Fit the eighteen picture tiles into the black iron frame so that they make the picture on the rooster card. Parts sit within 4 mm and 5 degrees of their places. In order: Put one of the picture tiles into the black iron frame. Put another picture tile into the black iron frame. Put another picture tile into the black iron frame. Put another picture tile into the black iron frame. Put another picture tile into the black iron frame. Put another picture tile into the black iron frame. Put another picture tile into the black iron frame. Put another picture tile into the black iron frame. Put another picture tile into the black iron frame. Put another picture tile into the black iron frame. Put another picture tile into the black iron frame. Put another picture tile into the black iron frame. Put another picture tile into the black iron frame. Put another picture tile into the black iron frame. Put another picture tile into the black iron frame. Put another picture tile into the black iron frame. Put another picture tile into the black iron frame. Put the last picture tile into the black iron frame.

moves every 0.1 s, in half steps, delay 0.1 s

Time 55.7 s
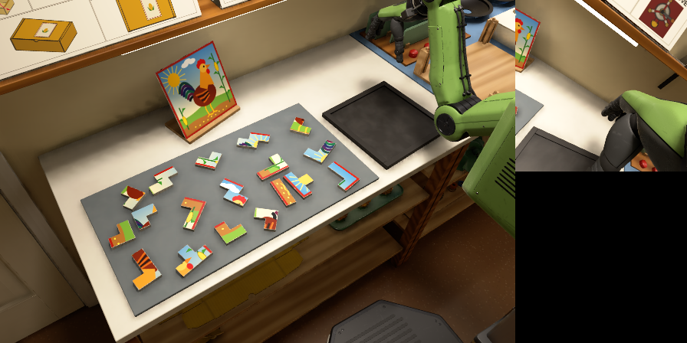C550 R582658488500600500453500588096t515488623i521606624m504606625r487607622e616668431

hold
Rm500498500
Ri498500500m500481499r500489501
Ri496500500m500456485r500458494
Ri495500500m502444462r502436467
Rm502457456r503448447
Ri498500500m502481468r502476456
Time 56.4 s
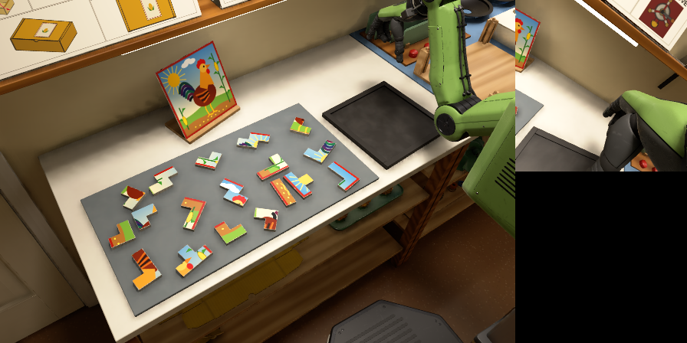C550 R582658488500600500453500588074t515488623i516605624m505548592r489544592e616668431

Rm501495486r501496478
Rm500499494r500499493
Rm500500495r500500495
R484492489502496504500
R456482472505490513500
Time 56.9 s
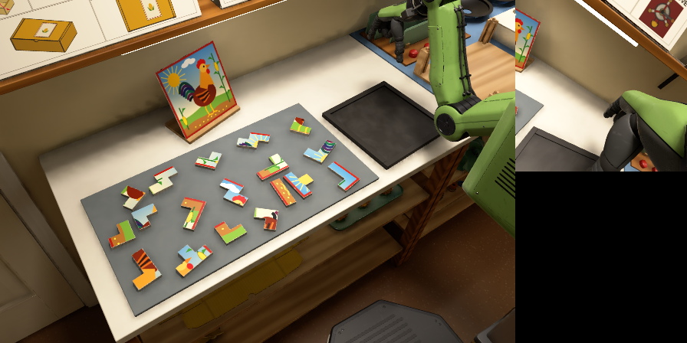C550 R581658487499600501452499588072t515488623i516605624m506544575r490540567e615668430

R438474459509486519500
R436470455510486521500
R440466453510486521500
R443464453508486523500
R459472464506490516500
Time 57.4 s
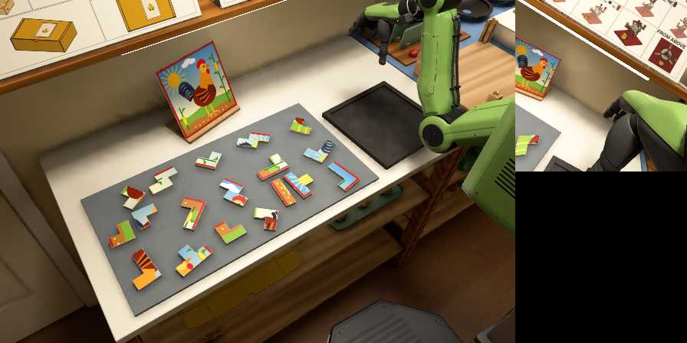C550 R564649476480598508443482580072t515488623i516605624m506544574r490540566e603669420

R481488482501496508500
R495498497
hold
hold
B500500502
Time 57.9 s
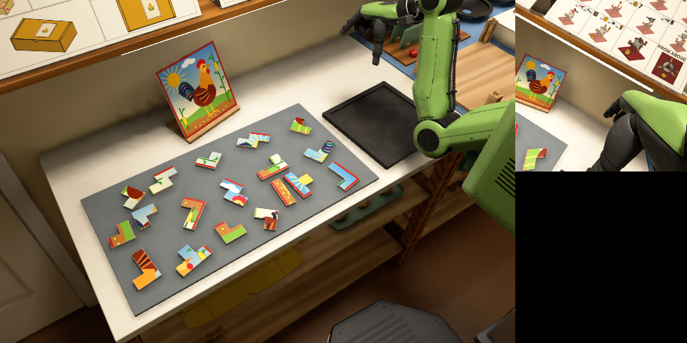C550 R562648474476597508443479579072t515488623i516605624m506544574r490540566e601669419

B500500507
B501500513
B502500520
R497500500 B502500527
B502500534
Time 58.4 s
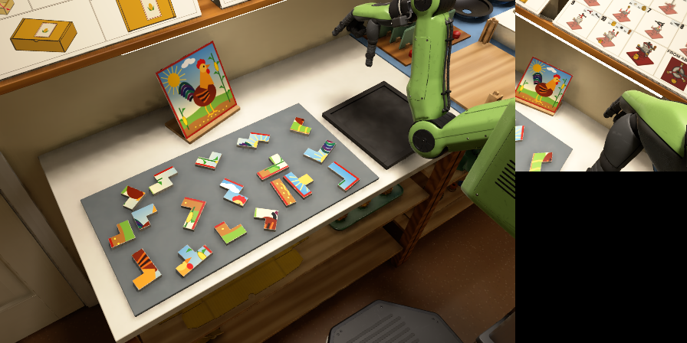C550 R554648471476597507438479576072t515488623i516605624m506544574r490540566e597669418

B502500540
B503500546
B503500551
B503500557
R498500499 B504500561
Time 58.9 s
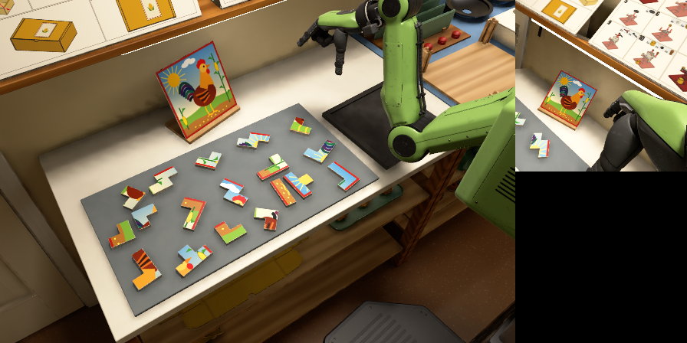C550 R531648460475597502426479564072t515488623i516605624m506544574r490540566e583669415

B504500566
B504500570
B505500574
B505500577
R498500499 B505500580
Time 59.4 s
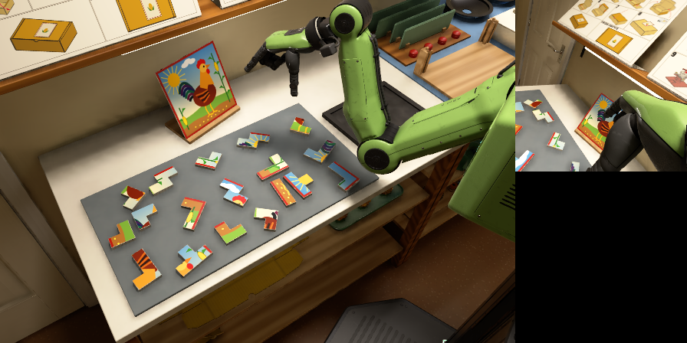C550 R505647438475597496413479544072t515488623i516605624m506544574r490540566e567669408

B505500582
B505500584
B505500585
B506500586
B506500586
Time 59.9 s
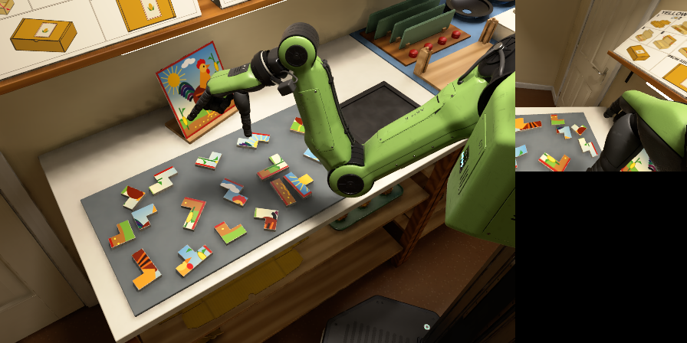C550 R477647397478597488403479512072t515488623i516605624m506544574r490540566e544669389

B506500586
R501500498 B505500585
B505500583
B505500582
B505500579
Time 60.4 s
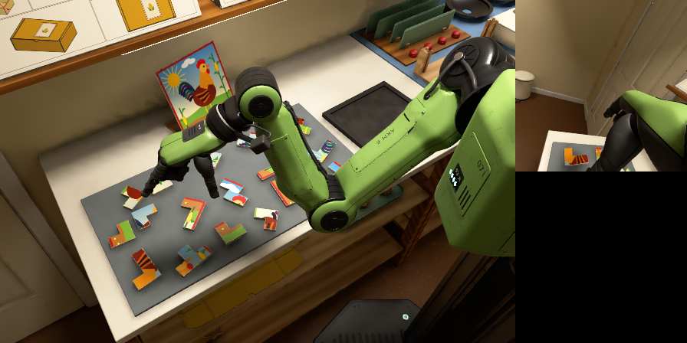C550 R465647354482597482404479482072t515488623i516605624m506544574r490540566e532669367

B505500576
B505500572
B505500568
B504500563
R500500500 B504500558
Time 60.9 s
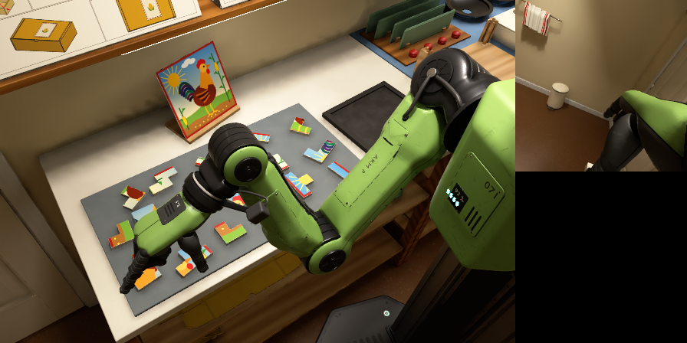C550 R466648316488597478412479457072t515488623i516605624m506544574r490540566e527669346

B503500553
B503500548
R502500501 B503500541
B503500535
B502500529
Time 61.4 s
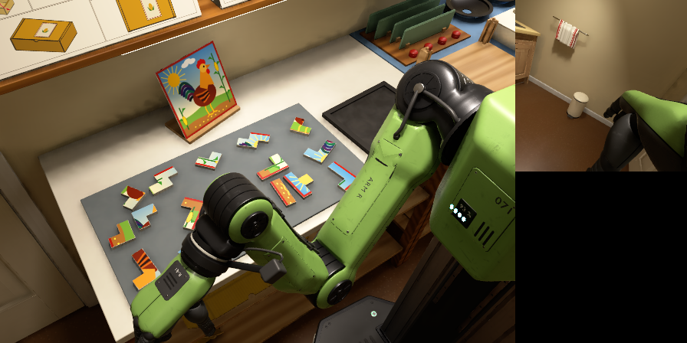C550 R471648293492597476421479443072t515488623i516605624m506544574r490540566e527669332

B501500523
B501500515
R500498503 B501500508
B503500503
B511500500
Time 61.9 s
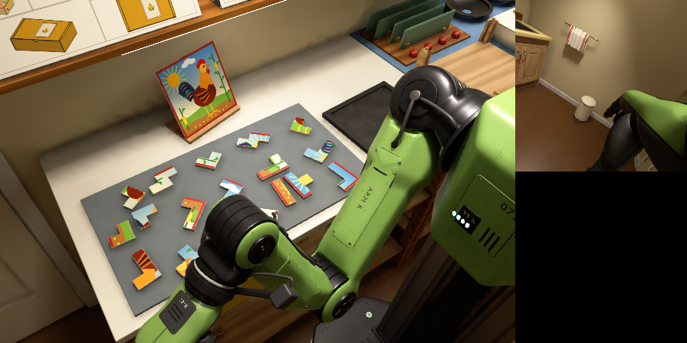C550 R474647286493597476424479439072t515488623i516605624m506544574r490540566e527669328

B525500500
R495504497500500500500 B540500501
B551500502
B557500502
B559500502
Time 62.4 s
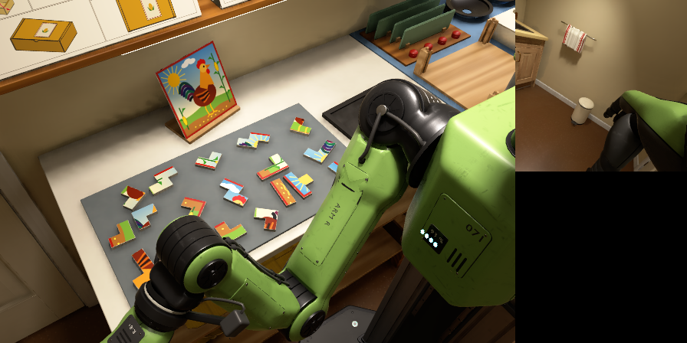C550 R454648275493597476423479439072t515488623i516605624m506544574r490540566e508669317

B556500502
B550500501
B539500501
B526500500
hold
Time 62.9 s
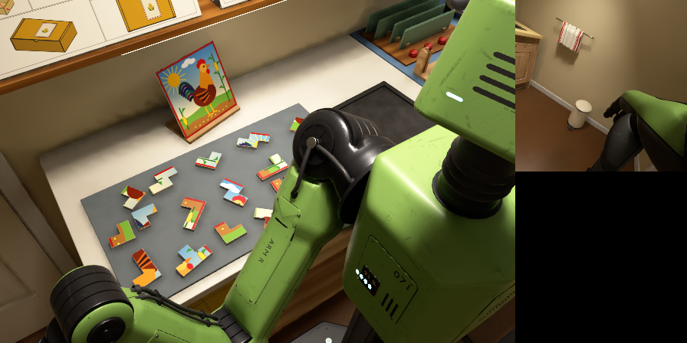C550 R434648262493597476424479439072t515488623i516605624m506544574r490540566e488669305

hold
hold
R502498501
hold
hold
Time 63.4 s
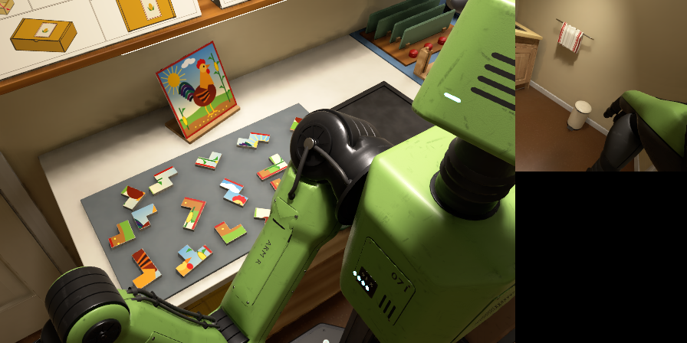C550 R434648262493597476424479439072t515488623i516605624m506544574r490540566e488669305

hold
hold
hold
hold
hold
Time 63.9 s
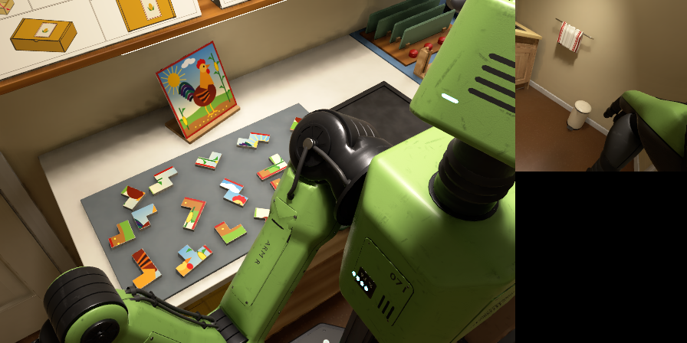C550 R434648262493597476424479439072t515488623i516605624m506544574r490540566e488669305

R500490500e500490500
R500472500e500472500
R500458500e500458500
R502454501e500454500
R502458501e502458501
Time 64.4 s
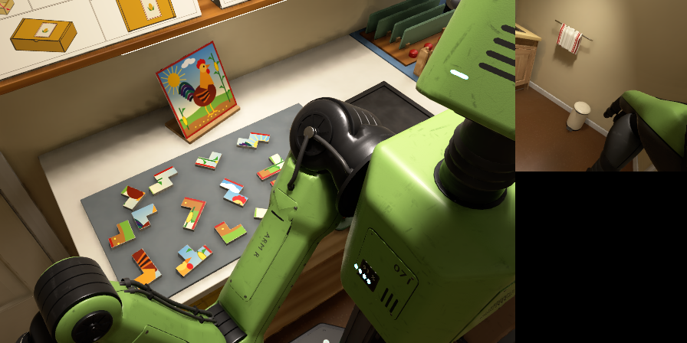C550 R434640263493597476424479439072t515488623i516605624m506544574r490540566e487661305

R500470500e502470501
hold
hold
hold
hold
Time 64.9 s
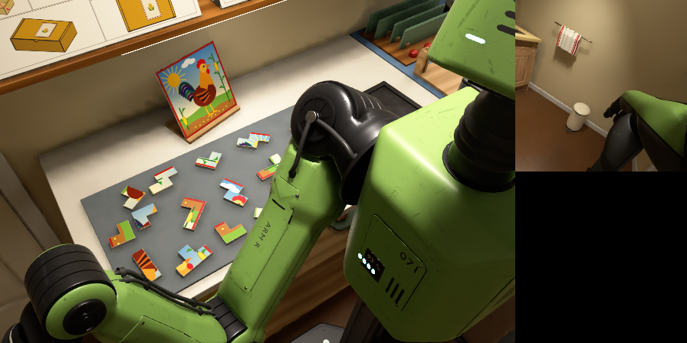C550 R434636263493597476424479439072t515488623i516605624m506544574r490540566e488657305

hold
R490532522504512491500t500505501i499496501
R476566544508526479500t500512501i499489501
R470580560510532475500t500508501i500489501
R473578564510532478500t500506500i500494500
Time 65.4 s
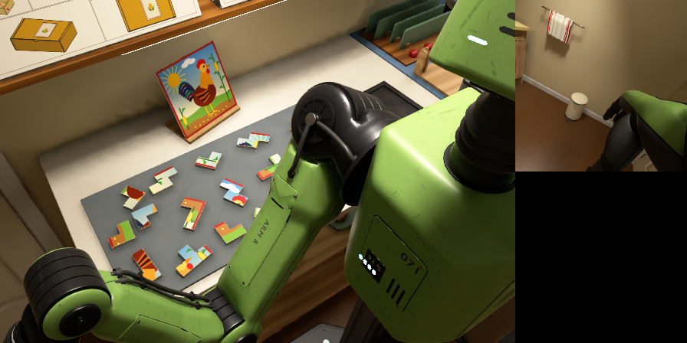C550 R431647270501598481413491451057t515497624i515595625m506544574r490540566e486662313

R476576566511532481500i500498500
R479572566511532481500t500508501i500493501m500500499r500500499
R480570571511534481500t500503500i500498500m501500500
R482568575511534484500t500506501i500494501m500500499
R484564579512534486500t500499500i500502500m500500501
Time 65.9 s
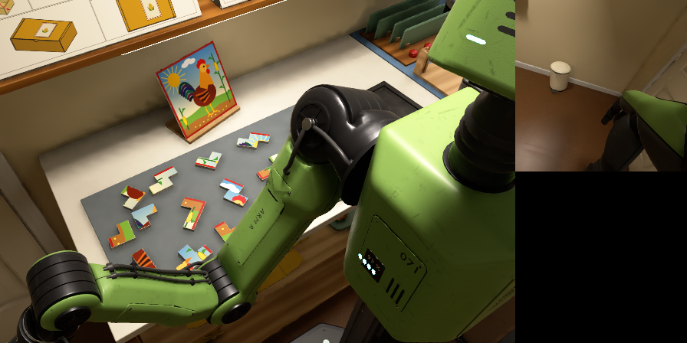C550 R426665287513598487403510476049t515503625i515590626m506544574r490540566e485667327

R485562580512536486500
R486560583514536488500
R489556585514534490500r500500501
R490552588513534492500
R491548589515536493500
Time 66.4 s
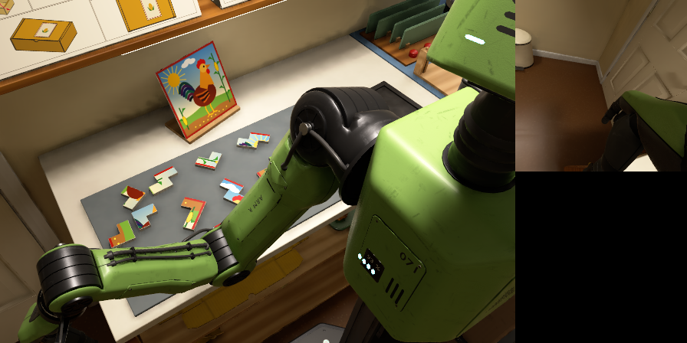C550 R423681309521597492403522510051t515502625i515592626m506544575r490540566e485671344

R494544593515536493500
R495540594515536496500
R497536595516536499500
R497532598516534499500
R499528599517534500500
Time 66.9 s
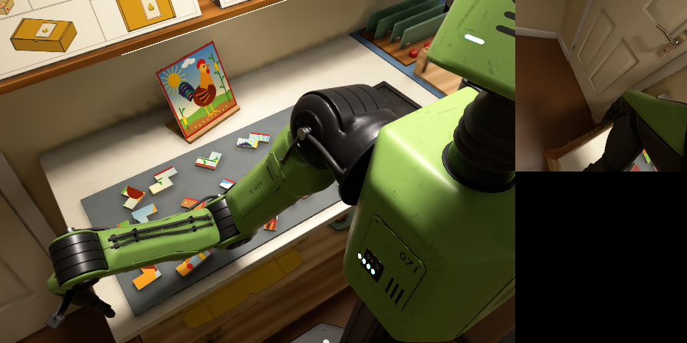C550 R422693336524597499415521548051t515502625i515592626m506544575r490540566e487670366

R499524599518534503500
R501518600519534504500
R502512602518534505500
R502508602520532507500
R502502602520532509500
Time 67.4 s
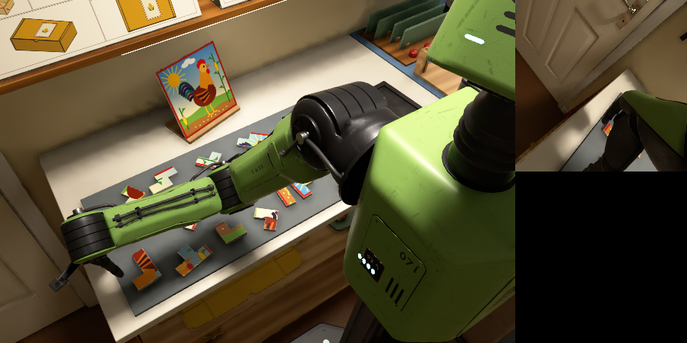C550 R422698363521597508434508575051t515502625i515592626m506544575r490540566e488665383

R502496602520530509500
R504494593520528509500
R503494558513518506500
R501496523
R500498503
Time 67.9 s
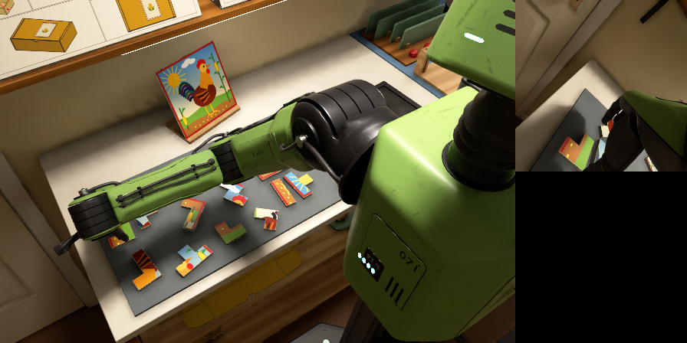C550 R422698382517597517450494586051t515502625i515592626m506544575r490540566e488659392

hold
R500504500
R500528500496502495500
R500552497495506489500
R500548497494504491500
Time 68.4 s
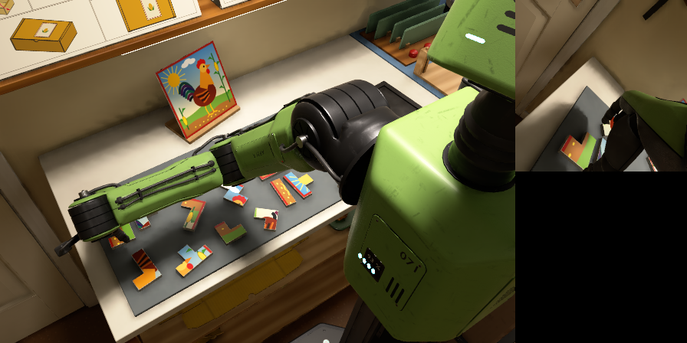C550 R422703382521597514452497587051t515502625i515592626m506544575r490540566e489661390

R498532499
R502516501
hold
hold
hold
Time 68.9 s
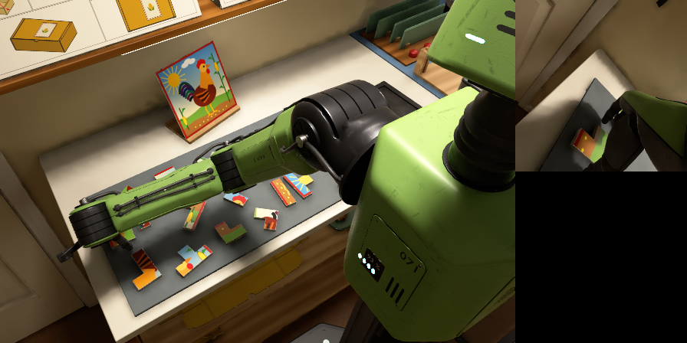C550 R422708382523597513452499588051t515502625i515592626m506544575r490540566e489662389

R498500499
R500502500
R500504500
R500506500500500500500
R498506499
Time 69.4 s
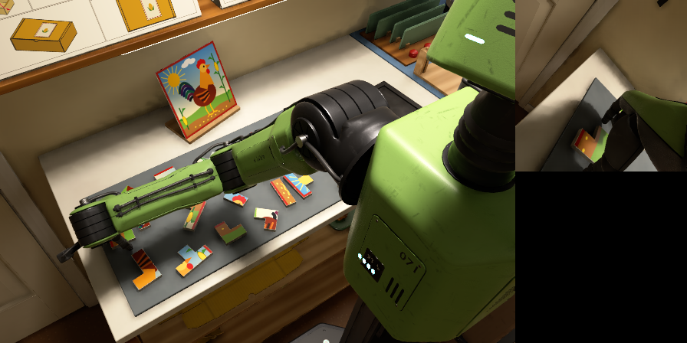C550 R422708382523597513452500588051t515502625i515592626m506544575r490540566e489662389

R498506499
R501506498500500500500
R501506498
R501506498500500500500
R500508500t500505500i500494500m500500498r500500498
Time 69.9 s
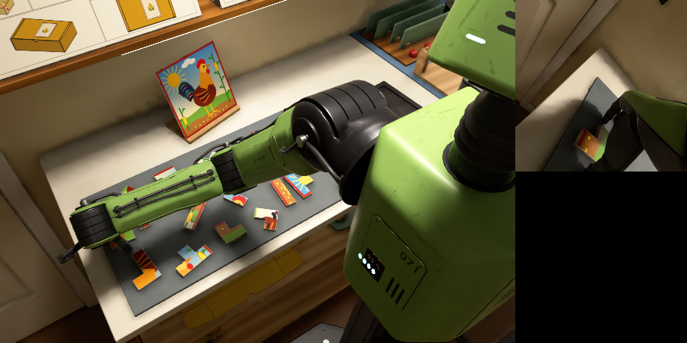C550 R422709382522597512452500588051t515502625i515592626m506544575r490540566e489662388

R500500500t501510500i501488500m500500497r500500497
Rt501513500i501485500
Rt501512500i501488500m500500497r500500497
Rm500500497r500500497
Rt501514498i501487498m500500497
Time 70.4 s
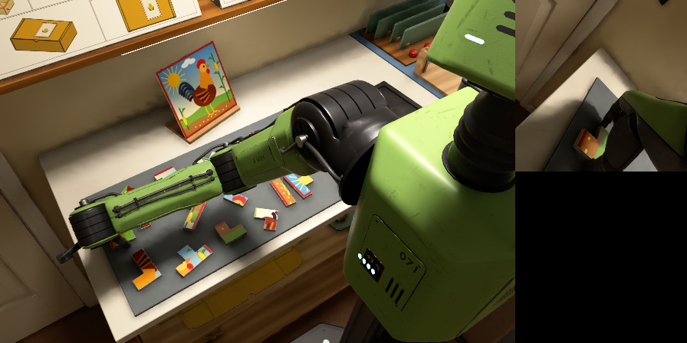C550 R422709382523597512452500588035t515512625i515580626m506544570r490540562e489662388

Ri501487498m500500497r500500497
R502502501t501508499i501492499m500500497
Rt501506500i501495500m500500497r500501497
R503502502500502500500t500504500i500496500m500500497
Rt500503500i500498500m500500499r500501499
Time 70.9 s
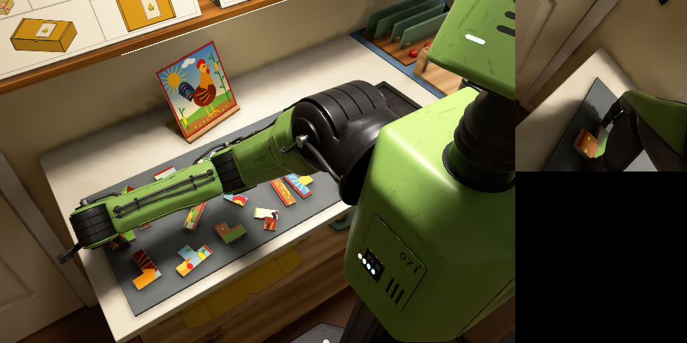C550 R422709382522597512452500588034t515513624i515580625m506544566r490541558e489662389

R502502501t500502500i500498500m500500502r500500502
Rm500500503r500500503
Rt500501500i501498500m500500504r500500504
Rt500504500i501495500m500500503
Rt500510499i501489499m500500501r500500501
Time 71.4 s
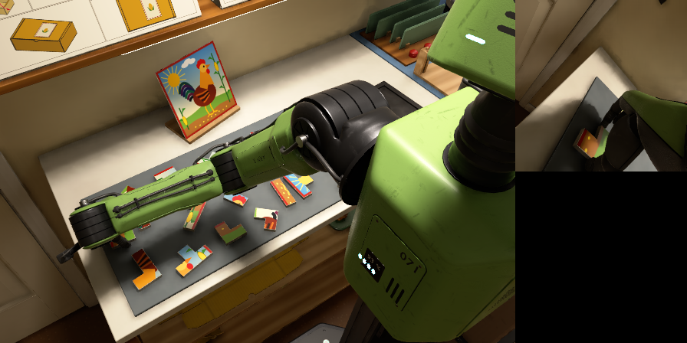C550 R422709382523597512453500588034t515513624i515580625m506544570r490541562e489662388

Rt501517497i502482497m500500498r500500498
Rt501519497i502480497m500500497
R502486504503496502500t501520497i502480497m500500497r500500497
R501450508507490507500m500500497r500501497
R500426517512480514500m500500497
R500438532517462514500r500501498
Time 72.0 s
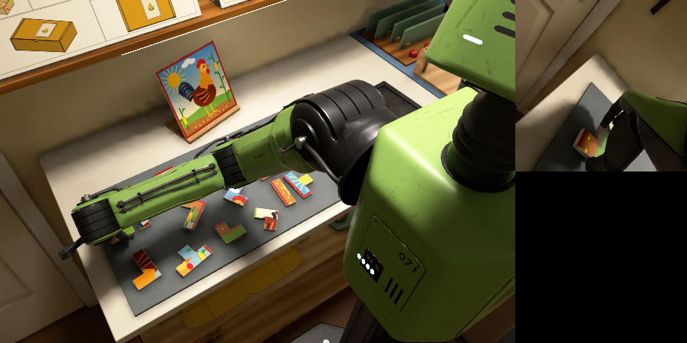C550 R422700384516597519446493584032t515514624i515579625m506544565r490542558e490659395

R498462538520448509500m500501498r500501498
R501474527521442505500
R504478508518440503500
R510482490516438499500
R516488477513440495500
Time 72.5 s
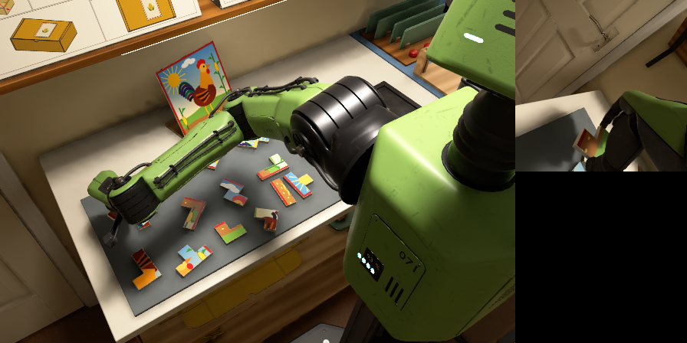C550 R422692390495592539412478542033t515514624i515579625m506545563r490543556e497643415

R524494466513440492500
R532500454511440488500
R542506447508440486500
R553510442507440483500
R565514438504442481500
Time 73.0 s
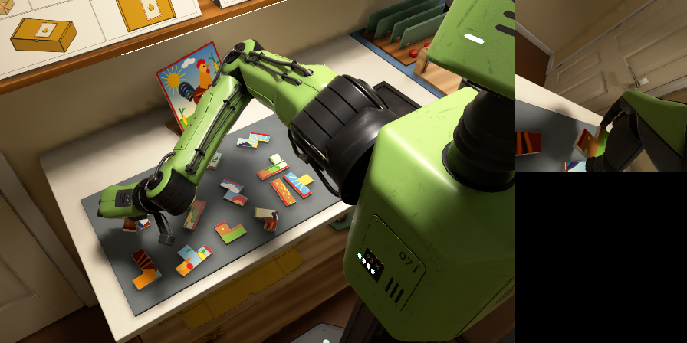C550 R429692380483590541401485491033t515514624i515579625m506545563r490543556e496628423

R575518438500444478500
R583520441500446476500
R575516452499456480500
R543510474499476487500
hold
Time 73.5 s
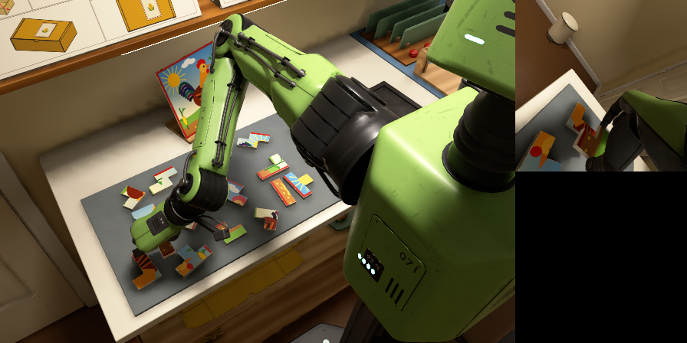C550 R448696364482592534415503447033t515514624i515579625m506545563r490543556e493616425

hold
hold
B498500500
B492500500
B485500500
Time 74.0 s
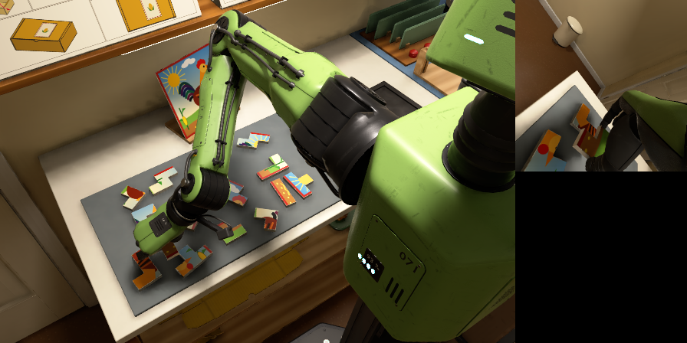C550 R449696365483592534416504446033t515514624i515579625m506545563r490543556e492613426

B479500500
B472500500
B466500500
B460500500
R503498500 B455500501
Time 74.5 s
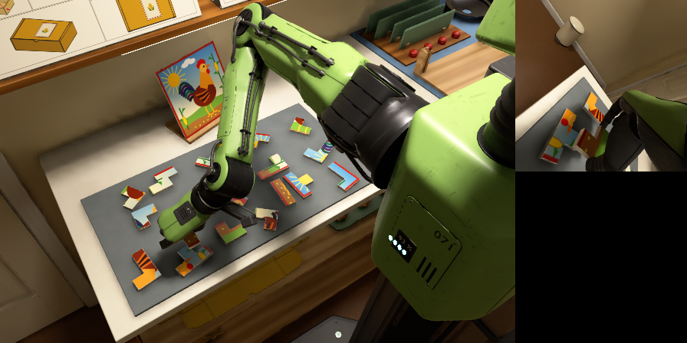C550 R461696372483592534416504446033t515514624i515579625m506545563r490543556e502613432

B450500501
B445500501
B440500501
B436500501
B433500501
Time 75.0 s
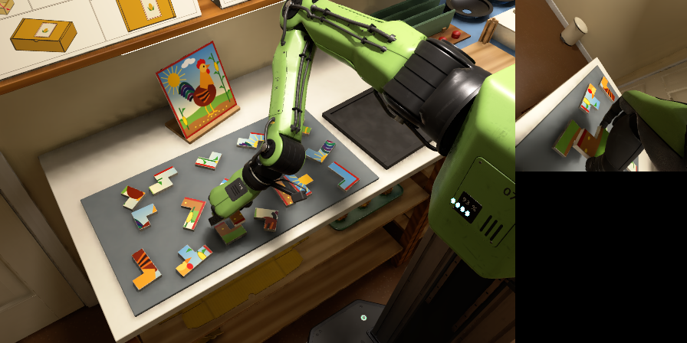C550 R489696388482592534416504446033t515514624i515579625m506545563r490543556e532613449

B431500501
B429500501
R498500499500500500500 B428500501
B427500501
B426500502
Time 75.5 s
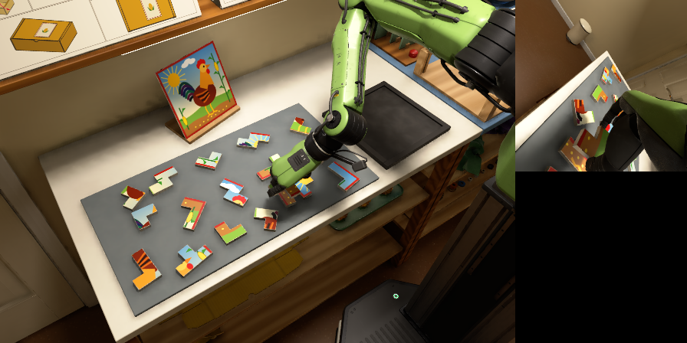C550 R518696406482593534416504446033t515514624i515579625m506545563r490543556e557613465

B426500502
B428500501
B429500501
B432500501
B434500501
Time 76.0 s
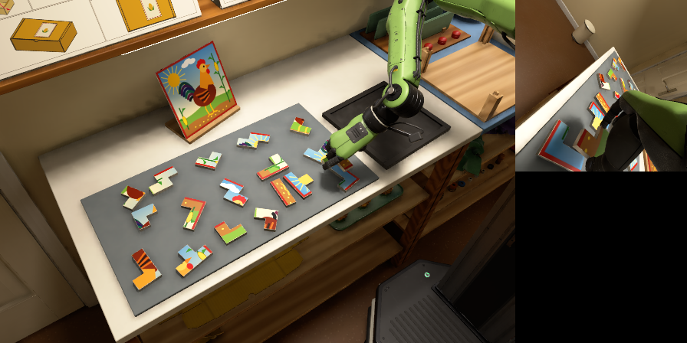C550 R554696428482593533416503445033t515514624i515579625m506545563r490543556e597614489

B438500501
B442500501
B446500501
B451500501
B456500501
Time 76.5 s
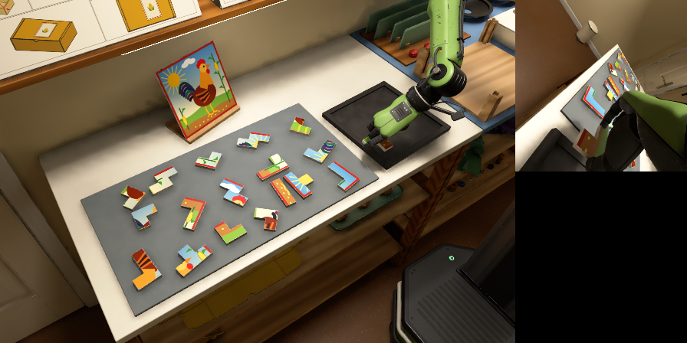C550 R581696443482593533417503445033t515514624i515579625m506545563r490543556e622614505

B462500501
B468500500
B474500500
B480500500
B487500500
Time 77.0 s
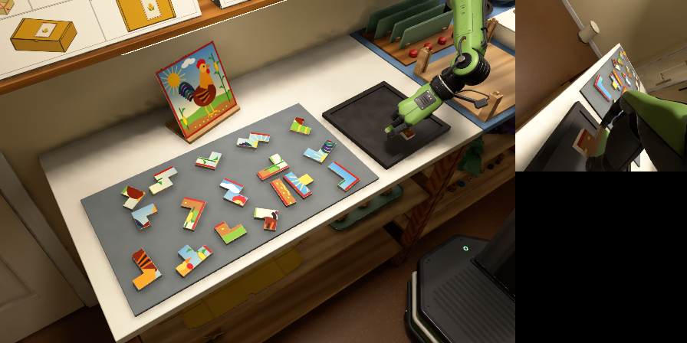C550 R594696452482593533417503445033t515514624i515579625m506545563r490543556e636614513

B494500500
hold
hold
hold
hold
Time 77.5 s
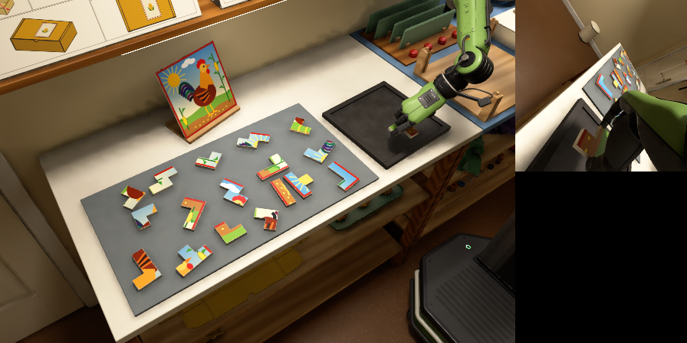C550 R595696452482593533417504445033t515514624i515579625m506545563r490543556e637613514

R487524498486496495500
R474548499476494493500
R480542501482496495500
R493524500490498500500
R500512497
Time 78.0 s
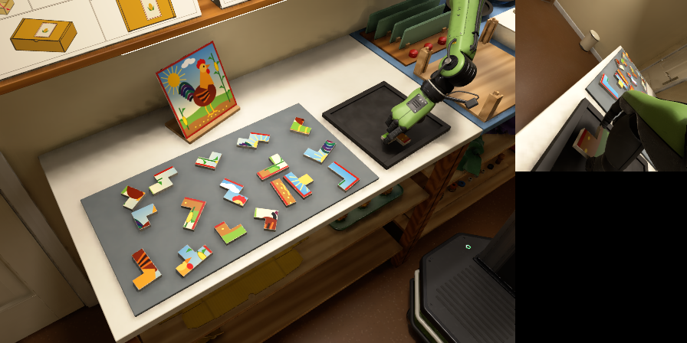C550 R592704452484596521418499442033t515514624i515579625m506545563r490543556e641617515

R501508498497500500500
R501510498499500502500
R500516500498500503500
R501516498
R502510497
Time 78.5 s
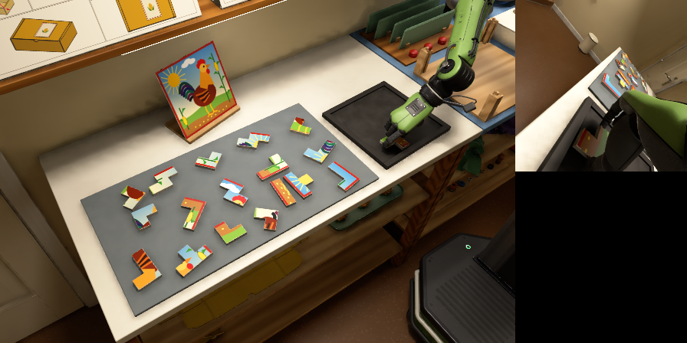C550 R592708452483597519419497442033t515514624i515579625m506545563r490543556e649625515

Rt502520497
hold
hold
R500502500
Rt502515498i501485498
Rt501505500i500495500
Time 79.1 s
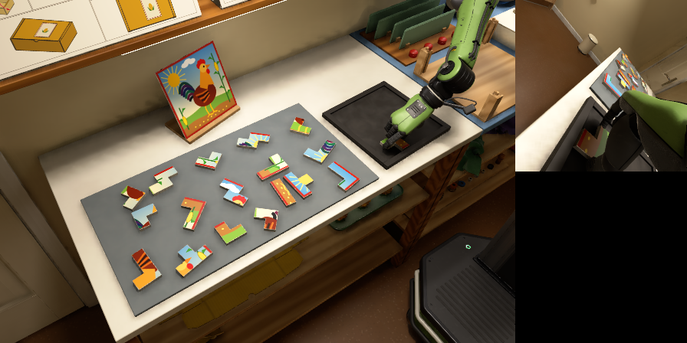C550 R592708451482597519419496442033t515514624i515579625m506545563r490543556e650626515

Rt500499500i500501500
Rt500497500i500502500
Rt500496500i500503500
Rt500495500i500503500
Rt501492500i500506500m500499505r500498504
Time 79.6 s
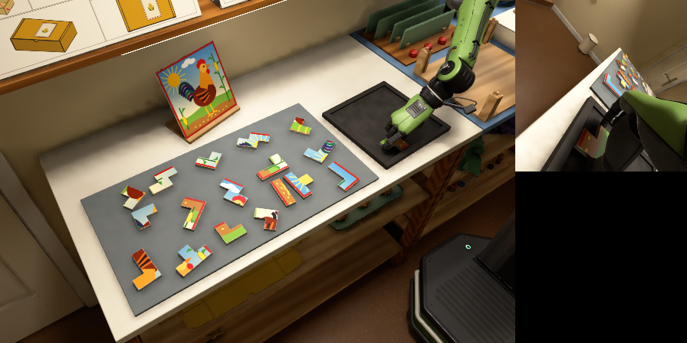C550 R592708451482597519419497442037t514512624i515583626m506545563r490543556e650626515

Rt501492500i500504500m500498507r500499505
Rm500498508r500499505
Rt502495500m500500506r500499506
R498498499t502497500m500501504
R498484499503500500500t502498500r500499504
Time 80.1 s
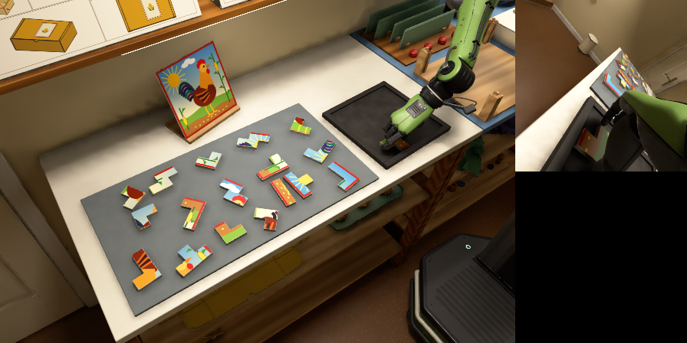C550 R592708452482597519419497442047t515504624i515587626m506543573r490541564e650626515

R498472499504500498500t500501500
R498478499t499503500m500500501
hold
R500498500500500500500
hold
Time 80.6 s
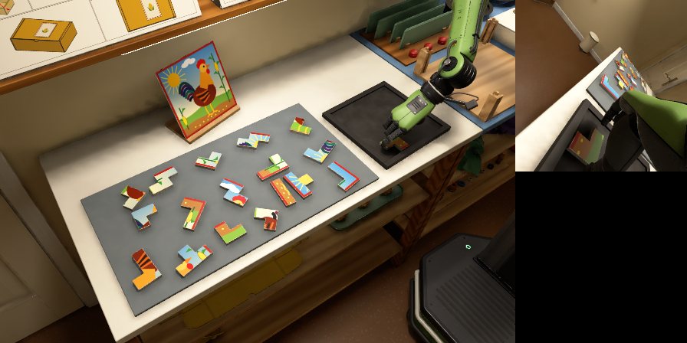C550 R592704452484596521418499442045t515506624i515587626m506544574r490540566e642618515

R498496499t500496500i500505500
R482476497505502503500t500487500i500514500
R461460500507502507500t500485500i500512500
R434466500500502507500i500510499
R413480503489502502500
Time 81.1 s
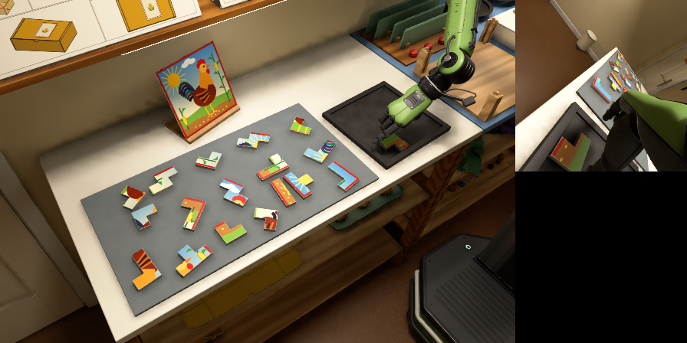C550 R584698452480595523418497443066t515491624i515600625m506544574r490540566e632609512

R404484504483500500500
R406478502481498499500
R407468501482500497500
R411460499483500496500
R414454494486498495500
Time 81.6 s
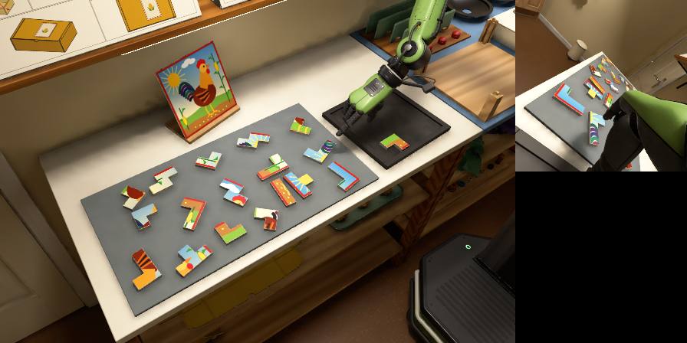C550 R561692452482598509418490444067t515491624i515601625m506544574r490540566e619595504

R417446493486500495500
R422440489487500494500
R429436487489500492500
R434430483489500492500
R439426479490500490500
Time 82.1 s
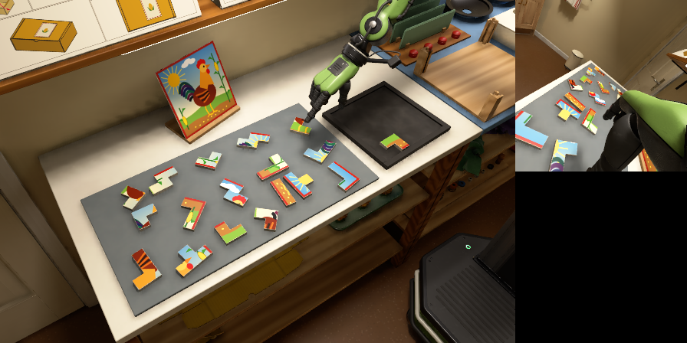C550 R538675448490599496417489445067t515491624i515601625m506544574r490540566e608579490

R443424477492500490500
R450422474492502490500
R455420471492502490500
R463422469494502491500
R478450480
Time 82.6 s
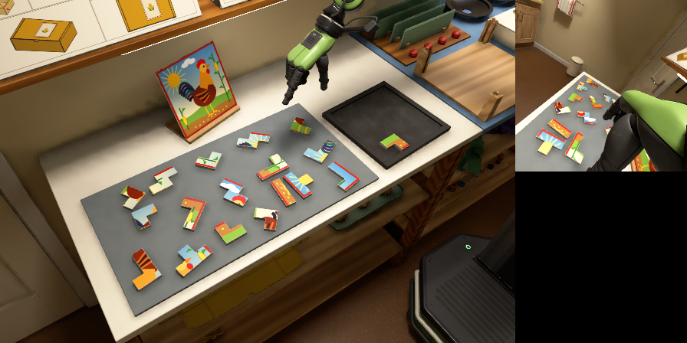C550 R525654440499599489416494446067t515491624i515601625m506544574r490540566e603568477

R493482493
R499498502500500500500
R500500503
hold
hold
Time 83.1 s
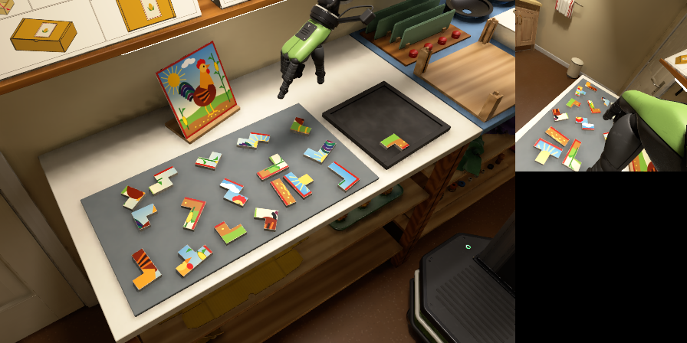C550 R524652440500599489416494446067t515491624i515601625m506544574r490540566e603567476

R501500498
hold
R501500498
hold
R501500498
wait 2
B504500500
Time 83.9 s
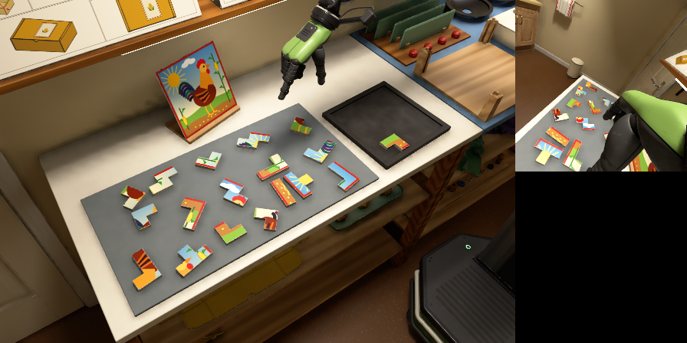C550 R525652439500599489416494446067t515491624i515601625m506544574r490540566e603567476

B517500501
B532500502
B541500503
B538500503
B526500502
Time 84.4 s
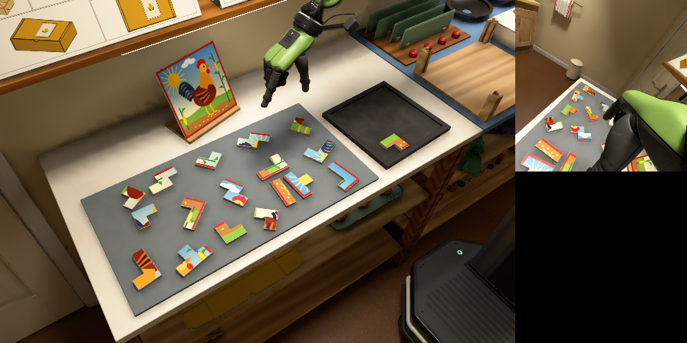C550 R513652431500599489416494446067t515491624i515601625m506544574r490540566e593567469

hold
hold
hold
hold
hold
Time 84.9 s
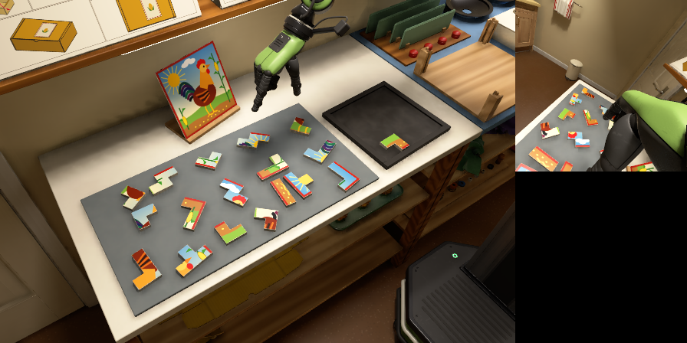C550 R510651429500599489416494446067t515491624i515601625m506544574r490540566e587567465

hold
hold
hold
R503500500
R498510499e500508500
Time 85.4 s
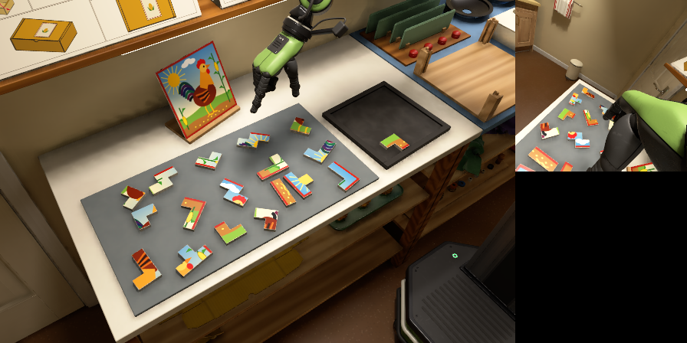C550 R510652429500599489416494446067t515491624i515601625m506544574r490540566e587567465

R498522499e500522500
R500532500e500534500
R500540500e498540499
R500550500e500546497
R498556499e498548496
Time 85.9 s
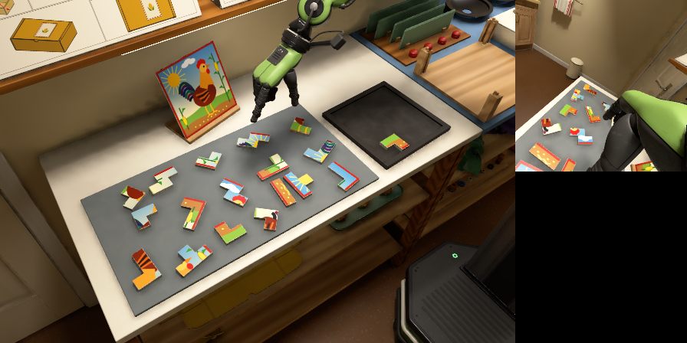C550 R509661429500599489416494446067t515491624i515601625m506544574r490540566e587576465

R498552499e498546499
R498548499e500544500
R500544500e500544500
R500546500e500544500
R498546499e500544500
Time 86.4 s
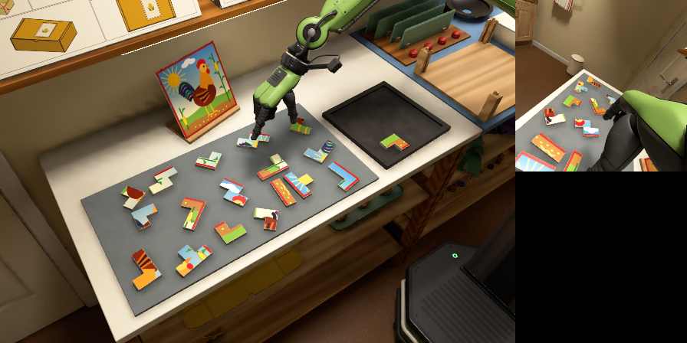C550 R509673429500599489416494446067t515491624i515601625m506544574r490540566e587586465

R498548499e498544499
R498546499e500544500
R498544499e500544500
R498546499e500544500
R498546499e500544500
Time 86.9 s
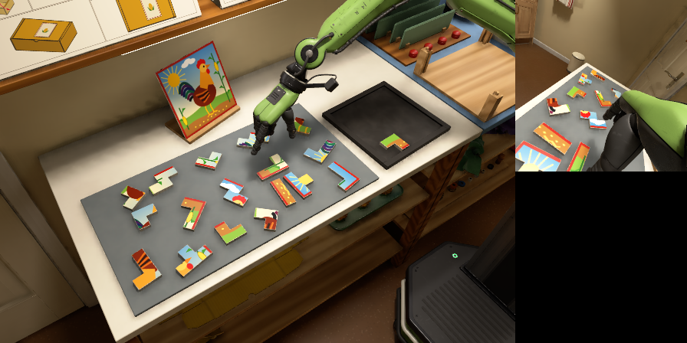C550 R509687428500599490416494446067t515491624i515601625m506544574r490540566e587601465

R498546499e500544500
R498542499e502544501
R500532500e503542502
R500520500e503528502
R500508500
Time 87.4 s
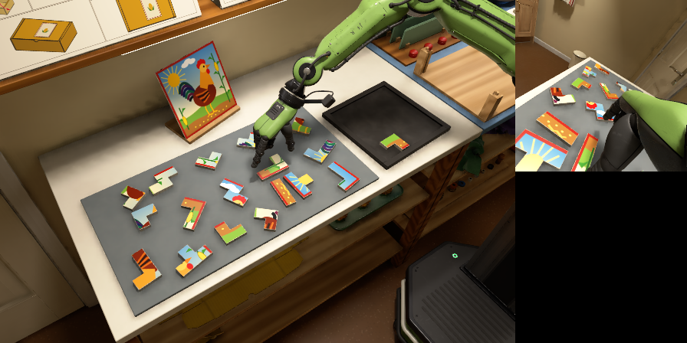C550 R509697428500599489416494446067t515491624i515601625m506544574r490540566e587612465

hold
hold
hold
hold
R498530506507502500500
R498558510516504499500
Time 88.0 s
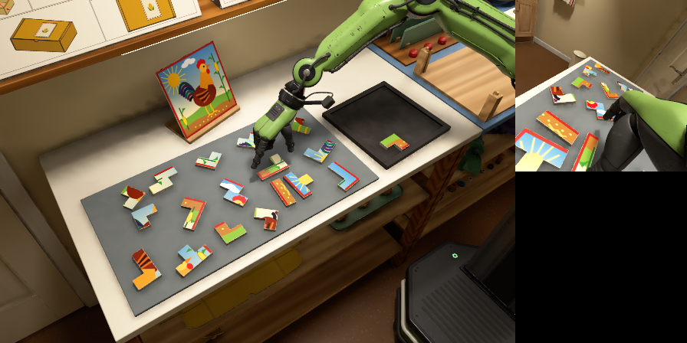C550 R509697429500599489416494446067t515491624i515601625m506544574r490540566e586612464

R498558506516504499500
R498540499512502501500
R501522498507500500500
R501510498504498501500
R500504500
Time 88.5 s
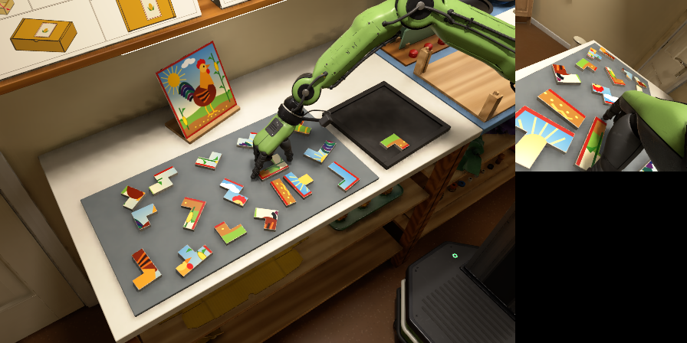C550 R509708430500600500415500448067t515491624i515601625m506544574r490540566e583615459

hold
hold
hold
Rt500507501i500496500
Ri500496500
Ri500498500
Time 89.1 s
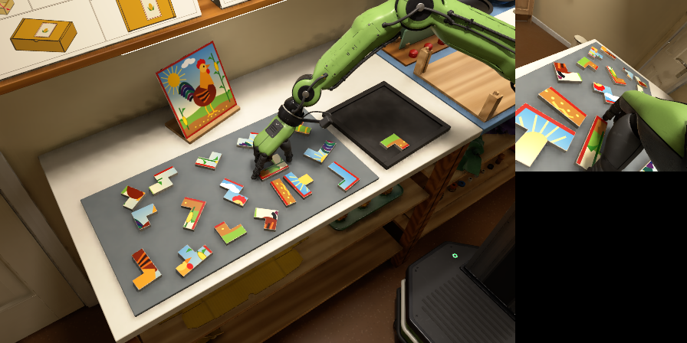C550 R509709430500600501415501447062t515494624i515597626m506544574r490540566e583615459

Rt500504500i500506499
Rt500501500i500506498
Rt500507501i500498500m500500499r500500499
Rt500515501i500488502m500500497r500500497
Rt500519501i500484502
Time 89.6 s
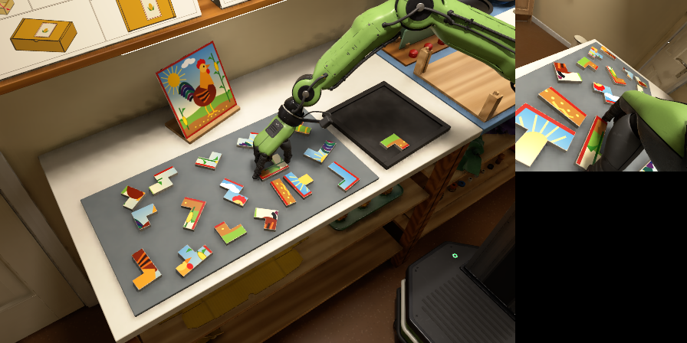C550 R509709430500600501415500447055t515499625i515594627m506544573r490540565e583615459

R503480500496498499500m500500497r500500497
R504446501484492499500t501519501m500500497r500500497
R517438500488478496500i501488501m500500497
R536466494499456494500m500500497r500500497
R550494488509444494500m500500497r500501497
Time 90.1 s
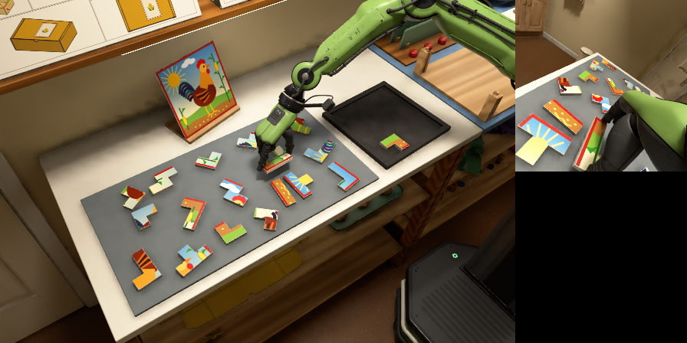C550 R512700430502600494422498437054t515499625i515592627m506544569r490540561e586613464

R551502487512440494500
R553500491511440495500i500489501m500500497r500501498
R555500492508440499500
R553498493504440498500t501520501m500500497r500501498
R551498494502440497500
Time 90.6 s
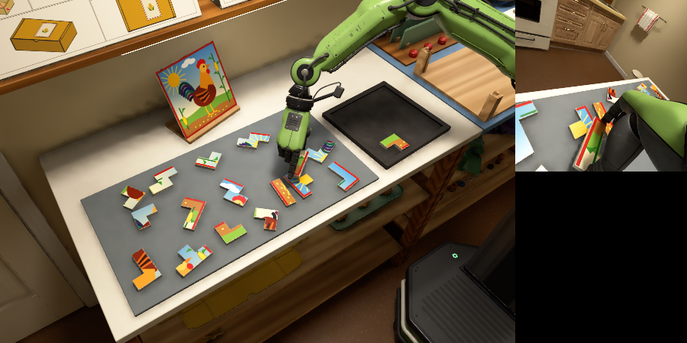C550 R527700427505600506473507404054t515499625i515592627m506544564r490542557e587612464

R549494496500438497500
R549492496497438498500m500501499r500501499
R550488498492440497500
R550486498490440498500
R547484499487440498500
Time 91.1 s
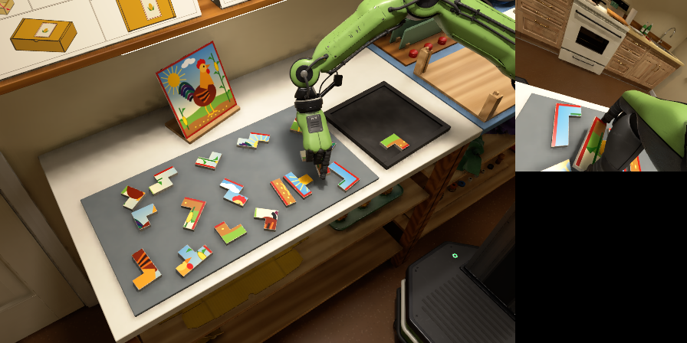C550 R540698426503600503529502404055t515499625i515592627m506545563r490543555e586611462

R546482500482442497500
R536484501485456497500
R519492501494478498500
hold
hold
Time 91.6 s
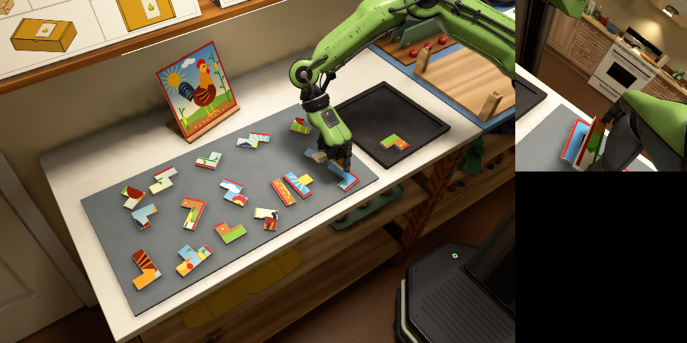C550 R547695426505600495558493419055t515499625i515592627m506545563r490543555e586610460

hold
hold
B498500500
B490500500
B480500500
B469500500
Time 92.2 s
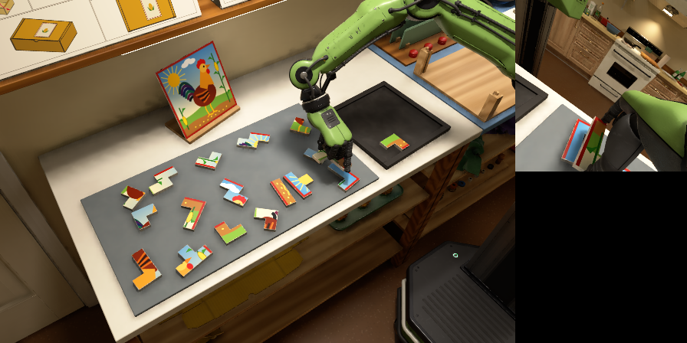C550 R548696426505600495558493419055t515499625i515592627m506545563r490543555e587610461

B459500499
B450500499
B443500499
B438500500
B434500500
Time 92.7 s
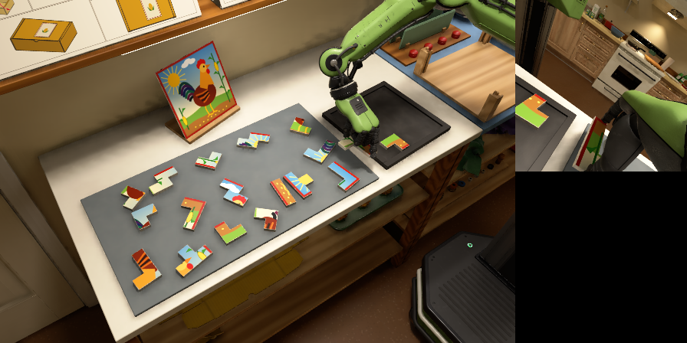C550 R571695441505600495558493419055t515499625i515592627m506545563r490543555e612610477

B432500500
B432500500
B434500500
B438500500
R500498497500500500500 B443500500
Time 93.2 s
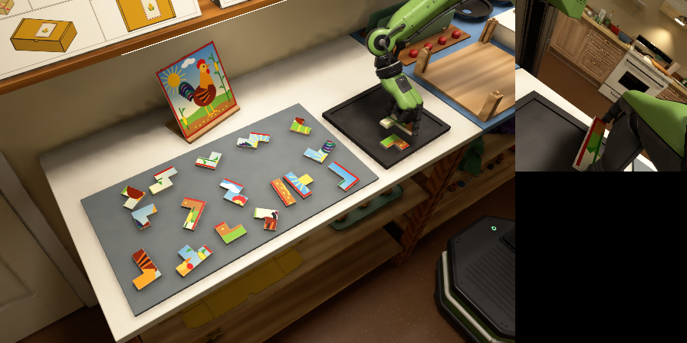C550 R601695460505600495558493419055t515499625i515592627m506545563r490543555e642610496

B449500500
R498500499 B457500500
B467500500
B478500500
B489500500
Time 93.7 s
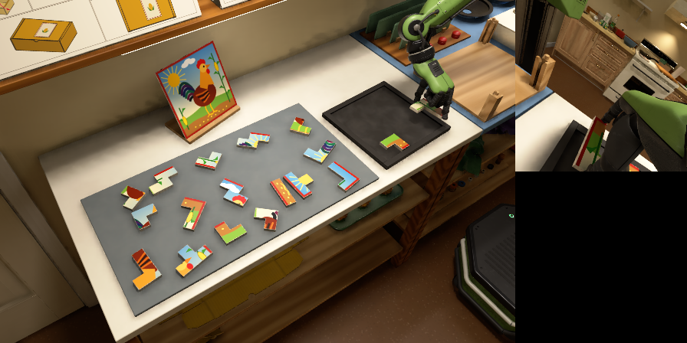C550 R621695473505600495558493419055t515499625i515592627m506545563r490543555e660610508

hold
hold
hold
hold
R502502501
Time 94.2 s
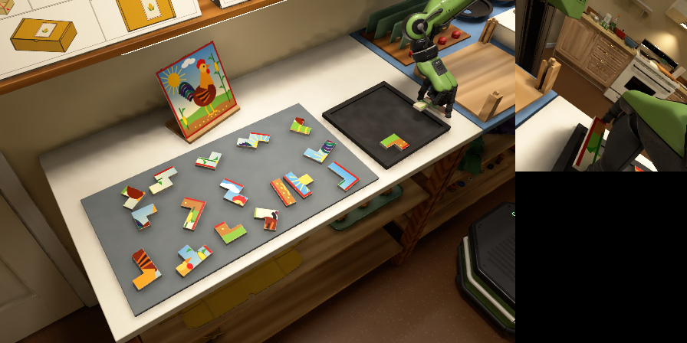C550 R622695473505600495558493419055t515499625i515592627m506545563r490543555e661610508

R495526504505500503500
R489548505508500506500t502521501i499490501
R492544504507500507500
R497524500
R501510498
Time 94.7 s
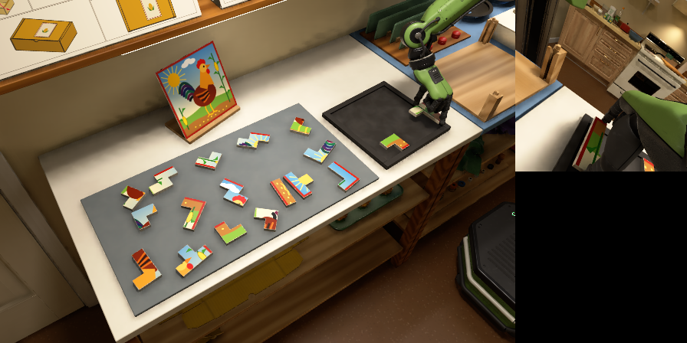C550 R621703475501600499558499418055t516499625i514592627m506545563r490543555e659613506

R501506498502500501500
R501510498502500501500
R500512500500500503500t500520500i501490501
R501508498
R503502500
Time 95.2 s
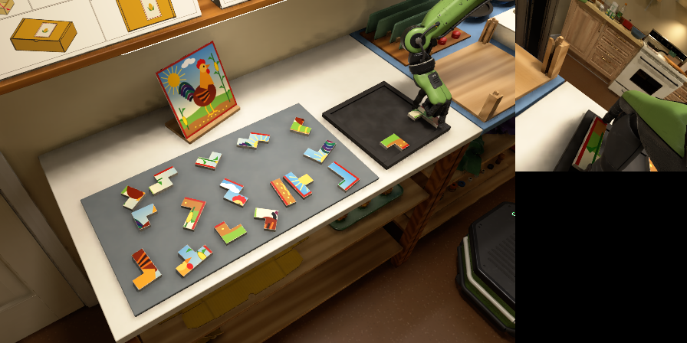C550 R621706474500600500558500418055t516499625i515592627m506545563r490543555e658614506

Rt499521501
hold
hold
hold
hold
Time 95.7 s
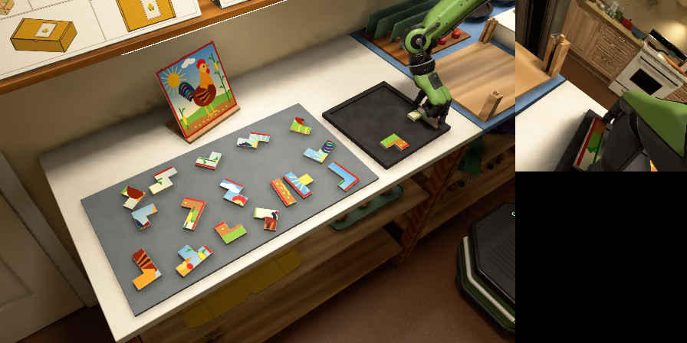C550 R621706474500600500558500418055t515499625i515592627m506545563r490543555e658614506

R499498502
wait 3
R501502498
hold
hold
R500500500
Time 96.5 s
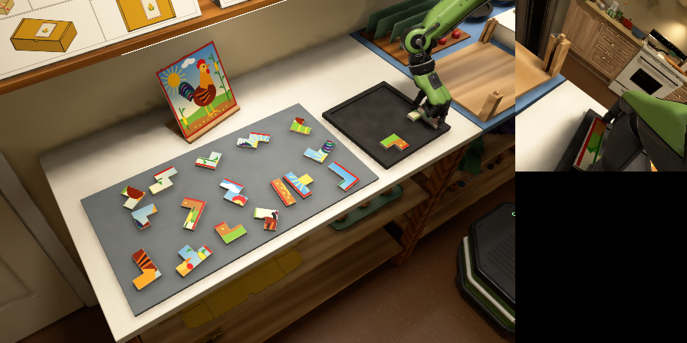C550 R621706475500600500558500418055t515499625i515592627m506545563r490543555e658614506

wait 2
Rt500515501i500492501
Rt500505501i500498501
R500498500t500499500i500501500
R500488500500500497500i500502500
R500480500
R498484499500500497500
R501494498t500496500i500503499m500499504r500498504
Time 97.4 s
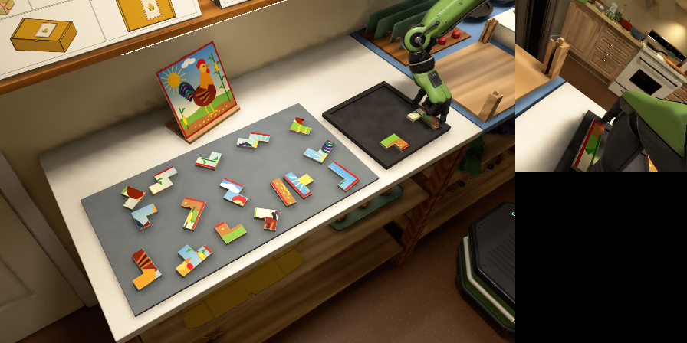C550 R621704475501600500558499418057t515498625i515593627m506545563r490543555e659613506

Ri500505499m500499506r500497506
Ri500506499r500498508
Rm500499505r500500504
Rt518510502i501511496m500498510r500500503
Rt547537495i504522491m498510537r500497515
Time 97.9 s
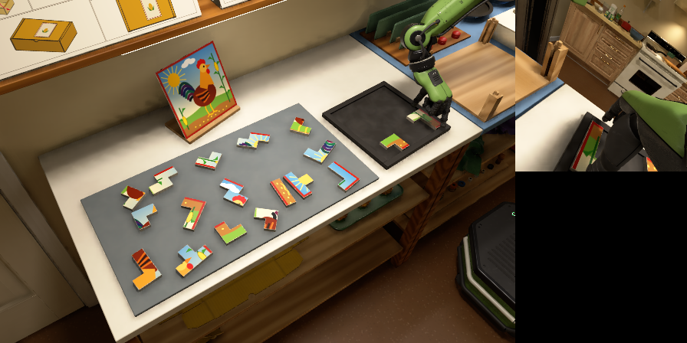C550 R621704475502600500558499418062t515494625i515597626m506543570r490541563e658613506

Rt559566477i508537480m497554555r498519547
Rt538584458i510541472m498599532r494569553
Rt498578453i508526480m500600497r493600523
Rt480551469m502562476r495583493
Rt486520487i502503496m501512491
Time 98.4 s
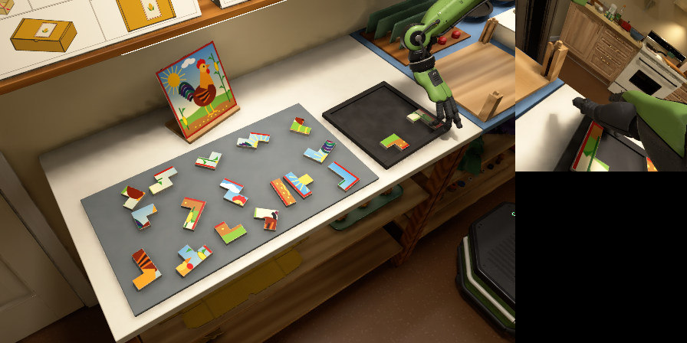C550 R621704474502600500558499418041t576580589i525639603m503631620r485599621e658613506

Rt494502500i497495505m500496503r500511490
Rt496486510i491466521m499455520r500482511
Rt488473513i491432525m500413501r504430513
Rt477461508i495420515m502406465r507404480
Rt469457496i499445503m502440453r506424454
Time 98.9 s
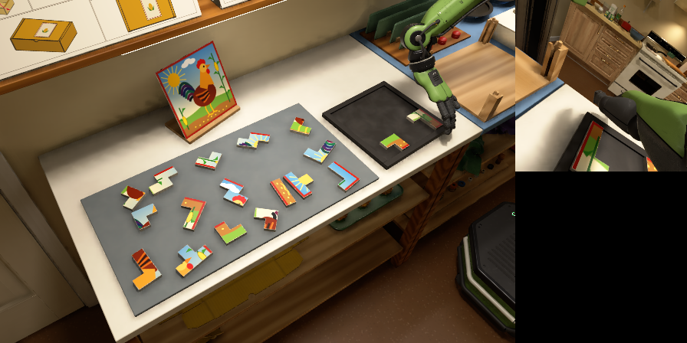C550 R621704475502600500558499418000t551584588i517592627m504581622r485595620e658613506

Rt476468494m502481467r504468452
Rt486483495i499495499m501497490
Rt492492499i500498499m500499494r500500492
R497500498500500503500t497498498i500497499m500500495r500500497
R483500493504500508500t498498498i501495498
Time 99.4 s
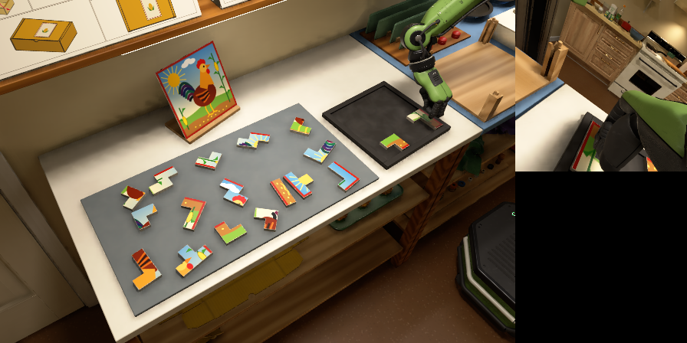C550 R621704474501600500558499418000t523546583i516552626m506543577r490540567e659613506

R470504487508500513500i501496499
R476514488509500511500i501496499
R491520496505500506500i500496499
R497518500502500504500i500499500
R502512501
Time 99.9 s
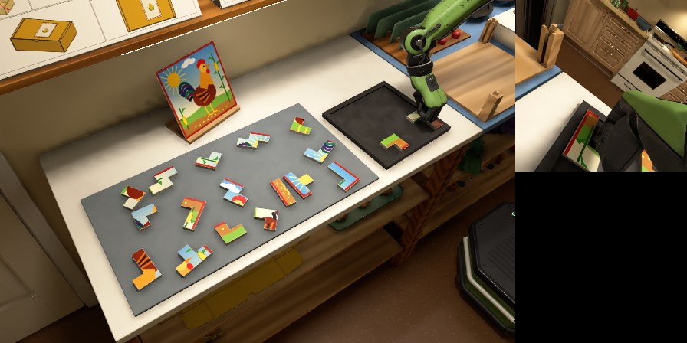C550 R616707473493600506558508419000t522544581i517547624m506544574r490540566e657613501

R506506502498500499500
R507502505
R505498503500500497500
R502498501
R500498497
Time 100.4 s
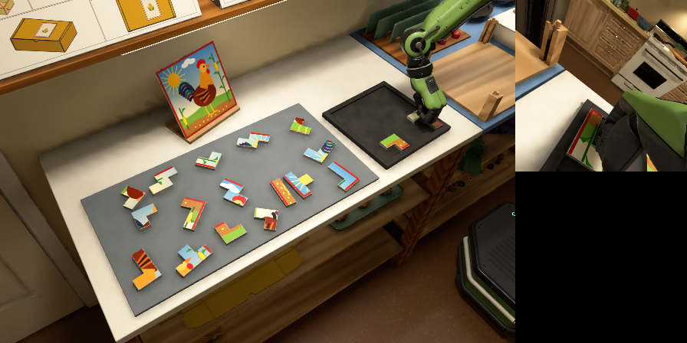C550 R617708474494600505558507419000t522544581i517548625m506544574r490540566e657614502

R496496495500500503500
R495484497499500502500
R500476500498500496500
R517480507492500490500
R531490512490500486500
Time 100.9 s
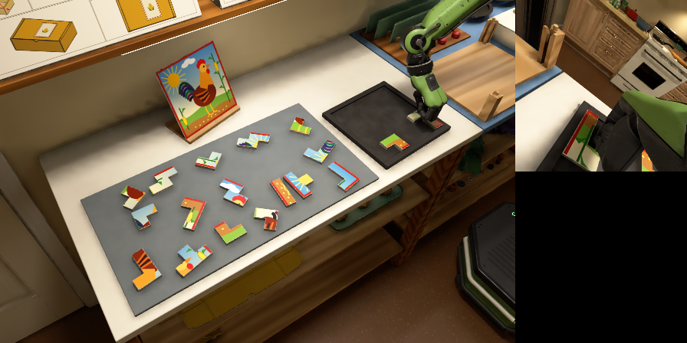C550 R617704473496600504558506419000t522544581i517548624m506544574r490540566e658613503

R523496509492500490500
hold
hold
hold
Ri500501500
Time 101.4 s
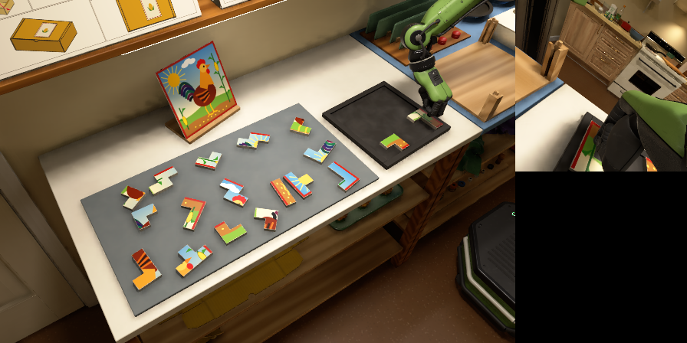C550 R621703474501600499558499418000t522544581i517548624m506544574r490540566e659613506

Rt499500507i498509502
R500500500t497491529i497528505
Rt495468543i497545503
Rt495449535i499545500
Rt497454516i501536495
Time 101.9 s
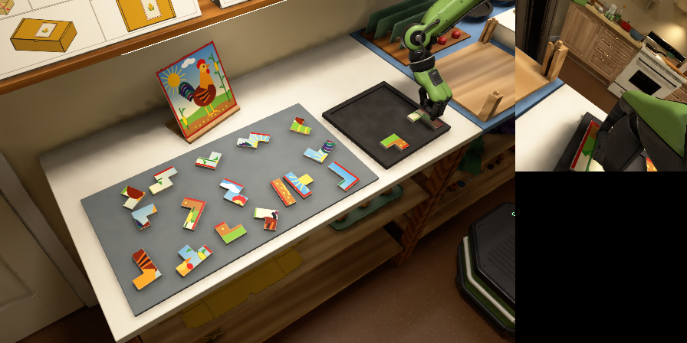C550 R621703474501600499558499418018t518528617i515579629m506544574r490540566e659613506

Rt499471500i501519495
Rt499488497i500510497
hold
hold
Rt500499500
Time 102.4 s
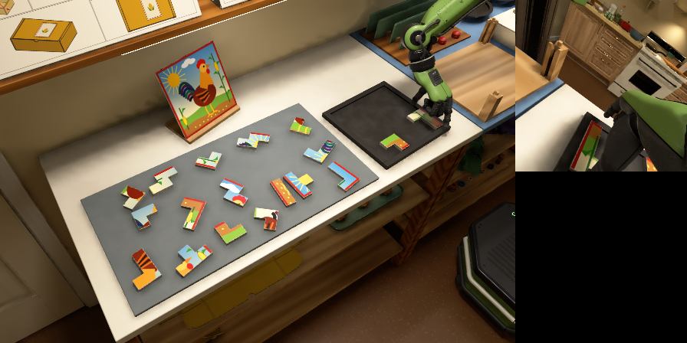C550 R621704475501600499558499418072t515488623i515606624m506544574r490540566e659613506

R502490504497500498500t500503501i500497501
R506472512492500494500
R508468513490500493500i500497501
R504482508
hold
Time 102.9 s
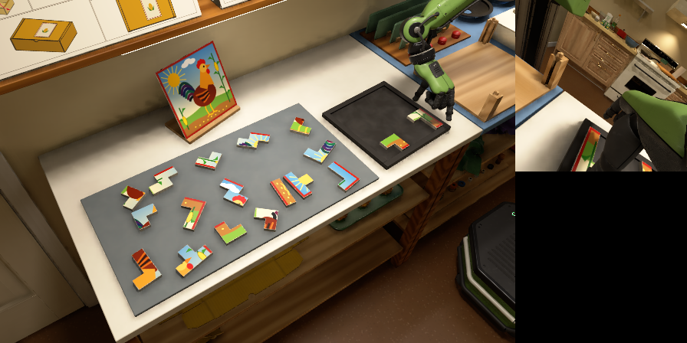C550 R622699476505600494558492419068t515491624i515603625m506544574r490540566e660613509

hold
hold
R502500501 B502500500
B508500500
B517500500
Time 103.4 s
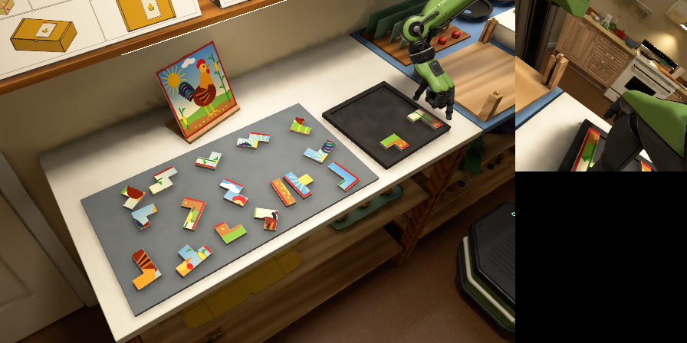C550 R622699476505600494558492419067t515491624i515602625m506544574r490540566e660613509

B527500500
B536500500
B543500500
B550500500
B557500500
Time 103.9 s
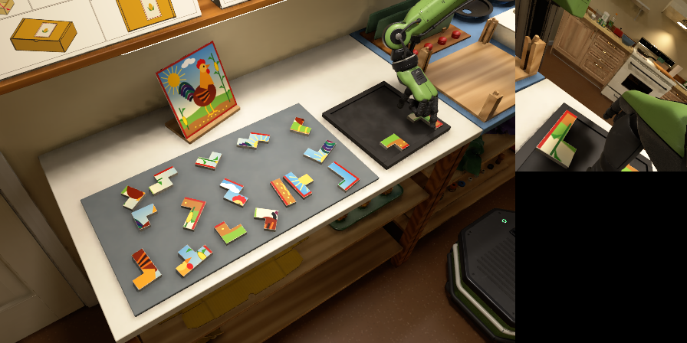C550 R604699465505600494558492419067t515491624i515602625m506544574r490540566e642613498

B562500500
B566500500
B569500500
B570500500
B570500501
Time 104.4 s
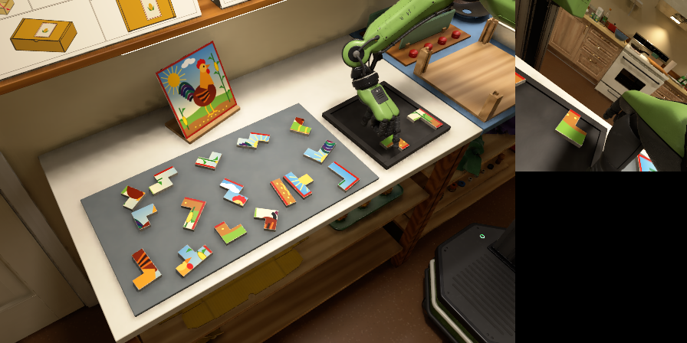C550 R577699448505600494558492419067t515491624i515602625m506544574r490540566e618613483

B569500501
B567500500
B564500500
R502498501500500500500 B559500500
B553500500
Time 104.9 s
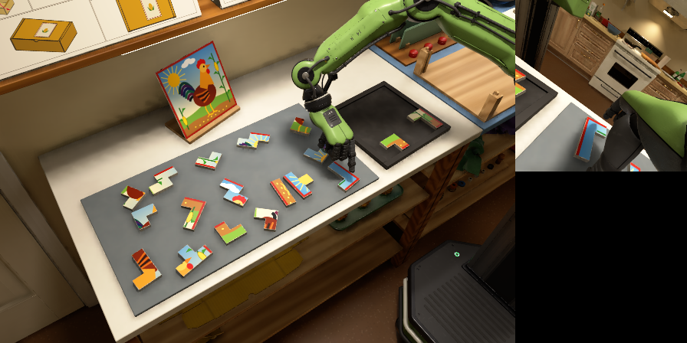C550 R547699428505600494558492419067t515491624i515602625m506544574r490540566e587613463

B546500500
B539500500
B530500500
B521500500
B512500500
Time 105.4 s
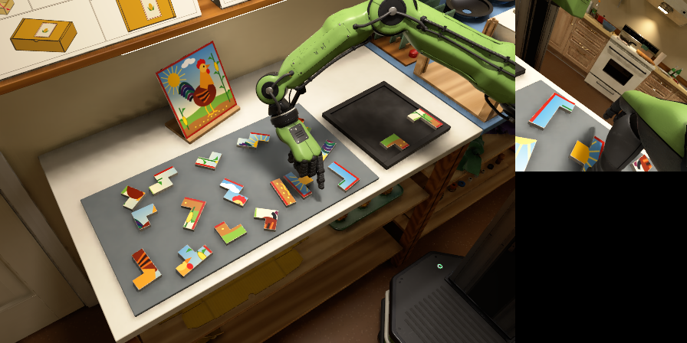C550 R528699417506600494558492419067t515491624i515602625m506544574r490540566e566613450

R504498501
hold
hold
hold
hold
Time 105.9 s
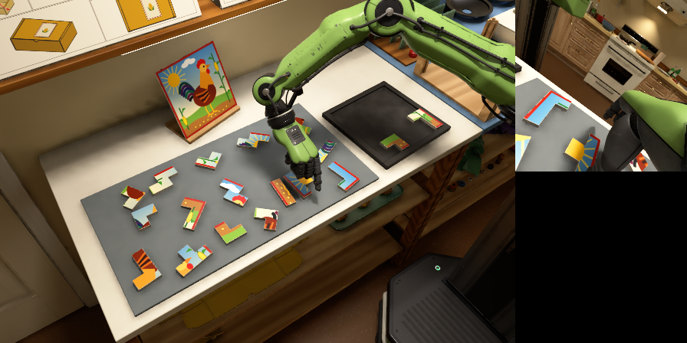C550 R527699416505600494558492419067t515491624i515602625m506544574r490540566e565613449

R497524505503500502500
R494544508508500506500
R495546507508500506500
R497534500505500506500
R501522498
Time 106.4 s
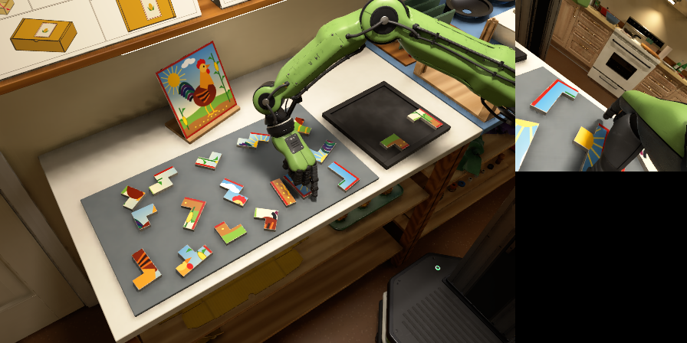C550 R526707418502600499558498418067t515491624i515602625m506544574r490540566e563616447

R501512498
hold
hold
hold
Rt500507501i500494501
hold
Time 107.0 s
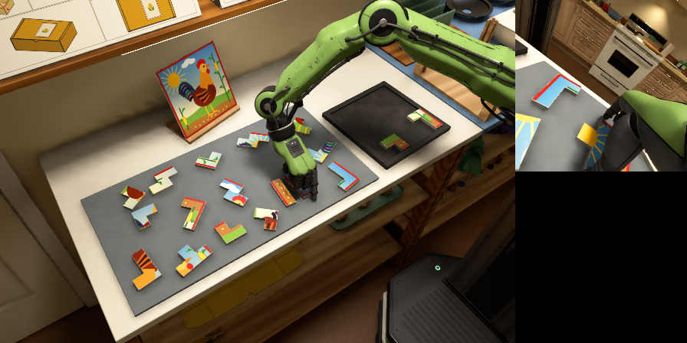C550 R526709417500600500558499418065t515492624i515601625m506544574r490540566e563616447

Rt500506500i500494500
Rt500504500i500496500
Rt500503500i500496500
Rt500499500i500495500
Rt500506501i500494501m500500499r500500499
Rt500515501i500488501m500500497r500500497
Rt501523501i501483501
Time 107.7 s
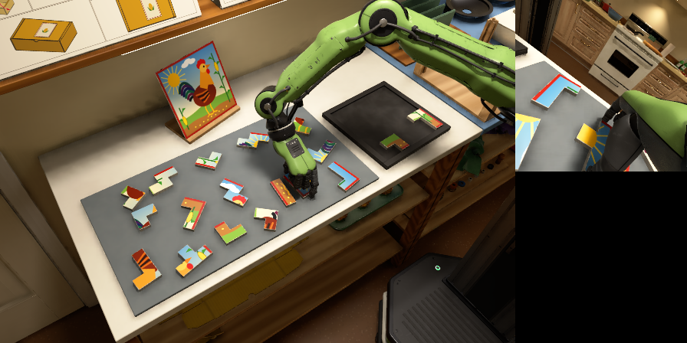C550 R526709417500600499558499418055t515498625i515593626m506544574r490540566e563616447

Ri501482501m500500497r500500497
R497480500498502496500i501481500m500500497r500500497
R494444501495506494500m500500497r500500497
R484438506497518493500m500500497r500500497
R470464511505538496500m500500497r500500497
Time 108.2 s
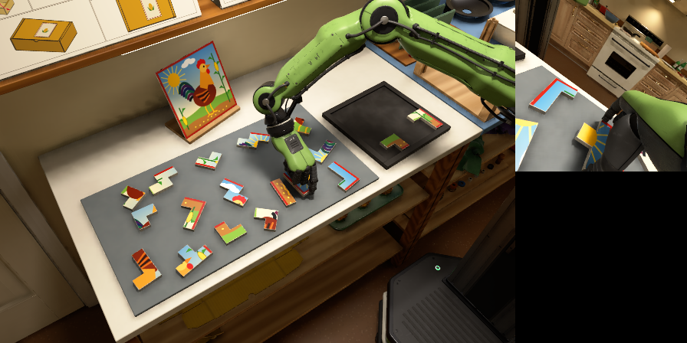C550 R525704417503600498556496417053t515500625i515593626m506544569r490540561e564615448

R458492515510552500500
R450502516512558501500m500500497r500501497
R450502516509558501500
R451500517506558502500t500519500m500500497
R451498517504558501500m500501498r500501499
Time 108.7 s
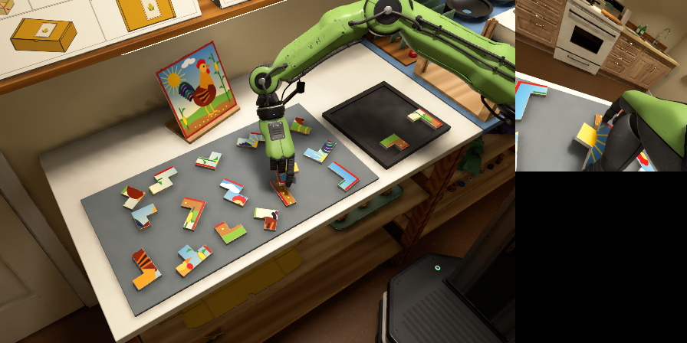C550 R513700422505600503509503400053t515500625i515593626m506544565r490541557e567615454

R450498519502558501500
R449498521499558502500
R448496522497558500500r500501499
R450492523494558501500
R451490524492558501500
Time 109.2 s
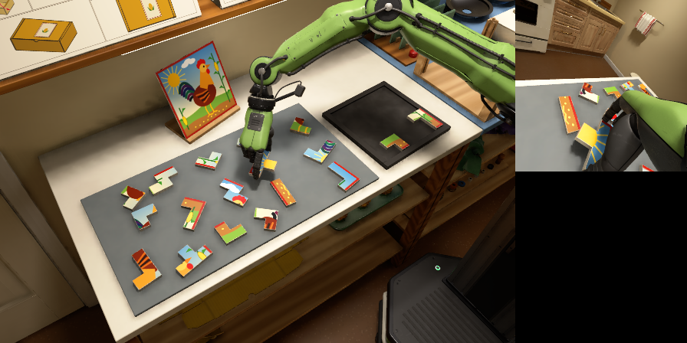C550 R501699427506600501461503408054t515500625i515593626m506545563r490542556e568616457

R450490526489558502500
R451488529488556504500
R461488524489542505500
R482494512493520503500
R496498502499506502500
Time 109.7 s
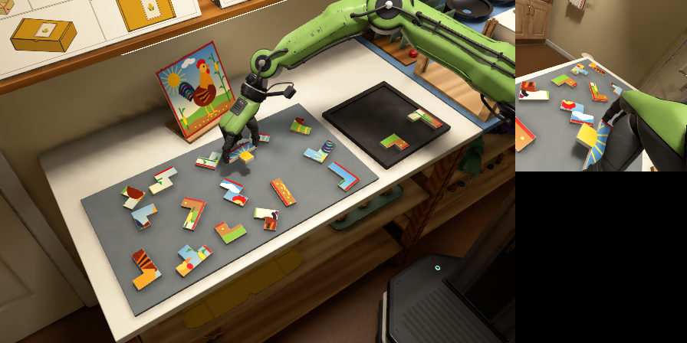C550 R488696434502599488420494440054t515500625i515593626m506545563r490543555e570618461

hold
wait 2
R501500498
hold
R501500498
hold
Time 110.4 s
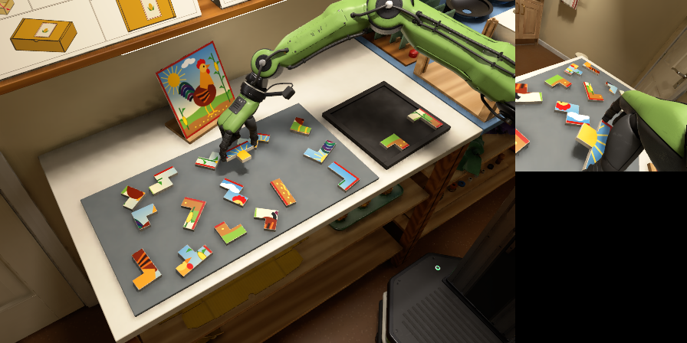C550 R488696434501599488420494440054t515500625i515593626m506545563r490543555e570618461

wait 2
B495500500
B485500500
R503496500500500500500 B474500500
R506494502 B464500500
B455500500
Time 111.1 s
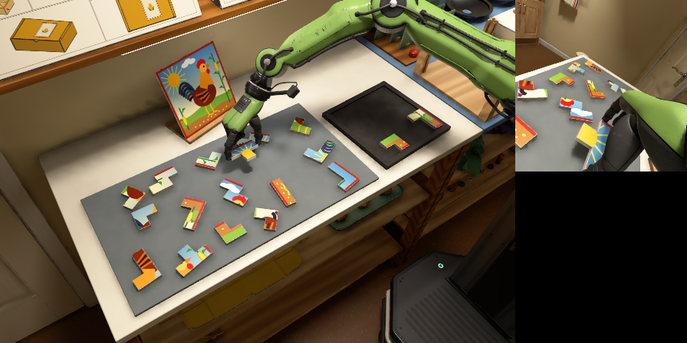C550 R492697436502599488420494440054t515500625i515593626m506545563r490543555e575618464

B447500500
B441500500
B436500500
B433500500
R502498501 B432500500
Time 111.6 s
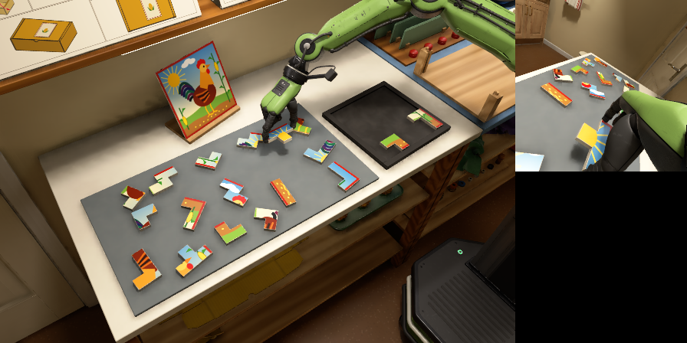C550 R517697452502599488420494440054t515500625i515593626m506545563r490543555e599618479

B432500500
B435500500
B439500500
B444500500
B451500500
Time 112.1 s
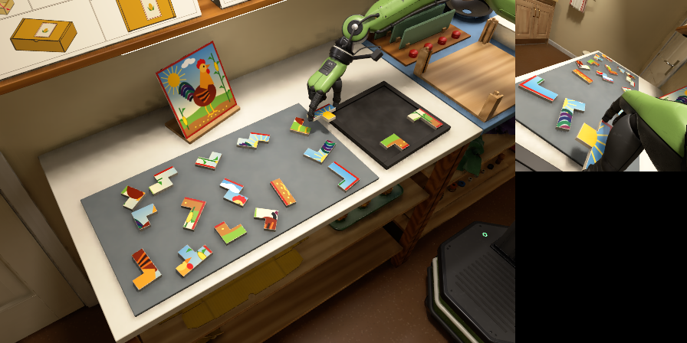C550 R550696473501599488420494440054t515500625i515593626m506545563r490543555e634618502

B460500500
B470500500
B480500500
B491500500
hold
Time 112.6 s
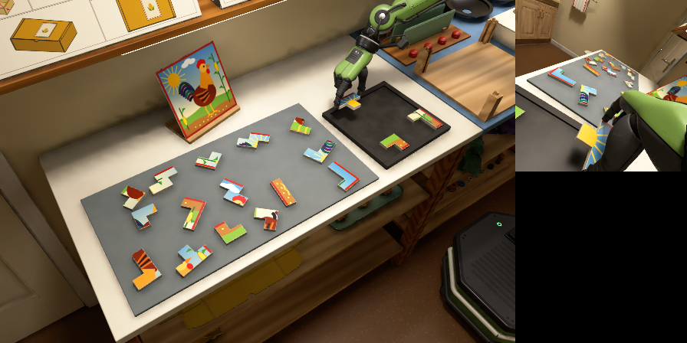C550 R565696482501599488420494440054t515500625i515593626m506545563r490543555e646618510

hold
R498526503507502500500 B500500500
R500544510513506499500
R501542508512504501500
R499524502508502503500
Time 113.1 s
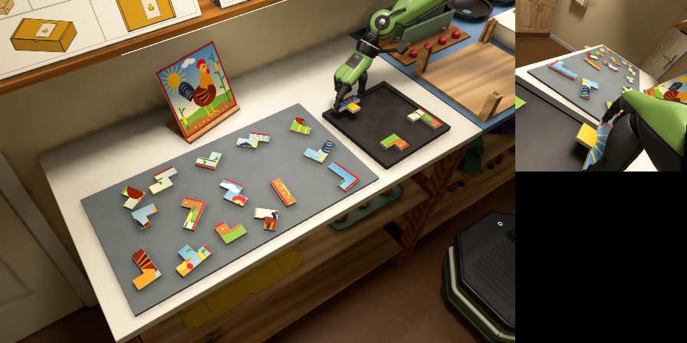C550 R565702484501600494419498442054t515500625i515593626m506545563r490543555e645619508

R500512497
R501506498503500500500
R501508498504500501500
R500512500
R500508500503500502500
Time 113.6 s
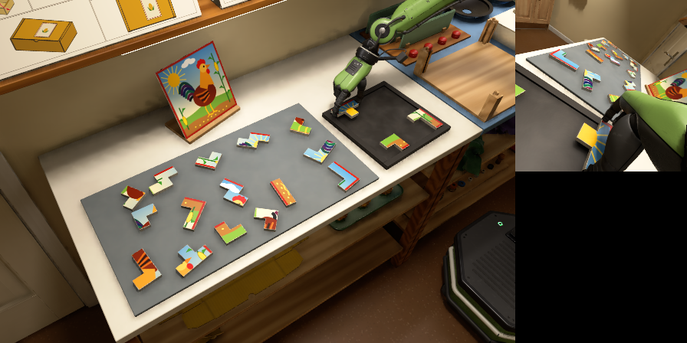C550 R564706484500600497418499442054t515500625i515593626m506545563r490543555e644620507

R497502500
R498498499502500501500
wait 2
R500500500t501515501i500486501
Rt500505501i500495501
Rt500499500i500501500
Rt500498500i500502500
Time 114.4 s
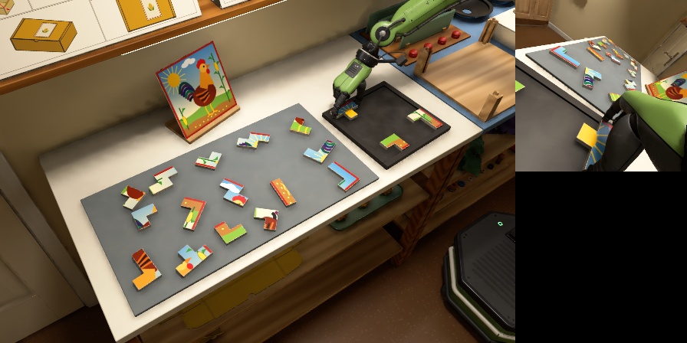C550 R564707484499600499418499442056t515498625i515593626m506545563r490543555e644620506

Rt500497500i500503500
Rt500496500i500504500
Rt500496500i500505500m500499505r500498505
Rt500498500m500498507r500499505
R500498500m500498508r500500507
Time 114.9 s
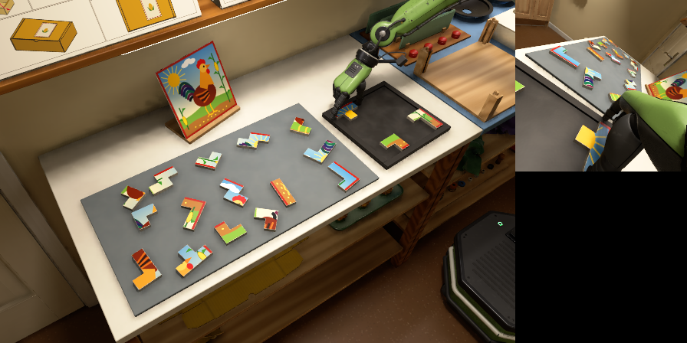C550 R564707484499600499418499442064t515493624i515600625m506543567r490541559e644620506

R500490500497500498500m500500506r500499506
R500480500494500498500m500501504
R500484500r500499503
R502494501498500499500
Rm500500501r500500501
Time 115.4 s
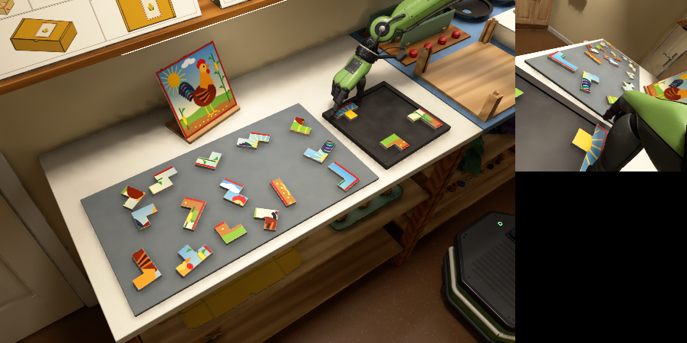C550 R564704484500600496418498442064t515493625i515600626m506544574r490541565e644619507

hold
R502496497500498500500t500503500i500498500
R512478489497486498500t500511500i500490500
R526462477493470495500i500490500
R542472464498454496500t500510499i500490499
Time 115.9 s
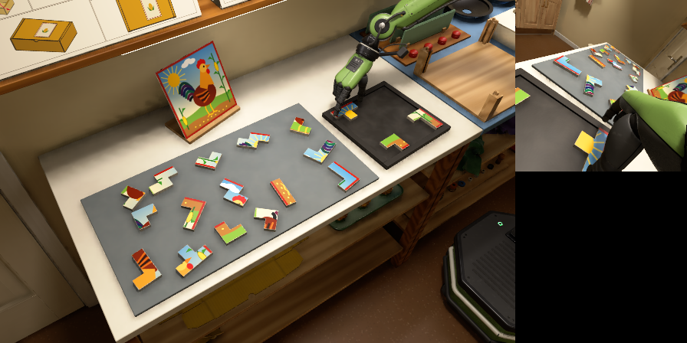C550 R566701482502600494423498436053t515500625i515593626m506544574r490540566e645619507

R555494453507444497500t500505500i500496500
R563506449508438499500t500505500i500495500m500500499
R563506451507436497500t500503500m501500500
R565502455504436498500t500504500i500496500m500500499
R566502461501436498500t501511499i501489499m500500498r500500498
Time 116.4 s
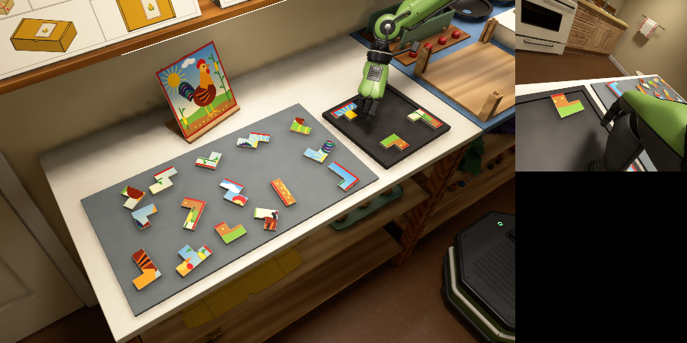C550 R583700469505600502472503404040t515509624i515584626m507544574r490540566e644614504

R567500464497436500500t500501500i500499500m499500500r500499500
R567500467496436499500t500508499i500492499m500500499r500500499
R569496468494438498500t499496500i499505500m500500502r500500501
R568494469491438499500
R567492474487438498500
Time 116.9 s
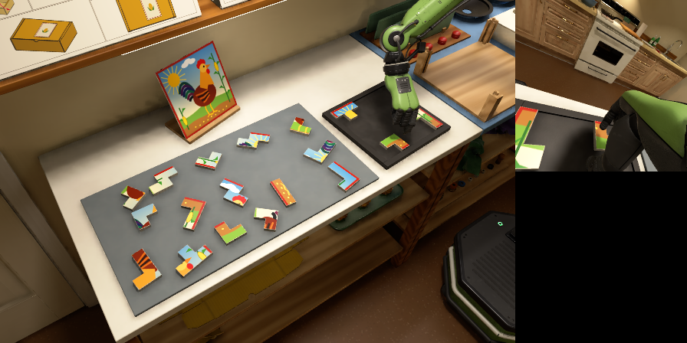C550 R599700461504600501525500403032t515515624i515579625m506544574r490540565e643612500

R565490477487442498500t500497500
R541494487491464499500
R515496496
hold
hold
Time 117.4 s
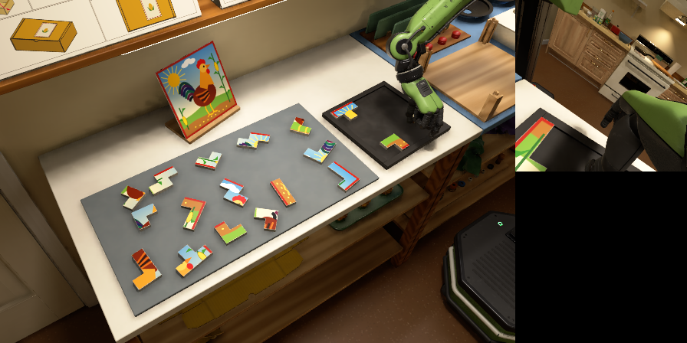C550 R609698456505600495556493417038t515511624i515583625m506544575r490540566e643608497

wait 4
R498500499
hold
hold
R500500500
R502500501 B501500500
B507500500
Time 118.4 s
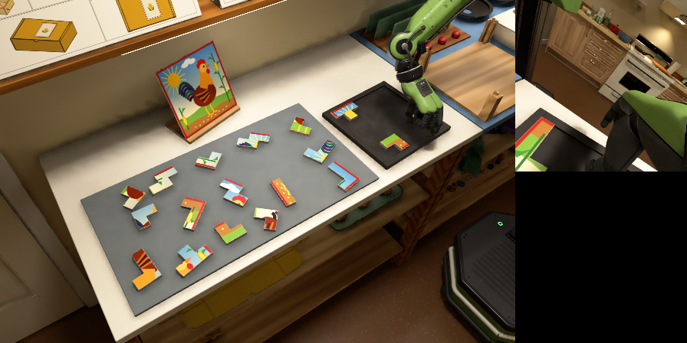C550 R609698456505600495556493417038t515511624i515583625m506544575r490540566e642609497

B515500500
B522500500
B529500500
B537500499
B544500499
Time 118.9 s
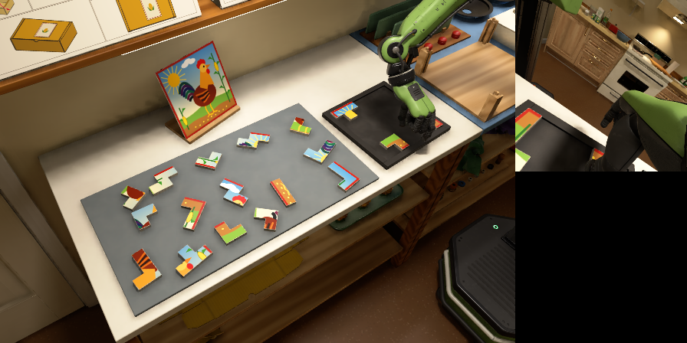C550 R600698451505600495556493417038t515511624i515583625m506544575r490540566e631609490

R498500499 B550500499
B555500499
B560500499
B564500499
B567500499
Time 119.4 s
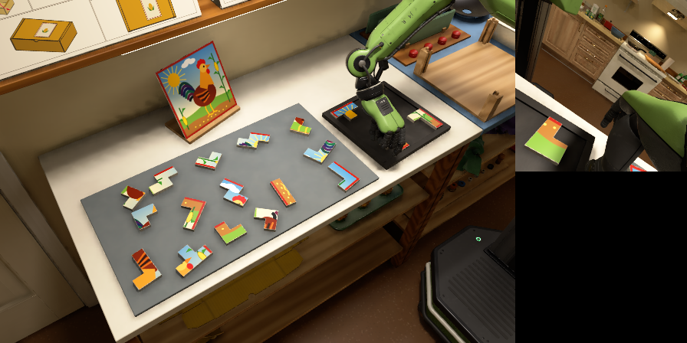C550 R576698436506600495555492417038t515511624i515583625m506544575r490540566e606609474

B569500499
B571500500
B573500500
B573500499
B571500499
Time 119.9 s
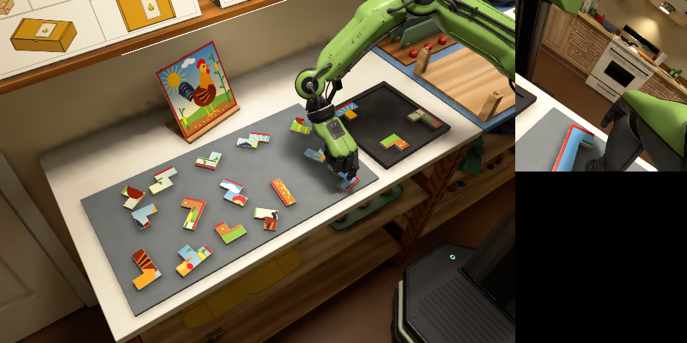C550 R543698416506600495555492417038t515511624i515583625m506544575r490540566e573609454

B569500499
B567500499
B564500499
B560500499
B554500499
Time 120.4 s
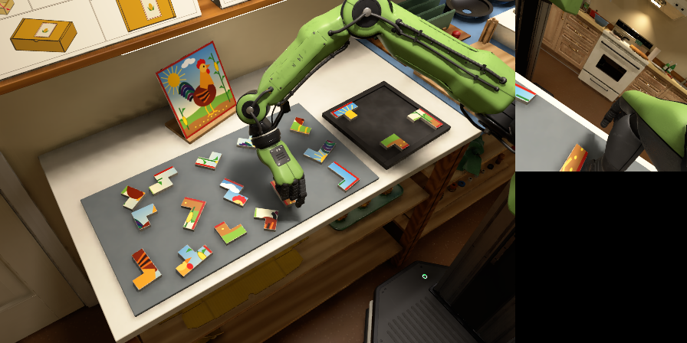C550 R515698399506600495555492417038t515511624i515583625m506544575r490540566e549609439

B549500499
B543500500
B536500500
B529500500
B522500500
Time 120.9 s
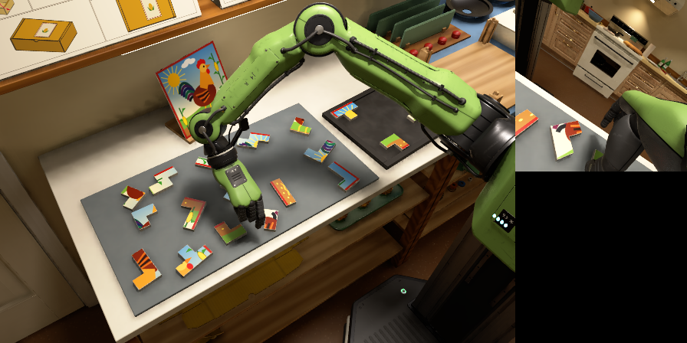C550 R492699385506600495555492417038t515511624i515583625m506544575r490540566e525609424

B514500500
B506500500
hold
hold
hold
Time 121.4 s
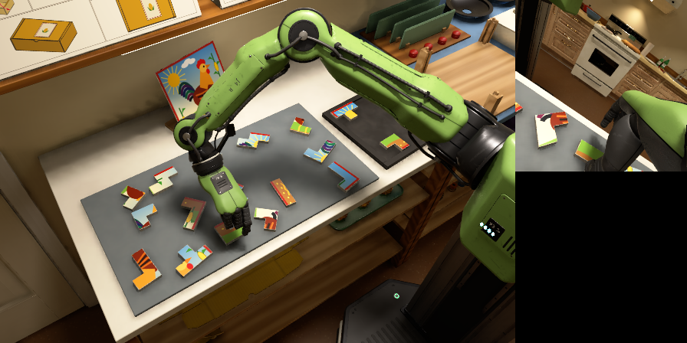C550 R488698382506600495555492417038t515511624i515583625m506544575r490540566e522609422

hold
R500526497505498503500t500503500i500497500
R502550497509498509500t500506500i500495500
R502552497509498509500i500495500
R501536498505500506500t500505500i500495500
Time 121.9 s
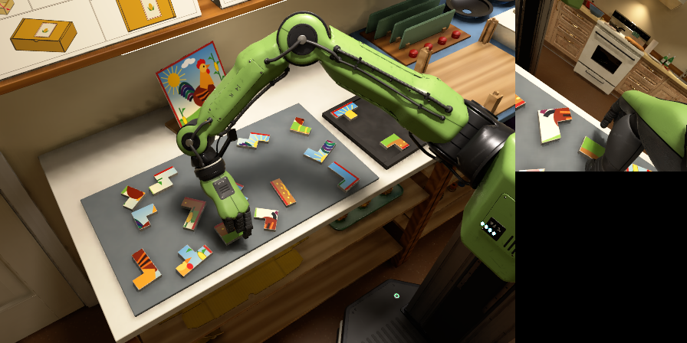C550 R488704382503600498556496417034t515513624i515580625m506544575r490540566e521610420

R500522500502500504500t500503500i500495500
R500510500500500503500t500503500i500495500
Rt500503500i500495500
Rt500504500i500495500
R498502499t500504500i500495500
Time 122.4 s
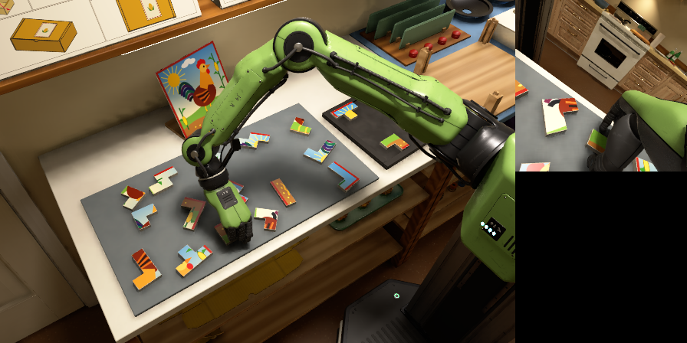C550 R488709382500600500556501417025t515519624i515574625m506544575r490540566e520611419

Rt500504500i500495500
Rt500504500i500494500
Rt500504500i500493500
Rt500504500i500493499
Rt500504500i500491499
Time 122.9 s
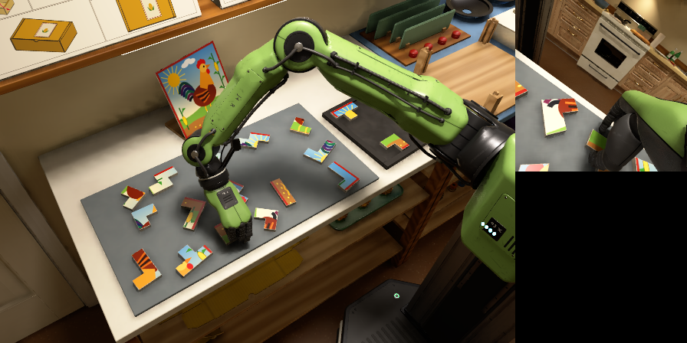C550 R488709382500600500556501417018t515525624i514571626m506544574r490540566e520611419

Rt500504500i501492499
Rt500499500i501494500
Rt500501500i500497499
Rt501508498i502491497m500500499r500500499
R499502502t501516496i502485495m500500497r500500497
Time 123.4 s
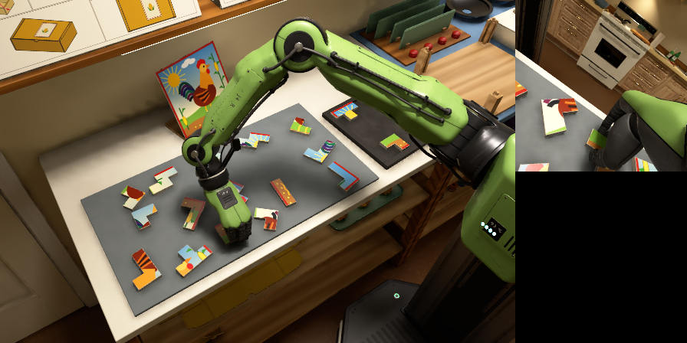C550 R488709382499600500556501417014t515526624i515566626m506544575r490540566e520611419

R497472500496500495500t502519494i503481494
R497430500490500490500m500500497r500500497
R497430500491500491500m500500497r500500497
R502466501496500495500m500500497
Rm500500497r500500497
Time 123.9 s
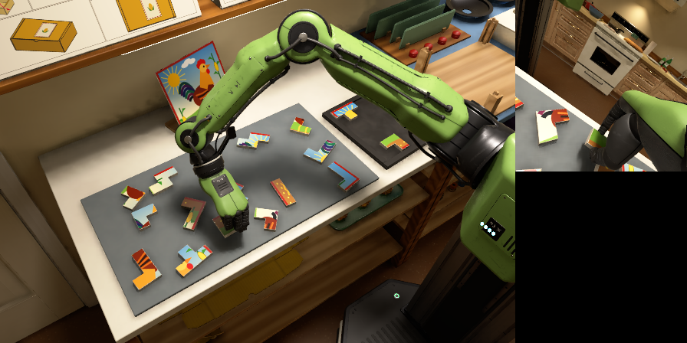C550 R488698382505600495556493417011t515528624i515565625m506544570r490540561e522608422

hold
Rm500500497r500501497
hold
hold
Rm500500497r500501498
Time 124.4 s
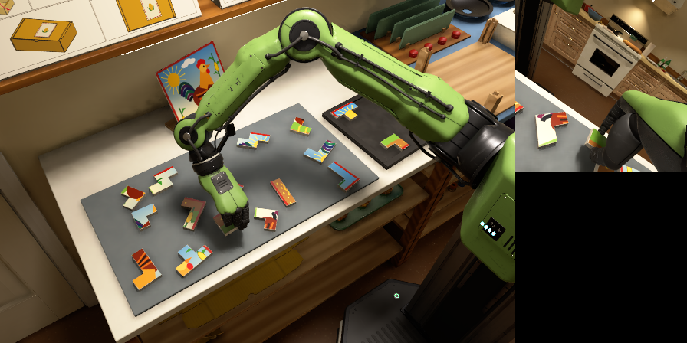C550 R488698382505600495556493417011t515528624i515565625m507544566r490541557e522608422

hold
hold
Rm500501498r500501499 B499500500
B493500500
B483500500
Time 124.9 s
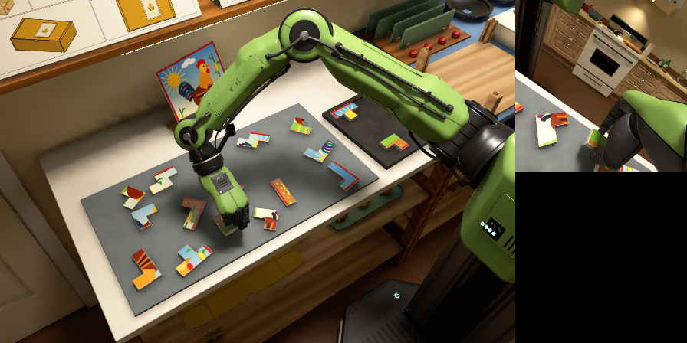C550 R489698382505600495556493417012t515528624i515565625m507545562r490543555e523608422

B472500500
B462500501
B453500501
B446500501
B440500501
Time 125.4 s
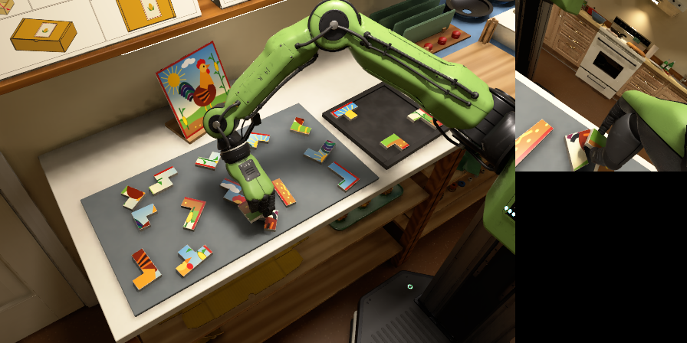C550 R507698394505600495556493417012t515528624i515565625m507545562r490543555e541608433

B435500502
B433500502
R503498500 B432500502
B433500501
B436500501
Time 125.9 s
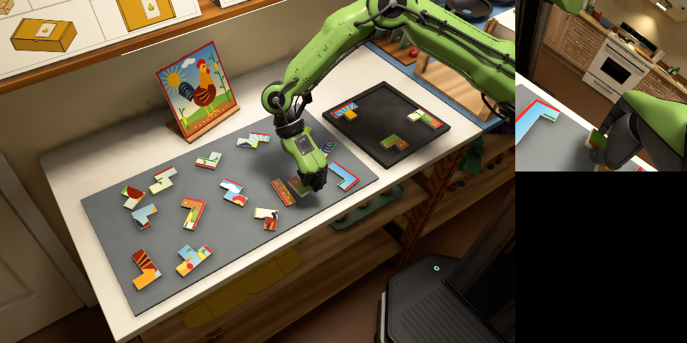C550 R538698412505600495556493418012t515528624i515565625m507545562r490543555e571608452

R500500500 B441500501
B447500501
B455500501
B464500501
B474500501
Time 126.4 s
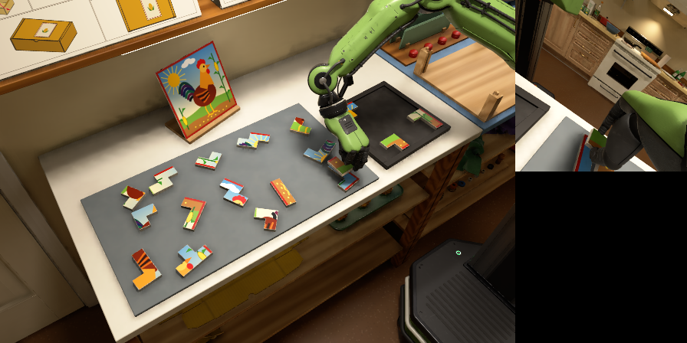C550 R560698426505600495556493418012t515528624i515565625m507545562r490543555e593608466

B484500500
hold
hold
hold
hold
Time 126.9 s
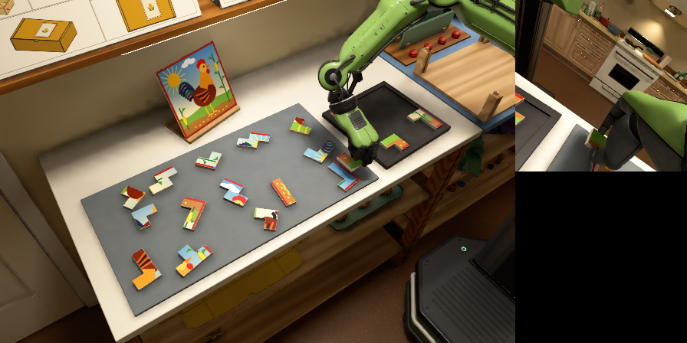C550 R563698428505600495556493418012t515528624i515565625m507545562r490543555e597608468

hold
hold
R500492500e500492500
R500480500e500480500
R500468500e500470500
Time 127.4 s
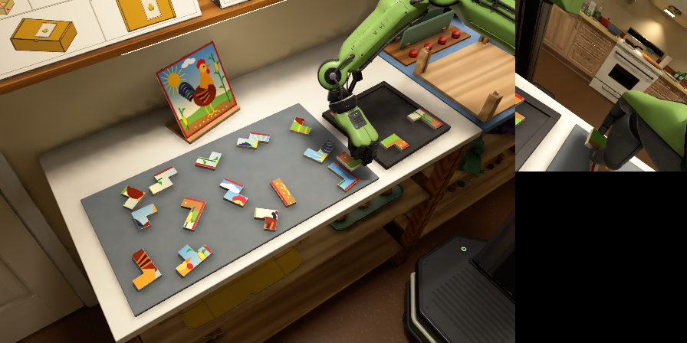C550 R563696428505600495556493418012t515528624i515565625m507545562r490543555e597606468

R503460500e500462500
R501450498e502456501
R500442500e502450501
R500446500e502452501
R502450501e500454500
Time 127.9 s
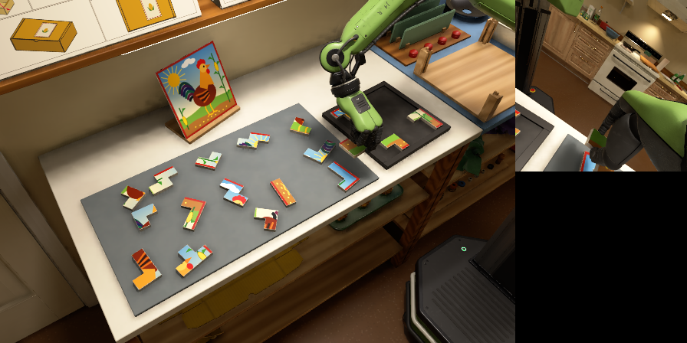C550 R563684428506600495556492418012t515528624i515565625m507545562r490543555e597597468

R503454500e500456500
R502456501e500456500
R502454501e500456500
R502452501e500456500
R503454500e500456500
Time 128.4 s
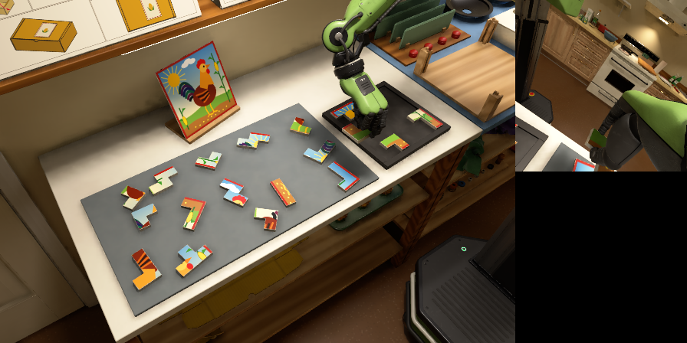C550 R563671428506600495556492418012t515528624i515565625m507545562r490543555e597582468

R503454500e500456500
R502454501e500456500
R500454500e500456500
R502454501e500456500
R502454501e500456500
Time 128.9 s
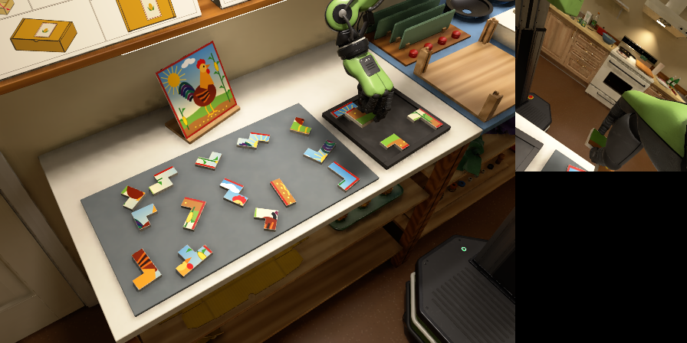C550 R563658428506600495556492418012t515528624i515565625m507545562r490543555e597569468

R502458501e500456500
R503466500e498460499
R503478500e498476499
R500490500
hold
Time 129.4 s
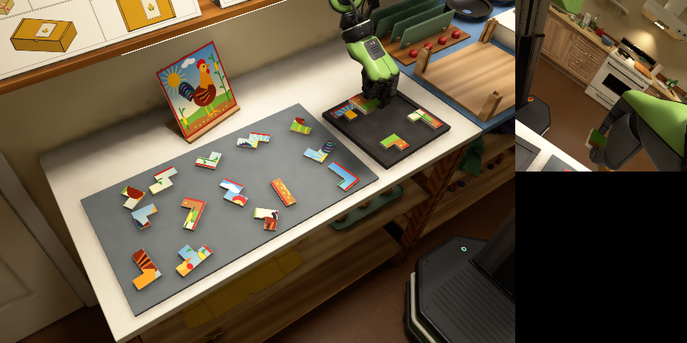C550 R564651428505600495556493418012t515528624i515565625m507545562r490543555e597561468

hold
hold
hold
R492530504498524506500
R482562512496550512500
R480574518496560512500
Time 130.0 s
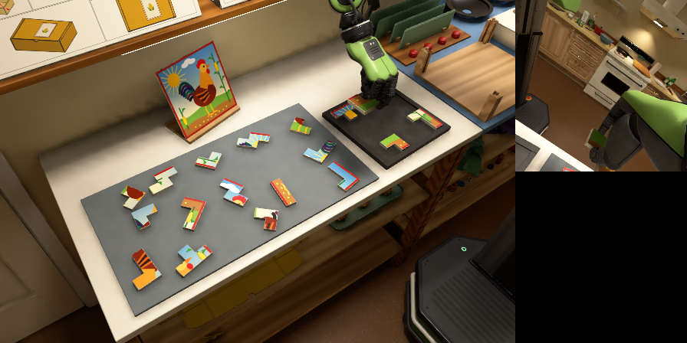C550 R562655428502600494546494412012t515529624i515565625m507545562r490543555e598565474

R480568518496560512500
R484564516495560511500
R487558515496560509500
R489554519495560507500
R492550521495562507500
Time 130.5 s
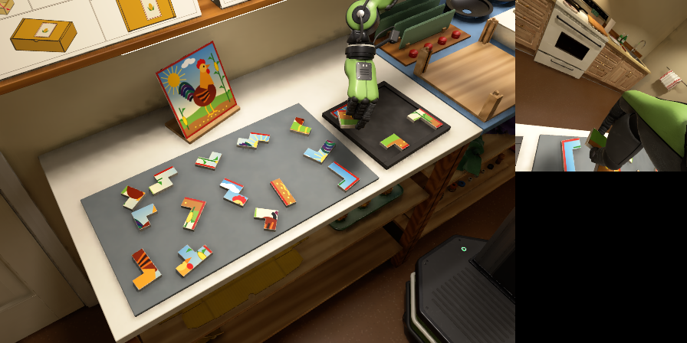C550 R557673433489599493493492401012t515529624i515565625m507545562r490543555e605577490

R496548524494562505500
R501544527495560504500
R505542528496560502500
R509538529494560501500
R515534530494560501500
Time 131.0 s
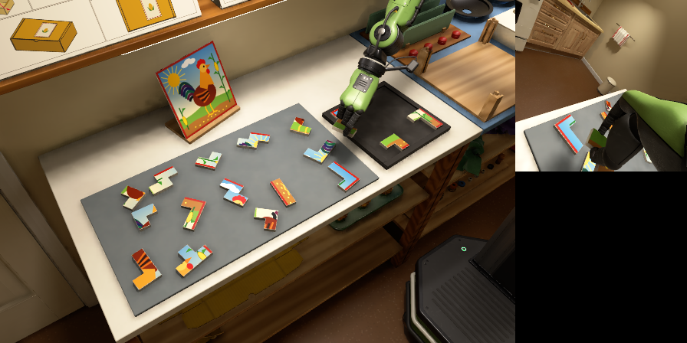C550 R557685440483599496441487421012t515529624i515565625m507545562r490543555e615592502

R520532534494560501500
R526528536494560501500
R532526535496560499500
R539524535497560498500
R545522537495560497500
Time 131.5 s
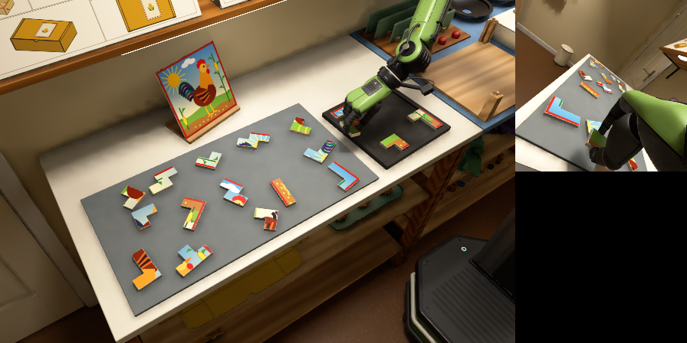C550 R564694450483598500407484466012t515529624i515565625m507545562r490543555e628607509

R552518537495560497500
R560516537498560496500
R565512536498560496500
R571510535498562496500
R579508533499562494500
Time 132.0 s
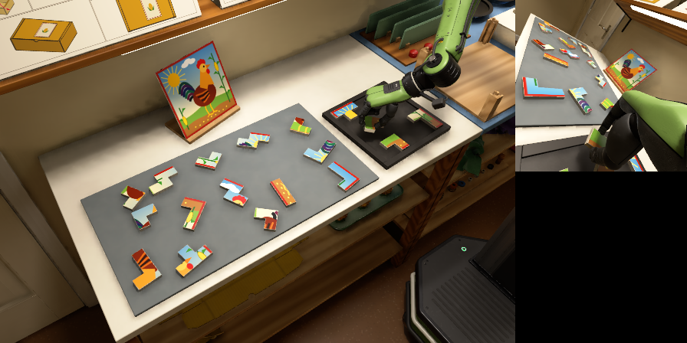C550 R577698458487599504402486516012t515529624i515565625m507545562r490543555e639619511

R586506531500560493500
R592502525501560491500
R594502522502558490500
R591512517502552487500
R577520512501544488500
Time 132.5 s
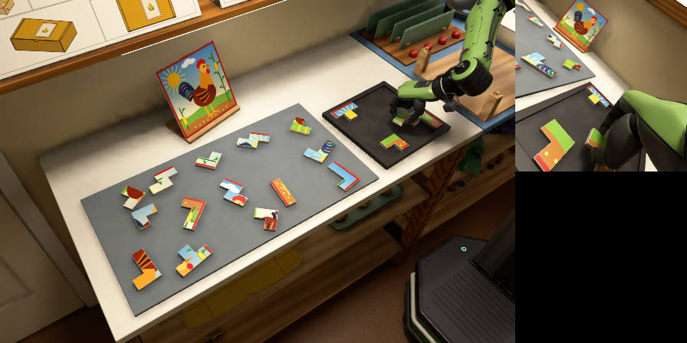C550 R603699467498600509429493570012t515529624i515565625m507545562r490543555e659638508

R546516508500528493500
hold
hold
hold
hold
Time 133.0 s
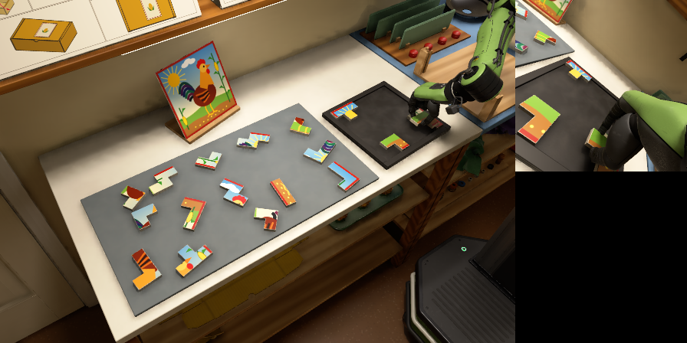C550 R611702468504600508441495581012t515529624i515565625m507545562r490543555e663642506

hold
R501510498498498499500
R500518497497498498500
R500518497497498498500
R500514497
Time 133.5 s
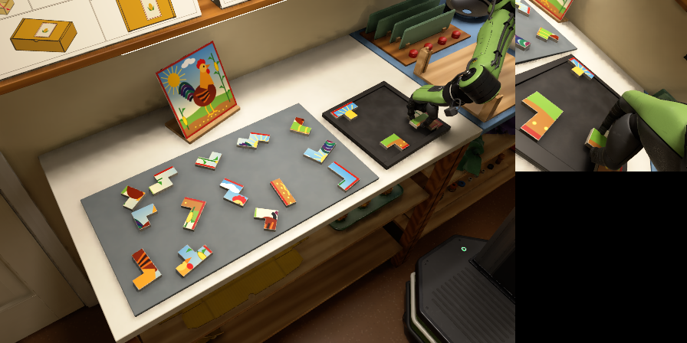C550 R611705468505600507440498580012t515529624i515565625m507545562r490543555e664643505

R500510500498500499500
R502508501498500499500
R502508501
R502508501
hold
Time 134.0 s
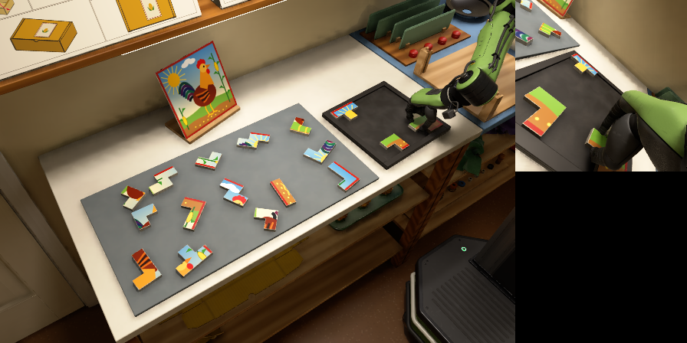C550 R612708468506600506440499580012t515529624i515565625m507545562r490543555e665643505

hold
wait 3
R500500497
hold
R500500497500500500500
R500500500
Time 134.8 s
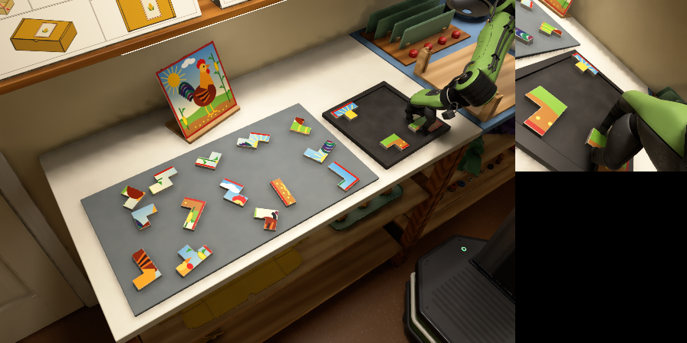C550 R611708468506600505440499580012t515529624i515565625m507545562r490543555e665644504

hold
hold
hold
R500500500500502500500
hold
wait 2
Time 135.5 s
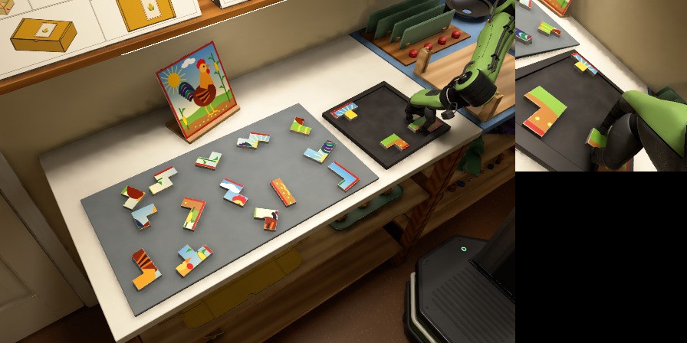C550 R611708468506600505441499580012t515529624i515565625m507545562r490543555e665644504

Rt501509498i502491498
Rt500501500i500499500
Rt500498500i500501500
Rt500497500i500503500
Rt500497500i500503500
Rt500497500i500503500
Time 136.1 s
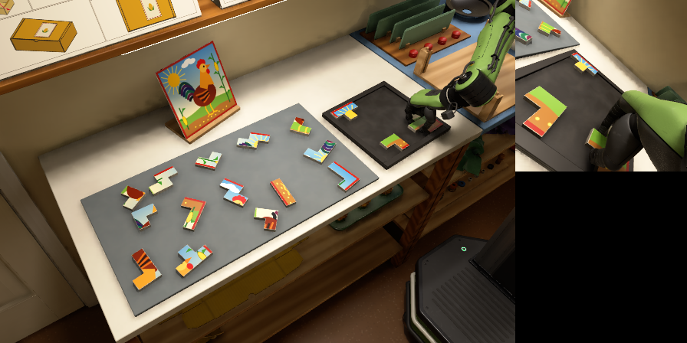C550 R611708468506600505441499580016t515526624i515568626m507545562r490543555e665644504

Ri500503500m500499503r500499503
Rt500498500m500498507r500499505
Rm500498508r500499505
Rt500499500m500499507r500499505
R503492500499500502500t500499500m500501505r500499505
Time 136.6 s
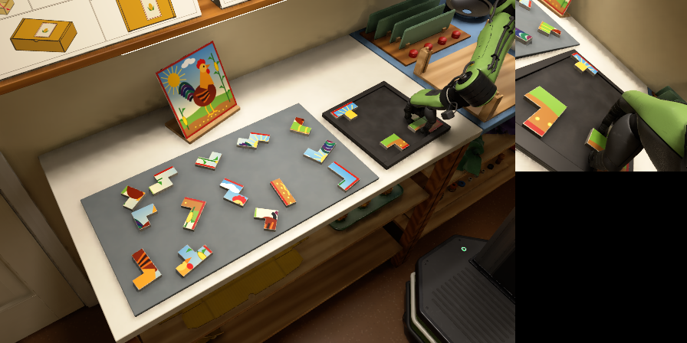C550 R611708468506600505441499580019t515523624i515571626m507543569r490542560e665644504

R503476500502500504500m500501504r500499505
R500474500
R500486500
hold
R500498500500500500500
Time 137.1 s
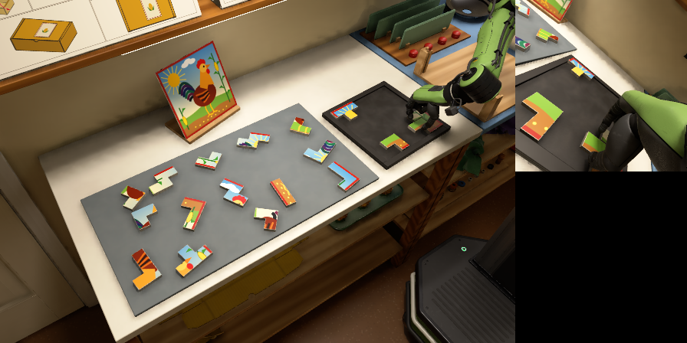C550 R612704468504600507441497580020t515522624i515571626m507543574r490541566e664642506

hold
R490484498500496503500t500491500i500508500
R474456492503490510500t500488500i500511500
R451444486501482516500t500490500
R428452477498474520500
R417462469493470520500
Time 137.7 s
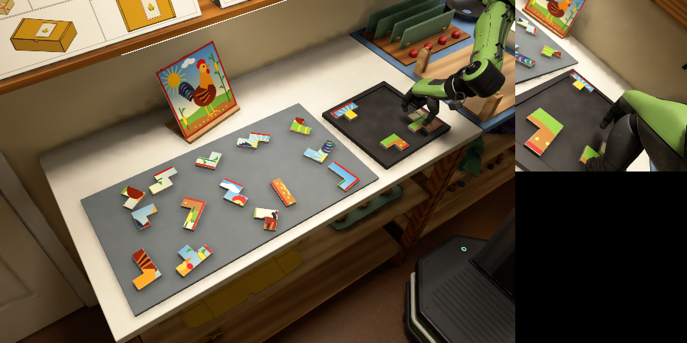C550 R604695466494600508433491574036t515512624i515582626m507544574r490541566e654634509

R416464463493466520500
R419460458493464520500
R424456454493464517500
R428456450493462517500
R429454445494460515500
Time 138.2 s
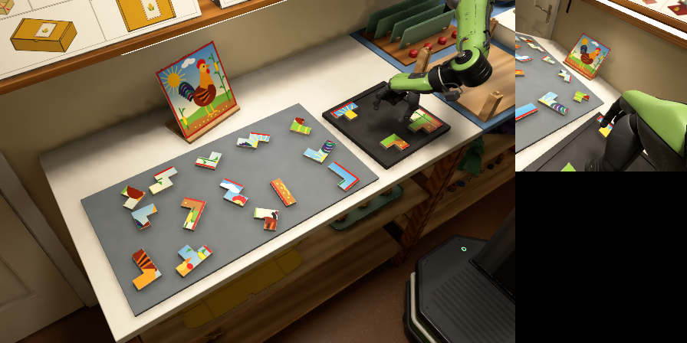C550 R581685454477597497416481550037t515511624i515582626m507544574r490541566e637620510

R430454444495458514500
R428454442496456512500
R427458444499454509500
R426464446501454506500
R422468451504454501500
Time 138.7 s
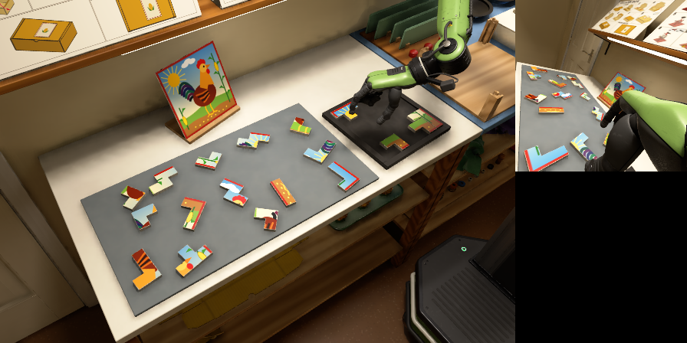C550 R564674441470594484405473518037t515511624i515582626m507544574r490541566e621600506

R416470456507452497500
R409470459510452492500
R409466459512456486500
R414458452515460481500
R426452441519462479500
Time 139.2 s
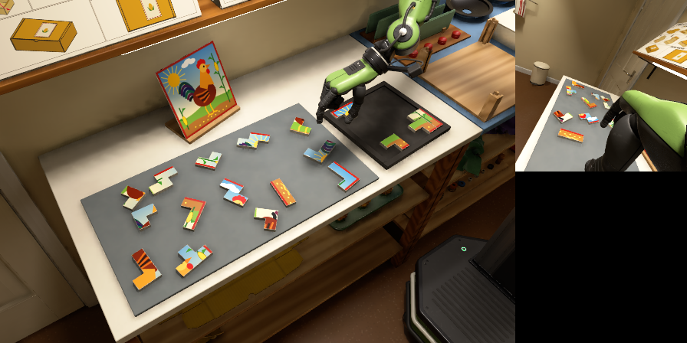C550 R539665428486597482406481471037t515511624i515582626m507544574r490541566e600567479

R447454443517470483500
R477474467510484490500
R496492492
hold
hold
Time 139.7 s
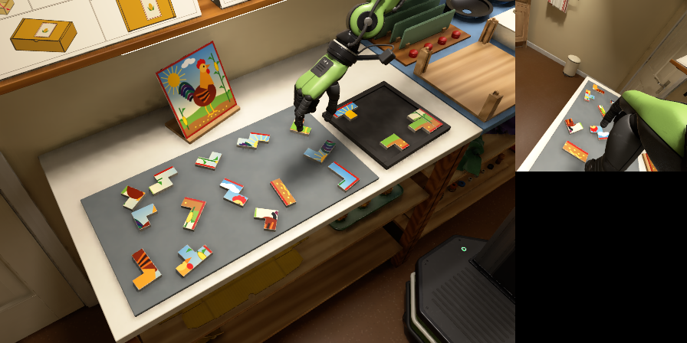C550 R530658418499600490412494453037t515511624i515582626m507544574r490541566e595560463

hold
hold
R501498496
hold
hold
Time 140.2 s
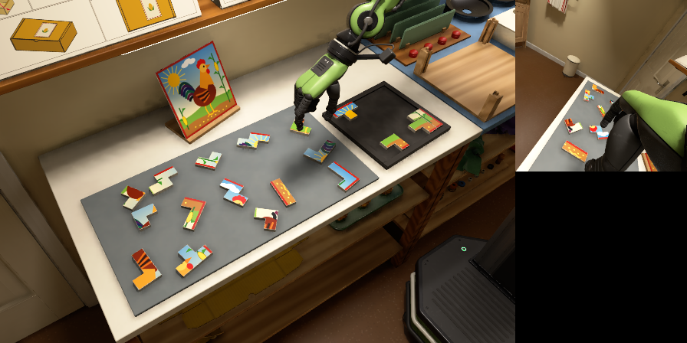C550 R530658419498599490412494453037t515511624i515582626m507544574r490541566e595560463

hold
hold
B503500500
B514500500
B528500500
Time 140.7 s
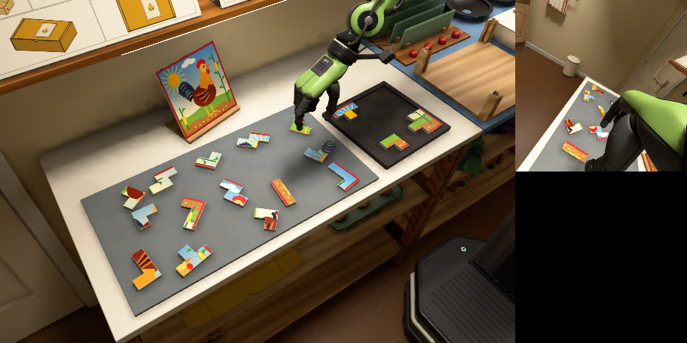C550 R529657418498599490412493453037t515511624i515582626m507544574r490541566e593560462

B538500500
B538500500
B528500500
hold
hold
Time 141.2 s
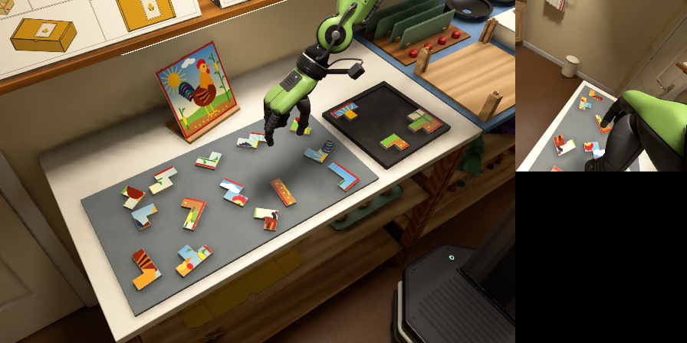C550 R514659408499600490412495453037t515511624i515582626m507544574r490541566e580560453

hold
hold
hold
hold
hold
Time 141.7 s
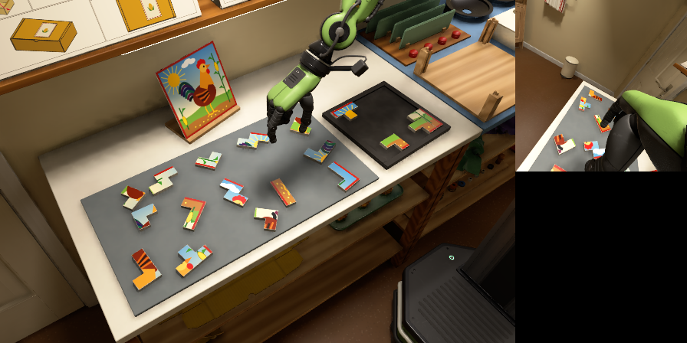C550 R515658409499599490412494453037t515511624i515582626m507544574r490541566e581560454

hold
hold
hold
hold
R500508500e500508500
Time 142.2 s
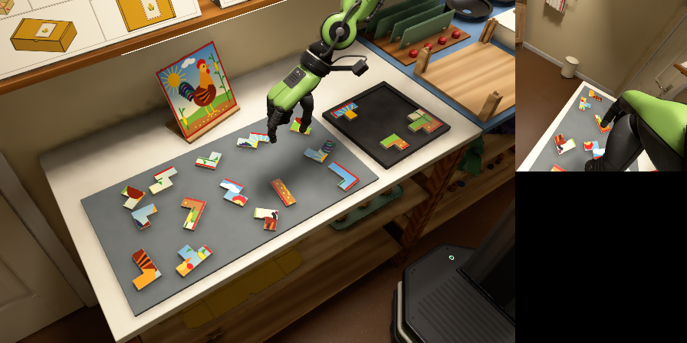C550 R516658409499599490412494453037t515511624i515582626m507544574r490541566e581560454

R502520501e500522500
R500534500e500534500
R498544499e500542497
R498554499e497546493
R498556499e496548492
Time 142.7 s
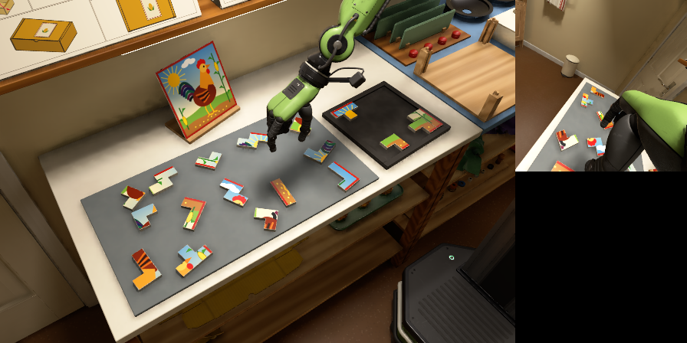C550 R516668410499600490412494453037t515511624i515582626m507544574r490541566e581569453

R501552498e498546496
R501544498e500544500
R498546499e500544500
R498544499e500544500
R498546499e500544500
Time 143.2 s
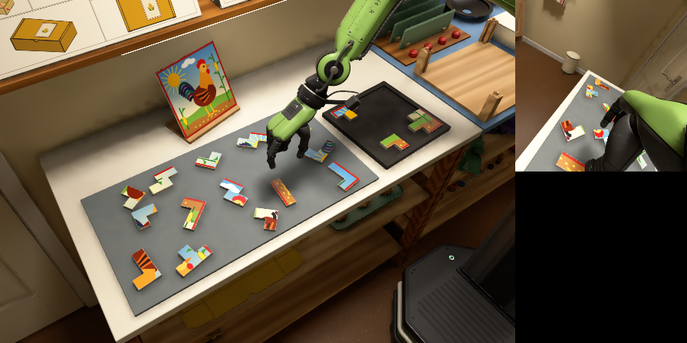C550 R516681409499600491412495453037t515511624i515582626m507544574r490541566e580582453

R500546500e500544500
R500548500e498546499
R500546500e498544499
R498546499e500544497
R498542499e502544501
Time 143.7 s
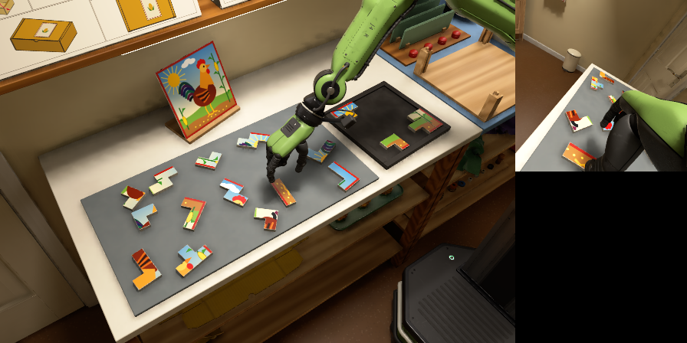C550 R516692410499600491412495453037t515511624i515582626m507544574r490541566e580592453

R498532499e503540507
R500518500e504524505
hold
R503500500
hold
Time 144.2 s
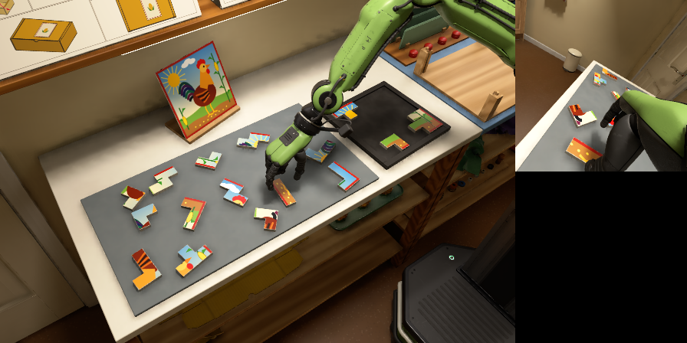C550 R516698409498599490412494453037t515511624i515582626m507544574r490541566e581600454

hold
hold
R498528506506502499500t500507500i500495500
R496552509513504499500
R495552504514502498500i500495500
R497538498511500498500t500504500i500495500
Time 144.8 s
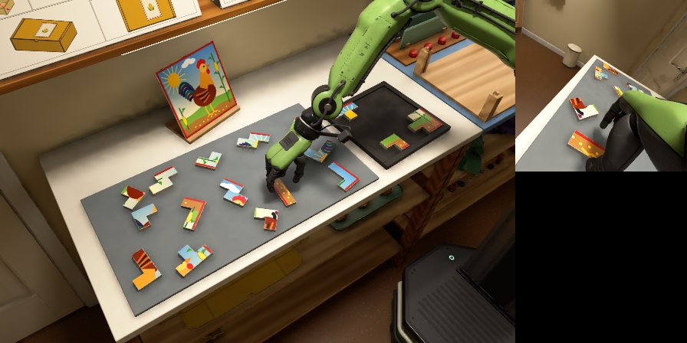C550 R515705411499600496411497454030t515517624i515578626m507544574r490541566e578603448

R501522498t500503500i500495500
R502512501t500503500i500494500
R500504500500500500500t500503500i500494500
R498502499500500500500t500504500i500494500
Ri500494500
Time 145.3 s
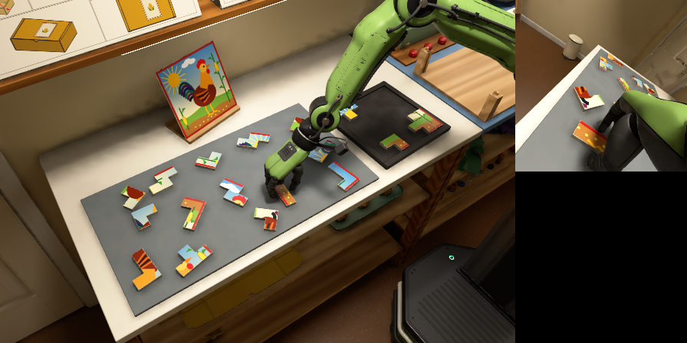C550 R515709411500600500411500454022t515520624i515571626m507544574r490541566e576604445

Rt500504500i500494500
Rt500504500i500494500
Rt500504500i500494500
Rt500504500i500499499
Rt500505499i501492498m500500499
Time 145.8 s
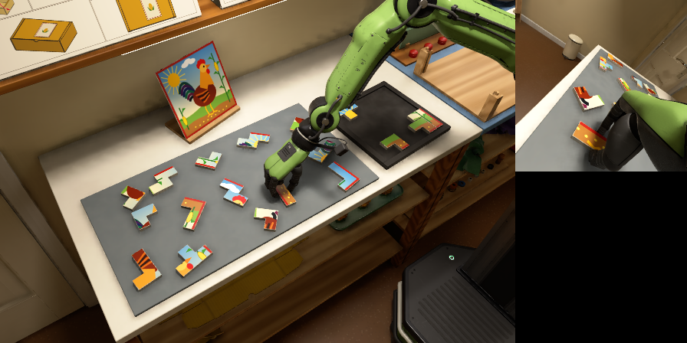C550 R515709411500600500411500455014t515525624i515565626m507544574r490541566e576604445

Rt501512497i502485495m500500497r500500497
Rt501518495i503479493
R502500501m500500497r500500497
R500500503t501519494m500500497r500500497
Rm500500497
Rt502519495m500500497r500500497
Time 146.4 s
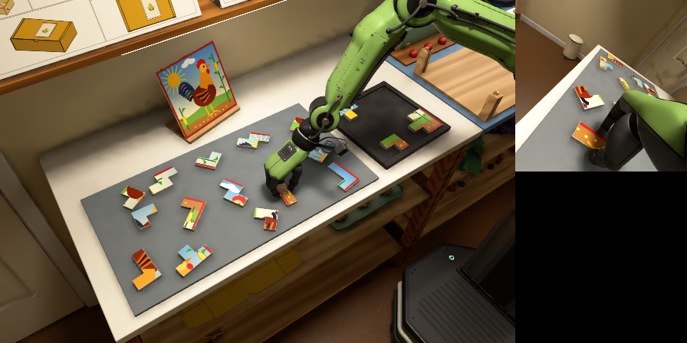C550 R515709411500600500411500454012t515526624i515563625m507544570r490541561e576604445

hold
Rm500500497r500501497
R502478501494498501500
R503444502486494502500m500500497r500501498
R514440505488480499500
R533472506502462494500m500501497r500501498
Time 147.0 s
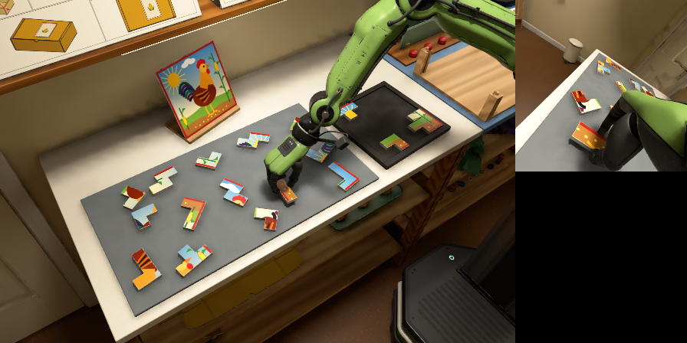C550 R516702411499600494413497451012t515526624i515563625m507544565r490542557e580601454

R543500505511450491500
R544508504514444490500
R544506507511444491500
R545504509509444491500
R545502509506442495500
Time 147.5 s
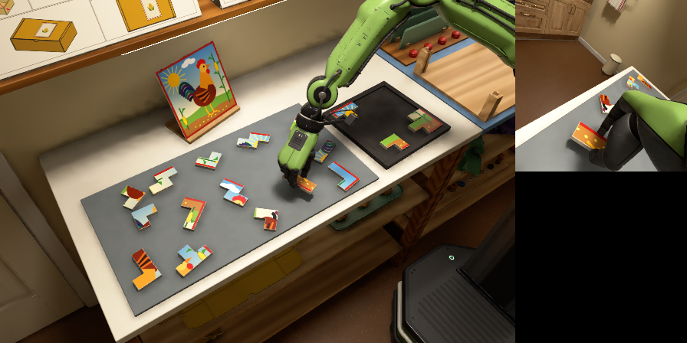C550 R526701413507600504441507420013t515526624i515563625m507545563r490543556e581601457

R543500508503442495500
R542498510501444496500
R541496511496444495500
R542492513493442495500
R541488511492442497500
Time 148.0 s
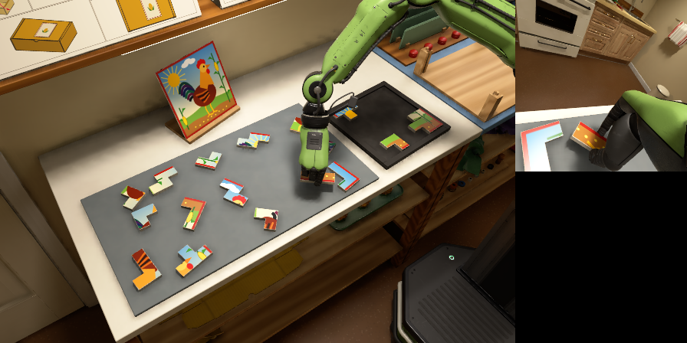C550 R539701416507599509496509401013t515526624i515563625m507545563r490543556e582603459

R539486510490444498500
R539484510485446497500
R538482512482446497500
R537480514480446498500
R529484511482460497500
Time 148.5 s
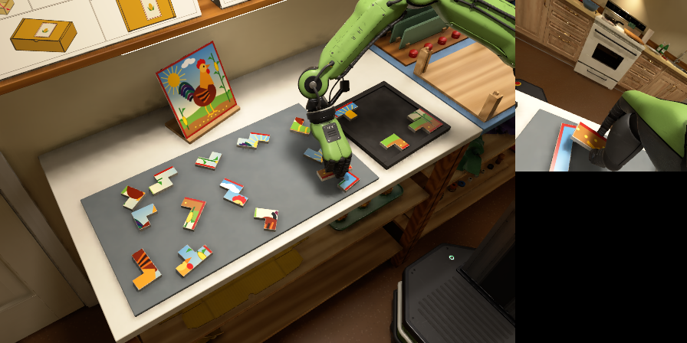C550 R549697419505600499546496411013t515526624i515563625m507545563r490543556e582603460

R515492503492480497500
hold
hold
hold
B497500500
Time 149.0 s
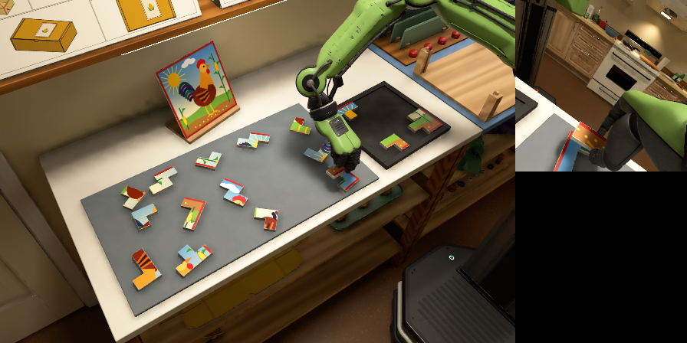C550 R552695420507600494558491419013t515526624i515563625m507545563r490543556e581603459

B489500500
R502498501 B476500500
B464500500
B453500500
B445500500
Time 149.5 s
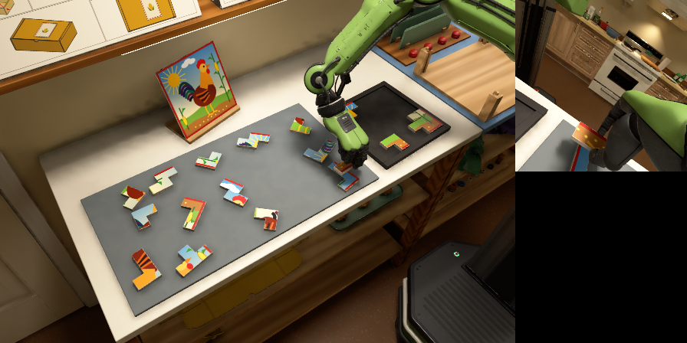C550 R559696424508600494558491419013t515526624i515563625m507545563r490543556e589603464

B439500500
B436500500
B435500500
B437500500
B442500500
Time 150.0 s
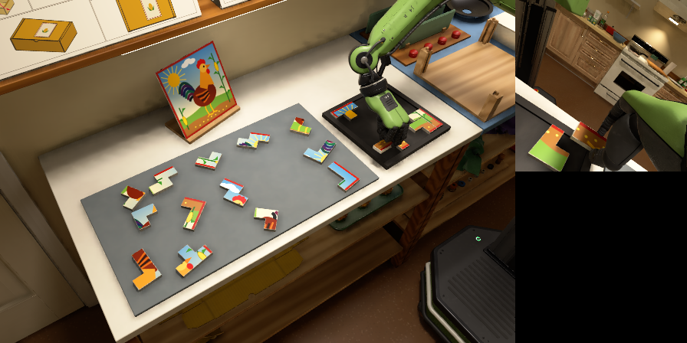C550 R587695442507600494558491419013t515526624i515563625m507545563r490543556e617603482

B449500500
B458500500
B469500500
B481500500
hold
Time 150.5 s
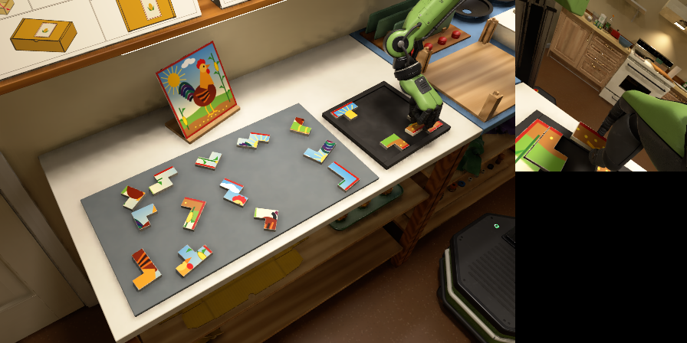C550 R610695457507600494558491419013t515526624i515563625m507545563r490543556e639603496

hold
hold
hold
hold
hold
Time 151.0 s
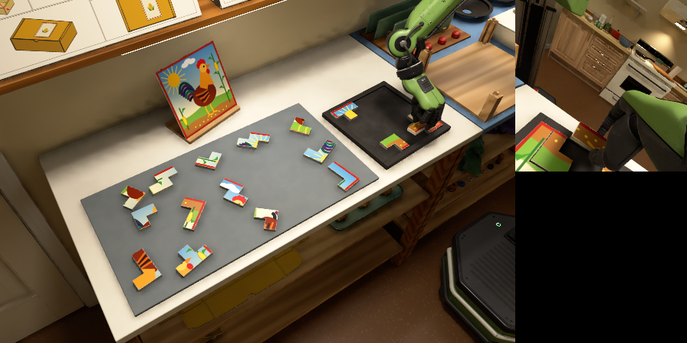C550 R610695457507600494558491419013t515526624i515563625m507545563r490543556e640603496

hold
R497528500505502503500
R498552503509502509500
R500548503507502507500
R500530500505500506500
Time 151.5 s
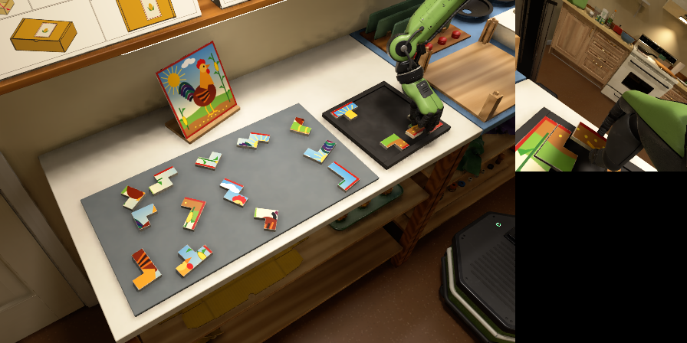C550 R610701457505600497557495418013t515526624i515563625m507545563r490543556e638605495

R501518498504500505500
R501512498
R500506500500500503500
R500504500
hold
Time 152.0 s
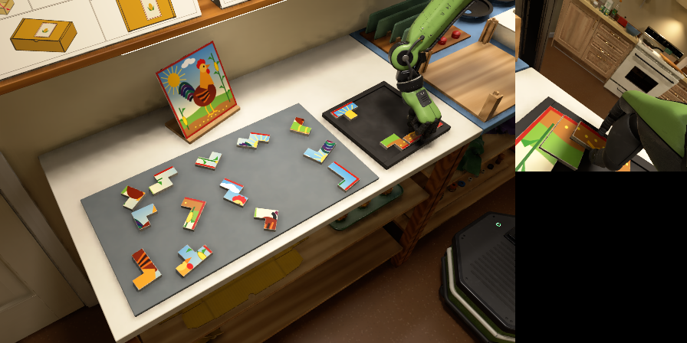C550 R609706457501600500557500418013t515526624i515563625m507545563r490543556e637606494

hold
hold
Rt501510498i501491498
Rt500499500i500499500
Rt500498500i500501500
Rt500497500i500502500
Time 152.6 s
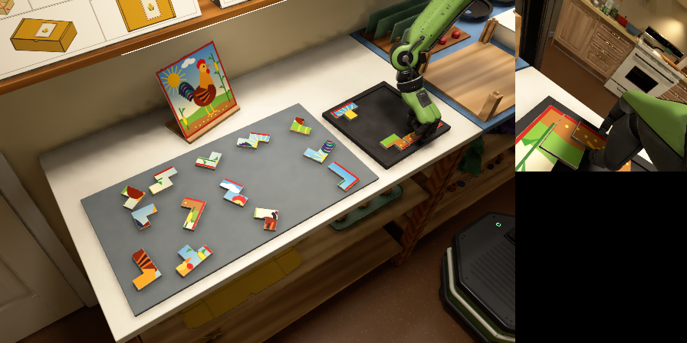C550 R610707457501600500557500418016t515524625i515564626m507545563r490543556e637606494

Rt500497500i500504500
Rt500493500i500510500m500500502r500499503
Rt500496500m500497504r500499505
Rm499499506r500499505
Rm499500506r500499506
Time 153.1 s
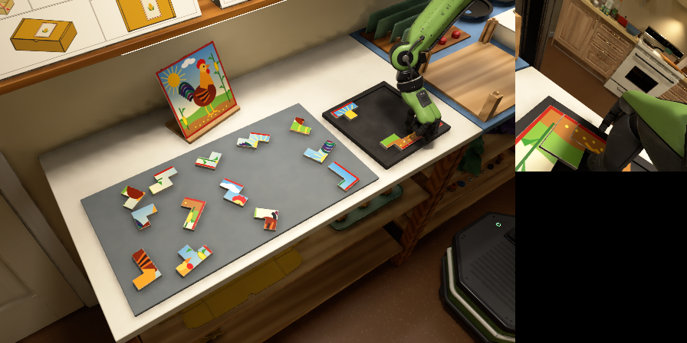C550 R609706457501600500557500418025t515519624i515574626m507543566r490542560e637606494

Rm500500506r500499505
R500494500m500500506r500499504
R500484500498500496500r500500503
R500482500
Rr500500501
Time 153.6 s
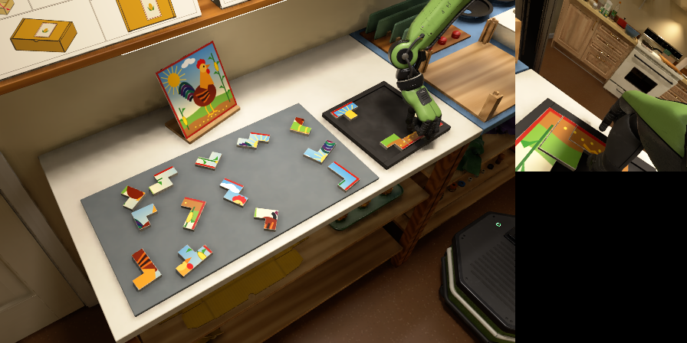C550 R610704457503600499557498418026t515519624i515575626m506543574r490541566e638606494

R500496500500500500500
hold
hold
R489474505498510496500t500493500i500508500
R479454512495520494500t500484500i500516500
R468464521496534495500t500477500i500523500
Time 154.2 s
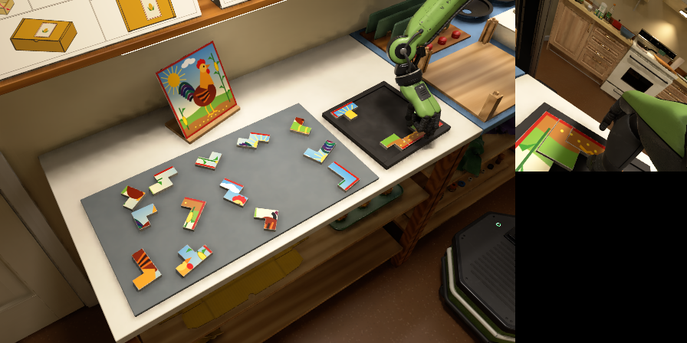C550 R608700458504600497553495415030t515516624i515578626m506543574r490540566e638605495

R459486527502546497500t500478500i500521499
R451498532502552497500
R453500533501552498500
R454500534500552497500
R456500535498552496500
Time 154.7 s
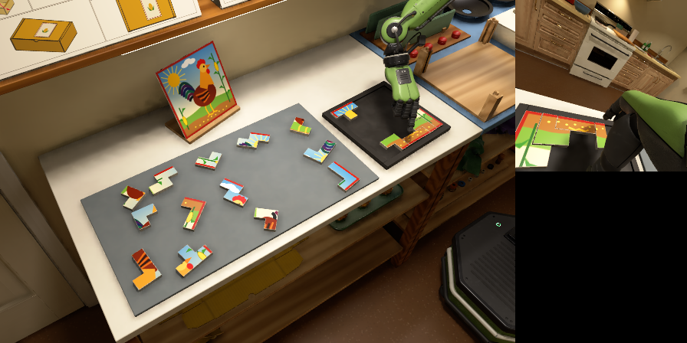C550 R595697467506600494507494400066t515491624i515601625m506543574r490540566e644609508

R458500536496552495500
R460500536496548495500
R475502522498530496500
hold
R498500499
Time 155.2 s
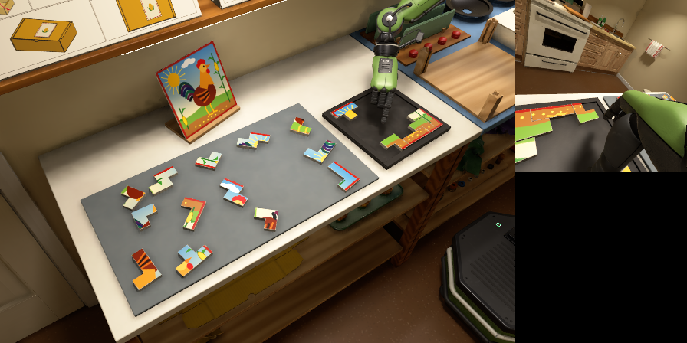C550 R588697474508599490474492404066t515491624i515601625m506543574r490540566e646613514

hold
hold
B504500500
B510500500
R500500497500500500500 B518500500
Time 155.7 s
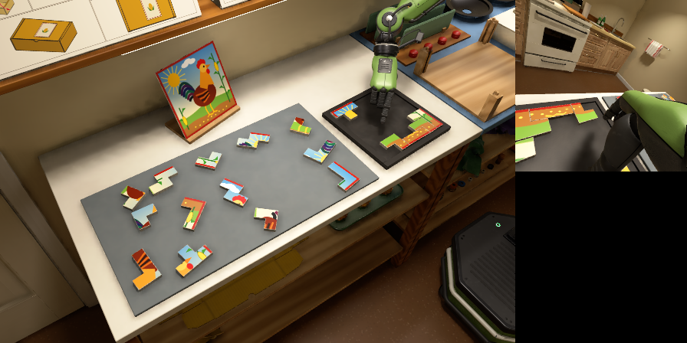C550 R587697473507599490474492404066t515491624i515601625m506543574r490540566e646613513

B525500500
B533500500
B539500500
B545500499
B551500499
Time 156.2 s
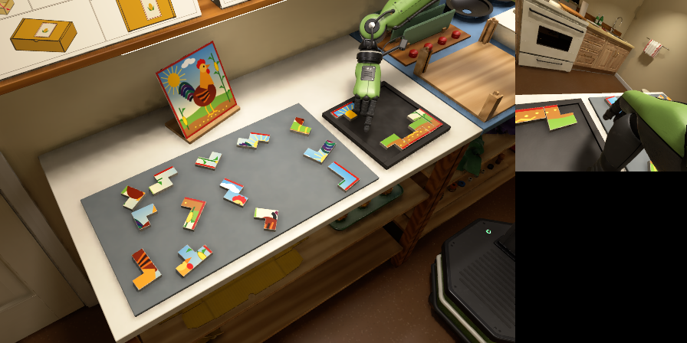C550 R571697463507599490474492404066t515491624i515601625m506543574r490540566e629613503

B557500499
B561500500
B565500500
B568500499
B570500499
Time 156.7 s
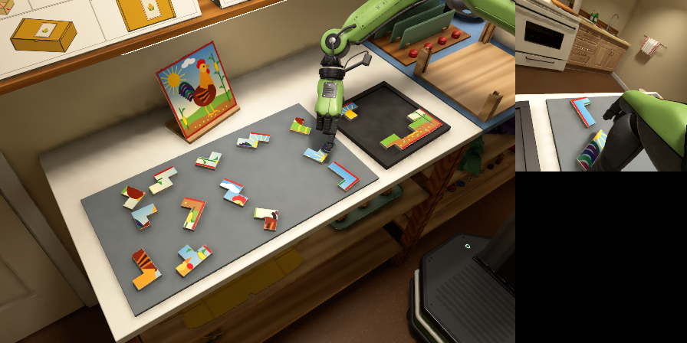C550 R543697445507599490474492404066t515491624i515601625m506543574r490540566e601613485

B571500499
R500500500 B572500499
B573500499
B572500500
B571500500
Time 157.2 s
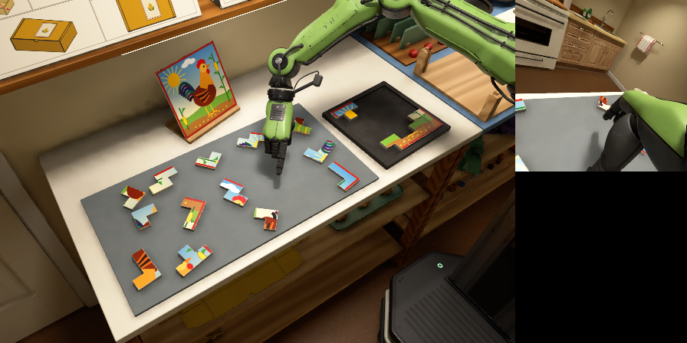C550 R509697425507599490474492404066t515491624i515601625m506543574r490540566e569613465

B568500500
B565500499
B561500499
B556500499
B551500500
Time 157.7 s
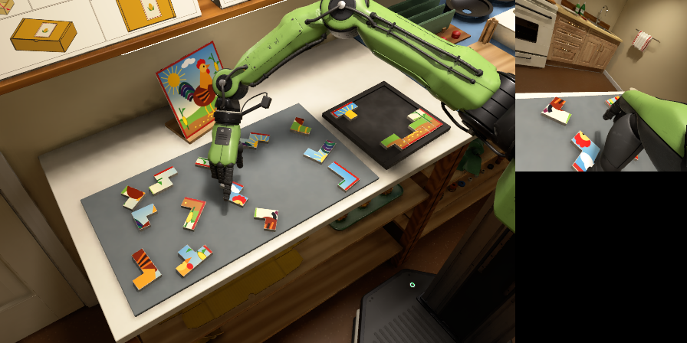C550 R480697407507599490474492404066t515491624i515601625m506543574r490540566e540613447

B546500500
B540500500
B533500500
B526500500
B519500499
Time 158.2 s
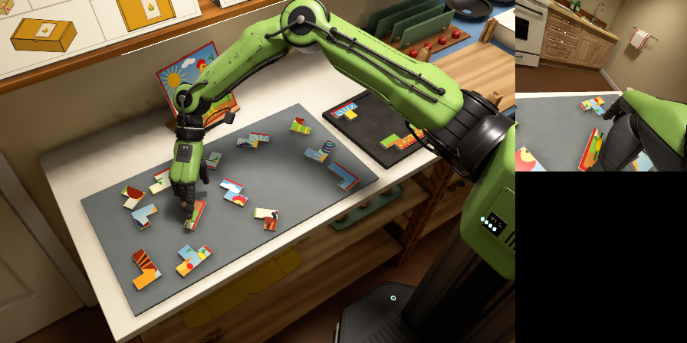C550 R463697396507599490474492404066t515491624i515601625m506543574r490540566e522613436

B512500499
hold
hold
hold
hold
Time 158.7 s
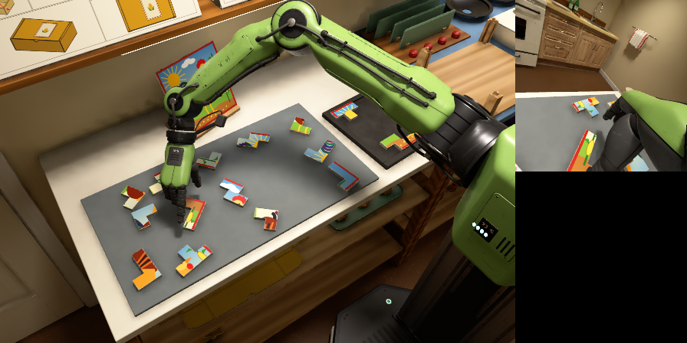C550 R461697395507599490473492404066t515491624i515601625m506543574r490540566e520613435

hold
R498530496509502504500
R499554494516502509500
R501554496515502510500
R500538497510502510500
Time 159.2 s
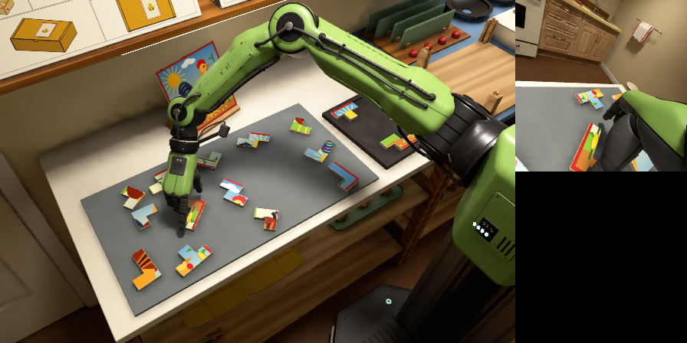C550 R461706395502600498472499404066t515491624i515601625m506543574r490540566e518613433

R501522498507500507500
R501512498
R501504498502500501500
hold
hold
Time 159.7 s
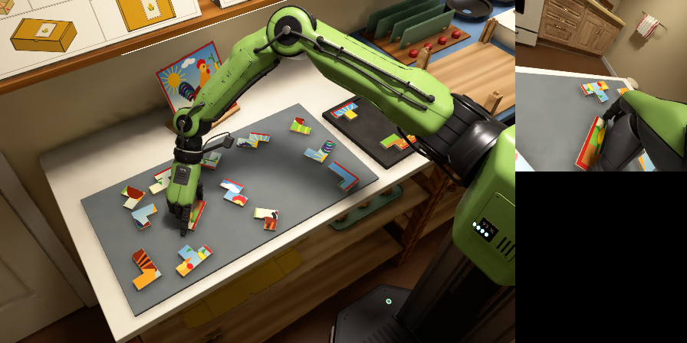C550 R461709395499600502472501404066t515491624i515601625m506543574r490540566e518614432

Rt500507500i500496500
Ri500496500
Rt500506500
Rt500505500i500504499
Rt500506501i500503499
Rt500513502i500495501m500500497r500500497
Rt501518501i501485502
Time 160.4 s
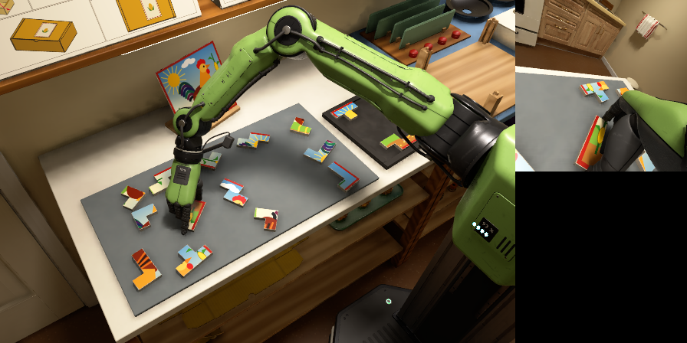C550 R461709395499600501472501404055t515500625i515596627m506543574r490540566e518614432

Rt501518501i501484502m500500497r500500497
R497480500495498497500m500500497r500500497
R494444501484496491500t501519501i500486502m500500497r500500497
R488422489481498496500t501520500i500488501m500500497r500500497
R477424467486498512500m500500497r500500497
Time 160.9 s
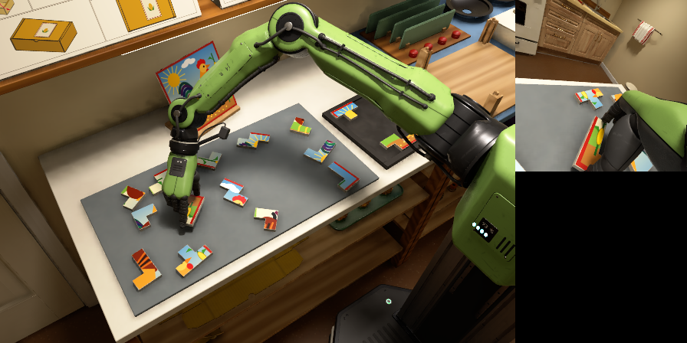C550 R459699394502600492474493404054t515499625i516593627m506544569r490540561e520612434

R467432450494500525500
R464436443497504532500m500500497r500501497
R472452456497504525500
R488476479498502513500m500500497
Rm500501498r500501499
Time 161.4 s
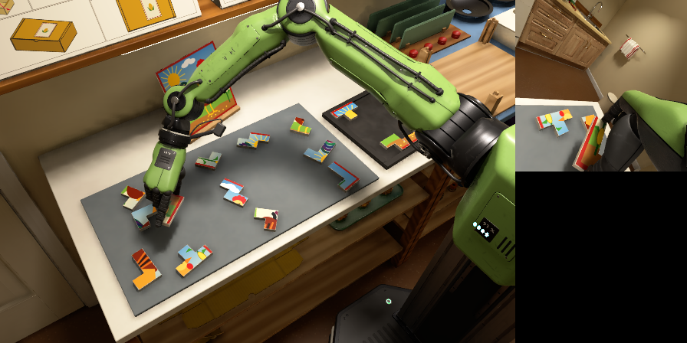C550 R451686383482598490475485404054t515499624i516593627m506544565r490541557e522606434

hold
R502500501
B497500500
B489500500
B477500500
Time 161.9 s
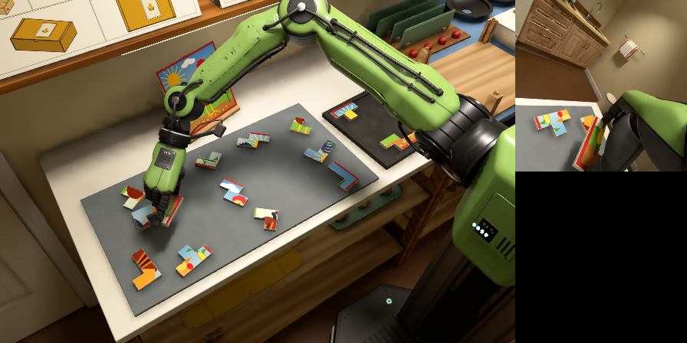C550 R452686383481598489475485405055t515499624i516593627m506545563r490542556e524606435

B465500501
B455500501
B447500502
B440500502
B436500502
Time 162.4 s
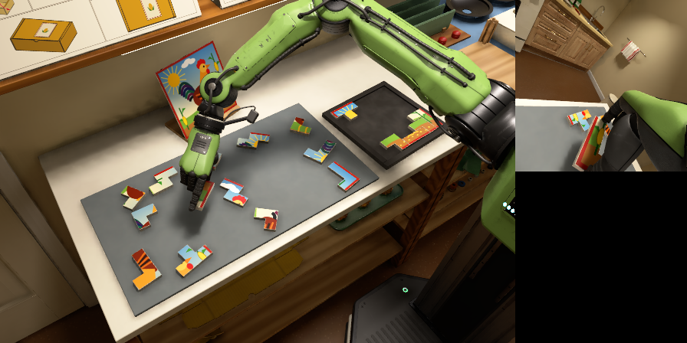C550 R474686396481598489475484404055t515499624i516593627m506545563r490542556e545606448

B435500502
B436500502
B439500502
B445500501
B453500501
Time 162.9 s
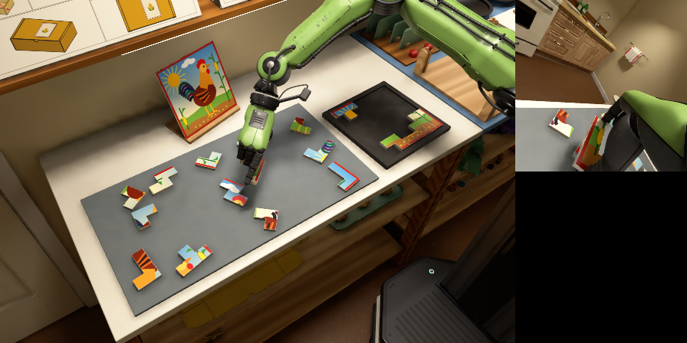C550 R502685413481598489476484404055t515499624i516593627m506545563r490542556e572606465

B462500501
B473500501
B486500500
hold
hold
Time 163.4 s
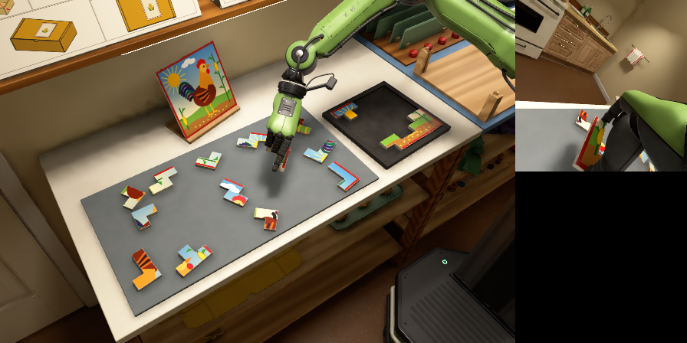C550 R513685419481598488476484404055t515499624i516593627m506545563r490542556e582606471

hold
hold
hold
R500496500
R498488499e500488500
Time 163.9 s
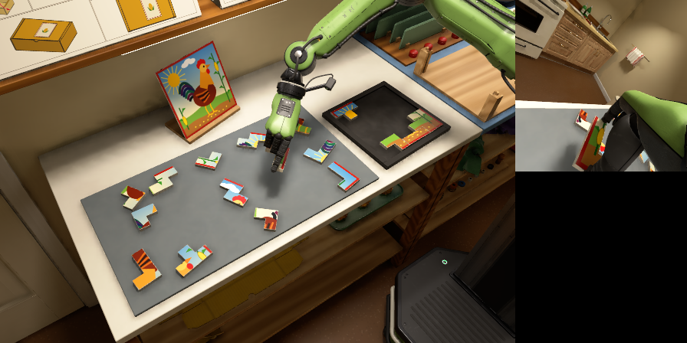C550 R512685419481598489476484404055t515499624i516593627m506545563r490542556e582606471

R501474498e500474500
R503460500e500462500
R503452500e500456500
R502444501e500452500
R500446500e500454500
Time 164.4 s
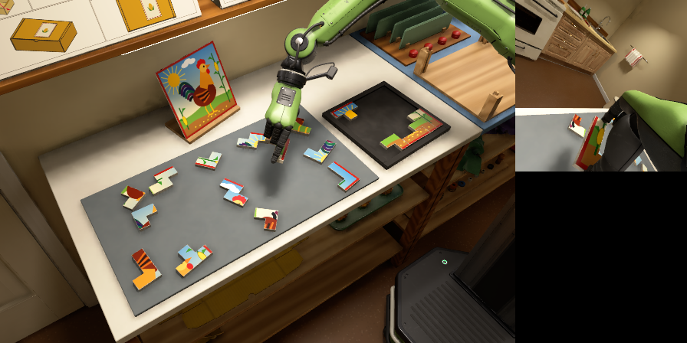C550 R512676419481598489476484404055t515499624i516593627m506545563r490542556e582599471

R503448500e500454500
R503450500e500454500
R503452500e500456500
R503454500e500456500
R504454501e500456500
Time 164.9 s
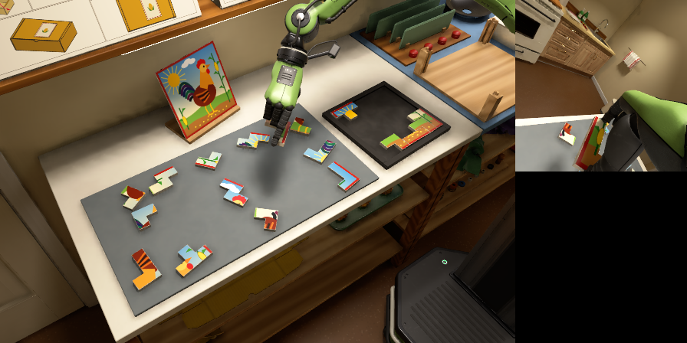C550 R512661419482598488476484404055t515499624i516593627m506545563r490542556e582583471

R503454502e500456500
R502452501e500456500
R502452501e500456500
R503458500e500458500
R503470500e499464502
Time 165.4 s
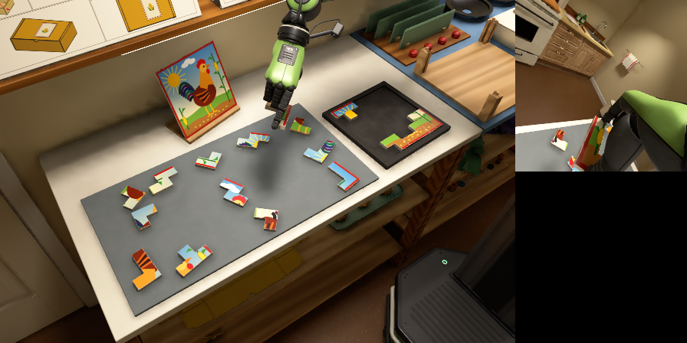C550 R512650419482598488476484404055t515499624i516593627m506545563r490542556e582573471

R503484500e499480502
hold
hold
hold
hold
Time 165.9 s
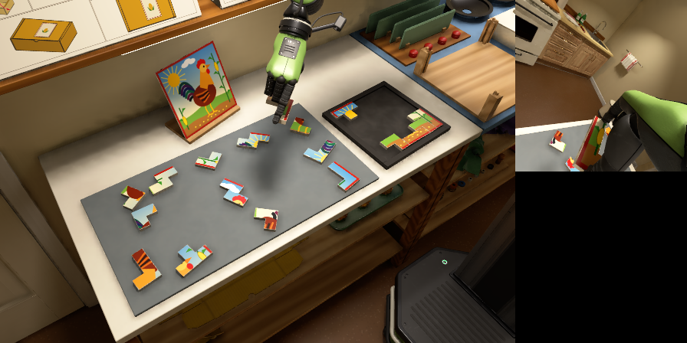C550 R512648419481598489476484404055t515499624i516593627m506545563r490542556e582568471

hold
R498534510493524500500
R497570522486548502500
R504584529483558500500
R510580531483558500500
R518574527486558500500
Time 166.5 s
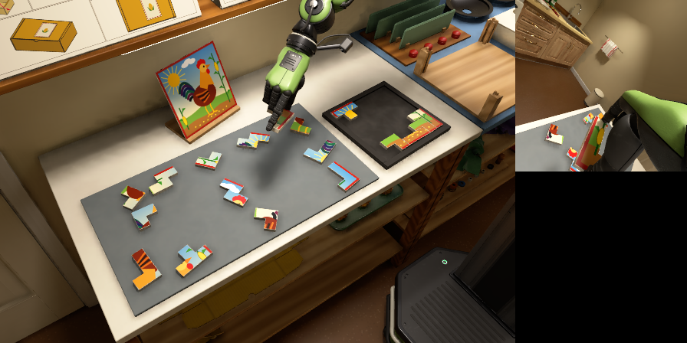C550 R512661424477596486446475420055t515499624i516593627m506545563r490542556e587582482

R526568526487558498500
R532564527488560496500
R540560530488560496500
R548556533489558495500
R555552533490558493500
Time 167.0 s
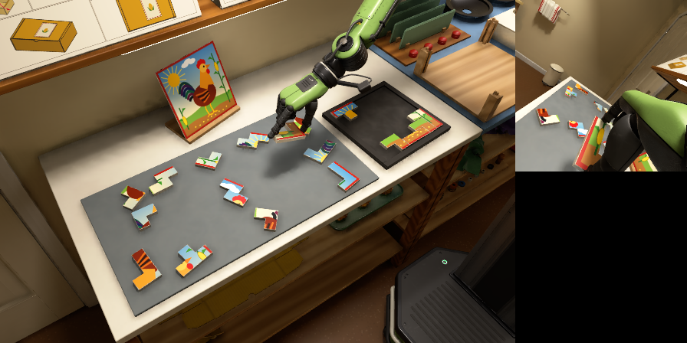C550 R520679432472595488412470464055t515499624i516593627m506545563r490542556e598602492

R564548530493558493500e545568519
R573542529493560493500e546568515
R580536532492560490500e546564510
R588532532494558488500e553564508
R594528529495556489500e559568502
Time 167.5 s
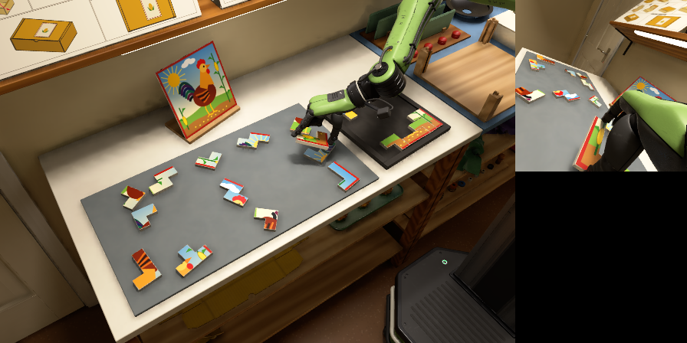C550 R539691440475597495405476518055t515499624i516593627m506545563r490542556e612620496

R597524526496554488500
R599520523499552487500
R599514518500550486500
R599510516500548486500
R596510513499546484500
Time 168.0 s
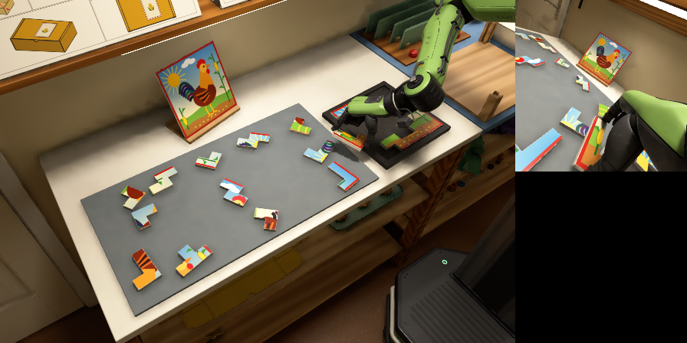C550 R565696446485599502423487562055t515499624i516593627m506545563r490542556e628637494

R588522510499540484500
R571532506497532483500
R542524503498518489500
R514508500501506496500
hold
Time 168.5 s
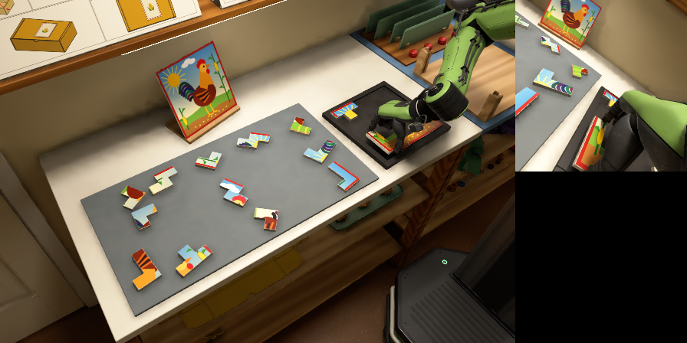C550 R584701449497600502442497581055t515499624i516593627m506545563r490542556e639646490

hold
hold
hold
R498512499500500497500
R498522499499500494500
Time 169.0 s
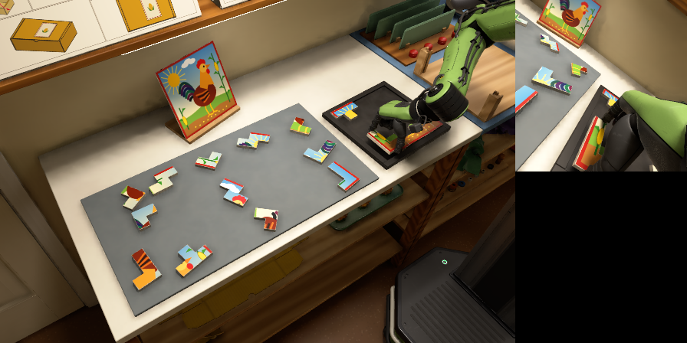C550 R584702449499600502442497581055t515499624i516593627m506545563r490542556e639647489

R500520500
R501512498500500497500
R501508498498500499500
R500506500
hold
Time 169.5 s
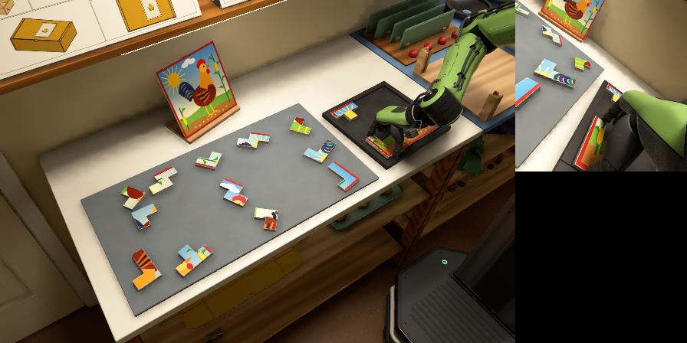C550 R584706448501600502442499581055t515499624i516593627m506545563r490542556e640649488

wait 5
R501500498
hold
hold
hold
Rt501510501i500494501
Rt500501500i500501500
R501492498t500499500
R501482498502500501500i500501500
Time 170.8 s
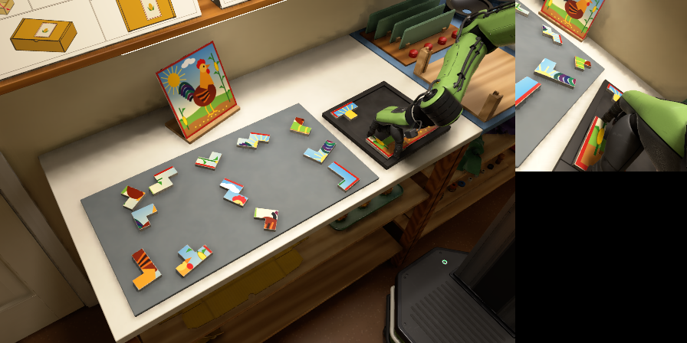C550 R584706448501600502442499581057t515498624i516594627m506545563r490542556e640649488

R500480500503500502500
Rt500497500i500501500m500499502r500499502
Rt500496500i500503499m500499506r500499505
Rr500499505
Ri500504499m500500506r500499506
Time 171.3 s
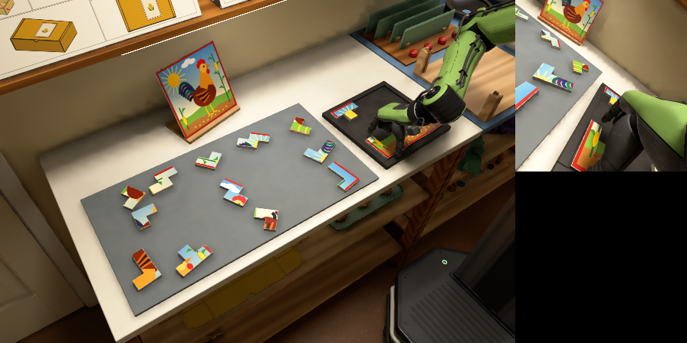C550 R584703448500600503442498581060t515494624i516594627m506543568r490541560e639648488

Rt505502501i500507498m500500505
Rt531520501i502519494m499500518r500498508
Rt554549489i506536482m498528548r498506534
Rt553575469i509540476m497580547r495547555
Rt521585453i509531477m499602518r488592537
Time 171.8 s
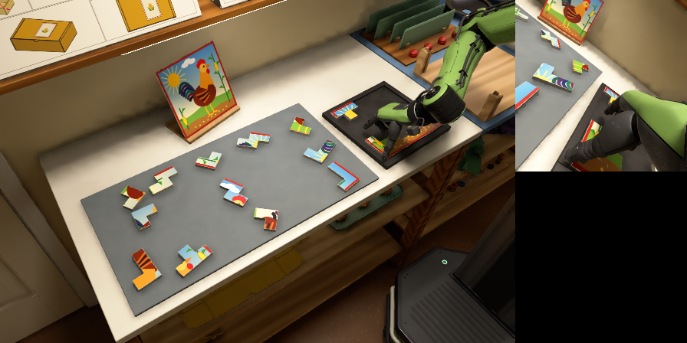C550 R584703448500600503442498581046t568536616i521626614m504568619r489546598e639648488

Rt489567459m500580488r492597502
Ri503506493r499562479
Rt489511493i499497503m500508493
Rt495495505i494476519m500479513r502496502
Rt494480512i490444528m500431515r504452520
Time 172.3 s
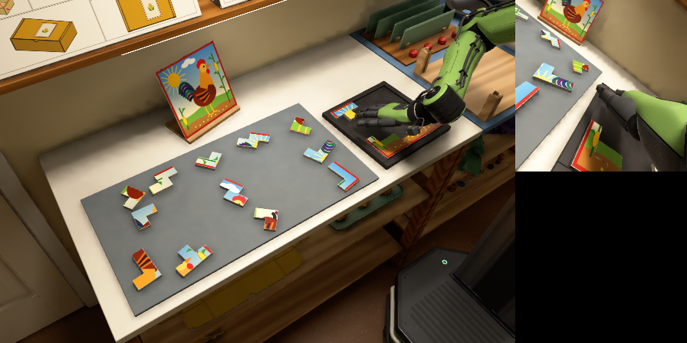C550 R584703448500600503442498581025t560600577i524636606m504643611r481641602e639648488

Rt483466512i493421521m501403482r507410500
Rt471457503i497430507m502422455r508411463
Rt470461494i501459498m502463454r505446451
Rt480475493i501482496
Rt491490496i500495499m500499492
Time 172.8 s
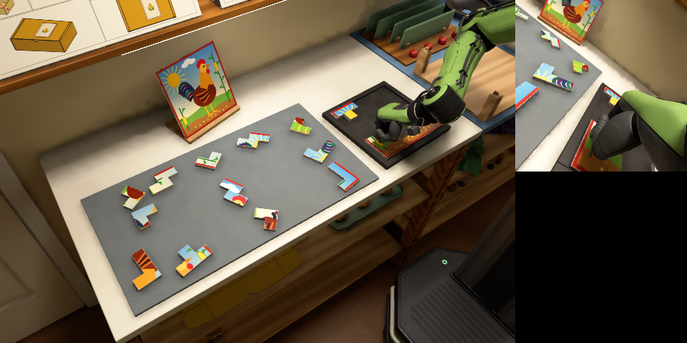C550 R584703448500600503442498581000t527547585i517551626m506544577r490540573e639648488

Rt496498497i500497499m500500497r500500494
R493500510503500502500t498498499r500500495
R482502529507500505500t498498499r500501496
R472504544509500509500t498499498
R468504549510500510500
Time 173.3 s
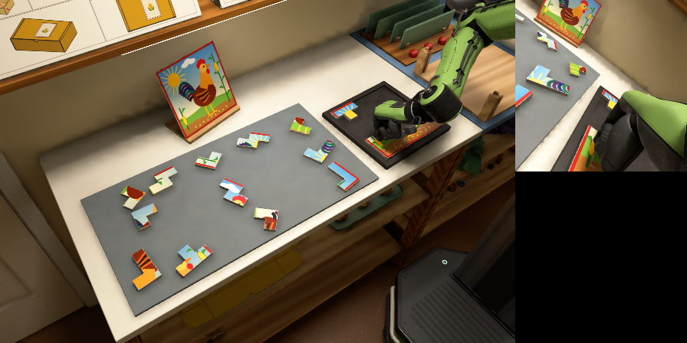C550 R581704453497600506442493581000t522544582i517548625m506544575r490540567e638646490

R475506539507500507500
R487516518502500501500
R498518503498500499500
R501514498
R501506498498500499500
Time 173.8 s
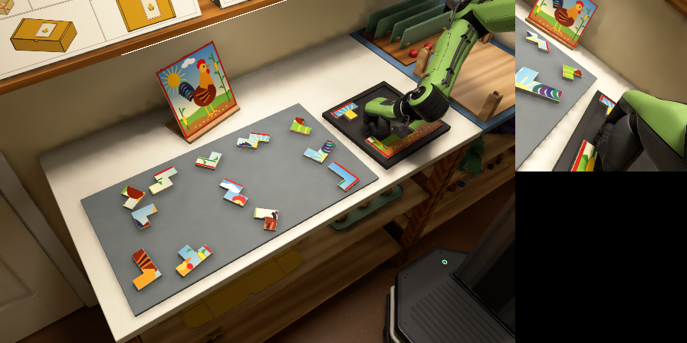C550 R577707459494599509442490581000t521544580i517548625m506544575r490541566e635641493

R503502495498500499500
R505500493
hold
Ri500499500
R498498503
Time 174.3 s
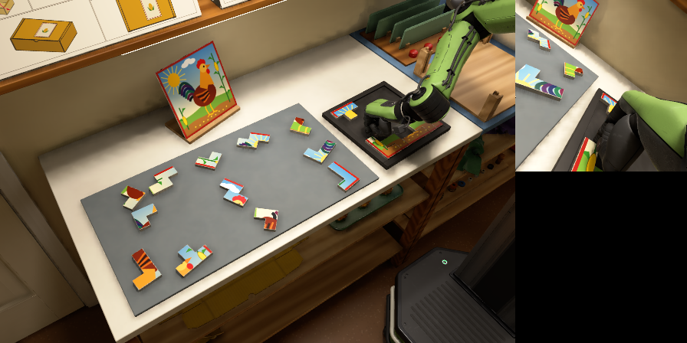C550 R577708458495600508442491581000t521544580i517548625m506544575r490541566e635642493

R497490505503500502500
R498480503505500503500
R515478493502500501500
R543488481495500497500
R548502480493500493500
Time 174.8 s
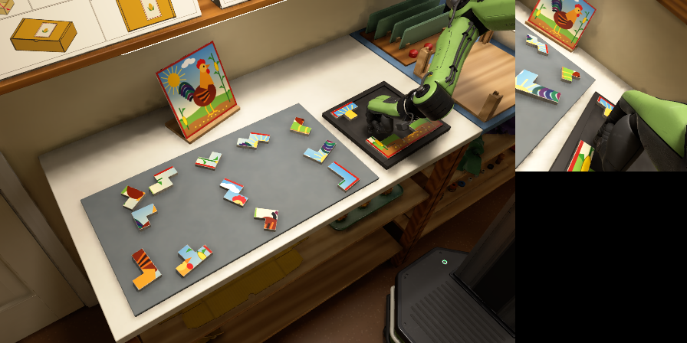C550 R581704457495600508442490581000t521544580i517547624m506544575r490541566e636640494

R525516488495500494500
R505520496495500497500
R498516499497500498500
R498510499
R496504495
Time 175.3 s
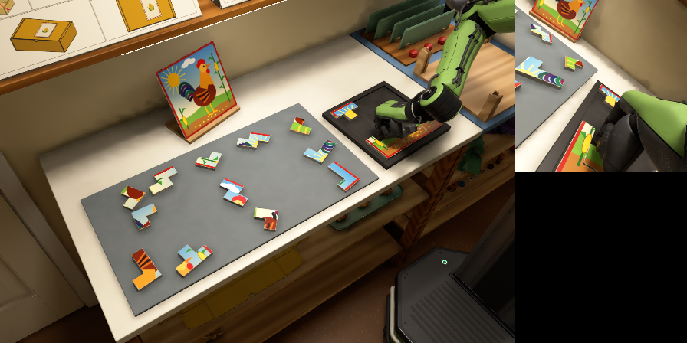C550 R584708456498600505442495581000t521544580i517547624m506544575r490541566e639642493

R496500495
hold
hold
R503498502
R505490503502500501500
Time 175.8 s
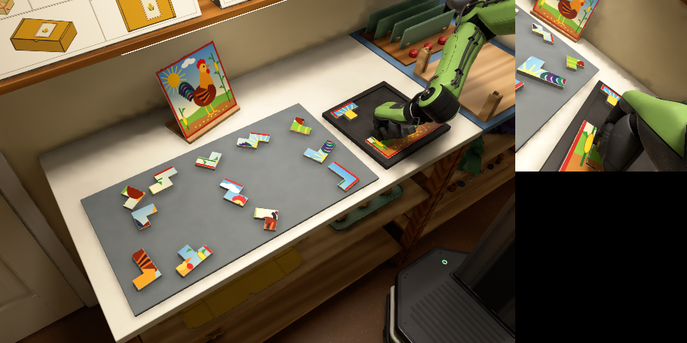C550 R584708455498600505442495581000t521544580i517547624m506544575r490541566e639642493

R504478501503500502500
R500476486502500501500
R497484459495500497500
R495492455495500494500
R498496474
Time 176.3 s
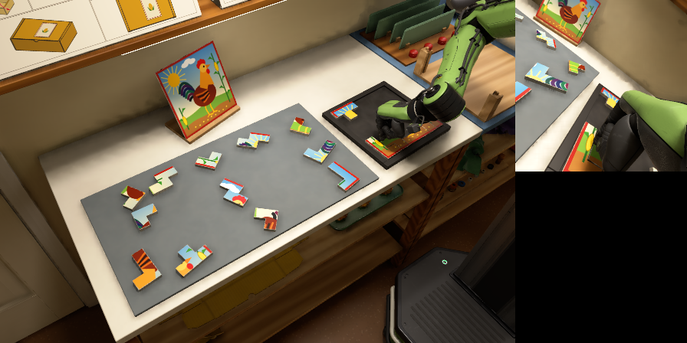C550 R584703450499600503442497582000t521544580i517547624m506544575r490541566e639645491

hold
hold
hold
hold
Ri500502500
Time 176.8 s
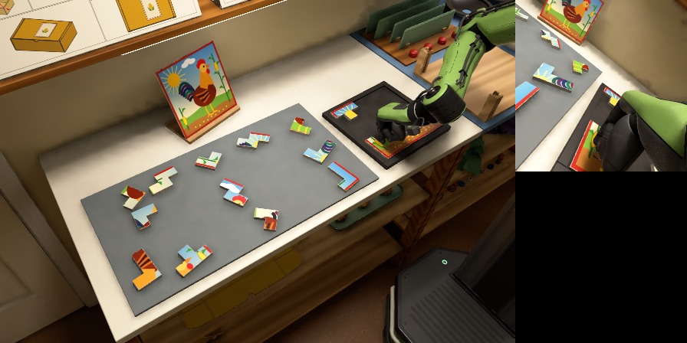C550 R584703448500600503442498581000t521544580i517547624m506544575r490541566e639648488

Rt500500508i499510503
Rt498492529i497529505
Rt495469543i497543503
Rt495450535i499548497
Rt496451516i500534495
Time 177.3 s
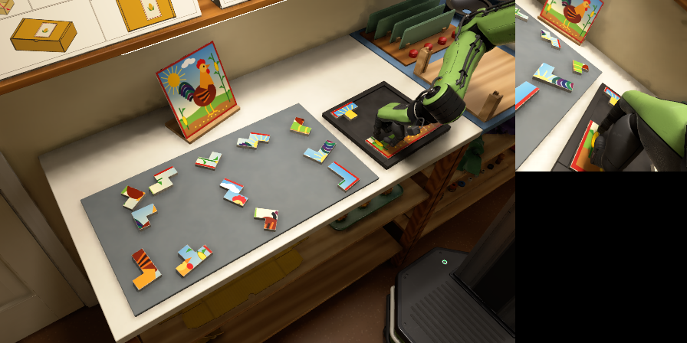C550 R584703448500600503442498581031t517519622i515585628m506544575r490541566e639648488

Rt498471501
Rt499487497
hold
hold
Rt500499500
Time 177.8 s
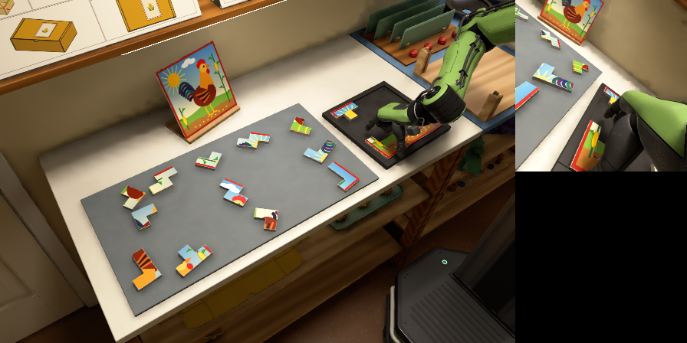C550 R584703448500600503442498581072t515488623i515605624m506544575r490541566e639648488

hold
hold
R497470490502496504500t500506502i500498501
R490442479504490505500t500503501
R480440462501484506500t500508502i500492502m500500498r500500498
R476454451498480503500t500501500i500496501m500500499r500499500
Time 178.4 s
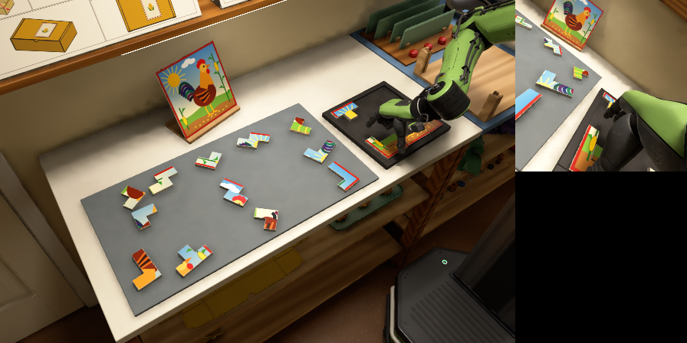C550 R582695445497600504438495578068t515491624i515603624m506544574r490541566e635648488

R482474466497484500500t500501500i500499500m500500501
R494490488i500502500m500500501r500500501
hold
R502500501
hold
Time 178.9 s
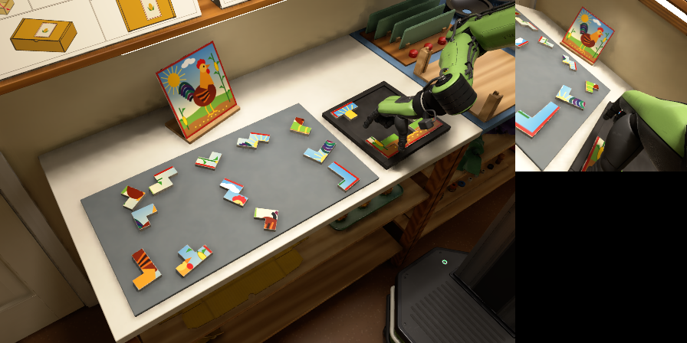C550 R579690440496600502431496573065t515493624i515601625m506544574r490540566e633650485

hold
B504500500
B516500500
B532500500
B545500499
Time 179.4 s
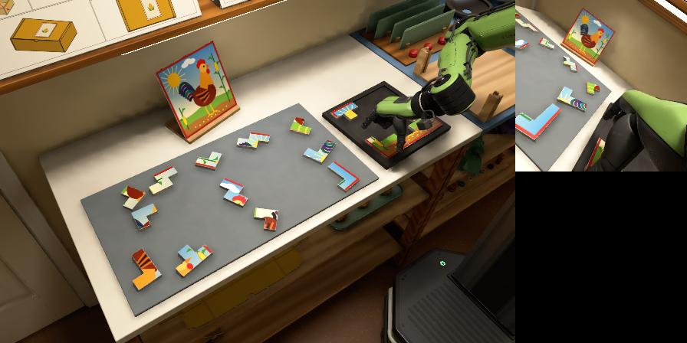C550 R576690438496600502431496573065t515493624i515601625m506544574r490540566e631650484

B551500499
B550500499
B542500499
B528500499
hold
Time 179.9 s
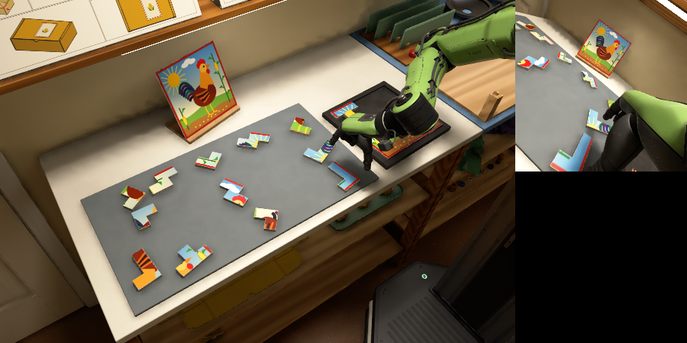C550 R553691424497600503432496573065t515493624i515601625m506544574r490540566e608650470

hold
hold
hold
hold
hold
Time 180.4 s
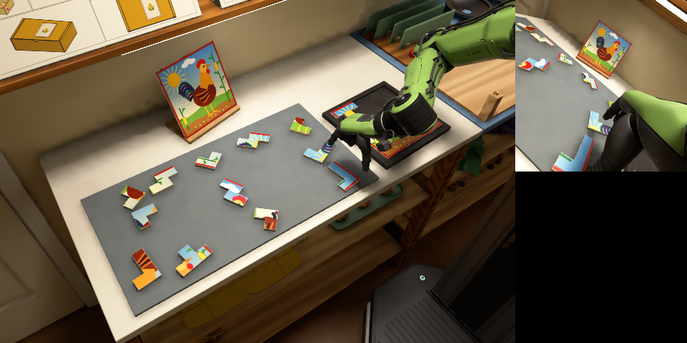C550 R554691424496600502432496573065t515493624i515601625m506544574r490540566e608650470

hold
hold
R502502501
R498512499e500512500
R498528499e500528500
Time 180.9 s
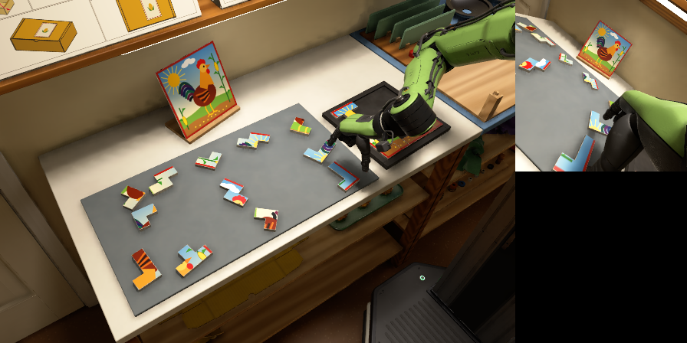C550 R554692424496600502432496573065t515493624i515601625m506544574r490540566e608651470

R501538498e500540500
R501538498e500542500
R501526498e498530499
hold
hold
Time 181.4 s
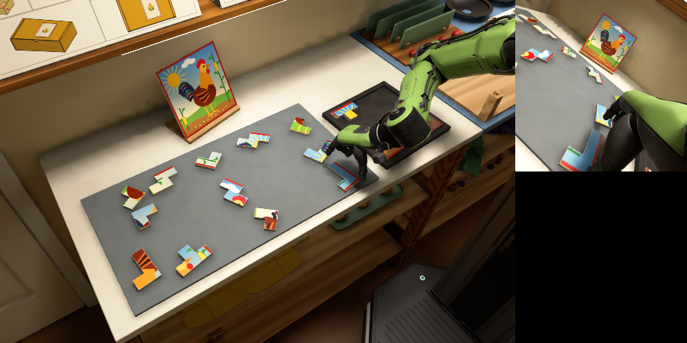C550 R554699424496600502432496573065t515493624i515601625m506544574r490540566e608659469

R500500500
hold
hold
R499522504500500497500
R497542508498502496500
R498544506498502496500
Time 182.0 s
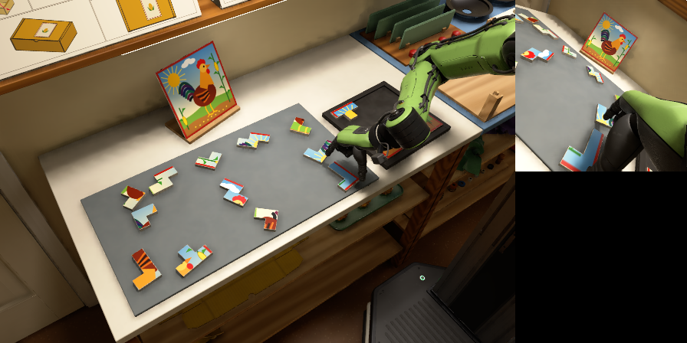C550 R554702425498600502432497573065t515493624i515601625m506544574r490540566e610659469

R499534502498500496500
R500522500
R500510500498500499500
R501504498
hold
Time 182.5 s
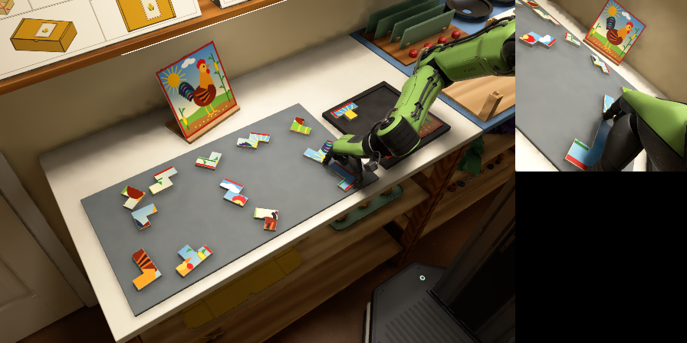C550 R554709425500600500432500573065t515493624i515601625m506544574r490540566e612661469

hold
hold
Rt500506500i500495500
hold
Ri500495500
Rt500505500i500496500
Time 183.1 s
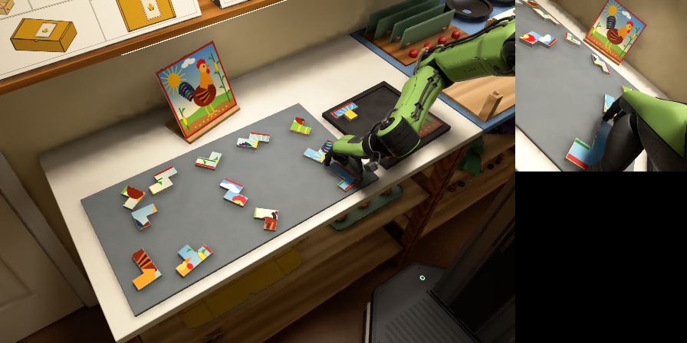C550 R554709425501600500432500573056t515498624i515595625m506544574r490540566e612661469

Rt500506500i500495500
Rt500502500i500499500
Rt500508501i500492501m500500499r500500499
Rt500515501i500484501m500500497r500500497
Rt500520501i501479501
Rm500500497r500500497
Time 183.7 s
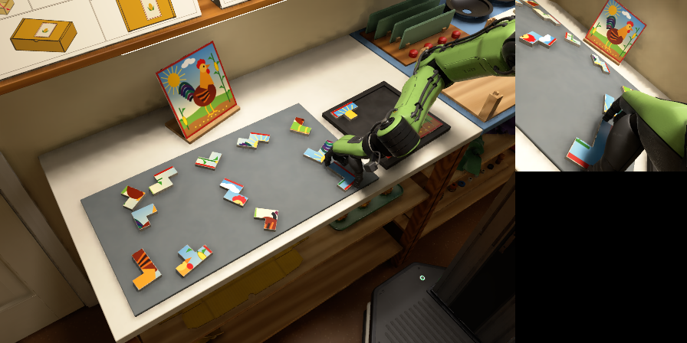C550 R554709425501600500432500573053t515500624i515594625m506544572r490540564e612661469

R497478500502498504500t501521500i502479501m500500497r500500497
R492442501506496512500m500500497
R471434509509490519500m500500497r500500497
R439456521510482521500
R414478525508472523500i500479500m500500497r500501497
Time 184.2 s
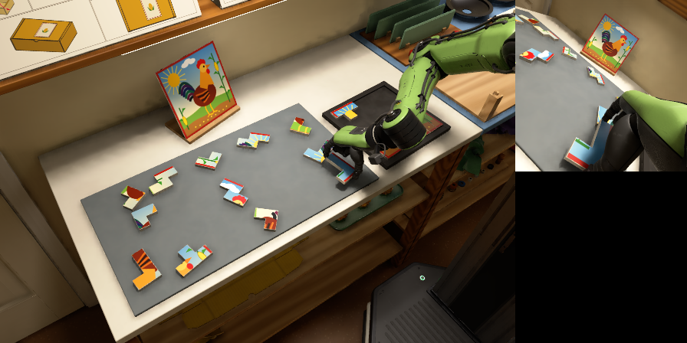C550 R549699427491599504428490569053t515501625i516593626m506544568r490540560e603651475

R405488521507466522500
R408490509505460518500m500500497r500501497
R416490495502458511500
R423490485500458507500m500501498r500501498e409380490
R434492476499460502500e401378470
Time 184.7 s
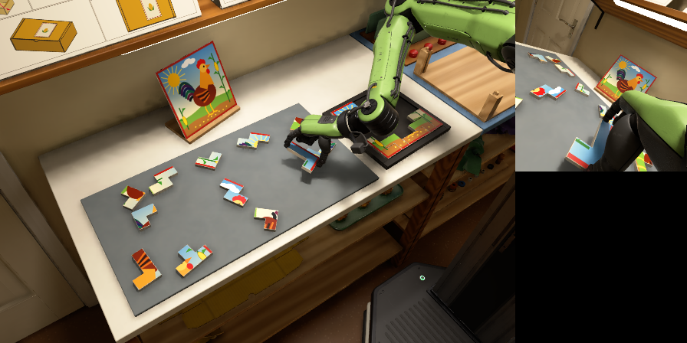C550 R524696429474597502412475541053t515501625i515593626m506544564r490542556e582620480

R447498468500462497500e411396457
R454502461500462493500e434430459
R458506451499458487500e431428442
R465508442499454480500e421422421
R478508451500466483500e443446435
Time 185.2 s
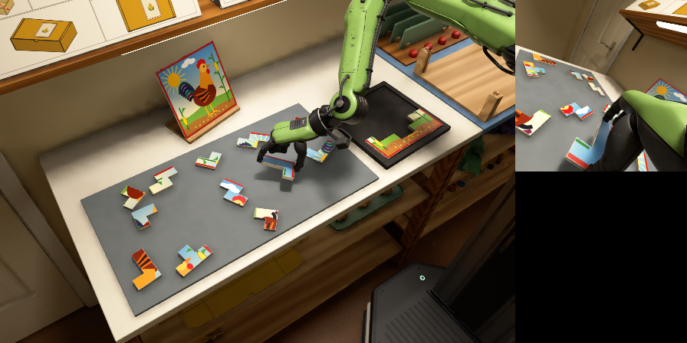C550 R512696421480598493402480510053t515501625i515593626m506545563r490542556e565601470

R492504477499486492500e476480471
R500500497
hold
R502500501500500500500
hold
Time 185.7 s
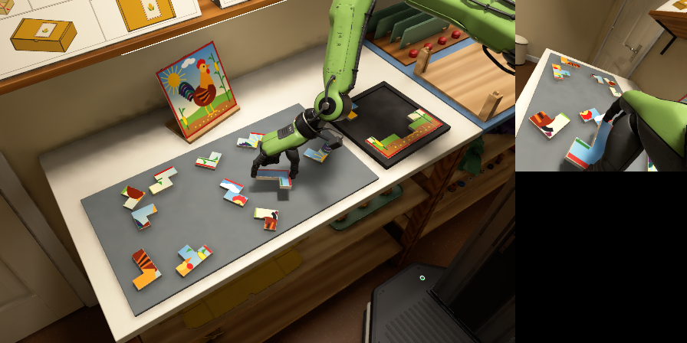C550 R509697414489599490401488495053t515501625i515593626m506545563r490542556e557594461

R500498497
R500490500e502494501
R502480501e502480501
R502466501e500468500
R501456498e502460504
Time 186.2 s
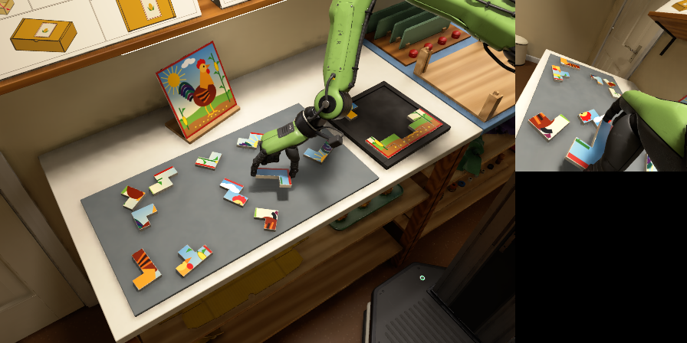C550 R509694414489599490401488494053t515501625i515593626m506545563r490542556e557590461

R501446498t500521500m500500499r500501500e508460510
R500442500e511462515
R500444503e508460510
R502450501e502456501
R500450500e500456500
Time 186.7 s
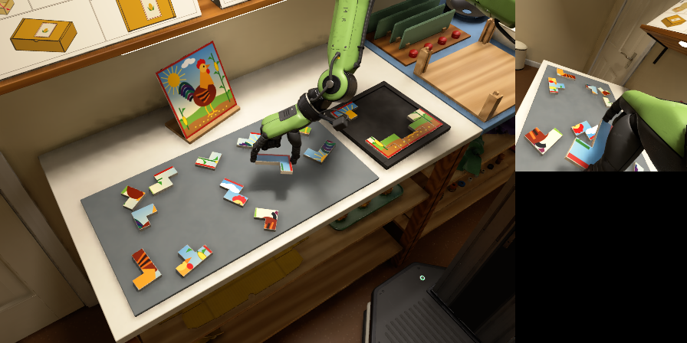C550 R509681414487599490401486494053t515501625i515593626m506545563r490543556e559578463

R500452500e500456500
R502450501e502456501
R502448501e502456501
R502450501e502456501
R500452500e498456499
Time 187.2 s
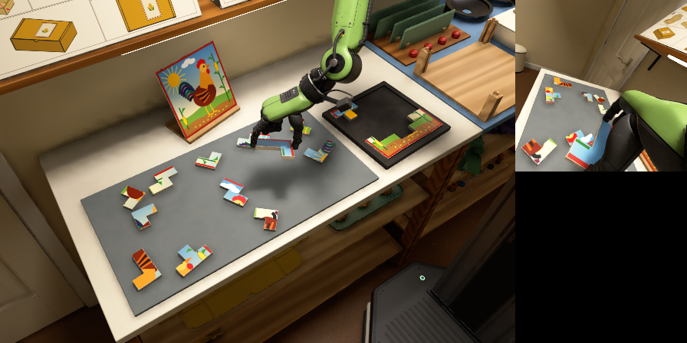C550 R509668414487599490401486494053t515501625i515593626m506545563r490543556e559566463

R500450500e500456500
R500452500e498456499
R502456501e496454495
R500466503e489450485
R500478500e491466489
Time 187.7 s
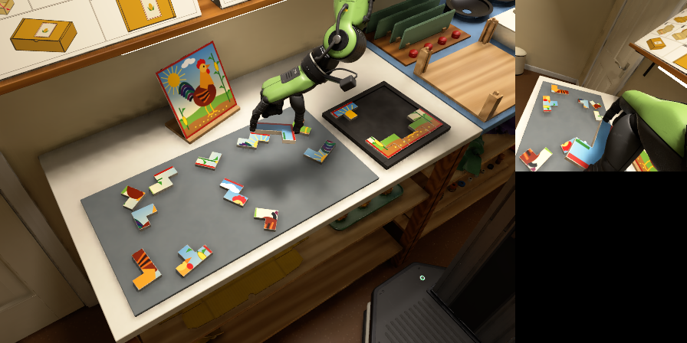C550 R509656414488599490401487494053t515501625i515593626m506545563r490543556e558553462

hold
hold
R500500500
hold
hold
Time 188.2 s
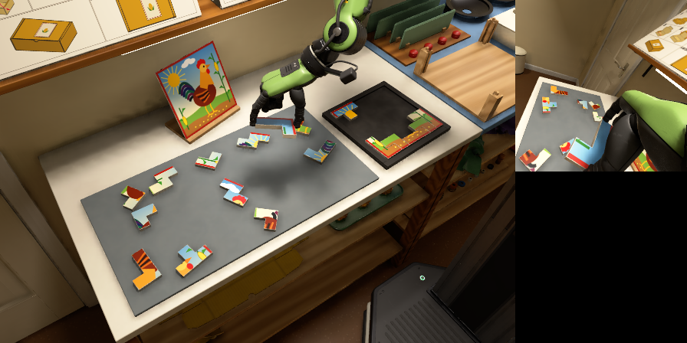C550 R509655414489599491401488495053t515501625i515593626m506545563r490543556e557551461

R510534524491484484500t499521500
R522568549480466469500
R537572570471458468500
R551558574468458475500
R562544575468462483500
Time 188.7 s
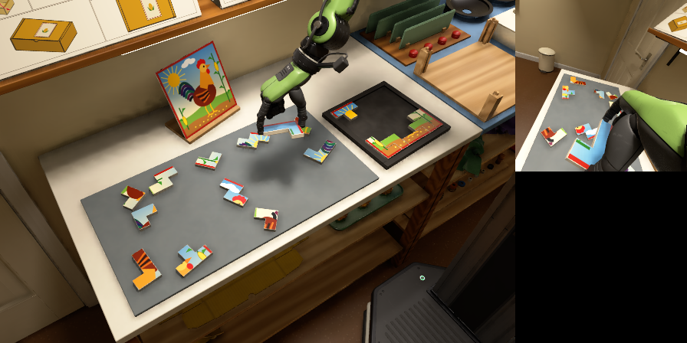C550 R516667425511596476404504472053t514501625i515593626m506545563r490543556e571565475

R570530571468466490500
R574522572470470498500
R575520574475476504500t502520500i502479500
R574520576481482506500
R572522575487486508500
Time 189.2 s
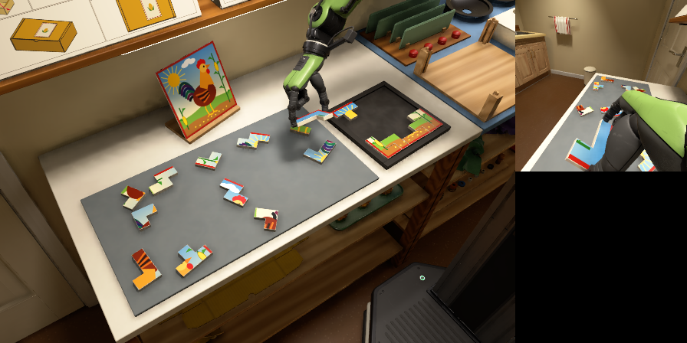C550 R535675444524587457416496446053t513501624i515593626m506545563r490543556e588579483

R571524574493492510500
R569526575498494510500
R569528575504496512500
R567530576509498511500
R565530575513500509500t502521500i500480500
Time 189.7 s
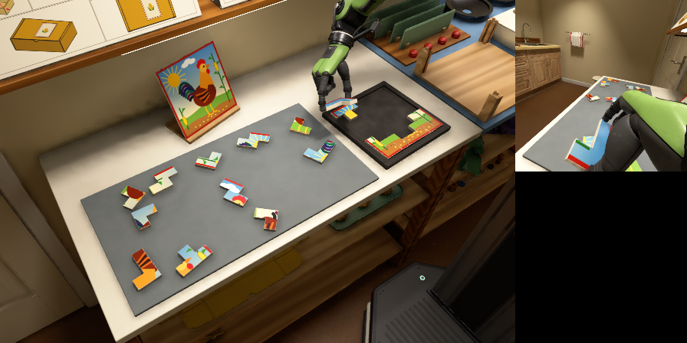C550 R552681463518587455421486441054t514500624i516593626m506545563r490543556e599586485

R563530574516502509500
R566530573517502507500
R569528573520502507500
R570526571521502505500
R572524568521502505500
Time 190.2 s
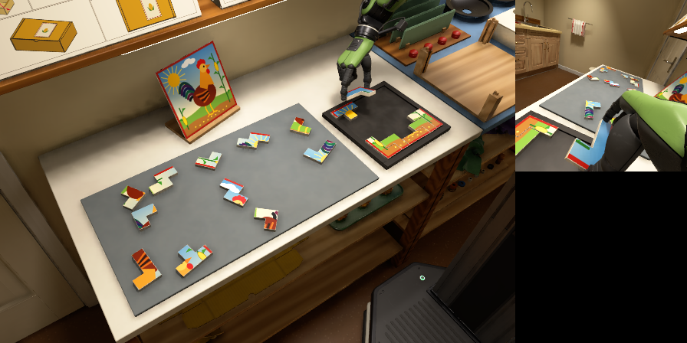C550 R571690485510595470421489440054t515500624i515593625m506545563r490543556e613592486

R576524565521500505500
R577526561524500504500
R569536551525504506500
R557546540525506506500
R534532521517504504500
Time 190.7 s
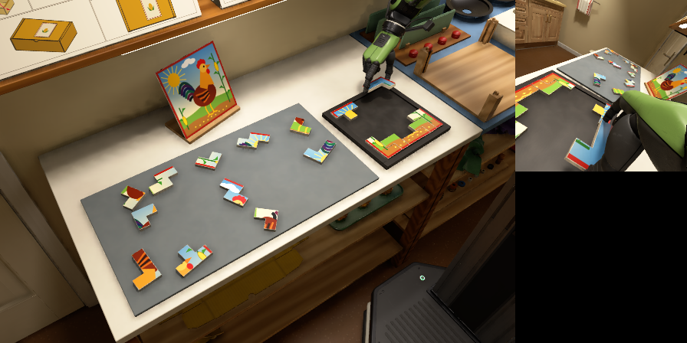C550 R589698501505599487420496440054t515500624i515593625m506545563r490543556e622595485

R511512508
hold
R498500499501500498500
hold
hold
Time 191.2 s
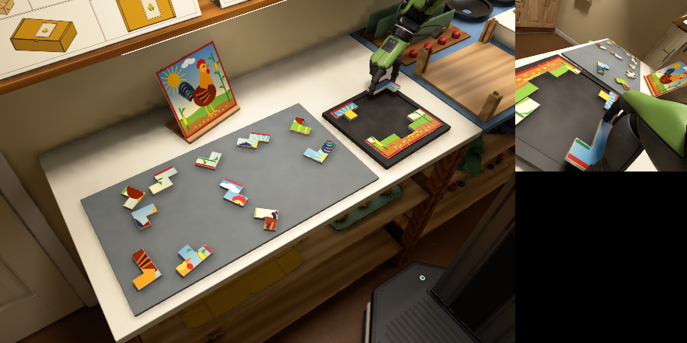C550 R593702504503600495419500441054t515500624i515593625m506545563r490543556e625598483

R500510500503502502500
R498522499505504506500
R500524497505502506500
R500518497507500505500
R500508500
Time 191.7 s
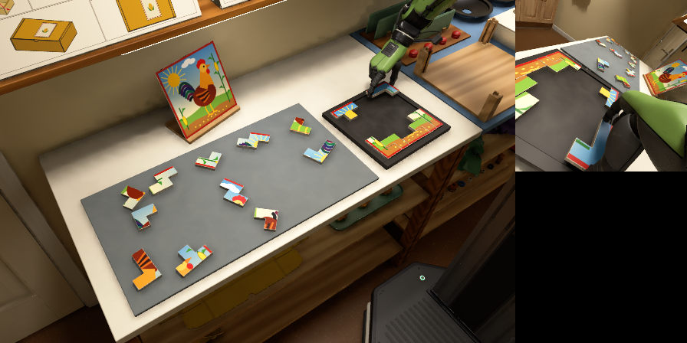C550 R593706504500600499418499442054t515500624i515593625m506545563r490543556e626601481

R500502503
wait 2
R500500500500500500500
hold
Rt502516501i501485501
Rt500505501i500495501
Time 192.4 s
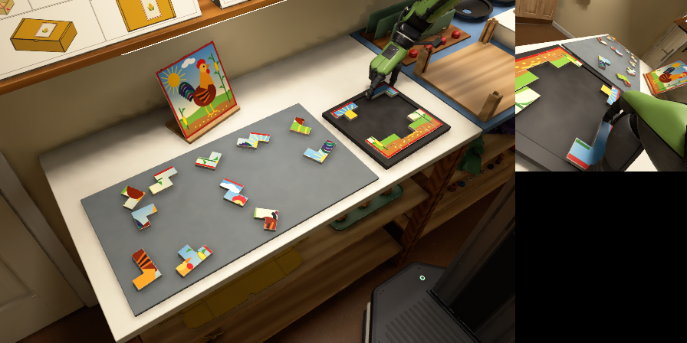C550 R593707504499600500418499442054t515500624i515593625m506545563r490543556e626602481

Rt500499500i500501500
Rt499498500i500502500
Rt500497500i500503500
Rt500496500i500504500
Rt500495500i500505500m500499505r500498504
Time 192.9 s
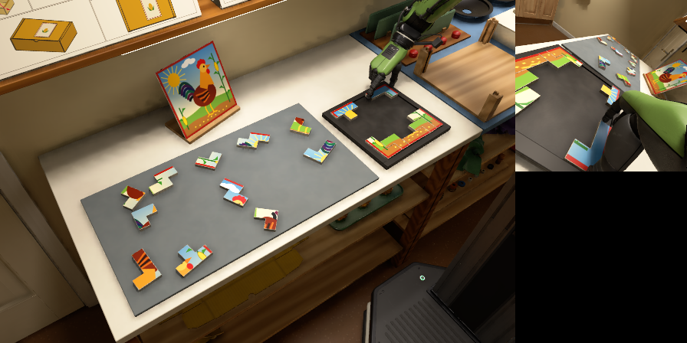C550 R593707504499600500418499442059t515497625i515596626m506545563r490543556e626602481

Rm500499506r500497506
Rm500500506r500498507
Rm500500506r500499506
R500498500m500500506r500500504
R500488500497500498500r500500503
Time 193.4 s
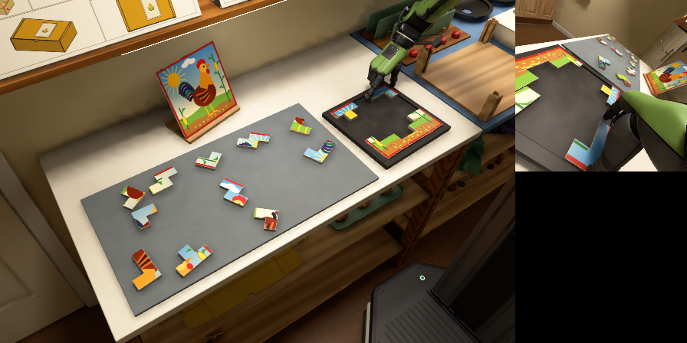C550 R593707505499600500418499442065t515493624i515601625m506544570r490541563e626602481

R500480500493500495500
R498486499
hold
R501498498
hold
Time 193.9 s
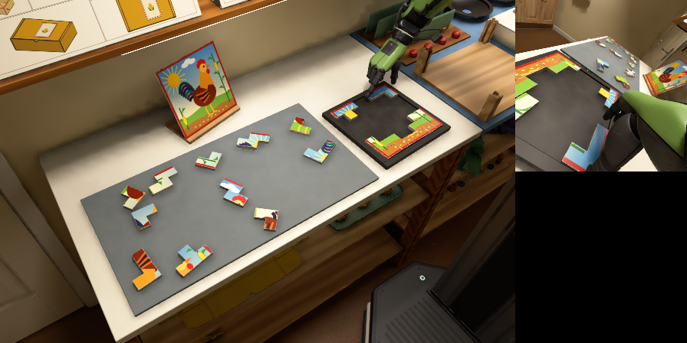C550 R593704504501600497418499442065t515493625i515601625m506544574r490541566e626600482

R497494498498502499500t500503500i500497500
R479474492487504494500t500504500
R457454485478508487500t500502500
R431460469477516481500t500505501i500496501
R414476455479524481500t500499500i501500500
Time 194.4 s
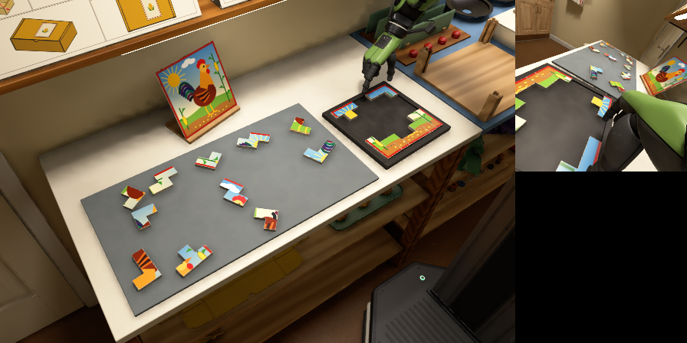C550 R587698502508599486416499446060t515496625i515597625m506544574r490541566e622596484

R409484446481526482500t500505501i500494501m500500499r500500499
R412484441483528483500t500509501i500490501m500500497r500500497
R416482439483528483500t500515501i500485501
R417480437483528483500t501511501i501490501m500500497r500500497
R421480435483528483500t500491498i500510498m500500503r500500503
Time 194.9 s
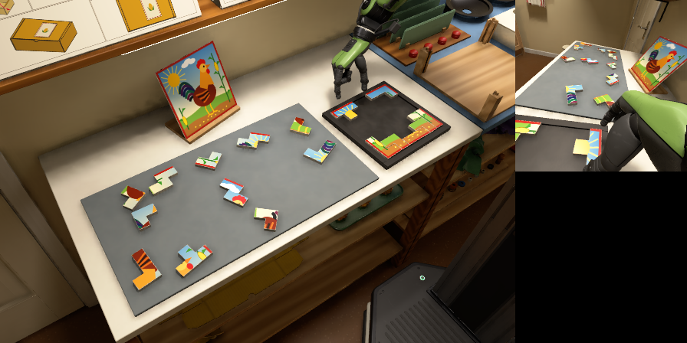C550 R564693486519592466406507468041t515508626i515584627m506544571r490541563e610590486

R423478432484528481500
R426476431484528481500r500500503
R430474429484530481500
R435472425484530481500
R443472428485526482500
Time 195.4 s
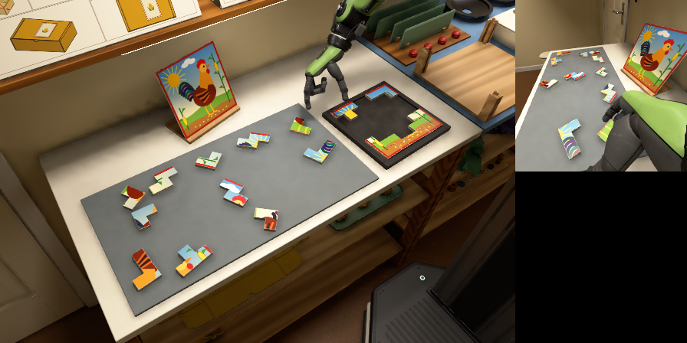C550 R542685464522580445403523494058t515497624i515596625m506544575r490541566e595583485

R464482453490516490500
hold
R500498500500502500500
hold
R500500500500500500500
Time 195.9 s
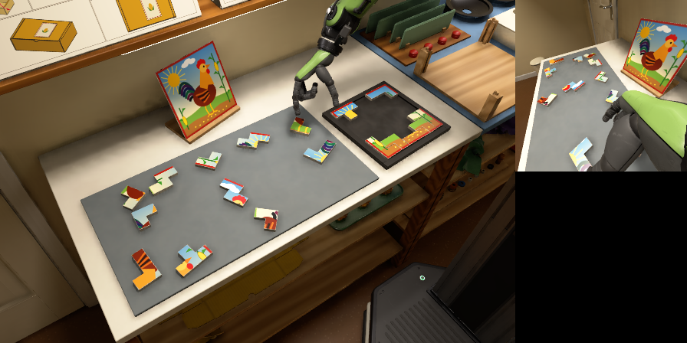C550 R538682458522577440404528500058t515497624i515596625m506544575r490541566e592581484

hold
B506500500
B516500500
R498500499 B527500500
B537500499
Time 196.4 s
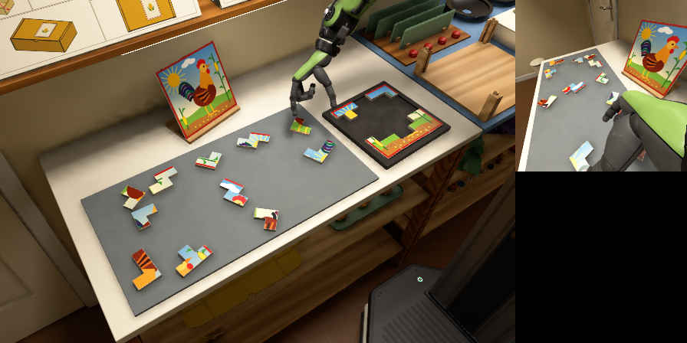C550 R535682456522577440404527500058t515497624i515596625m506544575r490541566e590581482

B546500499
B554500499
B560500499
B564500499
B567500499
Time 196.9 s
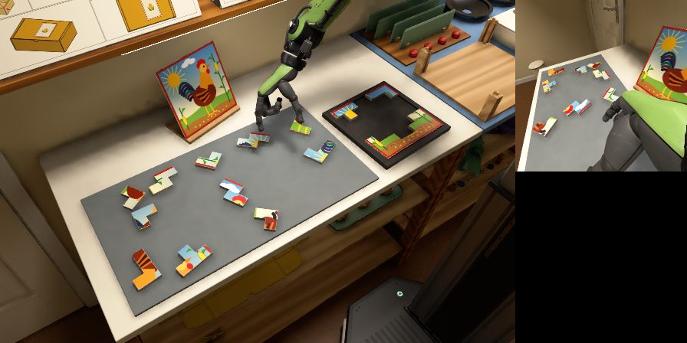C550 R511682442522577440404527500058t515497624i515596625m506544575r490541566e568581469

B567500499
B566500499
B563500500
B557500500
B550500500
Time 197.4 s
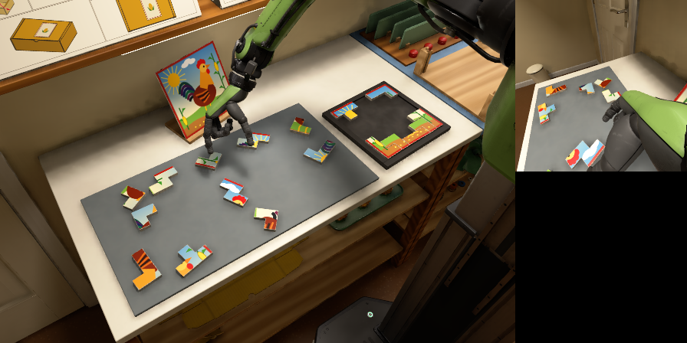C550 R481682423522577440404528501058t515497624i515596625m506544575r490541566e538581450

B542500499
B533500499
B522500500
B510500500
hold
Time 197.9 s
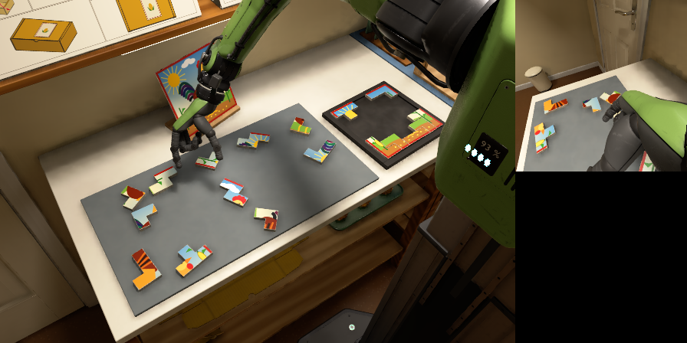C550 R465683413522577440404528501058t515497624i515596625m506544575r490541566e520581439

hold
hold
hold
hold
hold
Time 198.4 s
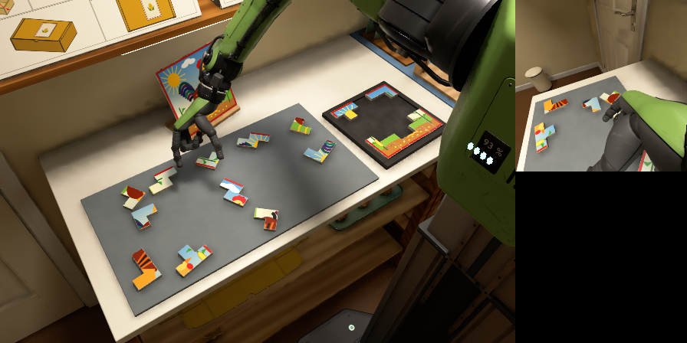C550 R466682414522577440404528501058t515497624i515596625m506544575r490541566e521581439

hold
hold
R483524496515512513500
R465548490530524523500
R463554486536532525500
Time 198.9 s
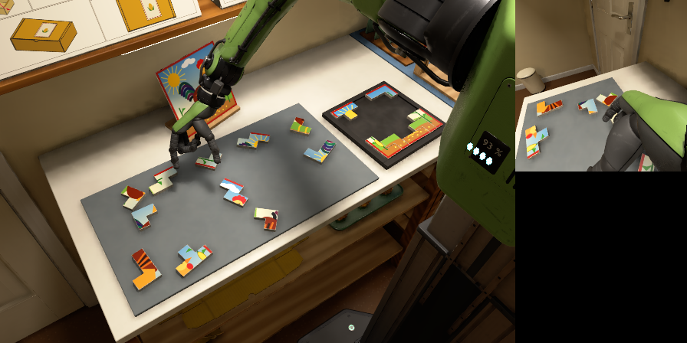C550 R462688413510584447402519511058t515497624i515596625m506544575r490541566e524585439

R467548484540534523500
R471540485543534515500
R475532487542536510500
R474524492540538501500
R471516499541538494500
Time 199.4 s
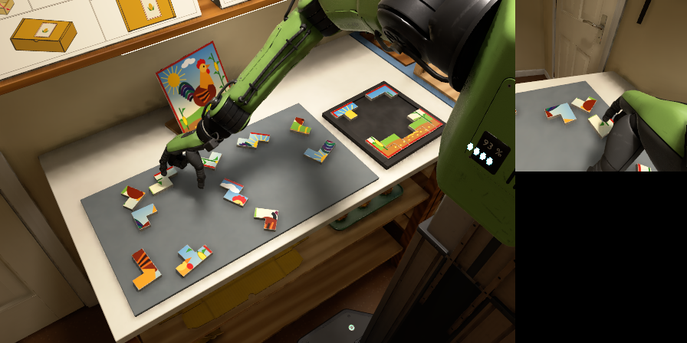C550 R453698412487598483411497545058t515497624i515596625m506544575r490541566e534605432

R464510514540538489500
R456504528538538485500
R450500536534540480500
R451494539528540473500
R462490527521540466500
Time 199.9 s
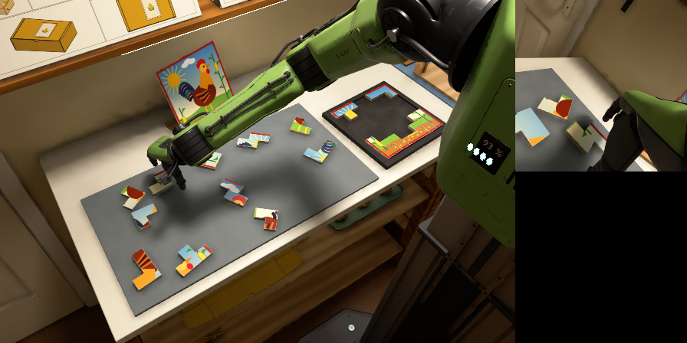C550 R444700418501599514428491569058t515497624i515596625m506544575r490541566e527620418

R474486513515536464500
R487486505506522477500
R498492503503508492500
R505496506
hold
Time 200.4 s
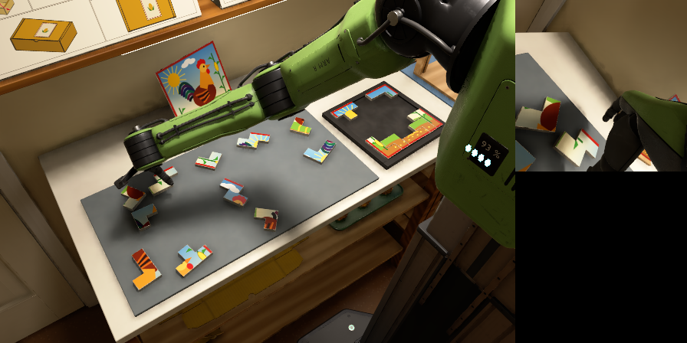C550 R440698421524595520443498582058t515497624i515596625m506544575r490541566e512625403

hold
hold
R498500499
R497500500
hold
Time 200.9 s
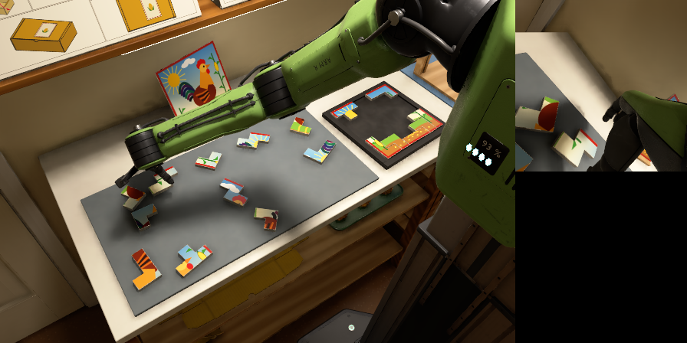C550 R440698421524595520443497582058t515497624i515596625m506544575r490541566e512625403

hold
hold
R501526498495500504500t500506500i500493500
R500552500491498506500
R500552500490498503500t500506500i500493500
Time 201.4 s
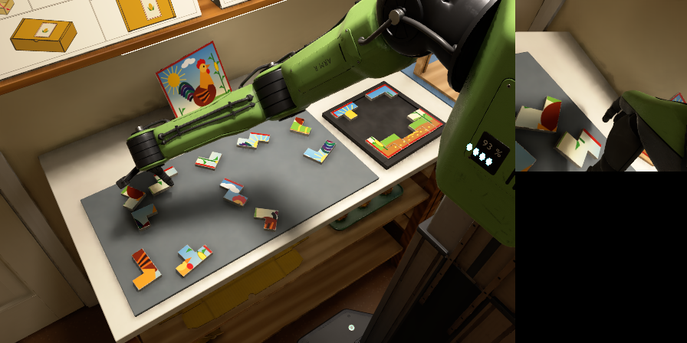C550 R440703421522596517442499582051t515501624i515591625m506544575r490541566e511626401

R498538499493500503500t500506500i500493500
R500522500496500502500t500506500i500493500
R500510500t500506500i500494500
R500502500500500500500t500505500i500494500
Rt500505500i500494500
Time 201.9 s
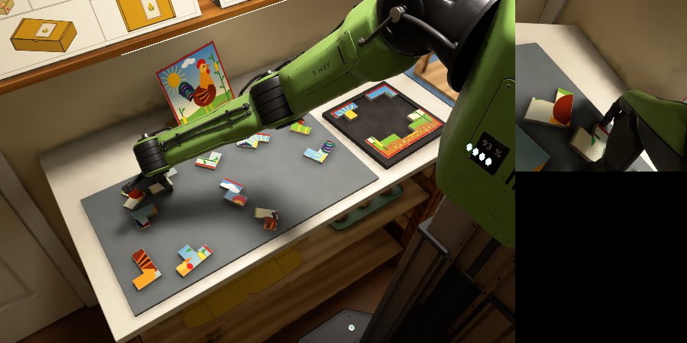C550 R439709421521597513442502582040t515508624i515583625m506544575r490541566e510626398

R502500501t500504500i500495500
Rt500504500i500499500
Rt500503500i500496500
Rt501510499i501489499m500500497r500500498
R500500500t501517498i502482497r500500497
Rt501518498i502482497m500500497
R500494500501500498500t501520497i502480496m500500497r500500497
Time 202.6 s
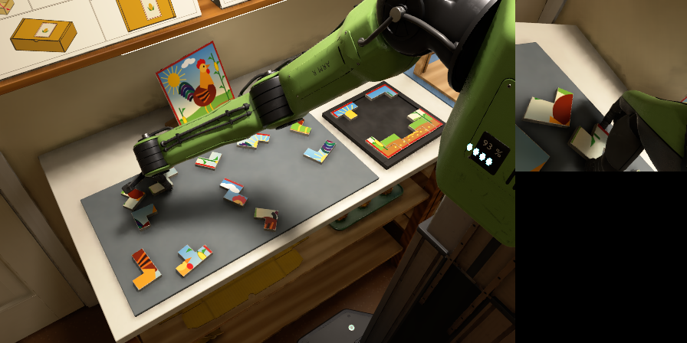C550 R440709421521597513442502582033t515512624i515577625m506544572r490541564e510626398

R500462500507496497500m500500497r500500497
R500432503513488495500m500500497
R504446508514470498500m500500497r500500497
R510478510510450500500
R517496504506440499500m500500497r500501497
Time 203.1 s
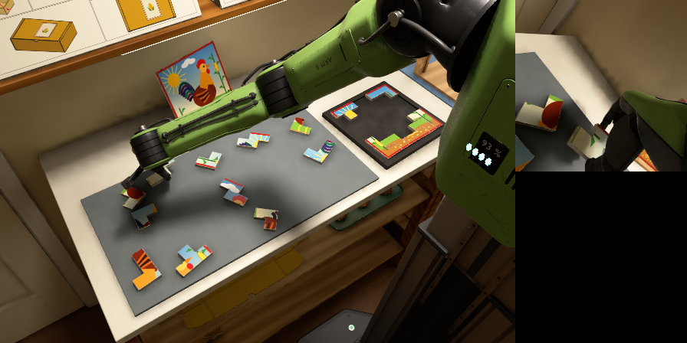C550 R440699423520595525430496571033t515513624i515577625m506544568r490541560e517624409

R518498495506438499500
R526500484504438498500m500500497r500501498
R533502474503440495500
R540502464502440494500m500501498r500501498
R548502456499440494500
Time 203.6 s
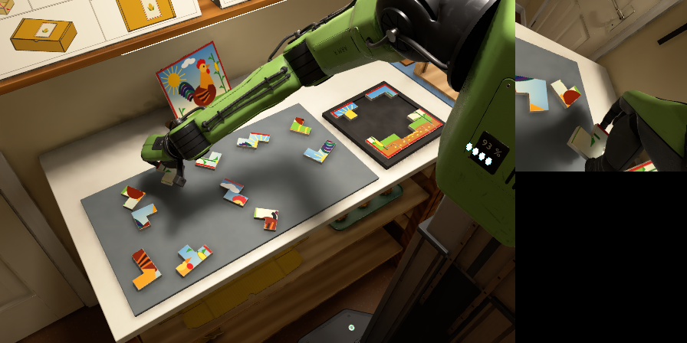C550 R446698420505593536402497522033t515513624i515577625m506544564r490542557e529616423

R559502451497440493500
R568502445496440492500
R576500441494440491500
R584498436492442490500
R590494438490446490500
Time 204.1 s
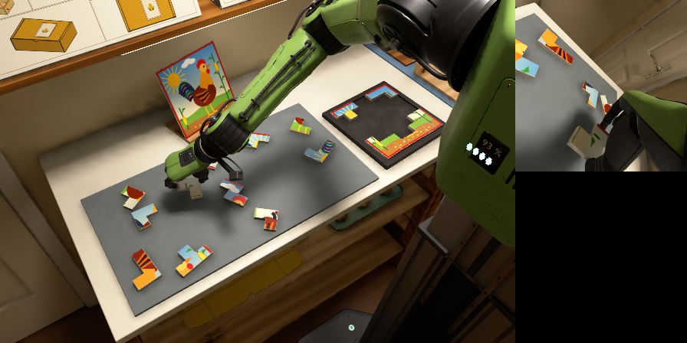C550 R462698406492594532406504465034t515513624i515577625m506545563r490543555e537605433

R584492446487454491500
R555494467492472494500
hold
hold
R499498502
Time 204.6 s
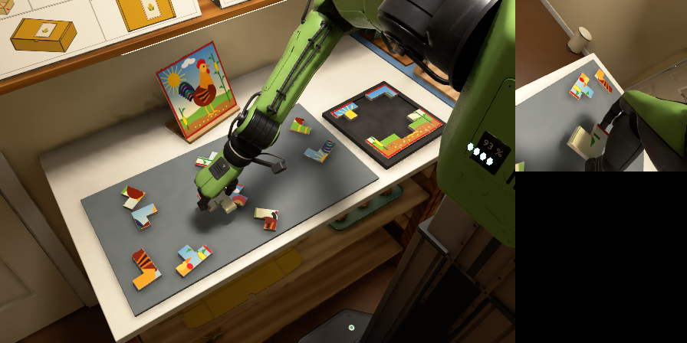C550 R476697396489597524420505441034t515513624i515577625m506545563r490543555e540599437

hold
B496500500
B488500500
B478500500
B470500500
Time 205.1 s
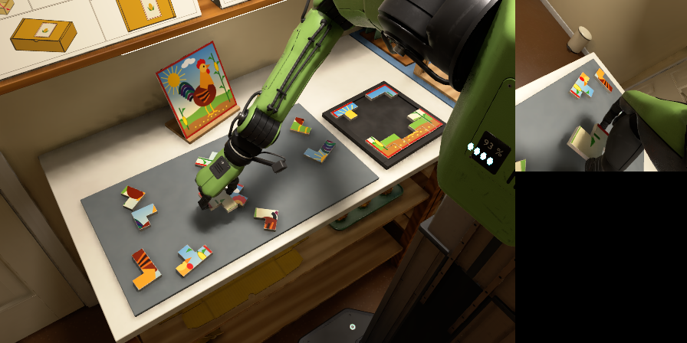C550 R478697397489597524419506441034t515513624i515577625m506545563r490543555e543599439

B462500500
B454500501
B448500501
B442500501
B438500500
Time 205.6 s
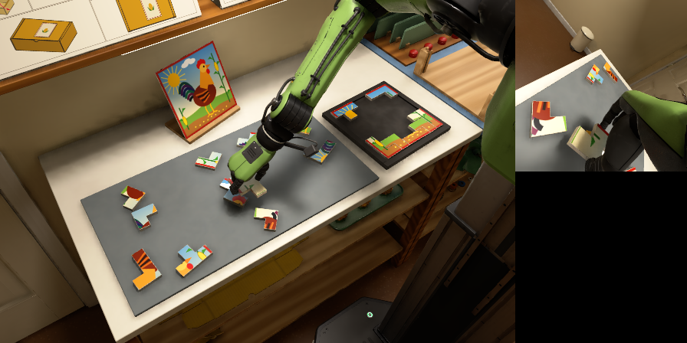C550 R496697408489597524419506441034t515513624i515577625m506545563r490543555e559599449

B434500501
B431500501
B429500501
B429500500
B430500500
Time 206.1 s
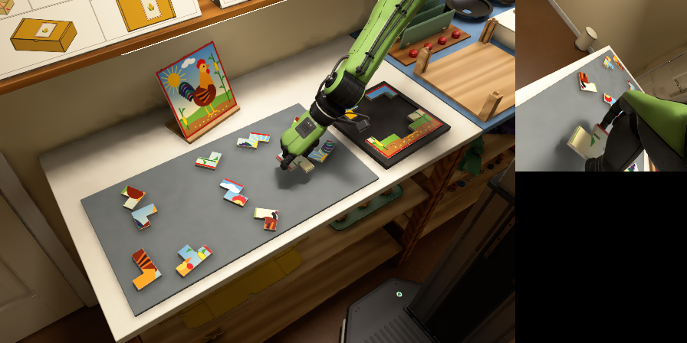C550 R529697429489597524420505441034t515513624i515577625m506545563r490543555e596599472

B432500501
B436500501
B440500501
B445500500
B451500500
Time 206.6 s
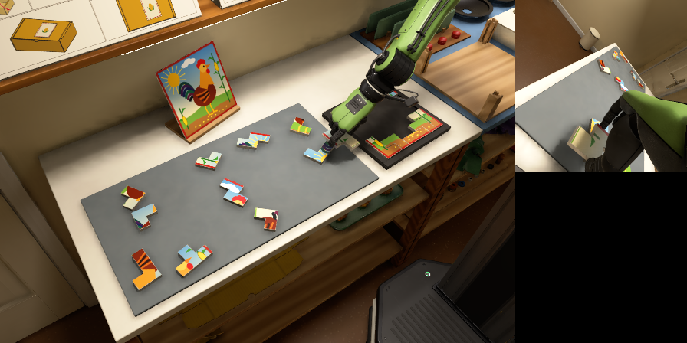C550 R559697448489597523420505441034t515513624i515577625m506545563r490543555e624599490

B458500500
B466500501
B474500501
B483500500
B492500500
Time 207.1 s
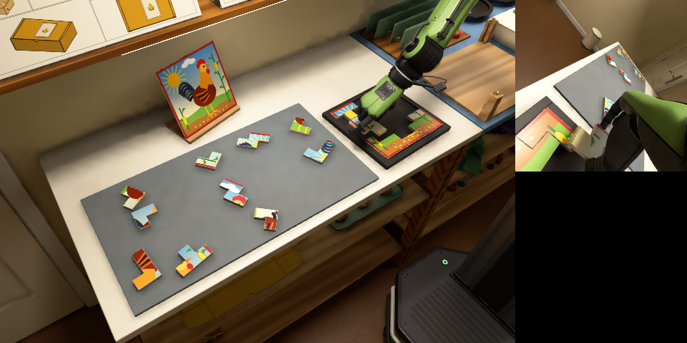C550 R575697458489597523420505440034t515513624i515577625m506545563r490543555e639599499

hold
hold
hold
R502498501500500500500
hold
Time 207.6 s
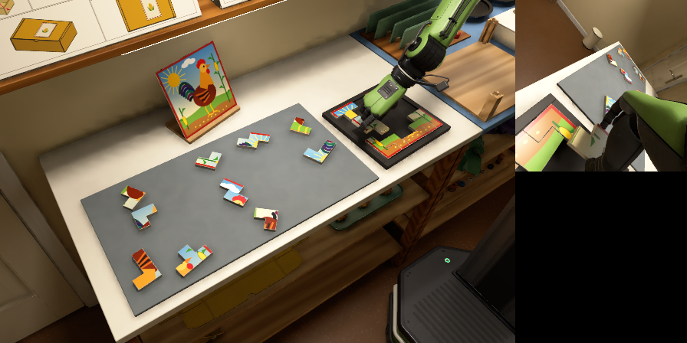C550 R575697458489597524420505440034t515513624i515577625m506545563r490543555e639599500

hold
hold
R501520508499504502500
R505540518498506503500
R505536513
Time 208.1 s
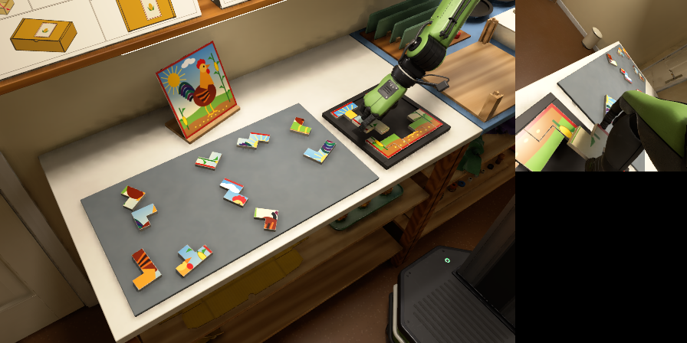C550 R576700459489597523419505442034t515513624i515577625m506545563r490543555e642603498

R502522504
R498512499499500502500
R498508499
R500508500
R501508498
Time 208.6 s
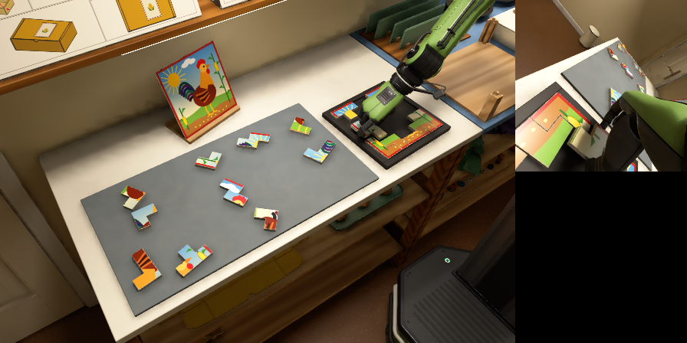C550 R576705461488597522418503443034t515513624i515577625m506545563r490543555e645607496

R500506497500500500500
hold
R500502497500500500500
hold
hold
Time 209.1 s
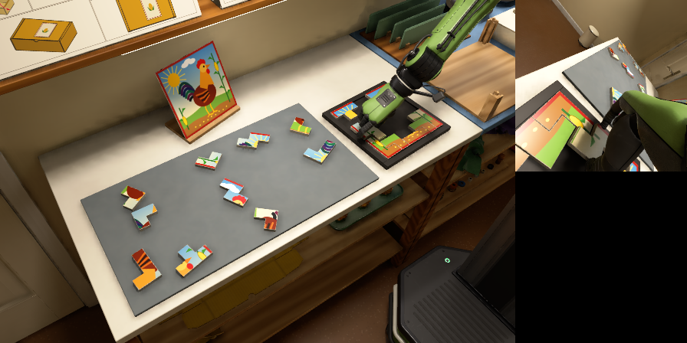C550 R576706460487597522418502443034t515513624i515577625m506545563r490543555e646609495

hold
hold
hold
R501498498500498500500
hold
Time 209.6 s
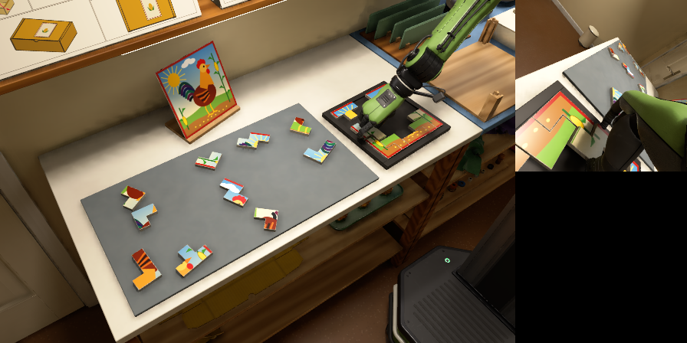C550 R576706460487597522418502443034t515513624i515577625m506545563r490543555e646608495

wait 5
R503500500
hold
hold
hold
Rt500510499i501490499
Rt501500500i500499500
Rt500498500i500501500
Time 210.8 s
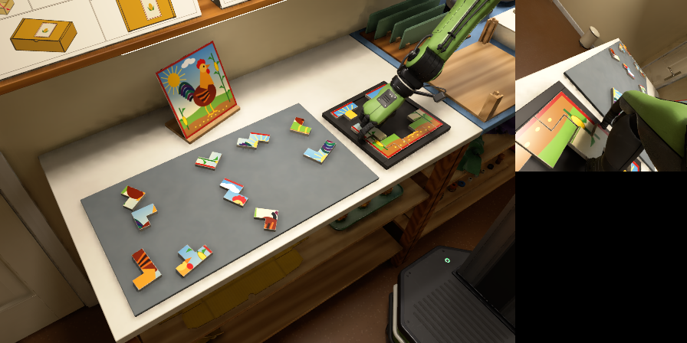C550 R577706460487597522419502442034t515512624i515578625m506545563r490543555e646608495

Rt500497500i500503500
Rt500497500i500504500
Rt500494500i500508500m500499503r500499503
Rt500496500m500499507r500499505
Rm500498507r500499506
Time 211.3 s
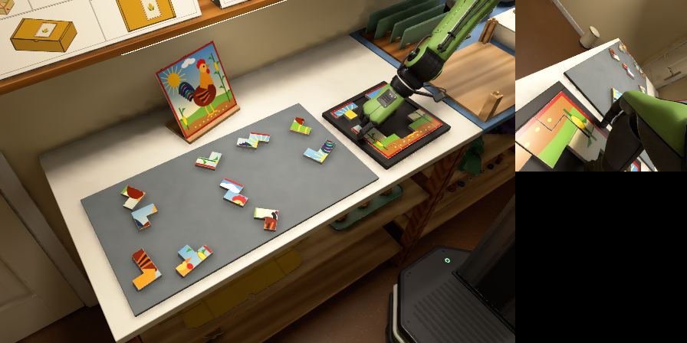C550 R577706460487597522419502442043t515507624i515584625m506544565r490542557e646608495

R500500500i500502500m500500507r500499506
Rm500500505r500499505
R500494500r500499504
R498486499501500498500
R498484499
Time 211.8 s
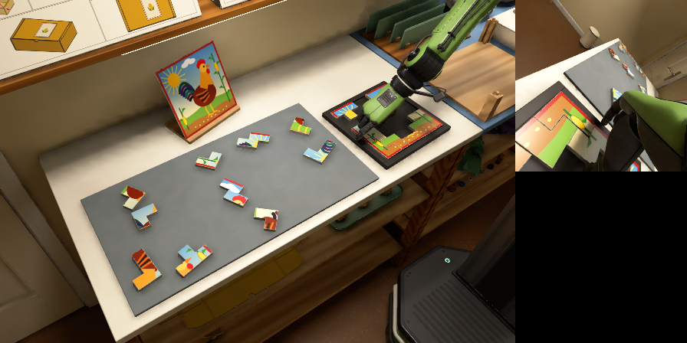C550 R577706460487597522419502442045t516505624i515587625m506544573r490540565e646608495

R500490500
hold
hold
hold
Rt504503501i500504500m500500501
Rt530520499i502516498m499499515r500499507
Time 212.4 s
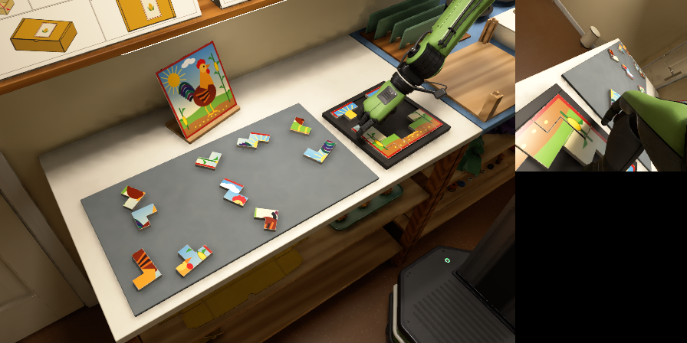C550 R577704460488597523419503442045t516505624i515587625m506544574r490540566e644606496

Rt551544487i506538487m498528546r499508533
Rt551566469i508546477m497581545r495549554
Rt521575454i510538475m499603516r493593533
Rt489562458m500580487r494593502
Rt485533476
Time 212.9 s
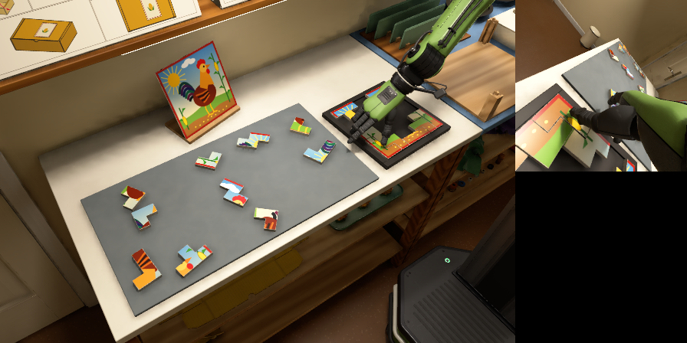C550 R577704460488597523419503442039t575581589i525638602m504630620r484605621e644606496

Rt492509495i500499502m501507494
Rt500492507i494480518m500481511r500495503
Rt494478514i490447530m499433515r502457518
Rt480466512i492420524m501404484r505413500
Rt466459501i496427509m502420458r507413463
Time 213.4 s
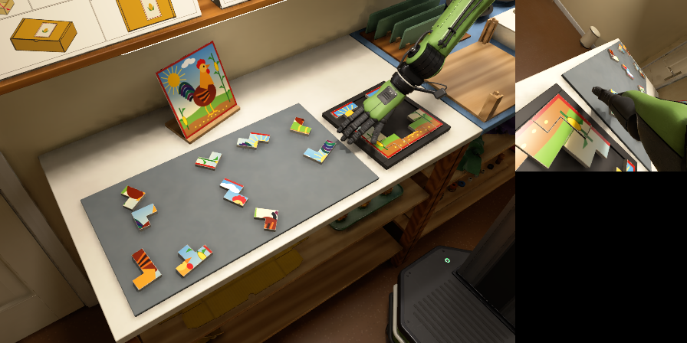C550 R577704460488597523419503442005t560587587i519609623m503604625r484614617e644606496

Rt465458494i500460499m503461456r506445447
Rt469458495i500485497
Rt472459492i500493499
Rt474460491i499494499m500499498r500500496
R514500515501500496500t475459490m500499498
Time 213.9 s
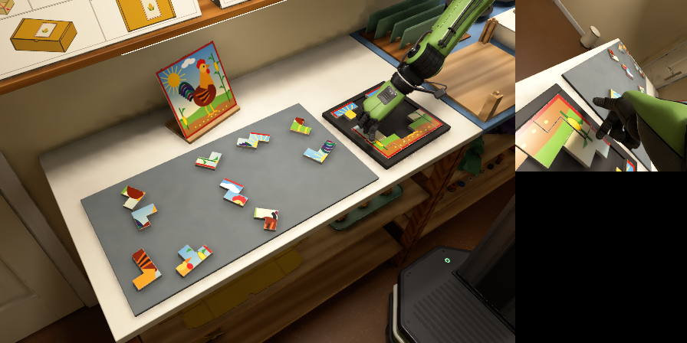C550 R577704460488597523419503442000t551587591i515559627m506544578r490540567e644606496

R541502543501500488500t475459491i498494498m500499498
R547508548501500488500t476459491i498494498m500500498
R528516527t475457489i497495498
R508518506499500502500t486457485m500501498
R500514500t493465494i497498499
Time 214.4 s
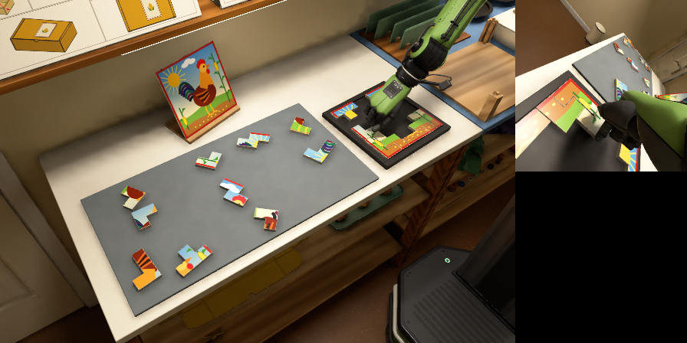C550 R584706468494597523419508442000t534566583i516552626m506543576r490540566e646602499

R498508496499500502500t495488498
R493502495t496495499i497499499
R493500495500500503500t498498498
Rt498499499i497501499
R501500498500500500500
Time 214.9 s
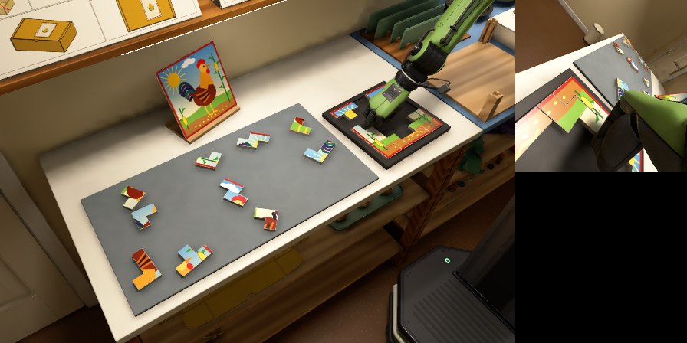C550 R583708467492597522419507442000t526544580i517548624m506544574r490540566e646604498

R506498502
R505490503500500497500
R503478502501500496500
R486478485502500501500
R459486457500500510500
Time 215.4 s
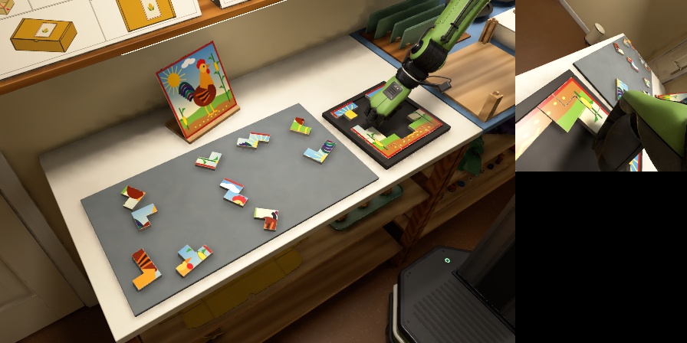C550 R584705467494597523419509442000t525543580i517547624m506544574r490540566e644600499

R456494452499500512500
R475498473500500507500
hold
hold
hold
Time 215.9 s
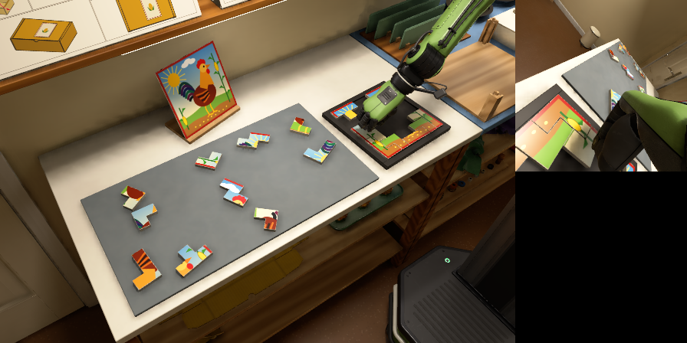C550 R576703460488597523419503442000t525543580i517547624m506544574r490540566e644606496

hold
Rt502500499
Rt501500506i496511502
Rt500492527i495529504
Rt497468542i494547501
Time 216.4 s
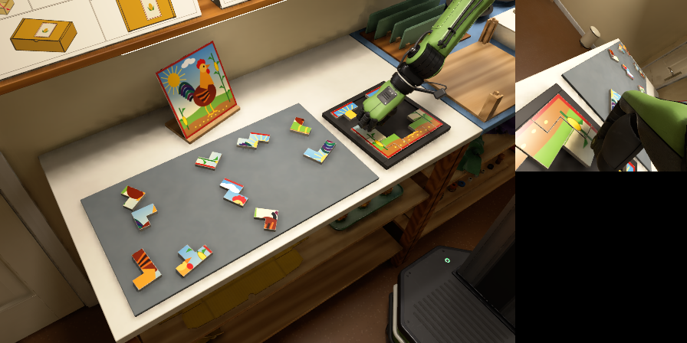C550 R576704460488597523419503442000t526543583i517550625m506544574r490540566e644606496

Rt491451536i497546499
Rt491452517i498532496
Rt493474503i500521495
Rt497489499i501510497
Rt499495499
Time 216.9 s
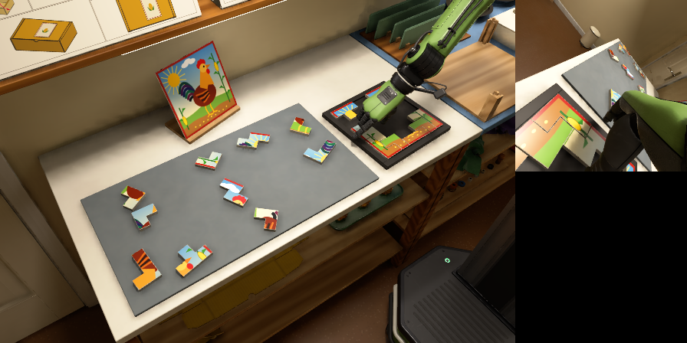C550 R576704460488597523419503442065t517492624i513600625m506544574r490540566e644606496

Rt499497499
hold
hold
R483478507504506498500t499512501i500494501
R462458515508514499500t500518502i501488501
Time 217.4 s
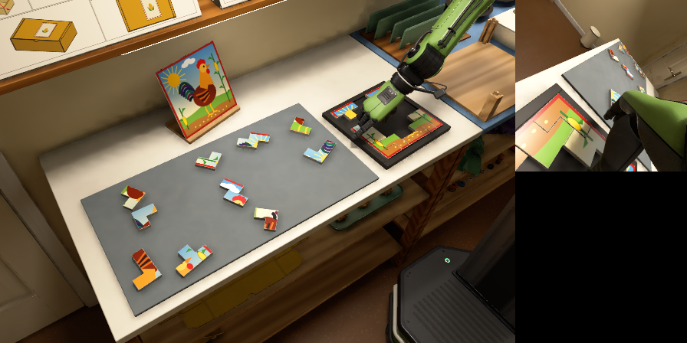C550 R576703460488597523418504442070t516488623i514602625m506544574r490540566e643604497

R440468524508524503500
R424490532508534510500t500513500
R415500538506542512500t499505500i500494499
R413500537506546512500t499501500i500498500
R413500534505550511500t500505500i501496500m500500499r500500499
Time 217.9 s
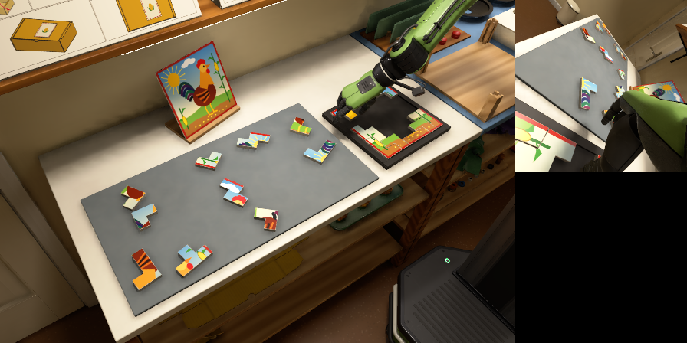C550 R558698469491594532405502468042t515509624i515587626m506544574r490540566e634609493

R413500530500554510500t500503500i500499500m501500500r499500500
R420498524499554509500i500497500m501500500r499500500
R428496516497554505500t500501500i500499500m500500501r500500501
R437496502494556501500t501508499i501492499m499500498r501500498
R447496495493552500500t500501500i500499500m499500500r501500500
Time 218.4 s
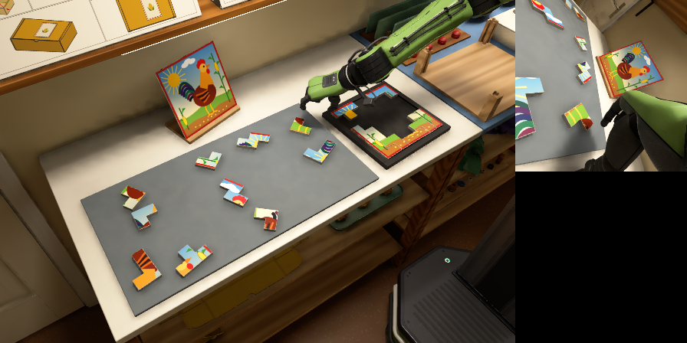C550 R539698475502594533402496518038t515512625i515584626m507544574r490540566e623622477

R467496494494532501500t500507499i500492499m500500498r500500499
Rt500495500i500503500m500500501r500500501
Ri500502500
R503496502500500500500
hold
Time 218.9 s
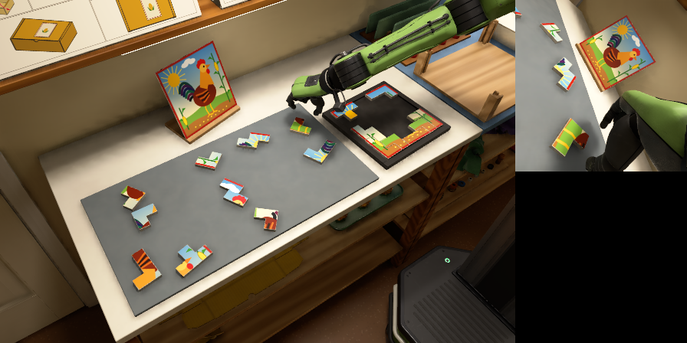C550 R533698474508595529407496537036t515512624i515582625m506544574r490540566e618624472

hold
R482500495501500498500
R470498491
R477498491
R492500497500500500500
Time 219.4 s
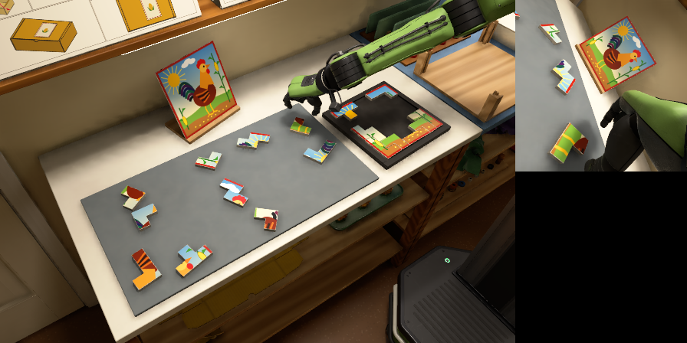C550 R529698473509595529407497537037t515511624i515583625m506544574r490540566e615625468

R500500500
hold
R500504500t500505500i500496500
R502526501496500499500t500506500i500495500
R502548504492500501500
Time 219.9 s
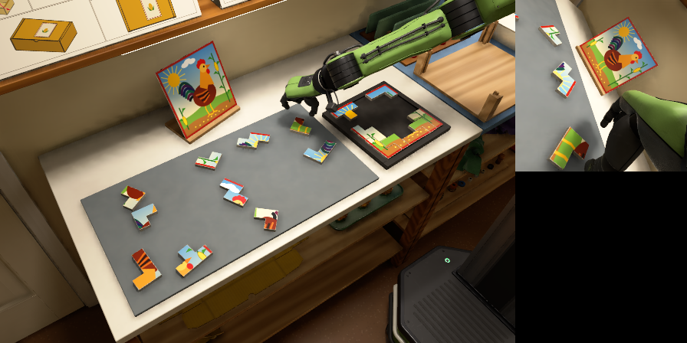C550 R529699473509595529407498537035t515513624i515581626m506544574r490540566e614626467

R500548503493500500500t500504500i500495500
R500536503496500499500t500503500i500495500
R500520500t500503500i500495500
R502510501498500499500t500503500i500495500
R500504500t500504500i500495500
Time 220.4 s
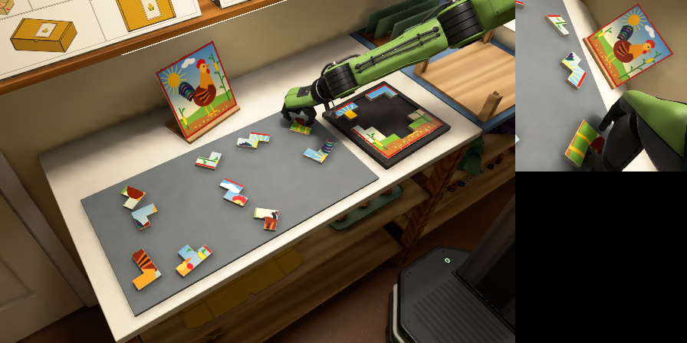C550 R529709474510597524407500537025t515519624i515574626m506544574r490540566e613627462

Ri500495500
Rt500504500i500495500
Rt500504500i500494500
Ri500494500
Rt500504500i500494499
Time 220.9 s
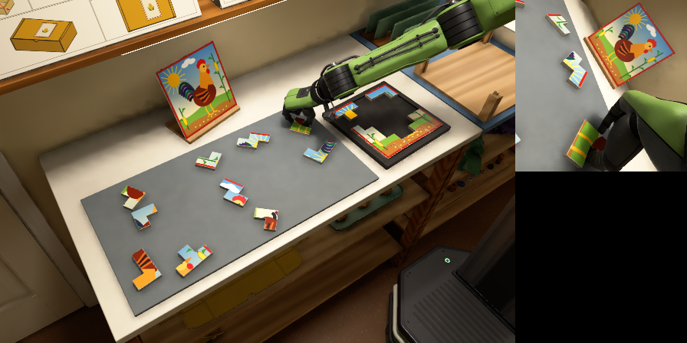C550 R529709474510597524407500537016t516524624i515567626m506544574r490540566e613627462

Rt499504500i500493499
Rt499500500i500497499
Rt500507499i501491498m500500499r500500499
Rt501514496i502485495m500500497r500500497
R501492498502498501500t502519495i503481494
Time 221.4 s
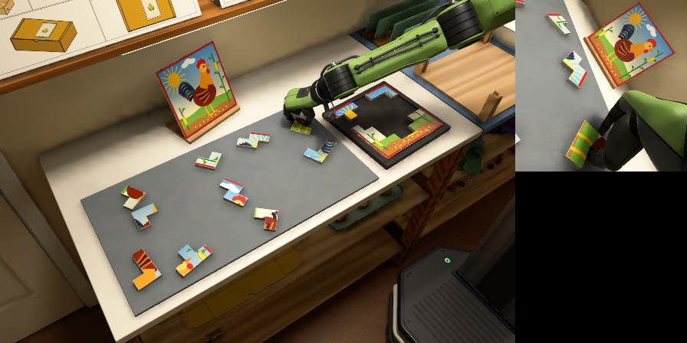C550 R529709474510597524407500537014t515525625i515563625m506544574r490540565e613627462

R504460501506496502500m500500497r500500497
R509432504512492504500t501519495i503481494m500500497r500500497
R531446507514474505500m500500497
R557476506510454502500m500500497r500500497
R577494495507444500500m500500497r500500497
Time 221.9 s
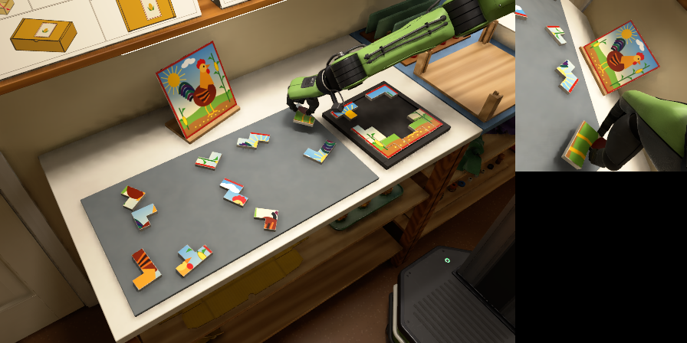C550 R532699475505595531404496528012t515526624i515562626m506544569r490540561e619624472

R586500482502442497500
R589504470497446493500m500500497r500501498
R592504462494450491500
R595504459492454490500t502519494m500500497r500501498
R596502460492458487500
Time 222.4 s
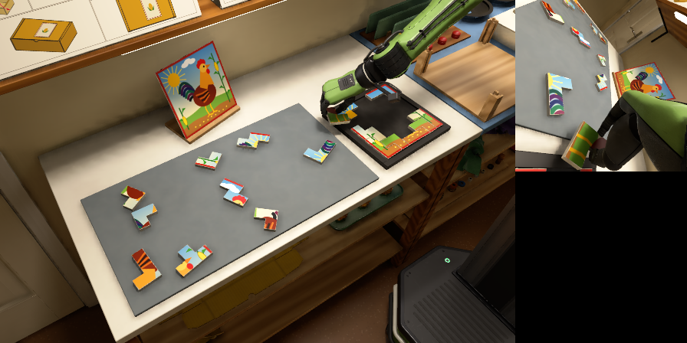C550 R555698469491595531403499474013t515526624i515562626m506544565r490541557e635608494

R595498462490464486500
R595494462488468486500m500501499r499502499
R594492463489468485500
R587490466489472485500
R555492480492484490500
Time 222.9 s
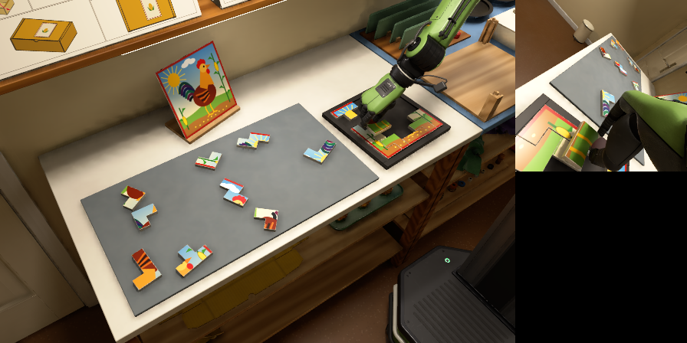C550 R580697458494598520417506444013t515526624i515563626m506545563r489543555e640596501

hold
R502500501498498499500
hold
hold
B499500500
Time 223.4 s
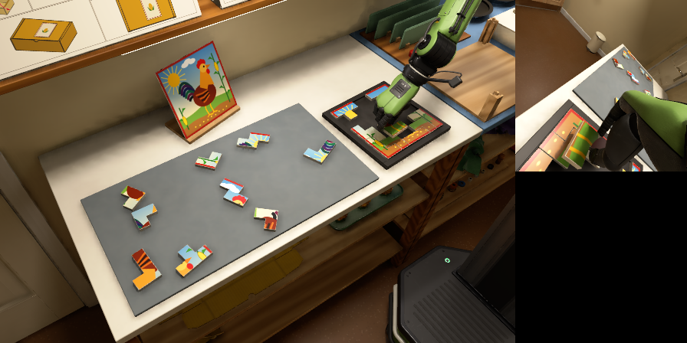C550 R585697456496598517420507440013t515526624i515563626m506545563r489544555e640595502

B490500500
B476500500
B464500499
B463500499
B472500499
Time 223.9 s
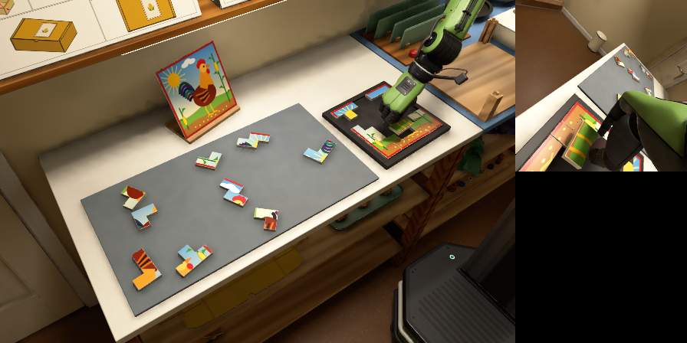C550 R591697460496598517420508440013t515526624i515563626m506545563r489544555e647595506

B487500500
hold
hold
hold
hold
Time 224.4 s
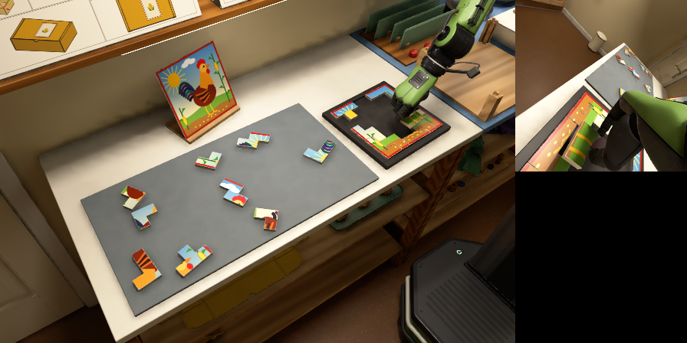C550 R597697464496598517420507440013t515526624i515563626m506545563r489544555e653595510

hold
hold
hold
hold
hold
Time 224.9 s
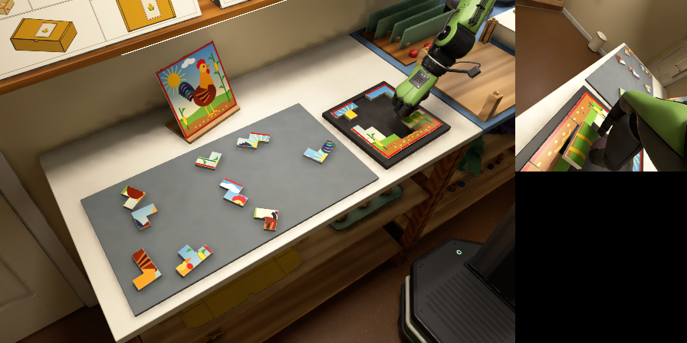C550 R598697465496598517420507440013t515526624i515563626m506545563r489544555e653595510

R492520501495504507500
R480542501494506513500
R485538497495504511500
R493524495
R498512496500500503500
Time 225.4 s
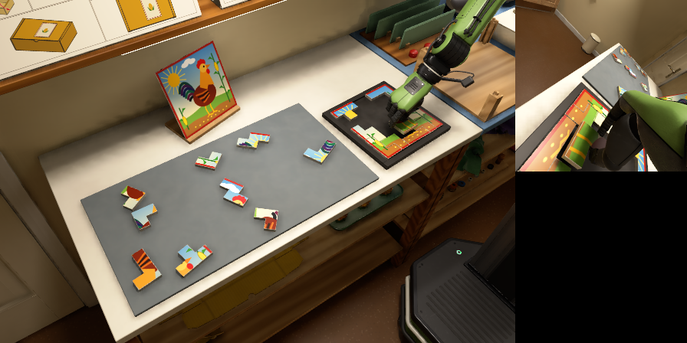C550 R595703464490599514418500442013t515526624i515563626m506545563r489544555e660605506

R500508500
R502508501
R502510501499500502500
R501508498
R500506497
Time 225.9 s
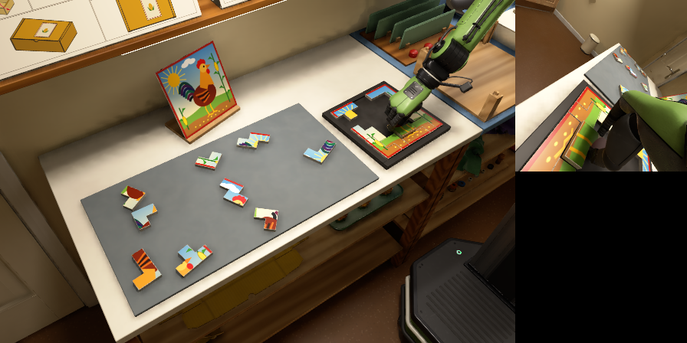C550 R595706465489598514418499442013t515526624i515563626m506545563r489544555e662608504

R500508497502500501500
R501508498
R503504500500500500500
hold
R500500500
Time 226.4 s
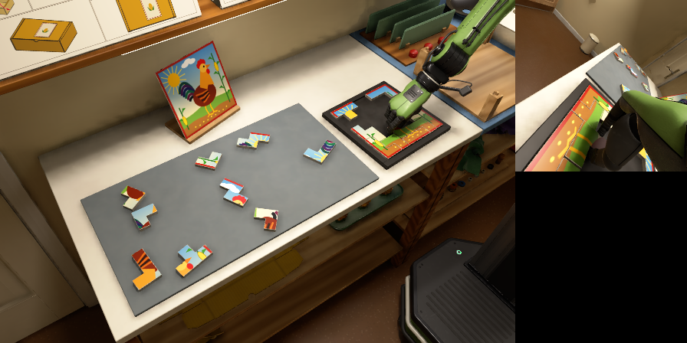C550 R595708464488598514418498442013t515526624i515563626m506545563r489544555e664610503

hold
Rt501514496i502486495
Rt501505499i501495499
Rt500499500i500501500
Rt500498500i500502500
Rt500497500i500503500
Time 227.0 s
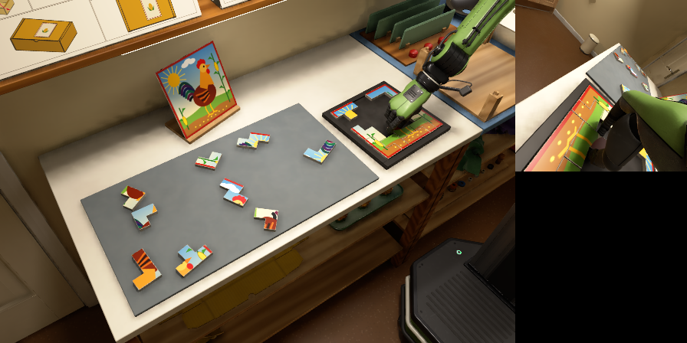C550 R595708464488598514418498442014t515525624i515564626m506545563r489544555e664610503

Rt500496500i500504500
Rt500492500i500511500m500499505r500498504
Rt500495500i500509499m500499506r500499505
Rt500498500m500500506r500499505
Ri500501500m500500506r501499506
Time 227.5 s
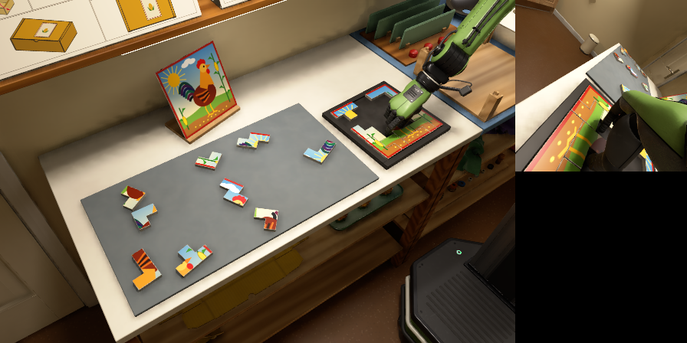C550 R595708464488598514418498442027t515518624i515574625m506544567r489542559e664610503

R500498500m500500505
R500484500500500497500m500499504r500499504
R500472500501500496500r500499502
R500478500m500500501
Rm500500501
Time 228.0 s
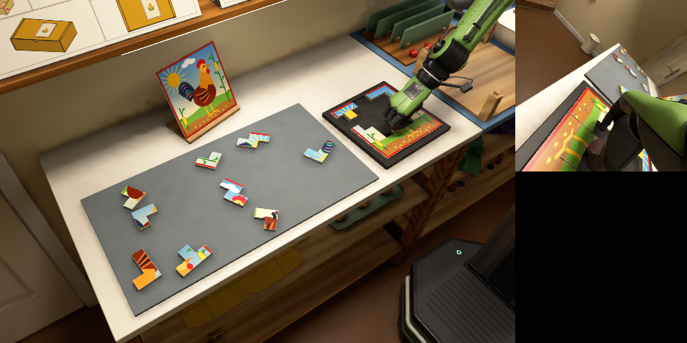C550 R595704464490598515418500442026t515518624i515575626m506543573r490540565e661605505

Rr500500501
hold
R502496497500498500500t500496500i500504500
R512476486502492497500t500488500i500512500
R527460472508484496500t500480500i500520500
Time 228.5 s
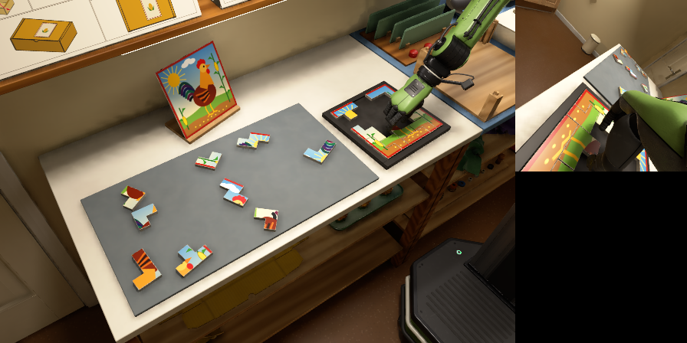C550 R596701463490598515420501440032t515515624i515579626m506543574r490540566e660603507

R546470452510476500500t500477500i500524499
R556488441508472506500t500483500
R539496459504482505500t500491499
R516498484
R501500498500498500500
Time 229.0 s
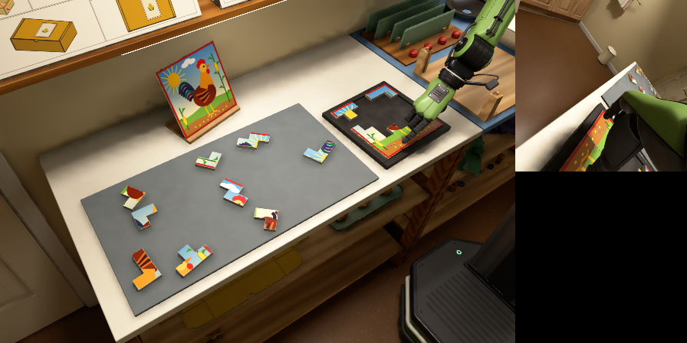C550 R606697453486597519431504428067t515491624i515603625m506543574r490540566e666604506

hold
R499500502
hold
hold
R501498498
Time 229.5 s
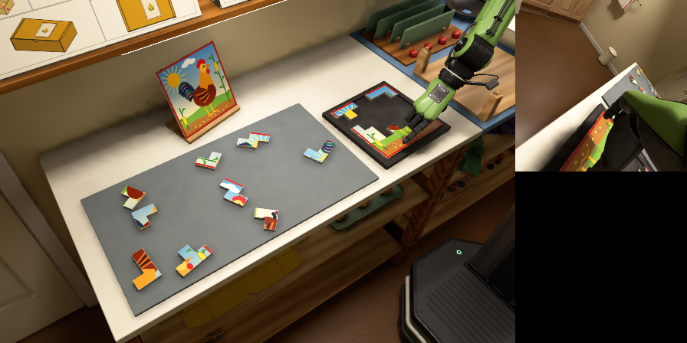C550 R606698453486597519431504427067t515491624i515603625m506543574r490540566e666604506

R501500498
hold
hold
hold
B501500500
B506500500
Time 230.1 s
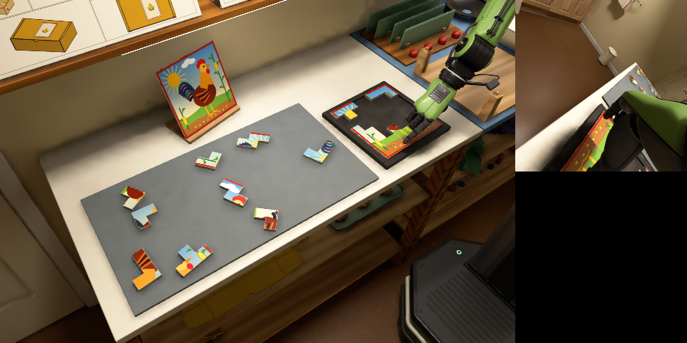C550 R606697453486597519431504427067t515491624i515603625m506543574r490540566e666604506

R500500500 B513500500
B520500500
B527500500
B533500500
B539500500
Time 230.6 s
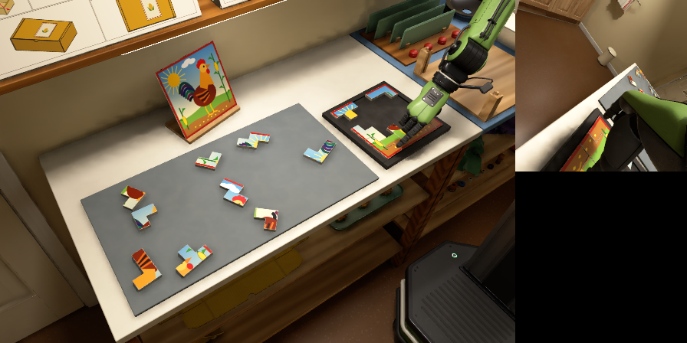C550 R598697448486597519431504427067t515491624i515603625m506543574r490540566e656604500

B545500501
B551500501
B556500500
B560500500
B563500500
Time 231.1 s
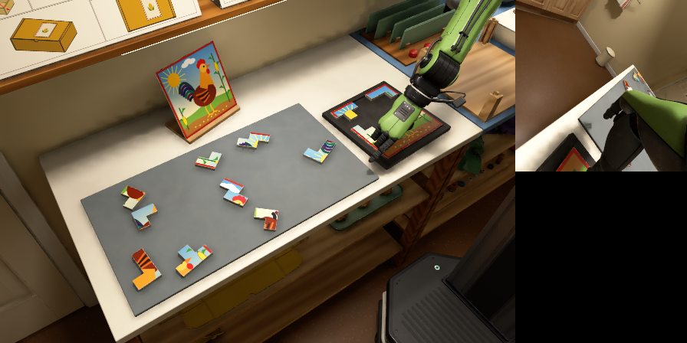C550 R575697433486597519431504427067t515491624i515603625m506543574r490540566e632604485

B566500501
B570500500
B572500500
B573500500
B573500501
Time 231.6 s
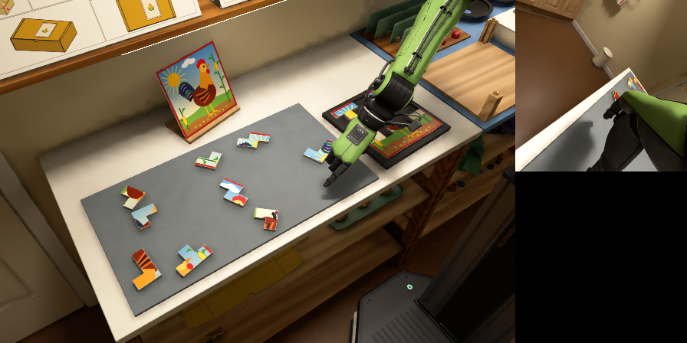C550 R544697414486597519431504427067t515491624i515603625m506543574r490540566e600604465

B573500501
B572500501
B571500500
B569500500
B567500500
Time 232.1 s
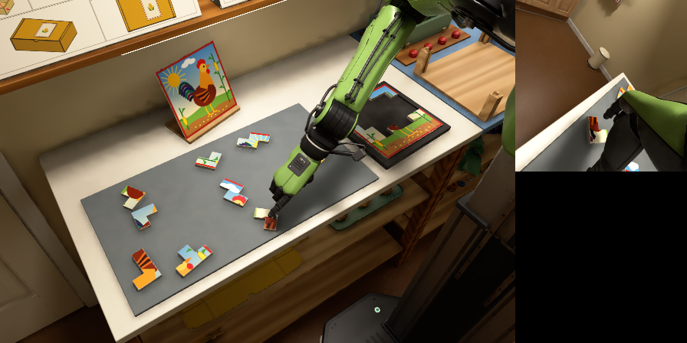C550 R511697392486597519432504427067t515491624i515603625m506543574r490540566e568604444

B564500500
B560500500
B555500501
B550500501
B545500500
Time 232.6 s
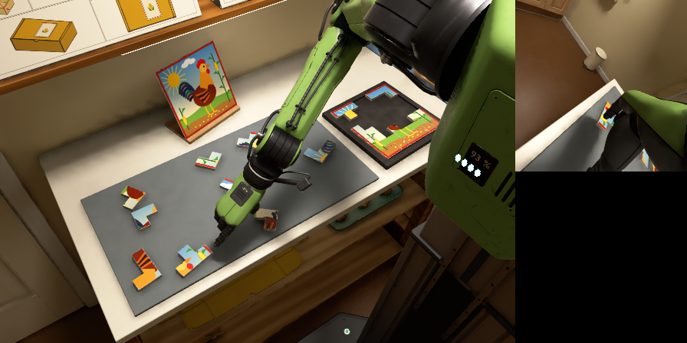C550 R483698375486597519432504427067t515491624i515603625m506543574r490540566e541604427

B539500500
B533500500
B527500500
B520500500
B513500500
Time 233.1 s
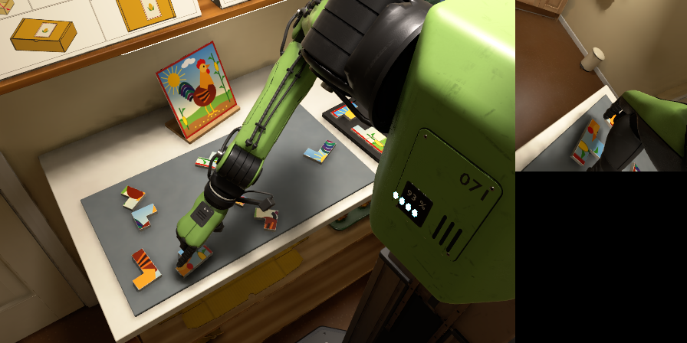C550 R467698365486597519432504427067t515491624i515603625m506543574r490540566e527604418

B507500500
hold
hold
hold
hold
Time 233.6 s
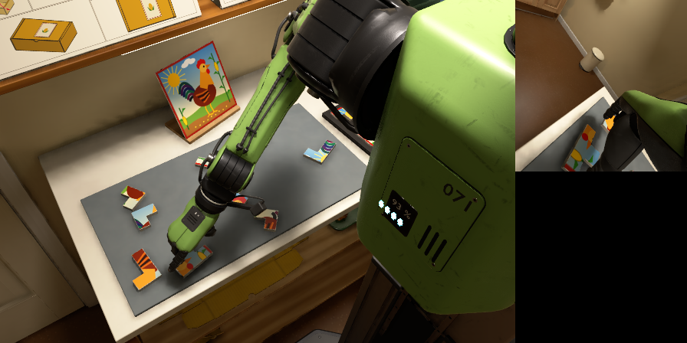C550 R465697363486597519432504427067t515491624i515603625m506543574r490540566e525604417

hold
R494528505498504503500
R490554510498508506500
R494552508498506506500
R497536500499502504500
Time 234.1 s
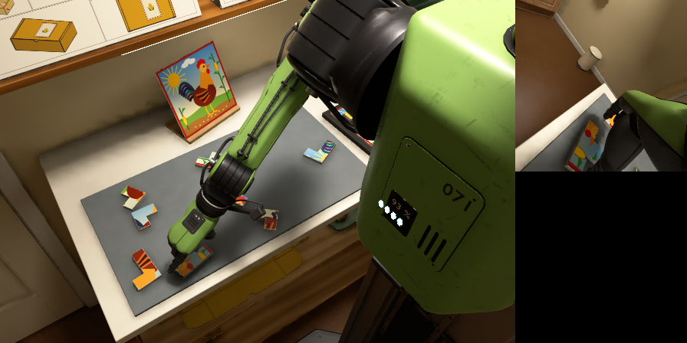C550 R464703365484597518430502429067t515491624i515603625m506543574r490540566e529609413

R500522497500500503500
R498512499
hold
R500502500
hold
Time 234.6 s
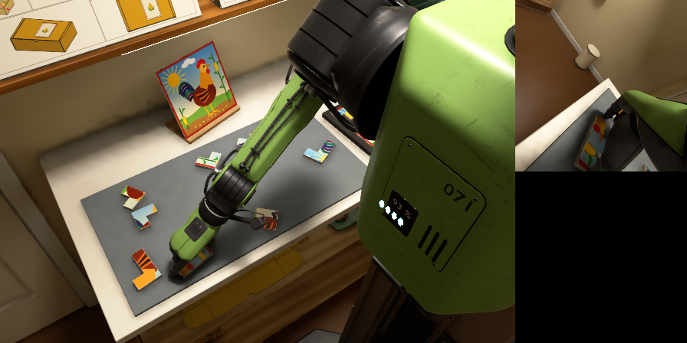C550 R464709365482597518429500430067t515491624i515603625m506543574r490540566e532615409

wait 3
R500500500500500500500
hold
hold
R498500499t500507501i500495501
hold
Ri500495500
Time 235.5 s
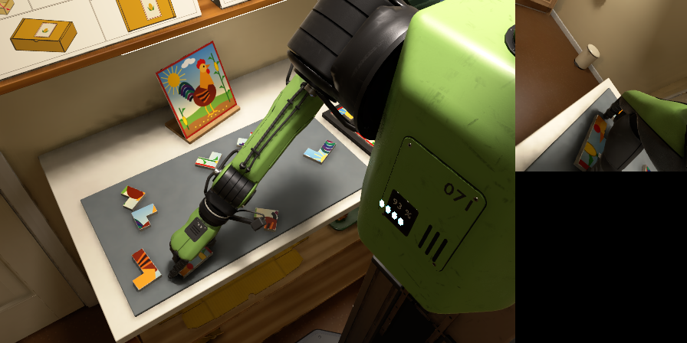C550 R464709365482597518429500430063t515494624i515600625m506543574r490540566e532615409

Rt500504500i500496500
Rt500498500i500496500
Ri500495500
Ri500495500
Rt500505501i500497501r500500499
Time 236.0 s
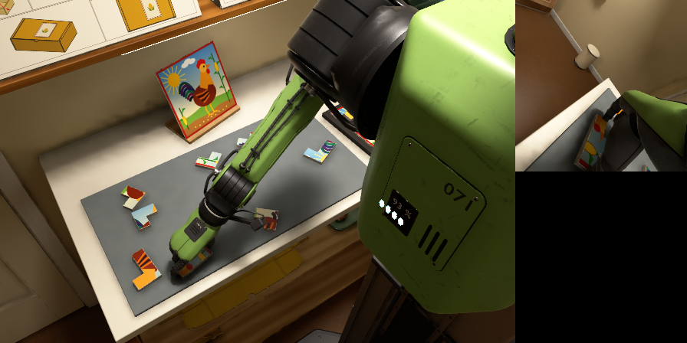C550 R464709365482597518429500430058t515496625i515594625m506543574r490540566e532615409

Rt500514501i500491501m500500497r500500497
Rt501521501i501484501
R498478506501500498500i501481500m500500497r500500497
R494440513503498492500m500500497r500500497
R482436533502500490500t500517501m500500497
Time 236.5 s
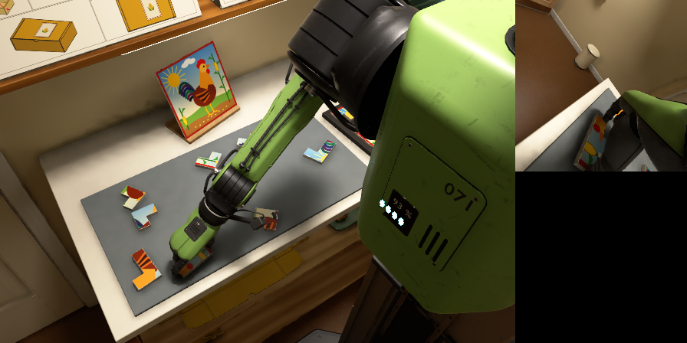C550 R463706366483597519429501430054t515499625i515592626m506543571r490540563e528609414

R464466562502506490500t500518501m500500497r500500497
R449492584503510492500m500500497r500500497
R443496589503512495500
R439492587502514497500m500500497r500501497
R435484582504514498500
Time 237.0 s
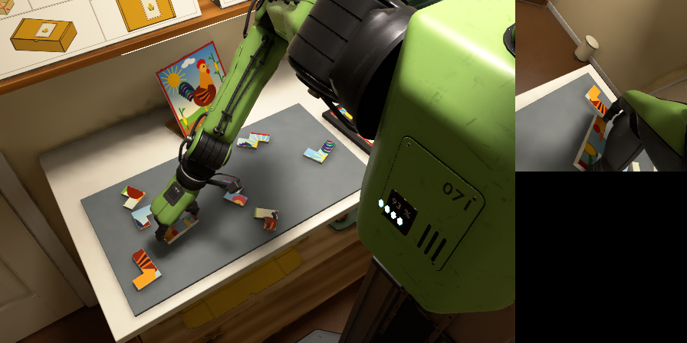C550 R452699384492597522425508435054t515499625i515591626m506544567r490540559e507592421

R448484561503510500500m500500497
R475492529m500501498r500501499
hold
hold
hold
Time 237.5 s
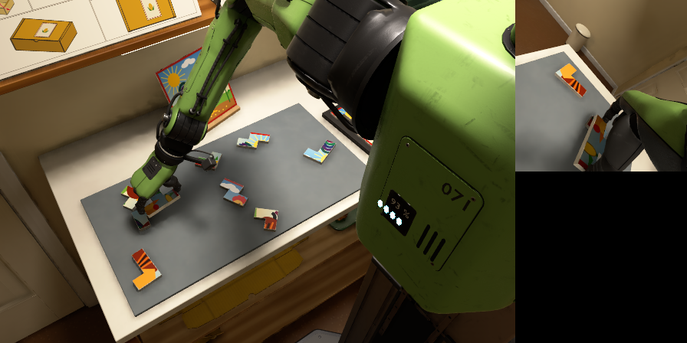C550 R444696395494597523421510439054t515499625i515591626m506544563r490542556e501587421

hold
hold
hold
hold
hold
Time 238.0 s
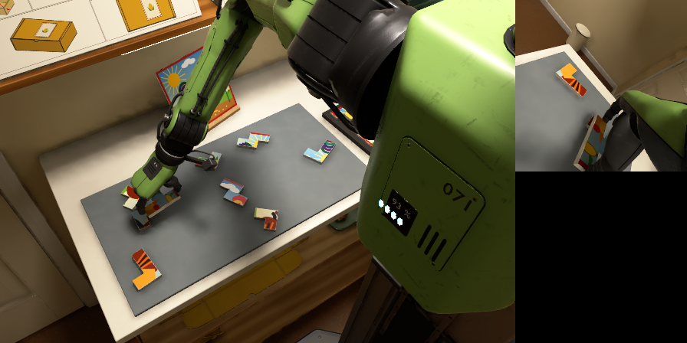C550 R444696395494597523421510439054t515499625i515591626m506544563r490542556e501587421

B497500500
B491500500
B485500500
B479500500
B472500500
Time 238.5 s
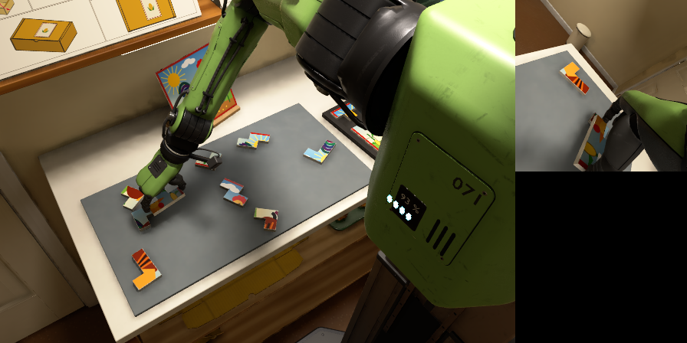C550 R448696398494597523421510439054t515499625i515591626m506544563r490542556e506587425

B466500501
B461500501
B456500501
B451500500
B446500500
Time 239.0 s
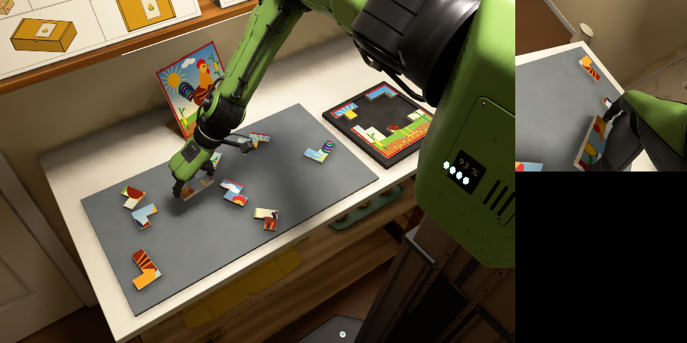C550 R467696409494597523421510439054t515499625i515591626m506544563r490542556e524587436

B442500500
B438500501
B435500501
B432500501
B430500501
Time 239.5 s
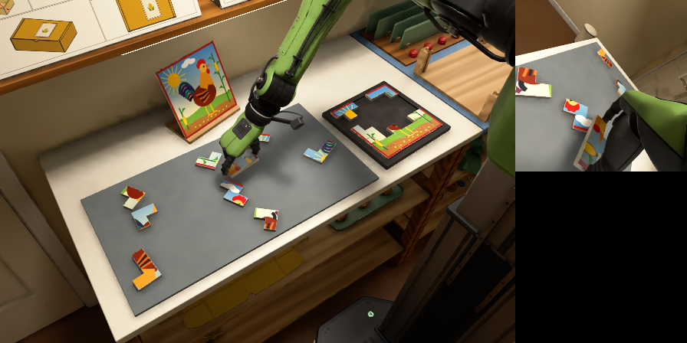C550 R495696428494597523421510439054t515499625i515591626m506544563r490542556e553587454

B428500501
B427500501
B426500501
B426500501
B426500501
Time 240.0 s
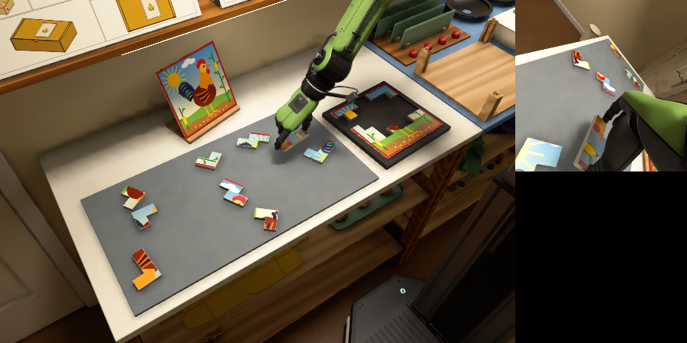C550 R528696449494597523421510439054t515499625i515591626m506544563r490542556e586587476

B427500501
B429500501
B431500501
B433500501
B436500500
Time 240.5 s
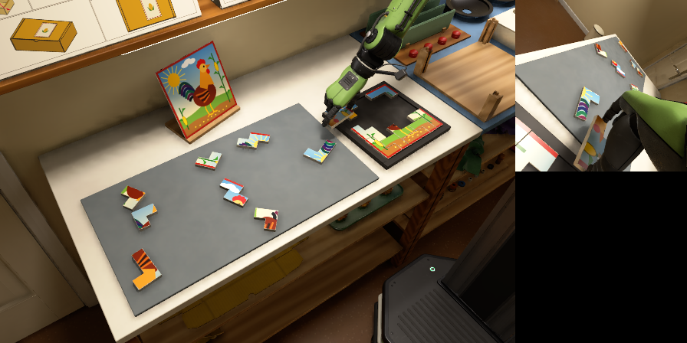C550 R560696469494597523422509439054t515499625i515591626m506544563r490542556e617588496

B440500500
B444500500
B449500501
B453500501
B459500501
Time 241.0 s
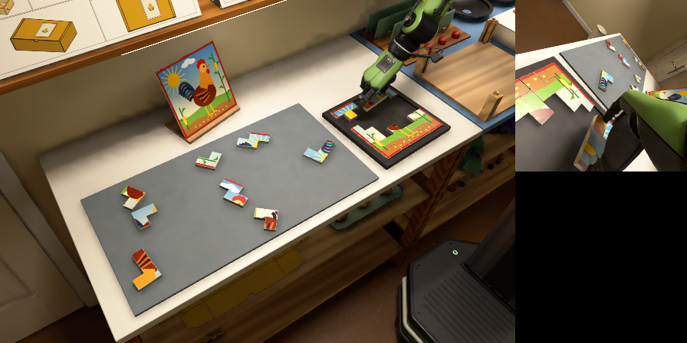C550 R582696484493597523422509438054t515499625i515591626m506544563r490542556e638588510

B464500500
B469500500
B475500500
B482500500
B488500500
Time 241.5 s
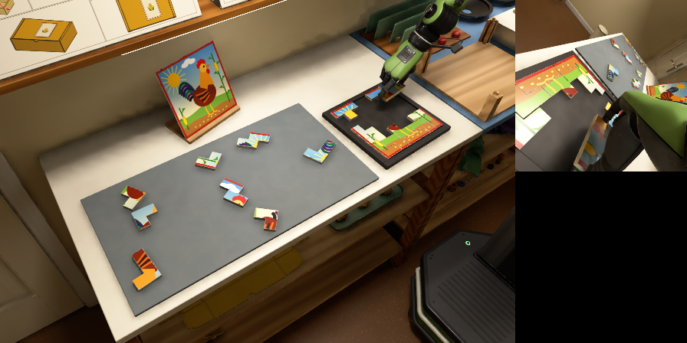C550 R597696494493597523422509438054t515499625i515591626m506544563r490542556e654588521

hold
hold
hold
hold
hold
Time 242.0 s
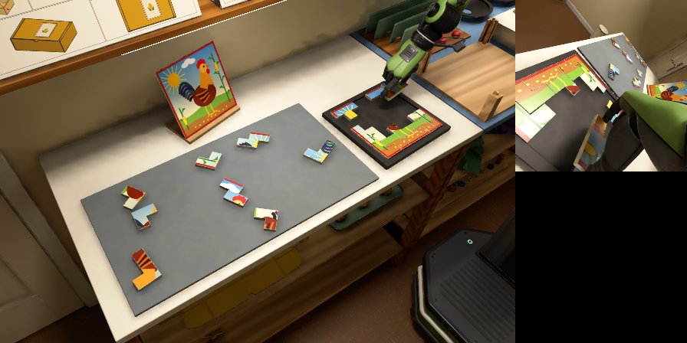C550 R598696494494597523422510438054t515499625i515591626m506544563r490542556e655587522

hold
hold
hold
hold
R500494500
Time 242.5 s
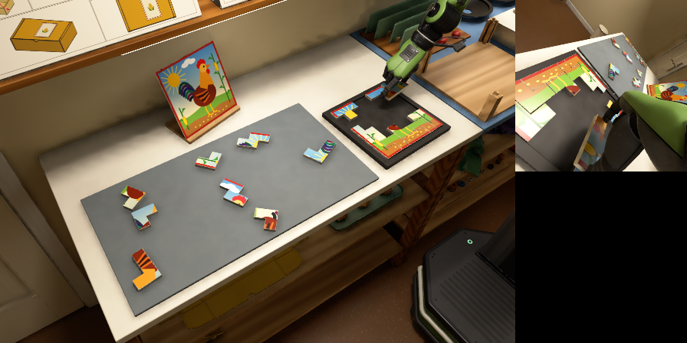C550 R598696494494597523422510438054t515499625i515591626m506544563r490542556e655587522

R500484500e500484500
R501476498e500476500
R501480498e500482500
Re500492500
R500500500
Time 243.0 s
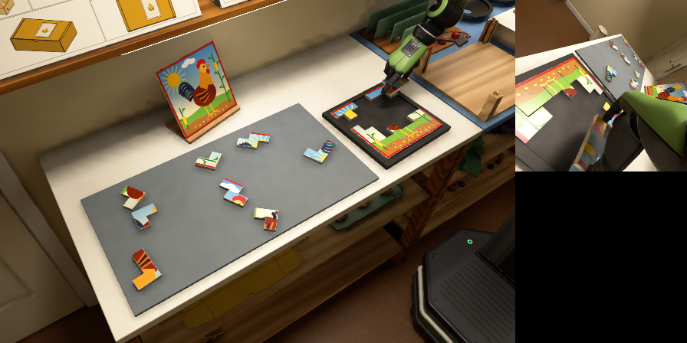C550 R598692494493597523422509438054t515499625i515591626m506544563r490542556e656584522

hold
hold
hold
R504536505496506509500
R507570507493510517500
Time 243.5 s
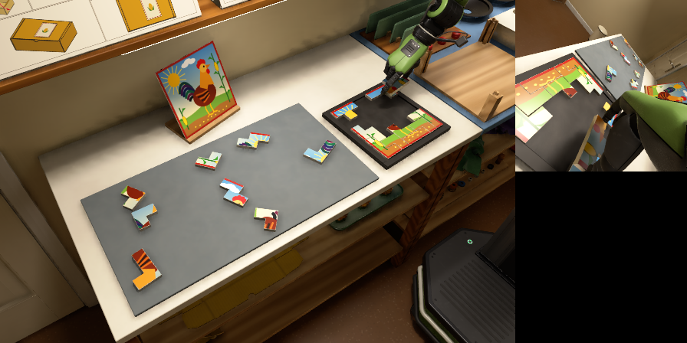C550 R598693495493597523422509438054t515499625i515591626m506544563r490542556e656584522

R509566504495508514500
R504538501
R500520497499500504500
R498514496
R500508500
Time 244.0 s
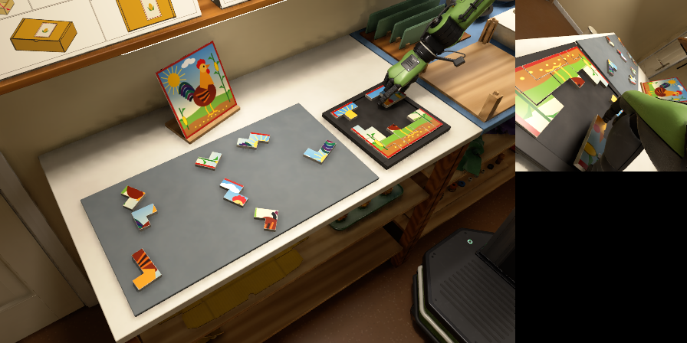C550 R599706495485597520418499442054t515499625i515591626m506544563r490542556e669602516

R500502503
R500500503
hold
hold
Rt500514501i501486501r500501500
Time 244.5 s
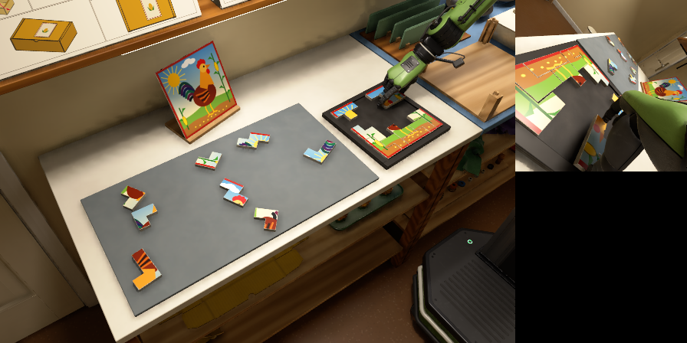C550 R599706496485597520418499442054t515499625i515591626m506544563r490542556e669603515

R500500500500500500500t500505501i500495501
Rt500499500i500501500r500499500
Rt500498500i500502500r500499500
Rt500497500i500503500
Rt500496500i500504500
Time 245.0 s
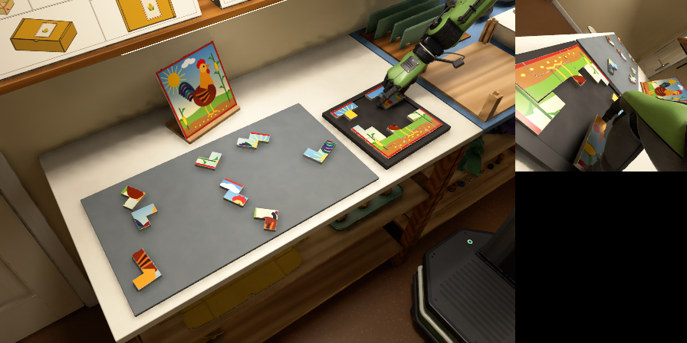C550 R599706496484597520418499442058t515497625i515594626m506544563r490542556e669603515

Rt500497500i500505500m500500502r500500501
Ri500504500m500499506r500499505
R500498500i500503500m500498507
R500490500500500497500t500499500m500499507r500499506
R500482500m500500505r500499505
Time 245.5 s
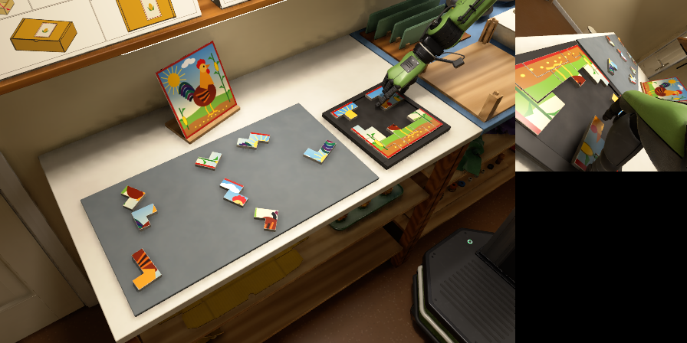C550 R599706496485597520418499442063t515493625i515600626m506543570r490541561e669602515

R500486500500500497500i500501500
R501494498501500498500i500501500m500501502r500500503
hold
hold
R500500500
hold
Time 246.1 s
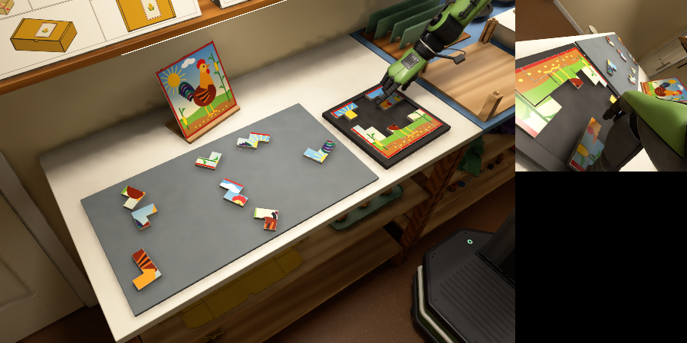C550 R599704496486597520418501442065t515492624i515601625m506544574r490540566e668600517

hold
R500500500
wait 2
R482474495498508496500t500508500i500493500
R463454486495518497500t500512500i500489500
R441462473493530503500i500489500
R426482463489544509500t500510500i500490500
R419488455485550511500t500501500i500498500
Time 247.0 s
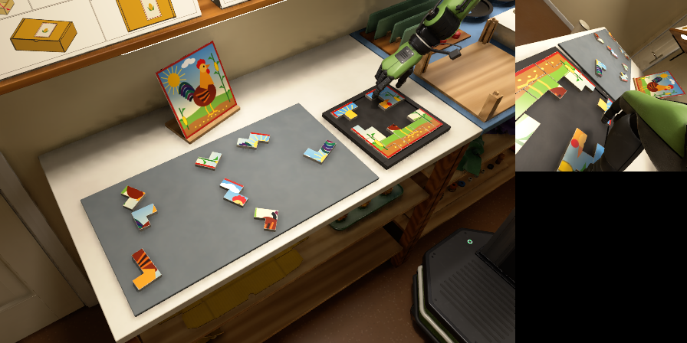C550 R589697492489598518410498457048t515504625i515590626m506544574r490540566e662599516

R421488449484550513500t500508500i500492500m500500499r500500499
R422488443482548512500t500503500i500497500m500500501r500499500
R425486440480546508500r500499500
R428482435478544507500t500502500i500497500m500500501r500500501
R434478434477542506500t500509499i500490499m500500498r500501498
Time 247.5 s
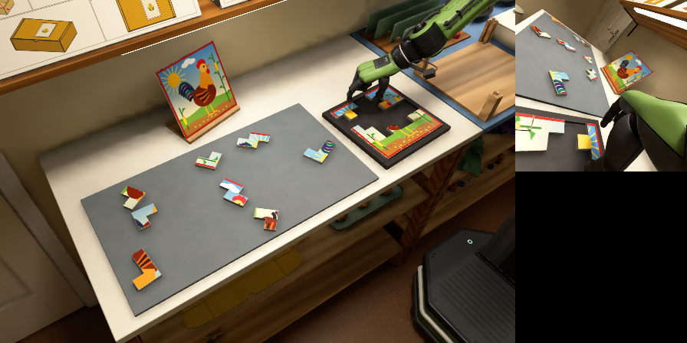C550 R569694477486599507401486503039t515510625i515583626m506544575r490540566e657616502

R439474430478540504500t500501500i500498500m500500499r500501500
R444470429477538501500i500503500
R450468428477534501500m500500501
R454466426477530501500
R457462426477528498500
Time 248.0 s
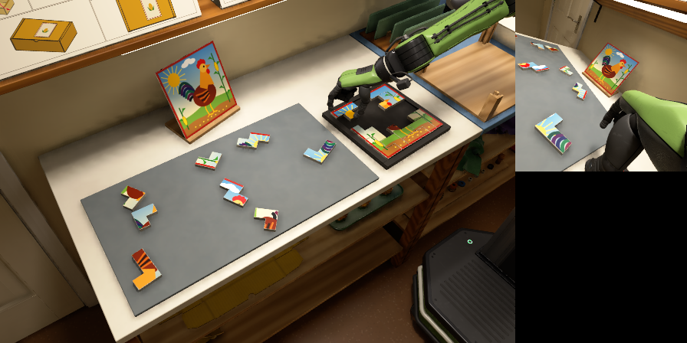C550 R555688459484598492408488537036t515512625i515581626m506544574r490541566e650624488

R463464430480526498500
R478476455487516498500
hold
hold
hold
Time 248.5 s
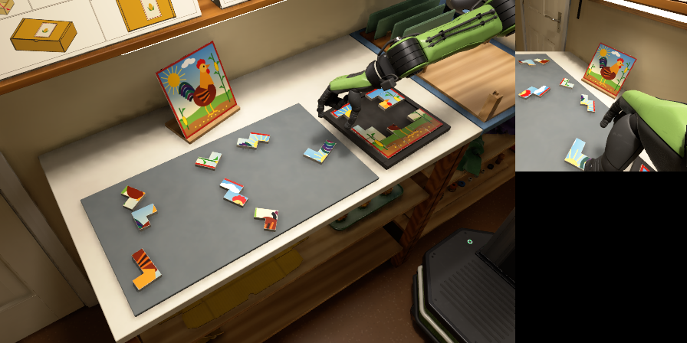C550 R548681445483597481416496554037t515511625i515582626m506544574r490541566e643628476

hold
hold
R500510497e500510500
R500526500e500526500
R500540500e500540500
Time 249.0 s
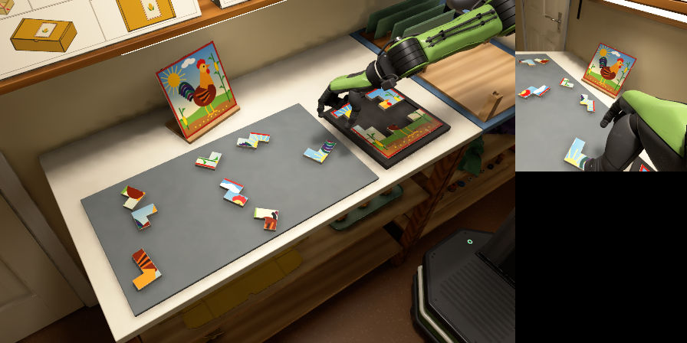C550 R548682445483597481416496554037t515511625i515582626m506544574r490541566e643630476

R500550500e501546498
R501554498e501546498
R501550498e501546498
R501544498e500544500
R501536498e499542502
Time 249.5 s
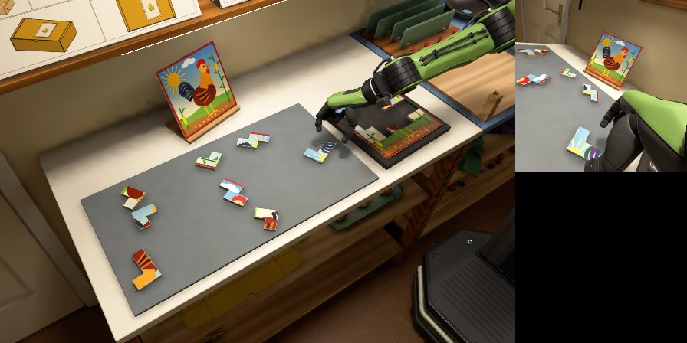C550 R548694445483597480416496554037t515511625i515582626m506544574r490541566e643640475

R500520500e499530504
hold
hold
R498502499t500502500
R488520499500502497500t500506500i500495500
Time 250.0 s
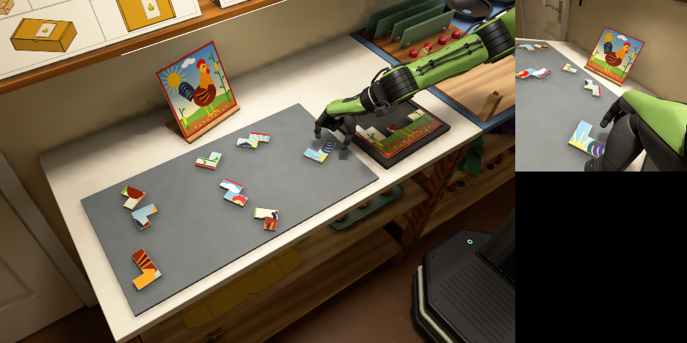C550 R548699445483597481416496554037t515511625i515582626m506544574r490541566e643647476

R477536501498504496500
R481540499496502495500
R493534500t500504500i500495500
R499520502498500499500t500504500i500495500
R502510501t500504500i500495500
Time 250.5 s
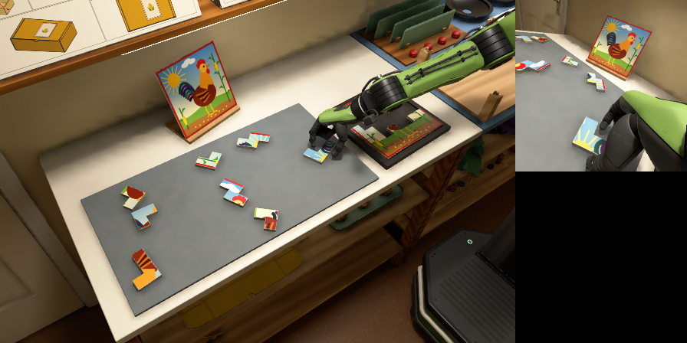C550 R544708445486597479417499555027t515518625i515576626m506544574r490541566e640647470

Rt500505500i500495500
Rt500505500i500495500
Rt500505500i500494500
Rt500505500i500494500
Rt500505500i500494500
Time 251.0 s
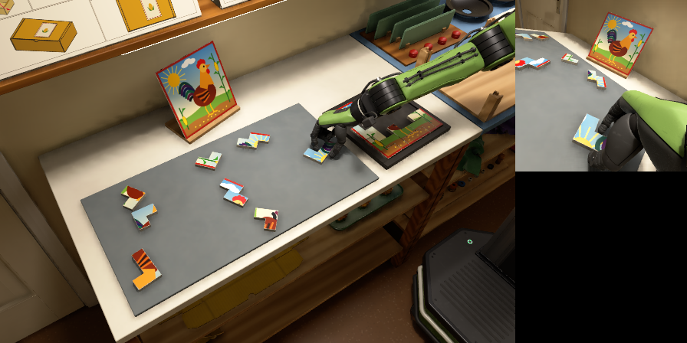C550 R544709445486597479417500555018t515524625i516569626m506544574r490541566e640648470

Rt500506500i500494500
Rt500504499i500496499
R500500500t500510497i501489497m500500498r500500498
R502494501t501517495i502483494m500500497r500500497
R502462504503502502500t502519494i503481493
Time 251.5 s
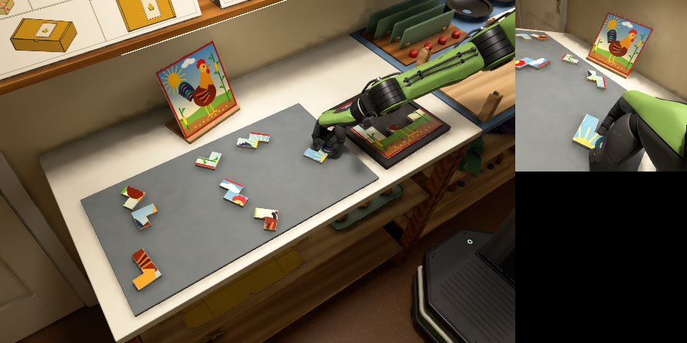C550 R545708445485597479417499555012t515527625i515565626m506544573r490541564e640647470

R506430509505508503500t502520494i503480493m500500497r500500497
R524436532502526497500m500500497r500500497
R543462554501544491500m500500497
R552476566502554490500m500500497r500500497
R555476568505556489500
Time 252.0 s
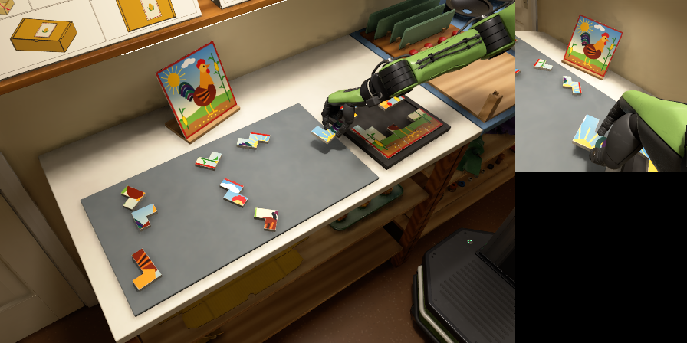C550 R552695456484598486435501576012t515527625i515564625m507544568r490541560e642644479

R558474567507556493500m500500497r500501497
R556474559508552496500
R535482537507534497500m500500497r500501498
R512492514
hold
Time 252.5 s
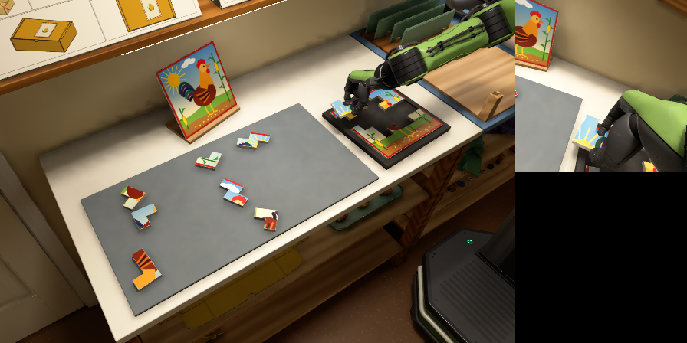C550 R563690468484599496466498594012t515527625i515564625m507544564r490542557e643642485

R500500500m500501498r500501499
hold
R502490501e500490500
R500474500e500474500
R500458500e500460500
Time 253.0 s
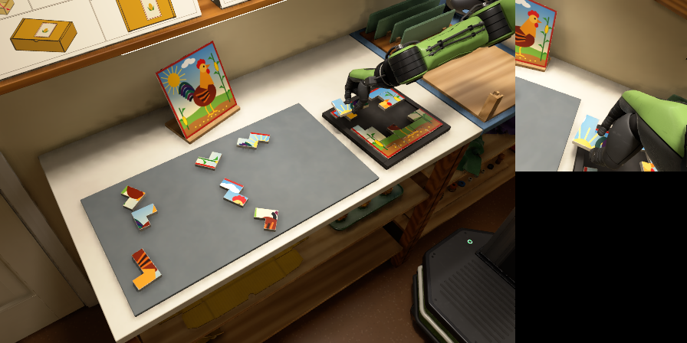C550 R563689468485599497466498594012t515527625i515564625m507545562r490543556e643641485

R500448500e499454502
R502444501e499452502
R502448501e499454502
R500460500e501458498
R500474500e502466497
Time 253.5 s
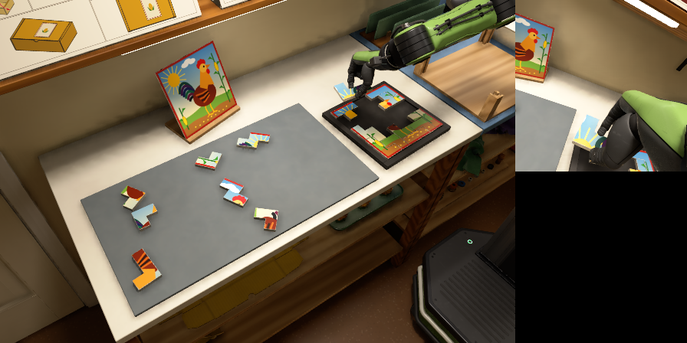C550 R563674468484599497466497594012t515527625i515564625m507545562r490543556e643627485

R501490498
hold
hold
hold
hold
R500516514496526502500
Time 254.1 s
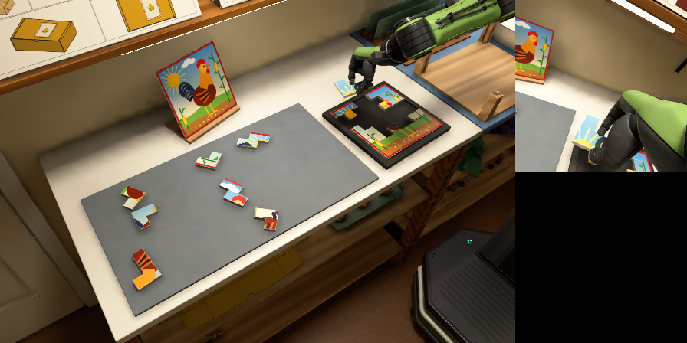C550 R563673468485599497466498594012t515527625i515564625m507545562r490543556e643625485

R498536528492550504500
R501544530492560504500
R508542527495562504500
R514540525498562503500
R518538523499560504500
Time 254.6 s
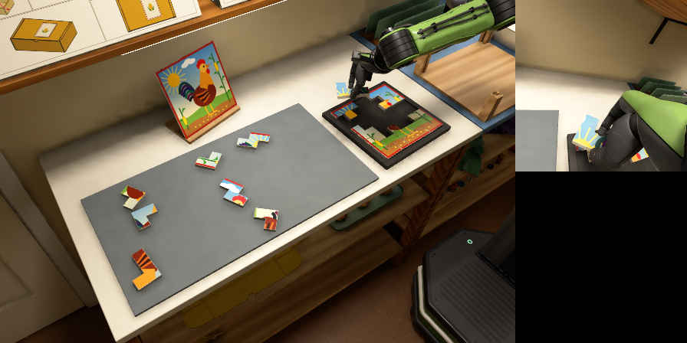C550 R563683475480598500512503599012t515527625i515564625m507545562r490543556e638627476

R523536519504560505500
R530536513505560503500
R536536508509560501500
R539536503510560502500
R541544497511554508500
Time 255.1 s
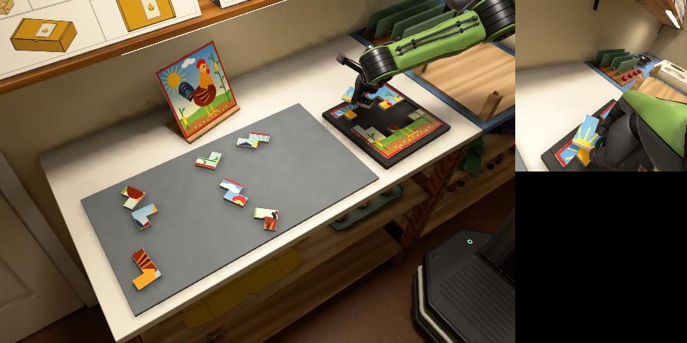C550 R571694479481597516564500577012t515527625i515564625m507545562r490543556e632627465

R539550496509542511500
R526534498507524507500
R508510499
hold
R500500500500500500500
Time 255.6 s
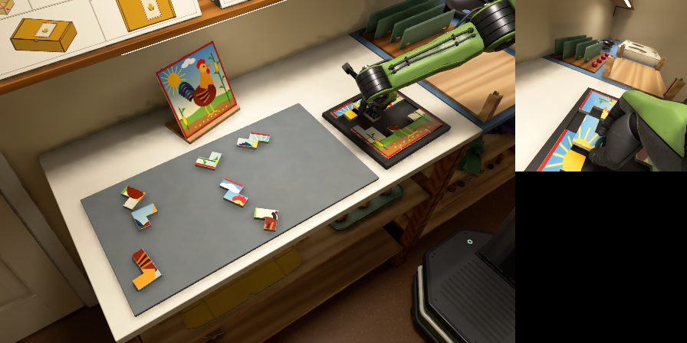C550 R577702479481595527581500558012t515527625i515564625m507545562r490543556e631628461

hold
R500500497
R500510497499500502500
R501520498498500503500
R502520501
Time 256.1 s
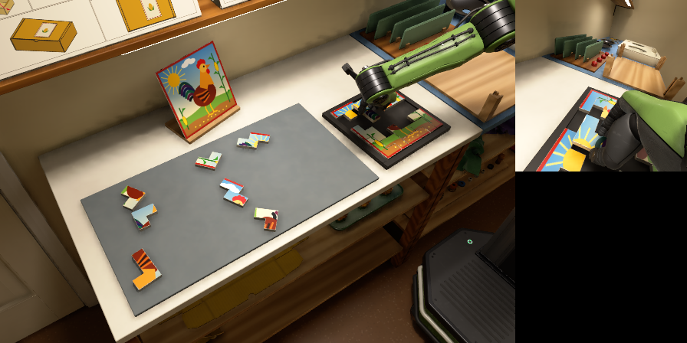C550 R577703479481595526581500558012t515527625i515564625m507545562r490543556e631628460

R500514500497500500500
R498510499
R498508499
R498506499
R498508499497500500500
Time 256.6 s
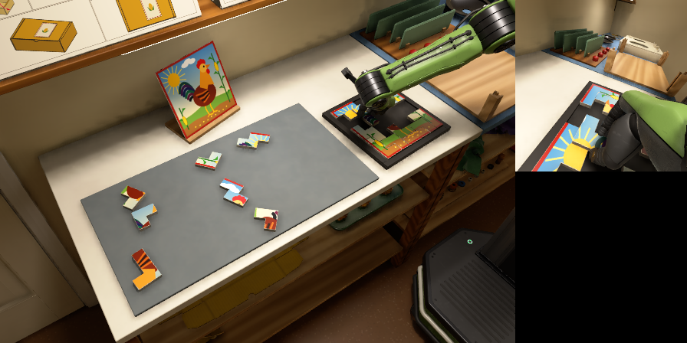C550 R577707479480595525582502558012t515527625i515564625m507545562r490543556e630627458

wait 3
R502500501500500500500
hold
hold
Rt500510498i501491498
Rt500499500i500499500
Rt500498500i500501500
Rt500497500i500503500
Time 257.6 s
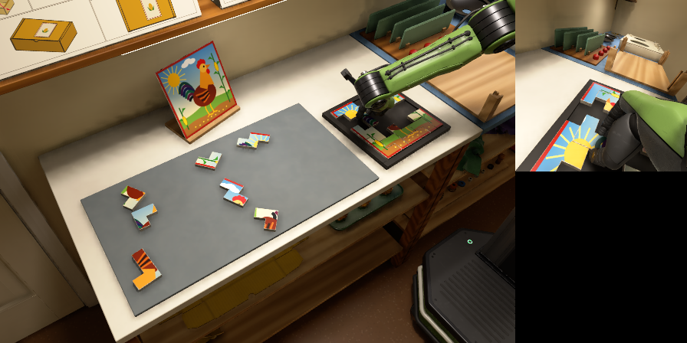C550 R577708479480595524582503558014t515526625i515565626m507545562r490543556e629627458

Rt500497500i500504500
Rt500494500i500508500m500500502r500499502
Rt500496500m500499506r500499505
Rm500500507r500499505
Rm500500506r500499506
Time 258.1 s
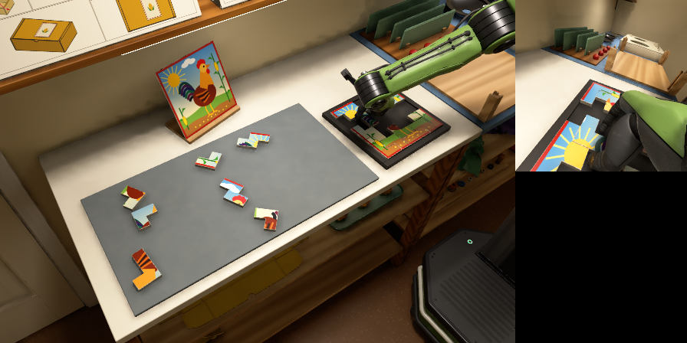C550 R577708479480595524582503558024t515520625i515573626m507544566r490542559e629627458

Rm499500505r500499505
R498490499501500498500m499499504r500499504
R500474497504500498500m500499504
R501472498m500500502r500500501
R502486501m500500501r500500501
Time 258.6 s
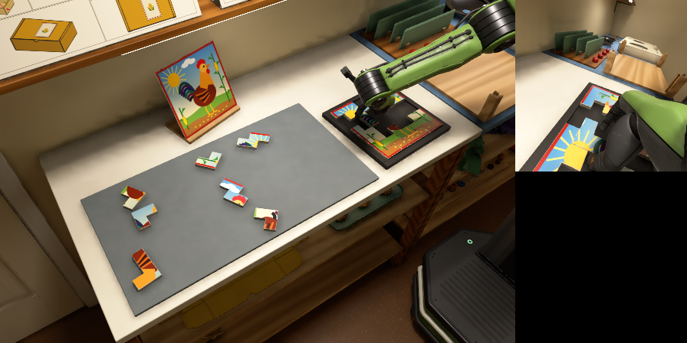C550 R577704478481595526582501558024t515520625i515574626m506544574r490540565e630628459

hold
hold
hold
R489474509499490492500t500492500i500507500
R476450520495478482500t500484500i500516500
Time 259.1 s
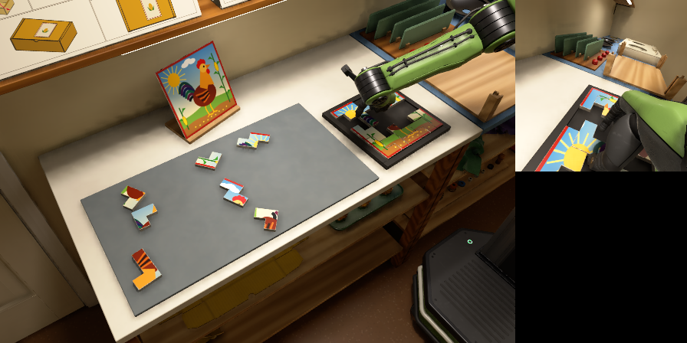C550 R576702479483595525580499560026t515519625i515575626m506544574r490540566e630627460

R465456532492466477500t500478500i500522500
R460474543486458475500
R458482549484452474500
R460482550484452474500
R464478551484452474500
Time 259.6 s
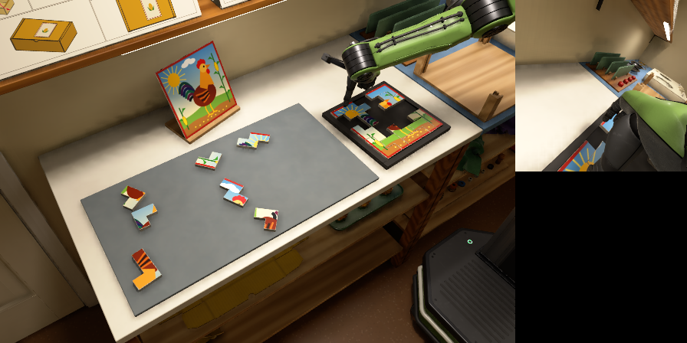C550 R568694489497599510554493584058t515497625i515597626m506544574r490540566e625622465

R471478548486454475500
R484486530491470484500
R493494510
R500498500500498500500
hold
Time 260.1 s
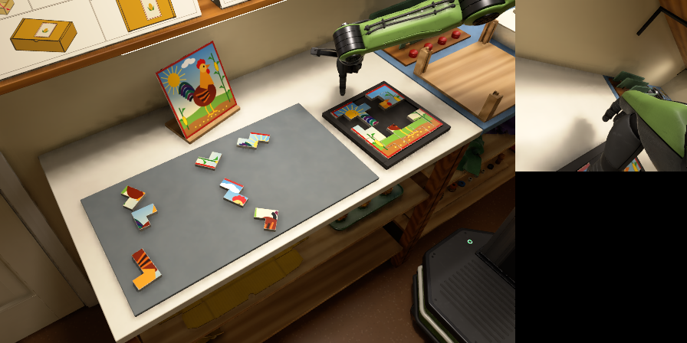C550 R563690497510599503529494596059t515497625i515597626m506544574r490540566e620616468

R501500498
B505500500
B513500500
B522500499
B531500499
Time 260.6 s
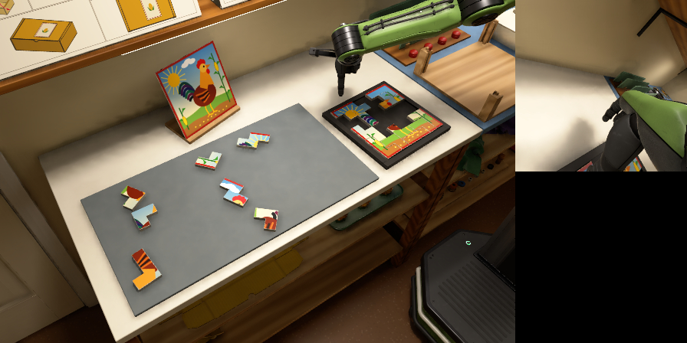C550 R559690494509600503529495596059t515497625i515597626m506544574r490540566e616616466

B540500499
B547500499
B554500498
B560500498
B564500498
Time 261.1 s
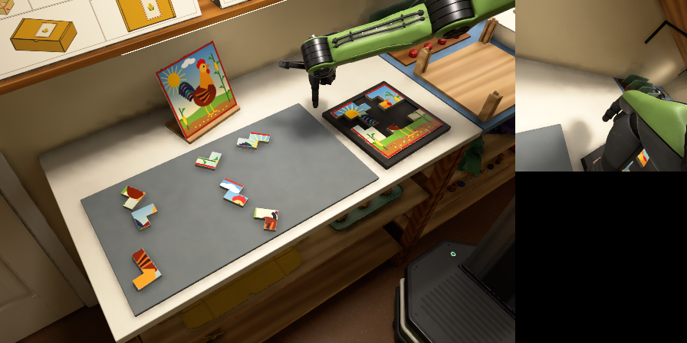C550 R537690480509600503530495595059t515497625i515597626m506544574r490540566e594616452

B567500498
B569500498
B571500498
B570500498
B568500497
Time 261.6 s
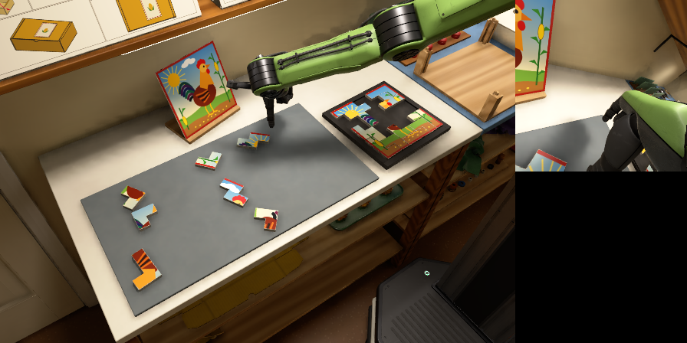C550 R510691463509600503530494595059t515497625i515597626m506544574r490540566e570616436

B565500497
B561500498
B556500498
B550500499
B542500499
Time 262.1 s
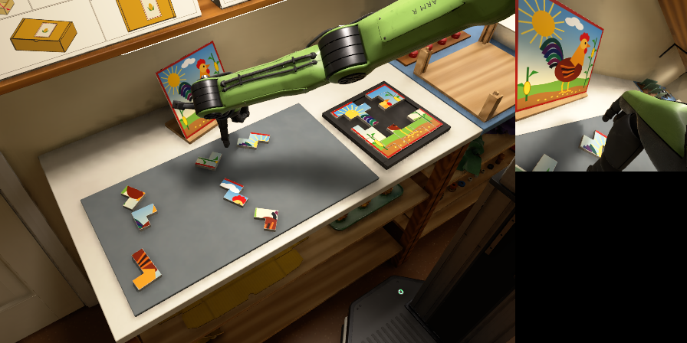C550 R480691445510599503531494595059t515497625i515597626m506544574r490540566e537616416

B534500499
B525500499
B516500499
B507500500
hold
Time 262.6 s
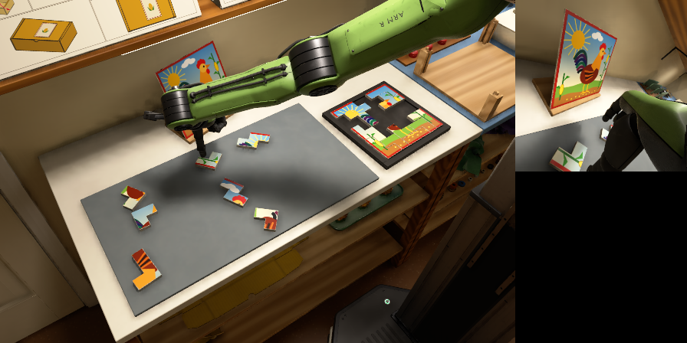C550 R470691439510599503531494595059t515497625i515597626m506544574r490540566e528616410

hold
hold
hold
hold
R500504500
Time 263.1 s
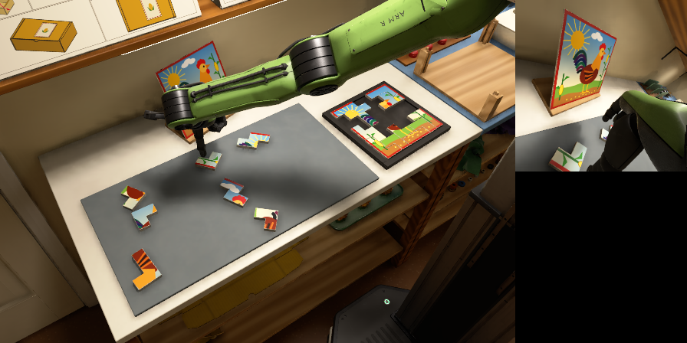C550 R470691439509600503531494595059t515497625i515597626m506544574r490540566e527616410

R502516501e500516500
R501532498e500534500
R498540499e500544500
R497538500e500540500
R498526499e500528500
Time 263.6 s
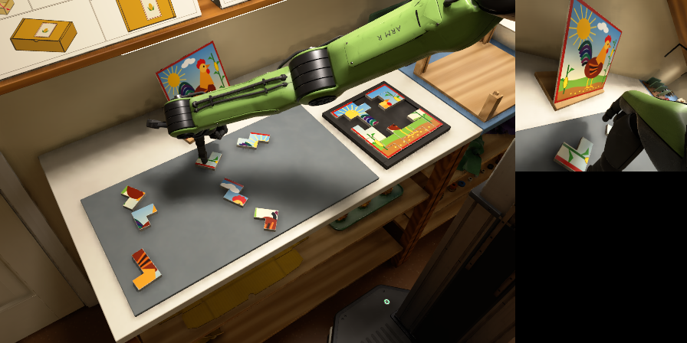C550 R470699439510600503531494595059t515497625i515597626m506544574r490540566e527624410

R501510498e500512500
Re500502500
hold
hold
R500502500
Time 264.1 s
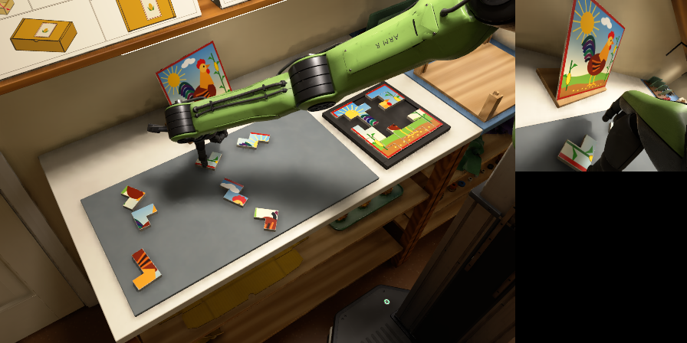C550 R471700439509600503531494595059t515497625i515597626m506544574r490540566e527626410

R498506499500500503500t500503500i500496500
R495522497500498510500
R493536495499496516500i500496500
R497538498496496512500t500503500i500496500
R500530500i500496500
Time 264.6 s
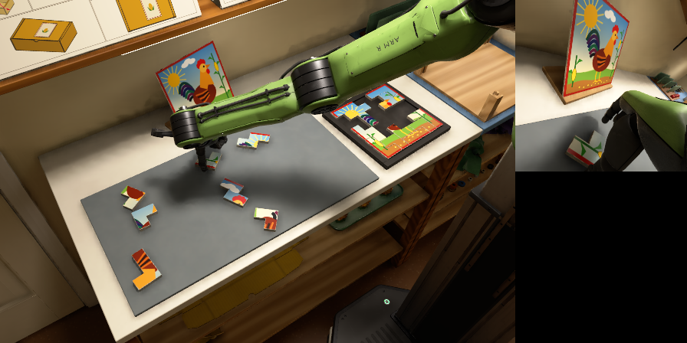C550 R469706438501600502529498596053t515500625i515592626m506544574r490540566e529628409

R500518500498500503500t500503500i500496500
R500510500t500502500i500496500
Rt500502500i500496500
Rt500502500i500496500
Rt500502500i500496500
Rt500502500i500496500
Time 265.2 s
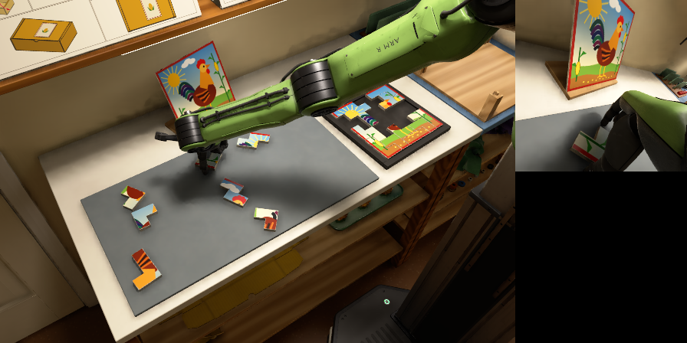C550 R469709438500600500529500596044t515504625i515583626m506544574r490540566e528628408

Rt500502500i500496500
Rt500502500i500496500
Rt500502500i500495500
Rt500502500i500495500
Rt500503500i500495500
Ri500494500
Rt500503500i500497500
Ri500495499
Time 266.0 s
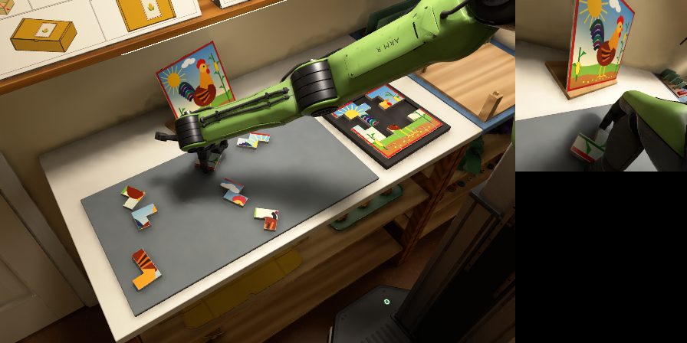C550 R469709439500600500529500596037t515508625i515576626m506544574r490540566e528628408

Rt501510500i501488498m500500498r500500498
R497488498500500497500t501517499i502482496m500500497r500500497
R492450494504498491500t501519498i502482496m500500497
R483420486507490490500t501521498i502482496m500500497r500500497
R479428468506472502500m500500497r500500497
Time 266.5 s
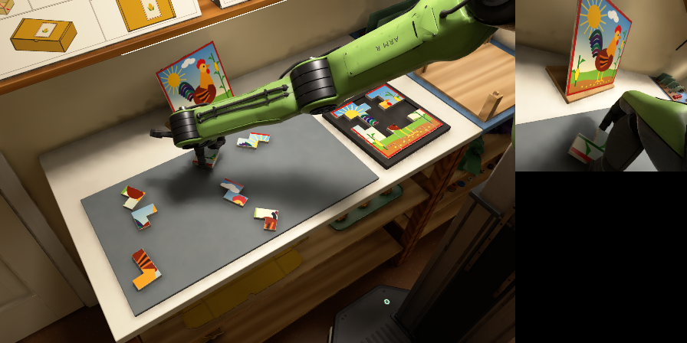C550 R467700437504600503526496596035t515509625i515573625m506544571r490541563e529627410

R479448449502458514500t501520498m500500497
R489456432500450517500m500500497r500500497
R503456419497448518500
R520456412496448517500m500500497r500501497
R533458411495450514500
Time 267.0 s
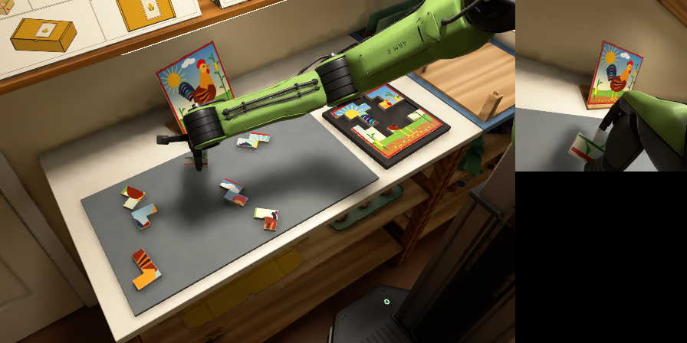C550 R466686419488599501483497598035t515509625i515574625m506544566r490541559e545633422

R529470435496466509500m500500497r500501498
hold
R500502490
R496504495498500499500m500501499r500501499
R500502497
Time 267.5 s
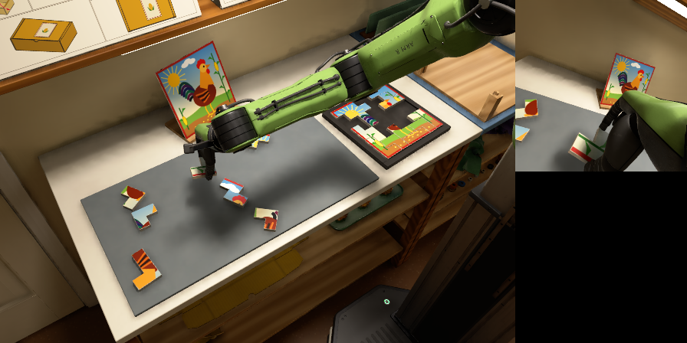C550 R469682411485599497468498595035t515509625i515574625m506544563r490542557e550634425

hold
B499500500
B494500500
B485500500
B475500500
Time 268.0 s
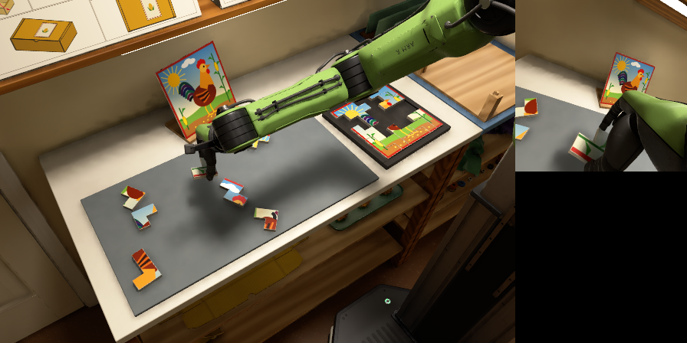C550 R471683412485599497468498595035t515509625i515574625m506545563r490543556e552634427

B466500500
B457500500
B450500500
B444500501
B439500501
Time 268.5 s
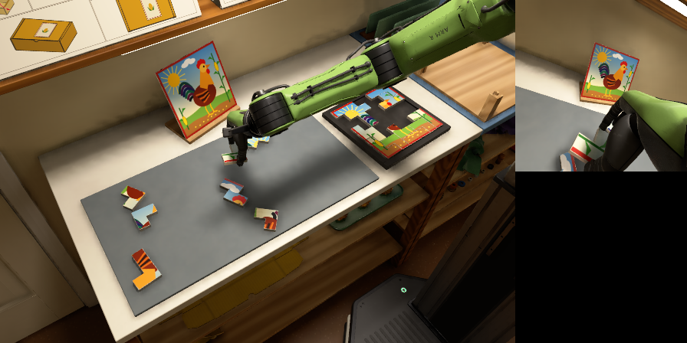C550 R492683425485599497468498595035t515509625i515574625m506545563r490543556e572634439

B434500501
B431500501
B430500501
B430500500
B431500500
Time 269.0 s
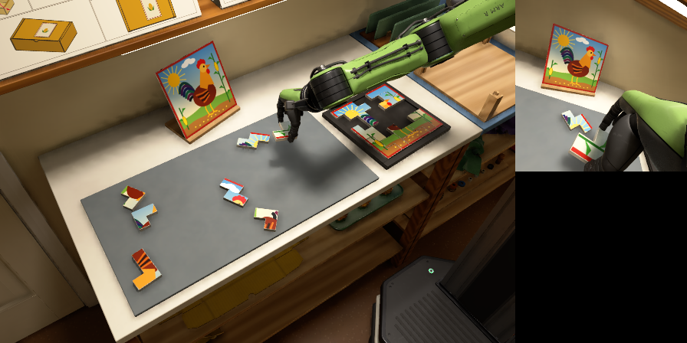C550 R523683444485599497468498595035t515509625i515574625m506545563r490543556e603634459

B435500500
B439500501
B444500501
B450500501
B458500500
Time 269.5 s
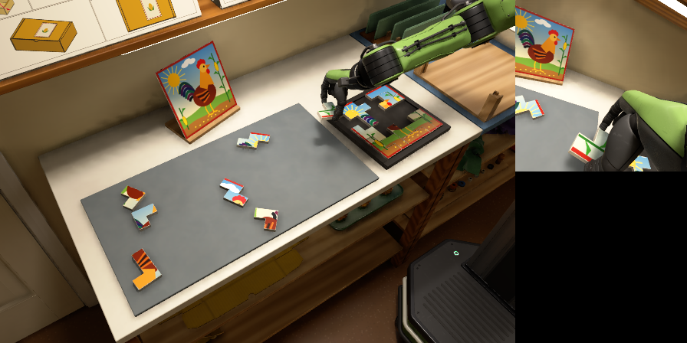C550 R550682461484599497468498595035t515509625i515574625m506545563r490543556e630634476

B467500500
B476500500
B485500500
hold
hold
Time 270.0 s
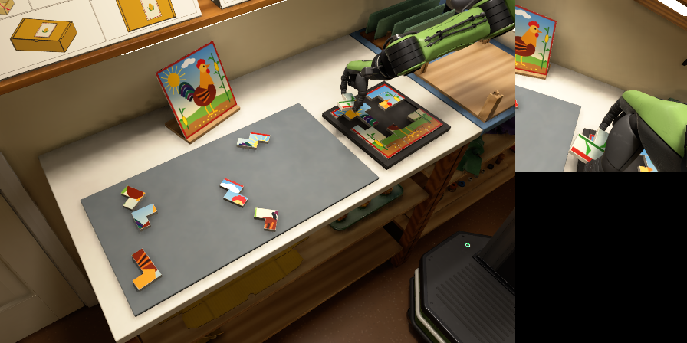C550 R560682467484599497468498595035t515509625i515574625m506545563r490543556e640634482

B500500500
R498496499
R502482501e500484500
R503474502e500474500
R503480500e502478501
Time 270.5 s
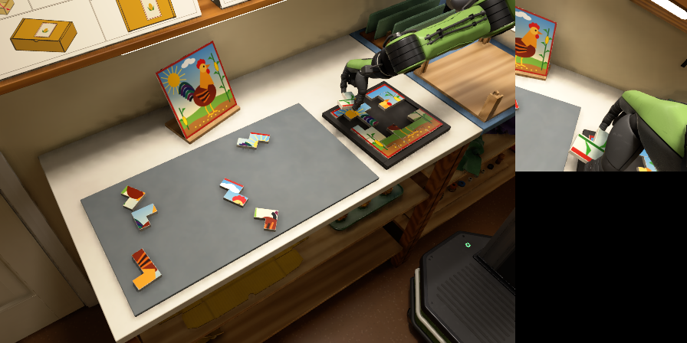C550 R560679467484599497468498595035t515509625i515574625m506545563r490543556e640631482

R501494498
hold
hold
hold
hold
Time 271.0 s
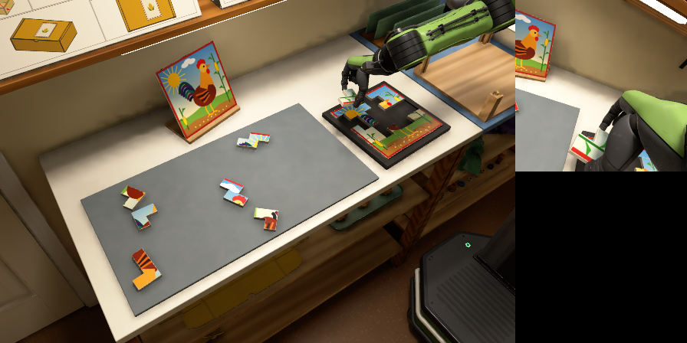C550 R560679467485599497468498595035t515509625i515574625m506545563r490543556e640630482

R497516532508476503500
R496534565515452506500
R503538576517442504500
R509532565515440503500
R516528550514440500500
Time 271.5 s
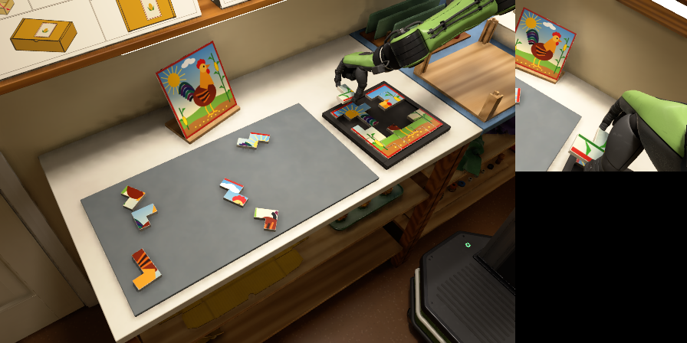C550 R560686481482598502435487575035t515509625i515574625m506545563r490543556e648622497

R521524539514440498500
R528522529511440495500
R534520524510440492500
R542520517507442490500
R548518512505442489500
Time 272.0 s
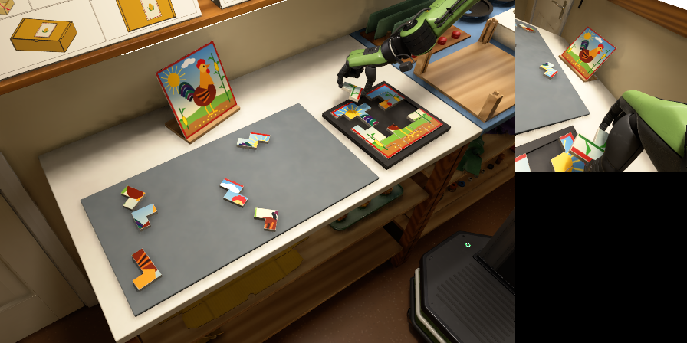C550 R567691488485599503406485532035t515509625i515574625m506545563r490543556e652609509

R557518506503440485500
R567516503501440484500
R573514500498442482500
R582510498497444481500
R589508499495444479500
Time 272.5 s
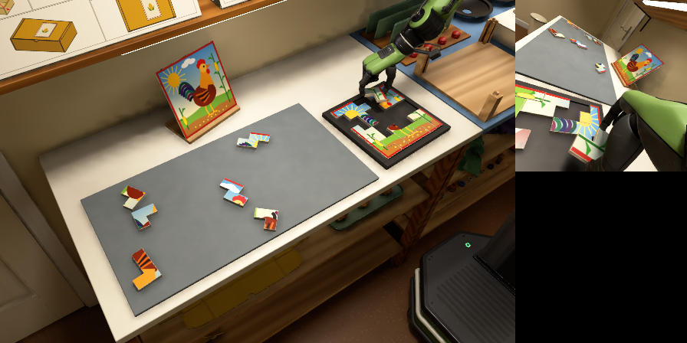C550 R587696489500600500404500473035t515509625i515574625m506545563r490543556e651592518

R593508496494446481500
R588520496499460492500
R574532496505474503500
R545522495505486506500
R517506497
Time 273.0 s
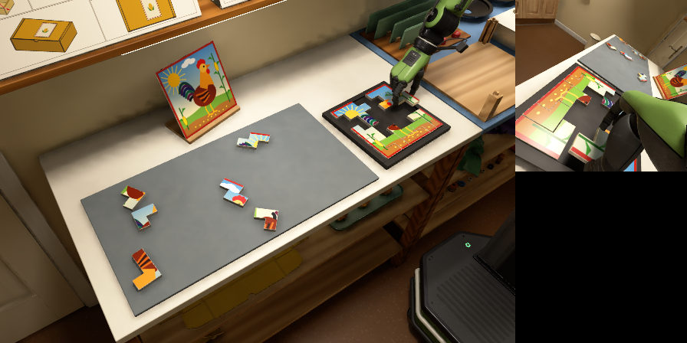C550 R607702489505600502418505443035t515509625i515574625m506545563r490543556e657591520

hold
hold
hold
hold
hold
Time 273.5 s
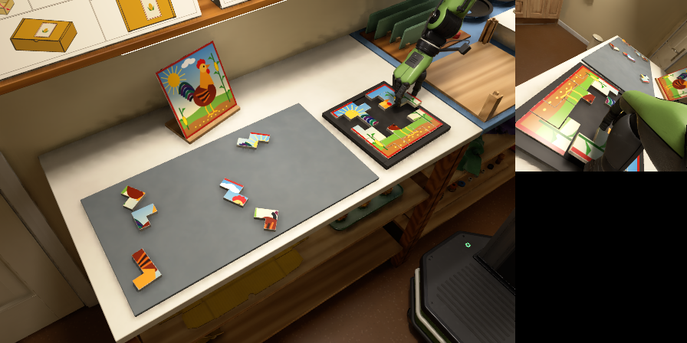C550 R607702489505600502418505443035t515509625i515574625m506545563r490543556e657591520

R502500501
hold
hold
hold
R500508500498498506500
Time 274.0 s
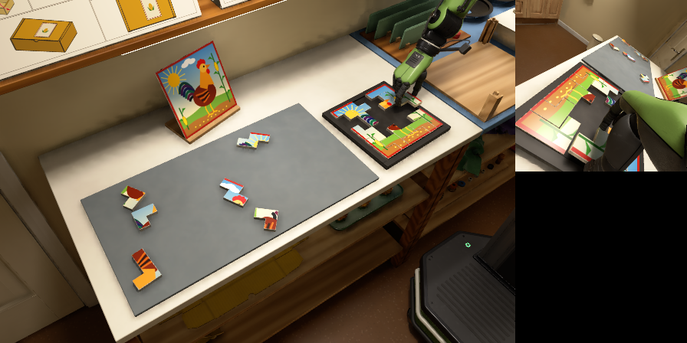C550 R607702489505600502418505443035t515509625i515574625m506545563r490543556e657591520

R500520500495498511500
R503520500496500509500
R503514500500500507500
R501508498
R501504498
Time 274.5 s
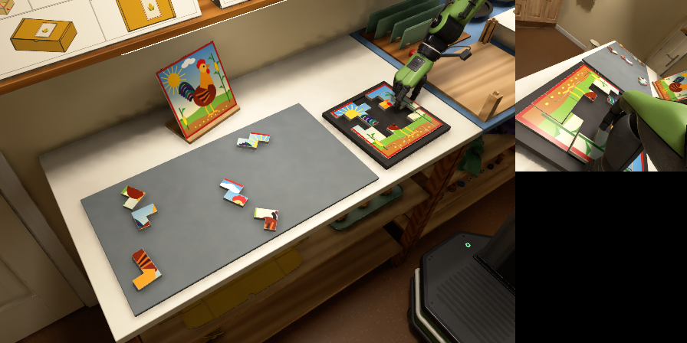C550 R607706489498600500418498442035t515509625i515574625m506545563r490543556e664598518

R500502500
hold
hold
Rt500515499i501486497
Rt500505500i500495499
Rt500499500i500501500
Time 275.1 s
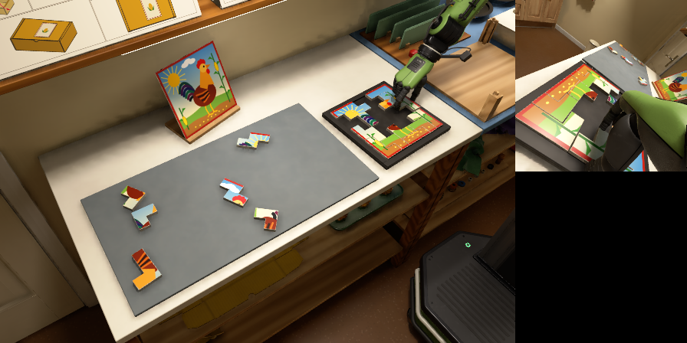C550 R607706489498600500418498442036t515509625i515574625m506545563r490543556e664598518

Rt500498500i500502500
Rt500497500i500503500
Rt500496500i500504500
Rt500490500i500516500m500499505r500498504
Rt500494500i500514500m500499506r500499505
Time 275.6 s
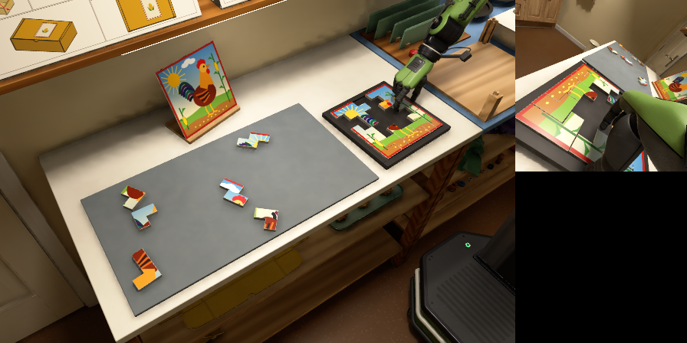C550 R607706489498600500418498442045t515503625i515581626m506544564r490542557e664598518

Rt500499500m500500507r500500506
Rm500500506r500499506
Rm500500505r500499505
hold
R500498500m500500502
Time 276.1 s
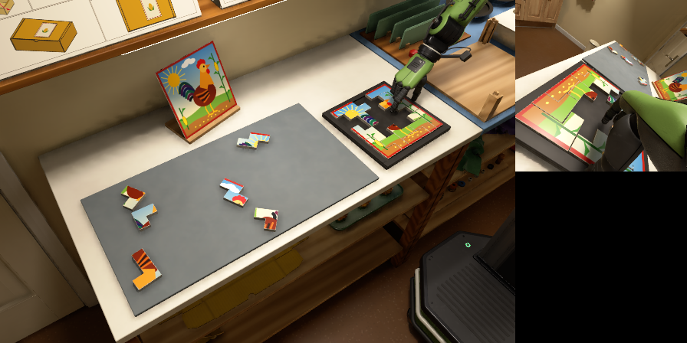C550 R607706489498600500418498442051t515502625i515591625m506544573r490540565e664598518

R500490500499500494500
R498482499499500492500
R498486499
hold
hold
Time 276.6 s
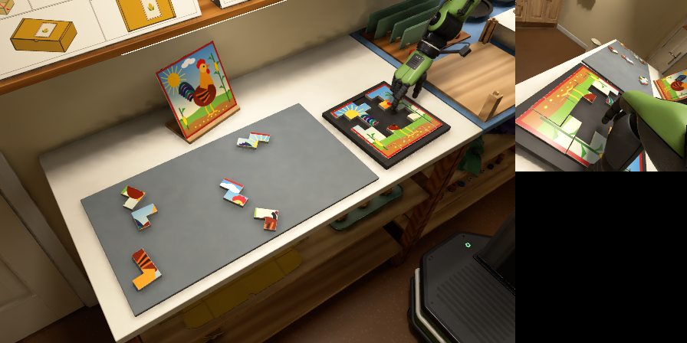C550 R607704489502600499418501442051t515502625i515591625m506544574r490541566e661594519

hold
R481478506501506491500t500506500i500495500
R456460511501514484500t500509500
R429472511505530496500
R413494513509548511500t500502500i500495500
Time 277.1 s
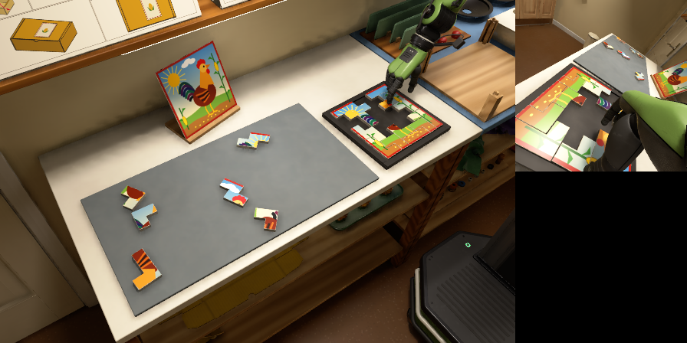C550 R598699491507600500412507452041t515509625i515587625m506544574r490541566e651588519

R415500516511558520500t500502500
R424498518511560520500i500496500
R433498516507560517500t500500499i500499500
R437500510506562516500t501502500i501495500
R443500504502562514500t501509499i501489499m500500497r500500498
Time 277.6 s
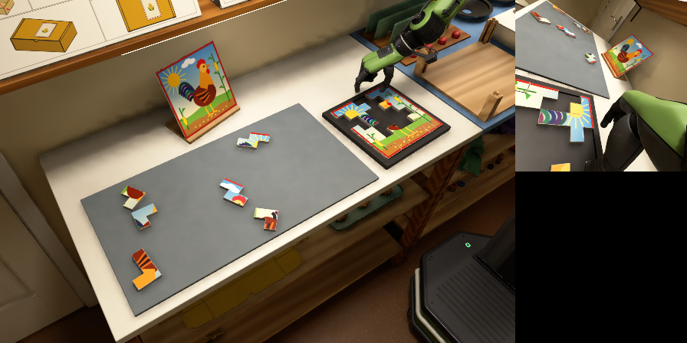C550 R578698495494600508400494505038t515510624i515582625m506544574r490541566e654601515

R451498497502562511500t500501500i500501500m500500501r500500501
R461496490499562509500t500498500m500500501
R469494481497562505500
R476494471495562504500
R483492461493562500500
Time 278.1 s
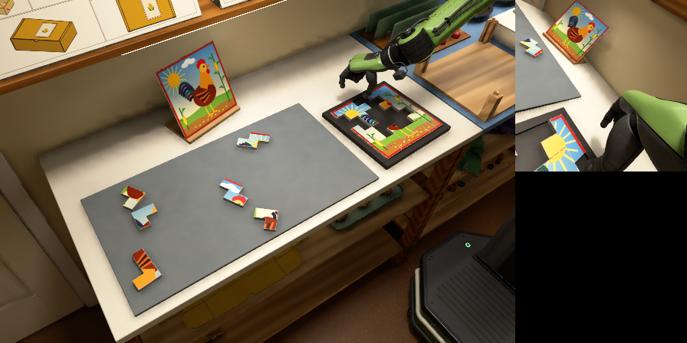C550 R569697493492599510417488554037t515511624i515582625m506544574r490541566e654616505

R491488447492562497500
R497484442492558494500
R499488460493536495500
R500496486
hold
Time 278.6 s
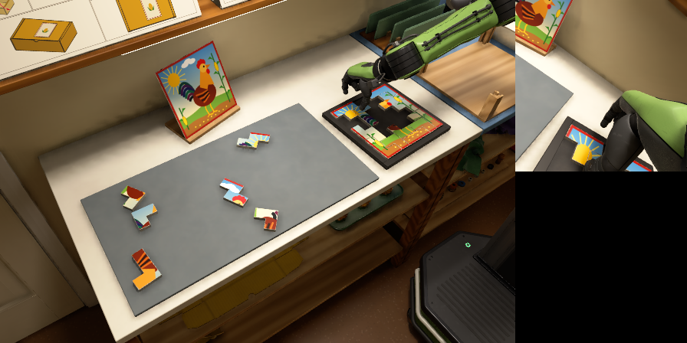C550 R567695481498600506449494586038t515511624i515583625m506544574r490541566e647629488

hold
R502500501500500500500
hold
B502500500
B506500500
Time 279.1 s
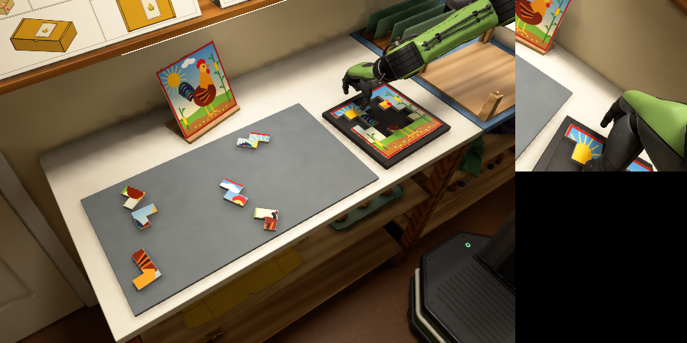C550 R568695481498600506449494586038t515511625i515583625m506544574r490541566e647629488

B513500500
B521500500
R495500497 B528500500
B535500500
B541500499
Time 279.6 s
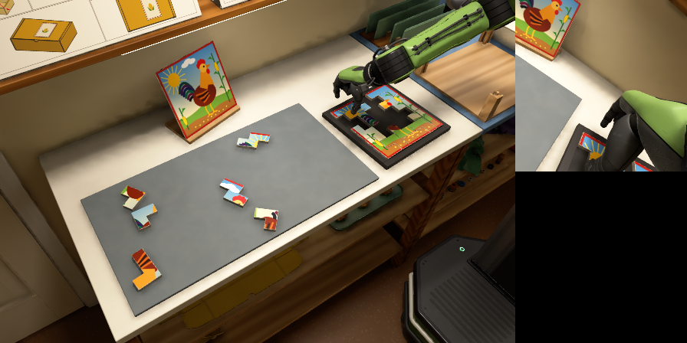C550 R557695475498600506449494586038t515511625i515583625m506544574r490541566e636629482

B547500499
B552500499
B557500500
B562500500
B566500500
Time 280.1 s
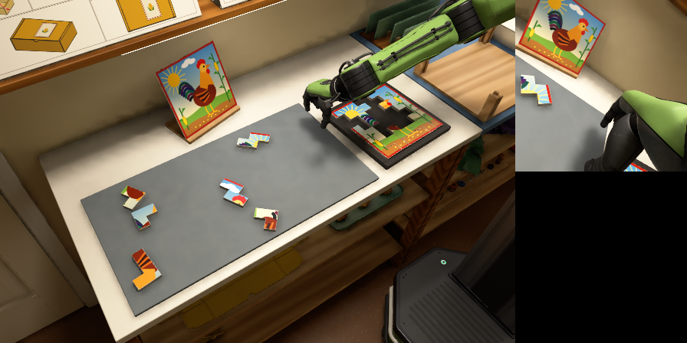C550 R533695459498600506449494586038t515511624i515583625m506544574r490541566e612629466

B568500499
B570500499
B572500499
B573500499
B573500499
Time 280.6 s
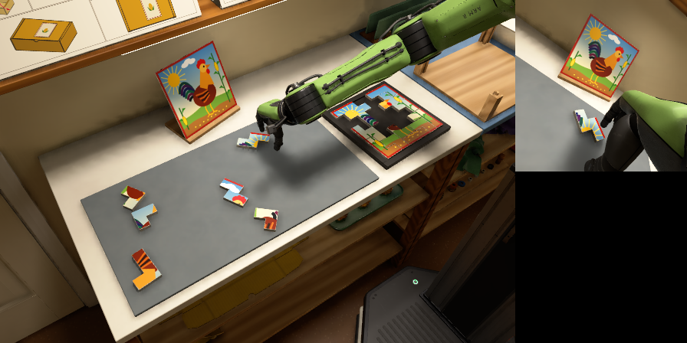C550 R501695439498600506449494586038t515511625i515583625m506544574r490541566e580629446

B573500500
B571500500
B569500500
B566500499
B563500499
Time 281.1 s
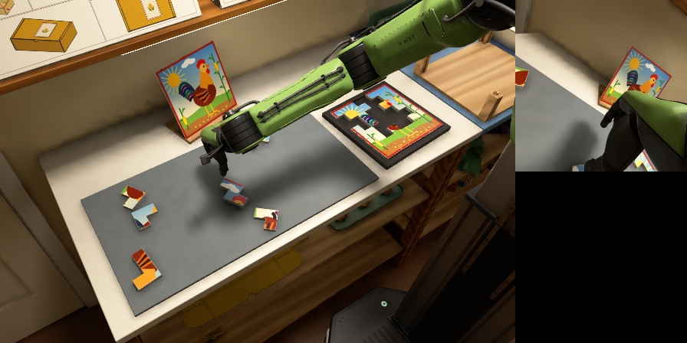C550 R469695419498600506449494586038t515511625i515583625m506544574r490541566e548629426

B558500499
B554500500
B549500500
B543500500
B537500499
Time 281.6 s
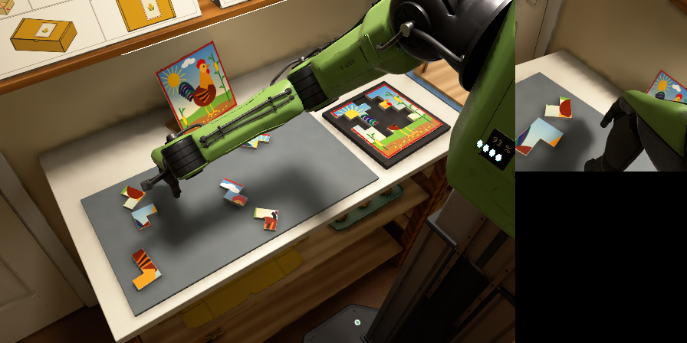C550 R445695404499600506450494586038t515511624i515583625m506544574r490541566e524629411

B530500500
B523500500
B516500500
B509500500
hold
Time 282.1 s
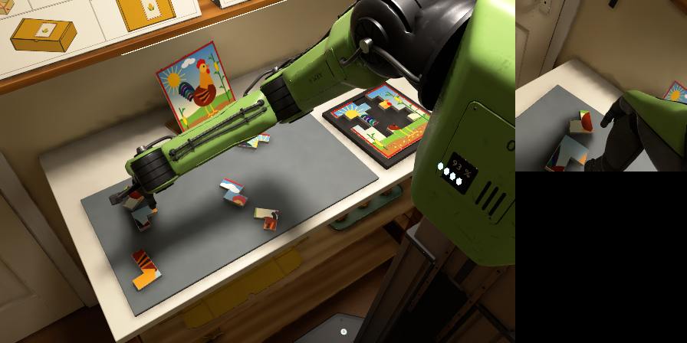C550 R435695399499600506450494586038t515511624i515583625m506544574r490541566e515629405

hold
hold
hold
hold
R495538497494500498500t500504500i500497500
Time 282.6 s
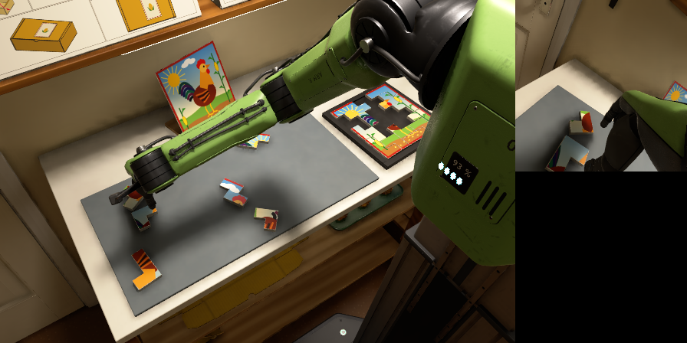C550 R435695399498600506450494586038t515511624i515583625m506544574r490541566e515629405

R492572494488498496500t500506500i500495500
R495566494490498498500
R497542498494500498500t500504500i500495500
R500522500t500504500i500495500
R500510500i500495500
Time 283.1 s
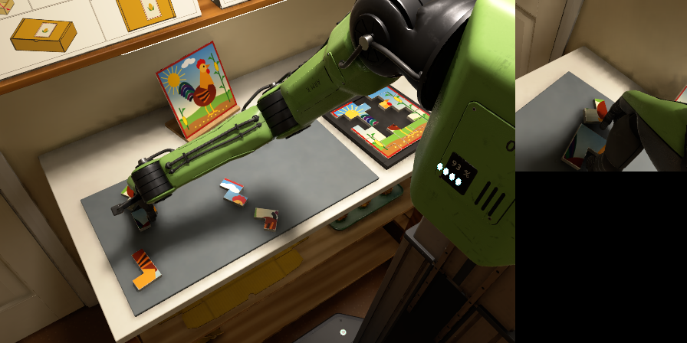C550 R434708398501600499449502586029t515517625i515577625m506544574r490541566e513633399

R502502501500500500500t500504500i500495500
Rt500504500i500495500
Rt500504500i500495500
R500500500t500505500i500495500
Rt500505500i500494500
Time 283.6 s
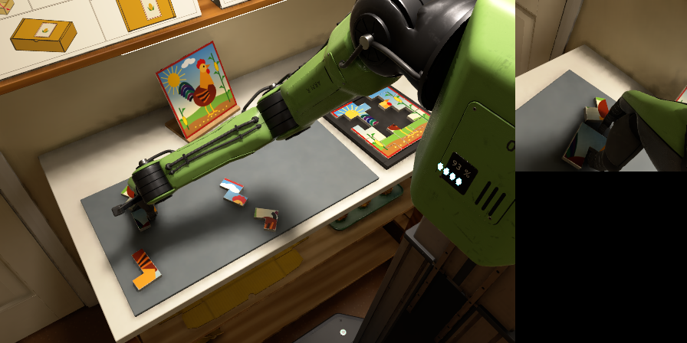C550 R434709398501600498449502586019t516523625i515569626m506544574r490541566e513633398

Rt500505500i500494500
Rt499505500i500494500
Rt500502499i500498499
Rt500508498i501491497m500500499r500500498
Rt501515496i502485495m500500497r500500497
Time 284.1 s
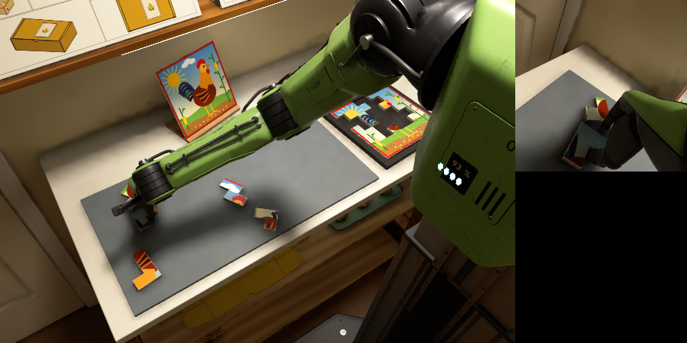C550 R434709398501600498449502586013t515526624i515565625m506544574r490541566e513633398

Rt502519495i503481494
R500502500i503482494m500500497r500500497
Rt502519494m500500497r500500497
Rm500500497
Rm500500497r500500497
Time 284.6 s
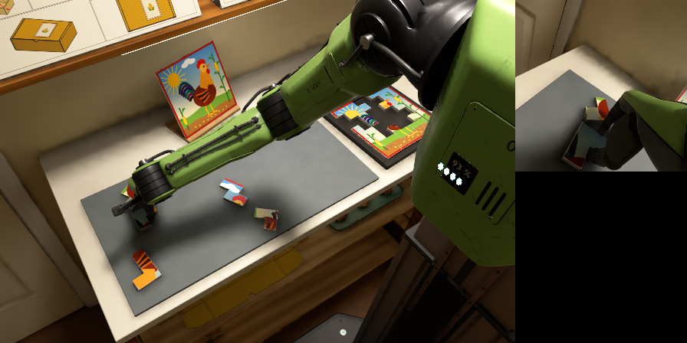C550 R434709398501600498449502586012t515527624i515564625m506544569r490541561e513633398

R498500499
R502478501503500502500m500500497r500501497
R506440502509500504500
R528428512511498508500
R565450526508494513500m500500497r500501498
R593474528501490513500
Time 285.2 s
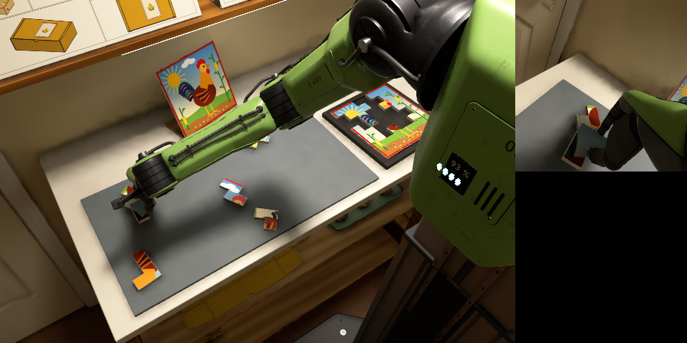C550 R436699399498600503449496586012t516527624i515564625m506544566r490542558e516630405

R601484517495488511500
R580490505494490505500
R538496498
R508502496498498499500
hold
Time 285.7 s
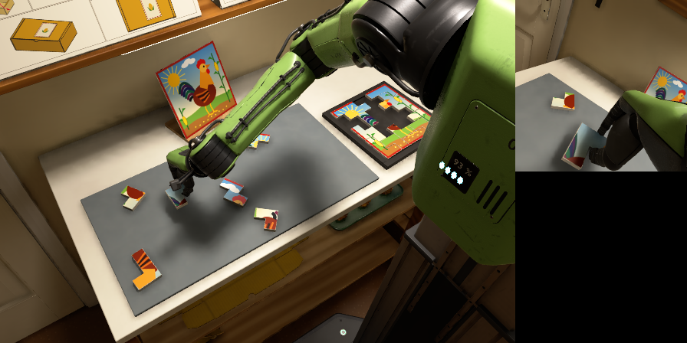C550 R456694403490599501442493581012t516527624i515564625m507544564r490542556e529616423

hold
B498500500
B494500500
B487500500
B479500500
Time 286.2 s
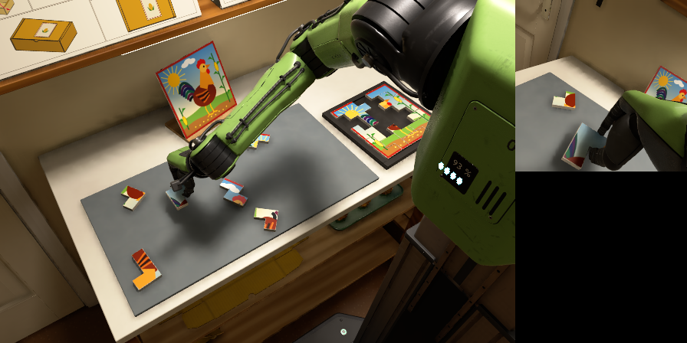C550 R457695403490600501442494581012t516527624i515564625m507544563r490542556e530617424

B471500500
B464500500
B458500500
B453500500
B448500501
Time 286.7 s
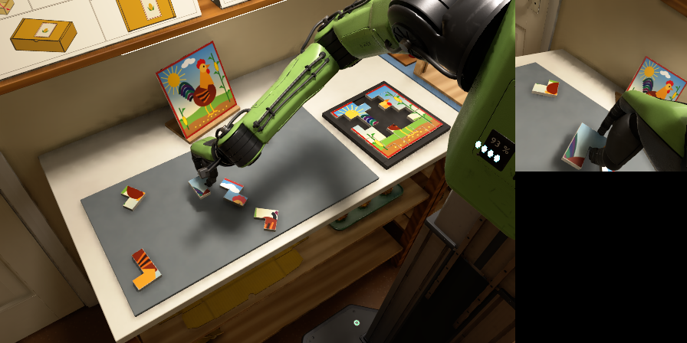C550 R473695414490600501442494581012t516527624i515564625m507544563r490542556e548617435

B442500501
B437500501
B435500500
B432500500
B429500500
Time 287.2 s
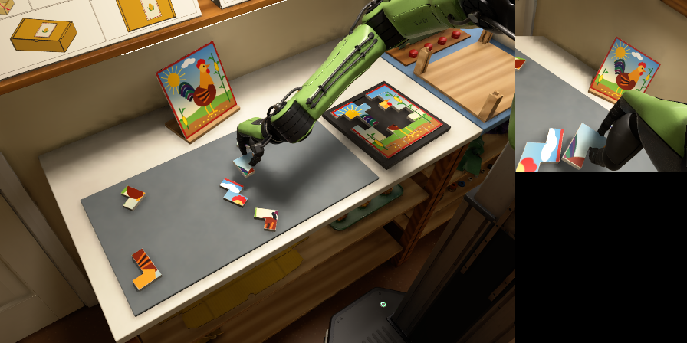C550 R501695431490600501442494581012t516527624i515564625m507544563r490542556e577617453

B428500501
B427500501
B427500500
B428500500
B430500500
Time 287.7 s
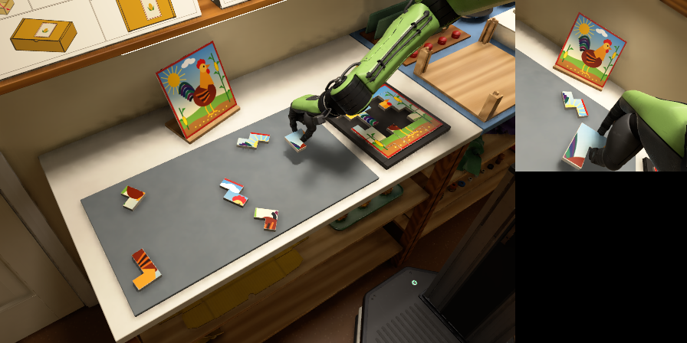C550 R534695451490600501442494581012t516527624i515564625m507544563r490542556e610617474

B432500501
B436500501
B439500501
B444500500
B448500500
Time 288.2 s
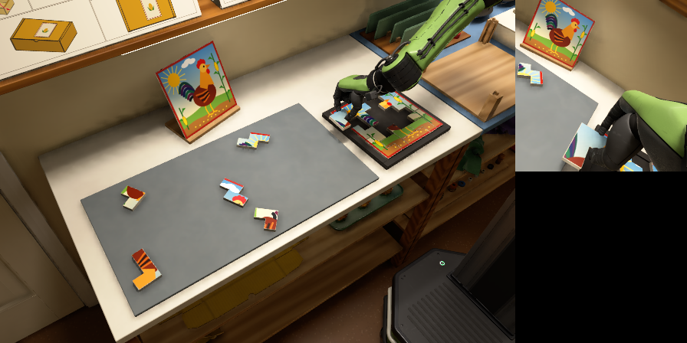C550 R561695468490599501442494581012t516527624i515564625m507544563r490542556e633617489

B454500500
B460500500
B467500500
B474500500
B481500500
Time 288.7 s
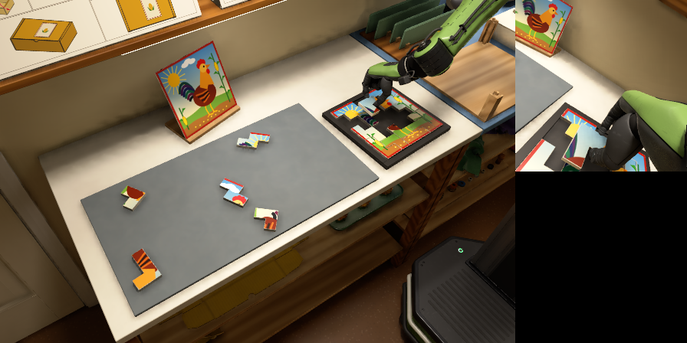C550 R582695482490599500442494581012t516527624i515564625m507544563r490542556e656617503

B488500500
hold
hold
hold
R505530506498502496500
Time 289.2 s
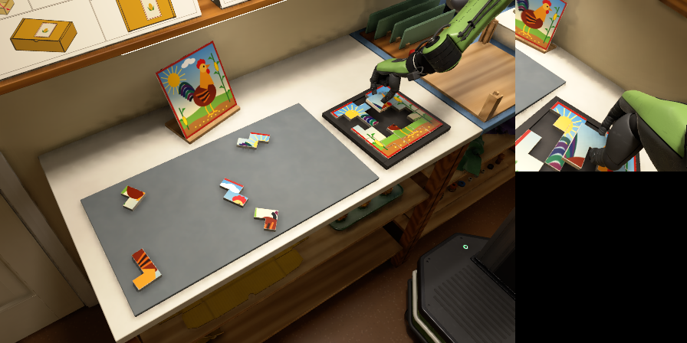C550 R585695484490600501442494581012t516527624i515564625m507544563r490542556e658617504

R515554513496502492500
R515548510497500493500
R505526503498500496500
R498512499
R498506499
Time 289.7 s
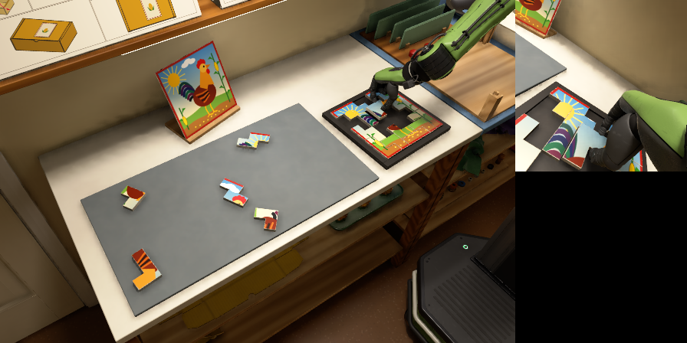C550 R588704486495600498442498581012t516527624i515564625m507544563r490542556e661622500

R500508500
R502510501498500499500
R500510500
R500508500
R500508500
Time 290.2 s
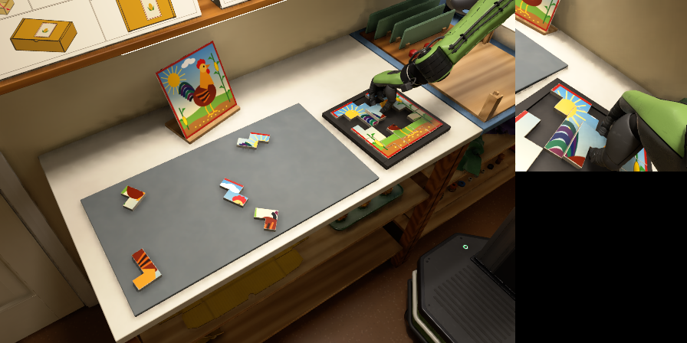C550 R587707486496600497442500582012t516527624i515564625m507544563r490542556e661623499

R499506502500500500500
R499504502
hold
hold
R500488500502500501500
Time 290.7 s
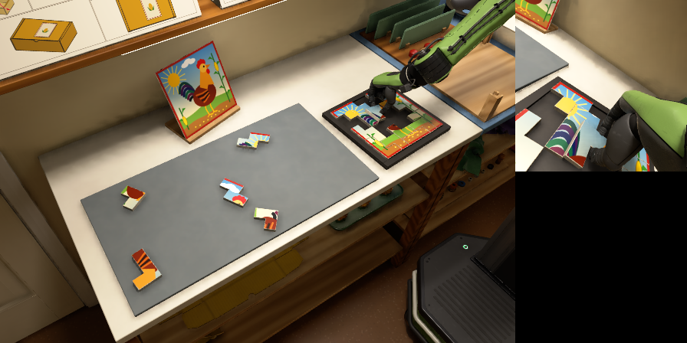C550 R587707486496600497442500581012t516527624i515564625m507544563r490542556e661623499

R500476500503500502500
R500480500
hold
hold
hold
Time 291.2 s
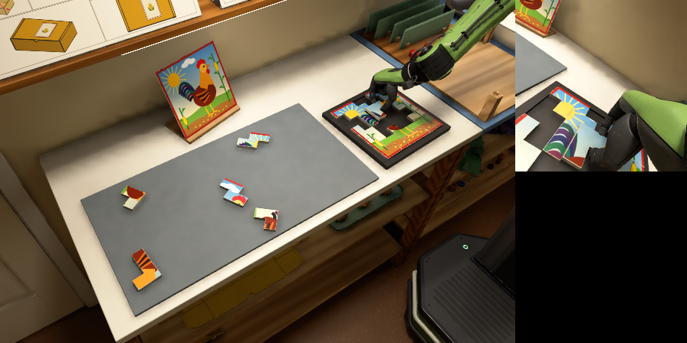C550 R587704486495600498442498581012t516527624i515564625m507544563r490542556e661621501

R500502500
R502504501501500498500
R503508500
R501510498498500499500
R500510500
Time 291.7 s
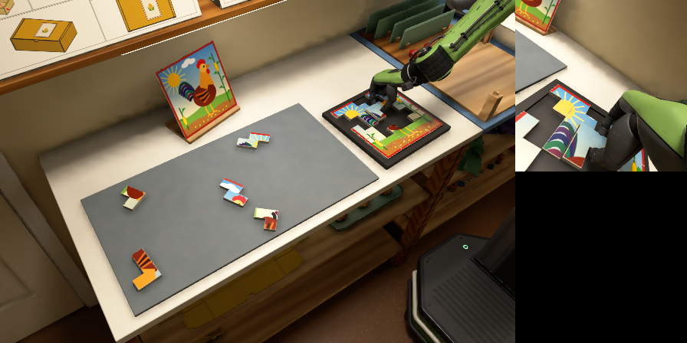C550 R588705486496600499442499581012t516527624i515564625m507544563r490542556e661622500

R499508502
R500508500
R500508500498500499500
hold
R500500500500500500500
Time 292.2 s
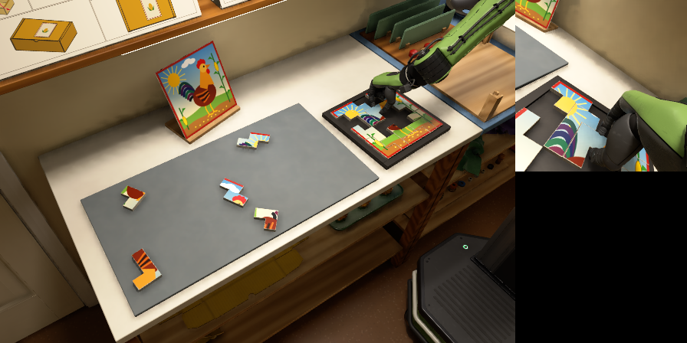C550 R588708486496600497442500581012t516527624i515564625m507544563r490542556e661624499

hold
hold
Rt501509498i501491498
Rt500499500i500499500
Rt500498500i500501500
Rt500497500i500502500
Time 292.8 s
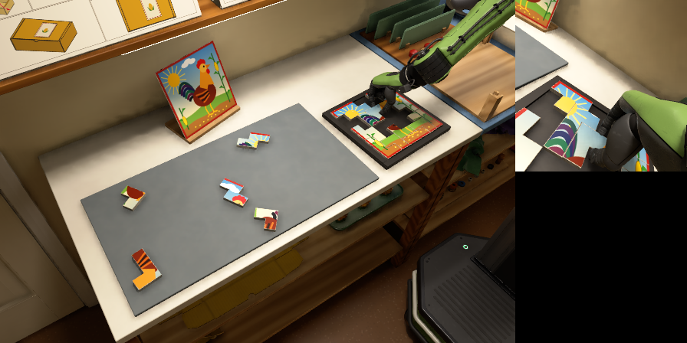C550 R588708486496600498442500581015t516525624i515565626m507544563r490542556e661623499

Rt500497500i500504500
Rt500494500i500508500m500500502r500499502
Rt500496500m500499505r500499505
Rm500499507r500499505
Rm500499507r500499506
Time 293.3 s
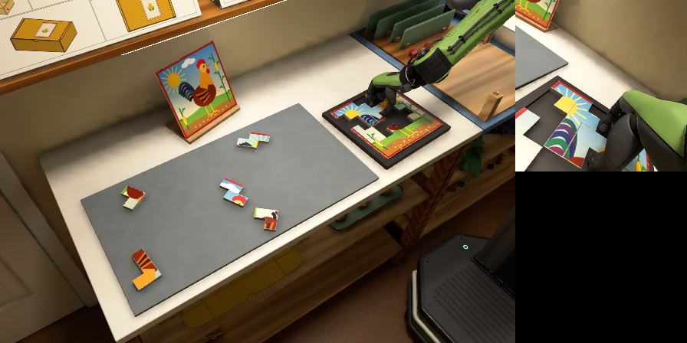C550 R588708486496600498442500581023t515520624i515573626m506543568r490541560e661623499

Rm500500506r500499505
R500492500502500501500
R501476498503500502500r500500502
R501472498r500500501
hold
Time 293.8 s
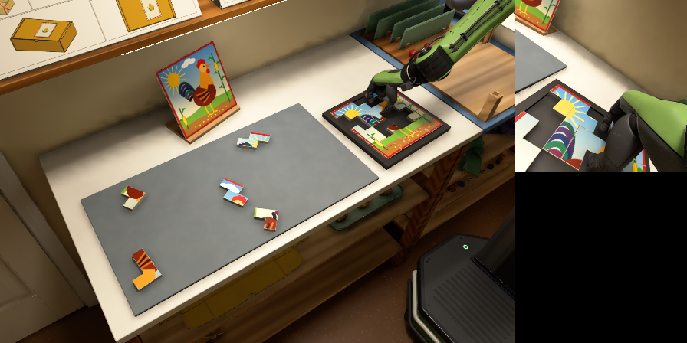C550 R587705486495600499442498581024t515520624i515574626m506543574r490540565e661622500

R500498500500500500500
R500500500
hold
R491486499500508503500t500492500i500508500
R477462498503520510500t500491500i500509500
R459458496502534514500
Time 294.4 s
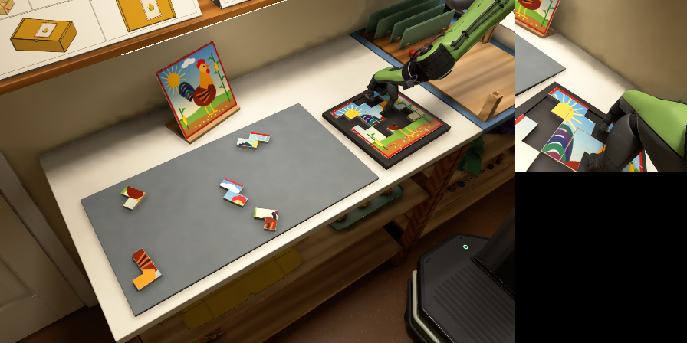C550 R586702486493600500446496584029t515517624i515577626m506543574r490540566e659621501

R445474491499548516500
R439488482492558514500
R440490470491562513500
R444488458490562510500
R447484446487562508500
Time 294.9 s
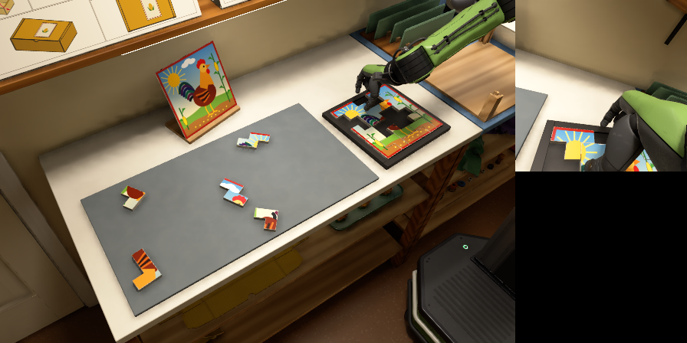C550 R571696481481598502492496600037t515511624i515583626m506543574r490540566e645631484

R450478431487560505500
R454470419486558502500
R458464410486552500500
R464458409487546498500
R474464428491534496500
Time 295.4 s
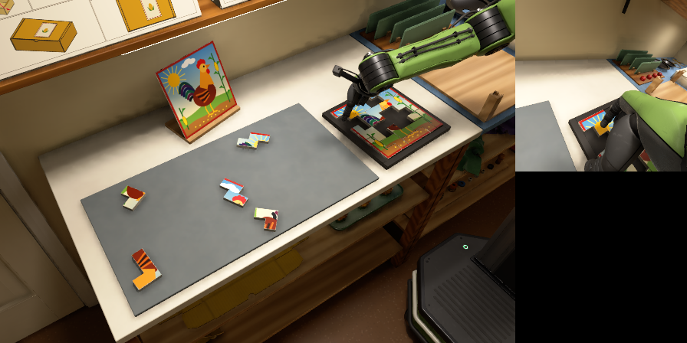C550 R559690463478598501540508591037t515511624i515583626m506543574r490540566e629634463

R490480466
hold
R500500503
hold
B501500500
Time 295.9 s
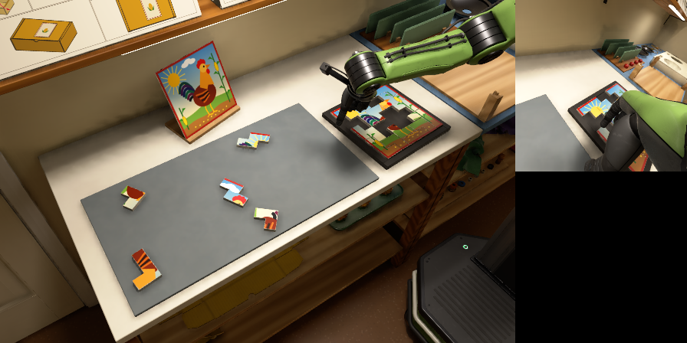C550 R556685453480598500553511584037t515511624i515583626m506543574r490540566e622631454

B506500500
B514500500
B522500500
B529500501
B536500501
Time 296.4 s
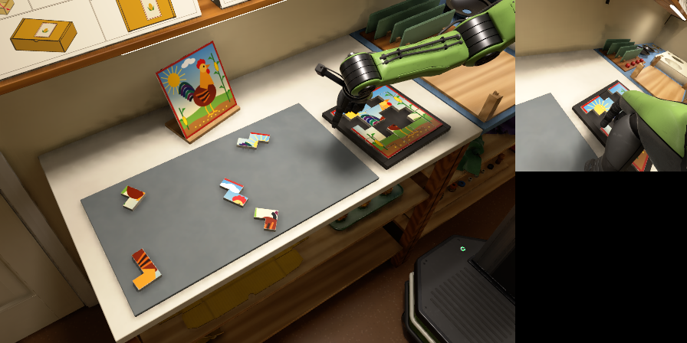C550 R550685450480598500553511584037t515511624i515583626m506543574r490540566e614631449

B543500500
B549500500
B554500501
B559500501
B563500501
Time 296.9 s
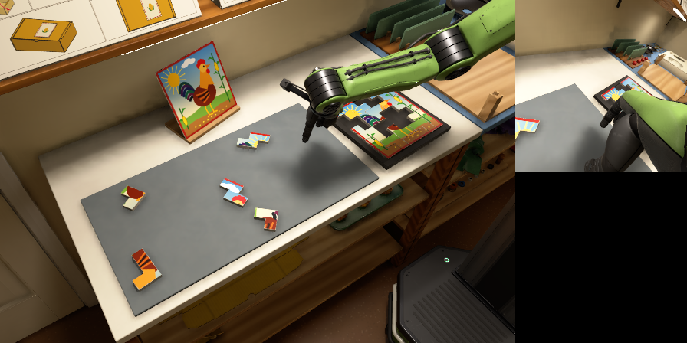C550 R529685436480598500553511584037t515511624i515583626m506543574r490540566e591631435

B566500500
B569500500
B571500501
B572500501
B573500501
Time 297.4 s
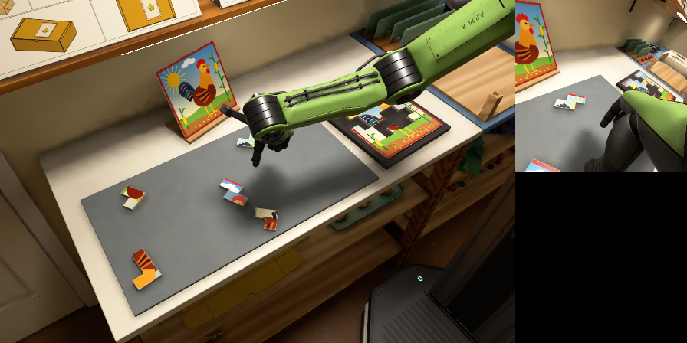C550 R497685416480598500553511584037t515511624i515583626m506543574r490540566e560631414

B573500501
B571500501
B568500501
B565500500
B562500500
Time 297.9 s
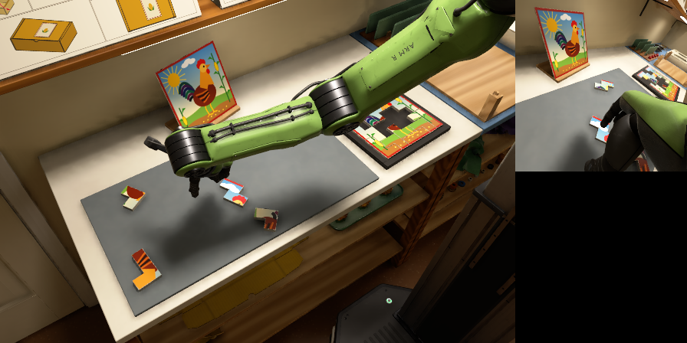C550 R465685394480598500552511584037t515511624i515583626m506543574r490540566e528631394

B558500500
B553500501
B547500501
B541500501
B534500500
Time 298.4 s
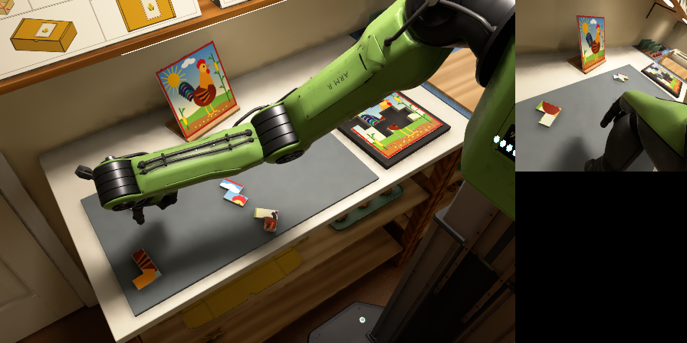C550 R440685379480598500552511585037t515511624i515583626m506543574r490540566e505631379

B527500500
B520500500
B512500500
B505500500
hold
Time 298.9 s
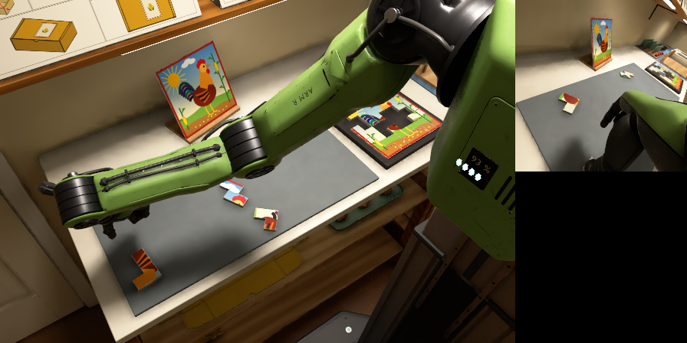C550 R431685372480598500552511585037t515511624i515583626m506543574r490540566e497631374

hold
hold
hold
hold
R500504500
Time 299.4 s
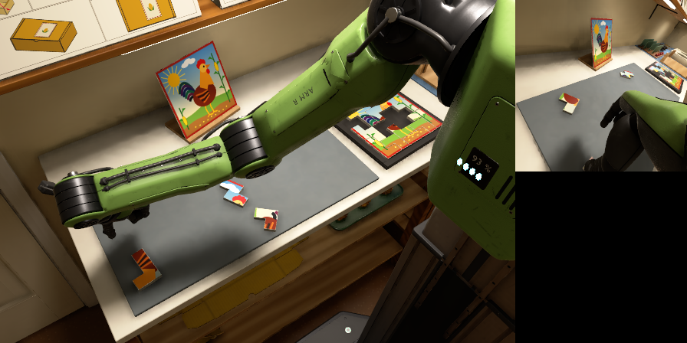C550 R431685373480598500552511585037t515511624i515583626m506543574r490540566e497631374

R502514501e500516500
R500524500e500528500
R498524499e500526500
R498510499
hold
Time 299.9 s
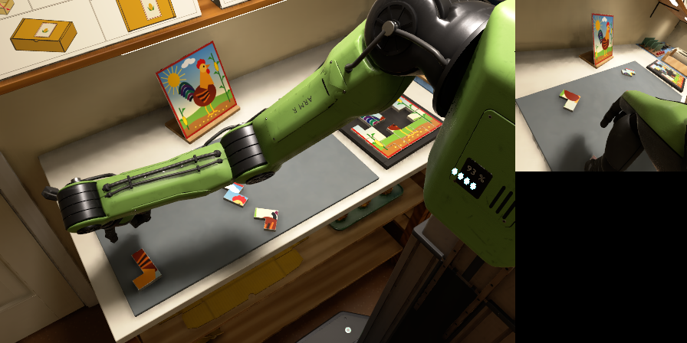C550 R431690373480598499552511585037t515511624i515583626m506543574r490540566e497636374

hold
hold
hold
R496520492500516490500
R496538485498530479500
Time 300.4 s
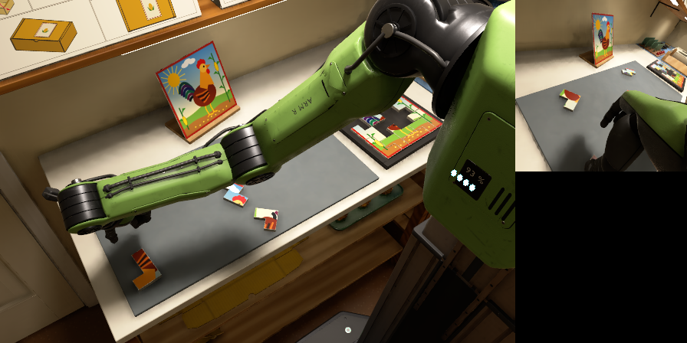C550 R431690373481598500553511584037t515511624i515583626m506543574r490540566e495635371

R504538473498532474500
R516528467500530476500
R526518462500526476500
R539508459499524473500
R537502465500518478500
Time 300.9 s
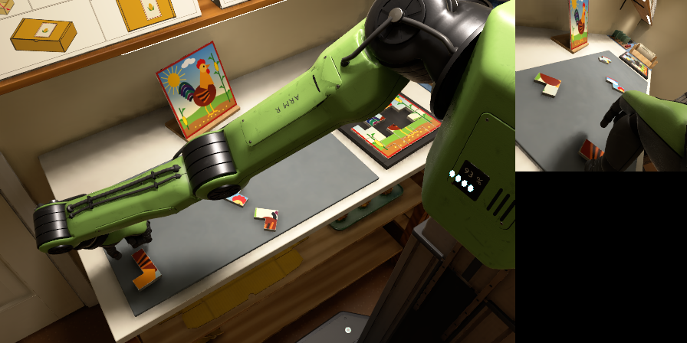C550 R434698366502600501574498567037t515511624i515583626m506543574r490540566e483624357

R520498482
R505500496501502496500
R502500501e497496498
Re497492498
hold
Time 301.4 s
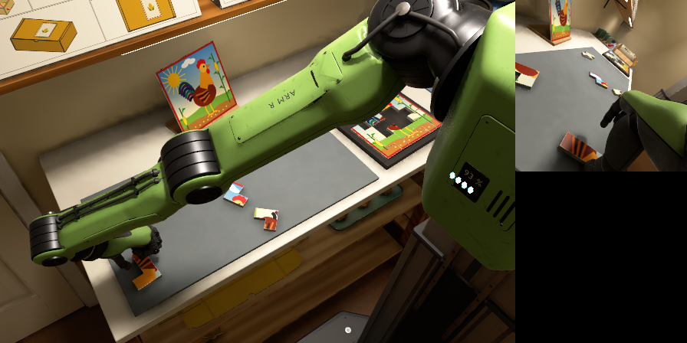C550 R440698361512599500579490561037t515511624i515583626m506543574r490540566e477618351

hold
R501526498504496512500t500506500i500495500
R504550498505494521500
R507552497500496517500t500506500i500495500
R501536498496498509500t500504500i500495500
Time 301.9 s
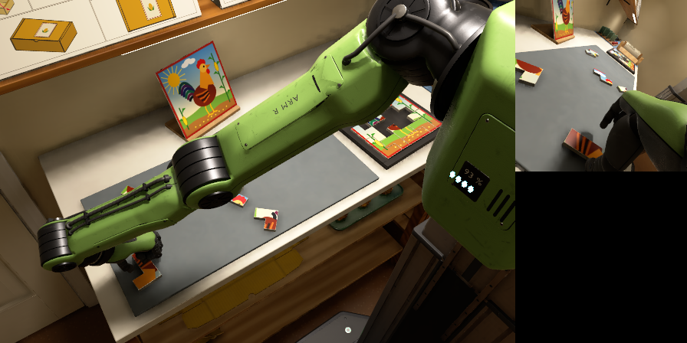C550 R440703361504600503578495563032t515515624i515579626m506543574r490540566e482624353

R500522500t500503500i500495500
R498512499497500500500t500503500i500494500
Rt500503500i500494500
Rt500504500i500494500
Ri500494500
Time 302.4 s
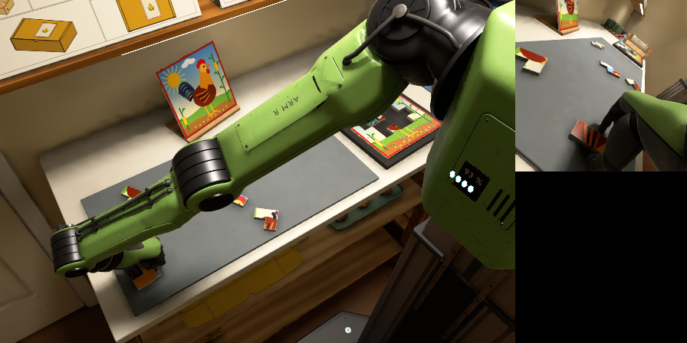C550 R440709361501600500578499563023t515520624i515572626m506543574r490540566e481623351

Rt500504500i500494500
R500500500t500504500i500494500
Rt499504500i500494500
Rt500504500i500499499
Rt500503499i501494498
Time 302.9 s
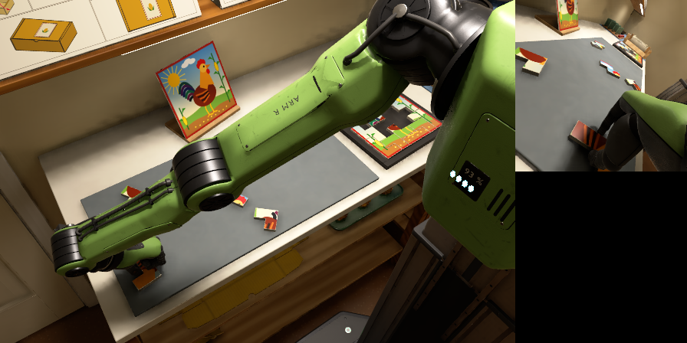C550 R440709361501600500578499563014t515525624i515564626m507543574r490540566e481623351

Rt501509498i502488496m500500498r500500498
Rt501516496i503481494m500500497r500500497
R500494500t502519495i503481494m500500497
R495464504501500491500m500500497r500500497
R490438515500498486500m500500497r500500497
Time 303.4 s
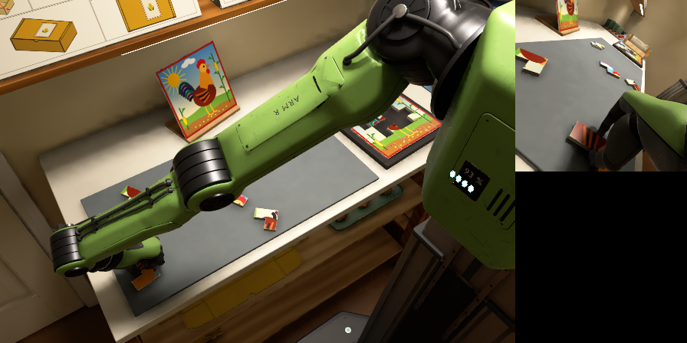C550 R440706361503600501577497563013t515525624i516562625m507543571r490540563e481622352

R474454540497484498500m500500497
R465488568493468510500m500500497r500500497
R465500581493454517500
R466492576495448521500m500500497r500501497
R474482562499446519500
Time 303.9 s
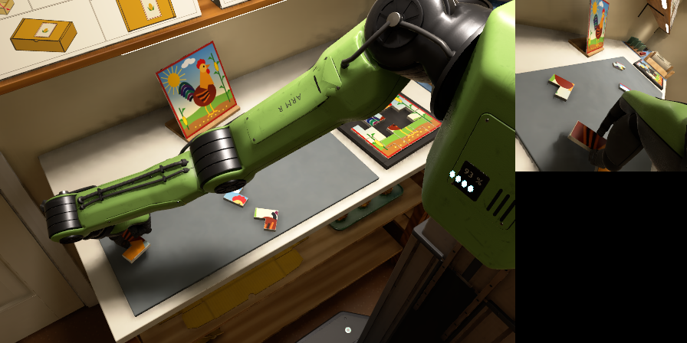C550 R432700375498600497558504581013t515525624i516562625m507543567r490540559e486628364

R481474548502444518500m500500497r500501498
R490468535504444515500
R497464525506444512500
R504460512507442507500m500501499r500501499
R510460502508442506500
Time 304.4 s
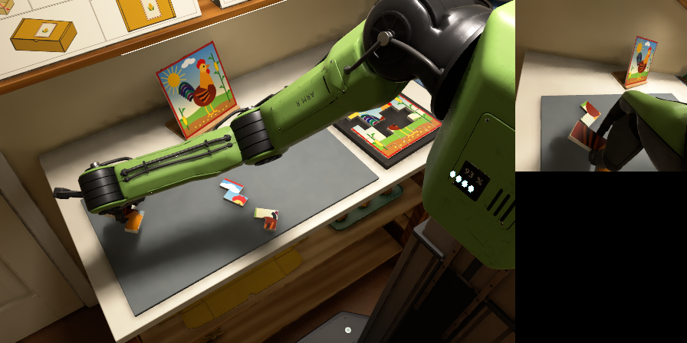C550 R428692386486599496509505599013t515525624i516562625m507544564r490542556e501636385

R517458493508444506500
R523460484509446504500
R516474487506464502500
R507490493
hold
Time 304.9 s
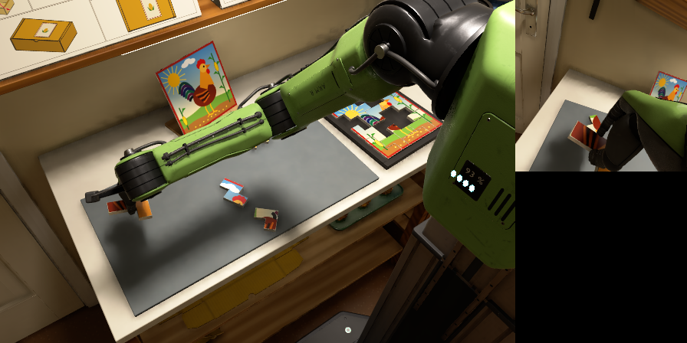C550 R432683384485599497466498594013t515525624i516562625m507544563r490542556e512635400

hold
Rt503519495r500501500
hold
B499500500
B494500500
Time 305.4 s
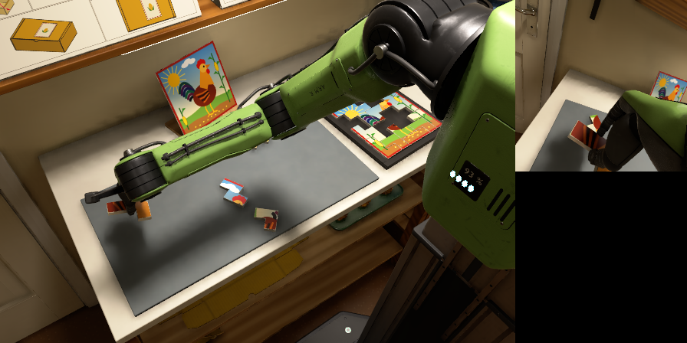C550 R432683384485599497467498594013t516525624i516562625m507544563r490543556e512635400

B486500500
B477500500
B470500499
B463500499
B456500499
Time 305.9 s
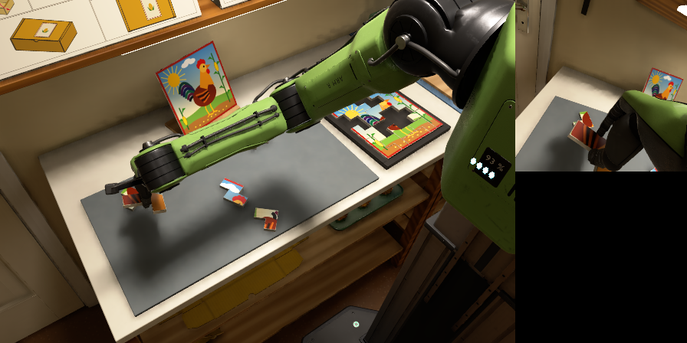C550 R443683391485599497467498594013t516525624i516562625m507544563r490543556e523635407

B450500499
B445500499
B440500499
B435500499
B432500499
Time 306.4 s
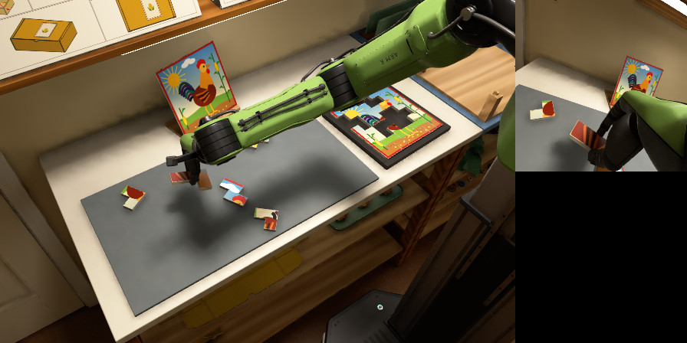C550 R469683408485599497467498595013t516525624i516562625m507544563r490543556e549635424

B430500499
B429500499
B428500499
B428500499
B430500498
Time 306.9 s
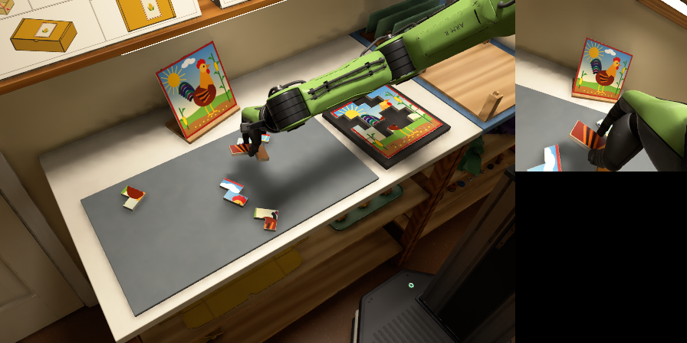C550 R501683429485599497468498595013t516525624i516562625m507544563r490543556e582635445

B432500498
B435500499
B439500499
R498500499 B443500499
B448500499
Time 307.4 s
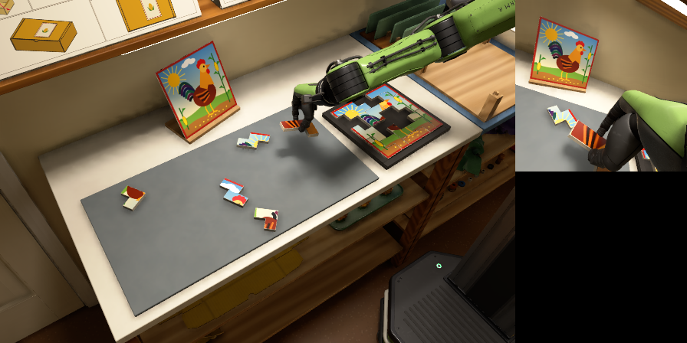C550 R531683449485599497468498595013t516525624i516562625m507544563r490543556e611635463

B455500499
B462500499
B469500500
B476500500
B483500500
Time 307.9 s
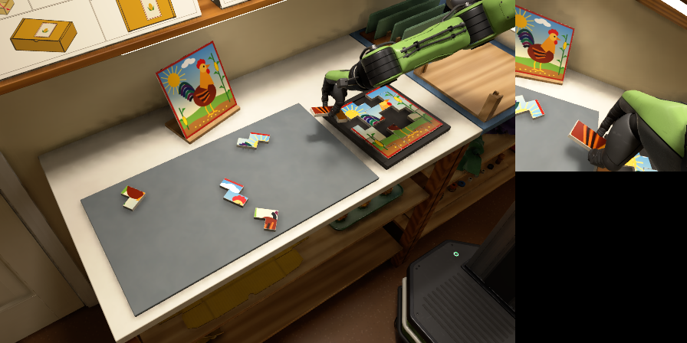C550 R548683459484599497468498595013t516525624i516562625m507544563r490543556e628635474

B491500500
hold
hold
hold
hold
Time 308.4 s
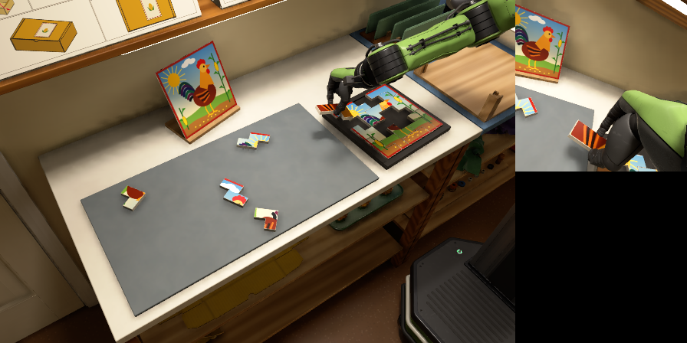C550 R549683460485599497468498595013t516525624i516562625m507544563r490543556e630635475

hold
hold
hold
R499502504502496501500
R501512530509478501500
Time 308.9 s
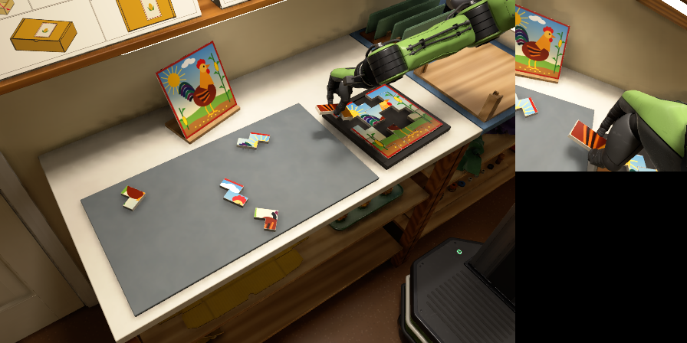C550 R549683461484599497467497594013t516525624i516562625m507544563r490543556e630635476

R505524555516456501500
R510526563519446501500
R513522555517444500500
R517520541516444499500
R521518532515444496500
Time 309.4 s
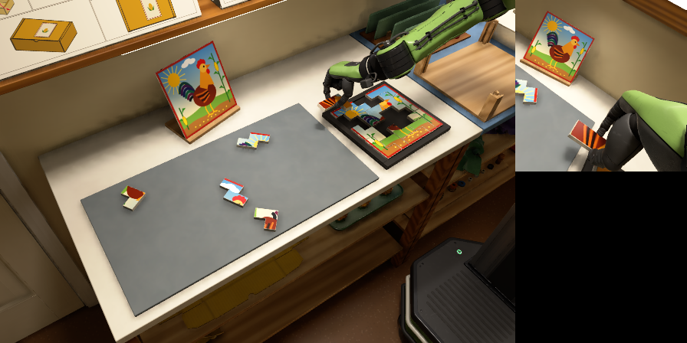C550 R552690475484599505428485568013t516525624i516562625m507544563r490543556e638624493

R526518523515444493500
R532518517511444491500
R539518510510444490500
R544518504509444487500
R552518499508444486500
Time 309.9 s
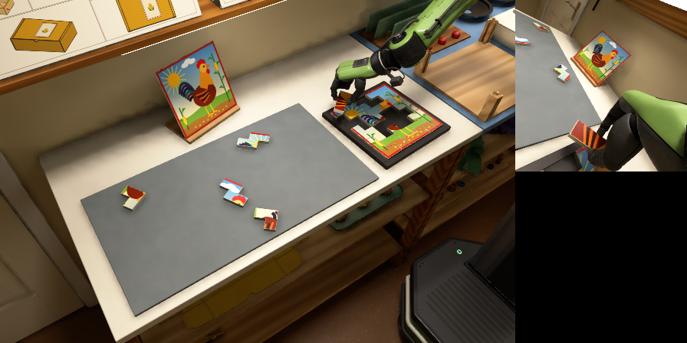C550 R561694479489599509403487521013t516525624i516562625m507544563r490543556e642609505

R559518495504444483500
R566518493503444482500
R572516492501446481500
R578514489498446479500
R584512488495448479500
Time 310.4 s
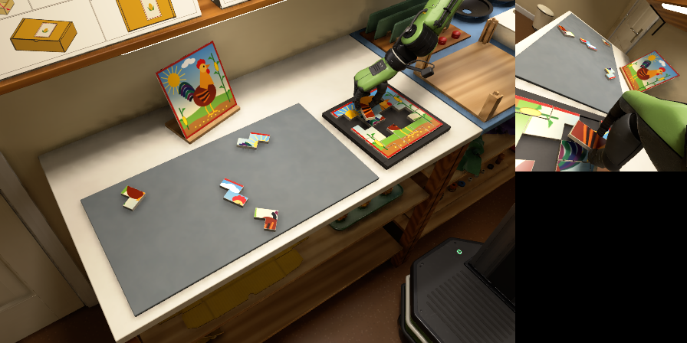C550 R577699478499600509403501474013t516525624i516562625m507544563r490543556e641598510

R588512489494454481500
R583512490494462484500
R552506495495478489500
R518502498498492496500
R500498500
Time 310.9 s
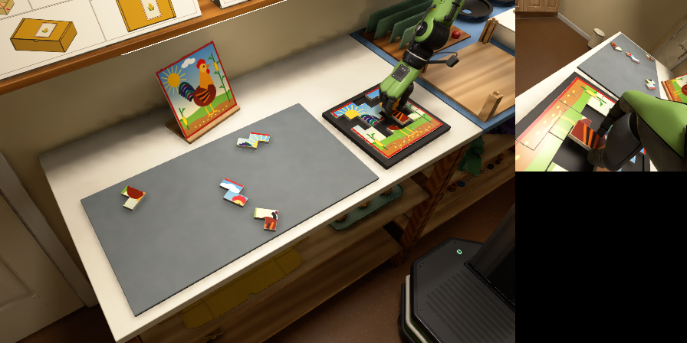C550 R596702475509599505418511444013t517525624i516562625m507544563r490543556e640590512

hold
R500500500
R502510501500496507500
R502520501498492513500
R502520501498494513500
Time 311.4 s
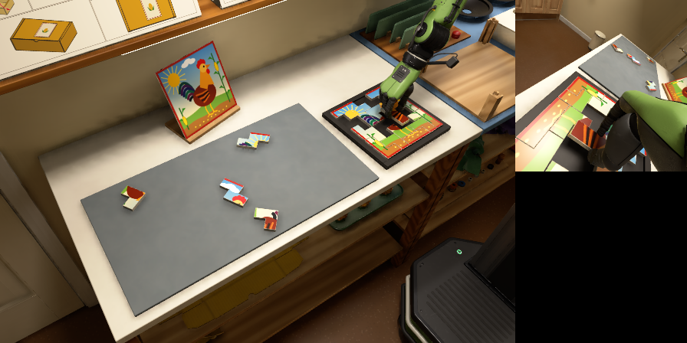C550 R595703475506600505419508442013t517525624i516562625m507544563r490543556e641591513

R501514498499498509500
R501510498499500504500t502520494i502483494
R501508498499500504500
R500508500499500504500
R500508500
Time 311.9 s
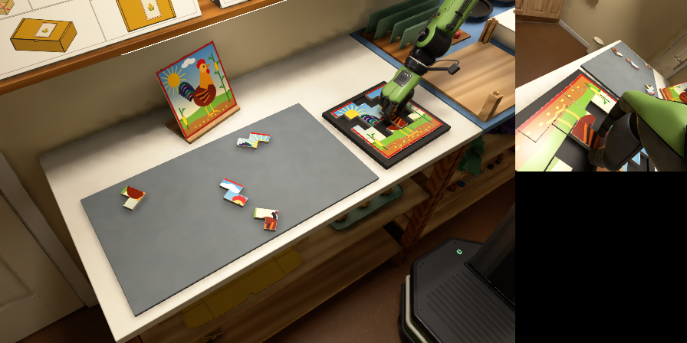C550 R595707475499600504420502440013t517526624i515562625m507544563r490543556e649598512

hold
hold
R500500500500500500500
Rt501519494
R501500498
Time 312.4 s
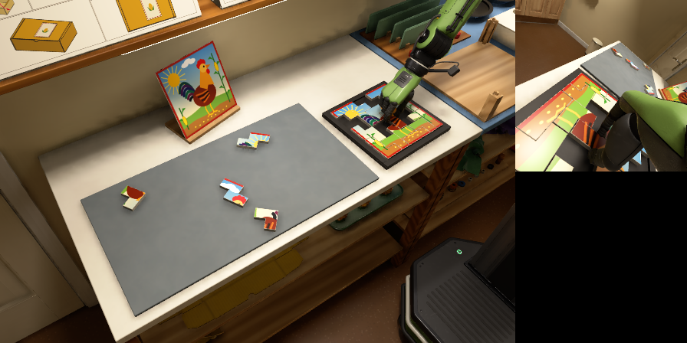C550 R595708475498600504420501440013t517526624i515562625m507544563r490543556e651600512

R501500498
R501500498499498502500
R500500500500496503500
hold
hold
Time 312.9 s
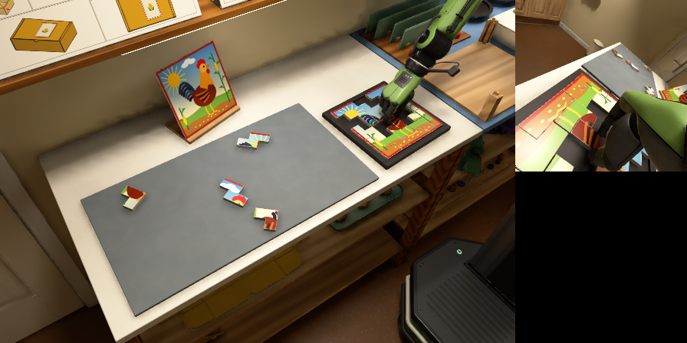C550 R595708475497600504421500439013t517526624i515562625m507544563r490543556e651601512

R503500500500500500500t500514496i502487496
Rt500505499i501495499
Rt500499500i500501500
R500500500t500498500i500502500
Rt500497500i499503500
Rt500496500i500504500
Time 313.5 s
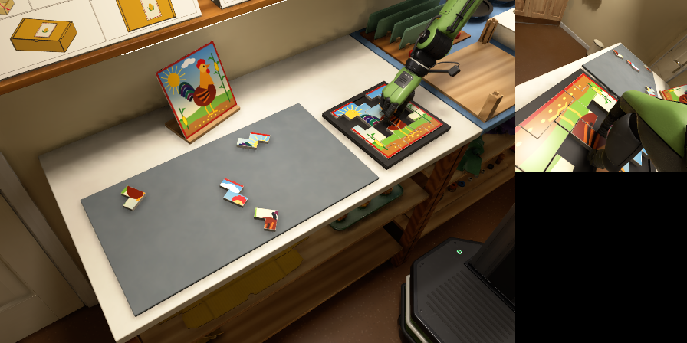C550 R596708475497600504421500439016t517524624i515565626m507544563r490543556e652601512

Rt500493500i500510499m500501503r500498504
Rt499496500m500499504r500497506
Rt499499500i500506500m500498508r500498507
Rm499499508r500499506
R500496500r500500504
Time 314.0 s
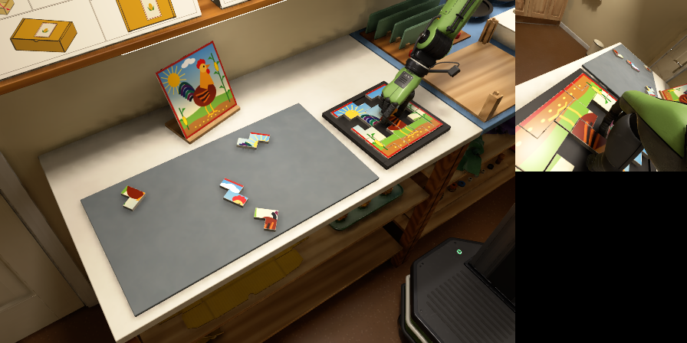C550 R596708475497600504421500439025t516519624i515575625m507543569r490541562e652601512

R500482500501500491500m500501503r500500503
R498470499503500485500
R497478498502500490500m500500501
hold
hold
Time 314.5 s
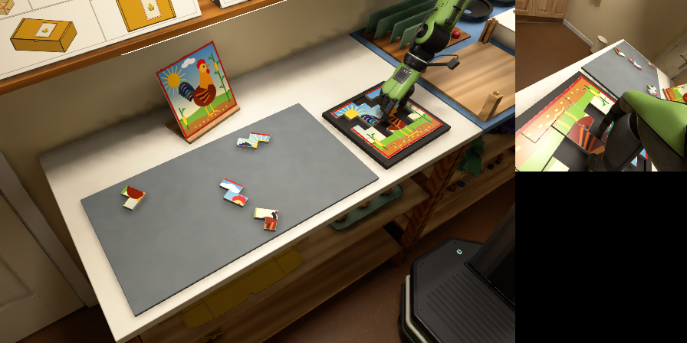C550 R595704475504600505421507439025t516519624i515575626m506544574r490541566e644593513

hold
hold
R488478504491500484500t500496500i500504500
R474460506484504474500t500487500i500512500
R451474504492522487500t500479500i500520500
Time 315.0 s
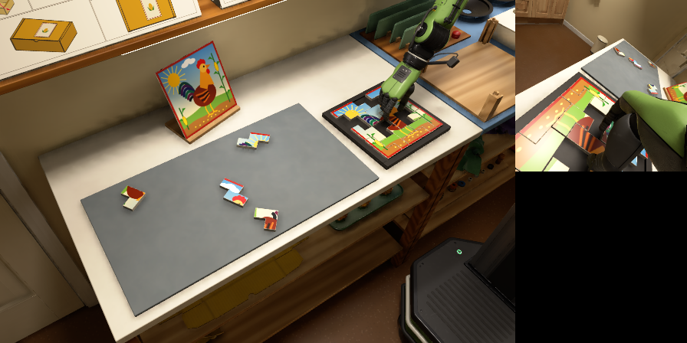C550 R595702476508600503421508439026t516519624i515575626m506543574r490541566e640590512

R435494506504544508500t500481500i500518500
R437500507510554517500
R444498510512556521500
R448498508511558520500
R453498504509560519500
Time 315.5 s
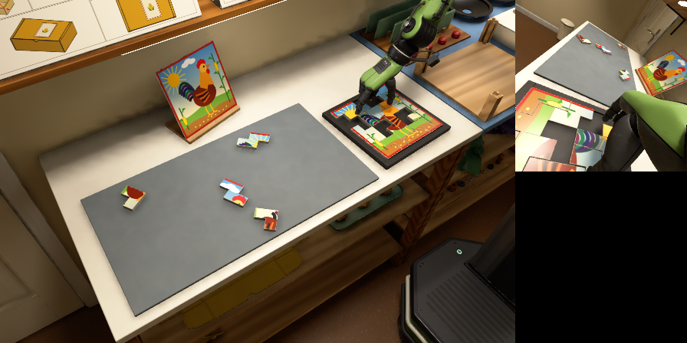C550 R579698478503600502403503477059t515496624i515597626m506544574r490541566e639594511

R462496502507560515500
R470494501505560513500
R473492501505558511500
R474492502503560510500
R473492503503560507500
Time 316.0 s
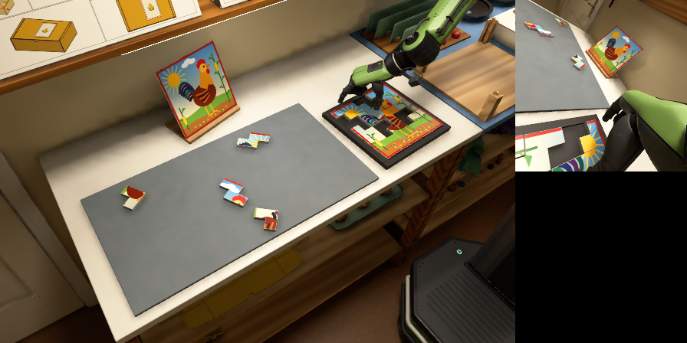C550 R570697479494599508406491532059t515496624i515597626m506544574r490541566e645612505

R471492507503560507500
R471494509501560506500
R470496511499560504500
R466498518500560503500
R461500521499560502500
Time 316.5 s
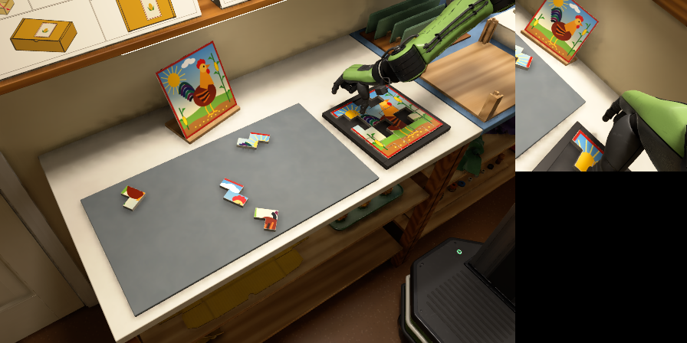C550 R563696481494599511434488574059t515496624i515597626m506544574r490541566e642625493

R456502525499560502500
R454502527497560500500
R457504526496560499500
R465502522495560497500
R474500509493560495500
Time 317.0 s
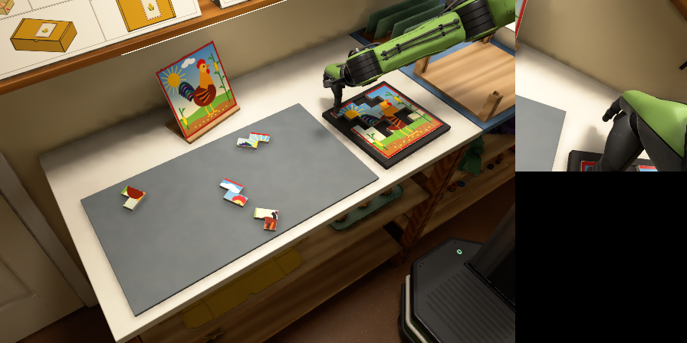C550 R551698487500599510484490598059t515496624i515597626m506544574r490541566e625632475

R482498497492556494500
R493498495495534494500
hold
hold
hold
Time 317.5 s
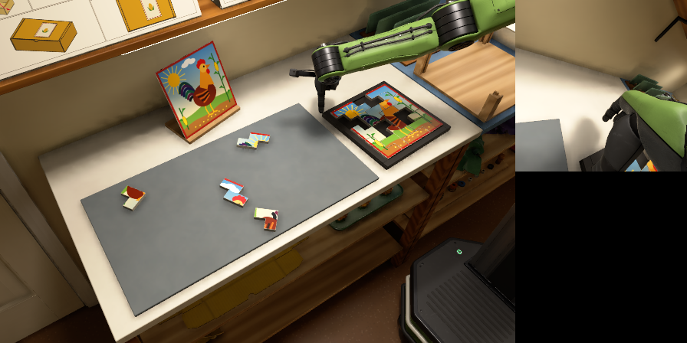C550 R547698487508600504521495598059t515496624i515597626m506544574r490541566e609628462

hold
R498500499 B501500500
B507500500
B519500500
B532500501
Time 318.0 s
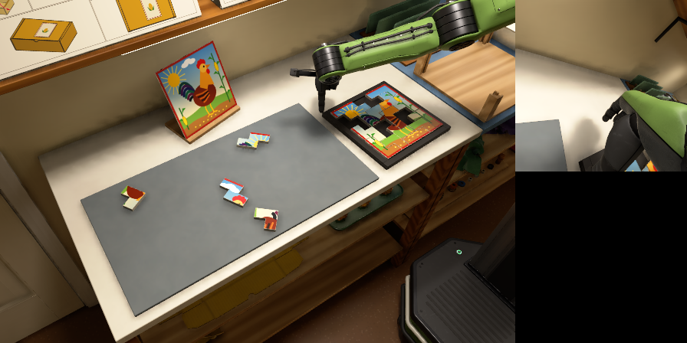C550 R547698487507600504521495598059t515496624i515597626m506544574r490541566e609628461

B544500501
B553500501
B559500501
B562500501
B563500501
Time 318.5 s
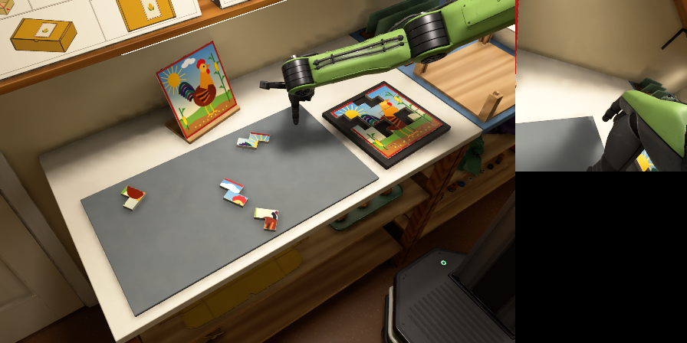C550 R526698473507600504521495598059t515496624i515597626m506544574r490541566e588628448

B559500501
B553500501
B543500501
B532500501
B519500501
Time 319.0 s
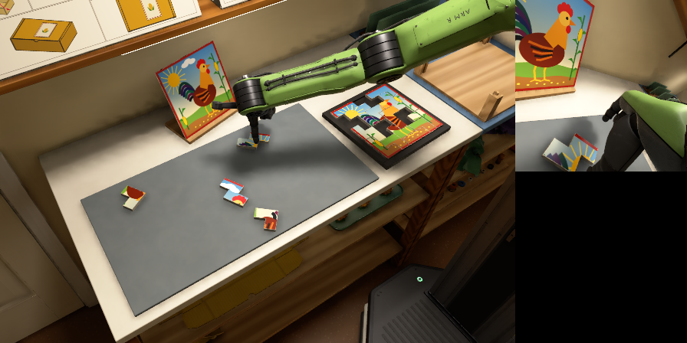C550 R498698456508600504520494598059t515496624i515597626m506544574r490541566e560628430

hold
hold
hold
hold
hold
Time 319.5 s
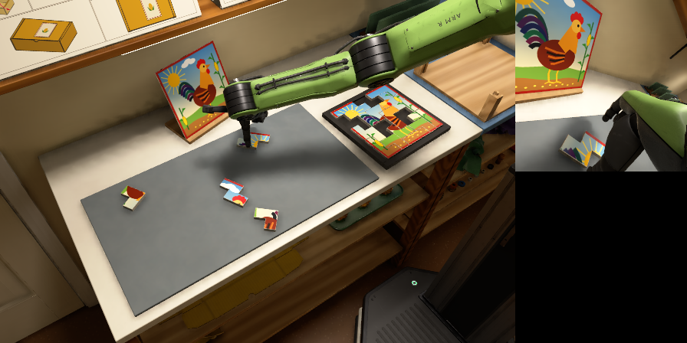C550 R497698455507600504520495598059t515496624i515597626m506544574r490541566e559628429

R501528506500498507500t500504500i500499500
R506552512499498512500t500506500i500496500
R509550511496500509500t500506500
R504536505495500507500t500506500i500496500
R498522499t500506500i500497499
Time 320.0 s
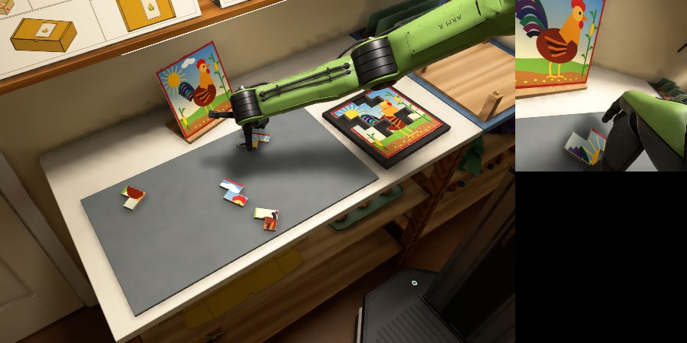C550 R497706456501600502520498598051t516502624i515593626m506544574r490541566e560630428

R500512497t500506500i500496500
Rt500505500i500496500
R502500501500500500500t500505500i500494500
Rt500505500
Rt500505500i500495500
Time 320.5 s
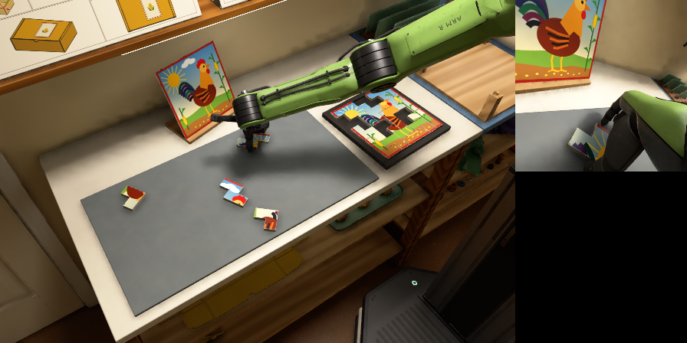C550 R497709456500600501520499598041t516509624i515587626m506544574r490541566e560630428

Ri500495500
Rt500498500i500495500
Ri500495500
R500500500t500502500i500497500
Rt500512499i501491499m500500498r500500498
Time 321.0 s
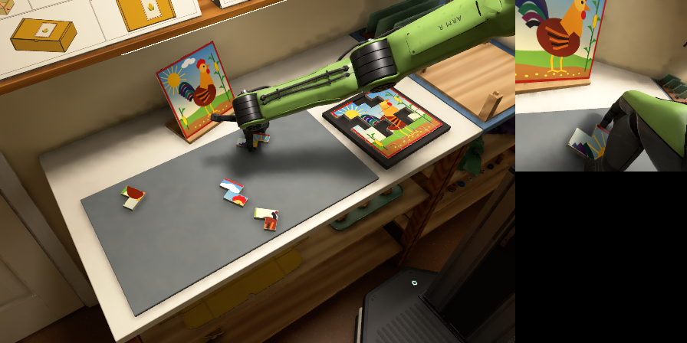C550 R497709456500600501520499598036t515511624i515579625m506544574r490541566e560630428

R498494499501500498500t501519498i502485498m500500497r500500497
R496462499503500492500t501519497i502482497m500500497
R489428502507496490500t501520497i501480496m500500497r500500497
R471428507506478499500m500500497r500500497
R454448510504458508500m500500497
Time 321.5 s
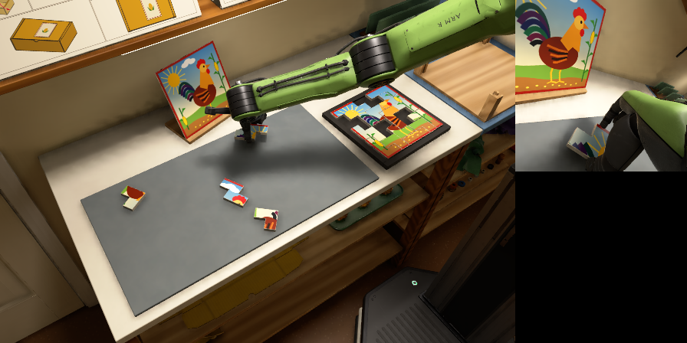C550 R494698457504600505513495599032t515514624i515578625m506544570r490541562e560628432

R447460507504450515500i502481497m500500497r500500497
R447464499504448515500
R452464488505446513500m500500497r500501497
R457464482505450513500
R476478486503468510500m500500497r500501498
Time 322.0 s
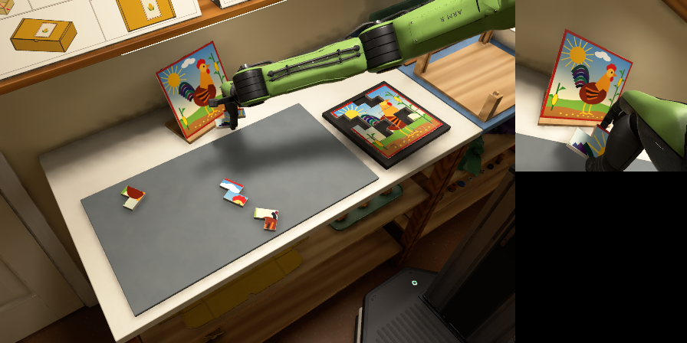C550 R480687456488599508467489594032t515514624i515578625m506544565r490542558e566627442

R492492494
Rm500501498r500501499
hold
hold
hold
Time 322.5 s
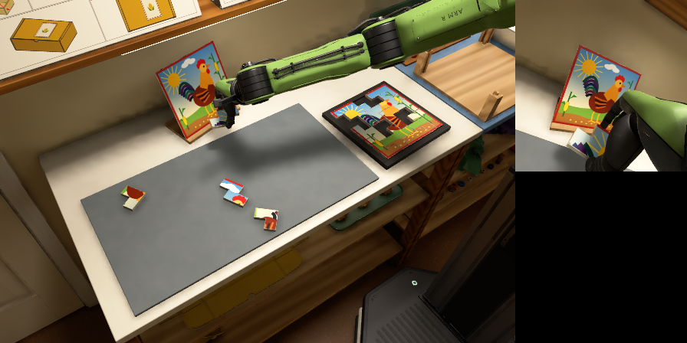C550 R479687455486599508462488592033t515514624i515578625m506545563r490543556e567627443

B496500500
B483500500
B469500500
B462500499
B466500499
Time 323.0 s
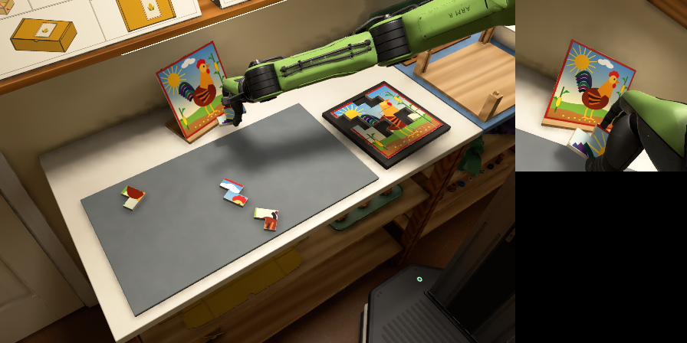C550 R488687461486599508462488592033t515514624i515578625m506545563r490543556e576627449

B479500499
hold
hold
hold
hold
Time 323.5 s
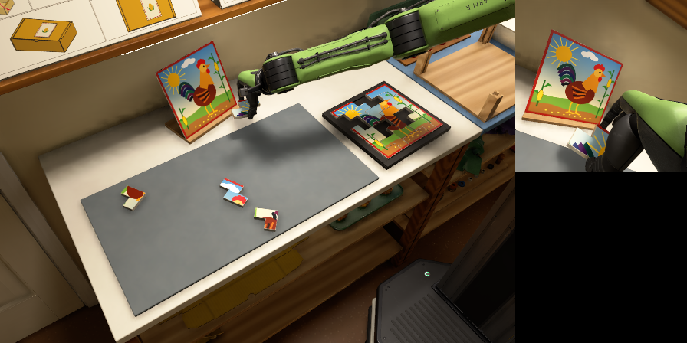C550 R492687464486599508462488592033t515514624i515578625m506545563r490543556e581627452

hold
hold
hold
hold
hold
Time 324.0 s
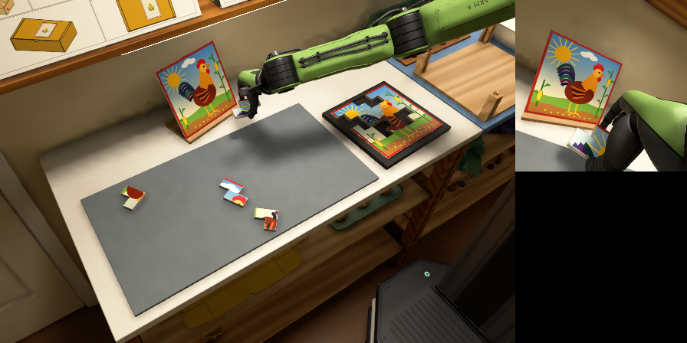C550 R493687464486599507463488592033t515514624i515578625m506545563r490543556e581627452

hold
R503492500
R500478500e500482500
R498464499e500462500
R500456500e500454500
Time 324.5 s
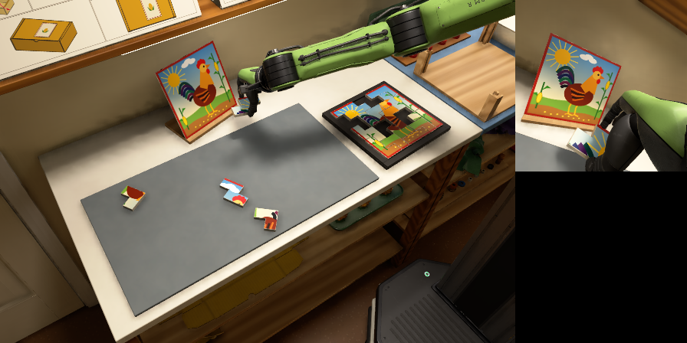C550 R492683464486599508463488592033t515514624i515578625m506545563r490543556e581626452

R504460501e502460501
R504470501e502472501
hold
R498498499
hold
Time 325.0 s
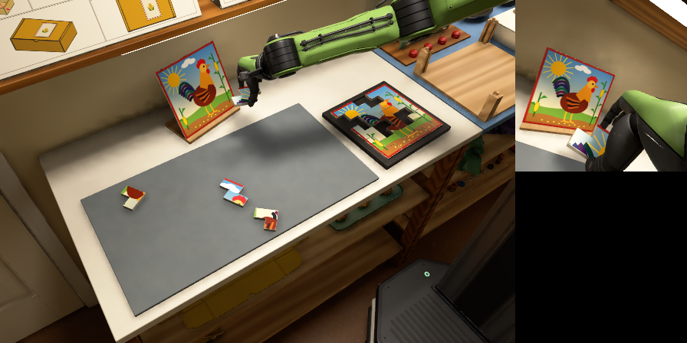C550 R493676464486599507462488592033t515514624i515578625m506545563r490543556e581617452

hold
Rt500519497
R509504504502494501500
R532522517509472504500
R556538525512452504500
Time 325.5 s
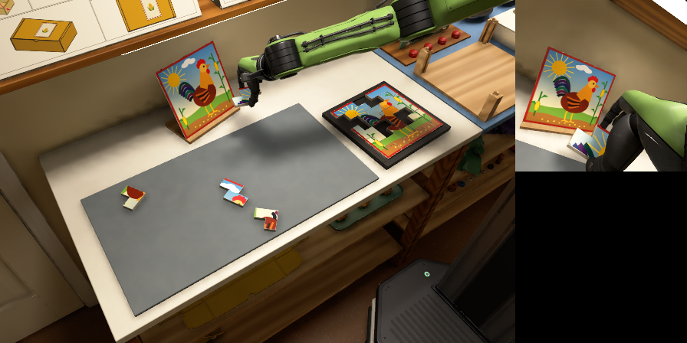C550 R495678466484598509455485588033t515514624i515578625m506545563r490543556e585617456

R575544518510444500500
R583542504506442495500
R583542492503440492500
R584540485501442488500
R585540486498444486500
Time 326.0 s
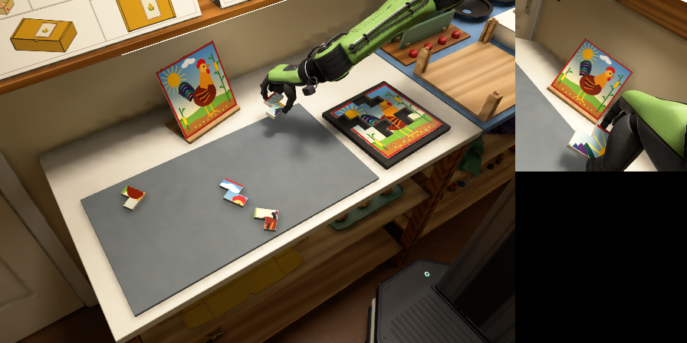C550 R516689467485599506416484551033t514514624i515579625m506545563r490543556e604607476

R586536489496444485500
R584532495496442485500
R582526501496442485500
R581520506496444485500
R578512511495444487500
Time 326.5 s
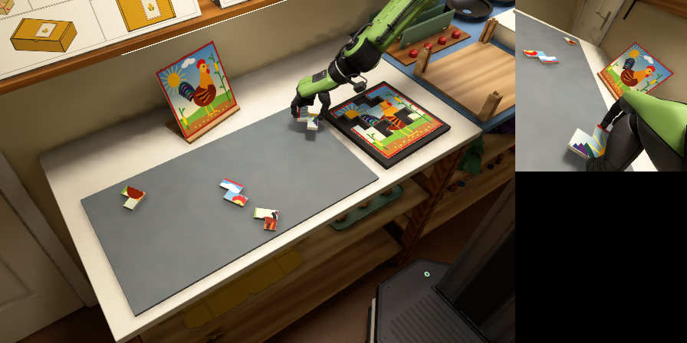C550 R538697466498600498400498501033t514514624i515579625m506545563r490543556e610596485

R577506515494442488500
R579500519492442490500
R586494521491442489500
R587496519493448493500
R577514515500460503500
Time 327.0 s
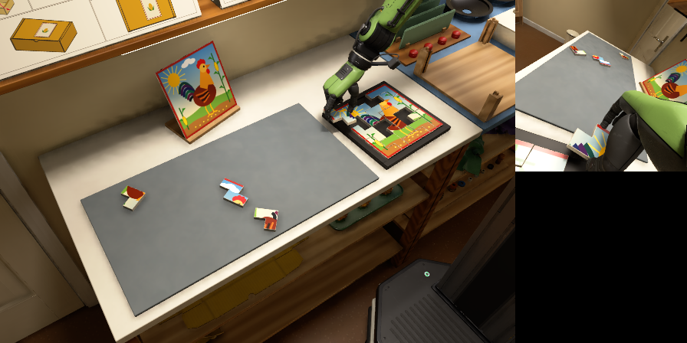C550 R561698470509599494413505451033t514514624i515579625m506545563r490543556e612586489

R561526511505474511500
R534518504504488508500
R510506500
hold
R497500500501500498500
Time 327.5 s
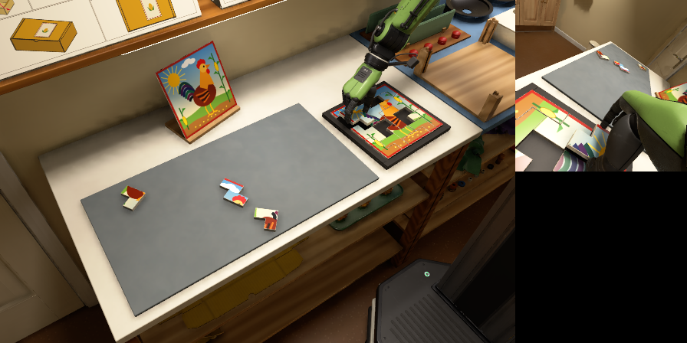C550 R569702472504600497419502441033t514514624i515579625m506545563r490543556e618590489

hold
hold
R500510500499502504500
R500520500500504507500t502519497
R500516500501504506500
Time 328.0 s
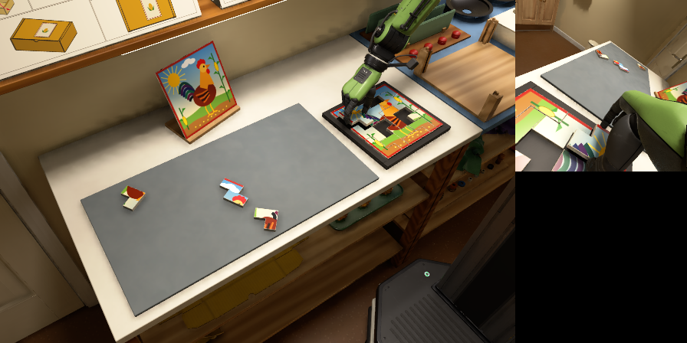C550 R569704472502600498419500442033t514514624i515579625m506545563r490543556e620592488

R500508500
hold
hold
R498500499500498500500
hold
R500500500500500500500
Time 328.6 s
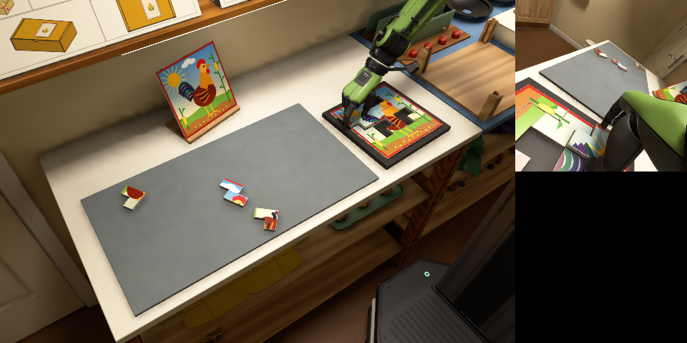C550 R569705472500600498418499442033t515514624i515579625m506545563r490543556e621594488

hold
R500498500
R500496497501498498500
R500496497
hold
R500502500
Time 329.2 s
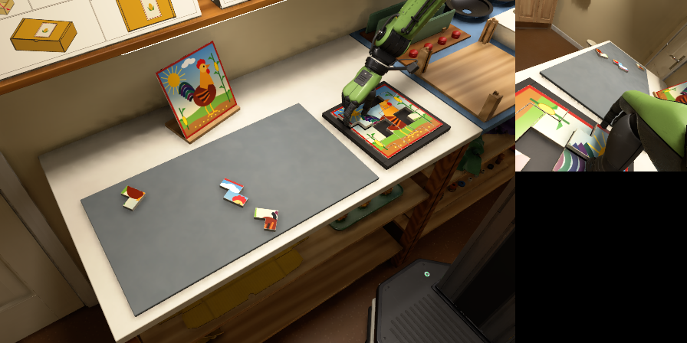C550 R569704472501600499419500442033t515514624i515579625m506545563r490543556e621593488

R501504498500500503500
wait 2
R500500500
hold
Rt502515498i502485498
Rt501505500i501495500
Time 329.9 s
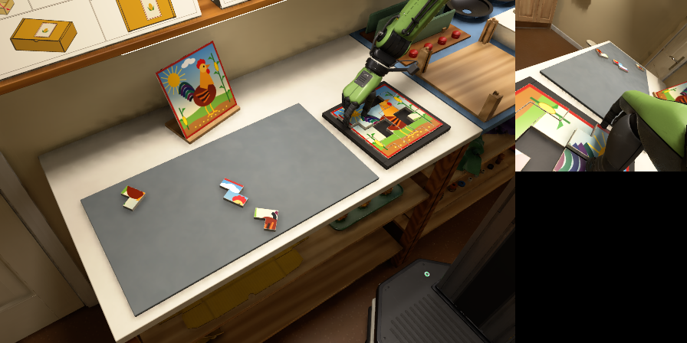C550 R569705472500600499419499442033t515514624i515579625m506545563r490543556e621594488

Rt500499500i500501500
Rt499498500i499502500
Rt499497500i499503500
Rt500496500i500504500
Rt500495500i500506500m500499505r500498504
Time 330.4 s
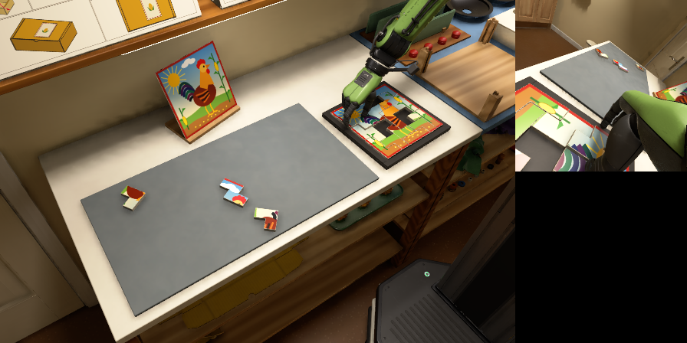C550 R569705472500600499419499442037t515511624i514582625m506545563r490543556e621594488

Rm500498507r500499505
Rm500499509r500499505
Rm500500506r500499506
R500498500m500501504
R500492500498500496500i501500500
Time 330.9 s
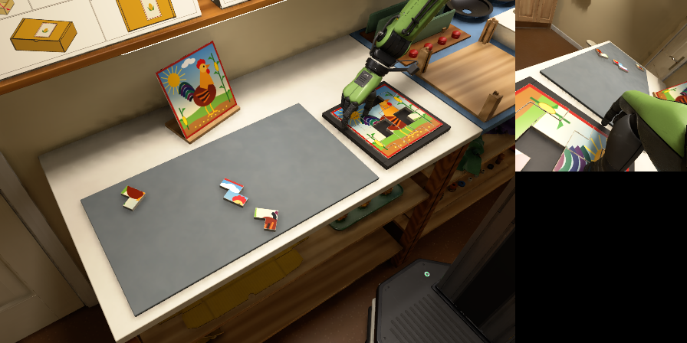C550 R569705472500600499419499442043t515507624i514587625m506543572r490541562e621594488

R498486499497500493500m500500502r500500502
R498490499m500500501
hold
hold
R478484497499510492500t500492500i500509500
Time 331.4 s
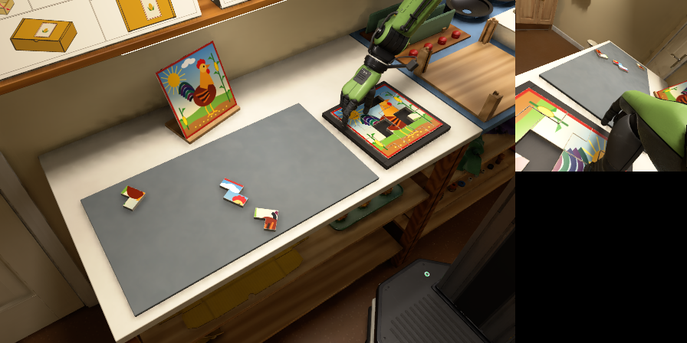C550 R568703472503600498419501442044t515507624i515587625m506544574r490540566e619591488

R450470492498524486500t500490500i500510500
R423482485502538494500
R409502480507548507500
R405504475508554513500
R408498475507558515500
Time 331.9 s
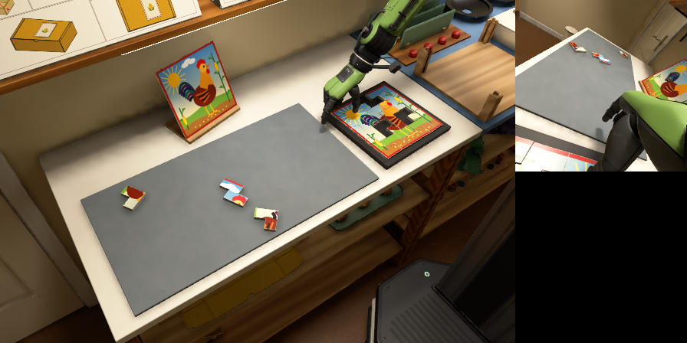C550 R551700468504600498405503469058t515497624i515596625m506544574r490540566e612592487

R412494473504560515500
R416488470502560514500
R421482469499560512500
R428478467498558510500
R436472463496558509500
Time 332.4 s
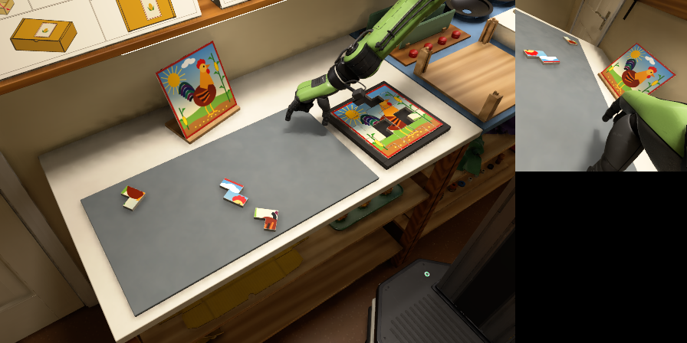C550 R529697461492600501403492524059t515497624i515597625m506544574r490540566e610607478

R443464460494560508500
R449456457493560507500
R457452453491560506500
R467448450489558505500
R475442446488558504500
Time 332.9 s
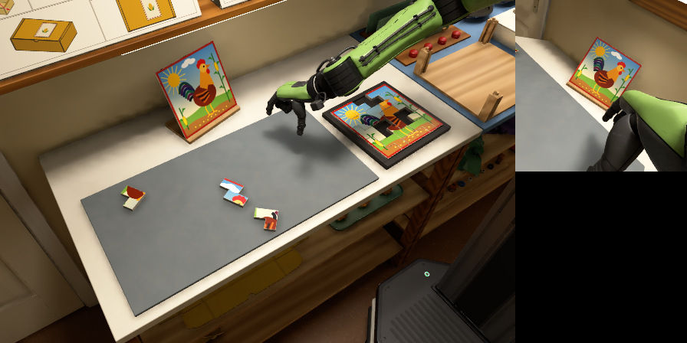C550 R515686449486599500432490572059t515497624i515597625m506544574r490540566e601619464

R485436441487558501500
R492436438488554499500
R498458462492534497500
R499484487498512499500
hold
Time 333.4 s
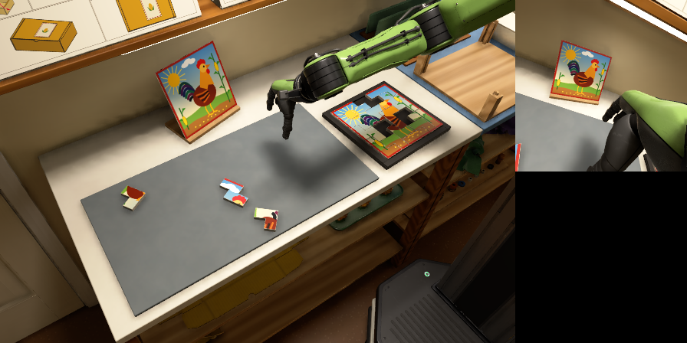C550 R512673436484599497468498595059t515497624i515597625m506544574r490540566e592624452

hold
hold
hold
B504500500
B514500500
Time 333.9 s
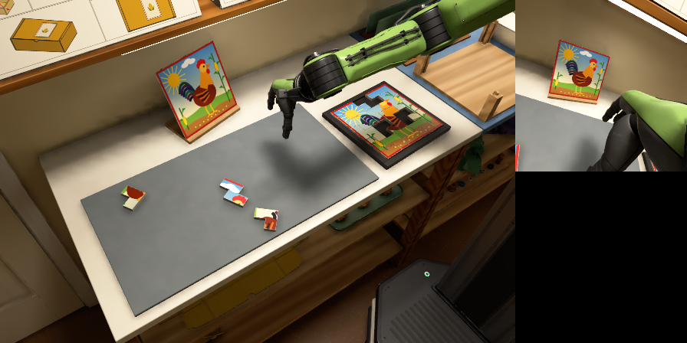C550 R512673436484599497468498595059t515497624i515597625m506544574r490540566e592624451

B528500500
B542500500
B552500500
B558500500
B559500500
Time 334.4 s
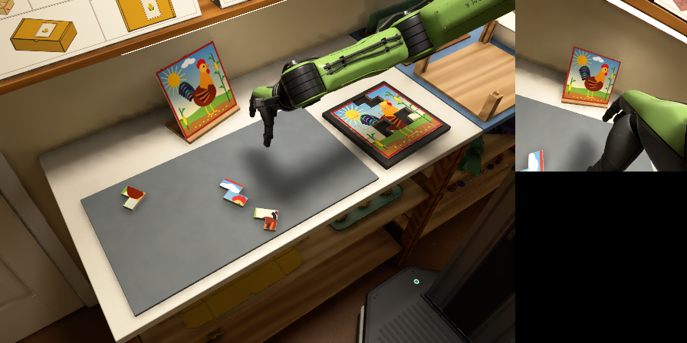C550 R495673426484599497468498595059t515497624i515597625m506544574r490540566e573624439

B554500500
B546500500
B534500500
B520500500
hold
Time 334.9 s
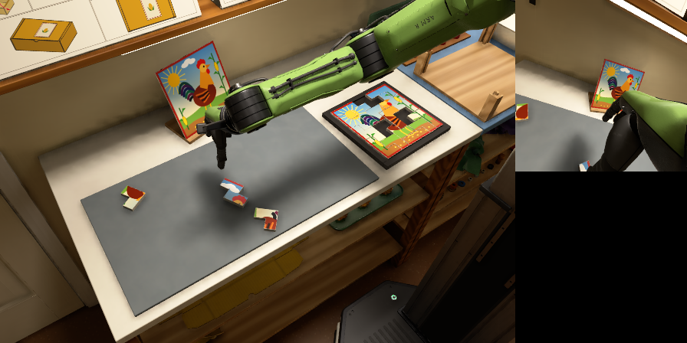C550 R474673412485599497468498595059t515497624i515597625m506544574r490540566e554624428

hold
hold
hold
hold
R497502498
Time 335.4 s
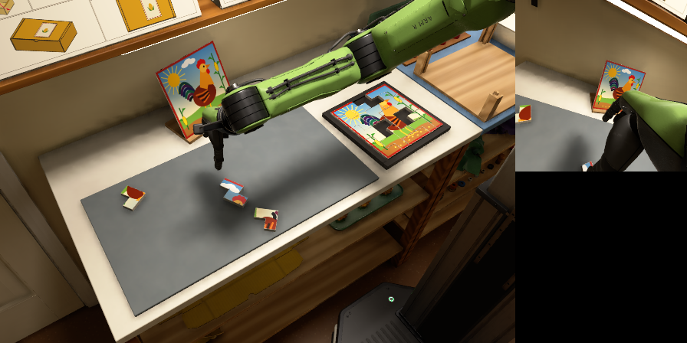C550 R474673413484599497468498595059t515497624i515597625m506544574r490540566e554624428

hold
hold
hold
hold
R498504499
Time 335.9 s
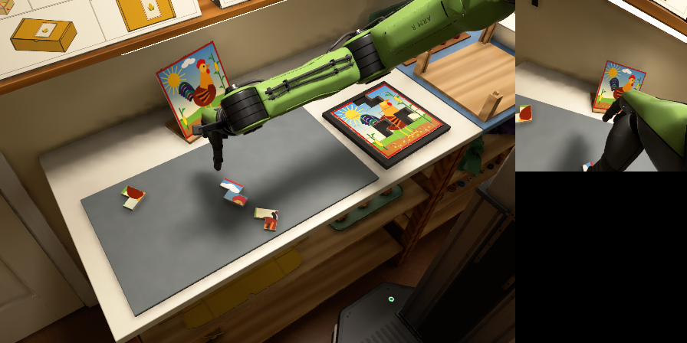C550 R474673413484599497468498595059t515497624i515597625m506544574r490540566e554624428

R498516499e500516500
R501532498e500534500
R503540500e500542500
R500534500e500536500
R498522499e500522500
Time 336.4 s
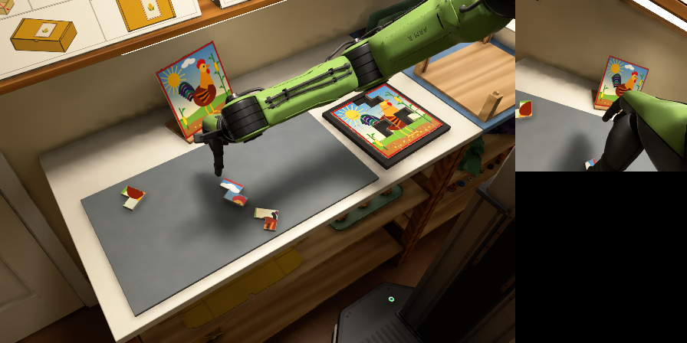C550 R474680413484599497468498595059t515497624i515597625m506544574r490540566e555632428

hold
hold
hold
hold
hold
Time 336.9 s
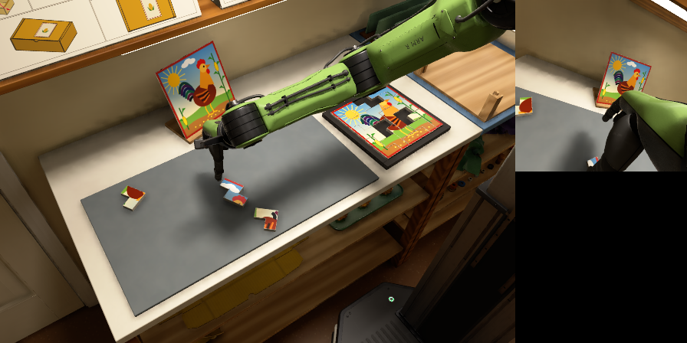C550 R474681412484599497468498595059t515497624i515597625m506544574r490540566e554633428

R503518510498524496500
R507536517496548492500
R511544515495556489500
R517542507498556489500
R524538500499556487500
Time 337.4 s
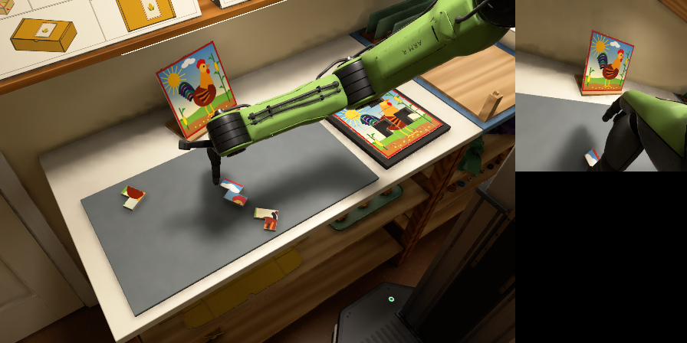C550 R476689415489599498500502600059t515497624i515597625m506544574r490540566e551635421

R529534493501556484500
R536530484504554483500
R536524476507550483500
R524514483505530489500
hold
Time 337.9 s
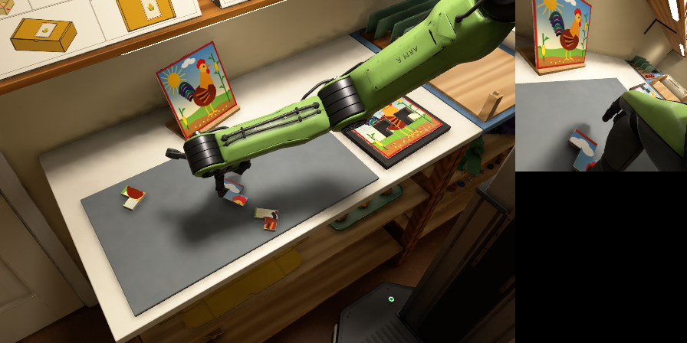C550 R485697412504600503547495588059t515497624i515597625m506544574r490540566e542635406

R503500500500502500500
hold
R500500500
R500504500t500504500i500496500
R500528500498500503500t500505500i500495500
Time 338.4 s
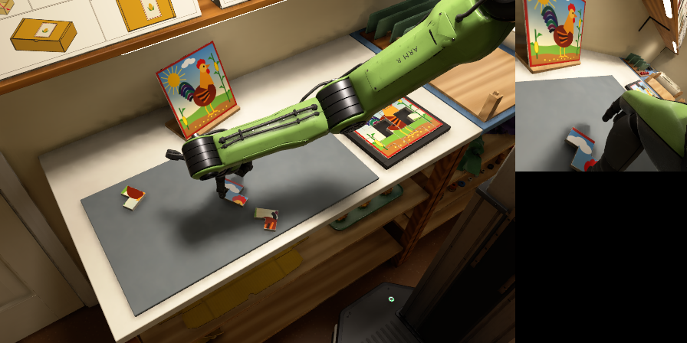C550 R485698412504600504548495587057t515497624i515596625m506544574r490540566e541635404

R500550500495498507500t500505500i500495500
R500548500495498507500t500505500i500495500
R500536500497500505500t500505500i500495500
R498522499t500505500i500495500
R500512497t500505500i500495500
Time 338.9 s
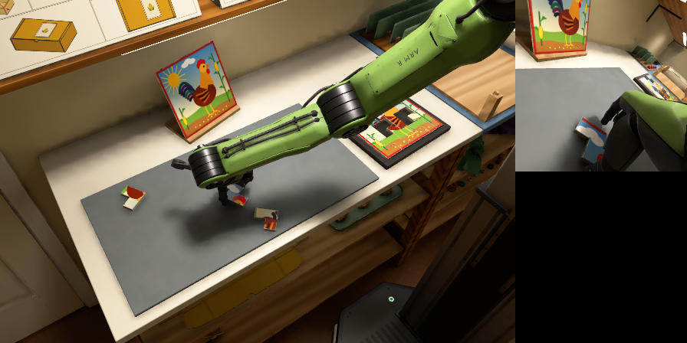C550 R485708412500600500548500588045t515506624i515587625m506544574r490540566e541636402

Rt500504500i500495500
Rt500504500i500495500
Rt500504500i500495500
Rt500504500i500495500
Rt500504500i500495500
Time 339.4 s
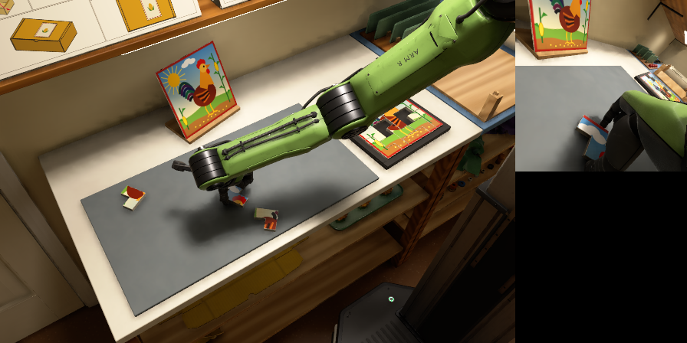C550 R485709411500600500548500588035t515512624i515580625m506544574r490540566e541636402

Rt500504500i499500500
R500500500i500496500r500500499
Rt501510499i501489499m500500497r500500497
R500494500501500498500t501517498i502481497
R498462503503500495500t501518498i502481497m500500497r500500497
R496430512508498496500t501520497i502480496m500500497r500500497
R497440542511492508500m500500497r500500497
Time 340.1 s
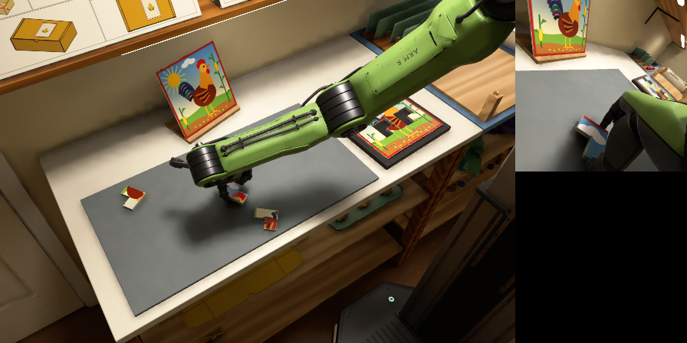C550 R485701412502600503548497588033t515513624i515578625m506544571r490540562e541636404

R500466573514482522500m500500497r500500497
R503476587514472532500m500500497r500500497
R503474580513466534500
R502482546508476520500m500500497r500501497
R501492513503492507500
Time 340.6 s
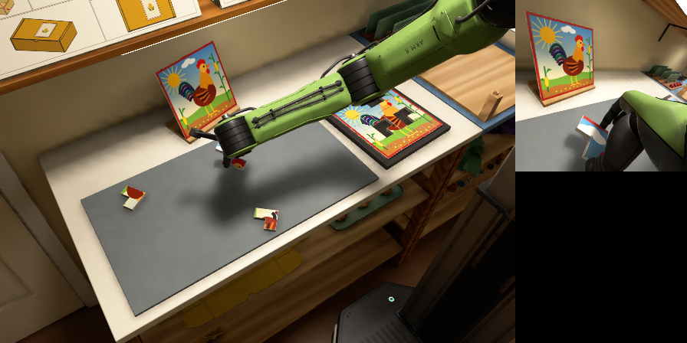C550 R484694431477597511528495596033t515513624i515578625m506544566r490541558e555634426

Rm500500497
Rm500501498r500501499
hold
B493500500
Rr499501499 B481500500
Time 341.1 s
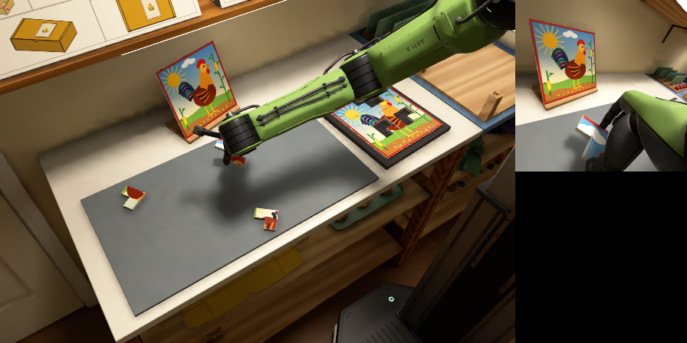C550 R484694431477597512528495596033t515513624i515578625m506545563r490542556e555634427

B468500500
B457500500
B447500499
B440500499
B437500500
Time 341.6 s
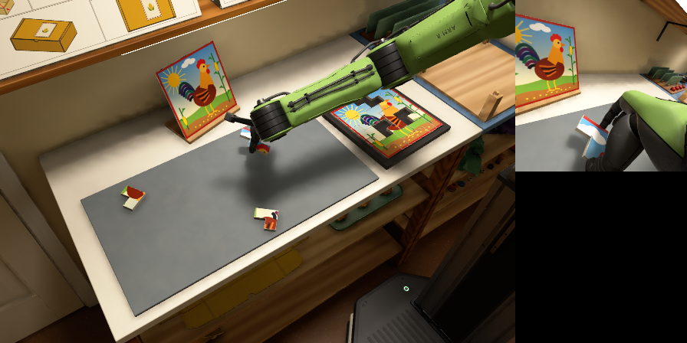C550 R502694442477597512528495596033t515513624i515578625m506545563r489543555e571634436

B437500500
B440500500
B445500500
B454500500
B465500500
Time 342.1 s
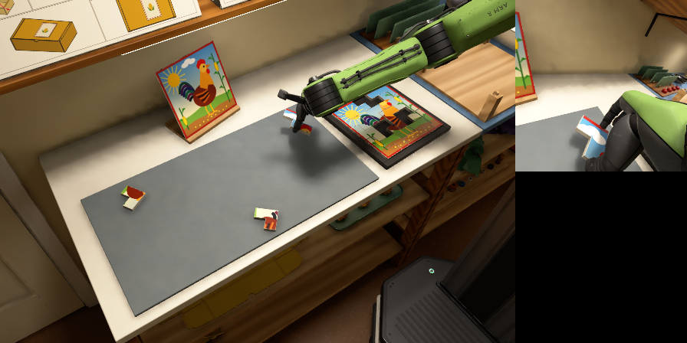C550 R531693461477597512528495596033t515513624i515578625m506545563r489543555e602634456

B477500500
hold
hold
hold
hold
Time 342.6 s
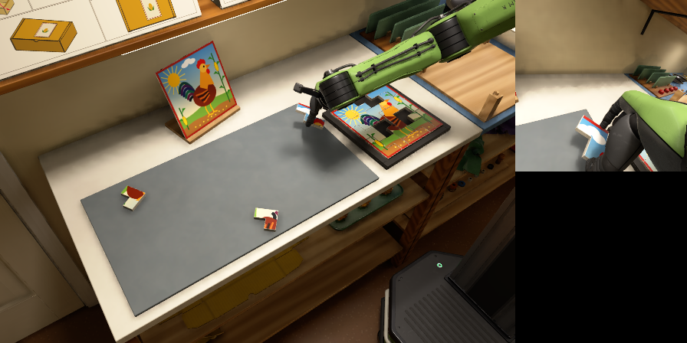C550 R536694464477597512528495596033t515513624i515578625m506545563r489543555e607634459

hold
hold
R521502537507490500500
R539506574517480500500
R553504591520474499500
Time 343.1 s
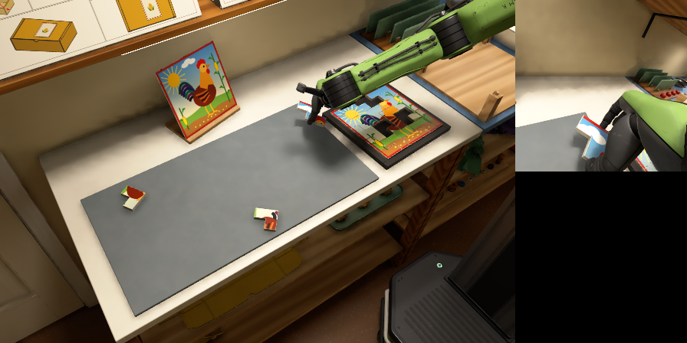C550 R540694471476596516521489597033t515513624i515578625m506545563r489543555e612632466

R559498590518470498500
R564494584517464493500
R569494573516458487500
R578496557513452482500
R587498544507448476500
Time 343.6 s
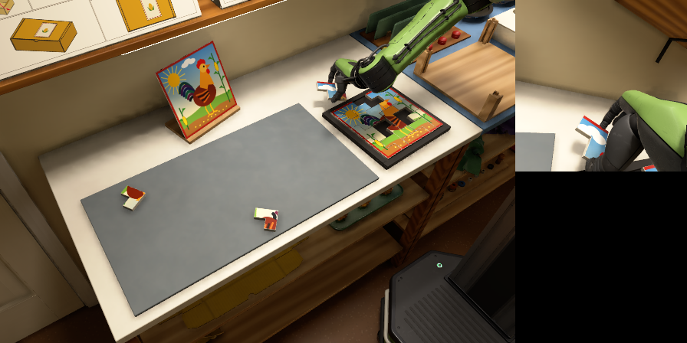C550 R558693492477595521484475595033t515513624i515578625m506545563r489543555e625613489

R595504528501450471500
R597514512493454468500
R585536504479462471500
R568552501470472477500
R542538500479486485500
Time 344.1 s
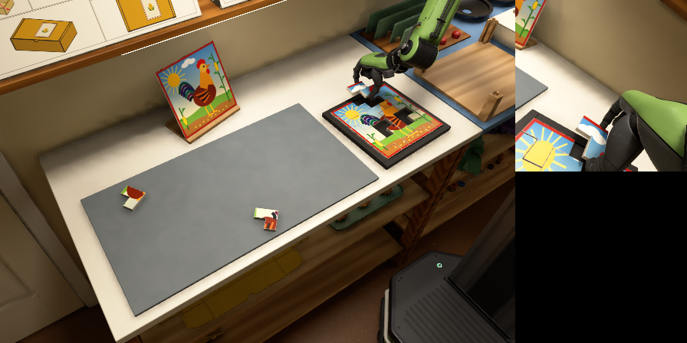C550 R580700495496600503444495583033t515513624i515578625m506545563r489543555e626591499

R519514501
hold
hold
R500510500
R500522500
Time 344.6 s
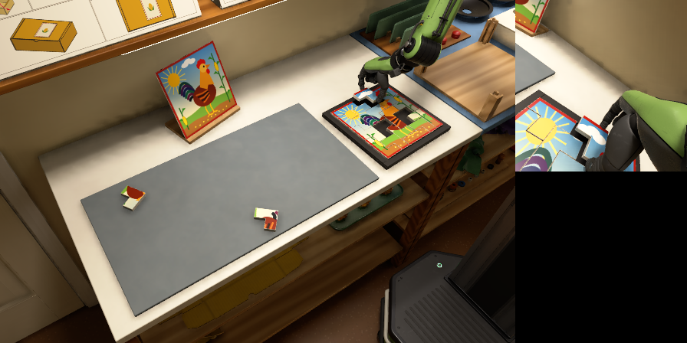C550 R583702495498600500442499582033t515513624i515578625m506545563r489543555e627591500

R501518498
R501508498500500500500
hold
hold
hold
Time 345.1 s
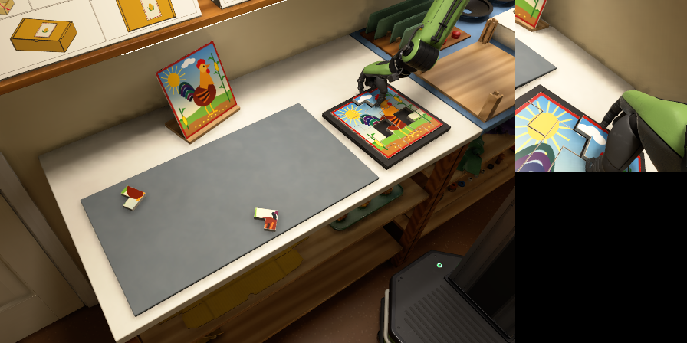C550 R583705495499600500443500582033t515513624i515578625m506545563r489543555e632596499

hold
R500496500
hold
R498496499
hold
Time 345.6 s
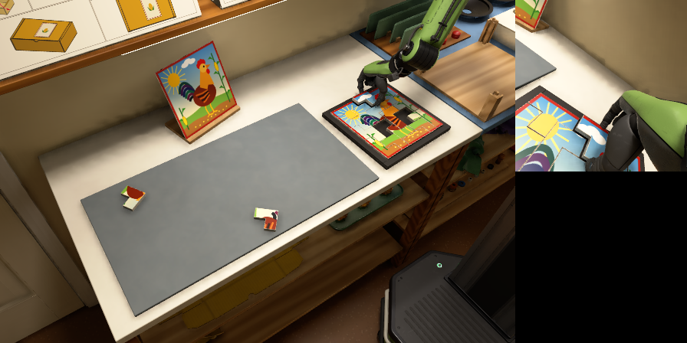C550 R583705495499600500443499582033t515513624i515578625m506545563r489543555e631596499

R500502500
R501504498
hold
R500500500
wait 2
Rt501515498i501485498
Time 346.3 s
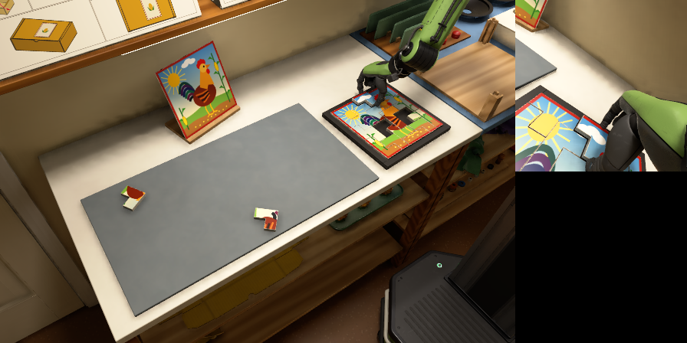C550 R582705495499600500443499582033t515513624i515578625m506545563r489543555e632596499

Rt500505500i500495500
Rt500499500i500501500
Rt500498500i500502500
Rt500497500i500503500
Rt500496500i500504500
Rt500494500i500508500m500499505r500498505
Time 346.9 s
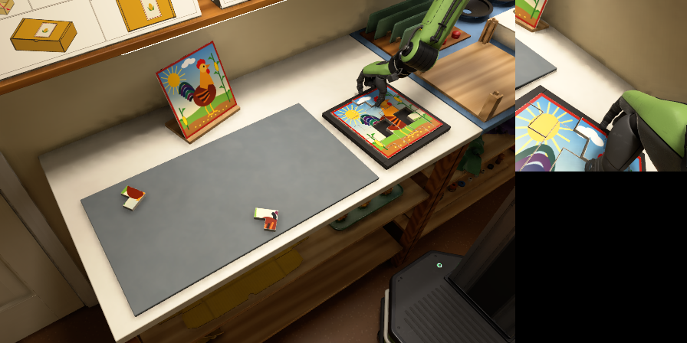C550 R582705495499600500443499582037t515510625i515581626m506545563r489543555e632596499

Rm500500506r500499505
Rm500500506r501499505
Rm500500506r501499506
Rm500499505
R500492500r500499504
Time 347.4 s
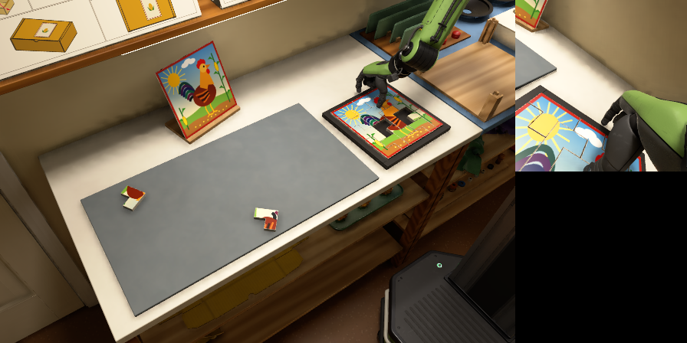C550 R582705495499600500443499582046t515505624i515588626m506544571r490541563e632596499

R500486500m500500502r500500502
R501488498
R501496498500500500500
hold
hold
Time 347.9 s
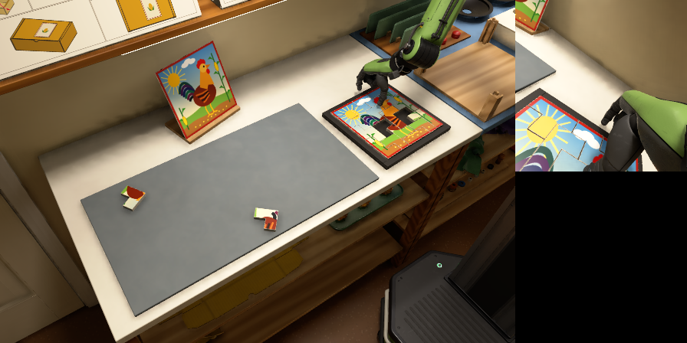C550 R582703495498600500443499582046t515505624i515588626m506544574r490540566e629593499

R521478488509510501500t500495500i500505500
R542458471515524503500t500492500i500509500
R565466453511536505500
R582484442501544506500
R585488435497546505500
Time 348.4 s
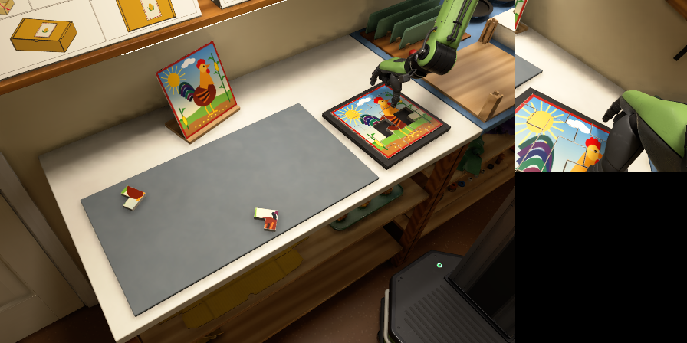C550 R592697488496600507460492591058t515497624i515597626m506544574r490540566e633594499

R581486432497546505500
R576484429496544502500
R572480426496542499500
R568474423496542499500
R564472430494538498500
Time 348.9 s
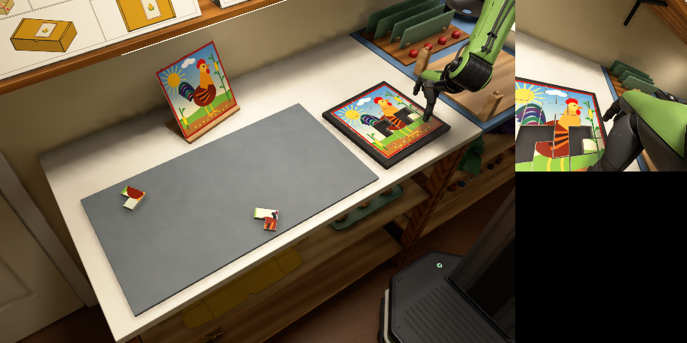C550 R615691468496600505504495600059t515497624i515597626m506544574r490540566e657611490

R540482457497524498500
R514496483
hold
hold
hold
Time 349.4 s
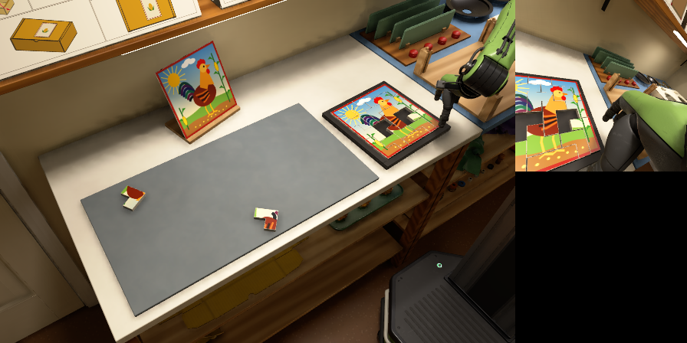C550 R620689462498600504515496599059t515497624i515597626m506544574r490540566e662615486

hold
B502500500
B507500500
B515500500
B524500500
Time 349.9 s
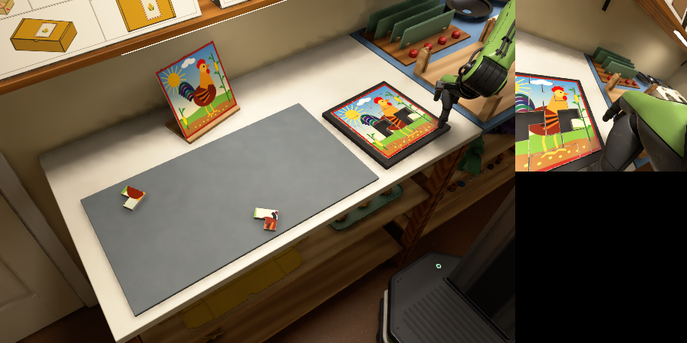C550 R619689461497600504515497599059t515497624i515597626m506544574r490540566e661615485

B532500500
B539500500
B546500500
B552500500
B557500500
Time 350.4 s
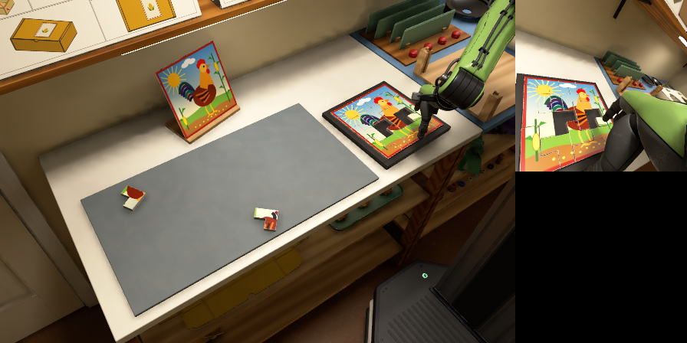C550 R599689449498600504515497599059t515497624i515597626m506544574r490540566e641615473

B562500500
B566500500
B568500500
B570500500
B571500499
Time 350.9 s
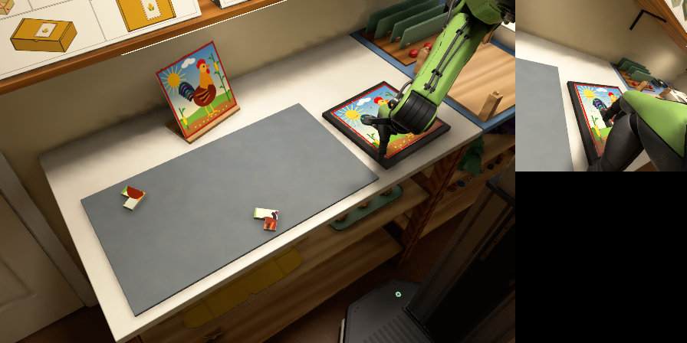C550 R569689430498600504515497599059t515497624i515597626m506544574r490540566e611615454

B572500499
B571500500
B569500500
B566500500
B562500500
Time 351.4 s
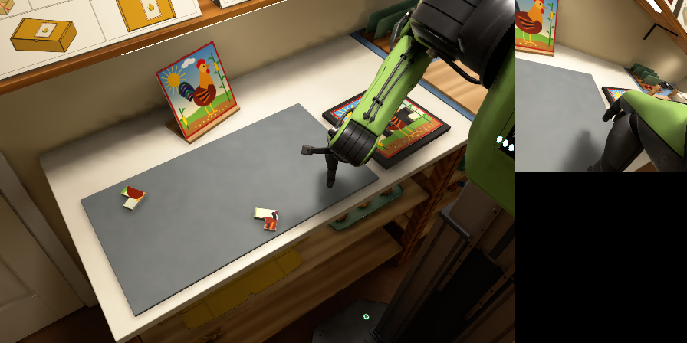C550 R537689410498600504515496599059t515497624i515597626m506544574r490540566e579615434

B557500500
B551500500
B546500499
B539500500
B532500500
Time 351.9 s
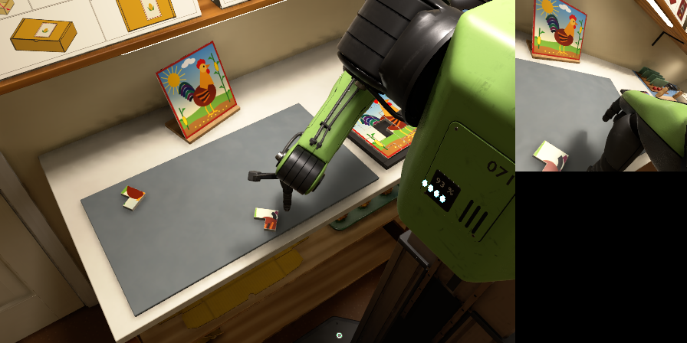C550 R514689396498600504515496599059t515497624i515597626m506544574r490540566e556616420

B524500500
B516500500
B507500500
hold
hold
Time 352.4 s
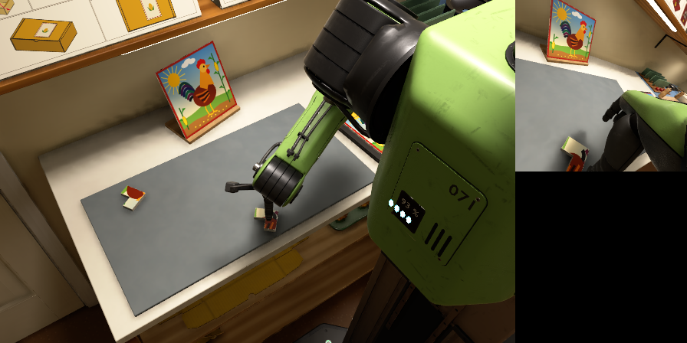C550 R508689392498600504515496599059t515497624i515597626m506544574r490540566e550616416

hold
hold
hold
hold
hold
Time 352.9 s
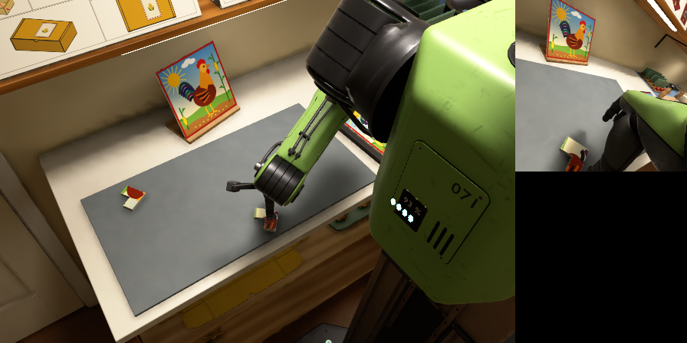C550 R508689392498600504515496599059t515497624i515597626m506544574r490540566e550615416

hold
R500506500e500506500
R500520500e500520500
R500534500e500534500
R501538498e500540500
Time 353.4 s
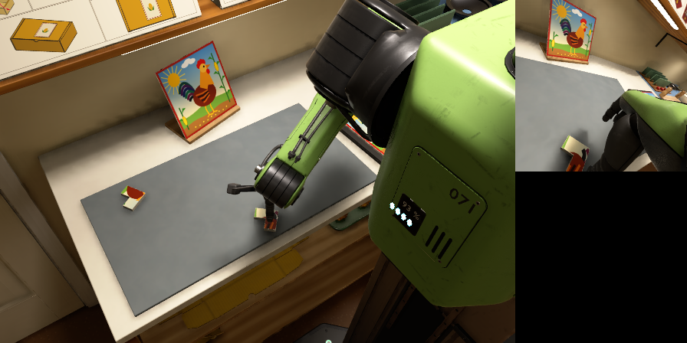C550 R508693392498600504515496599059t515497624i515597626m506544574r490540566e550619416

R501530498e500532500
hold
hold
hold
hold
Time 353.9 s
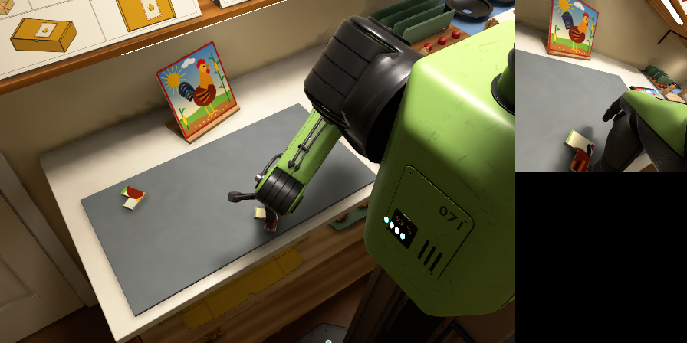C550 R508697392498600504515496599059t515497624i515597626m506544574r490540566e550623416

hold
R491530496497502498500t500505500i500496500
R485556494495502497500
R489554495495502497500i500496500
R495538497496500499500t500504500i500496500
R500522500t500504500i500496500
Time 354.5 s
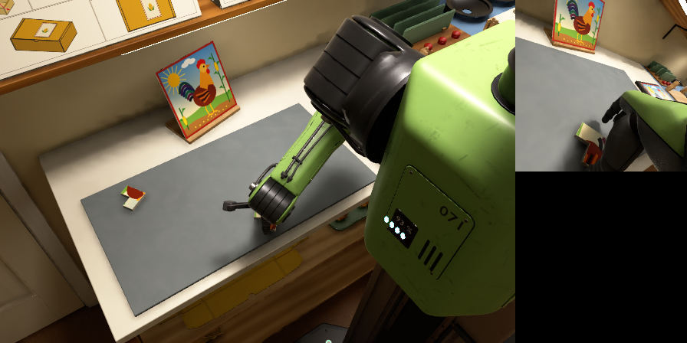C550 R506706391500600501516499599052t515502625i515593626m506544574r490540566e550629412

R500510500498500499500t500504500i500496500
R500504500t500504500i500496500
Rt500504500i500496500
Rt500504500i500496500
Rt500504500i500496500
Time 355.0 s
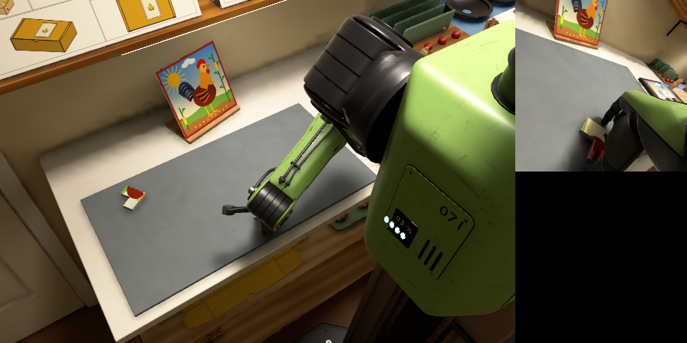C550 R506709391500600500516500599042t515508625i515586626m506544574r490540566e551630411

Rt500504500i500496500
Ri500496500
Rt500503500i500496500
Rt500503500i500495500
Rt500504500i500495500
Rt500503500i500496500
Rt501510499i501490499m500500498r500500498
R498494499500500500500t502517498i502483497m500500497r500500497
R493462495502494504500t502519497i502482496m500500497
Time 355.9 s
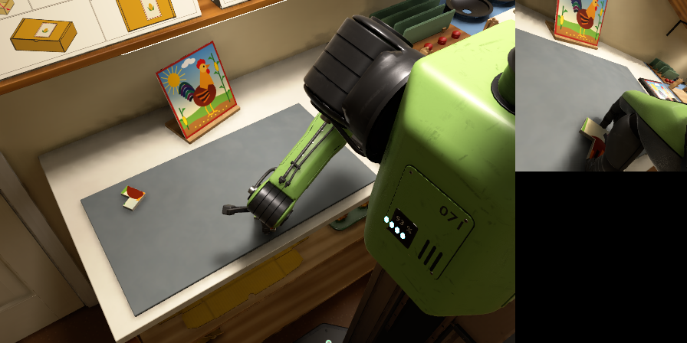C550 R506708391500600500516500599033t515513624i515578626m506544573r490540564e551630411

R481434492501488506500t501521497i502480496m500500497r500500497
R453452480493472507500m500500497r500500497
R424486466483454507500m500500497
R407500455480444508500m500500497r500500497
R407500452481442509500
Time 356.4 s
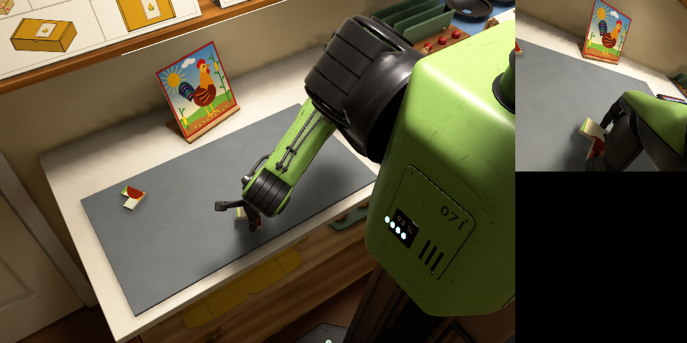C550 R491700384495599490484509598033t515513624i515578625m506544568r490541560e541625417

R412496451483442510500m500500497r500501497
R417490447485442511500
R422484448486440512500m500500497
R423482446491440513500r500501499
R429478445492440514500
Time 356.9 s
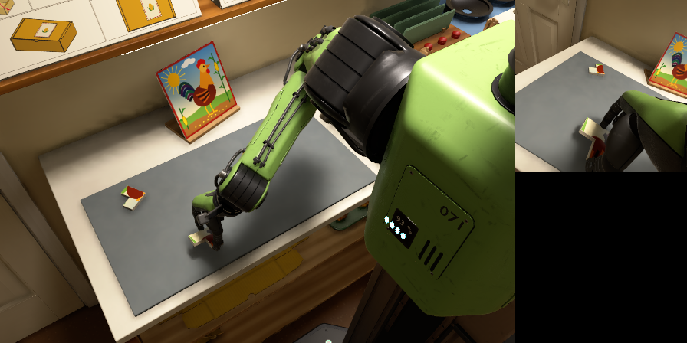C550 R469697369495597475434516574033t515513624i515578625m506544564r490542557e529622420

R436474448494446515500m500501499
R461482468498466510500m500501499r499501499
R486492488
R497498498499498502500
hold
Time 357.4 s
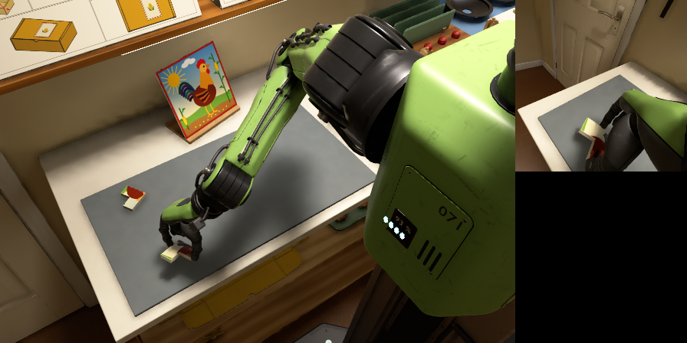C550 R460694362495596472416512553033t515513624i515578625m506545563r489543556e523620421

hold
hold
B496500500
B490500500
B482500500
B474500500
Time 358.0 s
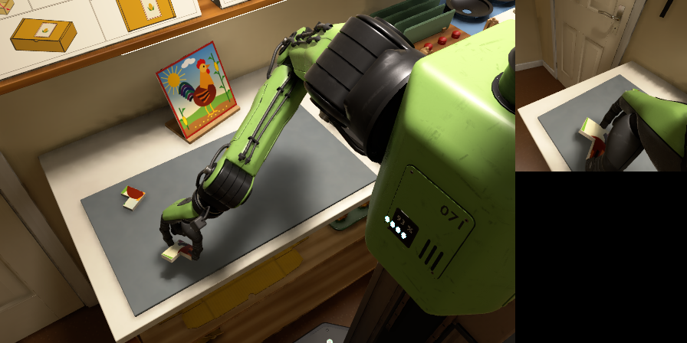C550 R461694362495596472416512553033t515513624i515578625m506545563r489543556e524620422

B467500500
B460500500
R502498501 B454500500
B448500500
B443500499
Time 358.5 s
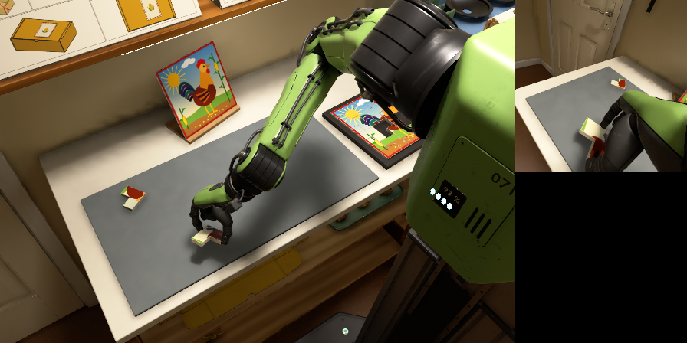C550 R480694374495596471416512553033t515513624i515578625m506545563r489543556e545620435

B438500499
B435500499
B432500500
B430500500
B428500500
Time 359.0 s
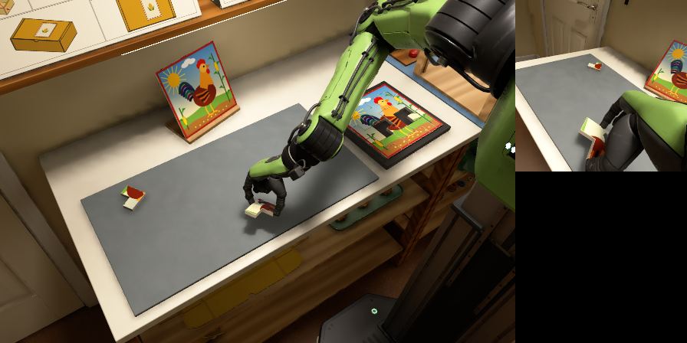C550 R510694393495596471416512554033t515513624i515578625m506545563r489543556e575620454

B428500500
B428500500
B429500499
B430500499
B434500500
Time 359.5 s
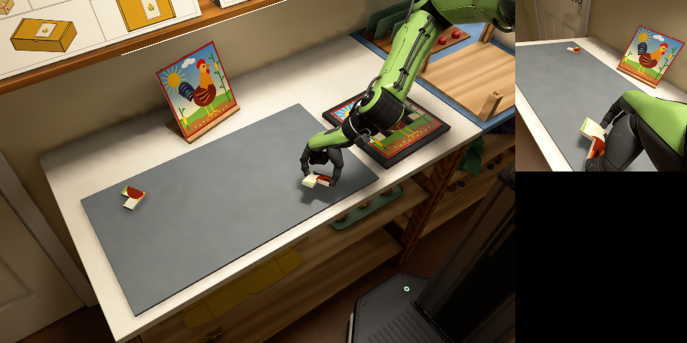C550 R542693413495596471416512554033t515513624i515578625m506545563r489543556e608620474

B437500500
B441500500
B446500500
B452500500
B458500499
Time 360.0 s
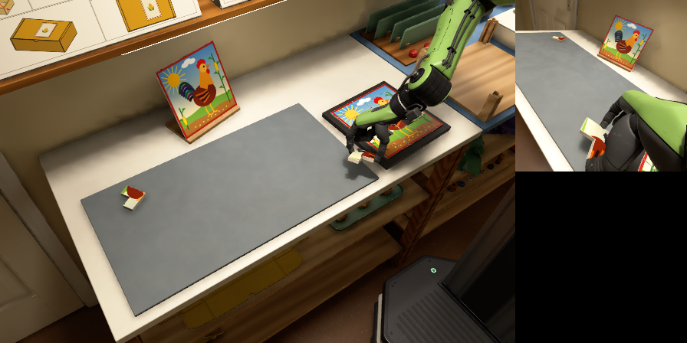C550 R570693431495596471416512554033t515513624i515578625m506545563r489543556e634620491

Rt502521497 B464500499
B471500500
B478500500
B486500500
B494500500
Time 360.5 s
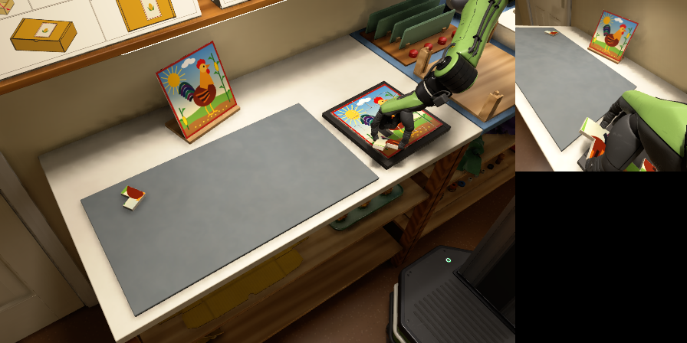C550 R584693439495596471416512554033t515513625i515578625m506545563r489543556e647620498

hold
hold
hold
hold
hold
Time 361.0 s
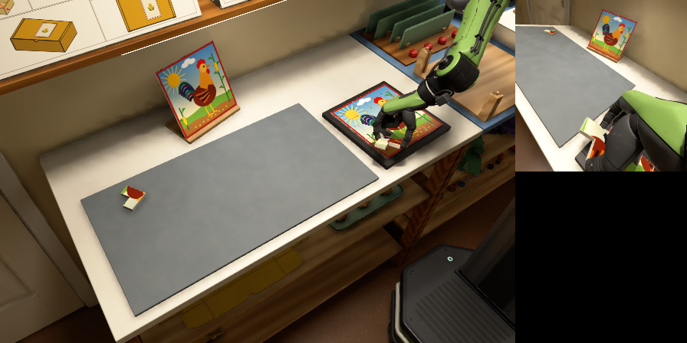C550 R584694439495596471416512554033t515513625i515578625m506545563r489543556e647620498

R500492500e500492500
R498476499e500476500
R498462499e500462500
R500454500e499454502
R503456500e501458498
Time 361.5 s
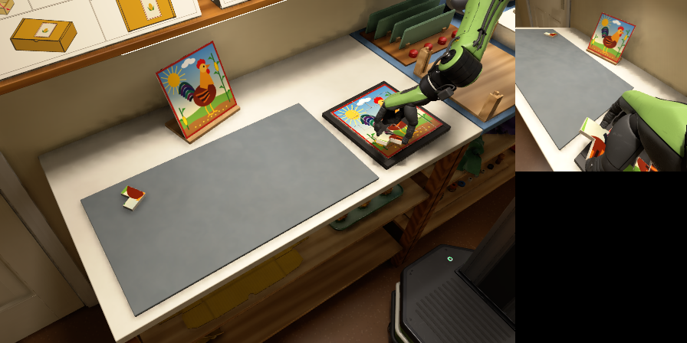C550 R584688439495596471416512554033t515513625i515578625m506545563r489543556e646613499

R501468498e503470500
Re501486498
hold
hold
hold
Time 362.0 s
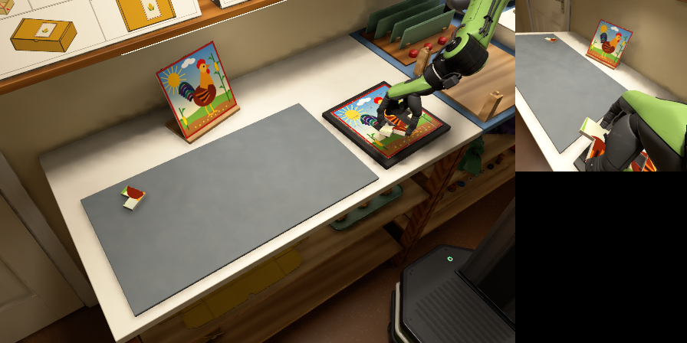C550 R584682439495596471416512554033t515513625i515578625m506545563r489543556e647609498

R502498501
R500502503500496500500
R498516513506476499500
R496532527511456498500
R498538535514446498500
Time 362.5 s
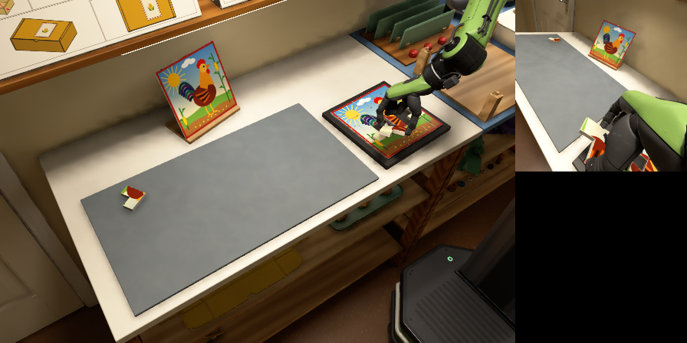C550 R584684441497596473413511548033t515513625i515578625m506545563r489543556e646607500

R502536538513444499500
R504532539513444499500
R506528541512444501500
R507526542510442500500
R511522544509442501500
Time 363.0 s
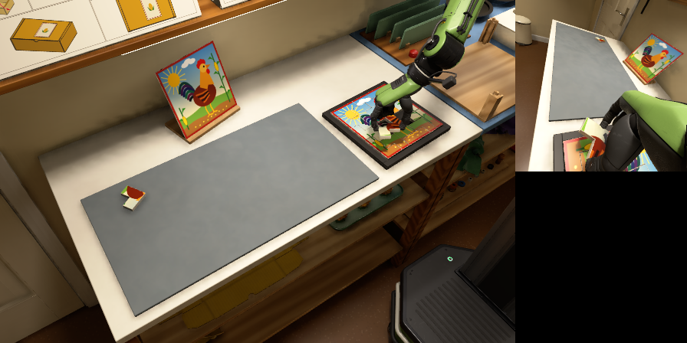C550 R585694453510599488401509494033t515513625i515578625m506545563r489543556e637594504

R511518547507444500500
R513514548506446502500
R512522542507452507500
R512528538505462513500
R510520521502480511500
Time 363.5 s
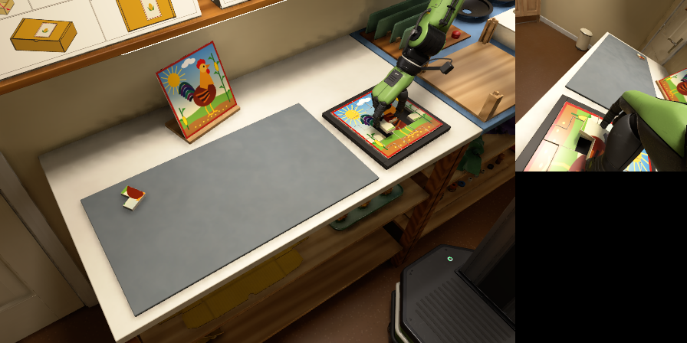C550 R588700465509600500415508448033t515513625i515578625m506545563r489543556e637591505

hold
R500498500
R498498499500500500500
hold
hold
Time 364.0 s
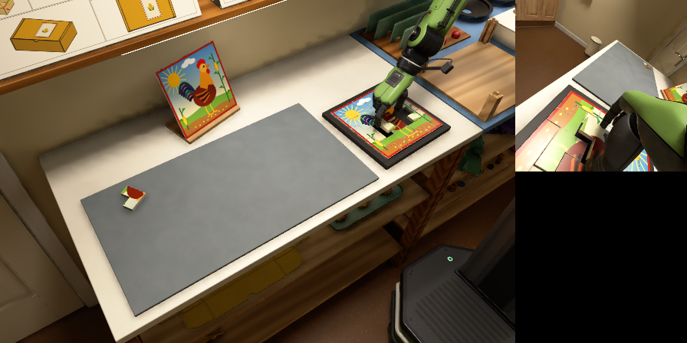C550 R589702467505600501418505443033t515513625i515578625m506545563r489543556e639592505

R502512501501498506500
R503524500499498512500
R503520500
R501510498499500504500
hold
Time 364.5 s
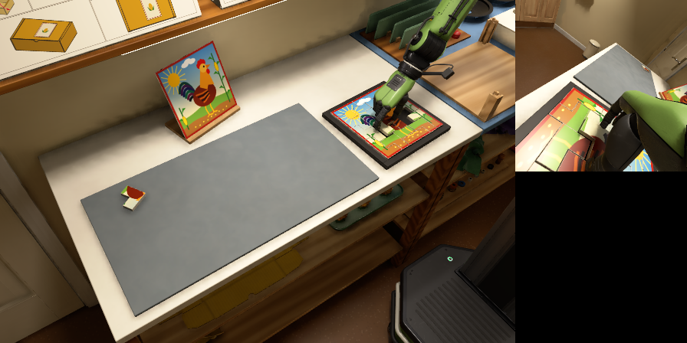C550 R589705468499600500418500442033t515513625i515578625m506545563r489543556e645598504

hold
hold
hold
Rt502515498i501486498
Rt500505500i500495500
Rt500499500i500501500
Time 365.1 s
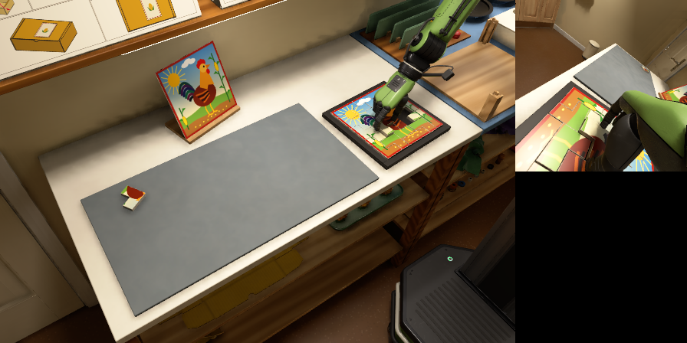C550 R589705467499600500418499442033t516513625i515578625m506545563r489543556e645598504

Rt499498500i500502500
Rt500497500i501503500
Rt500496500i500504500
Rt500494500i500507500m500499505r500498504
Rt500496500m500498507r500499505
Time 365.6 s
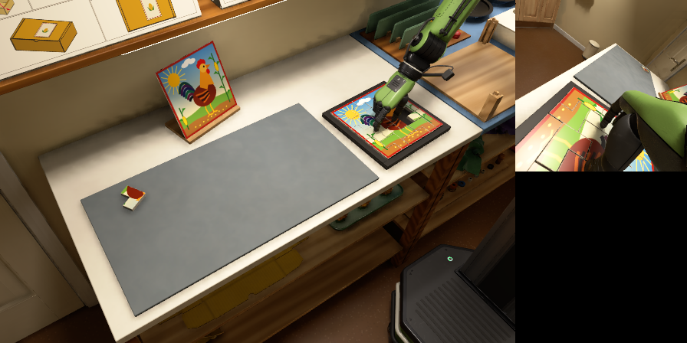C550 R589705467499600500418499443040t515509625i516583625m506545563r489543556e645598504

Rm500499509r501499505
Rm500500506r501499506
R500498500m500501504
R500492500501500496500r500499504
R500486500500500493500
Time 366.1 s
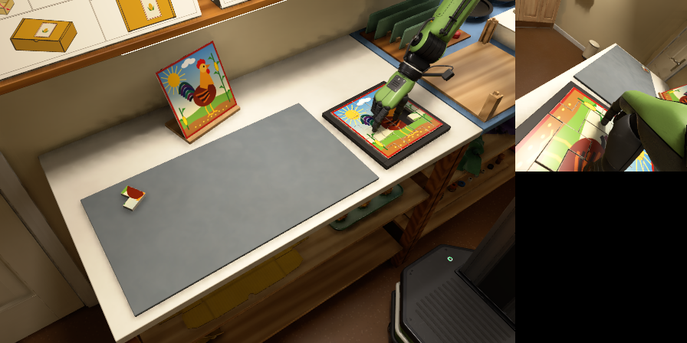C550 R589705467499600500418499442045t515506625i515587625m506544573r490541564e645598504

R498490499m500500501
hold
hold
hold
R486478500502506490500t500491500i500509500
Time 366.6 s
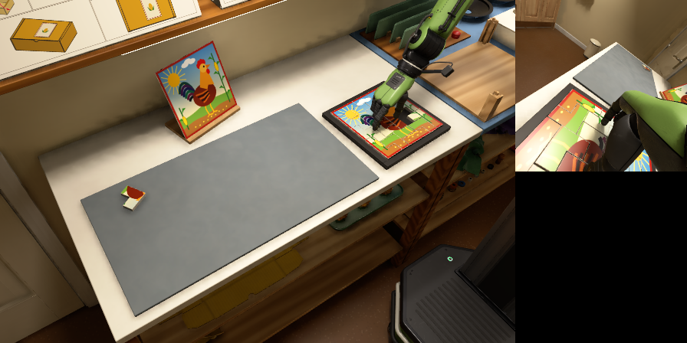C550 R589703467502600500418502443045t515506625i515587625m506544574r490540566e642595505

R468462500506518485500
R452474498507536493500i500508500
R446492497507552505500
R449498496506562512500
R456498496506564512500
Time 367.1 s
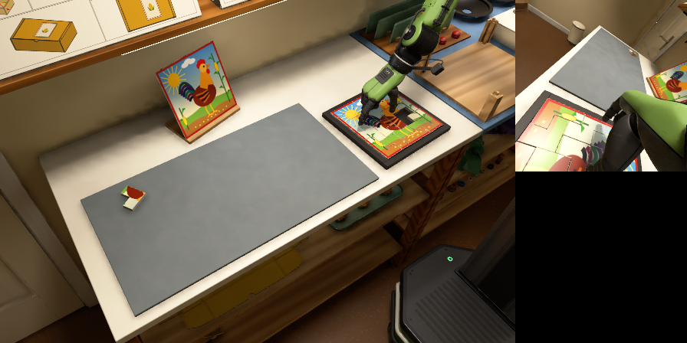C550 R580698467507600503407508465059t515497625i515597625m506544574r490540566e634590505

R461498492503562510500
R465498488500562510500
R464498489501562508500
R462498495500564507500
R459496503500564507500
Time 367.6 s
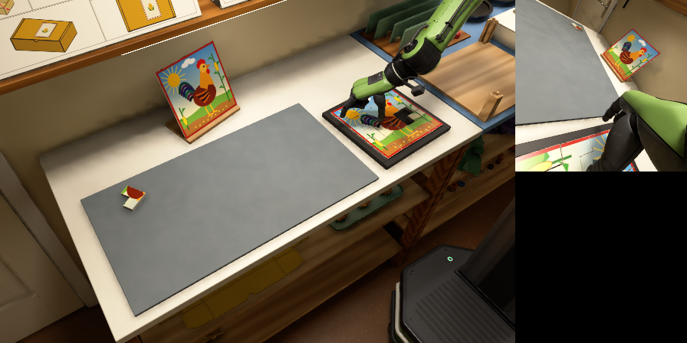C550 R569698465500600503404499529059t515497625i515597626m506544574r490540566e641611496

R454496510500564507500
R451500514501562506500
R449502521502562504500
R445502530502562504500
R442502538504564505500
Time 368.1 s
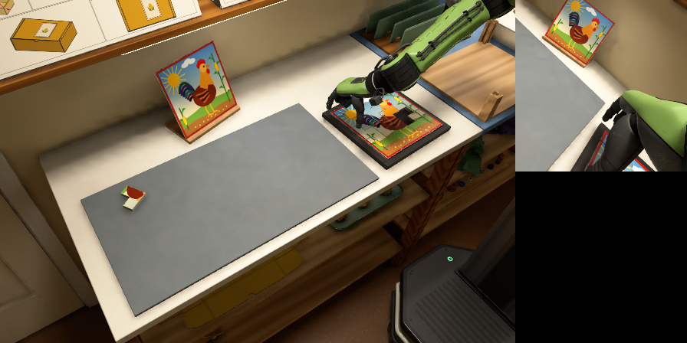C550 R556698469497600504437495578059t515497625i515597626m506544574r490540566e633626481

R443500543502564504500
R445500544503564502500
R453496543503562500500
R461494539501562498500
R474492530501562496500
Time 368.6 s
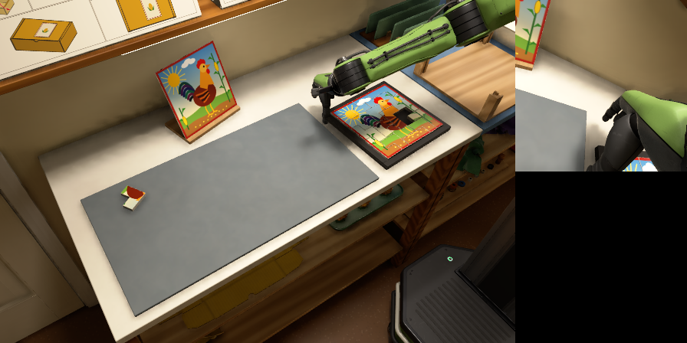C550 R543699478499600507486493599059t515497625i515597626m506544574r490540566e616630466

R485488519499564492500
R499484502495562489500
R508482489495556487500
R511486488497536490500
hold
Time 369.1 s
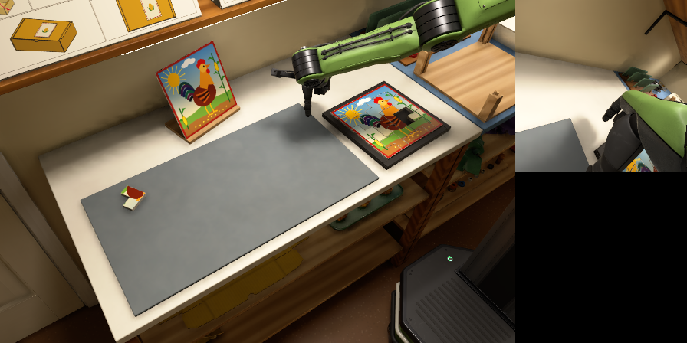C550 R540696481510600501541495591059t515497625i515597626m506544574r490540566e593619449

hold
hold
hold
B504500500
B511500500
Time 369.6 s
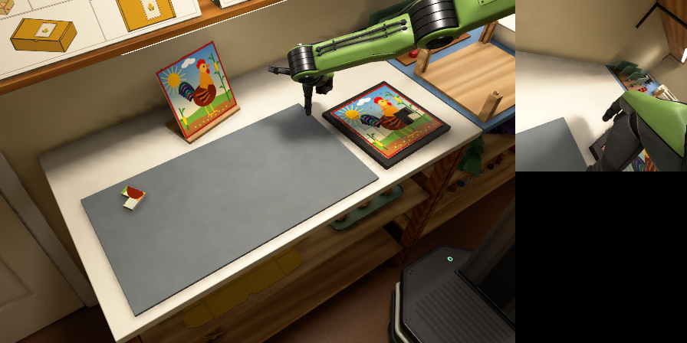C550 R541695480511599500546495589059t515497625i515597626m506544574r490540566e590618448

B519500500
B527500501
B535500501
B541500501
B547500502
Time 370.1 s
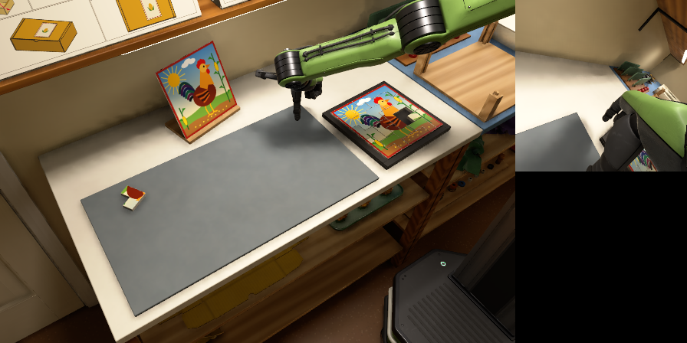C550 R529695473511599500546495589059t515497625i515597626m506544574r490540566e577618439

B554500502
B559500502
B563500501
B566500502
B570500502
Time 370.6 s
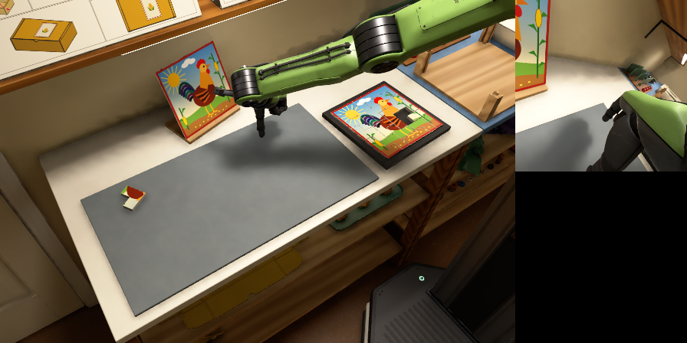C550 R502695456511599501545495589059t515497625i515597626m506544574r490540566e549618422

B571500502
B572500502
B572500502
B571500502
B569500502
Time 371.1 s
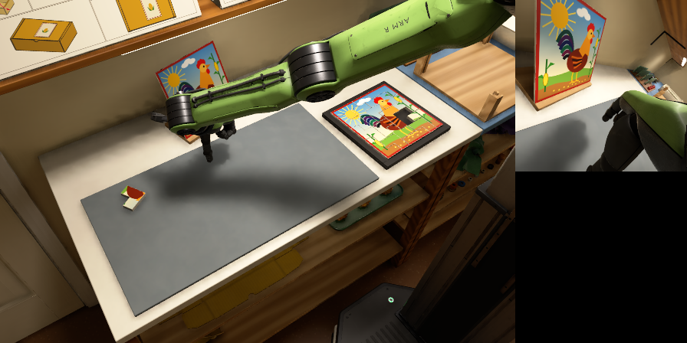C550 R469695434511599501545494589059t515497625i515597626m506544574r490540566e516618401

B567500502
B563500502
B559500502
B553500501
B548500501
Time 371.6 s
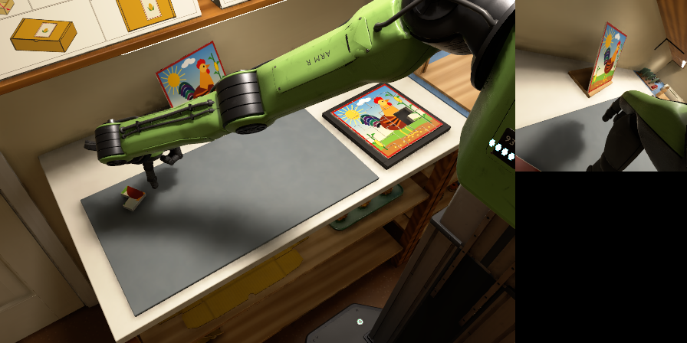C550 R440696415511599501544494589059t515497625i515597626m506544574r490540566e488618382

B542500501
B535500501
B527500501
B519500501
B511500500
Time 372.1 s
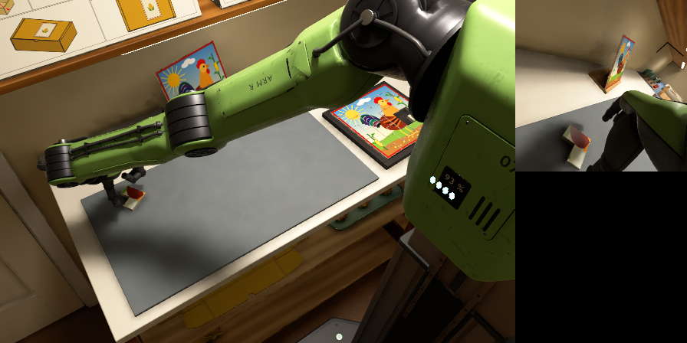C550 R423696403511599501544494590059t515497625i515597626m506544574r490540566e474618372

hold
hold
hold
hold
hold
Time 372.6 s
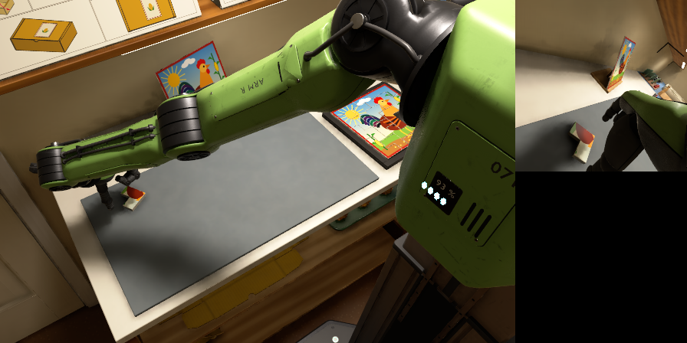C550 R422695403511599501544495590059t515497625i515597626m506544574r490540566e473618372

R502510514498502499500
R508516530496504499500
R507510525497504500500
hold
R500500500
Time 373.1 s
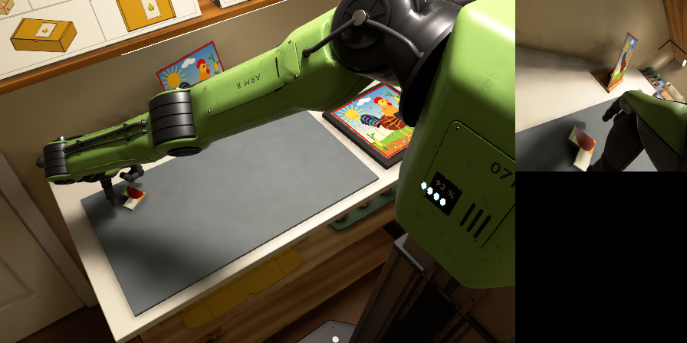C550 R423698407511599498546496589059t515497625i515597626m506544574r490540566e470615371

R500500500500500500500
hold
hold
R500528500503496510500t500503500i500496500
R501552498506494519500t500504500i500495500
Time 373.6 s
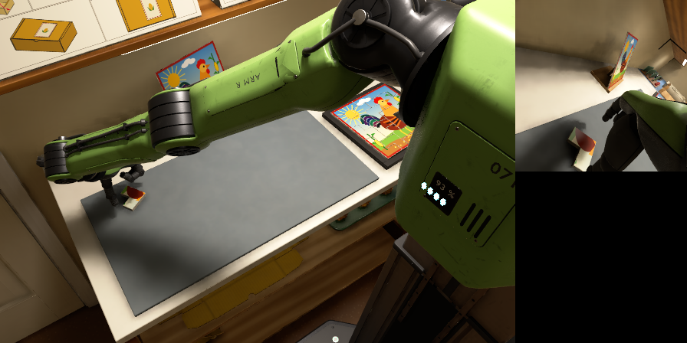C550 R423698407511599498546496589059t515497625i515597626m506544574r490540566e470614371

R504552498502496518500
R501536498496498512500t500504500i500496500
R500522500497500508500t500503500i500496500
R500512500t500504500i500496500
Rt500503500i500496500
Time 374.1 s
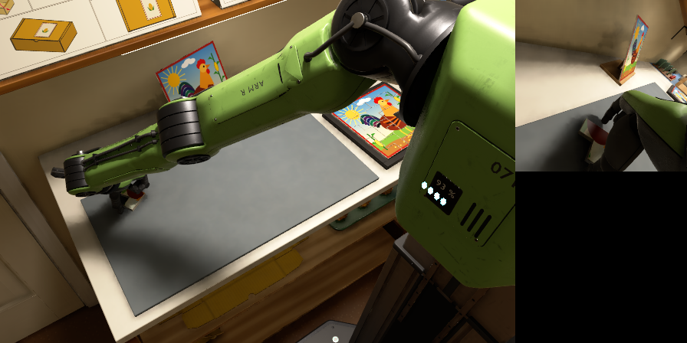C550 R423709407498600499544501590049t515503625i515589626m506544574r490540566e473618370

Rt500503500i500496500
Rt500503500i500496500
R500500497t500503500i500496500
R500500497500500500500t500503500i500496500
Rt500503500i500496500
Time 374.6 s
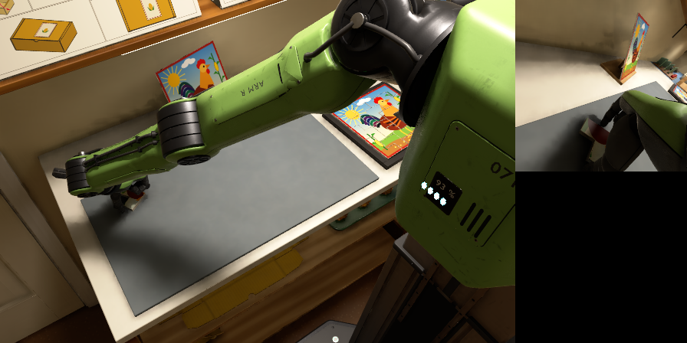C550 R423709407498600499544502590042t515507625i515584626m506544574r490540566e473618370

Rt500503500i500495500
Rt500503500i500495500
Rt500503500i500495500
R500500500t500503500i499500500
Ri500496500
Rt500510499i501489498m500500497r500500498
R499494502500500497500t501517498i502481497r500500497
R490460500501500488500t501518497i502481496m500500497
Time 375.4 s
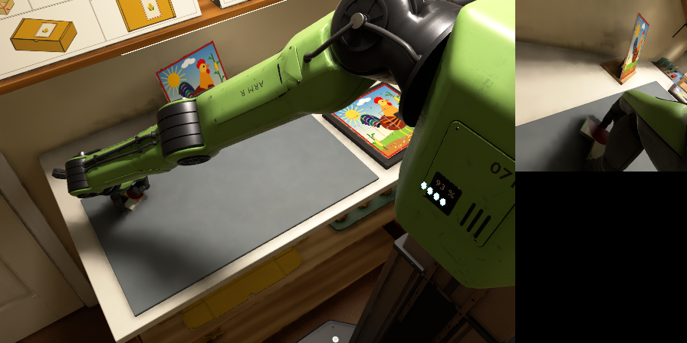C550 R423709407498600499544502590034t515511625i515577625m506544573r490540565e473618370

R480424498500496483500t501521497i502480496m500500497r500500497
R464428489503482492500m500500497r500500497
R454450478505466506500m500500497
R461462465505458513500m500500497r500500497
R471462451504454515500
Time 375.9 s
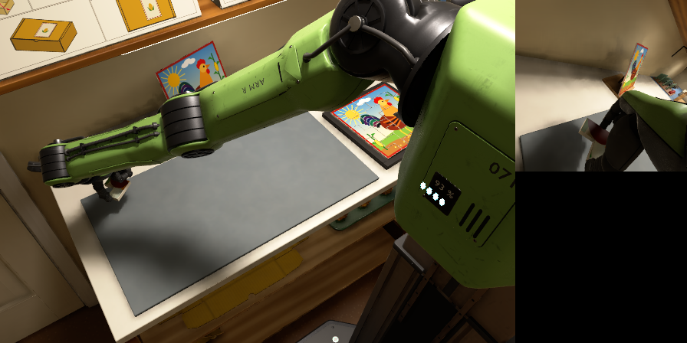C550 R415694404502600502528498596033t515512624i515576625m506544568r490540560e479622377

R485462438501452516500m500500497r500501497
R500460427500452514500
R517458417498452513500m500500497
R534458414498452510500m500501498r500501499
R545460414496456509500
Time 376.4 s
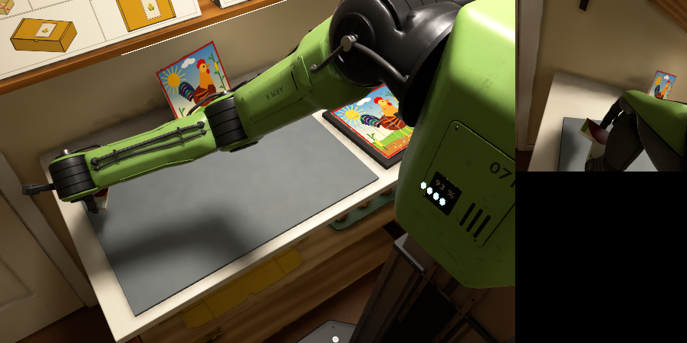C550 R414683386488599501484497599033t515512624i515576625m506544564r490541557e495629389

R536472438497470505500
R516488470
R500500490498496499500
hold
hold
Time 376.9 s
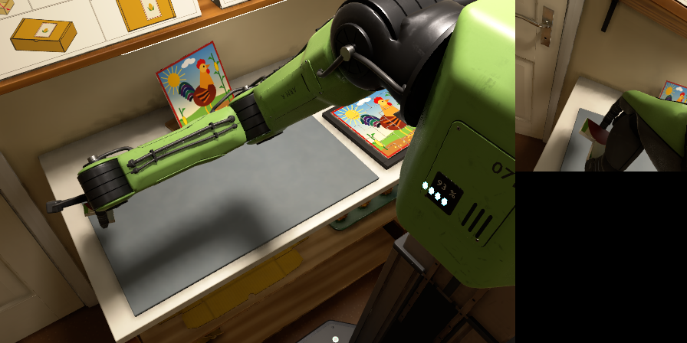C550 R420678376485599497466498594034t515512624i515576625m506545563r490542556e500630392

B498500500
B492500500
B484500500
B477500500
R505498503499500502500 B470500500
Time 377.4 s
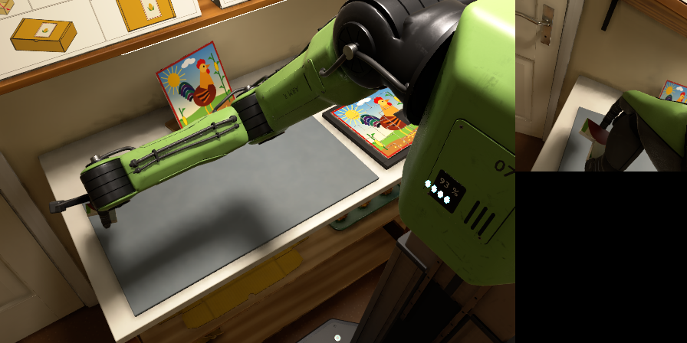C550 R423678377485599497466498594034t515512624i515576625m506545563r490542556e505630395

B463500500
B457500499
B451500499
B446500500
B441500500
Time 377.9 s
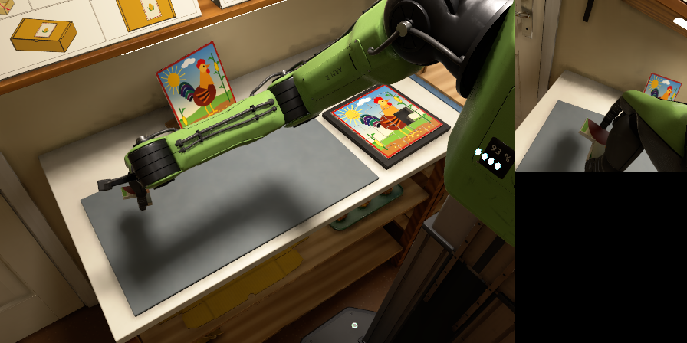C550 R442679390485599497466498594034t515512624i515576625m506545563r490542556e525630408

B437500500
B433500499
B430500499
B429500500
B428500500
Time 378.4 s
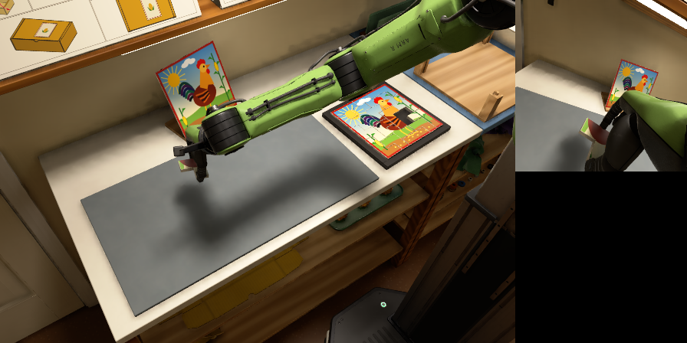C550 R469678408485599497466498594034t515512624i515576625m506545563r490542556e549630424

B427500500
B427500500
B428500500
B431500499
B434500499
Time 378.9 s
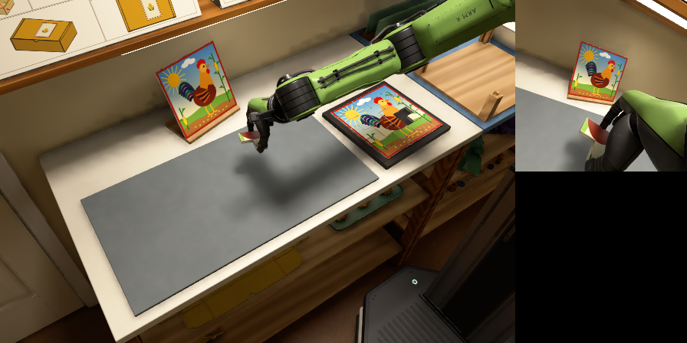C550 R502678429485599497466498594034t515512624i515576625m506545563r490542556e582630445

B437500500
B441500500
B446500500
B451500500
B457500500
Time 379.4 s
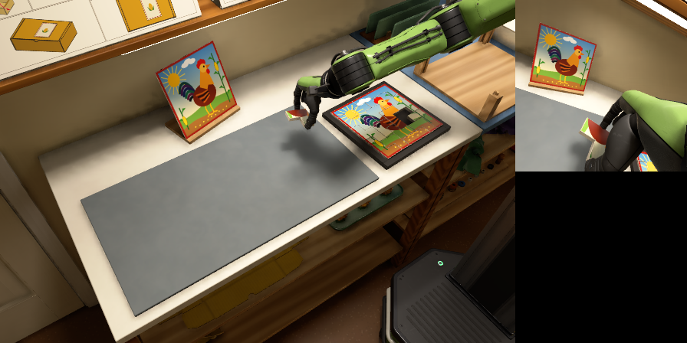C550 R532678449484599496466498594034t515512624i515576625m506545563r490542556e614630466

B463500499
B469500499
B476500500
B484500500
B492500500
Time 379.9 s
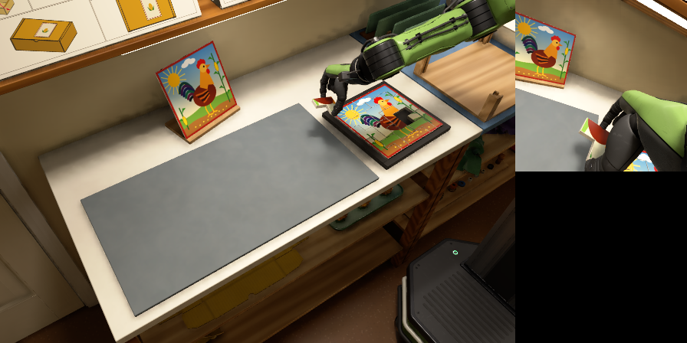C550 R547678458484599496466498594034t515512624i515576625m506545563r490542556e627630475

hold
hold
hold
hold
hold
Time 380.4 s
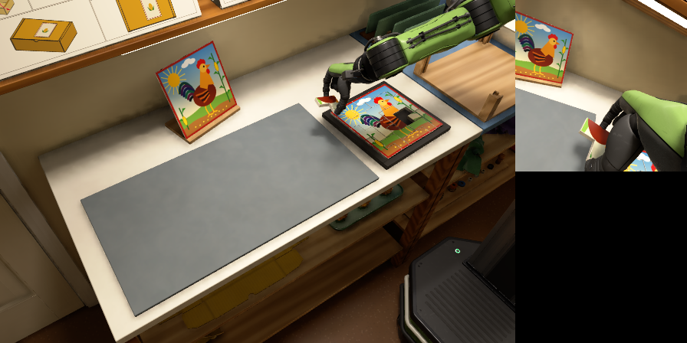C550 R547678459485599497466498594034t515512624i515576625m506545563r490542556e628630475

hold
hold
hold
R500496500
R500488500e500488500
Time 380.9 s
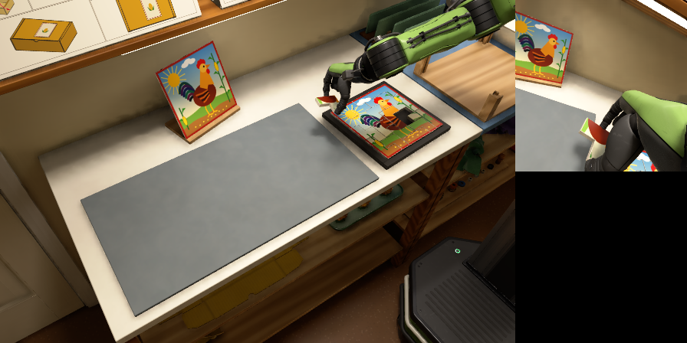C550 R547678459485599497466498594034t515512624i515576625m506545563r490542556e628630475

R500482500e500482500
R501488498
R503496500
hold
hold
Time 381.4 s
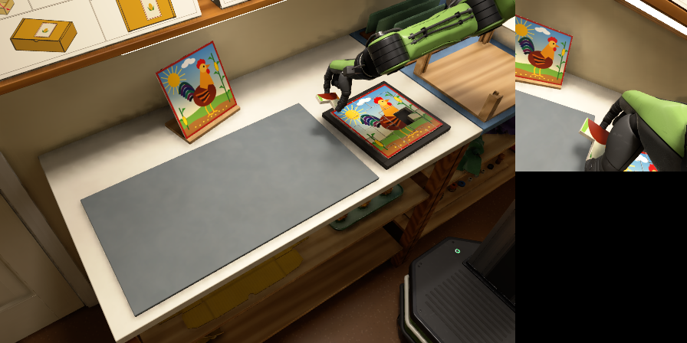C550 R548676459485599497466498594034t515512624i515576625m506545563r490542556e628627475

hold
R504522525507476500500
R510542548513452502500
R519548557514442500500
R523544550514442498500
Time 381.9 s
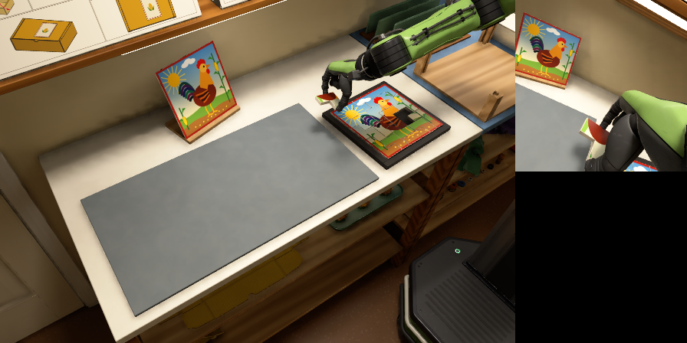C550 R548680464485599499451493587034t515512624i515576625m506545563r490542556e632625481

R527540541512442496500
R533536533511440495500
R540532526510440492500
R548530522509442491500
R555528516507442490500
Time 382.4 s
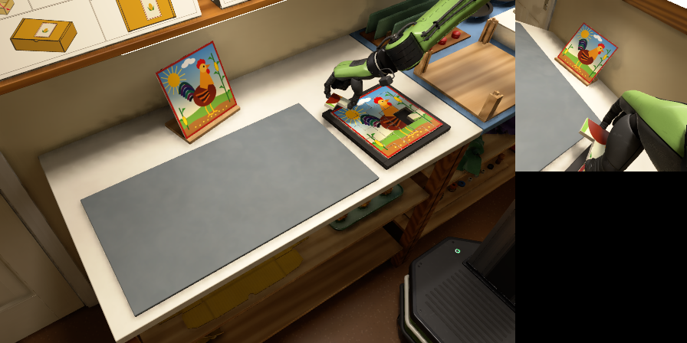C550 R558692475489599503410488542034t515512624i515576625m506545563r490542556e643611500

R561526514505442489500
R569522509502442487500
R578518508499442487500
R584516505498442486500
R591512505496444485500
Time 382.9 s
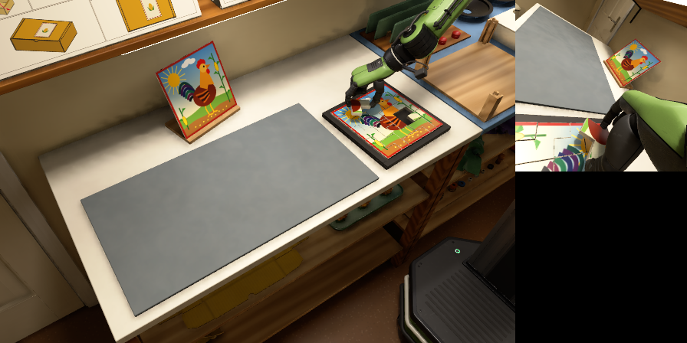C550 R576698478498600503401498489034t515512624i515576625m506545563r490542556e646597509

R597506504494446484500
R598502503491448484500
R594506502492456490500
R584510502495468494500
R552506502497482498500
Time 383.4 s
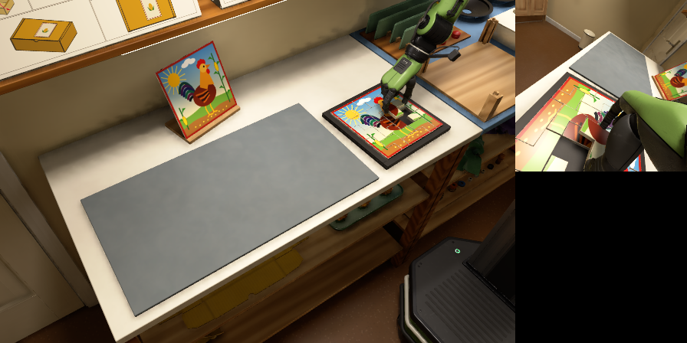C550 R599700479509600499415507448034t515512624i515576625m506545563r490542556e647589513

R519500501
hold
hold
R500512500501502506500
R501522498502502511500
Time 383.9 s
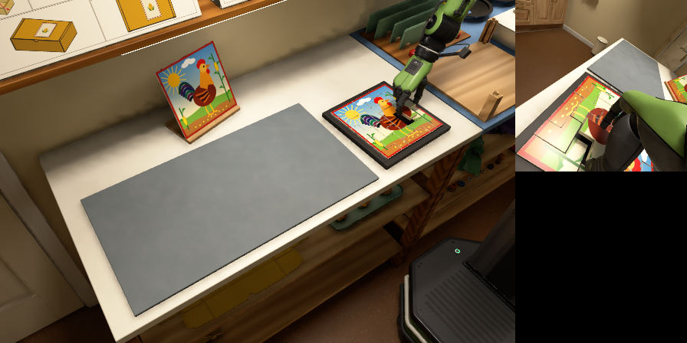C550 R606702479510600499420507441034t515512624i515576625m506545563r490542556e651590513

R504518498503502510500
R501510498501502506500
hold
hold
hold
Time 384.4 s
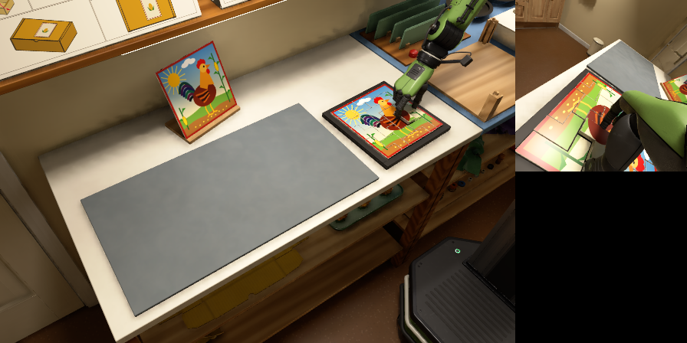C550 R606705479504600500418503442034t515512624i515576625m506545563r490542556e656594512

hold
Rt501515498i502485497r500501499
R500500500t500505500i500495500r500501500
Rt500499500i500501500r500499500
Rt500498500i500502500r500499501
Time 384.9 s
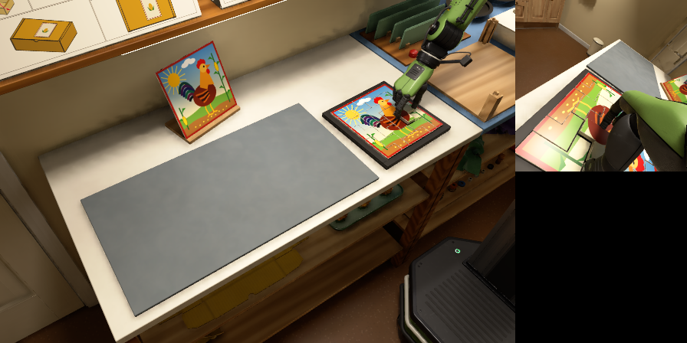C550 R606705479504600500418503442035t515511624i515576625m506545563r490543556e656594512

Rt500498500i500504500
Rt500497500i500505500
Rt500493500i500513500m500499505r500499504
Rt500497500i500515500m500498507r500499505
Ri500514500m500498508r500498506
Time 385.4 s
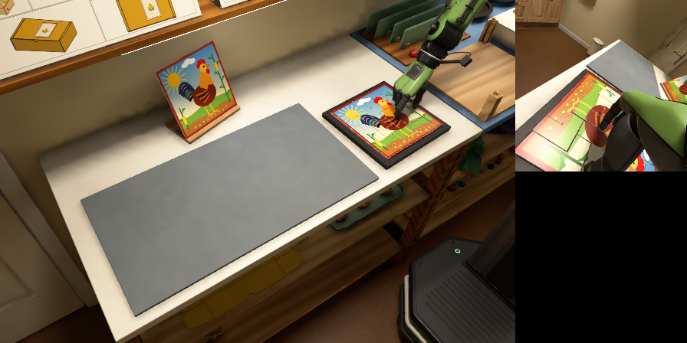C550 R606705479504600499418503442041t515506624i515580625m506545564r490542557e656595512

Ri500509499m500500506r500499505
Rt500501500r500500504
R500490500501500496500i500501500m500501502
R500484500502500494500i500495501
R500490500501500496500i500494501m500500501r500500501
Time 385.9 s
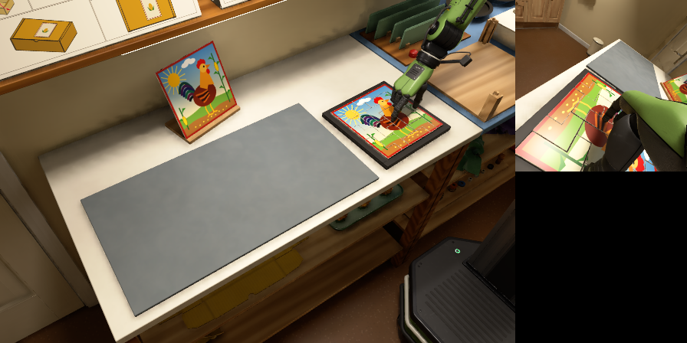C550 R606705479505600500418504442049t515505624i515595625m506544573r490540565e655593512

Ri500495500
hold
hold
R505486469490488503500t500496500i500504500
R507474437482478505500t500494500i500506500
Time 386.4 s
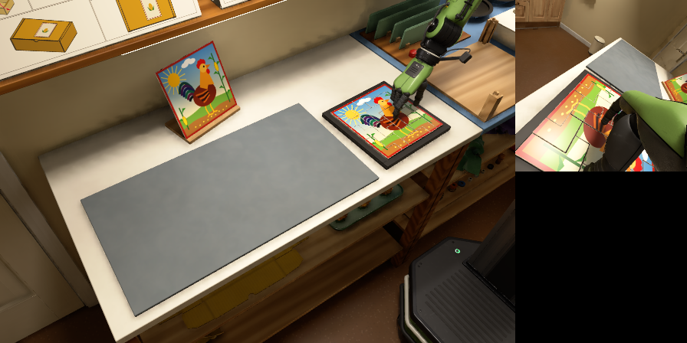C550 R606703479507600499419505442046t515505624i515589625m506544574r490540566e653591513

R509466424478474507500
R513464426478474507500
R516462428477474508500
R517460431477476508500
R520456433477476508500
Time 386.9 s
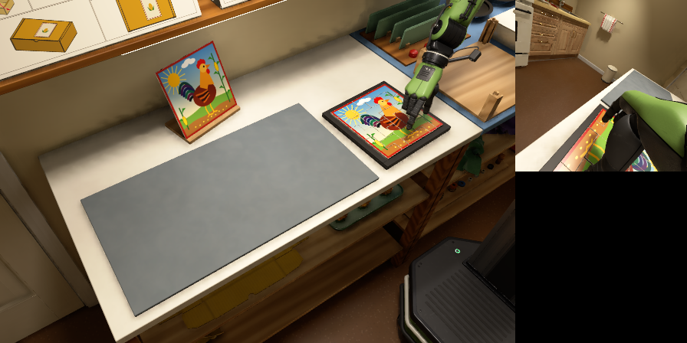C550 R609694458503598480436487425055t515500624i515594625m506544574r490540566e651590513

R521454434475476507500
R522452437475476507500
R522452440476476510500
R524448441476478510500
R525450447477480508500
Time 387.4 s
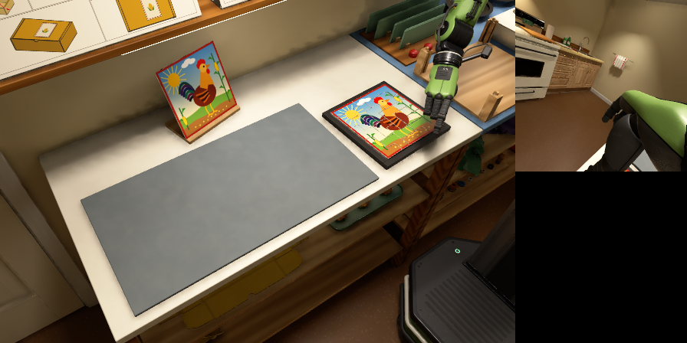C550 R614681440501592460456465418055t515499624i515594625m506544574r490540566e650589514

R517466468485488504500
hold
hold
R500500500
hold
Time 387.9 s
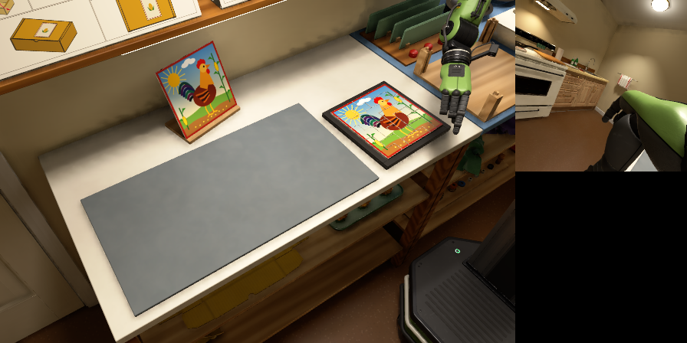C550 R617675434502588452463456418055t515499624i515594625m506544574r490540566e649588514

hold
hold
hold
hold
hold
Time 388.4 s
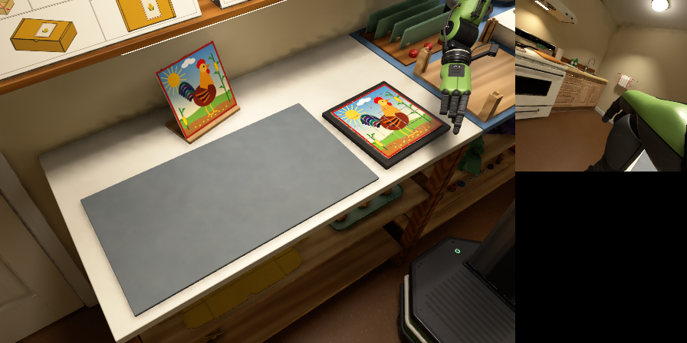C550 R617675434502588452463456418055t515499624i515594625m506544574r490540566e649588514

hold
hold
hold
hold
hold
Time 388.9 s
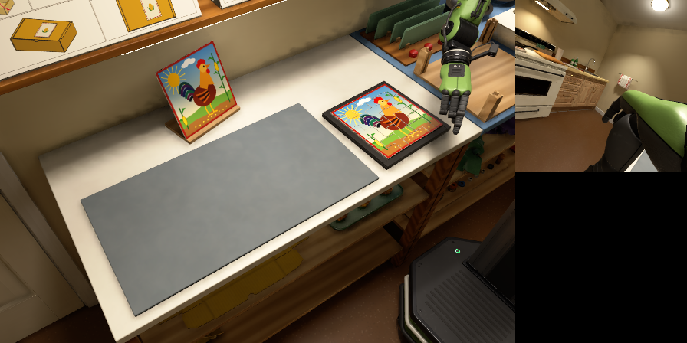C550 R617675434502588452463456418055t515499624i515594625m506544574r490540566e649588514

done
